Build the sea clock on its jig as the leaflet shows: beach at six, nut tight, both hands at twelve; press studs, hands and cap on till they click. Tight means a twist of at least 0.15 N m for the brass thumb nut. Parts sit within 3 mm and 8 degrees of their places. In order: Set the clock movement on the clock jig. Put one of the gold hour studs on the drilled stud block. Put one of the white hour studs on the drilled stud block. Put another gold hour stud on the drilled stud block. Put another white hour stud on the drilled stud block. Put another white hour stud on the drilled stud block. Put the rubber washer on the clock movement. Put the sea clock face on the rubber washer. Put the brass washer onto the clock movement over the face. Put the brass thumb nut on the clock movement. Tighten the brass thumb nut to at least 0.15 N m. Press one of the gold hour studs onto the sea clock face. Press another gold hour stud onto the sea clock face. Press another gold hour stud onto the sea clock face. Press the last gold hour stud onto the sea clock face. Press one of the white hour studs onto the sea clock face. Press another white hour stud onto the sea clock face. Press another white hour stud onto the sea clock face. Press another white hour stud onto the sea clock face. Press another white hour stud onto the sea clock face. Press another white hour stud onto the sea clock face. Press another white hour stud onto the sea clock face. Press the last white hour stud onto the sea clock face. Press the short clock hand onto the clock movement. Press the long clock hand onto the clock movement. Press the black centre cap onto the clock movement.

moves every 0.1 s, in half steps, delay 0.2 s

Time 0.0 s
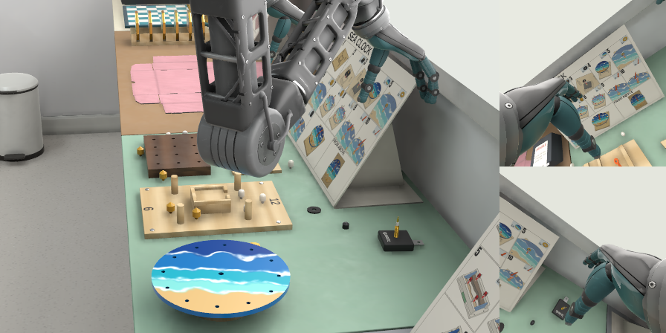C524 R571609578501600501598499519096t515488623i521606624m504606625r487607622e504602503 L531617655500600500402500482096t515512623i521394624m504394625r487393622e417557662

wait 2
Ri501500500r500489501
Ri502500500m501500500r500458494
Rm502500500r502436467
Rm502500500r503448447
Ri501500500r502476456
Rr501496478
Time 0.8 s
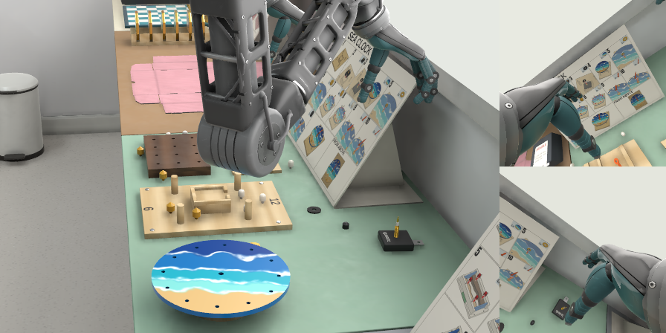C524 R571609578501600501598499519096t515488623i523605624m505606625r488551604e504602503 L531617655500600500402500482096t515512623i521394624m504394625r487393622e417557662

Rr500499493
Rt500501500i500499500m500499500r500500495
R502514496t500512501i500485501m500488500e506500485
R503536488500502500500e513502464
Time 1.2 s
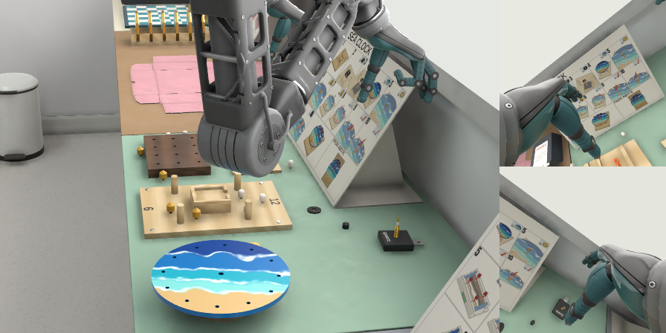C524 R571609578501600501598499519096t515488623i524605624m506606625r490539569e504602503 L531617655500600500402500482096t515512623i521394624m504394625r487393622e417557662

R507566479500504500500t500513501m500488500e527500437
R507590473500506500500t500505500m500495500e539494419
R510604467500508500500i500499500m500499500e528492423
R510610465500508500500t500507500i500497500m500497500r500500499e494496447
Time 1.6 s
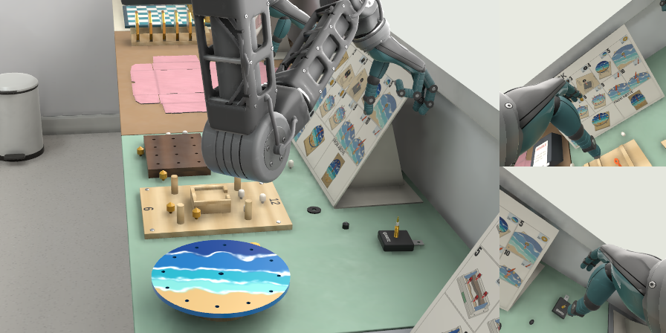C524 R572619575501600500599499517076t515501624i524591625m506593625r490540566e510602491 L531617655500600500402500482096t515512623i521394624m504394625r487393622e417557662

R508610466500506500500t500501500i500499500m500498500r500501500e469500470
R508610466500506500500i500501500e470500479
R508608466500506500500e482500481
R510604467500506500500i500501500e490500487
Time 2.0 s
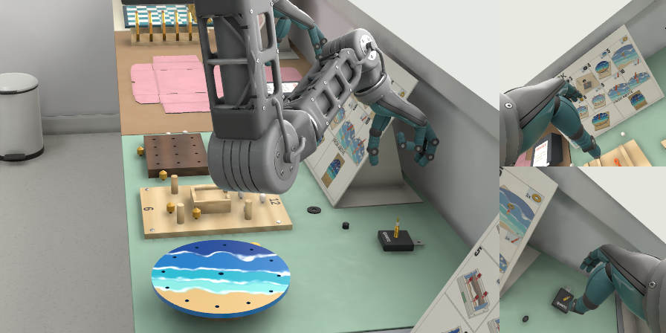C524 R574641568500600500599500512069t515505624i524589625m506591625r490540566e506601483 L531617655500600500402500482096t515512623i521394624m504394625r487393622e417557662

R506588476500506500500r500499500e493500495
R502564486
R501536494
R501516498
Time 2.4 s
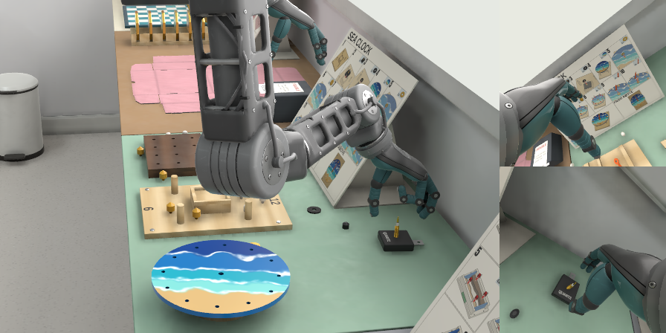C524 R576662562500600500600500507072t515503624i524590625m506591625r490540566e505601482 L531617655500600500402500482096t515512623i521394624m504394625r487393622e417557662

hold
hold
R500500500
hold
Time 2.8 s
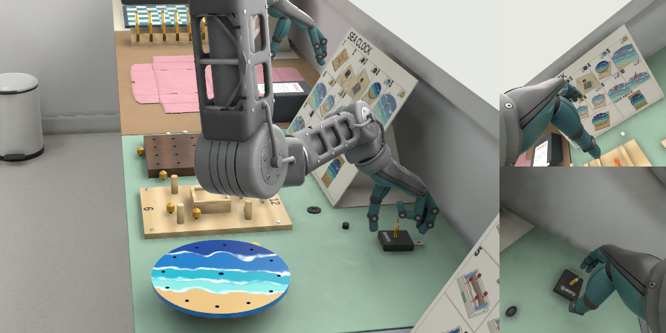C524 R576665562500600500600500507072t515503624i524590625m506591625r490540566e505601482 L531617655500600500402500482096t515512623i521394624m504394625r487393622e417557662

hold
R503508499
R508520497498500499500
R508530497
R505534498
R501532498
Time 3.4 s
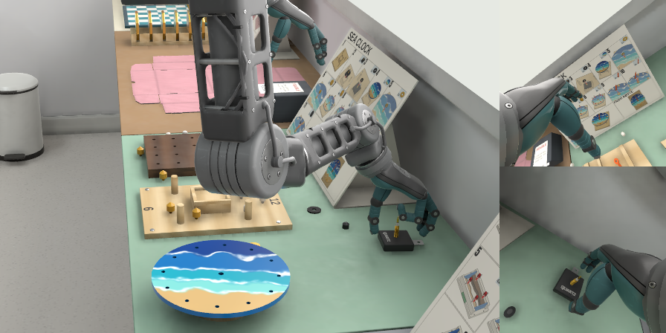C524 R577668561501600499600500507072t515503624i524590625m506591625r490540566e505602483 L531617655500600500402500482096t515512623i521394624m504394625r487393622e417557662

R500522500
R500512500
hold
R496504498
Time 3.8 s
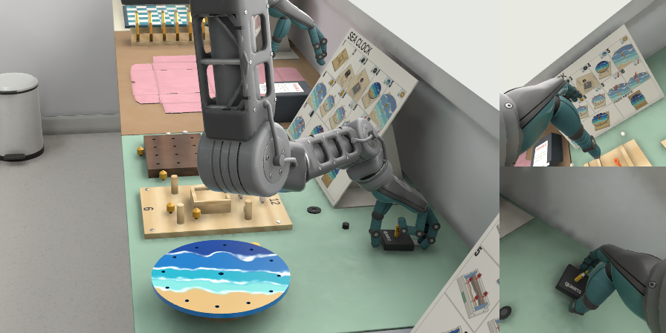C524 R578673561501600499600499507072t515503624i523590625m506591625r490540566e506602484 L531617655500600500402500482096t515512623i521394624m504394625r487393622e417557662

Rt500501500i500498500m500499500
Rt500505500i500495500m500495500
R498504499
Rt500505500i500494500m500495500
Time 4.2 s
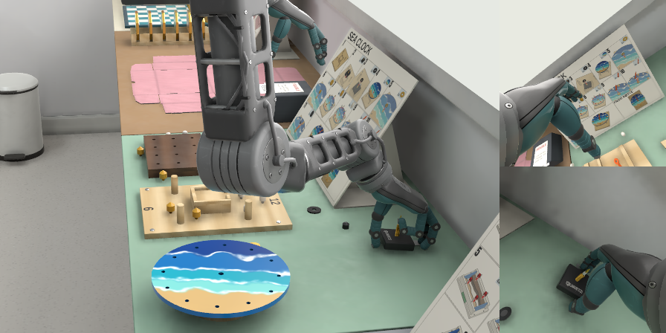C524 R578673561501600499600499507071t515504624i523590625m506590625r490540566e505602484 L531617655500600500402500482096t515512623i521394624m504394625r487393622e417557662

Rt500501500i500494500m500495500
Rm500495500
Ri500494500m500495500
R496506498i500494500m500495500
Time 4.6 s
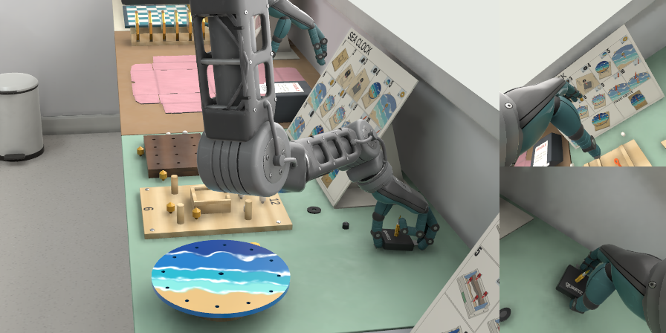C524 R578673561501600499600499507064t515507624i524588625m506583625r490540566e505602484 L531617655500600500402500482096t515512623i521394624m504394625r487393622e417557662

Ri500494501m500495500
Ri500494501m500495500
Rt500501500i500499500m500495500
Rm500495500
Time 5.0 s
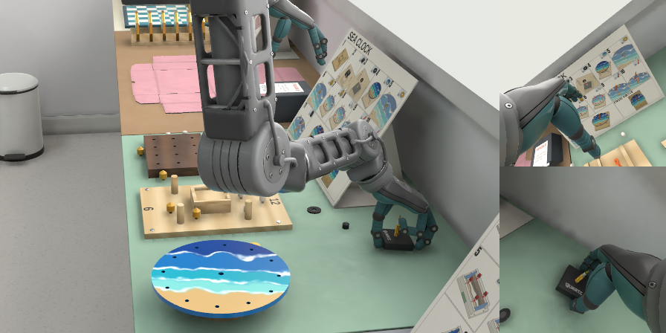C524 R578673561502600500600498507060t515506624i524586625m506577625r490540566e505602484 L531617655500600500402500482096t515512623i521394624m504394625r487393622e417557662

Rt500502500m500499500
Rt500509500i500496500m500497499r500500499
Rt501515500i500492501m500494498r500500497
Rt501519499i499490500m500491497
Rr500500497
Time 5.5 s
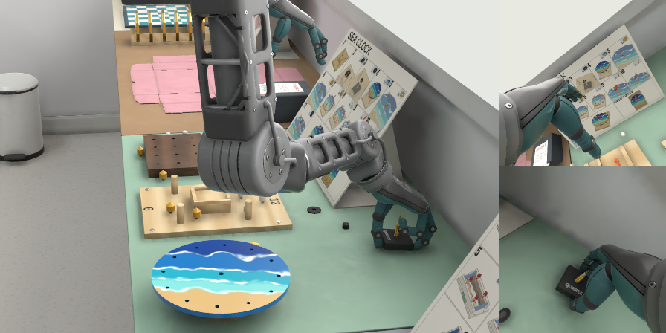C524 R578673561502600500600498507058t515508624i524586625m506575625r490540565e505602484 L531617655500600500402500482096t515512623i521394624m504394625r487393622e417557662

Rt501518498i499489499m500490497r500500497
Ri500491500
Rr500500497
R496506498
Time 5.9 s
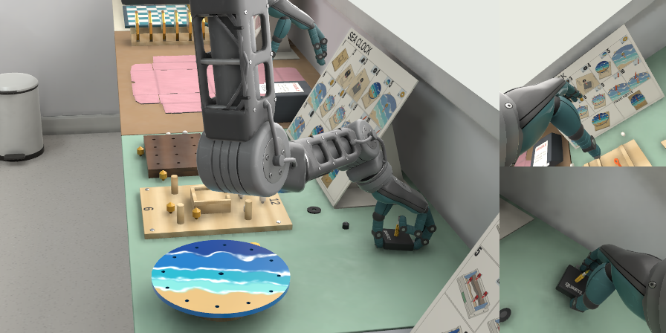C524 R578673562502600500600498507055t515509624i523583625m506575625r490540561e505602484 L531617655500600500402500482096t515512623i521394624m504394625r487393622e417557662

Ri500494500r500501497
hold
hold
R496496498i500495500m500489497r500501498
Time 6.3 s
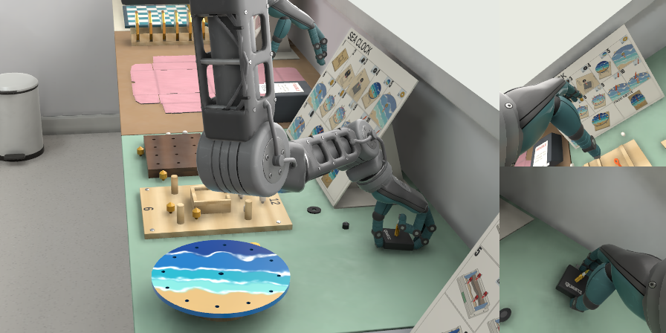C524 R578673562502600500600498507054t515509624i524581625m506575625r490541558e505602484 L531617655500600500402500482096t515512623i521394624m504394625r487393622e417557662

R496482498
R500454500
R497428503t499517499i499500500m500487496r500502499e502496486
R469424513e488498486
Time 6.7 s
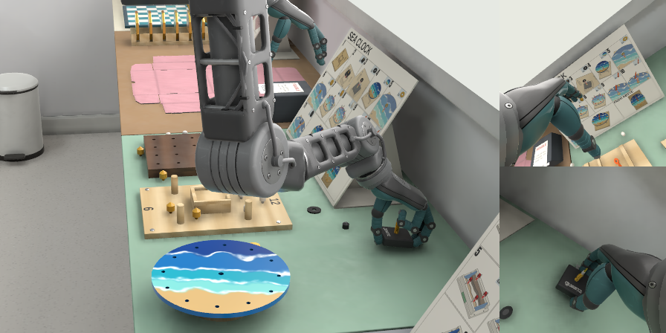C524 R577669561501600499600499507052t516510624i524578625m506576626r490542556e505602483 L531617655500600500402500482096t515512623i521394624m504394625r487393622e417557662

R436438523500498500500
R405464534500496500500
R395486538
R390496538499496502500
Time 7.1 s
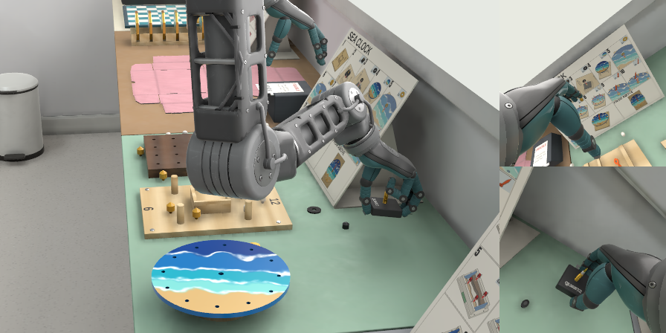C524 R565656566501600499600499508052t516510625i523579625m506576626r490543556e499602481 L531617655500600500402500482096t515512623i521394624m504394625r487393622e417557662

R390498538499496502500e452498510
R388498537500496500500e456498512
R390498538500496500500
R388500537500496500500t498516498i501499500
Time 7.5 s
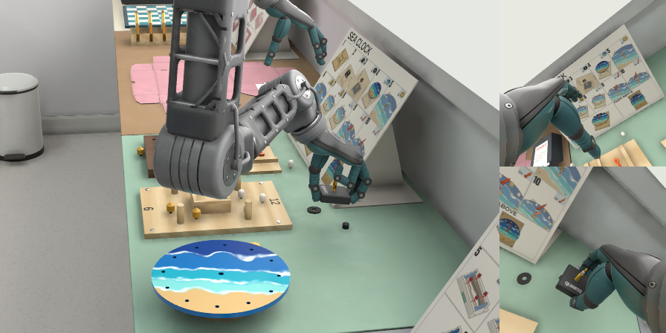C524 R543655574501600499599499511052t516510625i523578625m506576626r490543556e489601484 L531617655500600500402500482096t515512623i521394624m504394625r487393622e417557662

R390498538500496500500
R388498537500494500500
R388498537e459492524
R388498537499496502500
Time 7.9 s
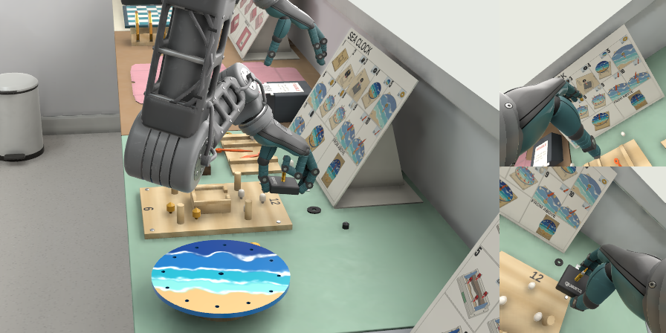C524 R519655581501600499599499514052t515510624i524578625m507576626r490543556e478600488 L531617655500600500402500482096t515512623i521394624m504394625r487393622e417557662

R393498537499496502500
R403506535500496500500
R419516526500496500500
R450528516
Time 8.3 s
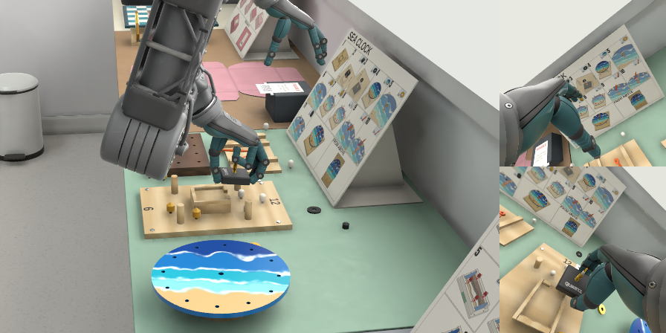C524 R497655589501600499599499517052t515510624i524578625m507576626r490543556e469598494 L531617655500600500402500482096t515512623i521394624m504394625r487393622e417557662

R478534506
R496526500
R500512500
hold
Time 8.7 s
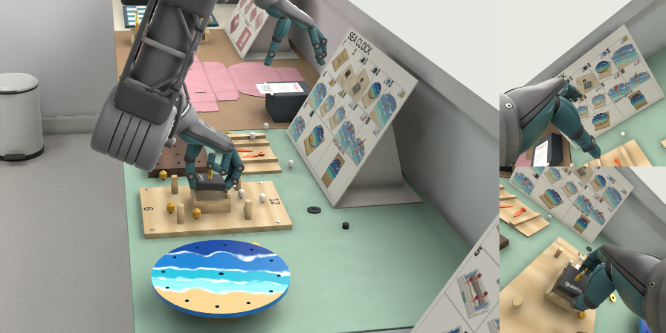C524 R490661591501600499598499518052t515510624i524578625m507576626r490543556e468597497 L531617655500600500402500482096t515512623i521394624m504394625r487393622e417557662

hold
R500500500
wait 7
R502502501
R501506503501500498500
R501510503
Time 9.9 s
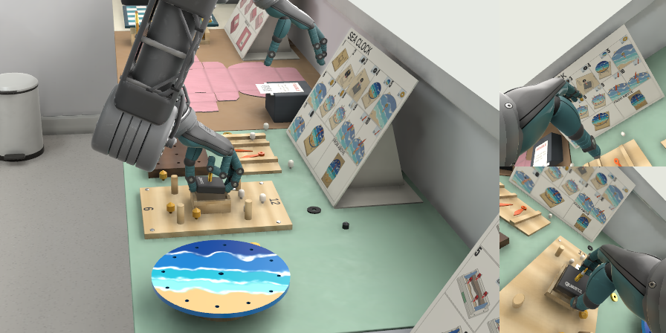C524 R490661591501600499598500518052t515510624i524578625m507576626r490543556e468597497 L531617655500600500402500482096t515512623i521394624m504394625r487393622e417557662

R499510502
R500510500
R500508500
R500510500t501516498i501500500m499486496
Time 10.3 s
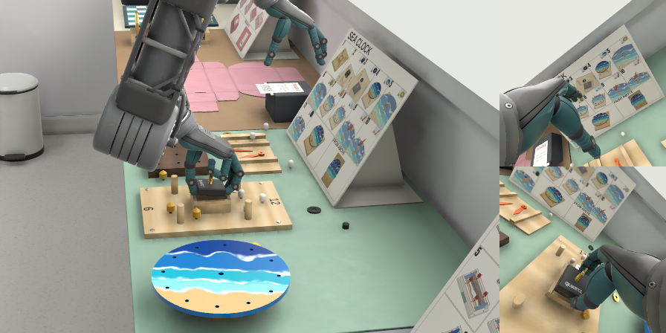C524 R490663592502600499598499518052t515510624i524578625m507576626r490543556e468597497 L531617655500600500402500482096t515512623i521394624m504394625r487393622e417557662

R499498502
Rm499489497
Ri499497500m500488497
hold
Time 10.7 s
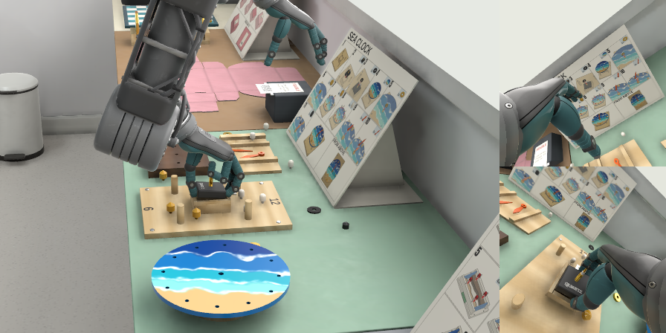C524 R490664592502600499598499518052t515510624i525578625m506576625r490543556e468597497 L531617655500600500402500482096t515512623i521394624m504394625r487393622e417557662

hold
hold
R500492500
R502486501t499515499
R500488500
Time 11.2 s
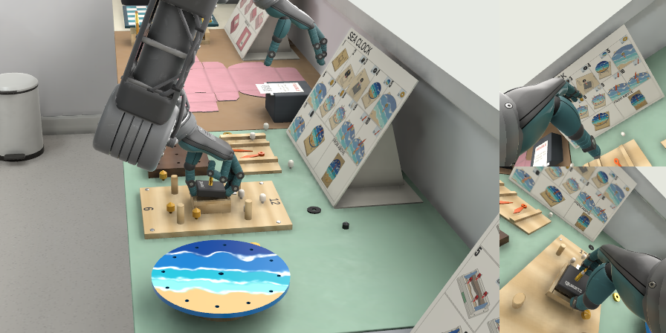C524 R490664592501600499598499518052t516510624i524578625m506576626r490543556e468597497 L531617655500600500402500482096t515512623i521394624m504394625r487393622e417557662

hold
hold
hold
hold
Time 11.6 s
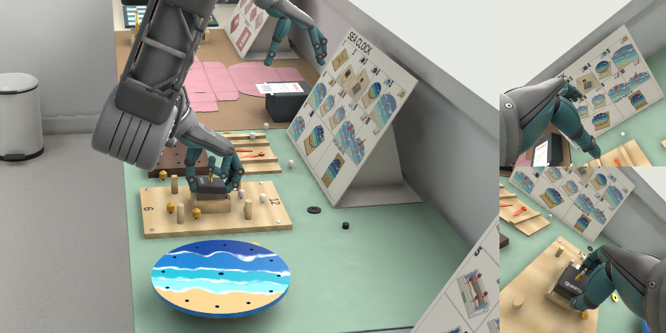C524 R490662592501600499598499518052t515510624i524578625m506576626r490543556e468597497 L531617655500600500402500482096t515512623i521394624m504394625r487393622e417557662

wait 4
R502502501t498516498
R504504502502502501500
R504506502
R502508501
R500510500501500498500
R500510500
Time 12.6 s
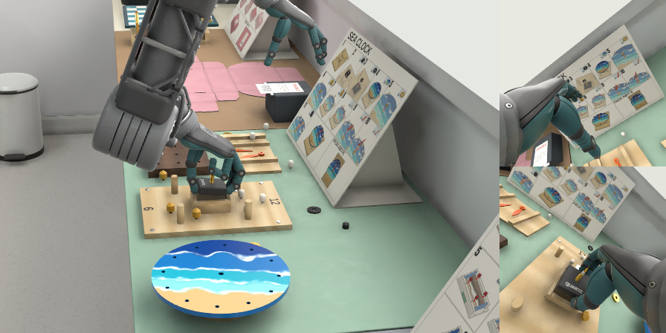C524 R491663592501600500599499517052t514510624i524578625m506576626r490543556e468597497 L531617655500600500402500482096t515512623i521394624m504394625r487393622e417557662

R500510500
R500500500
Rt502516499i500499500m500487496
hold
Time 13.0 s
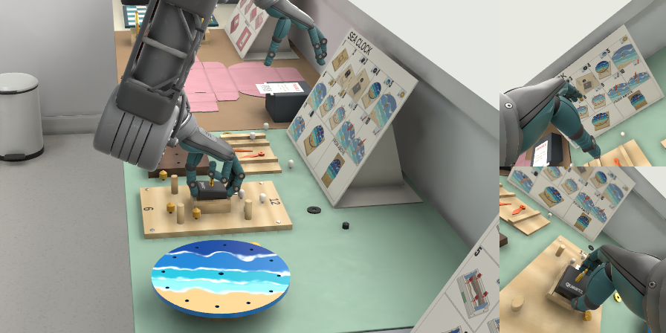C524 R491664592502600500599498517052t513510624i524577625m506576626r490543556e468597497 L531617655500600500402500482096t515512623i521394624m504394625r487393622e417557662

hold
hold
hold
hold
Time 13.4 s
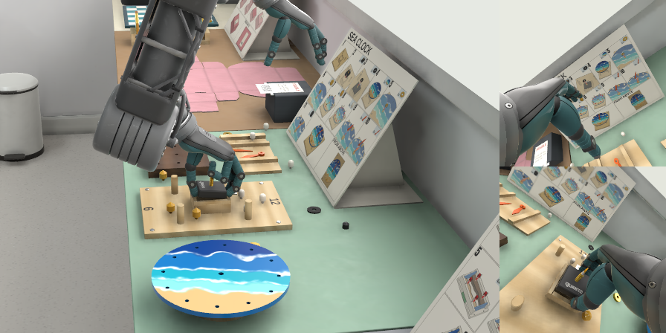C524 R491664592502600500599498517052t514510624i524577625m506576625r490543556e468597497 L531617655500600500402500482096t515512623i521394624m504394625r487393622e417557662

R502502501
R502504501
R502506501
R502510501
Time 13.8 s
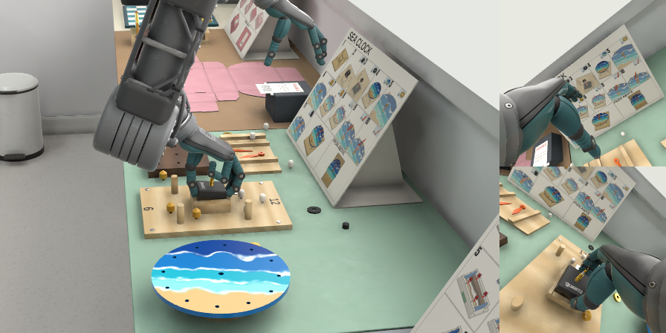C524 R491664592502600500599498517052t514510624i524577625m506576625r490543556e468597497 L531617655500600500402500482096t515512623i521394624m504394625r487393622e417557662

hold
R500500500
hold
hold
hold
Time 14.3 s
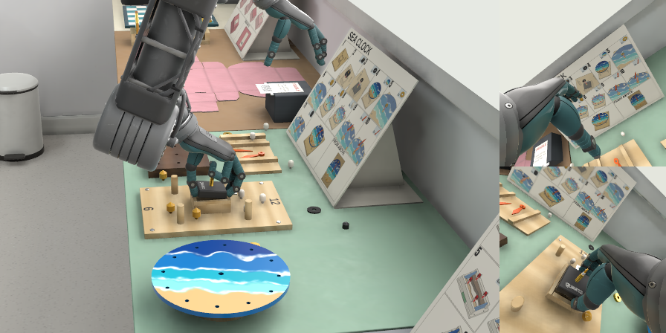C524 R491664592501600500599499517052t514509624i524577625m506576625r490543556e468597497 L531617655500600500402500482096t515512623i521394624m504394625r487393622e417557662

R502500501
hold
R502496501
R502488501
R502486501
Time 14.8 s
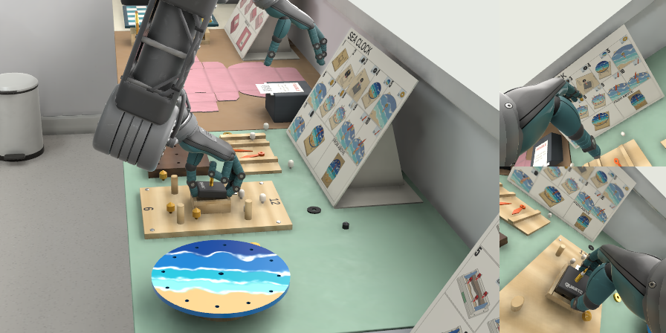C524 R491664592502600500599498517052t514509624i524577625m506576625r490543556e468597497 L531617655500600500402500482096t515512623i521394624m504394625r487393622e417557662

hold
hold
hold
hold
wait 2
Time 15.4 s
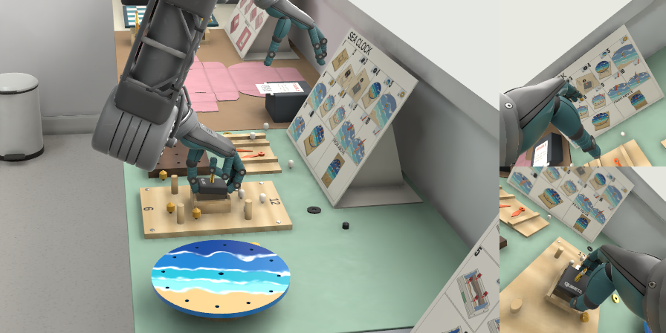C524 R491662592502600500599498517052t515510624i524577625m506576625r490543556e468597497 L531617655500600500402500482096t515512623i521394624m504394625r487393622e417557662

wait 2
R500502500497500501500
R500506500
R500508500
R500510500
R500512500
R500498500
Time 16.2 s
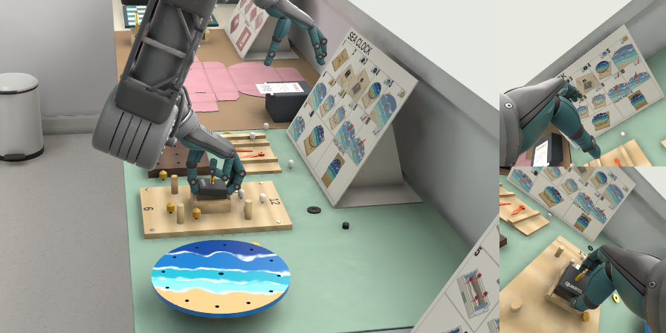C524 R491663592502600499599499517052t515510624i524578625m506576626r490543556e468597498 L531617655500600500402500482096t515512623i521394624m504394625r487393622e417557662

hold
hold
hold
hold
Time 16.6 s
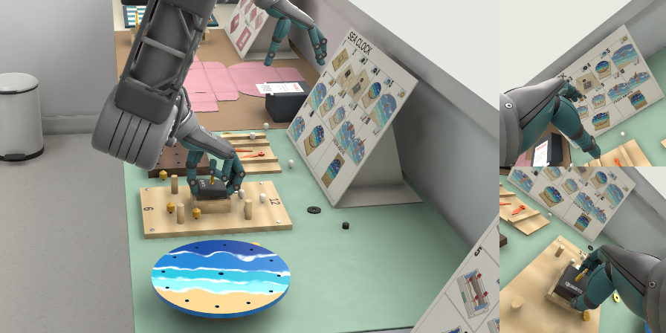C524 R491663592501600499599499517052t515510624i524578625m506576625r490543556e468597498 L531617655500600500402500482096t515512623i521394624m504394625r487393622e417557662

hold
R500492500
R500486500
R500490500
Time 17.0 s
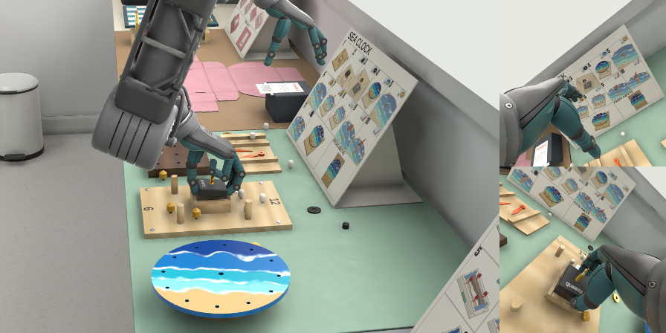C524 R491663592501600499599499517052t515510624i524578625m506576625r490543556e468597498 L531617655500600500402500482096t515512623i521394624m504394625r487393622e417557662

R500496500
hold
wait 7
R500504500
R500508500503500499500
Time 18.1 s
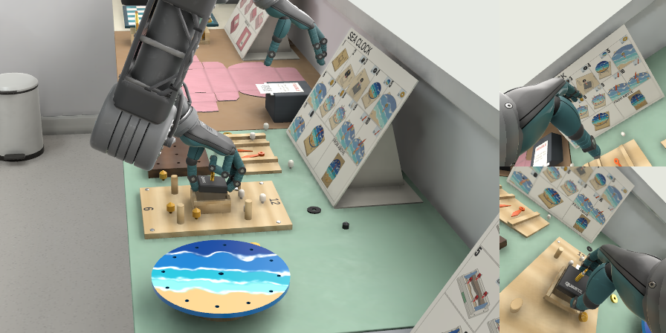C524 R491661592501600499599499517052t515510624i524578625m506576625r490543556e467597497 L531617655500600500402500482096t515512623i521394624m504394625r487393622e417557662

R500510500
R500510500
R500510500
R500510500
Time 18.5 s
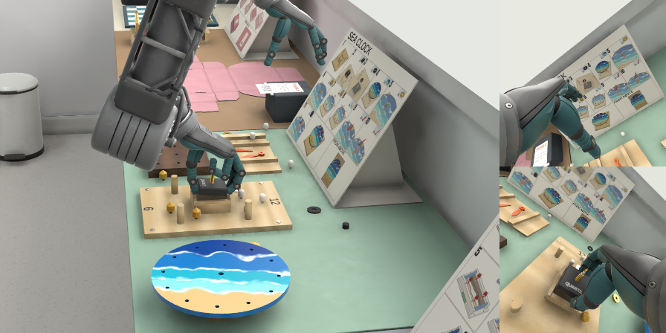C524 R491663592502600500599498517052t515510624i524578625m506576625r490543556e468597497 L531617655500600500402500482096t515512623i521394624m504394625r487393622e417557662

R500512500
R500498500
hold
hold
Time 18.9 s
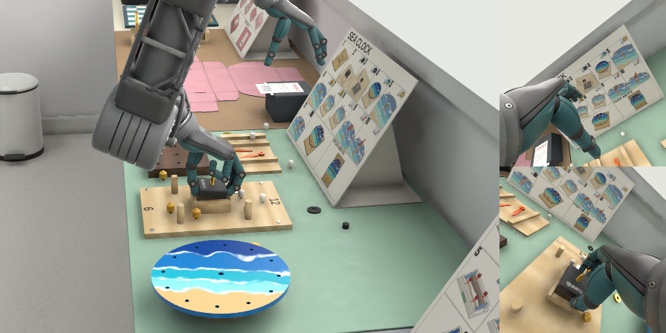C524 R491663592502600501599498517052t515510624i524578625m506576625r490543556e468597497 L531617655500600500402500482096t515512623i521394624m504394625r487393622e417557662

hold
hold
hold
R500494500
R501488498
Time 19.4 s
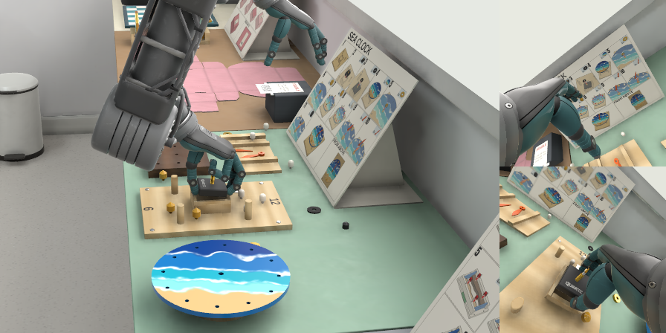C524 R491663592502600500599498517052t515510624i524578625m506576625r490543556e468597497 L531617655500600500402500482096t515512623i521394624m504394625r487393622e417557662

R500488500
Rt499516499m500488497
hold
R500500500
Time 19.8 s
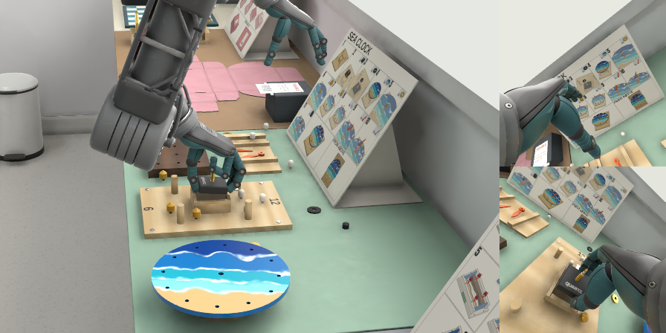C524 R491661592502600500599498517052t515510624i524578625m506576625r490543556e467597497 L531617655500600500402500482096t515512623i521394624m504394625r487393622e417557662

hold
hold
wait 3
R496502498504498495500
R493504495508496491500
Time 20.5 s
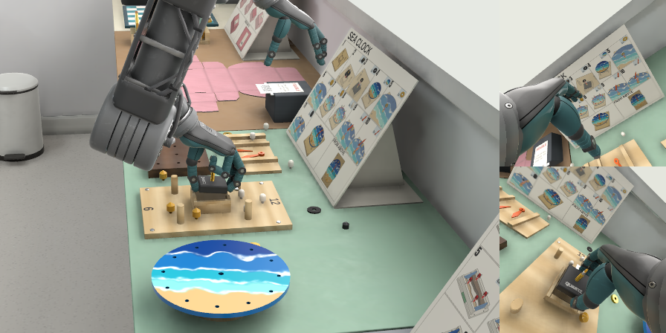C524 R491661592502600500599498517052t515510625i524578625m506576626r490543556e467597497 L531617655500600500402500482096t515512623i521394624m504394625r487393622e417557662

R492504494509496489500
R493502495508496491500
R496502498507498494500
hold
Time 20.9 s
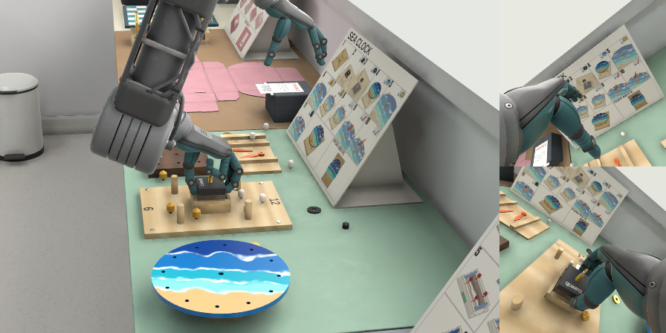C524 R490662591509599506598490519052t515510625i524578625m506576626r490543556e468597494 L531617655500600500402500482096t515512623i521394624m504394625r487393622e417557662

hold
hold
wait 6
R500506500
R499510502503500499500
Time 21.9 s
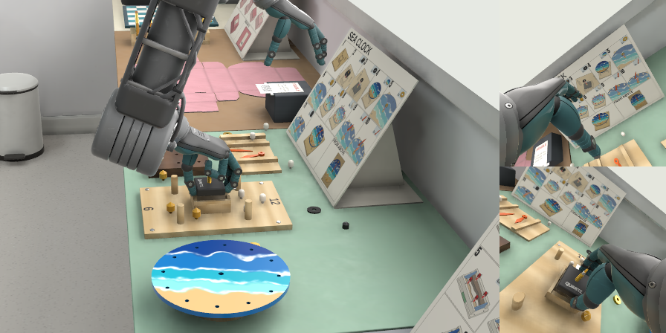C524 R490662591510599508598489519052t515510625i524578625m506576626r490543556e468597493 L531617655500600500402500482096t515512623i521394624m504394625r487393622e417557662

R502512501
R500510500
R501500498
hold
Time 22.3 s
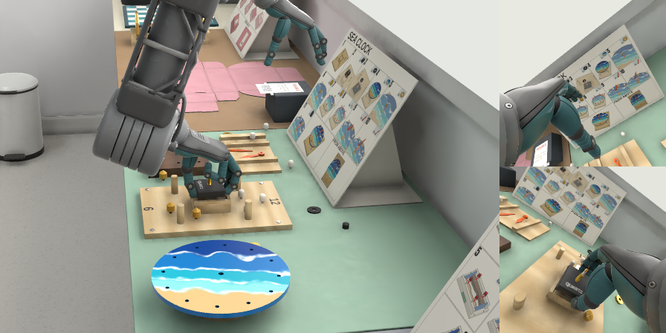C524 R490663592510599509598489519052t513510625i524578625m506576626r490543556e469597493 L531617655500600500402500482096t515512623i521394624m504394625r487393622e417557662

hold
R500500500
hold
hold
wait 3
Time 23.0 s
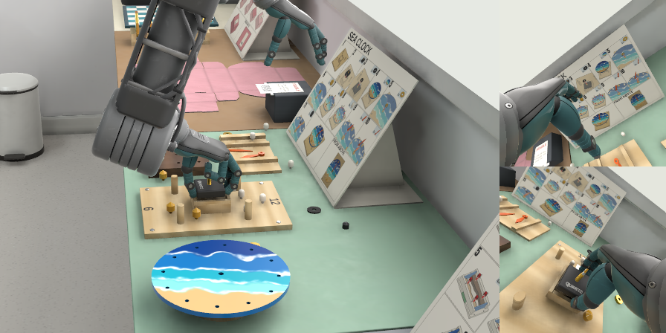C524 R490663591510599509598489519052t514510625i524578625m506576626r490543556e468597493 L531617655500600500402500482096t515512623i521394624m504394625r487393622e417557662

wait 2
R502502501499500502500
R502502501499500508500
R504504502497500512500
R504506502496500514500
R504504502499500513500
R500500500500500500500t500516498m500490497
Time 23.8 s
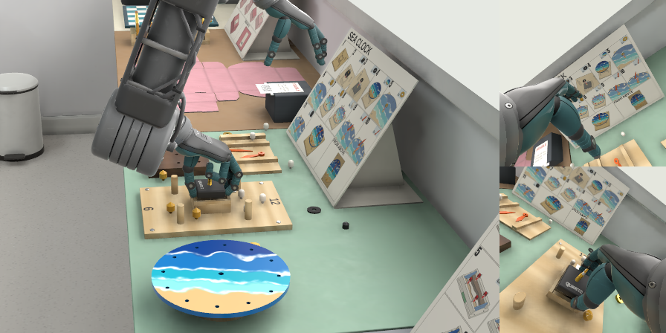C524 R490664592504600507598495519052t514510625i524578625m506576626r490543556e468597494 L531617655500600500402500482096t515512623i521394624m504394625r487393622e417557662

R498500499501500494500
Rm500488497
R500500500
hold
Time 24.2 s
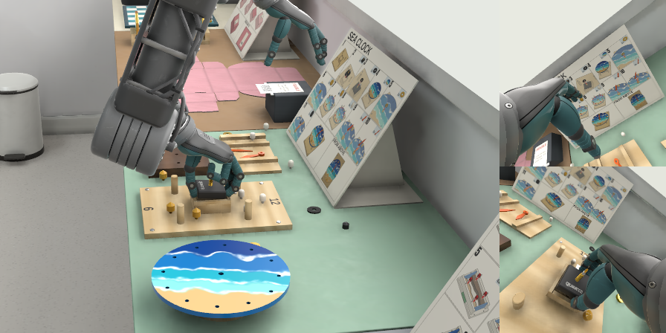C524 R490664592503600507598496519052t514511624i524578625m506577626r490543556e468597494 L531617655500600500402500482096t515512623i521394624m504394625r487393622e417557662

hold
Rt500514499
R500500500501500498500t500507500i500499500m500494499
Rt500499500i500501500m500501500
Rt500498500i500503500m500502500
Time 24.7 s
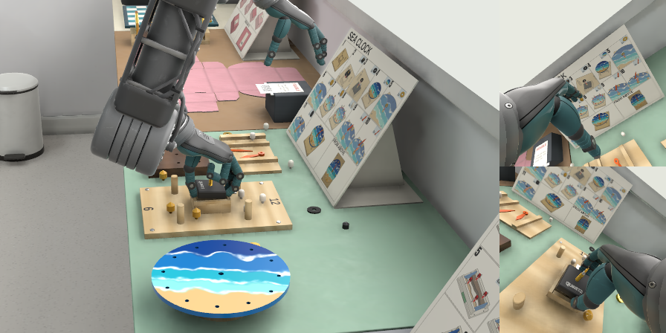C524 R490664592504600507598495519052t514510624i524578625m506577626r490543556e468597494 L531617655500600500402500482096t515512623i521394624m504394625r487393622e417557662

Rt500496500i500505500m500504500
Rt500493500i500508500m500510500r500499503
Rr500497506
Rt501495500r500497506
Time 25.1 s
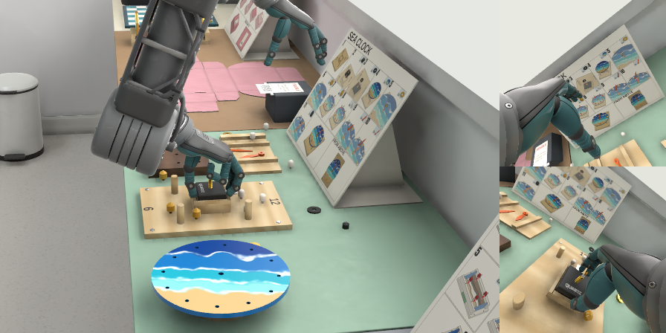C524 R490664592504600507598495519061t514507625i524583626m506582626r490543556e468597493 L531617655500600500402500482096t515512623i521394624m504394625r487393622e417557662

Rt501500500m501501500r500498506
Rt501503500r500500505
Rt500504500
Rr500500502
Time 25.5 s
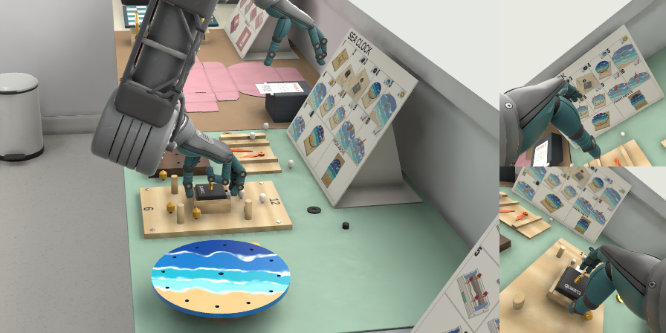C524 R490664592504600507598495519069t515503624i524587625m506588626r490540564e468597493 L531617655500600500402500482096t515512623i521394624m504394625r487393622e417557662

Rm500500499
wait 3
Rt500501500
hold
hold
Rt500499500i500502500m500502500
hold
R500496500t500498500
R500488500t500499500
R497476492500498500500
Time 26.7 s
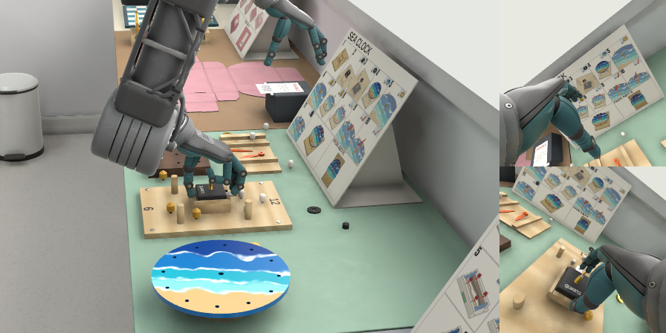C524 R490664592504600507598495519069t515505624i524589625m507589625r490540566e468597493 L531617655500600500402500482096t515512623i521394624m504394625r487393622e417557662

R492464479500496500500
R482462455497490501500
R471470429497484501500
R464476411496482500500
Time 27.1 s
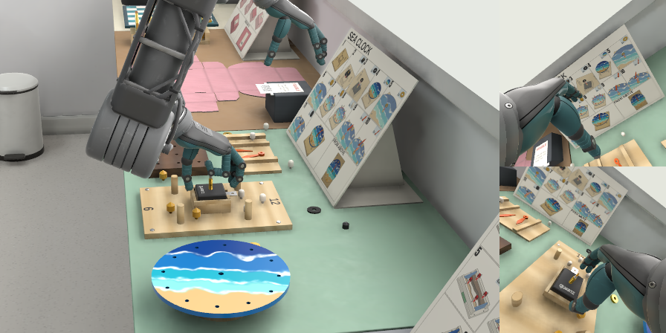C524 R488657587503600507597495522069t515505624i524589625m507589625r490540566e467596487 L531617655500600500402500482096t515512623i521394624m504394625r487393622e417557662

R463476404496480500500e512476396
R462476406496480500500e519472399
R464478406497480501500
R462478406497478501500
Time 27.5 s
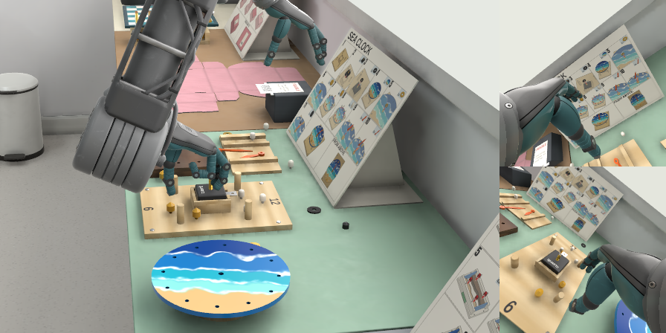C524 R481652568502600505593496536069t515505624i524589625m507589625r490540566e468591466 L531617655500600500402500482096t515512623i521394624m504394625r487393622e417557662

R462476406496478500500
R463476408496480500500
R464478411496480500500
R469482419496482500500
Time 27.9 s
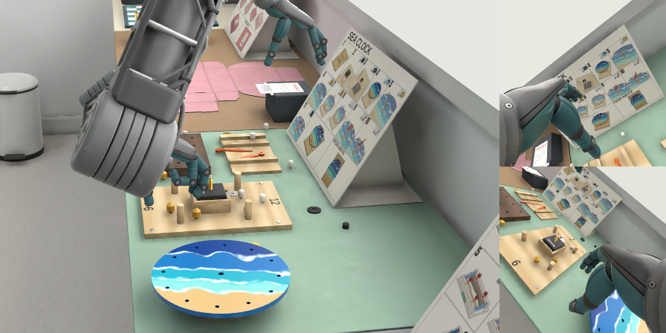C524 R473647548501600502587498550069t515505624i524589625m507589625r490540566e473582447 L531617655500600500402500482096t515512623i521394624m504394625r487393622e417557662

R476486440497488501500e527464453
R485490463500494500500
R494496484500496500500
hold
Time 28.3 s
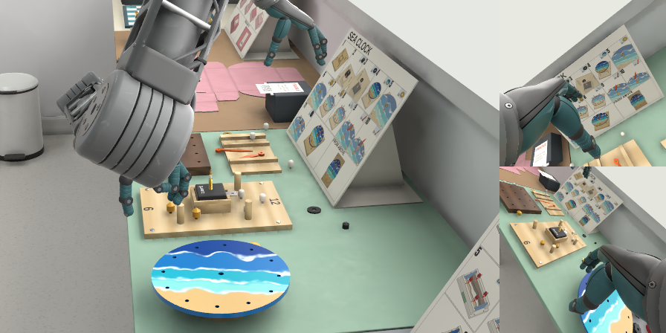C524 R467644535500600501581499558069t515505624i524589625m507589625r490540566e478574436 L531617655500600500402500482096t515512623i521394624m504394625r487393622e417557662

hold
hold
hold
L497504497
L494512493501498503500
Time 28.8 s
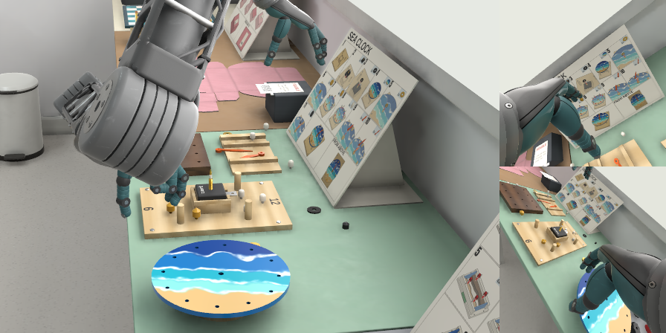C524 R467644534500600501581499559069t515505624i524589625m507589625r490540566e478573436 L531617655500600500402500482096t515512623i521394624m504394625r487393622e417557662

L490522487499498506500e504504502
L489530480499496508500e505504504
L484536476501496509500e506506502
L478544469502496512500e504510500
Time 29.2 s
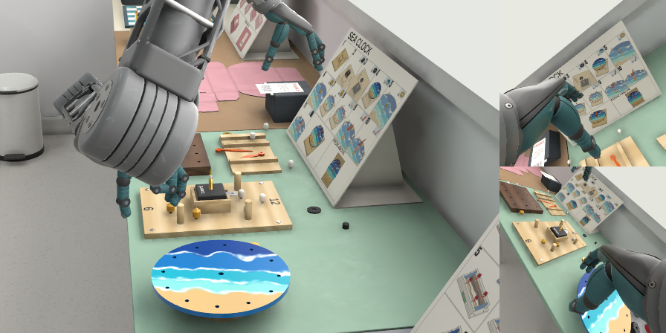C524 R467644534500600501581499559069t515505624i524589625m507589625r490540566e478573436 L529621653496600499402496481096t515512623i521394624m504394625r487393622e418558662

R500500500 L473548462502494512500e505510498
L469550456503494512500e506512496
L464552452503494512500e506512496
L462552447505494513500e508514497
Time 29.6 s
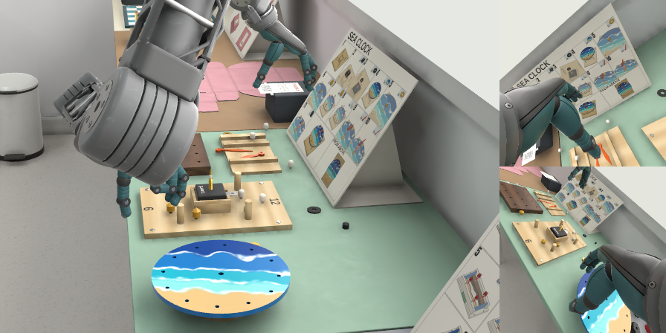C524 R467644534500600501581499559069t515505624i524589625m507589625r490540566e478573436 L523631645488599501403489476096t515512623i521394624m504394625r487393622e419560661

L460550442506494511500e508514497
L458544436507496509500e508514497
L454540435508496506500e506514496
L453534432509498504500e506514496
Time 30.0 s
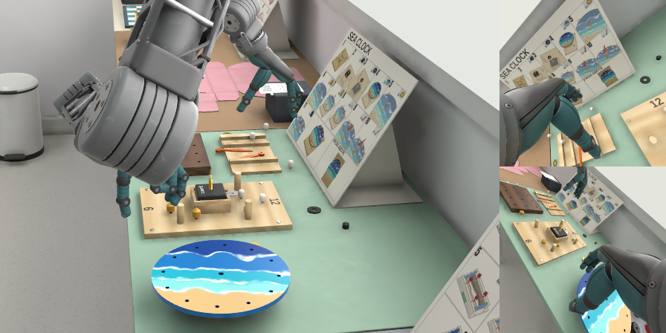C524 R467644534500600501581499559069t515505624i524589625m507589625r490540566e478573436 L515641633481598505406483472096t515512623i521394624m504394625r487393622e420563660

L453526428508498501500e508512497
L451518427507498499500e508510497
L449510426506496496500e505510498
L444504426503496493500e504508500
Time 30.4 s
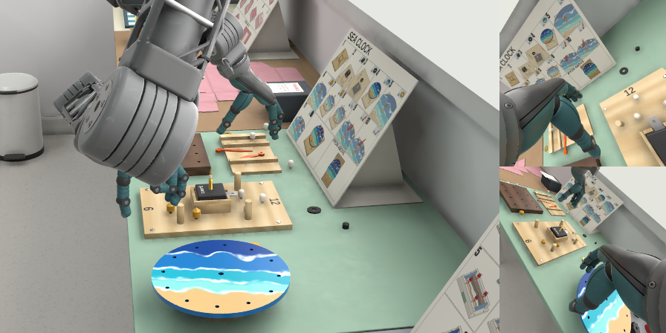C524 R467644534500600501581499559069t515505624i524589625m507589625r490540566e478573436 L505646619480597511406484468096t515512623i521394624m504394625r487393622e422566659

L442498427501496492500e504506502
L438492430499496493500e504504502
L437486434497494492500e504502502
L439482439496494490500e504502502
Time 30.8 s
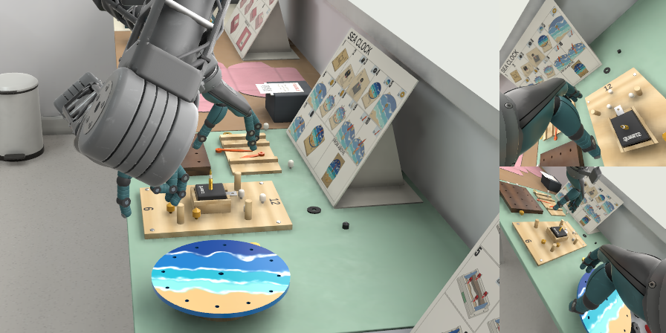C524 R467644534500600501581499559069t515505624i524589625m507589625r490540566e478573436 L493646604485598511407490465096t515512623i521394624m504394625r487393622e422568659

L440478446493494491500e501498503
L444476452493494491500e501498503
L450474459493494491500e501500503
L457476464492494492500e501500503
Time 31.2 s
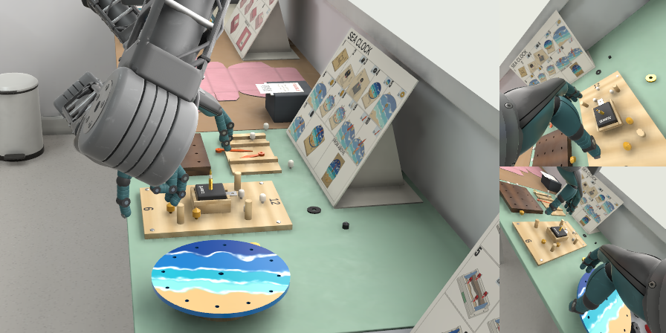C524 R467644534500600501581499559069t515505624i524589625m507589625r490540566e478573436 L480641592492599507408496461096t515512623i521394624m504394625r487393622e423567659

L462476471492494492500e501500503
L469478476492496492500e501498503
L475484483493498495500e501498503
L483488488497498497500e499498502
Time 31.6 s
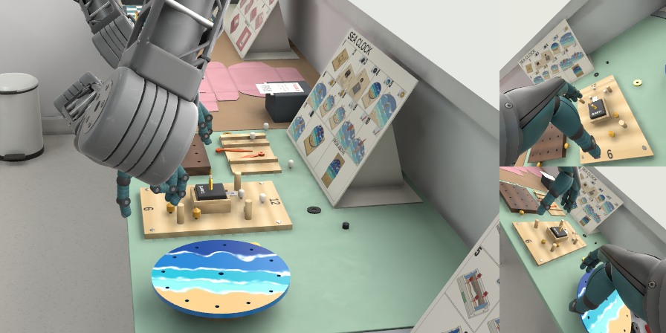C524 R467644534500600501581499559069t515505624i524589625m507589625r490540566e478573436 L472636586499600501410499457096t515512623i521394624m504394625r487393622e423567660

L490494493
L497498497498500499500
hold
hold
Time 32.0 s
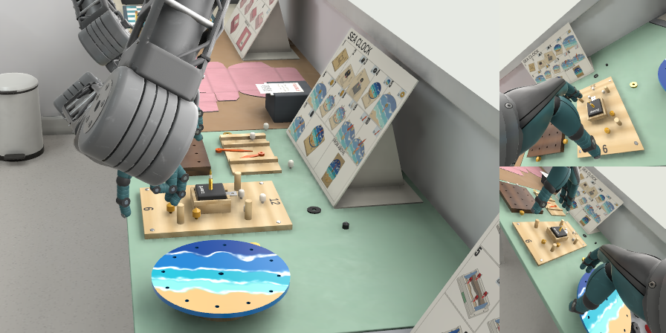C524 R467644534500600501581499559069t515505624i524589625m507589625r490540566e478573436 L470635584500600499410500457096t515512623i521394624m504394625r487393622e423567660

L500500500
hold
Li499500500m500507500r500502500
Li497500500m500533494r500520501
Li495500500m501556473r501552487
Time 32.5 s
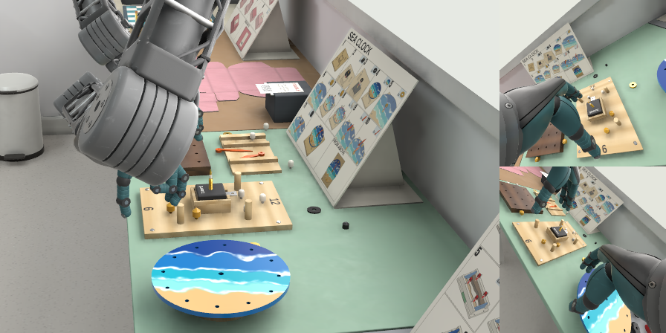C524 R467644534500600501581499559069t515505624i524589625m507589625r490540566e478573436 L470635584500600499410500457096t515512623i521394624m504395625r487394622e423567660

Li495500500m502552457r502563457
Lm502529460r502543447
Lm501509477r502515460
Lm501502491r501502486
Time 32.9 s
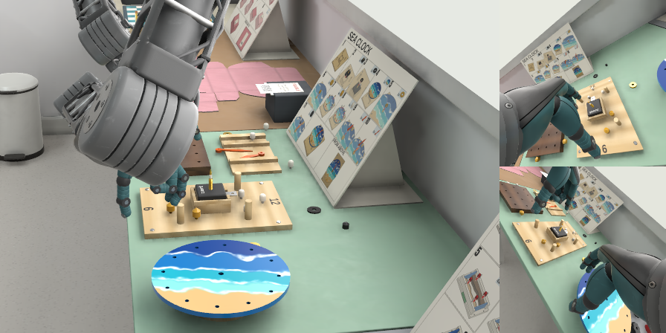C524 R467644534500600501581499559069t515505624i524589625m507589625r490540566e478573436 L470635584500600499410500457072t515512623i516395624m506455586r489459584e423567660

Lm500500494r500500494
Lm500500496r500500497
hold
hold
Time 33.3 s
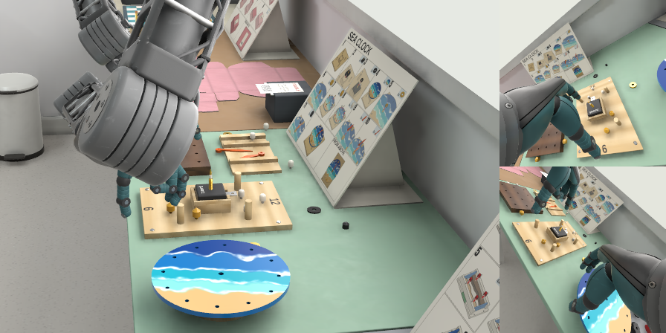C524 R467644534500600501581499559069t515505624i524589625m507589625r490540566e478573436 L470635584500600499410500457072t515512623i515395624m506456575r490460567e423567660

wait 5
L484510497t500494502i500512502
L466522494t500488502i500517502
L446538490t500489501i500516501
L439550489t500489500i500511500
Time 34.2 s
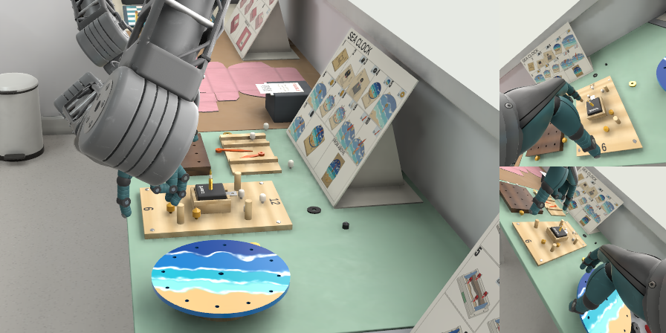C524 R467644534500600501581499559069t515505624i524589625m507589625r490540566e478573436 L467637584501600499410500457061t515507625i515405626m506457574r490460566e422567660

L468564493t500491499i500511500
L510572502501498503500t500490500i500512500
L548566510t500489500i500511500
L563554511t500488500i500512500e528532497
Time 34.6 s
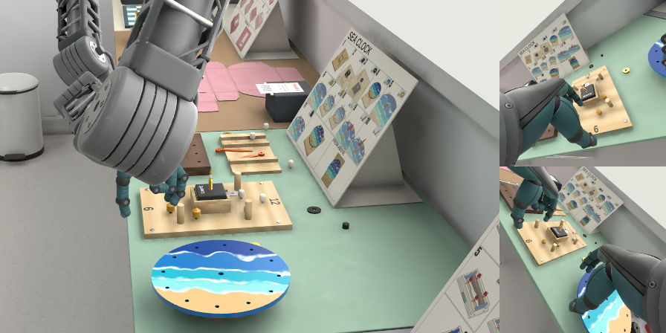C524 R467644534500600501581499559069t515505624i524589625m507589625r490540566e478573436 L461650582500600500410500456040t515494624i515420626m506457574r490460566e422569656

L545542511t500490500i500506500e524526499
L524534506t500491500i500506500
L504520502t500490500
L503508499t500498500i500506499
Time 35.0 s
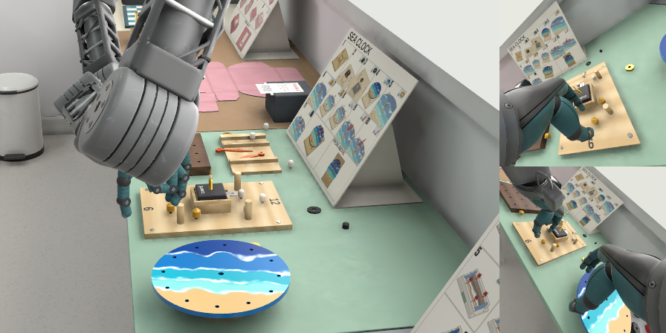C524 R467644534500600501581499559069t515505624i524589625m507589625r490540566e478573436 L470659584500600500410500456023t515481625i515430626m506457574r490460566e426575655

Lt501487497i502517496m500500498r500500498
Lt500497499i500504499m500499500r500500499
Lt501487497i501510497m500500498r500500498
Lt499502501i498491502m500500501r500500501
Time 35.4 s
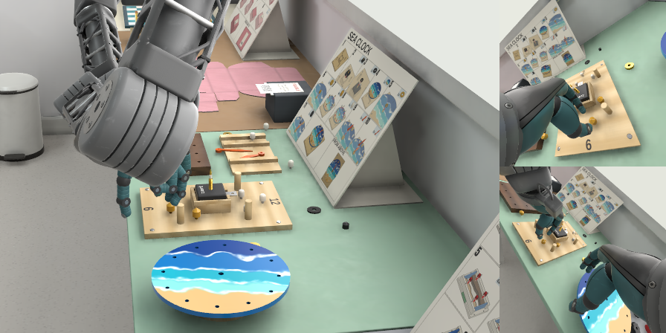C524 R467644534500600501581499559069t515505624i524589625m507589625r490540566e478573436 L470660584500600500410500456006t516471623i517443623m506457573r490460565e426575654

Li499492502
Lt499506502
L500502500
L502514501499500497500
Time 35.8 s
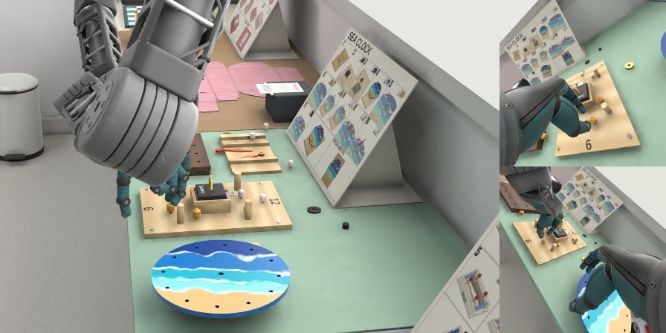C524 R467644534500600501581499559069t515505624i524589625m507589625r490540566e478573436 L470660584500600500410500456012t515472624i515434625m506456574r490460566e426575654

L504526502
L504532502501500498500
L503532499
L501524498
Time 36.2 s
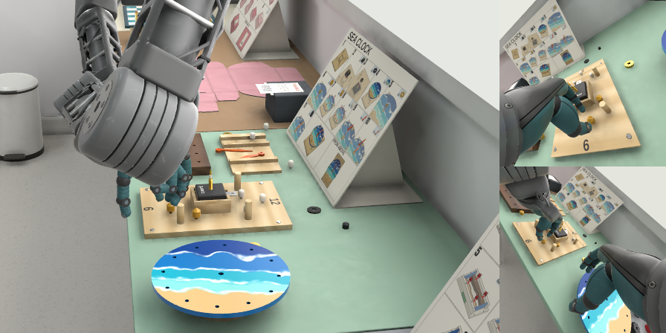C524 R467644534500600501581499559069t515505624i524589625m507589625r490540566e478573436 L471665584501600500410501456014t515474625i515434626m506457574r490460566e427577653

L500516500
hold
hold
hold
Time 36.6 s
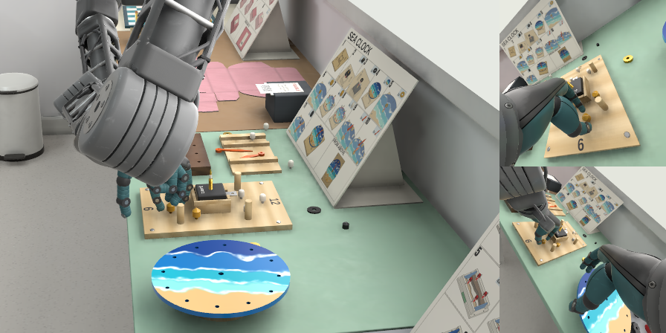C524 R467644534500600501581499559069t515505624i524589625m507589625r490540566e478573436 L471669584501600500410501456014t515474625i515434626m506457574r490460566e428578652

L500500500t500493500i500506500
L500502500
Li500506500
Lt500495500i501506500
Lt500499499i500503499
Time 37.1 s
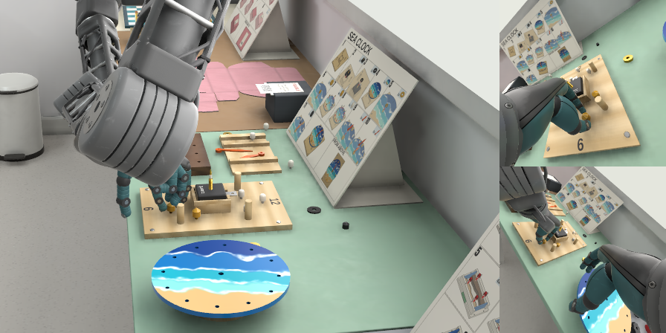C524 R467644534500600501581499559069t515505624i524589625m507589625r490540566e478573436 L471669584501600500410501456005t515468625i515439626m506457574r490460566e428578652

Lt501492497i501509497m500500499r500500499
Lt501485495i502514495m500500497r500500497
Lt502481494i503517494
Lm500500497r500500497
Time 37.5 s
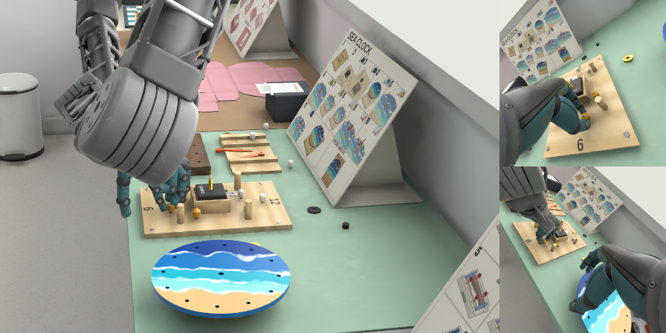C524 R467644534500600501581499559069t515505624i524589625m507589625r490540566e478573436 L471669584501600500410501456003t515467624i516441625m506456573r490460565e428578652

Lt502481493i503518493m500500497r500500497
Lm500500497
Lm500500497r500500497
Lt503481493i504519492m500500497r500499497
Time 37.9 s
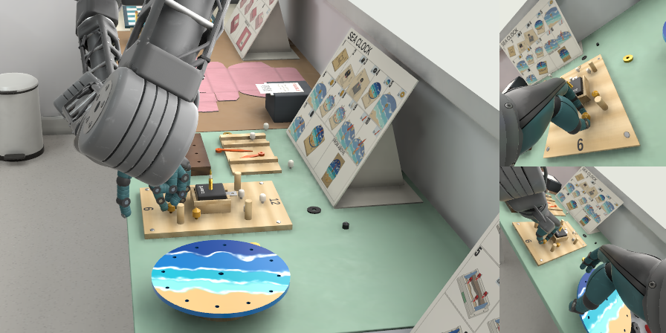C524 R467644534500600501581499559069t515505624i524589625m507589625r490540566e478573436 L471669584501600500410501456002t515466624i516441625m506456569r490460561e428578652

Lm500500497
Lm500500497r500499497
hold
Lt503480493i500519492m500499497r500499498
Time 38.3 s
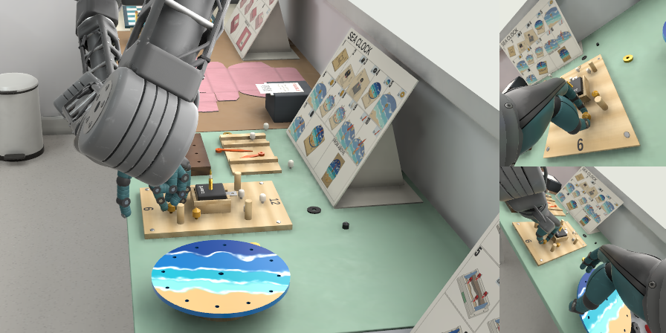C524 R467644534500600501581499559069t515505624i524589625m507589625r490540566e478573436 L471669584501600500410501456002t515466624i519442626m506456566r490459558e428578652

L500494500
L500484500
L499462502t505480493r500499500
L499436502
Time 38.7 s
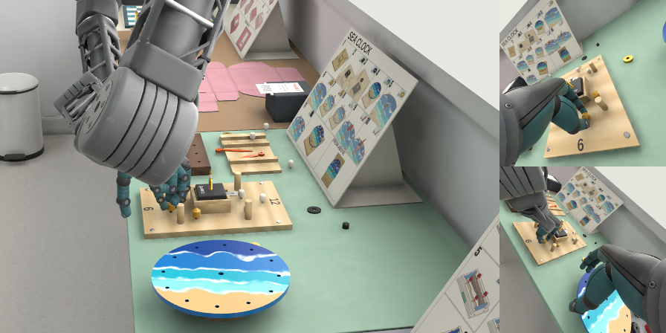C524 R467644534500600501581499559069t515505624i524589625m507589625r490540566e478573436 L471667584501600500410501456003t514466624i517442625m506455563r490458556e427578652

L498428521501508498500
L497440558501518498500e519448584
L498464592501528498500e543434609
L501490611502534496500
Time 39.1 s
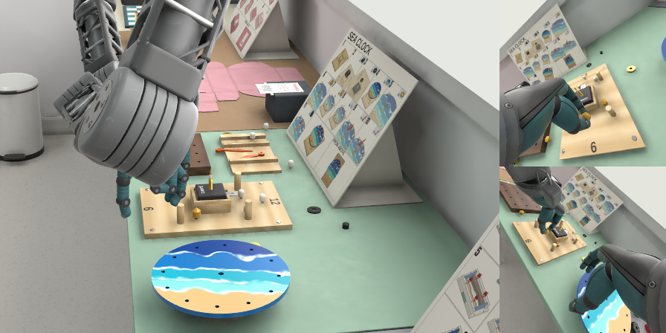C524 R467644534500600501581499559069t515505624i524589625m507589625r490540566e478573436 L470654589502600500408501462003t515466624i517442625m506455563r490457556e428570662

L497508614500536496500
L498512617500536496500
L497512618502536496500
L497512618501536498500
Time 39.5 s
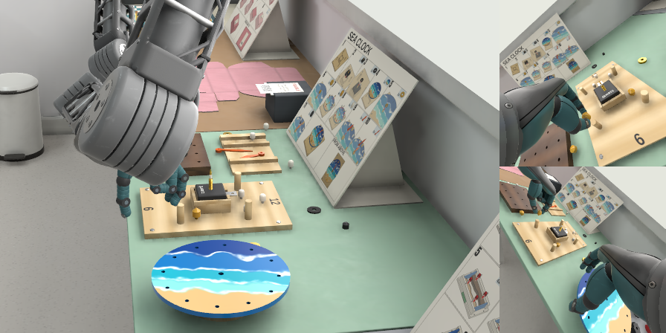C524 R467644534500600501581499559069t515505624i524589625m507589625r490540566e478573436 L470654612504600499401504486003t515466624i516442625m506455563r490457556e440553683

L497516610501534498500
L499522595501530498500
L498532566501520498500
L500538535501510498500
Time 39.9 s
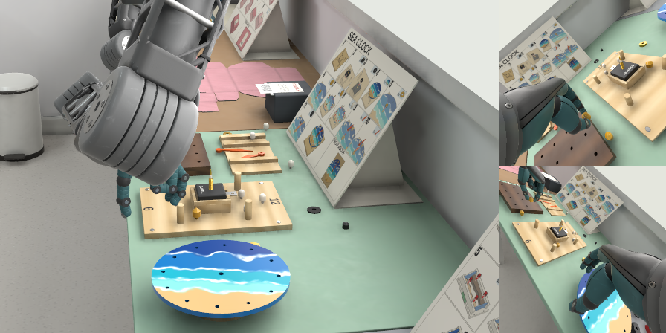C524 R467644534500600501581499559069t515505624i524589625m507589625r490540566e478573436 L470658635506600499401506511003t515466624i516442625m506455563r490457556e451539693

L500534511
L499518502
L500506500
hold
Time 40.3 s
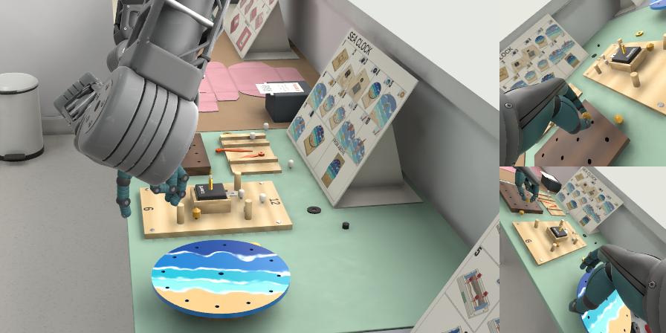C524 R467644534500600501581499559069t515505624i524589625m507589625r490540566e478573436 L469664639507600499401507516003t515466624i516442625m506455563r490457556e450541692

hold
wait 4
Lt505479493i503518493
hold
L499502502
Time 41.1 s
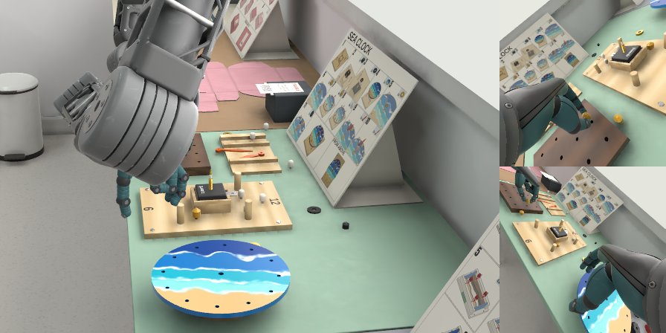C524 R467644534500600501581499559069t515505624i524589625m507589625r490540566e478573436 L470664639507600499401507515003t515466624i517442625m506455563r490457556e450542692

L497506503496500498500
L497510501
L497512501
L500512500
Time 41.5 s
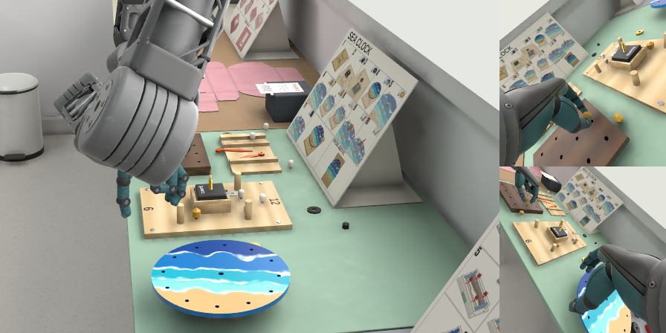C524 R467644534500600501581499559069t515505624i524589625m507589625r490540566e478573436 L469665640507600497401508515003t517466624i519441626m506455563r490457556e450542692

L500510500
L500510500
L500512500
L500512500
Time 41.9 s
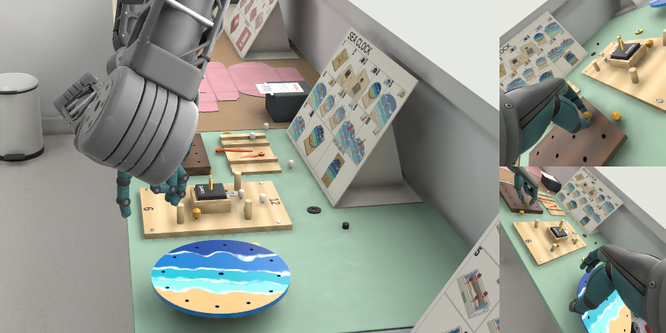C524 R467644534500600501581499559069t515505624i524589625m507589625r490540566e478573436 L469667640507600497401508515003t517466624i519441626m506455563r490457556e449544691

L501498498
hold
hold
hold
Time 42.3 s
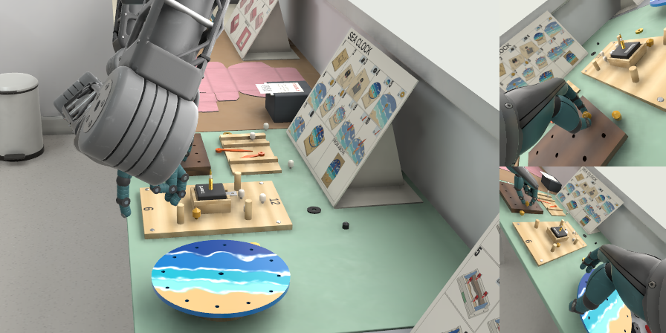C524 R467644534500600501581499559069t515505624i524589625m507589625r490540566e478573436 L469667640507600497401508515003t517466624i519441626m506455563r490457556e449544691

L500502500
hold
L500500500
L500492500
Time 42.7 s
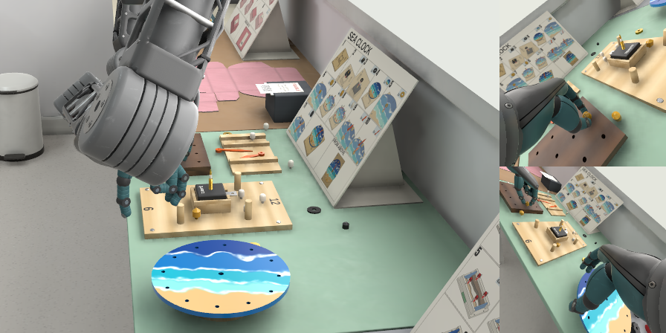C524 R467644534500600501581499559069t515505624i524589625m507589625r490540566e478573436 L469667640507600497401508515003t517466624i519441626m506455563r490457556e449544691

L500486500
L499488502
hold
hold
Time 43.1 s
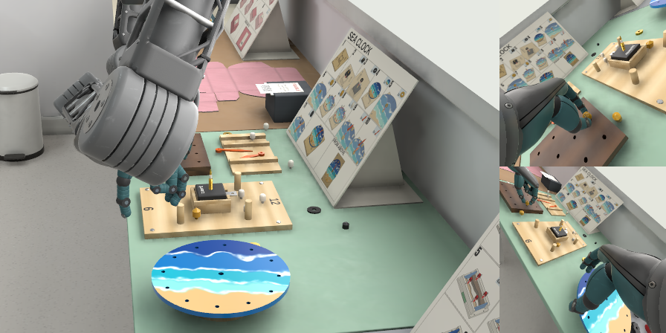C524 R467644534500600501581499559069t515505624i524589625m507589625r490540566e478573436 L469665640507600497401508515003t517466624i519441626m506455563r490457556e450542692

hold
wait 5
L500502500503500497500t504480492i500519492
L500506500506500496500
L498508499506500496500
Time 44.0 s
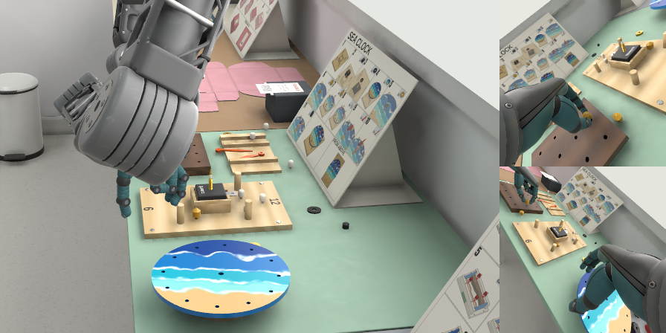C524 R467644534500600501581499559069t515505624i524589625m507589625r490540566e478573436 L469665640507600497401508515003t517466624i519441626m506455563r490457556e450543692

L500508500
L499508502t500481493
L501510503
L500510500t498485495i503516494
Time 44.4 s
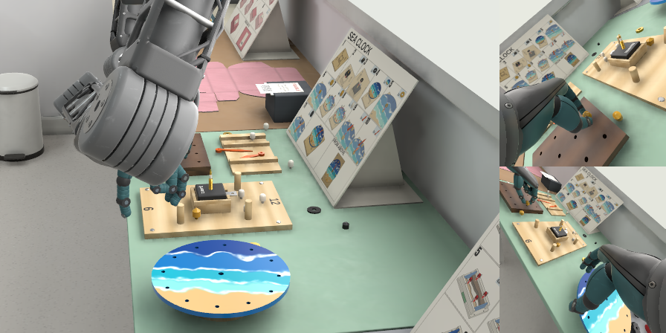C524 R467644534500600501581499559069t515505624i524589625m507589625r490540566e478573436 L469667640510600501402510516002t521465624i516441625m506455563r490457556e448544691

L501508498t496491497i501510497r500500499
L500506500t496492498i501508498
Lt496491497i502511496
L500500500t497488496i503516494
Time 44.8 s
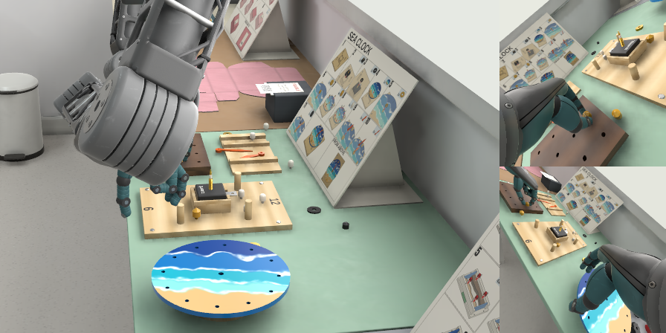C524 R467644534500600501581499559069t515505624i524589625m507589625r490540566e478573436 L469668640510600501402509516002t520465624i515440626m506455563r490457556e448545690

Lt497488496i503517494
hold
Lt498486495
hold
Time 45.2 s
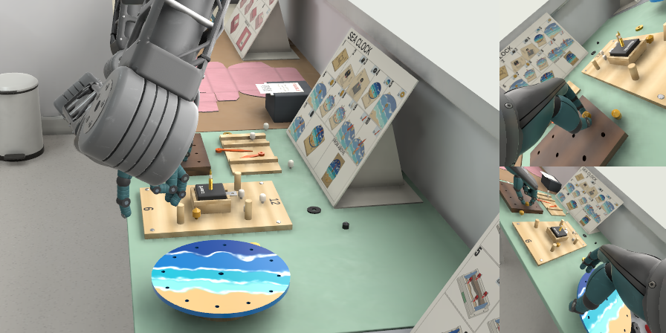C524 R467644534500600501581499559069t515505624i524589625m507589625r490540566e478573436 L469668640510600501402509516003t518465624i516440626m506455563r490457555e448545690

hold
Lt499489496i502514495
L502500501t500495499i501506499
Lt501501500i500499500
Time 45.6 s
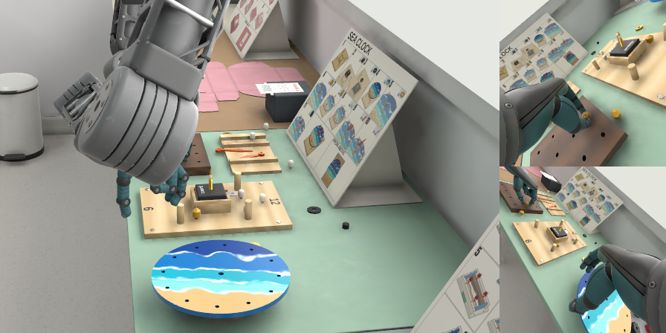C524 R467644534500600501581499559069t515505624i524589625m507589625r490540566e478573436 L469668640510600501402509516003t517465624i516440626m506455563r490457555e448545690

Lt501503500i500497500
Lt501505500i500496499
Lt499507500i499493499m500501504r500501504
Lt498508500i499495500r500501505
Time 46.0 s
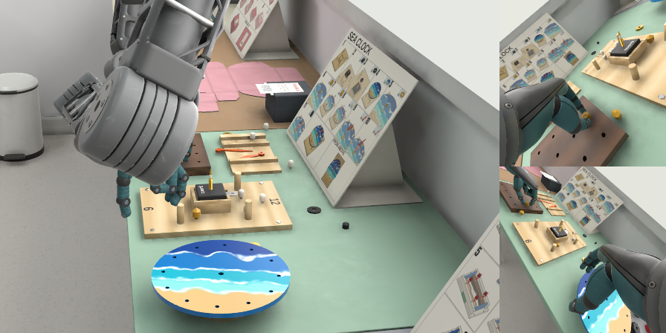C524 R467644534500600501581499559069t515505624i524589625m507589625r490540566e478573436 L469668640510600501402509516006t517467624i516438626m506455563r490457555e448545690

Lt497507500m500501508r500500507
Lt497506500m500500505r500501506
L498494499t498504501i500501500r500501505
L500486500t499500501i500503500m500500505r500502504
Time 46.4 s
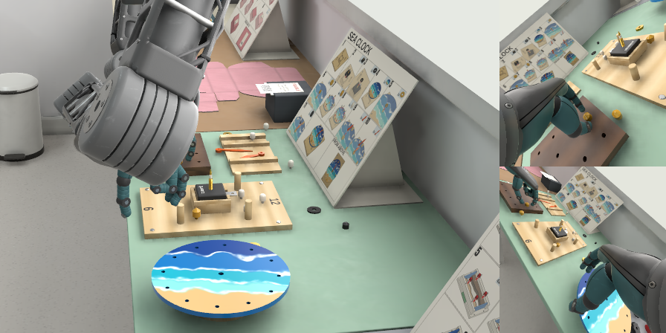C524 R467644534500600501581499559069t515505624i524589625m507589625r490540566e478573436 L469668640510600501402510516015t516474624i515432626m507457569r490458561e448545690

L509474489502504501500t501496500i501505499m500500504r500501502
L523466473501510503500t502487498i502512497m500500501r500500499
L545470450500516504500t500497499i500502499m500500501r500500501
L564482432500522504500t500494499i500505499m500500499r500500499
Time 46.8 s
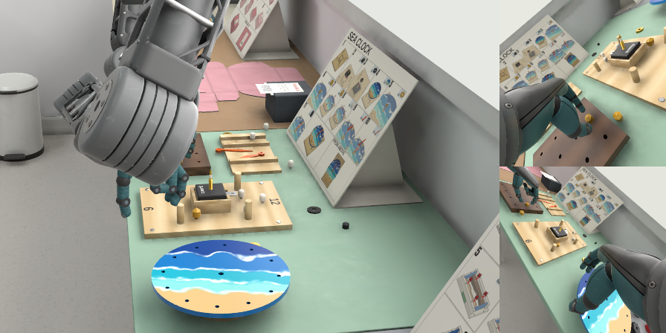C524 R467644534500600501581499559069t515505624i524589625m507589625r490540566e478573436 L470664639509600501402509518013t515474624i515436625m507457574r490460566e450542692

L573488420500526504500t500503501i499494502m500500501r500500501
L574490418498528506500t500502501
L574490418498526506500t500503501
L576490419500526504500
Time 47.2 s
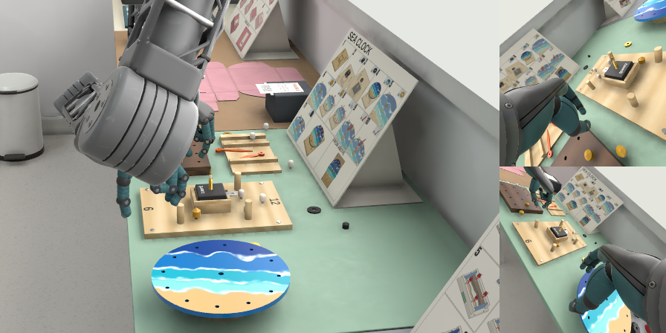C524 R467644534500600501581499559069t515505624i524589625m507589625r490540566e478573436 L483660624506600501406505533007t515469624i516438625m507457573r490460565e451545691

L574488418500526504500
L571488424499526506500
L552502444500520504500
L531516468499512502500
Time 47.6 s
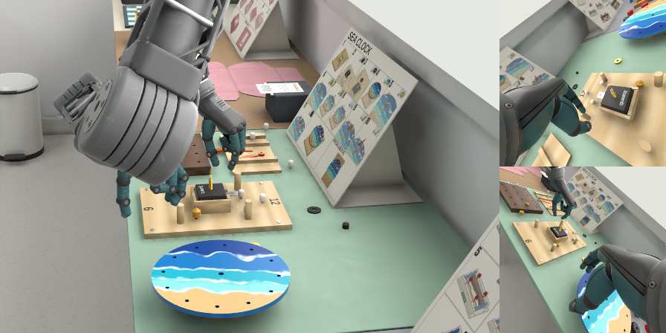C524 R467644534500600501581499559069t515505624i524589625m507589625r490540566e478573436 L498658607502600500414502550011t515471624i515435626m507456574r490460566e454556688

L510520487
L504510495
hold
hold
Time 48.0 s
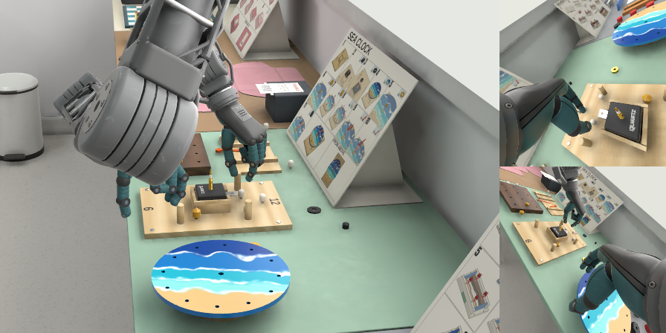C524 R467644534500600501581499559069t515505624i524589625m507589625r490540566e478573436 L504661601500600500418500557011t515471624i515435626m507456574r490460566e456562686

L500514500
L500528500
L500534500
L499532502
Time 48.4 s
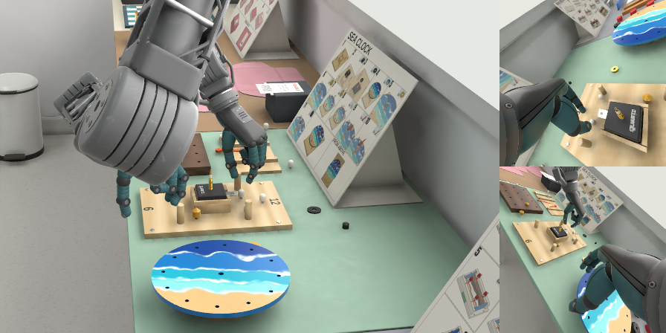C524 R467644534500600501581499559069t515505624i524589625m507589625r490540566e478573436 L504664601500600500418500557011t515471624i515435626m507456574r490460566e456563684

L500524500
L500516500
L500508500
hold
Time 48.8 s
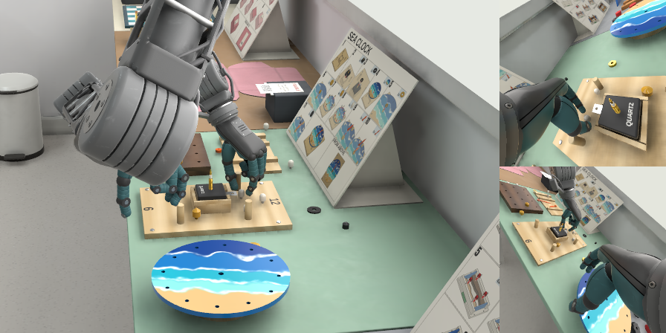C524 R467644534500600501581499559069t515505624i524589625m507589625r490540566e478573436 L504668601500600500418500557011t515471624i515435626m507456574r490460566e455566682

hold
Lt500494500i500506500
hold
Li501506500
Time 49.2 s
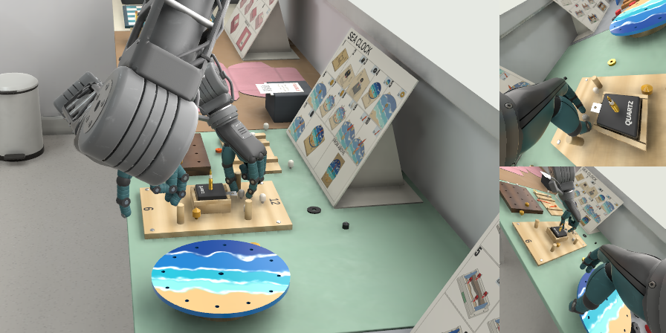C524 R467644534500600501581499559069t515505624i524589625m507589625r490540566e478573436 L504669601500600500418500557009t515471624i515436626m507456574r490460566e455566682

Lt500495500i501507500
Lt500498499i501504499
Lt501491497i502511496m500500498r500500498
Lt502484494i503516493m500500497r500500497
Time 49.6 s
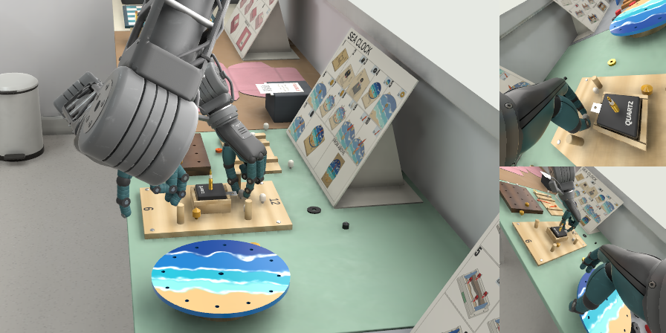C524 R467644534500600501581499559069t515505624i524589625m507589625r490540566e478573436 L504669601500600500418500557002t515466625i516442627m507456574r490460566e455566682

Lt502481493i503517493m500500497
Lt502481493i502517493m500500497r500500497
Lm500500497r500500497
Lm500500497
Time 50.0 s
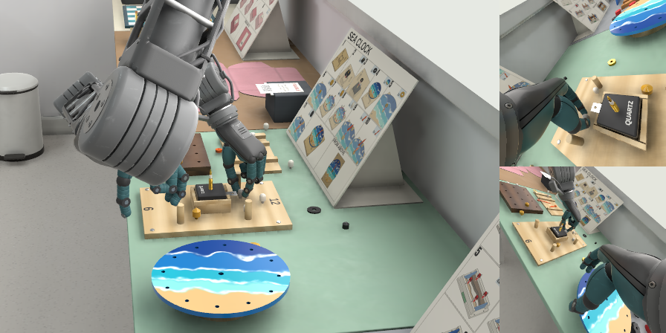C524 R467644534500600501581499559069t515505624i524589625m507589625r490540566e478573436 L504669601500600500418500557000t515465624i517443625m507456571r490459563e455566682

Lm500500497r500500497
hold
Lm500500497r500499497
hold
Lt503482494m500500497r500499498
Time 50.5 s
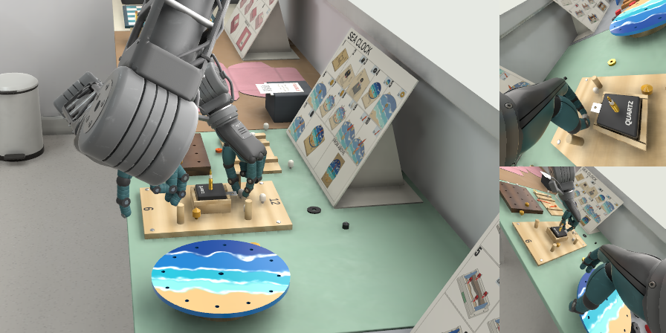C524 R467644534500600501581499559069t515505624i524589625m507589625r490540566e478573436 L504669601500600500418500557000t515465624i516443625m507456567r490459559e455566682

hold
hold
L500492500t503481493m500499499r500499499
L500478500
L500452500e510472522
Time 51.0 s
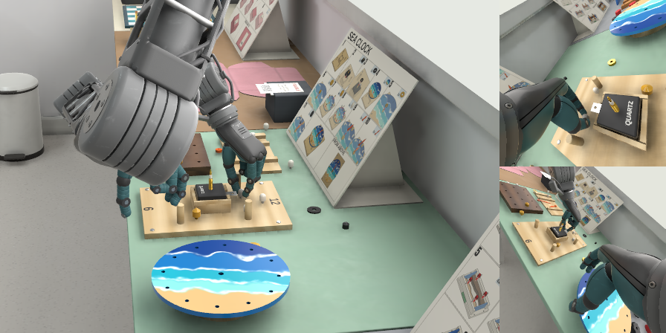C524 R467644534500600501581499559069t515505624i524589625m507589625r490540566e478573436 L504669601500600500418500557001t515465624i516443625m507456564r490458556e455566682

L496432505
L482434532
L464452559498500499500
L450484581
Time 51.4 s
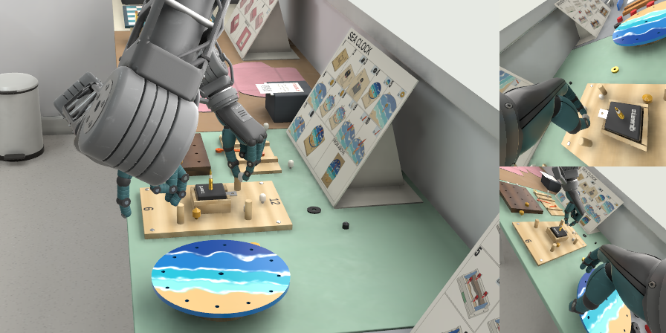C524 R467644534500600501581499559069t515505624i524589625m507589625r490540566e478573436 L503657603500600500418500557001t515465624i516443625m507455563r490457556e456557688

L445510589499500497500
L442524595499500497500
L441526597
L442524595499500497500
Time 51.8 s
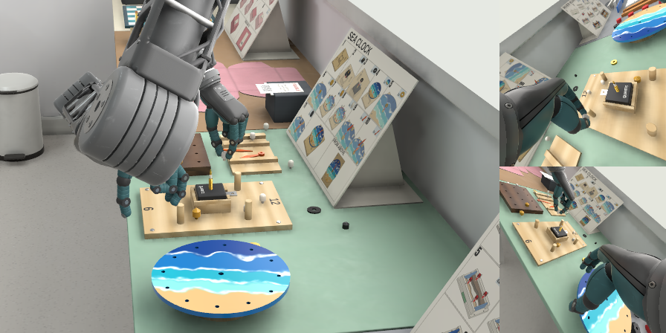C524 R467644534500600501581499559069t515505624i524589625m507589625r490540566e478573436 L492657621502600499417503556001t515465624i516443625m507455563r490457556e456541694

L447524588
L459526565498500499500
L476526540498498499500
L490518518
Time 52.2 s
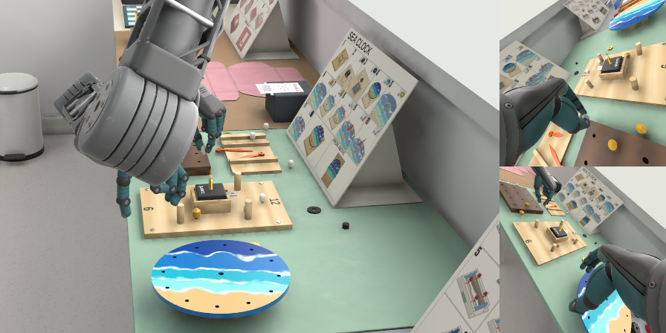C524 R467644534500600501581499559069t515505624i524589625m507589625r490540566e478573436 L481662639504600497418504557001t515465624i516443625m507455563r490457556e457535696

hold
L499502502
hold
Lt504481493
hold
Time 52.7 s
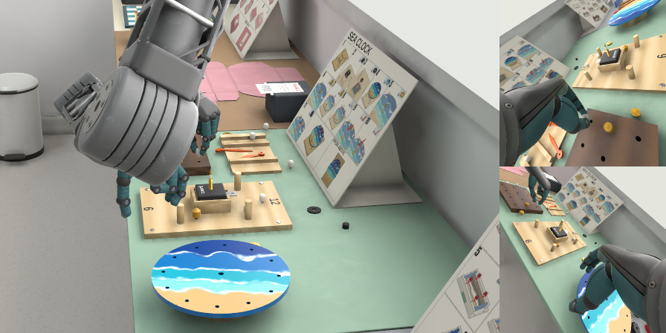C524 R467644534500600501581499559069t515505624i524589625m507589625r490540566e478573436 L480664641504600497417505556001t515465624i516443625m507455563r490457556e456536695

hold
hold
hold
hold
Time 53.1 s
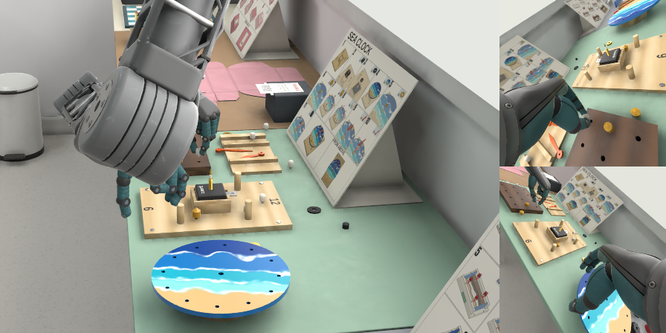C524 R467644534500600501581499559069t515505624i524589625m507589625r490540566e478573436 L480664641504600497417505556001t516465624i516443625m507455563r490457556e456536695

hold
hold
L500504500498500499500
L501508503
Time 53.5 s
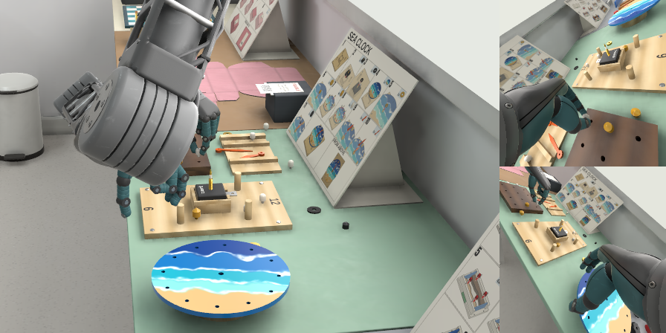C524 R467644534500600501581499559069t515505624i524589625m507589625r490540566e478573436 L480664641504600497417505556001t516465624i516443625m507455563r490457556e456536695

L499512502497500501500
L500512500
L500512500
L501510498
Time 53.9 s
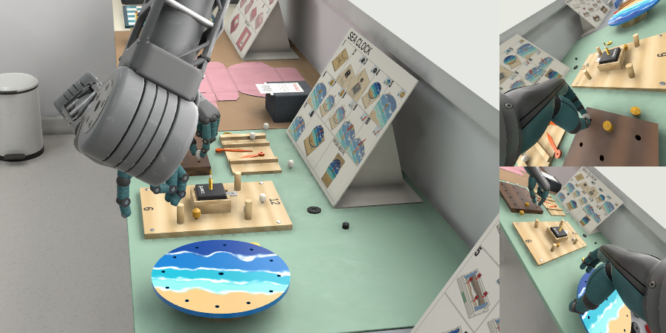C524 R467644534500600501581499559069t515505624i524589625m507589625r490540566e478573436 L480666641504600495417506556001t516465624i516443625m507455563r490457556e455538695

L500510500
L500510500
hold
L500500500
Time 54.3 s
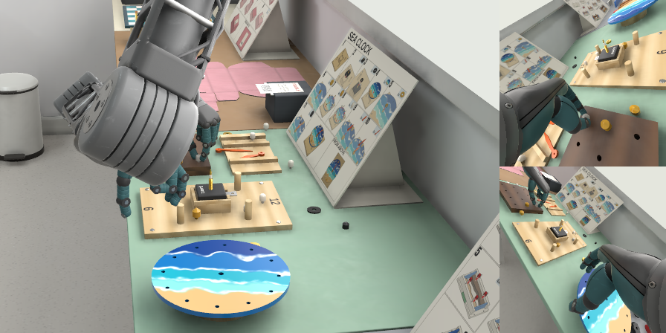C524 R467644534500600501581499559069t515505624i524589625m507589625r490540566e478573436 L480668641504600495417506556001t516465624i516443625m507455563r490457556e455540694

hold
hold
hold
hold
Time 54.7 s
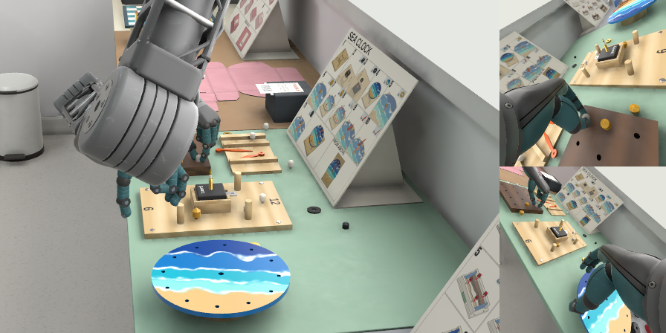C524 R467644534500600501581499559069t515505624i524589625m507589625r490540566e478573436 L480668641504600495417506556001t516465624i516443625m507455563r490457556e455540694

hold
Lt502483494i503516494
Lt501492498i501508498
Lt500501500i500499500
Lt500503500i500498500
Lt500505500i500496499
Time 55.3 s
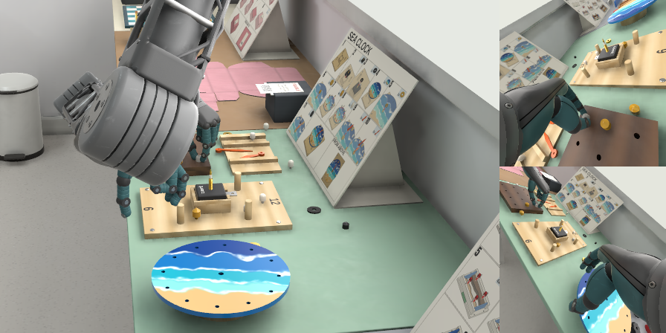C524 R467644534500600501581499559069t515505624i524589625m507589625r490540566e478573436 L480668641504600495417506556002t516465624i516442626m507455563r490457556e455540694

Lt500507500i499494499m500501503r500501503
Lt499507500i499494499m500502504r500502506
Lt499506500i499496500m499501507r500503507
Lt499505501r500501506
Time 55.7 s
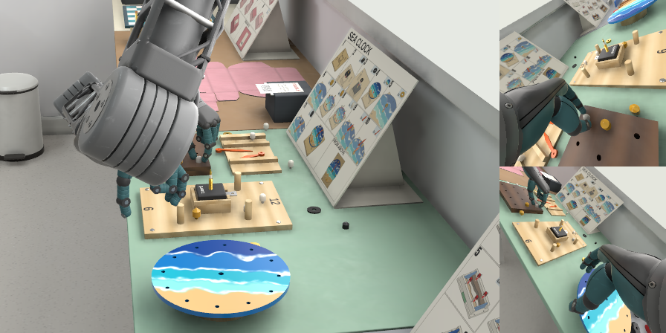C524 R467644534500600501581499559069t515505624i524589625m507589625r490540566e478573436 L480668641504600495417506556010t516471624i515436625m507456566r490458559e455540694

L500496500r500500504
L500486500i500499501m500500505r500500503
L499468497t499500500i500499500m500501503r500500502
L496448494t500498500m500500502
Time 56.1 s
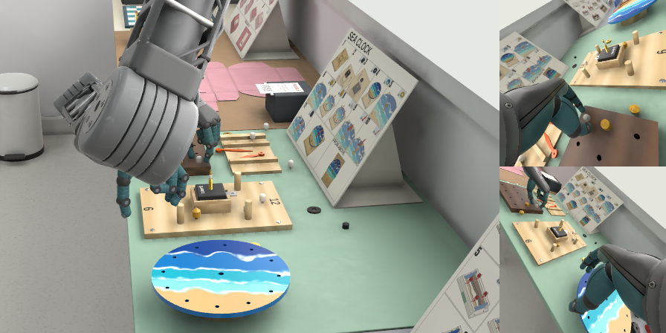C524 R467644534500600501581499559069t515505624i524589625m507589625r490540566e478573436 L480667641504600495417506556016t515476625i515433625m506457571r490460565e455538695

L485450470500496500500m500499501
L471470435500494500500
L459488407500490500500t500499500
L458496400502490501500
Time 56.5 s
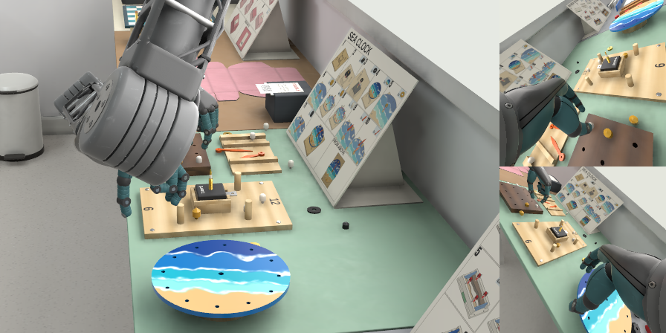C524 R467644535500600501581499559069t515505624i524589625m507589625r490540566e478573436 L477658635504600496416505554014t515474625i515433625m506457574r490460566e457533696

L462498399501490503500
L472498397501488503500
L489498393502488501500
L507498392502488501500
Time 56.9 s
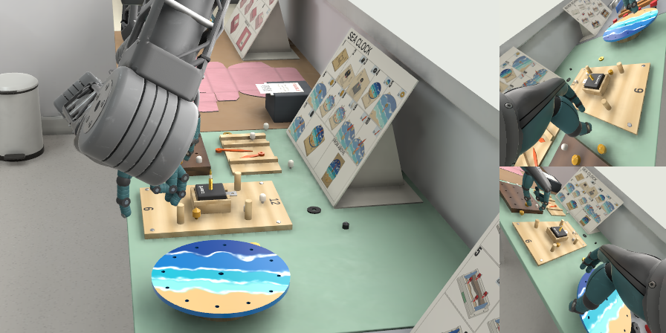C524 R467644534500600501581499559069t515505624i524589625m507589625r490540566e478573436 L470657614503600497412504547014t515474625i515433625m506456574r490460566e448545690

L528498399501488503500
L543498405501488503500
L554498410502490501500
L556498413500490500500
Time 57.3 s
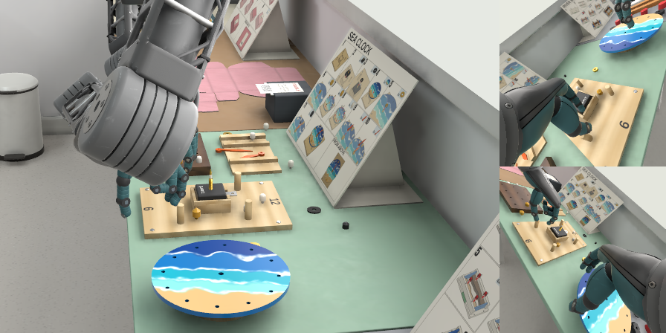C524 R467644534500600501581499559069t515505624i524589625m507589625r490540566e478573436 L474657593502600499408502539014t515474625i515433625m506456574r490460566e438560679

L546504433499492502500
L527518462500494500500
L511520485
L502512494
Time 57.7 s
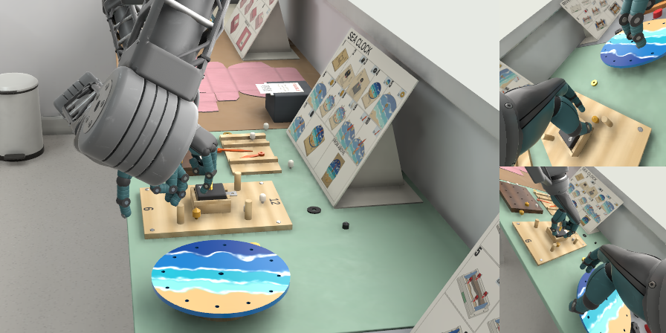C524 R467644534500600501581499559069t515505624i524589625m507589625r490540566e478573436 L483658579501600499406501533014t515474625i515433625m506456574r490460566e435572667

hold
hold
L499504502
L500514500499500502500
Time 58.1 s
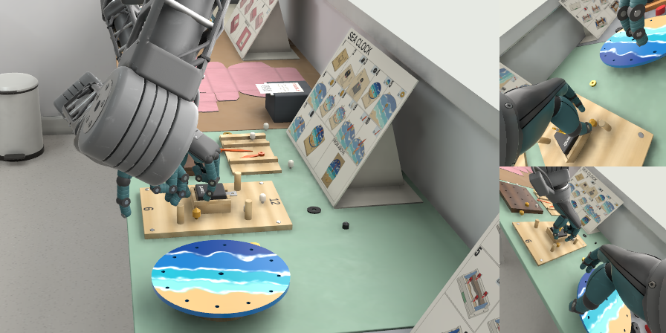C524 R467644534500600501581499559069t515505624i524589625m507589625r490540566e478573436 L483660578502600499406502533014t515474625i515433625m506456574r490460566e435573666

L500526500
L503534499e508514491
L500534500e508514491
L500524500e506512492
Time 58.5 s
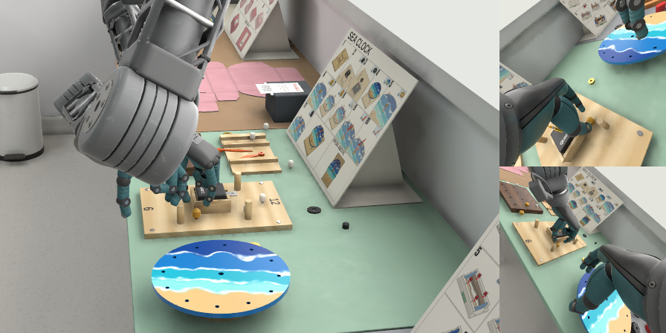C524 R467644534500600501581499559069t515505624i524589625m507589625r490540566e478573436 L483665578501600499406501533014t515474625i515433625m506456574r490460566e436575665

L498516499
hold
hold
hold
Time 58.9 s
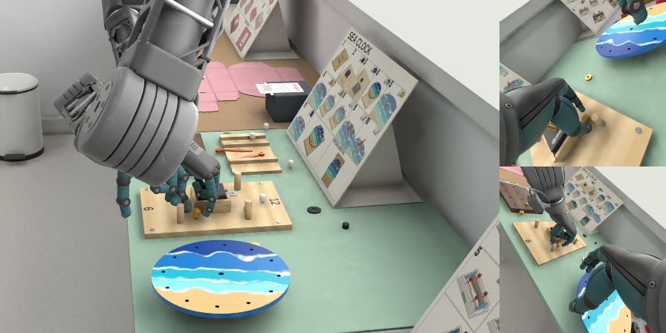C524 R467644534500600501581499559069t515505624i524589625m507589625r490540566e478573436 L483668578501600499406501533014t515474625i515433625m506456574r490460566e437576664

Lt500494500i500504500
L500502500
Lt500494500i500504500
Lt500494500i500505500
Lt500495499
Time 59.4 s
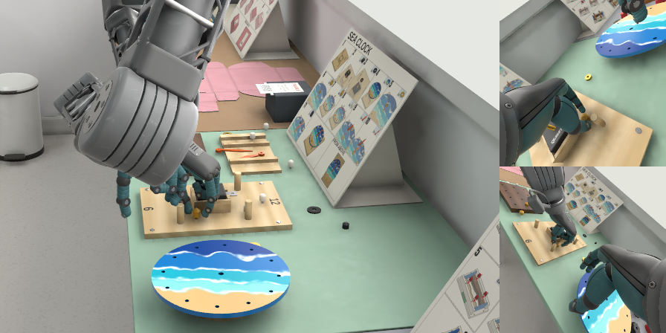C524 R467644534500600501581499559069t515505624i524589625m507589625r490540566e478573436 L483669578501600499406501533007t515468625i515436625m506456574r490460566e437576664

Lt500494499i500505500
Lt501493498i501507498r500500499
Lt501486495i502514495m500500497r500500497
Lt502480492i503520492
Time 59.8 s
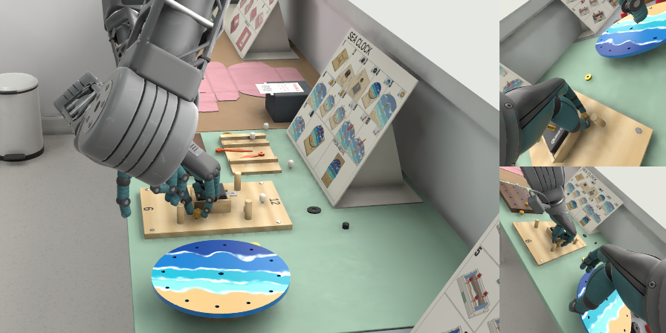C524 R467644534500600501581499559069t515505624i524589625m507589625r490540566e478573436 L483669578501600499406501533003t515465625i515438626m506456574r490460566e437576664

Lm500500497r500500497
Lt502480493i503519493m500500497r500500497
Lm500500497
Lm500500497r500500497
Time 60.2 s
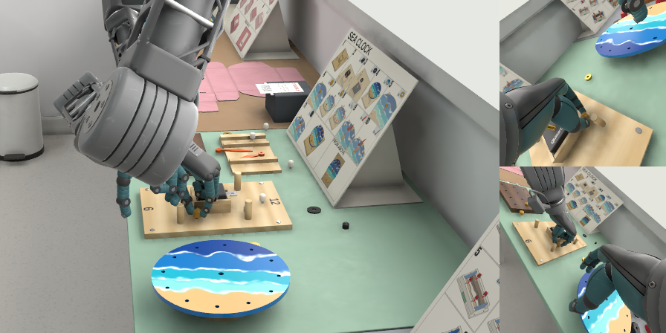C524 R467644534500600501581499559069t515505624i524589625m507589625r490540566e478573436 L483669578501600499406501533002t515464624i515439625m506456570r490460562e437576664

hold
Lm500500497r500499497
hold
hold
L500490500m500500497r500499498
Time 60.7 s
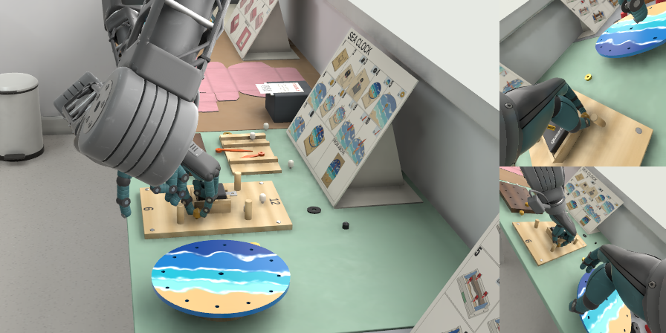C524 R467644534500600501581499559069t515505624i524589625m507589625r490540566e478573436 L483669578501600499406501533002t515464624i515439625m507456567r490459558e437576664

L500476500
L499452502
L499432506
L491428531501496498500
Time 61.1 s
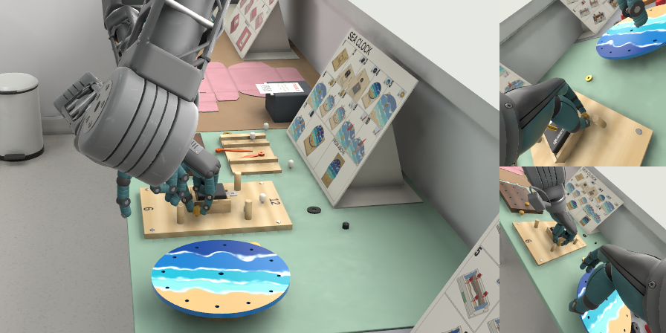C524 R467644534500600501581499559069t515505624i524589625m507589625r490540566e478573436 L483665578501600499406501533002t515464624i515439625m507456564r490458556e436574665

L484436563500494496500
L477462590500490496500
L474486606500490496500
L473498610499488493500e535422565
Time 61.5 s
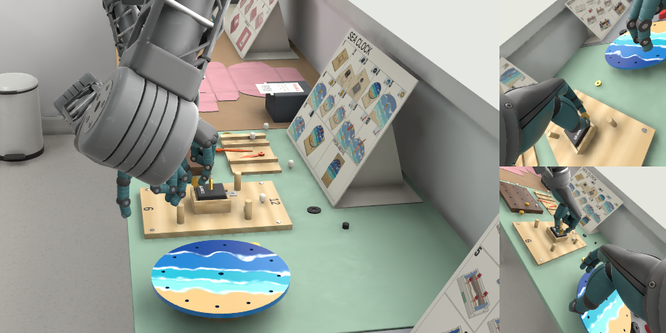C524 R467644534500600501581499559069t515505624i524589625m507589625r490540566e478573436 L481651587502600499405503530002t515464624i515439625m507456563r490458556e437562677

L472498612499488493500
L474500613499488493500
L473500610499488493500
L473498610499488493500
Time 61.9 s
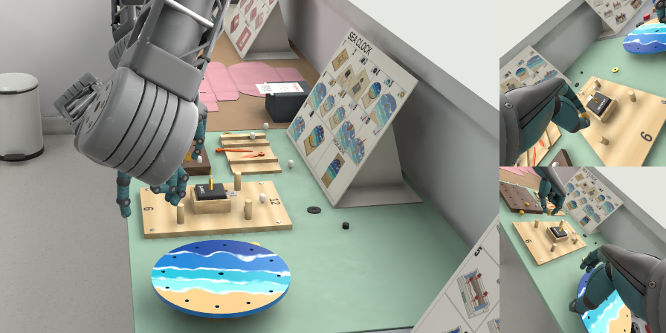C524 R467644534500600501581499559069t515505624i524589625m507589625r490540566e478573436 L476650610507600498403507522002t515464624i515439625m507456563r490458556e445546689

L473498610501488494500
L475500611501488494500
L474506606501490494500
L478532593501490494500
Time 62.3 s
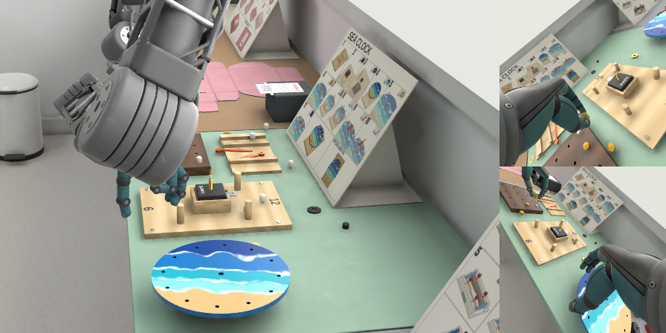C524 R467644534500600501581499559069t515505624i524589625m507589625r490540566e478573436 L471650633512599497402512513002t515464624i515439625m507456563r490458556e453534695

L482558573500492496500
L489562541
L496552516500498500500
L499532502
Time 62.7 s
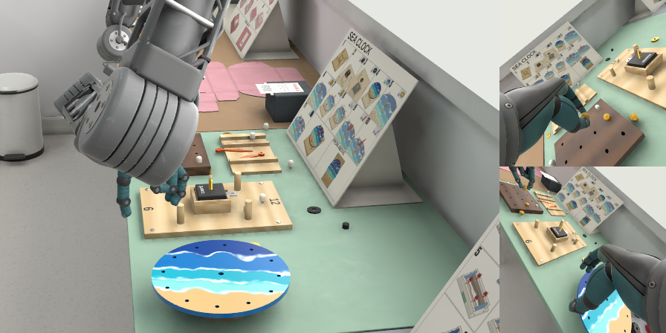C524 R467644534500600501581499559069t515505624i524589625m507589625r490540566e478573436 L466658650516599497402516508002t515464624i515439625m507456563r490458556e451537694

hold
L500502500
hold
hold
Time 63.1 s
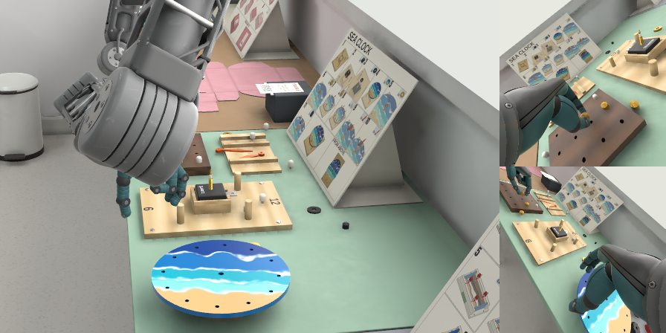C524 R467644534500600501581499559069t515505624i524589625m507589625r490540566e478573436 L466664651516599497402516507002t515464624i515439625m507456563r490458556e449540692

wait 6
L500502500
L500506500497500503500
L500510500496500505500
L502510501
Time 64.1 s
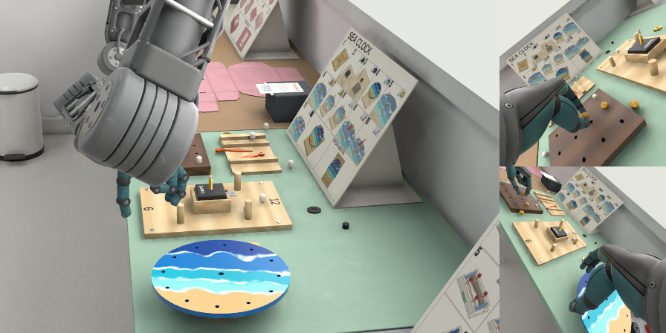C524 R467644534500600501581499559069t515505624i524589625m507589625r490540566e478573436 L466664651515599497401516507002t515464624i515439625m507456563r490458556e449540692

L500512500
L500512500
L500512500
L500510500
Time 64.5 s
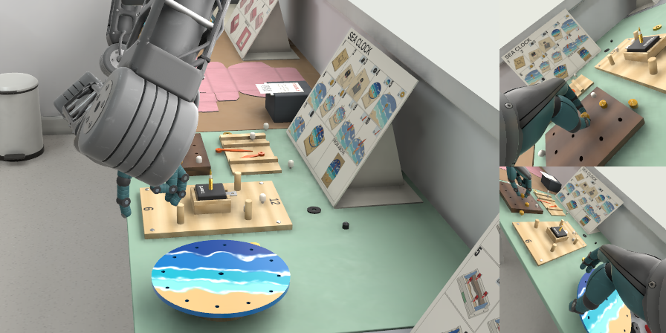C524 R467644534500600501581499559069t515505624i524589625m507589625r490540566e478573436 L466666651513599496401514507002t515464624i515439625m507456563r490458556e448542692

L500510500
hold
L500500500
Li504520492m500499499r500499500
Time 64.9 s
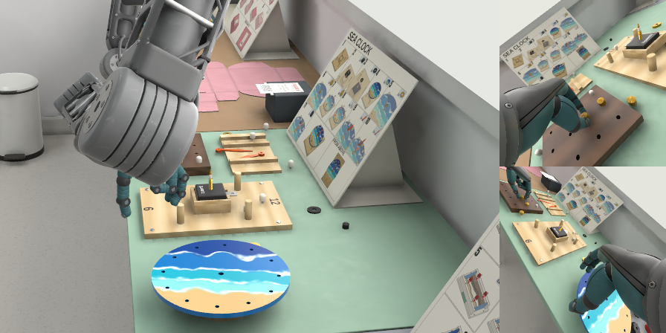C524 R467644534500600501581499559069t515505624i524589625m507589625r490540566e478573436 L466668651514599496401514507002t515464624i515439625m507456563r490458556e447543691

hold
hold
hold
hold
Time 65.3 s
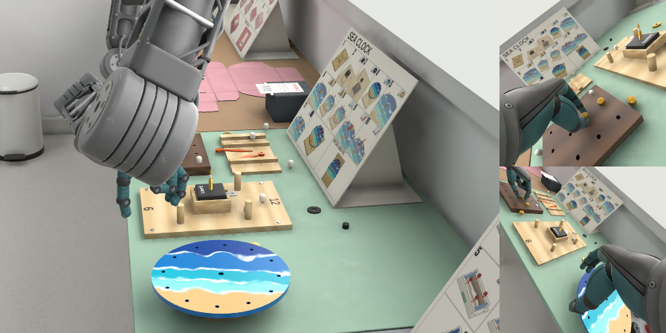C524 R467644534500600501581499559069t515505624i524589625m507589625r490540566e478573436 L466668651514599496401514507002t515464624i517439625m507455563r490457556e447543691

Lt502484495i501516494
Lt501494498i500506498
Lt500501500i500499500
Lt500503500i501497500
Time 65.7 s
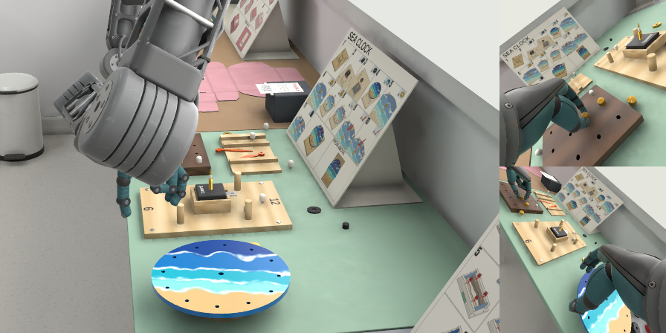C524 R467644534500600501581499559069t515505624i524589625m507589625r490540566e478573436 L466668651514599496401514507002t515464624i517439625m507455562r490457556e447543691

Lt500505500i501496500
Lt500509500i499494500m500501505r500502504
Lt500510500i498495500m500501506r500501505
Lt500510500i498499500m500500506r500501505
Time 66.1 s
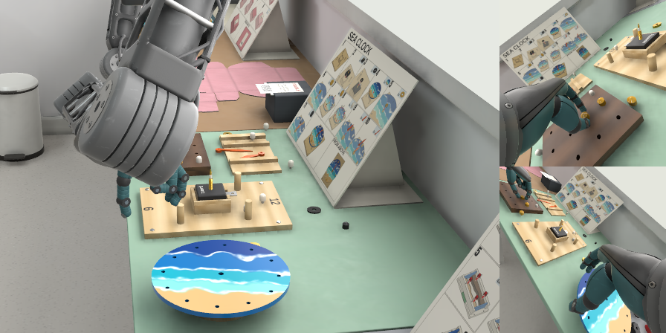C524 R467644534500600501581499559069t515505624i524589625m507589625r490540566e478573436 L466668651514599496401514507007t515467624i518435626m507455562r490457556e447543691

L499500502t500508500m500500506r500501506
L499494502m500500505
L500482500t500500501i500503500m500501505r500501504
L504460495t500495500i500505499m500500502
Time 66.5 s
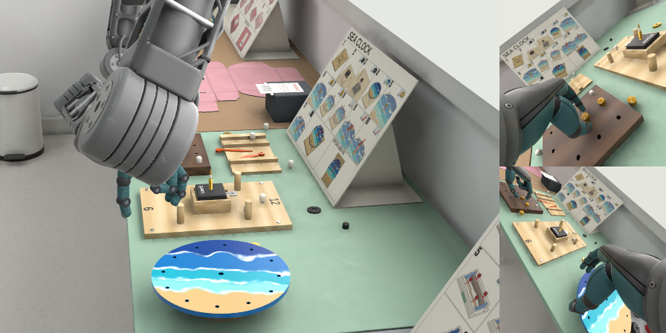C524 R467644534500600501581499559069t515505624i524589625m507589625r490540566e478573436 L466668651513599496401514507017t515476624i516432626m507456571r490459563e448542691

L510442487500504500500t501487498i501511497m500500499r500500498
L534454462501510503500t500499500i500502500m499500501r500500501
L558478436502518505500t500495499i500505499m499500500r500500499
L574494418502522505500t500503501i499494501m500500502r500500502
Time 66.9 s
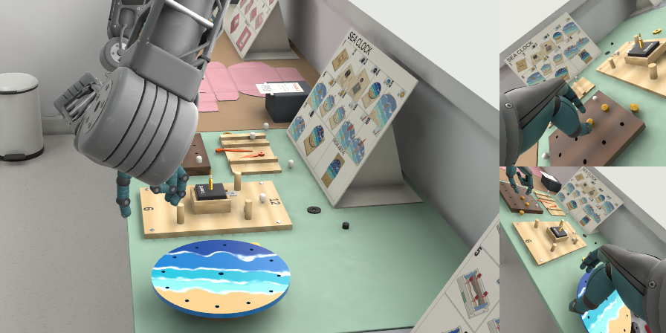C524 R467644534500600501581499559069t515505624i524589625m507589625r490540566e478573436 L467659649513599496401513509006t516470623i516440624m507456573r490460565e453535694

L577498415502524505500t500501501
L576498417500524504500i499495501r500500501
L576498417500522504500
L576498417502522505500
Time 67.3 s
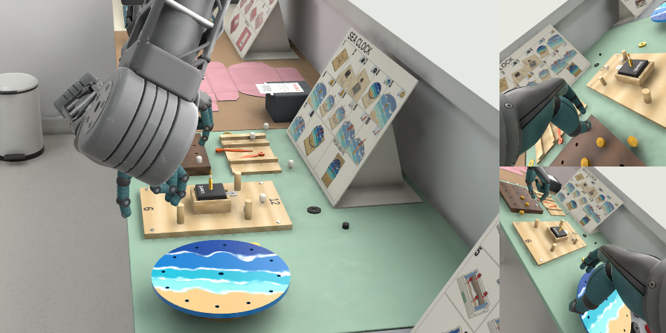C524 R467644534500600501581499559069t515505624i524589625m507589625r490540566e478573436 L482657633508600496403509524010t515471624i515436625m507456575r490460566e452539694

L576498417503524503500
L576498417503524503500
L576498417502522505500
L576498419502522505500
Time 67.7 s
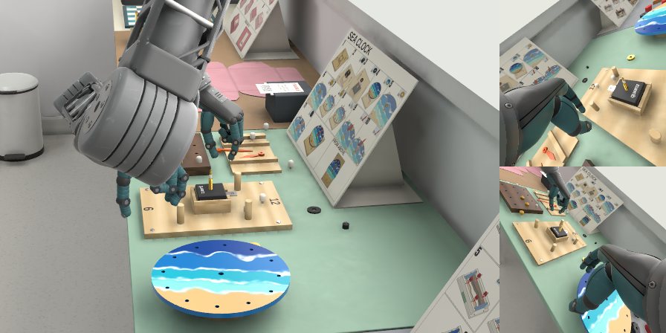C524 R467644534500600501581499559069t515505624i524589625m507589625r490540566e478573436 L498657616505600497409505540011t515472625i515435625m507456575r490460566e451551690

L571500424502522505500
L549510445501516503500
L527520468501510503500
L507520488
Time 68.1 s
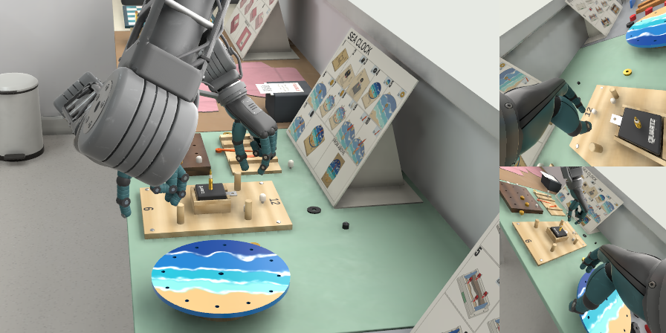C524 R467644534500600501581499559069t515505624i524589625m507589625r490540566e478573436 L513657599501600499416501554011t515472625i515435625m507456575r490460566e457565684

L505510498
hold
hold
hold
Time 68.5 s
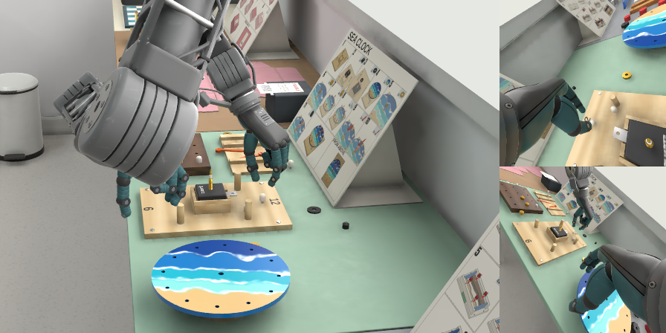C524 R467644534500600501581499559069t515505624i524589625m507589625r490540566e478573436 L515660597500600500417500556011t515472625i515435625m507456575r490460566e459568682

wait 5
L498494499
L498488499
L500496500
L502506501501502498500
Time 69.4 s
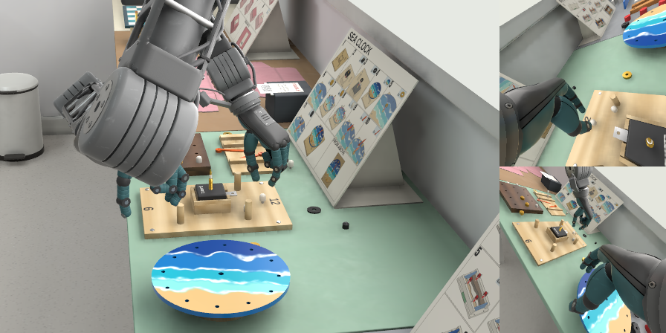C524 R467644534500600501581499559069t515505624i524589625m507589625r490540566e478573436 L515660597500600500417500556011t515472625i515435625m507456575r490460566e459567683

L500510500
L500506500500500500500
hold
hold
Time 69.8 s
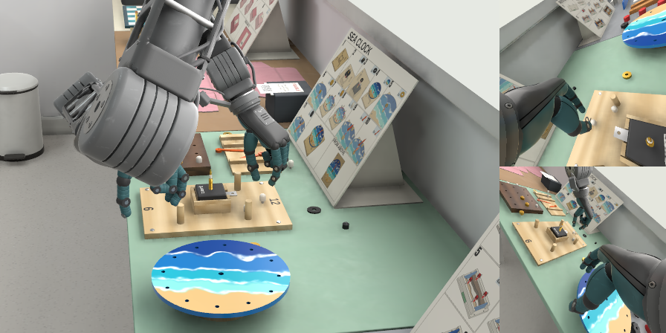C524 R467644534500600501581499559069t515505624i524589625m507589625r490540566e478573436 L515660597501600500418500557011t515472625i515435625m507456575r490460566e459568682

hold
hold
L500514500
L498528499
L499534497
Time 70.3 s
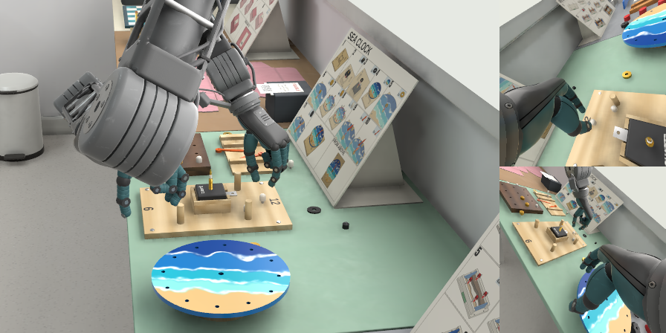C524 R467644534500600501581499559069t515505624i524589625m507589625r490540566e478573436 L515661597500600500418500557011t515472625i515435625m507456575r490460566e459568682

L500532500e504514491
L500524500e505510493
L500516500
hold
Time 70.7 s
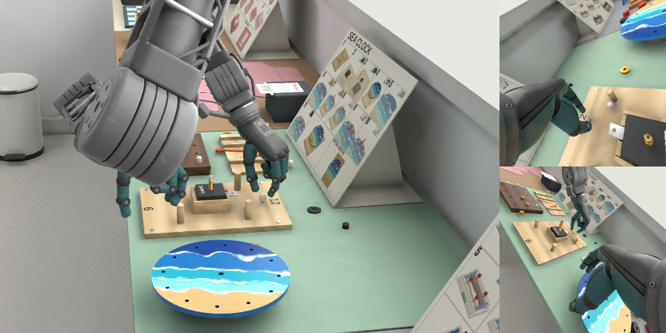C524 R467644534500600501581499559069t515505624i524589625m507589625r490540566e478573436 L515667597500600500418500557011t515472625i515435625m507456575r490460566e459572680

hold
hold
Lt500494500i501505500
hold
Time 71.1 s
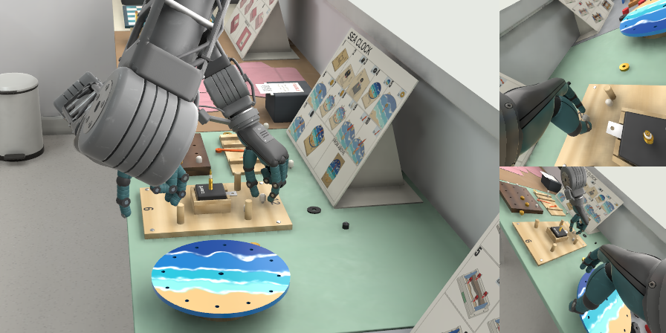C524 R467644534500600501581499559069t515505624i524589625m507589625r490540566e478573436 L515669597500600500418500557011t515472625i515435625m507456575r490460566e459572679

L500502500t500494500
Lt500495500i500505500
Lt500495500
Lt500497499i500503499
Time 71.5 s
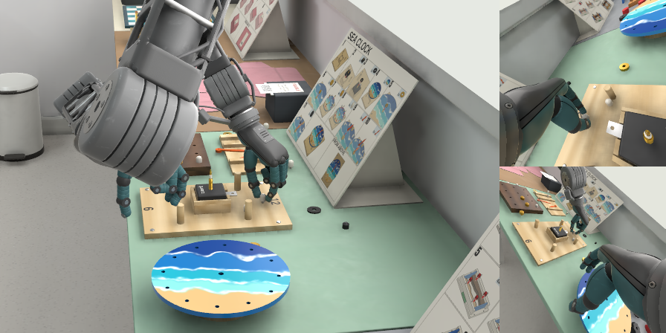C524 R467644534500600501581499559069t515505624i524589625m507589625r490540566e478573436 L515669597500600500418500557003t515466625i516440626m507456575r490460566e459572679

Lt501490496i502509496m500500498r500500498
Lt502484494i503515494m500500497r500500497
Lt502482493i503516493
Li502516494m500500497r500500497
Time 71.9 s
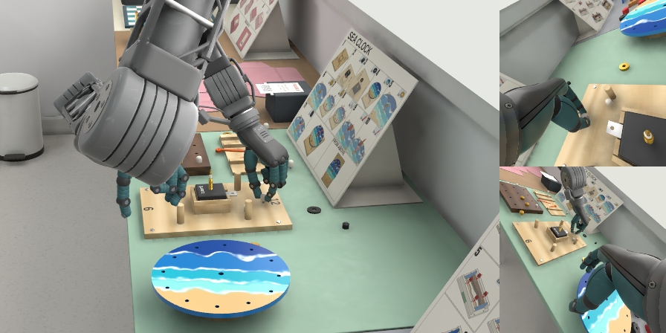C524 R467644534500600501581499559069t515505624i524589625m507589625r490540566e478573436 L515669597500600500418500557000t516463624i516442625m507456573r490460565e459572679

Lm500500497r500500497
Lm500500497
Li503517493m500500497r500500497
hold
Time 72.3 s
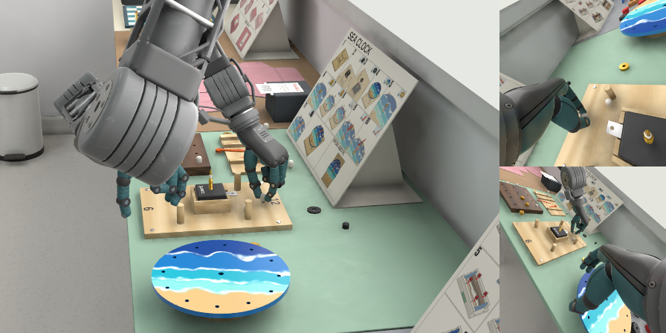C524 R467644534500600501581499559069t515505624i524589625m507589625r490540566e478573436 L515669597500600500418500557000t516463624i516441625m507456569r490460561e459572679

Lm500500497r500499497
hold
Lm500500497r500499498
L500494500
L500486500m500500497r500499499
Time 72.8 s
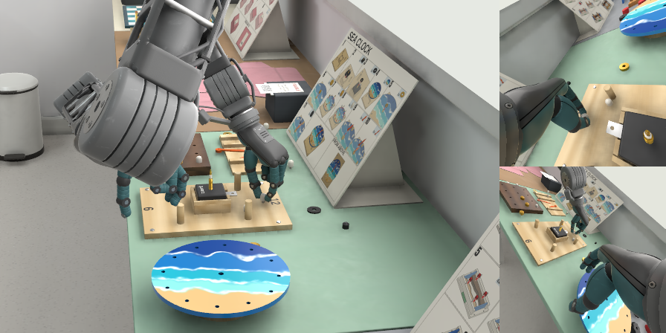C524 R467644534500600501581499559069t515505624i524589625m507589625r490540566e478573436 L515669597500600500418500557000t515463624i516441625m507456566r490459557e459572679

L500466500
L499440502
L485430511498508499500
L459438530498522499500
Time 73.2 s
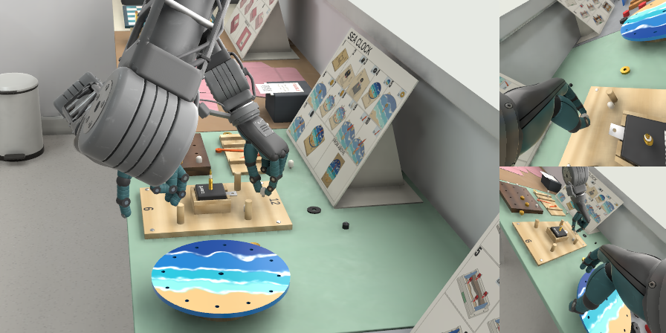C524 R467644534500600501581499559069t515505624i524589625m507589625r490540566e478573436 L515662597500600500418500557000t515463624i516441625m507456563r490458557e459569682

L432462547498534499500
L418490559496542498500
L410510564494546498500
L409518566496548498500
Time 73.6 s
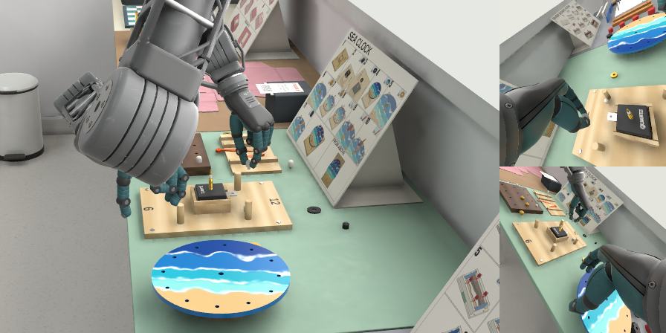C524 R467644534500600501581499559069t515505624i524589625m507589625r490540566e478573436 L503653605501600498432502573000t515463624i516441625m507456563r490458556e459551691

L421516558496542498500
L443512543498530499500
L454508531497522501500
L463506526497520501500
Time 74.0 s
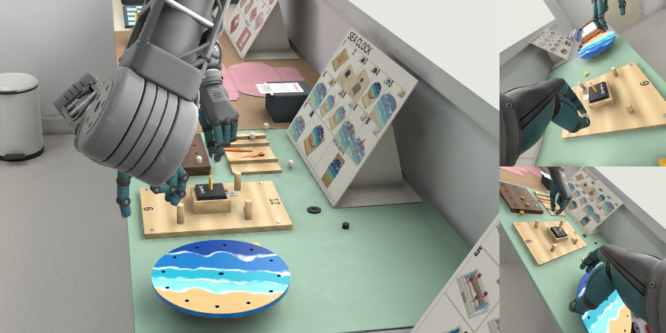C524 R467644534500600501581499559069t515505624i524589625m507589625r490540566e478573436 L487657617502600495456505590000t515463624i516441625m507456563r490458556e457540695

L462508527499520502500
L455508533498524499500
L436512549496534498500
L416514560496542498500
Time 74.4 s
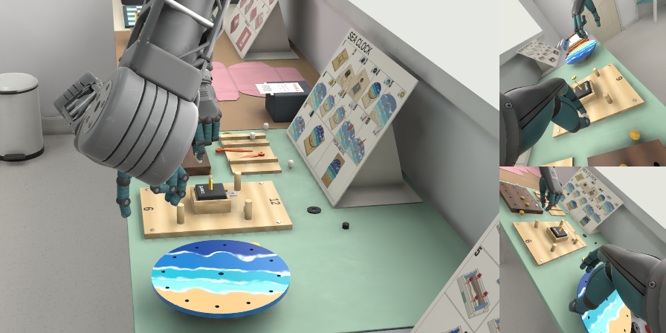C524 R467644534500600501581499559069t515505624i524589625m507589625r490540566e478573436 L479658623501600494470506595000t515463624i516441625m507456563r490458556e456537695

L414516565497546497500
L425518555496540498500
L447522538498528499500
L469520522500516500500
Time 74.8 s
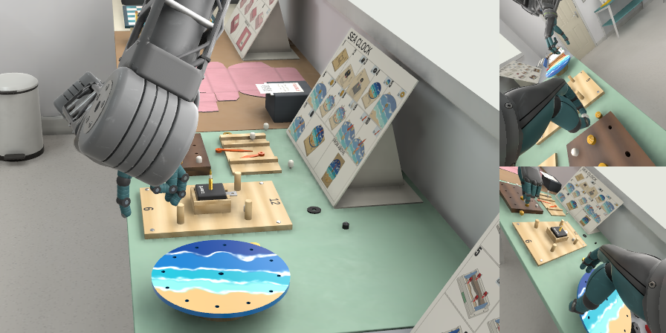C524 R467644534500600501581499559069t515505624i524589625m507589625r490540566e478573436 L461662635500600491501509600000t515463624i516441625m507456563r490458556e456533696

L485512509
L497504503
hold
hold
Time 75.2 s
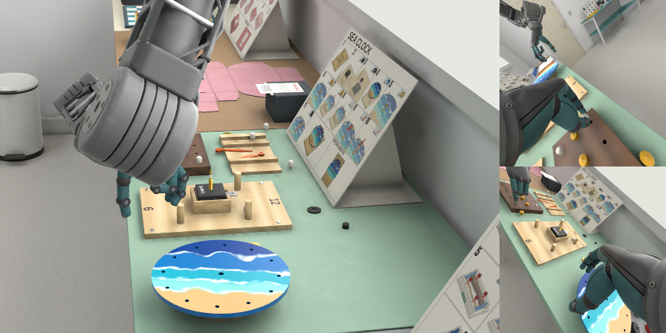C524 R467644534500600501581499559069t515505624i524589625m507589625r490540566e478573436 L457665638500600490508510599000t515463624i516441625m507456563r490458556e455535695

L500500500t501483493m500499500r500499499
hold
hold
hold
hold
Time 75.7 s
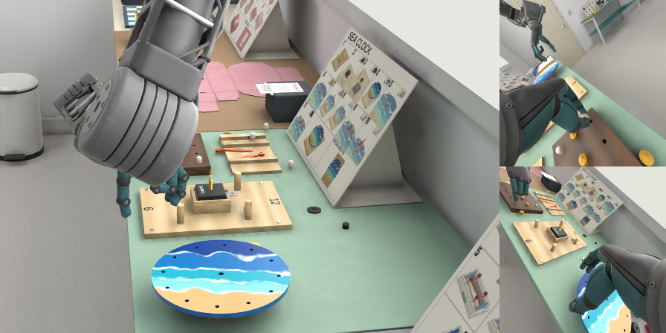C524 R467644534500600501581499559069t515505624i524589625m507589625r490540566e478573436 L457665638500600491508509599000t515464624i516442625m507455563r490457556e455535695

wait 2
L500502500
L498506499503500497500
L498510499505500498500
L499510497504500500500
L500512500
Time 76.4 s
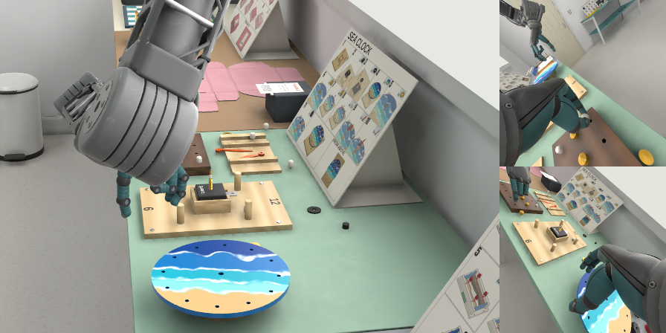C524 R467644534500600501581499559069t515505624i524589625m507589625r490540566e478573436 L457665638501600492508508599000t515464624i516442625m507455563r490457556e454536695

L500512500
L500512500
L500510500
L500508500
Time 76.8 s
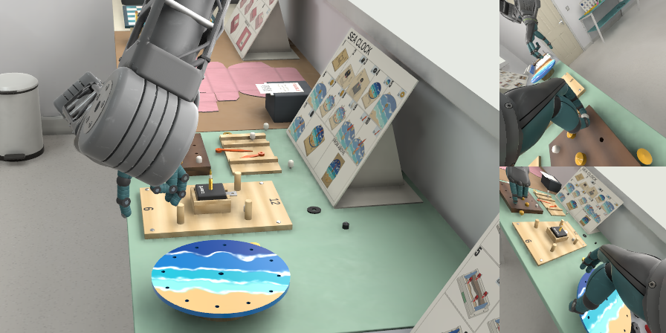C524 R467644534500600501581499559069t515505624i524589625m507589625r490540566e478573436 L457668638501600493508507599000t515464624i516442625m507455563r490457556e452538694

L498504499
hold
hold
L500500500
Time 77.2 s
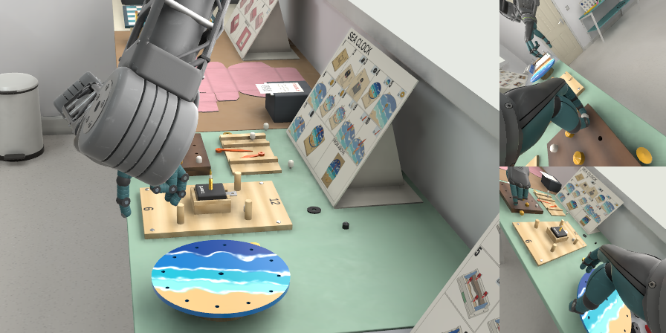C524 R467644534500600501581499559069t515505624i524589625m507589625r490540566e478573436 L457669638501600494508506600000t515463624i516441625m507455563r490457556e452539694

hold
hold
hold
Lt502484495
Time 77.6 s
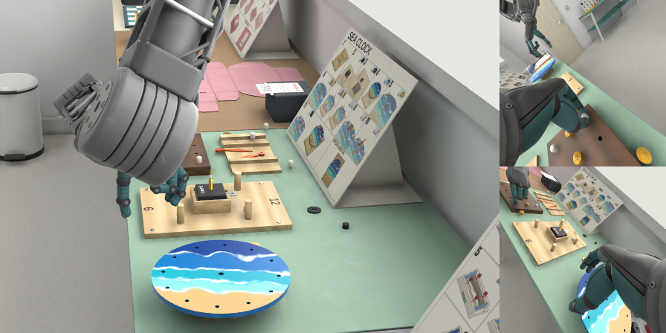C524 R467644534500600501581499559069t515505624i524589625m507589625r490540566e478573436 L457669638501600494508506600000t515463624i516441625m507455563r490457556e452539694

Lt501492498i501508498
Lt500501500i500499500
Lt500502500i500498500
Lt500505500i500496500
hold
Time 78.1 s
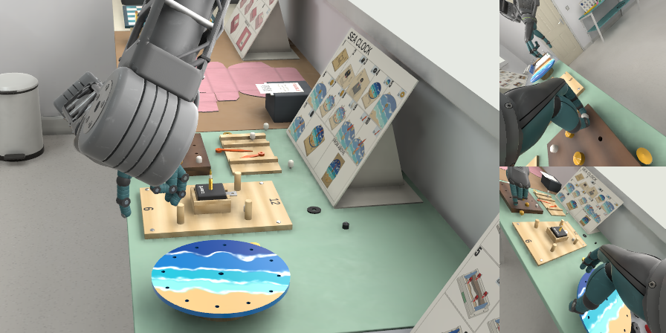C524 R467644534500600501581499559069t515505624i524589625m507589625r490540566e478573436 L457669638501600493508506599003t515464624i516439625m507455563r490457556e452538694

hold
Lt500503500
Lt500503500
Lt500504500
hold
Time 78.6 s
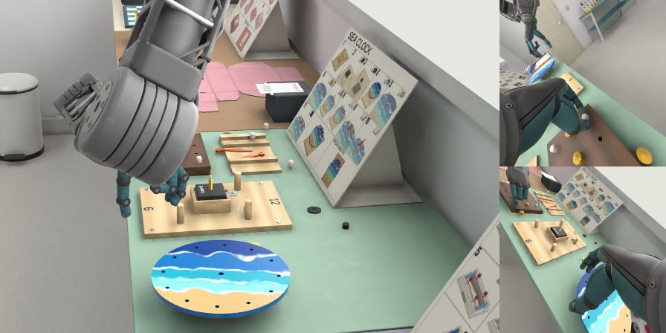C524 R467644534500600501581499559069t515505624i524589625m507589625r490540566e478573436 L457669638501600493508506599007t514468623i516436625m507455563r490457556e452539694

L500496500
L500488500
L508474491500490500500t500501501m500501503r500501503
L523464477500474500500i499499500m500502504r500503506
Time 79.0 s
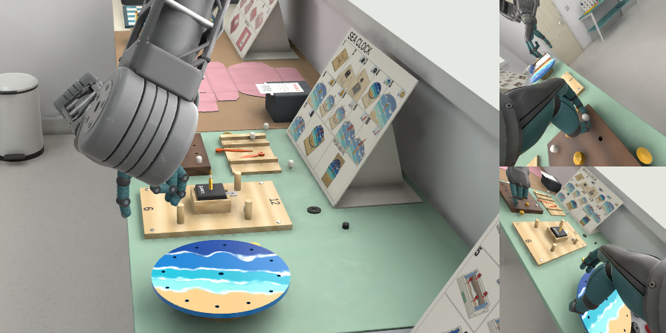C524 R467644534500600501581499559069t515505624i524589625m507589625r490540566e478573436 L457668638501600493508507599010t514471623i516436625m507455563r490457556e453537694

L535464463500460500500m499501508r500503507
L544474453500450500500r500502506
L544484453500448500500r500500504e467502490
L535490465500458500500m500500502r500500503e468508489
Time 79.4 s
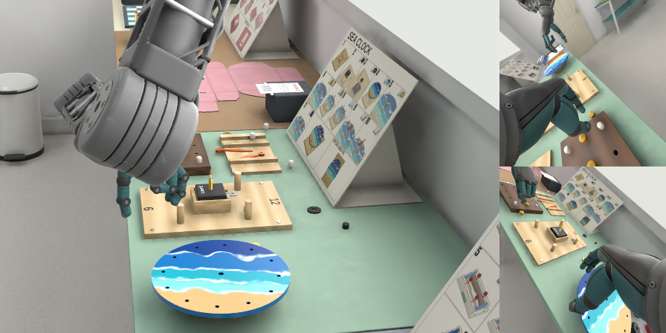C524 R467644534500600501581499559069t515505624i524589625m507589625r490540566e478573436 L464661631502600494482506598010t514471624i515435626m506457570r490460563e454533695

L527494477500468500500t501501500m500500502e474510489
L524494480500474500500m500500502e480508491
L521494481500476500500m500500502e483506493
L519494480500476500500m500500502e483506493
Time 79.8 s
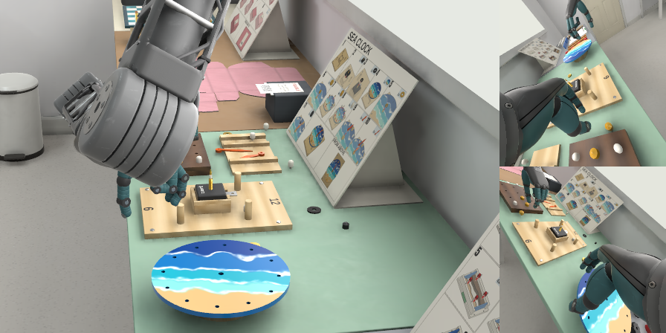C524 R467644534500600501581499559069t515505624i524589625m507589625r490540566e478573436 L470659625502600494458506590011t515472624i515435626m506457572r490460566e448535693

L521494481500474500500e482510490
L523492477500472500500e478508491
L524492475502472501500e475512487
L522492474502470501500e479516487
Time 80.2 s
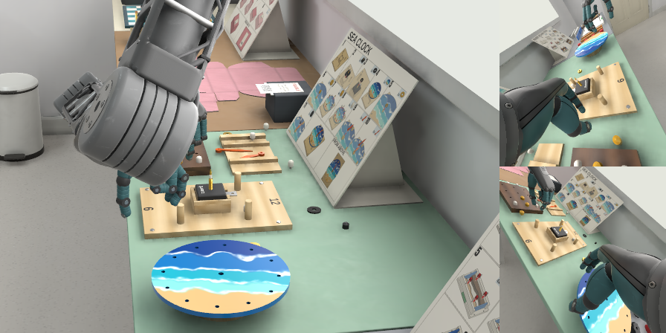C524 R467644534500600501581499559069t515505624i524589625m507589625r490540566e478573436 L474657620503600494442506581011t515472624i515435626m506457574r490460566e444536691

L524492473502468501500e485518489
L535490465502458501500e487530486
L547484450499444502500e482546477
L554482440499434502500e477562466
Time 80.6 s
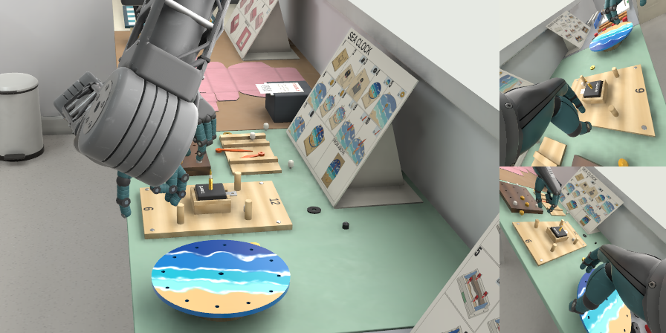C524 R467644534500600501581499559069t515505624i524589625m507589625r490540566e478573436 L480655614503600496424505564011t515472624i515435626m506457574r490460566e441541689

L554480438501432503500e467576449
L555480437501432503500e451584427
L553480436499432502500
L553482436499432502500
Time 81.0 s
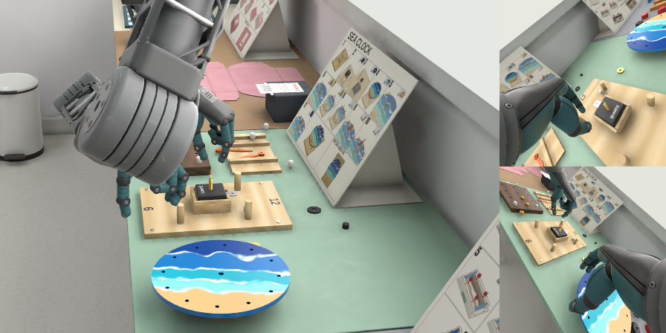C524 R467644534500600501581499559069t515505624i524589625m507589625r490540566e478573436 L492651601503600497402504521011t515472624i515435626m506457574r490460566e433556678

L555484437501432503500
L553510442501438503500
L545542450502446501500
L530558469502464501500
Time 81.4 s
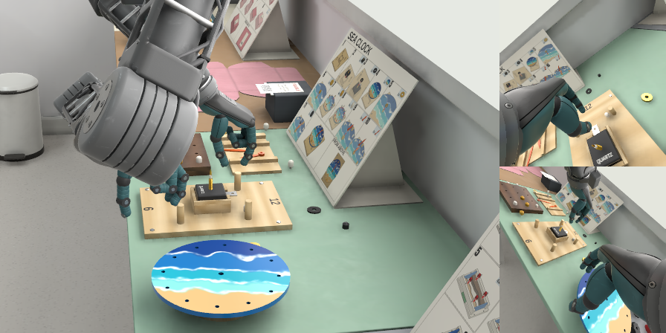C524 R467644534500600501581499559069t515505624i524589625m507589625r490540566e478573436 L504649588502600498404501473011t515472624i515435626m506457574r490460566e423574651

L513554486500484500500
L502536501
L499518502
hold
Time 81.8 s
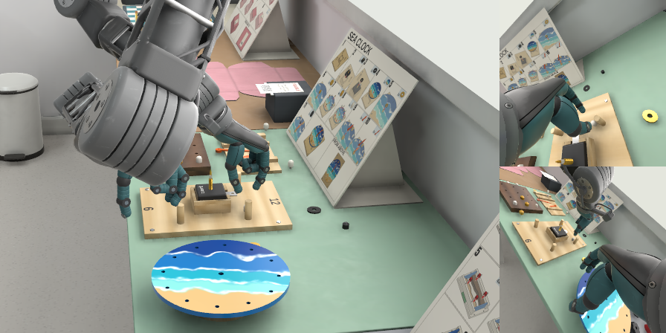C524 R467644534500600501581499559069t515505624i524589625m507589625r490540566e478573436 L508660584502600499409501458011t515472624i515435626m506457574r490460566e424582637

hold
hold
L500514500
L500526500
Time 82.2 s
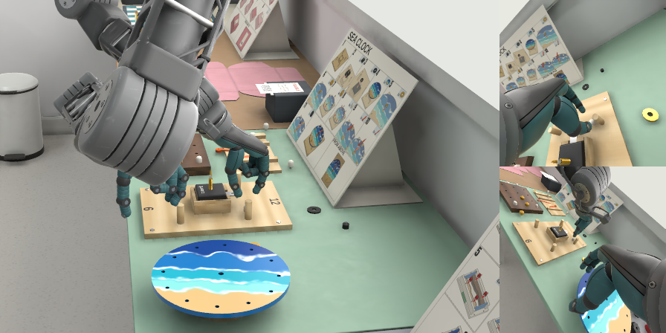C524 R467644534500600501581499559069t515505624i524589625m507589625r490540566e478573436 L508660584502600498409501458011t515472624i515435626m506457574r490460566e424582637

L500532500
L500530500
L500524500
L500514500
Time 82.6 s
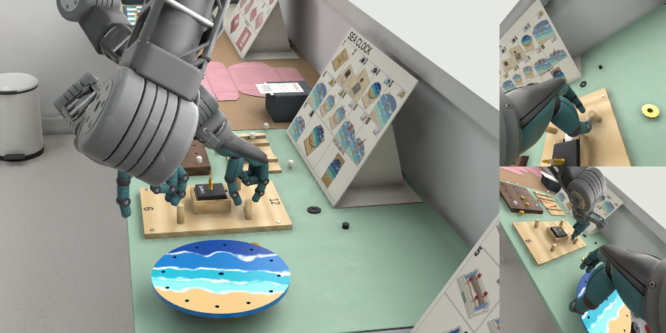C524 R467644534500600501581499559069t515505624i524589625m507589625r490540566e478573436 L508666584502600498409501458011t515472624i515435626m506457574r490460566e426583636

L500506500
L500502500
hold
Lt500495500i501506500
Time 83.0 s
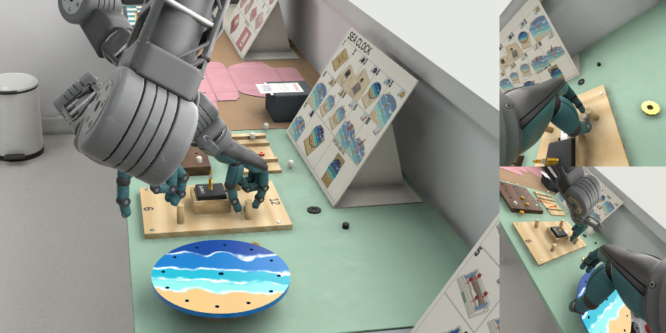C524 R467644534500600501581499559069t515505624i524589625m507589625r490540566e478573436 L508668584502600498409501458011t515472624i515435626m506457574r490460566e427584636

hold
Li501506500
Lt500496500i501506500
Lt500496500i501505500
Lt499500500i500502500
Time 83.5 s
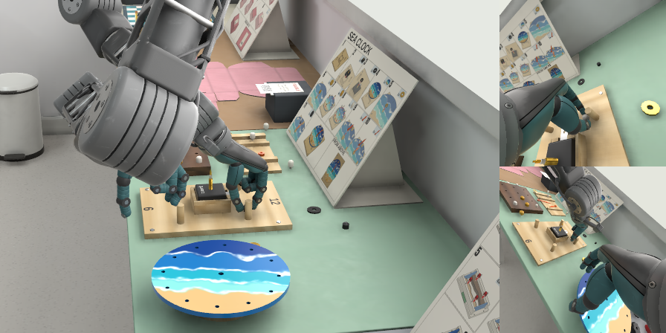C524 R467644534500600501581499559069t515505624i524589625m507589625r490540566e478573436 L508668584502600498409501458004t515467624i516441626m506457574r490460566e427584636

L500502500t501493498i501508497m500500499r500500499
Lt501486495i502514494m500500497r500500497
Lt502481493i503518492
Lm500500497r500500497
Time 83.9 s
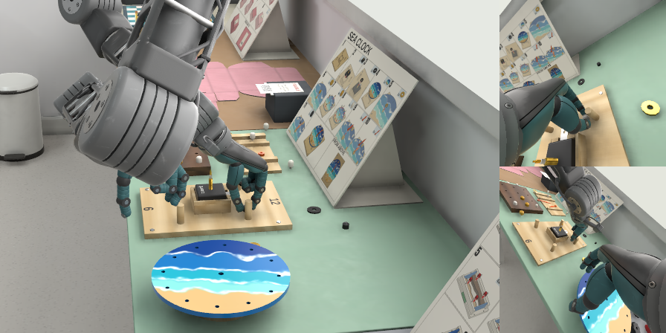C524 R467644534500600501581499559069t515505624i524589625m507589625r490540566e478573436 L508668584502600498409501458002t515467624i516443625m506457573r490460565e427584636

Lt502482494i503518493m500500497r500500497
Lm500500497
Lm500500497r500500497
hold
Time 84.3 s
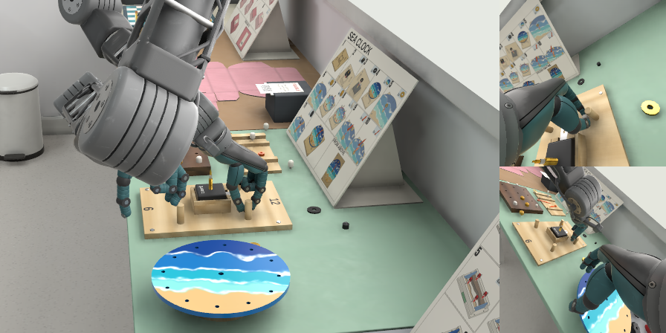C524 R467644534500600501581499559069t515505624i524589625m507589625r490540566e478573436 L508668584502600498409501458001t515466624i516444625m506456569r490460561e427584636

Lm500500497r500499497
hold
hold
L500490500m500500497r500499499
L499480502
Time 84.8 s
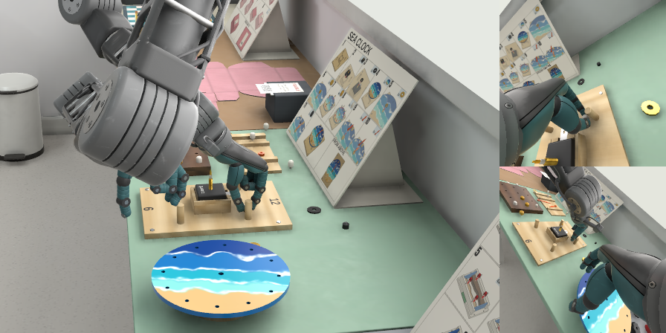C524 R467644534500600501581499559069t515505624i524589625m507589625r490540566e478573436 L508668584502600498409501458001t515466624i516444625m506456566r490459557e427584636

L491462511500506500500
L481448524502516501500m500499498r499499499
L464442548502532501500
L450444566500544500500
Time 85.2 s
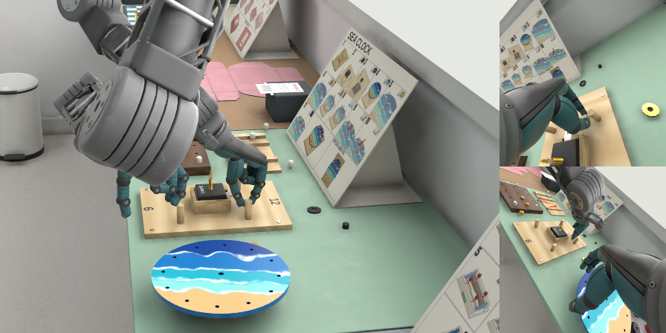C524 R467644534500600501581499559069t515505624i524589625m507589625r490540566e478573436 L507663585502600498408501461001t515466624i516444625m507456564r490458557e424580642

L442444575499550502500
L443442573499550502500
L446444571500548500500
L447446569500548500500
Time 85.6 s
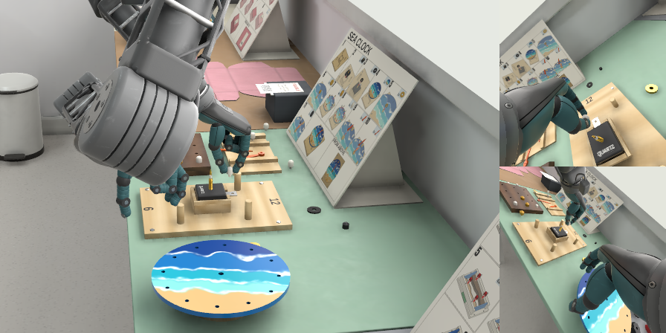C524 R467644534500600501581499559069t515505624i524589625m507589625r490540566e478573436 L496651599501600498400501491002t515466624i516444625m507455562r489457556e428560671

L450448566500546500500
L453450558500544500500
L452452558500544500500
Re501500498 L449450563500546500500e651392538
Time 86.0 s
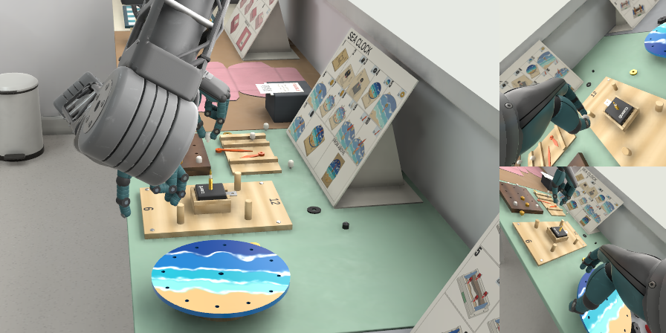C524 R467644534500600501581499559069t515505624i524589625m507589625r490540566e478573436 L485639613500600498403501525002t515466624i516444625m507455562r489457556e451534694

L446452571500548500500e626390515
L442456580502552501500e594394494
L435470581502554501500e568414488
L434492583500556500500e549446488
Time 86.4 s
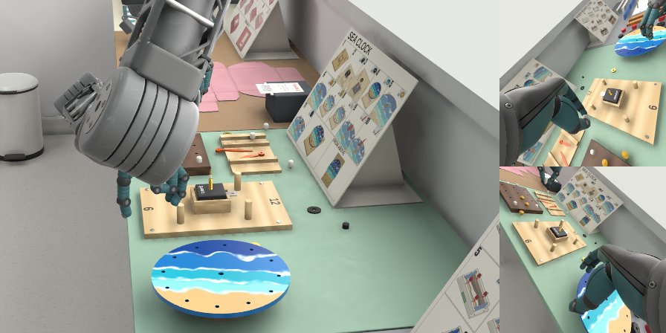C524 R467644534500600501581499559069t515505624i524589625m507589625r490540566e478573436 L473629626499600498417500556001t515466624i516444625m507455562r489457556e478512698

L437520577499554502500e511480494
L447554564501544503500e481516505
L463582547502532501500e454550511
L475598528500520500500e434566511
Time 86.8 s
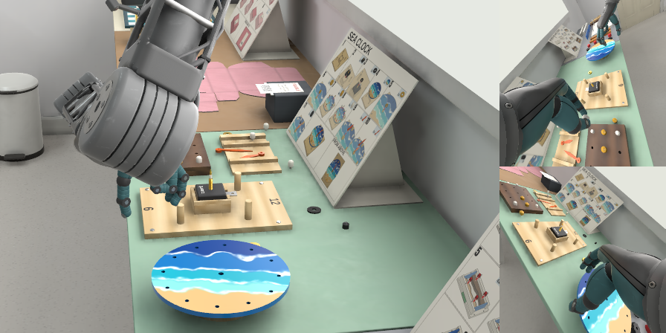C524 R467644534500600501581499559069t515505624i524589625m507589625r490540566e478573436 L460629643498600499444500583001t515466624i516444625m507455562r489457556e482506697

L487604516500512500500e420576505
L494606508e415580496
L498594504
L500570500
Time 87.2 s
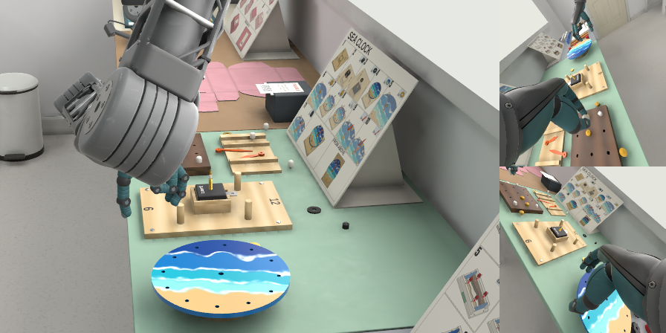C524 R467644534500600501581499559069t515505624i524589625m507589625r490540566e478573436 L455650648499600499457500590001t515466624i516444625m507455562r489457556e466522698

L500544500
L502522501
hold
L500500500
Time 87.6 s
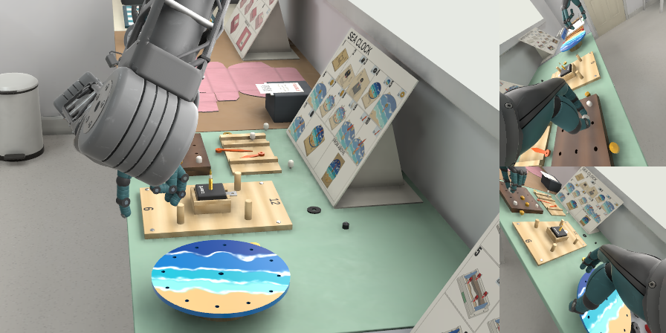C524 R467644534500600501581499559069t515505624i524589625m507589625r490540566e478573436 L455664648498600499457500590001t515466624i516444625m507455562r489457556e458531697

hold
hold
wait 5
L500502500499502497500
L500504500495502491500
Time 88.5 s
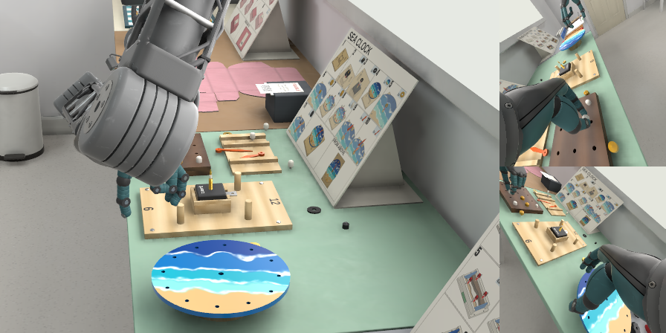C524 R467644534500600501581499559069t515505624i524589625m507589625r490540566e478573436 L455664648498600500457500590001t515466624i516444625m507455562r489457556e458531696

L497506501494500489500
L497508501497498492500
L499510502
L500512500
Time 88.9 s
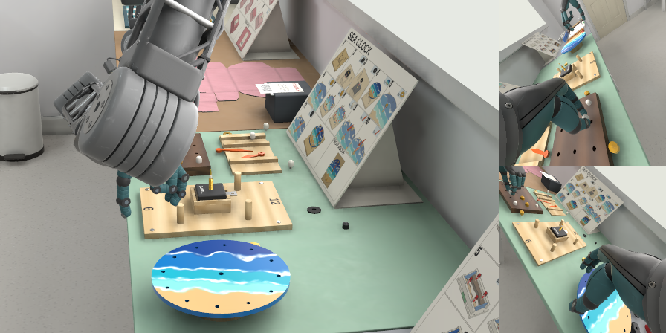C524 R467644534500600501581499559069t515505624i524589625m507589625r490540566e478573436 L455665648504600497457505590001t515466624i516444625m507455562r489457556e456533696

L500510500
L500510500
L500510500
L500510500
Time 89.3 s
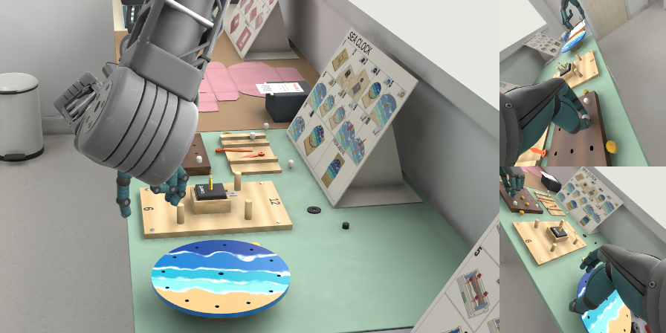C524 R467644534500600501581499559069t515505624i524589625m507589625r490540566e478573436 L455667648505600497457505590001t515466624i516444625m507455562r489457556e454535695

L500508500
Lt503481494
hold
hold
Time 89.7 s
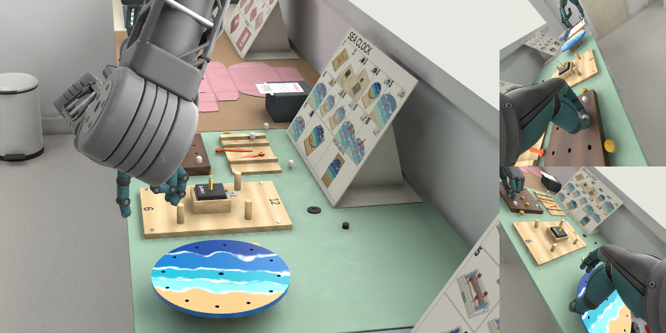C524 R467644534500600501581499559069t515505624i524589625m507589625r490540566e478573436 L455669648505600497457505590001t515466624i516443626m507455562r489457556e454536695

Ri499501500
Rt500497500i498504500m499490498
Rt500491500i495510500m498470486
Rt500486499i494512499m499460467
Rt500487498i493511498m501466456
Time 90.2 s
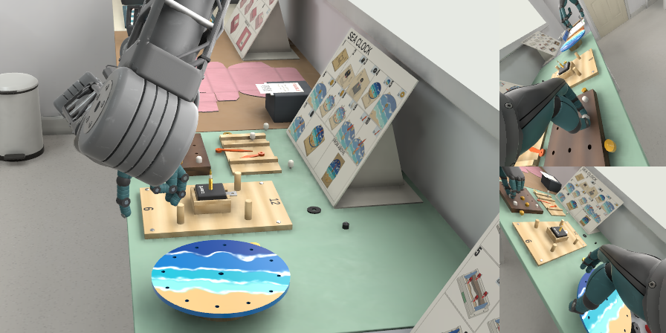C524 R467644534500600501581499559069t515503625i523591626m506584624r490540566e478573436 L455669648505600497457505590001t515465624i516443626m507455562r489457556e454536695

Ri496507498m502483465
Rt500496499m501495482
Rm500499493
hold
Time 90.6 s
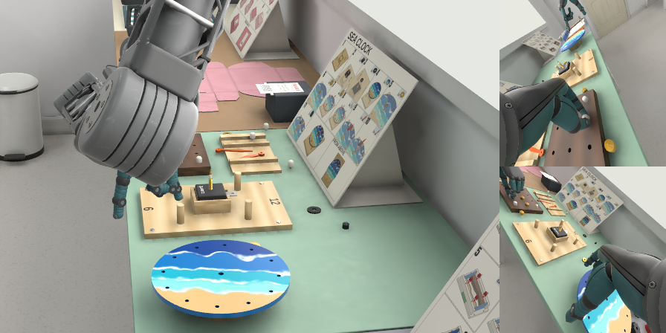C524 R467644534500600501581499559070t515489623i516605624m506544578r490540566e478573436 L455669648505600497457505590001t515465624i516443626m507455562r489457556e454536695

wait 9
L500500500
hold
hold
hold
hold
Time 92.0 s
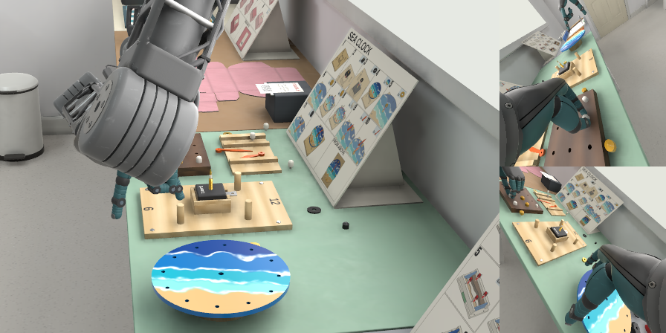C524 R467644534500600501581499559072t515488623i516605624m506543574r490540566e478573436 L455669648505600497457505590001t516465624i516443626m507455562r489457556e454536695

R516506513500492500500t500515502i499484501 Lt501490497i501510497
R537512531500484500500t500517499i499482497 Lt500499500i500501500
R561518550500476500500t500516497i500484494 Lt500502500i500498500
R572522561500470500500t500511491i501486483 Lt500504500i500497499
R581524569500466500500t501512484i501489486 Lt500507500i499493499m500500502r500501502
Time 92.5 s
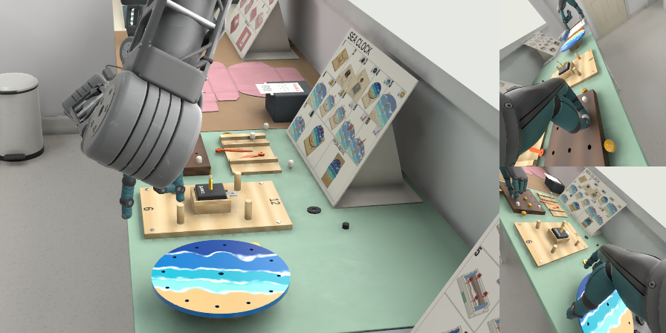C524 R472645538500600501576499565049t515502624i515589623m506543574r490540566e482576437 L455669648505600497457505590003t516466625i516442626m507455562r489457556e454536695

R582524572500464500500t501511486i501490490e564544538 L500500500t500508500i499492499m500501505r500501505
R582524572500464500500t501511491i501497498e575544543 L500496500i499495500m500501508r501503506
R583526570500464500500t500503497i500497500e580540547 L501488503t500505500m500501505r501502506
R583526570501464503500t500502499i500499500e585534551 L502474501t500499500r501501505
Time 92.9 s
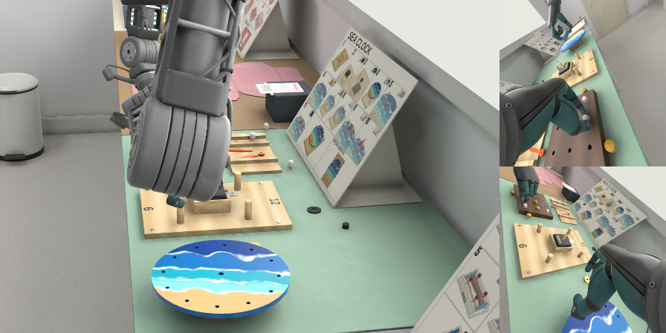C524 R489650553501600500558499582028t516516608i516575607m506543574r490540566e494586445 L455669648505600497457505590012t515473624i515435625m507456566r489458559e454535695

R583524570501464503500t500502499i500497499m500500499r500500499e592528554 L505458498t500497500i500501500m500500502r500500504
R583524570500464500500t500502500i500499500m500501500r500500501e596520560 L523442492501502503500
R582524572500464500500i500497499m500500499r500500499e600512566 L540432487502502505500m500500502
R582524572502464501500i500500501m500500501r500500501e603502570 L550428484504500506500m500500502
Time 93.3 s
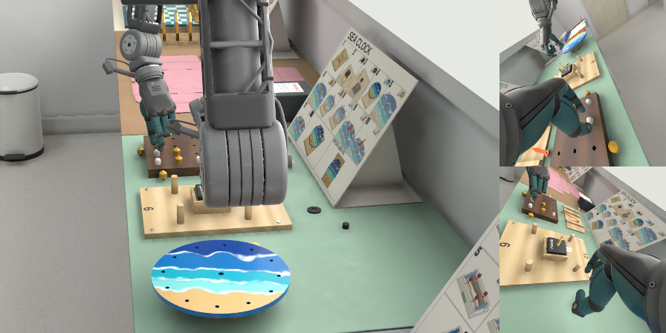C524 R506656567500600500534500594022t516520606i517573607m506543574r490540566e513592457 L456662648504600497457505590013t515473624i515434625m507457570r490460565e460528697

R583526570501464503500t500502499i500497499m500500499r500500499 L548432484502500505500m500500502
R579526569499466502500t501500500i500501501m500500501r500500501 L539444486500500504500m499500502
R581524571500466500500i500501500 L527462492500500504500m499500502
R577524570502466501500 L512480497
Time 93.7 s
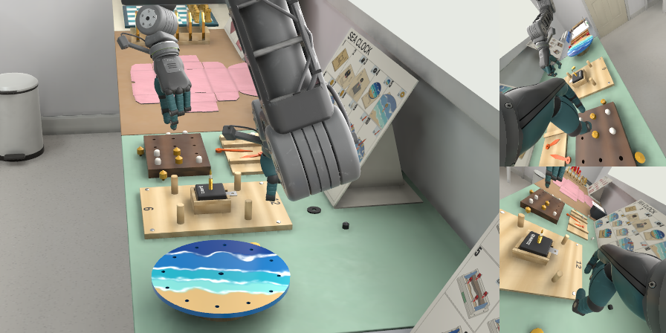C524 R523661582500600500508500600020t516522606i517571607m506544574r490540566e534591473 L465647645500600499457501590012t515472624i515434625m507457572r490460566e472515699

R574524562501468503500
R552526542499478502500
R527528523500488500500
R506522507
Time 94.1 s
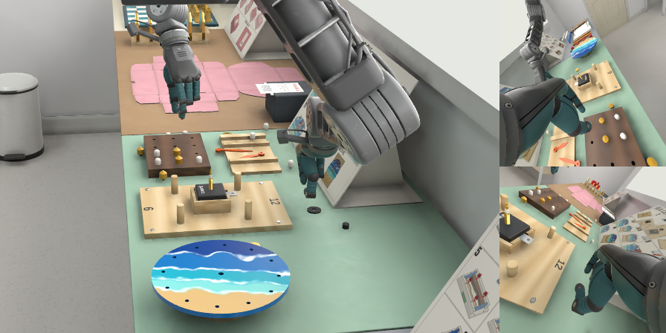C524 R539666596500600500484500599021t517521606i517572607m506543575r490540566e550584490 L468644645498600499457500590011t515472624i515434625m506457574r490460566e474512698

R501512503
hold
hold
hold
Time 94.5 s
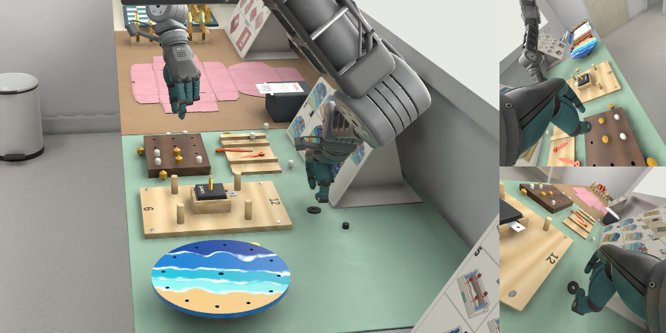C524 R541670598500600500481500598021t517521606i517572607m506543575r490540566e550584493 L468644645499600499457500590011t515472624i515434625m506457574r490460566e474512698

hold
R501514498
R499528497
R499534497
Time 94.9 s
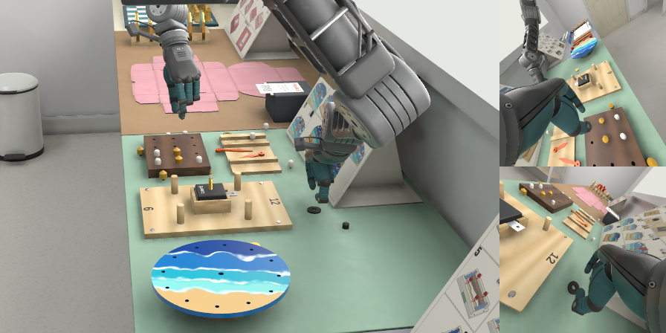C524 R541671598500600501481500598021t517521606i517572607m506543575r490540566e550584493 L468644645499600499457500590011t515472624i515434625m506457574r490460566e474512698

R499532497
R500526500
R500518500
hold
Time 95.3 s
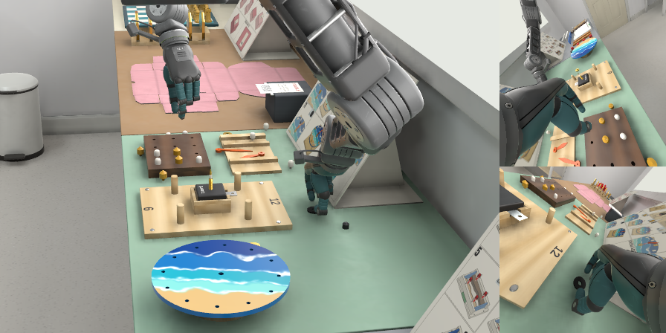C524 R541678597500600500481500598021t517521606i517572607m506543575r490540566e548585495 L467644645499600499457500590011t515472624i515434625m506457574r490460566e474512698

hold
hold
Rt500505500i500495500
R500502500499498502500
hold
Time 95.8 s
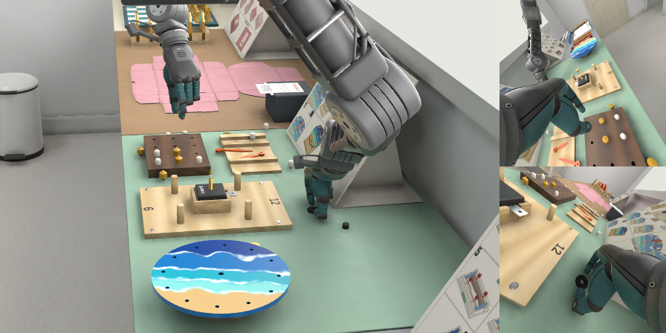C524 R541679597500600501481500598021t517521606i517572607m506543575r490540566e548586496 L468644645499600499457500590011t515472624i515434625m506457574r490460566e474512698

Ri500495501
Rt500501500
Rt500497500i501495500
Ri501495500
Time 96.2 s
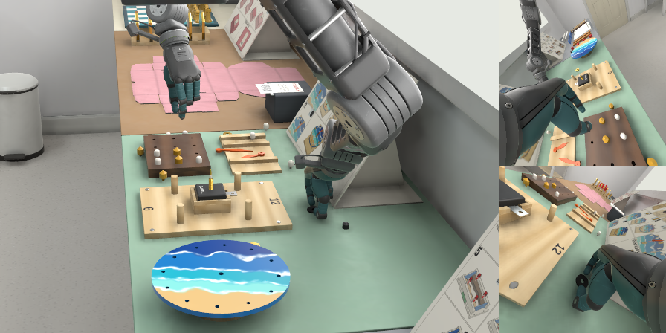C524 R541679597499600500481500598013t517526606i517566608m506543574r490540566e549585496 L468644645499600499457500590011t515472624i515434625m506457574r490460566e474512698

Rt500501499i500498499m500500499r500500499 L501500498
Rt500505499i500498499m500500497r500500497
hold
Ri500497499m500500497r500500497
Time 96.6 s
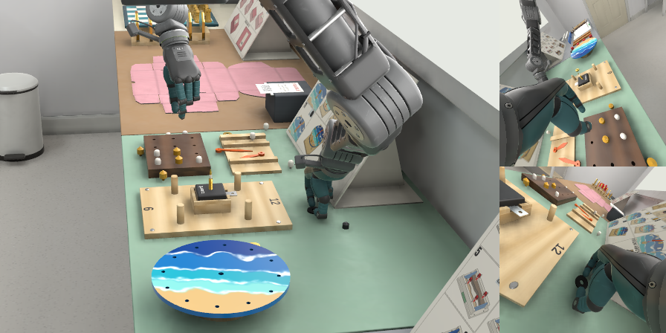C524 R541679597500600500481500598013t517525606i518563607m506543574r490540566e549585496 L468644645499600499457500590011t515472624i515434625m506457574r490460566e474512698

Rm500500497r500500497
Rm500500497
Rm500500497r500500497
hold
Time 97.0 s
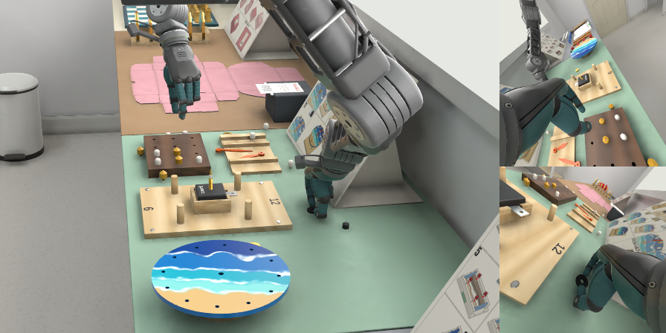C524 R541679597500600500481500598011t517527607i518564607m506543570r490540562e549585496 L468644644499600499457500590011t515472624i515434625m506457574r490460566e474512698

Rm500500497r500501497
hold
hold
R499492502m500501498r500501499
R496480500500502500500
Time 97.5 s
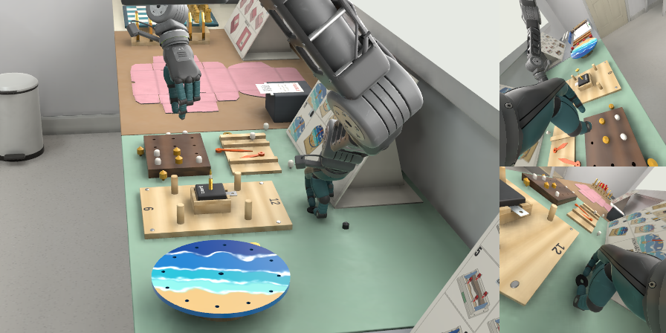C524 R541679597500600500481500598011t517527607i518564608m506544566r490541558e549585496 L468644644499600499457500590011t515472624i515434625m506457574r490460566e474512698

R480464500500506500500
R460454496500512500500
R430452496500522500500
R407458493500532500500
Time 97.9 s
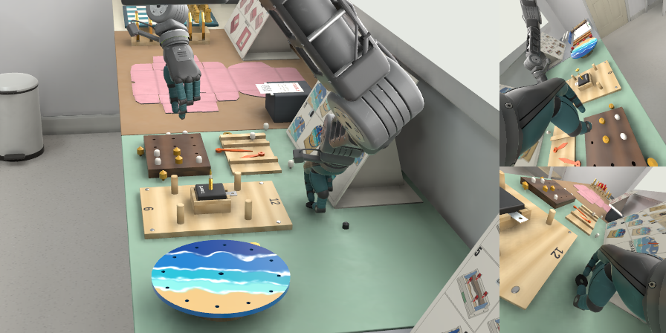C524 R538673597500600500483500599011t517528607i518564608m506545564r490542558e547587492 L468644644499600499457500590011t515472624i515434625m506457574r490460566e474512698

R396462495500536500500
R396462495501538498500t501504499i501496499e394544472
R396460495501536498500
R394460494501536498500
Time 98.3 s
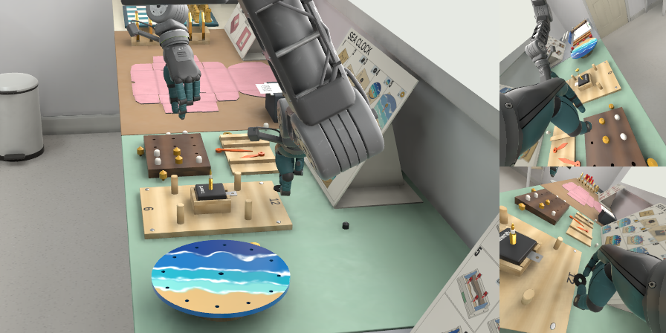C524 R519664596499600500506500600011t517528606i518563607m506545564r490542557e527596483 L468644644498600499457500590011t515472624i515434625m506457574r490460566e474512698

R394462494500536500500
R400464494498534499500e398516500
R425480497499526497500
R455498498501516498500
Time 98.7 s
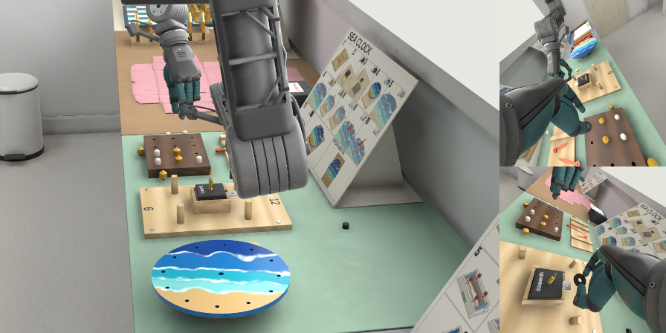C524 R498656595499600501532499595010t518529607i518563608m506545564r490542557e505601482 L468644644498600499457500590011t515472624i515434625m506457574r490460566e474512698

R479506498
R492504499500502500500t499501499m500500501
R497502501i500496498m500500502r500500501
Rm500499503r500500502
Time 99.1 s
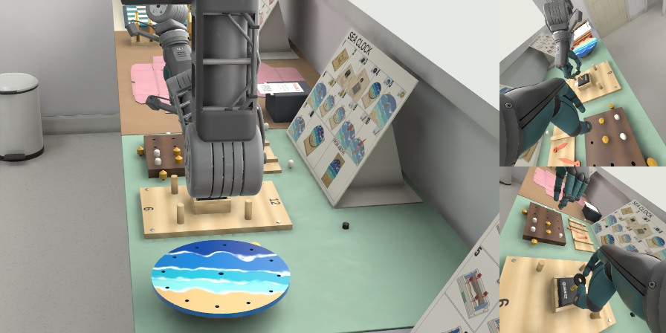C524 R489655594500600501542499591010t518529607i518563608m506545564r490542557e498602482 L468644644499600499457500590011t515472624i515434625m506457574r490460566e474512698

Rt500501499
Rr500499502
hold
hold
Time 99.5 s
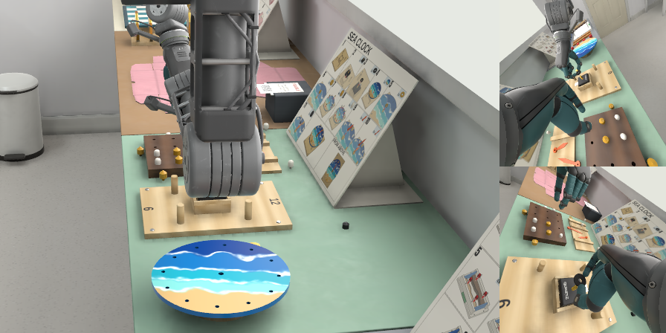C524 R489655594500600501542499591010t517529607i518563608m506544567r490542560e498602482 L468644644499600499457500590011t515472624i515434625m506457574r490460566e474512698

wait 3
R503496497499500497500
R509492493
R507494494499500497500
R503498497
hold
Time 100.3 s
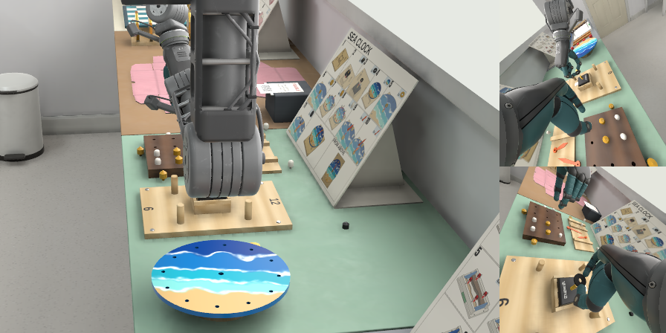C524 R490654593501600501542499591010t517529607i518563608m506544567r490541560e498602481 L468644644499600499457500590011t515472624i515434625m506457574r490460566e474512698

R500500500
hold
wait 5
R500504500
R500508500
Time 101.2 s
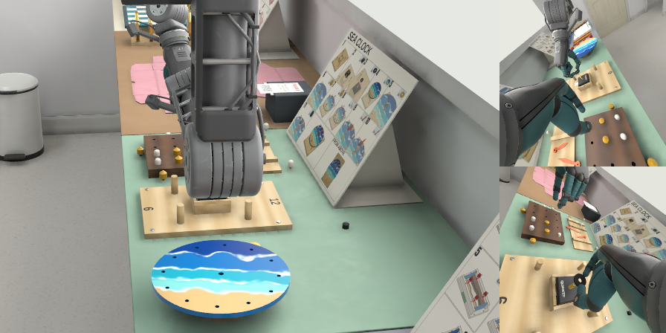C524 R490654593502600500542499591010t517529607i518563608m506544567r490541560e498602481 L468644644499600499457500590011t515472624i515434625m506457574r490460566e474512698

R502512501
R500512500
R500510500
R500510500
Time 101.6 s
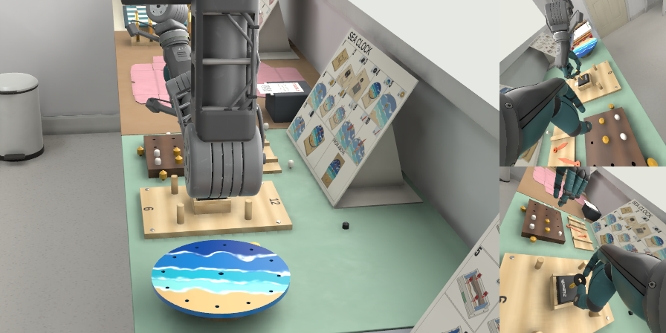C524 R491656593502600500542499591010t517529607i518563608m506544567r490541560e498602482 L468644644499600499457500590011t515472624i515434625m506457574r490460566e474512698

R500512500
R500512500
R500510500
R500510500
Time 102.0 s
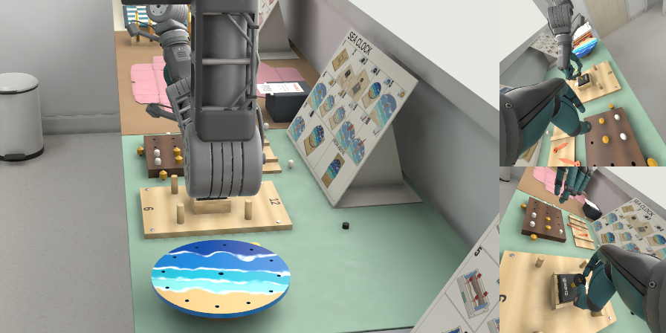C524 R490659593502600500542499591010t517528607i518563608m506544567r490541560e498602482 L468644644499600499457500590011t515472624i515434625m506457574r490460566e474512698

R500512500
R500512500
R500512500
R500512500
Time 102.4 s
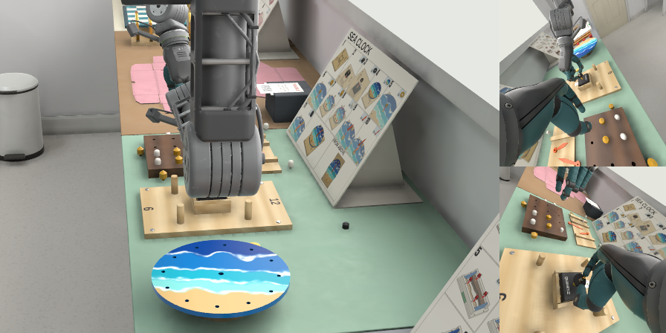C524 R491661593502600500542499591010t517528607i518563608m506544567r490541560e498602482 L468644644499600499457500590011t515472624i515434625m506457574r490460566e474512698

R500512500
R499510502
R499510502
R500510500
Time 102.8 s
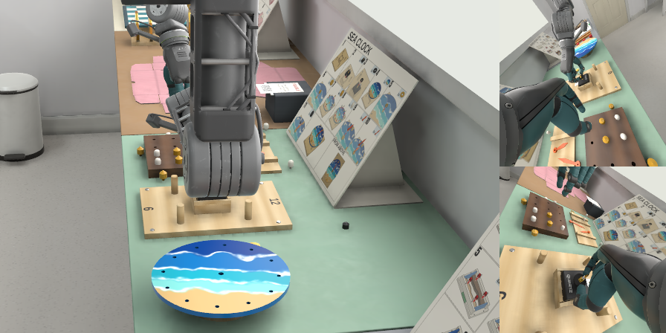C524 R490663593502600500542499591010t517528607i518564608m506544567r490541560e498602482 L468644644499600499457500590011t515472624i515434625m506457574r490460566e474512698

R500512500
R500512500
hold
hold
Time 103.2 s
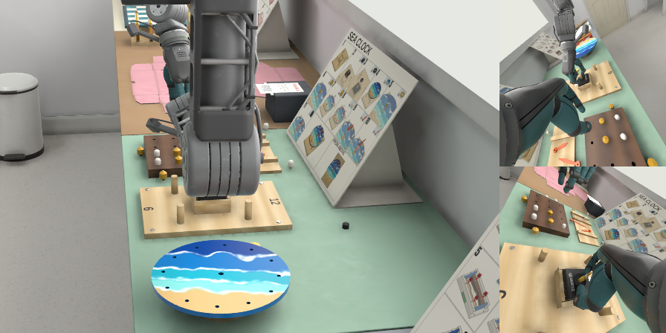C524 R490666594502600500542499591010t517528607i518564608m506544567r490541560e497602483 L468644644499600499457500590011t515472624i515434625m506457574r490460566e474512698

hold
Ri500498499
Rt500501500i500499500
Rt500498500i500502500
Rt500495502i500504500
Rt499493500i499508500m500500501r500500501
Rt499495500m500500504r500499503
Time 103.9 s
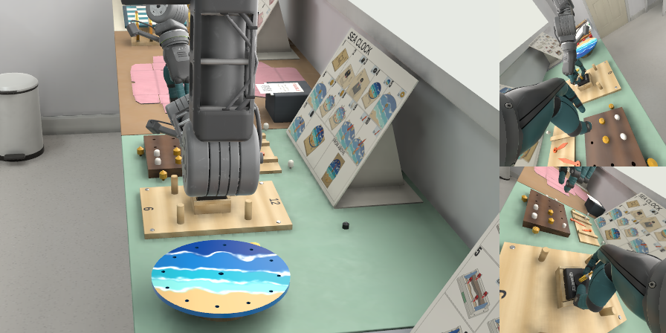C524 R490666593502600500542499591011t517527607i518564608m506544567r490541560e497602483 L468644644499600499457500590011t515472624i515434625m506457574r490460566e474512698

Rt499498498i499504499m500500505r500499504
Rt500500499m500500505r500499504
R500496500r500500503
R500486500m500500502e509500499
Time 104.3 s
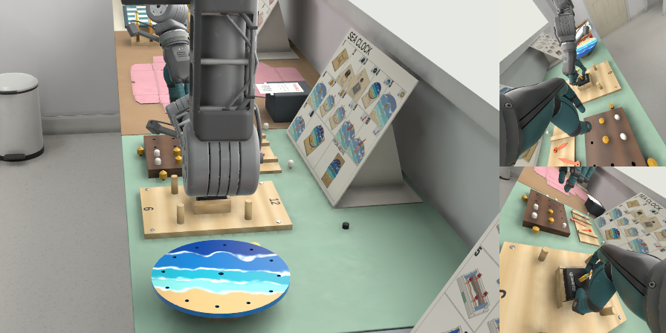C524 R490666593502600500542499591021t516522607i517572608m506543571r490540564e497602483 L468644644499600499457500590011t515472624i515434625m506457574r490460566e474512698

R500474500
R500462500
R498456499
R500452500
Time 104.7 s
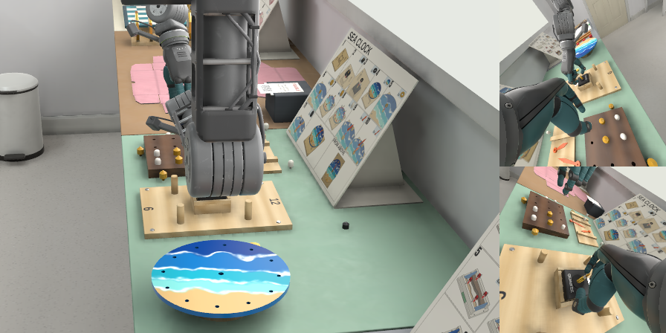C524 R491662593502600500542499591020t517522606i517572607m506543574r490540566e499602482 L468644644499600499457500590011t515472624i515434625m506457574r490460566e474512698

R500462500
R500480500
hold
hold
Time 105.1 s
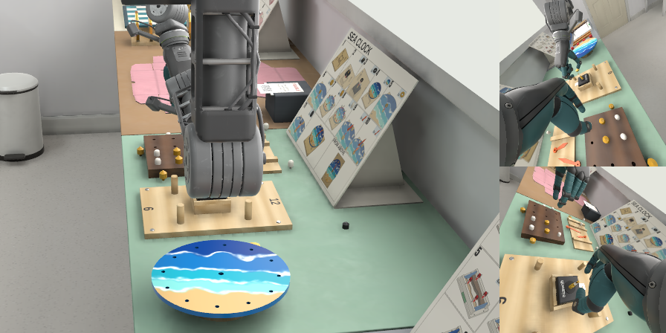C524 R490654593502600501542499591020t517522606i517572607m506543574r490540566e498602481 L468644644499600499457500590011t515472624i515434625m506457574r490460566e474512698

hold
Rt500499503i499503505
Rt501491512i498512514
Rt502478517i498525517
Rt499470513i500527510
Rt498476505i501517503
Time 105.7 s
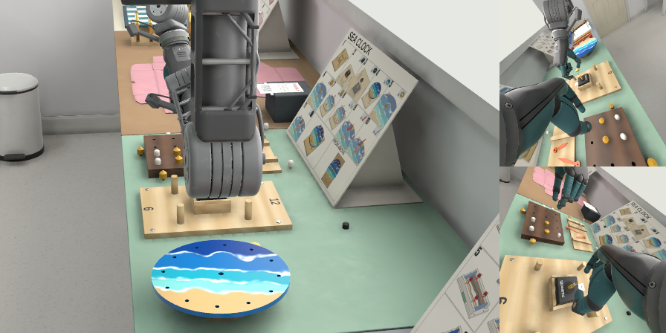C524 R490653593502600500542499591036t518513618i514586622m506543574r490540566e498602481 L468644644499600499457500590011t515472624i515434625m506457574r490460566e474512698

Rt498487500i501509499
Rt498495499
hold
hold
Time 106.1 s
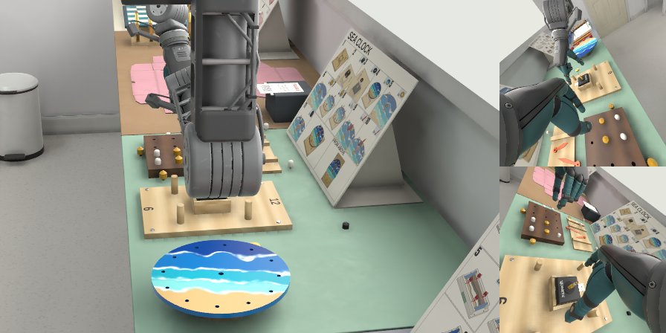C524 R490653593502600500542499591070t515489623i515605624m506543574r490540566e498602481 L468644644499600499457500590011t515472624i515434625m506457574r490460566e474512698

R507500479503502503500t500507501i500496501 L502502479496490500500t500505500i500495500
R516502452506504507500t501516501i500489501 L502506453491476501500t500514500i500487500
R526506418506504511500i500489501e528476414 L504512424487462501500
R533506401509506515500t500512500i500486500e535462393 L505514406482452501500
R539506393510508517500t500512500i500487500e534450384 L505516396480448502500
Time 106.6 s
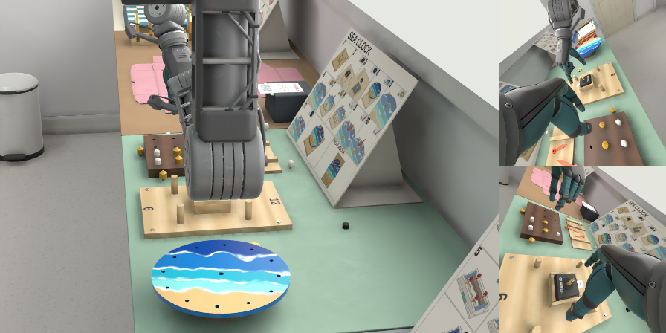C524 R492654587499600503544498590056t515499624i515597625m506543574r490540566e501599471 L468644638499600495447504585023t515480625i515426625m506457574r490460566e468518699

R536506389510508517500t500508500i500487500e529438386 L502516392480446502500
R538506390511508515500t500507500i500494500e528428393 L502514392481446503500
R537506392511508515500t500502500 L502514394481446503500
R537508392510508517500t500506500i500495500m500500499r500500499 L504516393480446502500
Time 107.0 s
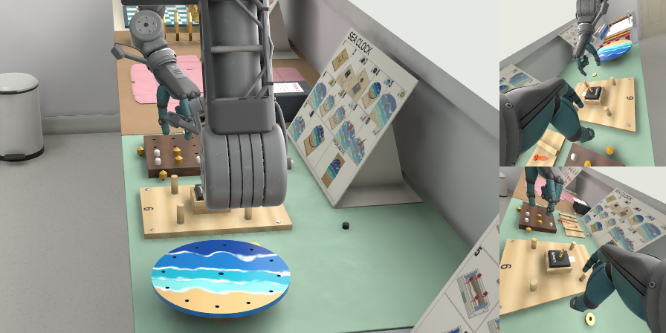C524 R499655565487599510548497587035t516512624i515582625m506543574r490540566e507587447 L469647616501598480419513558032t515486624i515421625m506457574r490460566e454535695

R534508390510506517500t499500500i500498500m500500501r501500500 L502516392480446502500
R536506389510506517500t500505500i500493500m500500498r500500499 L500516392480446502500
R536506389510508517500t500498500i500501500m500500501r500500501 L502516392480446502500
R536508389510508517500t500499500 L502514392480446502500
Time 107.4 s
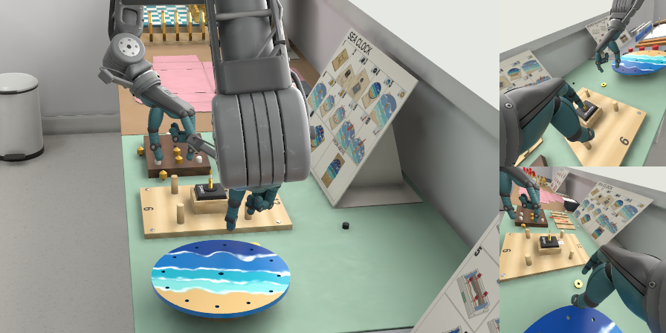C524 R506656543476595519553497585030t515515624i515578625m506543574r490540565e511568430 L470650592509594468403516520032t515486624i515421625m506457574r490460566e437554681

R535508391510508517500 L502514392481446503500
R536506389508508517500 L500514392481446503500
R536506389508508517500 L501516390480446502500
R535506391511508515500 L501514390480448502500
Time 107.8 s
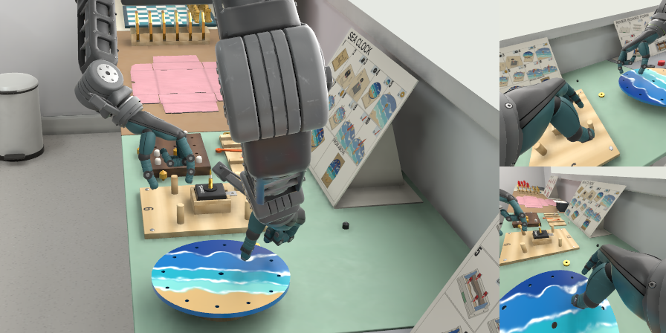C524 R513657520466590527558498581031t515515624i515579625m506543574r490540566e512551421 L472653570522589461403514479032t515486624i515421625m506457574r490460566e423569657

R534508399511506515500 L503514390481448503500
R526512424508506512500 L501514390481446503500
R518516453505504509500 L501514396482448501500
R507512479 L501516422486462503500
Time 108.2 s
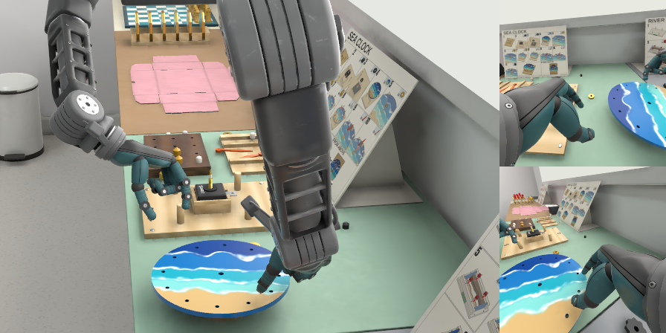C524 R520658498457583535563499578031t515515624i515579625m506543575r490540566e513543418 L473656547536584459419507442032t515486624i515421625m506457574r490460566e417578626

R502506494 L502518453490476502500
R499502502 L502514481
L499506493
L499502497
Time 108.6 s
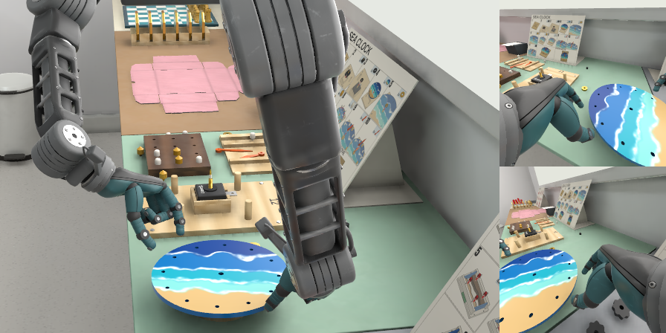C524 R522660494456582537564499577031t515515624i515579625m506543575r490540566e513544419 L474659532545580461436499423032t515486624i515421625m506457574r490460566e419580609

hold
L500500500500500500500
hold
hold
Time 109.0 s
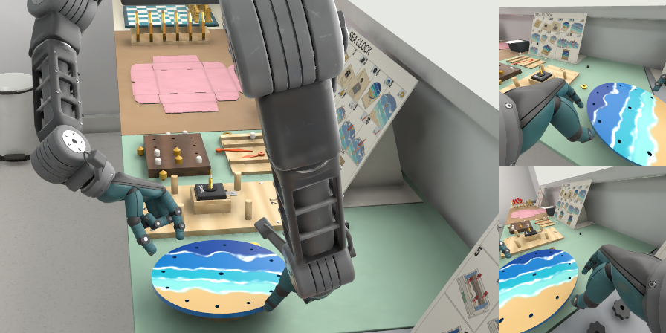C524 R522660494456582537564500577031t515515624i515579625m506543575r490540566e513544419 L474659531545580461436499423032t515486624i515421625m506457574r490460566e419580609

hold
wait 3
R500512500 L502512501
R499524502 L502524501e514512497
R499532502 L502530501e518516493
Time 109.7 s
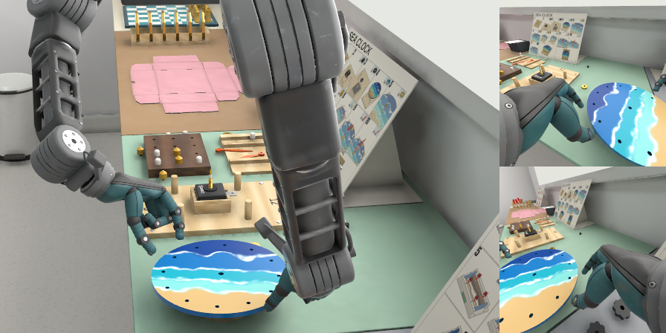C524 R522660494456582537564500577031t515515624i515579625m506543575r490540566e513544419 L474659532545580461436499423032t515486624i515421625m506457574r490460566e419580608

R499530502 L503530499
R494522504 L506522496
R490514509 L511512494
R489506511 L512504492
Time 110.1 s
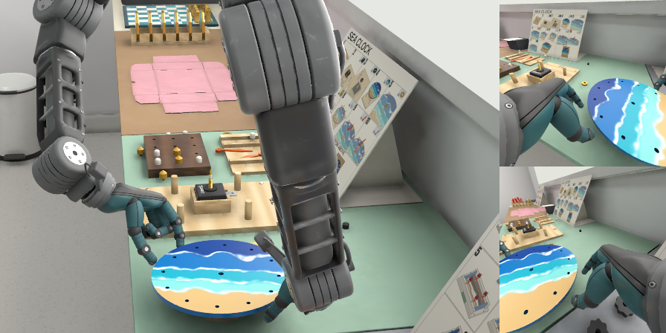C524 R521667494456582537564500577031t515515624i515579625m506543575r490540566e513550420 L474666531545580461436499423032t515486624i515421625m506457574r490460566e423583607

R490502509 L510502491
L505500493
hold
L500500500
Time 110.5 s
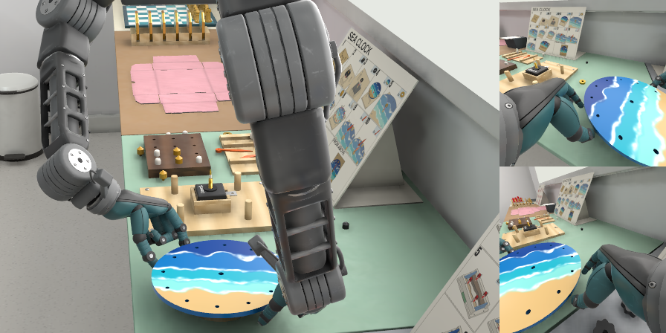C524 R519668496456582537564500577031t515515624i515579625m506543575r490540566e512551421 L477667530545580461436499423032t515486624i515421625m506457574r490460566e424583605

hold
R499498502
R497498503 L503500499
R494500504 L505500498
R494500504 L507500494
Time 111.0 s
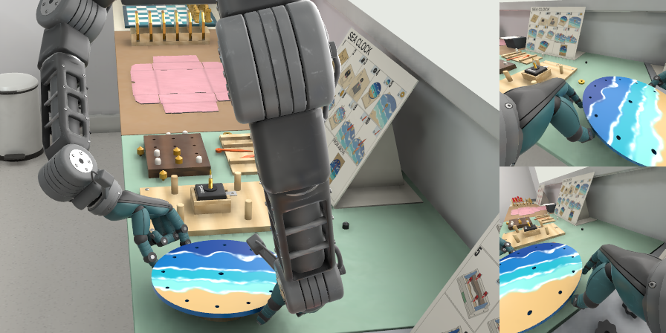C524 R519668497456582537564500577031t515515624i515579625m506543575r490540566e512551421 L477667529545580461436499423032t515486624i515421625m506457574r490460566e424583605

R493500506 L507500494
R493500506 L507500494
R493500506 L507500494
hold
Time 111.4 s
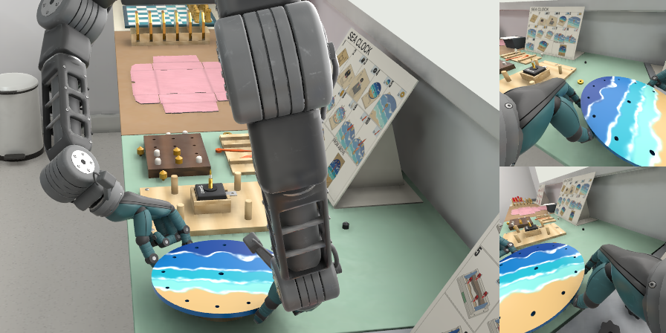C524 R518668497456582537564500577032t514514624i515579625m506543575r490540566e512551421 L478667529545581461436499424032t514486624i515421625m506457574r490460566e424584604

Rt502500500 L506498496
hold
Rt503500500 Lt502499500
R497498503i501499501
R497490503 L504488495t503499500
R497480503t503500501 L504478495i501501500
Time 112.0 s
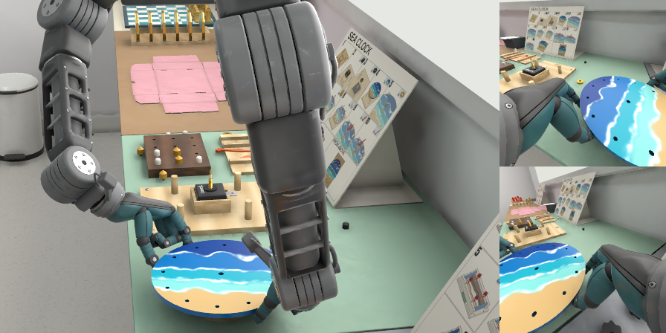C524 R518668498456582537564500577032t514514624i514580625m506543575r490540566e512551421 L478667529545581461436499423033t514486624i514420625m506457574r490460566e425584604

R495464502t504500500 L503462497i502501500
R497450503t504500501 L505450498t504499500
R496442505t504501500 L504440500
R492440508500504500500 L507438505500502500500
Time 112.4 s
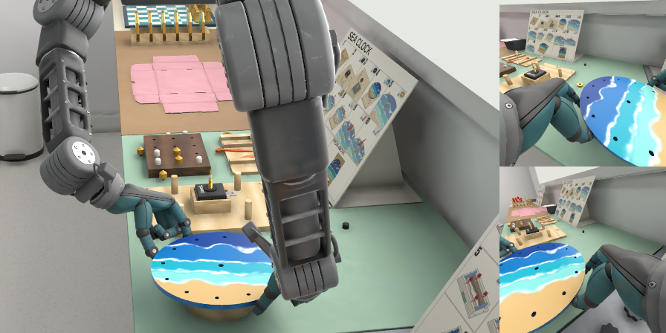C524 R518661497456582537564500577033t514513624i514580626m506543575r490540566e512545419 L478660529545581461436499423032t514486624i515421625m506457574r490460566e421581606

R486446518502512501500i502499500 L509444525500510500500
R479456528502518501500t504501500 L513456547499518497500t504499501e483488580
R474474537502522501500i502499499 L515474563499524497500i501501501e492494595
R470490539502524501500 L518488566501526498500e501494596
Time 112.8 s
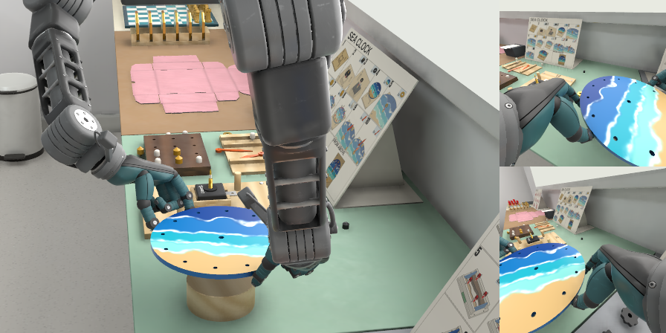C524 R516650500459582540569500572033t514514624i515580626m506543575r490540566e512536417 L479649534542581459431499428032t514486624i515420625m506457574r490460566e416577616

R467498542502526501500t504502500e453526498 L519496569500526500500e508492599
R466498544500528500500i501499500e437530499 L521496574498528499500
R463498547499532502500e431534503 L522498577498530499500i501502500
R462500549500532500500e433538509 L524498576499532497500t504498500
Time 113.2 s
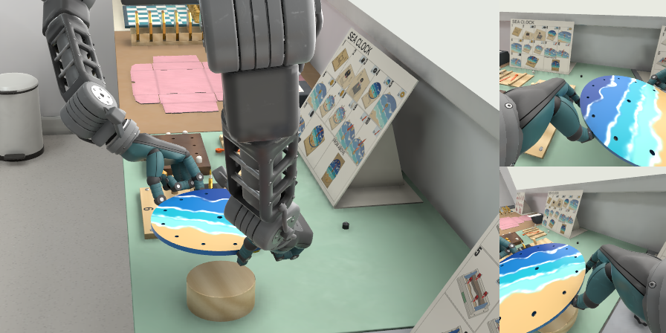C524 R511649508466581547581500558032t515514624i515580625m506543575r490540566e504540416 L481648549533581452418499442033t514486625i515420626m506457574r490460566e417575637

R464500550498530499500e438540513 L524496571501532498500
R463500552498530499500i501498501e436542516 L526496572500530500500i501502499
R461500555500530500500 L525498569498530499500t504498499
R459500556500530500500 L525498569498532499500
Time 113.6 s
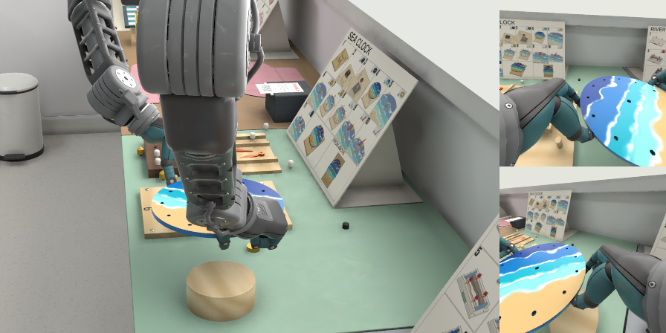C524 R505649518478582553592500539032t515514624i515580625m506543575r490540566e491547418 L484648564522581446408500462032t515486625i515420626m506457574r490460566e425570659

R458498558499530502500 L524498567500532500500
R460498559499532502500i501497500 L526496566500530500500
R461498562500532500500e435548546 L525496563500530500500
R460498563500530500500e439548552 L525498563500530500500
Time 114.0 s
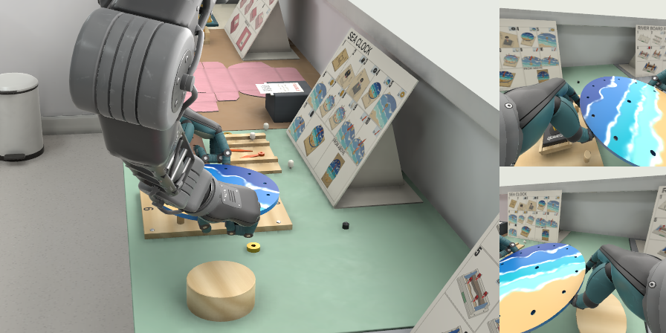C524 R497649529490582557599501517032t516514624i515580626m506543575r490540566e475556425 L488648579510581442401500483032t515485624i515421625m506457574r490460566e436562676

R464498565500528500500t502501500 L526498561498532499500t504499501
R460500568500530500500 L523498558498532499500i501501501
R459498570500530500500i501497500 L521498557500530500500i500501501
R459498570500530500500t501501500 L524498556500530500500t503498500
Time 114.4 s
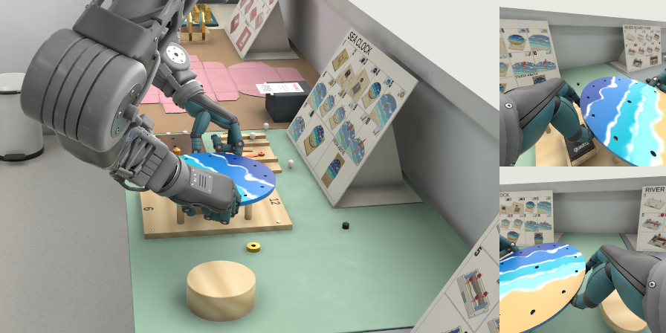C524 R491649542502582558600500495032t516514624i515580626m506543575r490540566e461565437 L493649592497581441400500506032t516486624i515421625m506457574r490460566e446552687

R466498566500528500500 L523498549498528499500i500501500
R470498561500524500500 L519498543500526500500
R471498557500522500500 L515500537500524500500
R475498553500520500500 L515500532500520500500
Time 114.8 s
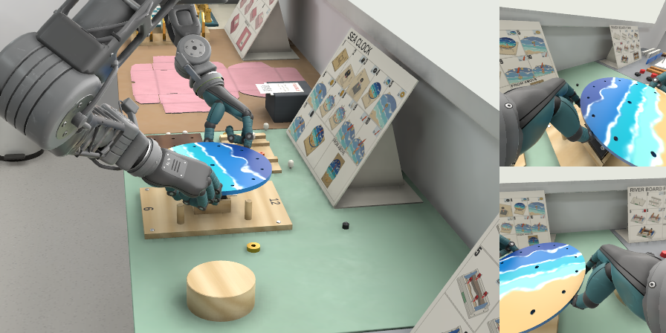C524 R484649554514582556597501475032t516514624i515579626m506543575r490540566e448569453 L496649603485581443403500526032t515486624i515421626m506457574r490460566e454545692

R479498550500518500500 L515500532500518500500t503498500
R480498548500518500500t500502501 L513500530499518502500
R480502548500518500500 L513502530499518502500i501500500
R480506548500518500500t500502500e489518563 L512508529500518500500
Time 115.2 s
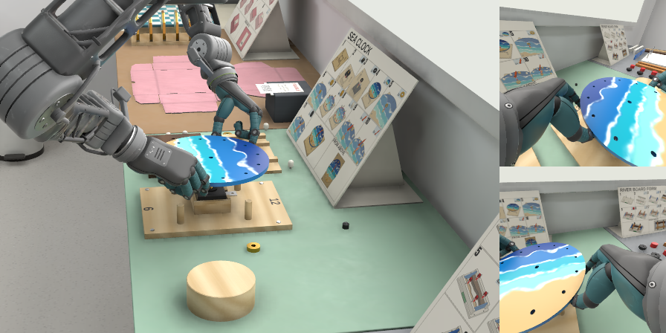C524 R479649564522582553592501461032t516514625i515579626m506543575r490540566e441572466 L499649610477581447408500539032t515486624i515421626m506457574r490460566e462541696

R485514541500514500500e507530551 L508516523500514500500
R494522524e521534526 L504524510
R499524508e527532509 L500524500499502502500t502498500
R499518502e523524501 L498518495
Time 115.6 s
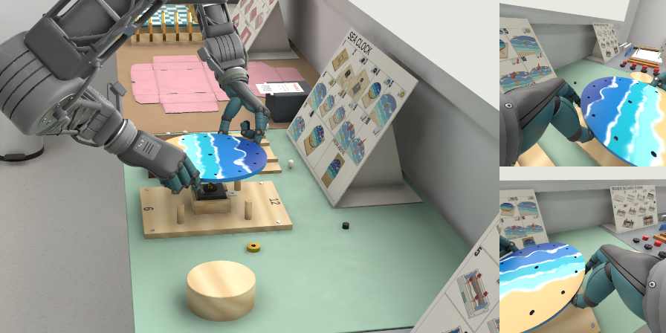C524 R476652571527582551588501452031t515515625i515579626m506543575r490540566e441577476 L501653616473582449412500548032t516486624i515421626m506457574r490460566e467541696

R501510503e517516501 L499510497
Rt500500499
Ri501499499
R501500503501500498500
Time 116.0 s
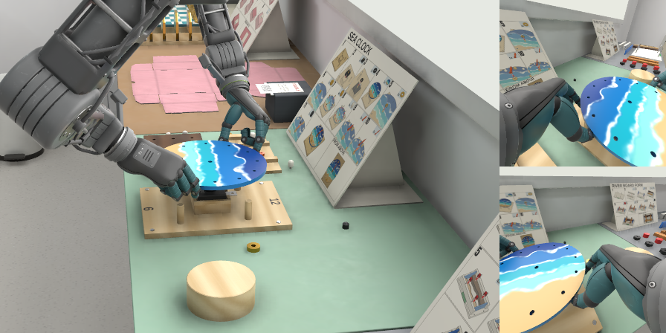C524 R476655571527582551588501452031t515515624i515578626m506543575r490540566e445580476 L501656616472581449412500548032t515486624i515420626m506457574r490460566e468543696

Rt501499500
Li500501499
hold
Rt500499501i500500501
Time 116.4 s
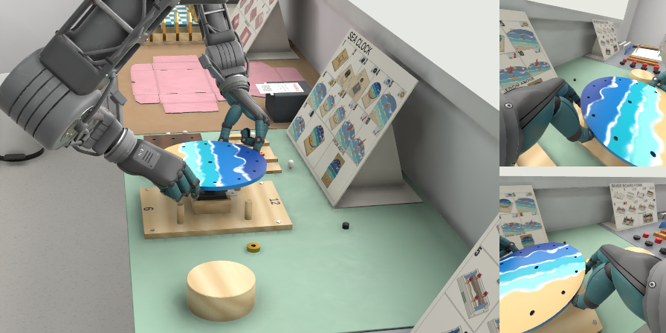C524 R476655571527582551588500452032t515514624i515579625m506543575r490540566e445580476 L501656616472582449412500548032t515485624i515421625m506457574r490460566e468543696

hold
Ri500500501
hold
R501500503t501500500 L499502497i499501501
R503508503501496498500 L498508499501498498500
R504514502i501499500 L497512501501496498500
R504516502 L497516501i500501500
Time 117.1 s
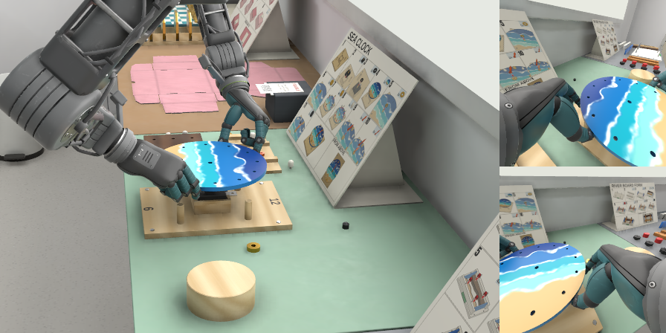C524 R477655571527582551588500453032t515514625i514580626m506543575r490540566e445581476 L501656616473582449412500548032t515485624i514421625m506457574r490460566e468544695

R501518503501498498500t501501500 L498516499499498497500
R501518503 L501516498t502499501i501500500
R501518503 L499518497
R501518503 L502518496
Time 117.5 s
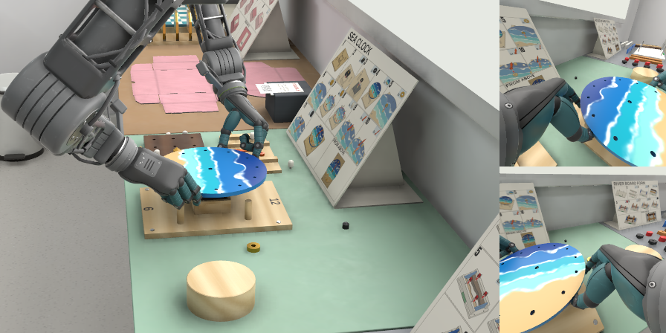C524 R477659571527581552589499454032t515514625i515579626m506543575r490540566e447582477 L500660616475582449411502546032t515485624i514421625m506457574r490460566e467547694

R501518503i502499500 L499518497t503499500
R501516503 L499516497
R501516503 L499516497
R501514503 L502514496
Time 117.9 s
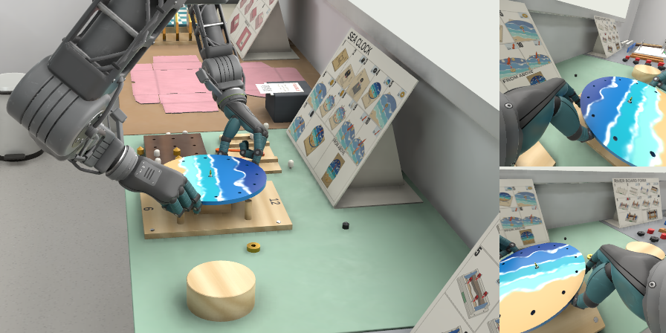C524 R477663571528581552589499454032t515514625i515580626m506543575r490540566e447583479 L500664616475582449411502546032t515486625i515421626m506457574r490460566e468550693

R502512501 L500512496t503499499
R502510501 L499510497
R501508503 L499508497
Ri500498499 Lt503499500
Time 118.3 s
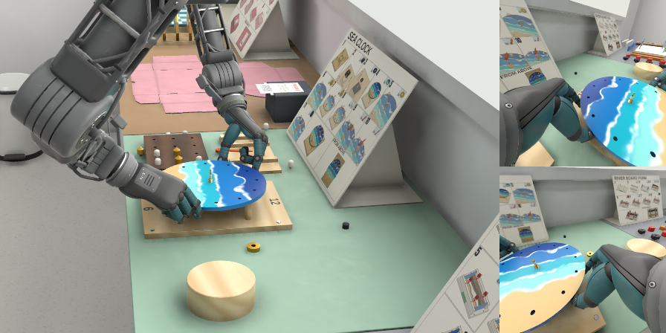C524 R477666571528581552589499454032t515514625i516580626m506543575r490540566e448584480 L500667616475582449411502546032t515486624i515421626m506457574r490460566e468552693

Rt501500499
R501500503 L499500497
hold
Ri501499501
Ri501500501
Rt501500501
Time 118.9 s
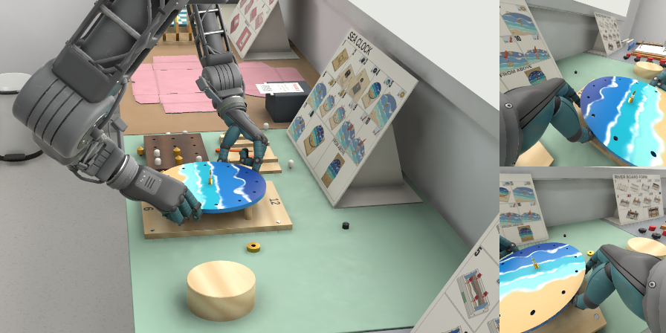C524 R477667571528581552589499454032t515514624i515579625m506543575r490540566e448584480 L500667616475582449411502546032t515486624i515421626m506457574r490460566e468553692

Lt502499501
hold
Rt500497500i500502500 Lt502502501i500497500
Lt502502500
Rt500496500i500502500 Lt502502500
hold
R498500499 L502498501t502501500
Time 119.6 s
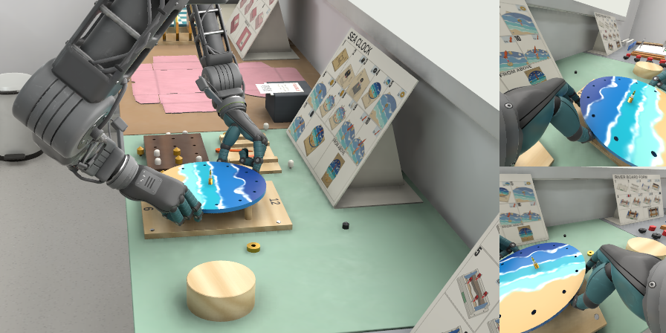C524 R477667572528581552589499454036t515512624i515582625m506543575r490540566e448584480 L500667616475582449411502546036t515488625i515418626m506457574r490460566e468553692

R495498491t500501500i501500500 L506496511
R491496485 L509490519
R491496481 L509470519
R492496483 L507452514t499499500
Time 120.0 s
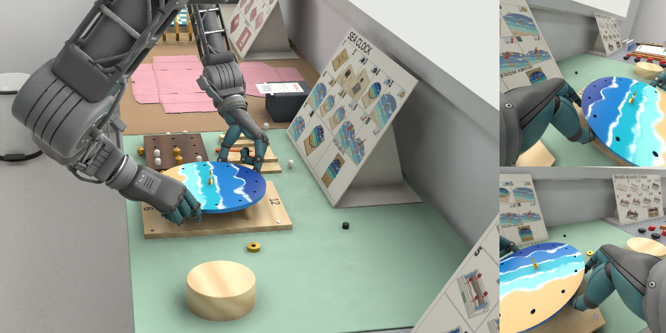C524 R476666570527581552589499454036t515511624i515582625m506543575r490540566e448584479 L501666618475582448411502546037t517489625i515418626m506457574r490460566e469552693

Ri499500500 L503452508t498499500
L501462503
L500480500
hold
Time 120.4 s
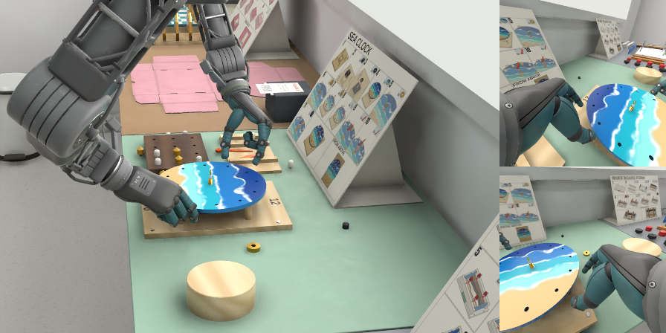C524 R475666568527581552589499454036t515512624i515582625m506543575r490540566e448583477 L502657620475582449411502546036t515488625i515418626m506457574r490460566e467544695

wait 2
Lt500501500i500498500
Lt500507501i500491501
Lt500516500i500483500
Lt500521499i500483499
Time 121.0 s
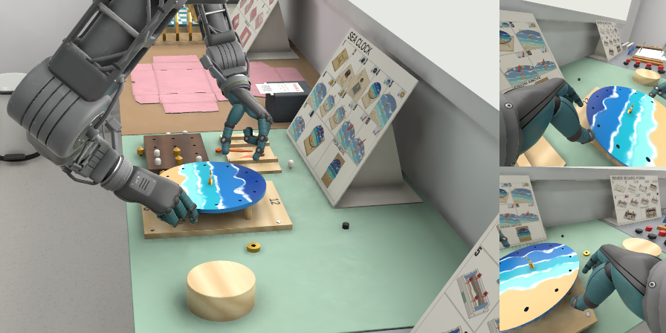C524 R475666568527581552589499454036t515512624i515582625m506543575r490540566e448583477 L502657620475582449411502546039t515490625i515415626m506457574r490460566e467543696

Lt500517497i500486497
Lt500510498
hold
hold
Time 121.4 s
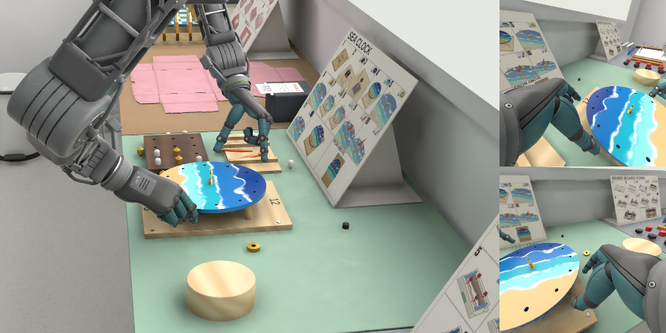C524 R475666568527581552589499454036t515512624i515582625m506543575r490540566e448583477 L502657620475582449411502546070t515511623i515396624m506457574r490460566e467543696

hold
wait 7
L498502514500514496500t500494501i500512502
L497504533500530489500t500488501i500518497
L496506555500544485500t500486501i500517496
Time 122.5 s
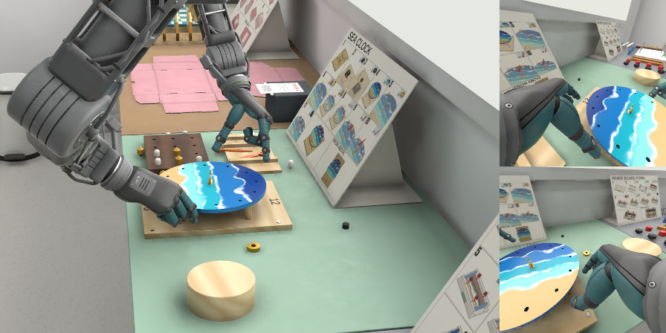C524 R475666568527581552589499454036t515512624i515582625m506543575r490540566e448583477 L502657620475582449412502547071t515512623i515395624m506457574r490460566e468543696

L492508566501554483500t500488497i501514485
L491508572502560481500t500489492i501512486
L491508572502560481500t500487483i501510489
L491510572500560480500i501510496
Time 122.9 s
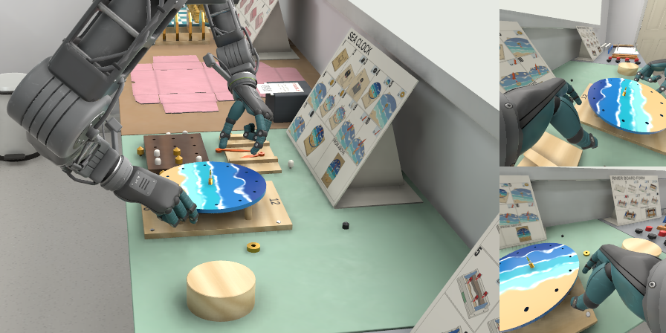C524 R475666568527581552589499454036t515512624i515582625m506543575r490540566e448583477 L501658632469586458433511573043t515496623i515419615m506457574r490460566e471542696

L490510570500560480500t501489490i501503499
L492508570500560478500t501493498e524504499
L492508570502560479500t500497499i500503499
L491508572502560479500t500499499i500503500
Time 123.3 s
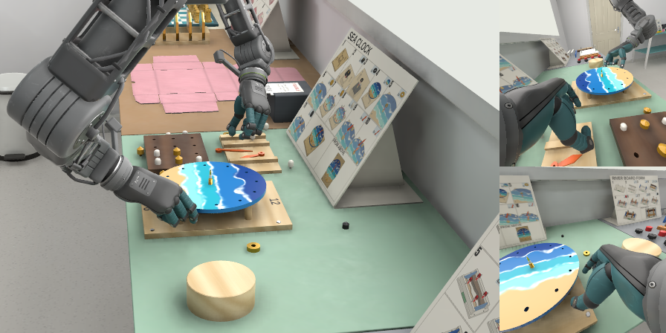C524 R475666568527581552589499454036t515512624i515582625m506543575r490540566e448583477 L499661648467590472473519594025t516482607i517428608m506457574r490460566e476543696

L487510571502560481500t500498499
L490510570500560480500t501497499
L490510570500560480500
L489510571502560479500t501497499i501504499m500500499r500500499
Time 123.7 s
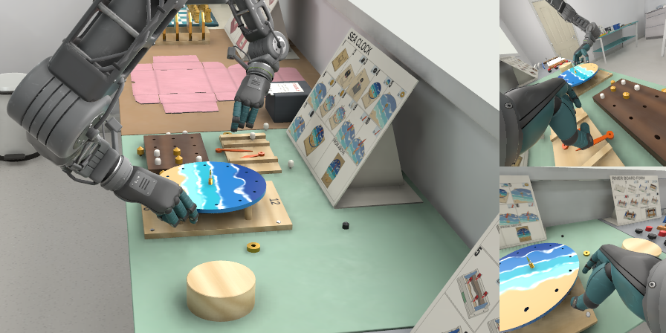C524 R475666568527581552589499454036t515512624i515582625m506543575r490540566e448583477 L497663663473595486518519596020t516479607i517430608m506457574r490460566e479544696

L487510573502560479500t500498500i500501500m500500501r500500501
L487510573502560479500t500498500i501503499m501500500r500500499
L487510573502560481500t500500501i500498501r500500501
L488510573502558481500i500498500
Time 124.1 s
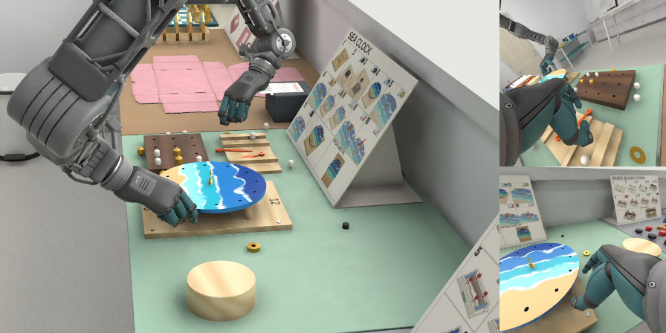C524 R475666568527581552589499454036t515512624i515582625m506543575r490540566e448583477 L495665679484599496560513579016t517476606i517432607m506457574r490460566e479543696

L488510569502554481500
L490518550500540485500
L495526528499524491500
L498520510502512496500
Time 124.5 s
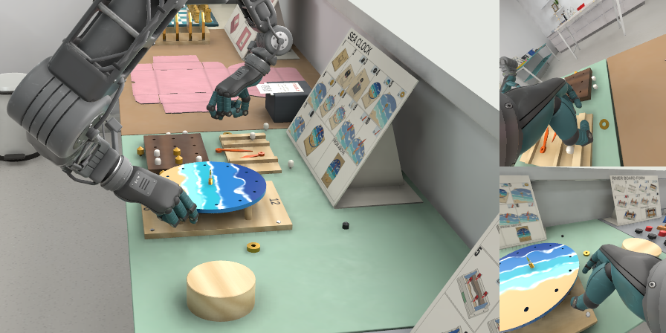C524 R475666568527581552589499454036t515512624i515582625m506543575r490540566e448583477 L494667694497600500587502549017t517476607i517430607m507457574r490460566e478542696

L499510502
R500500500
hold
L500500500
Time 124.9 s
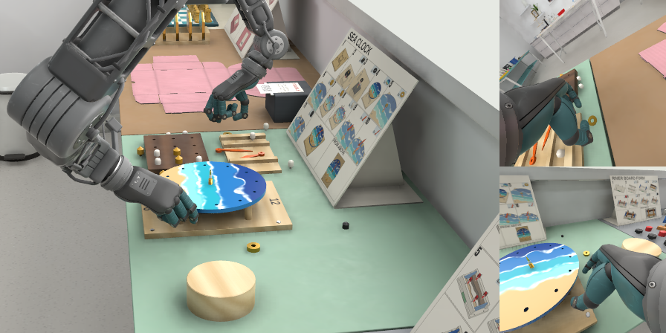C524 R475666568527581552589499454036t515512624i515582625m506543575r490540566e448583477 L493671696500600500591500542017t517476607i517430607m507457574r490460566e479544696

hold
L500502500
L502514501
L501528503
L501536503500498500500
L502534501
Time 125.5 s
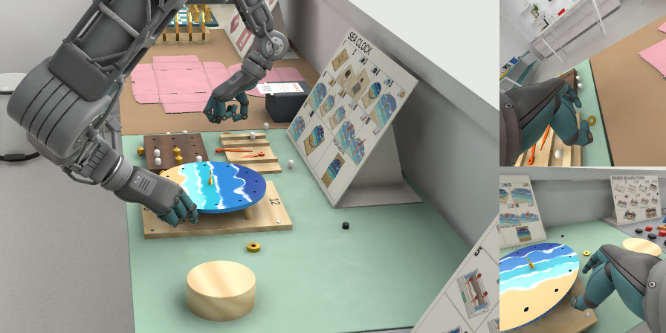C524 R475666568527581552589499454036t515512624i515582625m506543575r490540566e448583477 L493673696500600500591500542017t517476607i517430607m507457574r490460566e481546695

L500526500e521520492
L500516500
L501508503
hold
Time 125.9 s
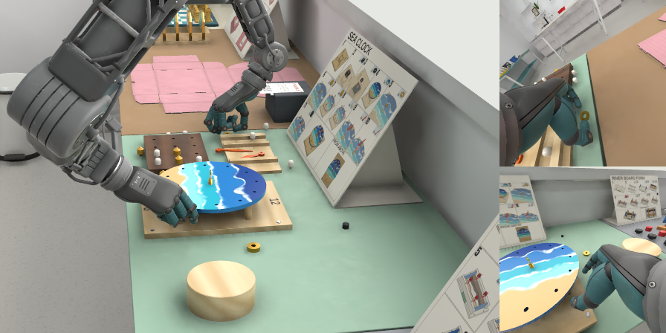C524 R475666568527581552589499454036t515512624i515582625m506543575r490540566e448583477 L493679697500600500591500542017t517476607i517430607m507457574r490460566e484550693

hold
Lt501495500i500504501
hold
Li500504501
L501502498i500505501
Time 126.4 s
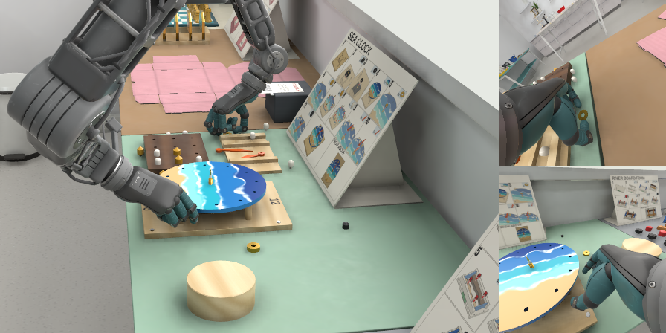C524 R475666568527581552589499454036t515512624i515582625m506543575r490540566e448583477 L494680697500600500591500543014t517474607i517432607m507457574r490460566e484550693

hold
L501502498498500499500t500499500i501505500
Lt500498500i501505500
Lt499499500i500501500
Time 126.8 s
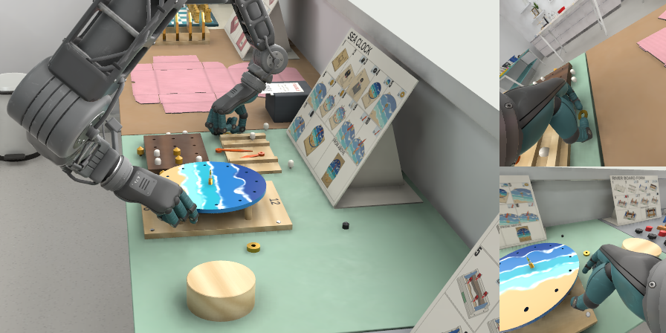C524 R475666568527581552589499454036t515512624i515582625m506543575r490540566e448583477 L493680697500600500590500543008t518471607i518438608m507457574r490460566e484550693

Lt499499499i500502499r500500499
Lt500497498i501503498m500500497r500500497
hold
Lt500496498i501505498m500500497r500500497
Lm500500497r500500497
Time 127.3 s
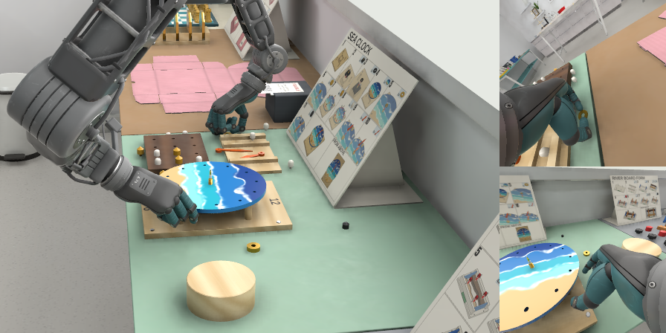C524 R475666568527581552589499454036t515512624i515582625m506543575r490540566e448583477 L493680697500600500590500543008t518470606i518438607m507457572r490460565e484550693

hold
Lm500500497r500500497
hold
Lm500500497r500499498
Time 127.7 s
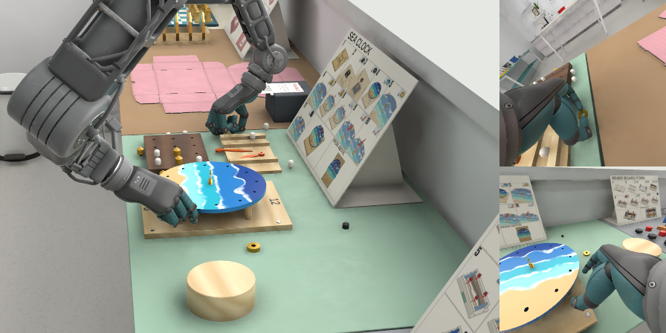C524 R475666568527581552589499454036t515512624i515582625m506543575r490540566e448583477 L493680697500600500590500543007t518470607i518438608m507457568r490460560e484550693

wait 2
L501492498m500499499r500499498
L502480496
L500466478500496500500
L499458456500492500500
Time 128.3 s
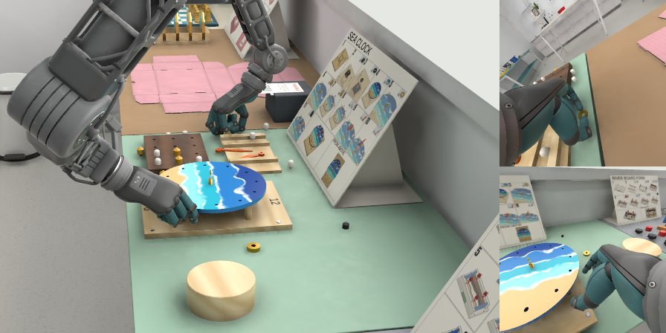C524 R475666568527581552589499454036t515512624i515582625m506543575r490540566e448583477 L494678696500600500591500542008t518470607i518438608m507456565r490459558e483549694

L496464422500488500500
L495474400499484502500
L496480387499482502500t500498499r500499500
L496478387500480500500i500505499r500500501
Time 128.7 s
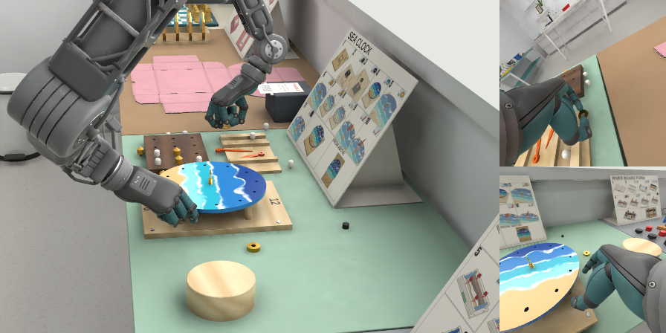C524 R475666568527581552589499454036t515512624i515582625m506543575r490540566e448583477 L493671685500600500587500548008t518470607i518438608m507456565r490458557e478543696

L496478387500480500500t499499499i500504499m500500501
L494478387498480499500m500500502r500501502
L494480387498482499500
L493480388499482502500r500500502
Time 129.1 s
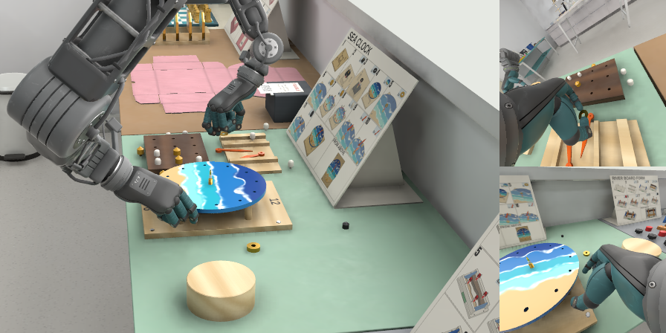C524 R475666568527581552589499454036t515512624i515582625m506543575r490540566e448583477 L492666661500600500580500560008t518470607i518438609m507456565r490458558e476541696

L496480387499482502500t500498499i501503499m500500501
L496478387498480499500i500502500r500500501e519514495
L495480389498482499500t500496501i500504501m499501507r500501506e522518494
L499486430500488500500t500496501i500504501
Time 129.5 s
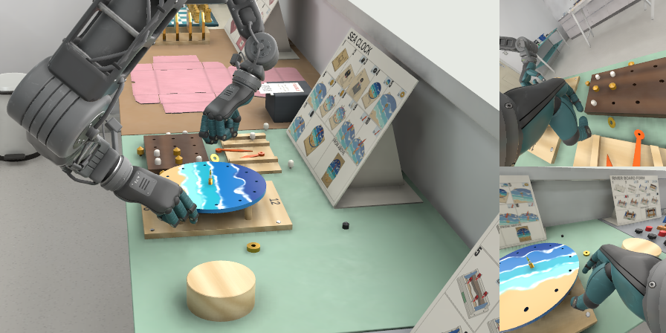C524 R475666568527581552589499454036t515512624i515582625m506543575r490540566e448583477 L491662637500600500571500571004t518468605i519442607m507456567r490458560e479544696

Lt500496501i501504501r500501505
L499500502t500497500i501504500
L499500502t500501500i500499500m500499501
L501490498t499512500i498484499
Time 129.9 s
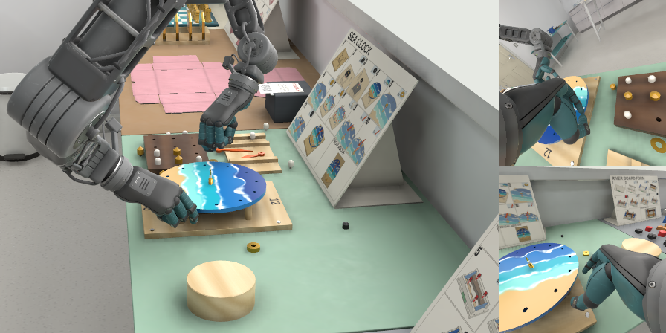C524 R475666568527581552589499454036t515512624i515582625m506543575r490540566e448583477 L490659625500600500566500576000t518464607i519446608m506457573r490460566e481546695

L501474498t500511500
L499462502t499510500
L499458502t500504500
L502460501
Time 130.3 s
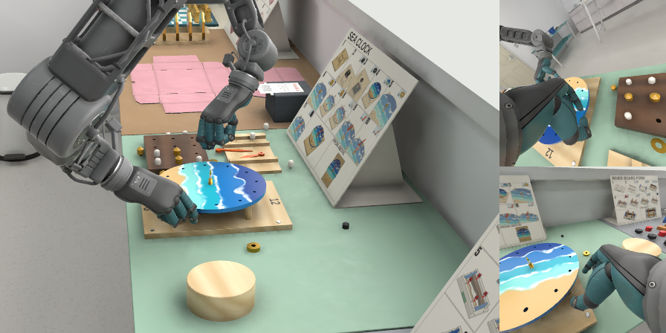C524 R475666568527581552589499454036t515512624i515582625m506543575r490540566e448583477 L490656625500600499566501576013t517473607i518433608m506456574r490460566e478543696

L503464499
L500476500
hold
hold
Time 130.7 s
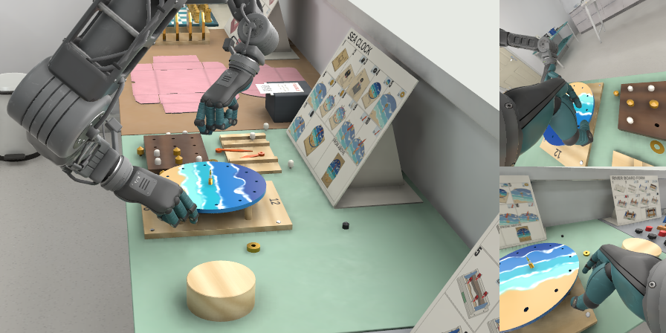C524 R475666568527581552589499454036t515512624i515582625m506543575r490540566e448583477 L490648625500600499566500576017t517476607i517431607m506456574r490460566e475539697

hold
hold
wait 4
L497512516500484500500
L496524535500468500500
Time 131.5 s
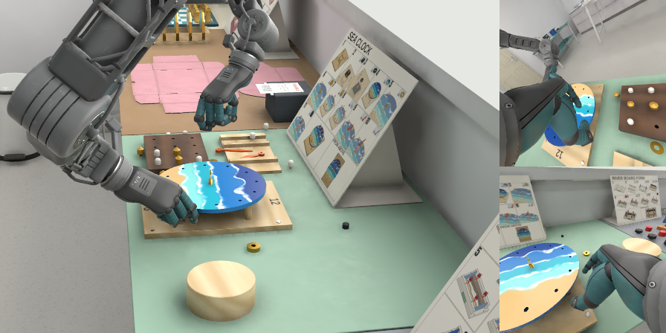C524 R475666568527581552589499454036t515512624i515582625m506543575r490540566e448583477 L490647625500600499566501576017t517476607i517431607m506456574r490460566e475539697

L492536555502452501500
L493544567502440501500
L493550573500436500500
L493550573501436498500
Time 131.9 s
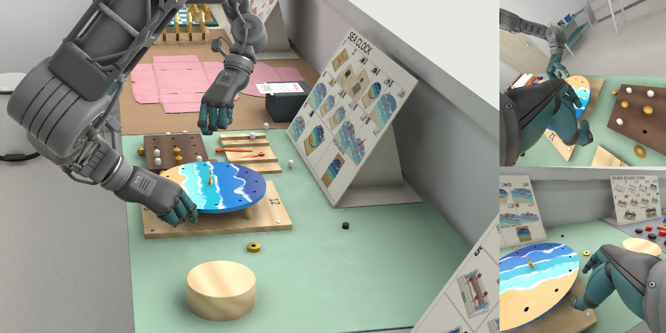C524 R475666568527581552589499454036t515512624i515582625m506543575r490540566e448583477 L489654635499600500538501592017t517476607i517431607m506456574r490460566e469535698

L493546569501440498500
L493542562501444498500
L496540550501456498500
L498540530503472499500
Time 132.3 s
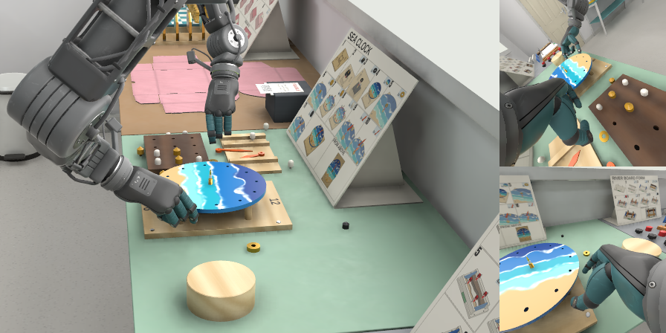C524 R475666568527581552589499454036t515512624i515582625m506543575r490540566e448583477 L487664649499600500495500600017t517476607i517431607m506456574r490460566e466534697

L501530513501486498500
L501516503
hold
hold
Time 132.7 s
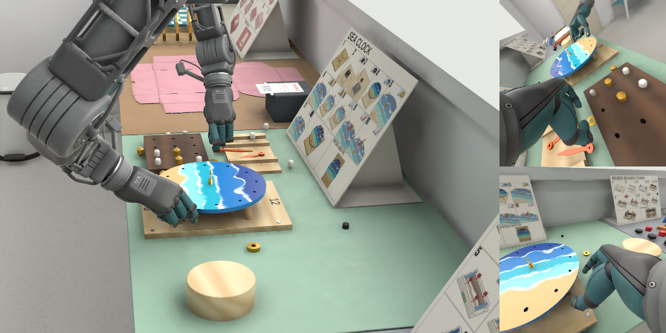C524 R475666568527581552589499454036t515512624i515582625m506543575r490540566e448583477 L487671654500600501482499598017t517476607i517431607m506456574r490460566e467537697

hold
hold
L500502500
L500514500
L500526500
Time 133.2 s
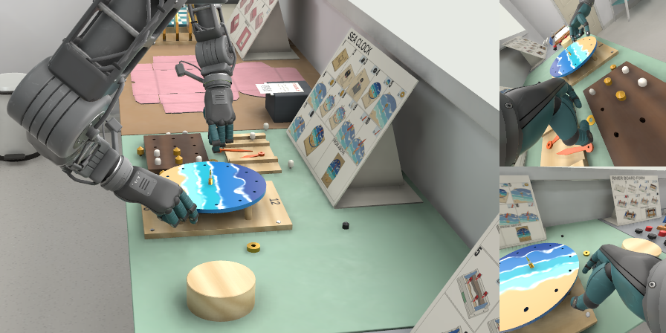C524 R475666568527581552589499454036t515512624i515582625m506543575r490540566e448583477 L487671654500600501482499598017t517476607i517431607m506456574r490460566e467537697

L501534498499500502500e503532493
L500532500e501532492
L498526499e505524493
L500516500
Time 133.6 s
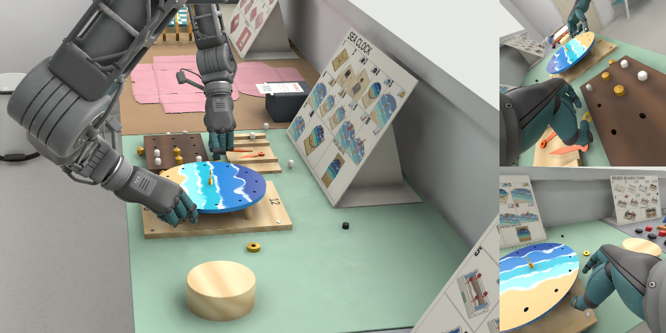C524 R475666568527581552589499454036t515512624i515582625m506543575r490540566e448583477 L487677654499600500482500598017t517476607i517431607m506456574r490460566e468543696

L500508500
hold
hold
Lt500495500i500504501
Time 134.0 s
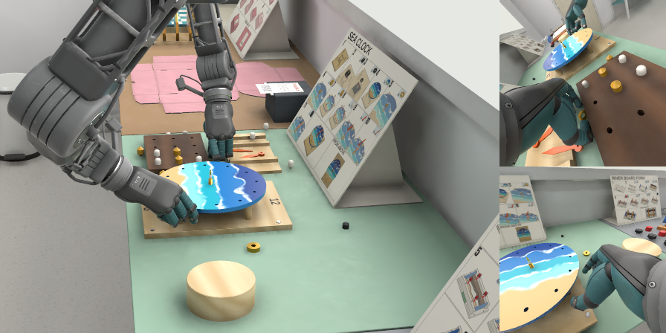C524 R475666568527581552589499454036t515512624i515582625m506543575r490540566e448583477 L487679654499600500482500598017t517476607i517431607m506456574r490460566e469545695

hold
Li500505501
L499502502t500498500i500505500
Lt500499500i500505500
Lt500498500i500505500
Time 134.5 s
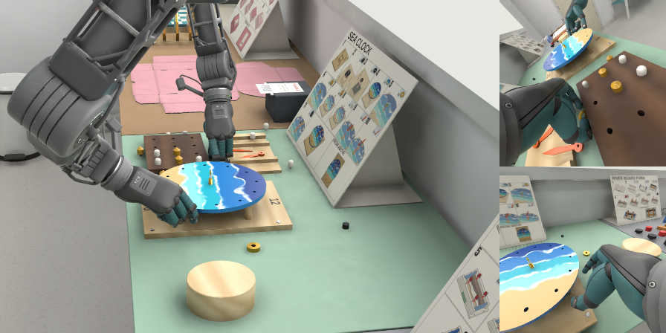C524 R475666568527581552589499454036t515512624i515582625m506543575r490540566e448583477 L487679654499600500482500598010t517471607i517435608m506456574r490460566e468545695

Lt500497500i500505500
Lt500501500i500501500
Lt500498498i500503498m500500499r500500499
Lt501497498i501503498m500500497r500500497
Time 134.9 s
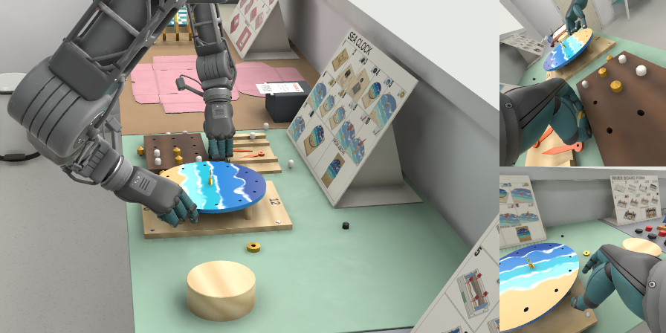C524 R475666568527581552589499454036t515512624i515582625m506543575r490540566e448583477 L487679654499600500482500598008t517470607i518439608m506456574r490460566e468545695

Lt501495498i501504499
Lm500500497r500500497
Lm500500497r500500497
Lm500500497
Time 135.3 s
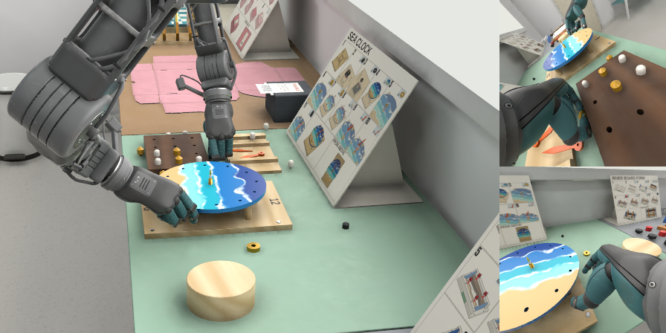C524 R475666568527581552589499454036t515512624i515582625m506543575r490540566e448583477 L487679654499600500482500598007t518470607i518439608m506456571r490460563e468545695

Lm500500497r500500497
hold
Lm500500497r500499498
hold
hold
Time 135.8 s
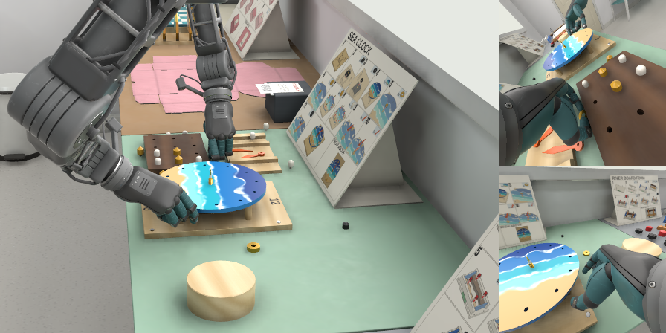C524 R475666568527581552589499454036t515512624i515582625m506543575r490540566e448583477 L487679654499600500482500598007t518470607i518439608m506456567r490460559e468545695

L501494498i500505498m500499499r500499499
L501482498
L502458496
L500440489500504500500
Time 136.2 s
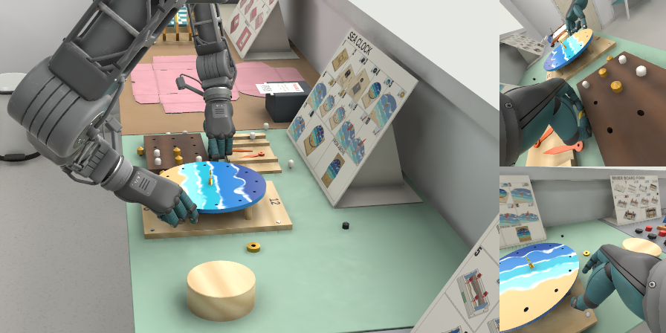C524 R475666568527581552589499454036t515512624i515582625m506543575r490540566e448583477 L487677653499600500482500598007t518469607i518439608m506455565r490458558e468544695

L500440459500512500500
L500452424500522500500
L504462404500526500500
L504468404500528500500
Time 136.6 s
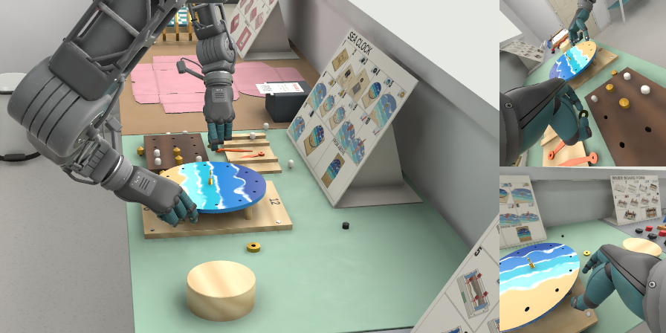C524 R475666568527581552589499454036t515512624i515582625m506543575r490540566e448583477 L487666645499600500490499600008t518469607i518439608m506455565r490458558e466536697

L503470406499528502500
L502470403499528502500
L503468401500528500500e539530495
L504468399500528500500
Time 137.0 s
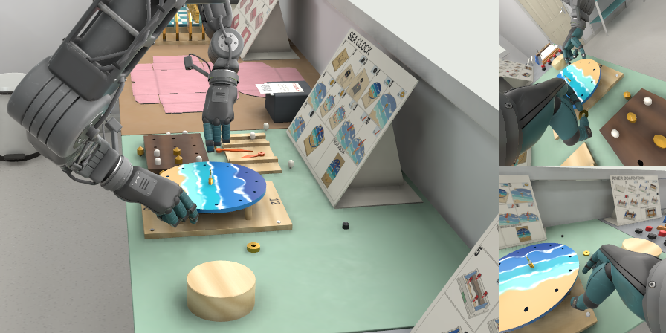C524 R475666568527581552589499454036t515512624i515582625m506543575r490540566e448583477 L488659625499600500510500599007t518469607i518439608m506455565r490458558e470539697

L506468400500528500500t499497498r500499499
L503470397500528500500
L503478406498526499500
L504490419498522499500
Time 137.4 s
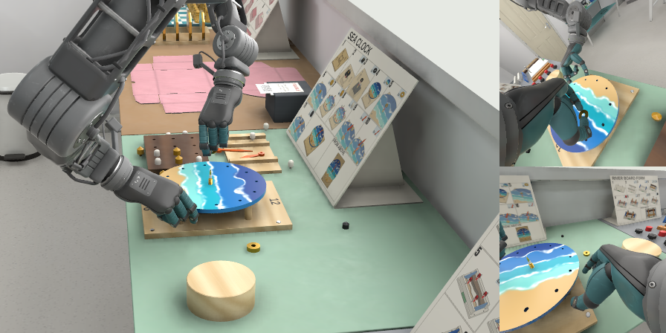C524 R475666568527581552589499454036t515512624i515582625m506543575r490540566e448583477 L488652604500600500531500595007t518469607i518439608m506455565r490457557e480549694

L502510449500514500500
L499526476500506500500e530532480
L501526494e518516488
hold
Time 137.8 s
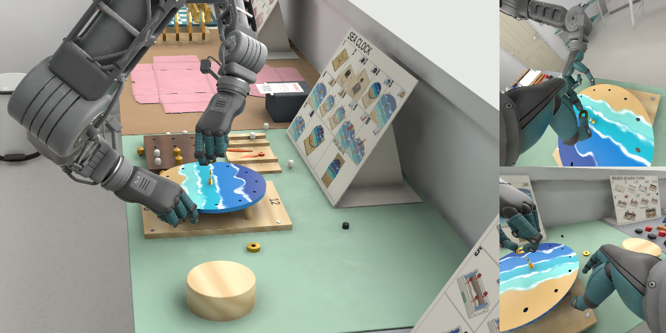C524 R475666568527581552589499454036t515512624i515582625m506543575r490540566e448583477 L488653592500600499541501591007t518469607i518439609m506455565r490457557e488559689

L500504500
hold
hold
L500500500500502500500
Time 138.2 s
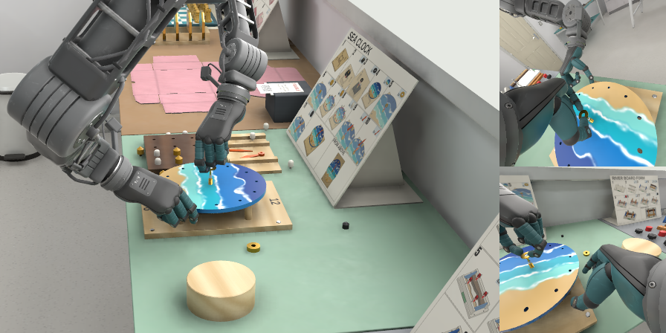C524 R475666568527581552589499454036t515512624i515582625m506543575r490540566e448583477 L489655592500600499541501591007t518469607i518439609m506455565r490457557e489560688

hold
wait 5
Li501506496
hold
L499502502499500502500
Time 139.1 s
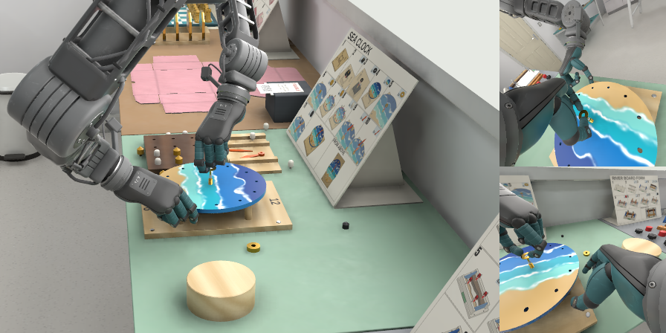C524 R475666568527581552589499454036t515512624i515582625m506543575r490540566e448583477 L489655592500600499542501591007t518469607i518439609m506455565r490457557e489560688

L500506504498500506500
L501510503498500506500
L502512501
L500510500
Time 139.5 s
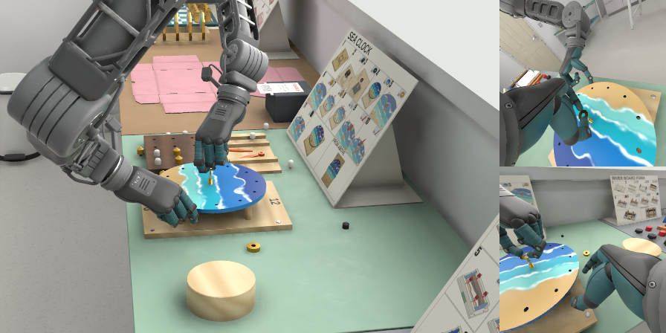C524 R475666568527581552589499454036t515512624i515582625m506543575r490540566e448583477 L488656592498600498542503591008t518470607i518439608m506455565r490457557e490560688

L500510500
L500512500
L500512500
L500512500
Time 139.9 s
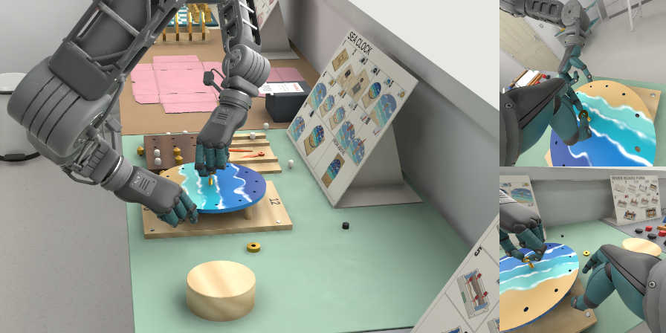C524 R475666568527581552589499454036t515512624i515582625m506543575r490540566e448583477 L489658592497600498542503591008t518470607i518439608m506455565r490457557e491561687

L500512500
L500512500
L500510500
L500510500
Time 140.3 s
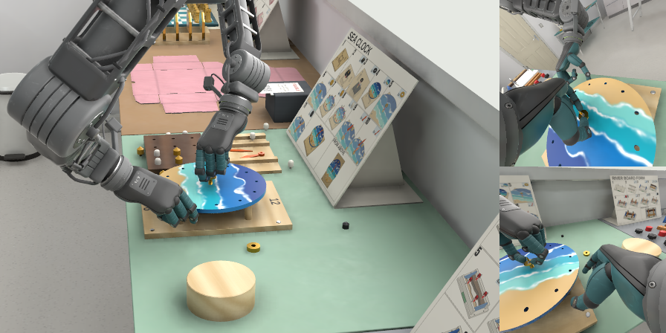C524 R475666568527581552589499454036t515512624i515582625m506543575r490540566e448583477 L489661592497600498542503591008t518470607i518439608m506455565r490457557e491562686

L500510500
L500508500
hold
hold
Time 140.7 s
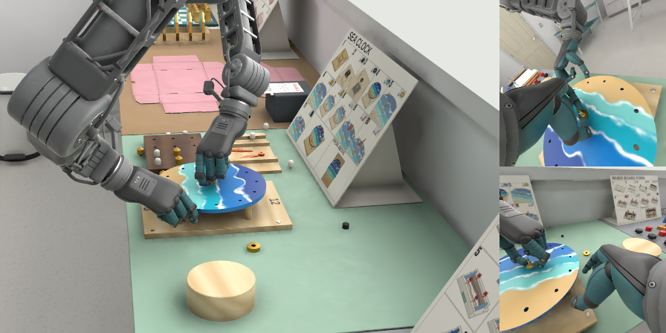C524 R475666568527581552589499454036t515512624i515582625m506543575r490540566e448583477 L489663592497600498542503591008t518470607i518439608m506455565r490457557e491563685

Lt499497498i501505498
Lt499499499i500502499
Lt500501500i500499500
Lt501503501i500497500
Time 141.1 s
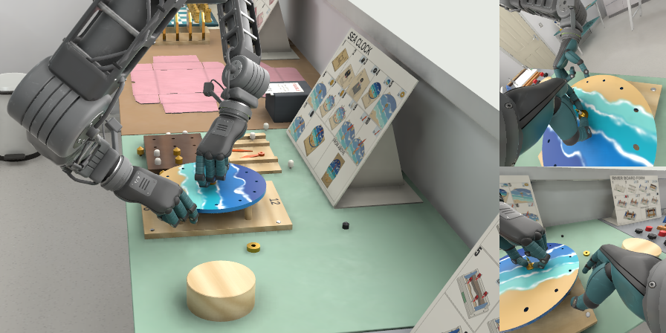C524 R475666568527581552589499454036t515512624i515582625m506543575r490540566e448583477 L489663592497600498542503591008t517470607i518439608m506455565r490457557e491563685

Lt500505500i499495500
Lt500506500i499493500m500501503r500501503
Lt499504499m500501505r500501505
Lm500500506r500501505
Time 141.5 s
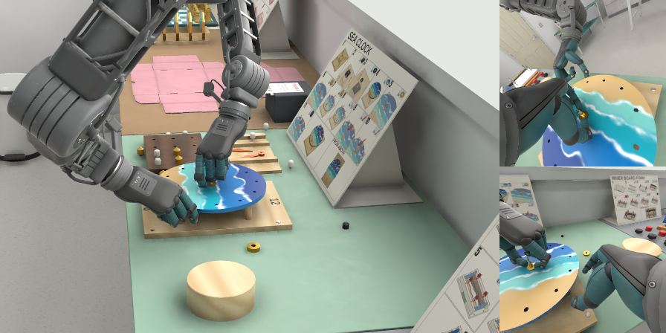C524 R475666568527581552589499454036t515512624i515582625m506543575r490540566e448583477 L489663592497600498542503591015t518474607i517434608m506456565r490457557e491563685

Lm500500506r500501505
L500494500r500502504
L500484500t500501500i500497500m500500503r500501503
L504464495500498500500
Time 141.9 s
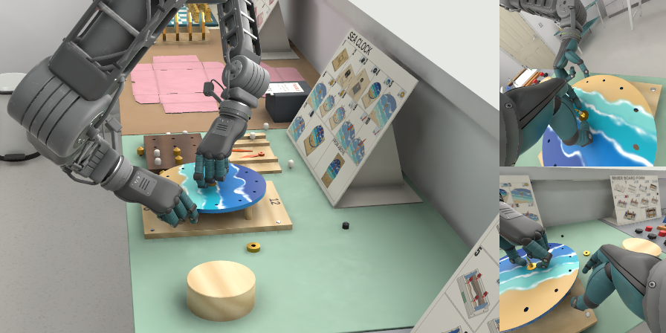C524 R475666568527581552589499454036t515512624i515582625m506543575r490540566e448583477 L489663592497600498542503591018t517476607i517431608m506456573r490459564e491563686

L507446488i500498500m500500501r500500501
L524460460500494500500e516506494
L541492428501488498500e536542465
L555516406501484498500e546566443
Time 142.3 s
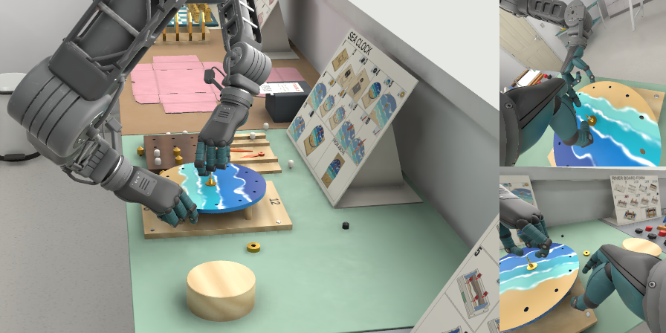C524 R475666568527581552589499454036t515512624i515582625m506543575r490540566e448583477 L491654589497600498540503592020t517477607i517428608m506456574r490460566e491561687

L556522400501484498500e541570435
L556524404501484498500e537566429
L553524405501484498500e531560426
L546530417501486498500e523552431
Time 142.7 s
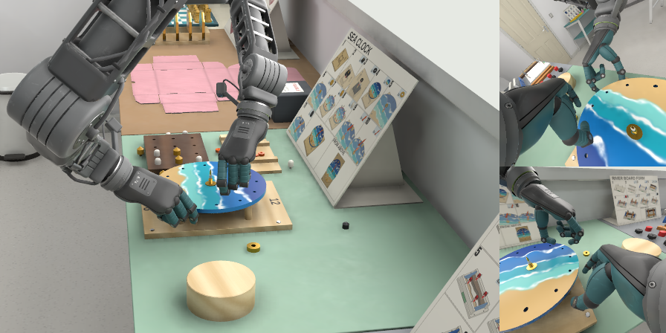C524 R475666568527581552589499454036t515512624i515582625m506543575r490540566e448583477 L502658569498600499530502596020t517477607i517428608m506456574r490460566e500575673

L536536437499488497500e514540441
L522542464499492497500e506528459
L511542485e502518475
L502530496
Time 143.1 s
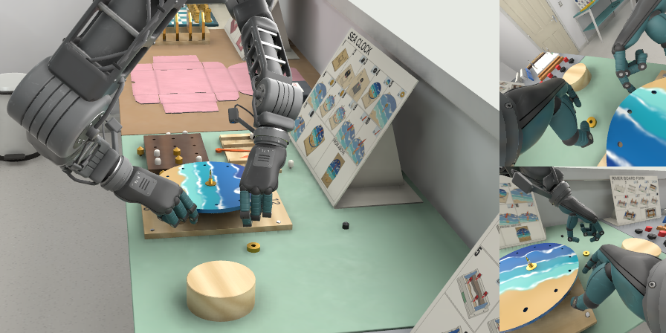C524 R475666568527581552589499454036t515512624i515582625m506543575r490540566e448583477 L510666555500600499521501598020t517477607i517428608m506456574r490460566e504584661

L500514500
L500504500
hold
hold
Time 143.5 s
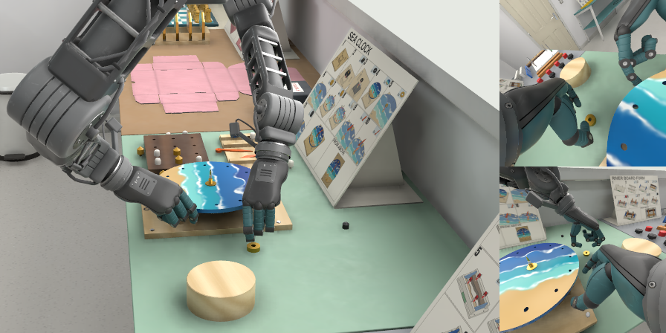C524 R475666568527581552589499454036t515512624i515582625m506543575r490540566e448583477 L510670555500600499521501598020t517477607i517428608m506456574r490460566e504585659

L500514500
L499528502
L500534500
L500532500
L500524500
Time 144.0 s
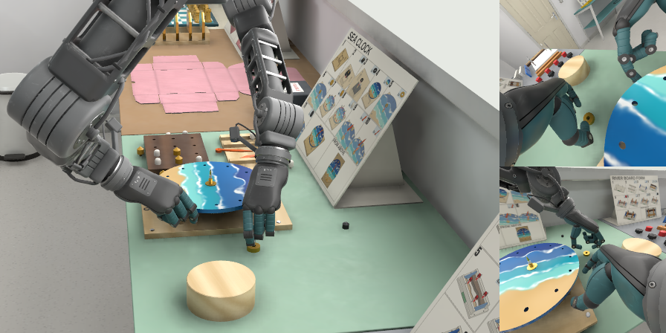C524 R475666568527581552589499454036t515512624i515582625m506543575r490540566e448583477 L510674555500600499521501598020t517477607i517428608m506456574r490460566e503587657

L499516502
L500508500e506500496
hold
hold
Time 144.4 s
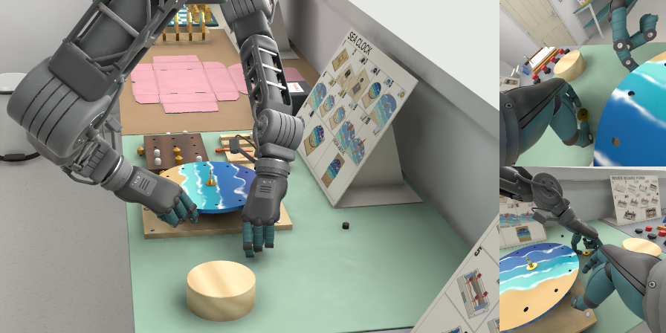C524 R475666568527581552589499454036t515512624i515582625m506543575r490540566e448583477 L510678555500600499521501598020t517477607i517428608m506456574r490460566e504587656

Lt500495499i500505500
hold
L500502500t500495500
Li501505500
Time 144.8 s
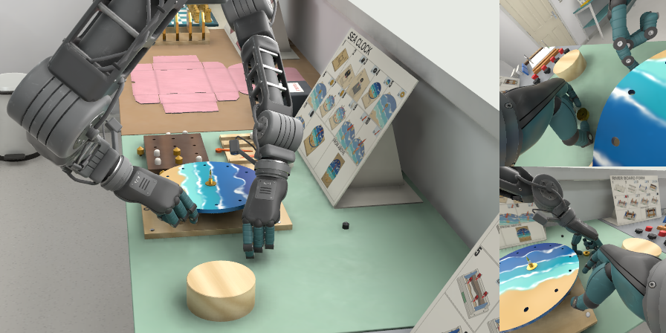C524 R475666568527581552589499454036t515512624i515582625m506543575r490540566e448583477 L510678555500600499521501598017t517475606i517431607m506456574r490460566e504587656

hold
Li501505501
Lt500501499i500501499
Lt500498498i500502498m500500498r500500498
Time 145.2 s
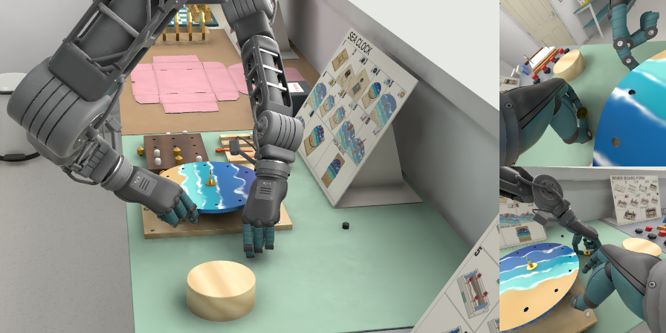C524 R475666568527581552589499454036t515512624i515582625m506543575r490540566e448583477 L510678555500600498521501598011t517472607i518435608m506456574r490460566e504587656

Lt501495497i500504497m500500497r500500497
Lt501495498m500500497
Lt501495499i501506499m500500497r500500497
Lm500500497r500500497
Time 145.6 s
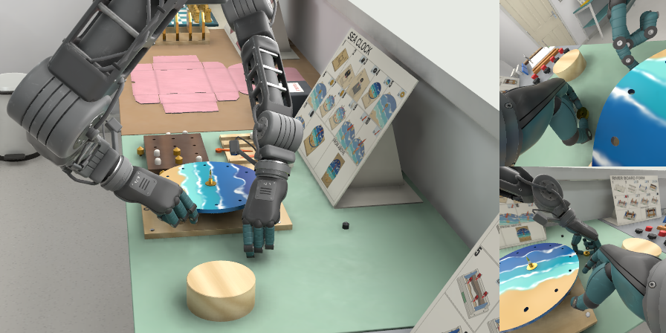C524 R475666568527581552589499454036t515512624i515582625m506543575r490540566e448583477 L510679555500600499521501598010t517471605i518436607m506456572r490460564e504587656

Lm500500497
Li501506498m500500497r500500497
hold
Lm500500497r500499497
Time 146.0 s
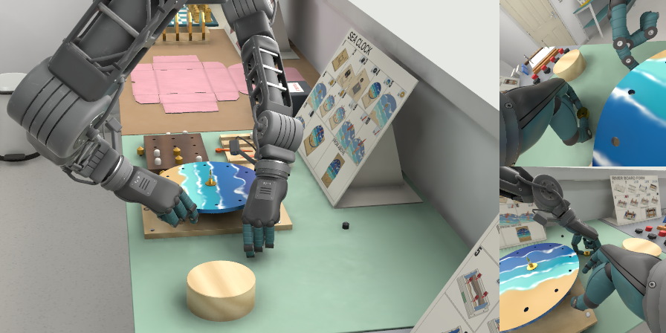C524 R475666568527581552589499454036t515512624i515582625m506543575r490540566e448583477 L510678555500600499521501598010t518471606i518436608m506456568r490460561e504587656

hold
L500500500m500500497r500499498
L500492500
L500480500
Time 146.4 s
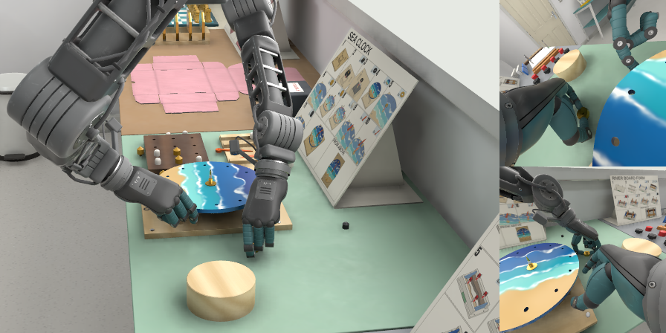C524 R475666568527581552589499454036t515512624i515582625m506543575r490540566e448583477 L510678555500600499521501598010t518471606i518436608m506456565r490459557e504587656

L500456500m500499499r500499499
L498436504t500498499i501504498e500482526
L489424521t500499499i501503498m500499500r500499500e493472543
L476424542m500500502r500500502e481464559
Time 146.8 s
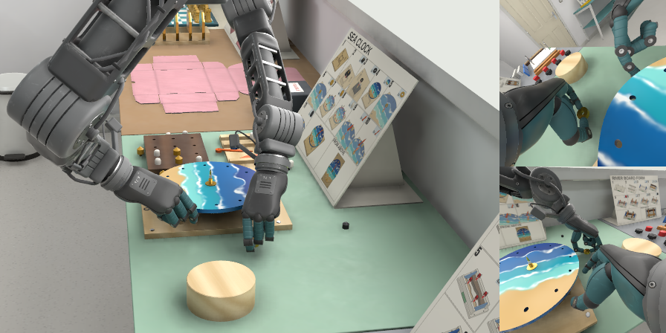C524 R475666568527581552589499454036t515512624i515582625m506543575r490540566e448583477 L510672555500600499521501598010t518471606i518436608m506456563r490458556e503585659

L460442568e465456572
L451464585t500498499i500504499e453448576
L446478592i500505498e446442575
L446480592m500500499r500500499e444436570
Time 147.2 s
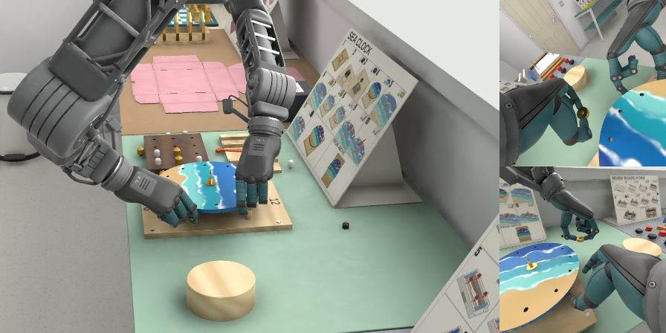C524 R475666568527581552589499454036t515512624i515582625m506543575r490540566e448583477 L504658565500600498521501598010t518471606i518436607m506455565r490458558e497576674

L446480592t500499500i501504499m500501500r499500500e444428565
L450482587i501503499m500500501r500500501e446428555
L462494564e461448536
L477506538t500499499e480474516
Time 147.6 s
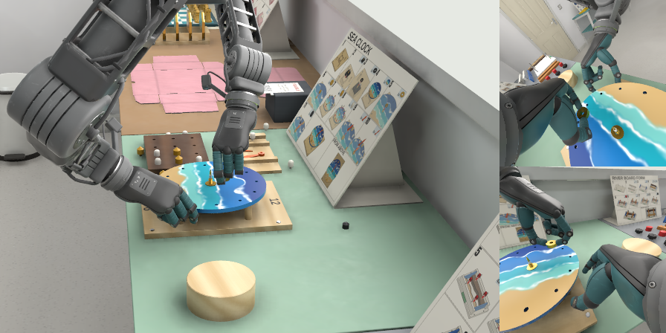C524 R475666568527581552589499454036t515512624i515582625m506543575r490540566e448583477 L493654585500600498521502598010t518471607i518436608m506456565r490458558e485562688

L491510516m500500501
L497506507
hold
hold
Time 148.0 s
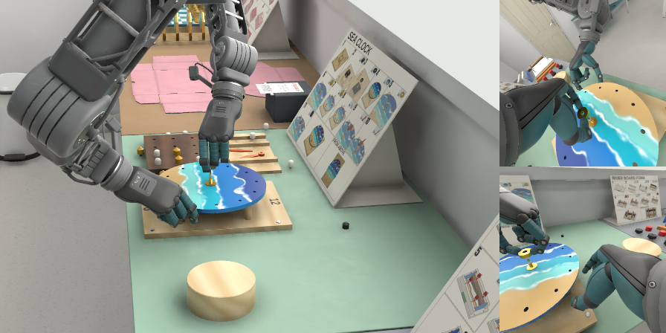C524 R475666568527581552589499454036t515512624i515582625m506543575r490540566e448583477 L489654592500600498521502598010t518471607i518436608m506455566r490458559e482558690

hold
L500500500
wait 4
L502502501
L504506502
L504508502501500503500
L502510501
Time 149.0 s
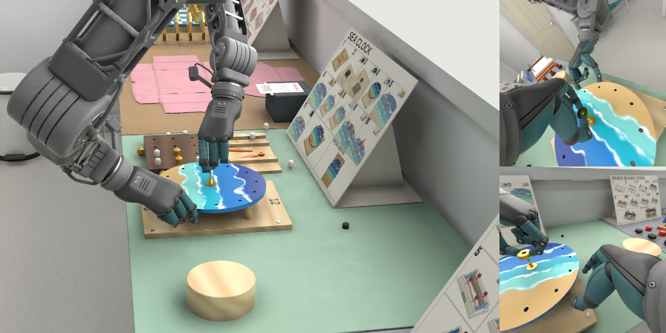C524 R475666568527581552589499454036t515512624i515582625m506543575r490540566e448583477 L489655592500600498521502598010t518471607i518436608m506456566r490458559e482558690

L500510500
L498510499
L500510500
L500510500
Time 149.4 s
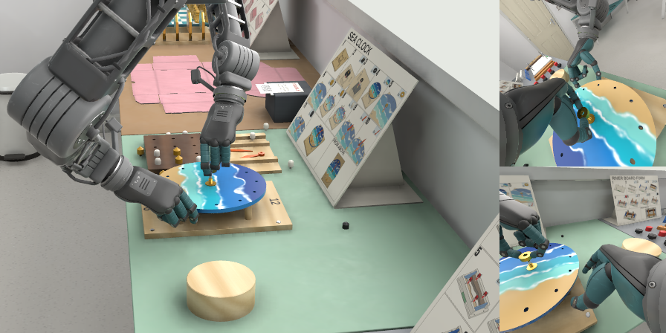C524 R475666568527581552589499454036t515512624i515582625m506543575r490540566e448583477 L489657592499600499521501598010t518471607i518436608m506456566r490458559e483559689

L500510500
L500510500
L500510500
L500512500
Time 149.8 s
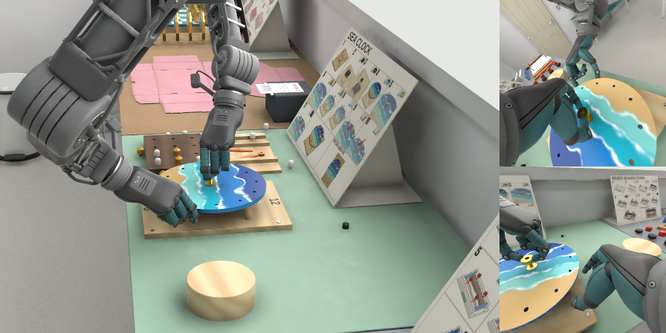C524 R475666568527581552589499454036t515512624i515582625m506543575r490540566e448583477 L489659592499600499521501598010t518471607i518436608m506456566r490458559e484560688

L500512500
L500510500
L500508500
hold
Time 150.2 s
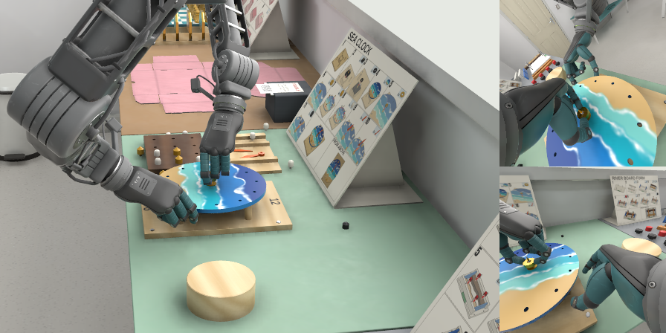C524 R475666568527581552589499454036t515512624i515582625m506543575r490540566e448583477 L489662592499600499521501598010t518471607i518436608m506456566r490458559e484562688

hold
L500500500499522497500e530500495
L498500499500548496500
L501502498501576498500i500504498
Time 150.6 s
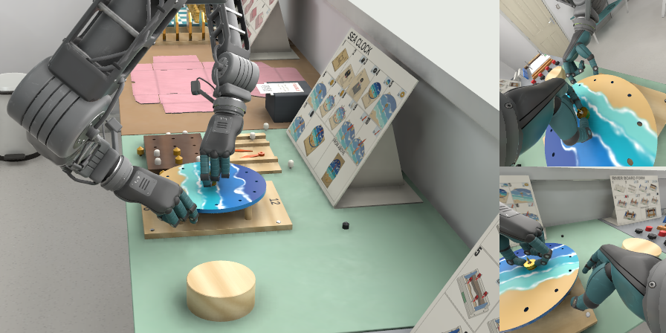C524 R475666568527581552589499454036t515512624i515582625m506543575r490540566e448583477 L489662592499600499522501598010t518471606i518436608m506456566r490458559e486562687

L497502497500596500500e603518457
L496500498500606500500
L496500498502608501500t500498499m500500499e609520429
L496500500502608501500i501505498m500500498r500500499
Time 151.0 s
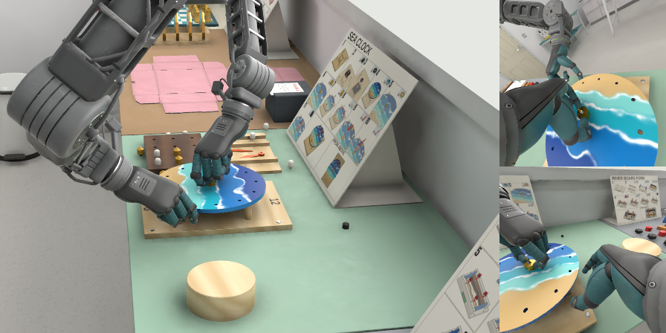C524 R475666568528581552589499454036t515512624i515582625m506543575r490540566e448583477 L489663592501600499572500569010t518471606i518436607m506456566r490458559e505565679

L496500500502608501500r500500498
L496500500502608501500m500500498
L497502503502608501500e562522405
L496502505502608501500t500499500i501504499e539528414
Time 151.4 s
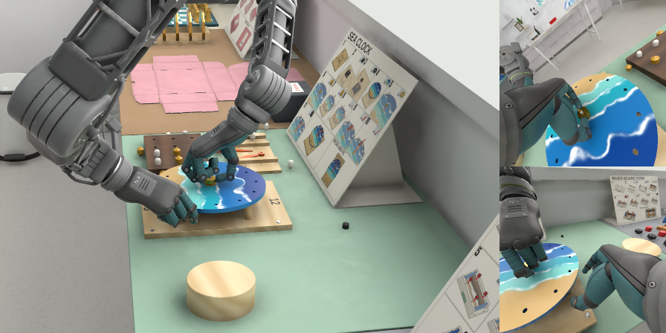C524 R475666568528581552589499454036t515512624i515582625m506543575r490540566e448583477 L488663592501600499600499498010t518471606i518436607m506456565r490458557e524569661

L496500505502608501500m500500501r500500501e518534423
L497500507502608501500t500498499e502538434
L499502508502606501500i501505498e494534443
L499502508502606501500i501504498e483534458
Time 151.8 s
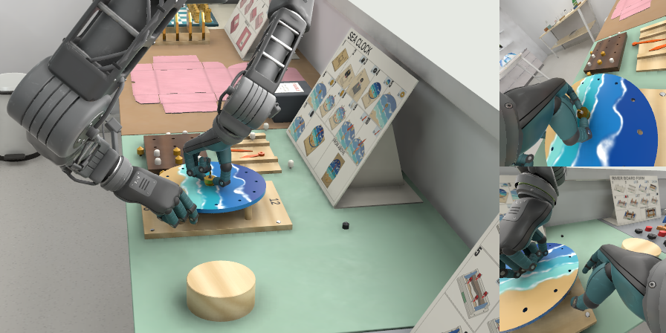C524 R475666568527581552589499454036t515512624i515582625m506543575r490540566e448583477 L487663593500600499569499427010t518471607i518436607m506456564r490458557e529576645

L499502508500604500500m500500499r500500499e478532471
L499502506500586500500t500496499i501505498r500499499e491518475
L500502504500562500500t499497499i500504499
L501502503500534500500t499499500i500501500r500500501
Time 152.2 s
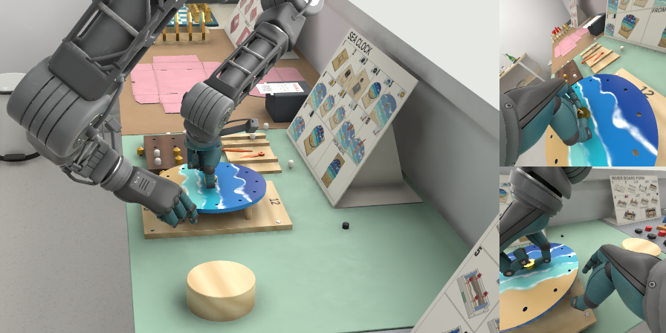C524 R475666568527581552589499454036t515512624i515582625m506543575r490540566e448583477 L487663594500600499500499400010t518471607i518437607m506455564r490458557e527582637

Lt500501500i500499500m500500501
Lt500504500i500497500
Lt500506500i500495500
hold
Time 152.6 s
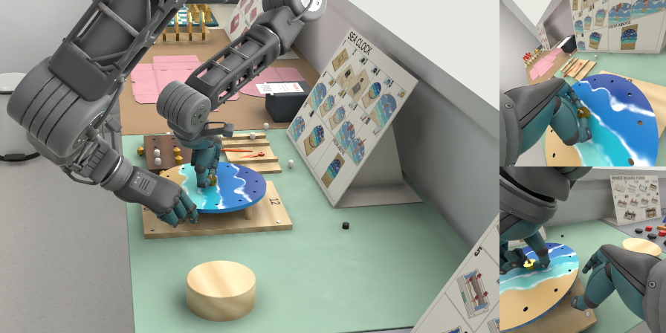C524 R475666568527581552589499454036t515512624i515582625m506543575r490540566e448583477 L487663594500600499478499402011t517472607i518436607m506456564r490457558e528581634

Lt500502500i500497500m500500502r500501501
Li499498500m500501505r500502504
Lm500501507r500501505
Lm500500506r500501505
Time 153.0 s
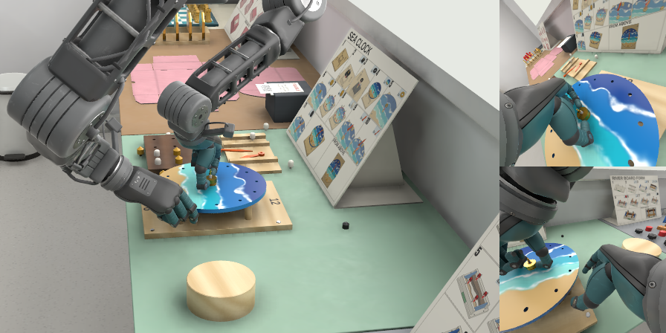C524 R475666568527581552589499454036t515512624i515582625m506543575r490540566e448583477 L487664594500600499479499402019t517477607i518431608m506456566r490458559e528581634

Lm500500504r500500504
Lt499500500r500501503
Lm500500502
L500500500500496500500
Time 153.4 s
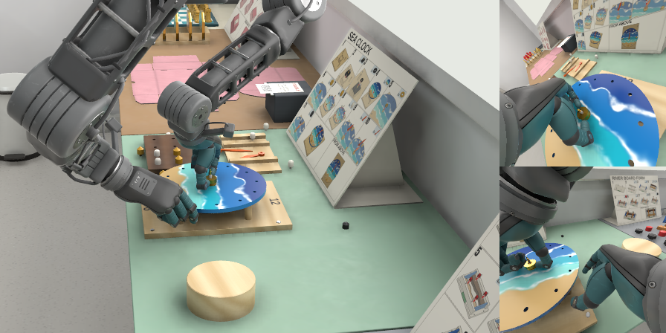C524 R475666568527581552589499454036t515512624i515582625m506543575r490540566e448583477 L487663594499600499479499402018t518477607i517430608m506456573r490459565e528581634

L499500497500478500500
L500500496500456500500
L502500496499428497500
L502502496499406497500
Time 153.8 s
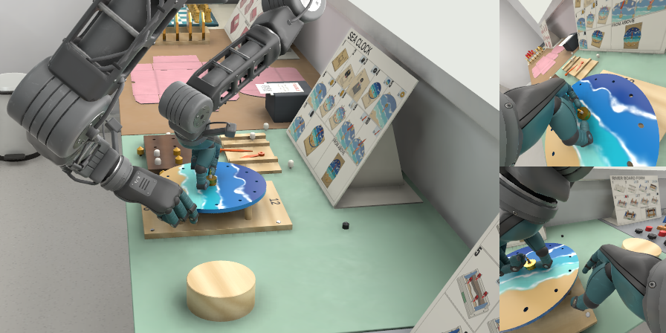C524 R475666568527581552589499454036t515512624i515582625m506543575r490540566e448583477 L487663594499600499489499401018t517477607i517430608m506456574r490460566e526582637

L502502496500396500500
L502500496499394502500
L503500497500396500500
L505500498500396500500
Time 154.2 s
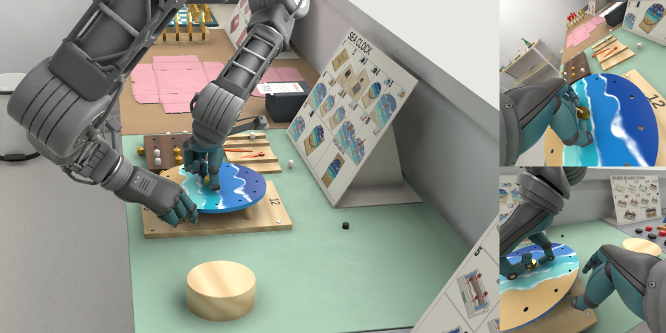C524 R475666568527581552589499454036t515512624i515582625m506543575r490540566e448583477 L487664593501600499554499416019t517477607i517430608m506456574r490460566e517583651

L505500498498394499500
L504500500498394499500
L502500501498396499500
L503500499498396499500
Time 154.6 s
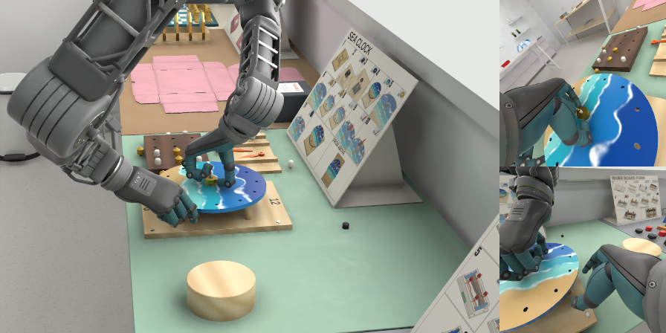C524 R475666568527581552589499454036t515512624i515582625m506543575r490540566e448583477 L488663592501600500597499477019t517477607i517430608m506456574r490460566e504580666

L504498502498394499500
L504498502498394499500
L501500503498396499500
L501500503498398499500t501495500i501505500
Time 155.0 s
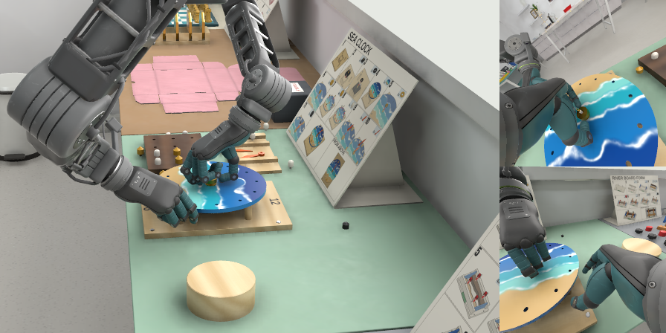C524 R475666568527581552589499454036t515512624i515582625m506543575r490540566e448583477 L489663592500600500586500552019t517477607i517430608m506456574r490460566e488573679

L499500502499416497500
L500498500499440497500
L501498498498468499500t500498500i499500500
L501500498498492499500t500499500i499499500e500494504
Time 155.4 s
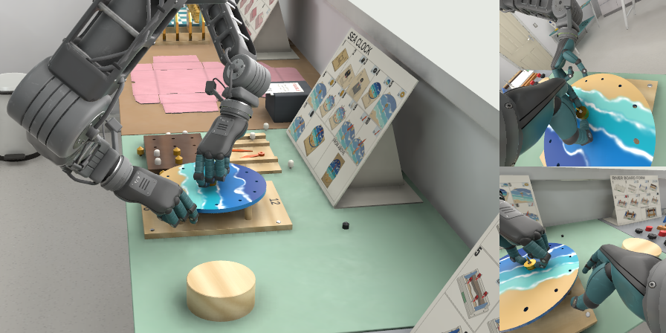C524 R475666568527581552589499454036t515512624i515582625m506543575r490540566e448583477 L489663593500600500535500594013t517473607i518434608m506456574r490460566e474566685

L499500497499520497500t500498500
L499500497501544498500t500497500
L498500495500574500500t500500499i500501500
L498500495499596502500t500498499i500503499m500500499r500500499
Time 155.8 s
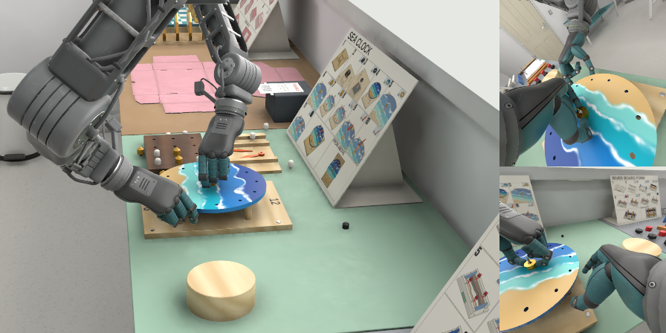C524 R475666568527581552589499454036t515512624i515582625m506543575r490540566e448583477 L489663592501600499536500593011t517471607i517433608m506456574r490460566e477567685

L498500495499606502500t500496498i501506498m500500497r500500497e585542454
L495500496500608500500t500494497i501507497
L494500498502608501500m500500497r500500497
L494500498502608501500t500493498i501506498m500500497r500500497
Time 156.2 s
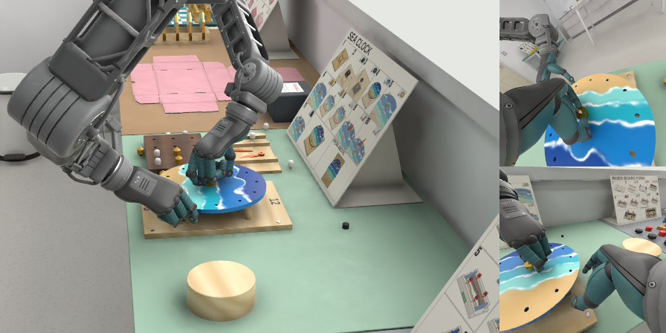C524 R475666568528581552589499454036t515512624i515582625m506543575r490540566e448583477 L489663592501600498591499542009t518470606i518435607m506456572r490460563e492575676

L494500498502608501500m500500497e581530428
L494500499502608501500m500500497r500500497
L495500502502608501500t501493497m500500497r500499497
L495500502502608501500m500500497
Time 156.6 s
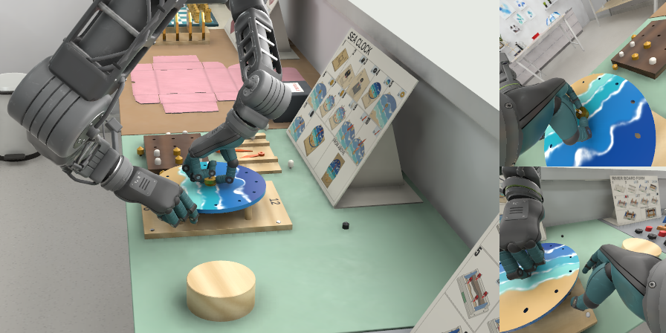C524 R475666568528581552589499454036t515512624i515582625m506543575r490540566e448583477 L488663592501600498597498476009t518470606i518436607m506456569r490460561e508581662

L494500504502608501500
L494500504502608501500m500500497r500499498
L496500505503608499500
L498500506501604498500
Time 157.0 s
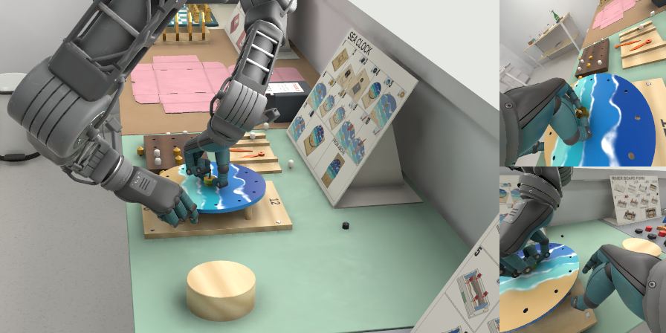C524 R475666568528581552589499454036t515512624i515582625m506543575r490540566e448583477 L487664593500600498553498415009t518470606i518436607m506456566r490459558e519583648

L498500506500586500500m500499499r500499499
L498500504502562501500t500495498i501504498
L498500504502532501500t500498499i500501499
L499500502500512500500t500501500i500499500m500501501r500501501
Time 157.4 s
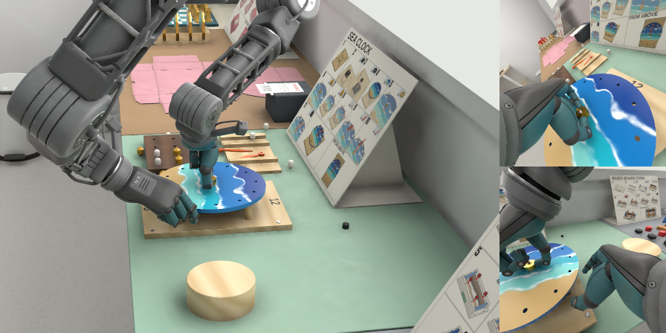C524 R475666568527581552589499454036t515512624i515582625m506543575r490540566e448583477 L487664594500600498488498401009t519470606i518436607m506456563r490458556e527582636

Lt500503500i500497500
Lt499505500i499495500
L499500502
hold
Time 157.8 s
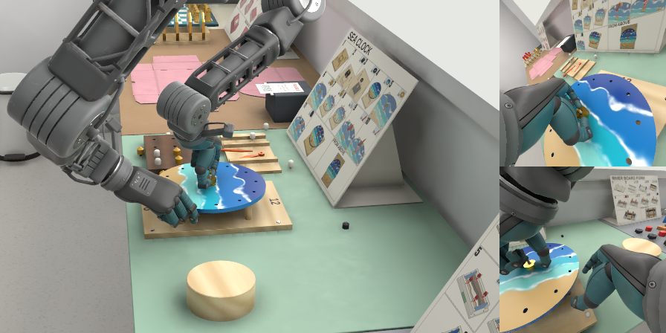C524 R475666568527581552589499454036t515512624i515582625m506543575r490540566e448583477 L487664594500600499478499402012t519472606i518434607m506456564r490458557e527582634

Lt499501500m500500504r500501504
Lt499501500m500500506r500501505
Lm500500506r500501506
Lm500500506r500500505
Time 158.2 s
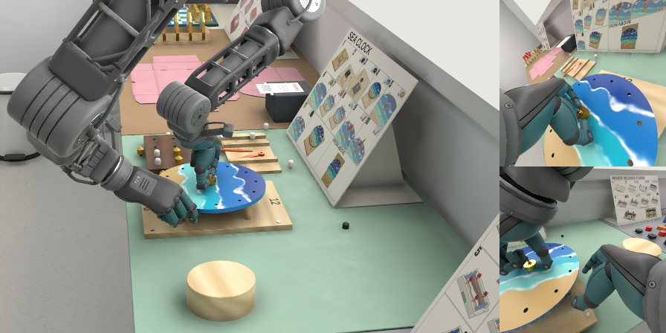C524 R475666568527581552589499454036t515512624i515582625m506543575r490540566e448583477 L487664594500600499478499402017t518475606i517430607m506457566r490459559e527582635

Lr500500504
Lm500500503
L500500500500496500500
L500500500500478500500r500500501
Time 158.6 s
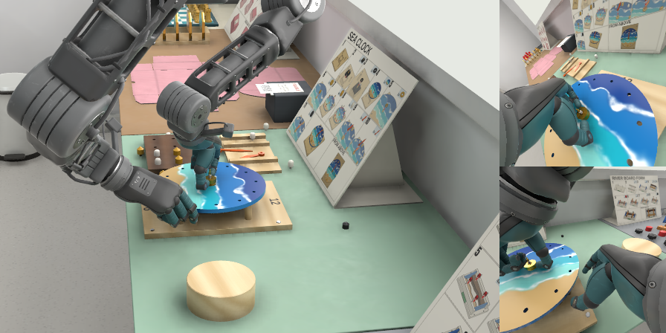C524 R475666568527581552589499454036t515512624i515582625m506543575r490540566e448583477 L487664594500600499478499402018t517476606i517430607m506457573r490460565e527582635

L499500497500456500500
L500500496500428500500
L500502496500406500500
L503500499500396500500
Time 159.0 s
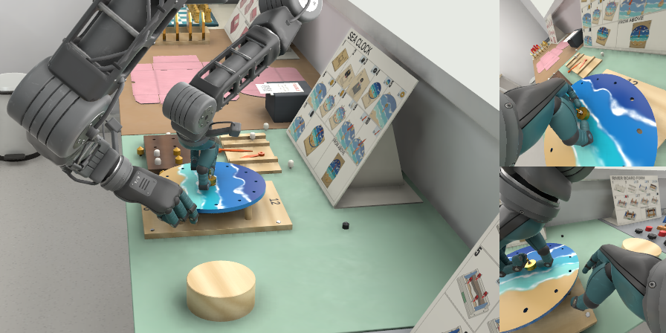C524 R475666568527581552589499454036t515512624i515582625m506543575r490540566e448583477 L487664594500600499500499400018t517476606i517430607m506457574r490460566e524583640

L503500499500394500500
L503500497500396500500
L503500497500396500500
L505500498498394499500
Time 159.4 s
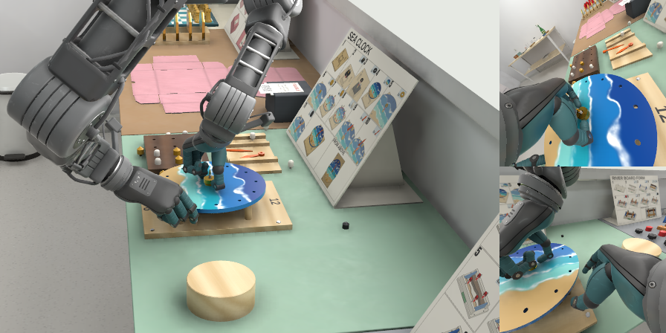C524 R475666568527581552589499454036t515512624i515582625m506543575r490540566e448583477 L487664593501600499569499428018t517476606i517430607m506457574r490460566e514583655

L504500500498394499500
L504500500498396499500
L503500499498396499500
L502500501498394499500
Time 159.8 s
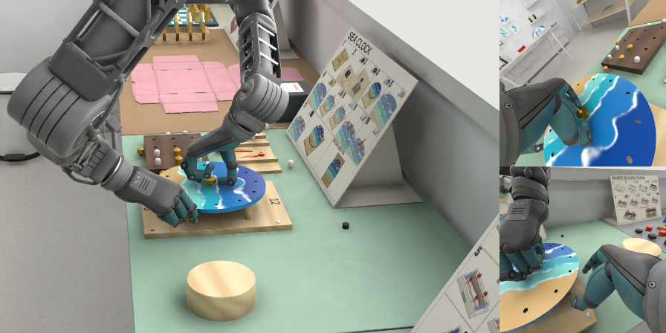C524 R475666568527581552589499454036t515512624i515582625m506543575r490540566e448583477 L488663592501600500600499496018t517476606i517430607m506457574r490460566e500579669

L501500503498394499500
L503500503498396499500e423454552
L504500502499398497500t500495500i500505500
L502498501499416497500
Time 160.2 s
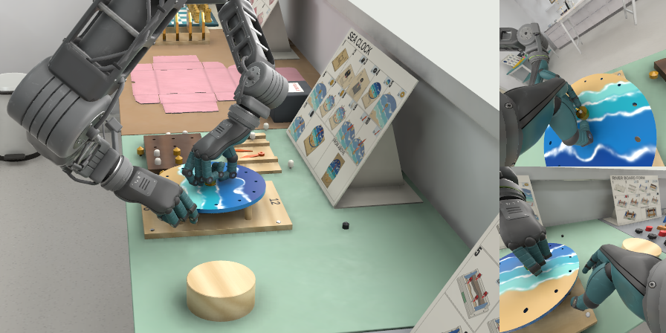C524 R475666568527581552589499454036t515512624i515582625m506543575r490540566e448583477 L489663592500600500574500567018t517476606i517430607m506457574r490460566e483571681

L497498501498440499500
L498498499498468499500i500499500
L499500497498492499500
L499500497498520499500t501499500
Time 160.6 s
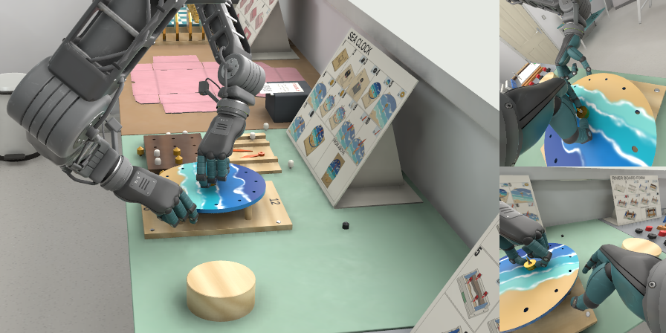C524 R475666568527581552589499454036t515512624i515582625m506543575r490540566e448583477 L490663593500600499529501596011t517471606i517434608m506457574r490460566e473566686

L499500497498546499500t501497500
L498500495500574500500t500500499i500502499e559528479
L498500495500594500500t500498498i501505498m500500498r500500498
L498500495500604500500t500495498i501507498m500500497r500500497
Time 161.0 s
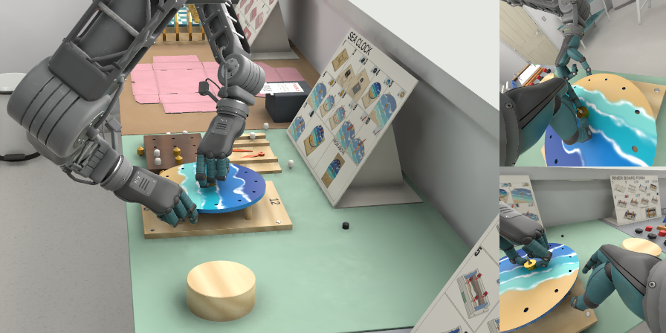C524 R475666568527581552589499454036t515512624i515582625m506543575r490540566e448583477 L489663592501600499547501588011t518470606i517432608m506457574r490460566e480569684

L495500496500608500500i501506498m500500497
L494500498502608501500t500494499i501506499m500500497r500500497e587538439
L494500499502608501500t500494498m500500497r500500497
L494500499502608501500m500500497
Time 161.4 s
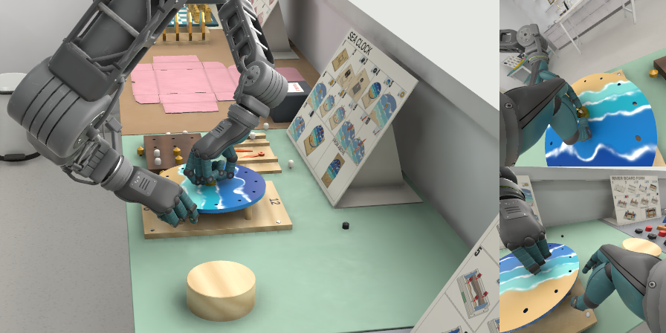C524 R475666568528581552589499454036t515512624i515582625m506543575r490540566e448583477 L489663592501600498594499533009t518470606i518436607m506457571r490460563e496577673

L493502501502608501500t501493497i501506497m500500497r500500497
L495502502502608501500m500500497
L497502503503608499500
L496502505503606499500i501506498m500500497r500499497
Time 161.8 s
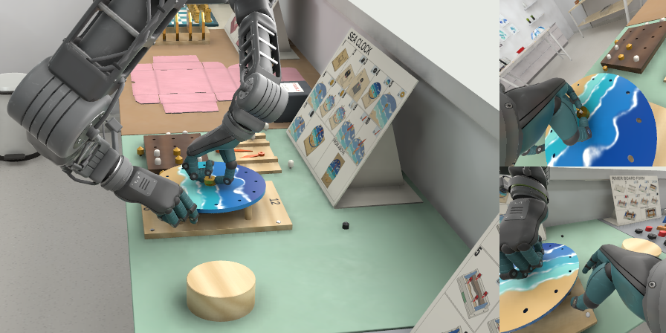C524 R475666568528581552589499454036t515512624i515582625m506543575r490540566e448583477 L488663592501600498591499457009t518470606i518436607m506457567r490460560e510582659

L498502506500606500500
L498500506500606500500
L499500506502602501500m500499499r500499499
L499502506502584501500
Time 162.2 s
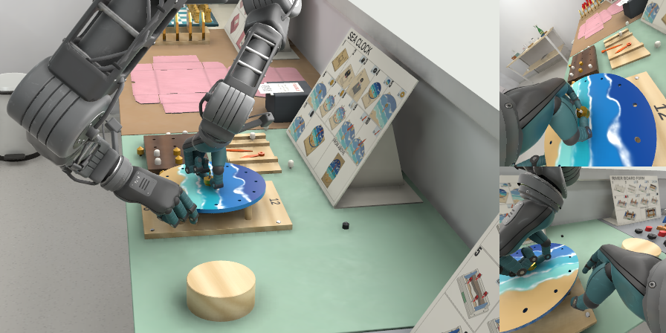C524 R475666568527581552589499454036t515512624i515582625m506543575r490540566e448583477 L487664593500600498534498406009t518470606i518436607m506457564r490459557e521583644

L500502504500560500500t500495498i501504498
L500500504500532500500t500498499i500502499
L501500503t500501500i500499500m500501501r500501500
Lt500503500i500497500
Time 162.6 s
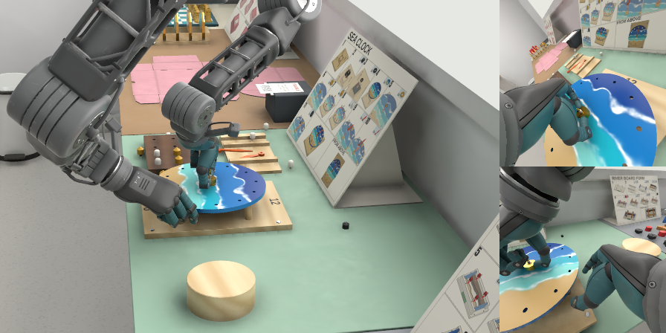C524 R475666568527581552589499454036t515512624i515582625m506543575r490540566e448583477 L487664594500600498480498402009t518470606i518436607m506456563r490458556e527582635

Lt499505500i499495500
hold
Lt500503500
Lt500502500i500499500m500500503r500501504
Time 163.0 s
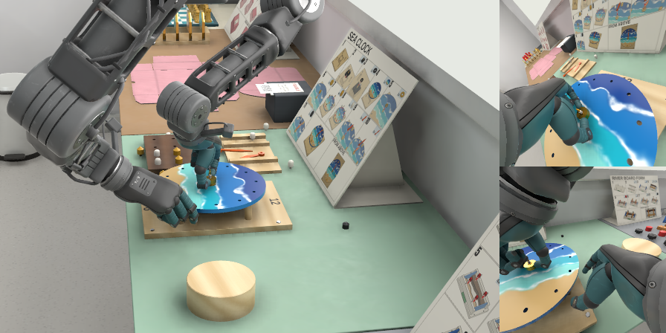C524 R475666568527581552589499454036t515512624i515582625m506543575r490540566e448583477 L487664594500600499478499402014t518474606i517432607m506457564r490459556e527582635

L500500500500500500500m500500506r500501505
Lm500500506r500500507
Lm500500506r500500506
Lm500500505
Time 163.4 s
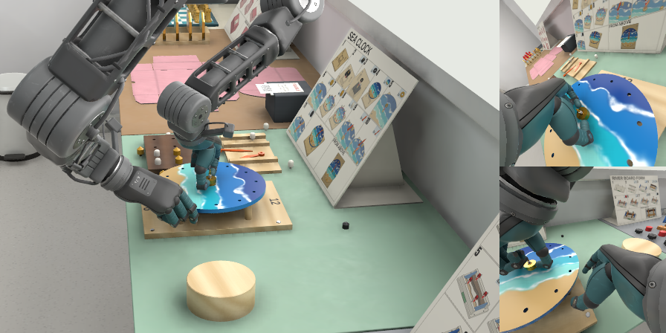C524 R475666568527581552589499454036t515512624i515582625m506543575r490540566e448583477 L487664594500600499478499402018t517476606i517430607m506457568r490460560e527582635

Lr500500503
L499500497500496500500
L499500497500478500500
L499502497500456500500
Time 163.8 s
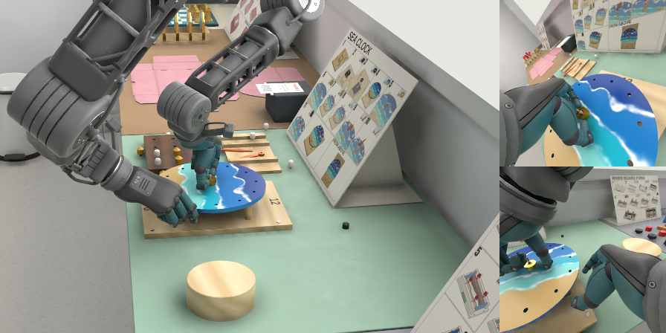C524 R475666568527581552589499454036t515512624i515582625m506543575r490540566e448583477 L487664594500600499479499402018t517476606i517430607m506457574r490460566e527582635

L500502500500428500500
L501500498500406500500
L502500496500396500500
L502500496500394500500
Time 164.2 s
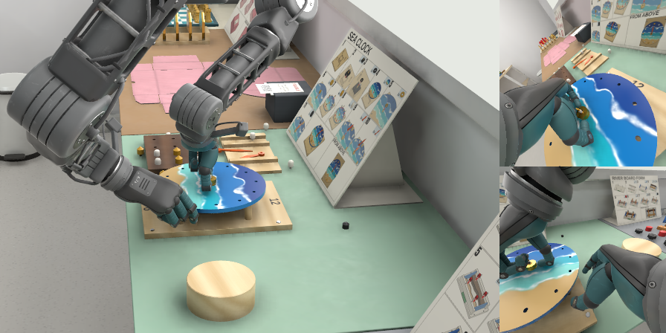C524 R475666568527581552589499454036t515512624i515582625m506543575r490540566e448583477 L487664593500600499518499402018t517476606i517430607m506457574r490460566e521583644

L503500497500394500500
L503500499498396499500
L503500499498396499500
L504500500498396499500
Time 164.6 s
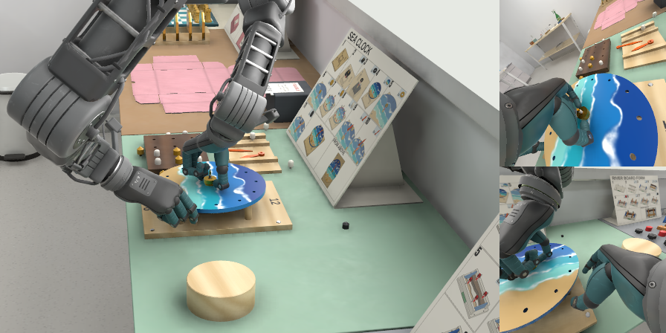C524 R475666568527581552589499454036t515512624i515582625m506543575r490540566e448583477 L487664592501600499582499442018t517476606i517430607m506457574r490460566e510583659

L505500498500394500500
L504500500500394500500
L502500501498394499500e425462564
L504500502498396499500
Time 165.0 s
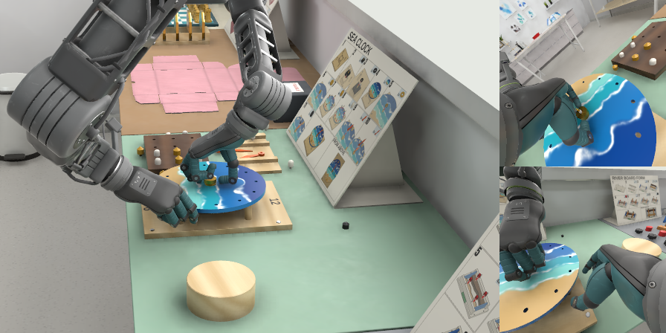C524 R475666568527581552589499454036t515512624i515582625m506543575r490540566e448583477 L488664592500600500599500515018t517476606i517430607m506457574r490460566e495578673

L504500502499396497500
L501500503499398497500t500495500i500505500
L497498501496416498500
L499498502496440498500
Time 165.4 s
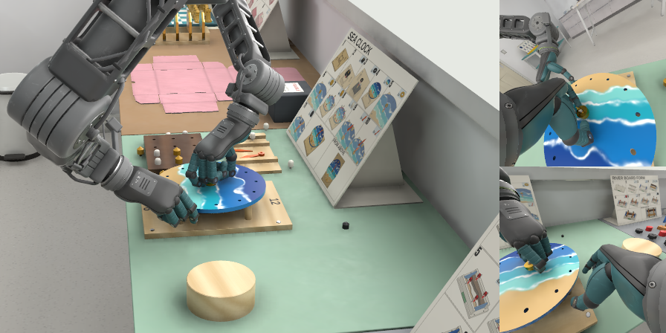C524 R475666568527581552589499454036t515512624i515582625m506543575r490540566e448583477 L490663592500600500561500580018t517476606i517430607m506457574r490460566e479569683

L501498498499468497500i500499500
L500500500499492497500t500499500
L499500497498520499500t500498500
L499500497500544500500t500497500e540516489
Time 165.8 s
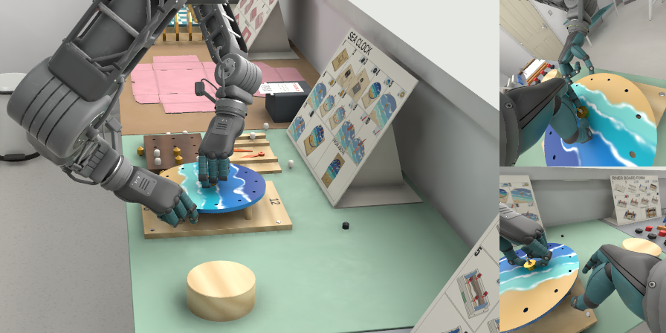C524 R475666568527581552589499454036t515512624i515582625m506543575r490540566e448583477 L490663592500600499527501596011t517471606i517434608m506457574r490460566e473566686

L499500493500574500500
L498500495500596500500t500499499i500503499r500500499
L496500494500606500500t500497498i501506498m500500497r500500497
L495500496502608501500t500495497i501507497e586542445
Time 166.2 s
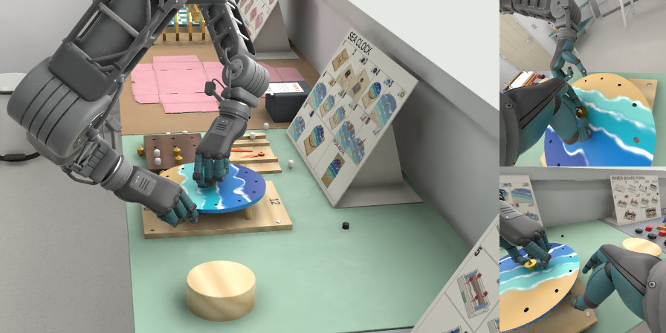C524 R475666568527581552589499454036t515512624i515582625m506543575r490540566e448583477 L489663592501600499561500579010t518470606i517432608m506457574r490460566e483571682

L494500498502608501500i501505498m500500497r500500497
L494500498502608501500t501493498i501505499m500500497r500500497
L494500499502608501500t500494498m500500497
L493500501502608501500t500493498m500500497r500500497
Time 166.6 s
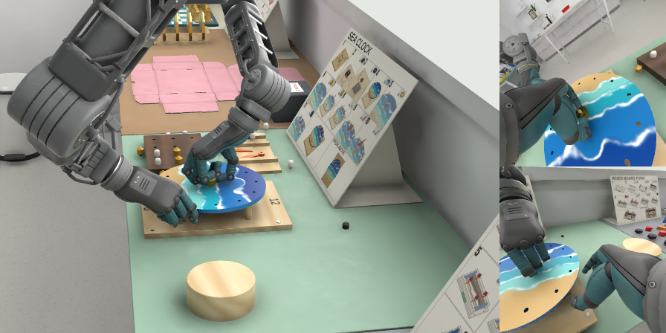C524 R475666568528581552589499454036t515512624i515582625m506543575r490540566e448583477 L488664592502600499599499514008t518470606i518436607m506457571r490459563e500579670

L495500502502608501500i501505498m500500497r500500497
L494500504502608501500m500500497e564512425
L494500504502608501500m500500497r500499497
L496500505502606501500
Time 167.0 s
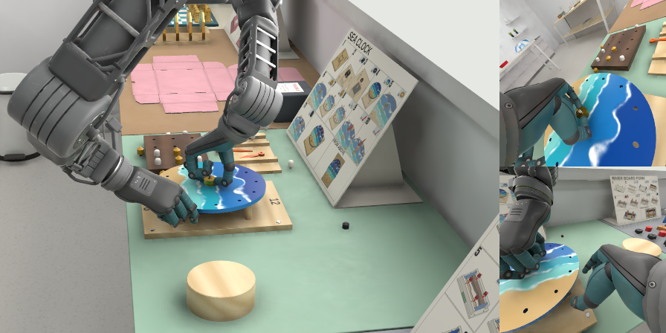C524 R475666568528581552589499454036t515512624i515582625m506543575r490540566e448583477 L488664592501600498581498441008t518469606i518436607m506457567r490459559e513583655

L496500505503606499500m500499498
L498500506501602498500r500499499
L498500506500584500500
L499500506500562500500t500495498i500504498m500499499
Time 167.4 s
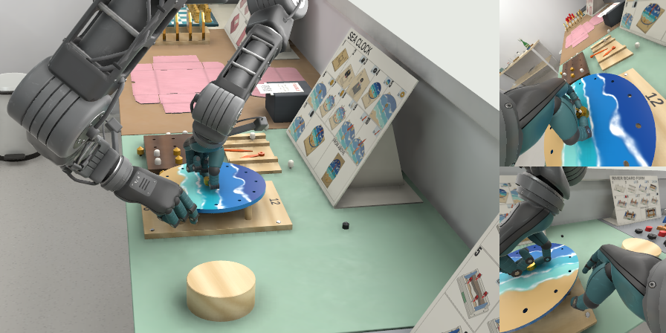C524 R475666568527581552589499454036t515512624i515582625m506543575r490540566e448583477 L487664593501600499516499401008t518469606i518436607m506456564r490458557e524583640

L500500504502534501500t500498499i500501499m500501500
Lt500501500i500499500m500501501r500501501
L499500502500500500500t500503501i500497500
Lt500505501i500495500
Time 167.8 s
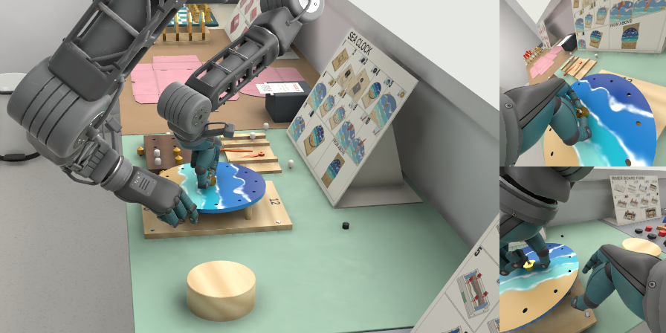C524 R475666568527581552589499454036t515512624i515582625m506543575r490540566e448583477 L487664594500600499478499403009t518470606i518435607m506456563r490458556e527582635

Lt499504501
Lt499503499
Lm500500503r500501503
Lm500500506r500501505
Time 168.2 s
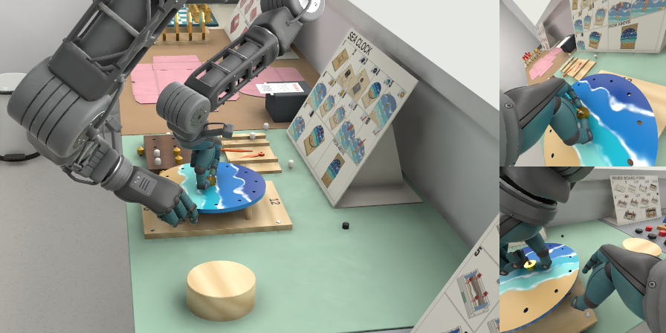C524 R475666568527581552589499454036t515512624i515582625m506543575r490540566e448583477 L487664594500600499478499402016t518474607i518431607m506457564r490459557e527582635

Lt500501500m500500506r500501506
Li499500500m500500506r500500505
Lm500500504r500500504
Lm500500503
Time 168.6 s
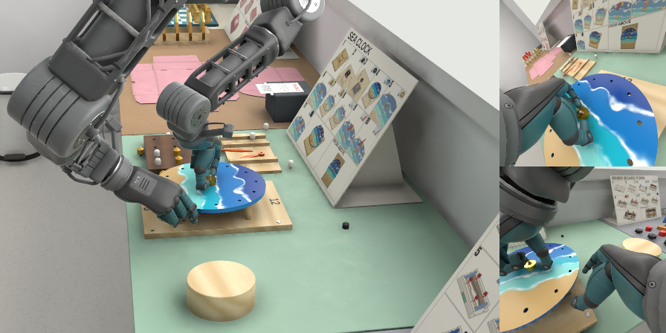C524 R475666568527581552589499454036t515512624i515582625m506543575r490540566e448583477 L487664594500600499478499402017t517476606i518430607m506457570r490460562e527582635

L500500500500496500500
L500500500500478500500r500500501
L501502498500456500500
L499502497500428500500
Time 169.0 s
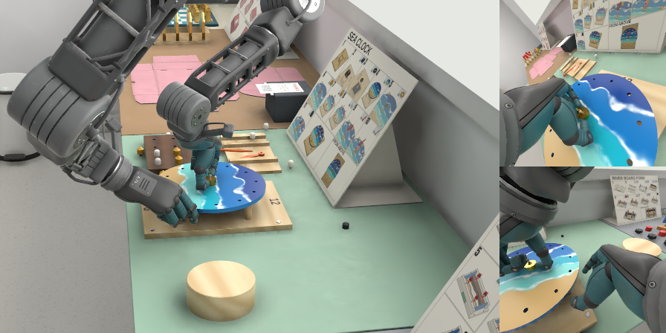C524 R475666568527581552589499454036t515512624i515582625m506543575r490540566e448583477 L487664594500600499481499402018t517476606i517430607m506457574r490460565e526582636

L500500496500406500500
L502500496500396500500
L503500497500396500500
L503500499500396500500
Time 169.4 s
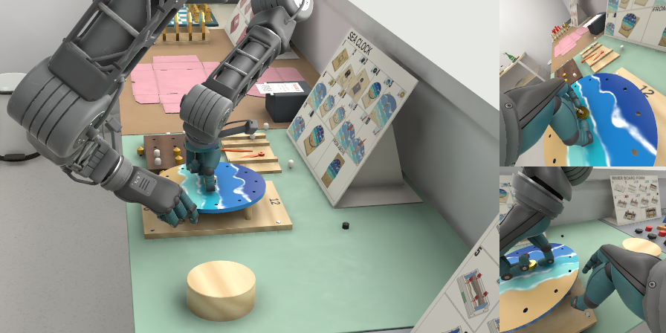C524 R475666568527581552589499454036t515512624i515582625m506543575r490540566e448583477 L487664593500600499536499407018t517476606i517430607m506457574r490460566e519583647

L503500497498394499500
L505500498498394499500
L504500500500394500500
L504498500498396499500
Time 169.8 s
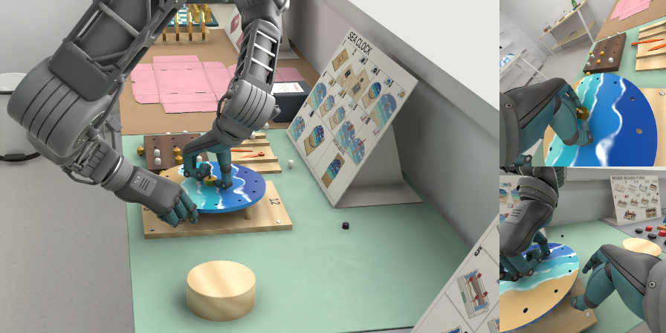C524 R475666568527581552589499454036t515512624i515582625m506543575r490540566e448583477 L488664592501600499591499459018t517476606i517430607m506457574r490460566e507582662

L504498500498396499500
L504500502498396499500
L502500501498394499500
L501500503498394499500
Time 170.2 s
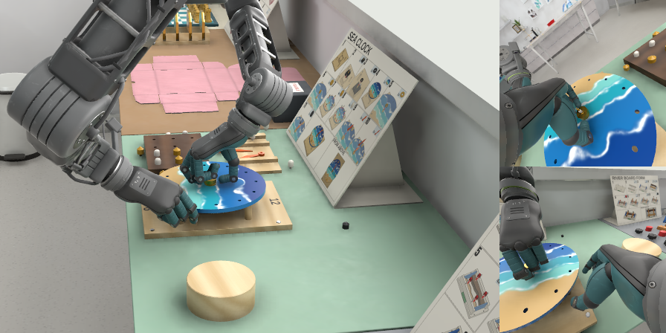C524 R475666568527581552589499454036t515512624i515582625m506543575r490540566e448583477 L489663592501600500594499533018t517476606i517430607m506457574r490460566e491576676

L501500503498398499500t500495500i500504500
L501498503499416497500e441462531
L500498500499440497500i500504500
L499498497496468498500i500499500
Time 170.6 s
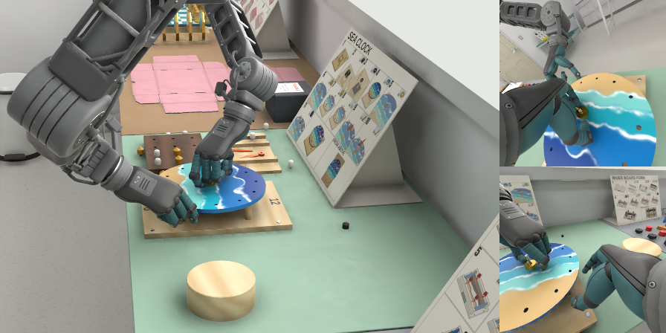C524 R475666568527581552589499454036t515512624i515582625m506543575r490540566e448583477 L490663593500600500546500589015t517474606i517432607m506457574r490460566e476568685

L498500499498492499500t500499500i500499500
L499500497500520500500t500498500
L500500496500546500500t500501499i500503499
L498500495498574499500t500498498i501506498m500500498r500500497
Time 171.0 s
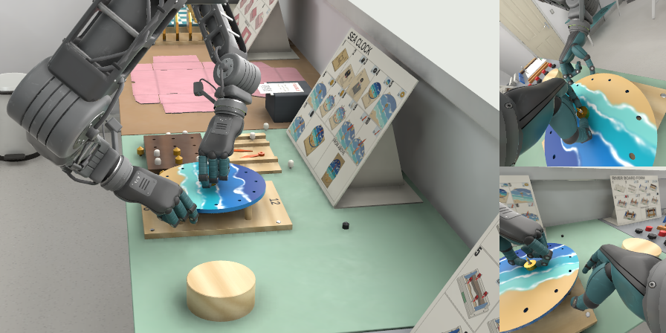C524 R475666568527581552589499454036t515512624i515582625m506543575r490540566e448583477 L489663593500600499529501596011t517471606i517433607m506457574r490460566e474566685

L497502497500594500500t500496498i501508498m500500497
L497500497500604500500i501506499m500500497r500500497e584542455
L496500498502606501500i501505499m500500497r500500497
L496500500502608501500i501505498m500500497r500500497
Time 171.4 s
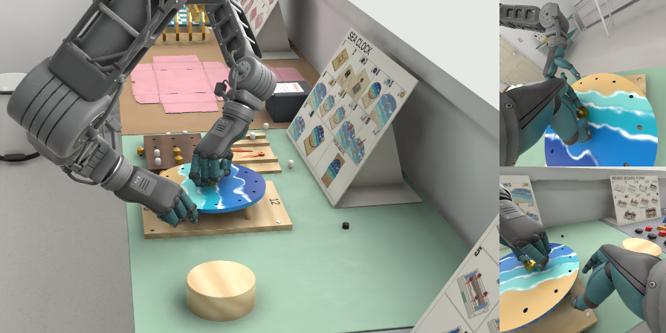C524 R475666568527581552589499454036t515512624i515582625m506543575r490540566e448583477 L489663592501600499575500566009t517471605i518436607m507457572r490460563e487573679

L496502500502608501500t500494498i501507497m500500497r500500497
L496502500502606501500m500500497r500500497
L496500500502606501500t500493498m500500497e573522427
L495500502502606501500m500500497r500499497
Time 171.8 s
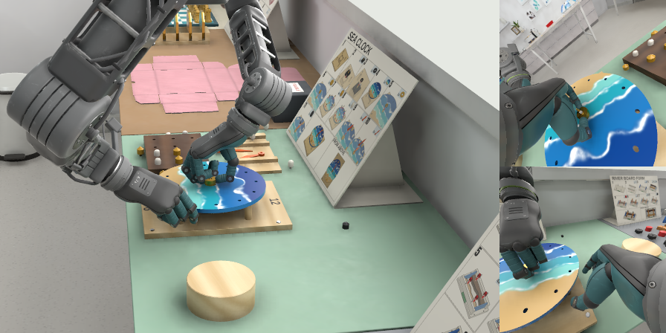C524 R475666568528581552589499454036t515512624i515582625m506543575r490540566e448583477 L488664592501600498600499494009t518470606i518436607m507457568r490460560e503581666

L497500503500606500500m500500497
L497500503500606500500
L496500505501606498500i501507497m500499498r500499499
L498502506503606499500
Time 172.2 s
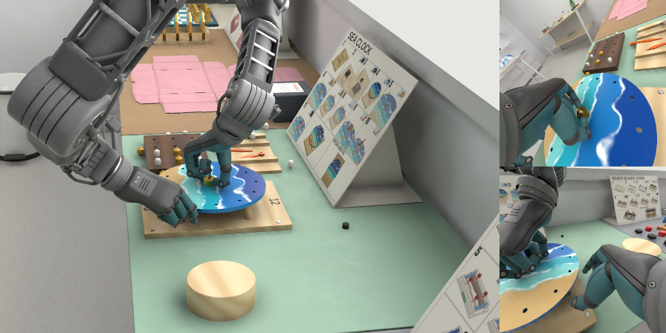C524 R475666568527581552589499454036t515512624i515582625m506543575r490540566e448583477 L487664593500600498567498426009t517470606i518436607m507457564r490459557e516583651

L498502506502602501500
L500500504502584501500m500499500r499499499
L500500504500560500500t500495498i501505498r500499500
L501500503500532500500t500498499i500502499
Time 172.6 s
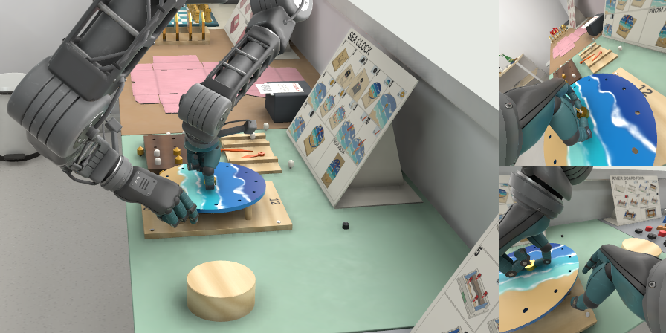C524 R475666568527581552589499454036t515512624i515582625m506543575r490540566e448583477 L487664594500600499498499400009t518470606i518436607m507456563r490458556e525582638

Lt500501500i500499500m500501500r501501501
Lt500504501i500497500r500501500
Lt499506501i499495500
Lt499506501i499495500m500501505r500501504
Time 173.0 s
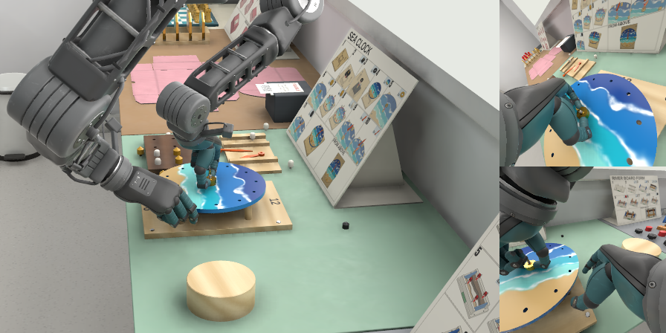C524 R475666568527581552589499454036t515512624i515582625m506543575r490540566e448583477 L487664594500600499478499403010t518471606i518435608m507455563r490458556e527582635

Lt499503499m500500506r500501505
Lt500501499m500499507r500500507
Lm500500506r500501506
Lm500500505
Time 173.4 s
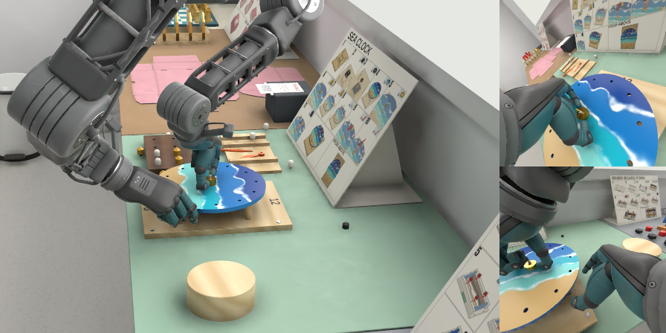C524 R475666568527581552589499454036t515512624i515582625m506543575r490540566e448583477 L487664594500600499478499402019t517477607i517430608m507456568r490459560e527582635

hold
Lr500500501
Lm500500501
L500500500500496500500
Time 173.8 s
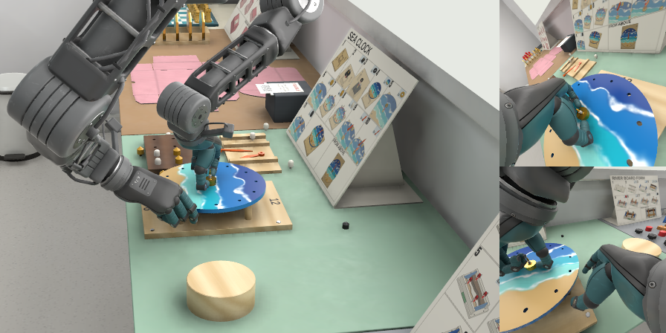C524 R475666568527581552589499454036t515512624i515582625m506543575r490540566e448583477 L487664594500600499478499402019t517477606i517430608m507456574r490460565e527582635

L498500499500478500500
L499502497500456500500
L499502497500428500500
L502500496500406500500
L502500496500396500500
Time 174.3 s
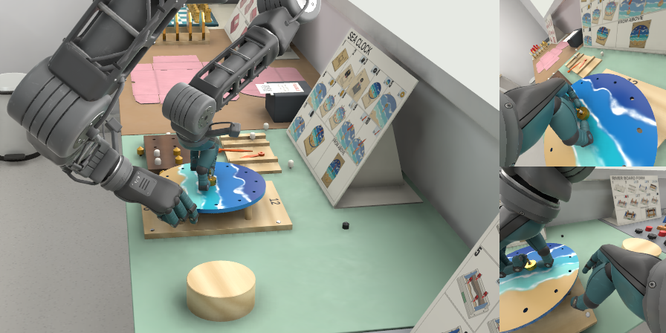C524 R475666568527581552589499454036t515512624i515582625m506543575r490540566e448583477 L487664593500600499509499400019t517477606i517430608m507456574r490460566e523583641

L503500497500394500500
L503500499500394500500
L504500500498396499500
L503500499498396499500
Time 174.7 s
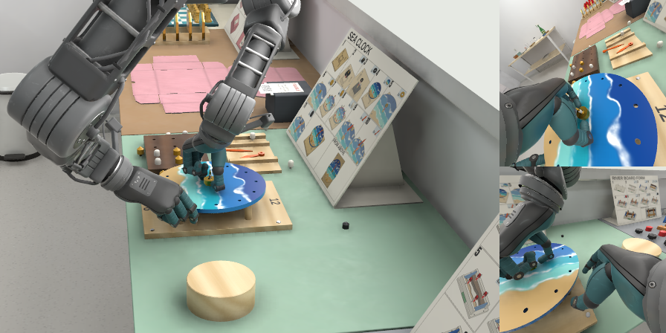C524 R475666568527581552589499454036t515512624i515582625m506543575r490540566e448583477 L487664593501600499569499428019t517477606i517430608m507456574r490460566e513583655

L503500497498394499500
L503500497500394500500
L504500500498396499500
L504500502498396499500
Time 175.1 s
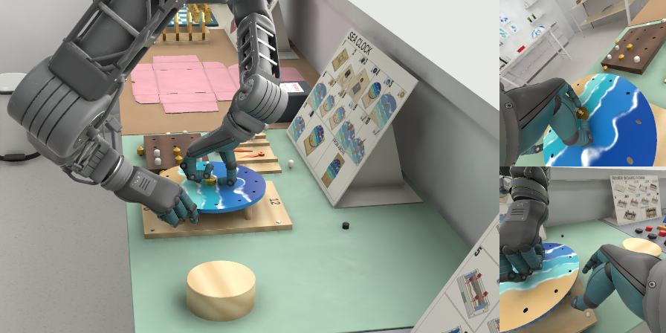C524 R475666568527581552589499454036t515512624i515582625m506543575r490540566e448583477 L488664592501600500600499496019t517477606i517430608m507456574r490460566e499580669

L503498503498394499500
L501498503498394499500e423454552
L501500503498398499500t500495500i500505500
L502500501497416497500
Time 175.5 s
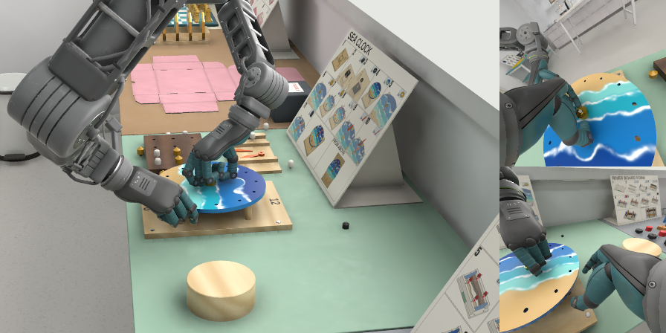C524 R475666568527581552589499454036t515512624i515582625m506543575r490540566e448583477 L489663592500600500574500567019t517477606i517430608m507456574r490460566e483571681

L500498500497440497500
L499498497498468499500i500499500
L500500500498492499500t500499500i500499500
L499500497499520497500t500498500
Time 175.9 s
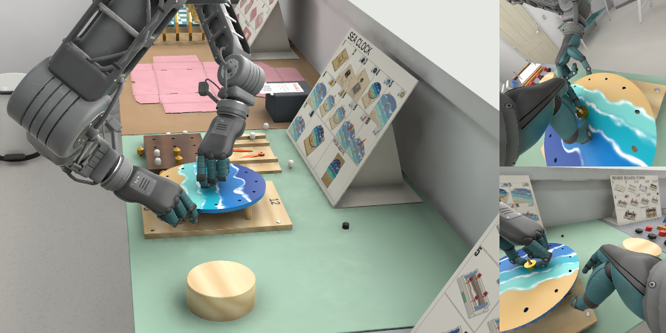C524 R475666568527581552589499454036t515512624i515582625m506543575r490540566e448583477 L489663592500600499529501596012t517472606i517434608m507456574r490460566e473566686

L497500497500546500500t500497500
L498500495500574500500t500497500
L498500495500594500500t500500499i500502499e578538466
L498500495500606500500t501498498i501504498m500500498r500500499
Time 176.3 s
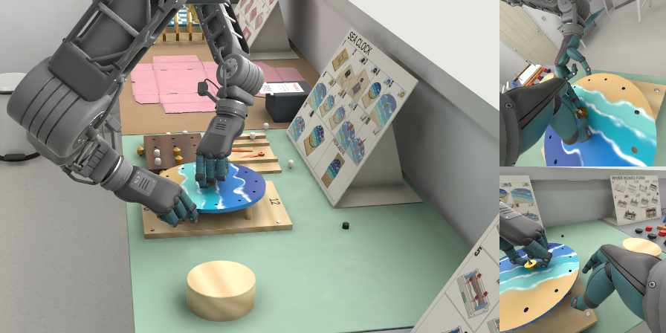C524 R475666568527581552589499454036t515512624i515582625m506543575r490540566e448583477 L489663592501600499547501588011t517470606i517433608m507456574r490460566e478569683

L498500495502608501500t500495497i501507497m500500497r500500497
L495500496502608501500m500500497
L494500499502608501500t500494498m500500497r500500497
L494500499502608501500i501505499m500500497r500500497
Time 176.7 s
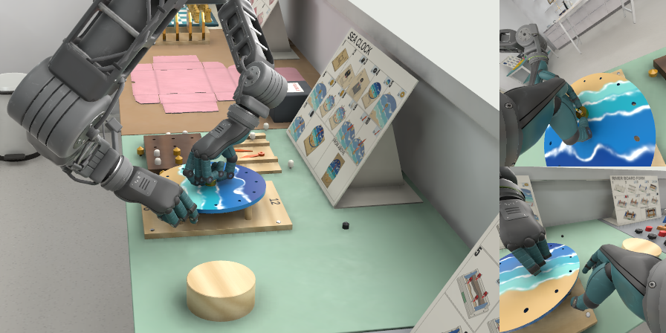C524 R475666568528581552589499454036t515512624i515582625m506543575r490540566e448583477 L489664592502600499594499533009t518470605i518435607m507456572r490460564e495577673

L493500501502608501500m500500497e575524425
L493500501502608501500m500500497r500500497
L495500502502608501500m500500497r500499497
L494500504502608501500
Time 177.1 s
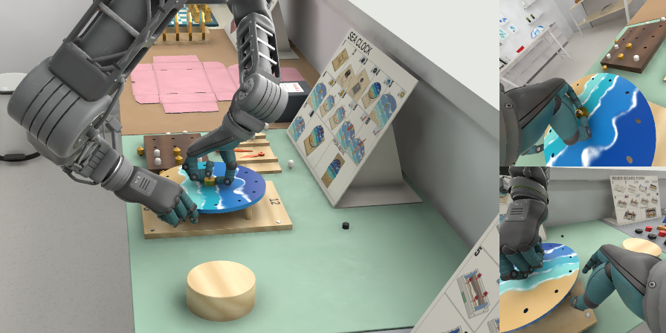C524 R475666568528581552589499454036t515512624i515582625m506543575r490540566e448583477 L488664592501600498586498449009t518470606i518436607m507456568r490460560e510582659

L496500505502608501500m500500497r500499498
L496500505502608501500t500493498i501506498m500500497r500499498
L498502506500604500500
L498500506500584500500
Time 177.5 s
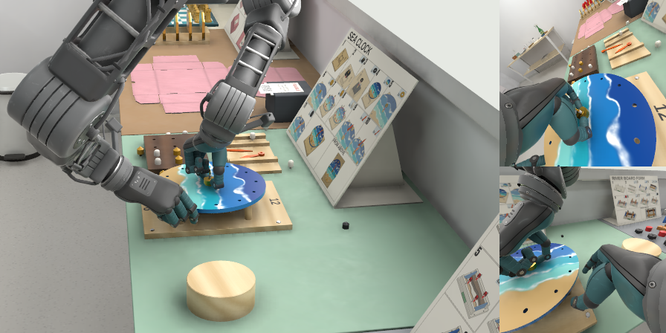C524 R475666568527581552589499454036t515512624i515582625m506543575r490540566e448583477 L487664593500600499535499406009t518470606i518436607m507456565r490459557e521583644

L498500504501562498500t500495498i501505498m500499499r500499499
L498502504501534498500t500498499i500502499m500499500r500499500
Lt500501500i500499500m500500501r500500501
L499500502t500503501i500496500r500501501
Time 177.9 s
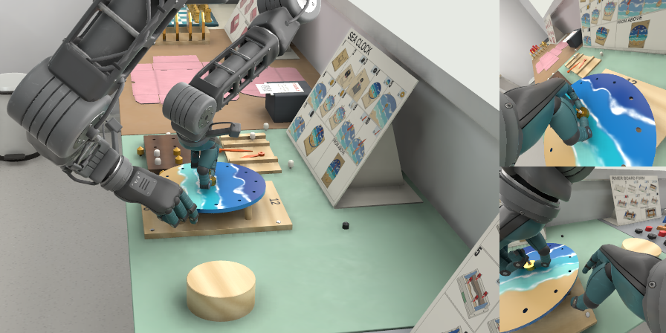C524 R475666568527581552589499454036t515512624i515582625m506543575r490540566e448583477 L487664594500600499480499402009t518470606i518436608m507456563r490457556e527582635

Lt499505501i499495500
hold
Lt499503499
Li500499500m500501504r500501504
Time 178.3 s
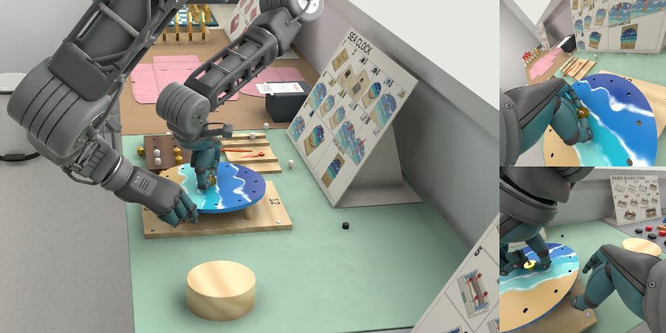C524 R475666568527581552589499454036t515512624i515582625m506543575r490540566e448583477 L487664594500600499478499402015t518474607i517432607m507456564r490458557e527582635

Lm500500506r500501505
Lm500501507r500502506
Lm500500506r500501505
Lr500500504
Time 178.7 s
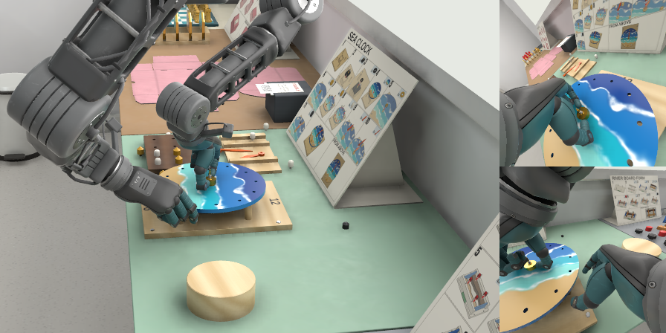C524 R475666568527581552589499454036t515512624i515582625m506543575r490540566e448583477 L487664594500600499478499402017t518476606i517430607m507457569r490459561e527582635

Lm500499503
L500500500500496500500
L500500500500478500500r500500501
L501502498500456500500
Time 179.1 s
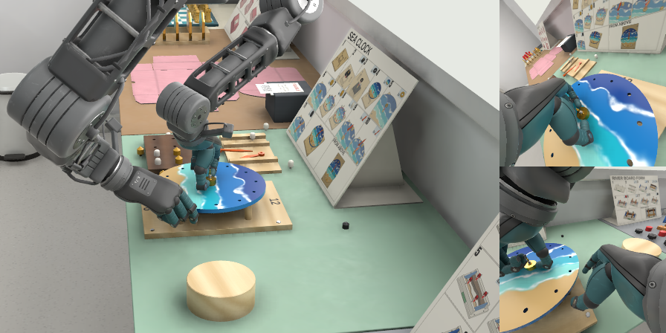C524 R475666568527581552589499454036t515512624i515582625m506543575r490540566e448583477 L487664594500600499479499402017t518476606i517430607m507456574r490460565e527582635

L499502497500428500500
L500500496500406500500
L502500496500396500500
L503500497500394500500
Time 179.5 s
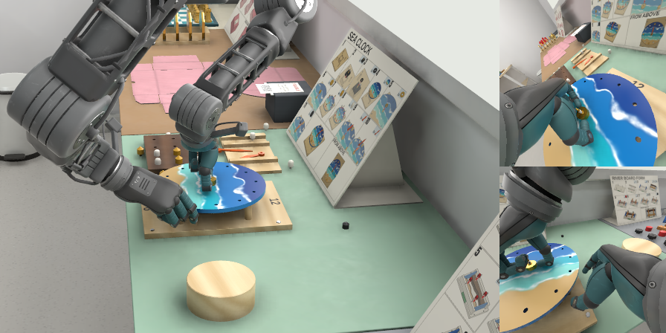C524 R475666568527581552589499454036t515512624i515582625m506543575r490540566e448583477 L487664593501600499518499402018t518476606i517430607m507456574r490460566e520584644

L503500497498394499500
L503500497498396499500
L504500500498396499500
L504500500497396501500
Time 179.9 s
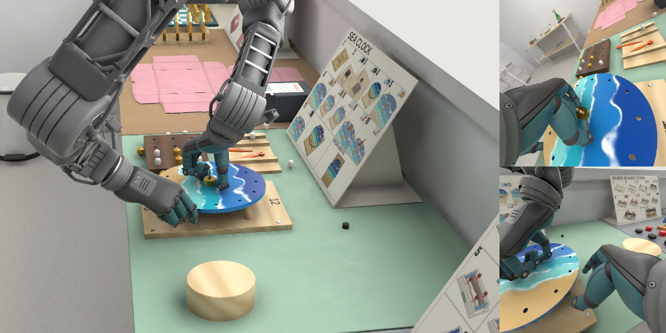C524 R475666568527581552589499454036t515512624i515582625m506543575r490540566e448583477 L487664592501600499582499442018t518476606i517430607m507456574r490460566e509583658

L504500500498394499500
L503500499498394499500
L502498501498394499500
L504498502498396499500
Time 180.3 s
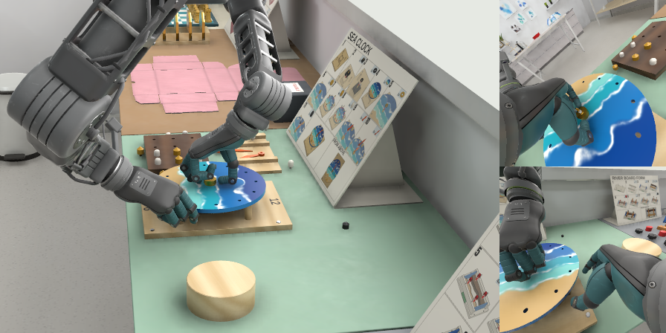C524 R475666568527581552589499454036t515512624i515582625m506543575r490540566e448583477 L488664592501600500599499516018t518476606i517430607m507456574r490460566e495578673

L503500503498396499500
L501500503498398499500t500496500i500505500e428454541
L499500502498416499500
L500498500499440497500
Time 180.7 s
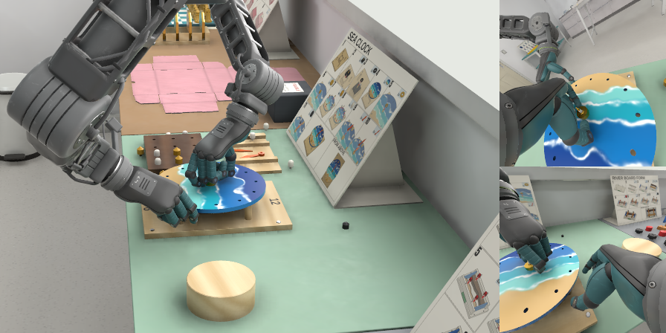C524 R475666568527581552589499454036t515512624i515582625m506543575r490540566e448583477 L489663592500600500560500580018t518476606i517430607m507456574r490460566e479569683

L501500498499468497500t500497501i500499500
L501500498498492499500i500499500
L501500498498520499500
L497500497498544499500t500497500
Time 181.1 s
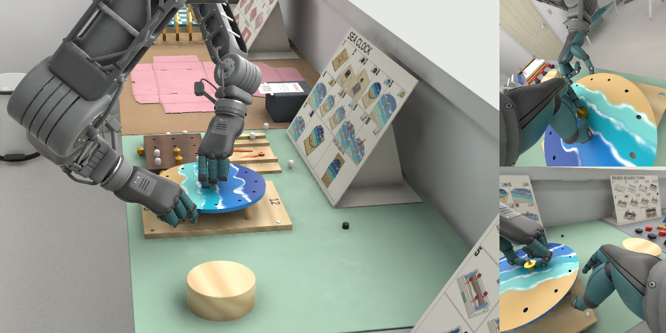C524 R475666568527581552589499454036t515512624i515582625m506543575r490540566e448583477 L490663592500600499527501596012t518471606i517433608m507456574r490460566e473566685

L498500495500572500500t500500499
L498500495500594500500t500499499i501503499m500500499r500500499e573540466
L498500495500606500500t500496498i501506498m500500497r500500497
L495500496502608501500t500494497i501507497
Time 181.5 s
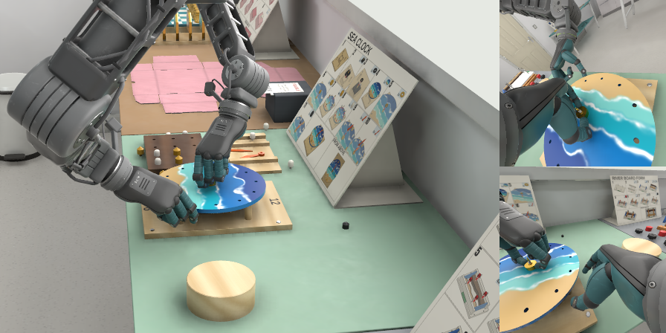C524 R475666568527581552589499454036t515512624i515582625m506543575r490540566e448583477 L489663592501600499561500579011t518471607i517433608m507456574r490460566e482571681

L494500498502608501500m500500497r500500497
L494500498502610501500t500494497i501506498m500500497r500500497e583534433
L494500499502610501500m500500497
L495498502502608501500t500493498m500500497r500500497
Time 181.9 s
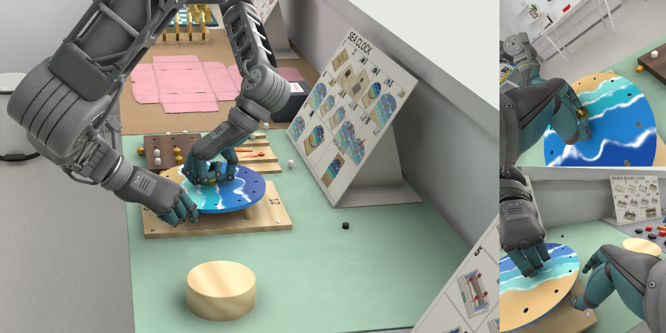C524 R475666568527581552589499454036t515512624i515582625m506543575r490540566e448583477 L488664592501600499599499515009t518470606i518436607m507456571r490460563e499579670

L495500502502608501500m500500497r500500497
L495500502502608501500m500500497
L497500503502608501500t500493497m500500497r500499497
L496500505500606500500
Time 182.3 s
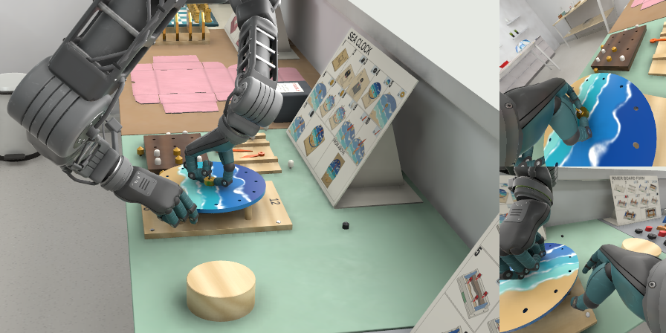C524 R475666568527581552589499454036t515512624i515582625m506543575r490540566e448583477 L487664592501600498581499441009t518470606i518436607m507456567r490460559e512583655

L498500506501606498500m500500497
L498500506501604498500m500499498r499499499
L498500504502586501500
L500500504502562501500t500495498i501504498
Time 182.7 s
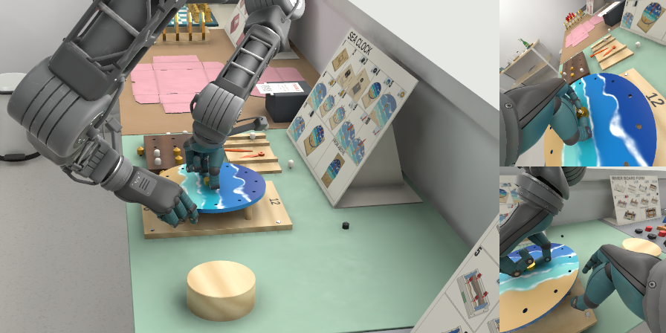C524 R475666568527581552589499454036t515512624i515582625m506543575r490540566e448583477 L487664593501600498517498401009t518470606i518436607m507456564r490459557e522583641

L500500504500532500500t500498499i500502499r501500500
Lt500501500i500499500m500501501
L499500502t500504501i500497500
Lt499505501i499495500r500501500
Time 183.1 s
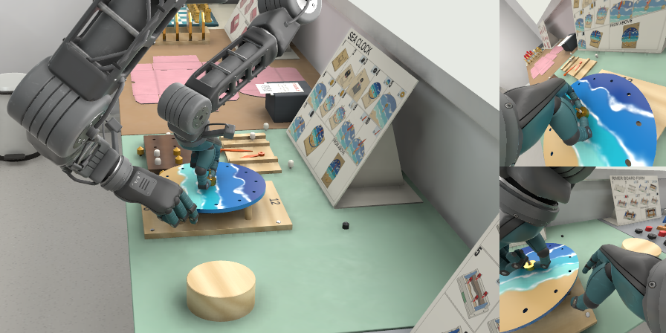C524 R475666568527581552589499454036t515512624i515582625m506543575r490540566e448583477 L487664594500600499478499402010t518470606i518436607m507455563r490458556e526582636

L499500502500500500500
Lt499503499m500500501r500501501
Li500499500m500501505r500501505
Lm500501507r500500507
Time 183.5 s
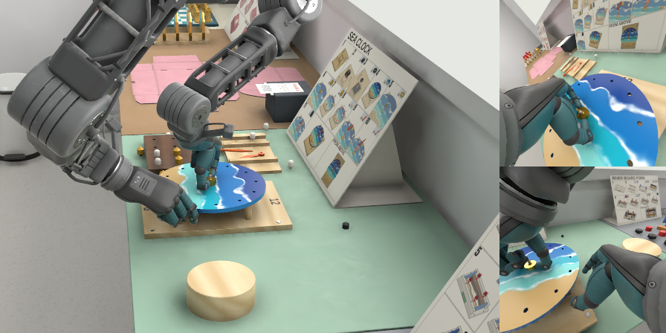C524 R475666568527581552589499454036t515512624i515582625m506543575r490540566e448583477 L487664594500600499478499402017t518475607i517431607m507456564r490459556e526582636

Lm500501507r500500507
Lm500500505r500500505
Lm499499503
Lm499499502
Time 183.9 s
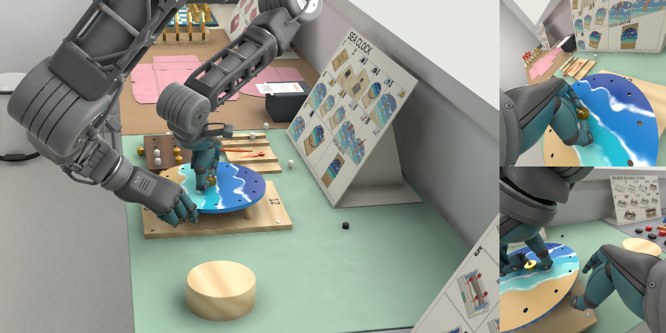C524 R475666568527581552589499454036t515512624i515582625m506543575r490540566e448583477 L487664594500600499478499402017t517476606i517431607m507457571r490459564e526582636

R500496500 L500500500500496500500r500500501
R500480500t501507500i501493500m500500499r500500499 L499500497500482500500m500500501
R501464503503498499500t500503500i500497500m500500499r500500499 L499502497500466500500
R503454514510492498500t500509499i501490499 L499502497500444500500
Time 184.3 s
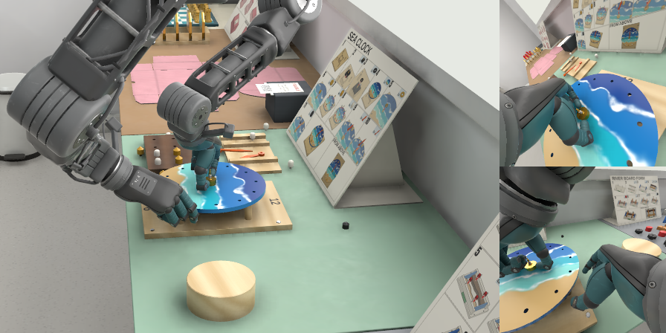C524 R475664568527581552589499454034t515513624i515581625m506543574r490540566e447582477 L487664594500600499483499401018t517476606i517430607m506456574r490459566e525582637

R507456529518486494500t500499500i500501500m500500501r500500501 L501500498500426500500
R511480535521482492500t500498500m500500501r500500501 L502500496500418500500
R510508533520484493500 L503500497500416500500
R507522520513490495500i500502500 L503500497500416500500
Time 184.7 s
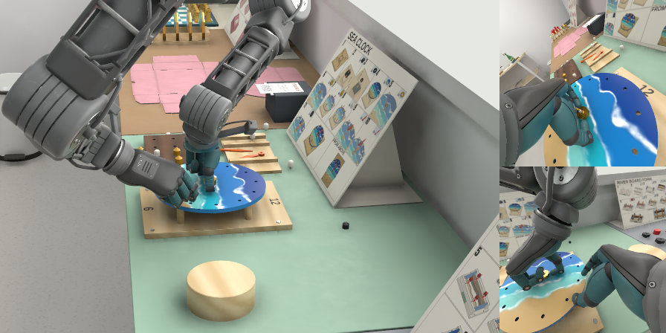C524 R476656573525574562592500462029t515516624i515577625m506543574r490540566e449582472 L487664593500600499532499405018t517476606i517430607m506457574r490459566e519584645

R502520510 L503500499500418500500t500495500i500505500
R499514502 L500500500498434499500
R498508499 L501500498498452499500
L501500498500474500500i500505500
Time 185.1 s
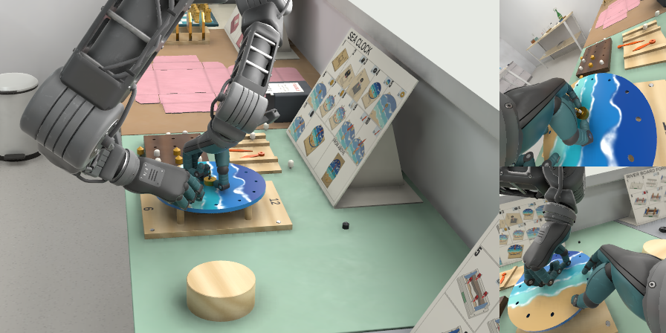C524 R477659576524570567594500466031t516515624i515579625m506543575r490540566e452585474 L487664593501600499578499437013t517473606i517434607m506457574r490459566e511583656

Rt498499500i499500500 Lt500503500i501505500
Lt500501499i500502499
Rt497499500 Lt501495498i501505497m500500498r500500498
Lt501489497i502509495m500500497r500500497
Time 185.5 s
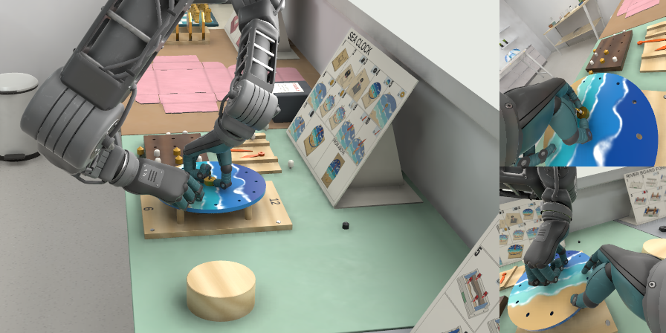C524 R477659576524570567594500466031t517515624i516580625m506543575r490540566e452585474 L487664592501600499585499447012t517474606i518437608m506457574r490459566e509583658

Rt496498500i498500500 L502500501t501489497i502510495m500500497
Lt501488496i502512495m500500497r500500497
Lt502488495i502513494m500500497r500500497
R501508498t496498500 Lt502487495m500500497
Li503514494m500500497r500500497
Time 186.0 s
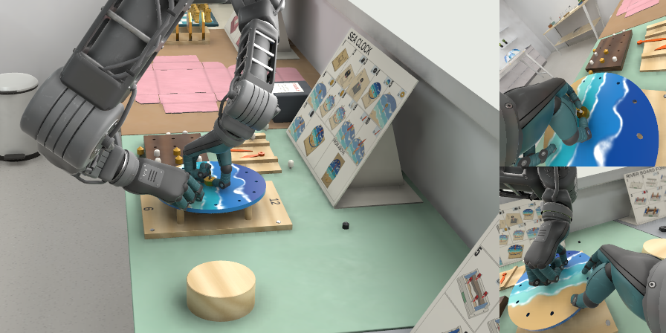C524 R477659576524570568594500466031t516515624i515579625m506543575r490540566e452585474 L487664592501600499584499446008t517470606i518438607m506457570r490459562e510583658

R501510498i499500500 Lm500500497
R501510498499500502500t495498500 Lm500500497r500499497
hold
Rt495497500 Lm500499497r500499498
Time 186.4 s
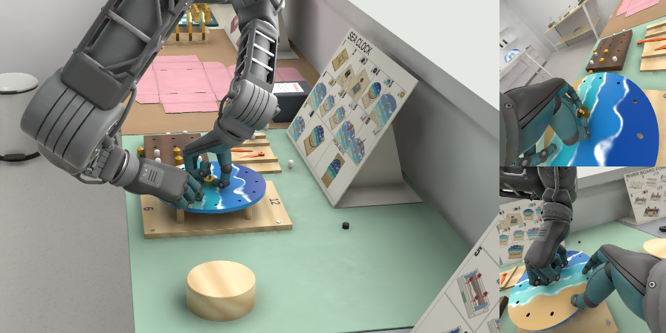C524 R477659576524569568594500466031t516515624i515579625m506543575r490540566e453585474 L487664592501600499584499446007t517469606i520438608m506456566r490459559e510583658

hold
Rt494498500 Lt503488494r499499499
Ri498500500
hold
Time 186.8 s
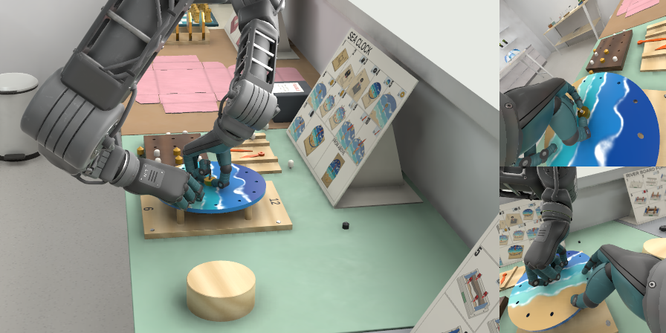C524 R477659576524569568594500466031t516514625i515579625m506543575r490540566e453585474 L487664592501600499584499446007t517469606i520438608m506455563r489457556e510583658

hold
Rt493498500 L505500504500514500500
Ri498501501 L505500504500530500500
Rt493497500 L504500506498548499500
L504500506498560499500
L504500506500566500500
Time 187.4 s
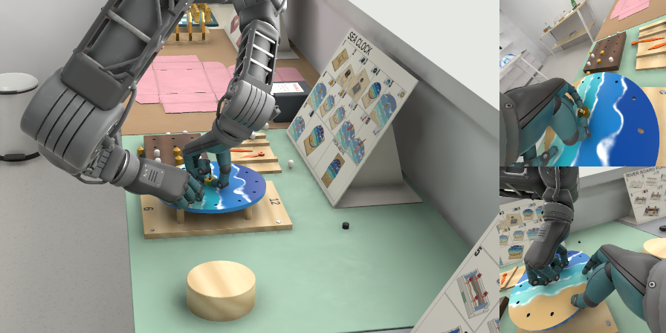C524 R477659576524569568594500466031t516515625i515579626m506543575r490540566e453585473 L487664592501600499576499435007t517469606i520438608m506455563r489457556e512584654

Rt493497499 L504500506503568499500
R500510500i499501499 L505500504501568498500
L505500504500570500500
Ri499501499 L505500504500570500500t504488494
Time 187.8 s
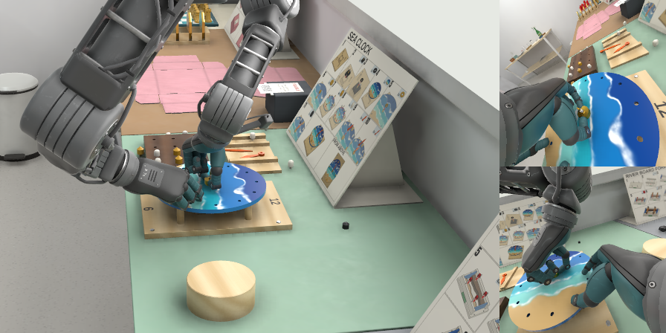C524 R477659576524569568594500466031t515515625i515579626m506543575r490540566e452585474 L486664593500600499539499408007t517469606i520438608m506455563r489457556e519584646

L506500502501566498500
L507498503501554498500
L508500501500540500500
L508500501500524500500
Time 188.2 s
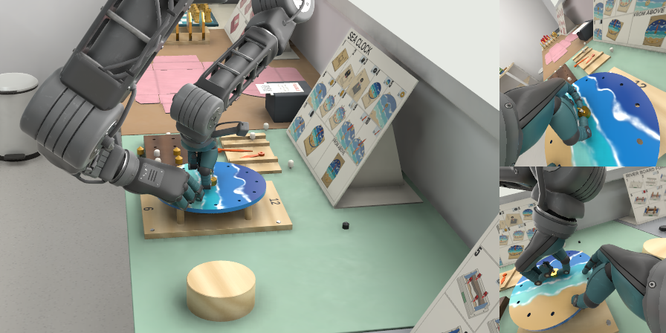C524 R477659576524569568594501466032t515515624i515580625m506543575r490540566e452585474 L486664594500600498492498400007t518469606i520438608m506455563r489457556e525583638

Rt493496499
L507500499
hold
Rt494496500 L503500499
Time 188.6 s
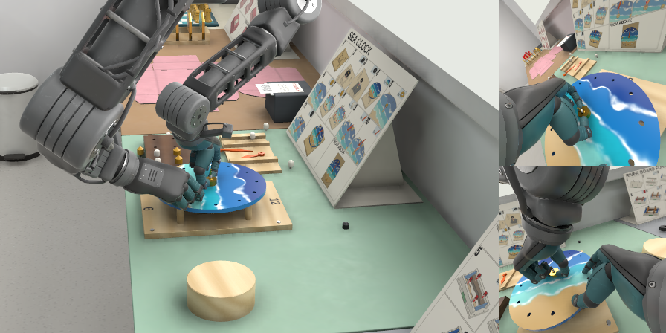C524 R477659576524569568594501466032t515515624i515580625m506543575r490540566e452585474 L486664594500600498478498402008t518469606i520438608m506455563r489457556e526582636

hold
Rt494496500
hold
Rt494496500i500500501 L500500500
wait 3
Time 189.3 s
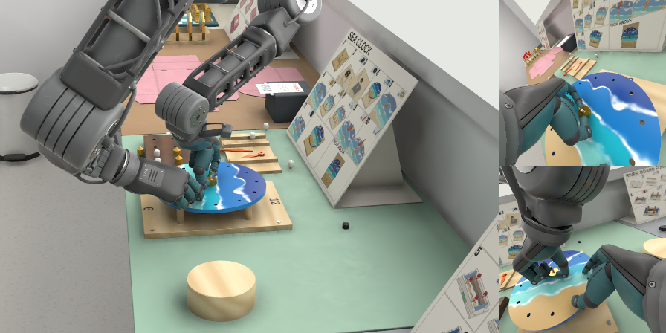C524 R477659576524569568594501466032t515514624i515579626m506543575r490540566e452585474 L486664594500600499478499402007t519469606i520438608m506455563r489457556e526582636

L500500500
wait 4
Lt501493497i499508496
Ri499501499 Lt500499500i500501500
Rt493497500 Lt500502500i500498500
Lt500504500i501496500
R499510497i499501500 Lt499507499i500493499m500501502r500501502
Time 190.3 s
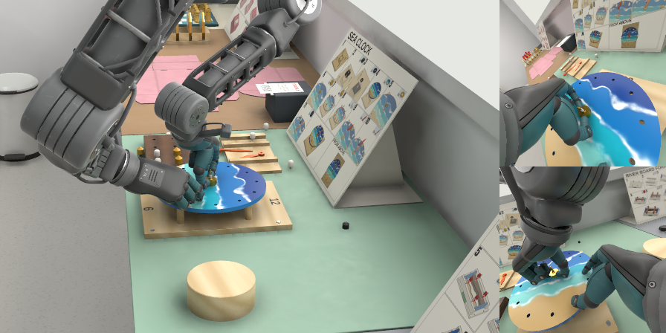C524 R477659576524569568594501466032t515514624i515579625m506543575r490540566e452585474 L486664594500600498478499402009t519470607i520436609m506455563r489457556e526582636

Lt498508500i499493499m500501506r500501505
Lt498504500i498496500r500501505
Lt499500500i498499500m500500506r500501506
L503500499500492500500t499498500i498501500m500500506r501501505
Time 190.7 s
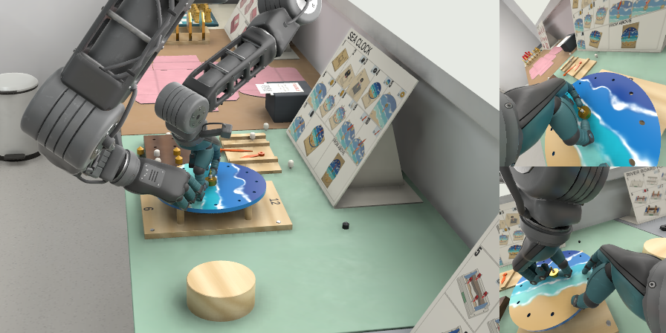C524 R477659576524569568594501466032t515514624i515579625m506543575r490540566e453585473 L486664594500600498478499402020t518478606i519429608m506457568r489459560e526582636

L505500498500476500500
L506500496500456500500r500500502
Rt494496500 L503500497500436500500r500500501
L502500496500422500500m500500501
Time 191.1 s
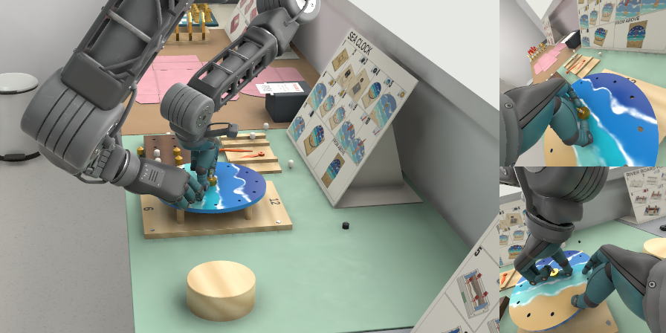C524 R477659576524569568594501466032t515514624i515579625m506543575r490540566e453585473 L487664594500600498495499400018t517476606i517430608m506457574r490460565e524583639

L499500497500416500500
Ri499502501 L502500496499416502500
Rt494497500 L503500499499416502500
L503500499500424500500t501495500i501505500
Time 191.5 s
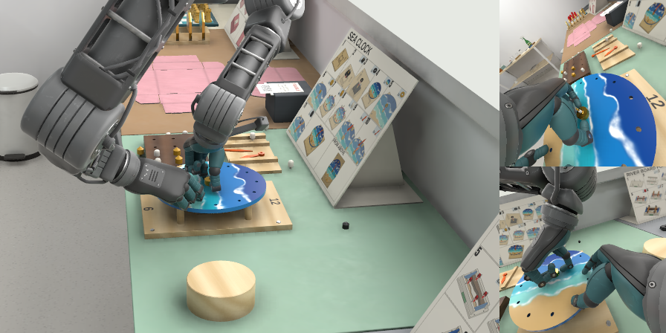C524 R477659576523569568594501466032t515514625i515579625m506543575r490540566e453585473 L487664593500600499551499414018t517476606i517430608m506457574r490460566e517584649

L501500498498440499500
Ri499502500 L501500498498462499500i501505500
L500500500500482500500t500498500i500505500
Rt494496499 Li500502500
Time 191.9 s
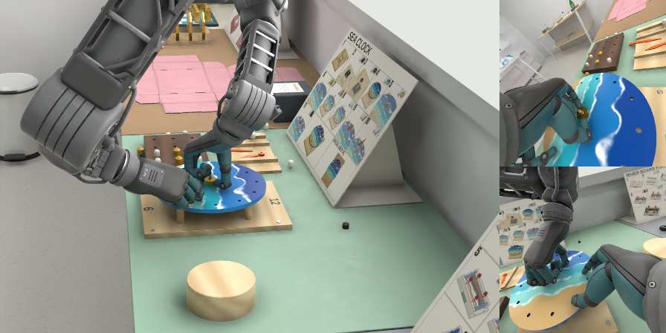C524 R477659576524569568594501466031t515515625i515579626m506543575r490540566e452585473 L488664592501600499583499445011t518472606i518435608m506457574r490460566e510583658

Lt500499498i500504498m500500499
Ri499502499 Lt500494497i501508496m500500497r500500497
L501500498t501488494i502512493
Lt501489495m500500497r500500497
Lt502487495i503514494m500500497r500500497
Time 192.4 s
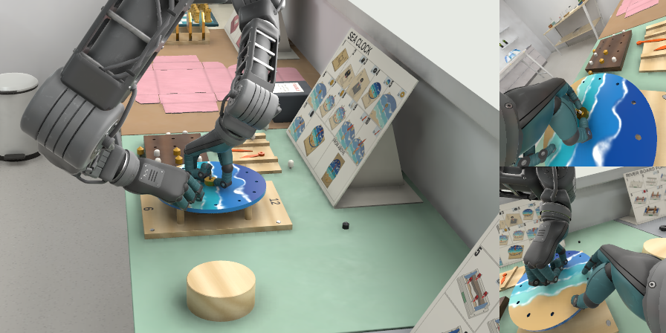C524 R477659576524569568594501466032t515514624i515579625m506543575r490540566e452585473 L488664592501600499584499447009t517471606i518437607m506457572r490460564e510583658

Lm500500497
Lm500500497r500500497
L501498498i501514493m500500497r500500497
Ri499502501
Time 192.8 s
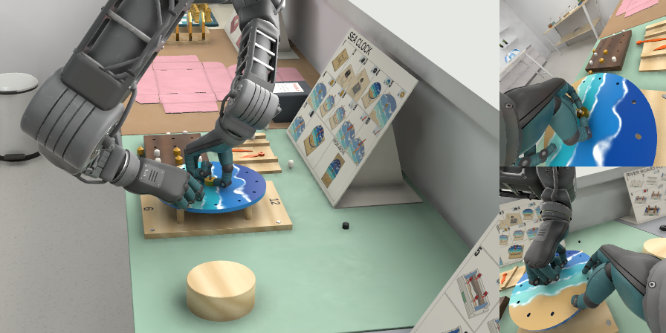C524 R477659576524569568594501466032t515514624i515579625m506543575r490540566e453585473 L488664592501600499584499446008t518470606i520437608m506457568r490460560e510583658

R499512497 Lt501487494m500500497r500499497
R499510497
Rt493496500 L500500500500502500500
Ri498502500 L500500500500512500500i503514492m500499498r500499499
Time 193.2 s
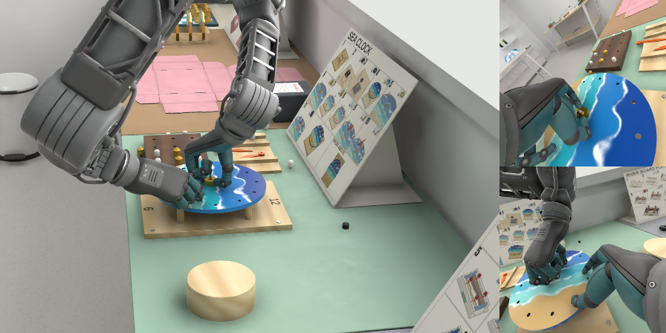C524 R477659576524569568594501466032t515514624i515579626m506543575r490540566e452585473 L488664592501600499584499446008t518470606i518437608m506457565r490459557e510583658

L500498500500526500500
L498498499500544500500
L498500499500560500500
L499500502500566500500
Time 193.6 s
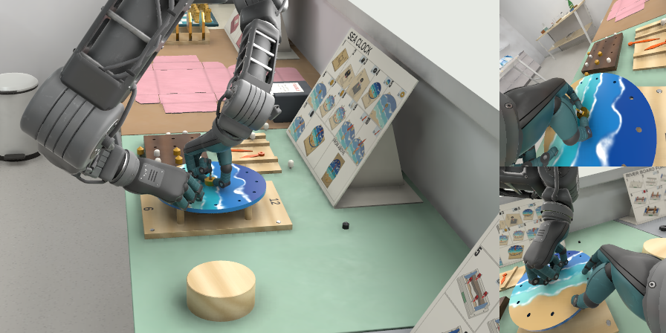C524 R477659576524569568594501466032t515514624i515579626m506543575r490540566e452585473 L487664592501600498574498432008t518470606i518437608m506456563r490458556e512583655

L499500502500568500500
L499500502502568501500
L499500502502568501500
L499500502500566500500
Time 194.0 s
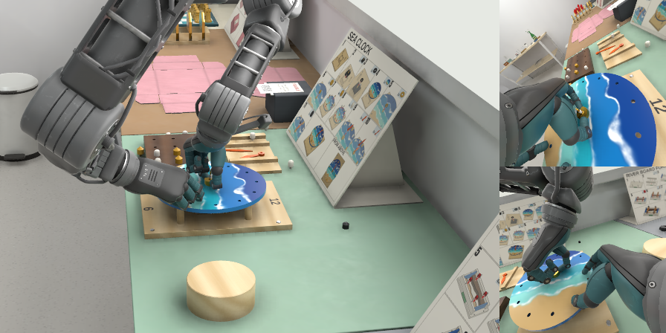C524 R477659576524569568594501466032t515514624i515579626m506543575r490540566e452585473 L487664593500600498533498406008t518470606i518437608m506456563r490458556e519584646

L499500502500566500500
Ri499502499 L499500502501554498500
L500500500503540499500
L500500500502522501500
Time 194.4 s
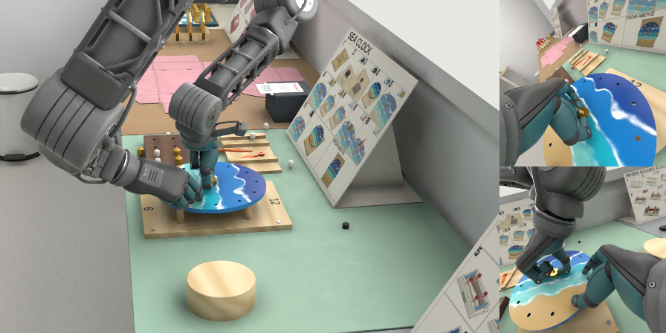C524 R477659576524569568594501466032t515514624i515579625m506543575r490540566e452585473 L487664594500600498488498401008t518470606i518437608m506456563r490458556e525582638

Ri499502500
hold
Rt493495499 L500500500500500500500
Lt501490496i502512494r500499500
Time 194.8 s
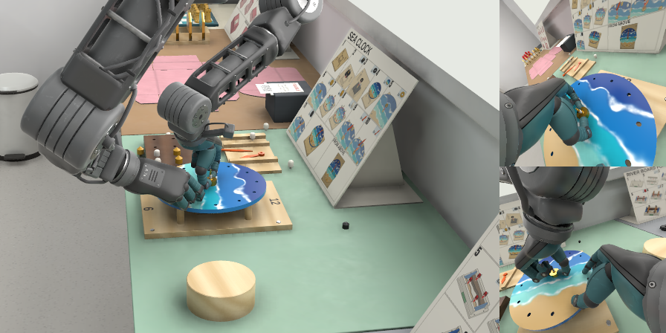C524 R477659576524569568594501466032t515514624i515579625m506543575r490540566e453585473 L487664594500600498478498402008t518470606i518437608m506456563r490457556e526582636

Lt500496498i501505498
Rt494495500i499502501 Lt500501500i500499500r500501500
Lt500503500i500497500r500501500
Ri499502501 Lt499505500i499496500
Lt499507501i499493499m500501504r500501504
Lt499504500m500500506r500501505
Rt494496500 Li499497500m500499507r500501505
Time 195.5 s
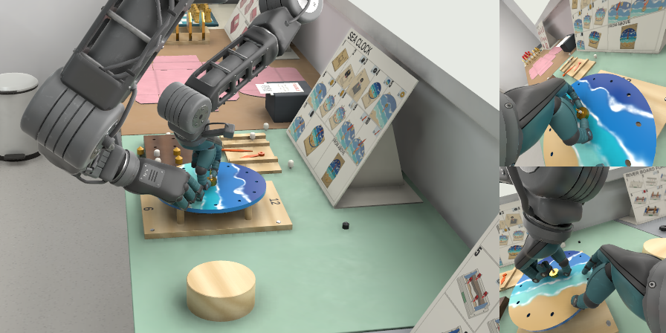C524 R477659576524569568594501466032t515514624i515579626m506543575r490540566e452585473 L487664594500600498478498402016t517475607i518432608m506456564r490458557e526582636

L500500500500498500500i499500500m500500506r500501506
L498500499500484500500m500501505
L498500499500468500500r500500504
Ri499503500 L498500499500444500500m500500502
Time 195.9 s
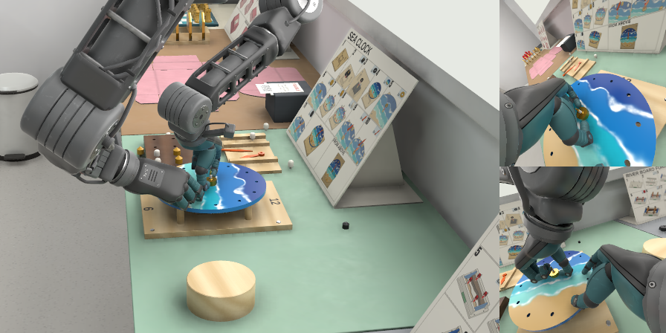C524 R477659576524569568594501466032t515514624i515579626m506543575r490540566e452585474 L487664594500600498482498402019t517477607i517429608m506456572r490460564e526582636

L502500496500426500500
L502500496500418500500
Ri499503499 L502500496500418500500
L501500498500416500500
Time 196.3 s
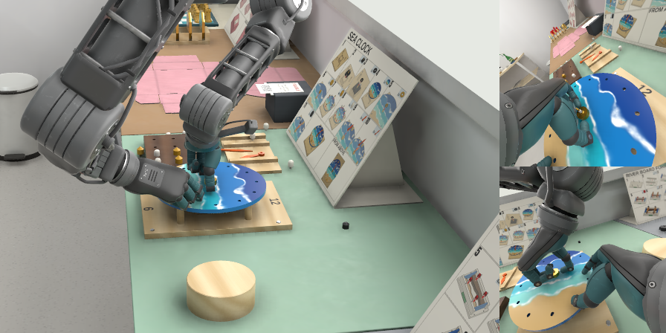C524 R477659576524569568594501466032t515514624i515579626m506543575r490540566e452585473 L487664593501600499530498405019t517477607i517429608m506456574r490460566e520584645

L503500499500418500500t501495500i501505500
Rt495495499 L503500499499432502500
L501500498497450501500i501505500
L501500498498472499500t500498500i500505500
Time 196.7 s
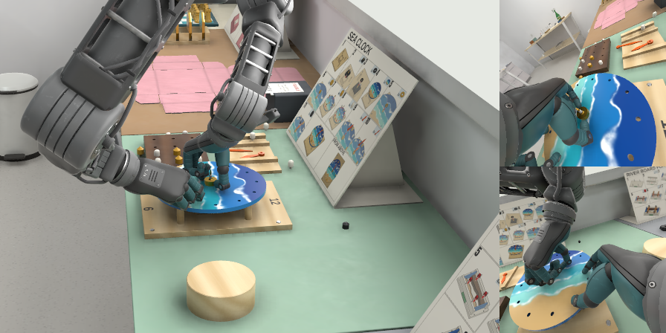C524 R477659576523569568594501466032t515514624i515580625m506543575r490540566e453585473 L488664592501600499577499436014t517473607i517433608m506456574r490459566e512583655

Ri499502501 Li500501500
Rt495496500 Lt500501499i500502499
L500500500t500496497i501506496m500500498r500500498
Lt500491495i502512494m500500497r500500497
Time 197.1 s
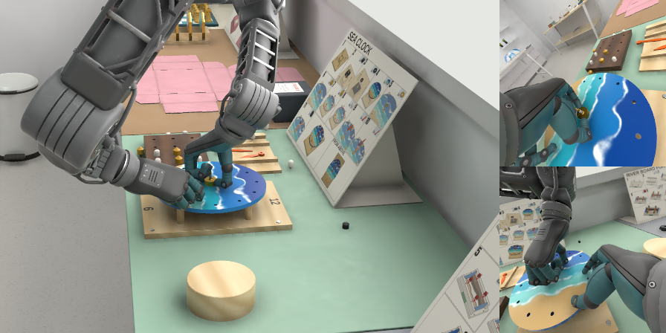C524 R477659576524569568594501466032t515514624i515579625m506543575r490540566e452585473 L488664592501600498584498447012t517472606i518435608m506456574r490459566e510583658

Ri498503500 Lt501489496i503513494m500500497
Rt494497500 Lt501488496i502514494m500500497r500500497
Lm500500497r500500497
L500500500500506500500t502487495m500500497
R501512498 L500500500500518500500i503514493m500500497r500500497
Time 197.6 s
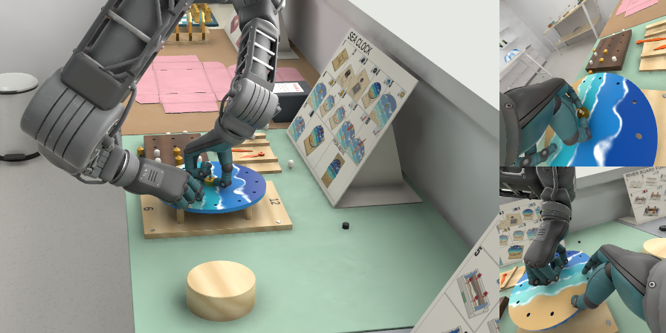C524 R477659576524569568594500466032t515514624i515579625m506543575r490540566e452585474 L488664592501600498584498446009t517471606i518437608m506456570r490459562e510583658

Rt495497501 L500502500502536501500
R501510498 L499502502502552501500m500500497r500499497
L499502502500564500500
L499502502500568500500i502515492m500500497r500499498
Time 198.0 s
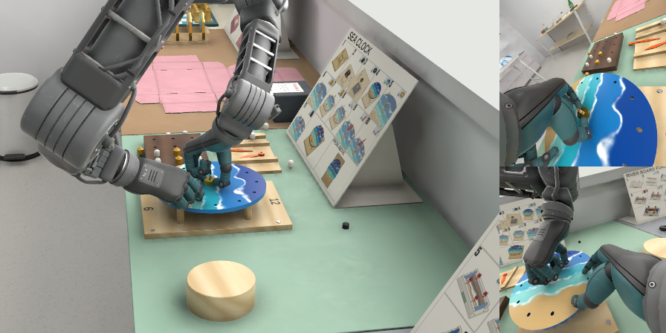C524 R477659576524569568594501466032t515515624i515579625m506543575r490540566e452585473 L487664592500600499573499432009t518470606i518436608m506456567r490459559e513584653

L501502503500568500500
R501510498 L501502503500568500500
L501502503500568500500m500499499r499499499
Rt495496499 L501502503500568500500
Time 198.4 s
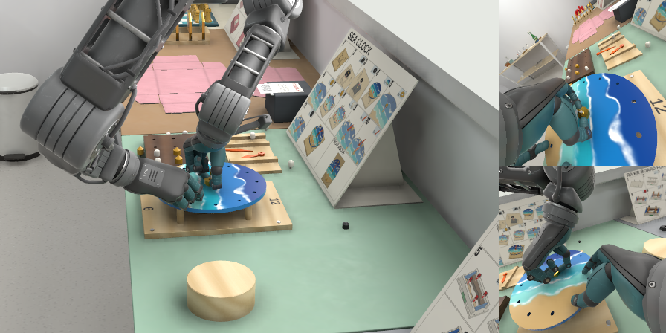C524 R477659576524569568594501466031t515515625i515580625m506543575r490540566e453585473 L487664593500600499533499406009t518470606i518436608m506456564r490458557e520584645

L501502503500560500500
Ri499502500 L501502503500548500500
L502502501500532500500
L502502501500516500500
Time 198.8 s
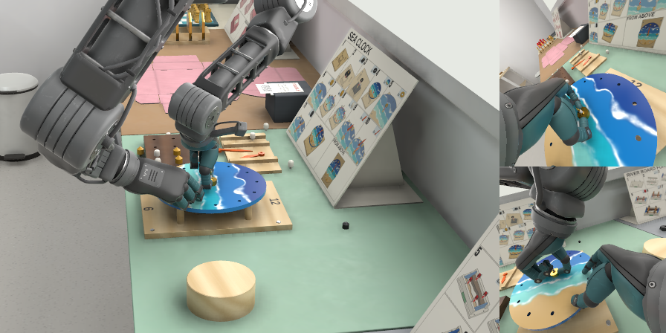C524 R477659576524569568594501466032t515514624i515580625m506543575r490540566e452585473 L487664594500600498489498401010t518470606i518436608m506455563r489457556e526582637

Rt496496500
hold
hold
L500500500500500500500
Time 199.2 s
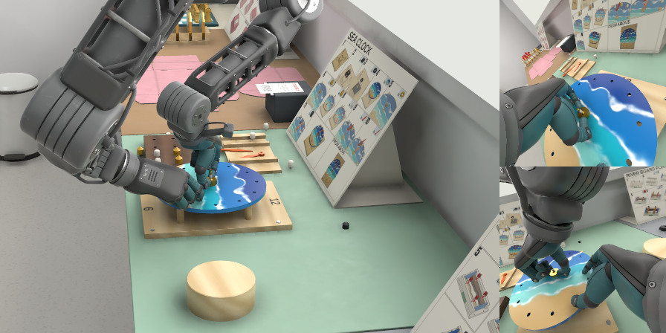C524 R477659576524569568594501466032t515514624i515579625m506543575r490540566e452585473 L487664594500600498478498403010t517470606i518437608m506455563r489457556e527582636

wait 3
Lt501492496i502510495
Lt500498499i500503499
Lt500502500i500499500
Lt500504500i500496500
Lt499506500i499493499m500500501r500500501
Ri498502500 Lt499506500i499494499m500501505r500501505
Lt499502500i499497500m500502507r501503506
Lm500502508r501502507
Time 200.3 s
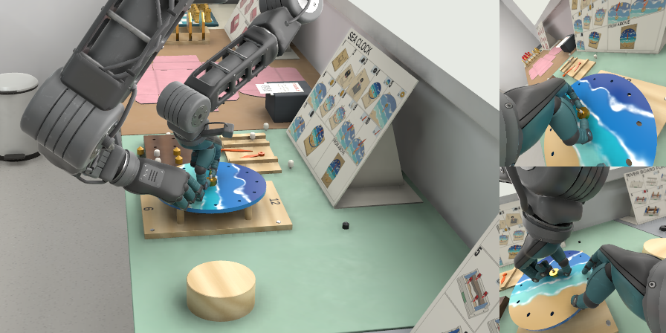C524 R477659576524569568594501466032t515514624i515579625m506543575r490540566e452585473 L487664594500600498478498403017t517475606i517431608m506455563r489457556e526582636

L500500500500494500500t500499500m500500506r501501505
R499512497t496497500 L501500498500480500500m500499504r500500504
L501500498500460500500
R499510497 L499500497500438500500
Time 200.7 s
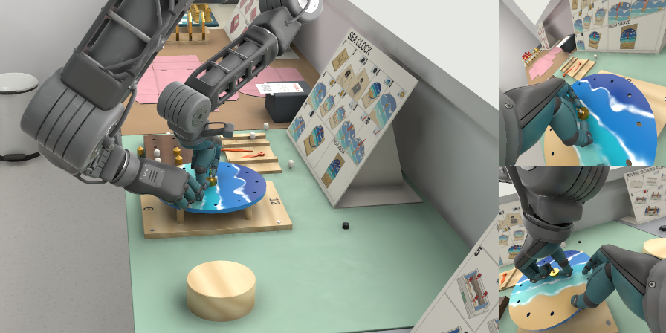C524 R477659576524569568594501466032t515514624i515579625m506543575r490540566e452585473 L487664594500600498481498402018t516476606i517430608m506457572r490460564e526582637

L499502497500424500500m500500501
L501502498500418500500
L502500496500416500500
L502500496500416500500
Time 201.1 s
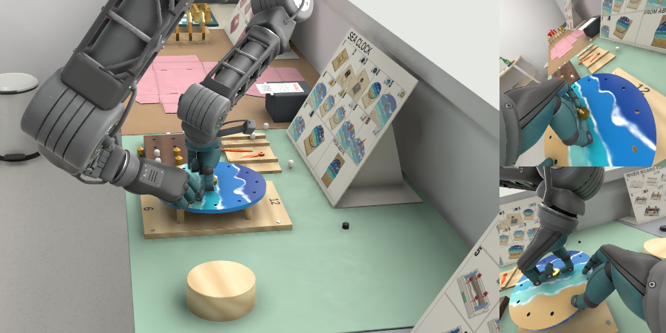C524 R477659576524569568594501466032t516514624i515579625m506543575r490540566e452585473 L487664593501600499527499404018t516476606i517430608m506456574r490460566e519584646

L501502498500420500500t501495500i501505500
L503502499500436500500
Rt495498500 L503500499498456499500i501505500
L501500498498478499500i500505500
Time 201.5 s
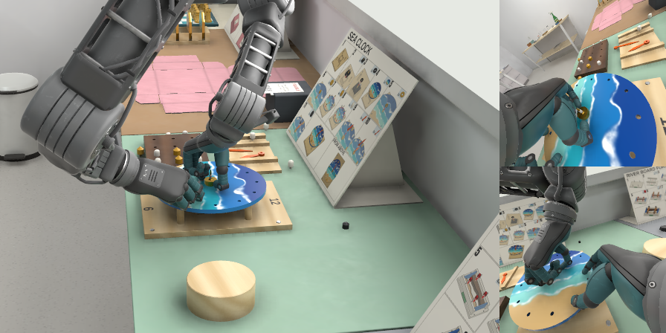C524 R477659576524569568594501466032t516514624i515579625m506543575r490540566e452585473 L487664592501600499576499435015t517474606i517432608m506456574r490460566e511583656

Lt500499500i500501500
Ri499502500 Lt500503500i500501499
R501510498 Lt500497498i501506497m500500498r500500499
Lt501491496i502511494m500500497r500500497
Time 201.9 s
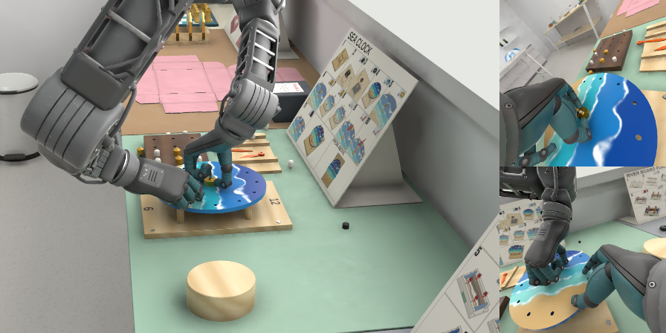C524 R477659576524569568594501466032t515514624i515579625m506543575r490540566e452585473 L488664592501600499585499447011t517472607i518435608m506456574r490460566e510583658

Lt501488495i503513493m500500497
R501510498497498501500 Lm500500497r500500497
R503510497498496499500 Lt501487495i502514493m500500497r500500497
R507510494498494499500 Lm500500497
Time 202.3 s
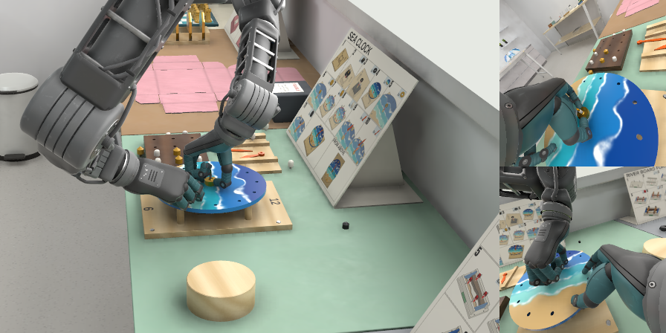C524 R477659576524569568594501467032t516515624i515580625m506543575r490540566e452585473 L487664592501600499585498447009t518471606i519437607m506456571r490460563e510583658

R507510494499492502500t495497500 Lm500500497r500500497
R507510494499492502500 Li503515493m500500497r500499497
L502500501
Rt495500500 Lm500500497r500499498
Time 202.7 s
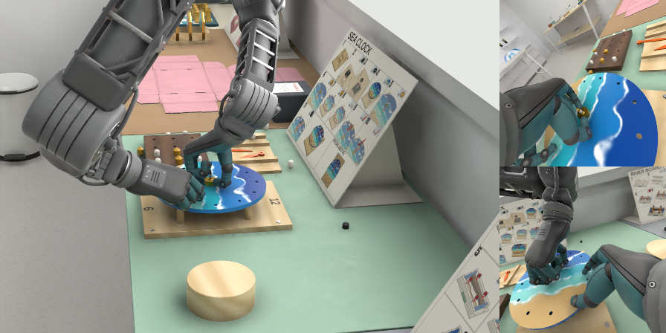C524 R477659576520569569596501471033t516513625i515578625m506543575r490540566e454585471 L487664592501600499585498447009t518470606i518437608m506456567r490459559e510583658

Ri499504501
Lm500499498r500499498
R505510498t495501499i499505501
R506510496497496501500
R508510497
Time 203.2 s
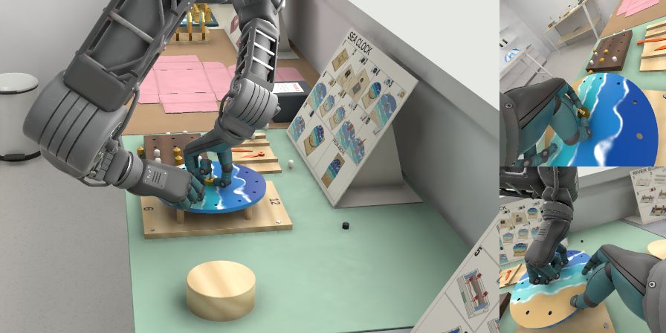C524 R477659576520569569596501471033t516513625i515577626m506543575r490540566e454585471 L487664592501600499585499447009t519470606i518437608m506456564r490458556e510583658

Rt495501499i498506500
Rt495502500
Ri498507500
Ri498508500
R508510497498498499500t496503500
R510510496498496499500i498508499
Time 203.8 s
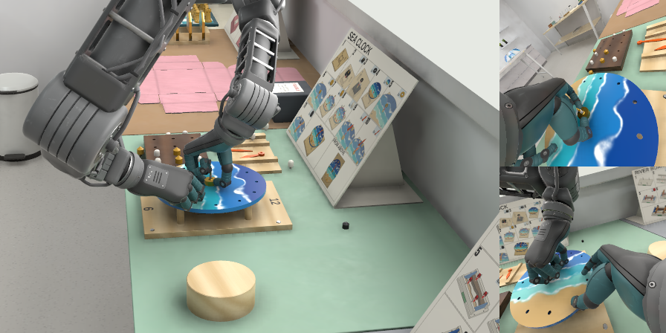C524 R477659575519569569596501473032t515513624i515577626m506543575r490540566e454585470 L487664592501600499585499447009t519470606i518437608m506455564r490458556e510583658

R513510495498494499500i498508499
R513510495498494499500t496503499i498509499
R513510495498494499500
Ri499506500
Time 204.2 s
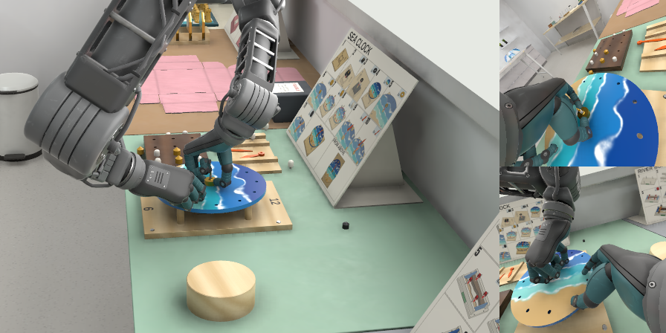C524 R478659575516569570597501477033t515513625i515579625m506543575r490540566e456585468 L487664592501600499585499447009t519470606i518437608m506455564r490458556e510583658

R507510494t499505500i500496501m500500499r500500499
Rt500509499i501491500m500500497r500500497
Rt500513499i501487499
Rt499509499i500490499m500500497r500500497
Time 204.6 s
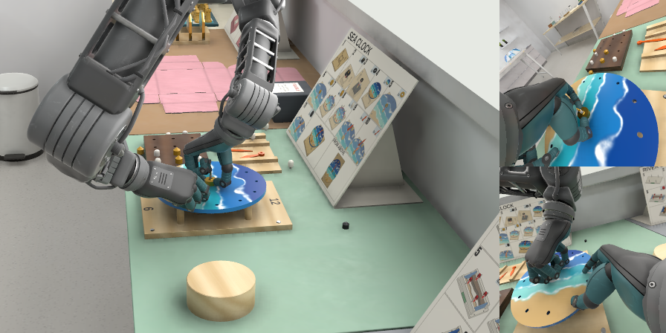C524 R479659575515569570598501478033t516514624i515580625m506543574r490540566e456585467 L487664592501600499585499447009t519470606i518437608m506455564r490458556e510583658

R496508500497504501500t498502500i499496500m500500497r500500497
R493506501499506502500t498497500i499501500m500500497
R493508501499504502500t498495500i499503500m500500497r500500497
Rt498494501r500501499
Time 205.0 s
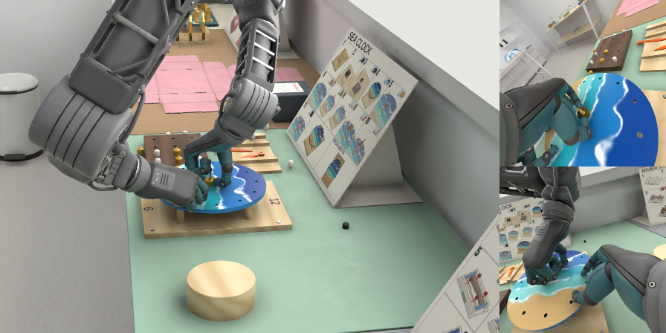C524 R479660575517570570597500476020t517523623i516573625m506543570r490540562e456585468 L487664592501600499585499447009t519470606i518437608m506455564r490458556e510583658

Ri499502500m500501500r500501500
Rt498495501i499502501m500500502r500500502
Ri499503501r500500502
Rm500500503r500500503
R500510500t497496500m500500502r500500502 Lt499488494i503515492m500499499r500499500
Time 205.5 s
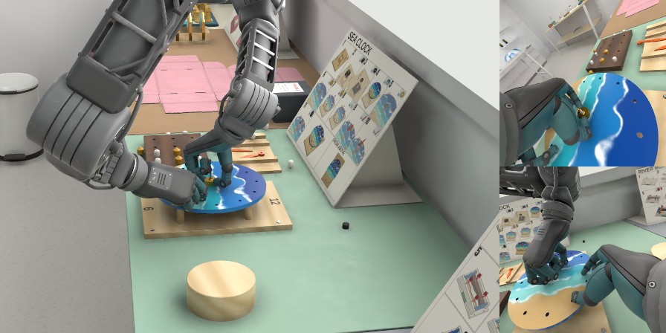C524 R479660575517569570597500476025t518520624i517575625m506544570r490541562e455585469 L487664592501600499585499447009t519470606i518437608m506455564r490458556e510583658

Rm500500502
Rr500500501
Rm500500501
hold
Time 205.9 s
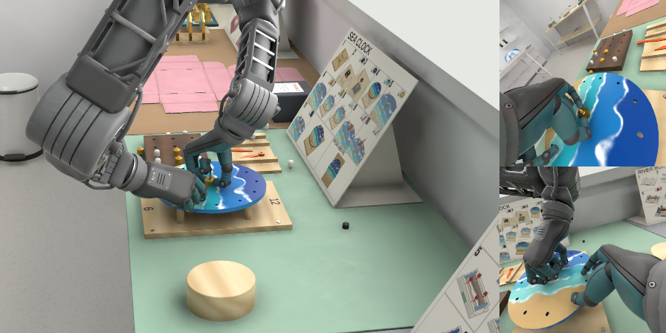C524 R479660575518569570597500475026t518519624i517575625m506544572r490541564e455585469 L487664592501600499585499447010t518470607i520437609m506454563r490457556e510583658

Rm500500501
Rr500499501
Ri498503500
hold
L504502502500504500500
L502500501500516500500
L502500501500532500500
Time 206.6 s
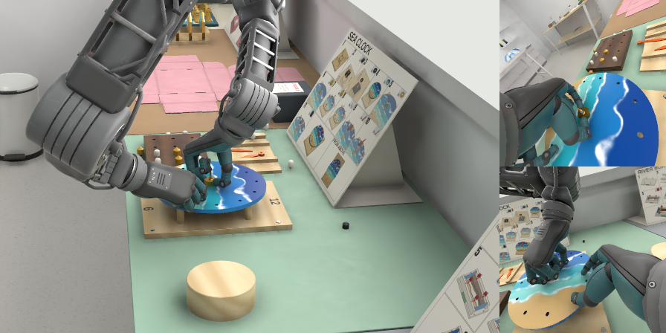C524 R479660575518569570597500475026t517519624i517576625m506544573r490540565e455585469 L487664592501600499584499446010t518470607i520437609m506454563r490457556e510583658

L501500503500550500500
L501500503500562500500
L501502503500568500500
L501502503500568500500
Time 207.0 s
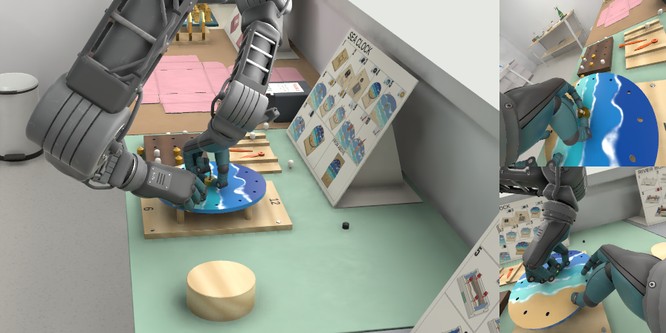C524 R479660575518569570597500476026t517519624i516576625m506544573r490540565e455585469 L487664592501600499563499422010t518470607i520437609m506454563r490457556e515584652

L503502503500568500500
L503502503500568500500
L501500503500568500500
L501500503500564500500t502488495
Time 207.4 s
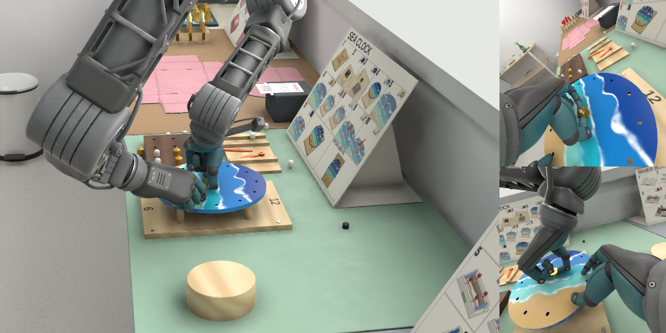C524 R479660575518569570597500476026t517518624i516576625m506544573r490540565e455585469 L487664593500600498518498402009t517470606i520437608m506454563r490457556e521583643

L502500501502552501500
L502500501502536501500
L502500501500518500500
hold
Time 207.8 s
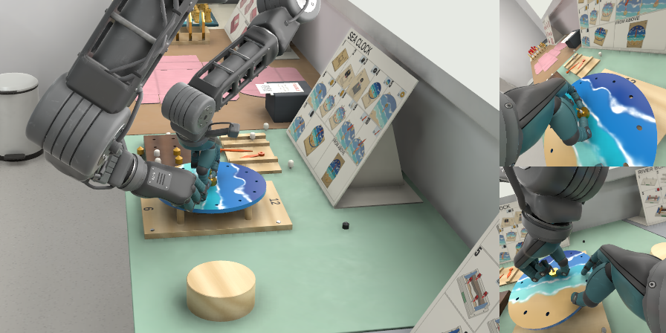C524 R479660575518569570597500475026t517518624i516576625m506544573r490540565e455585469 L487664594500600499480498402009t518470606i520437608m506454563r490457556e526582636

hold
Lt501492497i500510495
Lt500498499i500503499
Lt500502500i500499500
Lt500504501i501497500
Lt499507500i500493500m500500501r500501501
Lt499507500i499493499m500501505r500502505
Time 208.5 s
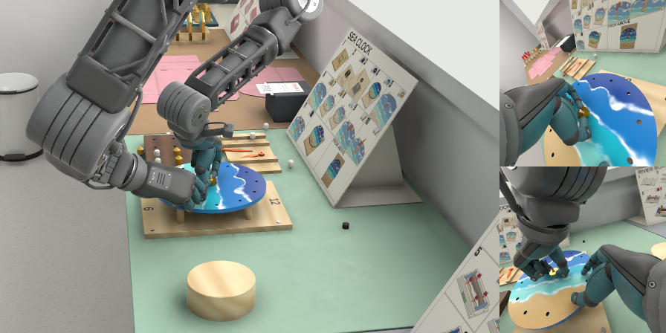C524 R479660575518569570597500476026t517518624i516576625m506544573r490540565e455585469 L487664594500600498478498402011t518471607i520436609m506454563r490457556e527582636

Lt499503499i497495499m500502507r500501505
Li497499499m500502507r500501505
L500500500500494500500m500500506r500501505
L498500499500480500500m500500505r500501505
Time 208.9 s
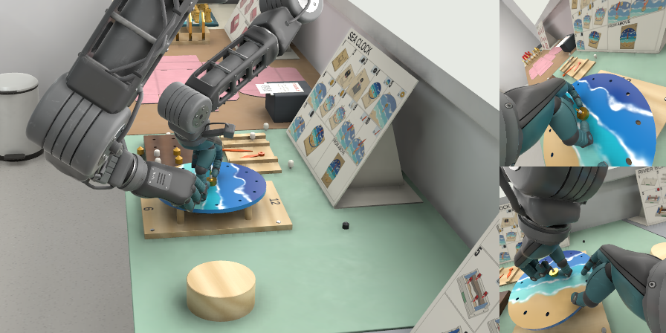C524 R479660575518569570597500476026t517518624i516576625m506544573r490540565e455585469 L487664594500600498478498402020t517477606i518429608m506456568r490458560e527582636

L498500499500462500500i500501500
L501500498500440500500
L502500496500424500500
L502500496500416500500
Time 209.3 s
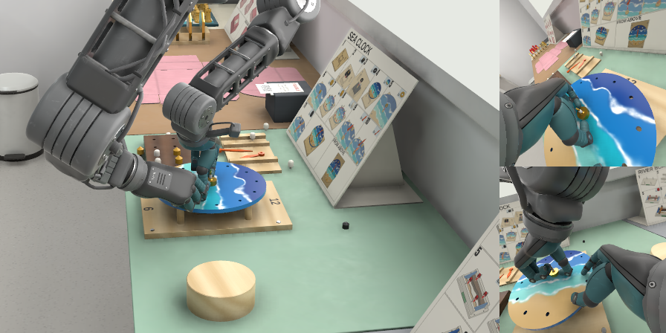C524 R479660575518569570597500476026t517518624i516576625m506544573r490540565e455585469 L487664593500600498498498400019t516477606i517430608m506456574r490459566e523583640

L501500498500416500500
L503502499500416500500
L503502499500422500500t501495500i501505500
L503500499500436500500
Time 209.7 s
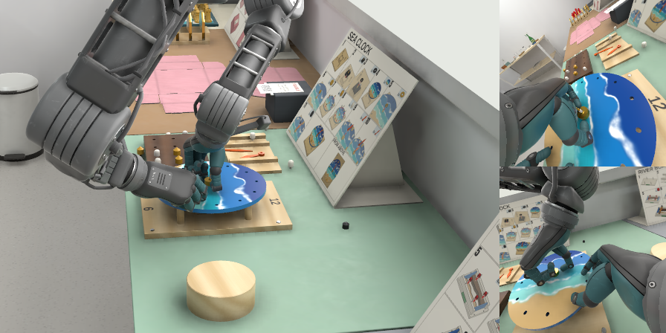C524 R479660575518569570597500476026t517518624i516575625m506544573r490540565e455585469 L487664593501600499555499416019t516477606i517430608m506456574r490459566e515584651

L501500498500456500500i501505500
L501500498500478500500i500505500
L500500500t500499500i499500500
Lt500502500i500501499
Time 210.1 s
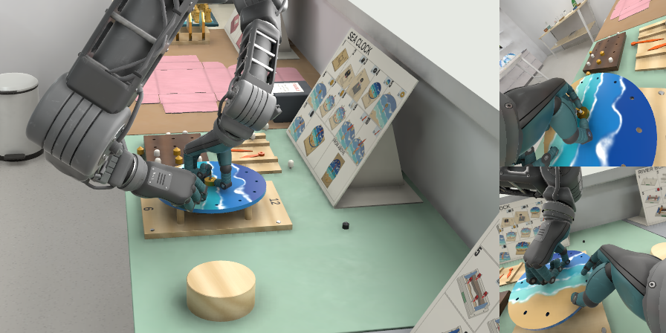C524 R479660575518569570597500476026t517518624i516576625m506544573r490540565e455585469 L488664592501600499584499446012t517472606i518435608m506456574r490459566e510583657

Lt500496498i501506497m500500498r500500499
Lt501491496i502511494m500500497r500500497
Lt501488495i502513493m500500497
L502500501500504500500i502512494m500500497r500500497
L502500501498516499500t501488496i502514494m500500497r500500497
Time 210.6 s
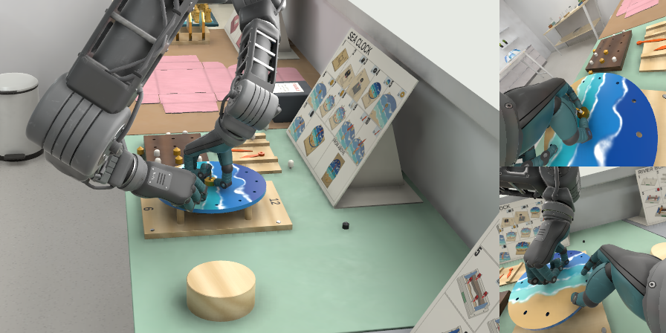C524 R479660575518569570597500476026t517518624i516576625m506544573r490540565e455585469 L488664592501600499584499446009t517471605i518437607m506456572r490459564e510583658

L499500502498532499500m500500497
L499500502500550500500i503515493m500500497r500500497
L499502502500562500500t502488495m500500497r500499497
L499502502500568500500
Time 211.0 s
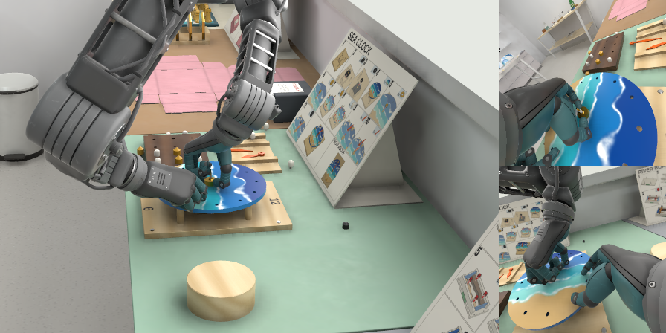C524 R479660575518569570597500476026t517518624i516576625m506544573r490540565e455585469 L487664592501600498575498434009t517470606i518437608m506456568r490459561e513583654

L501502503500568500500m500500497r500499497
L501502503500568500500
L501502503500568500500
L501502503501568498500t501488494m500499498r500499499
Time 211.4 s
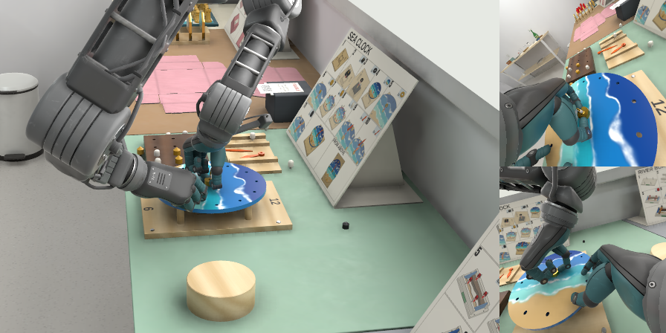C524 R479660575518569570597500475026t517518624i516576625m506544573r490540565e455585469 L487664593500600498536498407009t517470606i518437608m507456565r490458557e520583645

L503502503501564498500
L504502502500552500500
L502502501500536500500
hold
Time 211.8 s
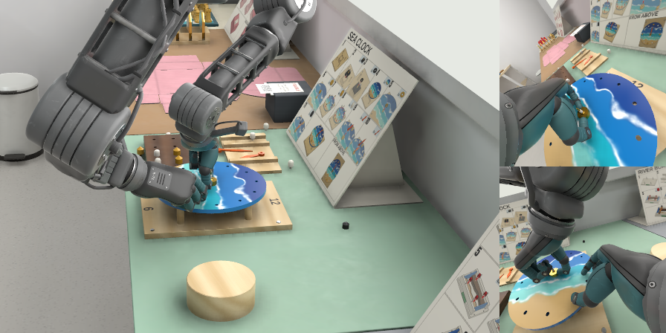C524 R479660575518569570597500475026t517518624i516576625m506544573r490540565e455585469 L487664594500600498489498401009t517470606i518437608m507455563r490457556e526582637

hold
L500500500500500500500
hold
hold
hold
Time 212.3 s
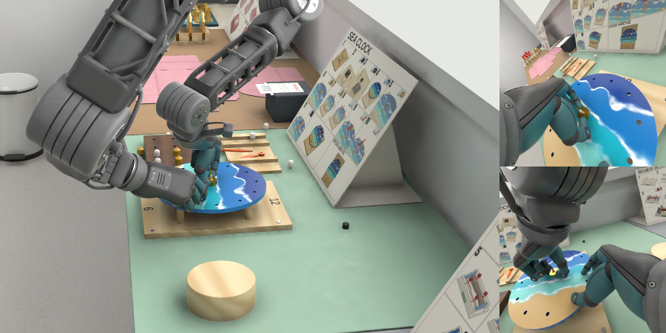C524 R479660575518569570597500476026t517518624i516576625m506544573r490540565e455585469 L487664594501600498478498402009t517470606i518437608m507455563r490457556e526582636

hold
Lt501494497i501508496
Lt501500500i500501500
Lt500502500i500498500
Lt500505500i500496500
Lt499507501i499493499m500501503r500501502
Lt500506500m500501506r500501505
Lt500502500i499497500m500500507r500501506
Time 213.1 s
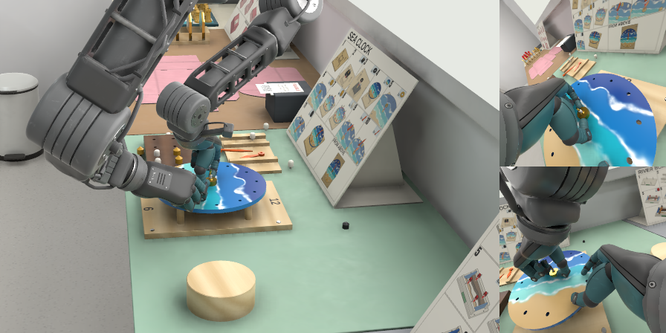C524 R479660575518569570597500476026t517518624i516576625m506544573r490540565e455585469 L487664594500600498478498402016t516475607i518433608m507456563r490457556e526582636

Lm500500506r500501505
L500500500500492500500m500500506r500501505
L501500498500476500500r500501504
L501500498499454502500t500499500
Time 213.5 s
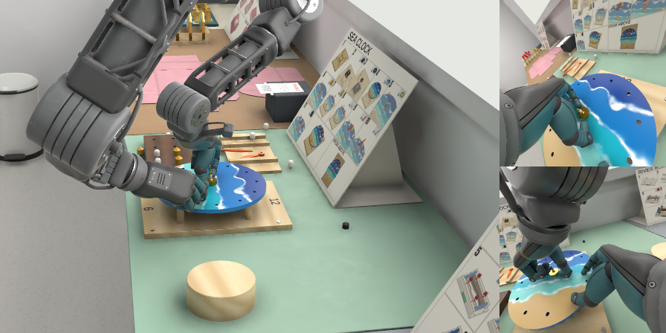C524 R479660575518569570597500476026t517518624i516576625m506544573r490540565e455585469 L487664594501600498480498402019t516477607i517429608m507456571r490459563e526582636

L501502498499432502500
L501502498500420500500r500500501
L501500498500416500500
L502500496500416500500
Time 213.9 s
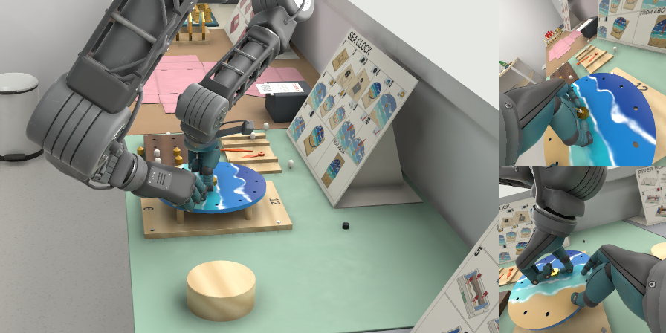C524 R479660575518569570597500476026t517518624i516576625m506544573r490540565e455585469 L487664593501600498524498403018t517476607i517429608m506456574r490460566e521583644

L503500497500416500500
L503500499499426502500t501495500i501505500
L503500499499442502500
L501500498500464500500i501505500
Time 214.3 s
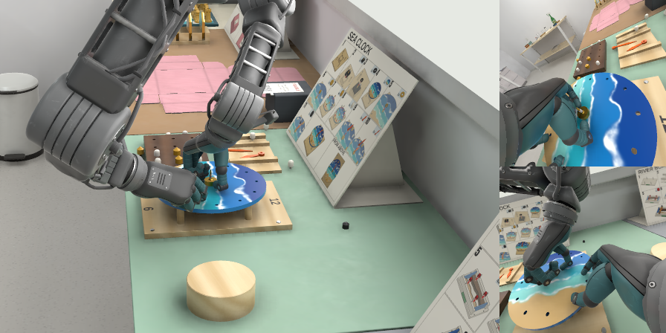C524 R479660575518569570597500476026t517518624i516576625m506544573r490540565e455585469 L488664592501600499574499433017t517475607i517430608m506456574r490460566e513583655

L501500498500484500500i500505500
L500500500t500499500i500500499
Lt500502499i500502499
Lt500498498i501505497m500500498r500500498
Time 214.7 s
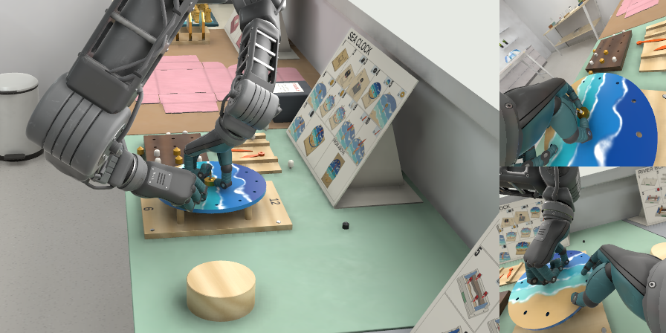C524 R479660575518569570597500476026t517518624i516576625m506544573r490540565e455585469 L488664592500600499585499447011t517471607i518435608m507456574r490460566e510583658

Lt500494497i501510496m500500497r500500497
Lt501492497i502510495m500500497
L502500501498508499500t501491497i502511496m500500497r500500497
L502500501499520497500t501490497m500500497r500500497
L502500501501538498500i502512495m500500497
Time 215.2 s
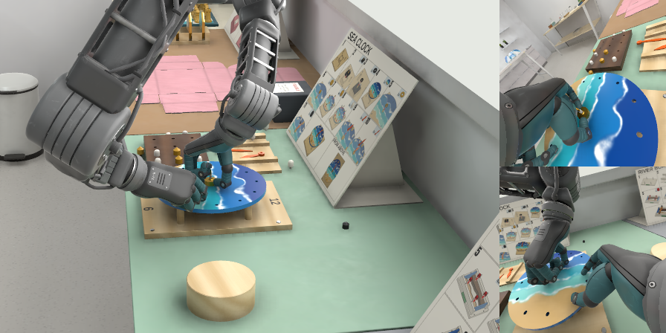C524 R479660575518569570597500476026t517518624i516576625m506544573r490540565e455585469 L487664592501600498583499445010t518471606i518436607m507456570r490460563e510583658

L501502503500554500500t500489495i502513494m500500497r500500497
L501502503500564500500t501488494i503514493m500500497
L501502503501568498500m500500497r500499497
L501502503503568499500t500488494m500500497
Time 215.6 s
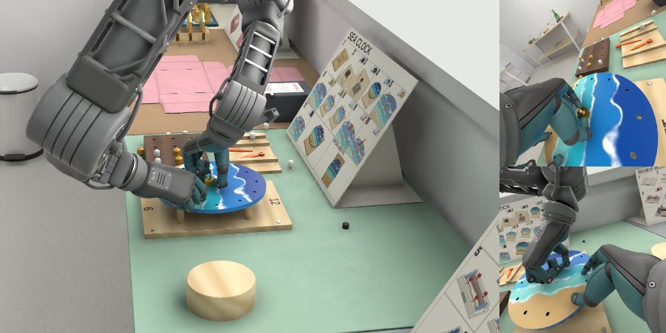C524 R479660575518569570597500475026t517518624i516576625m506544573r490540565e455585469 L487664593501600498559498420009t518470606i518436608m507456567r490459559e515583651

L503502503502568501500r500499498
L503502503500568500500
L503502503500568500500m500499499r500499499
L504502502500560500500
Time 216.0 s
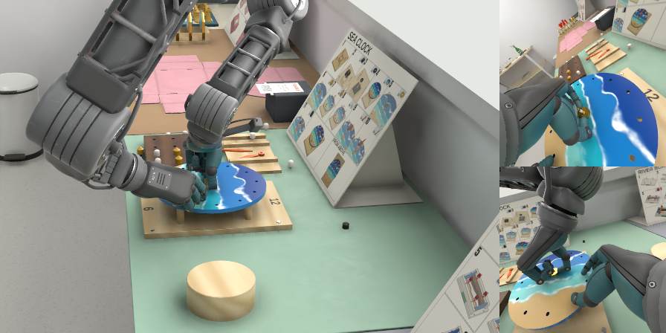C524 R479660575518569570597500475026t517518624i516576625m506544573r490540565e455585469 L487664593501600498508498400009t518470606i519436608m507456564r490458557e522583642

L504502502500548500500
L504502502500530500500
L504502500500514500500
hold
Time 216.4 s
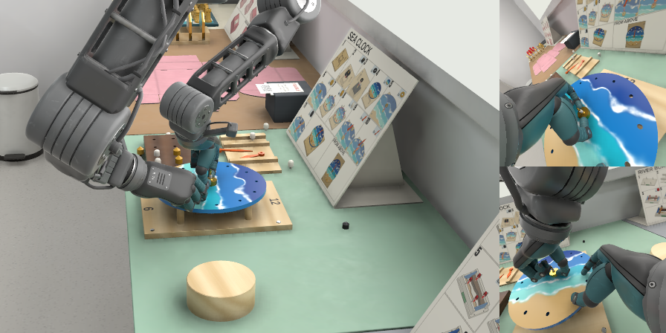C524 R479660575518569570597500475026t517518624i516576625m506544573r490540565e455585469 L487664594500600498480498402010t518470606i519436608m507455563r490458556e526582636

hold
L502500501
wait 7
Lt500491496i501511495
Lt500497499i500503499
Lt500501500i500499500
L500500500t500504501i500496500
Lt500506501i500494500m500500501
Lt499507501i499494499m500501505r500501504
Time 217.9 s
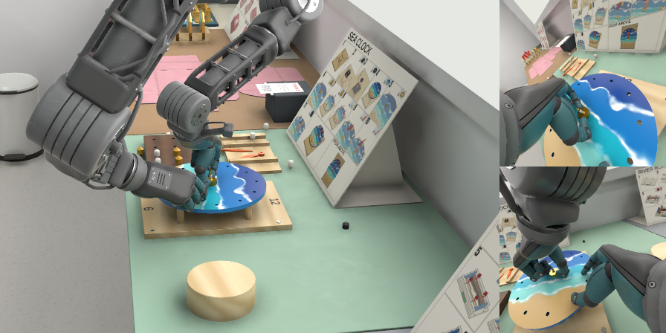C524 R479660575518569570597500475026t517518624i516576625m506544573r490540565e455585469 L487664594500600498478498402011t517471607i518435608m507455563r490458556e527582636

Lt499503499i499497499m500500506r500501505
Lm500500506r500501505
L500500500500496500500t500499499m500500506r500501505
L501500498500482500500m500501505r500501505
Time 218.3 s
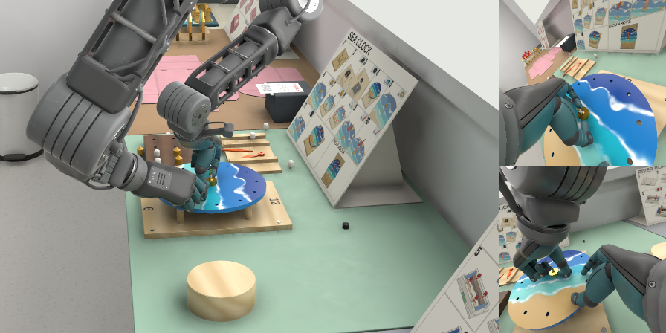C524 R479660575518569570597500476026t517518624i516576625m506544573r490540565e455585469 L487664594500600498478498402020t517477607i517429607m507456568r490459560e526582636

L501502498500462500500
L501502498500440500500
L501500498500424500500
L501500498500418500500
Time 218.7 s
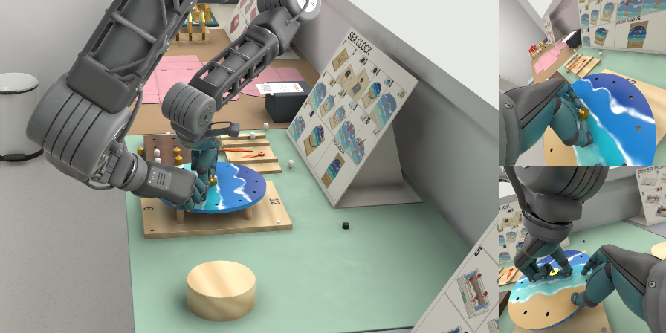C524 R479660575518569570597500476026t517518624i516576625m506544573r490540565e455585469 L487664593500600498497498400019t517477606i517430607m507457574r490460566e523583640

L502500496500416500500
L502500496500416500500m500500501
L503500499500420500500t501495500i501505500
L503502499499436502500
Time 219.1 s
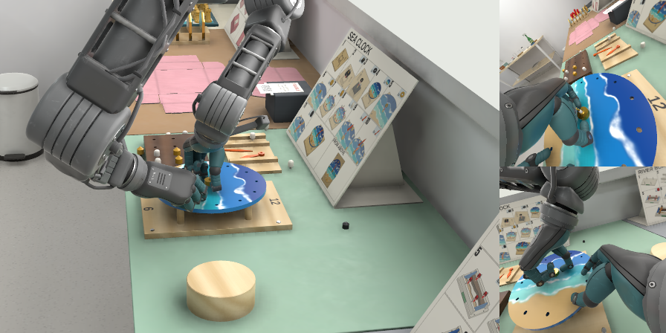C524 R479660575518569570597500476026t517518624i516576625m506544573r490540565e455585469 L487664592501600499554498416019t517477606i517430607m507457574r490460566e515584651

L503502499497456501500
L503500499498478499500t500498500i500504500
L500500500500492500500i500504500
Lt500498500i500499500
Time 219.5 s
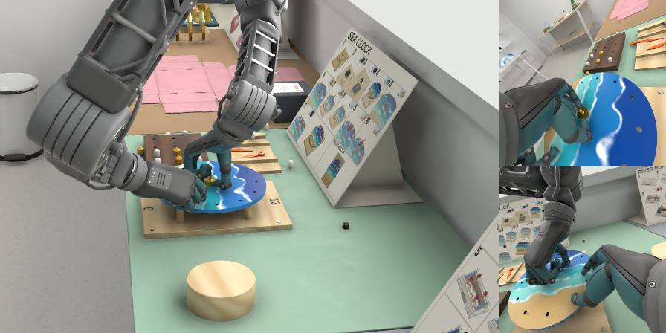C524 R479660575518569570597500476027t517518624i516576625m506544573r490540565e455585469 L488664592501600499584498445012t517472606i518434607m507457575r490460566e510583658

L500500500t500501500i500501500
Lt500496498i501505498m500500498r500500499
Lt501491496i502511495m500500497r500500497
Lt501487494i502513493m500500497
Lt501488495i502512494m500500497r500500497
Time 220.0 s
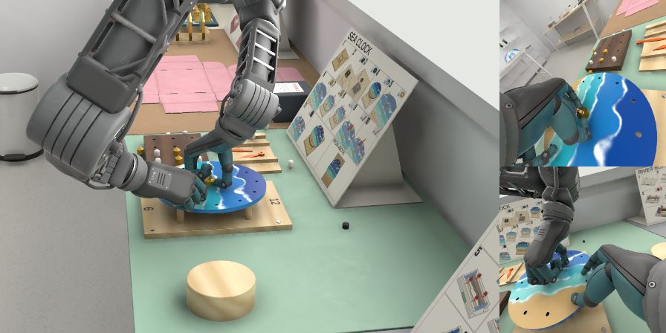C524 R479660575518569570597500475027t517518624i516576625m506544573r490540565e455585469 L488664592501600499584499447009t518470606i518436607m507457573r490460565e510583658

Lt501487495i502514494m500500497r500500497
Lm500500497
Li503514493m500500497r500500497
L500502500t501487494m500500497r500499497
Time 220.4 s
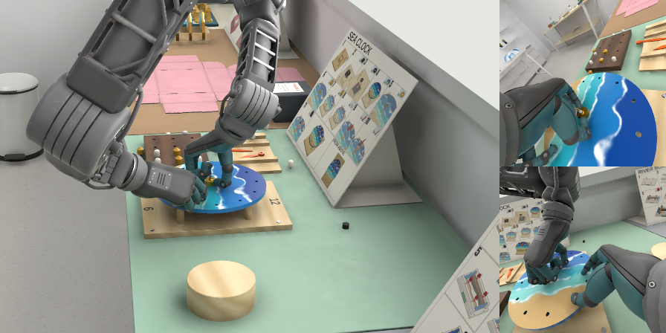C524 R479660575518569570597500475027t517518624i516576625m506544573r490540565e455585469 L488664592501600499584499446008t517470606i518437608m507457569r490460561e510583658

hold
Lm500500497r500499497
L501502503500508500500
L501502503500522500500
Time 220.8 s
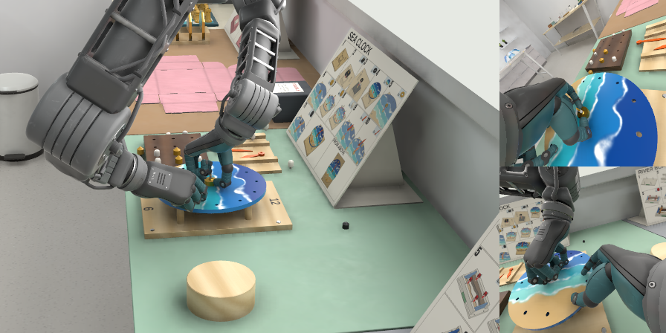C524 R479660575518569570597500476027t517518624i516576625m506544573r490540565e455585469 L488664592501600499584499446008t518470606i519437608m507457566r490459558e510583658

L501502503501540498500m500499498r500499499
L498502504501556498500
L500502504500566500500
L500502504502568501500
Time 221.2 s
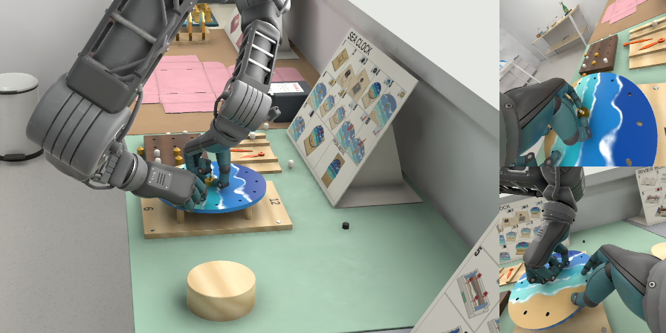C524 R479660575518569570597500475027t517518624i516576625m506544573r490540565e455585469 L487664592501600498568498427009t518470606i519437608m507456563r490458556e514583653

L500502504503568499500
L500502504501568498500
L502502505500568500500
L502502505500568500500
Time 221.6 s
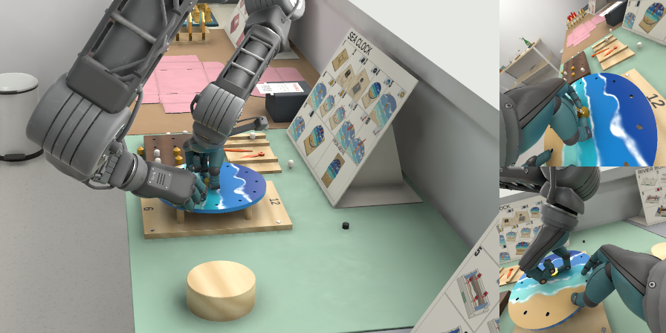C524 R479660575518569570597500475027t517518624i516576625m506544573r490540565e455585469 L487664593501600498525498403009t518470606i519437608m507456563r490457556e520584644

L503502503500560500500
L503502503502546501500
L503502503502528501500
L504502502
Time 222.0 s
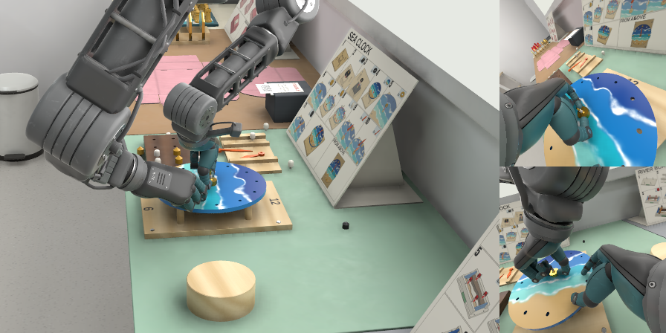C524 R479660575518569570597500475027t517518624i516576625m506544573r490540565e455585469 L487664594500600498484498401009t519470606i518437608m507456563r490457556e526582637

L504502502500504500500
hold
L502500501500500500500
hold
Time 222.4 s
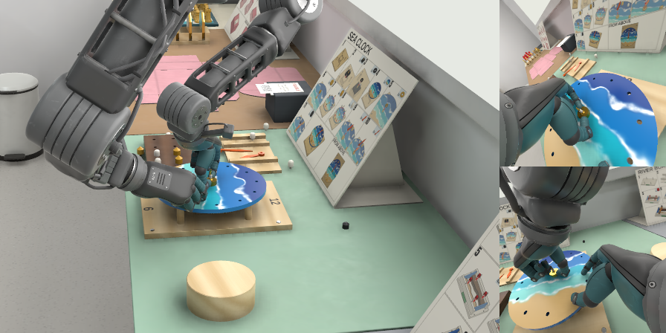C524 R479660575518569570597500475027t517518624i516576625m506544573r490540565e455585469 L487664594500600499478499402009t519470606i518437608m507456563r490457556e526582636

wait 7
Lt499491496i501509495
Lt500498499i500502499
Lt500502500i500499500
Lt500504500i500496500
Lt499506500i500494500m500500501r500500501
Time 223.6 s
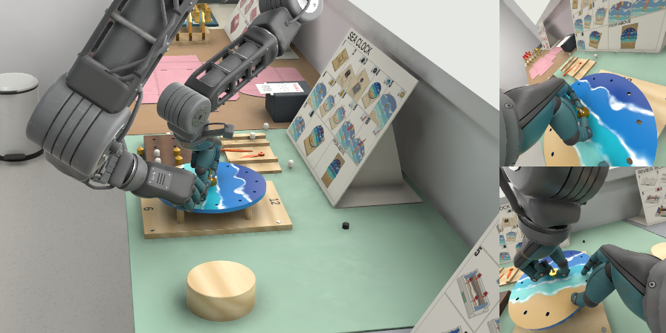C524 R479660575518569570597500475027t517518624i516576625m506544573r490540565e455585469 L487664594500600499479499402010t519471606i518436608m507456563r490457556e526582636

Lt498506501i499494500m500501505r500501505
Lt498503500i499497500m500500506
Lt499500500m500500506r500501505
L498500499500496500500m500500506r500501505
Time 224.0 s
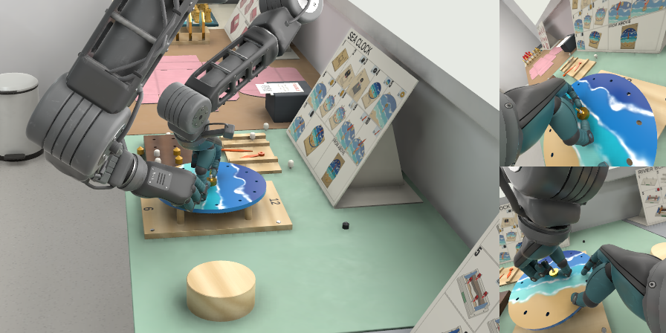C524 R479660575518569570597500476027t517518624i516576625m506544573r490540565e455585469 L487664594500600499478499402019t517477607i517430608m507456567r490458560e526582636

L500502500500484500500m500501505r500501505
L503502499500468500500
L503502499500450500500
L501502498500438500500
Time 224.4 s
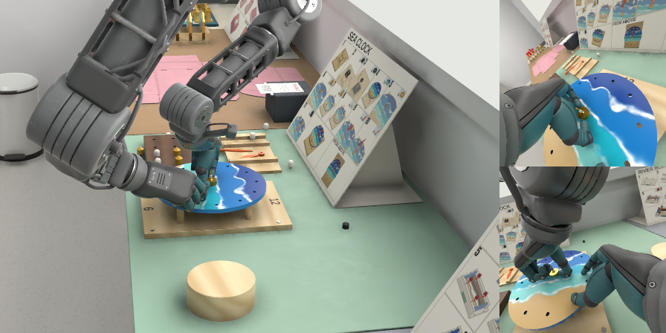C524 R479660575518569570597500476027t517518624i516576625m506544573r490540565e455585469 L487664594500600499490499401018t517476607i517430608m507457573r490460565e525582638

L499502497500434500500
L499502497500438500500t500495500i500505500
L501500498498450499500
L500500500498464499500
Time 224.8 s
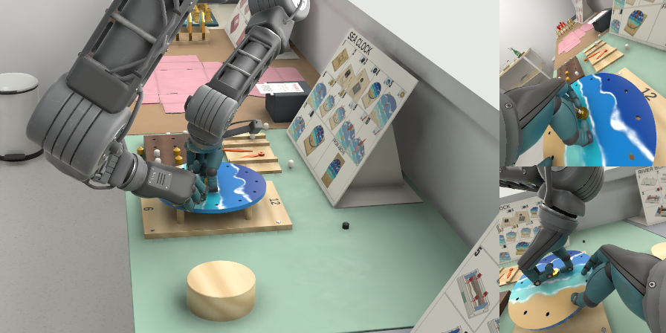C524 R479660575518569570597500476027t517518624i516576625m506544573r490540565e455585469 L487664593500600499535499406016t517475607i517431607m507457574r490459566e519584645

L500500500500482500500i500505501
L500502500t500503499i501505500
Lt500502500i500501500
Lt501495498i501504498m500500499r500500499
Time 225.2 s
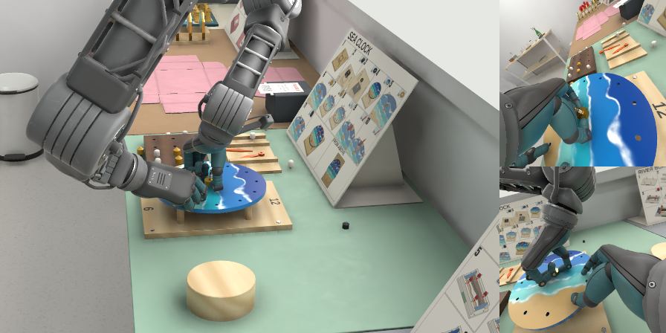C524 R479660575518569570597500475027t517518624i516576625m506544573r490540565e455585469 L487664593501600499550499413012t517474606i518437608m507457574r490459566e517584649

Lt501489496i502509495m500500497r500500497
Lt501486494i502512493
Lt501488495i502512494m500500497r500500497
Lt501487495i502514494m500500497r500500497
R501512498 Lm500500497
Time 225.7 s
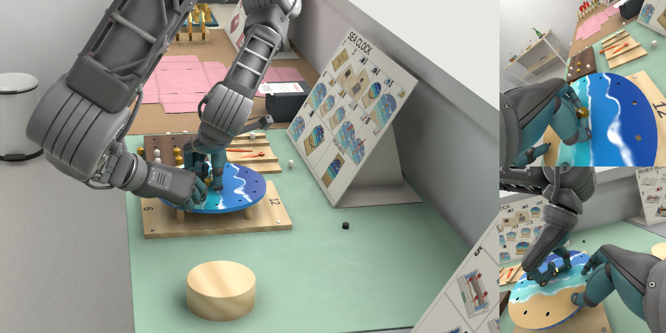C524 R479660575518569570597500475027t517518624i516576625m506544573r490540565e455585469 L487664593501600499549499413009t517471606i518437607m507457571r490459563e517584649

R503512499499498502500 Lm500500497r500500497
Li503514493m500500497r500499497
hold
Lt502488494m500500497r500499498
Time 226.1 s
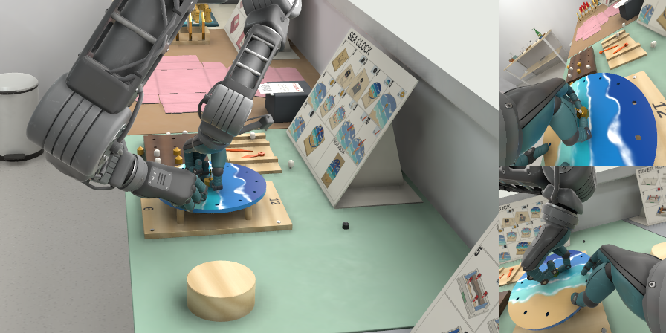C524 R479660575517569570597500476027t518517624i516575625m506544573r490540565e456585468 L487664593501600499549499413008t517470606i518437608m507457567r490459559e517584648

hold
Lm500499498r500499498
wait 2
L504502502500506500500
L503502503500514500500
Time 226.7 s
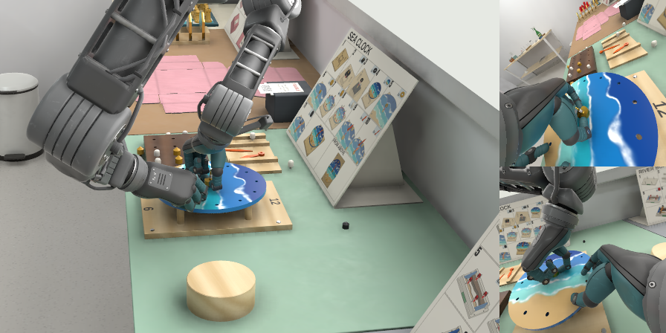C524 R479660575517569570597500476027t518517624i516575625m506544573r490540565e456586469 L487664593501600499549499413008t517470606i519438607m507456563r490457556e517584648

L503502503500524500500
L503502503500532500500
L505502504498534499500
L507502503498534499500
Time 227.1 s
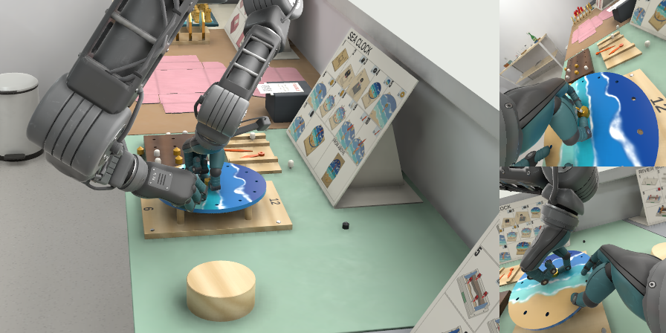C524 R479660575517569570597500476027t518517624i516575625m506544573r490540565e456586469 L487664593500600499539499408008t518469606i519438607m507456563r490457556e519584646

L507500503501534498500
L507500503501536498500
L509500504500536500500
L509500504500536500500
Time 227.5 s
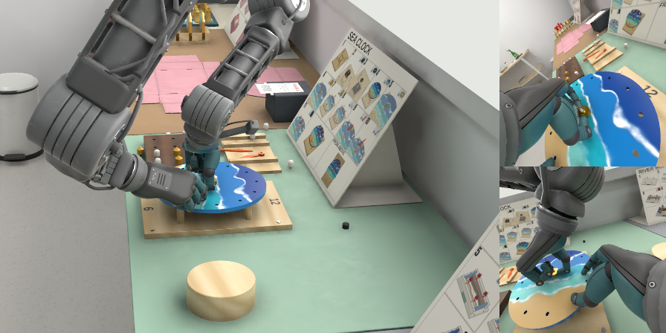C524 R479660575517569570597500476027t518518624i516576625m506544573r490540565e456586469 L486664593500600499515499401007t519469606i519438607m507456563r490457556e522583641

L512500503501534498500
L512500503501534498500
L512500503500530500500
L513500501500522500500
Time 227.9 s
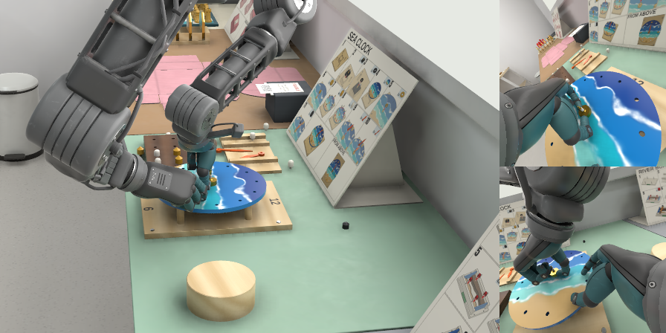C524 R479660575517569570597500476027t518518624i516576625m506544573r490540565e456586469 L486664594500600499491499400007t520469606i519438607m507456563r490457556e525583637

L513500501501512498500
hold
hold
L504500500500500500500
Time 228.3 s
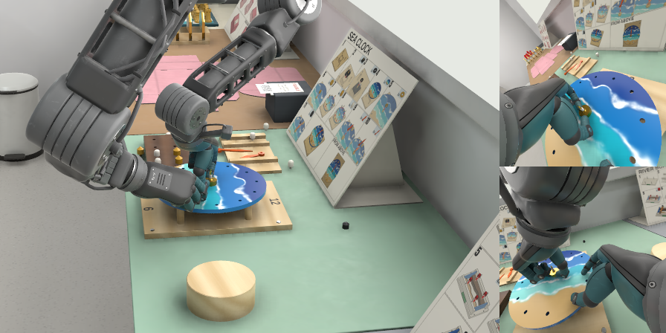C524 R479660575517569570597500476027t518518624i516576625m506544573r490540565e456586469 L486664594500600499479499402007t520469606i518438607m507456563r490457556e526582635

hold
hold
Lt497489495i502512494m500499499
L502500501500500500500
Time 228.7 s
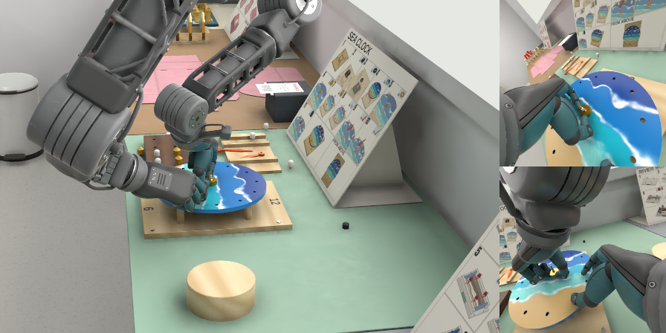C524 R479660575517569570597500476027t518517624i516576625m506544573r490540565e456585468 L485664594500600499480499402007t521469606i519439607m507456563r490457556e526583635

hold
hold
Lt502489495i502513494
hold
Lt501494497i500507497
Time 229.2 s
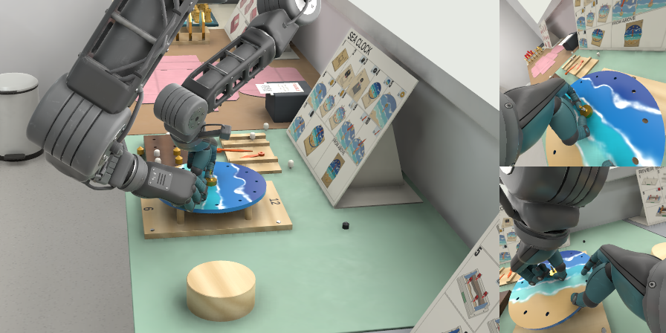C524 R479660575517569570597500476027t518517624i516576625m506544573r490540565e456585468 L485665595500600499480499402004t516466605i519441607m507455562r490457556e526583635

Lt499500499i499501499
Lt499503499i499498499
Lt500505500i499495500
Lt500509501i498491500m500501503r500501502
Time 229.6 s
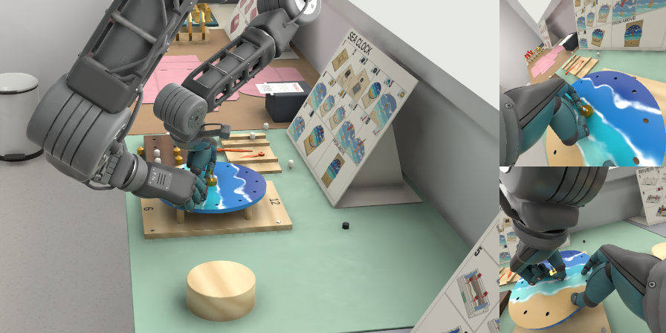C524 R479660575517569570597500476027t518517624i516576625m506544573r490540565e456585468 L485664595500600499480499402004t515466605i519440607m507455562r490457556e526583635

Lt501508501i498490500m500501506r500501505
Li498491500r500503506
Li499497500m500500506r500502506
L503500499500494500500t501500500i499500501m500500506r500501505
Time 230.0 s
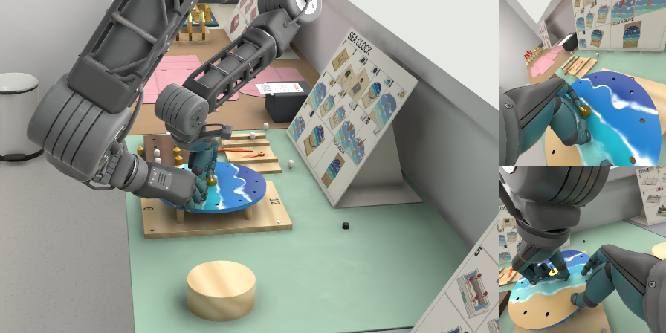C524 R479660575517569570597500476027t518517624i516575625m506544573r490540565e456585468 L486664594500600499480499402017t515475606i517430607m507456567r490459559e526583635

L509502499500482500500t501498500
L510502498500464500500t501495499i501504499m500500501r500499500
L507502499498446499500t501492498i501507498m500500497r500500497
L503502499498436499500t500502501i500500501m499500501r500500501
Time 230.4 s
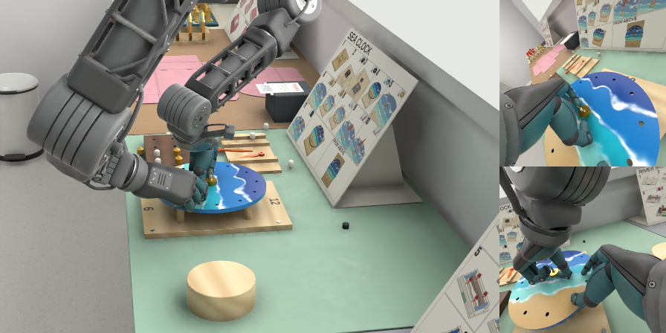C524 R479660575517569570597500476027t518517624i516575625m506544573r490540565e456585468 L487664594500600499488499401018t517475606i517429607m507456573r490460565e525583638

L500500500500434500500t500504501
L501498498500442500500i500503502
L503500499500454500500i500504501
L500500500500470500500
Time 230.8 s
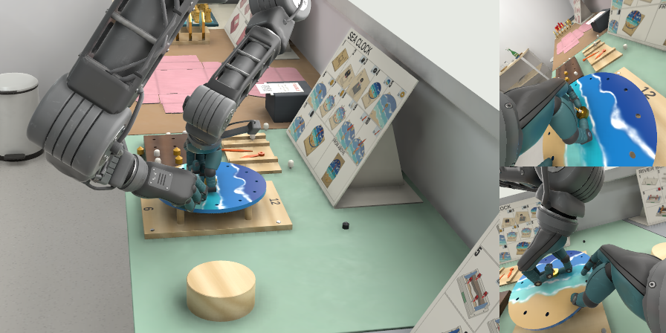C524 R479660575517569570597500476027t518517624i516575625m506544573r490540565e456585468 L487664593501600499533499406016t517475606i517431607m506456573r490460565e519583646

Li501505500
Li501505500
Li500503500
L503502499t500495499i500504498m500500499r500500499
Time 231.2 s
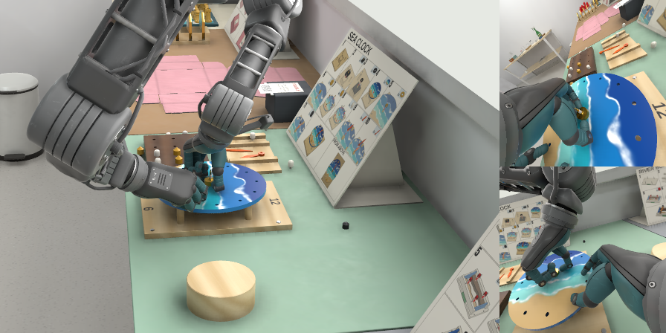C524 R479660575517569570597500476027t518517624i516575625m506544573r490540565e456585468 L487664593501600499549499413015t517476606i518436608m506456574r490460566e518584648

Lt501489497i501508495m501500497r500500497
Lt501486495i502512493
Lm500500497r500500497
L501500498500504500500t501487495i502514493m500500497r500500497
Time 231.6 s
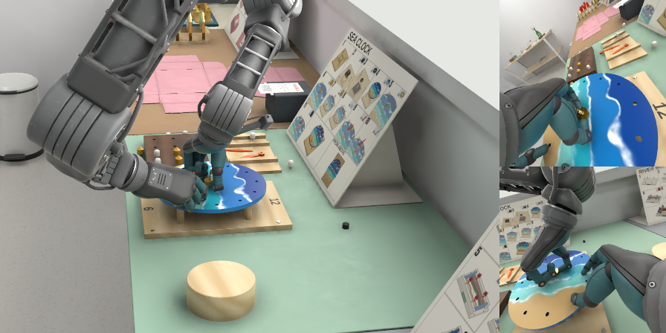C524 R479660575517569570597500476027t518517624i516575625m506544573r490540565e456585468 L487664593501600499549499413010t517472606i518438607m506456572r490460564e518584648

L501500498500510500500m500500497
L500502500500518500500i503514493m500500497r500500497
L502502501500528500500m500500497r500499497
L501502503500532500500
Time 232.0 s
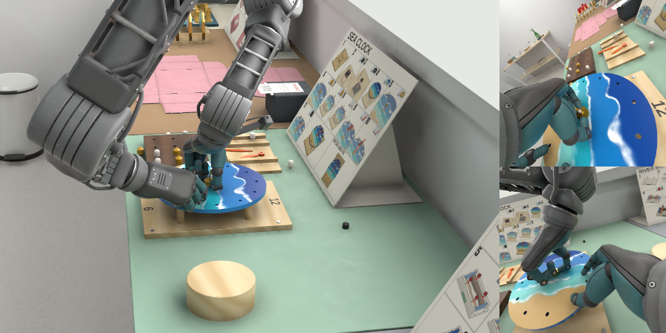C524 R479660575517569570597500476027t518517624i516575625m506544573r490540565e456585468 L487664593501600499545499411008t518470606i518438607m507456568r490460560e519584647

L503502503500534500500m500500497r500499498
L503502503500536500500
L503502503500536500500
L505502504500534500500i502515493m500499498r500499499
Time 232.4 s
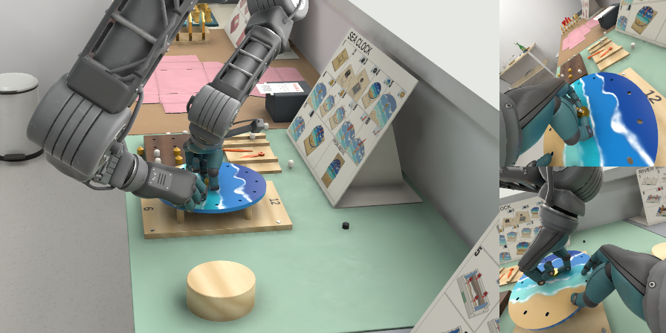C524 R479660575517569570597500476027t518517624i516575625m506544573r490540565e456586469 L487664593500600499524499403008t520470606i519438607m506456565r490459557e522583643

L510500502498534499500
L510500502498536499500
L510500502501536498500
L510500502501530498500
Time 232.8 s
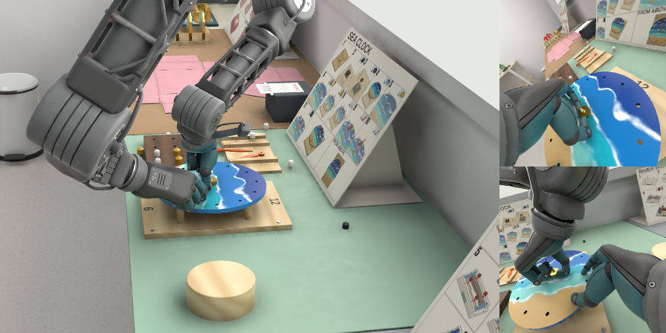C524 R479660575517569570597500476027t518518624i516576625m506544573r490540565e456586468 L486664594500600498500498400007t519469606i518439607m506455563r490458556e525583639

L513500501501524498500
L513500501500516500500
hold
hold
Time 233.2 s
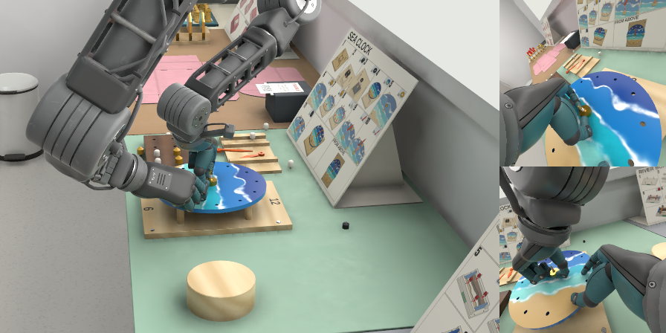C524 R478660575517569570597500476027t518518624i516576625m506544573r490540565e456586469 L485664594500600499481499402007t520469606i518439607m506455562r490458556e526582635

L504500500500500500500
hold
hold
hold
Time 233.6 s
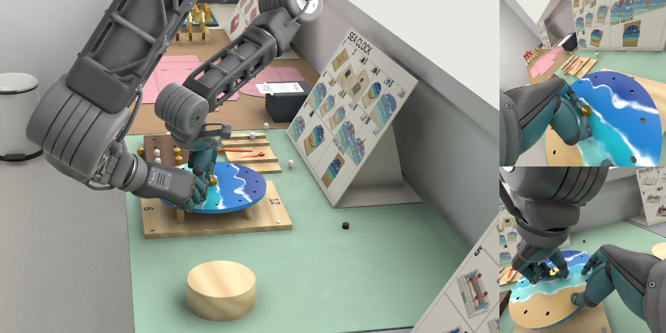C524 R479660575517569570597500476027t518517624i516576625m506544573r490540565e456585468 L485664594499600499480499402005t518468606i518440607m506455562r490458556e526582635

hold
L503500499500500500500
hold
hold
Lt501488494i502514493r500499499
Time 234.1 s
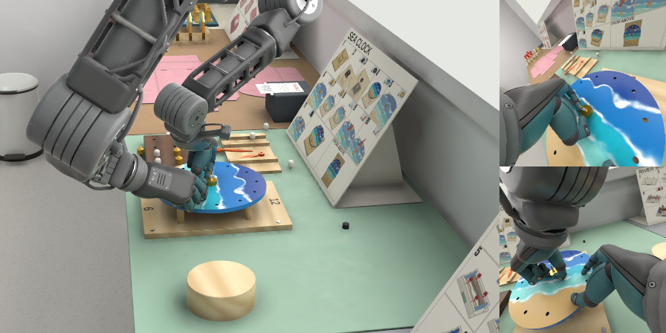C524 R479660575517569570597500476027t518517624i516576625m506544573r490540565e456585468 L485664595499600499479499402003t517466605i519442607m506455562r490458556e526582635

hold
Lt501494497i501507497
Lt501502500i497499499r500501501
Lt501508502i496495500
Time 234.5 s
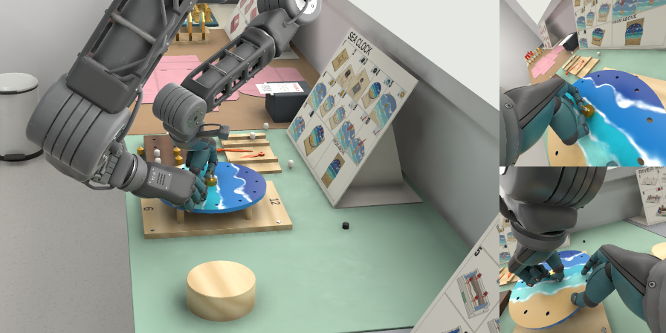C524 R478660575517569570597500476027t517518624i516576625m506544573r490540565e456585468 L484665596499600500480499402000t515460603i522446606m506455562r490457555e526582635

Lt502509502i498493500
Lt502513502i498488500m500501502r500501502
Lt502512503i498487501m500501506r500501505
Lt501509502i498488501r500502506
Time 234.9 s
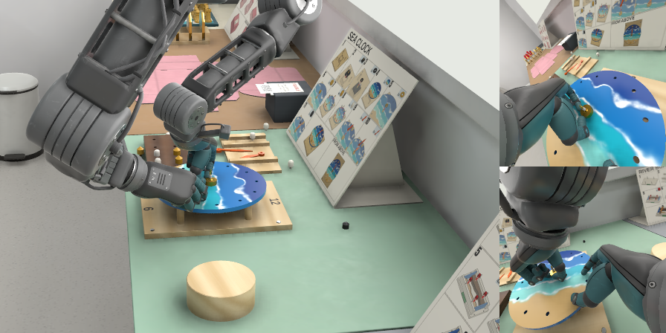C524 R479660575517569570597500476027t518517624i516575625m506544573r490540565e456585468 L485664594499600499479499402009t516470605i518437607m506455563r490458557e526582635

Lt500502501i499496501m500500506r500501506
L502496501m500500506r500501505
L509488499499502497500t500498499i500502500m500500505
L512476498t501494498i501505498m500500501r500499500
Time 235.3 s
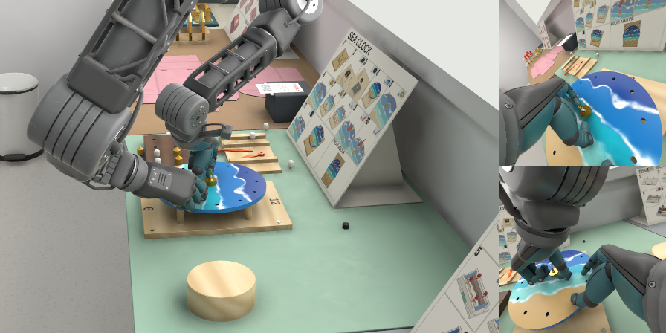C524 R479660575517569570597500476027t517517624i516575625m506544573r490540565e456585468 L485664594499600499479499402020t516477607i517428608m506456570r490460564e526582635

L507460499t501500500i500501500m500500502r500500501
L504452500r500500501
L500452500t500503501
L500464500
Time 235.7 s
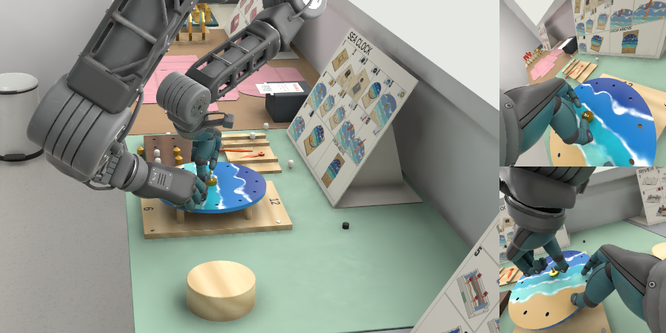C524 R479660575517569570597500476027t517517624i516575625m506544573r490540565e456585468 L487657594500600498479498402017t517476606i517430607m506456574r490460566e529580636

hold
hold
L499500502
hold
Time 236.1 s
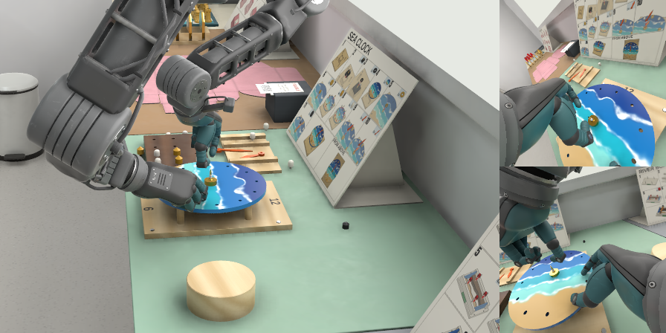C524 R479660575517569570597500476028t517517624i516575625m506544573r490540565e456585468 L487652594500600498479499402019t517477607i517429608m506456574r490460566e530579637

Lt500500501i500499502
Lt500504507i498493509
Lt501516515i498480516
Lt501526516i499474514
Lt498529509i500474506
Lt498521502
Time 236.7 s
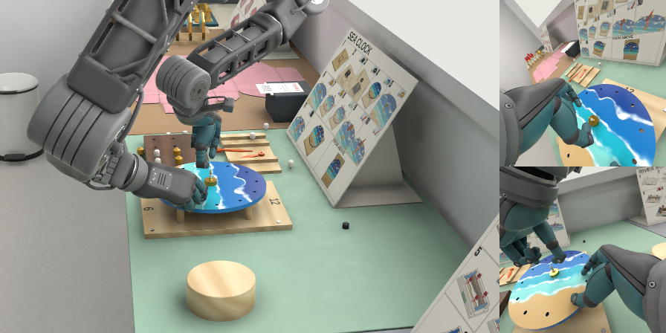C524 R479660575517569570597500476028t517517624i516575625m506544573r490540565e456585468 L487652594500600498479499402035t518486618i514415621m506456574r490460566e530579637

Lt498510499
Lt499504499
hold
hold
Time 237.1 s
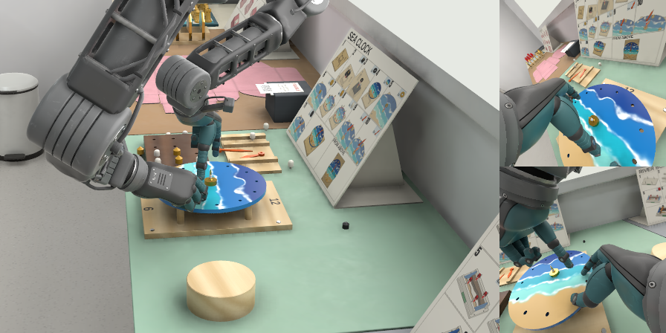C524 R479660575517569570597500476028t517517624i516575625m506544573r490540565e456585468 L487652594500600498479499402071t516511623i515395624m506456574r490460566e530579637

hold
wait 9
L499484508500492500500t499484502i500516502
R501510498t498505500i499496500 L494470519500482500500t499483502i500517502
R501504498t498512499i499489499m500500499r500501499 L485476539500462500500t500485501i500515501e499482543
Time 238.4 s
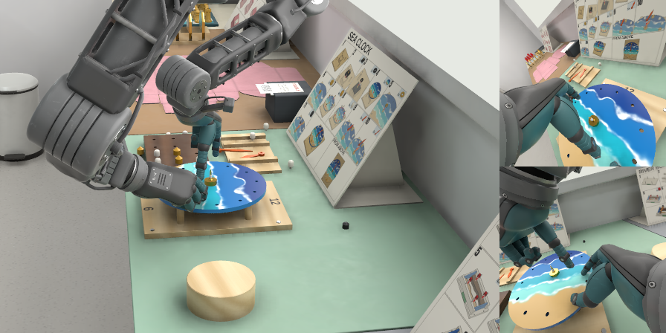C524 R479660575517569570597500476028t518517624i516575625m506544573r490540565e456585468 L487651594500600498481499402067t515509624i515398625m506456574r490460566e530578638

R502496496t499521496i501481496m500500497r500500497 L477496553500444500500t500490500i500510500e490480565
R500484496t500522495i502478495 L474506561500434500500t500489500i500510500
R502476501495500502500t500508498i501492498m500500497r500500497 L472506562499434502500t500487500i500511500
R529480514481506505500t499485503i498516503m500499503r500500503 L473506563499434502500t500489500i500511500e433472606
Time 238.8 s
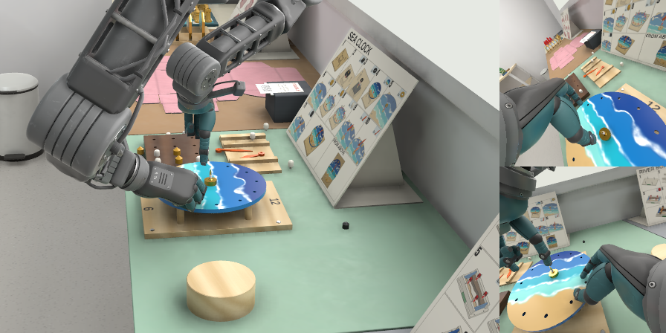C524 R479658574517570570597500476001t516535621i517558622m506544570r490540563e455585467 L483648604501600499517498401040t515491625i515417626m506456574r490460566e527575651

R555488528468512508500t498481504r500500504 L476508562500436500500t500491500i500512500e428468602
R543496522475510507500 L482506542502460501500t500491500i500506500e452478562
R517500507m500501502 L495502513500486500500t500495500i500504500
R503502493 L501500494t501494498i501510498m500500499r500500499
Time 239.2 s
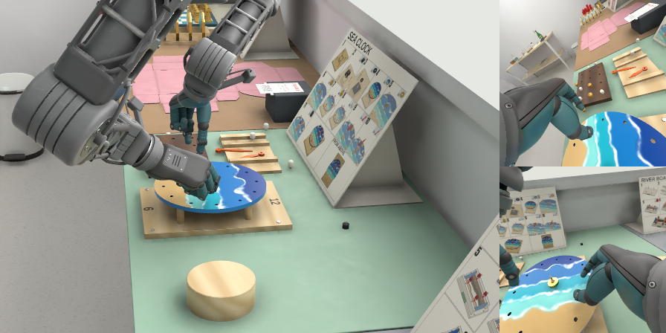C524 R486656578517580557596501471022t515521624i515573625m506543573r490540566e450583474 L478649616500600499555499417021t515479625i515430626m506456574r490460566e515569670

Lt500499499i500503499m499500500r499500500
Lt501491498i501510498m500500499r500500499
Lt500501500i500499500m500500501r500500501
Lt501494499i501506499m500500499r500500499
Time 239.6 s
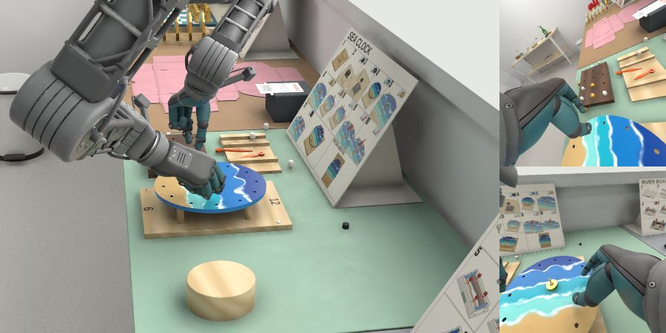C524 R487656578517581556596501471025t515519624i515574625m506543574r490540566e449583474 L478649616500600499556499417012t515473624i516436625m506456574r490460566e514569671

R506502502497502501500 L497502507500492500500t499503501i499495501m500500501r500500501
R521504513490506504500 L488504528500468500500
R529508519484508506500 L478506547500446500500e420460575
R521516518488506503500 L473508563500436500500e396446586
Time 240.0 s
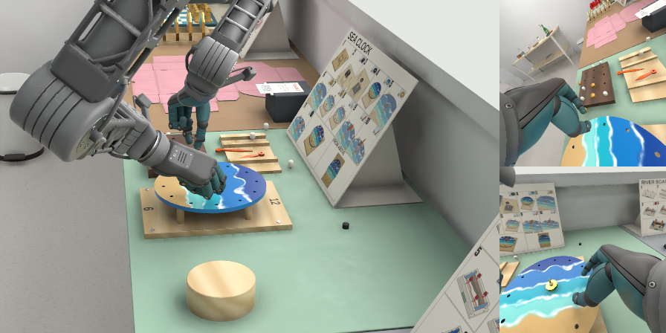C524 R489656578517583553595501469025t515519624i515574625m506543574r490540566e449583476 L477650617500600499563499422011t515472624i515435625m506457574r490460566e511567674

R508520506 L471508564500434500500
R503514499 L472506560500434500500e394430566
R503508499 L475508559499436502500e398430550
L477520555500444500500
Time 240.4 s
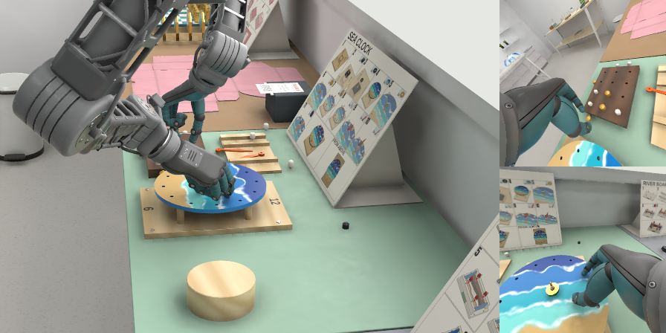C524 R492659580517586549594501467025t516518624i515574625m506543574r490540566e448584481 L472651630501600499592499460013t515473624i515434625m506456575r490460567e490554690

L484532543498456499500
L491538522498474499500
L499536508
L500524500
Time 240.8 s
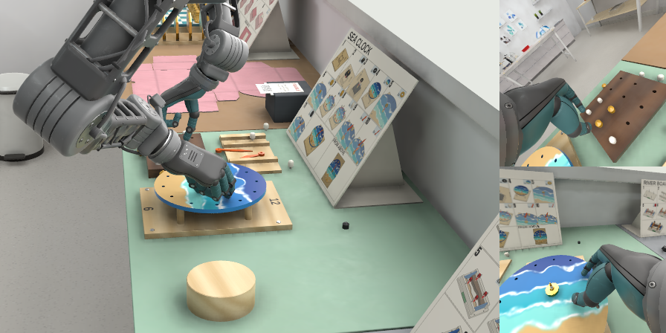C524 R492659580517586549594501467025t516519624i515575625m506543574r490540566e448584481 L468657639500600499600500491013t515473624i515434625m506456575r490460567e479547695

Rt498502501i499500501 L500508500500500500500
L499500502
Rt498502500
R501508498
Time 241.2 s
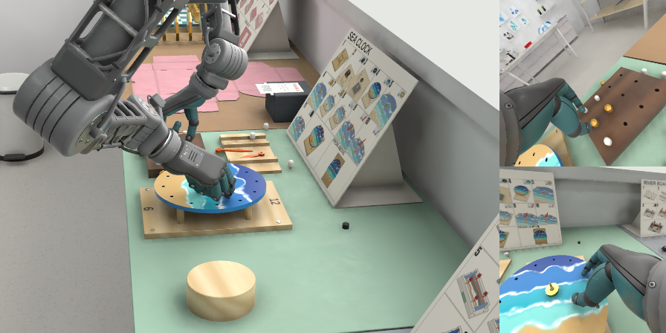C524 R492659580517586549594501467025t515519625i515574626m506543574r490540566e448584481 L468660639501600499600499492013t515473624i515434625m506456575r490460567e480548694

hold
L500500500
hold
Rt498503500 L500504500
L504516502
L506528502
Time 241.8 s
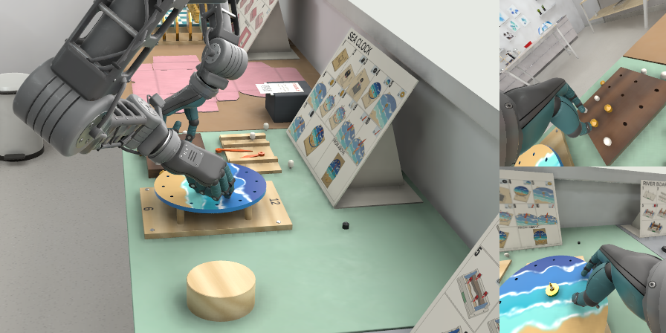C524 R492659580517586549594500467025t515519625i515574626m506543574r490540566e448584481 L468660639501600499600499492013t515473624i515434625m506456575r490460567e480549694

L506534502
Rt498503499i499500499 L502532501
L500524500
L500514500
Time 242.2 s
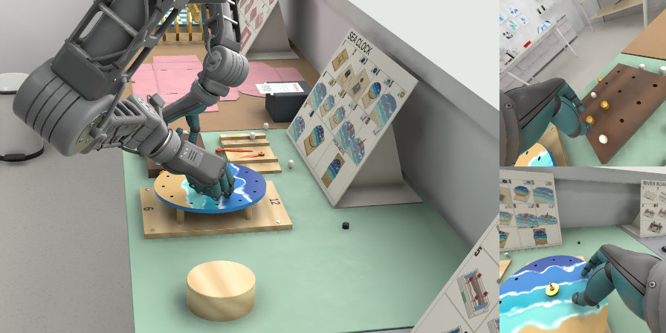C524 R491659580517586549594501467025t515519625i515574626m506543574r490540566e448584481 L469666639501600499600499492013t515473624i515434625m506456575r490460567e483553692

hold
hold
Lt500498500i500502500
Ri500500501 L500502500t500495500i500504500
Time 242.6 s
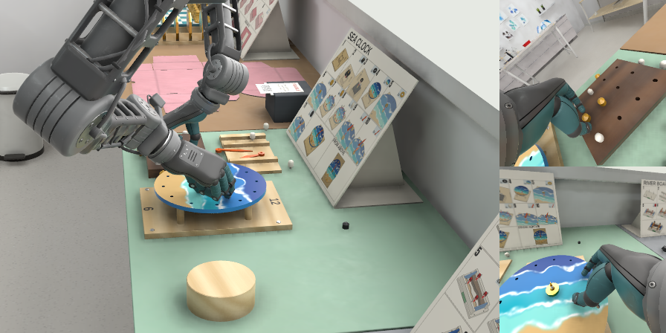C524 R491659580517586549594501467025t515519624i515575625m506543574r490540566e448584481 L468669639500600499600499492013t515473624i515434625m506456575r490460567e483554692

Li500504500
Lt500496500i500504500
Lt500496500i500505500
Ri500501500 Lt500496500
Lt500498500i501505500
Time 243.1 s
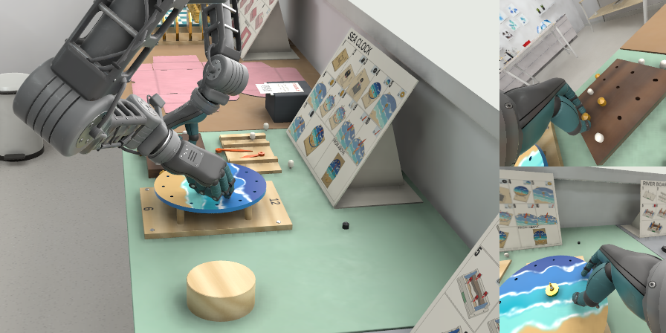C524 R492659580517586549594500466024t515520624i515574626m506543574r490540566e448584481 L468669639500600499600499492006t515468624i515438626m506456575r490460567e483554692

Lt501495498i501506498m500500499r500500499
Rt498502500 Lt501488496i502513495m500500497r500500497
Lt502480493i503519492
Lm500500497r500500497
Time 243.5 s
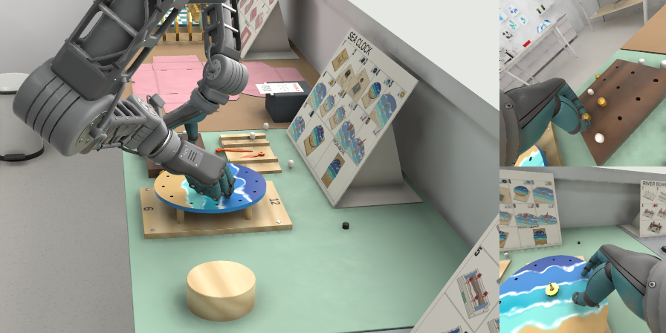C524 R491659580517586549594500466024t515520624i515574625m506543574r490540566e448584481 L468669639500600499600499492004t515467624i516441625m506456574r490460565e483554692

Lt502480493m500500497r500500497
R503508499498500499500t498501500 Lm500500497r500500497
Lm500500497r500500497
hold
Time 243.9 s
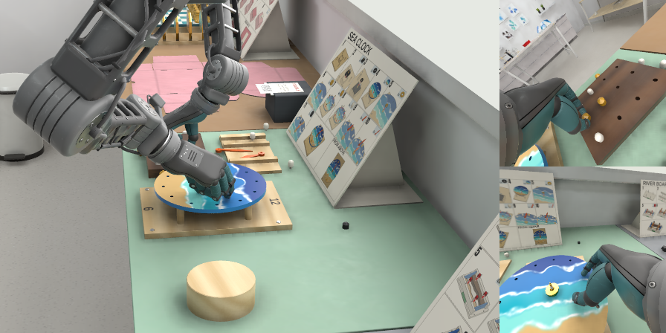C524 R492659580517586549594500466024t515520624i515574625m506543574r490540566e448584481 L468669639501600499600499492003t515466624i516441625m507456570r490460561e483554692

Ri499501499 Lm500500497r500499497
Rt497501500
hold
Lm500500497r500499498
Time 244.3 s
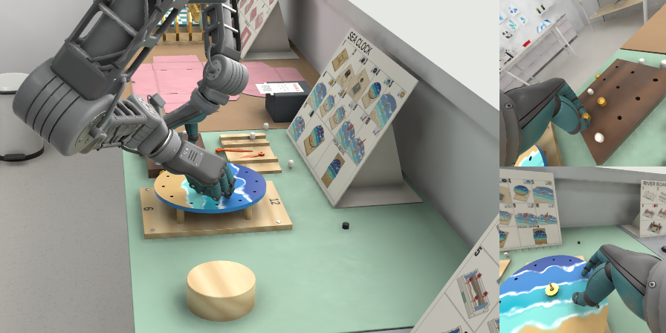C524 R492659580517586548594501467024t515520624i515575625m506544574r490540566e448584481 L468669639500600499600499492003t515466624i516441625m507456567r490459558e483554692

Ri500500501
L502494501
L502484501m500499498r500499499
Rt497501500 L507470490502504501500
L516458477501508503500
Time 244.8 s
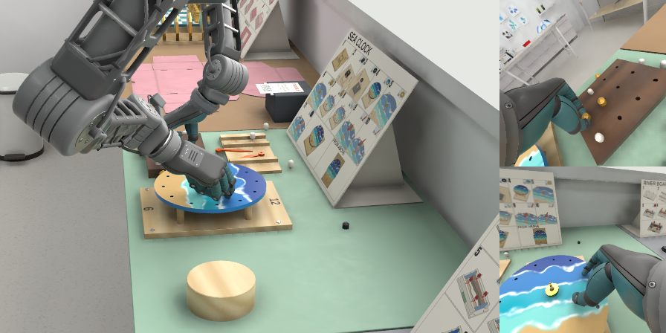C524 R492659580517586548594501466024t515519624i515574625m506543574r490540566e448584481 L468668639500600499600499492003t515466624i516441625m507456564r490458556e483553692

R501508498i501500500 L533456453500514504500
L549460432502522505500e563536475
Ri501499500 L558464416501526507500
Rt498499500 L558466416501526507500
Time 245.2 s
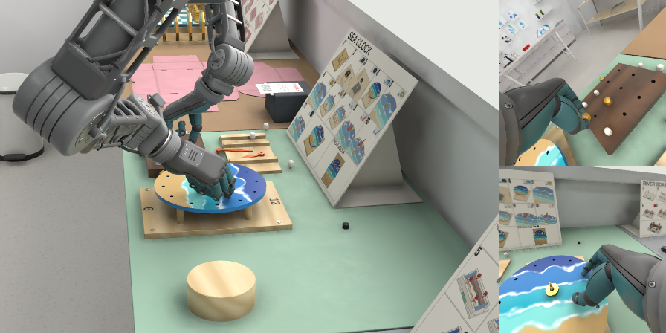C524 R491659580517586548594501466024t515520624i515575625m506543574r490540566e448584481 L473660633498600499599502485003t515466624i516441625m507455563r490457556e489556690

Rt497500500i499500500 L543480434501520507500
Ri499500500 L530498456502514505500
L516506478
Rt497500500 L506506492500502500500
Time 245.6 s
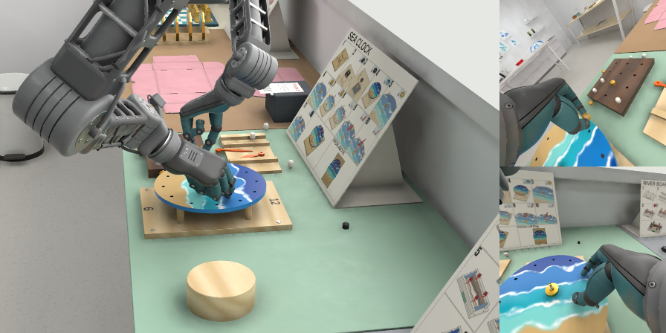C524 R492659580517586548594501466024t515520624i515574625m506543574r490540566e448584481 L483654617494600501595506468003t515466624i516441625m507455563r490457556e503565681

hold
hold
hold
Ri500501500
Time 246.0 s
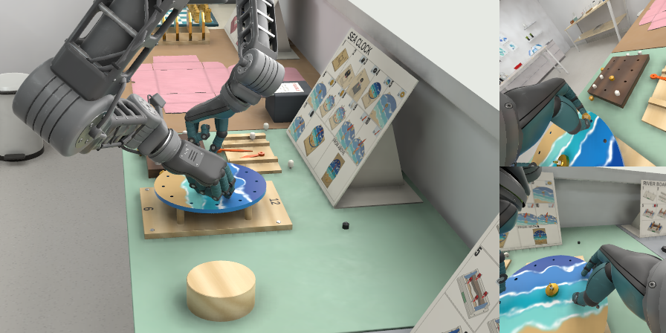C524 R492659580517586548594501466024t515520624i515574625m506543574r490540566e448584481 L484655616494600502594507467003t515466624i516441625m507455563r490457556e504566679

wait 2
Rt496499500
hold
Ri499501500
L500504500499500493500
L498508499498500490500
L496508500499500493500
L498508499
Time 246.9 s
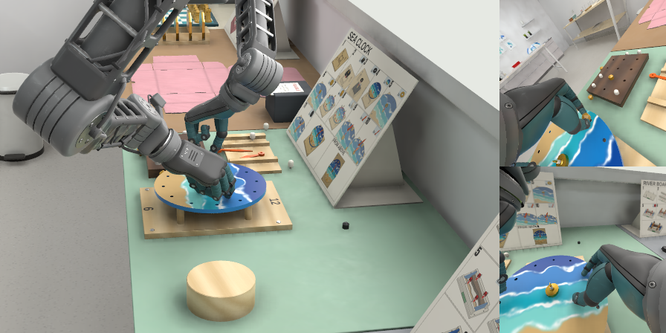C524 R492659580517586549594501466024t515520624i515574625m506543574r490540566e448584481 L484656616497600501594503467003t515466624i516441625m507455563r490457556e503566680

L500510500
L500510500t503481493
L500510500
L500510500
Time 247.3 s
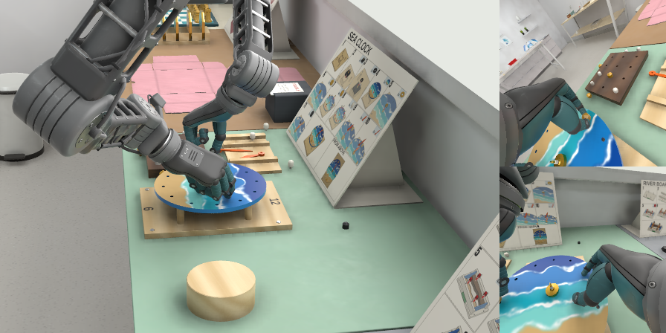C524 R492659580517586548594501466024t515520624i515574625m506543574r490540566e448584481 L484658616498600501594502467003t515466624i516441625m507455563r490457556e503566680

hold
hold
Lt503482494i503517494
Ri501500500 Lt501491497i501508497
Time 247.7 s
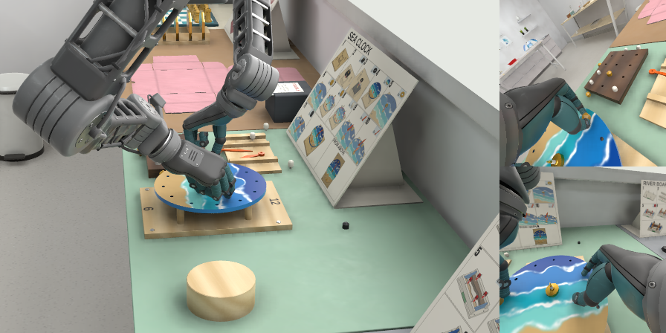C524 R492659580517586548594501466024t515520624i515574625m506543574r490540566e448584481 L484659616498600501594502467003t515466624i516441625m507455563r490457556e503567679

Lt500501500i500499500
Lt500503500i500498500
Rt497498500 Lt500504500i500496500
Ri499500500
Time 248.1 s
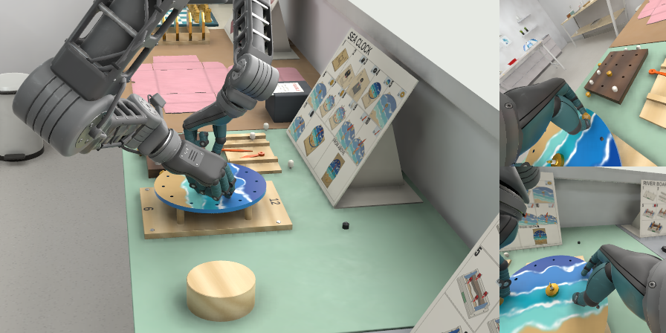C524 R492659580517586549594501466024t515519624i516574625m506544574r490540566e448584481 L484659616498600501594502467006t515468624i516439625m507455563r490457556e503567679

hold
Lt500501500m500501505r500502504
Lt500501500i500499500m500501504r500503506
L500494500m500501508r500502508
L500486500t500500501i499500500m500501506r500501507
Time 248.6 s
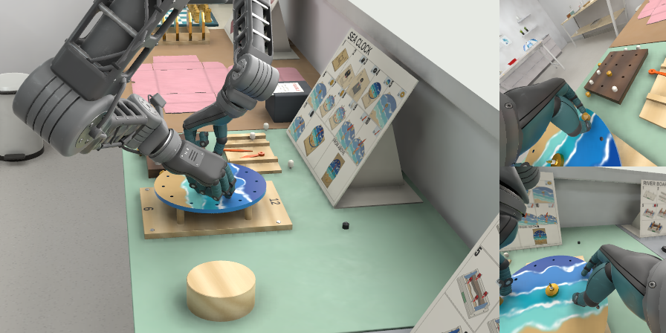C524 R492659580517586548594501466025t515519624i515574625m506544574r490540566e448584481 L484659616498600501594502467010t515470624i516436625m507456565r490459558e503567679

L501484503t500496500i500504500m499500507r500500505
L499486502
Rt497499501 L500490500t500495500i501505500
Lt500496500i501505500m500500501
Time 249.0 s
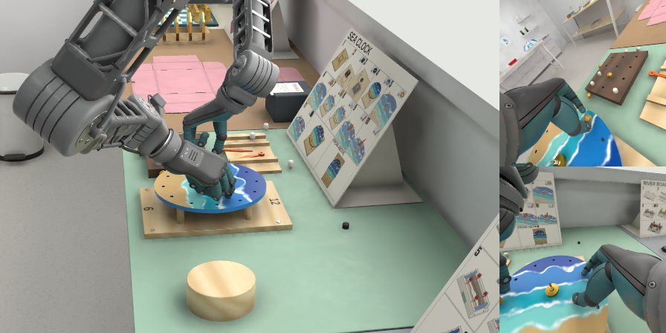C524 R492659580517586548594501466025t515519624i515574625m506544574r490540566e448584481 L484657616498600501594502467007t515469624i515437625m506457573r490460566e502566680

Lt500497500i500505500
Rt497499500 Lt500496500i500505500
Lt500496500i500505500
Lt500496500i501505500
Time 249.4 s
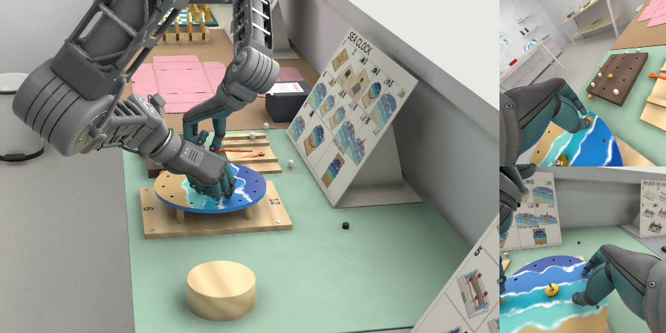C524 R492659580517586549594501466024t515519625i515574625m506544574r490540566e448584481 L484656616498600501594502467000t515465624i516443626m506457574r490460566e502565680

Lt500496500i501505500
L500504500t500496500
L500508500t500499499
L500512500t500495498i501506498m500500499r500500499
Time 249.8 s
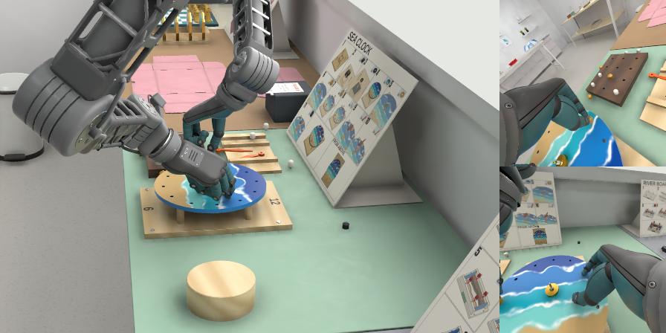C524 R492659580517586549594501466024t515520625i515575625m506544574r490540566e448584481 L484656616498600501594502467000t515461625i517447626m506457574r490460566e502565680

L500512500t501494497i501506497m500500497r500500497
hold
L503512499i500504499m500500497r500500497
Rt496498499 Lt501492498i500502499m500500497r500500497
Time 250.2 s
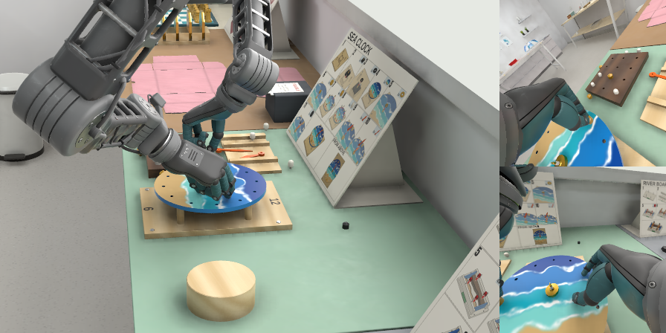C524 R492659580517586548594501466024t515519625i515574625m506544574r490540566e448584481 L484657616498600501594502467000t515461624i517451625m506456573r490460564e502566680

Ri501499500
hold
L503512499m500500498r500499499
Rt497499500
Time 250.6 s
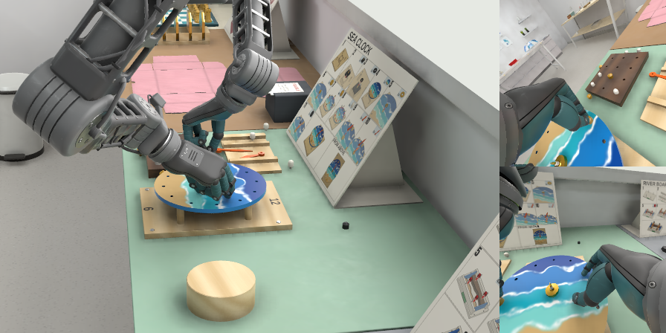C524 R492659580517586548594500466025t515519624i516574625m506544574r490540566e448584481 L484657616498600501594502467000t515460624i517451625m506456568r490460561e502566680

hold
Ri499500500
Rt497499501
L501500498
hold
L500500500
Lt500497499i500501500
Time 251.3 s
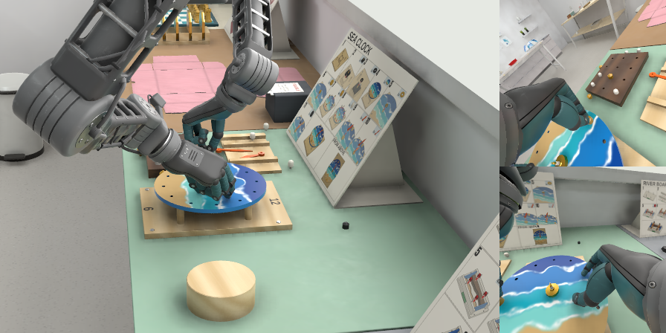C524 R492659580517586548594501466024t515519624i515574625m506544574r490540566e448584481 L484656616498600501594502467000t515460624i517451625m506456568r490459560e502566680

Lt500501500i500499500
Rt497499500 Lt500511500i498487501m500500503r500500502
Lt500520500i498478500m500500505r500501504
Lt500520500i498476499m500500505r500501504
Lt500507500i499488499m500500502r500500503
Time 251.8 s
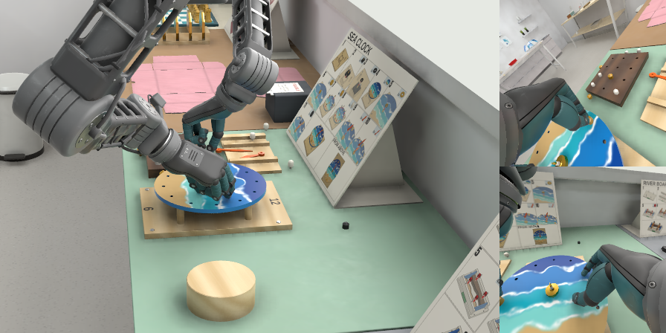C524 R492659580517586549594501466024t515519624i515574625m506544574r490540566e448584481 L484656616498600501594502467000t515465624i516446626m506457569r490459561e502566680

Ri500501500 Lt500497500i500499500m500500502r500500502
Li500505501
hold
hold
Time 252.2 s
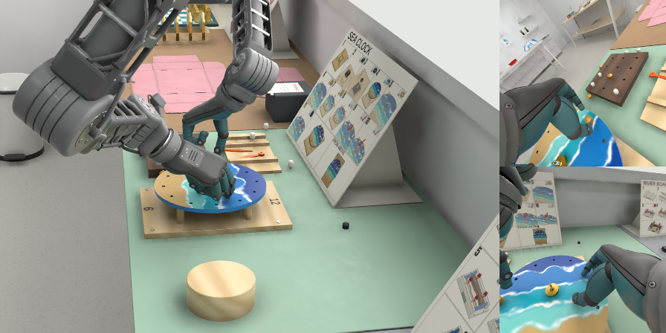C524 R492659580517586548594501466025t515519624i515574625m506544574r490540566e448584481 L484656616498600501594502467017t515476624i515430625m506457573r490460565e502566680

hold
hold
L500492500
L500480500
L502472501
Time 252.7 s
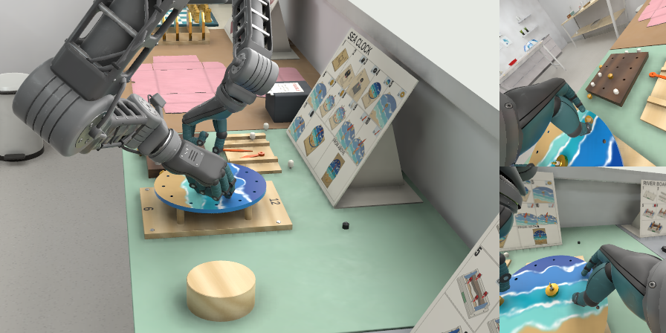C524 R492659580517586548594501466025t515519624i515575625m506544574r490540566e448584481 L484656616498600501594502467014t515473624i515433626m506457574r490460566e502566680

L502472501
Rt496500500 L500480500
L500492500
hold
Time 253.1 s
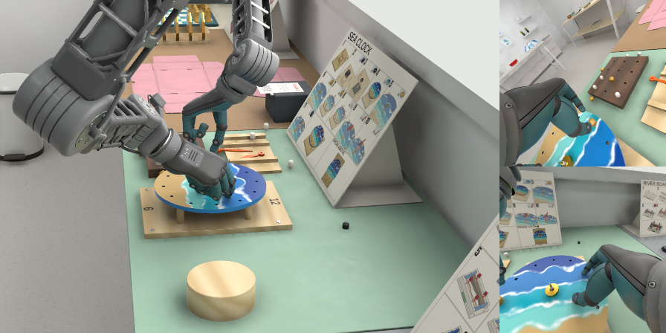C524 R492659580517586548594501466025t515519624i515575625m506544574r490540566e448584481 L484651616498600501594502467014t515473624i515433626m506457574r490460566e502563682

Ri499499500
hold
Ri500499500 L486504507500492500500
L464508517498478499500
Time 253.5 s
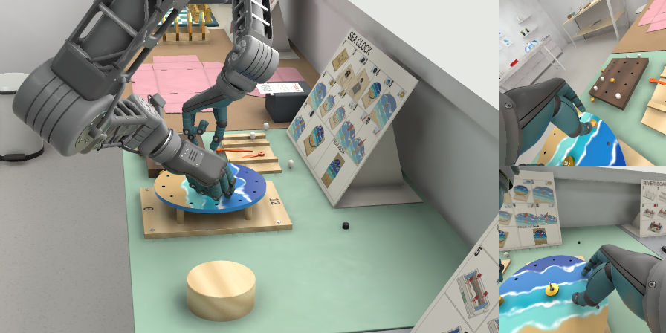C524 R492659580517586549594501466025t515519624i515575625m506543574r490540566e448584481 L484650616498600501594502467014t515473624i515433626m506457574r490460566e502563682

L437514532499460497500
L415518542499444497500
L412526543499442497500
L425534538499452497500
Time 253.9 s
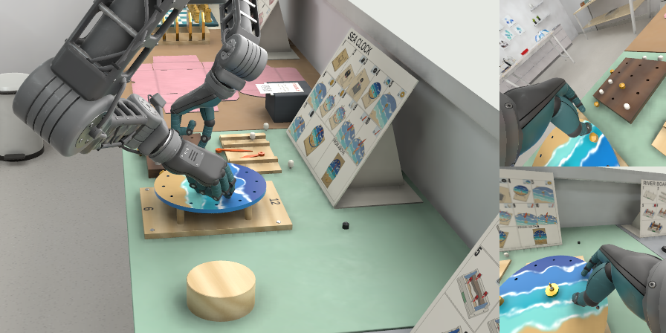C524 R492659580517586549594501466025t515519625i515574625m506543574r490540566e448584481 L472653621499600500600501493014t515473624i515433626m506457574r490460566e488557690

L453540524499470497500
L478542510498486499500
L495534502498494499500
L500518500
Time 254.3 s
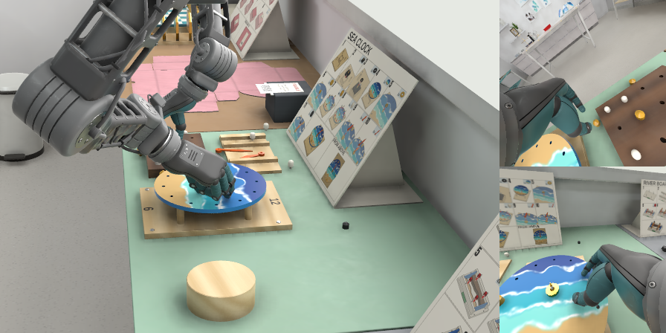C524 R492659580516586549594501466024t515520624i515574625m506543574r490540566e448584481 L461661627501600499598500517014t515473624i515433626m506457574r490460566e479553693

L500506500
hold
hold
L500502500
L500514500
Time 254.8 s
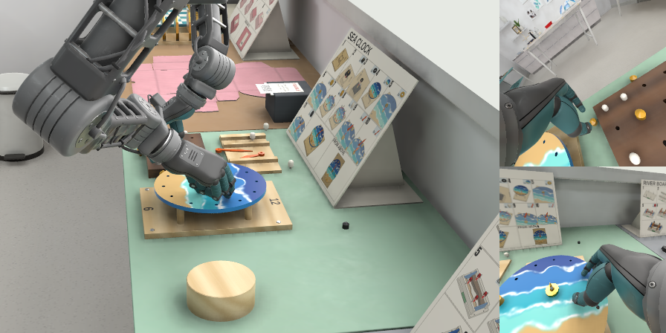C524 R492659580517586549594501466024t515519624i515574625m506543574r490540566e448584481 L461663627501600499598499518014t515473624i515433626m506457574r490460566e479554692

L499526502
L499534502e518520488
L500532500
L502524501502500501500
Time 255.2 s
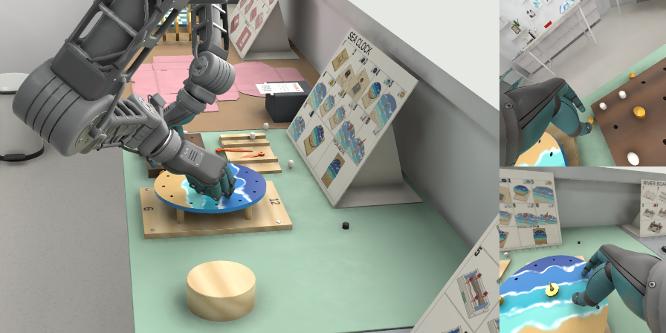C524 R492659580517586549594501466024t515519624i515574625m506543574r490540566e448584481 L461668627501600499598500518014t515473624i515433626m506457574r490460566e481557691

L500516500
L500508500
hold
hold
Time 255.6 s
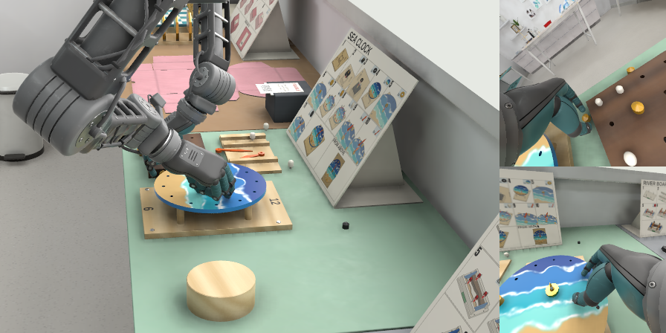C524 R492659580517586549594501466024t515519624i515574625m506543574r490540566e448584481 L461672627500600499598500518014t515473624i515433626m506457574r490460566e483559689

Lt500496500i500506500
hold
L500502500t500496500i501507500
Lt500496500i501507500
Lt500496500i501507500
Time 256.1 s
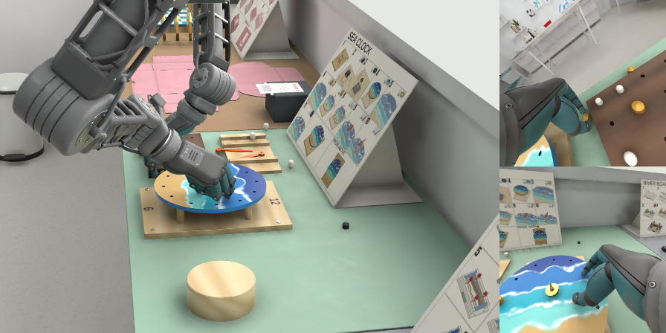C524 R492659580517586549594501466024t515519624i515574625m506543574r490540566e448584481 L461672627500600499598500518007t515470624i515439626m506457574r490460566e483559689

Lt499500500i500503499
Lt500492498i501509497m500500499r500500499
Lt502484495i503515494m500500497r500500497
Rt497500499 Lt503479492i504519492
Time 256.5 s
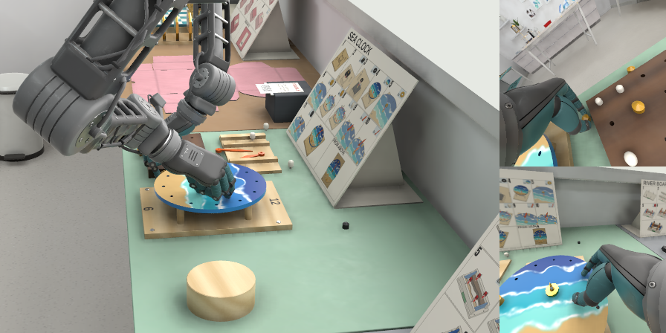C524 R492659580517586549594501466024t515519624i515574625m506543574r490540566e448584481 L461672627500600499598500518005t515470625i516442626m506456574r490460566e483559689

Lm500500497r500500497
Lt503479493i502521491m500500497r500500497
Rt497500500i500501500 Lm500500497
Lt506481494m500500497r500500497
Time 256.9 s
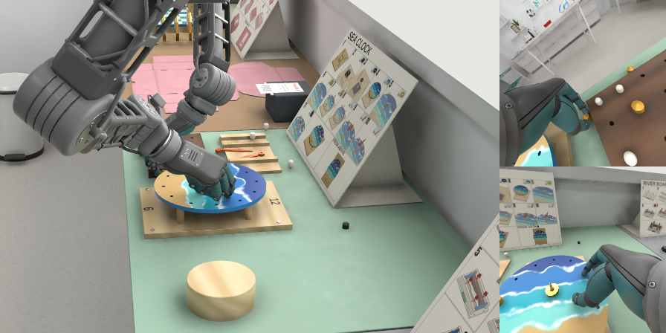C524 R492659580517586548594500466025t515519624i515574625m506543574r490540566e448584482 L461672627500600499598500518002t513467623i520443626m506456570r490460562e483559689

hold
Li504520492m500500497r500499497
hold
hold
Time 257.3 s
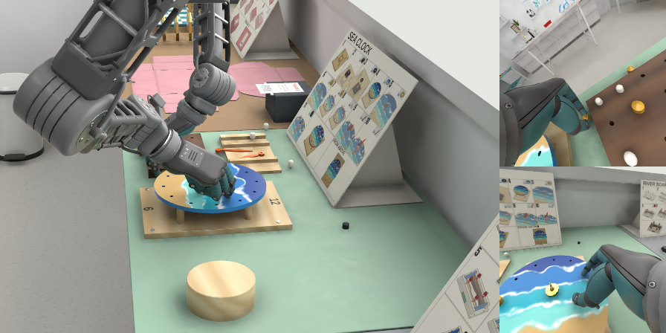C524 R492659580517586548594500466025t515519624i515574625m506544574r490540566e448584482 L461672627500600499598500518003t515468624i517443626m506456567r490460559e483559689

L500492500t505479493i497520491m500499497r500499499
L500480500t507480493i496521490r500499499
Rt496501501 L501458503
L502438501t510481493r500499499
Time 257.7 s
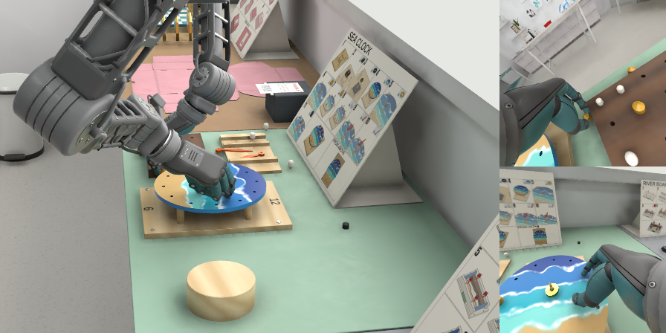C524 R492659580517586548594501466025t515519624i515574625m506544574r490540566e448584482 L461670627500600499598500518001t512466624i523444626m506455563r490458557e482558690

L504418500500502500500i502520492
L512410492500506500500i503518493
L537422479501514498500t501479492
L564446462499522497500t499480493i504520492
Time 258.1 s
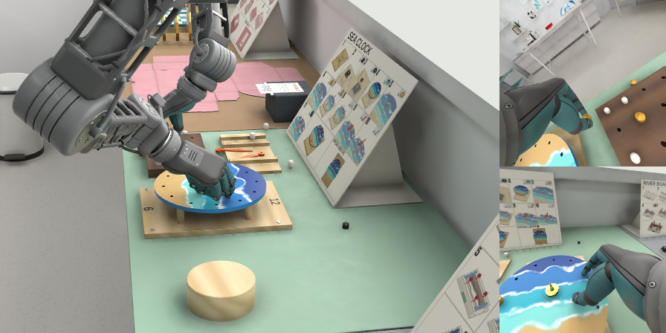C524 R492659580516586549594501467024t515520625i515575625m506544574r490540566e448584481 L462654626500600499599500517003t521467624i516443626m506455563r490457556e477549694

Rt497499500 L582476450499528497500e576546476
L591500445501530498500t496481494i503521491
L593512444501532498500i497523489
Rt497499499 L591512443499532497500t502487496i494517492
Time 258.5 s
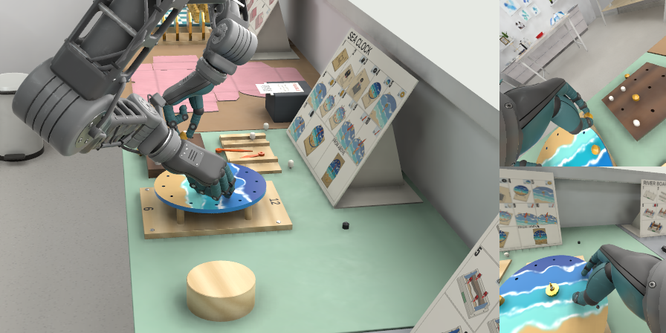C524 R492659580516586549594501466024t515520625i515575625m506544574r490540566e448584481 L480648616503600499600497495002t515466624i525443626m506455563r490457556e490556690

L590512447500532496500t508486496
L590512447500532496500t510485495i498515494
L590512447499532497500t507483494i501514495
L584512451501530498500t503482494
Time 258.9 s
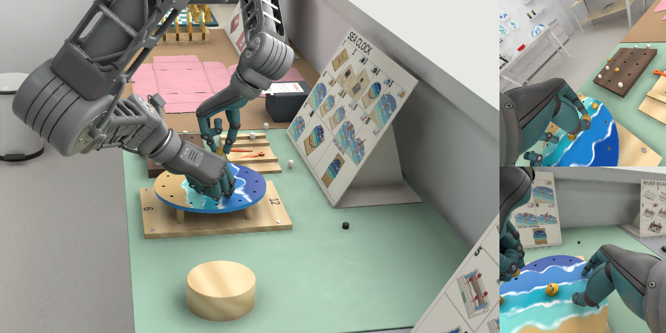C524 R492659580517586548594501466025t515519624i515574625m506544574r490540566e448584481 L496650606505600498597495475005t518469625i516444625m506455563r490457556e508566677

Rt496500500 L561518463501522498500t499483494
L535520478501514498500t497484495i503517494
L514516493i503518493
L505508498t496484495
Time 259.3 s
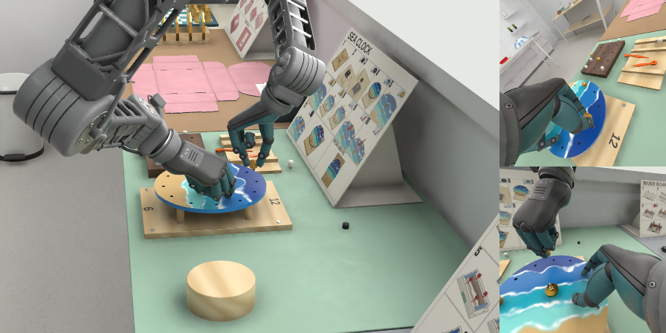C524 R492659580517586548594500466025t515519624i515574625m506544574r490540566e448584482 L509654598505600498591494459003t522467624i516442626m506455563r490457556e519570666

Li503519493
Lt497483494i504519492
Rt496500501
Ri499500501
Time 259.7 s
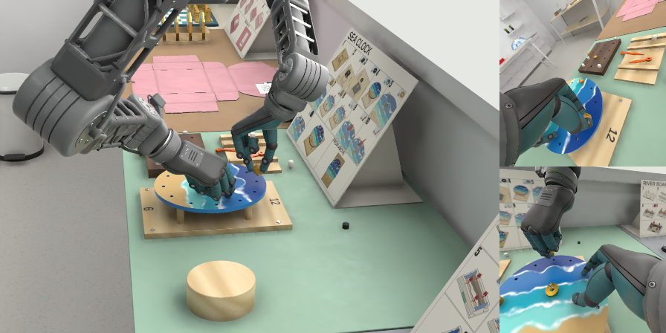C524 R492659580517586548594501466025t515519624i515575625m506544574r490540566e448584481 L510655598506600498591494458003t519467624i516442626m506455563r490457556e519571665

Lt499481494i500521491
Rt496500500i500499500 Lt501487496i498515494
Lt503487496
Lt504485495i502514495
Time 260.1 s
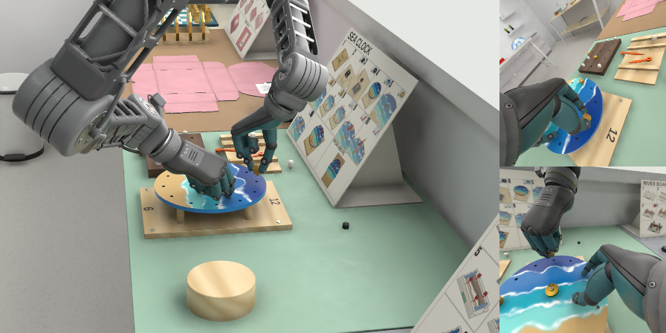C524 R492659580517586548594501466025t515519625i515575626m506543574r490540566e448584481 L510655598506600498591494458004t515468624i516443626m506455563r490457556e519571665

hold
hold
L503502499496500509500i503516494
L504504500491500520500t502484495
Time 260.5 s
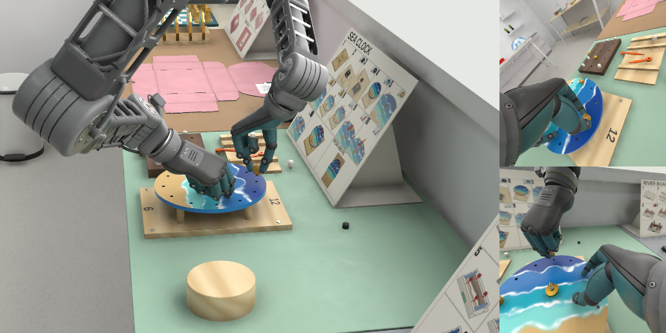C524 R492659580516586549594501466024t515520625i515574625m506544574r490540566e448584481 L510655598506600498591494458004t516468624i516442626m506455563r490457556e519571665

L506508501494500519500
L504510502498500510500t502483495i503517494
Rt497500499 L500510500
L500510500t502483494i502518493
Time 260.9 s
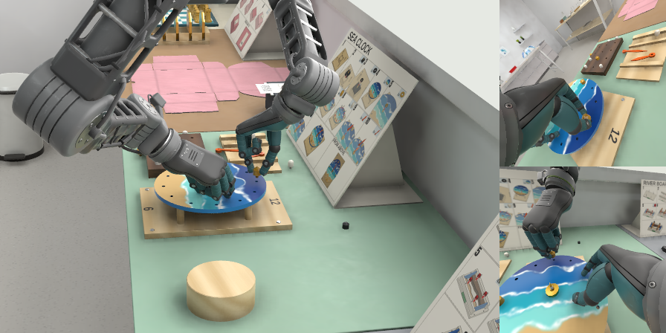C524 R492659580516586549594501466024t515519625i515574625m506544574r490540566e448584481 L511656598495600494591503458004t516468624i517442626m506455563r490457556e519571665

Rt496499499 L500512500t502482494
Ri500501500 L500512500i502519492
L500508500
Lt503480493i504520492
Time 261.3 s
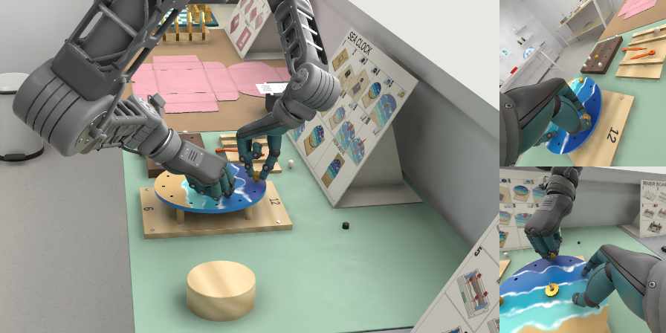C524 R492659580517586548594500466025t515519624i515574625m506544574r490540566e448585482 L511659598494600494591503458004t516468624i516443626m506455563r490457556e519572664

Rt496500500
hold
Rt496500501i499501500 Lt502484495i499518493
Lt502494499i497507498
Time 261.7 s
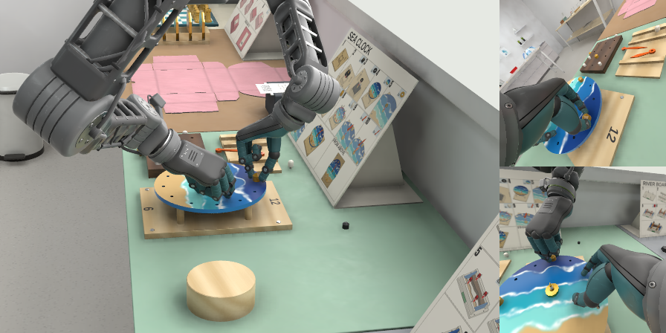C524 R492659580517586548594500466025t515519624i515574625m506544574r490540566e448585482 L510659598494600494591503458003t515467624i521443626m506455563r490457556e519572664

Lt502501500i499499500
Lt502503500i501497500
Lt501505500i501495500
Lt501506500i499492499m500501505r500501504
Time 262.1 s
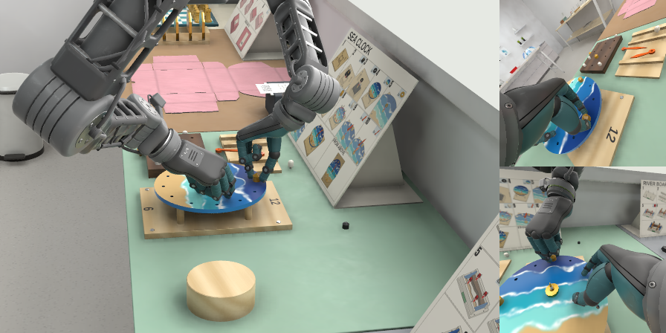C524 R492659580517586549594501466024t515520625i515575625m506544574r490540566e448584481 L510659598495600494591503458007t515469625i519441627m506455563r490457556e519572664

Lt500503500i498494499m500501506r500501505
Lt499499500i497497499m500500506r500501505
Ri500499500 Lm500500506r500501505
L500494500m500500505r500501505
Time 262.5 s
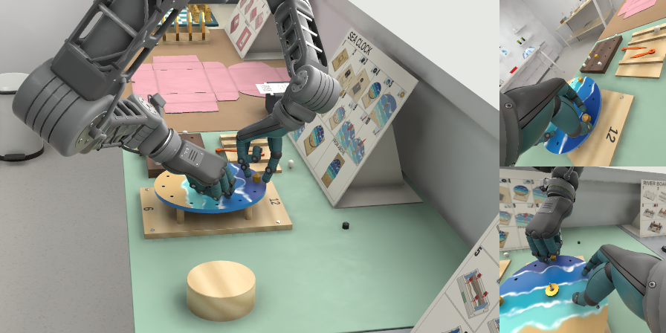C524 R492659580517586549594501466024t515520625i515575625m506544574r490540566e448584481 L511659598495600494591503458014t516474625i517434625m506456568r490458560e519572664

L503486499t500494500i499504500m500500505r500501504
L503484499
L503486499t500495500i500504500m500500501
Rt496499499 L500492500t500495500i501505500
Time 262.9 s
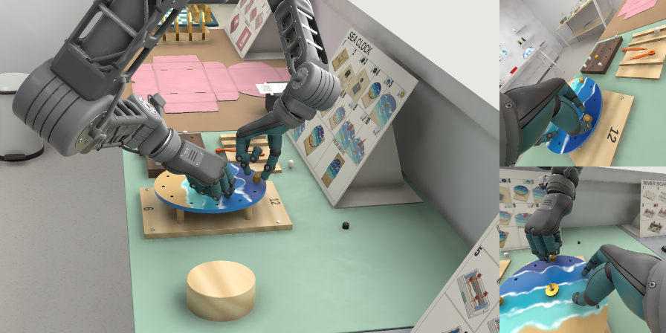C524 R492659580517586549594501466024t515520625i515574625m506543574r490540566e448584481 L511657598495600494591502458007t515468625i515437625m506456574r490460565e519571664

Lt500495500i501505500
Lt500495500i500505500
Ri500501500 Lt500495500i500505500
Lt500495500i500505500
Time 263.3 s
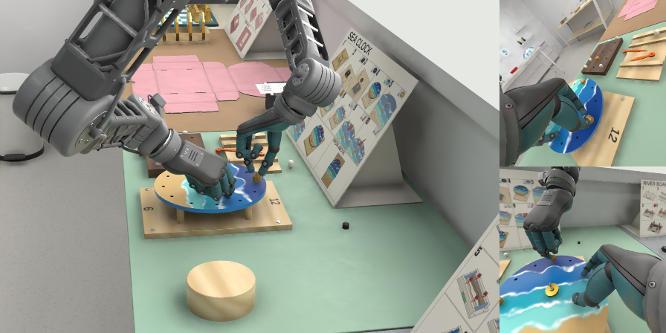C524 R492659580517586548594500466025t515519624i515574625m506543574r490540566e448584481 L511656598495600494591503458000t515463625i516442626m506456574r490460566e519571665

Lt500495500i501505500
Lt500497499i501503499
L500504500t500493498i501506498m500500499r500500499
Rt496500501 L500510500t501492497i501507497m500500497r500500497
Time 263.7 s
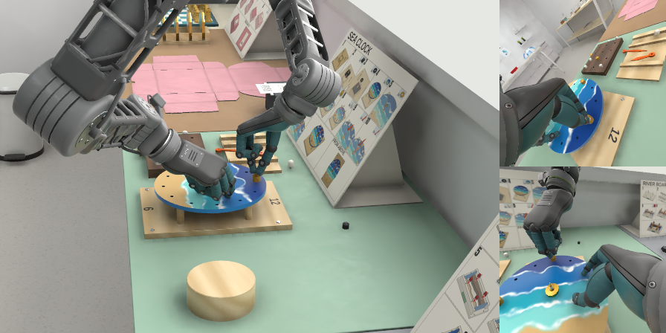C524 R492659580517586548594500466025t515519624i515574625m506544574r490540566e448585482 L511656598495600494591503458000t515458625i517447626m506456574r490460566e519571665

L500512500i501505498
L498512499t501494498i501505498m500500497r500500497
L498512499m500500497r500499498
Lm500500497r500499498
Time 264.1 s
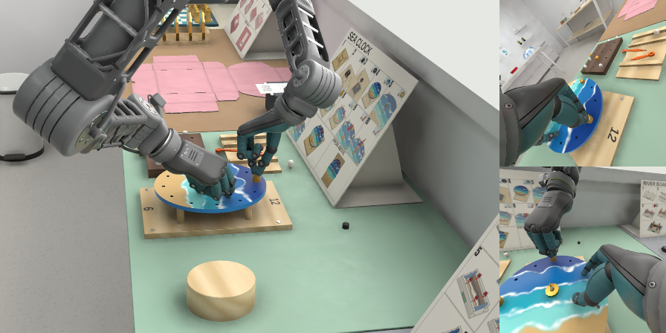C524 R492659580517586549594501466024t515519625i515575625m506544574r490540566e448584481 L511657598494600494591503458000t515456624i517448625m506456571r490460563e519571664

hold
L498512499
Rt497499500
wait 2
L498498499
L497496501t501496499i501504499
Lt500499500i500501500
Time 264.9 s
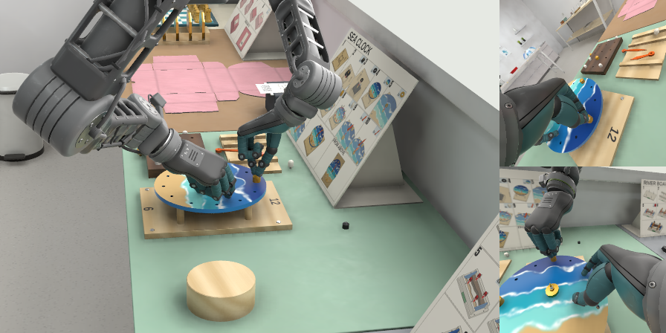C524 R492659580516586549594501467025t515519625i515575625m506544574r490540566e448584481 L511657598495600494591503458000t515456624i517448625m506456568r490459561e520571664

Rt497499499 L497502501499500502500t500508500i499493500m500500503r500501502
Lt500516500i498485500m500500504r500501504
Lt500519500i498484501m500500505r500501504
Li499490501m500500502r500500503
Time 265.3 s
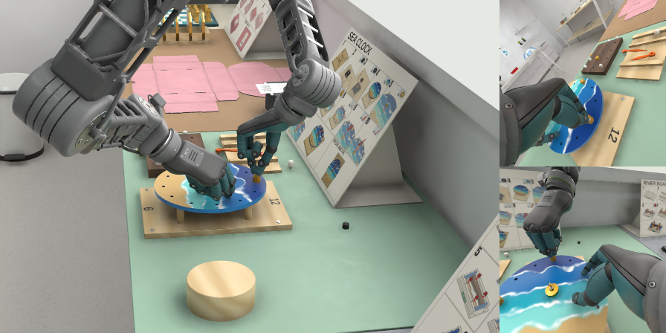C524 R492659580517586548594501466025t515519624i515574625m506544574r490540566e448585481 L511656598494600494591503458000t515463624i516443625m506456571r490460562e519571665

Lt500504500m500500502r500500502
hold
Rt497500501i500500501 L500498500
L502488501
L502476501
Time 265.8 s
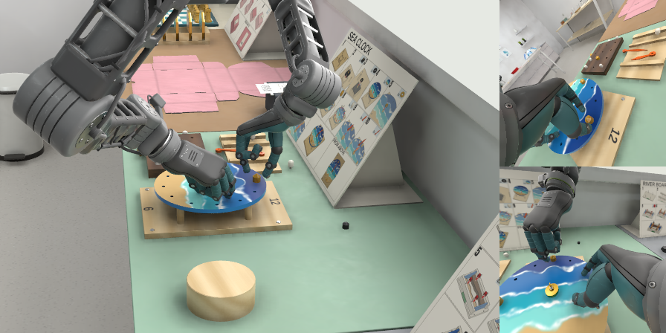C524 R492659580517586548594500466025t515519624i515574625m506544574r490540566e448585482 L511657598494600494591503458014t515474624i515433626m507456574r490460566e519571665

L502472501
L500474500
L500484500
Ri500500499
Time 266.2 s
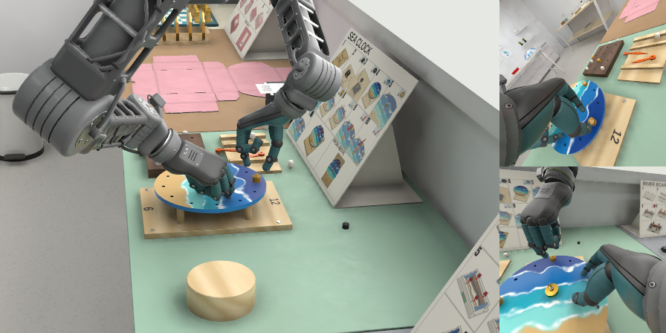C524 R492659580517586548594500466024t515519625i515574626m506543574r490540566e448584481 L511652598494600494591503458014t515474624i515433626m507456574r490460566e520569666

hold
hold
R501500498t497500500 L485502520501498498500
R501492498 L466506540501492498500
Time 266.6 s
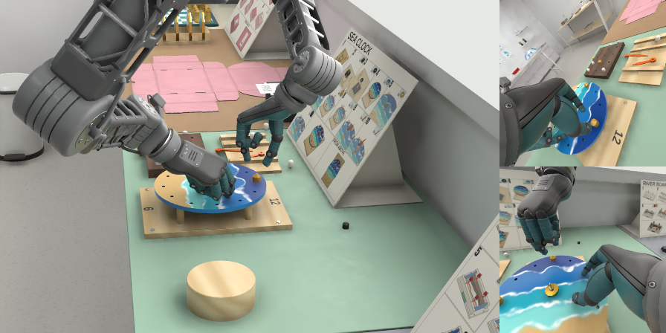C524 R492659580517586548594501466024t515519625i515574625m506544574r490540566e448584481 L511650598494600494591503458014t515474624i515433626m507456574r490460566e520569667

R499480502 L444508565503488499500
R502472501503494499500t501500500 L431510579503486499500
R512482498512478498500t502500500 L424512587503484497500
R523498497522460499500 L423512589503482497500
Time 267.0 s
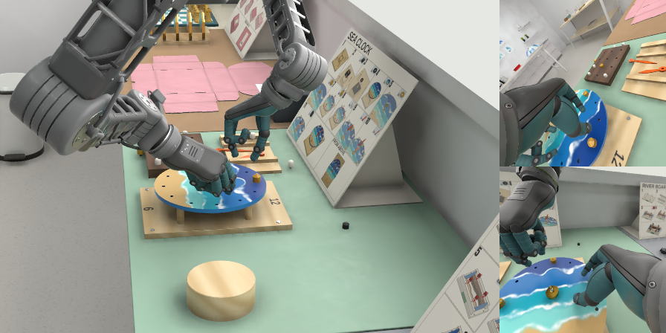C524 R492655580516586549595500468024t513519625i515574625m506544574r490540566e447583480 L501652610495600495594503465014t515474624i515433626m507456574r490460566e509565677

R533508494527448498500 L424510587503482497500
R534510497527446498500 L424510587503484497500
R529512499523454497500 L423510589503484499500
R522516500519466497500 L423510589503484499500
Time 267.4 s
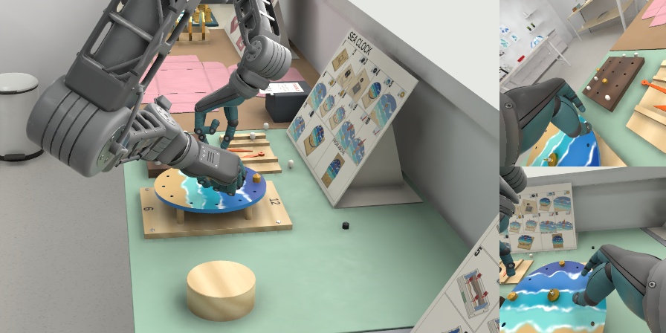C524 R497655580498576565600502501024t514519625i515574625m506544574r490540566e460587464 L485654628498600496597501477014t515474624i515433626m507456574r490460566e491555690

R511520500511480500500 L425510590503484497500
R504522500506490502500 L428512582503484497500
R501516498 L447520558503488499500
R501508498 L473526532
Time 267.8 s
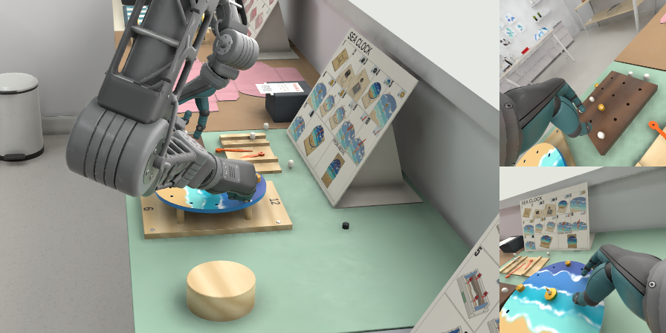C524 R499659580487570570598500518024t515519625i515574625m506544574r490540566e469589460 L469656646500600498599500489014t515474624i515433626m507456574r490460566e474542696

L491520511500498500500
R501506498 L496508505
Ri499500501 L497502501
hold
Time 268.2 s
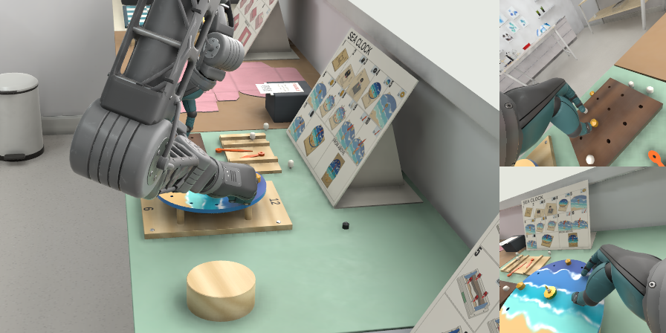C524 R499659580486569571598500519024t516519625i516574625m506544574r490540566e470589460 L466660651500600498600499492014t515474624i515433626m507456574r490460566e472541696

Rt497501500
R498506499498502499500t497501499
hold
Rt497501499i499501500
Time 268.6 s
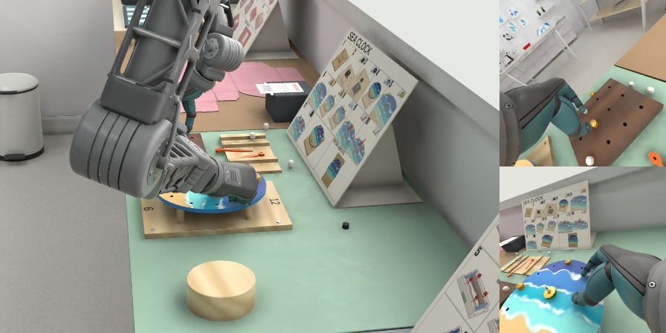C524 R499659580487569571598500518024t516519625i516573626m506544574r490540566e469589460 L466660651500600498600500492014t515474624i515433626m507456574r490460566e472542696

L502502501
Rt497501500i498502500 L504514500
L507528499501500498500
L505534498e527524494
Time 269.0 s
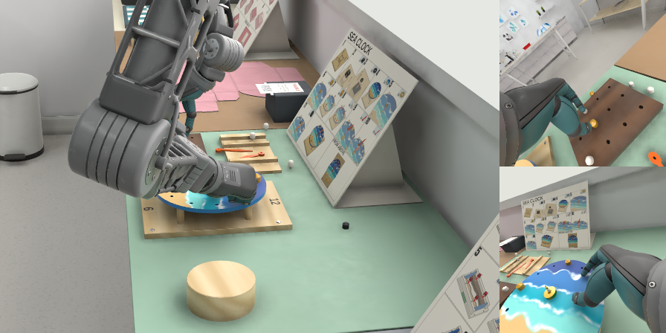C524 R499659580487569571598500518024t515519624i515573626m506544574r490540566e469589460 L466661651500600499600500492014t515474624i515433626m507456574r490460566e473542696

R501508498 L502532501
Ri499502499 L502524501
Rt497501500 L498516499
L500508500
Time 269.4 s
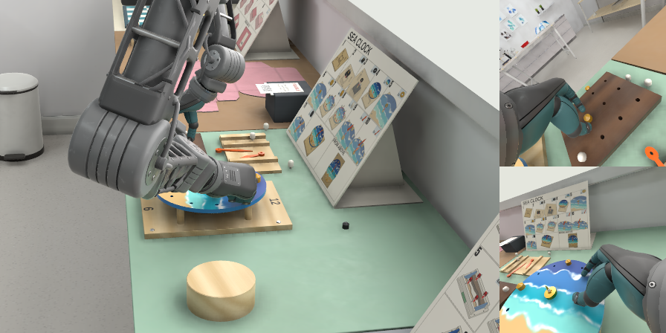C524 R499659580487569571598500518024t515520624i515574625m506544574r490540566e469589460 L467668651501600499600499492014t515474624i515433626m507456574r490460566e477547695

hold
Rt499503500i500498500
Rt500507499i501494500m500500498r500500498 L500500500t500495500i500506500
Rt500512498i501489499m500500497r500500497
Rm500500497 Li500506500
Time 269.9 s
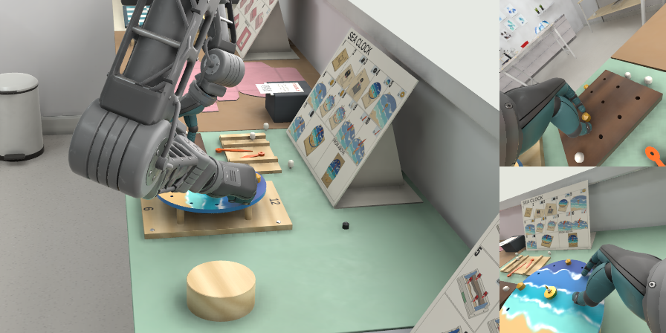C524 R499659580487569571598500518024t516520624i515574625m506544574r490540566e469589460 L467669651501600499600499492014t515474624i515433626m507456574r490460566e478548695

Rt499504499i500494499m500500497r500500497 Lt500496500i500507500
Rt499497500i500501500m500500497r500500497 Lt500496500i501507500
Rt499494501i500503501m500500497 L500502500t500496500i500502499
Rt499493502i499504501m500500497r500501498 Lt500496499i501508498
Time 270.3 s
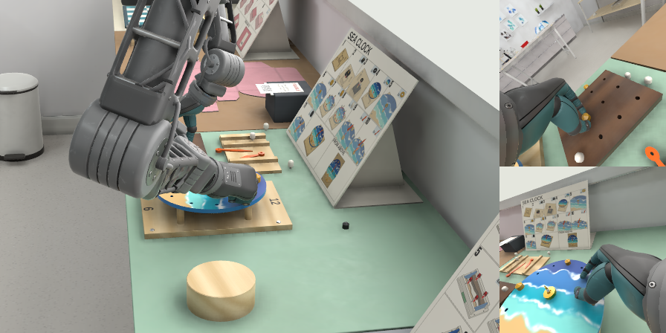C524 R499659580487570571598500518009t517530623i516566624m506544570r490540562e469589460 L467669651501600499600499492005t515468624i515440626m507456574r490460566e478548695

Ri499505501m500500499 Lt501489496i502515494m500500498r500500498
Rt498495501i499505501m500500501r500501501 Lt502482493i504522491m500500497r500500497
Ri499506501m500500502r500500502 Lt502481493i504522491m500500497
Rt498496500m500500503r500500503 Lt503480493m500500497r500500497
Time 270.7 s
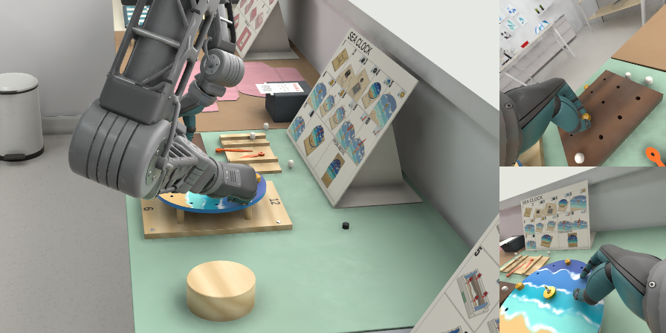C524 R499659580487570571598500518014t517526624i516567624m506544568r490541560e469589460 L466669651501600499600499492003t515467624i516442626m507456573r490460565e478548695

Lm500500497r500500497
Rt498496501m500500502r500499502 Lm500500497
Rm500500502 Lm500500497r500500497
Ri499505501
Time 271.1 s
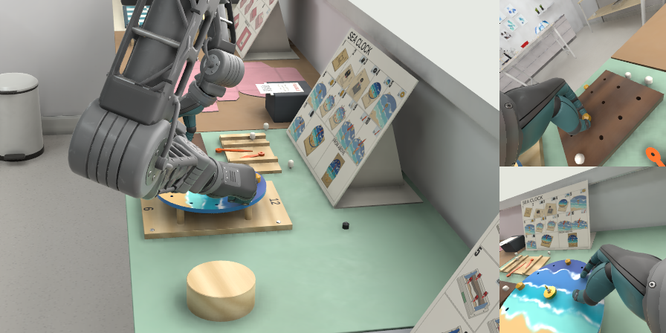C524 R499659580487570571598500518017t517524624i516568625m506543571r490541563e469589460 L466669651501600499600499492003t515467624i516442626m507456569r490460561e478548695

Rt498497500r500500501 Lt502480493m500500497r500499497
Rm500500501
Lm500500497r500499498
hold
L502498501
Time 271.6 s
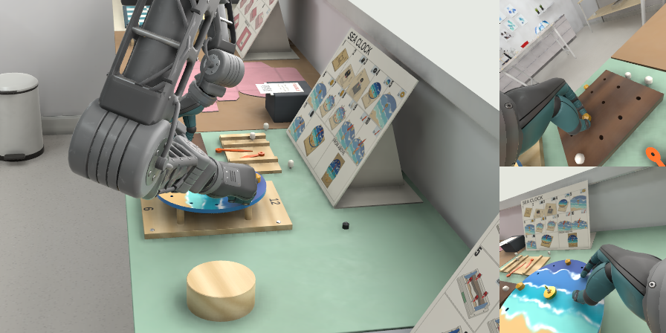C524 R499659580487569571598500518019t517523624i516569625m506543573r490540564e469589460 L466669651501600499600499492003t515467624i516442626m507456565r490459557e478548695

L502490501t503480493m500499498r500499499
L502480496
L500466478500494500500
L499458456500488500500
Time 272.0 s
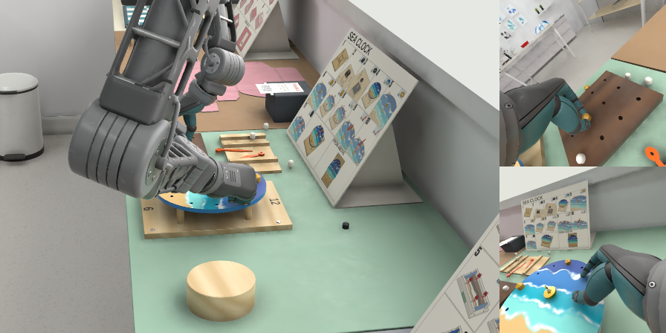C524 R499659580487569571598500518019t517522624i516569625m506543573r490540564e469589460 L467667650501600499600499492003t515467624i516442626m507455563r490458556e477546695

L497462425501480498500
L497470401501472498500
L498474388500468500500
L498474386500468500500
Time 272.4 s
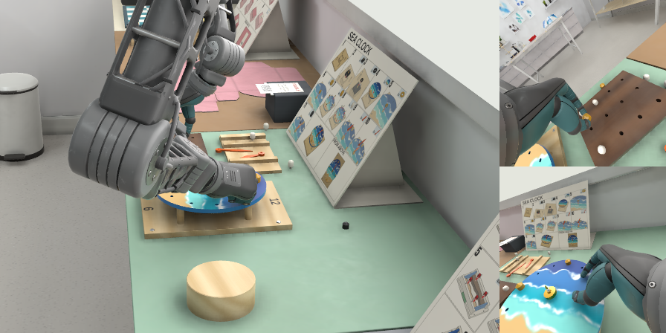C524 R499659580487569571598500518019t517522624i516569625m506543573r490540564e469589460 L466659636502600499600498506004t515467624i516442626m507455563r490458556e477547695

L498474386501468498500
L498474388499468497500e528548475
L498474388499468497500
L499476389499468497500
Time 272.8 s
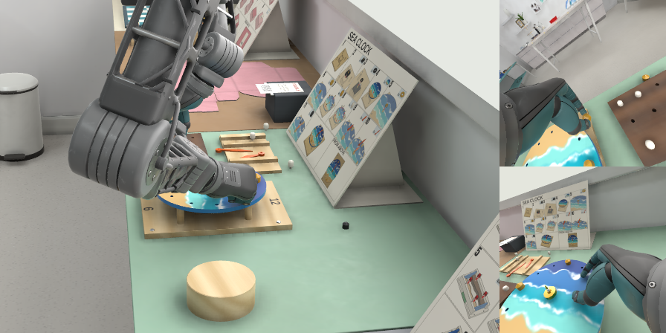C524 R499659580487570571598500518019t517522624i516569625m506543573r490540564e469589460 L466653613503600500596497529004t515467624i516442626m507455563r490458556e482557691

L498484397500472500500
L499498415500476500500
L500518448501484498500
L499530478
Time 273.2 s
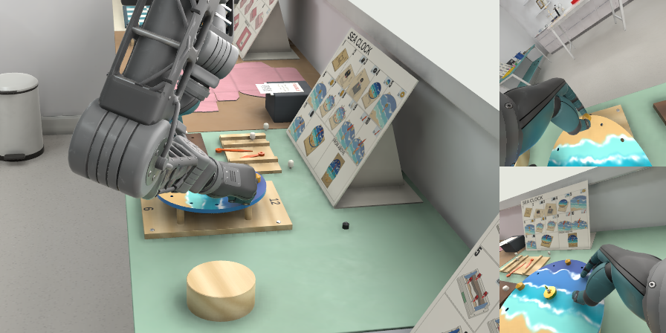C524 R499659580487569571598500518019t517522624i516569625m506543573r490540564e469589460 L465650592503600501588497548004t515467624i516442626m507455563r490458556e486569683

L500524496498498499500
L501512498
hold
hold
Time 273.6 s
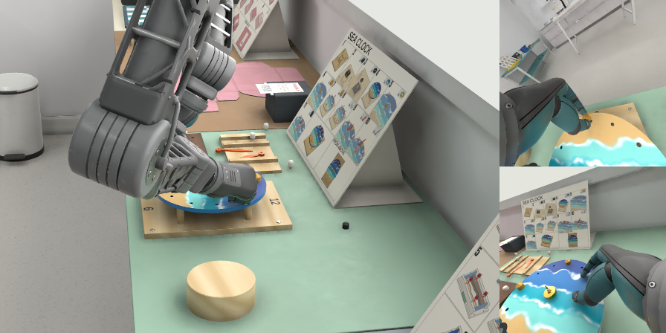C524 R499659580487569571598500518019t517522624i516570625m506543573r490540564e469589460 L465654589504600501586496551004t515467624i516442626m507455563r490458556e486572680

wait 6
L500502500499500502500
L503504499498500506500
L505508498498500506500
L503510499
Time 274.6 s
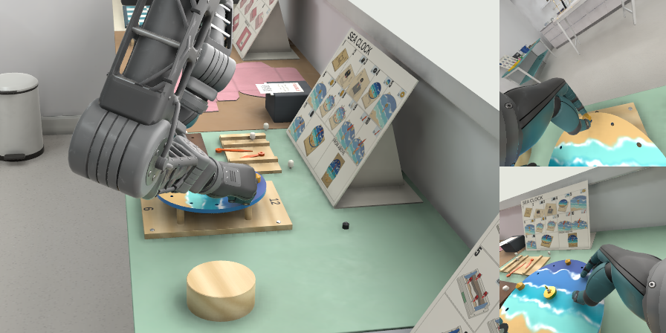C524 R499659580487569571598500518019t517522624i516570625m506543573r490540564e469589460 L465655589503600500586498551004t515467624i516442626m507455563r490458556e486572680

L500510500
L500510500
L500510500e509502495
L500510500
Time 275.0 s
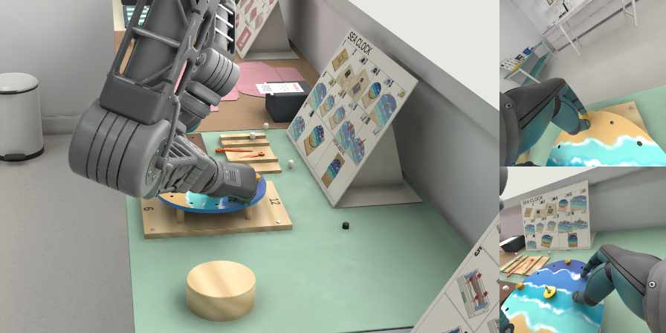C524 R499659580487569571598500518019t517522624i516570625m506543573r490540564e469589460 L466657588501600499586500551004t515467624i516442626m507455563r490458556e487573679

L500510500
hold
L500500500
hold
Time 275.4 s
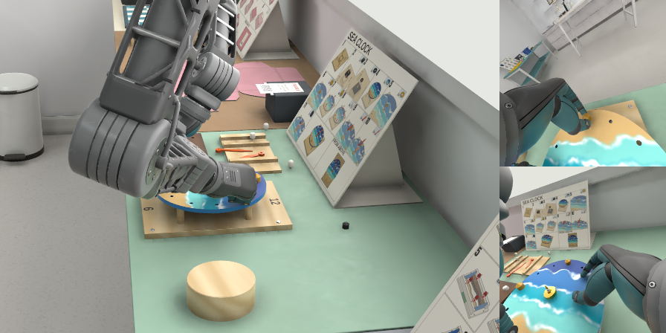C524 R499659580487569571598500518019t517522624i516570625m506543573r490540564e469589460 L466659588501600500586500551004t515467624i516443626m507455563r490458556e488573679

hold
Lt502488496i502511496
Lt500499500i500501500
Lt500502500i500498500
Lt500504500i499496500
Lt500505500i499493499m500500502r500501502
Lt500505500i499493499m500501505r500501505
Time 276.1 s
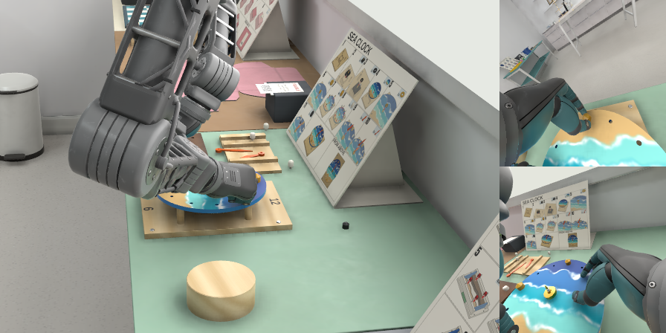C524 R499659580487569571598500518019t517522624i516570625m506543573r490540564e469589460 L466659588501600500586500551007t515470624i516440626m507455563r490458556e488573679

Lt500501500i499496500m500503506r500502506
Lt500499500i500499500m499500505r500502506
L500496500m499499504r500501505
L501490503m500499504r500500504
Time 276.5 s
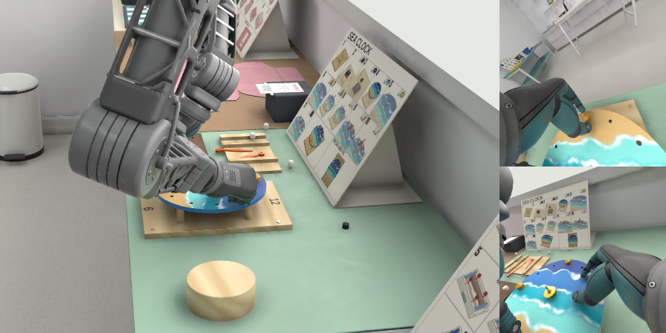C524 R499659580487569571598500518019t517522624i516570625m506543573r490540564e469589460 L466659588501600500586500551013t515473624i515434626m507457568r490460562e488573679

L500486504t500495500i500505500m500500505
L500486504
L499490502i500505500
L500494500t500496500i501505500
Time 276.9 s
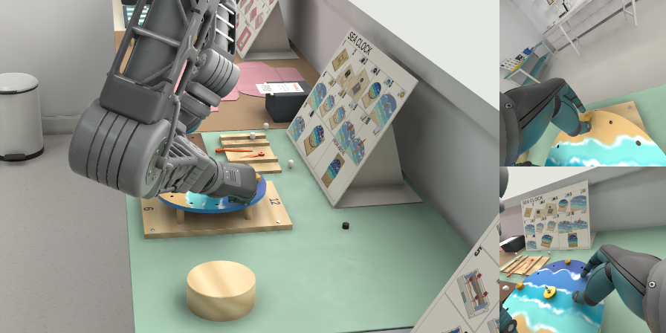C524 R499659580487569571598500518019t517522624i516570625m506543573r490540564e469589460 L466656589501600499586500551007t515469624i515437625m506456573r490460566e487572680

Lt500496500i501505500
Lt500496500i501505500
Lt500496500i500505500
Lt500496500i500505500
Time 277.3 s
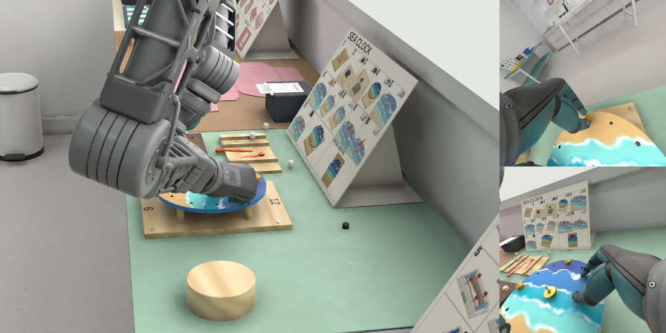C524 R499659580487569571598500518019t517522624i516570625m506543573r490540564e469589460 L466655589501600499586500551000t515464624i516443626m506456574r490460566e487572680

Lt500496500i501505500
L500502500t500496500i501504500
L500508500
L500514500t500496498i500506498m500500499
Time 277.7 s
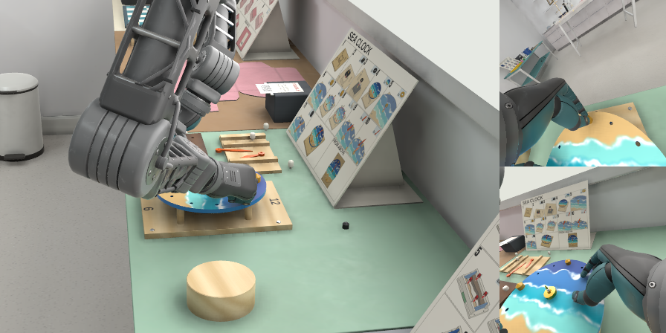C524 R499659580487569571598500518019t517522624i516570625m506543573r490540564e469589460 L466655589501600499586500551000t515460625i517447626m506456574r490460566e487572680

L502514501t501494497i501508497m500500497r500500498
L502514501i501507497r500500497
Lt501493498m500500497
Lt501494498i501506498m500500497r500500497
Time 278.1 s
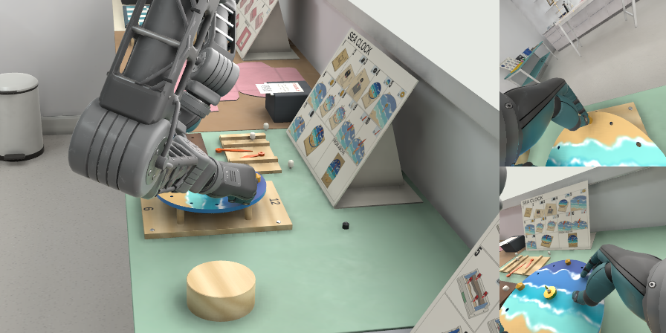C524 R499659580487569571598500518019t517522624i516570625m506543573r490540564e469589460 L465656589500600499586500551000t515461624i517449625m506456572r490460564e487572680

L504512502
hold
Lm500500499r500499499
L504514502
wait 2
L502498501500500500500
Lt500495499i501505499
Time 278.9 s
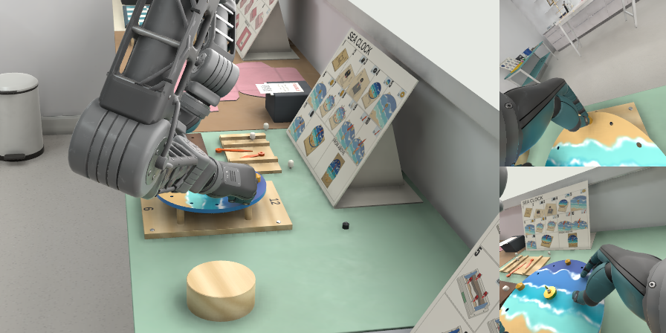C524 R499659580487569571598500518019t517522624i516570625m506543573r490540564e469589460 L465656588500600499586500551000t515461624i517449625m506456568r490459561e487573680

Lt500499500i500502500
Lt500503500i500498500
Lt500505500i499495500
Lt500507500i499493500
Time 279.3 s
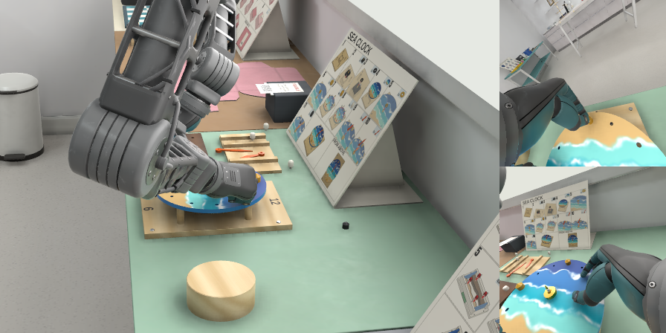C524 R499659580487569571598500518019t517522624i516570625m506543573r490540564e469589460 L465656589500600499586500551000t515460624i517450625m506456568r490459561e487572680

Lt500516501i498482500m500500503r500501502
L500500500t500511501i498481500m500500502r500501504
Lt500506500i499488500m500500502r500501504
Li500498500m500500502r500500503
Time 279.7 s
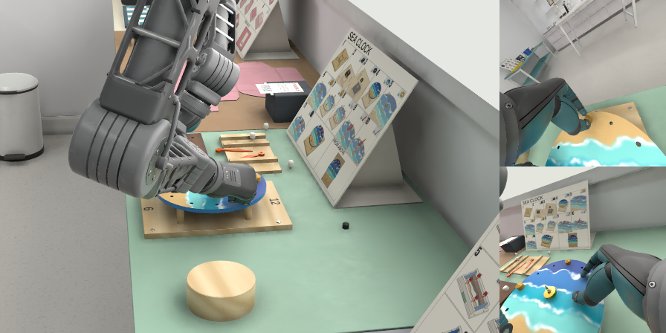C524 R499659580487569571598500518019t517522624i516570625m506543573r490540564e469589460 L465656589500600499586500551013t515473624i515435625m506456570r490460563e487572680

Lt500499500
L500498500m500500502r500500501
L500488500m500500502
L500476500
L500472500m500500502
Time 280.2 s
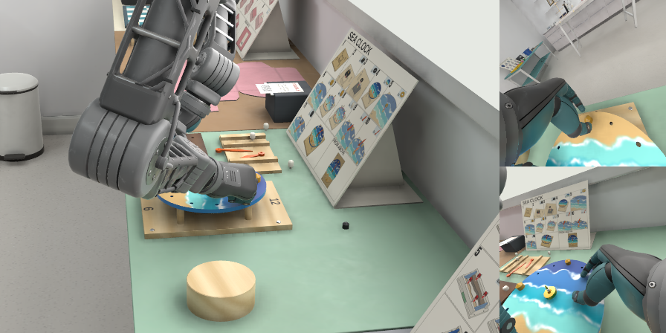C524 R499659580487569571598500518019t517522624i516570625m506543573r490540564e469589460 L465656589500600499586500551014t515473624i515432625m506456572r490460566e487572680

L500474500m500500501
hold
L500494500
hold
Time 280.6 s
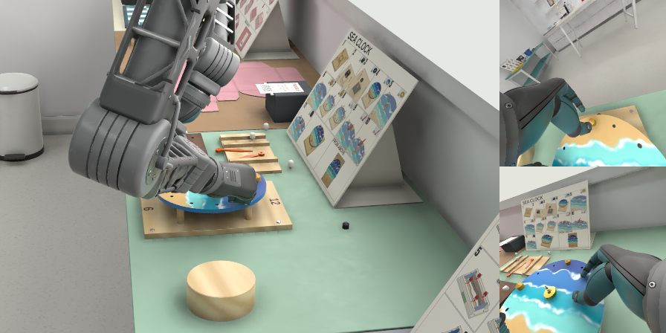C524 R499659580487569571598500518019t517522624i516570625m506543573r490540564e469589460 L465650589500600499586500551014t515473624i515433625m506456574r490460566e486570682

L500500500
hold
hold
R501498498
R500488496
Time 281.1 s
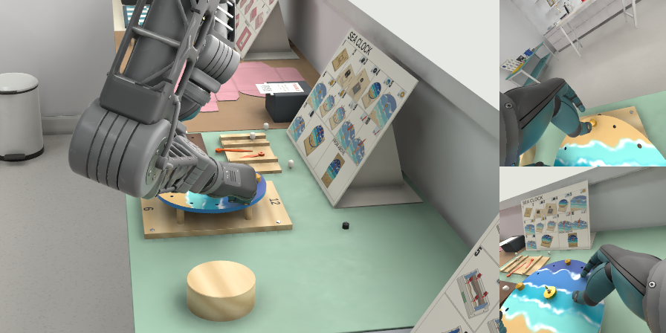C524 R499659580487569571598500518019t517522624i516570625m506543573r490540564e469589460 L465650589500600499586500551014t515473624i515433625m506456574r490460566e486570682

R498472488494496498500
R495462476487492495500t500499500i500501500m500500501r500500502
R489460445471484487500i500501500
R479464417456476481500m500500501
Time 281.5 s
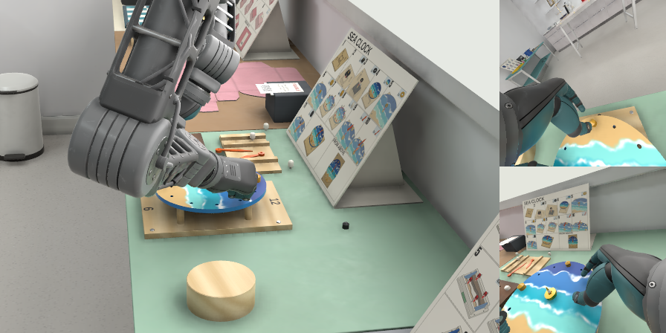C524 R499654578487573567598499521022t515521624i515573626m506543573r490540565e470587456 L465650589500600499586500551014t515473624i515433625m506456574r490460566e486570682

R474468402447470477500
R472468401445468477500
R472468401445468477500
R473472404448470478500
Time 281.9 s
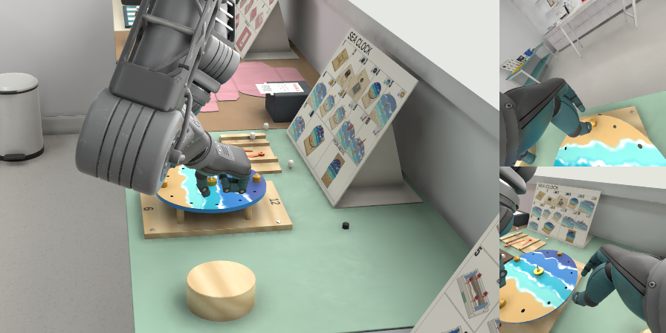C524 R494648557489593535591495541023t515520624i515574626m506543574r490540566e475579442 L465650589500600499586500551014t515473624i515433625m506456574r490460566e486570682

R479478422458476482500
R486484446469484487500
R494492473482492492500
hold
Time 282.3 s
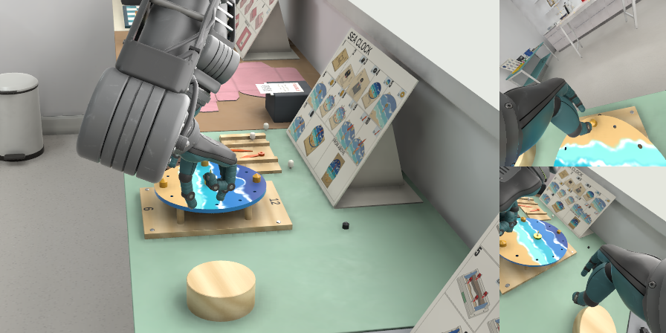C524 R490643540499600504582499557023t515520624i515574626m506543574r490540566e477572435 L465650589500600499586500551014t515473624i515433625m506456574r490460566e486570682

R500500500
R500500500
L500496500
L500478500
L502458501
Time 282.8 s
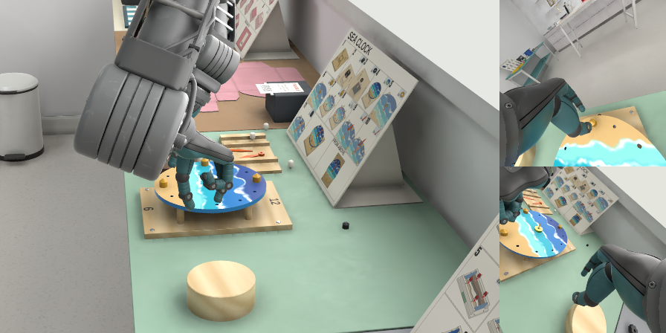C524 R489643538500600501582500558023t515520624i515574626m506543574r490540566e477572435 L465650589500600499586500551014t515473624i515433625m506456574r490460566e486570682

L501448503
L503450503
L502470501
hold
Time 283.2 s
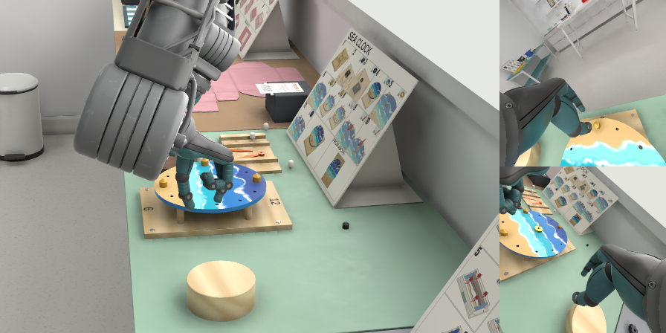C524 R489643538500600501582500557023t515520624i515574626m506543574r490540566e477572435 L465641589500600499586500551014t515473624i515433625m506456574r490460566e485567684

hold
L500500500
hold
hold
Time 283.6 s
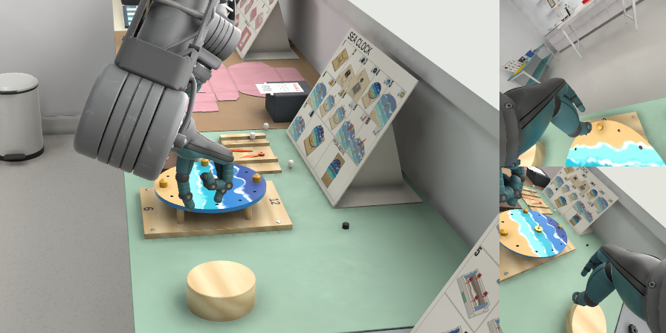C524 R489643538500600501582500557023t515520624i515574626m506543574r490540566e477572435 L466639589500600499586500551014t515473624i515433625m506456574r490460566e485567684

L497498497497500501500
L494498493493502501500
L491498490488504502500
L489496485487504501500
L486494481482506501500
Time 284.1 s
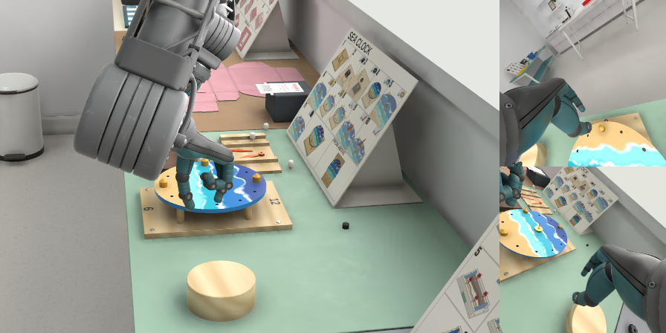C524 R489643538500600501582500557023t515520624i515574626m506543574r490540566e477572435 L465639588499600495587503549014t515473624i515433625m506456574r490460566e485566685

L484492476478506501500
L485492474473506502500
L485488470470504500500
L485486468468504497500
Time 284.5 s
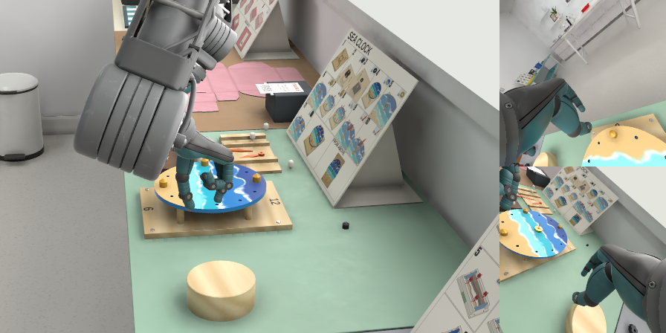C524 R489643538500600501582500557023t515520624i515574626m506543574r490540566e477572435 L462637582498598480589511545014t515473624i515433625m506456574r490460566e484566685

L487484464465504496500
L490482463463502495500
L492480462462498492500
L497478462460496487500e475492507
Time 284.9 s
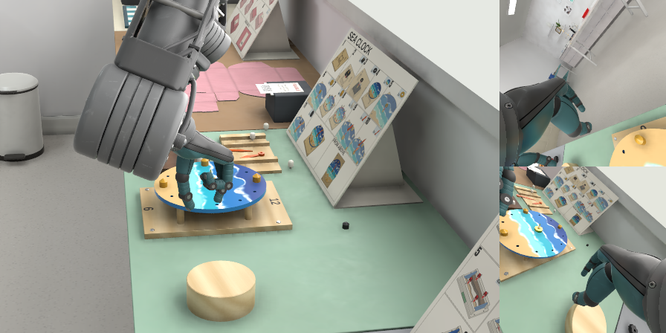C524 R489643538500600501582500557023t515520624i515574626m506543574r490540566e477572435 L459633574499590456590520539014t515473624i515433625m506456574r490460566e482565686

L503478462460494483500e477490508
L509478465462490482500e478490506
L516478468464488478500e480490507
L521480472466484473500
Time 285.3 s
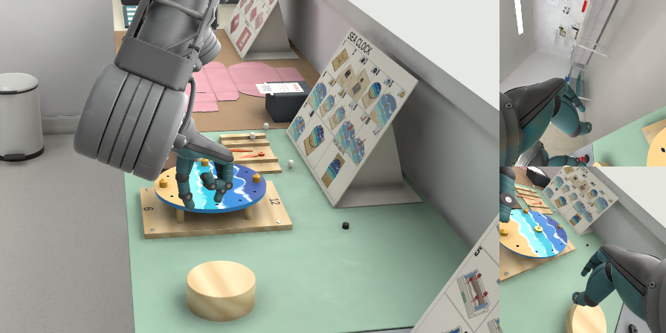C524 R489643538500600501582500557023t515520624i515574626m506543574r490540566e477572435 L460628565511574433591521537014t515473624i515433625m506456574r490460566e477563687

L526482479470480468500
L534484486476478464500
L539490495484476461500e475484507
L542496505489476459500e473484506
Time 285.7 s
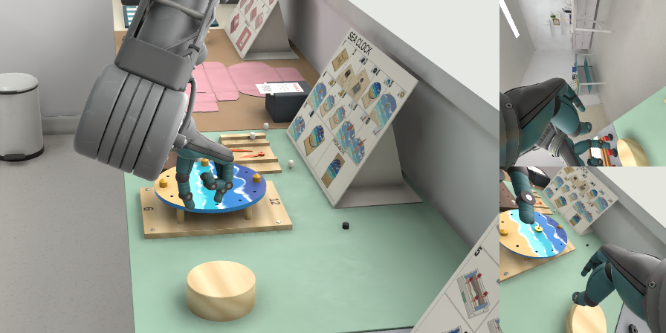C524 R489643538500600501582500557023t515520624i515574626m506543574r490540566e477572435 L467623560535553423588510546014t515473624i515433625m506456574r490460566e474561689

L541502515497474455500e477484508
L545508528507474453500e480484507
L541512537515476454500e480482507
L537520546523478456500
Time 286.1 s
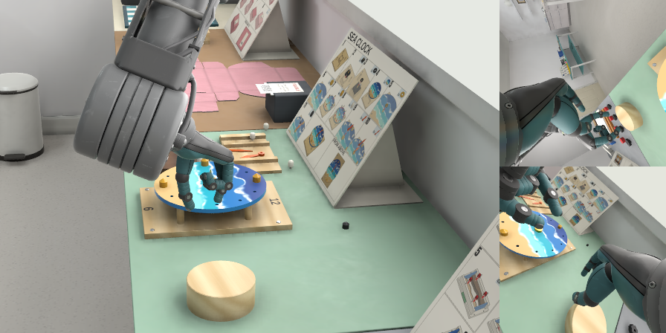C524 R489643538500600501582500557023t515520624i515574626m506543574r490540566e477572435 L477622563562536431577485562014t515473624i515433625m506456574r490460566e469557690

L532524557532482455500
L526528567540484456500
L516530574547488461500
L505530580553494466500
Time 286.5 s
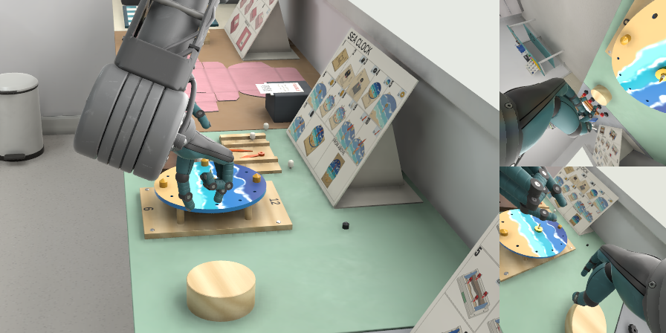C524 R489643538500600501582500557023t515520624i515574626m506543574r490540566e477572435 L485627576581526448558449564014t515473624i515433625m506456574r490460566e465553692

L498530586560500471500
L490530589565504475500
L481528592567508481500
L472526592568512488500
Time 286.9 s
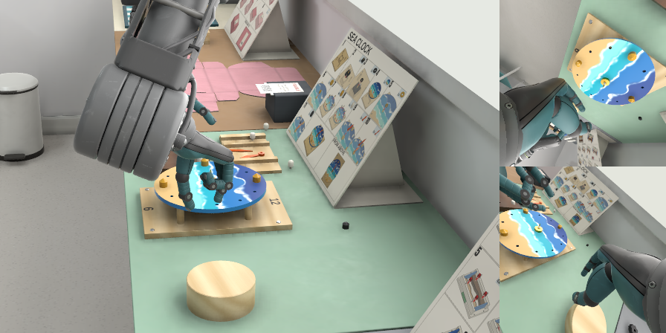C524 R489643539500600501582500557023t515520624i515574626m506543574r490540566e477572435 L485633594588527460542416535014t515473624i515433625m506456574r490460566e462549693

L467522593569518492500
L462518590568522499500
L456512588568524505500
L451508585565526510500
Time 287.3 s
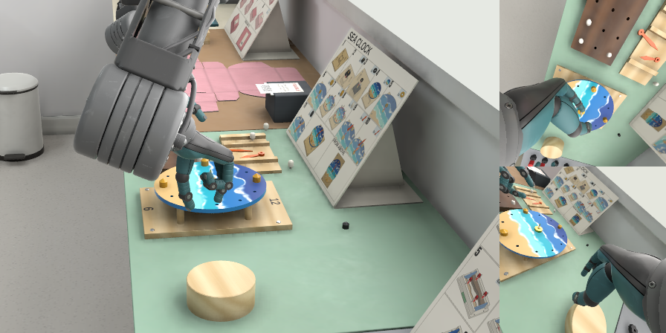C524 R489643538500600501582500557023t515520624i515574626m506543574r490540566e477572435 L479639614585540465537408486014t515473624i515433625m506456574r490460566e459544694

L450504581563526516500
L450500577559528519500
L450496572554528521500
L451492568551526524500
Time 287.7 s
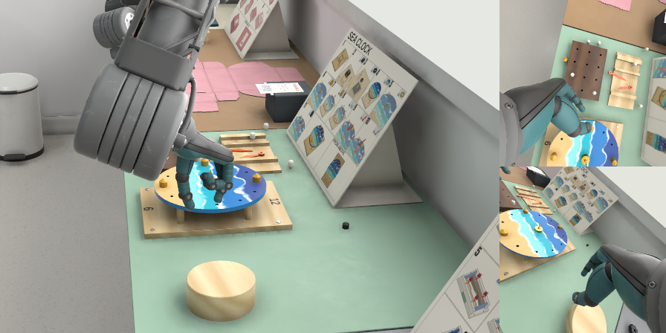C524 R489643538500600501582500557023t515520624i515574626m506543574r490540566e477572435 L468641632574562473538429440014t515473624i515433625m506456574r490460566e458541695

L451488564548526525500
L453486558543524527500
L456486553537522526500
L461484546533520525500
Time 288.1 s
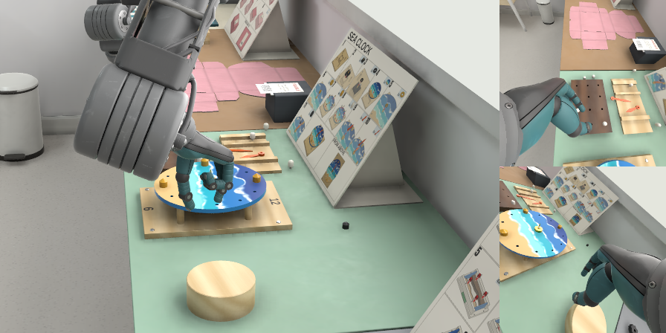C524 R489643538500600501582500557023t515520624i515574626m506543574r490540566e477572435 L457639646556581485533462414014t515473624i515433625m506456574r490460566e457538695

L465484542529518523500
L470484535526516520500
L475486528523512518500
L479488524517510516500
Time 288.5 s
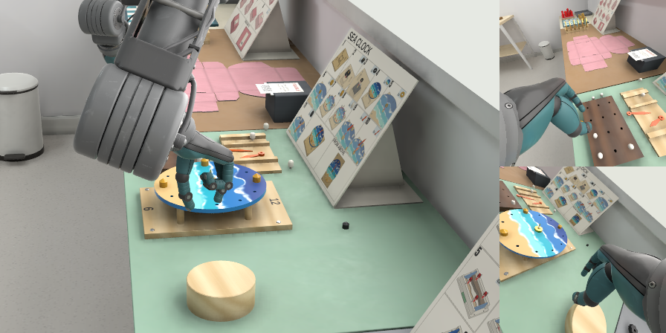C524 R489643538500600501582500557023t515520624i515574626m506543574r490540566e477572435 L449636655540591498525487404014t515473624i515433625m506456574r490460566e457535696

L484490517512508512500
L490494513508506508500
L495498507505502504500
hold
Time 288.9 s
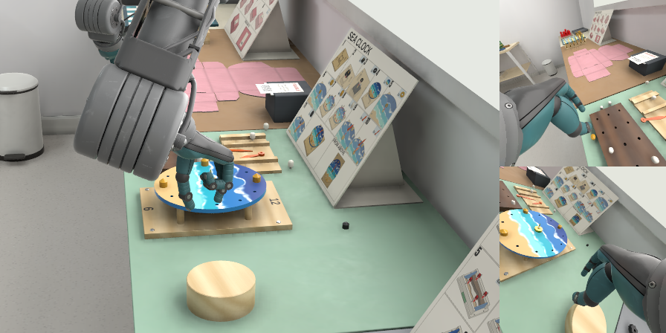C524 R489643538500600501582500557023t515520624i515574626m506543574r490540566e477572435 L445634660532595504519498402014t515473624i515433625m506456574r490460566e456535696

L500500500
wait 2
R484500506500506500500 L498520499
R465500516500516500500 L496542498
R440502524500528500500 L492568499500502500500
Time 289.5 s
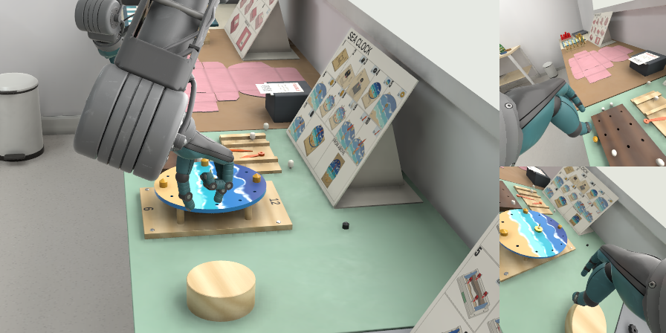C524 R489643539500600501582500557023t515520624i515574626m506543574r490540566e475572436 L445635660531595505519499402014t515473624i515433625m506456574r490460566e456536695

R424502531500538500500 L492586499
R418500535500542500500 L492594499
R422498534500540500500 L494588498499500502500
R439498526500532500500 L498566499
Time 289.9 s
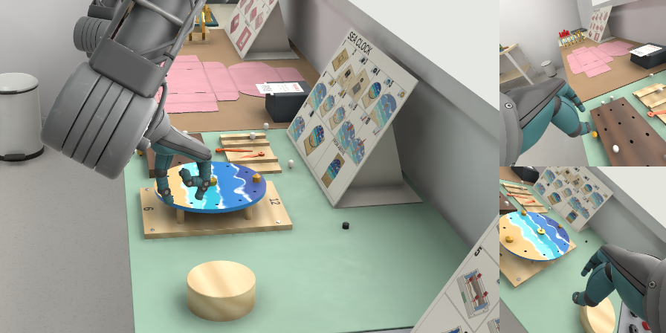C524 R476643544500600501593500538023t515520624i515574626m506543574r490540566e460575447 L443650660532595505518499402014t515473624i515433625m506456574r490460566e457550692

R457500519500522500500 L500544500
R479500508 L502524501
R492500503500504500500 L502510501
hold
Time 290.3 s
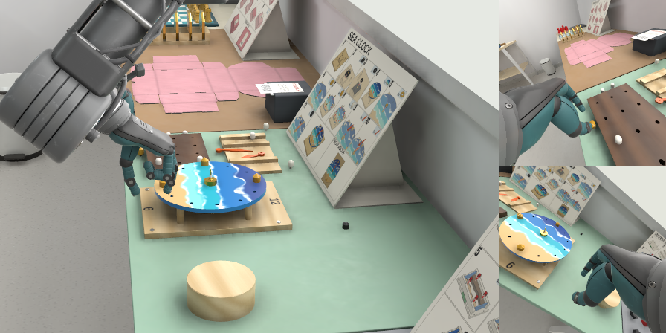C524 R465643549500600501598500518023t515520624i515574626m506543574r490540566e451574455 L443663659531595505518499402014t515473624i515433625m506456574r490460566e457557688

hold
L500500500
hold
L501502498
L503514499
L506528501
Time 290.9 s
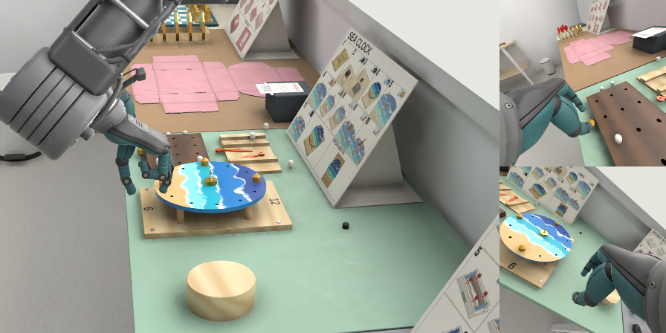C524 R465643549500600501599500517023t515520624i515574626m506543574r490540566e451574455 L443663660531595505518499402014t515473624i515433625m506456574r490460566e457557688

L508534501502498501500
L506532501
L504524500
L502516501
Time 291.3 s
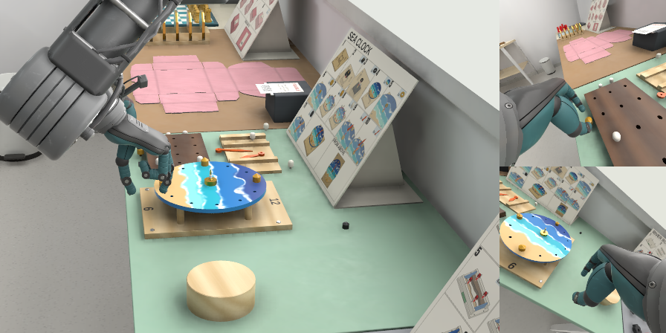C524 R465643549500600501599500517023t515520624i515574626m506543574r490540566e451574455 L444669660531595506518500402014t515473624i515433625m506456574r490460566e458562686

L502508501
hold
hold
Lt500495500i500503500
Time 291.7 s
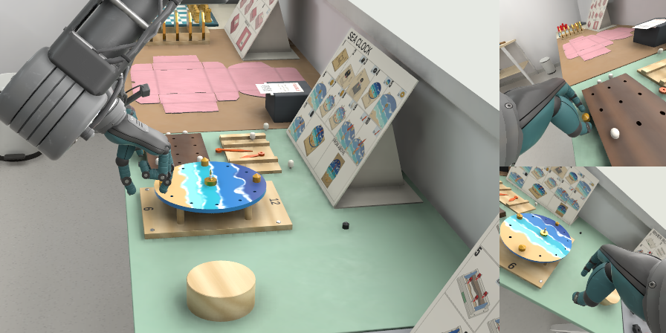C524 R465643549500600501599500517023t515520624i515574626m506543574r490540566e451574455 L444672660531595506518500402014t515473624i515433625m506456574r490460566e458563685

hold
Li500503500
Lt500496500i500503500
Lt500496500i500503500
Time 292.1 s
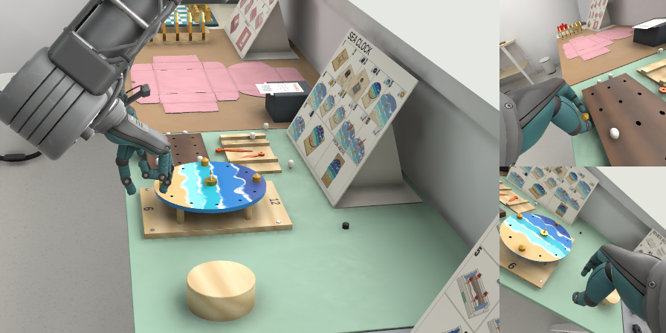C524 R465643549500600501599500517023t515520624i515574626m506543574r490540566e451574455 L444672660531595506518500402008t515469624i516435625m506456574r490460566e458563685

Li500504500
Lt499496500i500504500
Lt500497499i500503499
Lt501489496i502510497m500500498r500500498
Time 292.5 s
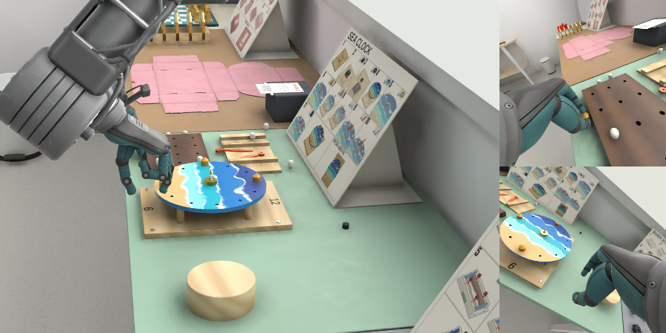C524 R465643549500600501599500517023t515520624i515574626m506543574r490540566e451574455 L444672660531595506518500402004t515466625i515438626m506456574r490460566e458563685

Lt502482493i503517494m500500497r500500497
Lt502481492i503518493
Lt502481493i503519493m500500497r500500497
Lm500500497r500500497
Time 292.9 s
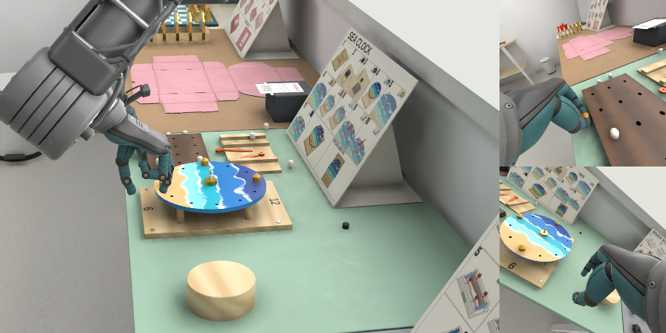C524 R465643549500600501599500517023t515520624i515574626m506543574r490540566e451574455 L444672660531595506518500402001t515464624i516439625m506456572r490460563e458563685

Lm500500497
Li502518493m500500497r500500497
hold
Lm500500497r500499497
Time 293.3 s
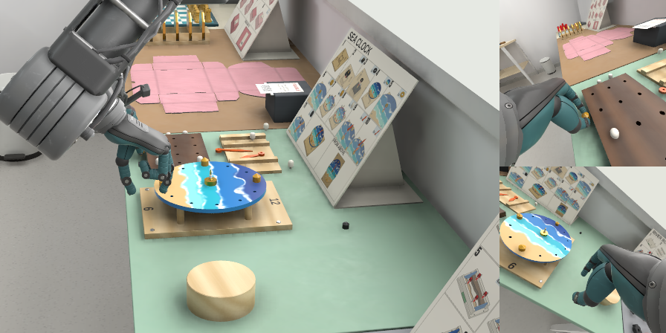C524 R465643549500600501599500517023t515520624i515574626m506543574r490540566e451574455 L444672660531595506518500402001t515464624i517439625m507456568r490460560e458563685

hold
Lm500500497
Lm500500497r500499499
L500492500
L498480499
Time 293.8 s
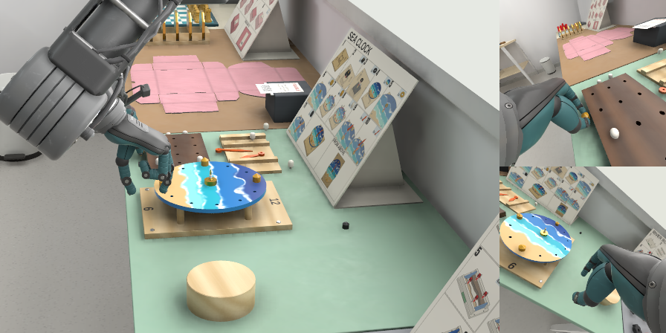C524 R465643549500600501599500517023t515520624i515574626m506543574r490540566e451574455 L444672660531595506518500402002t515464624i515439625m507456565r490459557e458563685

L496462500m500499499r499499499
L495450496500498500500
L508452477500484500500
L525462452499468502500
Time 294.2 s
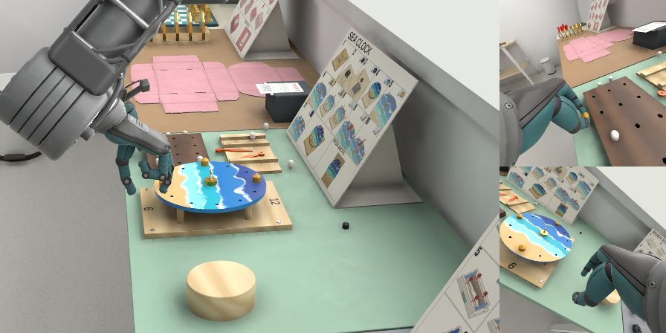C524 R465643549500600501599500517023t515520624i515574626m506543574r490540566e451574455 L444666660530595506519500402002t515464624i515439625m507456563r490458556e457558688

L542472427501452503500
L551478411503442503500
L554480403502436505500
L556480404500436504500
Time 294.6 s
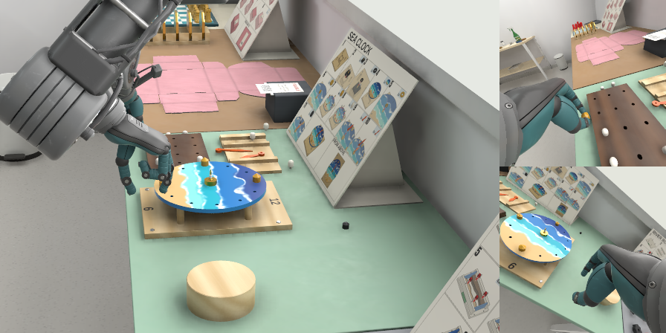C524 R465643549500600501599500517023t515520624i515574626m506543574r490540566e451574455 L449658649526595514543501410002t515464624i515439625m507455562r489457556e459562686

L555480406500436504500
L555482406500436504500
L555482406502436505500e507558449
L554480408502436505500e504556445
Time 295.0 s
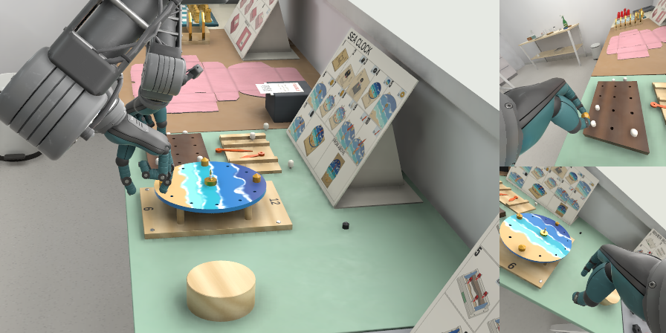C524 R465643549500600501599500517023t515520624i515574626m506543574r490540566e451574455 L460654630514596524579504439002t515464624i515439625m507455562r489457556e462575678

L554480410502436505500e516552448
L555480411500436504500e542544457
L558480410500436504500e561534465
L558480410500436504500e566526472
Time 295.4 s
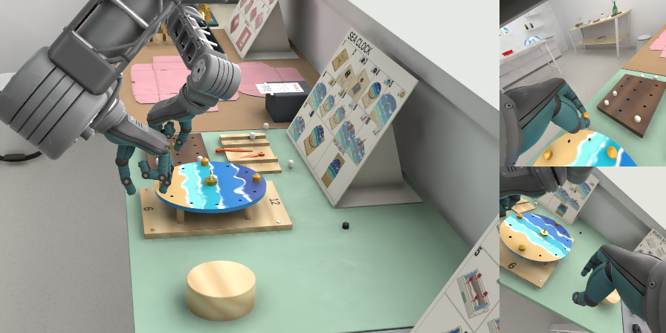C524 R465643549500600501599500517023t515520624i515574626m506543574r490540566e451574455 L471650611498596528598507481002t515464624i515439625m507455562r489457556e466585667

L555480411500436504500e566518478
L555480412502436505500e553514477
L555480412502434505500e528516471
L552488413500436504500e506520466
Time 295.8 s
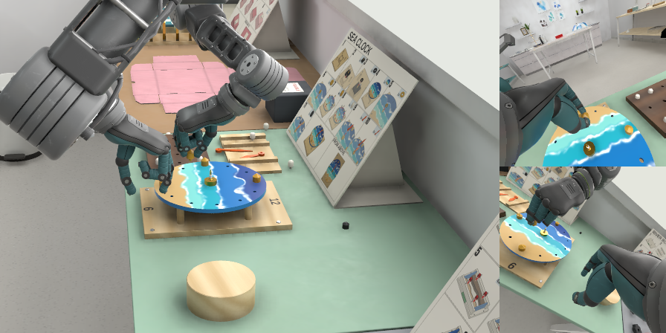C524 R465643549500600501599500517023t515520624i515574626m506543574r490540566e451574455 L482645592483595525596510527002t515464624i515439625m507455562r489457556e479590661

L545518424498444504500e494522463
L537546439499456502500
L521556466500474500500
L507552488500490500500
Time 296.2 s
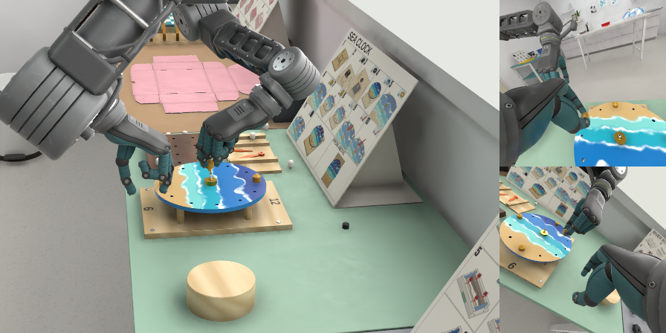C524 R465643549500600501599500517023t515520624i515574626m506543574r490540566e451574455 L492646574471594515576513564002t515464624i515439625m507455562r489457556e480595653

L500534500
hold
L499504502
L499502502
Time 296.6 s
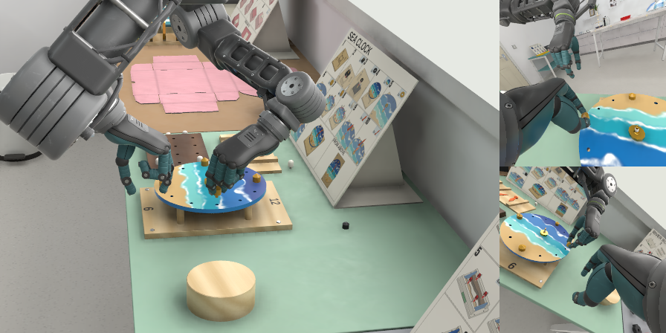C524 R465643549500600501599500517023t515520624i515574626m506543574r490540566e451574455 L493654571469594513570514570002t515464624i515439625m507455562r489457556e479596651

hold
hold
R504504521502494501500
R509510545506486502500
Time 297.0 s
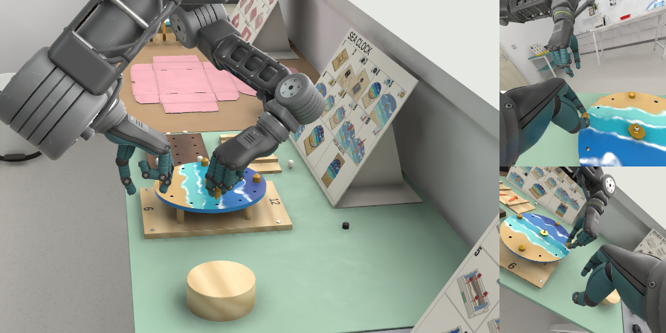C524 R465643549500600501599500517023t515520624i515574626m506543574r490540566e451574455 L493655571469594513571513570002t515464624i515439625m507455562r489457556e479596651

R516518574509480504500
R522522592513474505500
R524524602514472508500
R523524603514470508500
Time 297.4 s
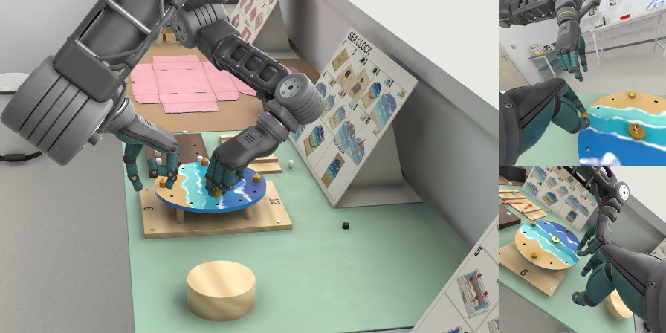C524 R467647563497600507595501530023t515520624i515574626m506543574r490540566e452580462 L493655571469594513571513570002t515464624i515439625m507455562r489457556e479596651

R523524603515470506500
R525524604515472506500e540546560
R526524602514472508500
R525522600514472508500
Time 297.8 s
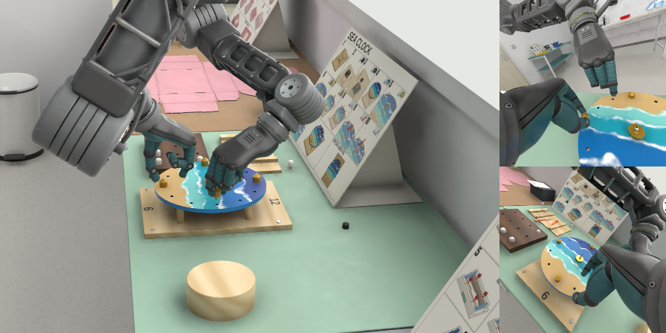C524 R472651585491598515587501550023t515520624i515574626m506543574r490540566e458589475 L493655571469594513571513570002t515464624i515439625m507455562r489457556e479596651

R518522580511476505500
R513522557509484504500
R506524531506490502500
R503524512
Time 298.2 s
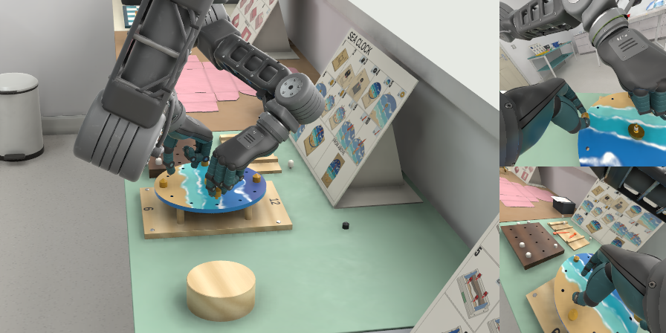C524 R476656602484597520577499563023t515520624i515574626m506543574r490540566e466596486 L493655571469594513571513570002t515464624i515439625m507455562r489457556e479596651

R501516503
R500508500
hold
R501506498
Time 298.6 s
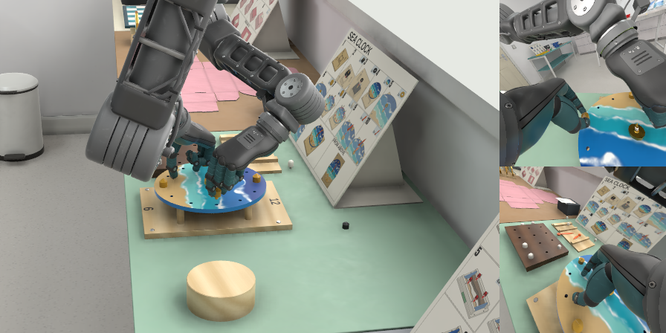C524 R476659604483596521576499565024t515520624i515573625m506543574r490540566e468597488 L493655571469594513571513570002t515464624i515439625m507455562r489457556e479595651

hold
Rt500500501
hold
Ri499501500
Ri500501500
hold
Lt502482494
hold
L500502500503500497500
L498506499505500493500
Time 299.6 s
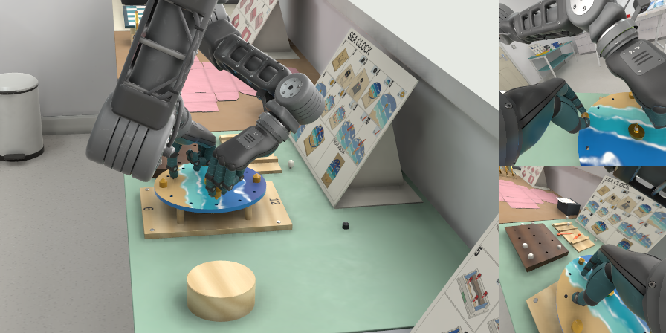C524 R476659604483596521576499565024t515519625i515574625m506543574r490540566e468597488 L493655571469594513571513570002t515464624i515439625m507455562r489457556e479596651

L498510499
Rt500501500 L498512499
Rt500500499 L500512500
L500510500
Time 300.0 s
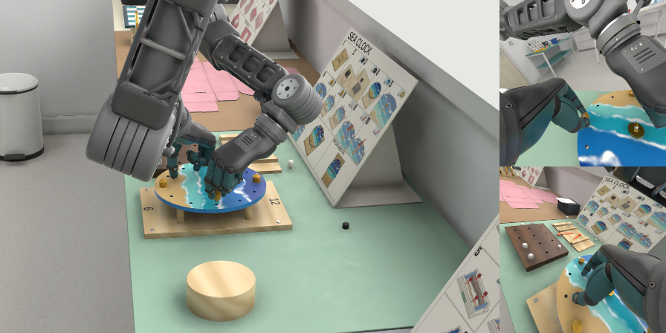C524 R476659604483596521576499565024t515520625i515574625m506543574r490540566e468597488 L493656571472595515571510570002t515464624i515439625m507455562r489457556e479596651

Ri500499500 L500510500
L500510500
hold
Rt499501500 L500502500
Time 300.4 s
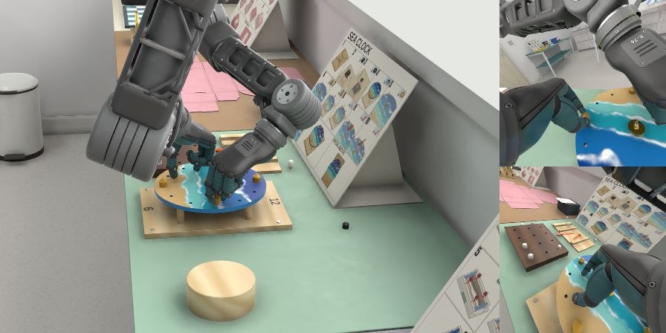C524 R476659604484596521576499565025t515519624i515574625m506543574r490540566e468597488 L493659571472595515571510570002t516464624i515439625m507455562r489457556e479596650

hold
Rt499502501
Lt501486495i502515495
Lt501494498i501506498
Lt500501500i500499500
Lt500503500i500497500
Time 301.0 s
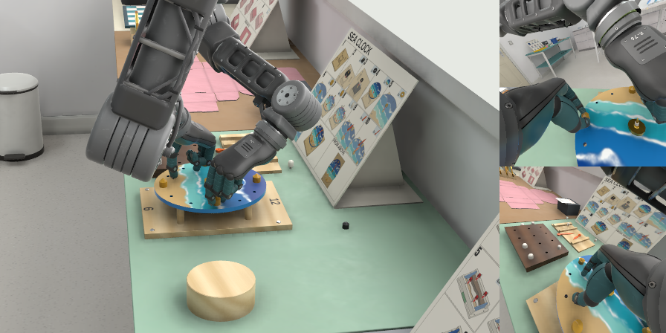C524 R476659604483596521576499565024t515520625i515574625m506543574r490540566e468597488 L493659571472595515571510570002t516464624i515439625m507455562r489457556e479596650

Lt500504500i500497500
Li500498500
hold
Lt500503501i500501500
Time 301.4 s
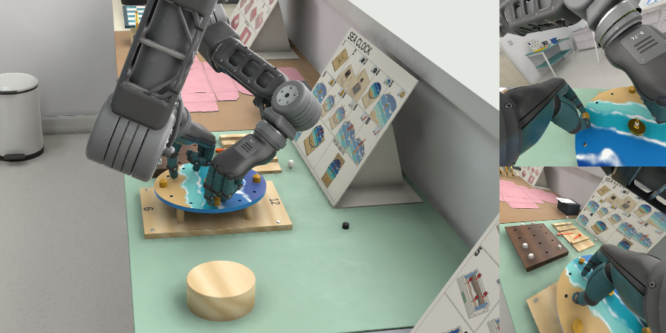C524 R476659604483596521576499565023t515520625i515574625m506543574r490540566e468597488 L493659571472595515571510570006t516466624i515435625m507455562r489457556e479596650

L500500500
Rt500501499 L498494499t499503501
L496486500t499498500i500503500m499501511r501503510
L496484500t499495500i500504500m499501512
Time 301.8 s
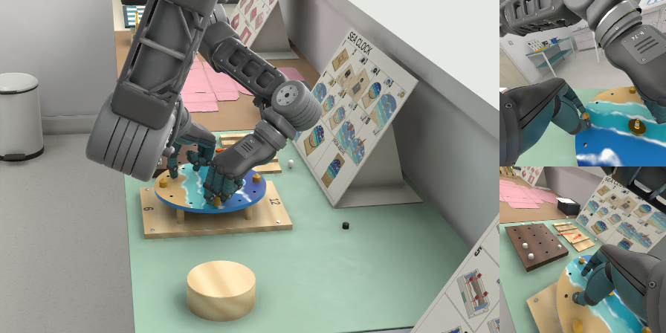C524 R476659604483596521576499565023t515520625i515574625m506543574r490540566e468597488 L493658571472595515571510570008t516469625i515436625m507455562r489457556e479596650

Rt500501500 L498486499
L501492498t500495500i500504500m500500504
Ri500501500 Lt500495500i500504500
Lt500495500i501504500
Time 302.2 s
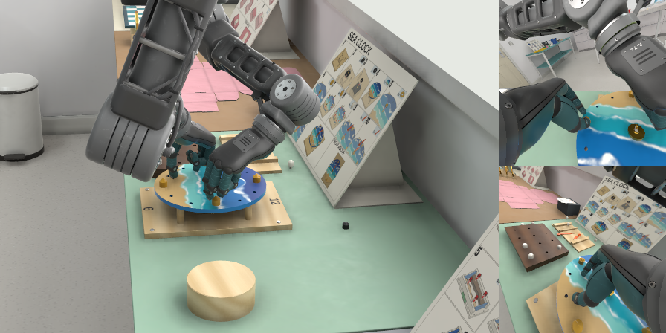C524 R476659604483596521576499565024t515520624i515573625m506543574r490540566e468597488 L492656571472595515571510570001t515464625i516440625m506456574r490460565e479596651

Ri499501500 Lt500495500i501505500
Li501504500
Lt500500499i500504500
Lt500499499i500504500
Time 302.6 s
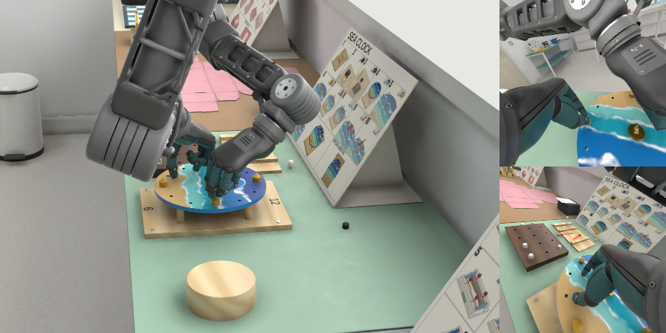C524 R476659604483596521576499565024t515520624i515574625m506543574r490540566e468597488 L493656571472595515571510570000t515459625i517445626m506457574r490460566e479596651

Lt500495498i500504498m500500499
L501504503t500491497i501507497m500500497r500499498
L501510503r500500497
Rt499500501 L501512503m500500497
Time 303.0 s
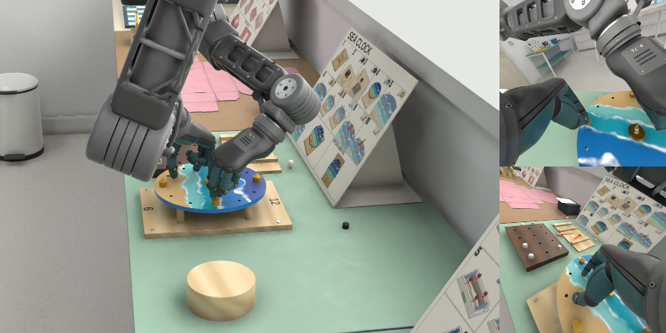C524 R476659604483596521576499565024t515520624i515574625m507543574r490540566e468597488 L493656571472595515571510570000t515457624i517448625m506457573r490460565e479596651

L499512502m500500497r500500497
Ri500501500 L499512502t500494499m500500497
Ri501500500 Lm500500497r500499498
L499512502
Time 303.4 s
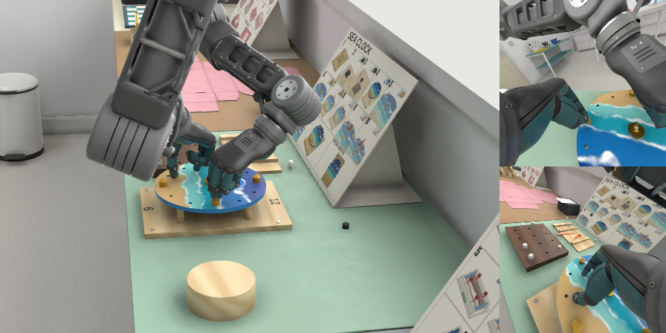C524 R476658604483596521576499565024t515520625i515574625m507543574r490540566e468597488 L493656571472595515571510570000t515456623i517447625m506456569r490460561e479596651

Ri500499500 Lr500499499
hold
Rt500501499
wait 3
L498500499
Rt499501500 Lt499497499i501505499
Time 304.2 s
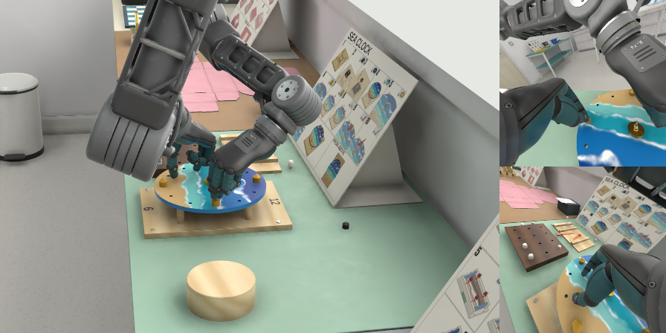C524 R476659604483596521576499565024t515519624i515574625m507543574r490540566e468597488 L493656571472595515571510570000t516455624i516447625m506456568r490459560e479596651

Lt500501500i500501500m500500501r500500501
Lt500508500i499493500m500500502r500501503
Lt500517500i498482499m500501503r500501504
Lt499519500i498480499m500500502r500501504
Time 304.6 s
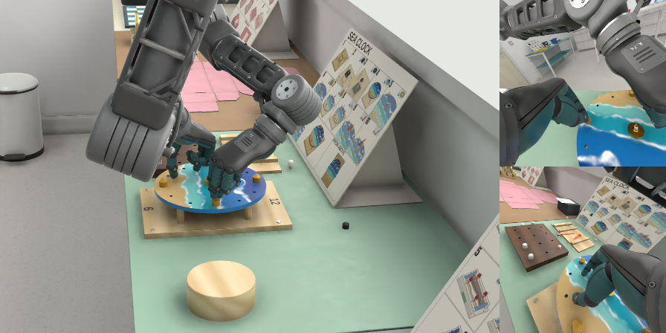C524 R476659604483596521576499565024t515519624i515574625m507543574r490540566e468597488 L493656571472595515571510570000t515456624i517447625m506457568r490459561e479596651

Lt500513500i499489500m500500502r500500503
Rt499501501 L500498500t500504500i500500501m500500502r500500502
Lm500500502
Lm500500502
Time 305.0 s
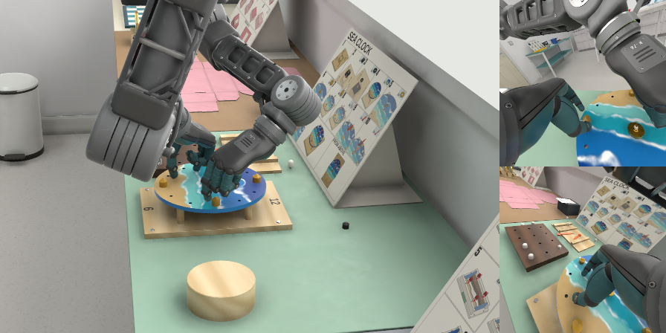C524 R476659604483596521576499565024t515520624i515574625m507543574r490540566e468597488 L493656571472595515571510570016t515474624i515429625m506457571r490460565e479596651

Lm500500502
L500498500m500499502
L501488498
L503478499
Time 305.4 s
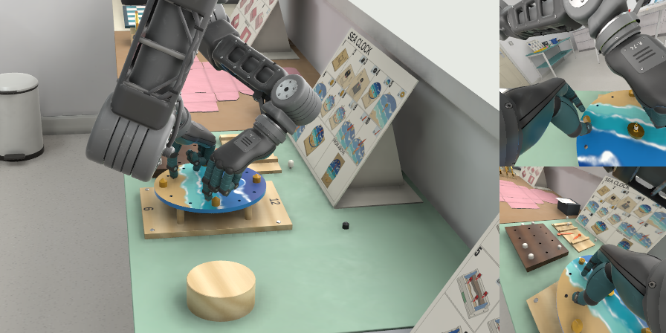C524 R476659604483596521576499565023t515520625i515574625m507543574r490540566e468597488 L493656571472595515571510570014t515474624i515433626m506457574r490460566e479595651

L503474499
Rt499500499 L503474499
L503484499
hold
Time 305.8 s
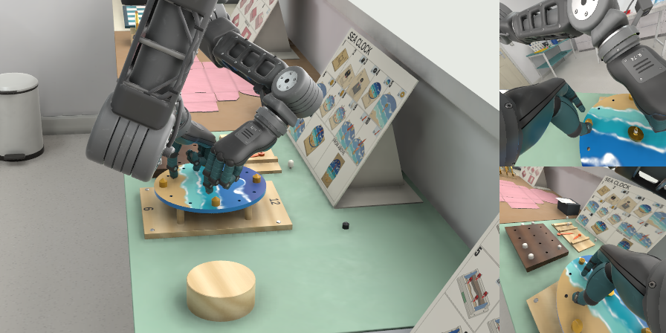C524 R476659604483596521576499565023t515520625i515574625m507543574r490540566e468597488 L493651571472595515571510570014t515474624i515433626m506456574r490460566e479595652

L500500500
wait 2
R501498498
R501488498
R500470500
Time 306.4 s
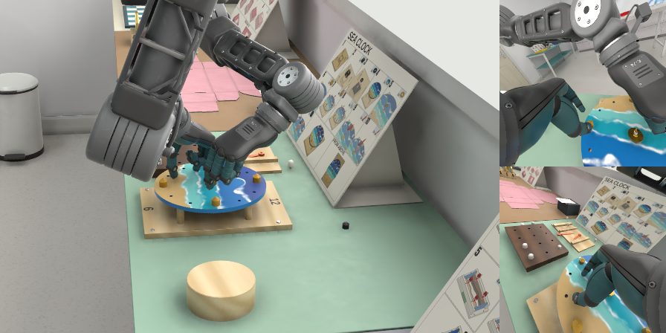C524 R476659604483596521576499565024t515520624i515574625m507543574r490540566e468597488 L494650571472595515571510570014t515474624i515433626m506456574r490460566e480595652

R498454495500502500500t501500500
R493446466496508498500
R486444435491514496500
R478450413487518495500
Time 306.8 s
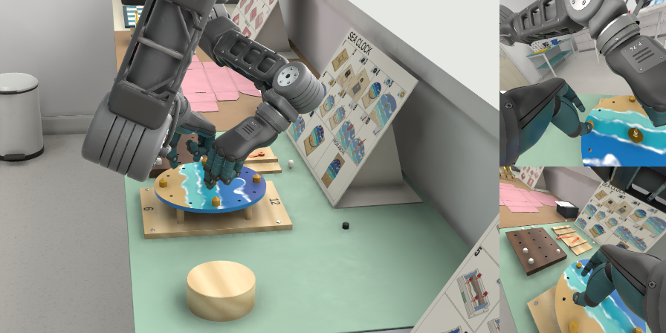C524 R476650602484597521578499563023t515520624i515574625m507543574r490540566e465595484 L494650571472595515571510570014t515474624i515433626m506456574r490460566e480595652

R477456406488522493500
R479458402488524493500
R477458401488524493500 L499498502i500502500
R477460401486522492500 L497484512501500498500t500495499i500506499m500500499r500500499
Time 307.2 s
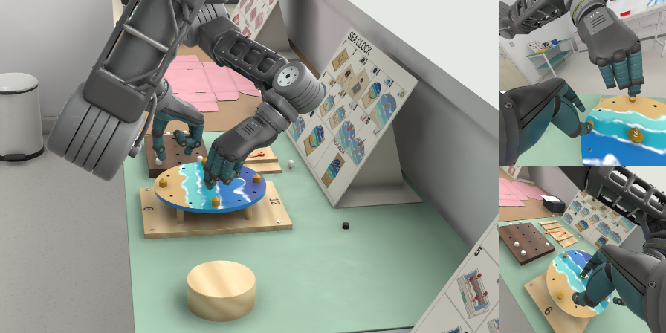C524 R472640582491599514586501551023t515520624i515574625m507543574r490540566e457588471 L494650571472595515571510570014t515474624i515433626m506456574r490460566e480595652

R477460401486522492500 L493472532500500496500t499500500i500502500m499500500r500500501
R478460404488524493500 L484480567497502492500t500495499i500505499m500500499r500500499
R478462408488522493500 L478498597494502489500t500501500i500498500m500500501r500500501
R482470425489518495500 L475508615494502489500
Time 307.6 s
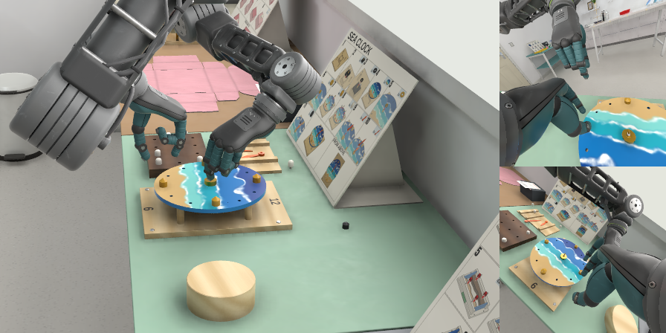C524 R467632561497600507593501536023t515520624i515574625m507543574r490540566e452577457 L492646577475596514571508569010t515471624i515436625m506456574r490460566e477591659

R488478447491514496500 L474510617492504488500t500502501
R495488472 L474510617492504488500
L474510617493504486500
L474510617495504487500
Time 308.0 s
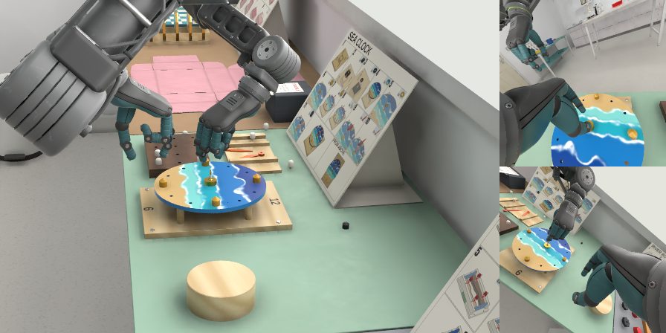C524 R465627549500600501596500526023t515520624i515574625m507543574r490540566e451571451 L487648601484598509573506568012t515472624i515435625m506456575r490460566e467574679

L477510616495502487500
L475510615492502488500
L476510614492504488500
L480520598494504489500
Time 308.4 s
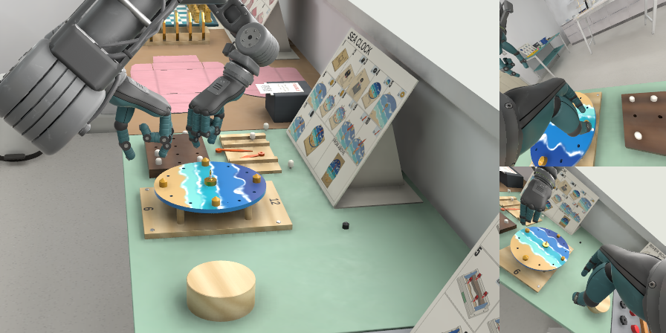C524 R465627549500600501596500526023t515520624i515574625m507543574r490540566e451571451 L482650625493600504575503566012t515472625i515435625m506456575r490460566e462551692

L486530574498502490500
L491538542498502495500
L495540517
L498528504500500500500
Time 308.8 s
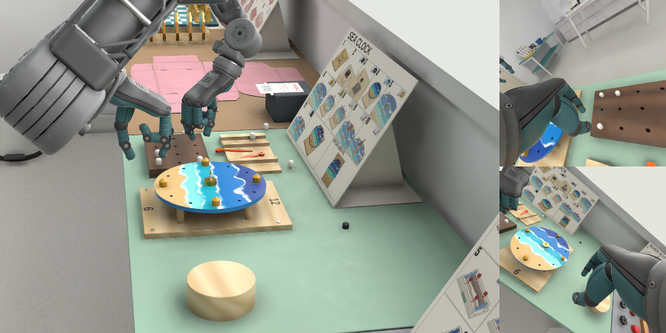C524 R465627549500600501596500526023t515520624i515574625m507543574r490540566e451571451 L479656641499600500576501564012t515472625i515435625m506456575r490460566e462540696

L500512500
hold
hold
hold
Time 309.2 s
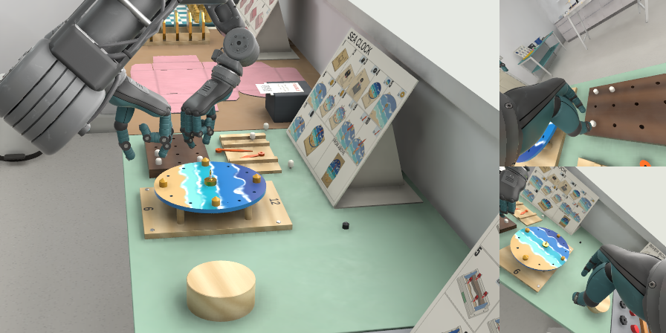C524 R465627549500600501596500526023t515520624i515574625m507543574r490540566e451571451 L479660642499600500576501564012t515472625i515435625m506456575r490460566e461543695

L500516500
L500530500
L501536498
L503534499
L502526501
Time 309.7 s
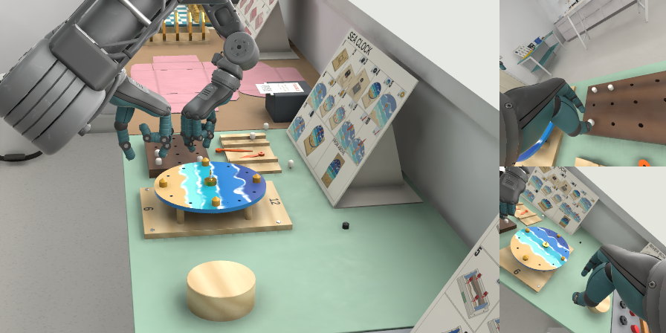C524 R465627549500600501596500526023t515520624i515574625m507543574r490540566e451571451 L479664641499600500576501564012t515472625i515435625m506456575r490460566e461548693

L500518500
L500508500
hold
hold
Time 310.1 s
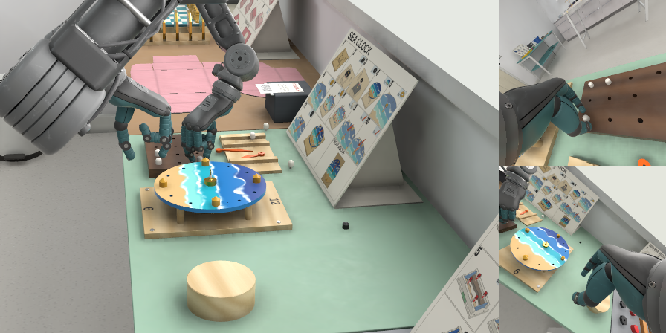C524 R465627549500600501596500526023t515520624i515574625m507543574r490540566e451571451 L479669641499600500576501564012t515472625i515435625m506456575r490460566e461551692

Lt500494500i500504500
L500502500
Lt500494500i500504500
Lt500494499i500505500
Lt500494499
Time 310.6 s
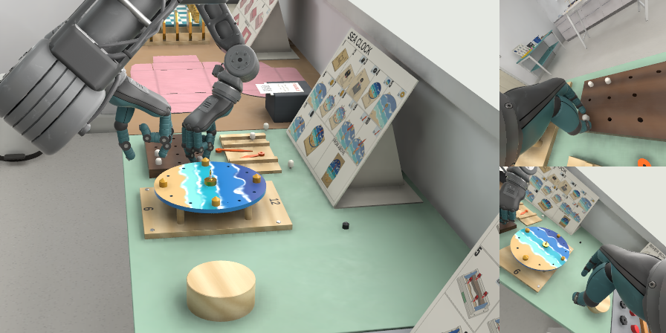C524 R465627549500600501596500526023t515520624i515574625m507543574r490540566e451571451 L479669641499600500577500564007t515469625i516438625m506456575r490460566e461551692

Lt500494499i501505500
Lt500496499i500503499m500500499
Lt501489496i502509496m500500497r500500498
Lt502483493i503516493r500500497
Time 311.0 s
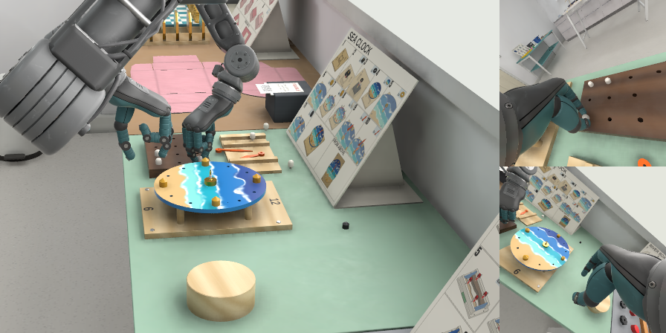C524 R465627549500600501596500526023t515520624i515574625m507543574r490540566e451571451 L479669641499600500577501564002t515466625i516441626m506456575r490460566e461551692

Lt502482493i503517493m500500497
Lm500500497r500500497
Lm500500497r500500497
Lm500500497
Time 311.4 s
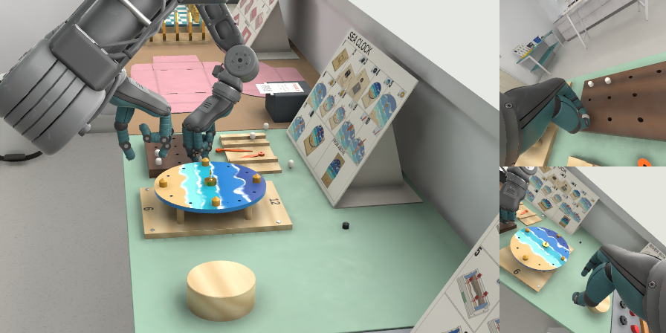C524 R465627549500600501596500526023t515520624i515574625m507543574r490540566e451571451 L479669641499600500577501564000t515464624i516442625m506456571r490460564e461551692

Lm500500497r500500497
hold
Lm500500497r500499497
hold
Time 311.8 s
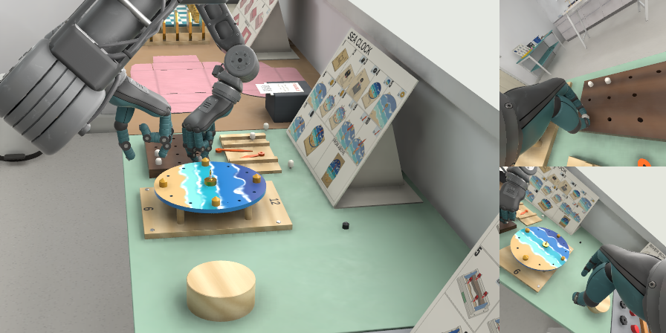C524 R465627549500600501596500526023t515520624i515574625m507543574r490540566e451571451 L479669641499600500577501564000t515464624i516442625m506456567r490460560e461551692

hold
L500490500m500500497r500499498
L501476498
L506452492499502502500
L514436478497506501500
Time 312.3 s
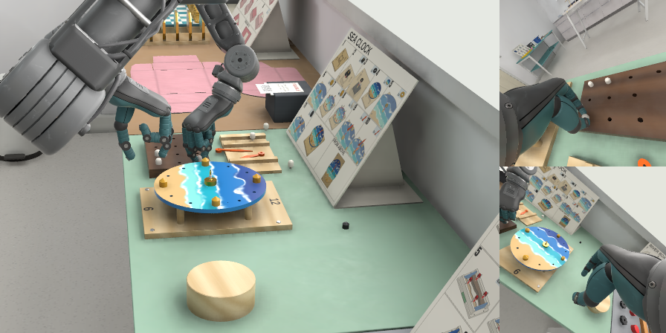C524 R465627549500600501596500526023t515520624i515574625m507543574r490540566e451571451 L479667641499600500577501564000t515464624i516442625m507456564r490458557e461549693

L535444448496516505500
L552466418494524508500
L564478401494528508500
L562482405494526508500
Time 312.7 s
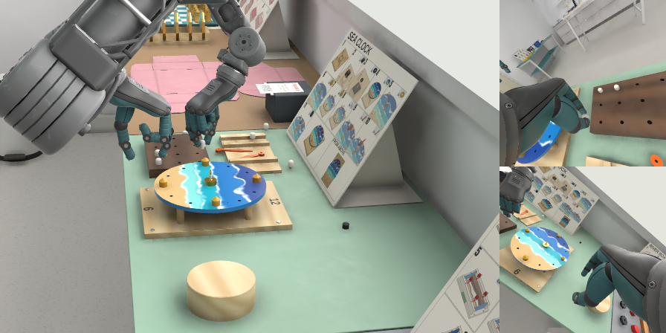C524 R465627549500600501596500526023t515520624i515574625m507543574r490540566e451571451 L484656634497600499581503558000t515464624i516442625m507456563r490458556e463552692

L547494431497520507500
L530508454498514506500
L512510477
hold
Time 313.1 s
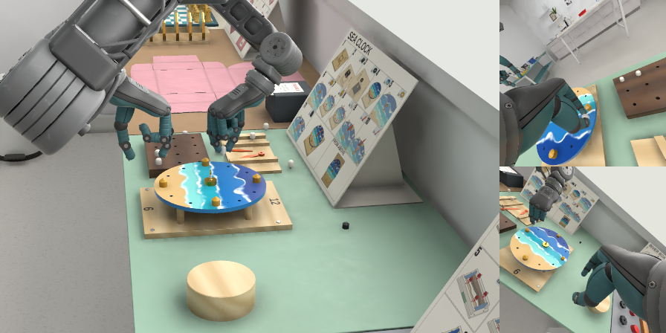C524 R465627549500600501596500526023t515520624i515574625m507543574r490540566e451571451 L495654617491600497590509543000t515464624i516442625m507456563r490458556e470570683

L500502500
hold
hold
hold
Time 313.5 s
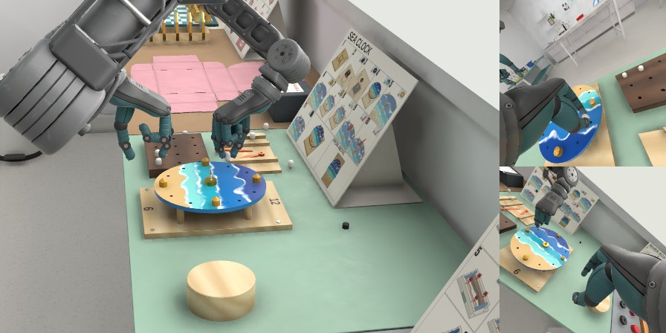C524 R465627549500600501596500526023t515520624i515574625m507543574r490540566e451571451 L496655615490599497590510542000t515464624i516442625m507456563r490458556e471571682

hold
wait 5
L500502500502500494500
L501506498504500491500
L498508499503500493500
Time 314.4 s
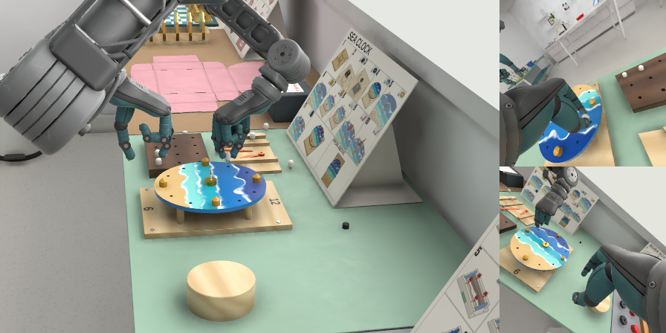C524 R465627549500600501596500526023t515520624i515574625m507543574r490540566e451571451 L496655615492600497590509542000t515464624i516442625m507456563r490458556e470571682

L500510500
L500510500
L501510498
L500510500
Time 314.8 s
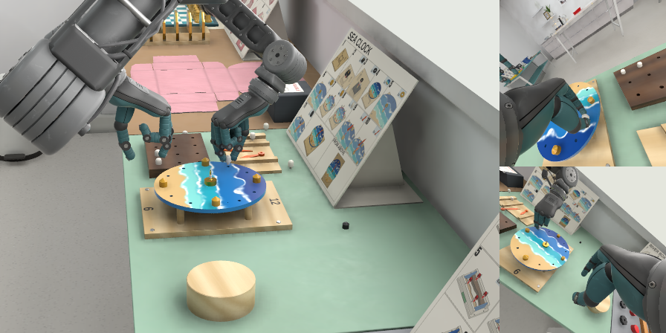C524 R465627549500600501596500526023t515520624i515574625m507543574r490540566e451571451 L496657615495600498591505542000t515464624i516442625m507456563r490458556e470571682

L500510500
L500508500
hold
hold
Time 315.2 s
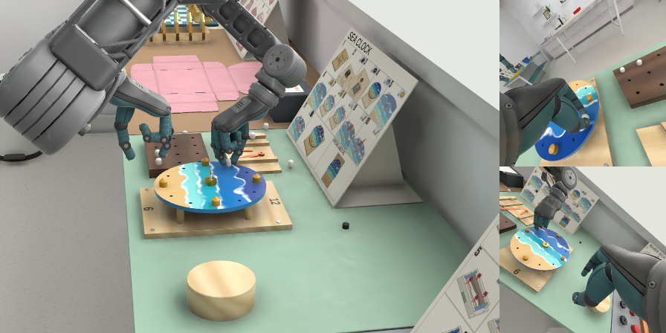C524 R465627549500600501596500526023t515520624i515574625m507543574r490540566e451571451 L496659615495600498591505542000t515464624i516442625m507456563r490458556e470572681

Lt502486495i502513495m500499500r500499500
Lt501495499i501505499m500499500
Lt500501500i500499500m500501500r500501500
Lt500503500i500497500m500501500r500501500
Lt500503500
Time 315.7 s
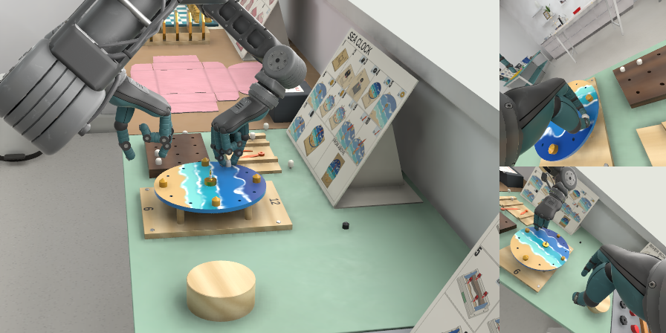C524 R465627549500600501596500526023t515520624i515574625m507543574r490540566e451571451 L496659615495600498591505542002t515465624i516441625m507455563r490457556e470572681

hold
hold
L500494500t500501500
L500486500t500497501i500503501m499501511r500502510
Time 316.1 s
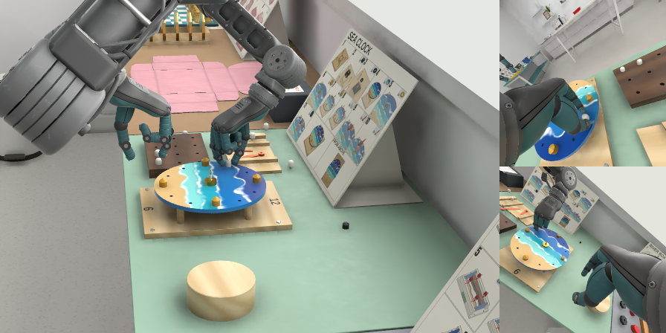C524 R465627549500600501596500526023t515520624i515574625m507543574r490540566e451571451 L496659615495600498591505542005t515467624i516439625m507456563r490458556e470572681

L500484500
L500488500t500496500i500504500
L500492500t500494500i501507500m500499503
Lt500494500
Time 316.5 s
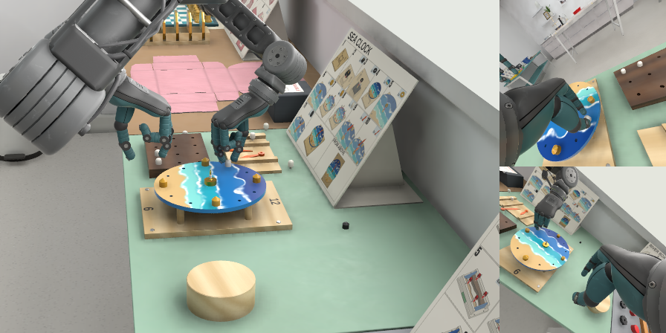C524 R465627549500600501596500526023t515520624i515574625m507543574r490540566e451571451 L496656615495600498591505542000t515465625i516441626m506457573r490460565e470571682

L500500500t500495500i501506500
Lt500498499i500504499
Lt500494498i501508498m500500499r500500499
Lt501489496i502513495m500500497r500500497
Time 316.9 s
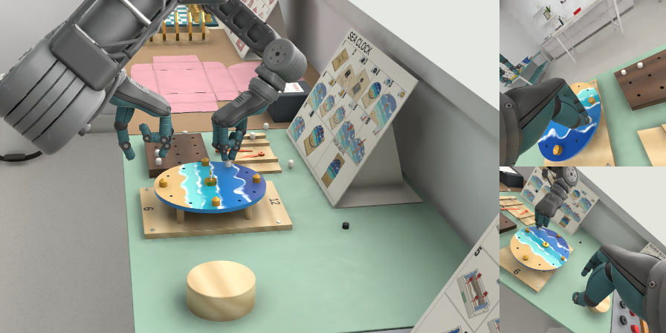C524 R465627549500600501596500526023t515520624i515574625m507543574r490540566e451571451 L496656615495600498591505542000t515460625i517447626m506457574r490460566e470571682

Lt501485495i502514495
Lm500500497r500500497
Lm500500497r500500497
L498504499m500500497
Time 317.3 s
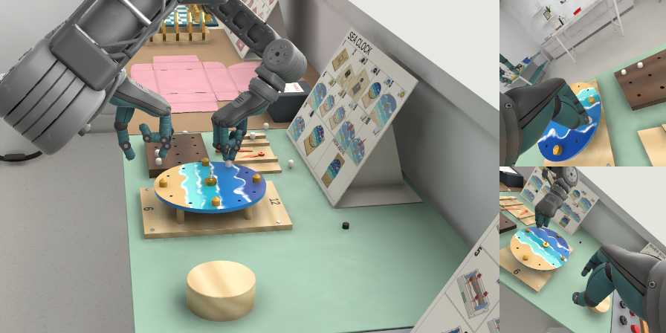C524 R465627549500600501596500526023t515520624i515574625m507543574r490540566e451571451 L496656615495600498591505542000t514459624i517449625m506457571r490460563e470571682

L497510497t502488496i502511496m500500497r500500497
L497514497m500500497r500500497
L498514499t502489496i502510496m500500497
Lt501491497i501508497r500499499
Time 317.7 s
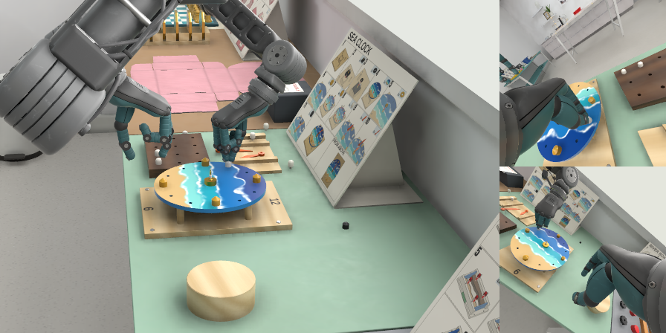C524 R465627549500600501596500526023t515520624i515574625m507543574r490540566e451571451 L496657615495600498591505542000t514459624i517450625m506456567r490460559e470571682

Lm500499499r500498500
R499500497 Lm500499501
L498512499r500499501
Lm500500502
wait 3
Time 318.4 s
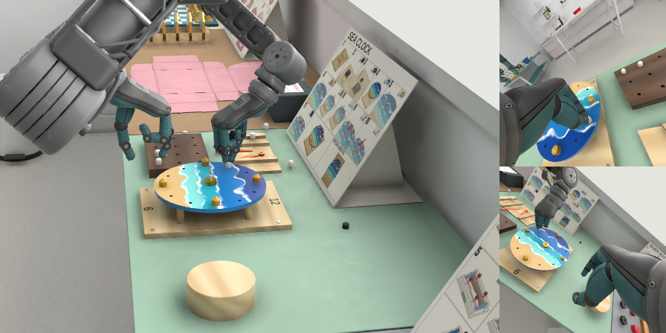C524 R465627549500600501596500526023t515520624i515574625m507543574r490540566e451571451 L496657615495600498591505542000t514459624i517449625m506456567r490458559e470571682

hold
L499498497
Lt501492498r500501501
Lt501497499i500503499m500501502r500501502
L498502499t501506500i499493500m500501505r500501505
Lt501512500i499486500m500500506r500501506
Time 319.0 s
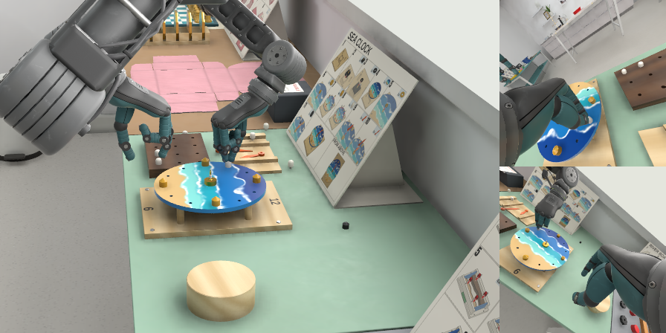C524 R465627549500600501596500526023t515520624i515574625m507543574r490540566e451571451 L496657614495600498591505542000t514459625i517449625m506456568r490459560e470571682

Li498485501m500500505
Lt500511500i499491500
Lt500504500
hold
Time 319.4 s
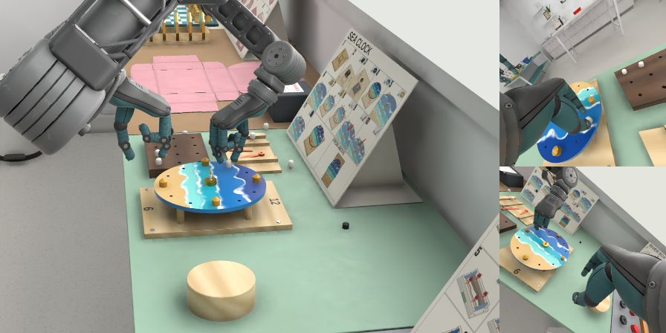C524 R465627549500600501596500526023t515520624i515574625m507543574r490540566e451571451 L496657614495600498591505542010t515471624i515435626m506456574r490460566e470571682

L500498500
L500490500t500499500
L498482504
L485474511500494500500
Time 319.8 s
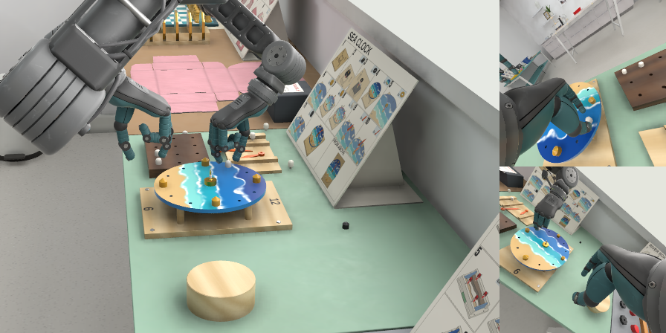C524 R465627549500600501596500526023t515520624i515574625m507543574r490540566e451571451 L496655614495600498591505542011t515472624i515435625m506457574r490460566e470571682

L465472520500486500500
L439482537503476499500
L419494548503468499500
L407500554501464498500
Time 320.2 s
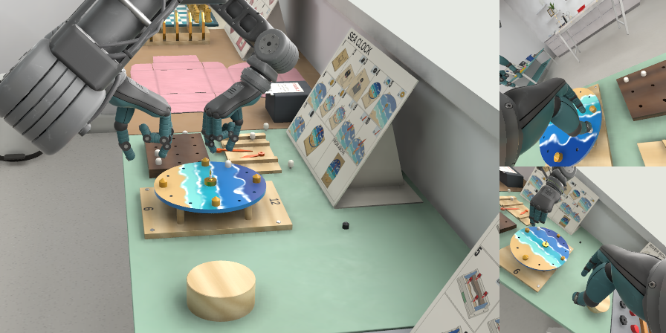C524 R465627549500600501596500526023t515520624i515574625m507543574r490540566e451571451 L489651619496600498586504551011t515472624i515435625m506457574r490460566e465561688

L407502556502464496500
L407504556502464496500
L410506553502466496500
L427516545501472498500
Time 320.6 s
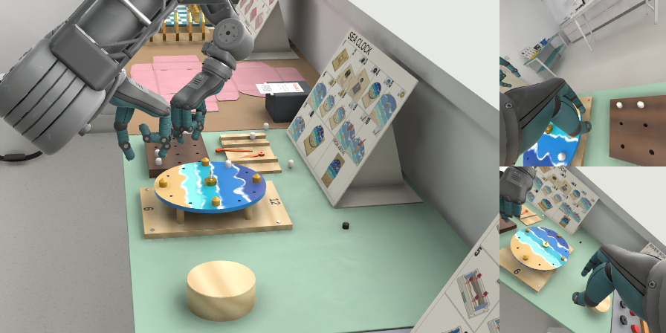C524 R465627549500600501596500526023t515520624i515574625m507543574r490540566e451571451 L469651630497600499570503571011t515472624i515435625m506457574r490460566e461537696

L445528531501480498500
L470536515501488498500
L489536506
L497524501
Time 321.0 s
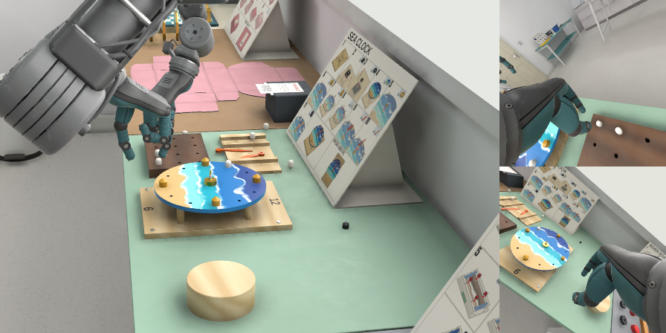C524 R465627549500600501596500526023t515520624i515574625m507543574r490540566e451571451 L457656637499600499558501582011t515472624i515435625m506457574r490460566e461531697

L500510500
hold
L500502500
hold
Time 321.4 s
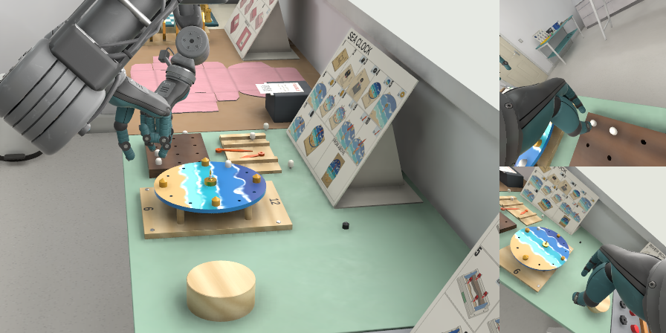C524 R465627549500600501596500526023t515520624i515574625m507543574r490540566e451571451 L457660637499600499558501582011t515472624i515435625m506457574r490460566e459534696

L500500500
L500502500
L500514500
L500526500
L500534500501498503500
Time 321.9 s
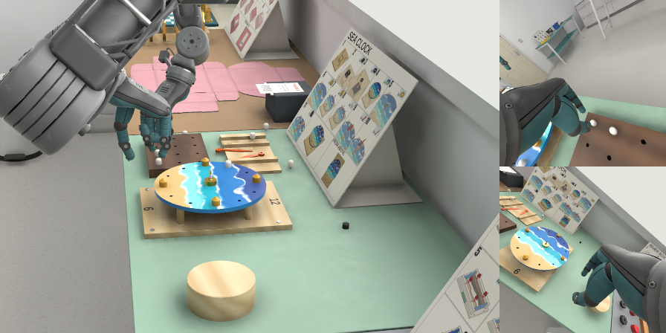C524 R465627549500600501596500526023t515520624i515574625m507543574r490540566e451571451 L457660637499600499558501582011t515472624i515435625m506457574r490460566e459535696

L502532501
L502526501
L501516503
L500508500
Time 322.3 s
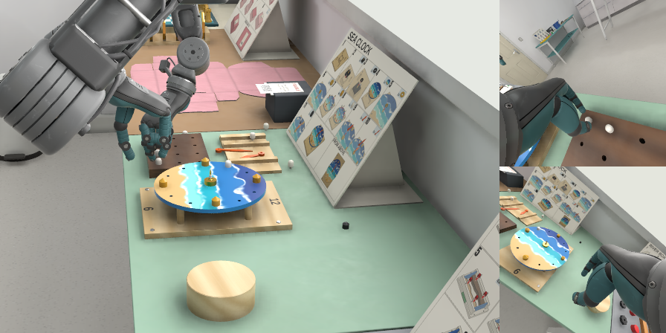C524 R465627549500600501596500526023t515520624i515574625m507543574r490540566e451571451 L457667637498600499557502582011t515472624i515435625m506457574r490460566e457541694

hold
hold
Lt500495500i500504500
hold
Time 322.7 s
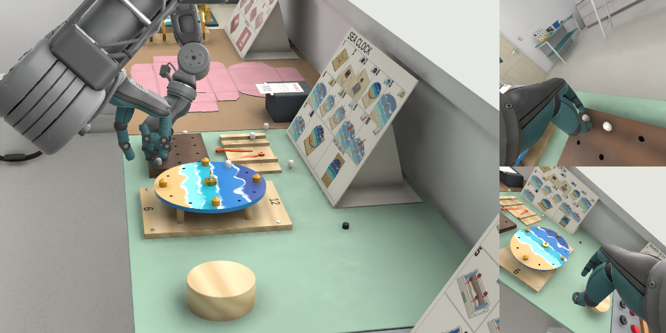C524 R465627549500600501596500526023t515520624i515574625m507543574r490540566e451571451 L457668637498600499557502582011t515472624i515436625m506457574r490460566e457542694

Lt500495500i500505500
Lt500495500i501505500
Lt500496500i501505500
Lt500499500i500501500
L500502500t501493497i501507497m500500499r500500499
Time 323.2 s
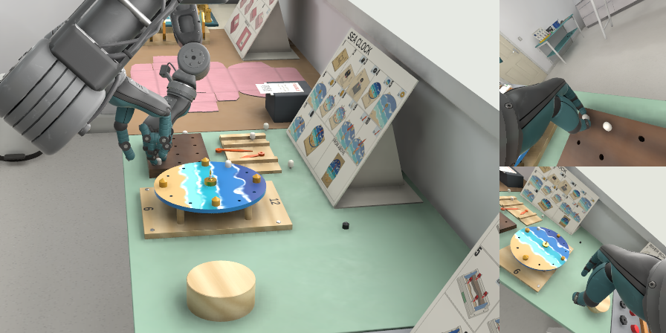C524 R465627549500600501596500526023t515520624i515574625m507543574r490540566e451571451 L457668637498600499557502582002t515466625i516441626m506457574r490460566e457542694

Lt501486495i502514495m500500497r500500497
Lt502481493i503518493
Lm500500497r500500497
Lm500500497r500500497
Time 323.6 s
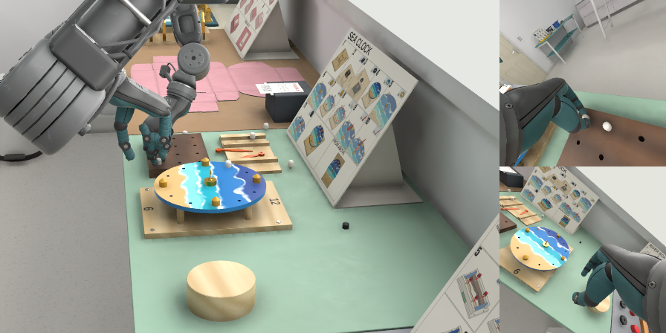C524 R465627549500600501596500526023t515520624i515574625m507543574r490540566e451571451 L457668637498600500557502582001t515465624i516442625m506456572r490460564e457543694

L500500500m500500497
Lm500500497r500500497
hold
Lm500500497r500499497
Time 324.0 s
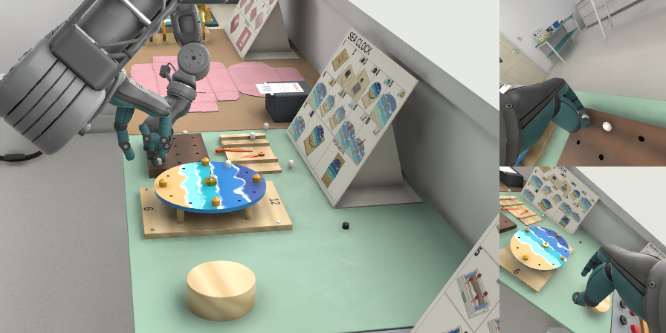C524 R465627549500600501596500526023t515520624i515574625m507543574r490540566e451571451 L457668637498600500557502582000t515465624i516443625m506456568r490460560e457542694

hold
hold
L500490500m500500497r500499498
L501480498
L508464486500504500500
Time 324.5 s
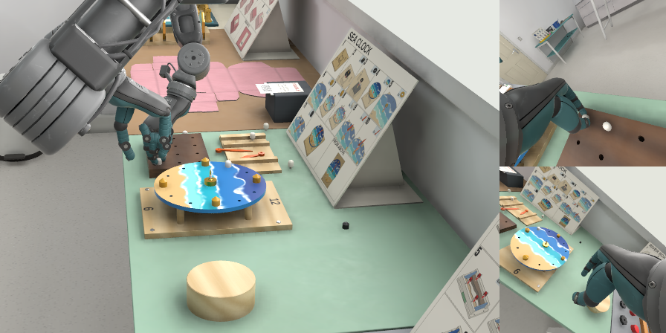C524 R465627549500600501596500526023t515520624i515574625m507543574r490540566e451571451 L457668637498600500557502582000t515465624i516443625m506456566r490459558e457542694

L521454466500510500500m500499498r499499499
L537456439499518502500
L550462419497522501500
L556466409497526501500
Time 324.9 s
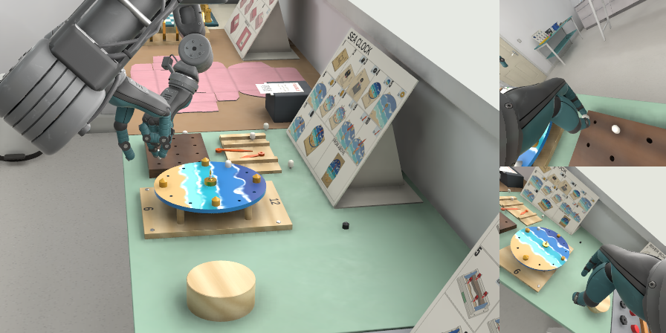C524 R465627549500600501596500526023t515520624i515574625m507543574r490540566e451571451 L460660633498600500561501579001t515465624i516443625m506455563r490458556e458540695

L555470412499526502500
L541486435500520500500
L524502458500512500500
L510506481
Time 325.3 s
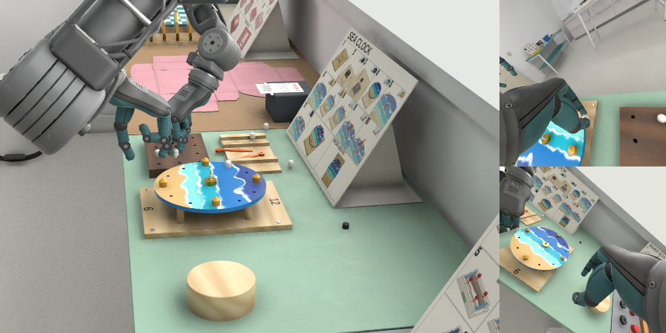C524 R465627549500600501596500526023t515520624i515574625m507543574r490540566e451571451 L471654615497600499574502567001t515465624i516443625m506455563r489457555e458554690

hold
hold
L500500500
hold
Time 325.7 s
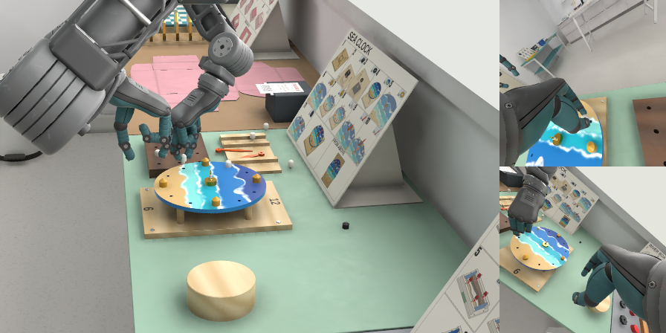C524 R465627549500600501596500526023t515520624i515574625m507543574r490540566e451571451 L473654611498600499577502564001t515465624i516443625m506455563r489457555e459558688

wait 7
L500504500
L500508500503500499500
L498510499
L498510499503500499500
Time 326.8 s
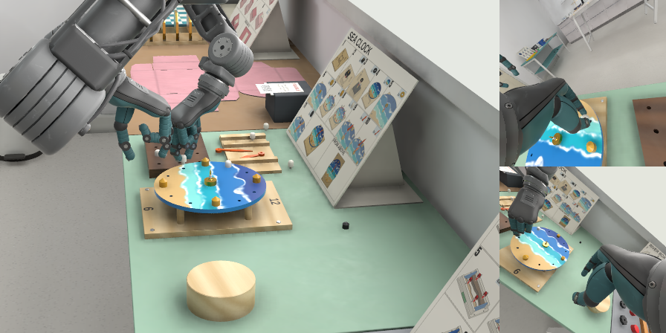C524 R465627549500600501596500526023t515520624i515574625m507543574r490540566e451571451 L473655611498600500576502564001t515465624i516443625m506455563r489457555e459558688

L500510500503500499500
L501510498503500499500
L501510498
L500508500
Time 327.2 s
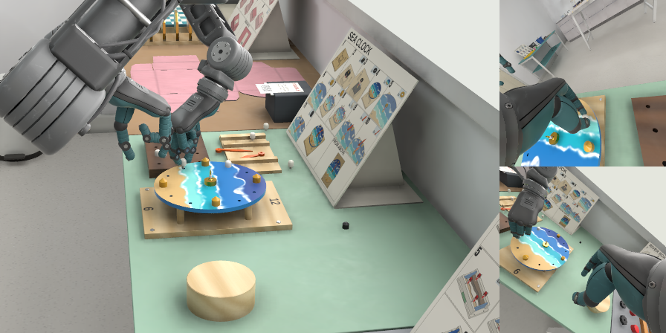C524 R465627549500600501596500526023t515520624i515574625m507543574r490540566e451571451 L473657611498600502576500565001t515465624i516443625m506455563r489457555e458560687

L499506502501500498500
hold
L500500500
hold
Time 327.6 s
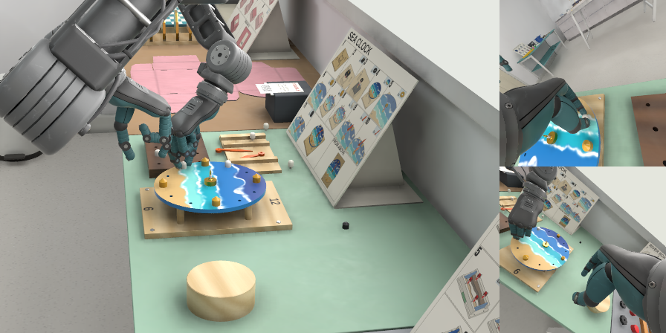C524 R465627549500600501596500526023t515520624i515574625m507543574r490540566e451571451 L473659611499600502576499564001t515465624i516443625m506455563r489457555e458561687

Lt502485495i502514495
Lt501494498i501505498
Lt500501500i500499500
Lt500503500i500497500
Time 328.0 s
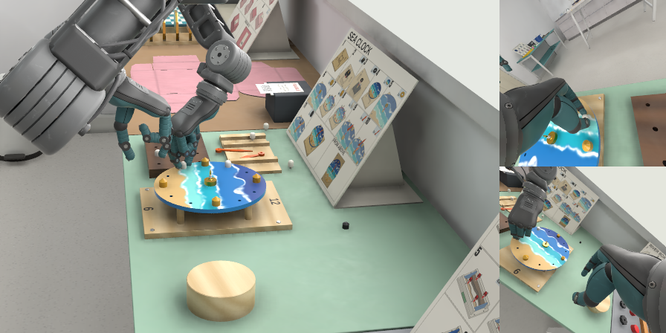C524 R465627549500600501596500526023t515520624i515574625m507543574r490540566e451571451 L473659611499600502576499564001t515465624i516442625m506455563r489457555e458561687

Lt500504500i500496500
hold
Li499498500m500500502r500501502
Lt500501500i499498500r500501505
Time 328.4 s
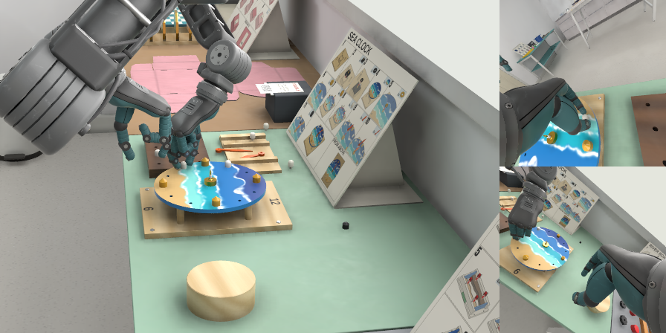C524 R465627549500600501596500526023t515520624i515574625m507543574r490540566e451571451 L473659611499600502576499564007t515469624i516438625m506455562r489457555e458561687

Lm500501507r501503506
L500494500m500501504r501502506
L501488498t500496500i501505500m500501509r501501506
L502486501
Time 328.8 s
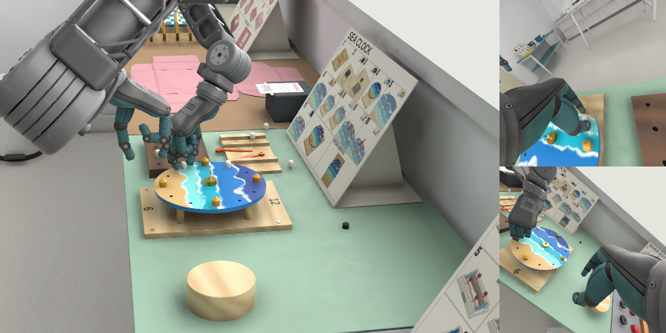C524 R465627549500600501596500526023t515520624i515574625m507543574r490540566e451571451 L473658611499600502576499564009t515469624i515436625m507456568r490460562e458560687

L502488501t500496500
L500492500t500496500i500505500
Li500505500
Lt500496500i500505500
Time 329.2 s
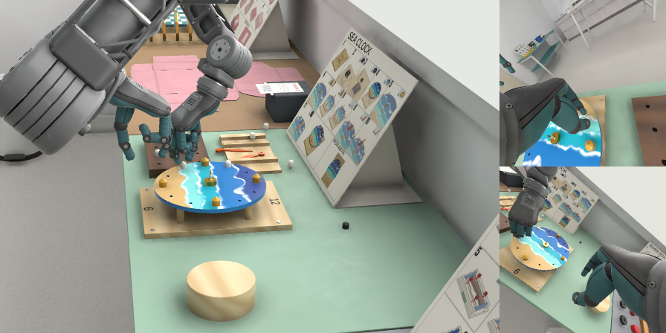C524 R465627549500600501596500526023t515520624i515574625m507543574r490540566e451571451 L473656611499600502576499565001t515465624i516441625m507457574r490460566e458559688

Lt500496500i501505500
Lt500496500i501505500
Lt500496500
Lt500498500i500502499
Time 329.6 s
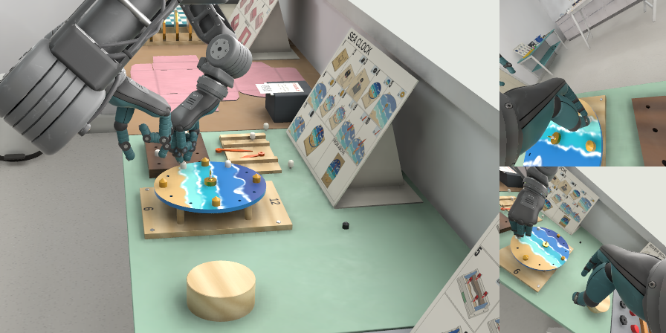C524 R465627549500600501596500526023t515520624i515574625m507543574r490540566e451571451 L473656611499600502576499565000t515461624i517447626m506457574r490460566e458559688

L500506500t500494498i501507498m500500499
L500510500t500494498i500505498m500500497r500500498
L500514500t500495499i500502499
L502514501t501489497i502508497r500500497
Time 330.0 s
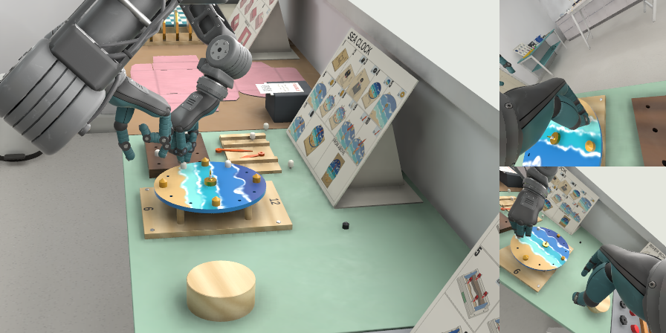C524 R465627549500600501596500526023t515520624i515574625m507543574r490540566e451571451 L473657611499600502576499565000t515461625i517450625m507456572r490460565e458559687

Lt501485495i502513495m500500497r500500497
Lt501485495m500500497
Lm500500497r500500497
Lm500500497r500500497
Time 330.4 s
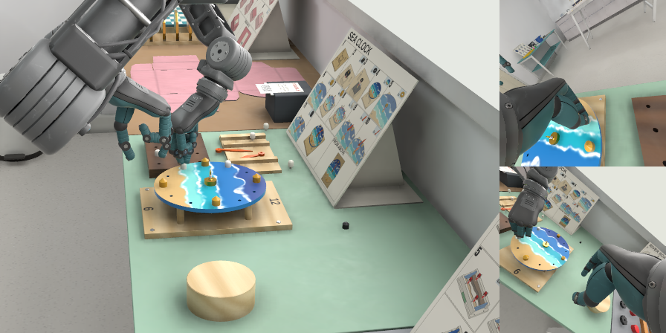C524 R465627549500600501596500526023t515520624i515574625m507543574r490540566e451571451 L473657611499600502576499564000t515460625i517450625m507456569r490460562e458560687

L502512501
Lm500500497r500499497
hold
Lm500500497
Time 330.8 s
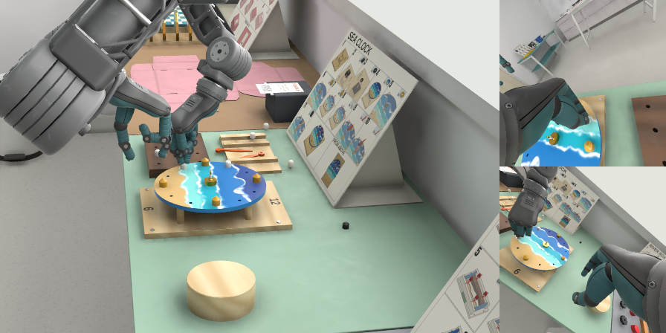C524 R465627549500600501596500526023t515520624i515574625m507543574r490540566e451571451 L473657611499600502576499564000t515460625i517450625m507456566r490459558e458560687

Lm500499498r499499499
hold
L501500498500500500500
Lr500499499
L501500498t502486495
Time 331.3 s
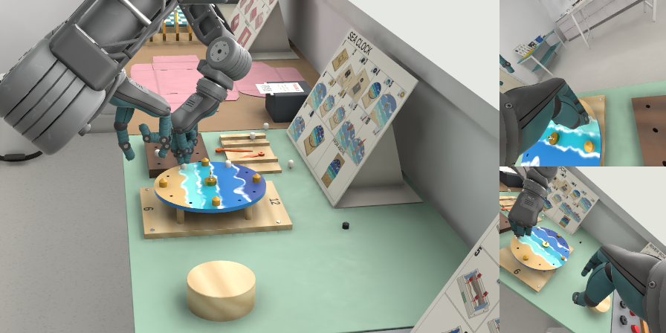C524 R465627549500600501596500526023t515520624i515574625m507543574r490540566e451571451 L473657611499600502576499564000t515459625i517449625m507455563r490458557e458560687

Lt501491497i501508497m500500502r500500501
Lt501503499i500496500m500500506r500501505
Lt501511500i498484501m500499508r500503510
Lt500512500i498486500m500502508r500502508
Lm500500502r500501505
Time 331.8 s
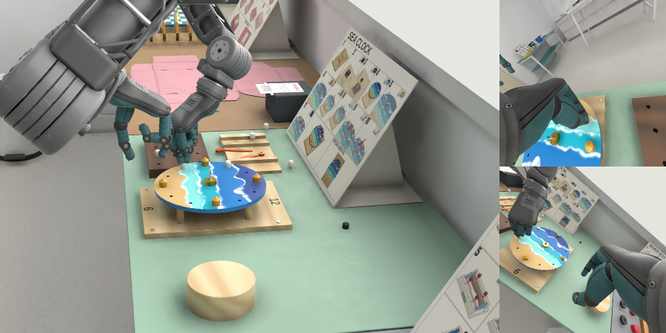C524 R465627549500600501596500526023t515520624i515574625m507543574r490540566e451571451 L473657611499600502576499564000t515462624i516445625m507455568r490459561e458560687

Lm500500502
Li500499500m500500502
Lm500500502
hold
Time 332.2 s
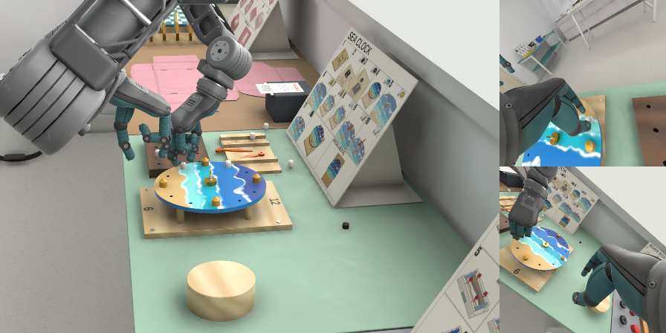C524 R465627549500600501596500526023t515520624i515574625m507543574r490540566e451571451 L473657611499600502576499564011t515471624i515435626m507456573r490460566e458560687

Lm500500501
L500492500
L499482502
L492476518
L481476540
L467488567
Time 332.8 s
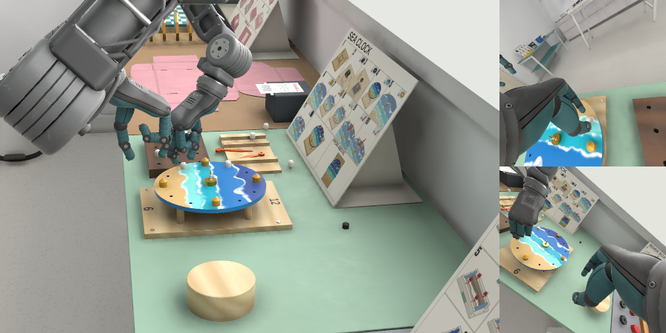C524 R465627549500600501596500526023t515520624i515574625m507543574r490540566e451571451 L473654611499600502576499565011t515472624i515435626m507456574r490460566e458556689

L458504589498500499500
L452514601
L452514603497500501500
L454514598
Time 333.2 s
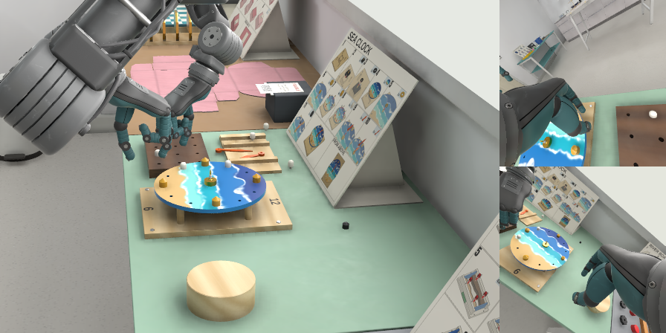C524 R465627549500600501596500526023t515520624i515574625m507543574r490540566e451571451 L466653626499600501576500565011t515472624i515435626m507456574r490460566e460540695

L458514593498500499500
L469520567
L482528538
L493524512
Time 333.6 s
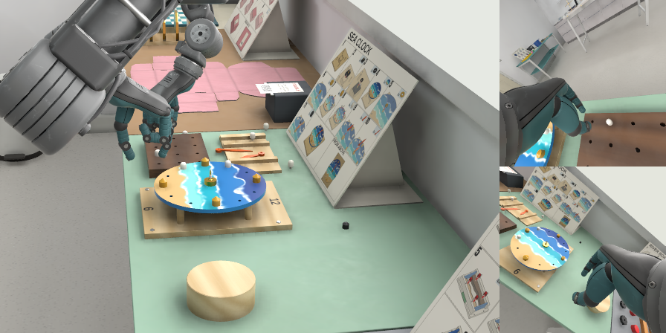C524 R465627549500600501596500526023t515520624i515574625m507543574r490540566e451571451 L457656646499600500576501565011t515472624i515435626m507456574r490460566e461530697

hold
L499502502
hold
hold
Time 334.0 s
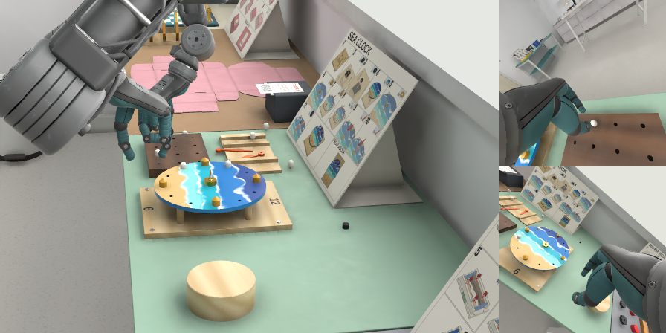C524 R465627549500600501596500526023t515520624i515574625m507543574r490540566e451571451 L455660649499600499576501565011t515472624i515435626m507456574r490460566e461532697

hold
L502514501
L502528501
L502536501
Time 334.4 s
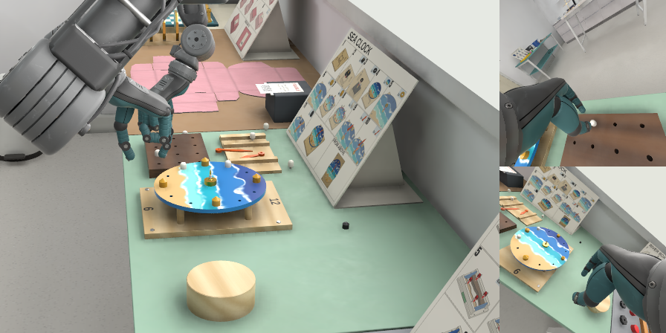C524 R465627549500600501596500526023t515520624i515574625m507543574r490540566e451571451 L455661649499600500576501565011t515472624i515435626m507456574r490460566e460533697

L500534500500502500500
L500526500
L500516500
L500508500
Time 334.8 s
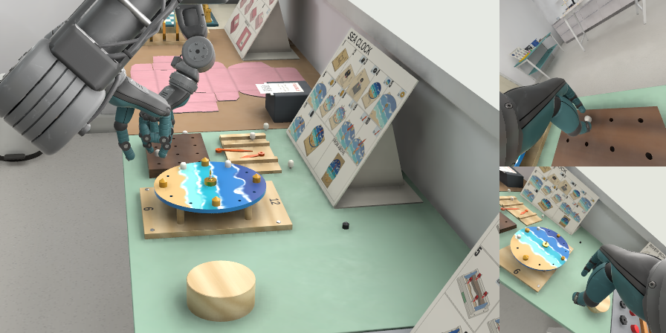C524 R465627549500600501596500526023t515520624i515574625m507543574r490540566e451571451 L455667649499600499577501564011t515472624i515435626m507456574r490460566e459539695

hold
L500500500
Lt500495500i500506500
hold
L500502500t501495500i501506500
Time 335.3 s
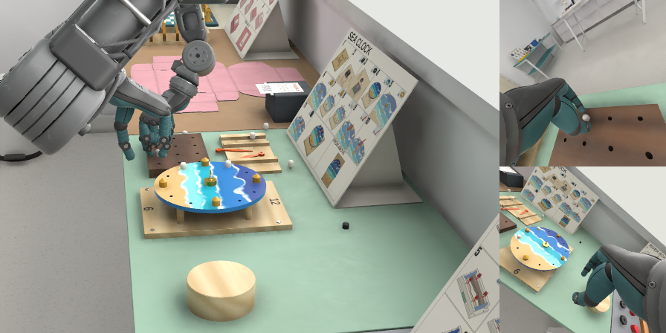C524 R465627549500600501596500526023t515520624i515574625m507543574r490540566e451571451 L455668649499600500577501564010t515471624i515436626m507456574r490460566e459540695

Lt500495500i501506500
Lt500495500i501506500
Lt500497499i500504499
Lt501490496i502511495m500500497r500500498
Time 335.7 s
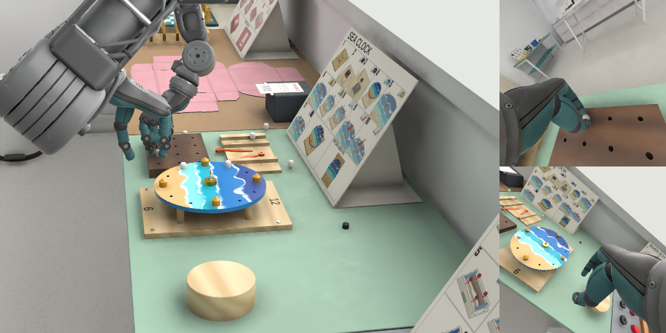C524 R465627549500600501596500526023t515520624i515574625m507543574r490540566e451571451 L455668649499600499577501564003t515466625i516441626m507456575r490460566e459540695

Lt502483493i503517492r500500497
Lt502481493i503518492m500500497
Li503517493m500500497r500500497
Lm500500497r500500497
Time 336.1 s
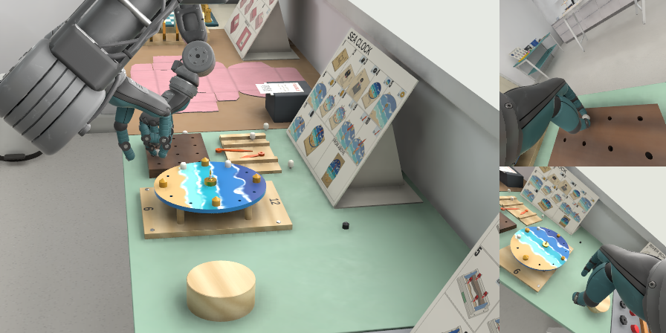C524 R465627549500600501596500526023t515520624i515574625m507543574r490540566e451571451 L455669649499600500577501564001t515465624i516443625m507456572r490460563e458540695

Lm500500497
Lm500500497r500499497
hold
Lm500500497r500499497
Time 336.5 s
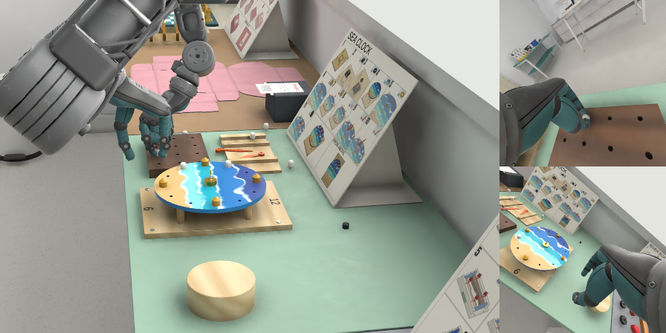C524 R465627549500600501596500526023t515520624i515574625m507543574r490540566e451571451 L455669649499600500577501564001t515465624i516443625m507456568r490460560e458540695

hold
Lm500500497r500499498
L500498500
L500490500
L500480500m500499498r500499499
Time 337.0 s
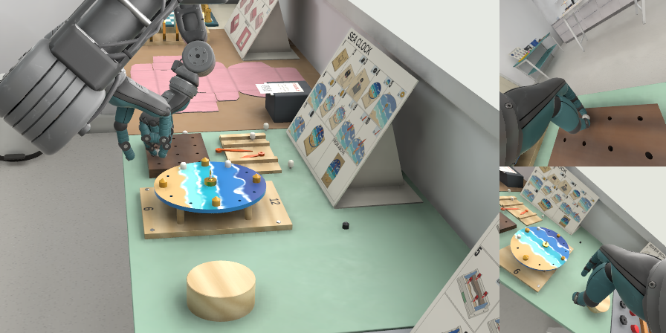C524 R465627549500600501596500526023t515520624i515574625m507543574r490540566e451571451 L455669649499600500577501564001t515465624i516443625m507456565r490458557e458540695

L502458496500502500500
L504444486500506500500
L510450452499516502500
R500500500 L518468416499528502500
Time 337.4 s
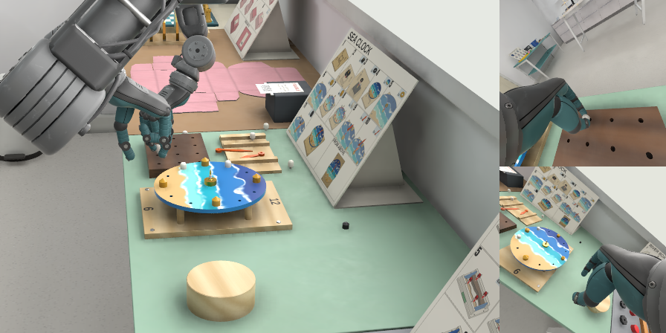C524 R465627549500600501596500526023t515520624i515574625m507543574r490540566e451571451 L455662648499600500577501563001t515465624i516443625m507455563r490457556e460534697

L523482395500536500500
L524486393500538500500
L525488395500538500500
L525488395500538500500
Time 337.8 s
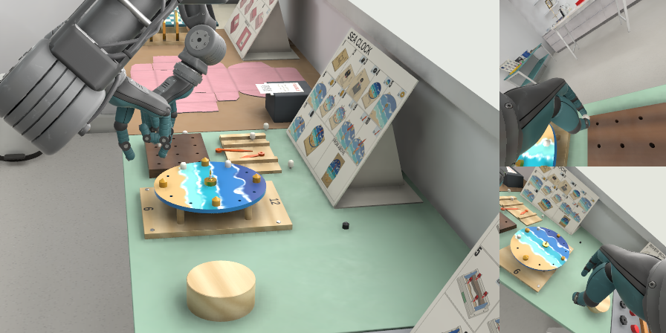C524 R465627549500600501596500526023t515520624i515574625m507543574r490540566e451571451 L459656631499600500589501546001t515465624i516443625m507455563r490457556e458545693

L525490395500538500500
L523492401502536501500
L518500427502526501500
L512510457500516500500t504482493
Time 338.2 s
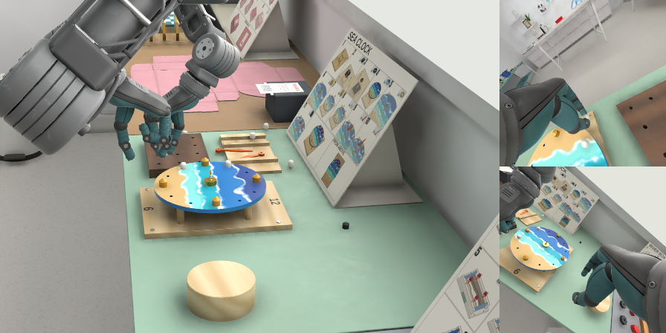C524 R465627549500600501596500526023t515520624i515574625m507543574r490540566e451571451 L465653610500600500598500520001t515465624i516443625m507455563r490457556e458569681

L505512483500508500500
hold
L499502497
hold
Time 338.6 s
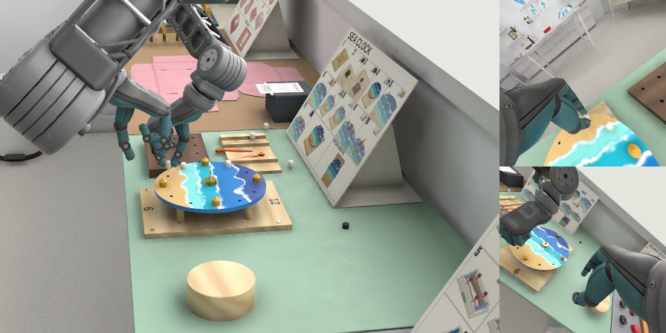C524 R465627549500600501596500526023t515520624i515574625m507543574r490540566e451571451 L467655602500600500600500509001t516465624i516443625m507455563r490457556e459576676

hold
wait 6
L500502500
L500506500499500502500t502482494
L500508500497500501500
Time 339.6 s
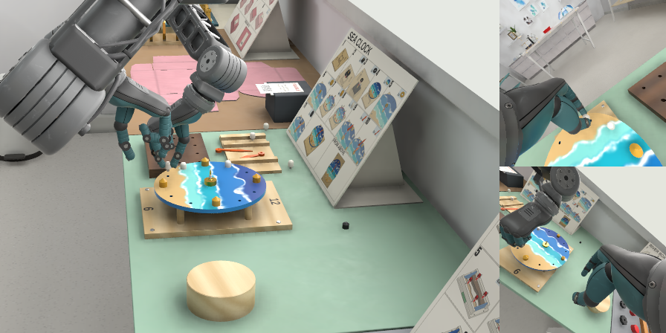C524 R465627549500600501596500526023t515520624i515574625m507543574r490540566e451571451 L467655601500600501600500509001t516465624i516443625m507455563r490457556e459576676

L500510500
L500510500
L500510500
L500508500
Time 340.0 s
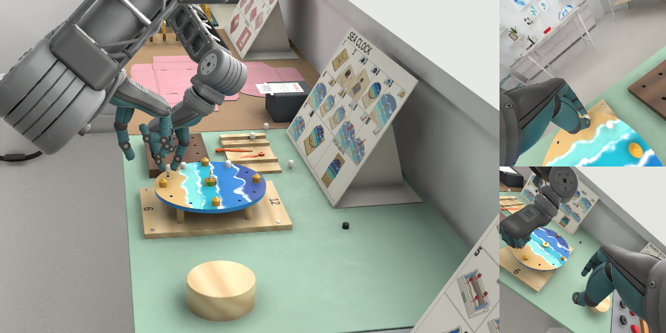C524 R465627549500600501596500526023t515520624i515574625m507543574r490540566e451571451 L467657601499600499600501509001t516465624i516443625m507455563r490457556e459576675

L500508500
L500508500
hold
hold
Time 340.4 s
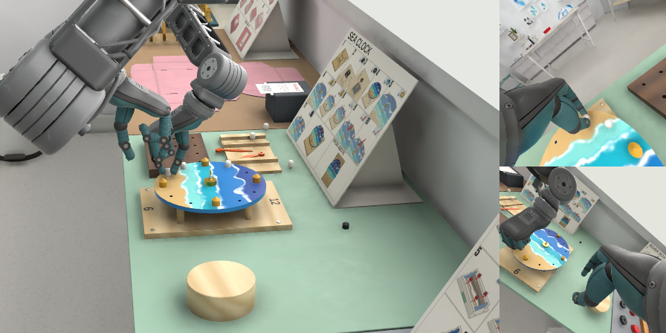C524 R465627549500600501596500526023t515520624i515574625m507543574r490540566e451571451 L467659601499600499600501509001t516465624i516443625m507455563r490457556e459577675

hold
Lt501490497i502510497
Lt500499500i500501500
Lt500502500i500498500
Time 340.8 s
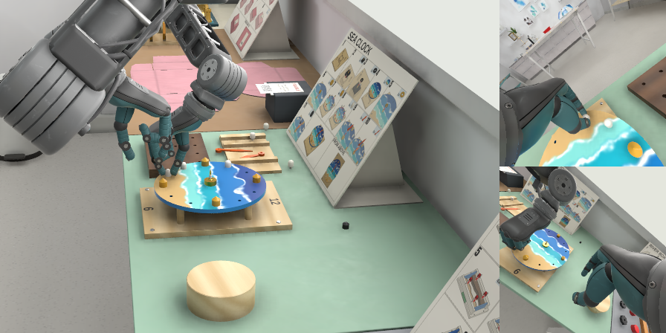C524 R465627549500600501596500526023t515520624i515574625m507543574r490540566e451571451 L467659601499600499600501509002t516465624i516443625m507455563r490457556e459577675

Lt500504500i499496500
Lt500504500
hold
Lt500501500i500498500m500501504r500502504
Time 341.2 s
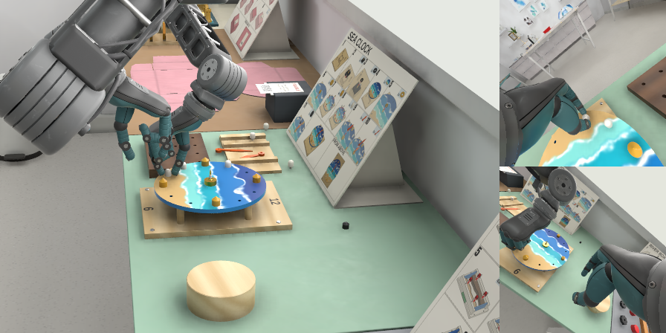C524 R465627549500600501596500526023t515520624i515574625m507543574r490540566e451571451 L467659601499600499600501509007t515469624i515439625m507455562r490457556e459577675

Li500498500r500501505
L500496500m499501508r500501505
L500490500m499500505r500501506
L500486500t500495500i501505500m499500507r500501506
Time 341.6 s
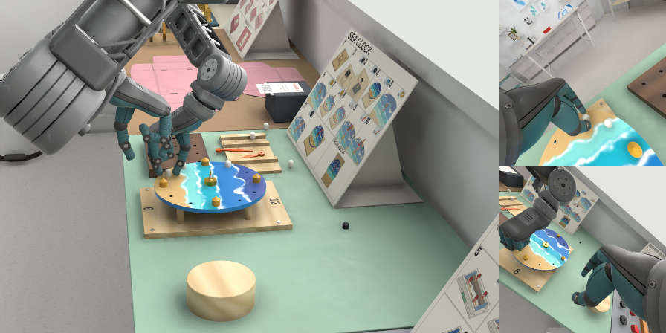C524 R465627549500600501596500526023t515520624i515574625m507543574r490540566e451571451 L467659601499600499600501509009t515470624i515437626m507456567r490458560e459577675

L500486500
L500490500i500506500
Lt500496500i500506500
L500498500t500496500i500505500
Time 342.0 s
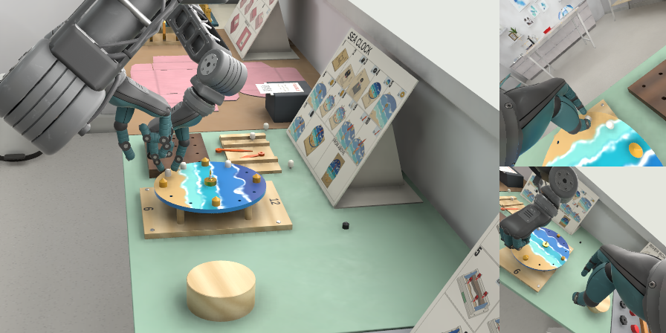C524 R465627549500600501596500526023t515520624i515574625m507543574r490540566e451571451 L467656601499600499600501509002t515465624i516441626m506456574r490459566e459576676

Li501506500
Lt500496500i501505499
Lt500496500
Lt499496500
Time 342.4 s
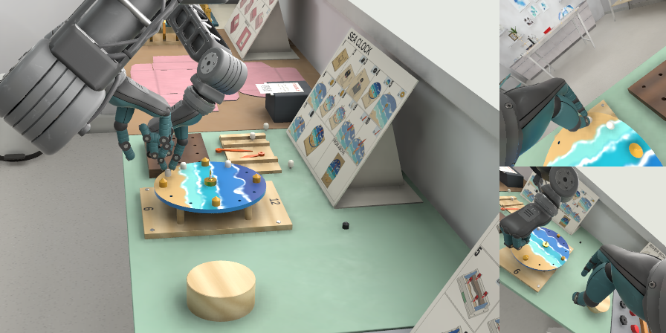C524 R465627549500600501596500526023t515520624i515574625m507543574r490540566e451571451 L467656601499600499600501509000t515462624i517447626m506456574r490459566e459576676

L500502500t500498499i500503499
L500508500t500496498i501506498m500500498r500500498
L500512500m500500497r500500497
L500514500t501492497i502509497
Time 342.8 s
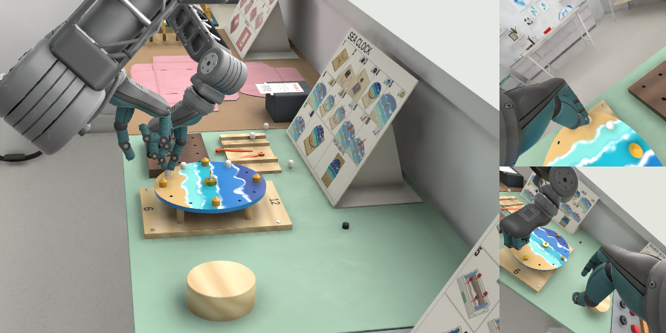C524 R465627549500600501596500526023t515520624i515574625m507543574r490540566e451571451 L467656601499600499600501509000t515460624i517448625m506456574r490459566e459576676

L502514501t501487496i502513495m500500497r500500497
Li502513495m501500497r500500497
Li502513495m501500497
Lm500500497r500499497
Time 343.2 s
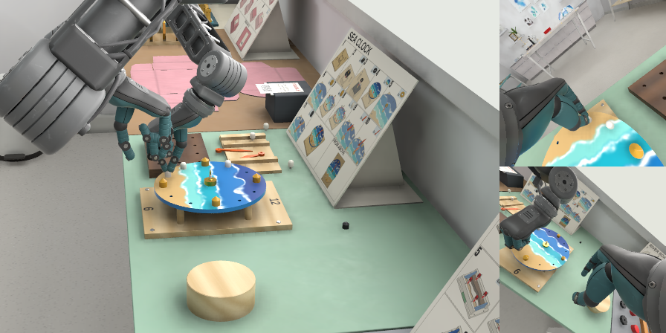C524 R465627549500600501596500526023t515520624i515574625m507543574r490540566e451571451 L466657601499600499600501509000t515460624i517450625m506456570r490459562e459576675

hold
Lm500500497r500499497
hold
Lm500500497r500499498
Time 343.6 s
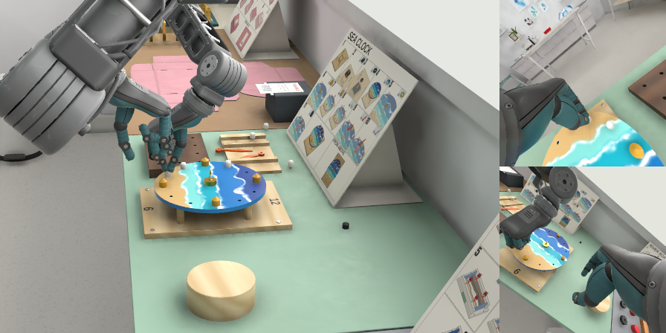C524 R465627549500600501596500526023t515520624i515574625m507543574r490540566e451571451 L466657601499600499600501509000t515460624i518450625m506456566r490458559e459577675

hold
hold
L500500500500500500500
Lm500499499r500500499
Lt501494497i500507497m500500502r500501501
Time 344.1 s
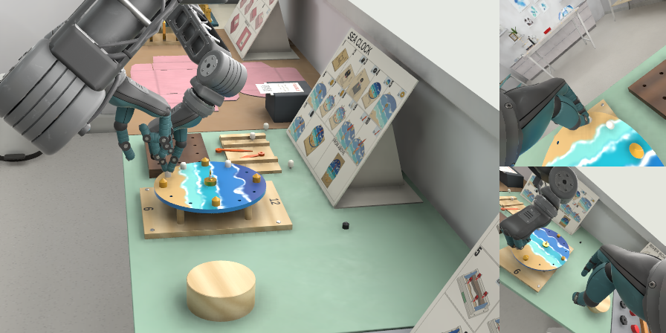C524 R465627549500600501596500526023t515520624i515574625m507543574r490540566e451571451 L466657601499600499600501509000t515460624i518450625m506456563r490457557e459576675

Lt500504500i498494500m500500506r500501505
Lt500511500i497484501m500501511r501504507
Lt500511501i498485501r500502507
L500500500t500511501i498489500r500501505
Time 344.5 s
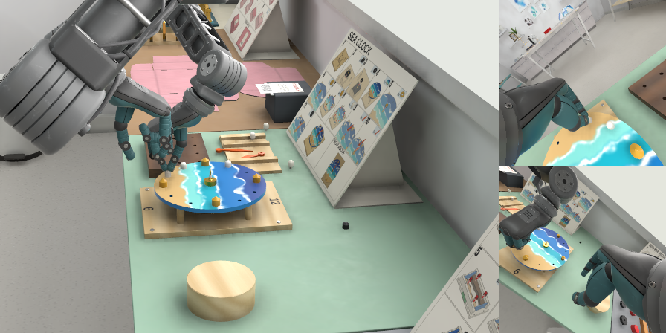C524 R465627549500600501596500526023t515520624i515574625m507543574r490540566e451571451 L466657601499600499600501509000t515463624i516445625m506456569r490459561e459576675

Lt500505500i499497499r500499503
Lt500501500
hold
hold
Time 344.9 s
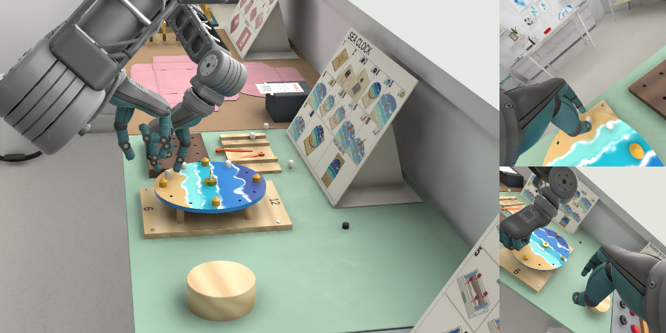C524 R465627549500600501596500526023t515520624i515574625m507543574r490540566e451571451 L466657601499600499600501509011t515472625i515435625m506456574r490460566e459576675

hold
L500492500
L502480501
L505458504500496500500
L513446510500488500500
L533464525502468501500
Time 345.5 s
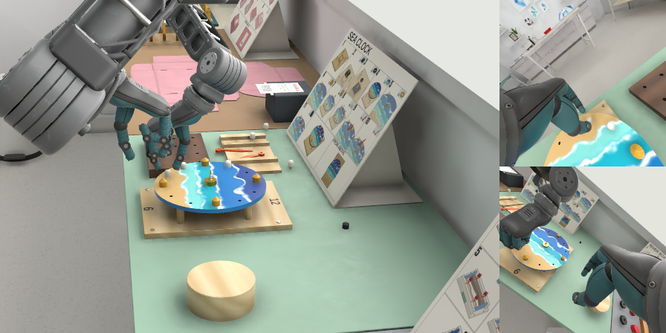C524 R465627549500600501596500526023t515520624i515574625m507543574r490540566e451571451 L467654601499600499600501509011t515472625i515435625m506456574r490460566e459575677

L553492538502448501500
L566508545500438500500
L567514548500436500500
L567514548500436500500
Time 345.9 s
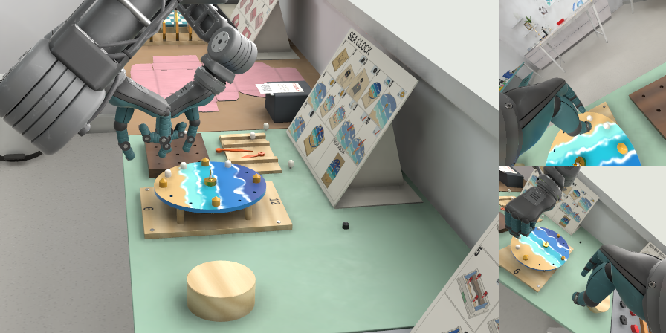C524 R465627549500600501596500526023t515520624i515574625m507543574r490540566e451571451 L475648607499600500593501536011t515472625i515435625m506456574r490460566e460565685

L567514548501436498500
L567514548501436498500
L567516548500436500500
L567516548500436500500
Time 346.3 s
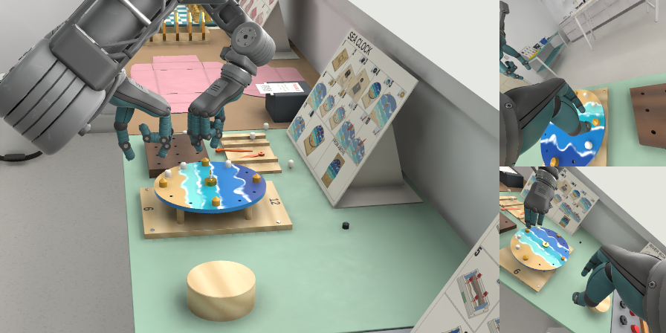C524 R465627549500600501596500526023t515520624i515574625m507543574r490540566e451571451 L488651617499600500568501574011t515472625i515435625m506456574r490460566e460554690

L567514548501436498500
L565514547501438498500
L563514546501438498500
L563514546501438498500
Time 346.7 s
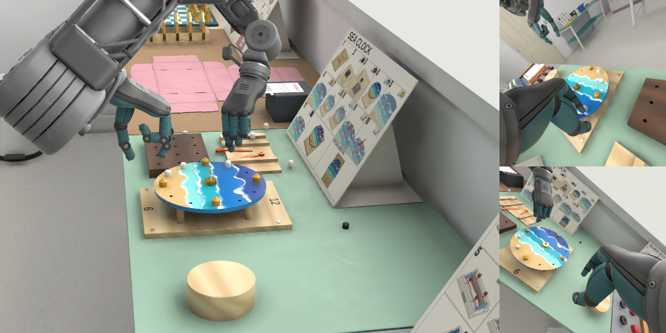C524 R465627549500600501596500526023t515520624i515574625m507543574r490540566e451571451 L502654626498600499527501596011t515472625i515435625m506456574r490460566e460549693

L562514548500436500500
L565514547500436500500
L564514544503438499500
L564514544503438499500
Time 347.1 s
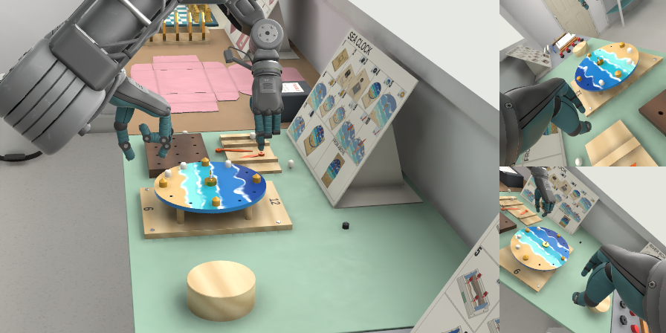C524 R465627549500600501596500526023t515520624i515574625m507543574r490540566e451571451 L515657636498600499481501598011t515472625i515435625m506456574r490460566e460547693

L560514543501440498500
L543520531501456498500
L523526516500476500500
L508522506500490500500
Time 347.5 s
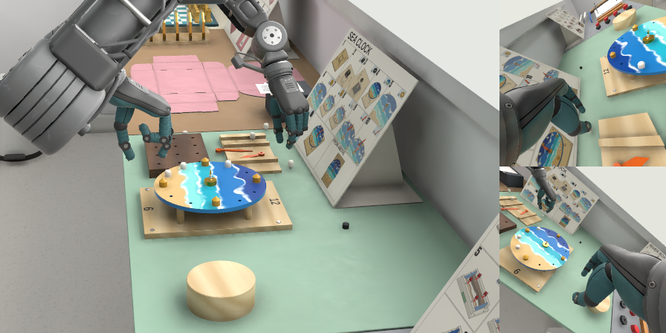C524 R465627549500600501596500526023t515520624i515574625m507543574r490540566e451571451 L529660645498600499441500581011t515472625i515435625m506456574r490460566e460549692

L504510502
hold
L500500500
hold
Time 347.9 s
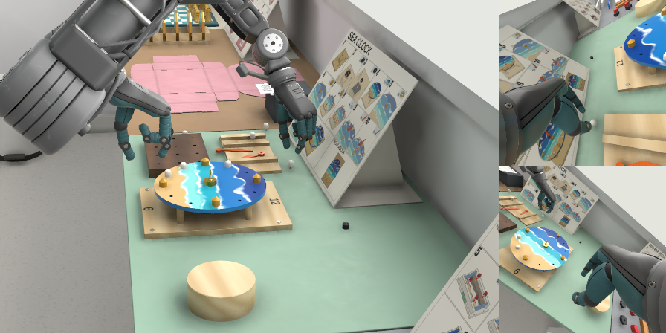C524 R465627549500600501596500526023t515520624i515574625m507543574r490540566e451571451 L531664646498600499436500577011t515472625i515435625m506456574r490460566e460552691

hold
L497514501
L496528500
L496536500498500499500
L498534499
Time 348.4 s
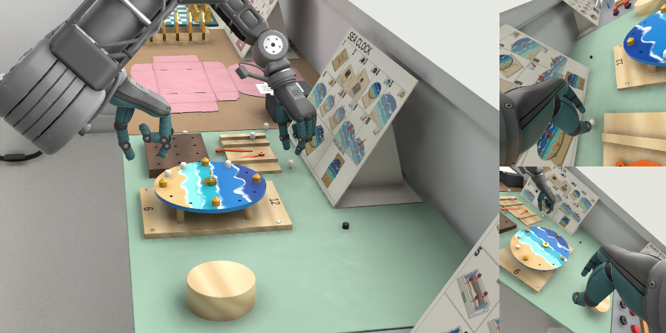C524 R465627549500600501596500526023t515520624i515574625m507543574r490540566e451571451 L530667646498600499436500577011t515472625i515435625m506456574r490460566e459555690

L500526500
L502516501
hold
hold
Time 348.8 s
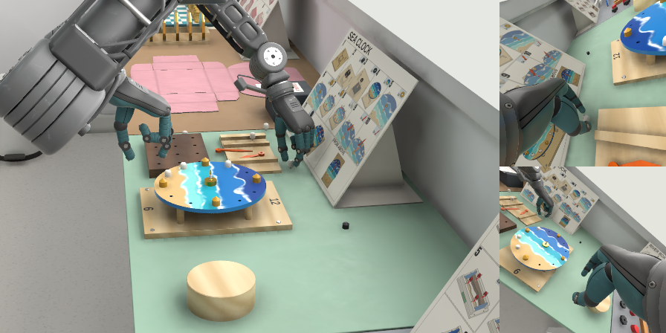C524 R465627549500600501596500526023t515520624i515574625m507543574r490540566e451571451 L530672646499600498436501577011t515472625i515435625m506456574r490460566e459560687

L500500500
Lt500494500i500504501
hold
Lt500494500i500505500
Lt500495500i501507500
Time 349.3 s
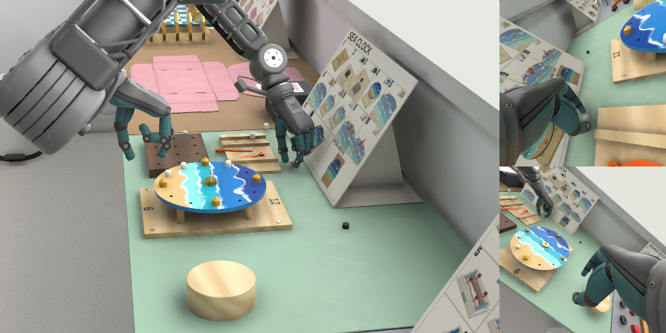C524 R465627549500600501596500526023t515520624i515574625m507543574r490540566e451571451 L530673646499600499436500577008t515469625i515436626m506456574r490460566e459560687

Lt500495500i501507500
Lt501496499i501504499
L500502500t501489496i502510495m500500498r500500498
Lt502482493i503517492m500500497r500500497
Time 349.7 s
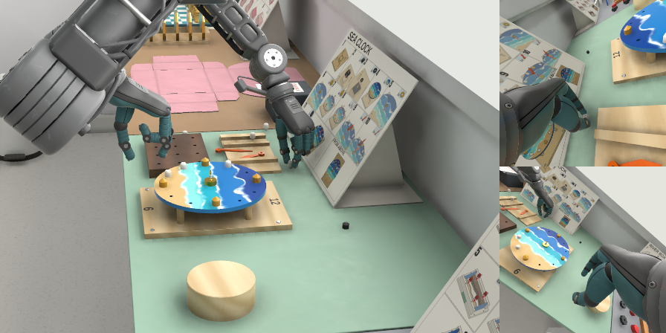C524 R465627549500600501596500526023t515520624i515574625m507543574r490540566e451571451 L530672646499600498436501577002t515465625i516441627m506456574r490460566e459560687

Lt502481492i503518492m500500497
Li503518493m500500497r500500497
Lt502482493m500500497r500500497
Lm500500497
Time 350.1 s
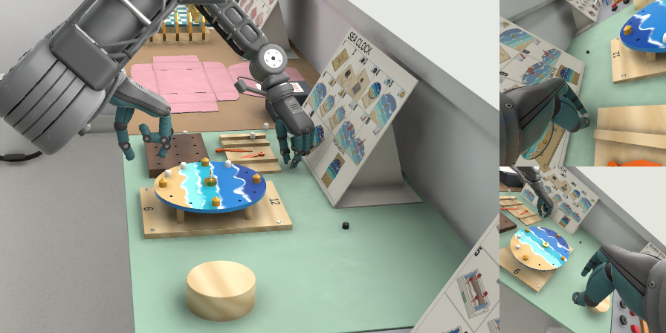C524 R465627549500600501596500526023t515520624i515574625m507543574r490540566e451571451 L530673646499600499436500577000t515464624i516442625m506456571r490460563e459560687

Lm500500497r500500497
hold
Lm500500497r500499497
hold
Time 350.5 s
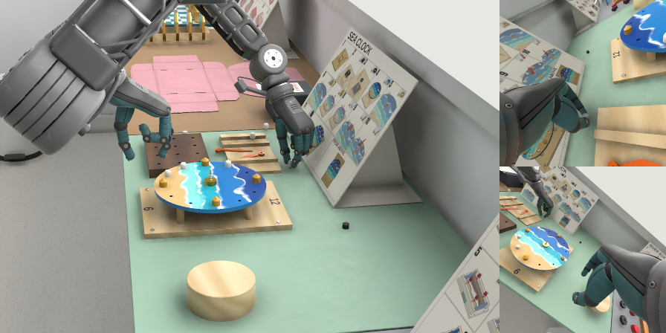C524 R465627549500600501596500526023t515520624i515574625m507543574r490540566e451571451 L530673646499600499436500577000t515464624i516442625m506456568r490460560e459560687

hold
L500488500m500500497r500499499
L497476497500502500500
L486462481500510500500
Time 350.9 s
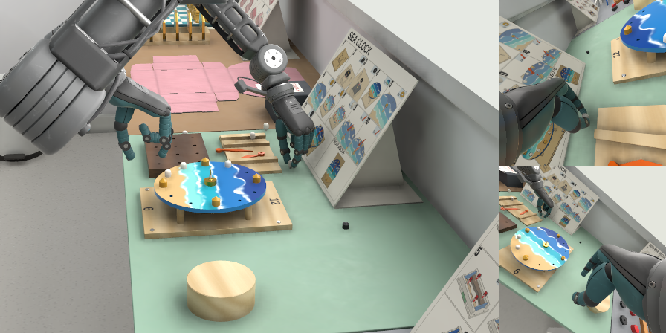C524 R465627549500600501596500526023t515520624i515574625m507543574r490540566e451571451 L530672646499600498436501577000t515464624i516442625m506456565r490458557e459560687

L472456458498520499500m500499499r500499499
L457458432498530499500
L445464414498538499500
L441468403496542498500
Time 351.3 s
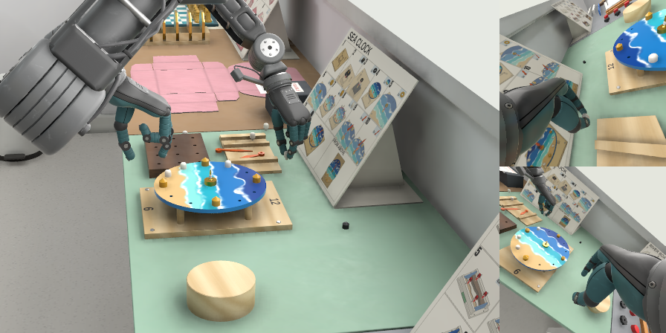C524 R465627549500600501596500526023t515520624i515574625m507543574r490540566e451571451 L525663638499600498447501585000t515464624i516442625m506455563r490457556e459553691

L439468402496544500500
L440468405496544500500
L443470409496540500500
L456486429496530500500
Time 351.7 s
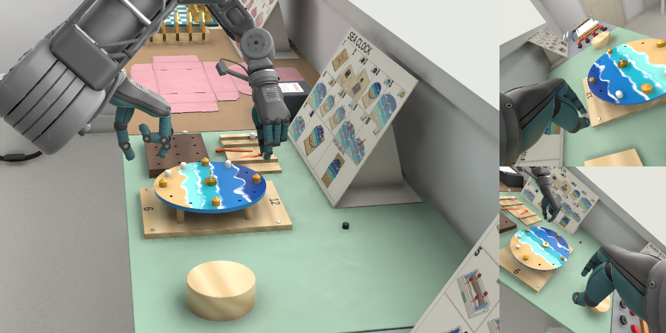C524 R465627549500600501596500526023t515520624i515574625m507543574r490540566e451571451 L512656618500600496475504597000t515464624i516442625m506455563r490457556e458552691

L473500456498520499500
L487506479500510500500
L495504491
hold
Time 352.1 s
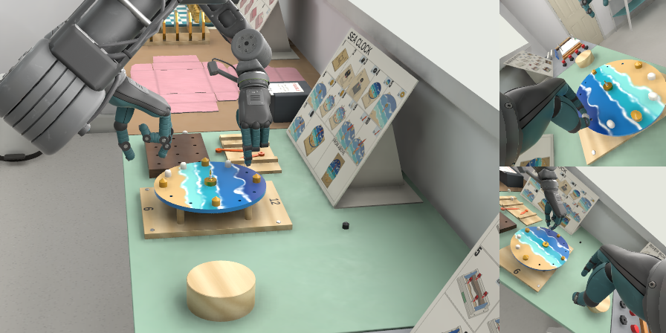C524 R465627549500600501596500526023t515520624i515574625m507543574r490540566e451571451 L505655608500600495491505599000t515464624i516442625m506455563r490457556e458556689

L500500500
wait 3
Lt504482494
hold
hold
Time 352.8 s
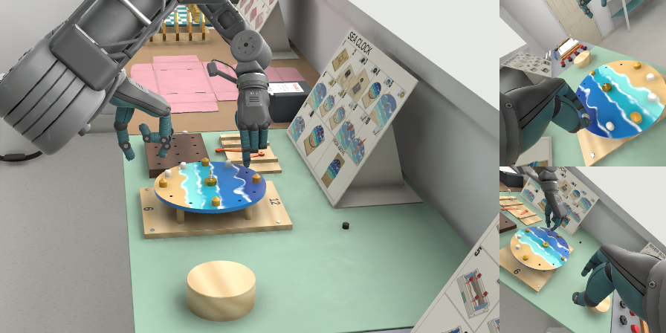C524 R465627549500600501596500526023t515520624i515574625m507543574r490540566e451571451 L505655608499600495491505599000t515464624i516442625m506455563r490457556e458557689

hold
hold
L500504500
L502506501501500498500
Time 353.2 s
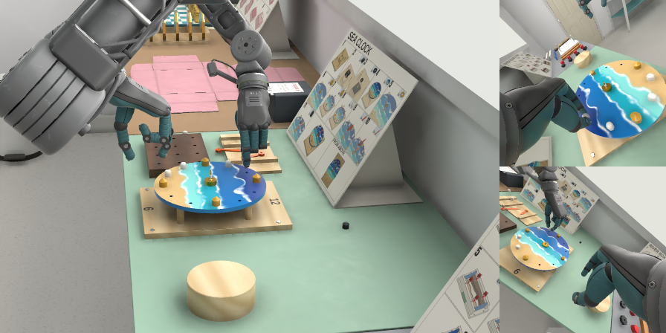C524 R465627549500600501596500526023t515520624i515574625m507543574r490540566e451571451 L505655608499600495491505599000t516464624i516442625m506455563r490457556e458557689

L502508501
L499510502
L499510502t502482493
L500510500
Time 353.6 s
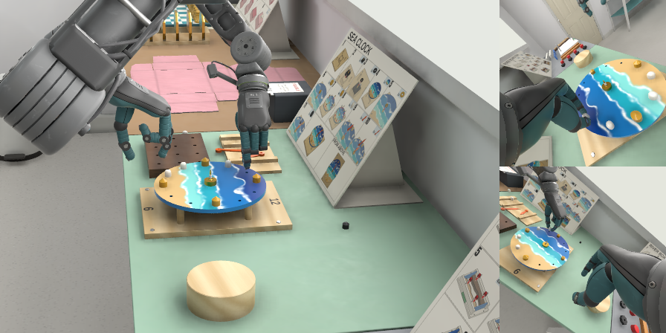C524 R465627549500600501596500526023t515520624i515574625m507543574r490540566e451571451 L505656608500600495491505599000t517464624i516442625m506455563r490457556e457558688

L501510498
L500510500
hold
L498502499
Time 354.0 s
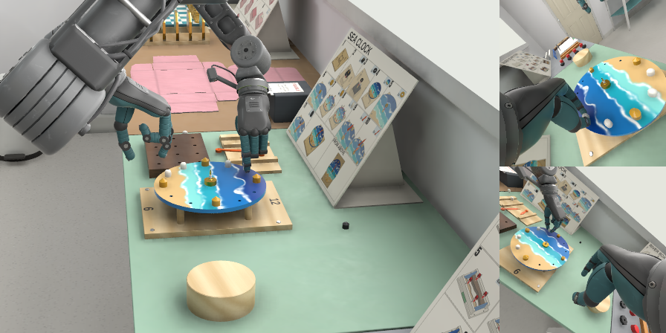C524 R465627549500600501596500526023t515520624i515574625m507543574r490540566e451571451 L506659608500600495491505599000t516464624i516442625m506455563r490457556e457559687

hold
hold
hold
hold
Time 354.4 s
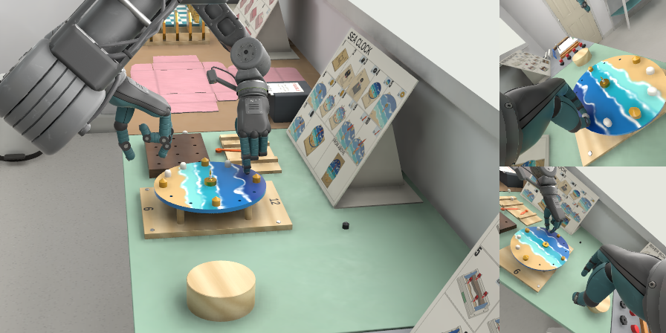C524 R465627549500600501596500526023t515520624i515574625m507543574r490540566e451571451 L505659608500600495491505599000t516464624i516441625m506455563r490457556e457559687

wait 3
Lt501490497i502511497
Lt500499500i500501500
Lt500502500i500498500
Lt500504500i499496500
Lt500504499i499496499
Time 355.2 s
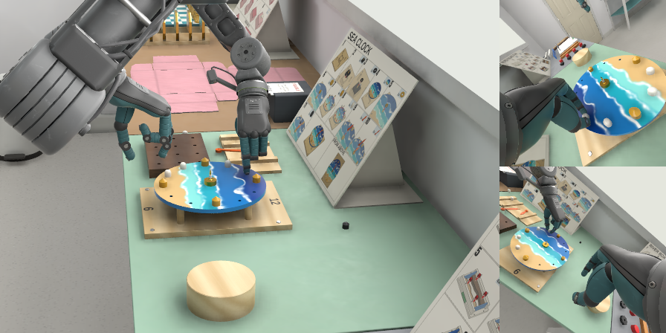C524 R465627549500600501596500526023t515520624i515574625m507543574r490540566e451571451 L505659608500600495491505599003t516465625i516440626m506455563r490457556e457559687

Lt501503500
Lt501503500i500499500
hold
L500498500
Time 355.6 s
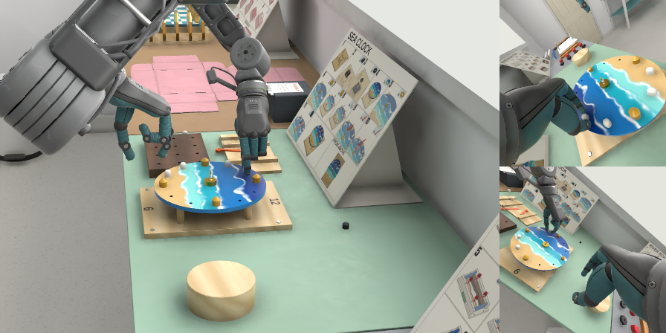C524 R465627549500600501596500526023t515520624i515574625m507543574r490540566e451571451 L505659608500600495491505599008t516468624i516436625m506455563r490457556e457559687

L499490497
L499486497t499497501i500506500m500502512r500503510
L501486498
L500490500t499495500i500506500
L500494500t499494500i500506500
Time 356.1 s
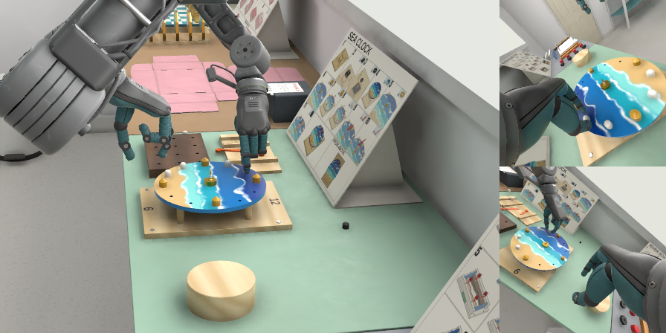C524 R465627549500600501596500526023t515520624i515574625m507543574r490540566e451571451 L505657607500600495491505599006t516468625i516439626m507457568r490459561e457558688

Lt500494500i501506500
Lt500495500i501507500
Lt500494499
Li501506498m500500499
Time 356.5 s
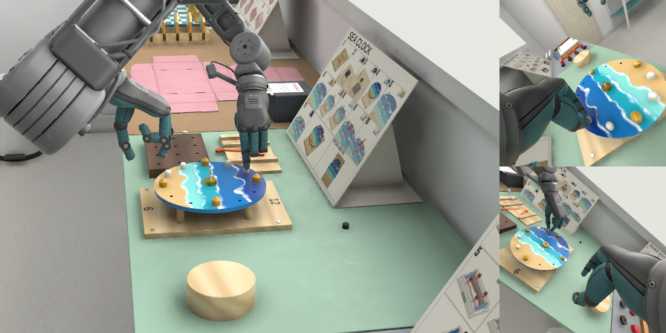C524 R465627549500600501596500526023t515520624i515574625m507543574r490540566e451571451 L505656607500600495491505599000t515462625i516446626m507457575r490460566e457557688

Lt500491497i501510497m500500498r500500498
L500502500t501487496i502511496m500500497r500500497
L501508498t500493498i500502499m500500497
L501510498t501486496i502511496m500500497r500500497
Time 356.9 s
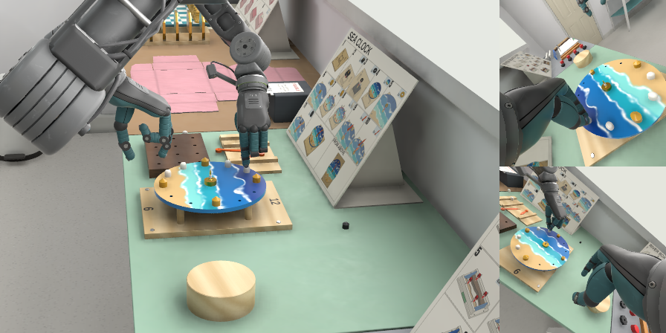C524 R465627549500600501596500526023t515520624i515574625m507543574r490540566e451571451 L505656607500600495491505599000t515461625i517450625m507457573r490460565e457557688

L500512500t501484495i502513495m500500497r500500497
L500512500t502484495m500500497
Lt502489496i502510496m500500497r500500497
L501512498i502509497m500500497r500499498
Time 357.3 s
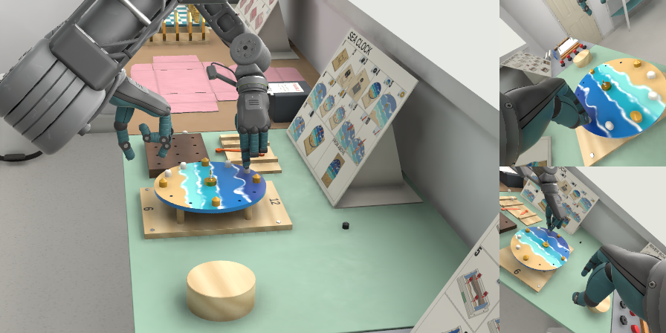C524 R465627549500600501596500526023t515520624i515574625m507543574r490540566e451571451 L505657607500600495491505599000t514459625i517449625m507457569r490460561e457558688

Lt502488496i502511496
Lt502485495i502514495m500499498r500499499
Lt501488496i501510496m500499498r500499499
Lt501495498i500503499m500499500r500499500
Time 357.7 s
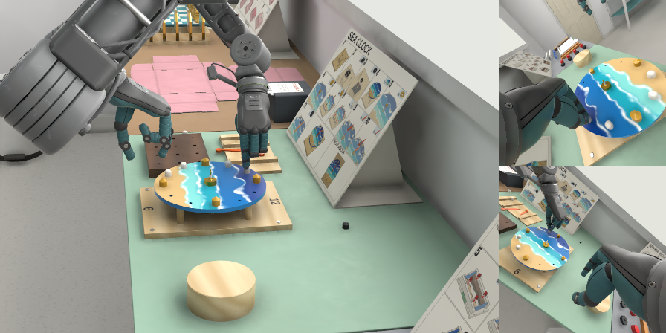C524 R465627549500600501596500526023t515520624i515574625m507543574r490540566e451571451 L505657607500600495491505599000t515460625i517450625m507456566r490459558e457558688

Lt500497499i499499500m500500504r500500503
Lm500501506r500501505
L500512500t501493499i500502500m500501506r500501505
Lt501495499i500501500r500501504
Lt501491498i501504499m500500502
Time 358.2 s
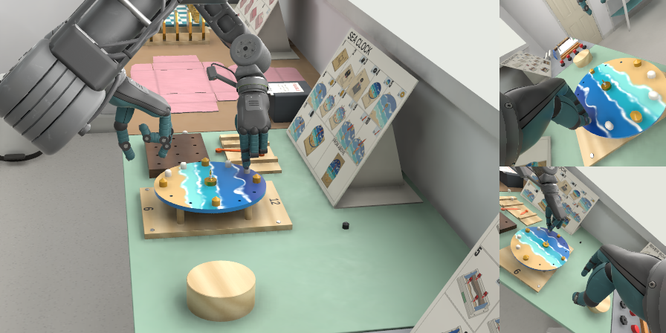C524 R465627549500600501596500526023t515520624i515574625m507543574r490540566e451571451 L505657607500600495491505599000t514461625i517450625m507456570r490459562e457558688

Lt502484495i503514495m500500497r500499498
L501500498t502485495i502513495r500500497
L499500497t501488496i500510496r500500497
L497502497t501491497i499508497
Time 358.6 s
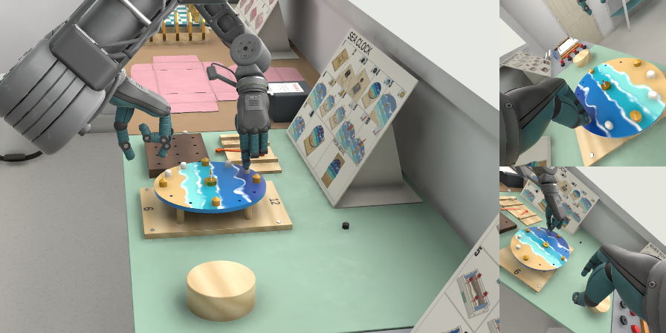C524 R465627549500600501596500526023t515520624i515574625m507543574r490540566e451571451 L506657607500600495491505599000t515459625i519450626m507457570r490459563e457558688

Lt501499498i500500499m500500502r500500501
Lt501509499i498487501m500500504r500500504
Lt501512500i498483501m500500505r500500505
Lt501512500i498488500
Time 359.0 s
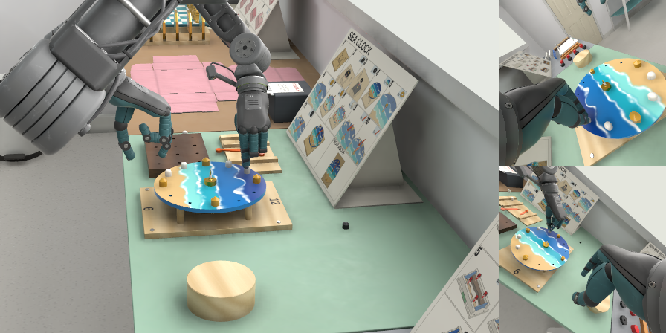C524 R465627549500600501596500526023t515520624i515574625m507543574r490540566e451571451 L505657607500600495491505599000t514460624i517448625m507457570r490459562e457558688

Li500495499
Lt500503500
hold
L500496500
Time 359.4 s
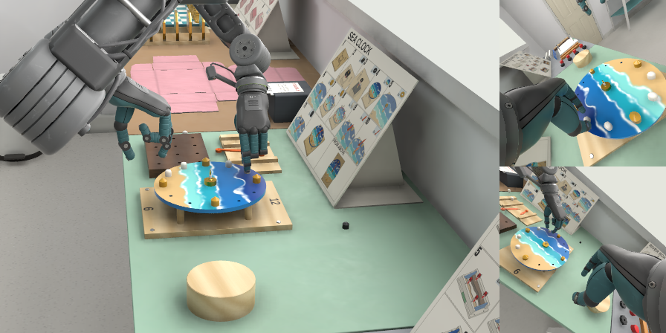C524 R465627549500600501596500526023t515520624i515574625m507543574r490540566e451571451 L505657607500600495491505599011t515472624i515435625m507457574r490459566e457558688

L500486500t500499500
L496478509500496500500
L487474529500484500500
L475480554500470500500
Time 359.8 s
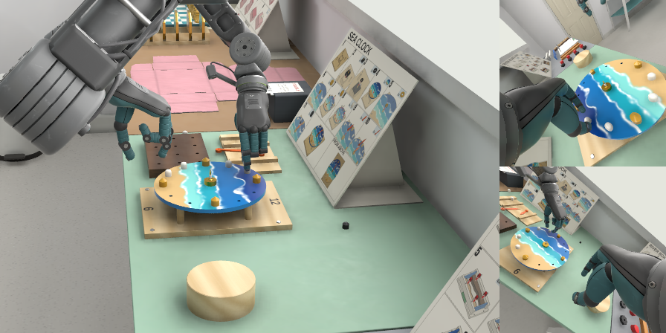C524 R465627549500600501596500526023t515520624i515574625m507543574r490540566e451571451 L505655607500600495491505599011t515472624i516435625m507457574r490459566e457556689

L464496580500454500500
L456508592501446503500
L456514594502446501500
L457512590502448501500
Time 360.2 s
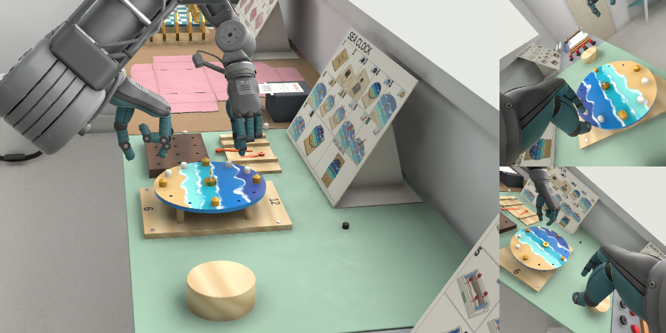C524 R465627549500600501596500527023t515520624i515574625m507543574r490540566e451571451 L499652620500600495466504594011t515471624i516435625m507457574r490459566e459537696

L456512594500444500500
L455512600500442500500
L452512603502440501500
L452512601502440501500
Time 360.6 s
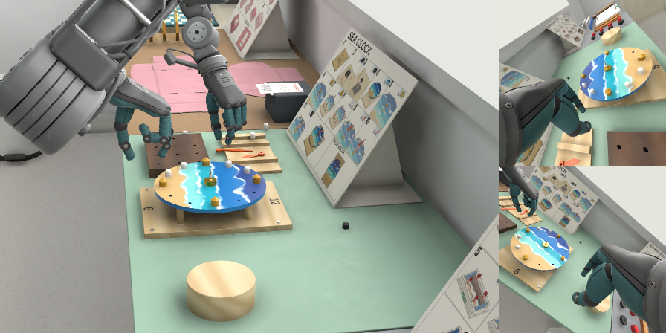C524 R465627549500600501596500526023t515520624i515574625m507543574r490540566e451571451 L490655639500600496431503573011t515471624i516435625m507457574r490459566e463526698

L452514601502442501500
L453514600501442503500
L453512600501440503500
L451512599502440501500
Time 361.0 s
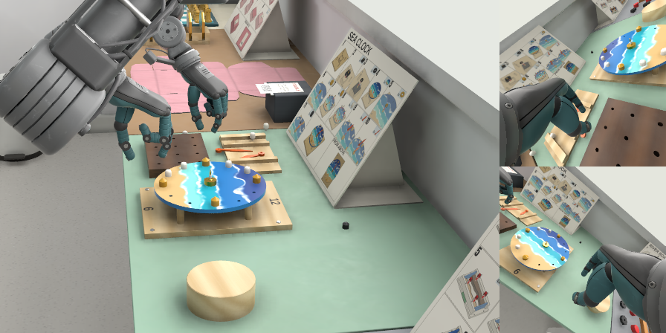C524 R465627549500600501596500526023t515520624i515574625m507543574r490540566e451571451 L480658661500600497407501537011t515471624i516435625m507457574r490459566e463524698

L452512597502442501500
L459514587502448501500
L472522560502464501500
L483528530501480503500
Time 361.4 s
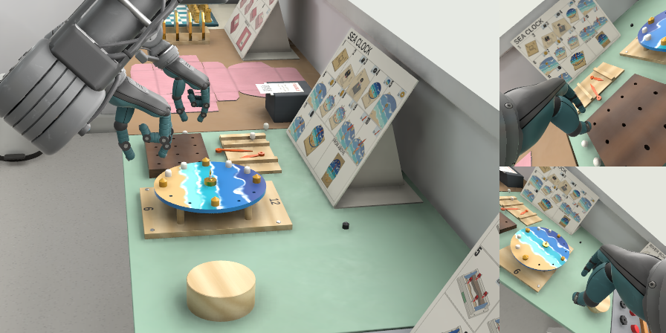C524 R465627549500600501596500526023t515520624i515574625m507543574r490540566e451571451 L470660681500600497400500496011t515471624i516435625m507457574r490459566e461526698

L493522510
L498510504502498501500
hold
hold
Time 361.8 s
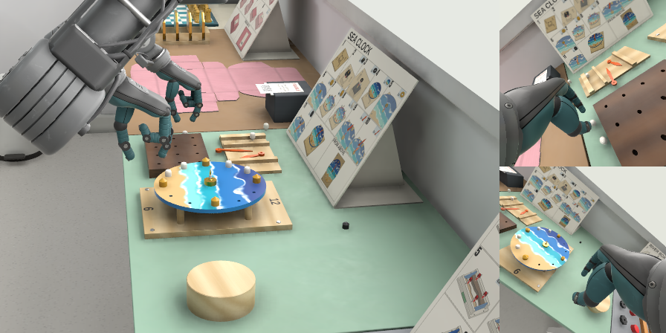C524 R465627549500600501596500526023t515520624i515574625m507543574r490540566e451571451 L467664687499600497402499482011t515471624i516435625m507457574r490459566e459529697

L501500498500500500500
hold
hold
L502500501
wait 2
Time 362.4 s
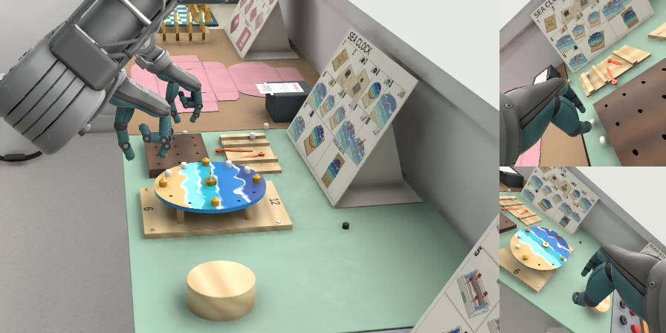C524 R465627549500600501596500526023t515520624i515574625m507543574r490540566e451571451 L467665687499600498402499482011t515471624i516435625m507457574r490459566e459529697

hold
L500512500
L498526499
L499534497500498500500
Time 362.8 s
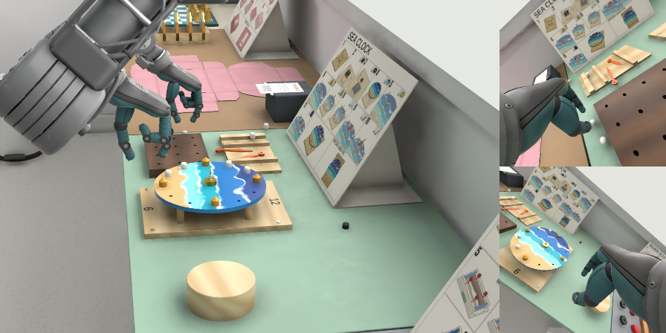C524 R465627549500600501596500526023t515520624i515574625m507543574r490540566e451571451 L468665688499600498402499482011t515471624i516435625m507457574r490459566e458530697

L498532499
L500524500
L500514500
L500508500
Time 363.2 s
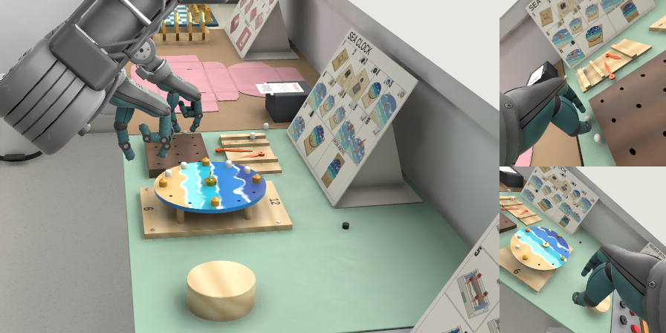C524 R465627549500600501596500526023t515520624i515574625m507543574r490540566e451571451 L467672687499600498402499481011t515471624i516435625m507457574r490459566e454536695

hold
hold
Lt500495500i500504500
hold
hold
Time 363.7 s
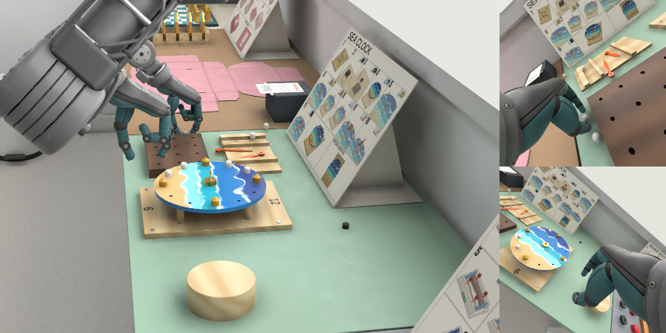C524 R465627549500600501596500526023t515520624i515574625m507543574r490540566e451571451 L468673687499600498402499482011t515471624i516435625m507457574r490459566e454537695

Lt500496500i500504500
Lt500496500i500504500
Lt500496500i500504500
Lt500497499i500503499
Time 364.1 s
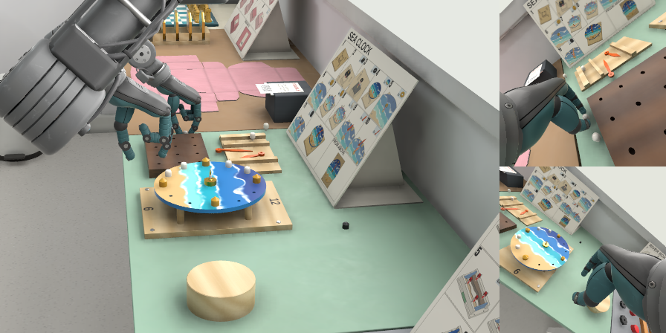C524 R465627549500600501596500526023t515520624i515574625m507543574r490540566e451571451 L467673687499600498402499481003t515466624i516439625m507457574r490459566e454537695

Lt501490496i502509496m500500498r500500498
Lt502484494i503516494m500500497r500500497
Lt502482493i503517493m500500497
Lt502483494m500500497r500500497
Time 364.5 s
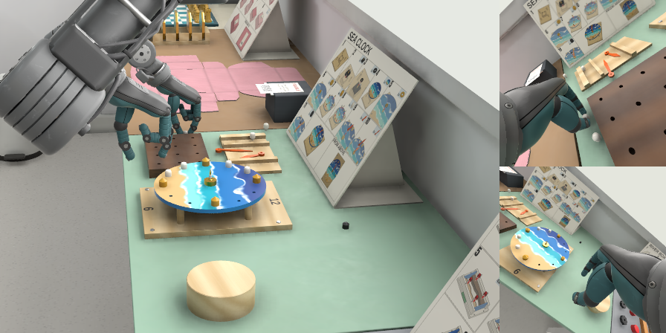C524 R465627549500600501596500526023t515520624i515574625m507543574r490540566e451571451 L467673687499600498402499481001t515465624i516441625m507457573r490459565e454537695

Lm500500497r500500497
Li503516494m500500497
Lm500500497r500500497
hold
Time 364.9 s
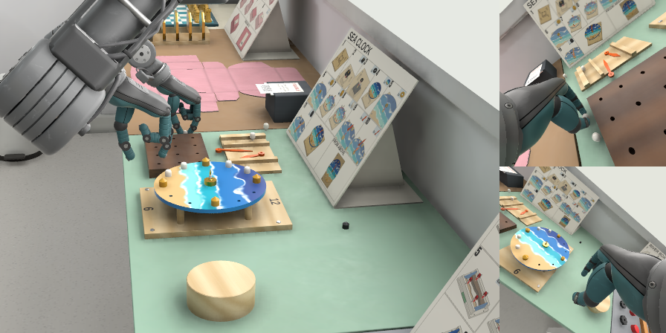C524 R465627549500600501596500526023t515520624i515574625m507543574r490540566e451571451 L467673687499600498402499481000t515464624i516442625m507456569r490459561e454537695

Lm500500497r500499497
hold
Lm500500497r500499498
hold
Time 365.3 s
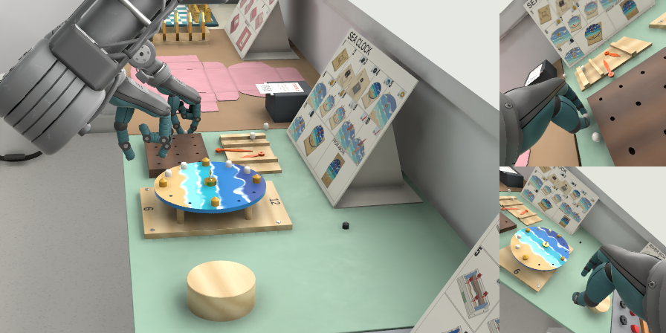C524 R465627549500600501596500526023t515520624i515574625m507543574r490540566e451571451 L467673687499600498402499481000t515464624i517442625m507456565r490458558e454537695

Lm500499498r500499498
L500492500
L500478500
L500454500
L502434496
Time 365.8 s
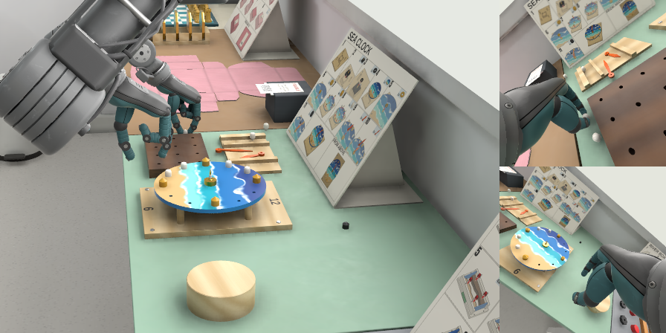C524 R465627549500600501596500526023t515520624i515574625m507543574r490540566e451571451 L467671687499600498402499481000t515464624i517442625m507455563r490457556e455535695

L503426473500502500500
L503432442499504497500
L500456413499506497500
L501478396499508497500
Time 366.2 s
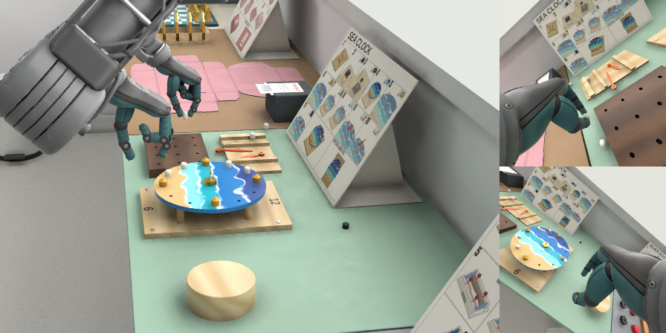C524 R465627549500600501596500526023t515520624i515574625m507543574r490540566e451571451 L468656682500600498402499483000t515464624i517442625m507455563r490457555e463524698

L503492386499508497500
L503494386500508496500
L502494388500508496500
L502494388499508497500
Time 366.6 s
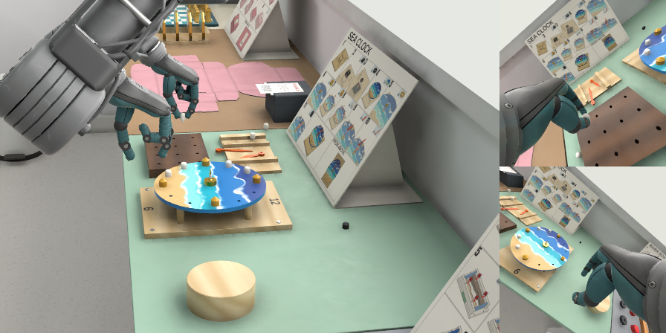C524 R465627549500600501596500526023t515520624i515574625m507543574r490540566e451571451 L469653659502600498401502488000t515464624i517442625m507455563r490457555e460527697

L502494388499508497500
L502494388500508496500
L502494388500506496500t503483494
L502492388499508497500
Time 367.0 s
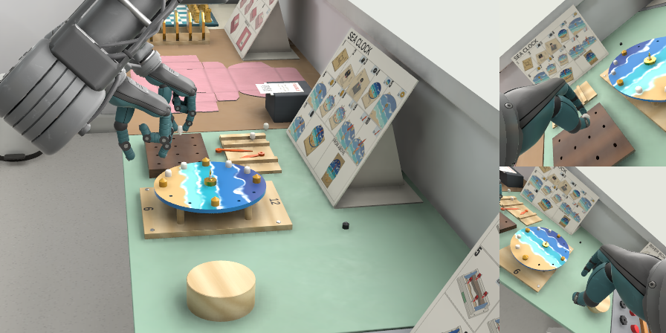C524 R465627549500600501596500526023t515520624i515574625m507543574r490540566e451571451 L469651636505600498400505494000t515464624i517442625m507455563r490457555e452536694

L504492389499508497500
L503494390499508497500
L502494388499508497500
L502494388499508497500
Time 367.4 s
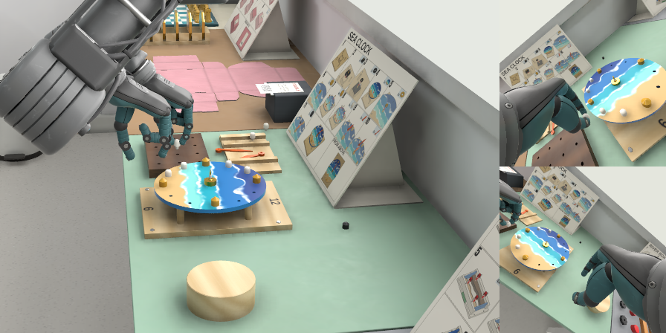C524 R465627549500600501596500526023t515520624i515574625m507543574r490540566e451571451 L470649613507600497400507499000t515464624i517442625m507455563r490457555e442548687

L502492388500508496500
L503494390500508496500
L503502401499506497500
L503514421499506497500
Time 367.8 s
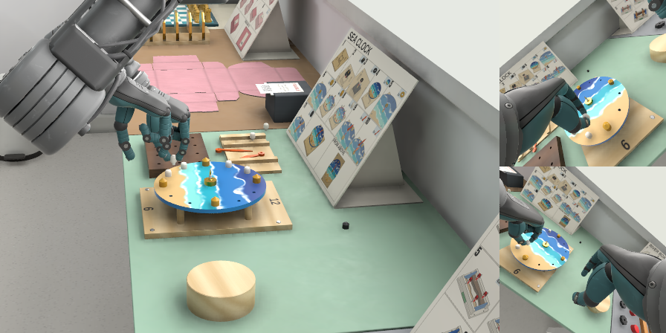C524 R465627549500600501596500526023t515520624i515574625m507543574r490540566e451571451 L471648589510599497401510505000t515464624i517442625m507455563r490457555e432561673

L501526452
L500534480500502500500
L500524496
L501512498
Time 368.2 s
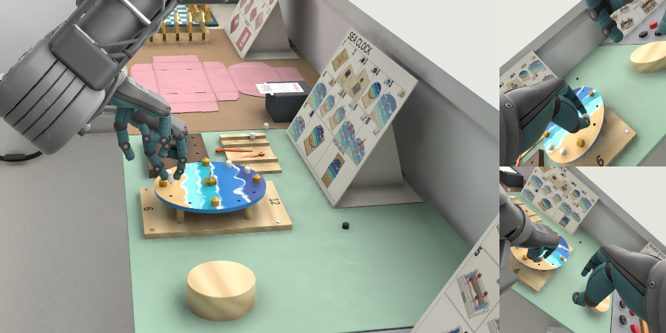C524 R465627549500600501596500526023t515520624i515574625m507543574r490540566e451571451 L471652578512599497401512508000t515464624i517442625m507455563r490457555e428569664

hold
hold
hold
hold
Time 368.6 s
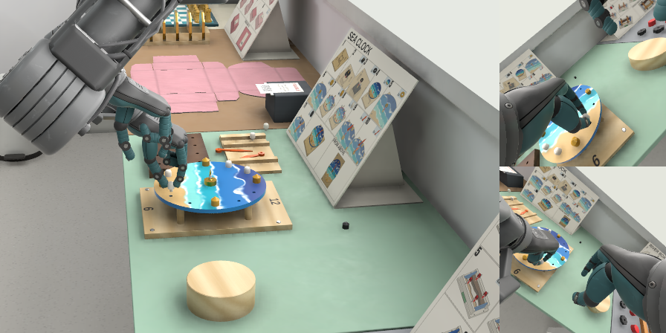C524 R465627549500600501596500526023t515520624i515574625m507543574r490540566e451571451 L471654577511599497401512508000t515464624i517442625m507455563r490457555e428570663

L499500502
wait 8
L499500502501500503500
L500504504502500505500
L500508504503500508500
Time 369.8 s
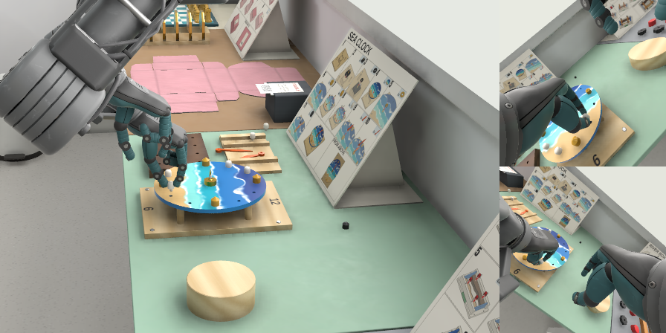C524 R465627549500600501596500526023t515520624i515574625m507543574r490540566e451571451 L471654578511599497401511508000t515464624i517442625m507455563r490457555e428570663

L501510503
L500510500
L500510500t504483494
L500510500
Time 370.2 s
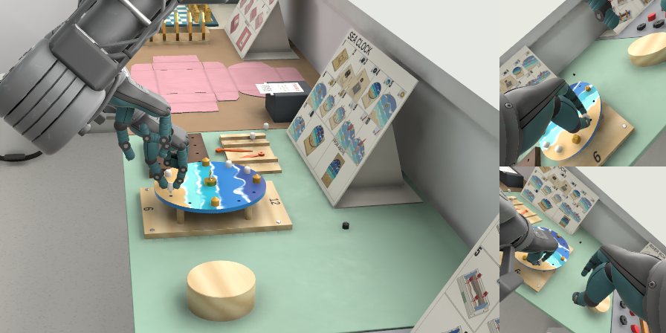C524 R465627549500600501596500526023t515520624i515574625m507543574r490540566e451571451 L471656578507600498401507508000t515464624i517442625m507455563r490457555e429570663

L500510500
L500510500
hold
hold
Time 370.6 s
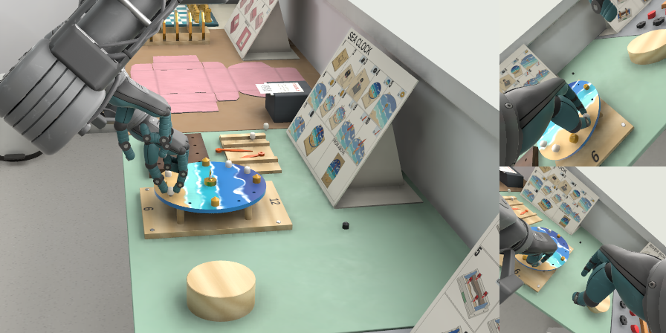C524 R465627549500600501596500526023t515520624i515574625m507543574r490540566e451571451 L471658578507600498401507508000t517464624i516442625m507455563r490457555e429571662

hold
Lt501491497i501509497
Lt500499500i500501500
Lt500502500i500498500
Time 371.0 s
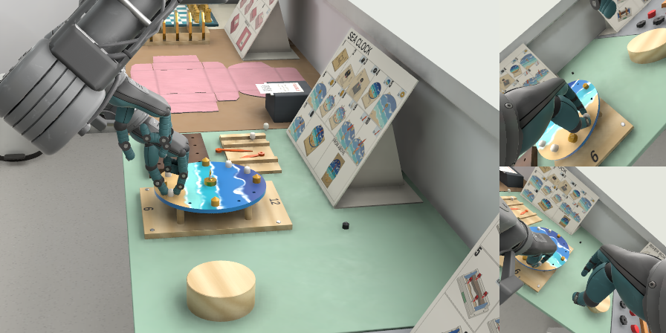C524 R465627549500600501596500526023t515520624i515574625m507543574r490540566e451571451 L471658578507600498401507508001t517464624i516441625m507455563r490457555e429571662

Lt500504500i500497500
hold
Lt500502500
hold
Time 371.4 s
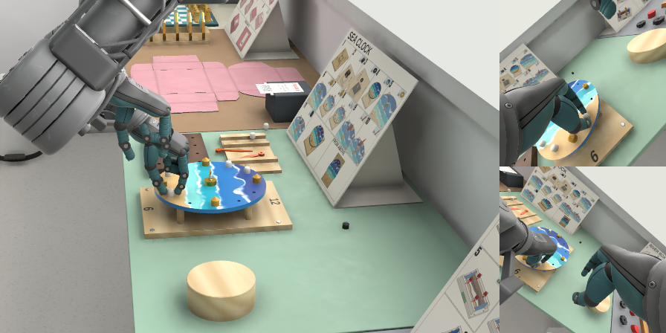C524 R465627549500600501596500526023t515520624i515574625m507543574r490540566e451571451 L471658578507600498401507508006t517467624i516439625m507455563r490457555e429571662

hold
L498496499
L499490497
L502486496t498496500i500503500m499501511r500502511
L501486498
L500490500t498496500i500504500
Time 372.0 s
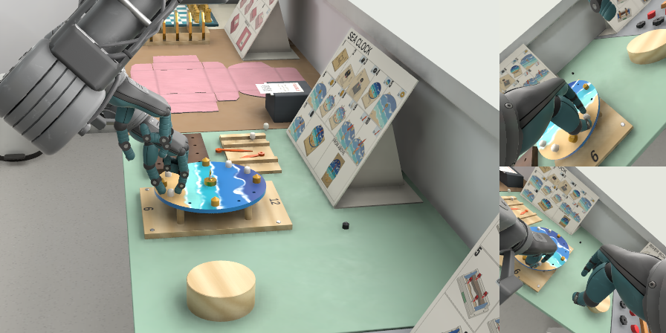C524 R465627549500600501596500526023t515520624i515574625m507543574r490540566e451571451 L471657578507600498401507508006t517468624i516438625m507455563r490458556e428570663

L500494500t499496500i500504500
Lt500496500i500504500
Lt500496500i500504500
Lt500496500i500504500
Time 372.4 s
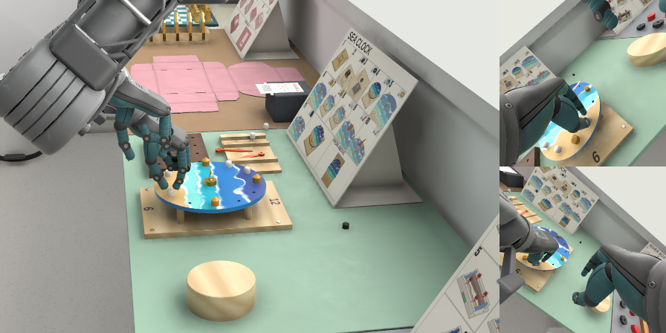C524 R465627549500600501596500526023t515520624i515574625m507543574r490540566e451571451 L471655578507600498401507508000t515463624i516443625m506456574r490459566e428570663

Lt499496500i500504500
Lt500499500i500502500
L500504500t500494498i501506498m500500499r500500499
L500508500t501489496i502511496m500500497r500500497
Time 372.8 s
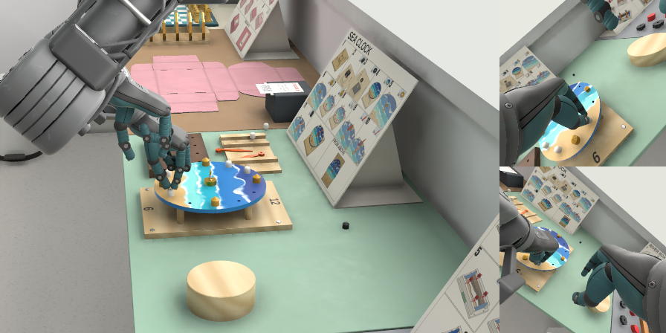C524 R465627549500600501596500526023t515520624i515574625m507543574r490540566e451571451 L471655578507600498401507508000t515459625i516446626m506456574r490459566e428570663

L500512500i502511496
L500512500t501493498i501507498m500500497r500500497
L502512501t501492497i501508497m500500497r500500497
L501512503t501491497i501509497m501500497r500500497
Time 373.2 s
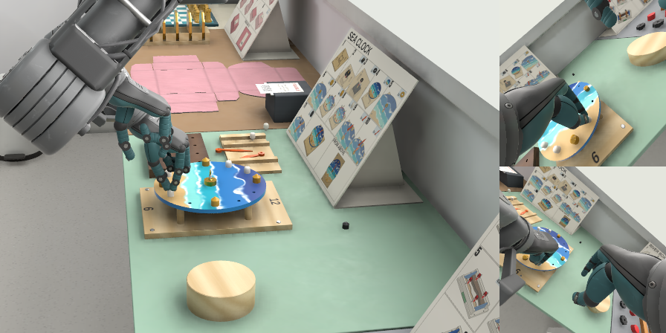C524 R465627549500600501596500526023t515520624i515574625m507543574r490540566e451571451 L471656578507600498401508508000t515458624i517448625m506456571r490459564e428570662

L501512503t502490496i502510496m501500497r500500497
Lt502488496i502511496m500500497r500500497
Lt502487496i502512495m500500497
L500512500m500500497r500499498
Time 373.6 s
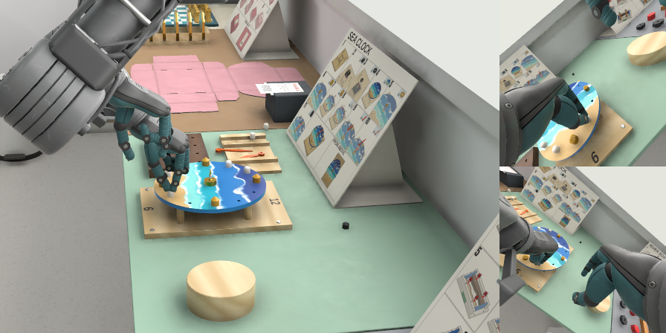C524 R465627549500600501596500526023t515520624i515574625m507543574r490540566e451571451 L471656578507600498401508508000t515458624i517448625m507456568r490459560e428570662

hold
Lm500499498r500499498
hold
hold
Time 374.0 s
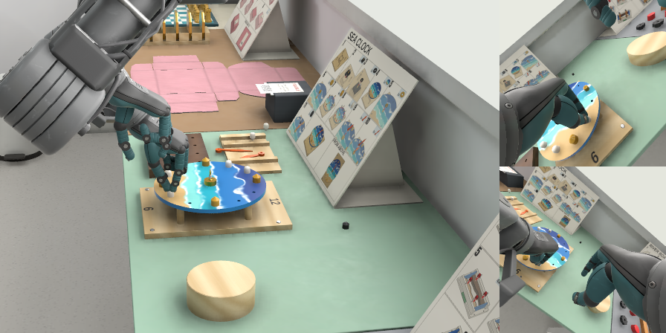C524 R465627549500600501596500526023t515520624i515574625m507543574r490540566e451571451 L471656578507600498401508508000t514458624i516448625m507455564r490458557e428571662

L500500500t502488495m500500499r499499499
L502498501m500500499
L502502501t501494497i501507497m500500502r500500502
Lt501505500i500495500m500501507r501502506
Lt501513500i499488500m500501506r500502506
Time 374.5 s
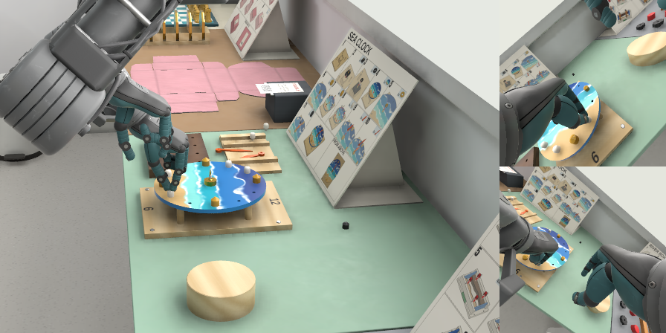C524 R465627549500600501596500526023t515520624i515574625m507543574r490540566e451571451 L471656578507600498401507508000t514458624i517448625m507455563r489457556e428570663

Lt500513501i498487501m500501508r500501506
L500500500t500512501r500501505
Lt500505500i499496500
Lt500501500m500500502r500500502
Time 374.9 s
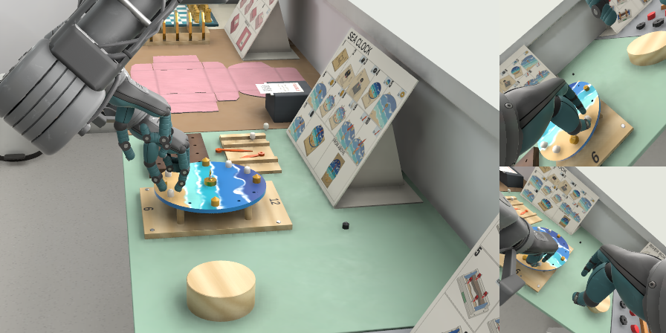C524 R465627549500600501596500526023t515520624i515574625m507543574r490540566e451571451 L471656578507600498401507508009t515471624i515436626m507457573r490460564e428570663

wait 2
L500498500
L500492500
L499480502
L497460507
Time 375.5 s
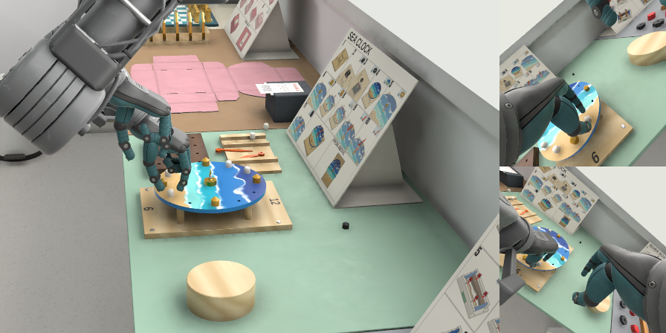C524 R465627549500600501596500526023t515520624i515574625m507543574r490540566e451571451 L471656578507600498401507508011t515472624i515435625m507457574r490460566e428570663

L496446520500498500500
L492462555500496500500
L490492589499494502500
L489510608499492502500
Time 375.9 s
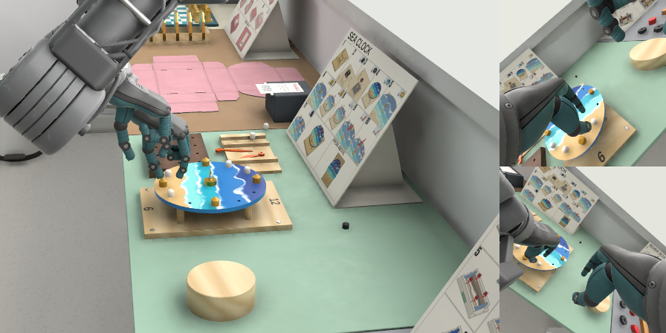C524 R465627549500600501596500526023t515520624i515574625m507543574r490540566e451571451 L470647581507600498400507507011t515472624i515435625m507457574r490460566e429564669

L490514611499492502500
L488514610501492503500
L488514610502492501500
L486514609502492501500
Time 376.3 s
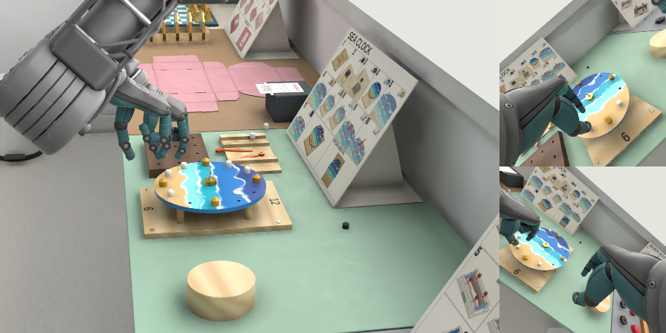C524 R465627549500600501596500526023t515520624i515574625m507543574r490540566e451571451 L468649603505600498400505502011t515472624i515435625m507457574r490460566e437551683

L487514607499492502500
L489514608499492502500
L488514610501492503500
L488514610501492503500
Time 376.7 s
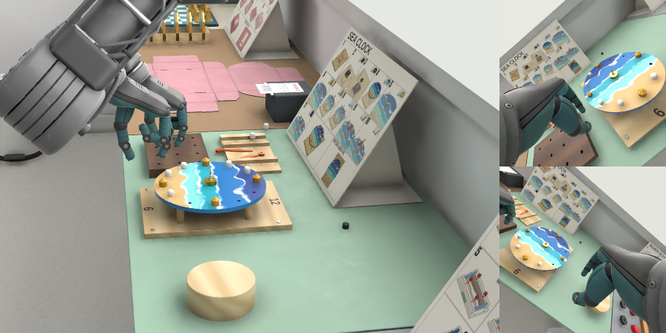C524 R465627549500600501596500526023t515520624i515574625m507543574r490540566e451571451 L465652626504600498400503496011t515472624i515435625m507457574r490460566e447540691

L489514608501492503500
L489514608501492503500
L487514607499492502500
L487514607499492502500
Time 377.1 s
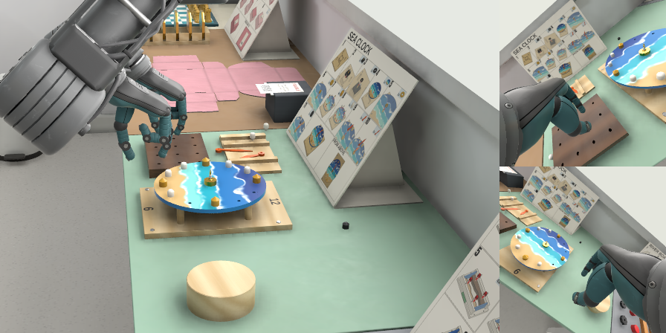C524 R465627549500600501596500526023t515520624i515574625m507543574r490540566e451571451 L462656649501600498400501490011t515472624i515435625m507457574r490460566e454532695

L487512607501492503500
L488512606501492503500
L488514599501494503500
L493522569500496500500
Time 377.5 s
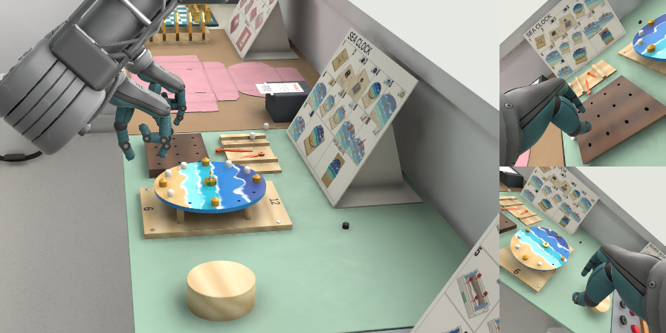C524 R465627549500600501596500526023t515520624i515574625m507543574r490540566e451571451 L459659671500600498401499484011t515472624i515435625m507457574r490460566e458528697

L496526535500498500500
L497520512
L500510504
hold
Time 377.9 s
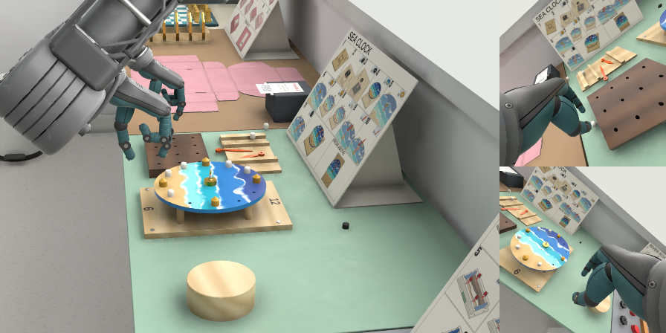C524 R465627549500600501596500526023t515520624i515574625m507543574r490540566e451571451 L458663684499600497402499482011t515472624i515435625m507457574r490460566e457531696

hold
hold
L500514500
L498528499500498500500
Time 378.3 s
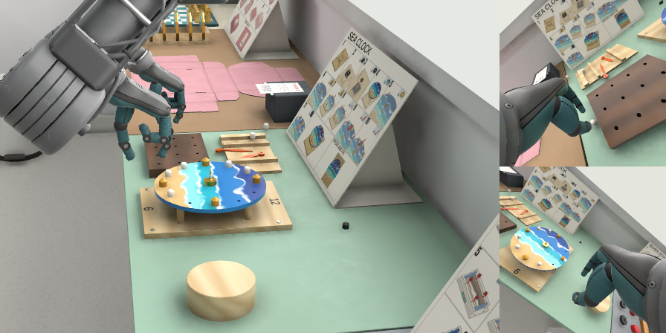C524 R465627549500600501596500526023t515520624i515574625m507543574r490540566e451571451 L458664684499600498402499482011t515472624i515435625m507457574r490460566e456531696

L499536497
L499534497
L500526500
L500516500
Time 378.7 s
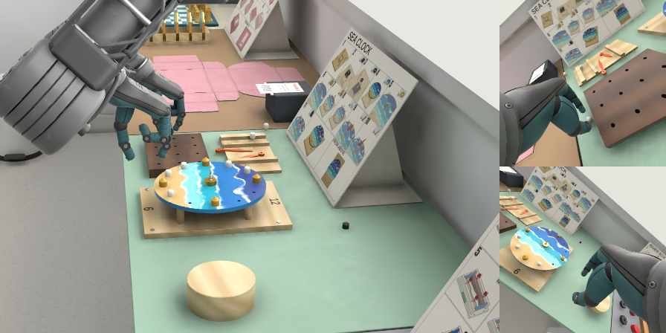C524 R465627549500600501596500526023t515520624i515574625m507543574r490540566e451571451 L458671684499600498402499481011t515472624i515435625m507457574r490460566e452536694

hold
L500502500
Lt500494500i500505500
hold
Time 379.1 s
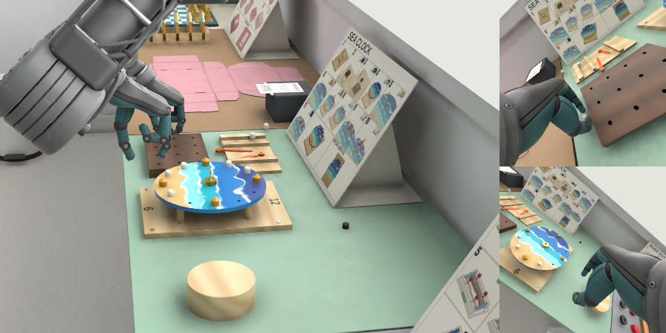C524 R465627549500600501596500526023t515520624i515574625m507543574r490540566e451571451 L458673684499600498402499481011t515472624i515435625m507457574r490460566e451538693

hold
Lt500495500i501505500
Lt500496500i501505500
Lt500499500i500501500
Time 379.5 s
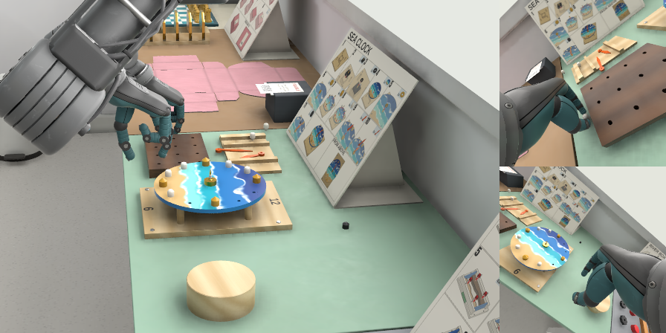C524 R465627549500600501596500526023t515520624i515574625m507543574r490540566e451571451 L458673684499600498402499481003t515466625i515440626m507457574r490460566e451538693

L500502500t501493497i501507497m500500499r500500499
Lt502486495i502513495m500500497r500500497
Lt502481493i503518493
Lm500500497r500500497
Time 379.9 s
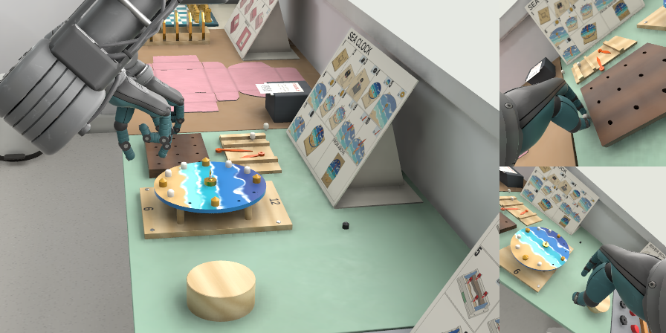C524 R465627549500600501596500526023t515520624i515574625m507543574r490540566e451571451 L458673684499600498402499481001t515465624i516441625m507457573r490460565e451538693

Lm500500497r500500497
Lm500500497
Lm500500497r500500497
hold
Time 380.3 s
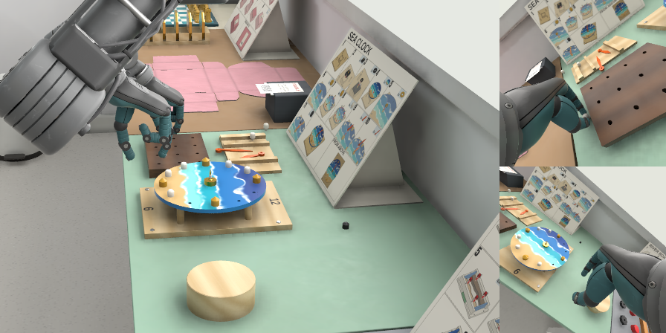C524 R465627549500600501596500526023t515520624i515574625m507543574r490540566e451571451 L458673684499600498402499481000t515464624i516442625m507456569r490460561e451538693

Lm500500497r500499497
hold
Lm500500497r500499498
L500498500
L500490500m500500497r500499499
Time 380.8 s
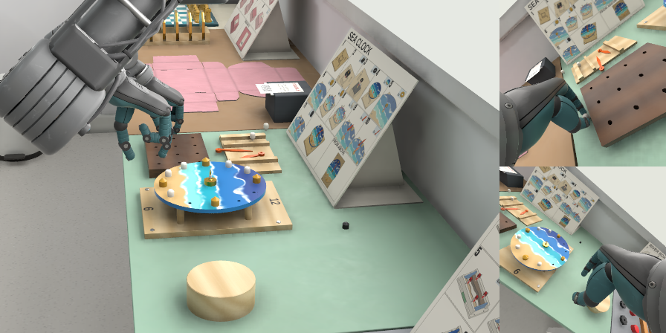C524 R465627549500600501596500526023t515520624i515574625m507543574r490540566e451571451 L458673684499600498402499481000t515464624i516442625m507456566r490459557e451538693

L500478500
L500452500
L502432496m499499499r500499499
L515426474500498500500
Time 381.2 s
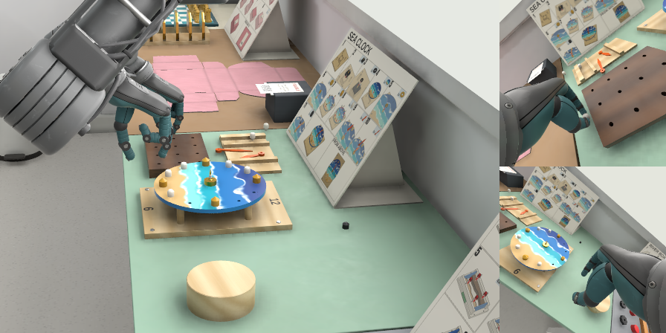C524 R465627549500600501596500526023t515520624i515574625m507543574r490540566e451571451 L458668683499600498402499481000t515464624i516442625m507456563r490458557e454534695

L530434445500496500500
L542458418501494498500
L547480405502492496500
L552492398499492497500
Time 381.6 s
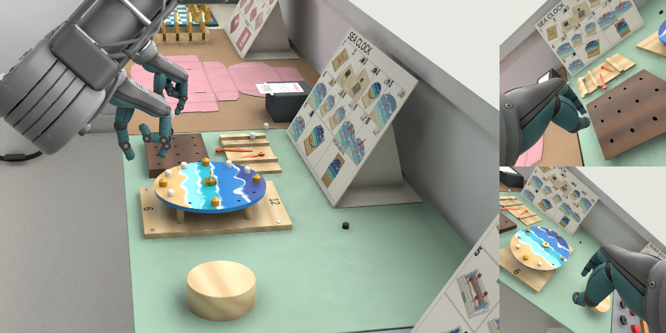C524 R465627549500600501596500526023t515520624i515574625m507543574r490540566e451571451 L463654674499600498402499478000t515464624i516442625m506455562r490457556e462525698

L554494399499492497500
L553494401501494498500
L551494400501494498500
L554494399500492496500
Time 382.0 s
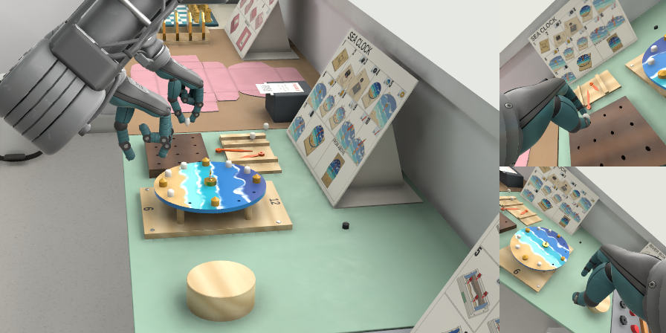C524 R465627549500600501596500526023t515520624i515574625m507543574r490540566e451571451 L474653653501600499404501473000t515464624i516442625m506455562r490457556e458530697

L552494398500492496500
L549494399501492498500
L551494400501494498500
L554494399499494497500
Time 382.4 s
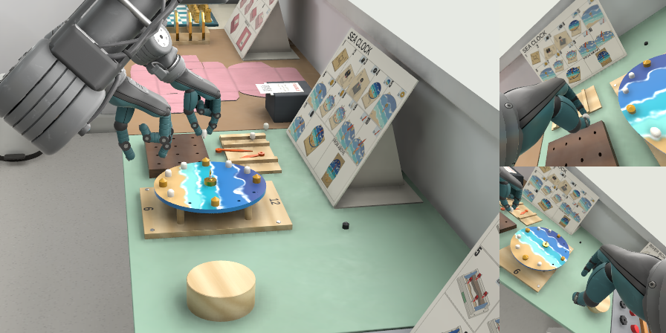C524 R465627549500600501596500526023t515520624i515574625m507543574r490540566e451571451 L485651632504600500405503468000t515464624i516442625m506455562r490457556e449543691

L554494399501492498500
L552492398501492498500
L552494398499492497500
L551494400499494497500
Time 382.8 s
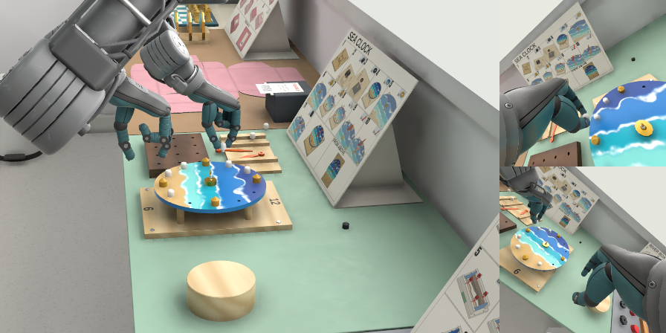C524 R465627549500600501596500526023t515520624i515574625m507543574r490540566e451571451 L497649610506600500407505463000t515464624i516442625m506455562r490457556e440563678

L551496400501494498500
L547502411501494498500
L540512426499494497500
L523526456
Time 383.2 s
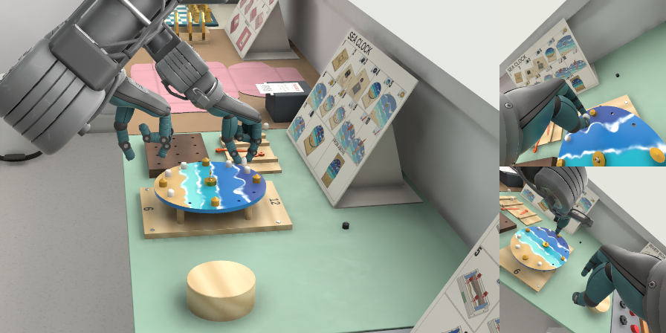C524 R465627549500600501596500526023t515520624i515574625m507543574r490540566e451571451 L507648590507600501409507458000t515464624i516442625m506455562r490457556e438581658

L508534482
L501526498
L502512501
hold
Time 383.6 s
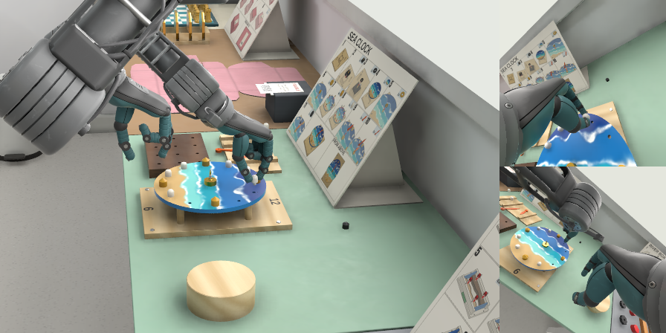C524 R465627549500600501596500526023t515520624i515574625m507543574r490540566e451571451 L511654584508600501410508457000t515464624i516442625m506455562r490457556e440587651

L500500500
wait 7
L500502500
L499504502498500504500
L499506502498500506500
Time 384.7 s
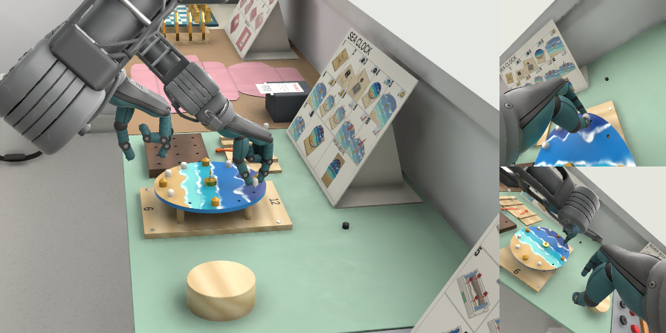C524 R465627549500600501596500526023t515520624i515574625m507543574r490540566e451571451 L511654584508600501410508457000t515464624i516442625m506455562r490457556e440587651

L499508502
L498510499
L498510499
L500510500
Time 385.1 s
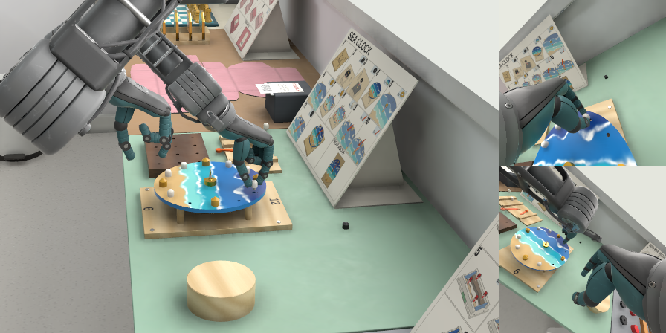C524 R465627549500600501596500526023t515520624i515574625m507543574r490540566e451571451 L510656584506600500410505457000t515464624i516442625m506455562r490457556e440587651

L500510500
L500508500
hold
hold
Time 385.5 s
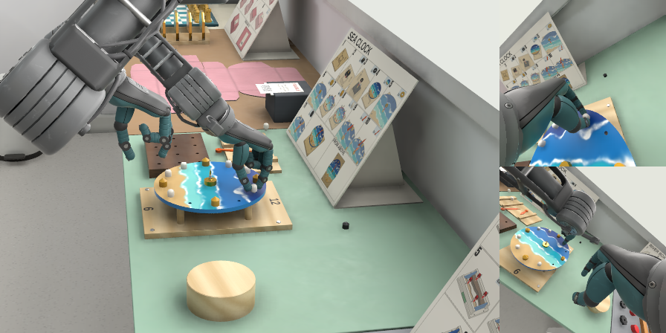C524 R465627549500600501596500526023t515520624i515574625m507543574r490540566e451571451 L510658584506600500410505457000t515464624i516442625m506455562r490457556e440587651

hold
Lt502490497i502509497
Lt500499500i500501500
Lt500502500i500498500
Lt500504500i499496500
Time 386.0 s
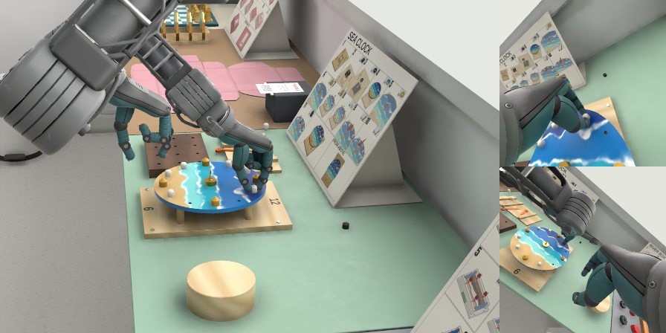C524 R465627549500600501596500526023t515520624i515574625m507543574r490540566e451571451 L510658584506600500410505457001t515464624i516441625m506455563r490457556e440587651

hold
hold
Lt500502500m500500502r500502504
Lt500502500i500499500m500501507r500503506
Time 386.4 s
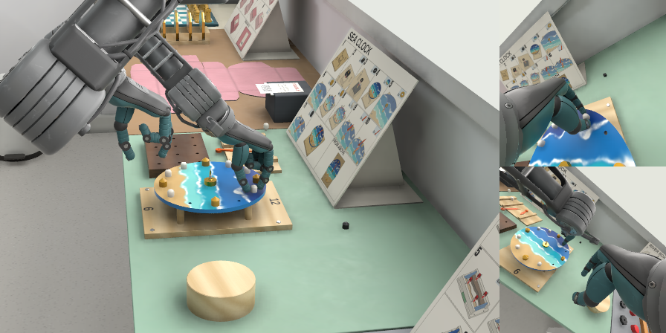C524 R465627549500600501596500526023t515520624i515574625m507543574r490540566e451571451 L510658584506600500410505457007t515468624i515438625m506455562r490457556e440587651

L501498498m500501505r500502508
L503490499m500502505
L503486499t500495500i500505500m500500507r500500505
L503486499t500495500
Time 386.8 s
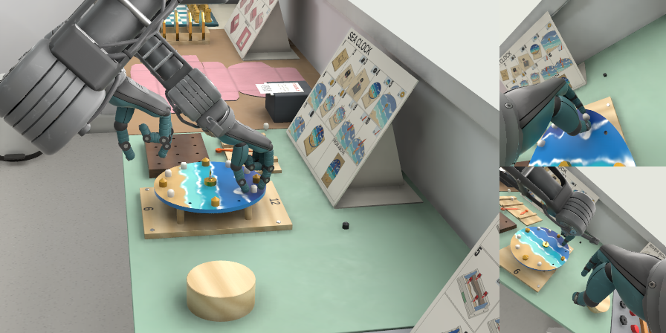C524 R465627549500600501596500526023t515520624i515574625m507543574r490540566e451571451 L510658584506600500410505457009t515470624i515436625m506456568r490460563e440587651

L500490500i500505500
Lt500496500i501506500
Lt500496500i501505500
Lt500496500i501506500
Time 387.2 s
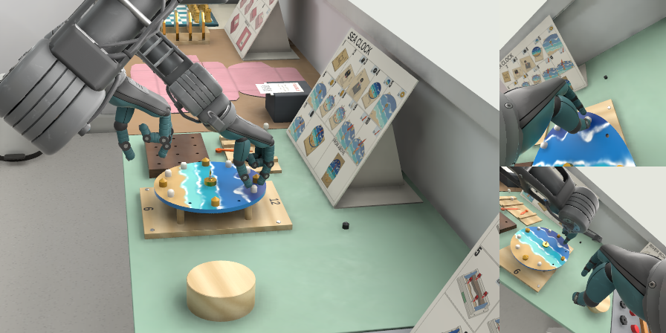C524 R465627549500600501596500526023t515520624i515574625m507543574r490540566e451571451 L511655584506600500410505457001t515465624i516441626m506456574r490460566e440587651

Lt500496500i501506499
Lt500496500
Lt500496500
L500502500t500497499i500504499r500500499
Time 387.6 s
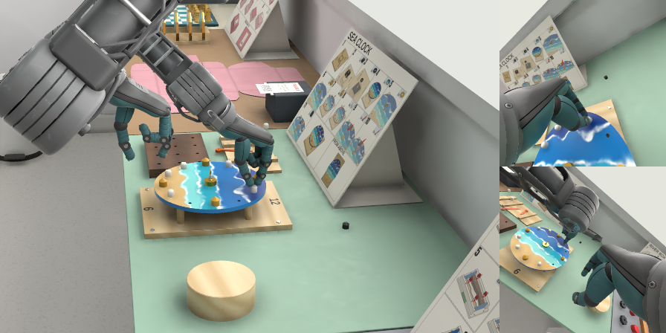C524 R465627549500600501596500526023t515520624i515574625m507543574r490540566e451571451 L511655584506600500410505457000t515461624i517448626m506456574r490460566e440587651

L500508500t501494498i501507498m500500498r500500498
L501512498t501490496i502512496m500500497r500500497
L500514500t501487495i502514495m500500497r500500497
L498514499m500500497r500500497
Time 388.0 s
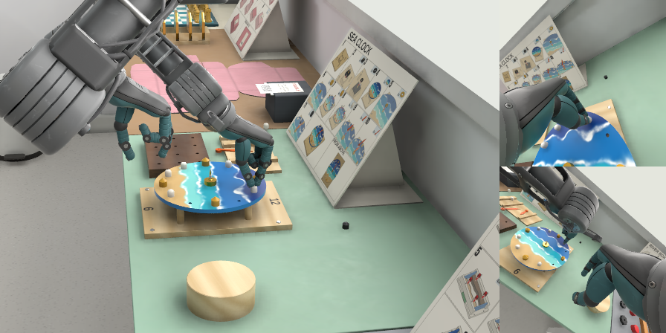C524 R465627549500600501596500526023t515520624i515574625m507543574r490540566e451571451 L511656584506600500410505457000t515460624i517449626m506456573r490460565e440587651

Lm500500497r500500497
Lt502487496i502511496m500500497r500500497
L497512501t502488496i502510496m500500497r500500497
L497514501
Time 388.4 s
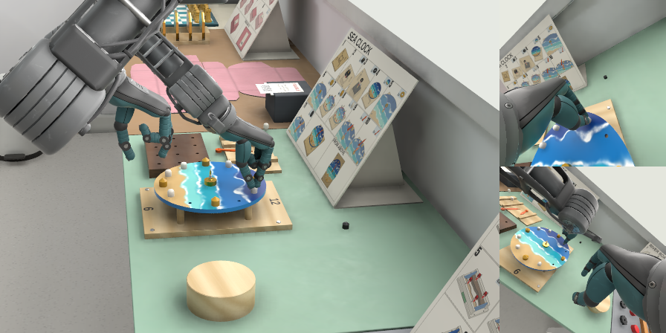C524 R465627549500600501596500526023t515520624i515574625m507543574r490540566e451571451 L511656584506600500410505457000t514460624i517450625m506456569r490460561e440587650

Lt501492498i501505498m500500497r500499498
Lt501492498i500504499m501500500r500499501
Lm500500502r500500502
Lt501493499i500502500m500500504r500500504
Lt501490498i501506498
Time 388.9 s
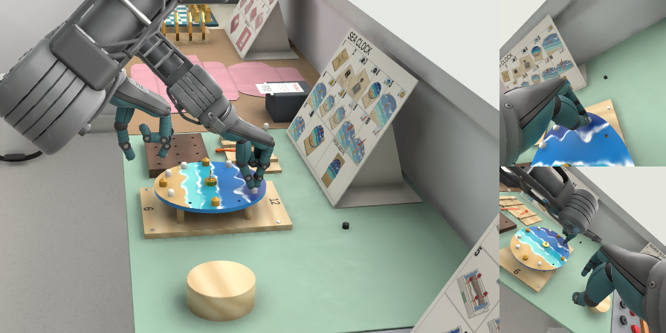C524 R465627549500600501596500526023t515520624i515574625m507543574r490540566e451571451 L511656584506600499410505457000t514461625i517450625m507456567r490459559e440587650

Lt502485495i502512495m500500499r500499500
L500500500500500500500t502485495i502514495m500500497r500500497
L499500502t502487495i502513495r500500497
L499502502t502489496i502511496r500500499
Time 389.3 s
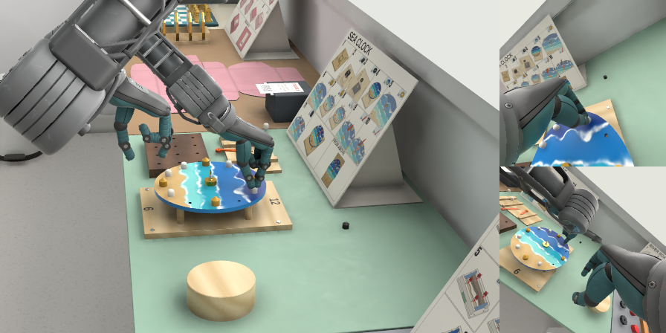C524 R465627549500600501596500526023t515520624i515574625m507543574r490540566e451571451 L511656584506600499410505457000t514459625i517449626m506456569r490458561e440587651

L499502502502500501500t502498498i501502499m500500502r500500502
Lt501508500i499490500m500500506r500501505
Lt500513500i498486500m500500506r500501506
Lt500512500m500500505
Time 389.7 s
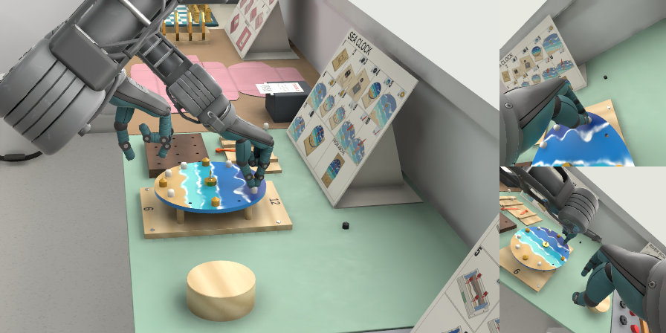C524 R465627549500600501596500526023t515520624i515574625m507543574r490540566e451571451 L511656584506600500410505457000t515460624i517448625m506456569r490459561e440587650

Li499492500
hold
Li500499500
L498496499
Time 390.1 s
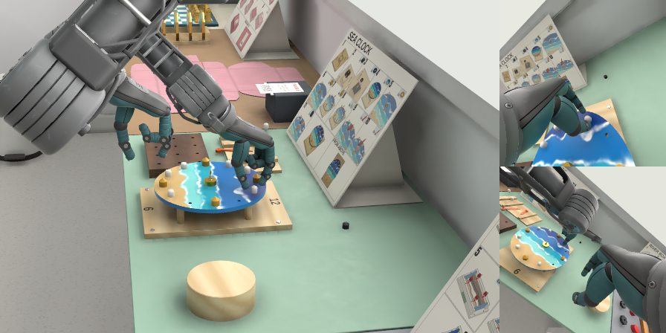C524 R465627549500600501596500526023t515520624i515574625m507543574r490540566e451571451 L511656584506600500410505457011t515472624i515435625m506456574r490460566e440587650

L498488499
L497478507500504500500
L493468521500512500500
L485466546499524502500
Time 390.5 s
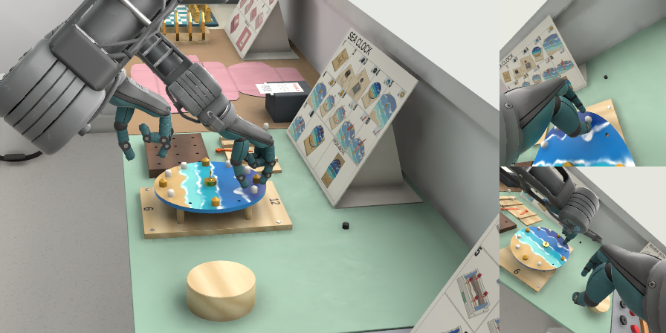C524 R465627549500600501596500526023t515520624i515574625m507543574r490540566e451571451 L510654584506600500410505457012t515472624i515435625m506456574r490460566e440586652

L475474574499540502500
L468482595501550503500
L466484601501554503500
L467484599498554504500
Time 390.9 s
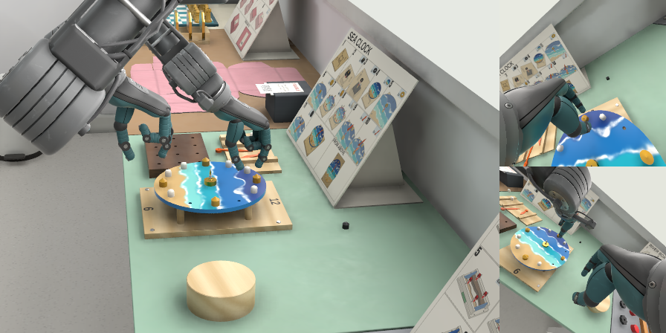C524 R465627549500600501596500527023t515520624i515574625m507543574r490540566e451571451 L505648598504600499402504483012t515472624i515435625m506456574r490460566e443571673

L468484600498554504500
L468484600500554504500
L467484597501554503500
L470488585499548502500
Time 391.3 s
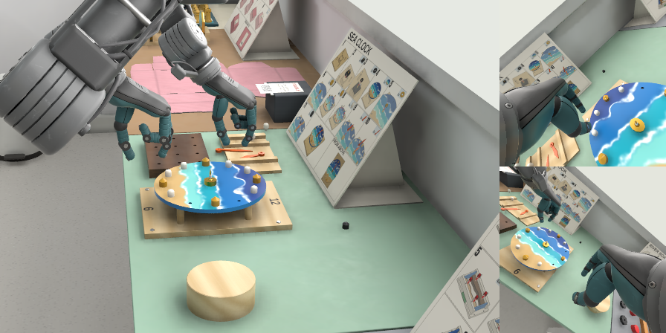C524 R465627549500600501596500526023t515520624i515574625m507543574r490540566e451571451 L499645616501600498401502517012t515472624i515435625m506456574r490460566e455540694

L476492566499538502500
L485494541499524502500
L494498519
hold
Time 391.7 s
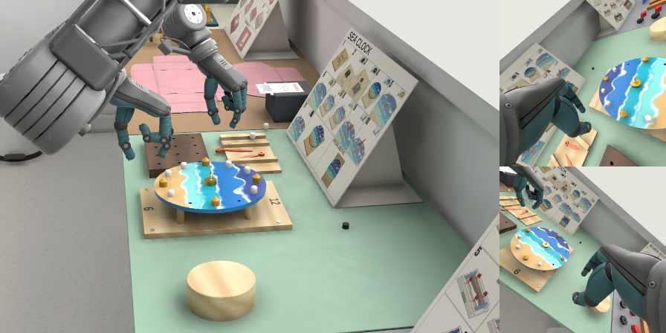C524 R465627549500600501596500526023t515520624i515574625m507543574r490540566e451571451 L493643632499600498412500547012t515472624i515435625m506456574r490460566e465521698

L501500498
L501500498502500501500
L500500500
L500500500500500500500
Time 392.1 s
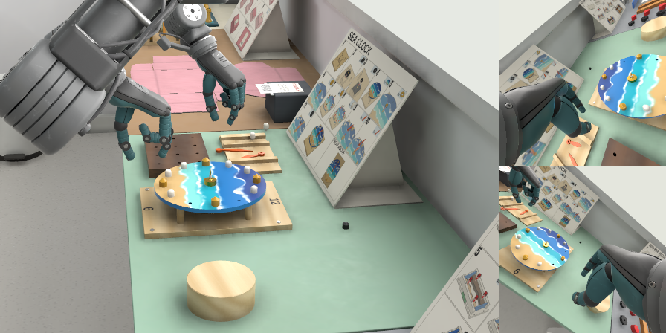C524 R465627549500600501596500526023t515520624i515574625m507543574r490540566e451571451 L492643633499600498413500549012t515472624i515435625m506456574r490460566e465520698

hold
hold
R500496500 L500496500
R500486500e500486500 L500486500e500486500
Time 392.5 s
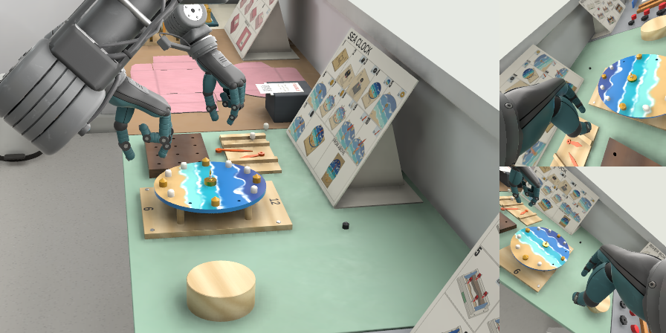C524 R465627549500600501596500526023t515520624i515574625m507543574r490540566e451571451 L492643633499600498413500549012t515472624i515435625m506456574r490460566e465520698

R500470500e500468500 L500470500e498470499
R500456500e500456500 L500456500e500456500
R500446500e498454499 L500446500e504446500
R500448500e498456499 L500448500e506448501
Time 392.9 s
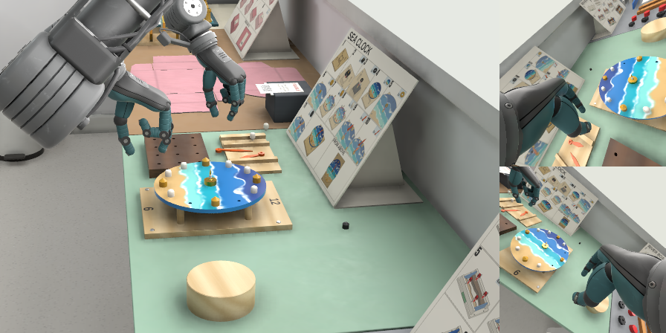C524 R465622549500600501596500526023t515520624i515574625m507543574r490540566e451565451 L492638633499600498413500549012t515472624i515435625m506456574r490460566e465514698

R500456500e500458500 L500456500e502456501
R500462500e500458500 L500460500e498460499
R500458500e500458500 L500458500e498458499
R500458500e500458500 L500460500e500458500
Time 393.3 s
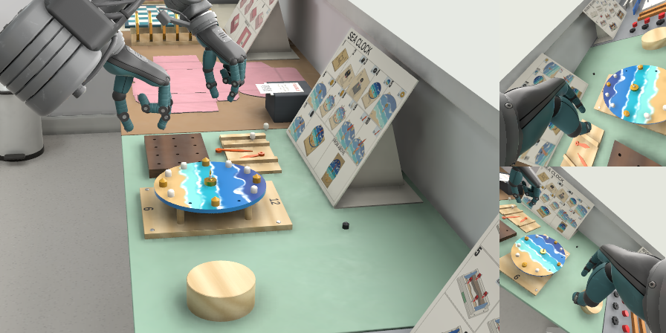C524 R465612549500600501596500527023t515520624i515574625m507543574r490540566e451556451 L492628633499600498413500549012t515472624i515435625m506456574r490460566e466504698

R500468500e502460501 L500468500e496468500
R500484500e504472502 L500484500e494484499
Le497494501
hold
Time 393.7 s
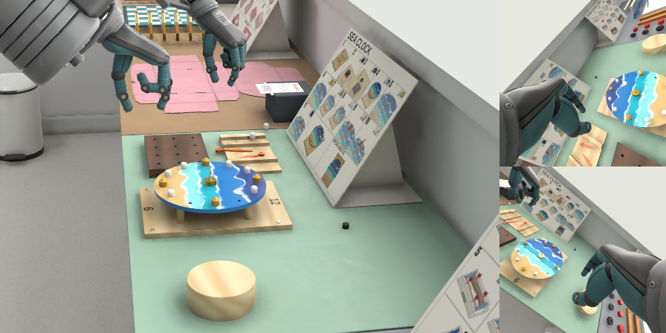C524 R465605549500600501596500526023t515520624i515574625m507543574r490540566e451548451 L492620633499600498413500549012t515472624i515435625m506456574r490460566e465498698

hold
hold
L507512520500492500500
L515528541500484500500
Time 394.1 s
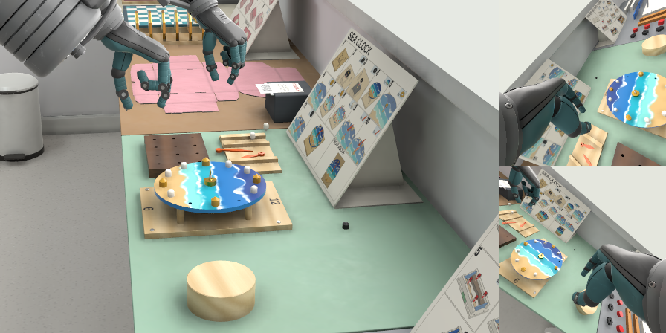C524 R465605549500600501596500526023t515520624i515574625m507543574r490540566e451549451 L492621634499600498413500549012t515472624i515435625m506456574r490460566e465498698

L524544567500474500500
L528554583500466500500
L531560591500462500500
L532562594501462498500
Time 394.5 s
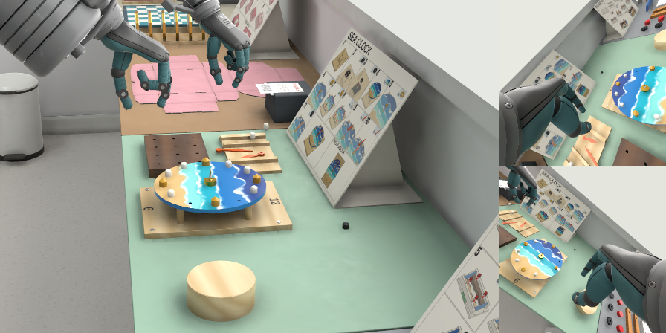C524 R465604549500600501596500526023t515520624i515574625m507543574r490540566e451548451 L496628643498600498407499537012t515472624i515435625m506456574r490460566e463502698

L530562593501462498500
L530562593500462500500
L530562593502462501500
L530562589503462499500
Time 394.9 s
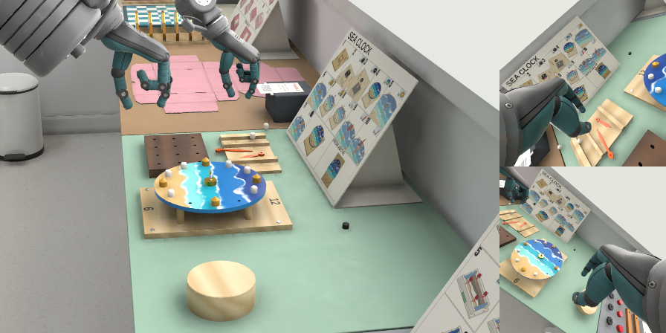C524 R465604549500600501596500526023t515520624i515574625m507543574r490540566e451548451 L502641663499600497400499510012t515472624i515435625m506456574r490460566e460511697

L522562570502470501500
L516558550500480500500
L508552527500488500500
L502544512
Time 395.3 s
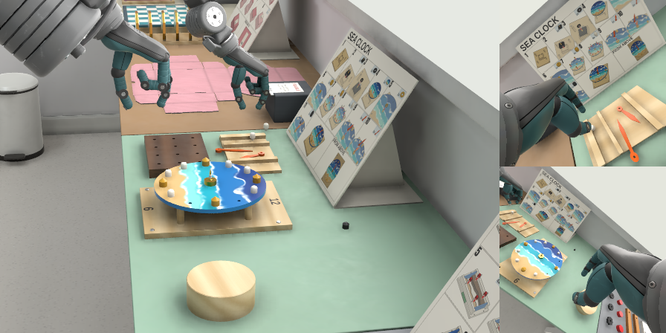C524 R465604549500600501596500526023t515520624i515574625m507543574r490540566e451548451 L508655679499600497401498486012t515472624i515435625m506456574r490460566e457523693

L501526503
L501510503
L499502502
hold
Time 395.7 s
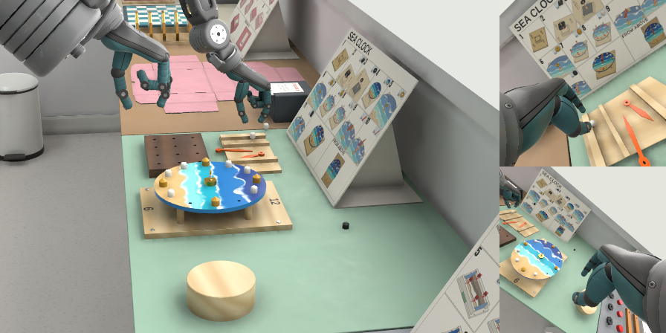C524 R465604549500600501596500526023t515520624i515574625m507543574r490540566e451548451 L509662682499600497402499483012t515472624i515435625m506456574r490460566e456530690

hold
L498514499
L498528499
L499536497503500499500
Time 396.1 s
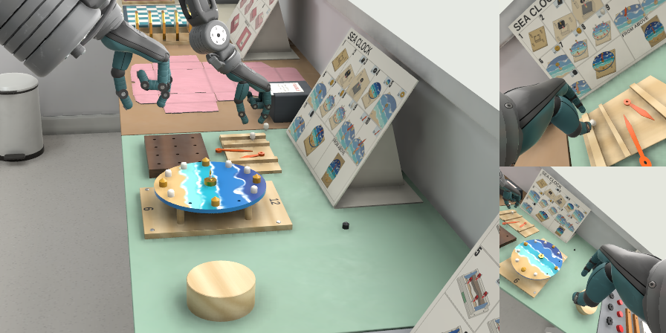C524 R465604549500600501596500526023t515520624i515574625m507543574r490540566e451548451 L509663682499600498402499483012t515472624i515435625m506456574r490460566e456531690

L500532500
L500524500
L501516503
L500508500
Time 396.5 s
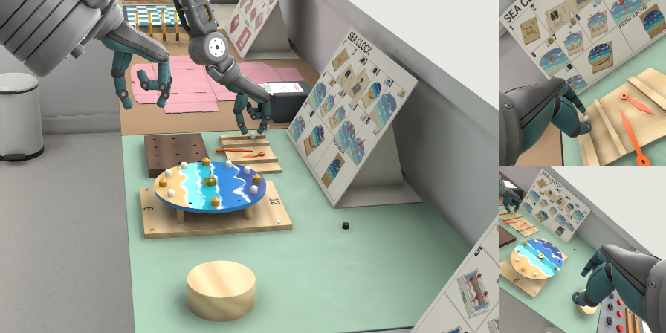C524 R465604549500600501596500526023t515520624i515574625m507543574r490540566e451548451 L509670682499600499402499483012t515472624i515435625m506456574r490460566e455537686

hold
hold
L500500500t500496500i500505500
hold
Lt500496500i500505500
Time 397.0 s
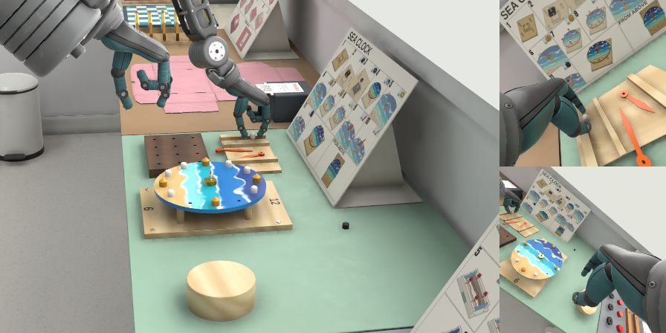C524 R465604549500600501596500526023t515520624i515574625m507543574r490540566e451548451 L509671682499600499401499483012t515472624i515435625m506456574r490460566e455538686

L500502500t500496500i501505500
Li501505500
L500500500t500497500i501506500
Li500504498
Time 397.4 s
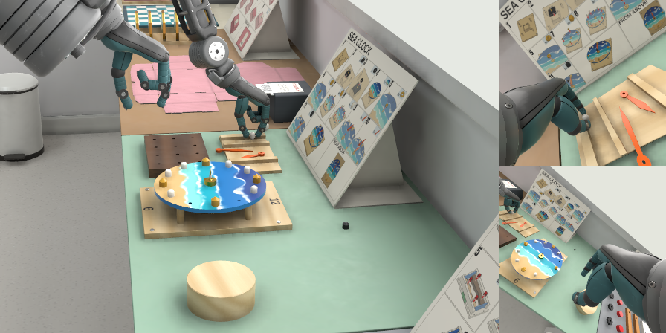C524 R465604549500600501596500526023t515520624i515574625m507543574r490540566e451548451 L509671682499600499402499483004t515467624i516441626m506456574r490460566e455539686

Lt501490497i501510496m500500498r500500498
Lt502483494i503516493m500500497r500500497
Lt502481493i503516493m500500497
Li503518493m500500497r500500497
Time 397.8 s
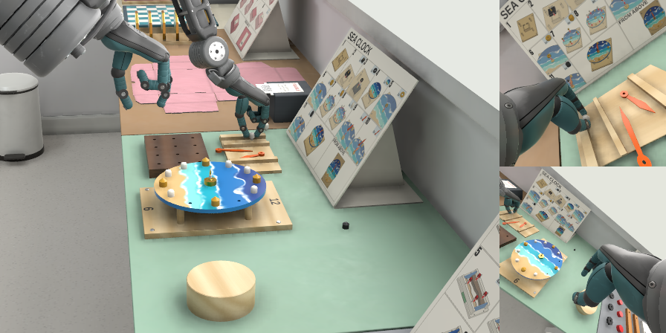C524 R465604549500600501596500526023t515520624i515574625m507543574r490540566e451548451 L509671682499600499402499483002t515467624i516443625m506456573r490460565e455538686

Lm500500497r500500497
Lm500500497
Lm500500497r500500497
hold
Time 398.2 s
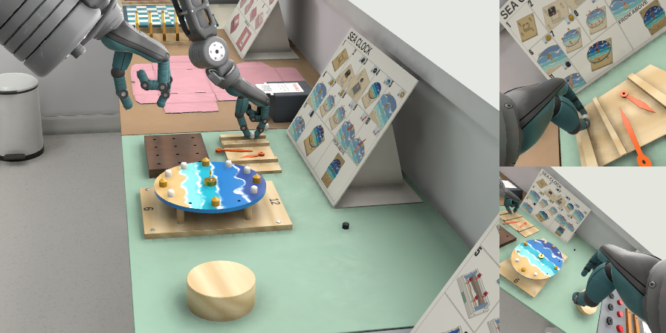C524 R465604549500600501596500526023t515520624i515574625m507543574r490540566e451548451 L509671682499600499402499483001t515465624i516443625m507456569r490459561e455538686

Lm500500497r500499497
hold
hold
L500492500m500500497r500499499
L500478500
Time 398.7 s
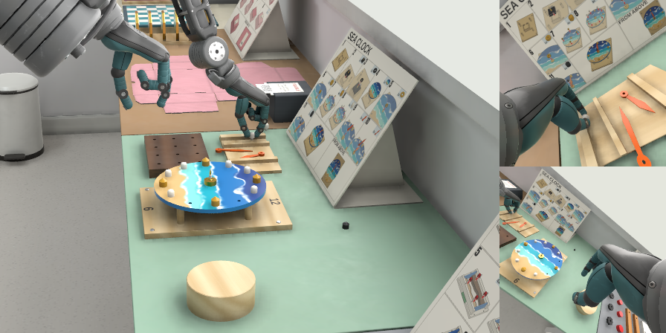C524 R465604549500600501596500526023t515520624i515574625m507543574r490540566e451548451 L509671682499600499402499483001t515465624i516443625m507456566r490459557e455538686

L500454500
L499434497
L500426474
L497432445
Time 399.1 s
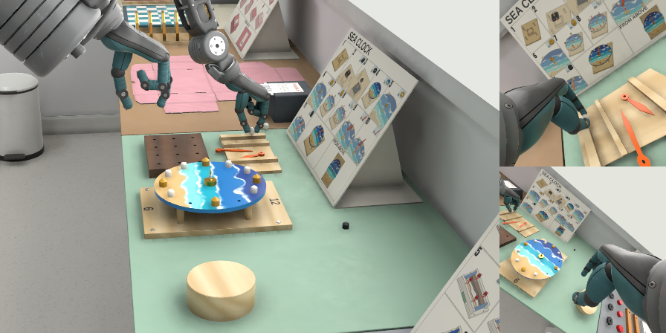C524 R465604549500600501596500526023t515520624i515574625m507543574r490540566e451548451 L509664681499600499402499483001t515465624i516443625m507456563r490458557e455530690

L496458413
L494482397
L495496389499500502500
L497496390
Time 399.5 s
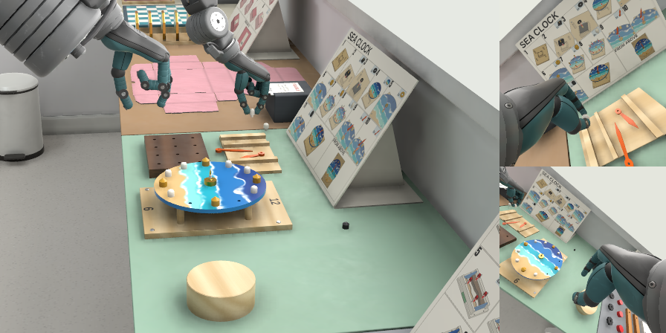C524 R465604549500600501596500526023t515520624i515574625m507543574r490540566e451549451 L508652669500600499402499482001t515465624i516443625m507456563r490458557e456523693

L497496390
L495496389
L493496388
L495496389499500502500
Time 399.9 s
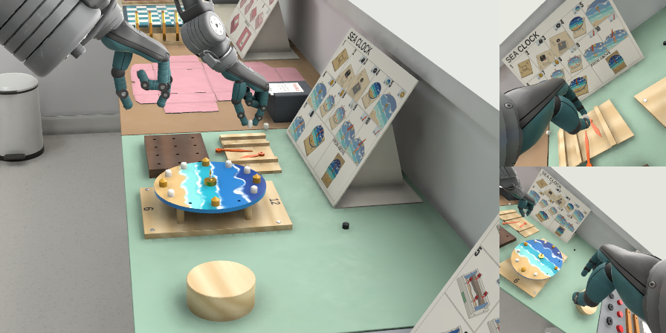C524 R465604549500600501596500526023t515520624i515574625m507543574r490540566e451548451 L507651646499600499402499482001t515465624i516443625m507456563r490458557e453532689

L495496389
L495496389
L495496389e492560453
L495494389
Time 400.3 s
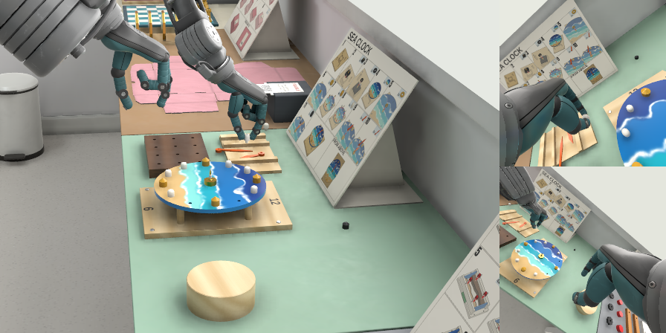C524 R465604549500600501596500526023t515520624i515574625m507543574r490540566e451548451 L506650622499600498402499482001t515465624i516443625m507456563r490458557e450544680

L496494392499500502500
L492496390
L495496389
L496496392
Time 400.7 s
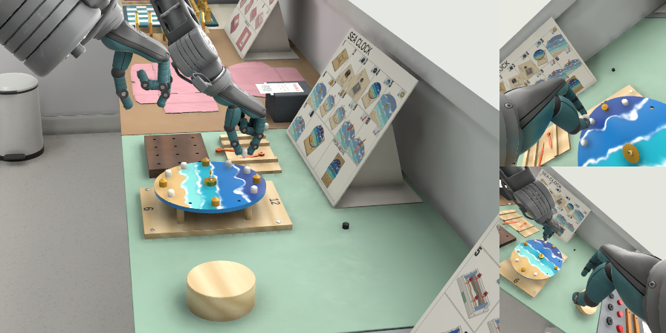C524 R465604549500600501596500526023t515520624i515574625m507543574r490540566e451548451 L505649600498600498402498482001t515465624i516443625m507456563r490458557e448557668

L495504404
L495516424
L498528454
L502532481
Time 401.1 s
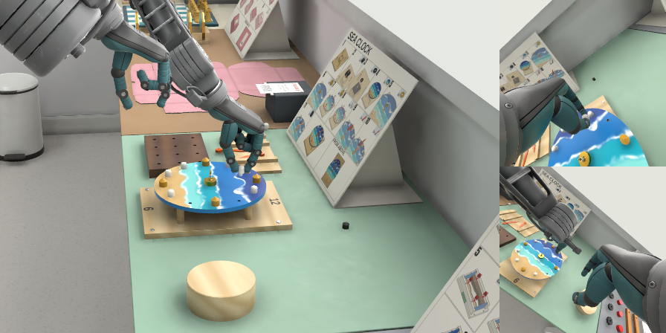C524 R465604549500600501596500526023t515520624i515574625m507543574r490540566e451548451 L504649578499600498402498482001t515465624i516443625m507456563r490458557e447567652

L501524498
L500512500
hold
hold
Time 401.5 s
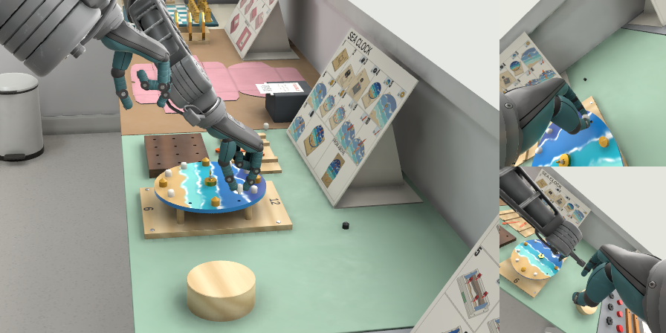C524 R465604549500600501596500526023t515520624i515574625m507543574r490540566e451548451 L504654574499600498402498482001t515465624i516443625m507456563r490458557e448569649

hold
hold
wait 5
L499504502500500496500
L497506501502500490500
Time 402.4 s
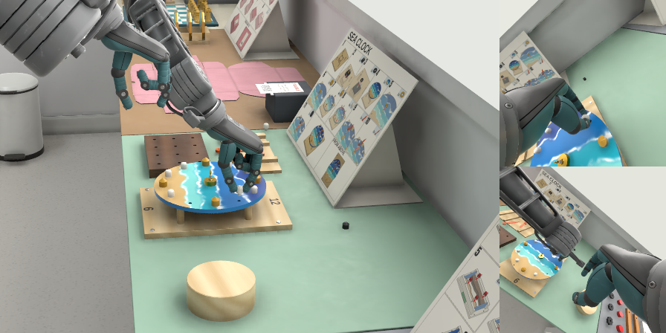C524 R465604549500600501596500526023t515520624i515574625m507543574r490540566e451548451 L504654574499600498402498482001t515465624i516443625m507456563r490458557e448569649

L496508500
L498510499
L501510498
L500510500
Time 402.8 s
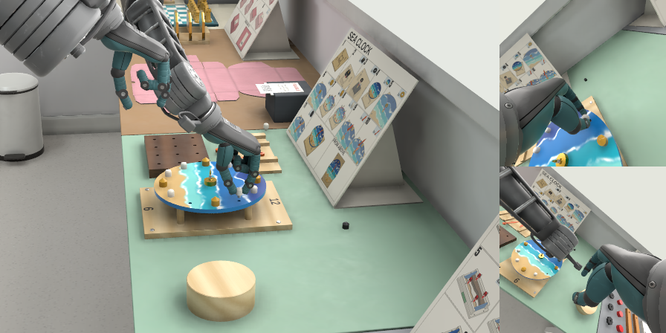C524 R465604549500600501596500526023t515520624i515574625m507543574r490540566e451548451 L504656574503600499402503482001t515465624i516443625m507456563r490458557e447569648

L500510500
L500510500
hold
L500502500
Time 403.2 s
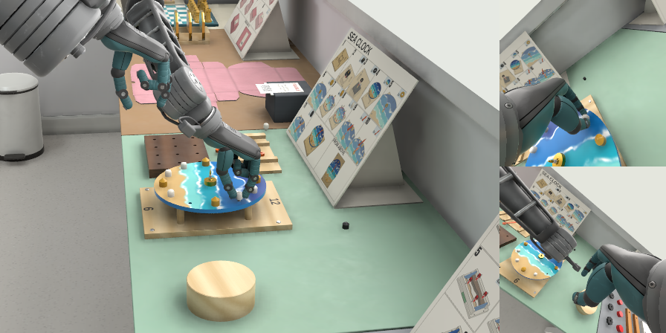C524 R465604549500600501596500526023t515520624i515574625m507543574r490540566e451548451 L504658574503600499402503482001t515465624i516443625m507456563r490458557e448570647

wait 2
Lt502486495i503515494m500499500r500499499
Lt501495498i501506498
Lt500501500i500499500m500501500r500501500
Lt500503500i499497500m500501500r500501501
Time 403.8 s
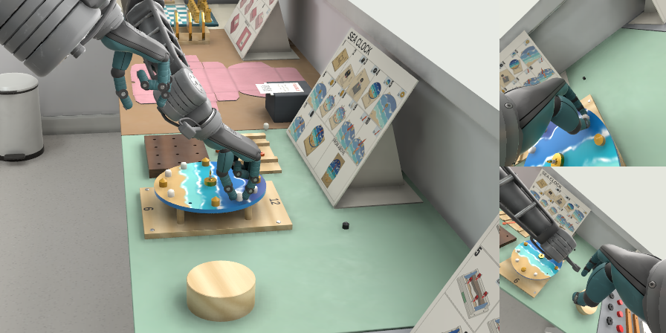C524 R465604549500600501596500526023t515520624i515574625m507543574r490540566e451548451 L504658574503600499402503482001t515466624i516443625m507455563r490457556e448570647

Lt500504500i499496500
hold
Lt500501500i499496500m500500502r500500501
Lr500501505
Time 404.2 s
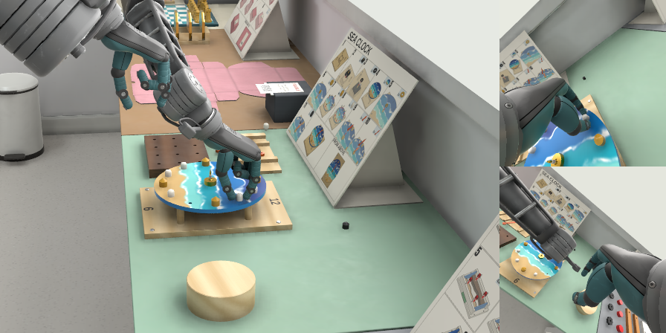C524 R465604549500600501596500526023t515520624i515574625m507543574r490540566e451548451 L504658574503600499402503482006t515469624i516440626m507456563r490458557e448570647

Lm500501506r500501505
L498494499i500499500r500501506
L498488499t500496501i501505500m499500509r500501506
L498486499r500501504
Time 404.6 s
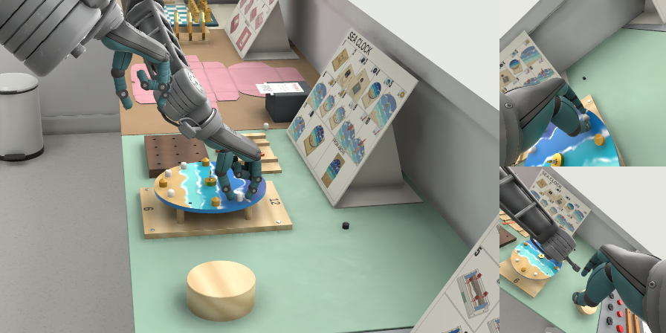C524 R465604549500600501596500526023t515520624i515574625m507543574r490540566e451548451 L504658574503600499402503482008t515470624i515436626m507457567r490459561e448570647

L500488500t500496500i500506500
L500492500t500495500i500506500
Lt500495500i500506500
Lt500495500i501506500
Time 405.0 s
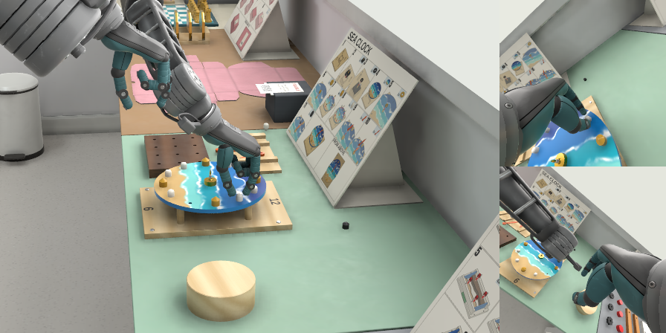C524 R465604549500600501596500526023t515520624i515574625m507543574r490540566e451548451 L504655574503600499402503482002t515466625i516442626m506457574r490460566e447569648

Lt500495500i501505500
Lt500495500
Lt500495498i501506498m500500499
Lt501490496i502510496m500500497r500499498
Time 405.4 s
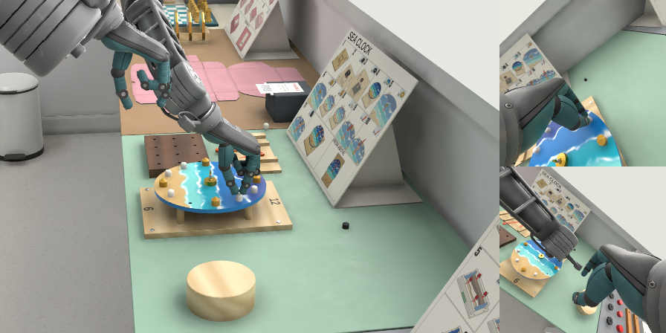C524 R465604549500600501596500526023t515520624i515574625m507543574r490540566e451548451 L504655574503600499402503482000t515461625i517448626m506457574r490460566e447569648

L500504500t501488496i502511496r500500497
L500510500t501493498i500503499m500500497r500500497
L500514500t501492498r500500498
L500516500t501495499i499500500r500499500
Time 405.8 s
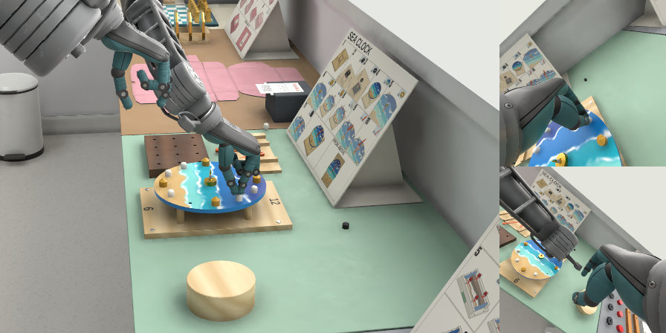C524 R465604549500600501596500526023t515520624i515574625m507543574r490540566e451548451 L504656574503600499402503482000t515461625i518452625m506457572r490460564e447569648

Lm500500501r500500501
Lt501494499m500500502r500500502
Lt502492498i501503499
hold
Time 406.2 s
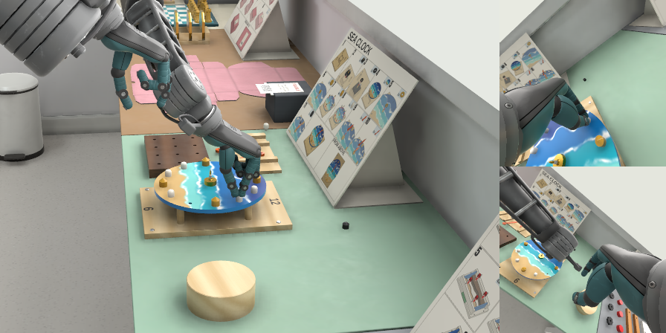C524 R465605549500600501596500526023t515520624i515574625m507543574r490540566e451548451 L504656574503600498402503482000t513461625i517451625m506457572r490460564e447569647

hold
Lt502496499i500499500
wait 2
L500500500500500500500m500500501r500500501
L497500501t501496499
Lt501499499i499495501m500500501
Lt501506499i498489501m500500501r500500501
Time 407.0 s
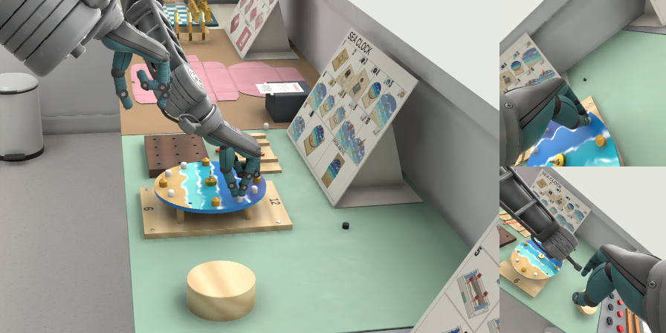C524 R465605549500600501596500526023t515520624i515574625m507543574r490540566e451549451 L504656574503600498402503482000t514461625i517451625m506457573r490459565e447569648

Lt501510499i498485501
Li498483501
Li498488499
Li499496499
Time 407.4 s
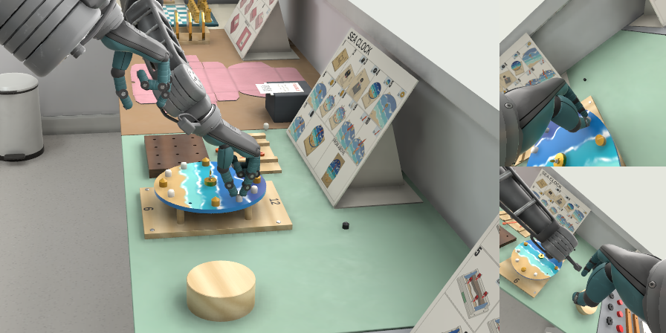C524 R465604549500600501596500526023t515520624i515574625m507543574r490540566e451548451 L504656574503600499402503482004t515468624i516440626m506456574r490459566e447569647

Li500500499
L500498500i500501500
L500490500
L499478502
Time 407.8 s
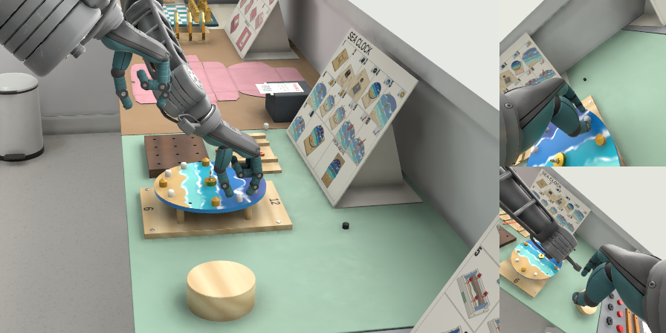C524 R465604549500600501596500526023t515520624i515574625m507543574r490540566e451548451 L504656574503600499402503482011t515471624i515434625m506456574r490459566e447569648

L501458513
L504446532503500499500
L508464569506500501500
L511494598508500501500
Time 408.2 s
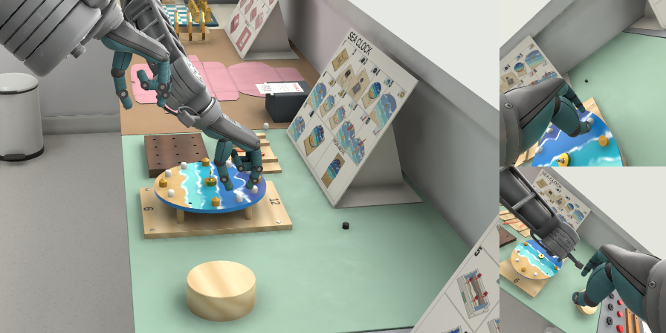C524 R465604549500600501596500526023t515520624i515574625m507543574r490540566e451548451 L504650576503600499402503482011t515472624i515434625m506456574r490459566e446566652

L512510614507500503500
L513514617507500503500
L515512617508500501500
L515512617508500501500
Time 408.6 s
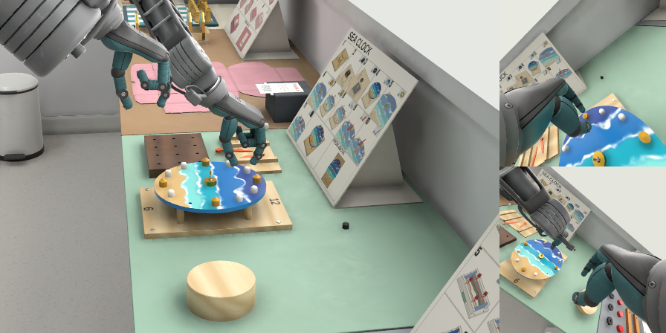C524 R465604549500600501596500526023t515520624i515574625m507543574r490540566e451548451 L506649599501600504402502482011t515472624i515434625m506456574r490459566e447558666

L513512617508500501500
L514514615508500501500
L512514614508498501500
L514512615507498503500
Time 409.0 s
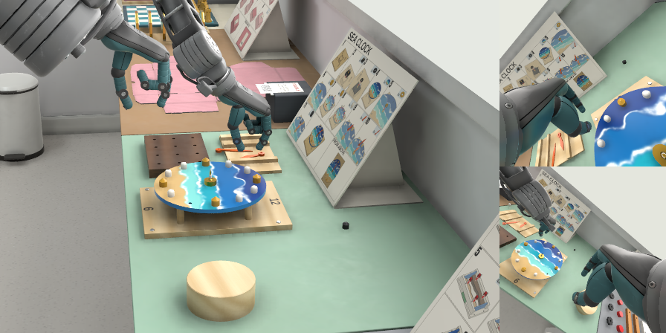C524 R465604549500600501596500526023t515520624i515574625m507543574r490540566e451548451 L509651620500600509402502483011t515472624i515434625m506456574r490459566e450547678

L512512616507500503500
L513512617508500501500
L512512616510500502500
L514512615510500502500
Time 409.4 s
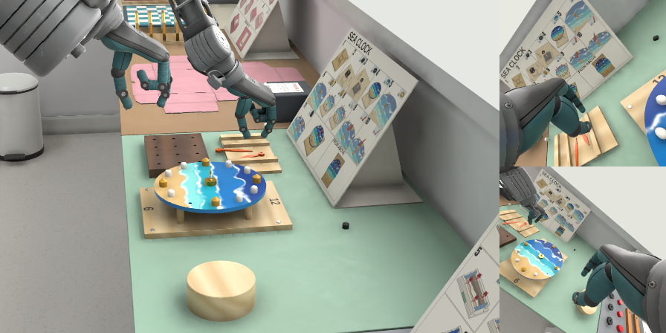C524 R465604549500600501596500526023t515520624i515574625m507543574r490540566e451548451 L511654645498599515402501482011t515472624i515434625m506456574r490459566e454538685

L513512617507500503500
L512514616507500503500
L512512616508500501500
L512512614508500501500
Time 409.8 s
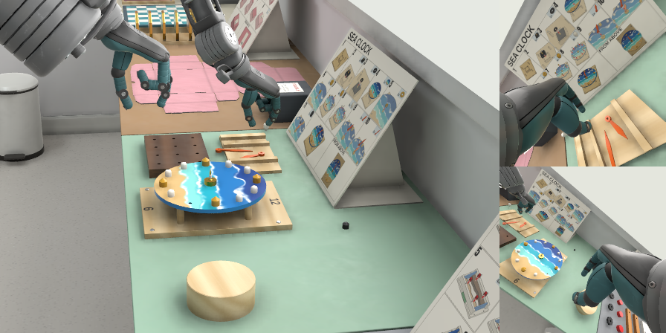C524 R465604549500600501596500526023t515520624i515574625m507543574r490540566e451548451 L514657669496598521402500483011t515472624i515434625m506456574r490459566e457533689

L513512612508500501500
L512514605507500503500
L507520575506500502500
L504526543
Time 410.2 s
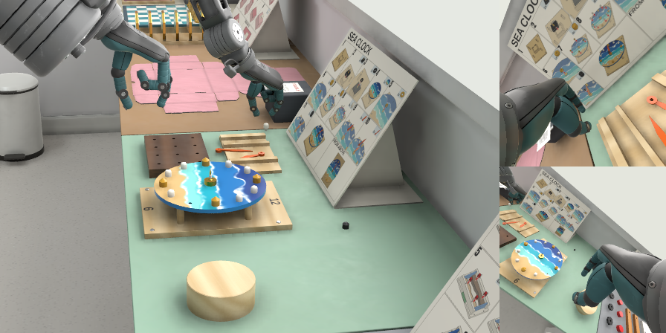C524 R465604549500600501596500526023t515520624i515574625m507543574r490540566e451548451 L517660693495596526401500483011t515472624i515434625m506456574r490459566e459532690

L499520517
L499510506
hold
hold
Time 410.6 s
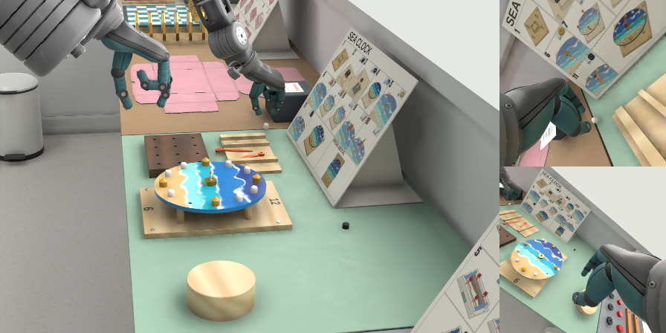C524 R465604549500600501596500526023t515520624i515574625m507543574r490540566e451548451 L518665702495596528401499483011t515472624i515434625m506456574r490459566e459536688

hold
L501514503
L503526503
L502534501
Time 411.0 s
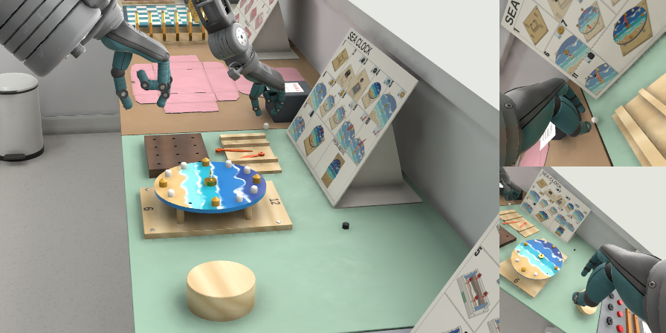C524 R465604549500600501596500526023t515520624i515574625m507543574r490540566e451548451 L518666702494596528401499483011t515472624i515434625m506456574r490459566e459537688

L500532504
L498524504
L499516502502500501500
hold
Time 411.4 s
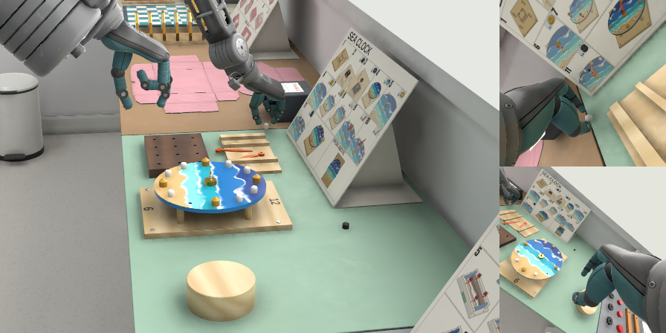C524 R465604549500600501596500526023t515520624i515574625m507543574r490540566e451548451 L518672703494596528401499483011t515472624i515434625m506456574r490459566e460543684

hold
hold
Lt500496500i500504500
hold
Li500504500
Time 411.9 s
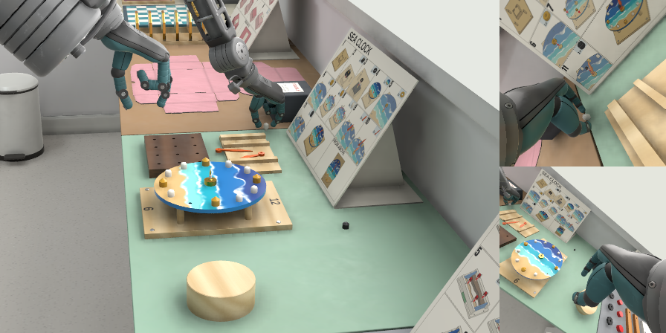C524 R465604549500600501596500526023t515520624i515574625m507543574r490540566e451548451 L518673703494596529401499483010t515471624i515435625m506457574r490459566e460544683

Lt500497500i501505500
Lt500497500
L500502500t500497500i501505500
Lt500499500i500501500
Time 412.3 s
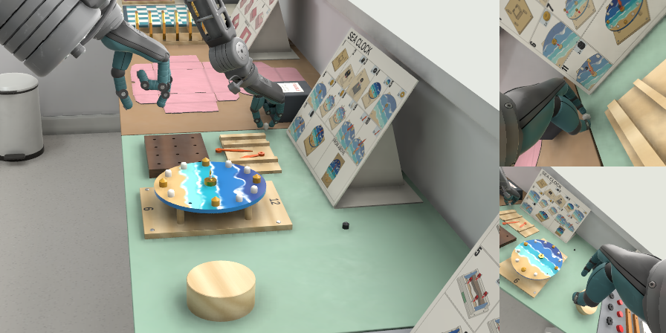C524 R465604549500600501596500526023t515520624i515574625m507543574r490540566e451548451 L518673703494596529401499483004t515467624i516440626m506457574r490459566e460544683

Lt500495499i500506498m500500499r500500499
L500500500t502488496i502513495m500500497r500500497
Lt502482494i503518493
Li503516493m500500497r500500497
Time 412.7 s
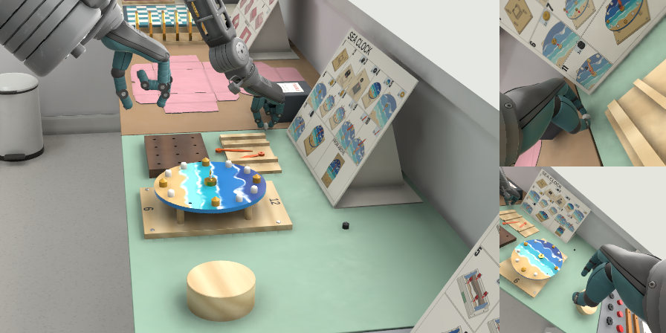C524 R465604549500600501596500526023t515520624i515574625m507543574r490540566e451548451 L518673703494596529401499483002t515466624i516442625m506456573r490459565e460544683

Li503517493m500500497r500500497
Lt502482494m500500497
Lm500500497r500500497
Lm500500497r500499497
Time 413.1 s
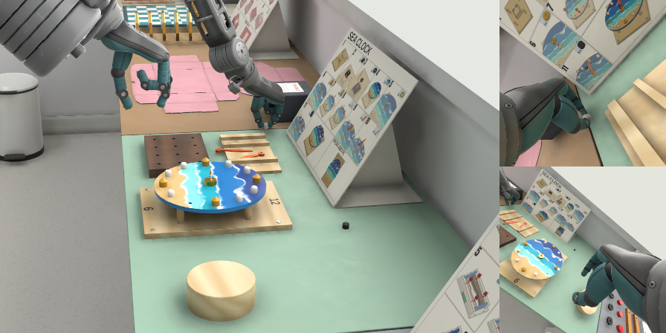C524 R465604549500600501596500526023t515520624i515574625m507543574r490540566e451548451 L518673703494596529401499483001t515465624i517443625m506456569r490459561e460544683

hold
Lm500500497r500499497
hold
Lt502482493m500500497r500499498
hold
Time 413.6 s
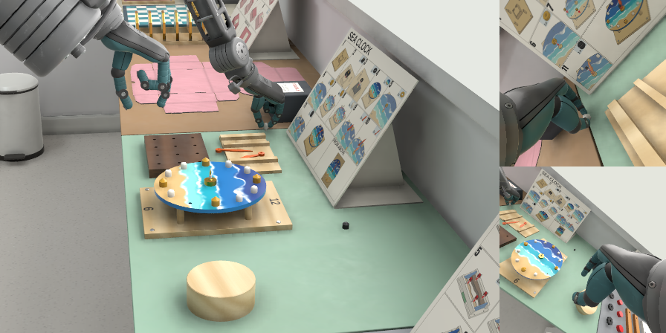C524 R465604549500600501596500526023t515520624i515574625m507543574r490540566e451548451 L518673703494596529401499483001t515465624i517443625m506456565r490458557e460544683

L501492498
L500482496m500499499
L495468481500502500500
L491460459500504500500
L481466431500508500500
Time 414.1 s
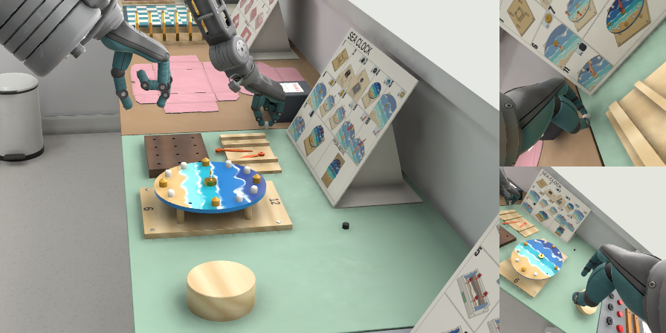C524 R465604549500600501596500526023t515520624i515574625m507543574r490540566e451548451 L518671702494596529401499483001t515465624i517443625m506456563r490457556e459540686

L476476409501512498500
L471482394501514498500
L471482394500514500500
L470480396500514500500t503483494r500499500
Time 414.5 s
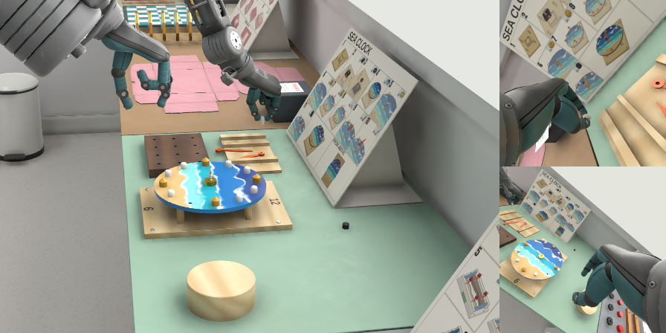C524 R465604549500600501596500526023t515520624i515574625m507543574r490540566e451548451 L514664687497596530401500489001t515465624i517443625m506455563r490457556e457535688

L470480396498514499500
L469482393498514499500
L473482395500514500500
L471482394500514500500
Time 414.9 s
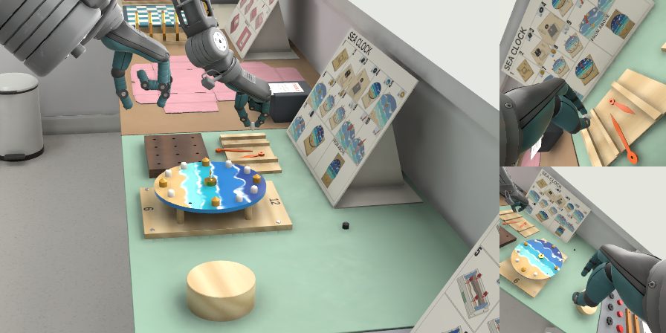C524 R465604549500600501596500526023t515520624i515574625m507543574r490540566e451548451 L507659665501596529400501499001t516465624i517443625m506455563r490457556e454535687

L470482396500514500500
L468482395500514500500
L470482396498514499500
L471482394499514497500
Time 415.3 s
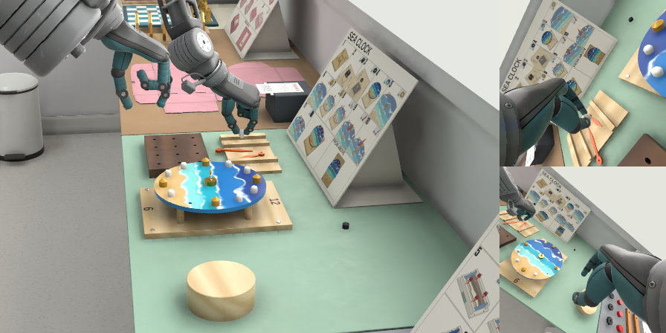C524 R465604549500600501596500526023t515520624i515574625m507543574r490540566e451548451 L501655643504596529400501509001t516465624i517443625m506455563r490456556e450539684

L471482394501514498500
L469482393500514500500
L470480396500514500500
L470480396500514500500e486536461
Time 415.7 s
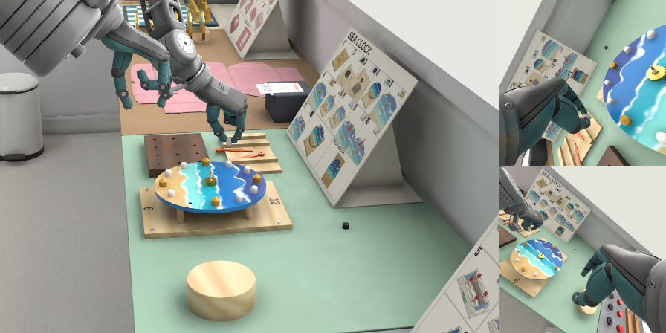C524 R465604549500600501596500526023t515520624i515574625m507543574r490540566e451548451 L495651621508595529402503519001t516465624i517443625m506455563r490456556e446546677

L471480394498514499500
L473482395498514499500
L468482395500514500500
L468482395500514500500
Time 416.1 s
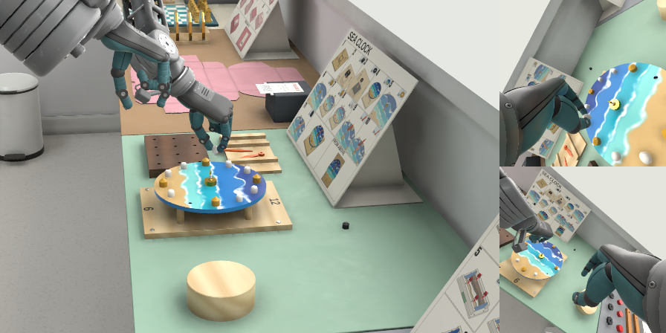C524 R465604549500600501596500526023t515520624i515574625m507543574r490540566e451548451 L490646599512596527404504529001t516465624i517443625m506455563r490456556e442553668

L471488399500514500500t503482493i501516494
L473516410498512499500
L479546428498510499500
L489556459
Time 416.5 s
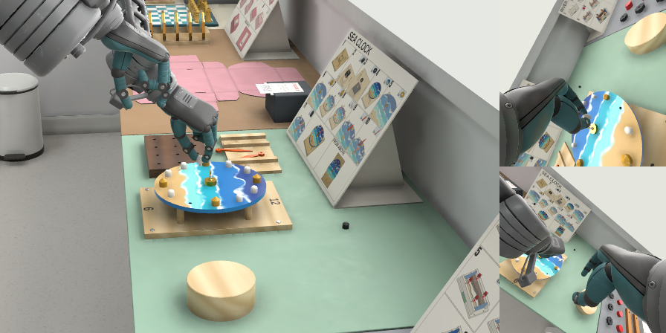C524 R465604549500600501596500526023t515520624i515574625m507543574r490540566e451548451 L483643578515595526408504538001t516465624i516443625m506455563r490456556e438561655

L498548484
L500530500t501484494
R500500500 L500512500
L500502500
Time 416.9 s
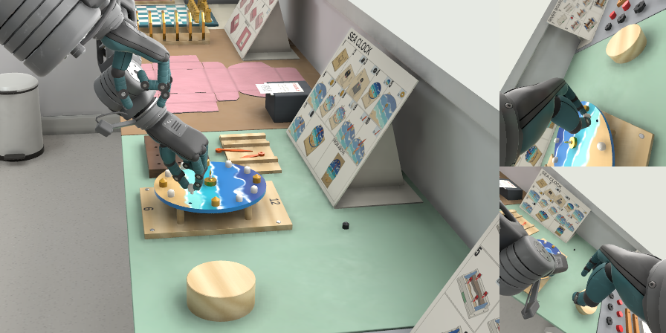C524 R465604549500600501596500526023t515520624i515574625m507543574r490540566e451548451 L481653570516595525409505541000t517464624i516442625m506455563r490456556e439565648

hold
hold
Lt500484494i503518493
hold
hold
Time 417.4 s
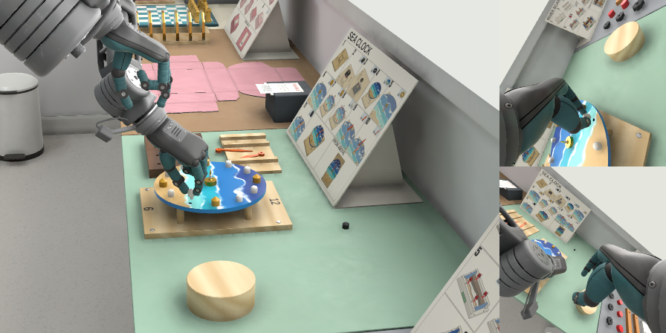C524 R465604549500600501596500526023t515520624i515574625m507543574r490540566e451548451 L481654570516595525409505541000t517464624i516442625m506455563r490456556e439565648

hold
hold
L500502500502500505500
L502504501505500513500
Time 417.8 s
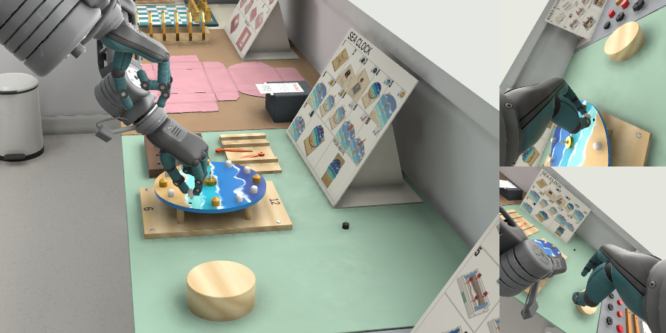C524 R465604549500600501596500526023t515520624i515574625m507543574r490540566e451548451 L481654570516595525409505541000t517464624i516442625m506455563r490456556e439565648

L502506501506500518500
L501508503503500512500t499484495
L499508502501500507500
L500510500
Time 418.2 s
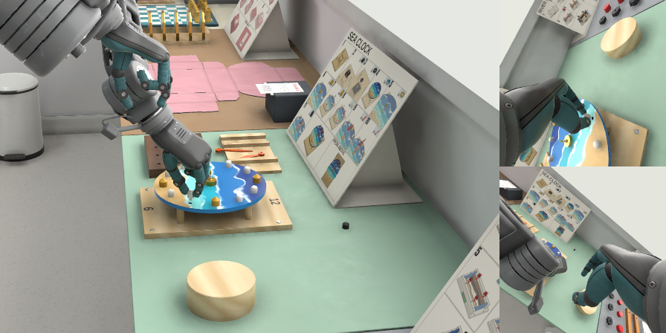C524 R465604549500600501596500526023t515520624i515574625m507543574r490540566e451548451 L481655570507596528409495542000t517464624i516442625m506455563r490456556e439565648

L500510500
L500512500
L500510500
hold
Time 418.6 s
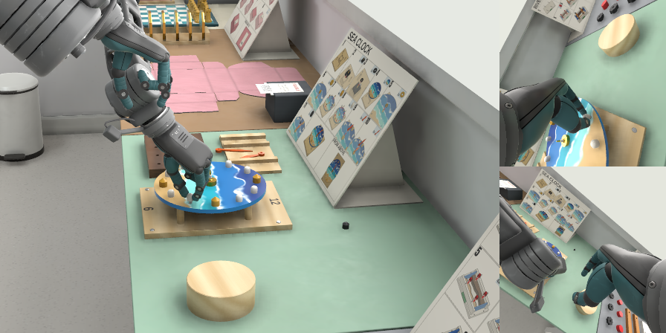C524 R465604549500600501596500526023t515520624i515574625m507543574r490540566e451548451 L481657570506596528409494542001t515465624i516443625m506455563r490456556e440566647

hold
Lt501486495i503514495
Lt500495498i501505498
Lt500501500i500499500
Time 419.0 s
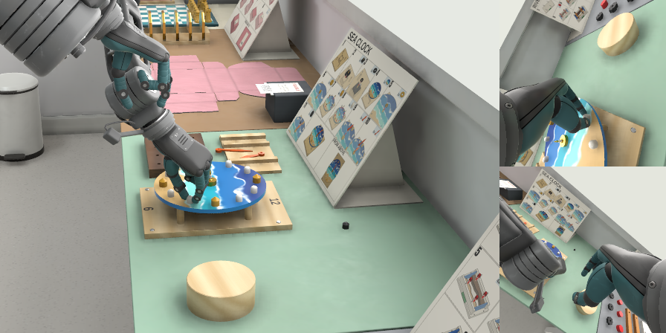C524 R465604549500600501596500526023t515520624i515574625m507543574r490540566e451548451 L481658570506596528409494542001t515465624i516443625m506455563r490456556e440566646

Lt500503500i499497500
Lt500504500i499495500
hold
hold
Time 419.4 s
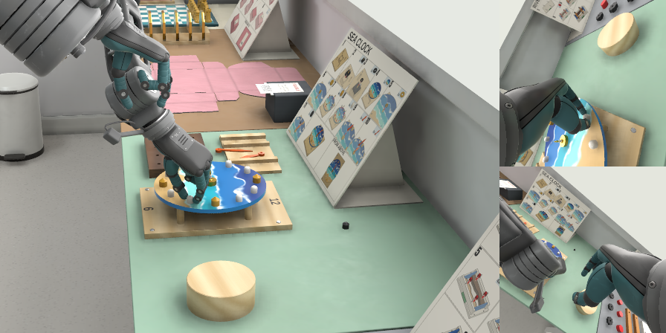C524 R465604549500600501596500526023t515520624i515574625m507543574r490540566e451548451 L481658570506596528409494542005t515468624i516440625m506455563r490456556e440566646

hold
Lt500501500i499498500
L500494500
L499488497t500495500i500503500m500501511r500503510
L499486497t500495500m500501512
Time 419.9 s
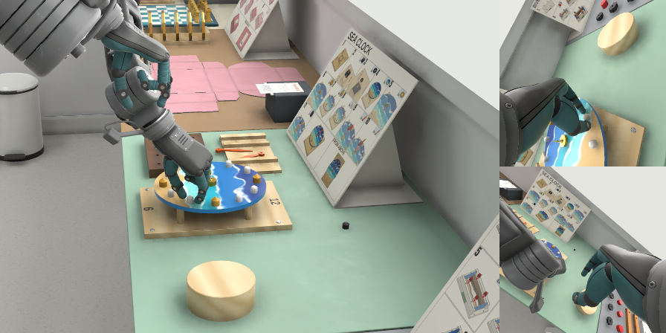C524 R465604549500600501596500526023t515520624i515574625m507543574r490540566e451548451 L481658570506596528409494542009t515470624i515436625m506455563r490456556e440566647

L501488498
Lt500496500i500504500
Lt500496500i500504500
Lt500496500i500504500
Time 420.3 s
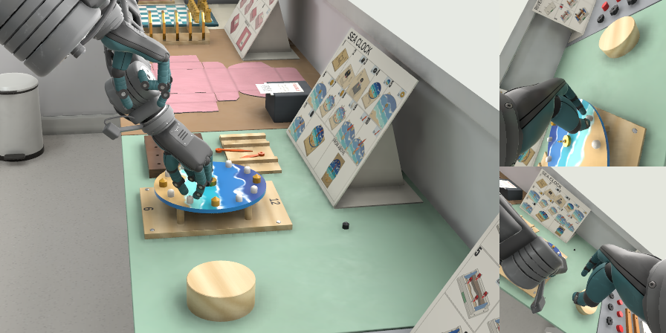C524 R465604549500600501596500526023t515520624i515574625m507543574r490540566e451548451 L481655570506596528409494542002t515465624i516441625m506456574r490459566e439566647

L500498500t500496500i500505500
Lt500496500i500504500
Lt500496500i501505500
L500502500t500498499i500503499
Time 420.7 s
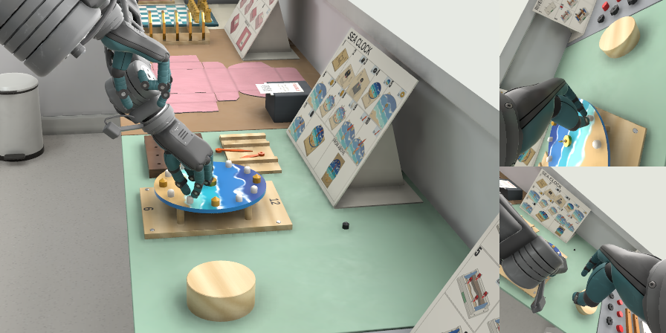C524 R465604549500600501596500526023t515520624i515574625m507543574r490540566e451548451 L481655570506596528409494542000t515460624i516446626m506456574r490459566e439566647

L500506500t501493497i502508497m500500498r500500499
L500510500t501487496i502514495m500500497r500500497
L499512502t501491498i501507498m500500497
L497514501i501505498m500500497r500500497
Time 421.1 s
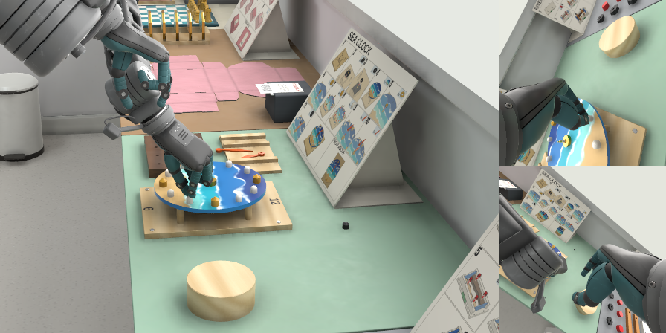C524 R465604549500600501596500526023t515520624i515574625m507543574r490540566e451548451 L481656570506596528409494541000t515460624i517450625m506456573r490459565e439566647

Lt501496500i500499501
L498512504t501494499i500502500
Lt502487497i501509497m500500498r500499499
L498512504t502488497
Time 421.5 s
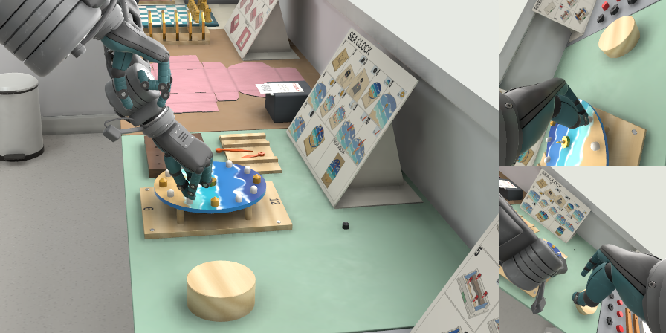C524 R465605549500600501596500526023t515520624i515574625m507543574r490540566e451548451 L481656570506596528409494541000t513460625i517449625m506456570r490459562e439566646

Lt502491497i501507498
Lt503494498i501504499m500500501
Lm500500502r500501502
Lt502491497i501507498
Lt503488496i502509497m500501500r500501500
Lt503487496i502510496m500500498r500499498
L500500500
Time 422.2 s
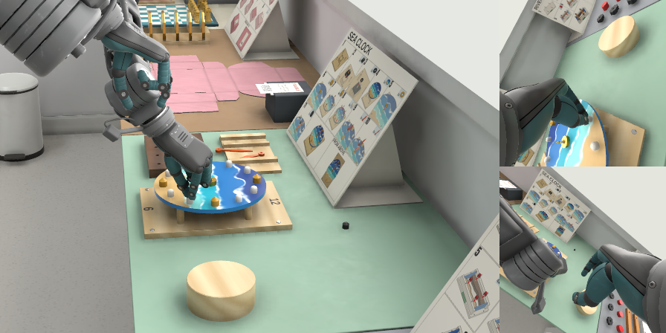C524 R465605549500600501596500526023t515520624i515574625m507543574r490540566e451548451 L481656570506596528409494541000t513459625i517449625m506456570r490459563e439566646

Lm500500497r500500497
Lt503486495i502512495m500500497r500500498
Lt502492497i500508497m500500499r500500499
Lt502504499i499496500m500500504r500501504
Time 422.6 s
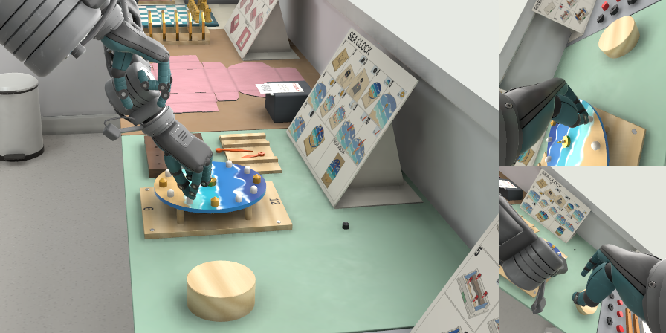C524 R465604549500600501596500526023t515520624i515574625m507543574r490540566e451548451 L481656570506596528409494541000t513458625i517449626m506456567r490459560e439566647

Lt502512500i498487500m500501507r500501506
Lt502513500i499487500m500500506r500501506
Lt501511500i499489500m500500502
Lt500505500i499495500m500499502
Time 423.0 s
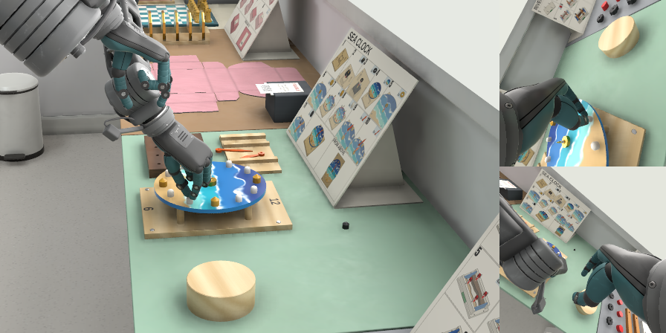C524 R465604549500600501596500526023t515520624i515574625m507543574r490540566e451548451 L481656570506596528409494542000t515464624i516442625m506457572r490460564e439566646

Lm500500501
L500498500t500497500i500502500
L498492499t500494499i500504499
L497482501t500497500i500503500
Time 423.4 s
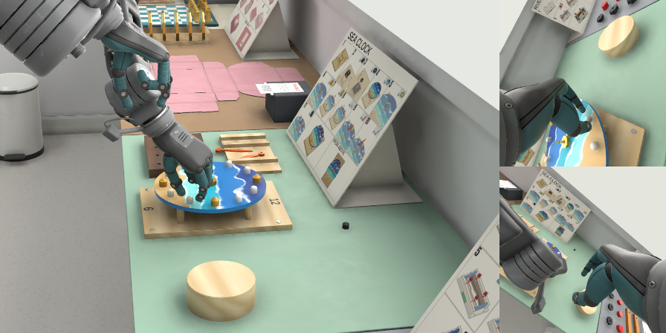C524 R465604549500600501596500526023t515520624i515574625m507543574r490540566e451548451 L481656570506596528409494542011t515472624i515435625m506456574r490460566e439566646

L492476518498508499500t500497499i500503499
L486476542496516498500t500501501i500500501
L478492578497528497500t500497499i500503499
L473506599495536496500t500493498i501507498m500500497r500500497
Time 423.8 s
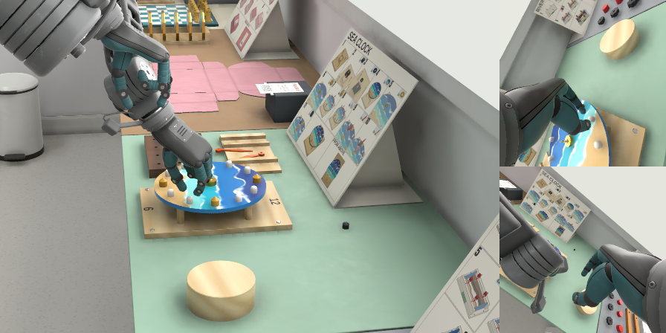C524 R465604549500600501596500527023t515520624i515574625m507543574r490540566e451548451 L480652572508596527411494545005t515467624i516438625m506457574r490460566e439562653

L470514611493538497500t500501500i500499500m500500501r500500501
L471516609492538499500m500500501r500500501
L475516589494532498500
L480518568494524498500
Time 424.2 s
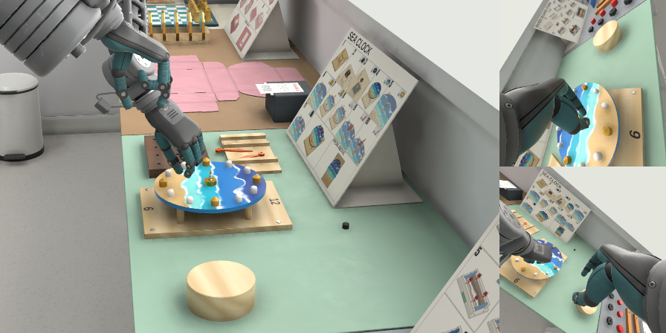C524 R465604549500600501596500526023t515520624i515574625m507543574r490540566e451548451 L474654592516597520425498566001t515465623i516441624m506457573r490460565e444549674

L488522538496514498500
L497524518
L501518503
L500508500
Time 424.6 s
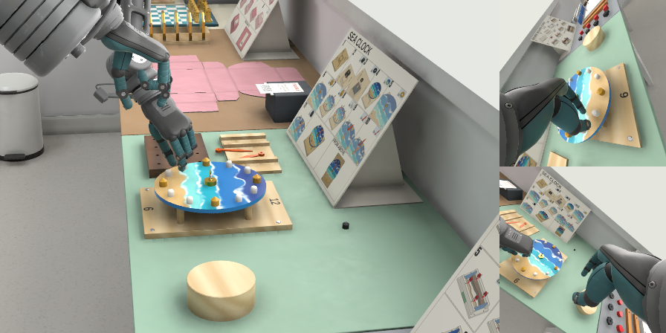C524 R465604549500600501596500526023t515520624i515574625m507543574r490540566e451548451 L471658604520597515436501577006t515468624i516438625m506457574r490460566e447545678

L499506502
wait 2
L499510502
L500514500t500501501
L498514499502496501500
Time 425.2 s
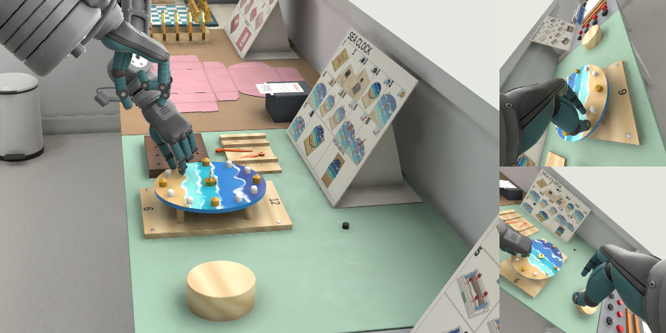C524 R465604549500600501596500526023t515520624i515574625m507543574r490540566e451548451 L471659604520597515436502576006t515468624i515438625m506457574r490460566e447545678

L497514497501494503500i500498501
L495514496499492502500
L493514495500492500500t502501500
L493514495500494500500
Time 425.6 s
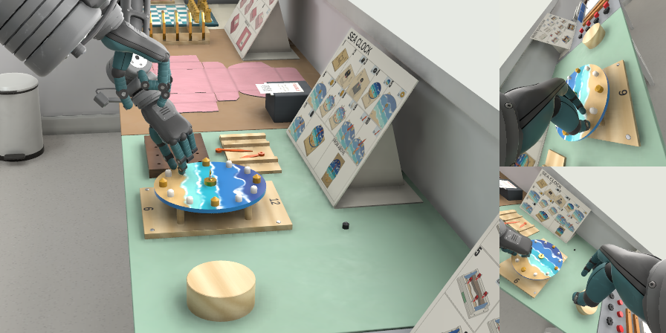C524 R465605549500600501596500526023t515520624i515574625m507543574r490540566e451548451 L471659604519597515433501574006t513469625i515439625m506457574r490460566e446546677

hold
Lt504500501i499496502
hold
Lt505499501i499495502
L492514494501496503500t506499500i499494501
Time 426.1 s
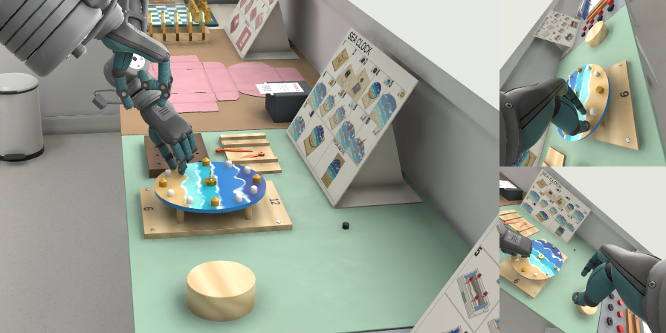C524 R465605549500600501596500526023t515520624i515574625m507543574r490540566e451548451 L471659603520597516431502572006t513469625i516440625m506457574r490460566e446546677

L491514492501492503500i499493501
L489514489500490504500
L489514489500492504500t506500499i499493501
hold
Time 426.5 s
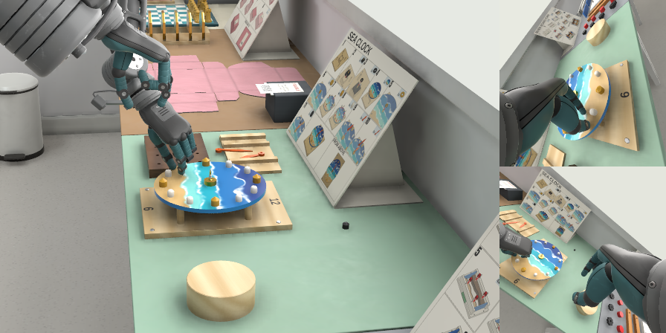C524 R465605549500600501596500526023t515520624i515574625m507543574r490540566e451548451 L470659603519597517428502569006t514468625i515439625m506456574r490460566e445547676

Lt506500500
L492514492
Lt501499500i500501500r500500499
L494514493499498502500t500494499i501506499m500500498r500500498
L492514492499496502500t501491497i502510497m500500497r500500497
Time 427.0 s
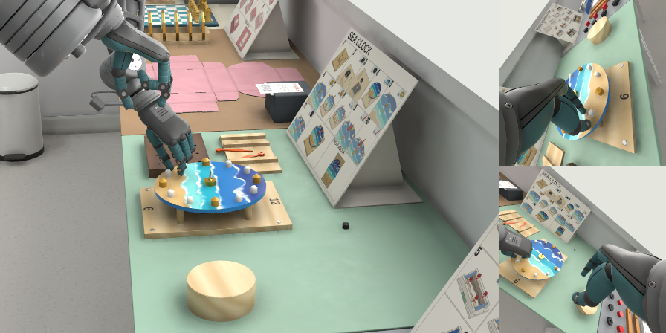C524 R465604549500600501596500526023t515520624i515574625m507543574r490540566e451548451 L470659603518597518426501568006t516468624i515438625m506456574r490460566e444547675

L491514490499494502500m500500497r500500497
L487512490500492504500t501496499i501506498m500500497r500500497
L483510493500492504500t499508503i499494502m500500502r500500503
Li499491503
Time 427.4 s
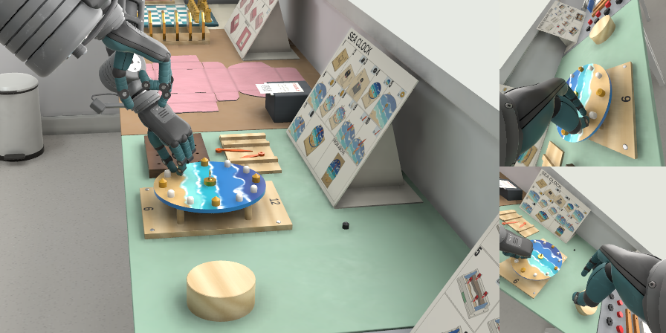C524 R465604549500600501596500526023t515520624i515574625m507543574r490540566e451548451 L470659601518597518423502564000t516460621i516445623m507456571r490460563e443548674

L487510495t499511503i498490503m500500502
Lt500511503i499491503m500500501
Lt500510502i498491503
Lt500510502i498490503
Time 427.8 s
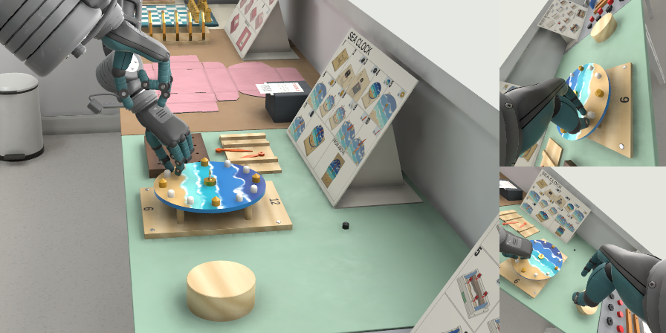C524 R465604549500600501596500526023t515520624i515574625m507543574r490540566e451548451 L470659602517597519422501563001t514465623i516442624m507456573r490460566e443548673

L500500496500500500500t501509502i498489503
Li498488502
Lt501501500
L502504501t500496499
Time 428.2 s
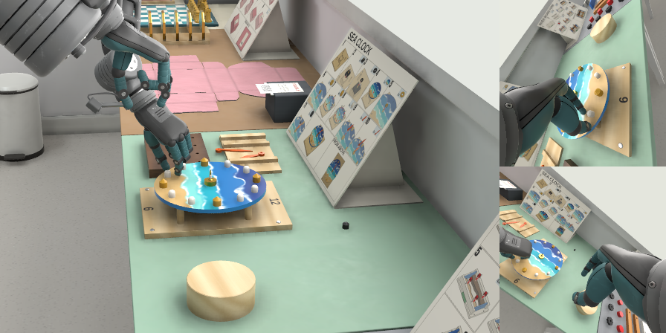C524 R465604549500600501596500526023t515520624i515574625m507543574r490540566e451548451 L469659601517597518422502563013t515474626i515435627m507456574r490460566e443548674

Lt500495499
Lt500495499i500497500
L504508500t500495499i500499500
L506514501t500495499
L506516501t500494499i500501500
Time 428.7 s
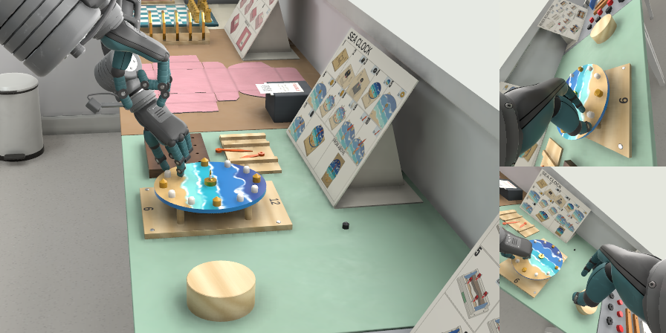C524 R465604549500600501596500526023t515520624i515574625m507543574r490540566e451548451 L469659601517597518422502563013t515472625i515433626m507456574r490460566e443548674

Li500502500
L506516502t501492498
Lt501491498i501503500
L506516502t501490498i501504500
L507516505502504501500
L508516506502506501500t501489498i501505499
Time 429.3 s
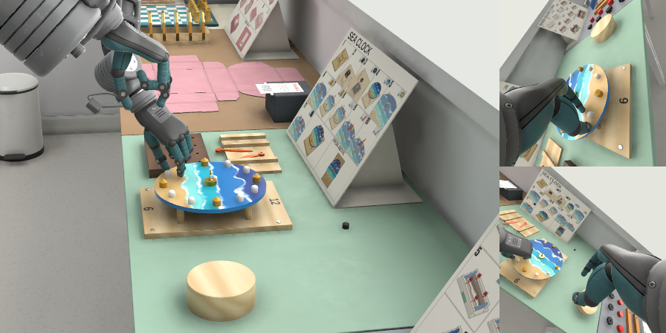C524 R465605549500600501596500526023t515520624i515574625m507543574r490540566e451548451 L469659601517597518422502563013t515473625i515434626m507456574r490460566e443548673

L508516508502506501500t501488497i501506498
Lt500487497
Lt500486497i501507499
Lt500487497
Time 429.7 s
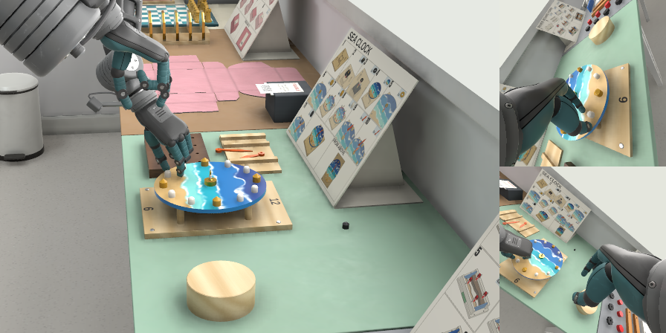C524 R464604549500600501596500526023t515520624i515574625m507543574r490540566e451548451 L469659602517597518424501565010t516472625i515436625m507456574r490460566e443548674

Lt500487497i501505499
L509510504t500486497i501505499
L507500503t500485496
L509488499
L503476497t500498499i500499500
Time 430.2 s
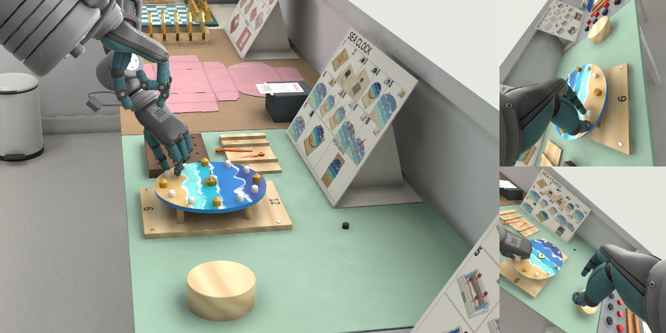C524 R464604549500600501596500526023t515520624i515574625m507543574r490540566e451548451 L469659602517597518424501565000t515464623i516441625m507456574r490460566e443548675

L496466500t499508502i499497500
L498462499t499510503i499496501
L503472499t500508502
L500488500
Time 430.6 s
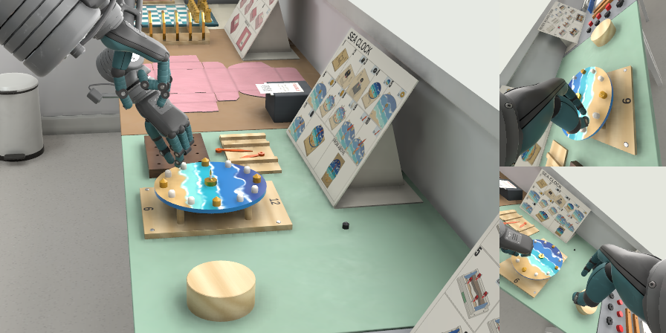C524 R465604549500600501596500526023t515520624i515574625m507543574r490540566e451548451 L470652602517597518424501565002t515465623i516439625m507456574r490460566e443544677

hold
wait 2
Lt500503501i500496501
Lt499513502i499485502
Lt500528502i499475502
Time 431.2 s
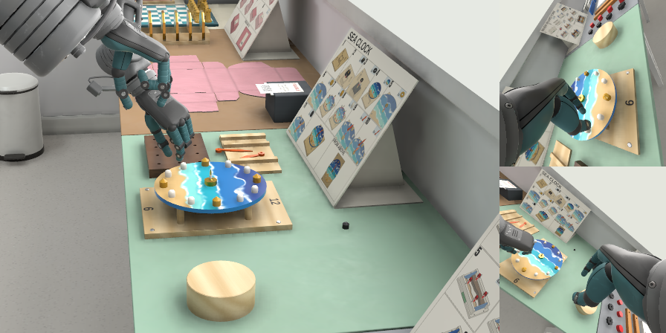C524 R465604549500600501596500526023t515520624i515574625m507543574r490540566e451548451 L470651602517597518424501565007t515469624i515437626m507456574r490460566e443543678

Lt500534499i499466498
Lt501528498i500471496
Lt501518497i501482496
Lt500510498i501492498
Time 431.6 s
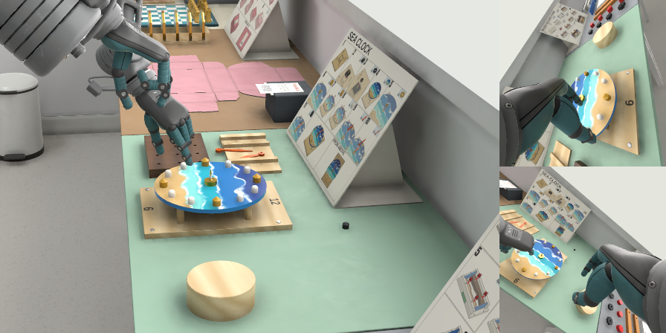C524 R465604549500600501596500526023t515520624i515574625m507543574r490540566e451548451 L470651602517597518424501565058t515502625i514402626m507456574r490460566e443543678

hold
hold
L514504517497496501500t500496501i500502501
L530508537495490502500t500485501i500512502
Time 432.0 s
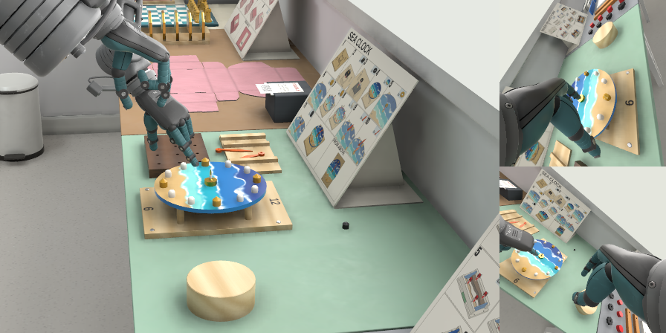C524 R465604549500600501596500526023t515520624i515574625m507543574r490540566e451548451 L470651602517597518424501565072t515512623i515394624m507456574r490460566e443543678

L550512562492484503500t500484500
L559514575490480502500t500488497i500513499
L566516585490478502500t500491491i500511491
L566518585490478504500t501489484i500512486
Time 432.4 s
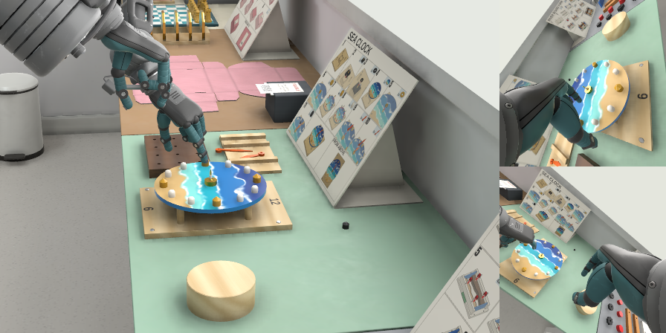C524 R465604549500600501596500526023t515520624i515574625m507543574r490540566e451548451 L478653613513598515418503557049t515496623i515407625m507456574r490460566e447540682

L567518587489478506500t501491486i501511484
L570516586490478504500t501489490i502510490
L567516587491478505500t501489496i502510495
L564516584491478505500t501490498i501509499
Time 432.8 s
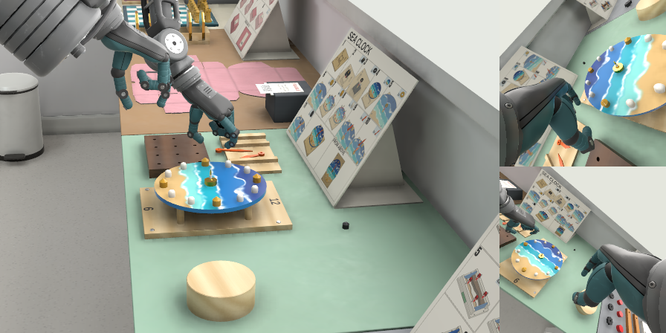C524 R465604549500600501596500526023t515520624i515574625m507543574r490540566e451548451 L492657630508599509410503543029t517484608i516423609m507456574r490460566e453535687

L566516585490478504500t500497500i500505500
L566518585490478504500i500504500
L564516584490480504500
L559516577492482503500t500498500
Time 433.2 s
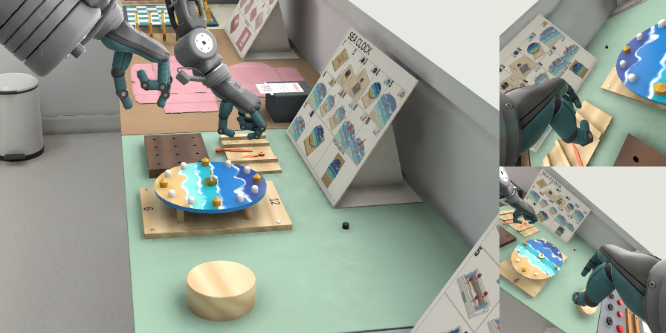C524 R465604549500600501596500526023t515520624i515574625m507543574r490540566e451548451 L506661648502600503404501528017t517476607i517432608m507456574r490460566e456534689

L540522554495486502500t500499500
L521528526497492501500t500498499i500503499r500500499
L506522507t500498499i500501500
L503510503t500497499i500502499
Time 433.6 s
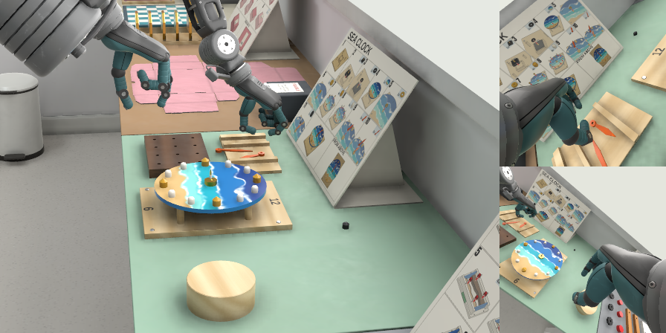C524 R465604549500600501596500526023t515520624i515574625m507543574r490540566e451548451 L515666659500600498402500519015t517475607i517434607m507456574r490460566e458537688

Lt501499500i500499500
Li500499501r500500501
Lt500500501
hold
hold
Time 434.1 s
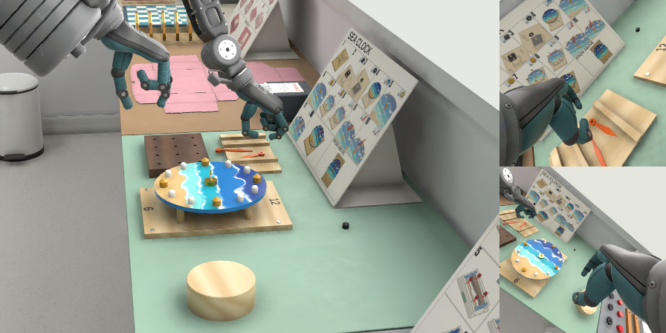C524 R465604549500600501596500526023t515520624i515574625m507543574r490540566e451548451 L515667660500600499402500519013t517473607i517434608m507456574r490460566e459538687

hold
L497516501499498502500
L496530500497498503500
L497538497
L498536499
L498530499
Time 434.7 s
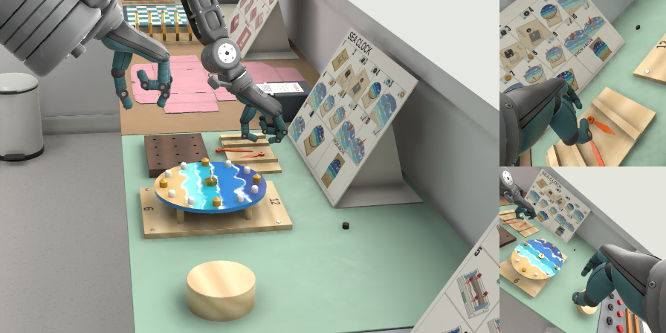C524 R465604549500600501596500526023t515520624i515574625m507543574r490540566e451548451 L515671659499600497402499518013t517473607i518434608m507456574r490460566e459542685

L500520500
hold
L500502500
hold
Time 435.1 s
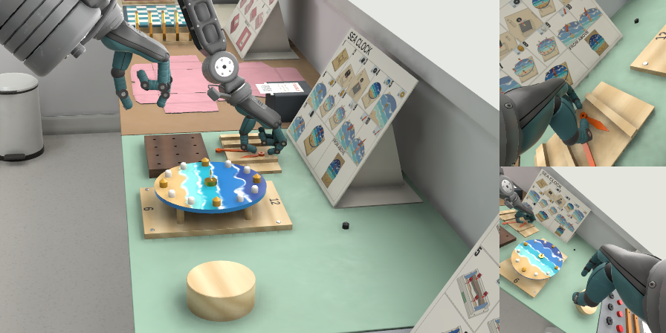C524 R465604549500600501596500526023t515520624i515574625m507543574r490540566e451548451 L515676659499600497402499518013t517473607i517434608m507456574r490460566e460546682

Lt500495500i500505500
hold
Li500505500
Li501506500
Lt500499500
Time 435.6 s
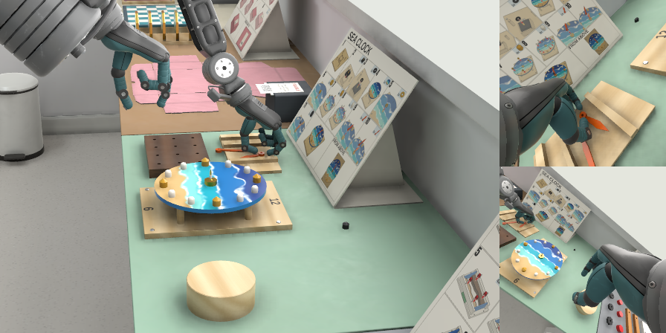C524 R465604549500600501596500526023t515520624i515574625m507543574r490540566e451548451 L515677659499600497402499518007t517469607i518438608m507457574r490460566e460546682

Lt501498500i501506500
Lt500501499i500501499
Lt500499498i500503498m500500499r500500499
L498502499t500497497m500500497r500500497
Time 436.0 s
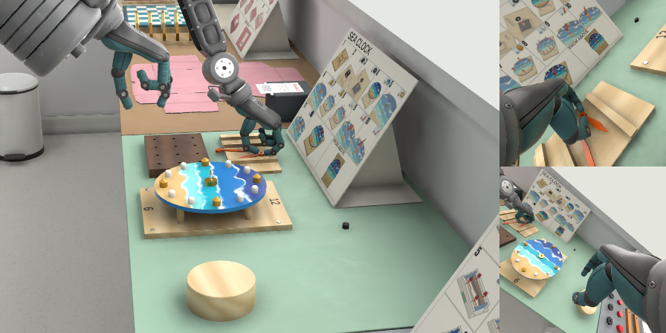C524 R465604549500600501596500526023t515520624i515574625m507543574r490540566e451548451 L515676659499600497402499518003t517468607i519442609m507457574r490460566e460546682

hold
Lt500498499m500500497r500500497
Li501504499m500500497r500500497
Lt501498499m500500497r500500497
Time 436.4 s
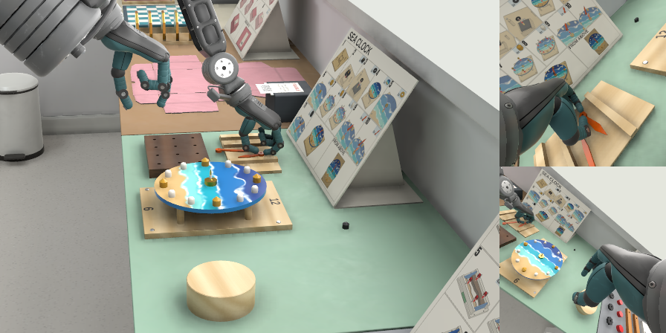C524 R465604549500600501596500526023t515520624i515574625m507543574r490540566e451548451 L514676659499600497402499518003t517467606i518442608m507456571r490460564e460546682

Lt501497499m500500497r500500497
L500502500m500500497r500499497
Lt500497498i500504498m500500497
Lm500499498
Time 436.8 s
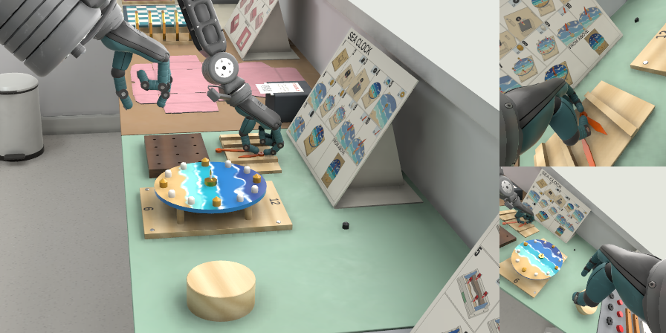C524 R465604549500600501596500526023t515520624i515574625m507543574r490540566e451548451 L514676660499600497402499518003t518467607i519443608m507456567r490460560e460546682

L500500500r500499499
L500492500
L500480500t501498498
L499458497500496500500t500499499i500503499m500500501e495464522
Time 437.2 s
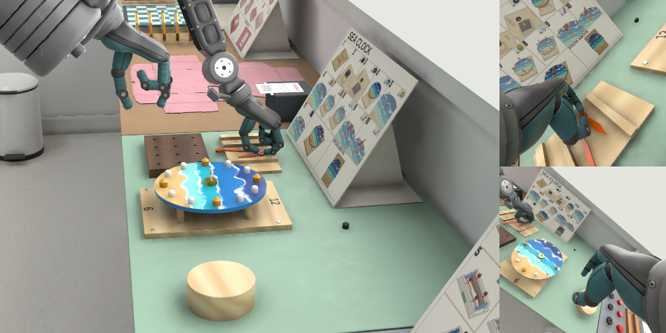C524 R465604549500600501596500526023t515520624i515574625m507543574r490540566e451548451 L514676659499600497402499518003t518467606i518442608m507455565r490458558e459545683

L499442493500490500500m500500502r500500501
L493450480500474500500r500500502
L487468464500458500500
L479482452500444500500
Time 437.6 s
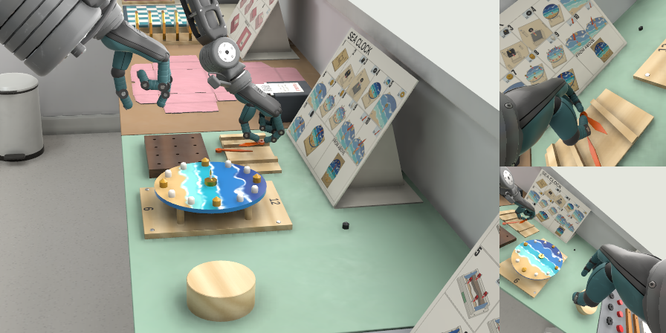C524 R465604549500600501596500526023t515520624i515574625m507543574r490540566e451548451 L514666658499600497400500509003t518467606i518442608m507456566r490458559e458537687

L478486449500438500500
L476488449499436502500i501503498m500501501
L477486447499434502500i501504498
L478486445500434500500t500497499i501505498m500500499r500500499
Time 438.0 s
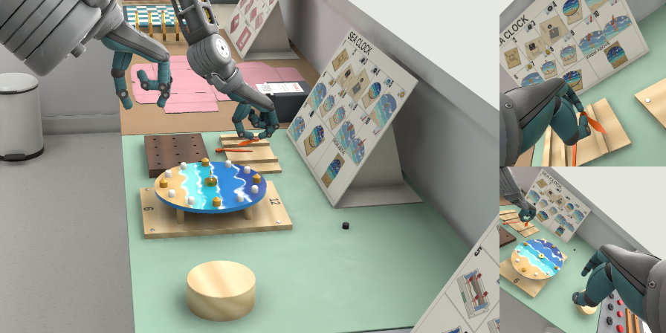C524 R465604549500600501596500526023t515520624i515574625m507543574r490540566e451548451 L510662647500600496406499466003t518467606i518442608m507456567r490458560e455540684

L478488445502434501500t500496498i501506498
L480488446502434501500m500499498r500500498
L480486446500436500500
L480486446500436500500m500500499
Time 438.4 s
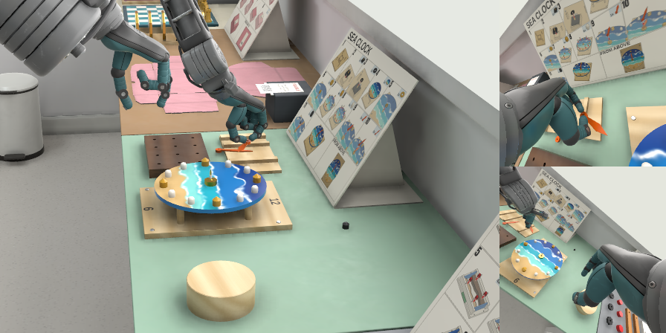C524 R465604549500600501596500526023t515520624i515574625m507543574r490540566e451548451 L506659636501600496432498426003t518467607i519443609m507456566r490458559e449550675

L478486445502434501500
L480486444502434501500
L480486444502436501500e460544405
L480488446502436501500e442538380
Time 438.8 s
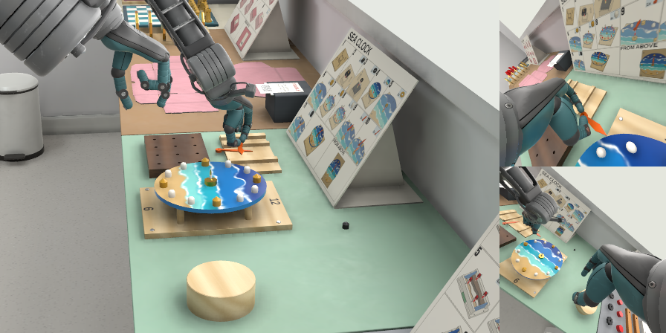C524 R465604549500600501596500526023t515520624i515574625m507543574r490540566e451548451 L502656625502600497474498404003t518467607i519443609m507456565r490458558e444560661

L476488444500436500500e437528358
L476486444500434500500e444516346
L478486445502434501500t500497498i501505497e460506344
L478486445502436501500t500496498e483504367
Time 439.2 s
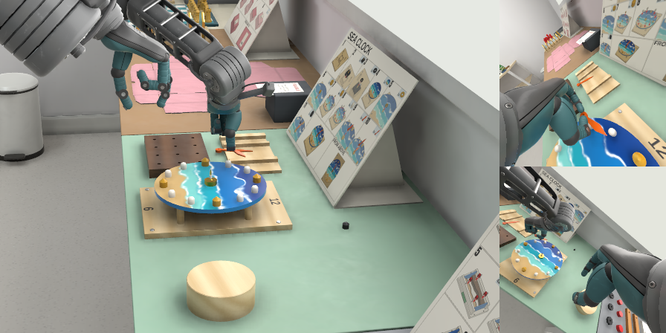C524 R465604549500600501596500526023t515520624i515574625m507543574r490540566e451548451 L498653614503600498521497402003t518467607i519443609m507456565r490458558e432566633

L480486444502436501500t500497498e499502395
L481486446502436501500t500498499i500504498m500500501r500500501e507498412
L480486444502434501500m500500502e510494421
L481492446500438500500r500500502e513500449
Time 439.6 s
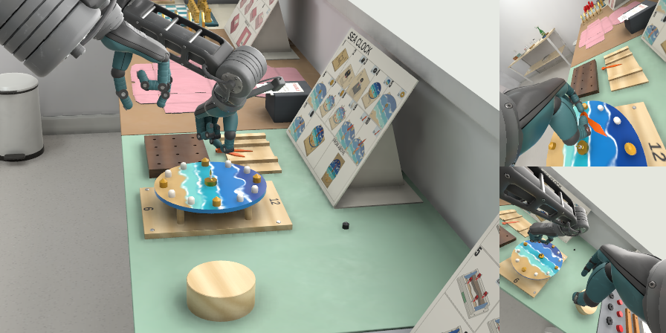C524 R465604549500600501596500526023t515520624i515574625m507543574r490540566e451548451 L493650603503600500563498423003t518467607i519443609m507456565r490458558e430566609

L485500453500442500500t500498498e515506474
L490514467502458501500e519512497
L494528482499478502500e522516516
L498530495e517514520
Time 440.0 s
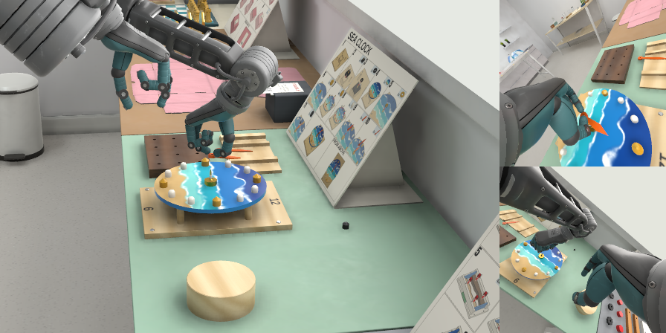C524 R465604549500600501596500526023t515520624i515574625m507543574r490540566e451548451 L490650593503600501589498454003t518467607i518443609m507456567r490458560e432566602

L500518500500498500500e508508512
hold
hold
hold
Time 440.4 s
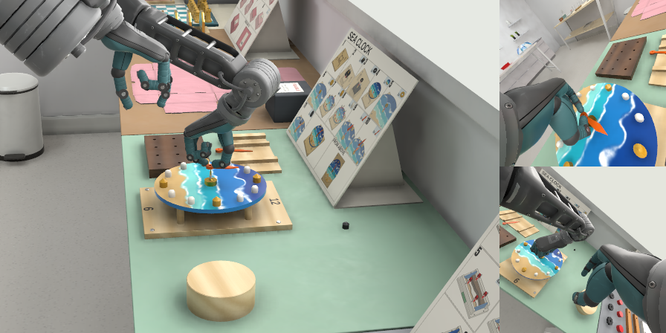C524 R465605549500600501596500526023t515520624i515574625m507543574r490540566e451548451 L490654592503600501591498458003t518467607i518443609m507456567r490458560e435568605

hold
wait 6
L502498501506494502500
L503498499510488502500e512506497
L503498497513486501500e517508501
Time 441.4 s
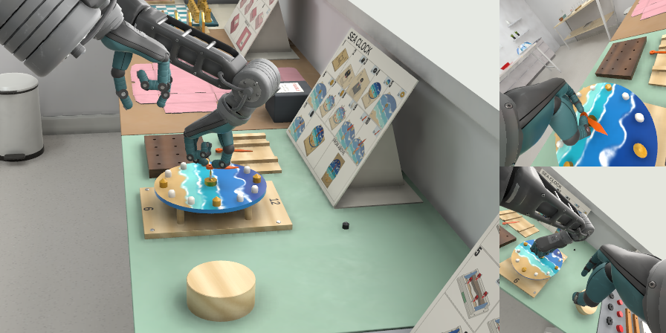C524 R465604549500600501596500526023t515520624i515574625m507543574r490540566e451548451 L490654593502600502591499459003t518467607i518443609m507456567r490458560e435568604

L501498498513486501500
L500498500508492501500e511506500
hold
hold
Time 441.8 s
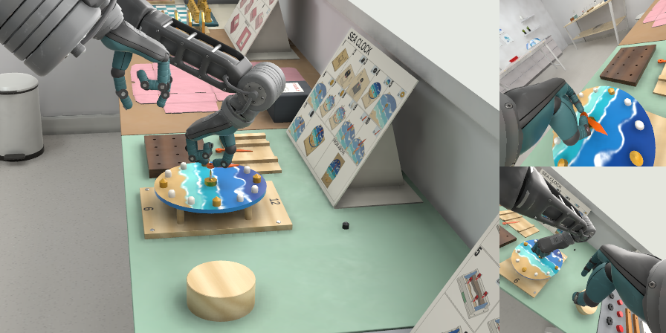C524 R465604549500600501596500526023t515520624i515574625m507543574r490540566e451548451 L490654592501599510594503467003t518467607i518443609m507456567r490458560e438570604

L500500500
hold
hold
hold
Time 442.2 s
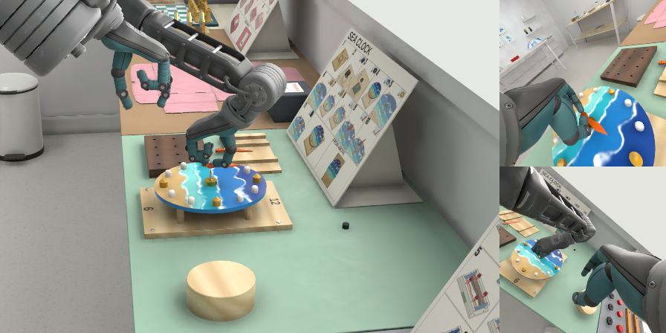C524 R465604549500600501596500526023t515520624i515574625m507543574r490540566e451548451 L490654593501599510594503467003t518467607i518443609m507456567r490458560e438570605

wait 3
L500504500502498501500
L500508500504498502500e509506508
L501510498e511508511
L500510500
L498512499
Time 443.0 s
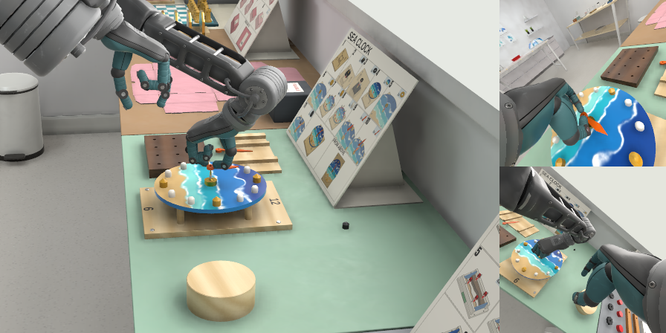C524 R465604549500600501596500526023t515520624i515574625m507543574r490540566e451548451 L490655593500599512595504468003t518467607i518443609m507456567r490458560e439571606

L500512500
L502510501
L500510500
L500510500
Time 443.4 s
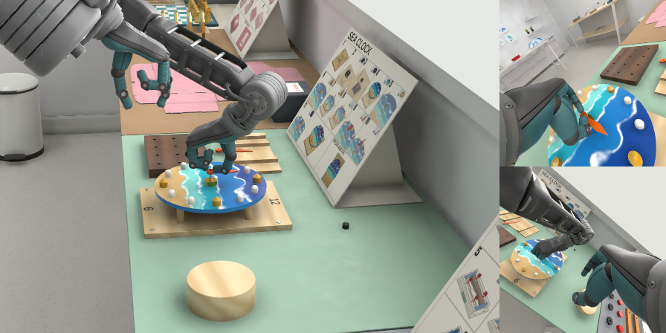C524 R465604549500600501596500526023t515520624i515574625m507543574r490540566e451548451 L490657593500599512595504468003t518467607i518443609m507456567r490458560e440571606

L500510500
L500496500
hold
hold
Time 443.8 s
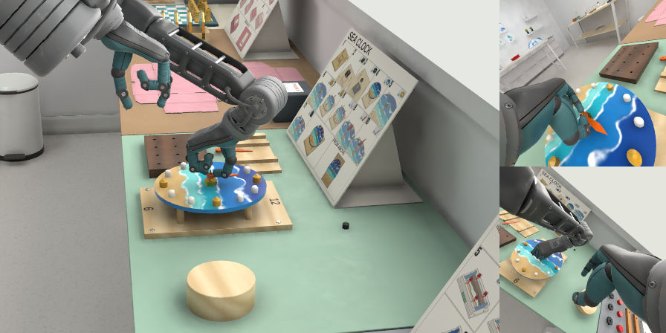C524 R465604549500600501596500526023t515520624i515574625m507543574r490540566e451548451 L490659593500599512595504468003t518467607i518443609m507456567r490458560e441572605

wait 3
L500502500
L500504500
L500506500
L500506500500502500500
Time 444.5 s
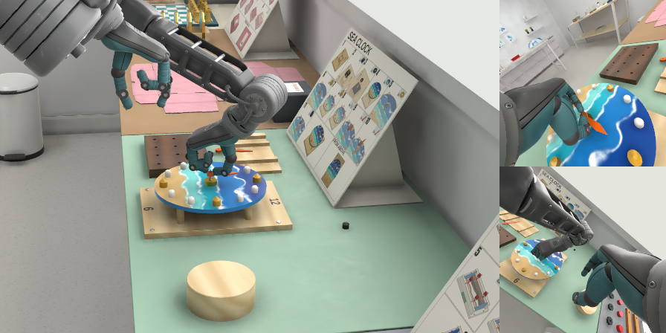C524 R465604549500600501596500526023t515520624i515574625m507543574r490540566e451548451 L490658593500599512595504468003t518467607i518443609m507456567r490458560e441572605

L500504500
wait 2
Lt500499499i501503498m500500501
Li500501500
Lt500501500i500499500m500500499
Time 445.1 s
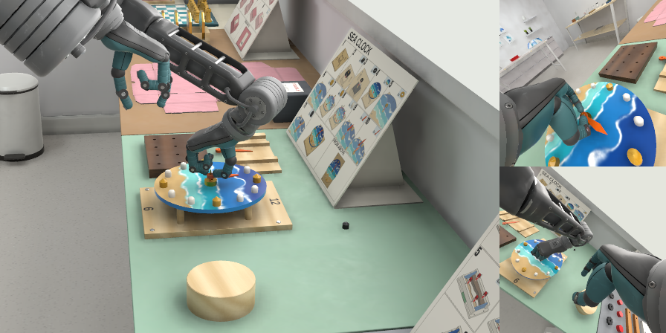C524 R465604549500600501596500526023t515520624i515574625m507543574r490540566e451548451 L490659593500599512594504467003t518467607i518443609m507456567r490458560e441572605

Lt500504501i499497500m500500499
Lt500506502i499494500
Lt500504500i499492499m500501504r500501503
Lt500501499m500501505r500501504
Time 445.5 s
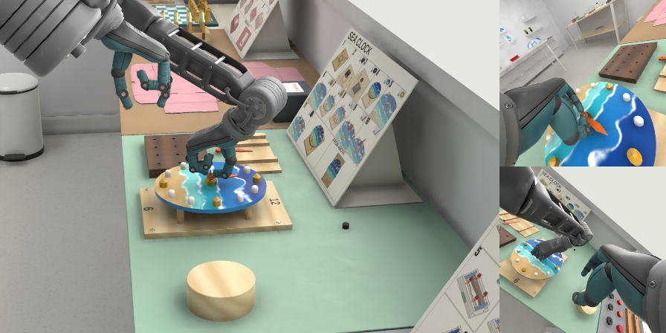C524 R465604549500600501596500526023t515520624i515574625m507543574r490540566e451548451 L490659593500599512594504467006t518469607i518441609m507456567r490458560e441572605

Li500497499m499500506r500501505
hold
L500498500492500499500m500500503
L502496501486500496500i500501500e484492497
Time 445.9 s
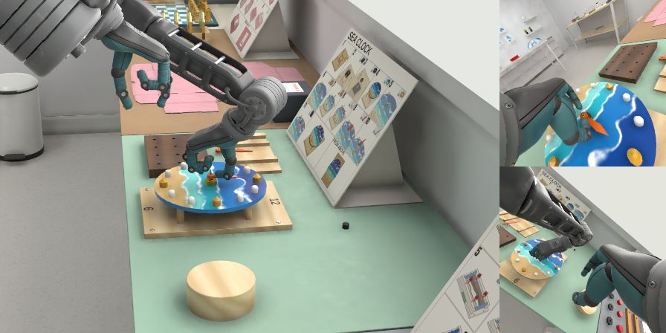C524 R465604549500600501596500526023t515520624i515574625m507543574r490540566e451548451 L490659593500599512594504467011t518472607i517434608m506457572r490459564e441572605

L501496503484500496500m500500501r500500501
L500496500486500496500t500495500i501505500
Li501505500
L500500500496500498500i501505500
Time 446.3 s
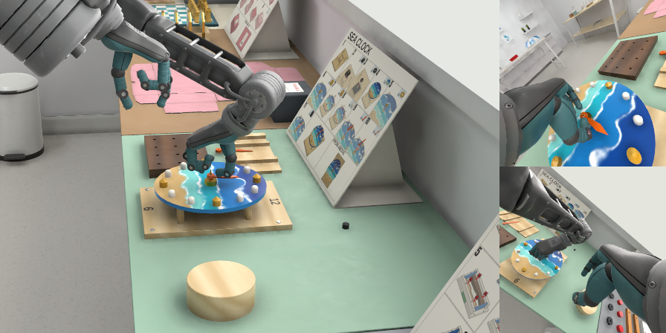C524 R465604549500600501596500526023t515520624i515574625m507543574r490540566e451548451 L490658592502600503594499466011t518471607i518435608m506457574r490459566e438570606

Li500505500
Lt500499500i500503500
Lt500498500
Lt500497500
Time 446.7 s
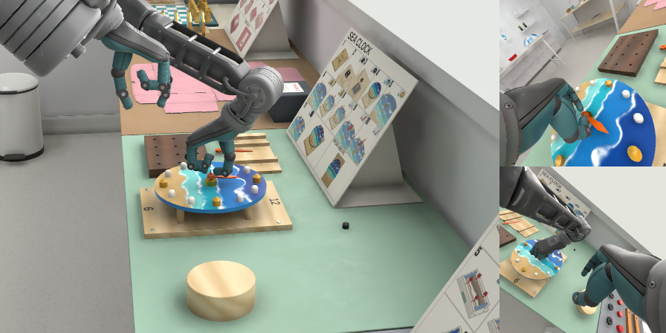C524 R465604549500600501596500526023t515520624i515574625m507543574r490540566e451548451 L490658592503600500594497466003t518466607i518441608m506457574r490459566e437570606

Lt500500499i500503499m500500499r500500499
Lt500499500i500501500m500500501r500501500
Lt500499499i500502499m500500499r500500499
Lt500499500i500499500m500500501r500500501
L500502500
L500504500
L502504501
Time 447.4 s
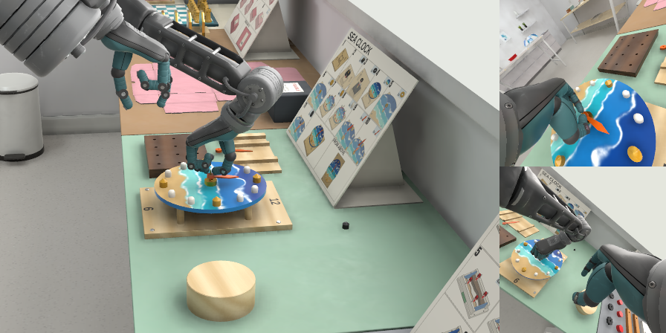C524 R465604549500600501596500526023t515520624i515574625m507543574r490540566e451548451 L490658592503600500594497466000t518464606i519443608m506457574r490460566e437570606

L500504500
L500504500
L500504500
Lt500499500i500501500m500500499r500500499
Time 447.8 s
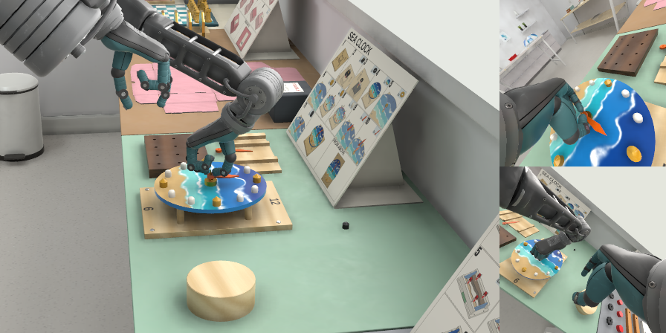C524 R465604549500600501596500526023t515520624i515574625m507543574r490540566e451548451 L491659592503600500594497467000t518464606i519443607m506457574r490459566e438570606

Lt500497499i500503499m500500497r500500497
hold
Lm500500497r500500497
Lt501500500m500500497r500500497
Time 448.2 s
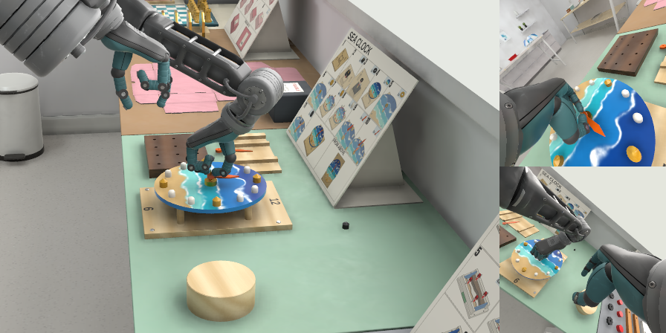C524 R465604549500600501596500526023t515520624i515574625m507543574r490540566e451548451 L491659592503600500594497467000t518462605i519444607m506457573r490459565e438570606

Lt500501501i500499501m500500497
hold
Lm500500501r500500501
hold
Lm500500502r500500502
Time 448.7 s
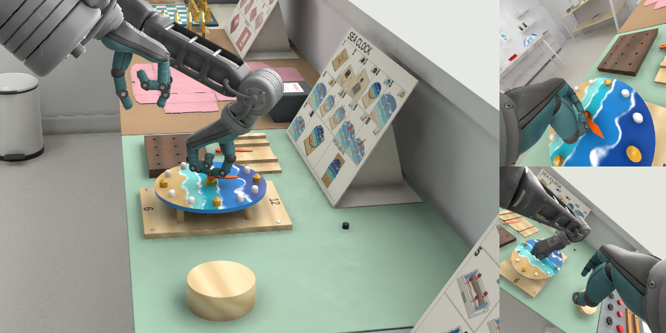C524 R465604549500600501596500526023t515520624i515574625m507543574r490540566e451548451 L491659592503600500594497467000t518462605i519445606m506457569r490459562e438570606

L500502500500498500500m500500502r500500502
L500502500500490500500m500500502
L498502499500482500500
L498502499499478502500r500500501
L499502497499478502500m500500501
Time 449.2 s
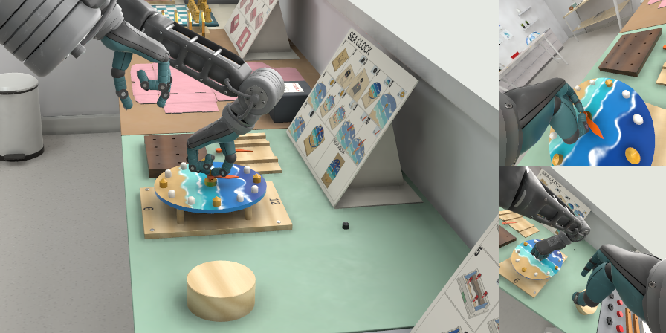C524 R465604549500600501596500526023t515520624i515574625m507543574r490540566e451548451 L491659592503600500596497473000t518462605i519445606m506457572r490459564e438570604

L501502498500484500500t500501501
L498502499
hold
hold
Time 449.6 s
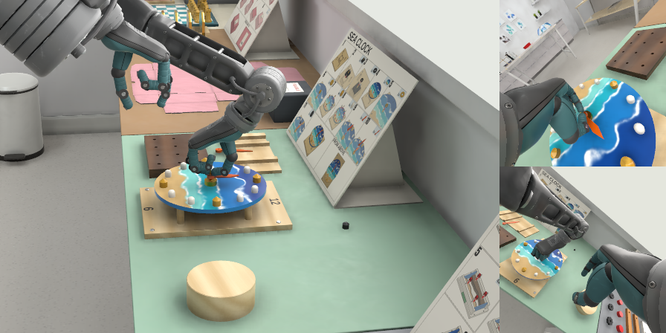C524 R465604549500600501596500526023t515520624i515574625m507543574r490540566e451548451 L491659592503600500599498484000t518462605i519445606m506457573r490459565e438570602

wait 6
L500506500
L500512500
L500512500
L500514500
Lt500498500i500502500m500500498r500500499
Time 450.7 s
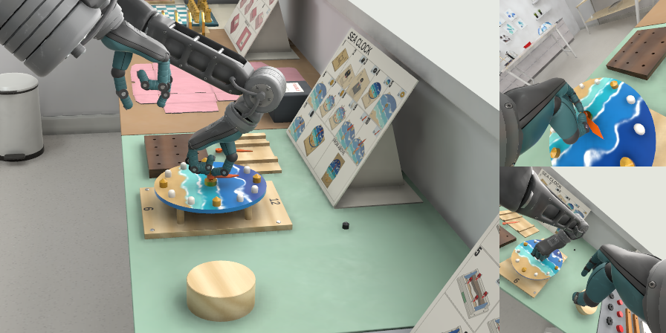C524 R465604549500600501596500526023t515520624i515574625m507543574r490540566e451548451 L491660592503600501599498484000t518462605i519444606m506457573r490459565e438570602

L498514499m500500497r500500497
Li500503501m500500497
L498514499m500500497r500500497
Lm500500497r500500497
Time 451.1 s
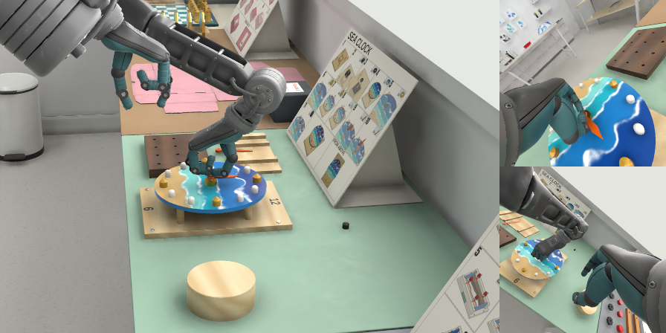C524 R465605549500600501596500526023t515520624i515574625m507543574r490540566e451548451 L491660593503600501599498484000t517462604i519445605m507457570r490459562e438570602

hold
Lm500500497r500499497
hold
hold
Lm500499498r500499499
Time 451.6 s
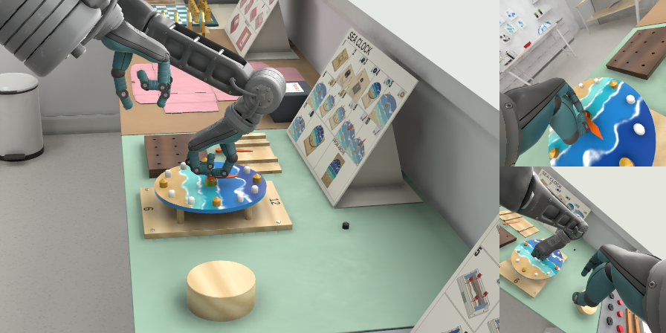C524 R465605549500600501596500526023t515520624i515574625m507543574r490540566e451548451 L491660593503600501599498484000t517462604i519445605m507457566r490459559e438570602

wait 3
L498498499
hold
L498500499t501499500i500499500m500500502r500501502
Lt500502501i499496501m500500504r500501505
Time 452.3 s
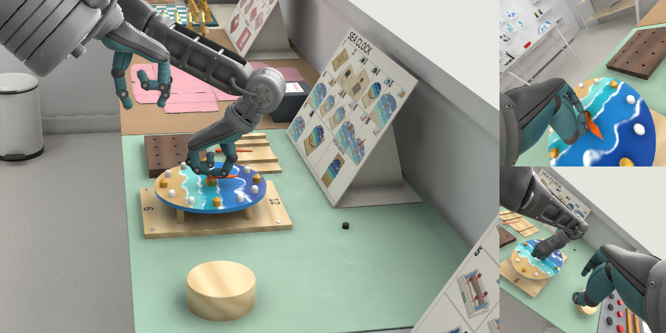C524 R465605549500600501596500526023t515520624i515574625m507543574r490540566e451549451 L490659592503600501599497484000t517462605i519446607m507456564r490458557e438569602

Lt500504501i499494501m500501509r500503507
Lt500505501i499494501r500501507
Lt500505501i499495501
L502500501t500504501i500498501m500500502
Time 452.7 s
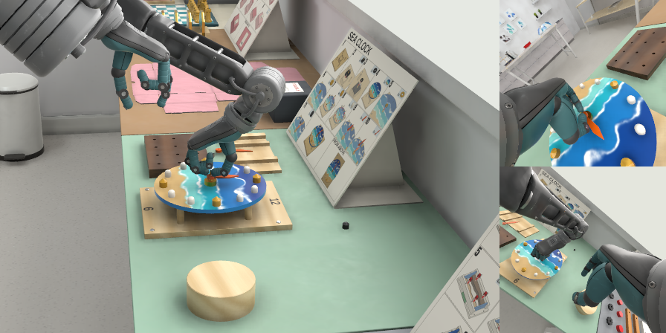C524 R465604549500600501596500526023t515520624i515574625m507543574r490540566e451548451 L490659592503600500599498484000t518464606i518442607m507457570r490460563e438569602

L502490501
L500480504500502500500t499509501i499495500
L499474523500512500500t500506500
L499474548500526500500t500504500
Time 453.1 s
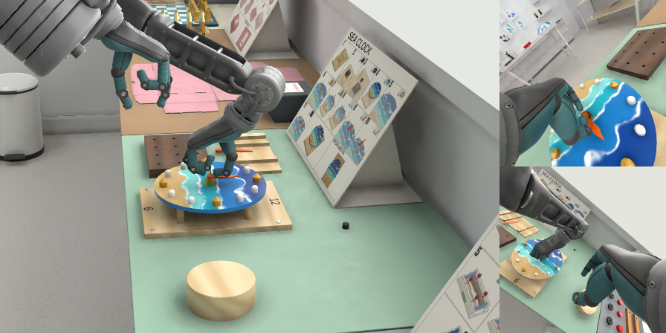C524 R465604549500600501596500526023t515520624i515574625m507543574r490540566e451548451 L491658593503600500599497483006t518468606i518438608m507457574r490460566e437569602

L499488580498542499500e478496556
L497504603499554497500t500499500e480496578
L498512617501558498500e480492598
L500512617501560498500e479484591
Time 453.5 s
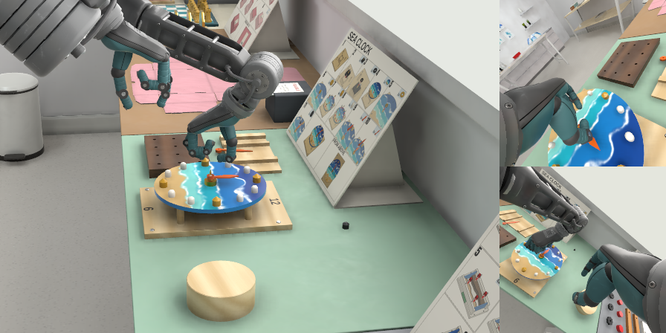C524 R465604549500600501596500526023t515520624i515574625m507543574r490540566e451548451 L490654605503600499592497462013t517473607i517434608m507457574r490460566e432568613

L499514615499560497500e471476564
L495514613499560497500e462470538
L496512616502560496500e460466528
L498512617502560496500e466462544
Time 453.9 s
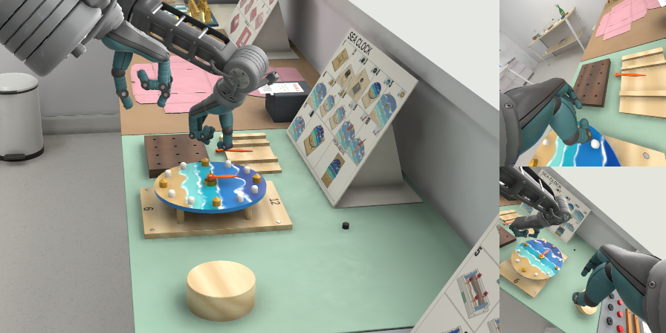C524 R465604549500600501596500527023t515520624i515574625m507543574r490540566e451549451 L490657629504600498567496426013t517473607i517434608m507457574r490460566e427564628

L498512617502560496500e476458577
L500512617502560496500
L501520600502550496500
L500532572499538497500
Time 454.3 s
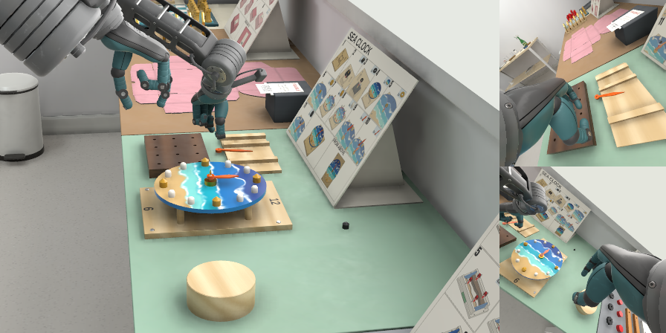C524 R465604549500600501596500527023t515520624i515574625m507543574r490540566e451548451 L490660653505600497529496404013t517473607i517434608m507457574r490460566e422555642

L500540537499522497500
L500538515
L501526503
L502512501500500500500
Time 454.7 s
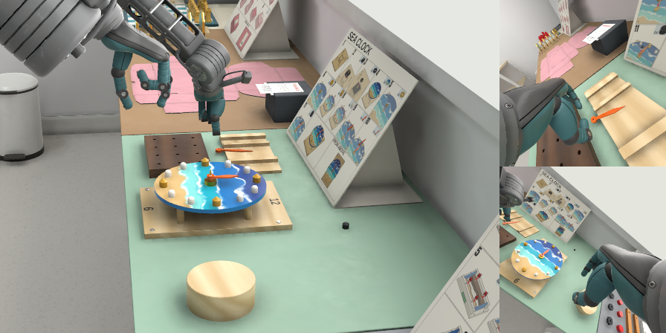C524 R465604549500600501596500526023t515520624i515574625m507543574r490540566e451548451 L490667665506600496505496400013t517473607i517434608m507457574r490460566e424554649

hold
hold
hold
hold
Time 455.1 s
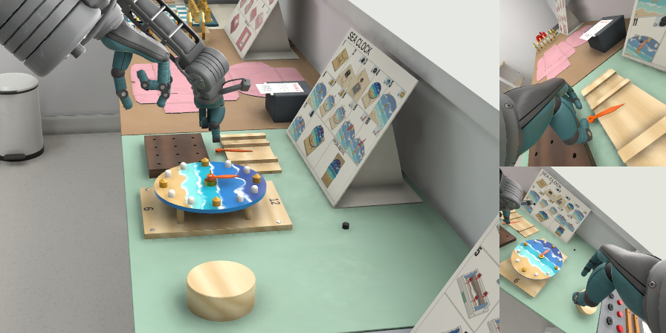C524 R465604549500600501596500526023t515520624i515574625m507543574r490540566e451548451 L490669666506600496505496400013t517473607i517434608m507457574r490460566e425555649

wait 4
L501508498513506505500
L502516496527510509500
L505528493530512511500
L505536498527510509500
L503532503517506505500
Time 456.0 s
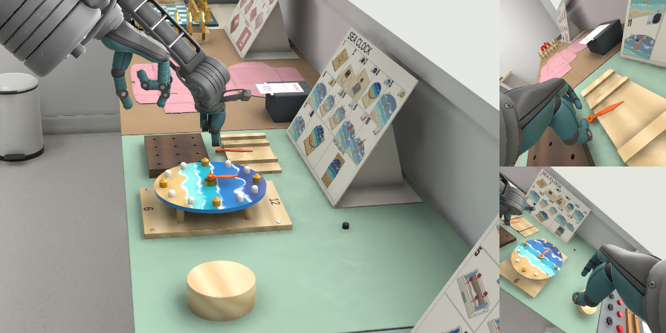C524 R465604549500600501596500526023t515520624i515574625m507543574r490540566e451548451 L490672665501599510499510401013t517473607i517434608m507457574r490460566e429560645

L501522503
L499512502
hold
L500500500
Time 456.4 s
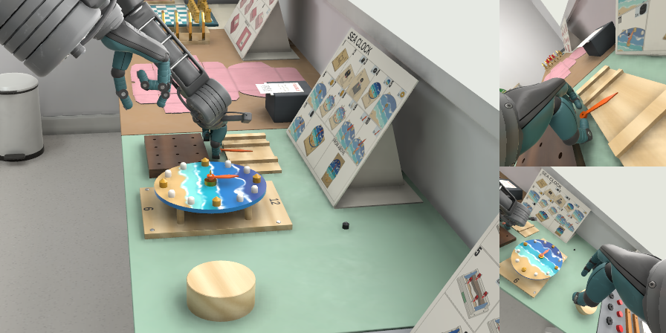C524 R465604549500600501596500526023t515520624i515574625m507543574r490540566e451548451 L491678666499598518496518402013t517473607i517434608m507457574r490460566e433564641

Lt500495500i501505500
hold
Li501505500
L500502500i500505500
Lt500499500i500505500
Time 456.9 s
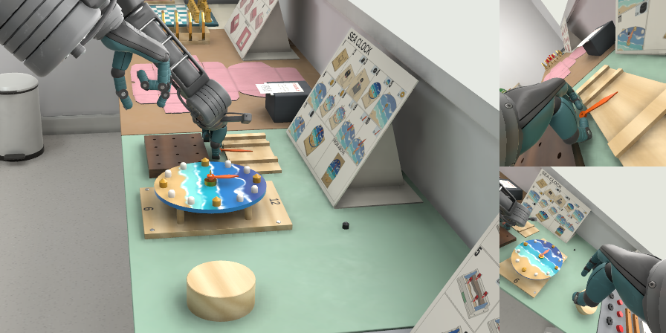C524 R465604549500600501596500526023t515520624i515574625m507543574r490540566e451548451 L491678666499598518496517402006t517469607i518438608m507457574r490460566e433564641

L500500500t500498500i500505500
Lt500501499i500502499
Lt501498498i501503498m500500499r500500498
Lt501497498i501504498m500500497r500500497
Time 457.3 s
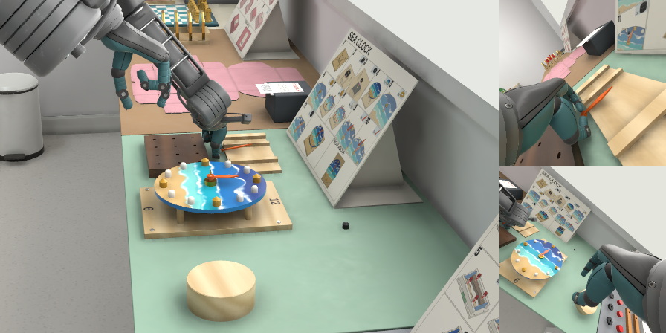C524 R465604549500600501596500526023t515520624i515574625m507543574r490540566e451548451 L491678666499598517496517402003t517467607i518442609m507457574r490460566e433564641

Lt501496498
Lm500500497r500500497
Li501505497m500500497r500500497
Lm500500497
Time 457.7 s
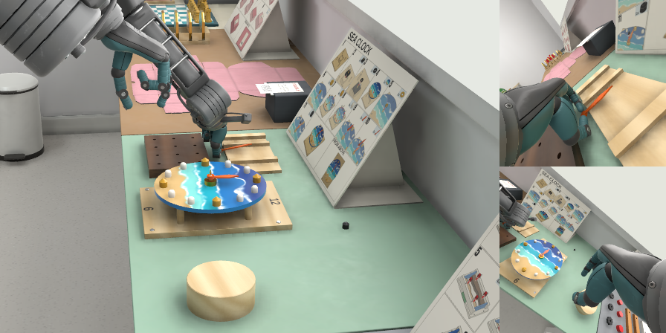C524 R465604549500600501596500526023t515520624i515574625m507543574r490540566e451548451 L491678666499598517496517402003t518467606i518442609m507457571r490459563e433564641

Lt499497499m500500497r500500497
hold
Lm500500497r500499498
hold
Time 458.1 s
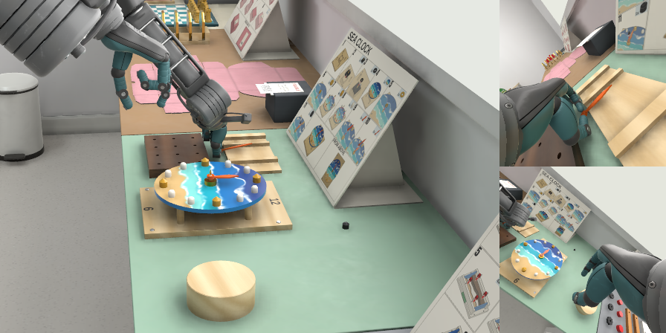C524 R465604549500600501596500526023t515520624i515574625m507543574r490540566e451548451 L491678666499598517496517402003t518467606i519442609m507457567r490459560e433564641

hold
L501492498m500499499r500499499
L500480496
L500462496
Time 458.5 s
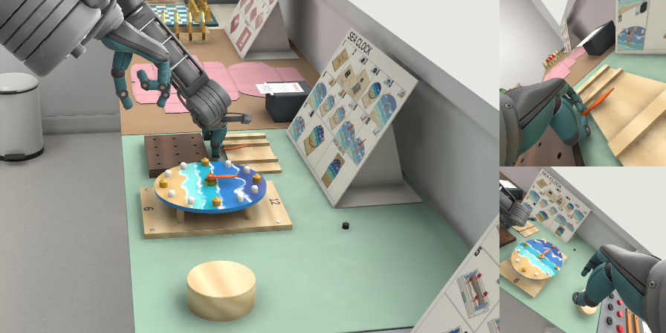C524 R465604549500600501596500526023t515520624i515574625m507543574r490540566e451548451 L491678666499598517496517402003t517467607i519442608m507457565r490458558e433564642

L499450491
L502450470498498499500
L500458444496496498500
L498468417494494498500
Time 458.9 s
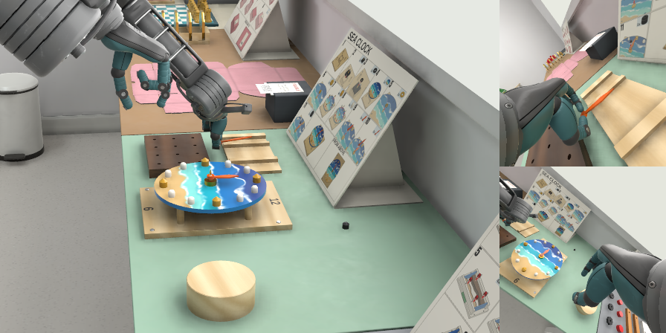C524 R465604549500600501596500526023t515520624i515574625m507543574r490540566e451548451 L491669665499598517496517402003t517467607i519442608m507456564r490458558e427560642

L499472400494492499500e484500461
L500474393492490499500e488504456
L500474393493490497500e490504452
L498474393493492497500
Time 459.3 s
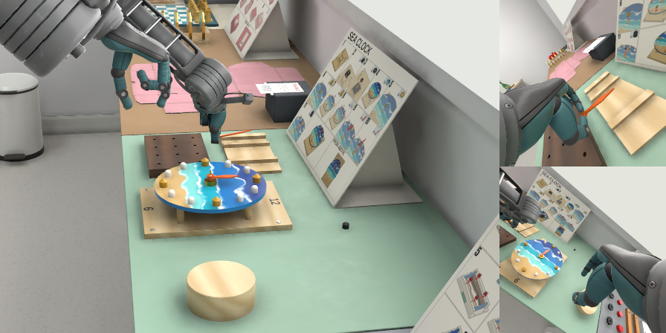C524 R465604549500600501596500526023t515520624i515574625m507543574r490540566e451548451 L491662647500599513501513401003t517467607i519442608m507456564r490458558e424559635

L500474392492492499500
L500474392492490499500
L500474393493490497500e504506460
L500474393493492497500e509510473
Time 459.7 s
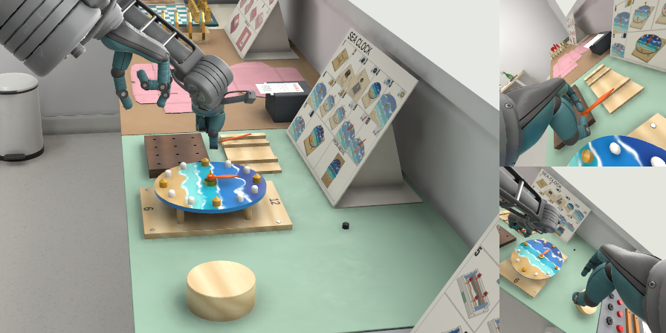C524 R465604549500600501596500526023t515520624i515574625m507543574r490540566e451548451 L490656624501600507509507401003t517467607i519442608m507456564r490458558e422560623

L500474398492492499500e510510465
L499484404494492499500
L500498419494494499500
L501518451496496498500
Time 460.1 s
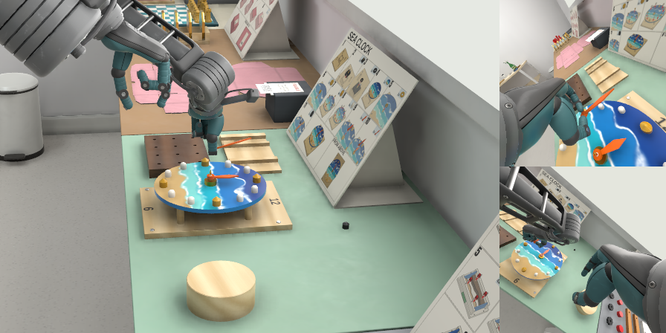C524 R465604549500600501596500526023t515520624i515574625m507543574r490540566e451548451 L490650602502600502515502401003t517467607i519442608m507456564r490458558e423562615

L500530480
L498524495
L498512499
hold
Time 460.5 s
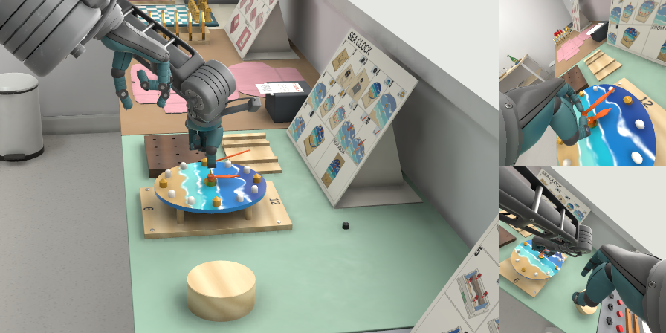C524 R465604549500600501596500526023t515520624i515574625m507543574r490540566e451548451 L490654593503600500518500402003t517467607i519442608m507456564r490458558e426563610

hold
hold
hold
hold
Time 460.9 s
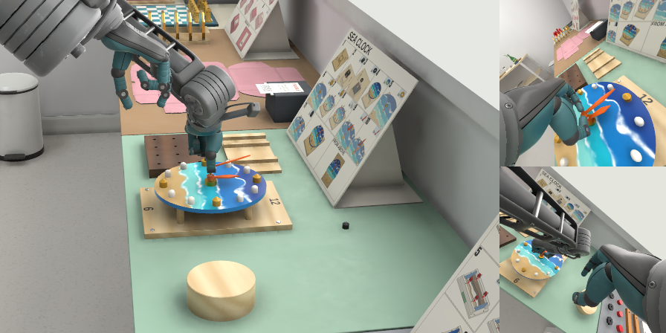C524 R465604549500600501596500526023t515520624i515574625m507543574r490540566e451548451 L490655593503600500518499402003t517467607i519442608m507456564r490458558e426563610

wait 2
Lt501497498
hold
L501498498501504507500
L503498499505508513500
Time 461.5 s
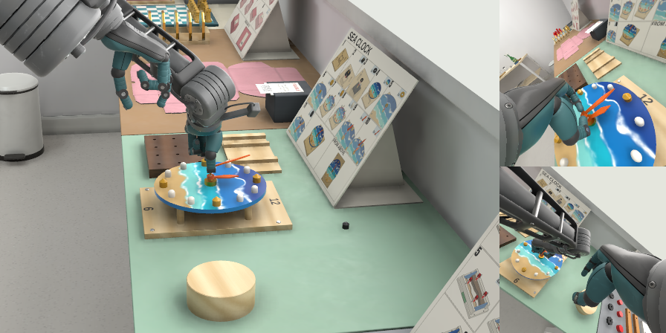C524 R465604549500600501596500526023t515520624i515574625m507543574r490540566e451548451 L490655593503600500518499402003t517467607i519442608m507456564r490458558e426563610

L503498499506510516500
L501500498506510516500
L501500498503506512500
L503500499502502505500
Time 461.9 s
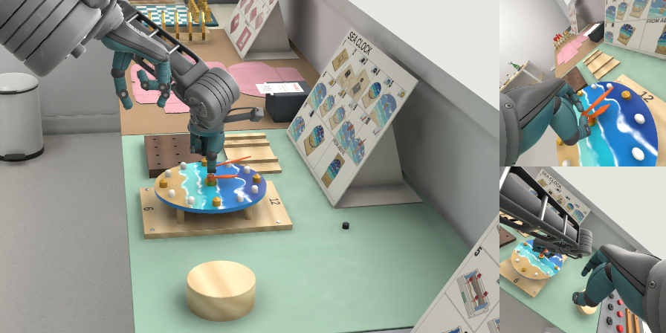C524 R465604549500600501596500526023t515520624i515574625m507543574r490540566e451548451 L490655593494600504512504401003t518467607i519442608m507456564r490458558e429565609

hold
hold
hold
hold
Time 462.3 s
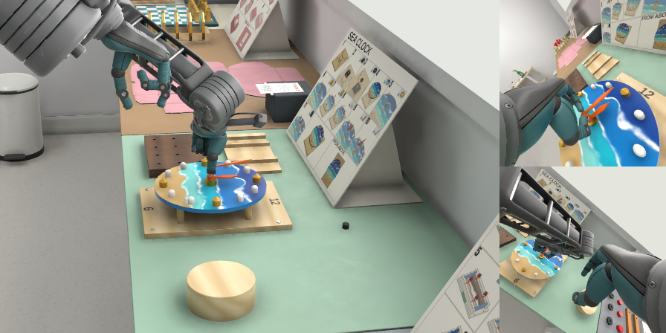C524 R465604549500600501596500526023t515520624i515574625m507543574r490540566e451548451 L490655593490599505510506401003t518467607i519442608m507456564r490458558e429566608

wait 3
L500500500503494512500
L501500498510486524500e536518472
L504500495510484528500e550526475
L503498499511484526500e550526489
L501498503506490518500
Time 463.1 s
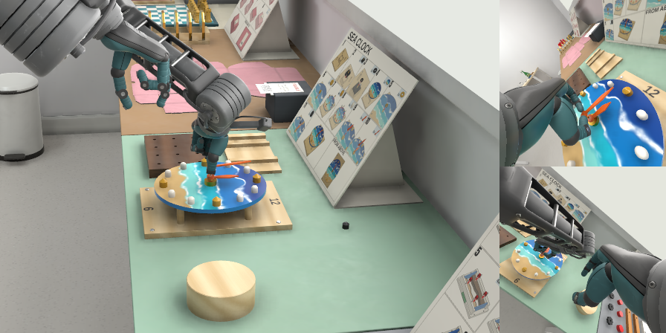C524 R465604549500600501596500526023t515520624i515574625m507543574r490540566e451548451 L490655593480598509515512402003t518467607i519442608m507456564r490458558e435569604

hold
hold
hold
hold
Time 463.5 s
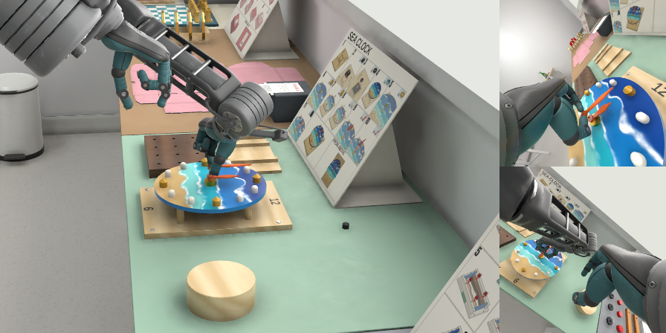C524 R465604549500600501596500526023t515520624i515574625m507543574r490540566e451548451 L489655593469595510519517403003t518467607i519442608m507456564r490458558e439571604

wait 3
L501500498502500501500
L499502497508500501500e516508504
L499506497515500500500e527514509
L499508502514500502500
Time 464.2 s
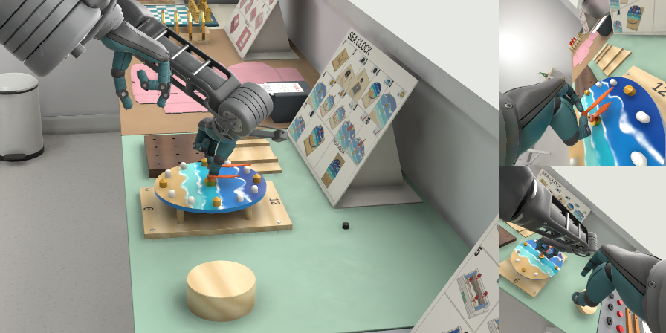C524 R465604549500600501596500526023t515520624i515574625m507543574r490540566e451548451 L489655593469594511519518404003t518467607i519442608m507456564r490458558e441571604

L500510500508500501500
L501510498e512506503
L500510500e511506511
L500508500e509506508
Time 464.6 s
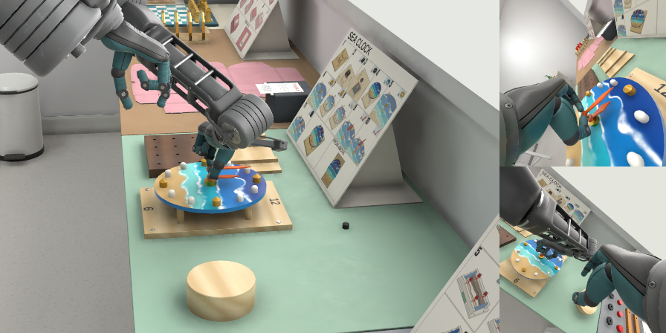C524 R465604549500600501596500526023t515520624i515574625m507543574r490540566e451548451 L489656593469593519519526405003t518467607i519442608m507456564r490458558e445573604

L500508500
L500506500
L500500500
hold
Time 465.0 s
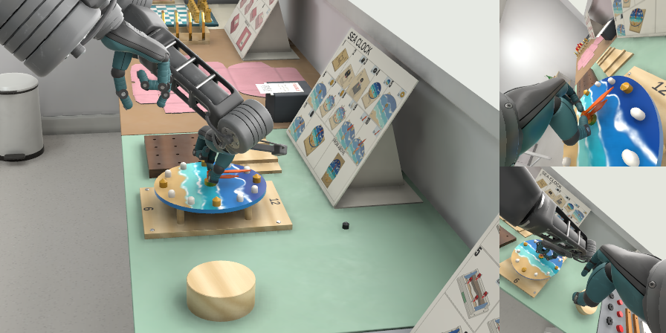C524 R465604549500600501596500526023t515520624i515574625m507543574r490540566e451548451 L489658593469593519519526405003t518467607i519442608m507456564r490458558e446574605

hold
hold
hold
hold
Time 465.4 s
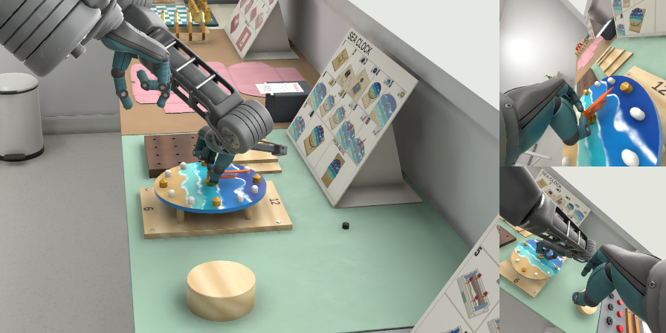C524 R465604549500600501596500526023t515520624i515574625m507543574r490540566e451548451 L489658593469593519519526405003t518467607i519442608m507456564r490458558e446574605

hold
L500502500
L499504502
L499504502499500502500
L500500500500500500500
hold
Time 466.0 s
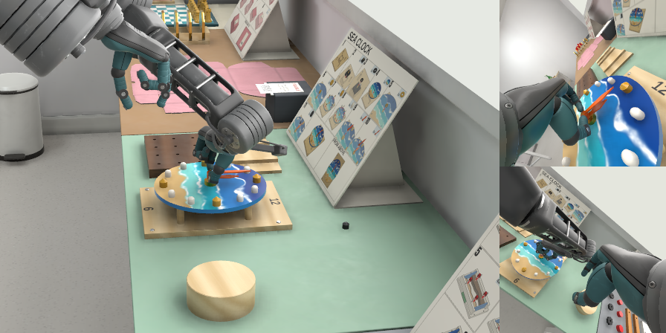C524 R465604549500600501596500526023t515520624i515574625m507543574r490540566e451548451 L489658593468593519519526405003t518467606i519442608m507456564r490458558e446574605

hold
hold
hold
hold
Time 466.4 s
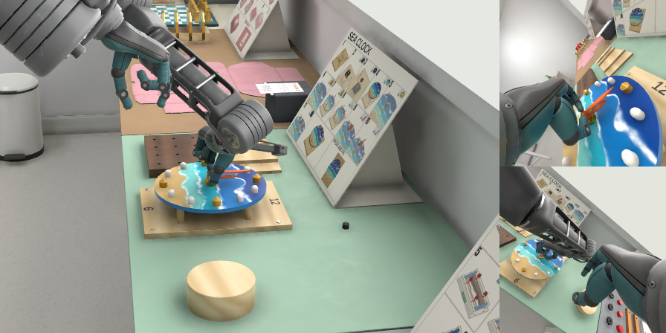C524 R465604549500600501596500526023t515520624i515574625m507543574r490540566e451548451 L489658593469593519519526405003t518467607i519442608m507456564r490458558e446574605

Lt500498499i500503499
Lt500499500i500501500
Lt500502500i500498500
Lt500505501i500496500
Lt500506501i500494500
Lt500503500i499495500m500500502r500501502
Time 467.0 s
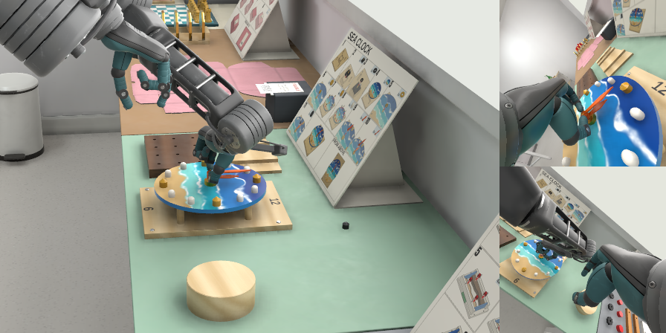C524 R465604549500600501596500526023t515520624i515574625m507543574r490540566e451548451 L489658593469593519519526405005t518468607i519441608m507456564r490458558e446574605

Lt500500499m500501506r500501505
Lm500501507r500502506
L500498500497500497500m499500506r500501505
L499498502493500486500m499500504r500501504
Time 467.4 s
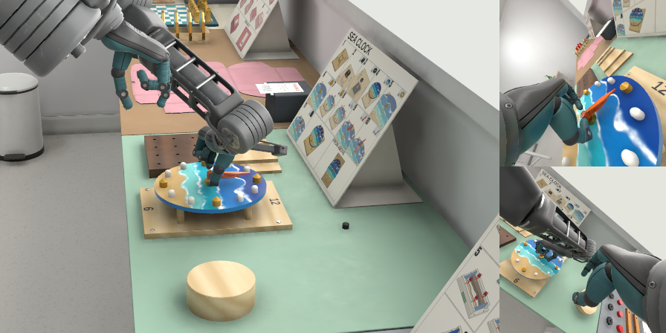C524 R465604549500600501596500526023t515520624i515574625m507543574r490540566e451548451 L489658593469593519519526405011t518472607i518435608m507457568r490459561e446574605

L497496503487500475500m500500503
L495494502481500464500m500500502
L497492501478500460500
L497494501480500465500
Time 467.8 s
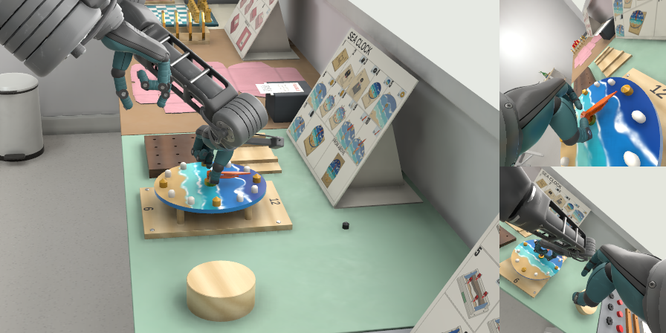C524 R465604549500600501596500526023t515520624i515574625m507543574r490540566e451548451 L490657593481597512522516404010t518471606i518435608m506457573r490460566e438571610

L500496500486502477500t500495500i501505500
L500498500492506488500
L500500500498508495500i501506500
L500500500501506498500t500498500i500504500
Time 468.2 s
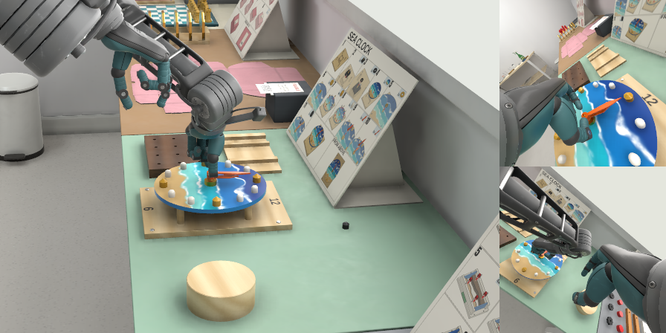C524 R465604549500600501596500526023t515520624i515574625m507543574r490540566e451548451 L490656592502600499523499403007t518469606i518437608m506457574r490460566e430567617

hold
L500500500t500499500
Lt500499500
Lt500500499i500503498m500500499r500500499
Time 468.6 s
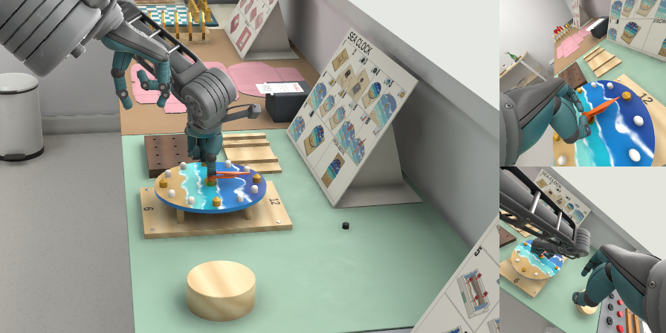C524 R465604549500600501596500526023t515520624i515574625m507543574r490540566e451548451 L490656592503600499519498402001t518465606i518442608m506457574r490460566e430567617

Lt500499500i500501500m500500501r500499500
Lt500499499i500502499m500499500
L500502500t500497499i500503499m500500498r500499498
L500504500t500499500i500499500m500500501r500500501
Lm500500501r500501501
L500504500
L500504500
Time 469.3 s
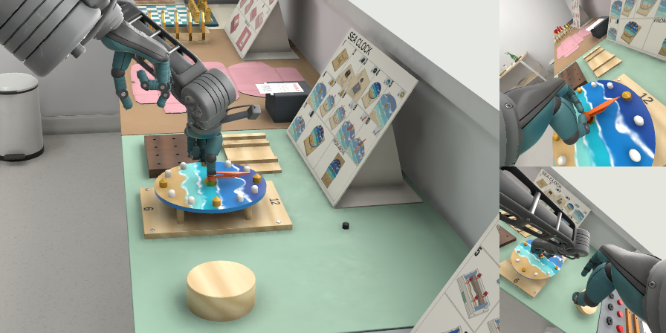C524 R465604549500600501596500526023t515520624i515574625m507543574r490540566e451548451 L490657592503600499519498402000t518463606i519444607m506457573r490459565e430567617

L500504500
hold
hold
hold
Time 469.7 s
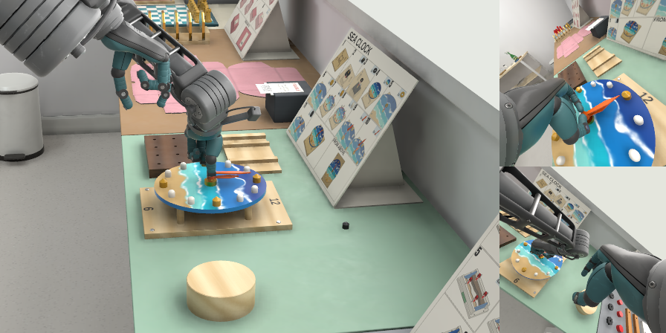C524 R465604549500600501596500526023t515520624i515574625m507543574r490540566e451548451 L490657592503600499519498402000t518464606i519442608m506456574r490460566e430567617

hold
Lt500500501
Li500500501
hold
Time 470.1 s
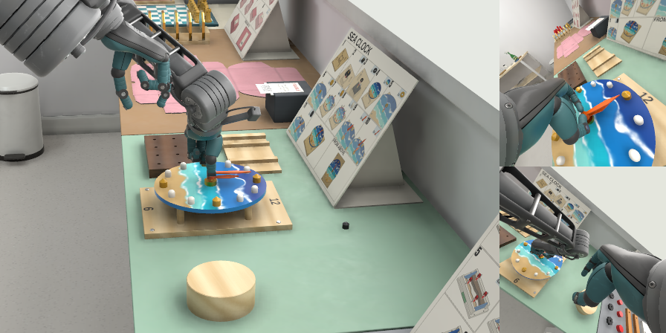C524 R465604549500600501596500526023t515520624i515574625m507543574r490540566e451548451 L490657592503600499519498402000t518464606i519442608m506456574r490460566e430567617

hold
hold
L500504500
L500508500
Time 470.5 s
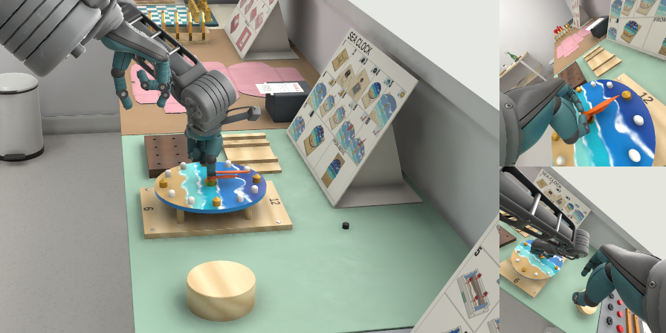C524 R465604549500600501596500526023t515520624i515574625m507543574r490540566e451548451 L490657592503600499519498402000t518463607i519442608m506456574r490460566e430567617

L500512500t499500500i499500500
L500514500
L500514500i500501500
Lt500498500i500503500m500500498r500500498
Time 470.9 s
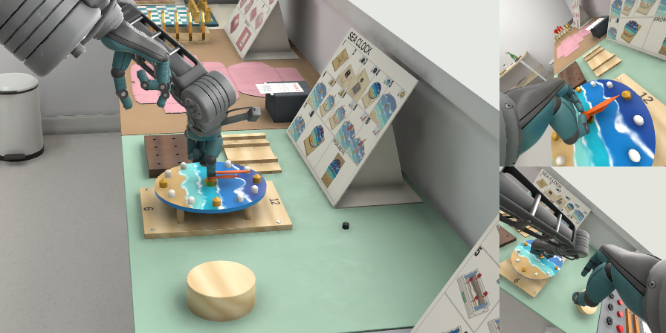C524 R465604549500600501596500526023t515520624i515574625m507543574r490540566e451548451 L490658592503600499519499402000t517463605i519442607m506456574r490460566e430567617

L500514500t501498500m500500497r500500497
Lm500500497
L498514499m500500497r500500497
Li500502501m500500497r500500497
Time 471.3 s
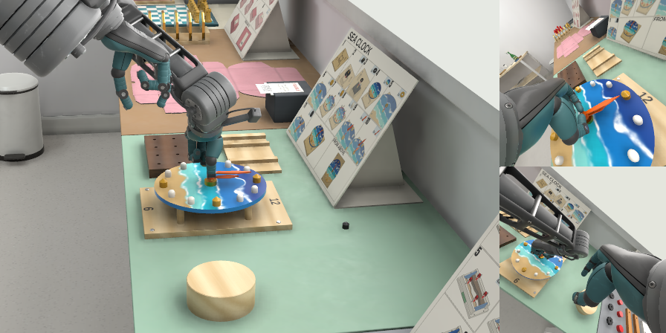C524 R465605549500600501596500526023t515520624i515574625m507543574r490540566e451548451 L490658592503600499520499402000t517463604i519444605m506456571r490460564e431567617

hold
Lm500500497r500500497
hold
L498514499m500500497r500499498
L498516499
L498518499
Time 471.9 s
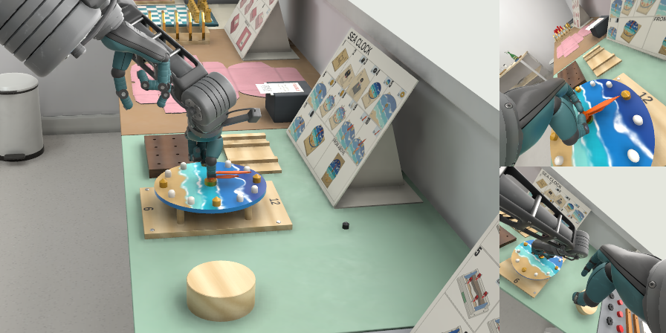C524 R465604549500600501596500526023t515520624i515574625m507543574r490540566e451548451 L490658592503600499520499402000t517463604i519444605m506456566r490459559e431567617

L498520499m500499498r500499499
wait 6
L498520499
L498522499
L498524499
hold
L498526499
hold
hold
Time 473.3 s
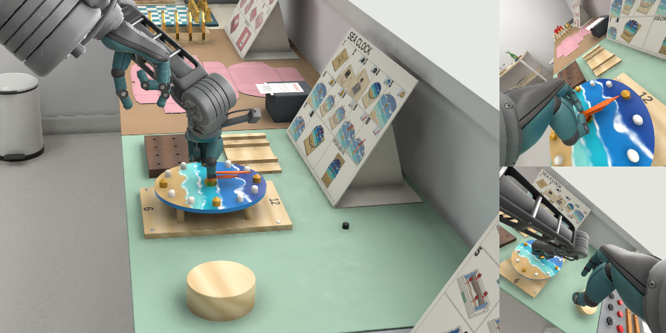C524 R465605549500600501596500526023t515520624i515574625m507543574r490540566e451548451 L490658592503600499520499402000t517463602i519443604m506455564r490458558e431567616

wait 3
L500504500
L497506501
L497504501499500502500
L497498501498500504500r500499499
L497492501
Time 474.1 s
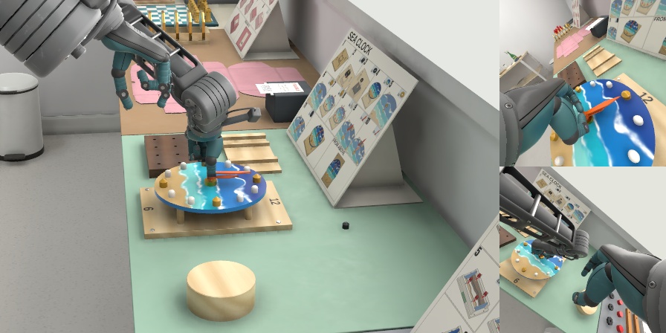C524 R465604549500600501596500526023t515520624i515574625m507543574r490540566e451549451 L490658593503600499520498402000t517462604i519445605m506455564r490458558e430567617

L497488501t500499500
L499490502t500502500i500497500m500500502r500501502
Lt500508502i499492501m500502504r500502506
Lt499511502i498488501m500501508r500502508
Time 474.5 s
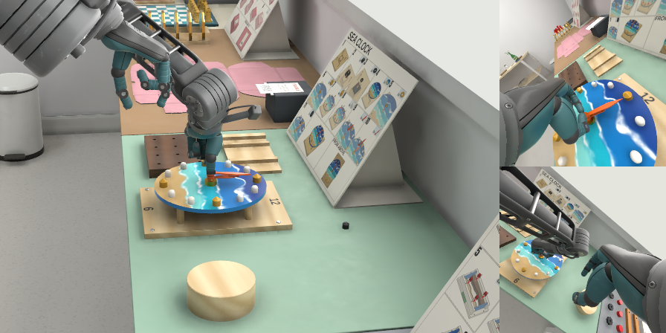C524 R465604549500600501596500526023t515520624i515574625m507543574r490540566e451548451 L489656593502600498520498402000t518461605i519445606m506455564r490457557e429566617

Lt500510502m500500506
Lm500500506r500500504
Lt500502499i500498500r500500502
Lt500501499
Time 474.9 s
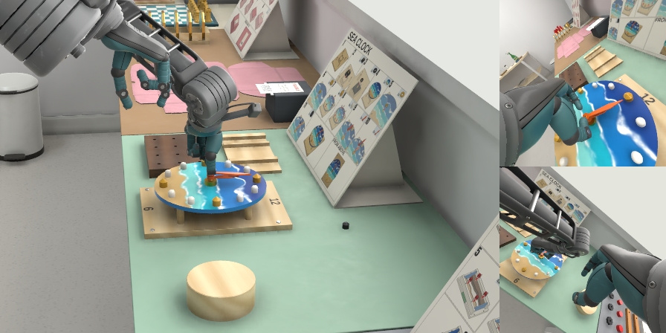C524 R465604549500600501596500526023t515520624i515574625m507543574r490540566e451548451 L489656593502600498520498402012t517472607i517434607m506456571r490460565e429566617

hold
L500504500
L500508500
L500510500
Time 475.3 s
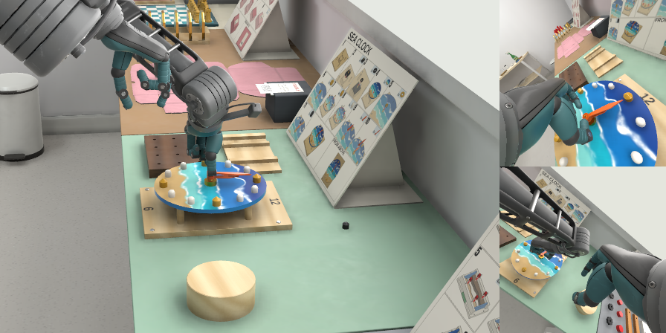C524 R465604549500600501596500526023t515520624i515574625m507543574r490540566e451548451 L490656593502600498520498402014t517474606i517433607m506457574r490460566e429566617

L500508500
hold
hold
Lt500495500i500505500
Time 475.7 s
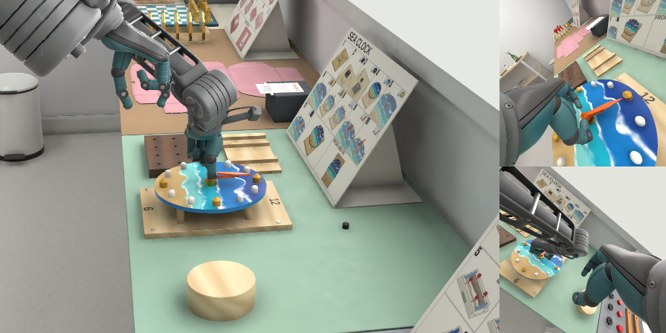C524 R465604549500600501596500526023t515520624i515574625m507543574r490540566e451548451 L490657593502600498520498402014t517474606i517433607m506457574r490460566e430567617

hold
hold
Li501505500
Lt500499500i501505500
Lt500498500i501505500
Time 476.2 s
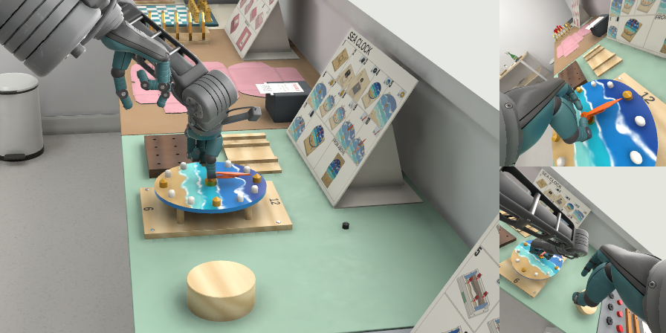C524 R465604549500600501596500526023t515520624i515574625m507543574r490540566e451548451 L490657593502600498520498402007t517469606i518437608m507457574r490460566e430567617

Lt500497500i500505500
Lt500501500i500505500
Li500505500
Lt500498499i500502499r500500499
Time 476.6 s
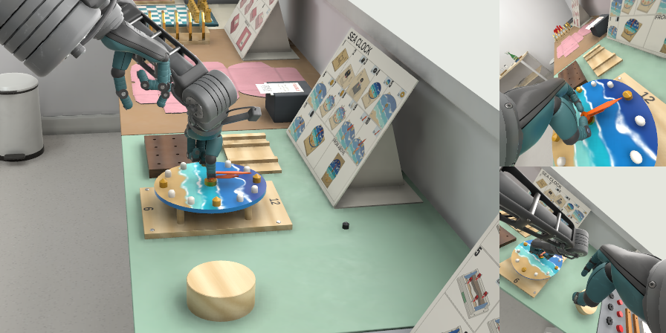C524 R465604549500600501596500526023t515520624i515574625m507543574r490540566e451548451 L490657593502600498520498402003t517468607i518443608m507457574r490460566e430567617

Lt501495498i501502498m500500497r500500497
hold
Lt501495498i501505497m500500497r500500497
L500502500m500500497r500500497
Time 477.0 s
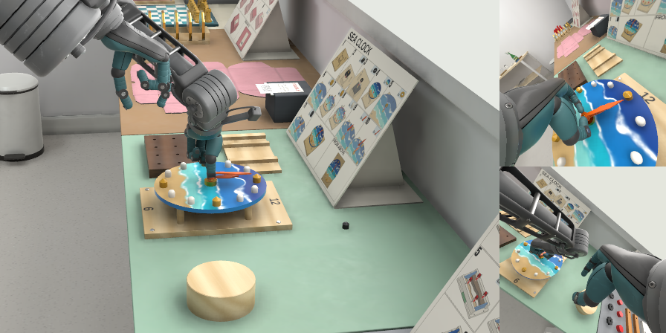C524 R465604549500600501596500526023t515520624i515574625m507543574r490540566e451548451 L490657593502600498520498402002t517467607i519443609m507457573r490459564e430567617

Lm500500497
Lm500500497r500500497
Lm500500497r500500497
hold
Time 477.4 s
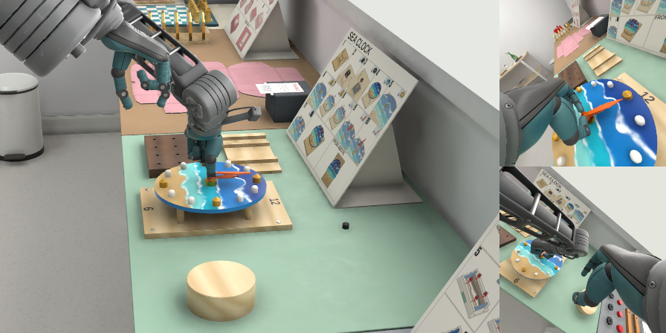C524 R465604549500600501596500526023t515520624i515574625m507543574r490540566e451548451 L490657593502600498520498402002t517467607i518443608m507457569r490459561e430567617

Lm500499497r500499498
hold
hold
Lt500498499i500503499
Lt501500500i500501500m500501501r500501501
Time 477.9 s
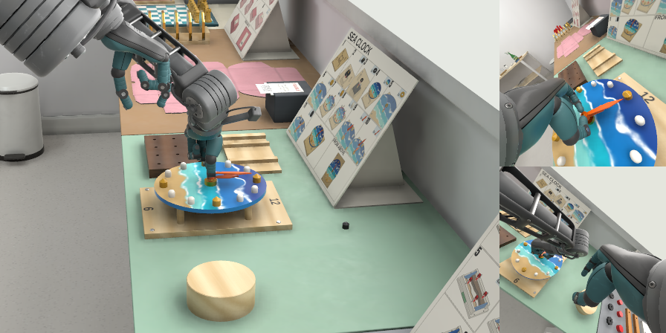C524 R465604549500600501596500526023t515520624i515574625m507543574r490540566e451548451 L490657593502600498520498402003t517467607i518443608m507456565r490458558e430567617

Lt500502500i500498500
Lt500505502i499495500
Lt500507501i499491499m500500503r500500502
Lt500503499m500500505r500500504
Li500496499m500500506r500500505
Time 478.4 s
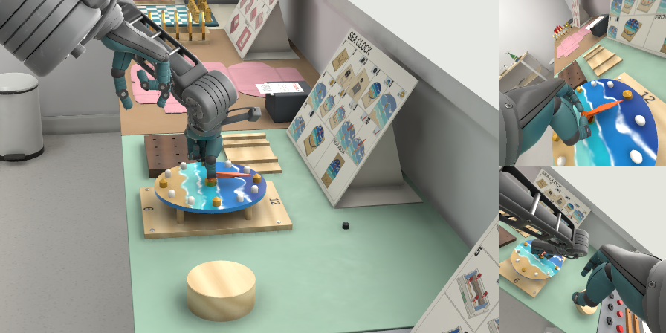C524 R465604549500600501596500526023t515520624i515574625m507543574r490540566e451548451 L489658593502600498519498402007t517470608i518440608m507457566r490459559e430567617

Lt500498499m500500505r500500505
Lm500500504
L500504500501500498500i500501500r500500502
L500506500t500495500i500504501
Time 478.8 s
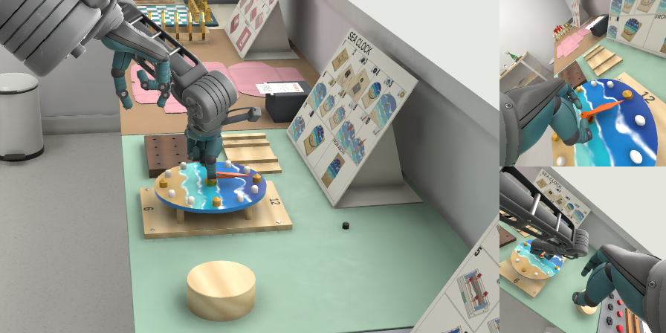C524 R465604549500600501596500526023t515520624i515574625m507543574r490540566e451548451 L490658593502600498520498402011t518472606i518434607m507457572r490460564e430567617

hold
Li500505500
Lt500503500i501506500
hold
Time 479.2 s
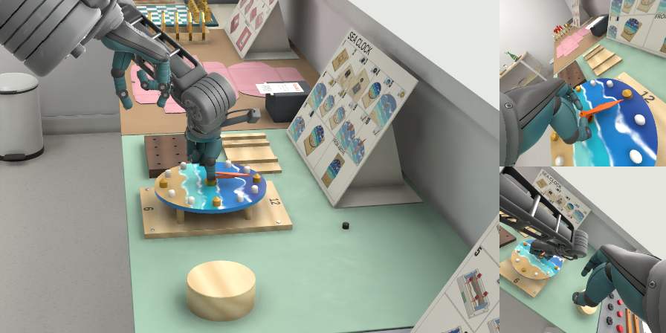C524 R465604549500600501596500526023t515520624i515574625m507543574r490540566e451548451 L490658593502600499519498402006t517468607i518438608m507457574r490460566e430567617

Li501505500
Li500506500
Lt500499499i500501499
Lt500496499i500502498m500500499r500500499
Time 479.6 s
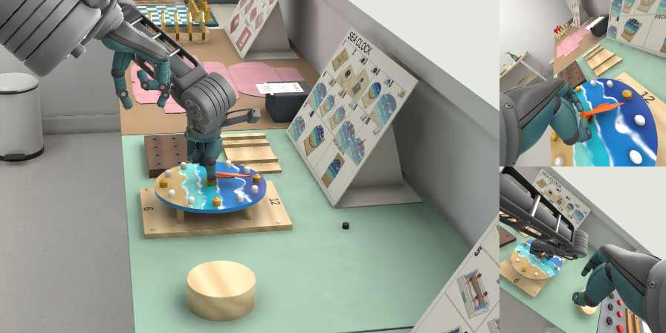C524 R465604549500600501596500526023t515520624i515574625m507543574r490540566e451548451 L490658593502600499520498402006t517471607i519443608m507457574r490460566e430567617

Lt501495498i501503497m500500497r500500497
L501500498
Lt500497499i501505498m500500497r500500497
Lm500500497r500500497
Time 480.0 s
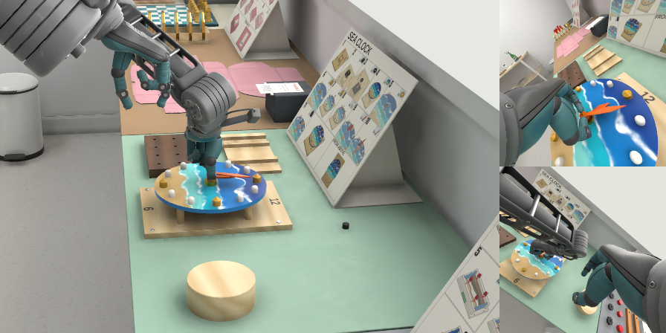C524 R465604549500600501596500526023t515520624i515574625m507543574r490540566e451548451 L490658593502600499520498402003t518468606i519443608m507457572r490460564e430567617

Lm500500497
Lm500500497r500500497
hold
Lm500500497r500499498
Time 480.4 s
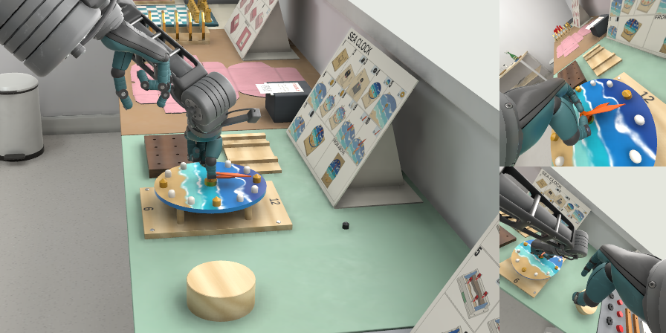C524 R465604549500600501596500526023t515520624i515574625m507543574r490540566e451548451 L490658593502600499520498402002t518467606i519443609m507457568r490459560e430567617

L500500500
L500496500
L500492500m500499499r500499499
L500488500
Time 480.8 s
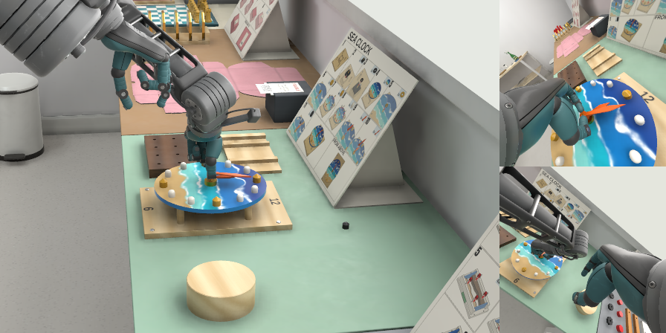C524 R465604549500600501596500526023t515520624i515574625m507543574r490540566e451548451 L490658593502600499520498402002t518467607i519443609m507457565r490459558e430567617

L500488500
L500490500
L502490501
L502490501
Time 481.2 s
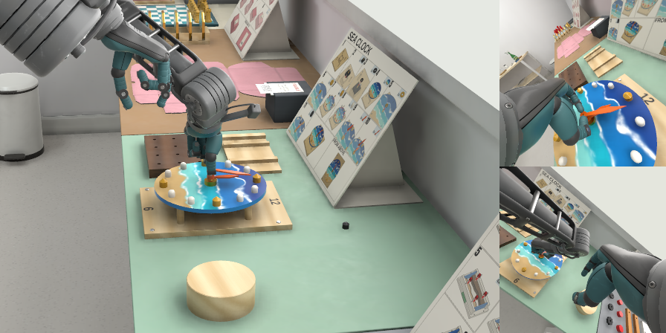C524 R465604549500600501596500526023t515520624i515574625m507543574r490540566e451548451 L490656593502600499520498402003t518467607i519443609m507456565r490458557e429566617

L500490500
L500490500
L500492500
hold
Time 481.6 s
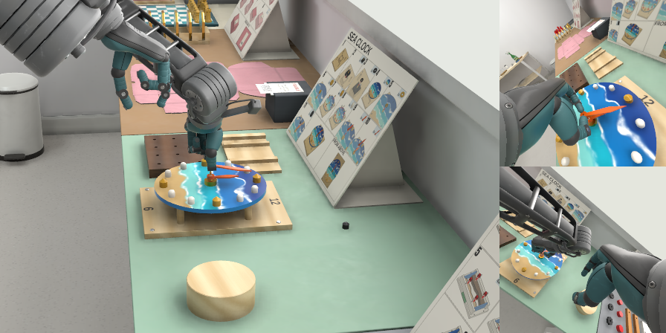C524 R465604549500600501596500526023t515520624i515574625m507543574r490540566e451548451 L490653593502600499520498402003t518467607i519443609m507456565r490458557e428565617

hold
hold
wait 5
R509504495505488493500t500504500i500495500
R520508489513474486500
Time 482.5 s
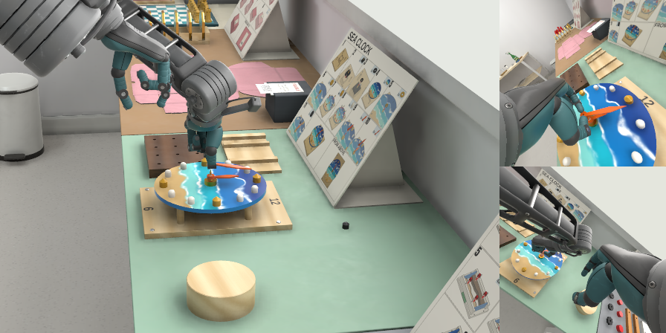C524 R465604549500600501596500526023t515520624i515574625m507543574r490540566e451548451 L490653593502600499520498402003t518467607i519443609m507456565r490458557e428565617

R532514481518460477500i500495500
R538518477523452473500t500503500i500496500
R541520476526448470500t500503501
R541520474526448470500 L500498500
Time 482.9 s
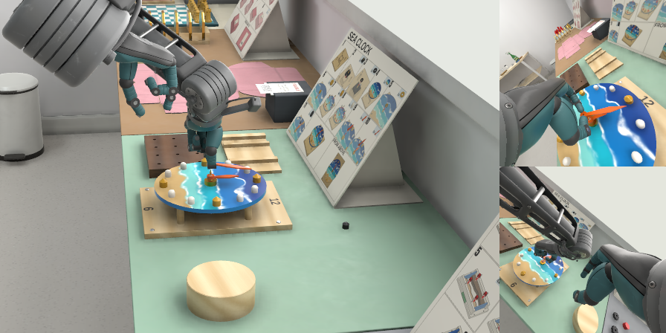C524 R471607546513598514585482549017t515524624i515568625m507543574r490540566e465548439 L490653593502600499520498402003t518467607i519443609m507456565r490458557e428565617

R542520477526448470500t500501500i500496499 L500490500
R544520478525448472500t500508498i501491498m500500498r500500498 L501484498499502497500
R544520478525448472500t500501500i499500500m500500501r500500499 L502478479491512490500e489492521
R545520476526448470500i500503501m500500501 L505476457484524482500e485488535
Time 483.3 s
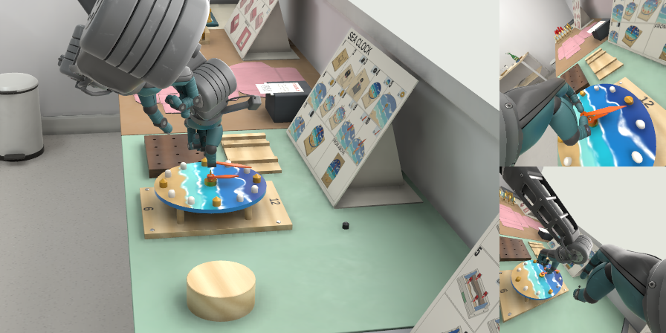C524 R480610542524589538555455570011t515527624i515564625m507543574r490540566e486543428 L490651593503600498519498402003t518467607i519443609m507456565r490458557e427565618

R543522475524448469500r500500501 L506476440476534475500
R545522476523448471500 L508478430471538470500
R544522478525446472500 L510478426470540468500
R546520478525446472500 L512476425470540468500
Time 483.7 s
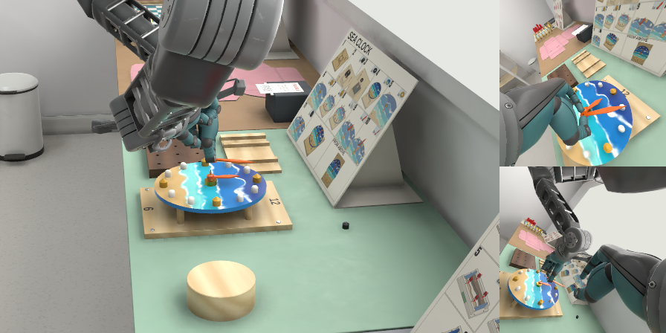C524 R489614538524575562515434574012t515527625i515566626m507543574r490540566e503539424 L491646580517597481496481402003t518467607i519443609m507456565r490458557e424562626

R546520478525446472500 L512476425470542468500
R545520480523448473500 L512478427470542468500
R537518485521456476500e555512523 L512480427470540468500
R527512488516468483500e543510521 L513480427469538470500
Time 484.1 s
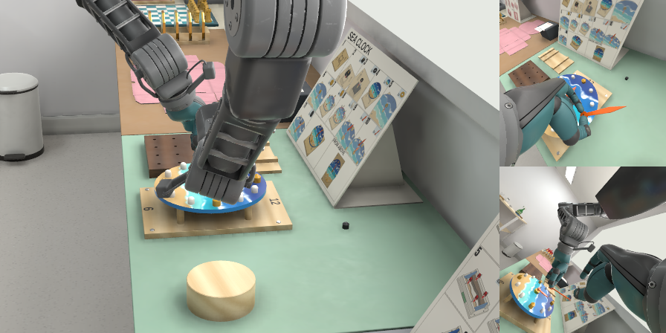C524 R498618534511559580473424559012t515527625i515566626m507543574r490540566e517539427 L494640563528585455462467414003t518467607i519443609m507456565r490458557e425560635

R514506493508482491500 L512484440473534476500
L510488456482526481500
R499500502 L505494478489514489500
hold
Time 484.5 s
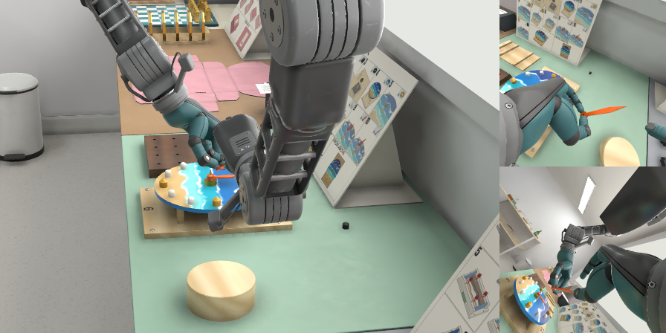C524 R502619532503552585458423549012t515527625i515566626m507543574r490540566e523540430 L496636550529570434437462432003t518467607i519443609m507456565r490458557e429562640

hold
L500500500
hold
hold
hold
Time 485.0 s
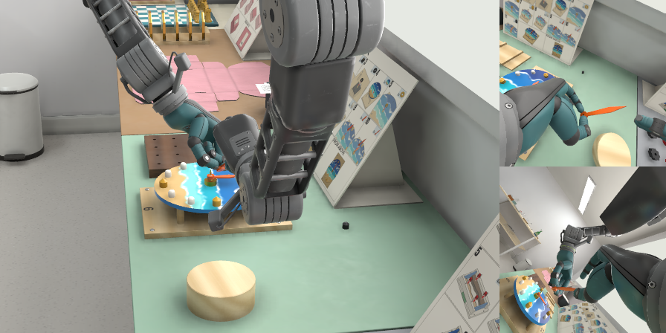C524 R502619532503552585458423549012t515527625i515566626m507543574r490540566e523540430 L496635549529568432435462434003t518467607i519443609m507456565r490458557e429562641

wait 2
R499500506494508508500
R498502514489516515500
R499508523489516515500
R499516528491512511500
R501520533
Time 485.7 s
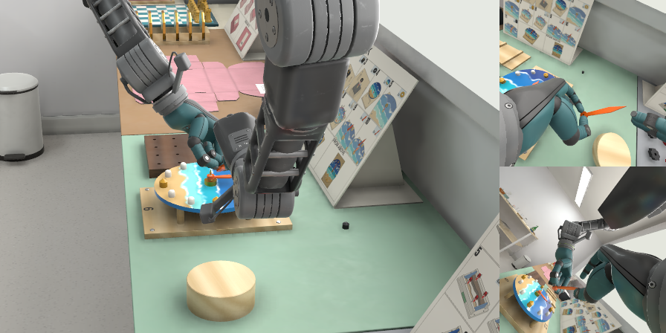C524 R501620535505557582469423556012t515527625i515566626m507543574r490540566e521541429 L496635549529568432435462434003t518467607i519443609m507456565r490458557e429562641

R502522531
R502516525500502500500
R502512516
Lt498499498i501506496
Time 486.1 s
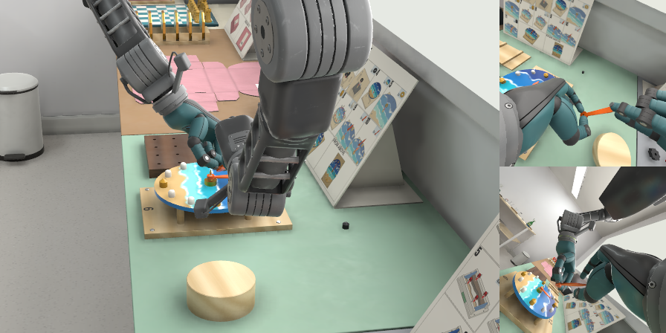C524 R502624541506559580472424558012t515527625i515566626m507543574r490540566e521546433 L496635549529568432435462434003t518467607i519443609m507456565r490458557e429562641

hold
hold
Rt500507500i500494500
hold
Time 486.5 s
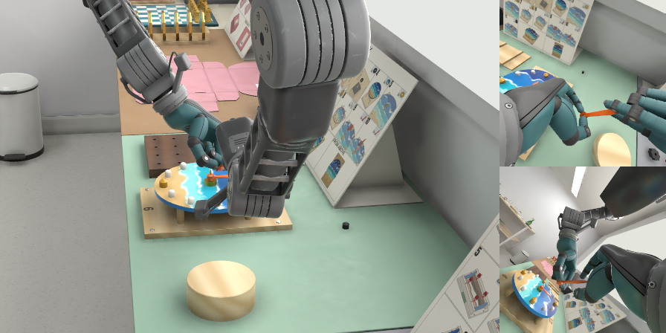C524 R502625542506559580473424559012t515527625i515566626m507543574r490540566e521547434 L496635549529568432435462434003t517468607i518444608m507456565r490458557e429562641

Rt500507500i500494500
Rt500506500i501494500
Rt500505500i501494500
Rt500506500i501494500
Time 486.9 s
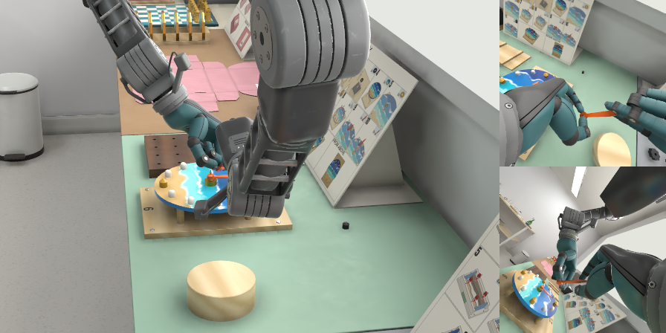C524 R502625542506559580473424559001t515535625i516560626m507543574r490540566e521547434 L496635549529568432435462434003t516468607i518444608m507456565r490458557e429562641

Rt500506500i501494500
Rt500503499i500496499
Rt500507497i501492497m500500498r500500499
Rm500500497r500500497
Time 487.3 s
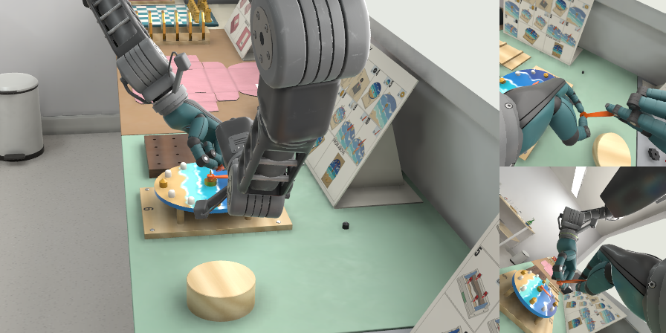C524 R502625542506559580473424559000t515540625i517554626m507543574r490540566e521547434 L496635549529568432435462434003t516468607i518444608m507456565r490458557e429562641

Ri501494498m500500497 Lt501498498i501505497
Rt500503499i500497499m500500497r500500497
Rm500500497r500500497
Rm500500497
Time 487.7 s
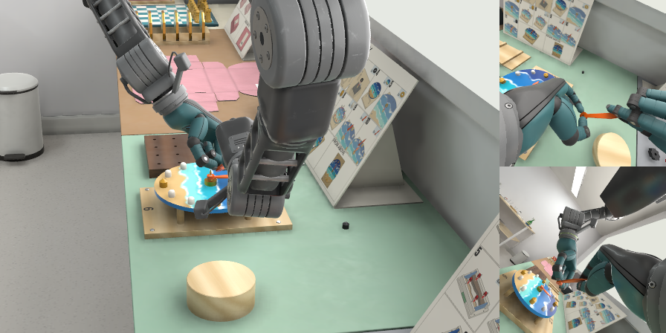C524 R502625542506559580473424559000t515542624i517552625m507543571r490540563e521547434 L496635549529568432435462434003t516468607i519444608m507456565r490458557e429562641

Rr500501498
hold
hold
hold
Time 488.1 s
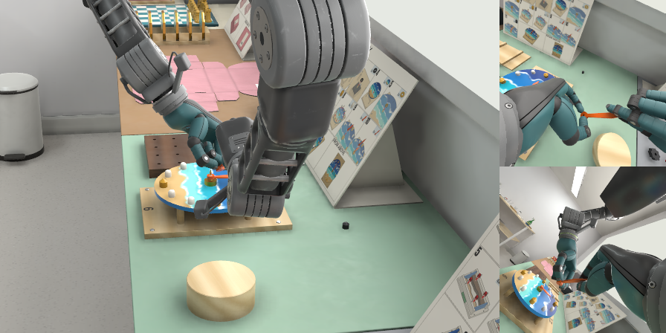C524 R502625542506559580473424559000t515541624i517552625m507543568r490541560e521547434 L496635549529568432435462434003t517468606i519444608m507456565r490458557e429562641

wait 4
Rt501503499i501497499
Rt501498500i500502500m500500502r500499502
Rt501493500i499507500m500500505r500499505
Rt500490501i498510501m500500506r500499505
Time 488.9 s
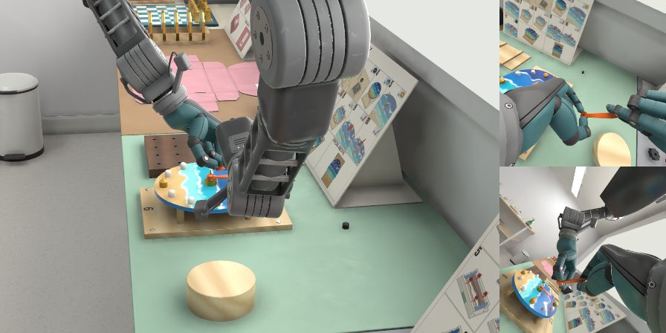C524 R502625542506559580473424559000t515542624i517552625m507543568r490541560e521547434 L496635549529568432435462434003t517468606i519444608m507456565r490458557e429562641

Rr500500504
hold
Ri500502500
hold
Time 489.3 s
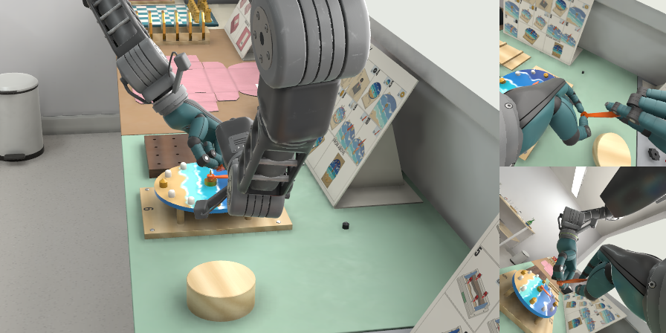C524 R502625542506559580473424559005t515532625i515561626m507543574r490540566e521547434 L496635549529568432435462434003t518468606i519444608m507456565r490458557e429562641

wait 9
R496500498
R491500496
R489500495
R489502495
hold
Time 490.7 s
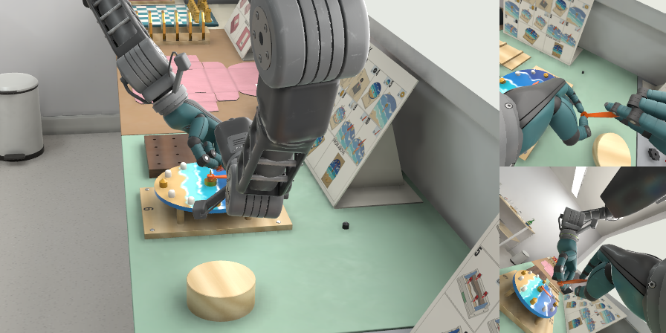C524 R501625541506559580473424559006t515531625i516562626m507543575r490540566e520547433 L496635549529568432435462434003t518468606i519444608m507456565r490458557e429562641

hold
hold
hold
hold
hold
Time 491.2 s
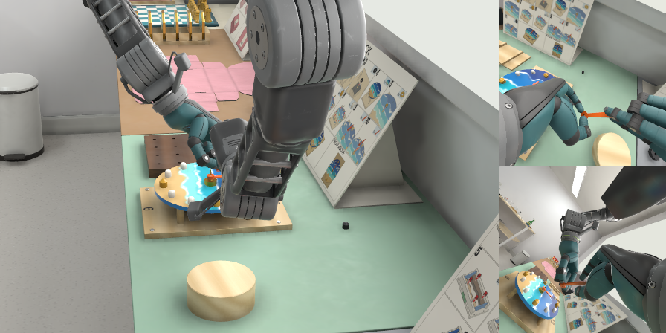C524 R500625541506559580473424559006t515531625i516562626m507543575r490540566e520547433 L496635549529568432435462434003t518468606i519444608m507456565r490458557e429562641

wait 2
Rt500506500i500494500
Lt499497498i501504499
Rt500506500i501493500
Rt500506499i501493499
Rt500506499i501494499
Rt500503499i500496499
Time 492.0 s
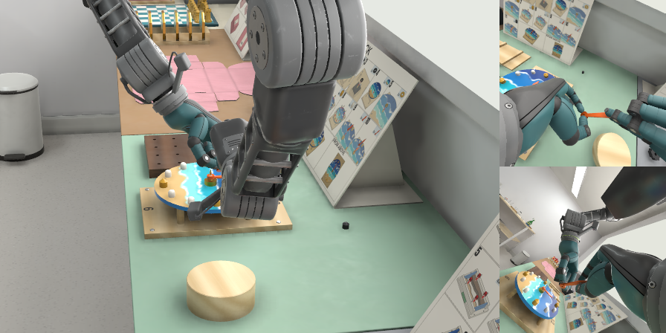C524 R500625541506559580473424559000t515538625i516555626m507543575r490540566e520547433 L496635549529568432435462434003t517467606i519443609m507456565r490458557e429562641

Rt501505498i501494498m500500499r500500499
Rt501508497i502490496m500500497r500500497
hold
Rt500509497m500500497r500500497
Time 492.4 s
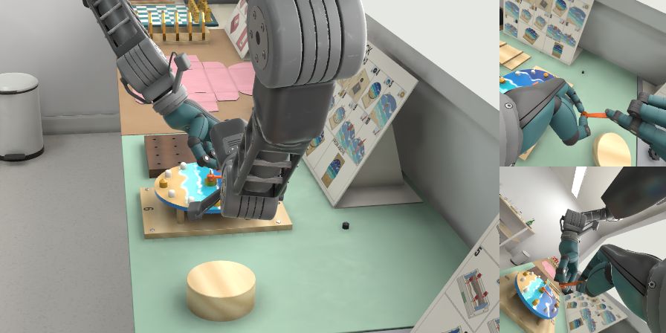C524 R500625541506559580473424559000t515539624i516553626m507544573r490541565e520547433 L496635549529568432435462434003t517467606i519443609m507456565r490458557e429562641

Ri501492497m500500497r500500497
Rm500500497
Rm500500497r500500497
hold
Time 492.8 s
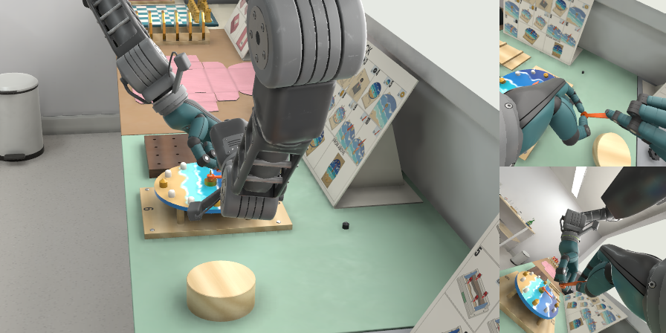C524 R500625541506559580473424559000t515539624i516553625m507544569r490541561e520547433 L496635549529568432435462434003t517467606i519443609m507456565r490458557e429562641

Rt501508497m500500497r500501497
hold
Rm500500497r500501498 Lt500499499
Li500502499
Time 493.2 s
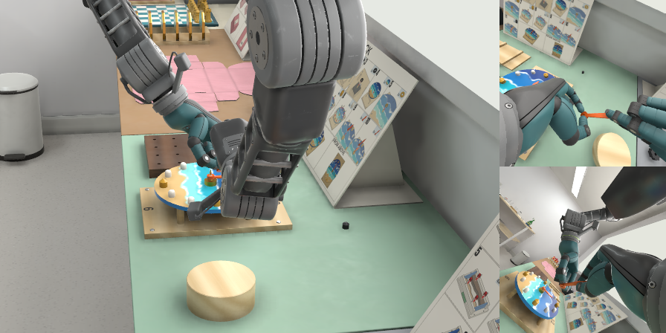C524 R500625541506559580473424559000t515539624i516553625m507544566r490541558e520547433 L496635549529568432435462434003t517467606i519443609m507456565r490458557e429562641

Rm500501498r500501498 Lt500501500i500499500
Lt500503500i500497500
Lt500505500i500495500
Lt500507500i499489499m500501504r500501503
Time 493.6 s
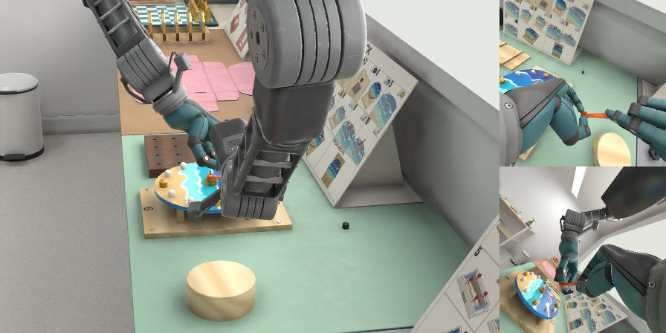C524 R500625541506559580473424559000t515540624i516553625m507545564r490542556e520547433 L496635549529568432435462434004t517468607i519443609m507456565r490458557e429562641

Lt500504500m500500506r500501505
Li499494499m499500506r500502506
Lm499500505r500501505
Li499500500m500500504r500501504
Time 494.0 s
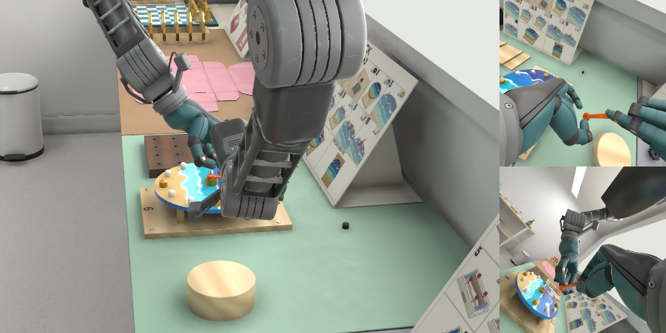C524 R500625541506559580473424559000t515540624i516553625m507545564r490543556e520547433 L496635549529568432435462434015t517474607i518432608m507456570r490459562e429562641

Lm500500503
L497492507501500498500
L494484515503502497500
L492482514513508486500
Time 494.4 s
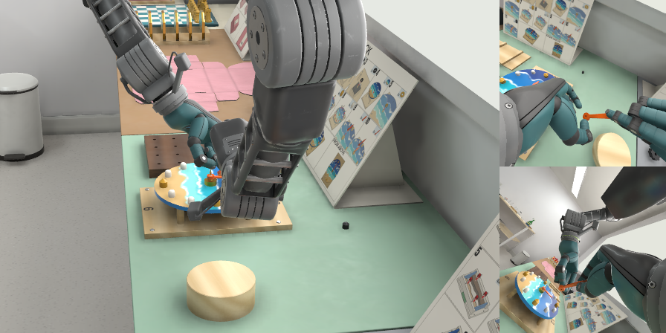C524 R500625541506559580473424559000t515540624i516553625m507545564r490543556e520547433 L496635549529568432435462434015t517474607i517432608m506456574r490460566e429562642

L495486507523516473500e504500506
L494490499531522463500e510506502
L496488500535526458500
R500500500504490491500 L494490499531524463500
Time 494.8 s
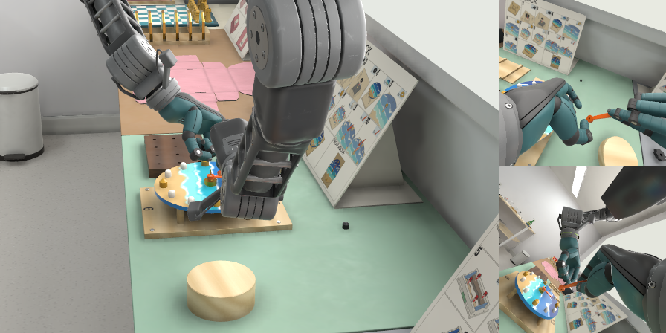C524 R500625541506559580473424559000t515540624i516553625m507545564r490543556e520547433 L494632551534572439424484437015t517474607i517432608m506456574r490460566e430561644

R498502499511480479500 L496492500523518471500
R503502499517468466500 L500496500513510484500
R501504498521458457500
R503504497523454451500 L500500500
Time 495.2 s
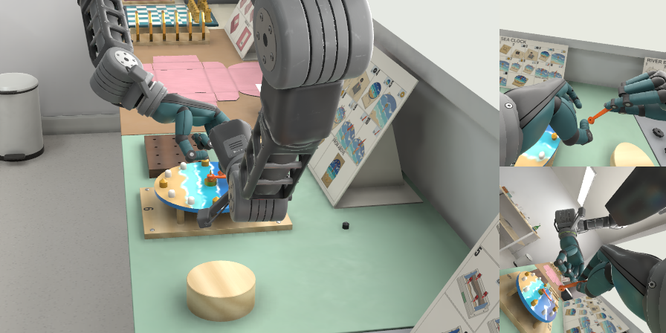C524 R500625541504553585455425549000t515540624i516553625m507545564r490543556e523548435 L493630552542574447416511448015t517474607i517432608m506456574r490460566e431562644

R503504499525454452500
R503504499525452452500 L500500500500500500500
R503504499523452451500e550498530 L500500500
R504502500523454451500
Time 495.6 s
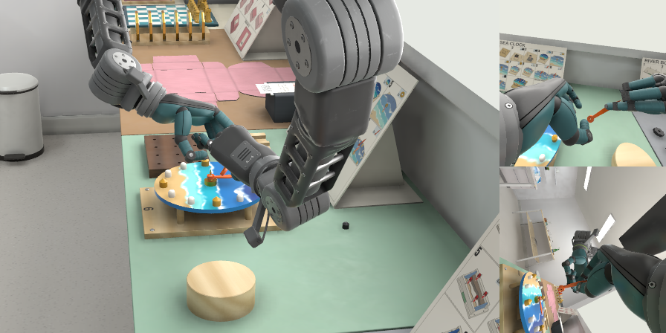C524 R499626541490538592420442516000t515540624i516553625m507545564r490543556e531549441 L493630552543574447416512448015t517474607i517432608m506456574r490460566e431562644

R504502502525454452500
R504502502525452452500
R504502502523452451500
R506502501523454451500
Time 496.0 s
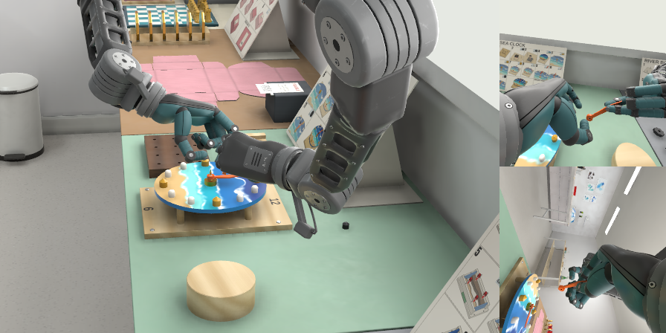C524 R499626540471529591406475478000t515540624i516553625m507545564r490543556e541548446 L493630552543574448416512448015t517474607i517432608m506456574r490460566e431562644

R504500502523454451500
R506500502523454451500e545478528
R506500502523454451500
R506500502523454451500
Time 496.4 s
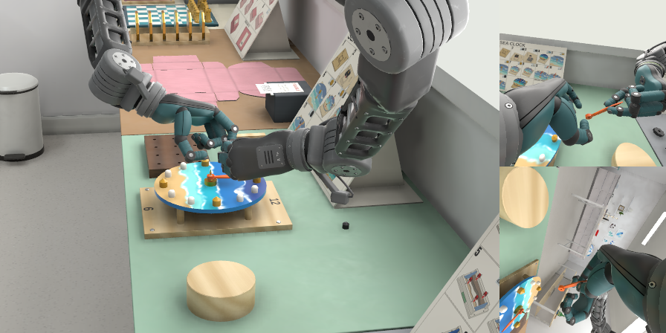C524 R499626540452528583417515447000t515540624i516553625m507545564r490543556e549544451 L493630552543574447416512448015t517474607i517432608m506456574r490460566e431562644

R503500503523454451500
R503498503523454451500
R503498503524454449500
R503498503523452451500e524484521
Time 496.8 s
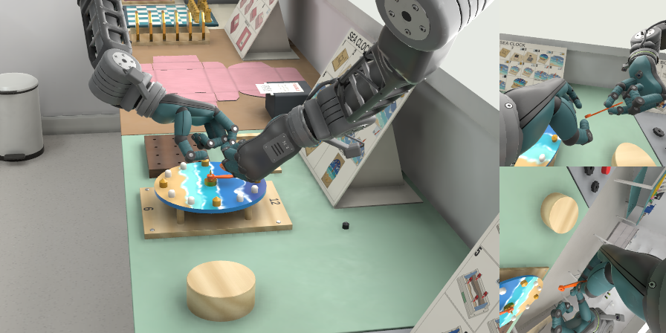C524 R500626540437534570450550430000t515540624i516553625m507545564r490543556e557539457 L493630552543574448416512448015t517474607i517432608m506456574r490460566e431562644

R503498503523452451500
R500498504523454451500e508498512
R500496504526454450500e496508500
R501496503526454450500
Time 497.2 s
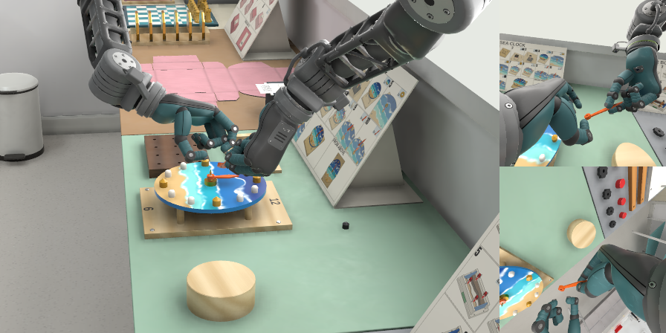C524 R500626540430548554497572431000t515540624i516553625m507545564r490543556e561537461 L494630552543574448416512448015t517474607i517432608m506456574r490460566e431562644

R501498503523456451500t502508498m500500499r500501500
R503498503520462458500
R498498504516470468500e493514501
R498498499509482480500
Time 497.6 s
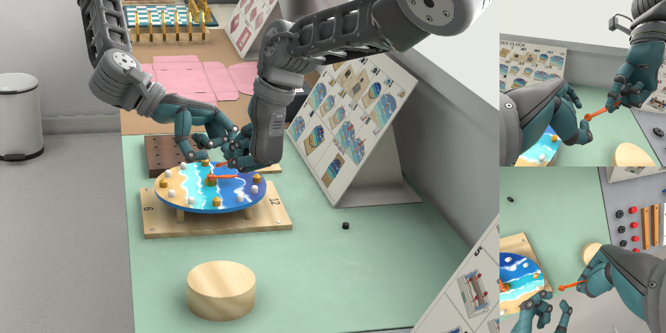C524 R500626540434563541541576450000t515540624i516553625m507545563r490543556e561538463 L494630552543574447416512448015t517474607i517432608m506456574r490460566e431562644

R498500499
R502500501501500498500
hold
hold
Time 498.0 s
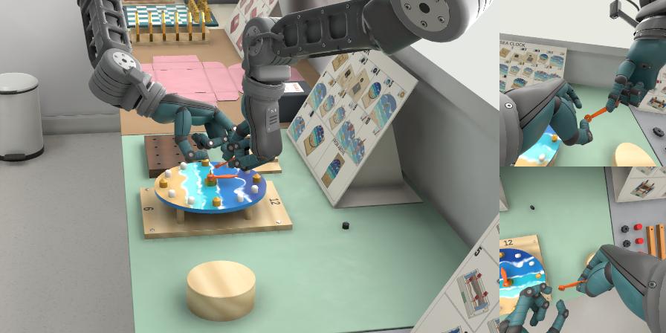C524 R500626540437567539552574457000t515540624i516553625m507545563r490543556e560540462 L494630552543574447416512448015t517474607i517432608m506456574r490460566e431562644

hold
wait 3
L502502496510492498500
L503506493517486496500
R499500497 L504508486519484495500
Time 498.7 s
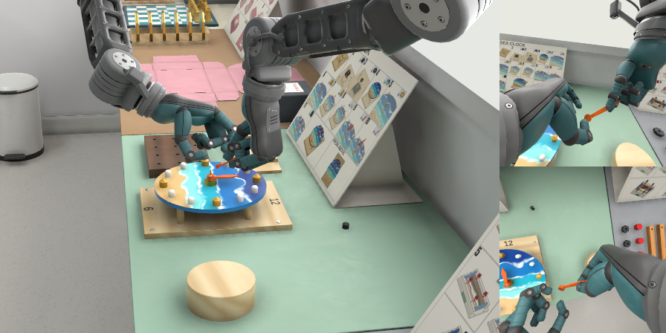C524 R500626540437567539552574457000t515540624i516553625m507545563r490543556e560540462 L494631552544575450417514446015t517474607i517432608m506456574r490460566e430562642

L505508489519486495500
L506508492512492497500
L507510494504496500500
L508512497
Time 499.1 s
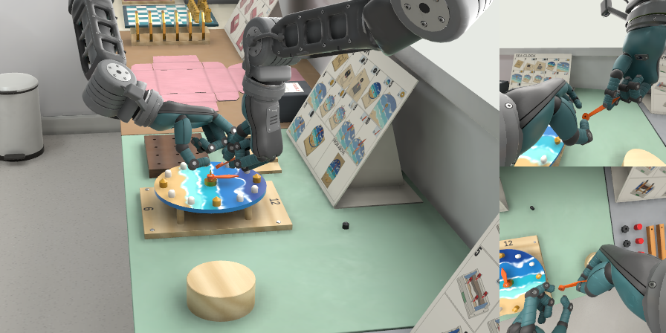C524 R500626540437567539551574457000t515540624i516553625m507545563r490543556e560540462 L495632550551578464423523441015t517474607i517432608m506456574r490460566e429564632

L506512496
L503508497
L503502499
hold
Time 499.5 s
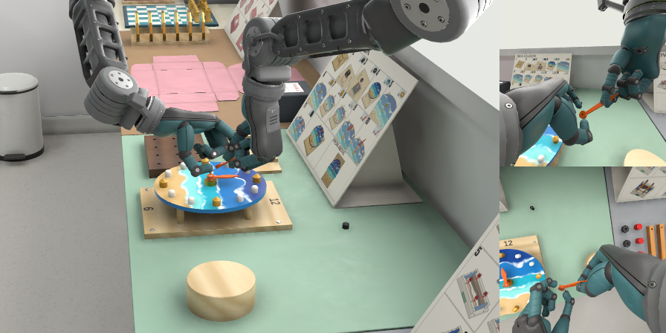C524 R500626540437567539551574457000t515540624i516553625m507545563r490543556e560540462 L496635549551579465423523441015t517474607i517432608m506456574r490460566e430565630

Lt500495500i500505500
hold
Li500505500
Li501505500
Lt500499500i500505500
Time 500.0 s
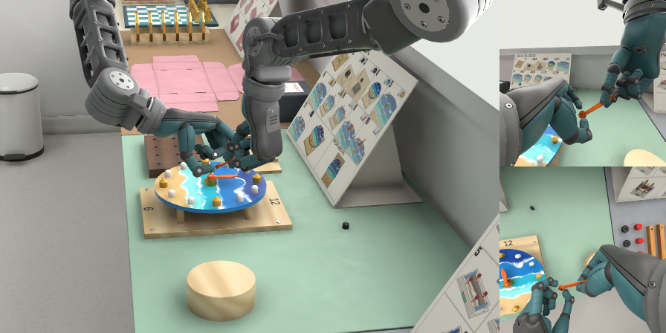C524 R500626540437567539551574457000t515540624i516553625m507545563r490543556e560540462 L496635549551579464423523441009t517470607i518436608m506456574r490460566e430565630

Lt500503500i501505500
Lt500504500i501505500
Li501506500
Li500505500
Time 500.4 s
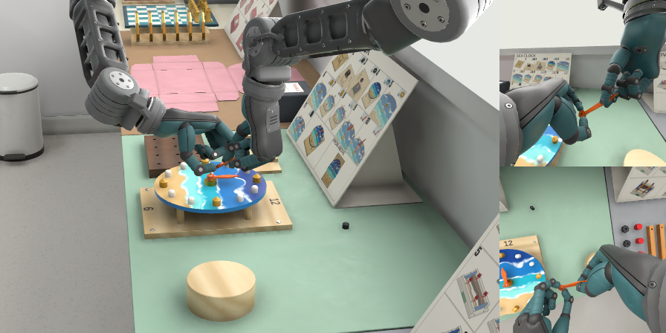C524 R500626540437567539551574457000t515540624i516553625m507545563r490543556e560540462 L496635549551579464423523441007t517470607i518441608m506456574r490460566e430565630

Li500506500
Lt500497499i500502498
Lt501495498i501503497m500500497r500500497
hold
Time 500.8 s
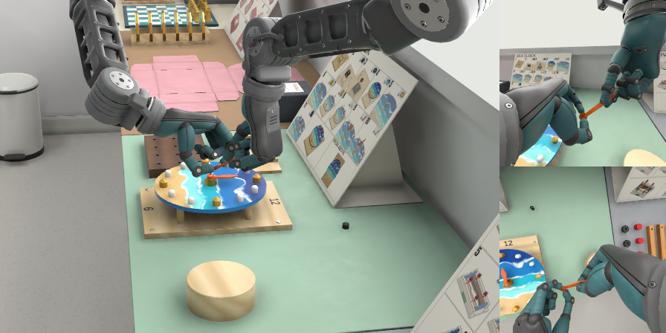C524 R500626540437567539551574457000t515540624i516553625m507545563r490543556e560540462 L496635549551579464423523441007t517473607i519446609m506456574r490460566e430565630

Rt503508497 Lt501495499i501504498m500500497r500500497
Lt500497499m500500497r500500497
Lt499499499i500504498m500500497r500500497
Li500504498m500500497r500499498
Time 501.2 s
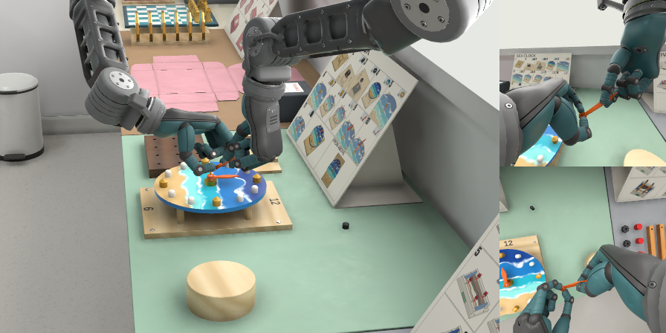C524 R500626540437567539552574457000t515540624i516553625m507545563r490543556e560540462 L496635549551579464423523441004t518469607i519445608m506456571r490460563e430565630

Lt500500499
hold
hold
hold
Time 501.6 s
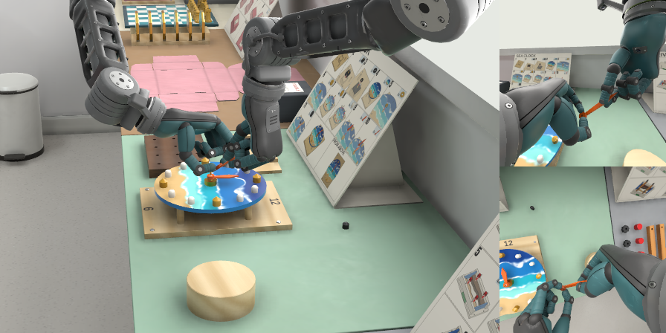C524 R500626540437567539552574457000t515540624i516553625m507545563r490543556e560540462 L496635549551579464423523441004t517470606i519445609m506456568r490459560e430565630

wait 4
Rt502505499i501496499
Rt500501500i500499500
Rt500498500i500502500
Rt500496500i499504500
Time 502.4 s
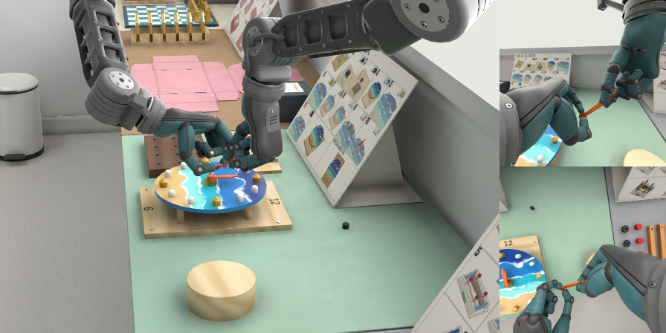C524 R500626540437567539552574457000t515539624i517554626m507545563r490543556e560540462 L496635549551579464423523441004t518470606i519445609m506456568r490459560e430565630

Rt501491499i499510499m500500502r500499502
Rt500491500i498510500m500499505r500498506
Rt500494500i499507500m500499504r500497506
Rm500499507r500498507
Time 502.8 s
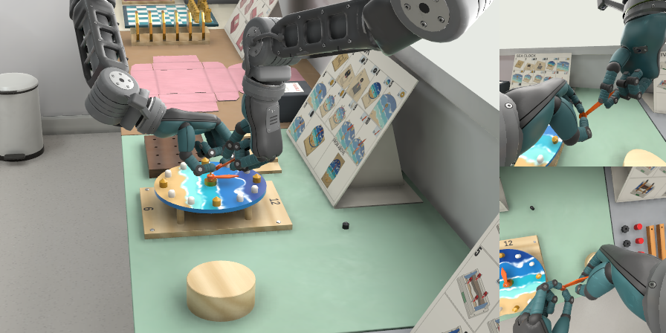C524 R500626540437567539551574457006t515532624i516561625m507544565r490542558e560540462 L496635549551579464423523441004t518470606i519446608m506456568r490459560e430565630

Rm499500504r500499505
Rm499501504
Rm500500502
Rm500500502r500500501
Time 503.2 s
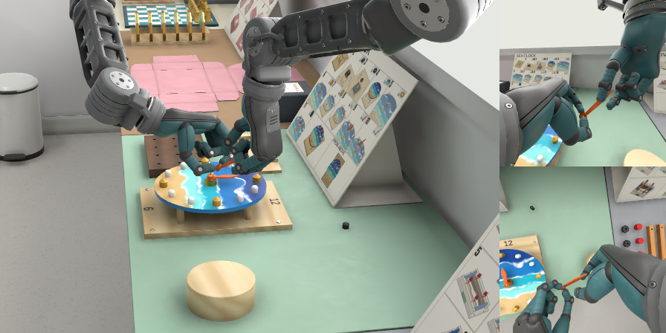C524 R500626540437567539551574457010t515529624i515564625m506544571r490540565e560540462 L496635549551579464423523441004t518470607i519446608m506456568r490459560e430565630

R505494498m500500502
R517482490m500500502e497484477
R531472483498502499500e488480458 L499502502
R544470478492508494500e488478458 L494508508
R554480481484516487500 L490516524500492504500
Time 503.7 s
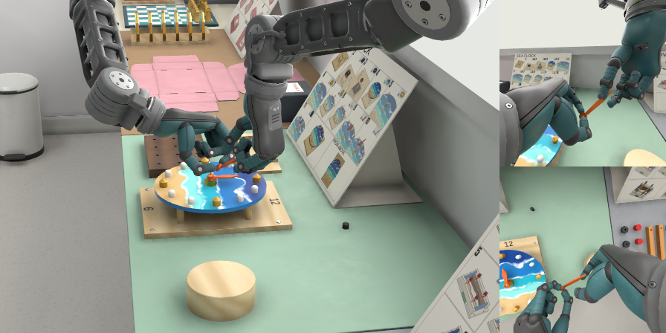C524 R502624539437567539551574457010t515529624i515564625m506543574r490540566e559537457 L496635549551578464423523441004t518470607i519446608m506456568r490459560e430565630

R561498489474528478500 L489520545499476517500
R566512493465536474500 L488524560497462527500t499498499
R567516496462538471500 L488524569496452535500e473482486
R569516497461540470500 L491524572496446540500i501503498e476484481
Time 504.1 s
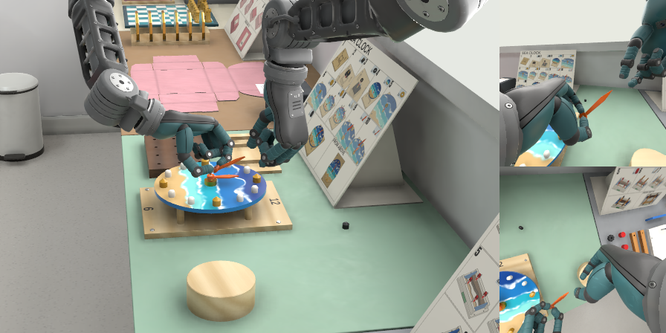C524 R515622535451579537551561439010t515529624i515564625m507543574r490540566e560537458 L495638556548582469428516432004t518470607i519446608m506456568r490459560e427563630

R569518497461540470500e519522569 L492524575496444540500e478486475
R567518496461540470500e519518573 L490524574496444540500i501504498m500500499r500499499e479488472
R568518499463538469500 L489524576498444540500t499497498e487492469
R562516498466534473500 L492526575497444542500m500499498r500499498
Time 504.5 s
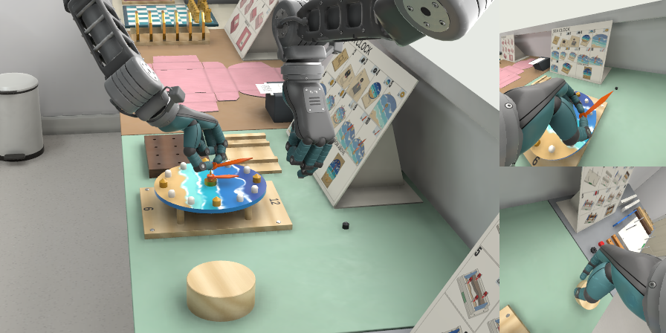C524 R530626533478595522539530413010t515529624i515564625m507543574r490540566e563541471 L492644572533593482457498410003t517470607i519446608m506456568r490459560e422560626

R548514499472528479500 L494526576495444542500t500497498
R533510499480520485500e505506539 L496526566496450535500m500499498e517518486
R515504500 L496528546498464525500r500500499e528524501
L498526530499478517500e523520501
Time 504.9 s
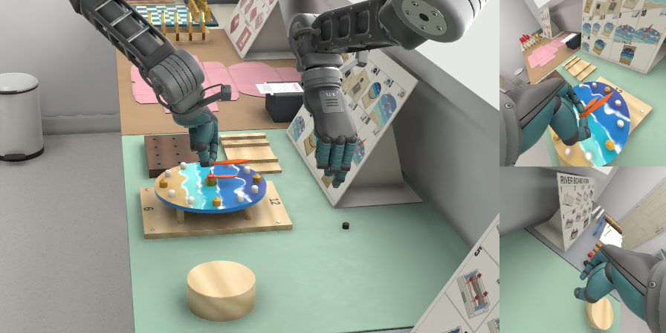C524 R543629532498600503521503402010t515529624i515564625m507543574r490540566e564544481 L491650588510599487498487401003t517469607i519446608m506455566r490458558e422561620

R499500497 L499514513
L500506504
hold
hold
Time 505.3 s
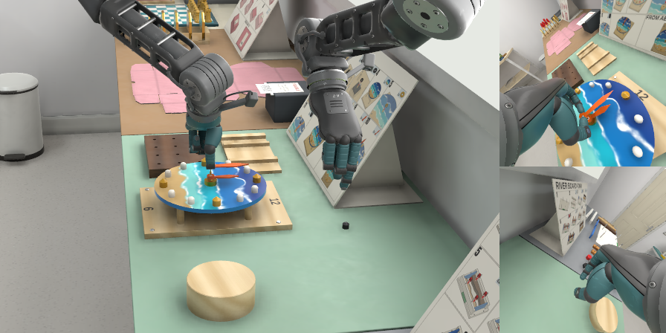C524 R544630532500600501519501402010t515529624i515564625m507543574r490540566e564544482 L490654593502599487513487402003t517469607i519446608m506455565r490458558e425563621

hold
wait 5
L500500500491504496500
L499502502478508491500
L498502504467512486500
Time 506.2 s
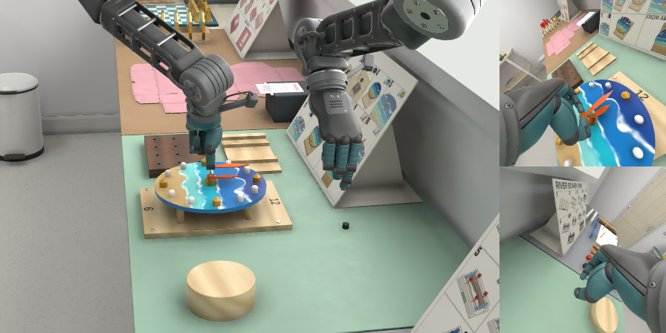C524 R544630532500600501519501402010t515529624i515564625m507543574r490540566e564544482 L490655593502599487513487402003t517469607i519446608m506455565r490458558e425563622

L500504504460514481500
L501502503464514483500t500497497i500503499
L499500502472510488500
L503500499483506493500
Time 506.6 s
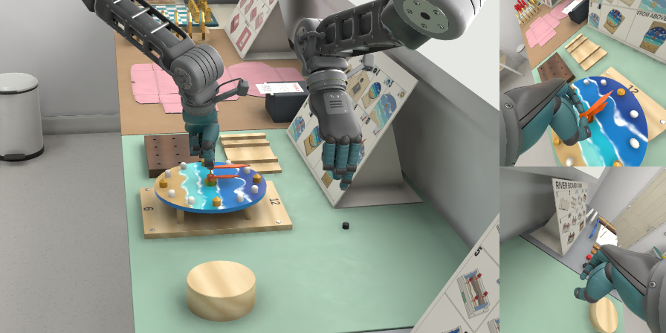C524 R544630532500600501519501402010t515529624i515564625m507543574r490540566e564544482 L490655593510592463501463407003t517469607i519446608m506455565r490458557e421557635

hold
hold
hold
hold
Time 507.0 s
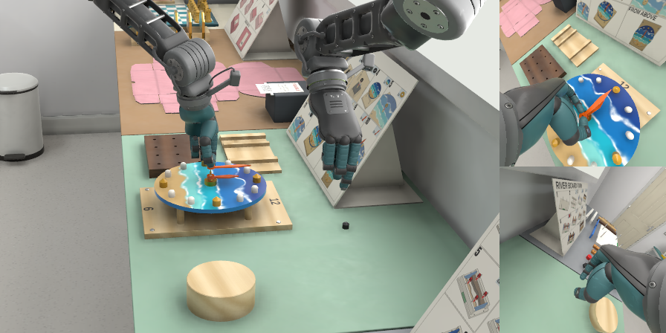C524 R544630532500600501519501402010t515529624i515564625m507543574r490540566e564544482 L490655592512588454496454411003t517469607i519446608m506455565r490458557e420555639

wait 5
L500502500503504499500
L499506497508510497500
L499510497
L500512500
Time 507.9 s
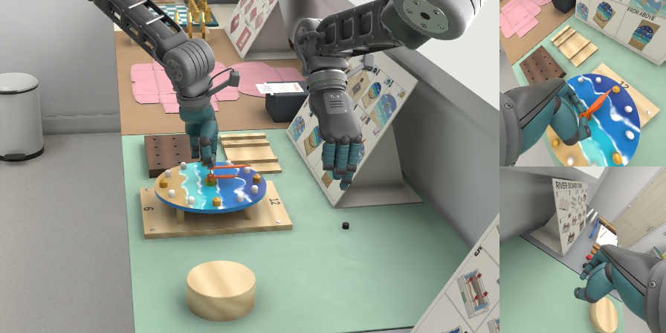C524 R544630532500600501519501402010t515529624i515564625m507543574r490540566e564544482 L490655592512589456492456410003t517469607i519445608m506455565r490458557e421555639

L501512503
L500510500
L500506500
hold
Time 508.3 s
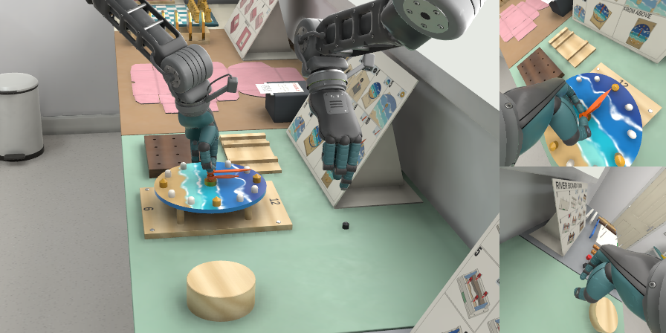C524 R544630532500600501519501402010t515529624i515564625m507543574r490540566e564544482 L490658592511589457491457410003t517469607i519445608m506455565r490458557e421556638

hold
hold
Lt500499498i501502499
Lt500500499i500501500
Lt500502500i500498500
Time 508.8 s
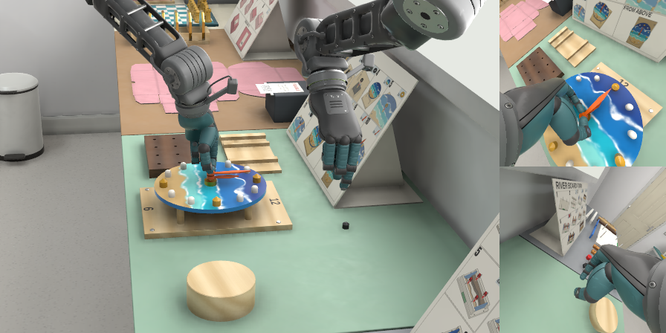C524 R544630532500600501519501402010t515529624i515564625m507543574r490540566e564544482 L490658592511589457491457410003t518469607i519445608m506455565r490458557e421556638

Lt500504502i499496500
Lt499507500i498489499m500500502r500501502
Lt500503500m500501505r500501505
Lt500499499i499494500m500500506r500501506
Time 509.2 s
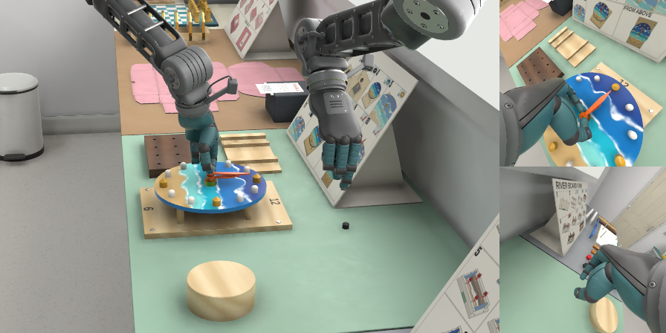C524 R544630532500600501519501402010t515529624i515564625m507543574r490540566e564544482 L490658592511589457491457410010t517473608i518441608m506455565r490458558e421556638

Lm500500506r500501505
L501500498506500501500t500497499m500501505r500501504
L499496497518500503500
L499494493534500508500m500500502
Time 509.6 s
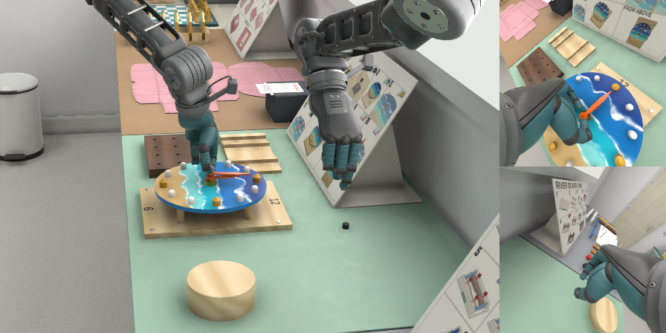C524 R544630532500600501519501402010t515529624i515564625m507543574r490540566e564544482 L490658592511590458491459409012t517472607i517435608m506456572r490460564e421557637

L499490491547500511500m500500501
L502490490549500512500
L501492492542500509500
L500494496528502505500t500496500i501505499
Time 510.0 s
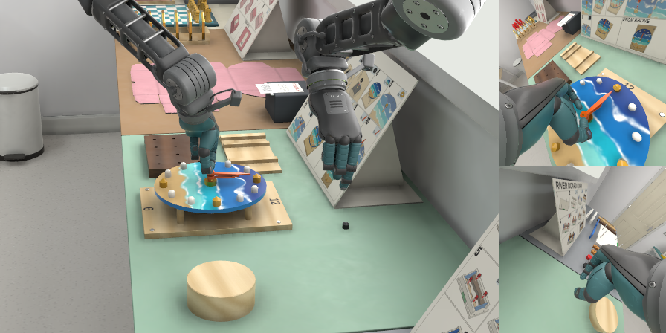C524 R544630532500600501519501402010t515529624i515564625m507543574r490540566e564544482 L490657592505599486494486401010t517471606i517435608m506457574r490460566e424562625

L500496500514504504500
L500500500504504502500t500496500i501505500
Li500505500
L500500500500502500500t500498500
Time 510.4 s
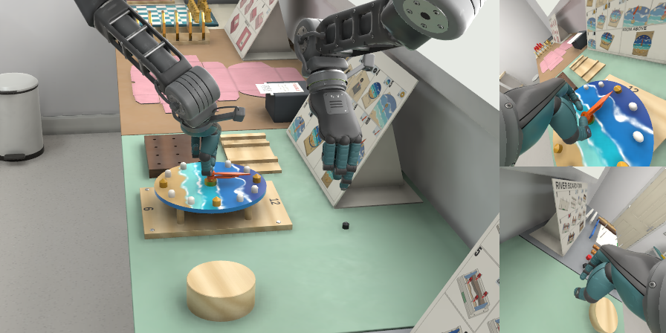C524 R544630532500600501519501402010t515529624i515564625m507543574r490540566e564544482 L490656592503600499492499400004t517467606i518439607m506457574r490460566e426564620

Lt500501500i500501500
Lt500500499i500502499m500500499r500500499
Lt500498500i500501500m500499500r500500501
Lt500499499i500502499r500499500
Lt501497499i501504499m500500498r500499498
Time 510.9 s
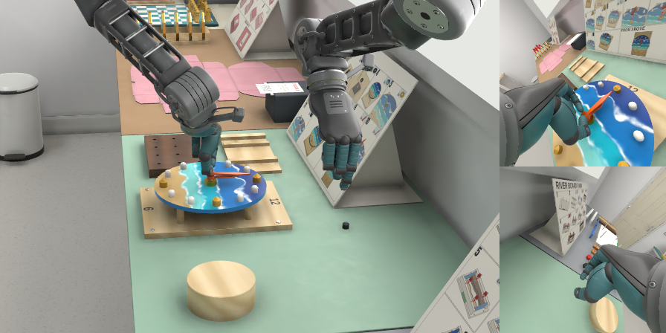C524 R544630532500600501519501402010t515529624i515564625m507543574r490540566e564544482 L490656592503600499491499400001t517465606i518443608m506456574r490460566e426564620

L500502500t500501500i500501500m500500501r499500500
L500504500t500498500i500502500m500500499r500500499
L500504500t500499501i500497501m500500501r500500502
L500504500i500498501r500500501
L500504500
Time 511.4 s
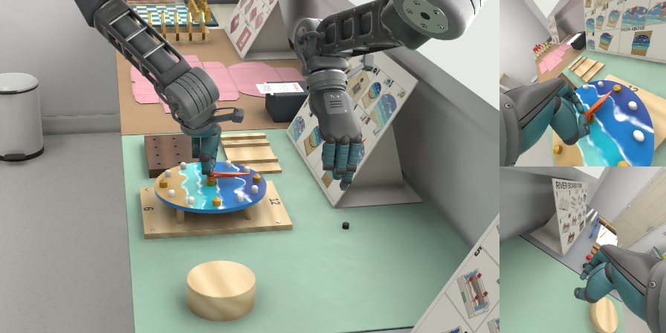C524 R544630532500600501519501402010t515529624i515564625m507543574r490540566e564544482 L490656592503600499491499400000t518464606i519445607m507456573r490460565e426564620

L500504500
L500504500i499499500
hold
Lt500500501
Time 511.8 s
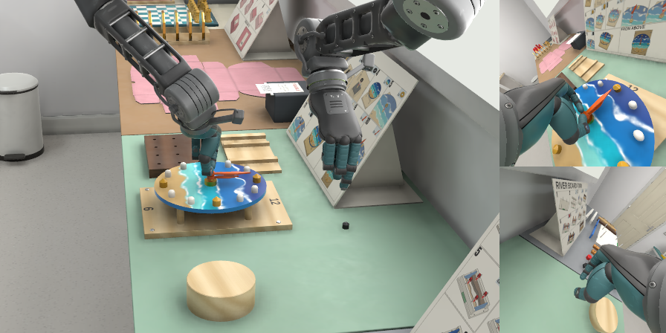C524 R544630532500600501519501402010t515529624i515564625m507543574r490540566e564544482 L490657592503600499491499400000t518463606i519443607m507456574r490460566e426564620

Li499498501
Li499498502
Lt500501501
hold
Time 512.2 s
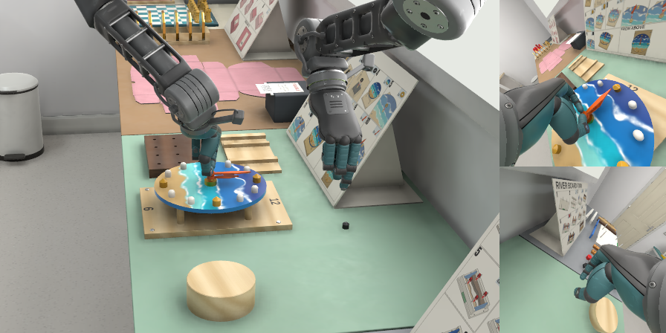C524 R544630532500600501519501402010t515529624i515564625m507543574r490540566e564544482 L490657592503600499491499400000t517463606i519443607m507456574r490460566e427564620

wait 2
Li499498502
hold
L500506500
L500510500t500502501
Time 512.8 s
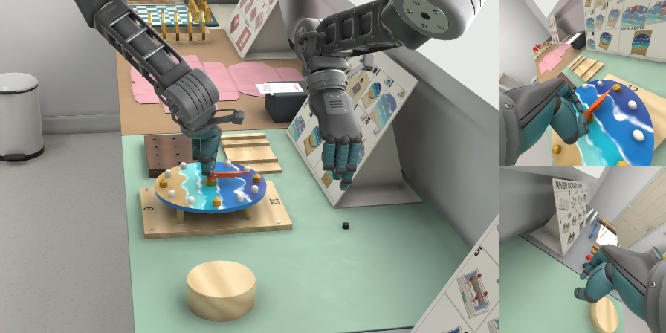C524 R544630532500600501519501402010t515529624i515564625m507543574r490540566e564544482 L490657592503600499491499400000t517463606i519443607m507456574r490460566e426564620

L500512500t500502502
L500514500i499497503
hold
L498514499t501501501i500499501
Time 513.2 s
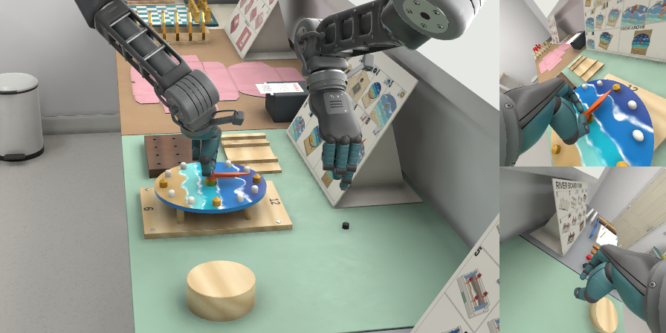C524 R544630532500600501519501402010t515529624i515564625m507543574r490540566e564544482 L490657592503600499491499400000t517463605i519443607m507456574r490460566e427564619

Lt500498500i500502500m500500498r500500498
L500516500t501498499m500500497r500500497
L500514500i500503500m500500497
Lm500500497r500500497
Lm500500497r500500497
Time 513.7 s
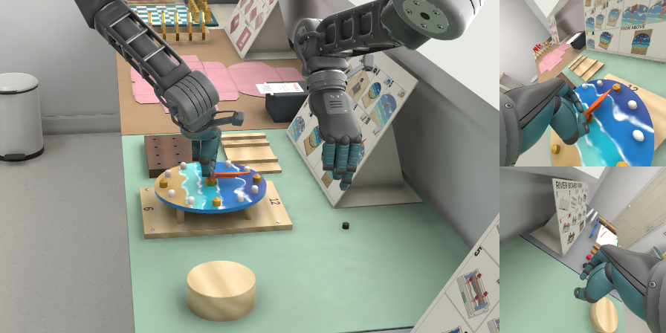C524 R544630532500600501519501402010t515529624i515564625m507543574r490540566e564544482 L490658592503600499491499400000t517462604i519444605m507456572r490460564e427564619

hold
Lt500499501m500500497r500500497
hold
Lm500500497r500499498
hold
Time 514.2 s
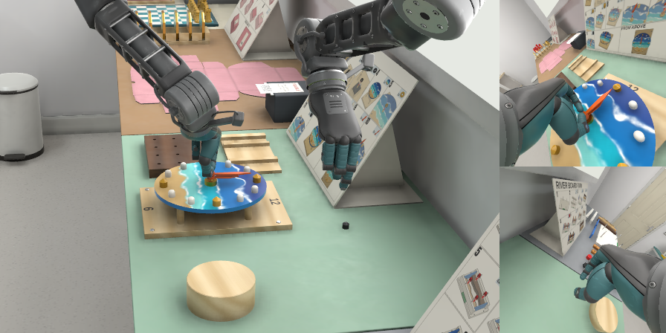C524 R544630532500600501519501402010t515529624i515564625m507543574r490540566e564544482 L490658593503600499491499400000t518462603i519445605m507456567r490460560e427564619

hold
Lm500499499r500499499
R498502495500502500500 L499510497
R487508479500508500500 L499504497
R472516460500514500500 L499500497i500501501
R455526437498522499500 L499500497t500501501i499499501m500500502r500501502
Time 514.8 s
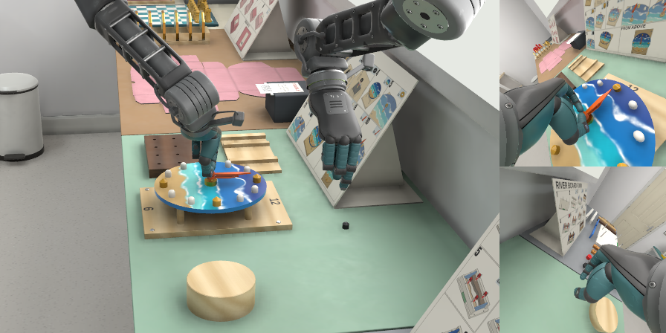C524 R543630532500600501518501402010t515529624i515564625m507543574r490540566e564544481 L490658593503600499491499400000t517462603i519445605m507455564r490458558e427564620

R444532422497528501500 L499498497t500504502i499496502m500501507r500501505
R440534416499530502500 L499490497t500505502i499494502m500501505r500501506
R440534416500530500500 L505482498500502500500t500509503i499489502r500501506
R439534418500530500500 L521474496500508500500i499492500m499500502r500501504
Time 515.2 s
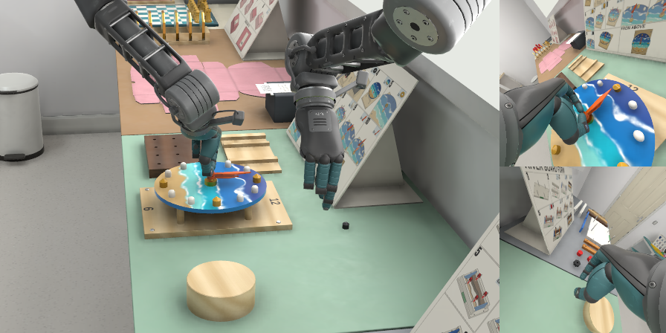C524 R534635518500600500501500400010t515529624i515564625m507543574r490540566e558547469 L490657592503600499491499400000t518464605i519443607m507456569r490459561e426564620

R445530425500528500500 L543474490500518500500i499496500m499500504
R459524439500522500500 L576490485500530500500t500502499
R473516460500514500500 L597510481500538500500
R486508481500508500500 L607518478500540500500m500500501
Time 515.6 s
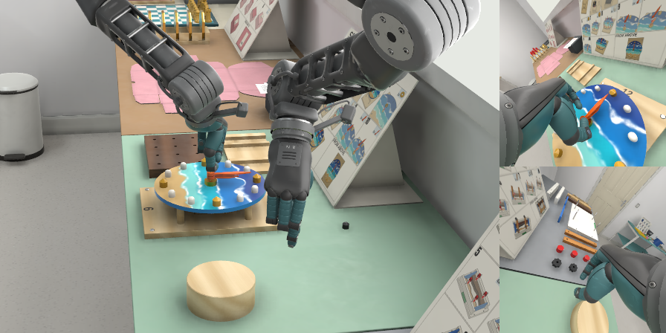C524 R522642502500600500480500402010t515529624i515564625m507543574r490540566e551548457 L496652591503600498482499402011t517471608i517434608m506457572r490460566e429566621

R496502494 L608518476500542500500e573538507
L608516476500542500500e574534510
L607516478500542500500e574530510
L605516477498542499500
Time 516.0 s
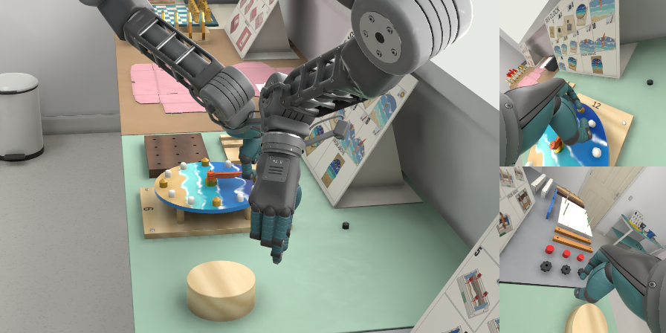C524 R519643498500600500475500403010t515529624i515564625m507543574r490540566e550547455 L518656586502600499454500411011t518472606i517434608m506457574r490460566e444574621

L605516477498542499500
L607516478498542499500
L598520479498540499500
L579528484498532499500
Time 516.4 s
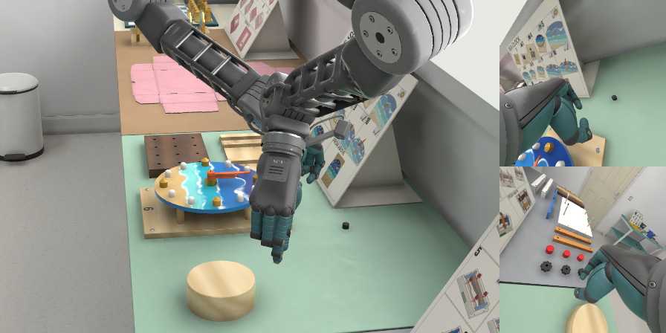C524 R519643498500600500475500403010t515529624i515564625m507543574r490540566e550547455 L540659581502600499429501430011t518472606i517434608m506457574r490460566e460579622

L553536488500522500500
L527540494
L510536498498504499500
L502522501
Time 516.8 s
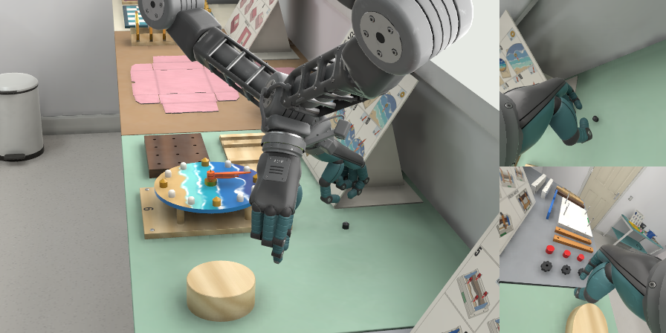C524 R519643498500600500475500403010t515529624i515564625m507543574r490540566e550547455 L555665577502600499416501446011t518472606i517434608m506457574r490460566e471580620

hold
L500502500
hold
hold
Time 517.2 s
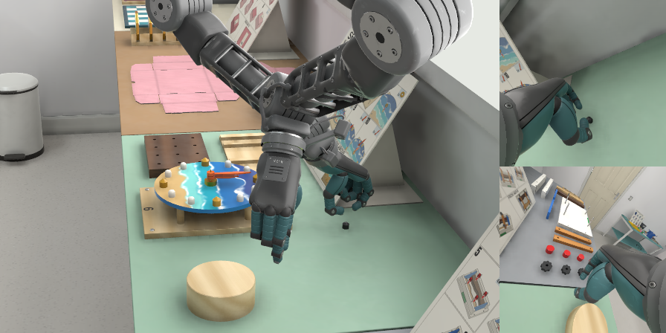C524 R519643498500600500475500403010t515529624i515564625m507543574r490540566e550547455 L556669577502600498415501447011t518472606i517434608m506457574r490460566e472580620

hold
L499514502
L499528502
L499534502500498500500
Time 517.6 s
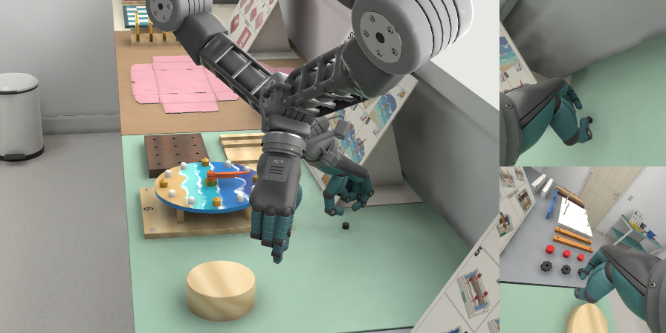C524 R519643498500600500475500403010t515529624i515564625m507543574r490540566e550547455 L556670577502600498415501447011t518472606i517434608m506457574r490460566e472580620

L500532500
L502524501
L501516503
hold
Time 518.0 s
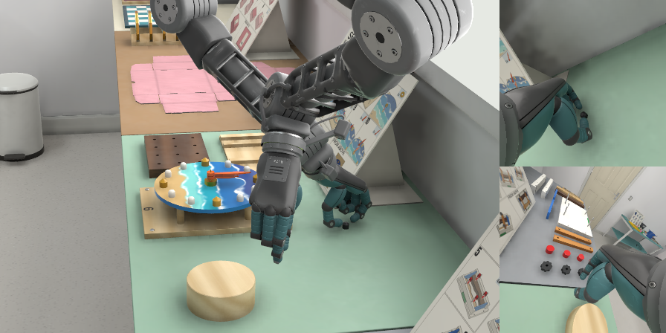C524 R519643498500600500475500403010t515529624i515564625m507543574r490540566e550547455 L556677578502600498416501446011t518472606i517434608m506457574r490460566e475580617

hold
hold
Lt500495500i501505500
L500502500
Li501505500
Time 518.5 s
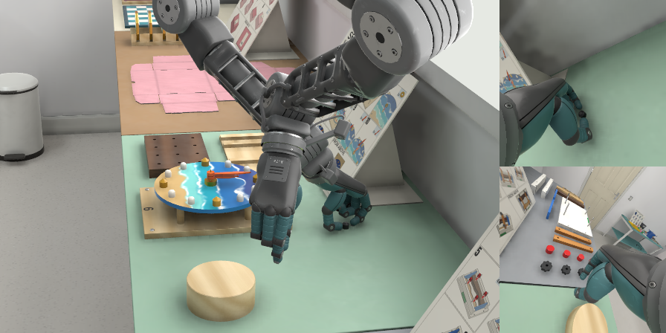C524 R519643498500600500475500403010t515529624i515564625m507543574r490540566e550547455 L556678578502600498416501446010t518471606i517435608m506457574r490460566e476580617

Li500505500
Lt500499500i500505500
Lt500499500i500505500
Lt500501499i500501499
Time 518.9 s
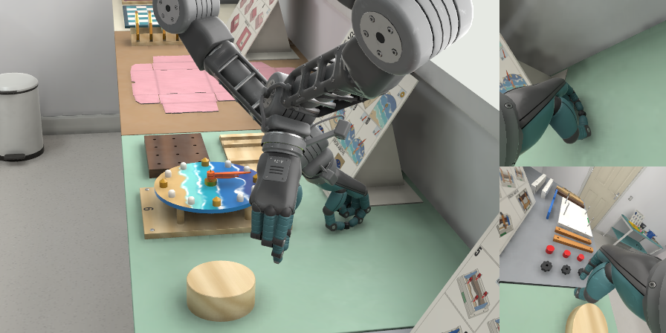C524 R519643498500600500475500403010t515529624i515564625m507543574r490540566e550547455 L556678578502600498416501446003t518467607i518441608m506457574r490460566e476580617

Lt500498498i500502498m500500499r500500498
Lt501495497i501504497m500500497r500500497
hold
Lt501495498i501506498m500500497r500500497
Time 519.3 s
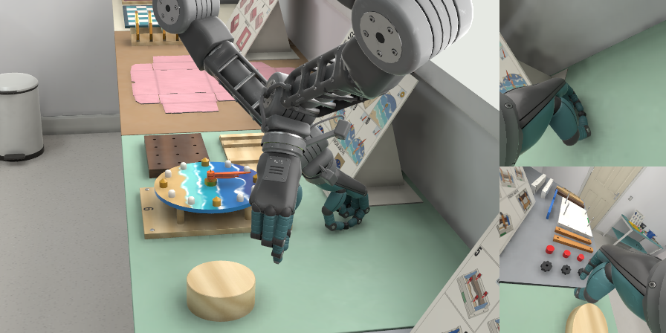C524 R519643498500600500475500403010t515529624i515564625m507543574r490540566e550547455 L556678578502600498416501446002t518466605i518442607m506457573r490460564e476580617

Lm500500497r500500497
Lm500500497
Lt500495498m500500497r500499497
Lm500500497
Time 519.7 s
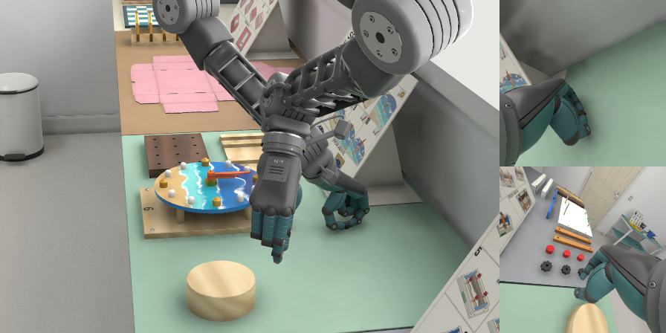C524 R519643498500600500475500403010t515529624i515564625m507543574r490540566e550547455 L556678578502600498416501446001t518466606i519443607m506457569r490460561e476580617

hold
Lm500500497r500499498
hold
hold
L500490500m500499498r500499498
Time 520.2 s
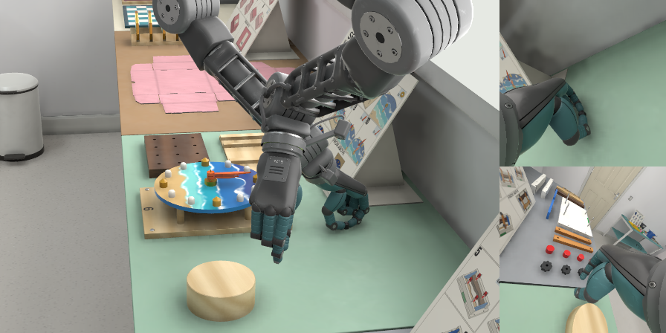C524 R519643498500600500475500403010t515529624i515564625m507543574r490540566e550547455 L556678578502600498416501446001t518466606i518443607m506457564r490458557e476580617

L498478499e494500515
L495456502500502500500
L485438505500508500500
L451440512500522500500
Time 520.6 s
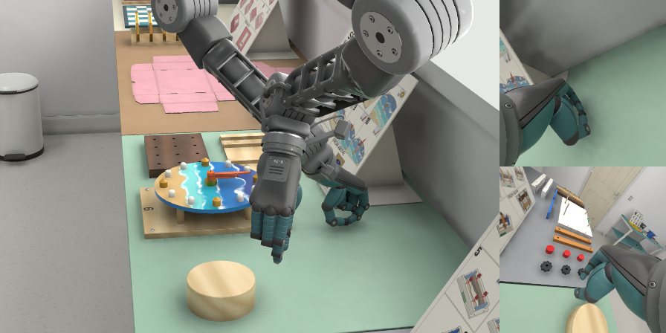C524 R519643498500600500475500403010t515529624i515564625m507543574r490540566e550547455 L555673578502600498416501446002t518466606i518443608m506456563r490457556e474580620

L419454518500538500500
L397464523500546500500
L395468523500550500500
L395468523500550500500
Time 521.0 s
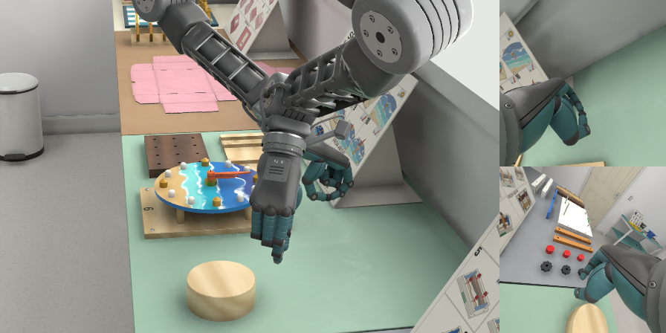C524 R519643498500600500475500403010t515529624i515564625m507543574r490540566e550547455 L541662581502600498406501467002t518466606i518443608m506456563r490457555e460577636

L394468524500550500500
L394470524500550500500
L395470523500550500500
L395470523499548502500
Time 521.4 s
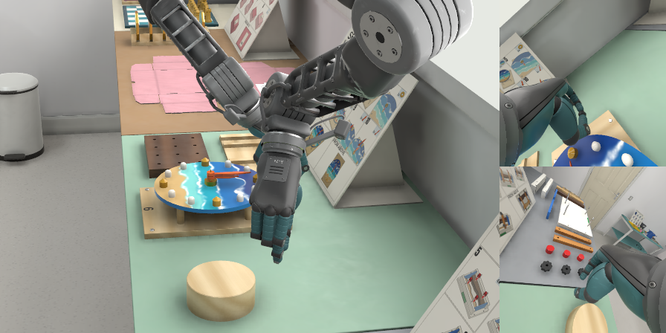C524 R519643498500600500475500403010t515529624i515564625m507543574r490540566e550547455 L518655586501600498400501502002t518466606i518443608m506456563r490457555e450565657

L396470521499548502500
L404480520500544500500
L419494518500538500500
L450516511499524502500
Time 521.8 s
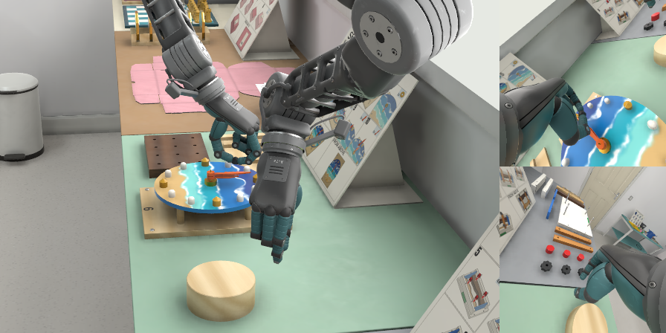C524 R519643498500600501475500403010t515529624i515564625m507543574r490540566e550547455 L496650591500600498407501536002t518466606i518443608m506456563r490457555e447552672

L479530504499510502500
L496526498
L498512499
hold
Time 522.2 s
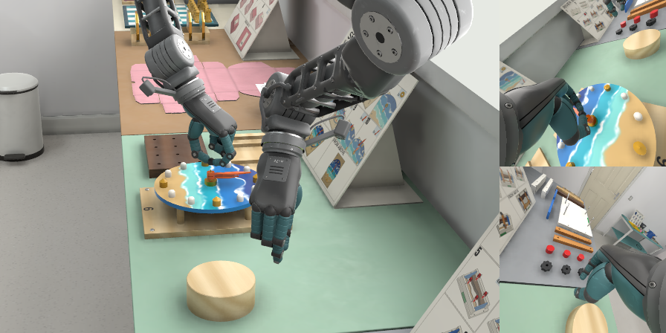C524 R519643498500600500475500403010t515529624i515564625m507543574r490540566e550547455 L489654592500600498411501546002t518466606i518443608m506456563r490457555e446550674

hold
hold
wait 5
L500500500499500497500
L500502500498500495500
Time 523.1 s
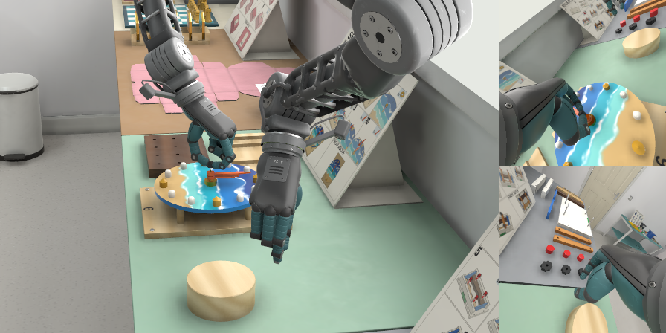C524 R519643498500600500475500403010t515529624i515564625m507543574r490540566e550547455 L489654592500600498411501546002t518466606i518443608m506456563r490457555e446550674

L498506499495500491500
L498508499
L498506499497500497500
L502506501i501506497m500499500
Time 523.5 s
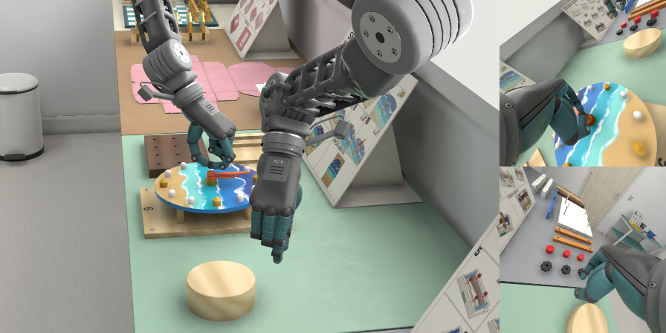C524 R519643498500600500475500403010t515529624i515564625m507543574r490540566e550547455 L489655592504600496411505546002t518466606i518443608m506456563r490457555e445550673

L500508500
hold
hold
L500500500
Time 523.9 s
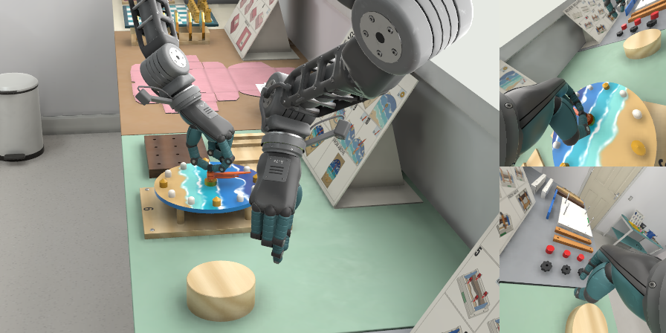C524 R519643498500600500475500403010t515529624i515564625m507543574r490540566e550547455 L489656592505600495411506546002t518466606i518443608m506455562r490457555e445551672

hold
Lt501497499i501505497
Lt500499500i500502499
Lt500501500i500499500
Lt500503501i500497500
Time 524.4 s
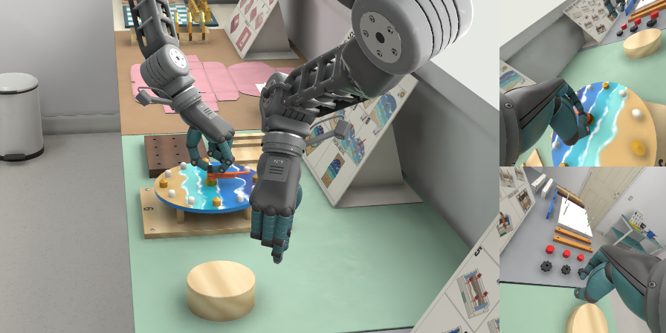C524 R519643498500600500475500403010t515529624i515564625m507543574r490540566e550547455 L489656592504600495411506546002t518466606i518443608m506455562r490457555e445551672

Lt500505501i500495500
Lt500507501i499492500m500501505r500501504
Lt500504500i499494500m500501506r500501505
Lt500501499i499497500m500500506r500500507
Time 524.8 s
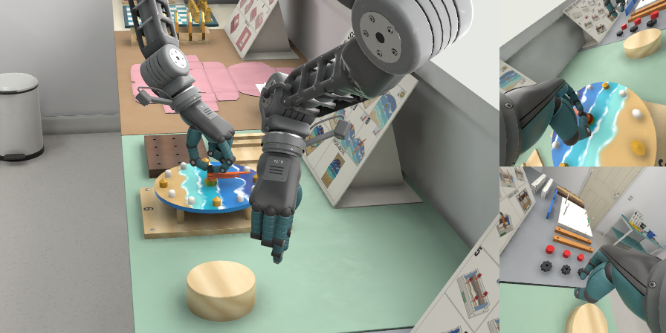C524 R519643498500600500475500403010t515529624i515564625m507543574r490540566e550547455 L489656592504600495411506546008t518470607i518439608m506455563r490457556e445551672

Lm500500506r500501506
L500494500t500499500m500501505r500501505
L499488502m500501504
L497484501m500500502r500501502
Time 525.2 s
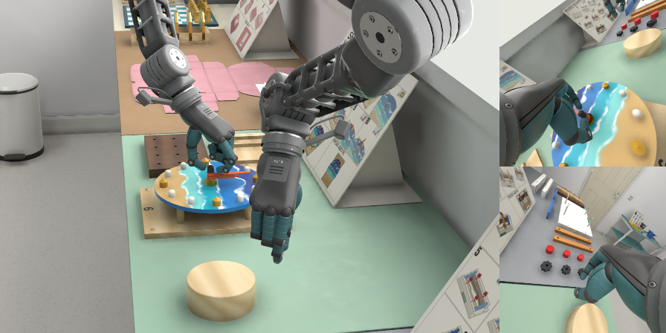C524 R519643498500600500475500403010t515529624i515564625m507543574r490540566e550547455 L489656592504600495411506546012t518472606i517434608m506456571r490459563e445551673

L497484501t500496500i501505500m500500502
L498488499t500495500m500500501
L500492500i501505500
Li500505500
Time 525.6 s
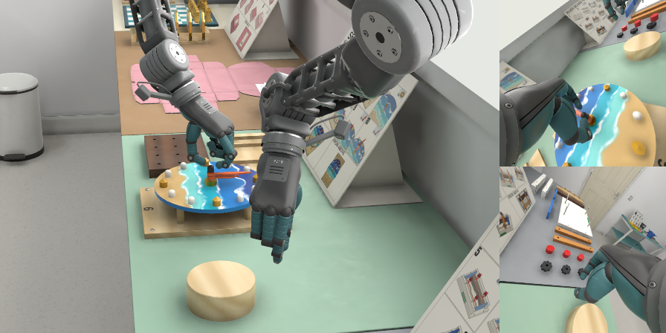C524 R519643498500600500475500403010t515529624i515564625m507543574r490540566e550547455 L489653592504600495411506546009t518470607i518436608m506456574r490460566e445549674

Li500505500
Lt500499500i500505500
Lt500498500i501505500
Lt500497500i501505500
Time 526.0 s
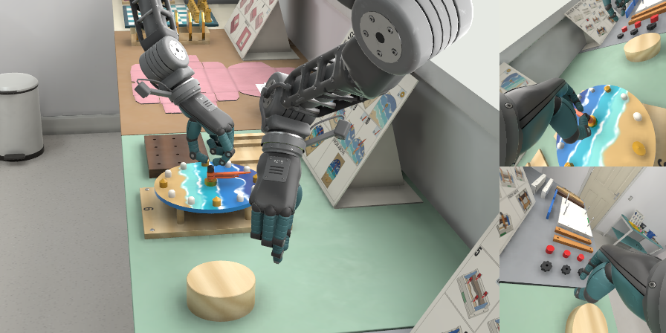C524 R519643498500600500475500403010t515529624i515564625m507543574r490540566e550547455 L489652592504600495411506546002t518467607i518442608m506457574r490460566e445549674

Lt500496500i501505500
Lt500496500
L500506500
L500510500t500496500
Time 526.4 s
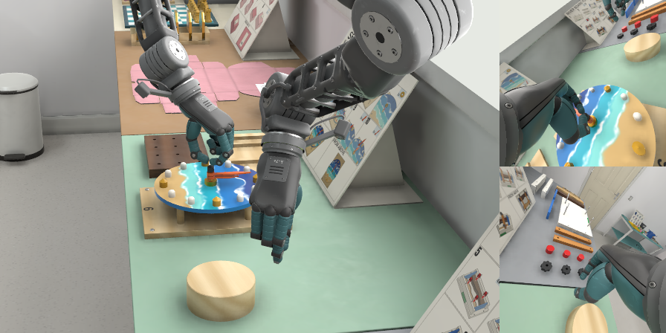C524 R519643498500600500475500403010t515529624i515564625m507543574r490540566e550547455 L489652592504600495411506546000t518463607i519448608m506457574r490460566e445549674

L500514500t500495499
L500514500t500500499
Lt500498498i500504498m500500499r500500499
Lt501497498m500500497r500500497
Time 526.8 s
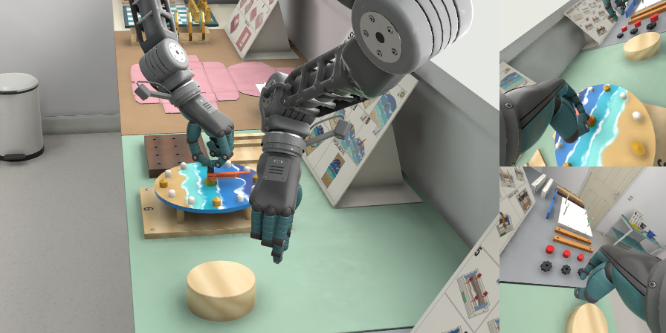C524 R519643498500600500475500403010t515529624i515564625m507543574r490540566e550547455 L489654592505600495411506546000t517461607i520448608m506457574r490460566e445549673

L499510502
L499510502m500500497r500500497
L499512502m500500497r500499498
hold
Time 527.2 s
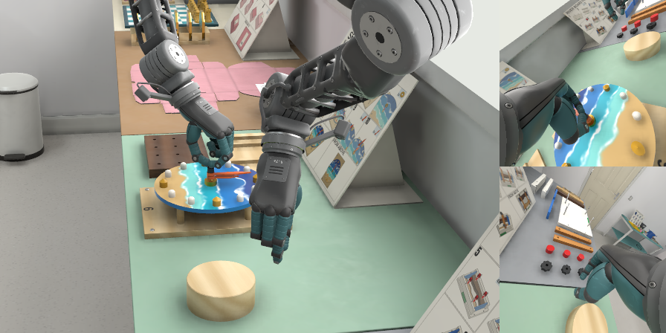C524 R519644498500600500475500403010t515529624i515564625m507543574r490540566e550547455 L489654592505600494411507546000t517462605i520450606m506456571r490460563e445550673

hold
L500498500500500500500m500500499r500499498
Lm500500499
Lt501500500i500498500m500500501r500500501
Lt500506501i499490501m500500502r500501504
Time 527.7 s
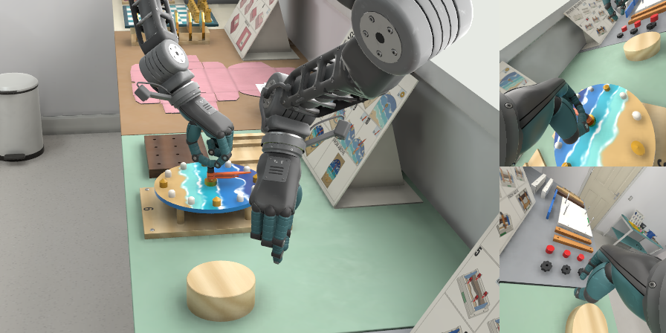C524 R519644498500600500475500403010t515529624i515564625m507543574r490540566e550547455 L489654592505600494411507546000t518461605i519450607m506456568r490458560e445549674

Lt500509500i498485501m500499504r500501505
Lt500510501i498487501r500501504
Lm500500502
Lt500503501m500500502
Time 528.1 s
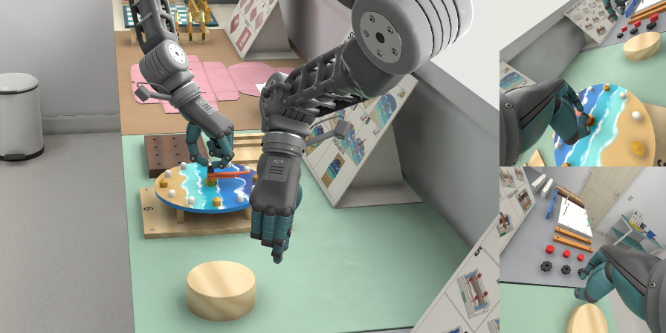C524 R519643498500600500475500403010t515529624i515564625m507543574r490540566e550547455 L489654592505600494411507546008t518469606i518437608m507456572r490460565e445550673

hold
L500498500m500500501
L500492500m500501501
L499482502
L499468508
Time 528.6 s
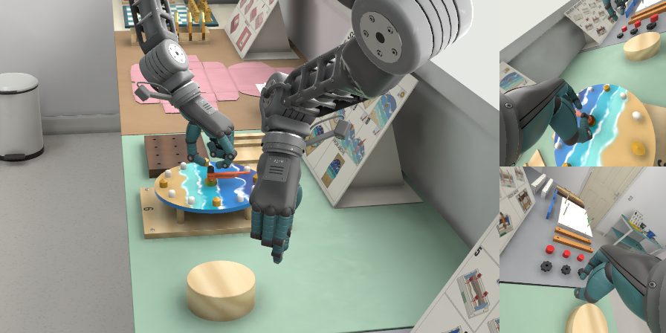C524 R519643498500600500475500403010t515529624i515564625m507543574r490540566e550547455 L489653592505600494411507546012t518472607i517434608m507456574r490460566e445549674

L496458520502500501500
L491464551
L485478581503500503500
L482488599
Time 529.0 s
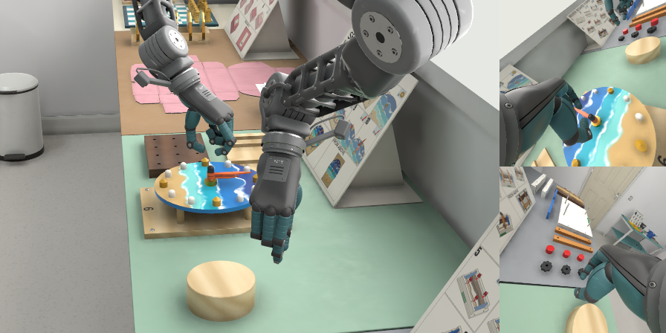C524 R519643498500600500475500403010t515529624i515564625m507543574r490540566e550547455 L488646597504600495411506545011t518472607i517434608m507457574r490460566e445542680

L482490599503500503500
L483490597503500503500
L484490589
L487494573501500503500
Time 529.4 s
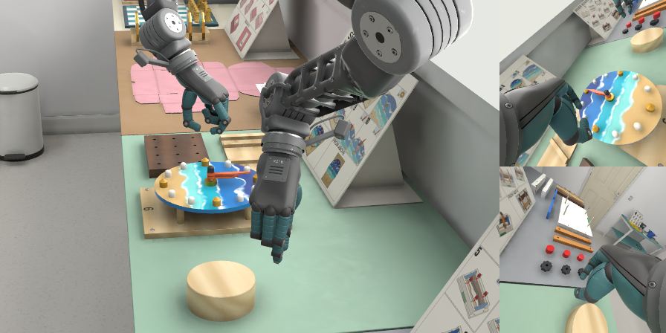C524 R519643498500600500475500403010t515529624i515564625m507543574r490540566e550547455 L484644617501600497411502546011t518472607i517434608m507457574r490460566e450528689

L491496551501500503500
L495498526
hold
L498500499
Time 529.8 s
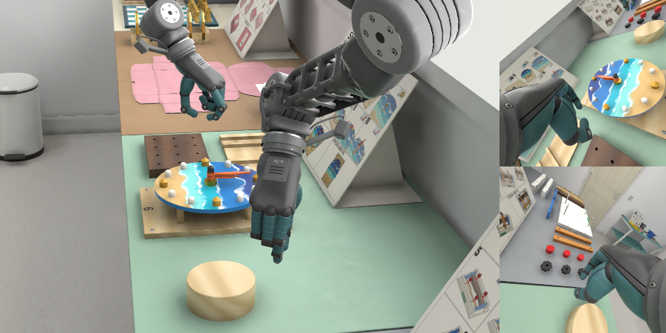C524 R519643498500600500475500403010t515529624i515564625m507543574r490540566e550547455 L482643629499600498411500546011t518472607i517434608m507457574r490460566e453520693

hold
hold
hold
hold
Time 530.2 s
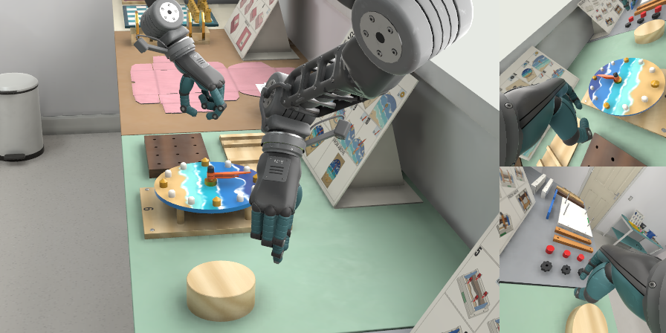C524 R519643498500600500475500403010t515529624i515564625m507543574r490540566e550547455 L482643629499600498411500546011t518472607i517434608m507457574r490460566e453520693

hold
hold
hold
hold
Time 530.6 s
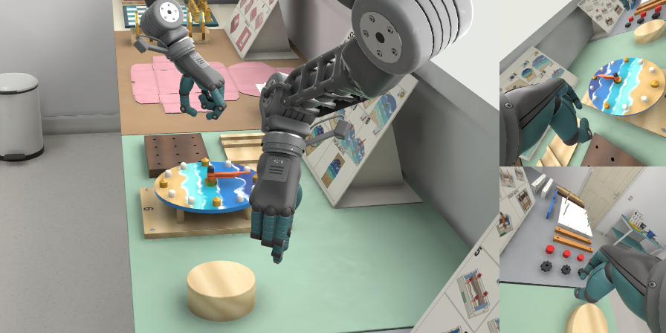C524 R519643498500600500475500403010t515529624i515564625m507543574r490540566e550547455 L482643629499600498411500546011t518472607i517434608m507457574r490460566e453520693

hold
hold
hold
hold
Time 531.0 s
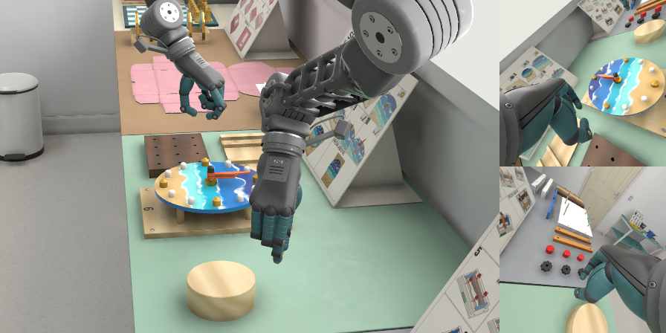C524 R519643498500600500475500403010t515529624i515564625m507543574r490540566e550547455 L482643629499600498411500546011t518472607i517434608m507457574r490460566e453520693

done
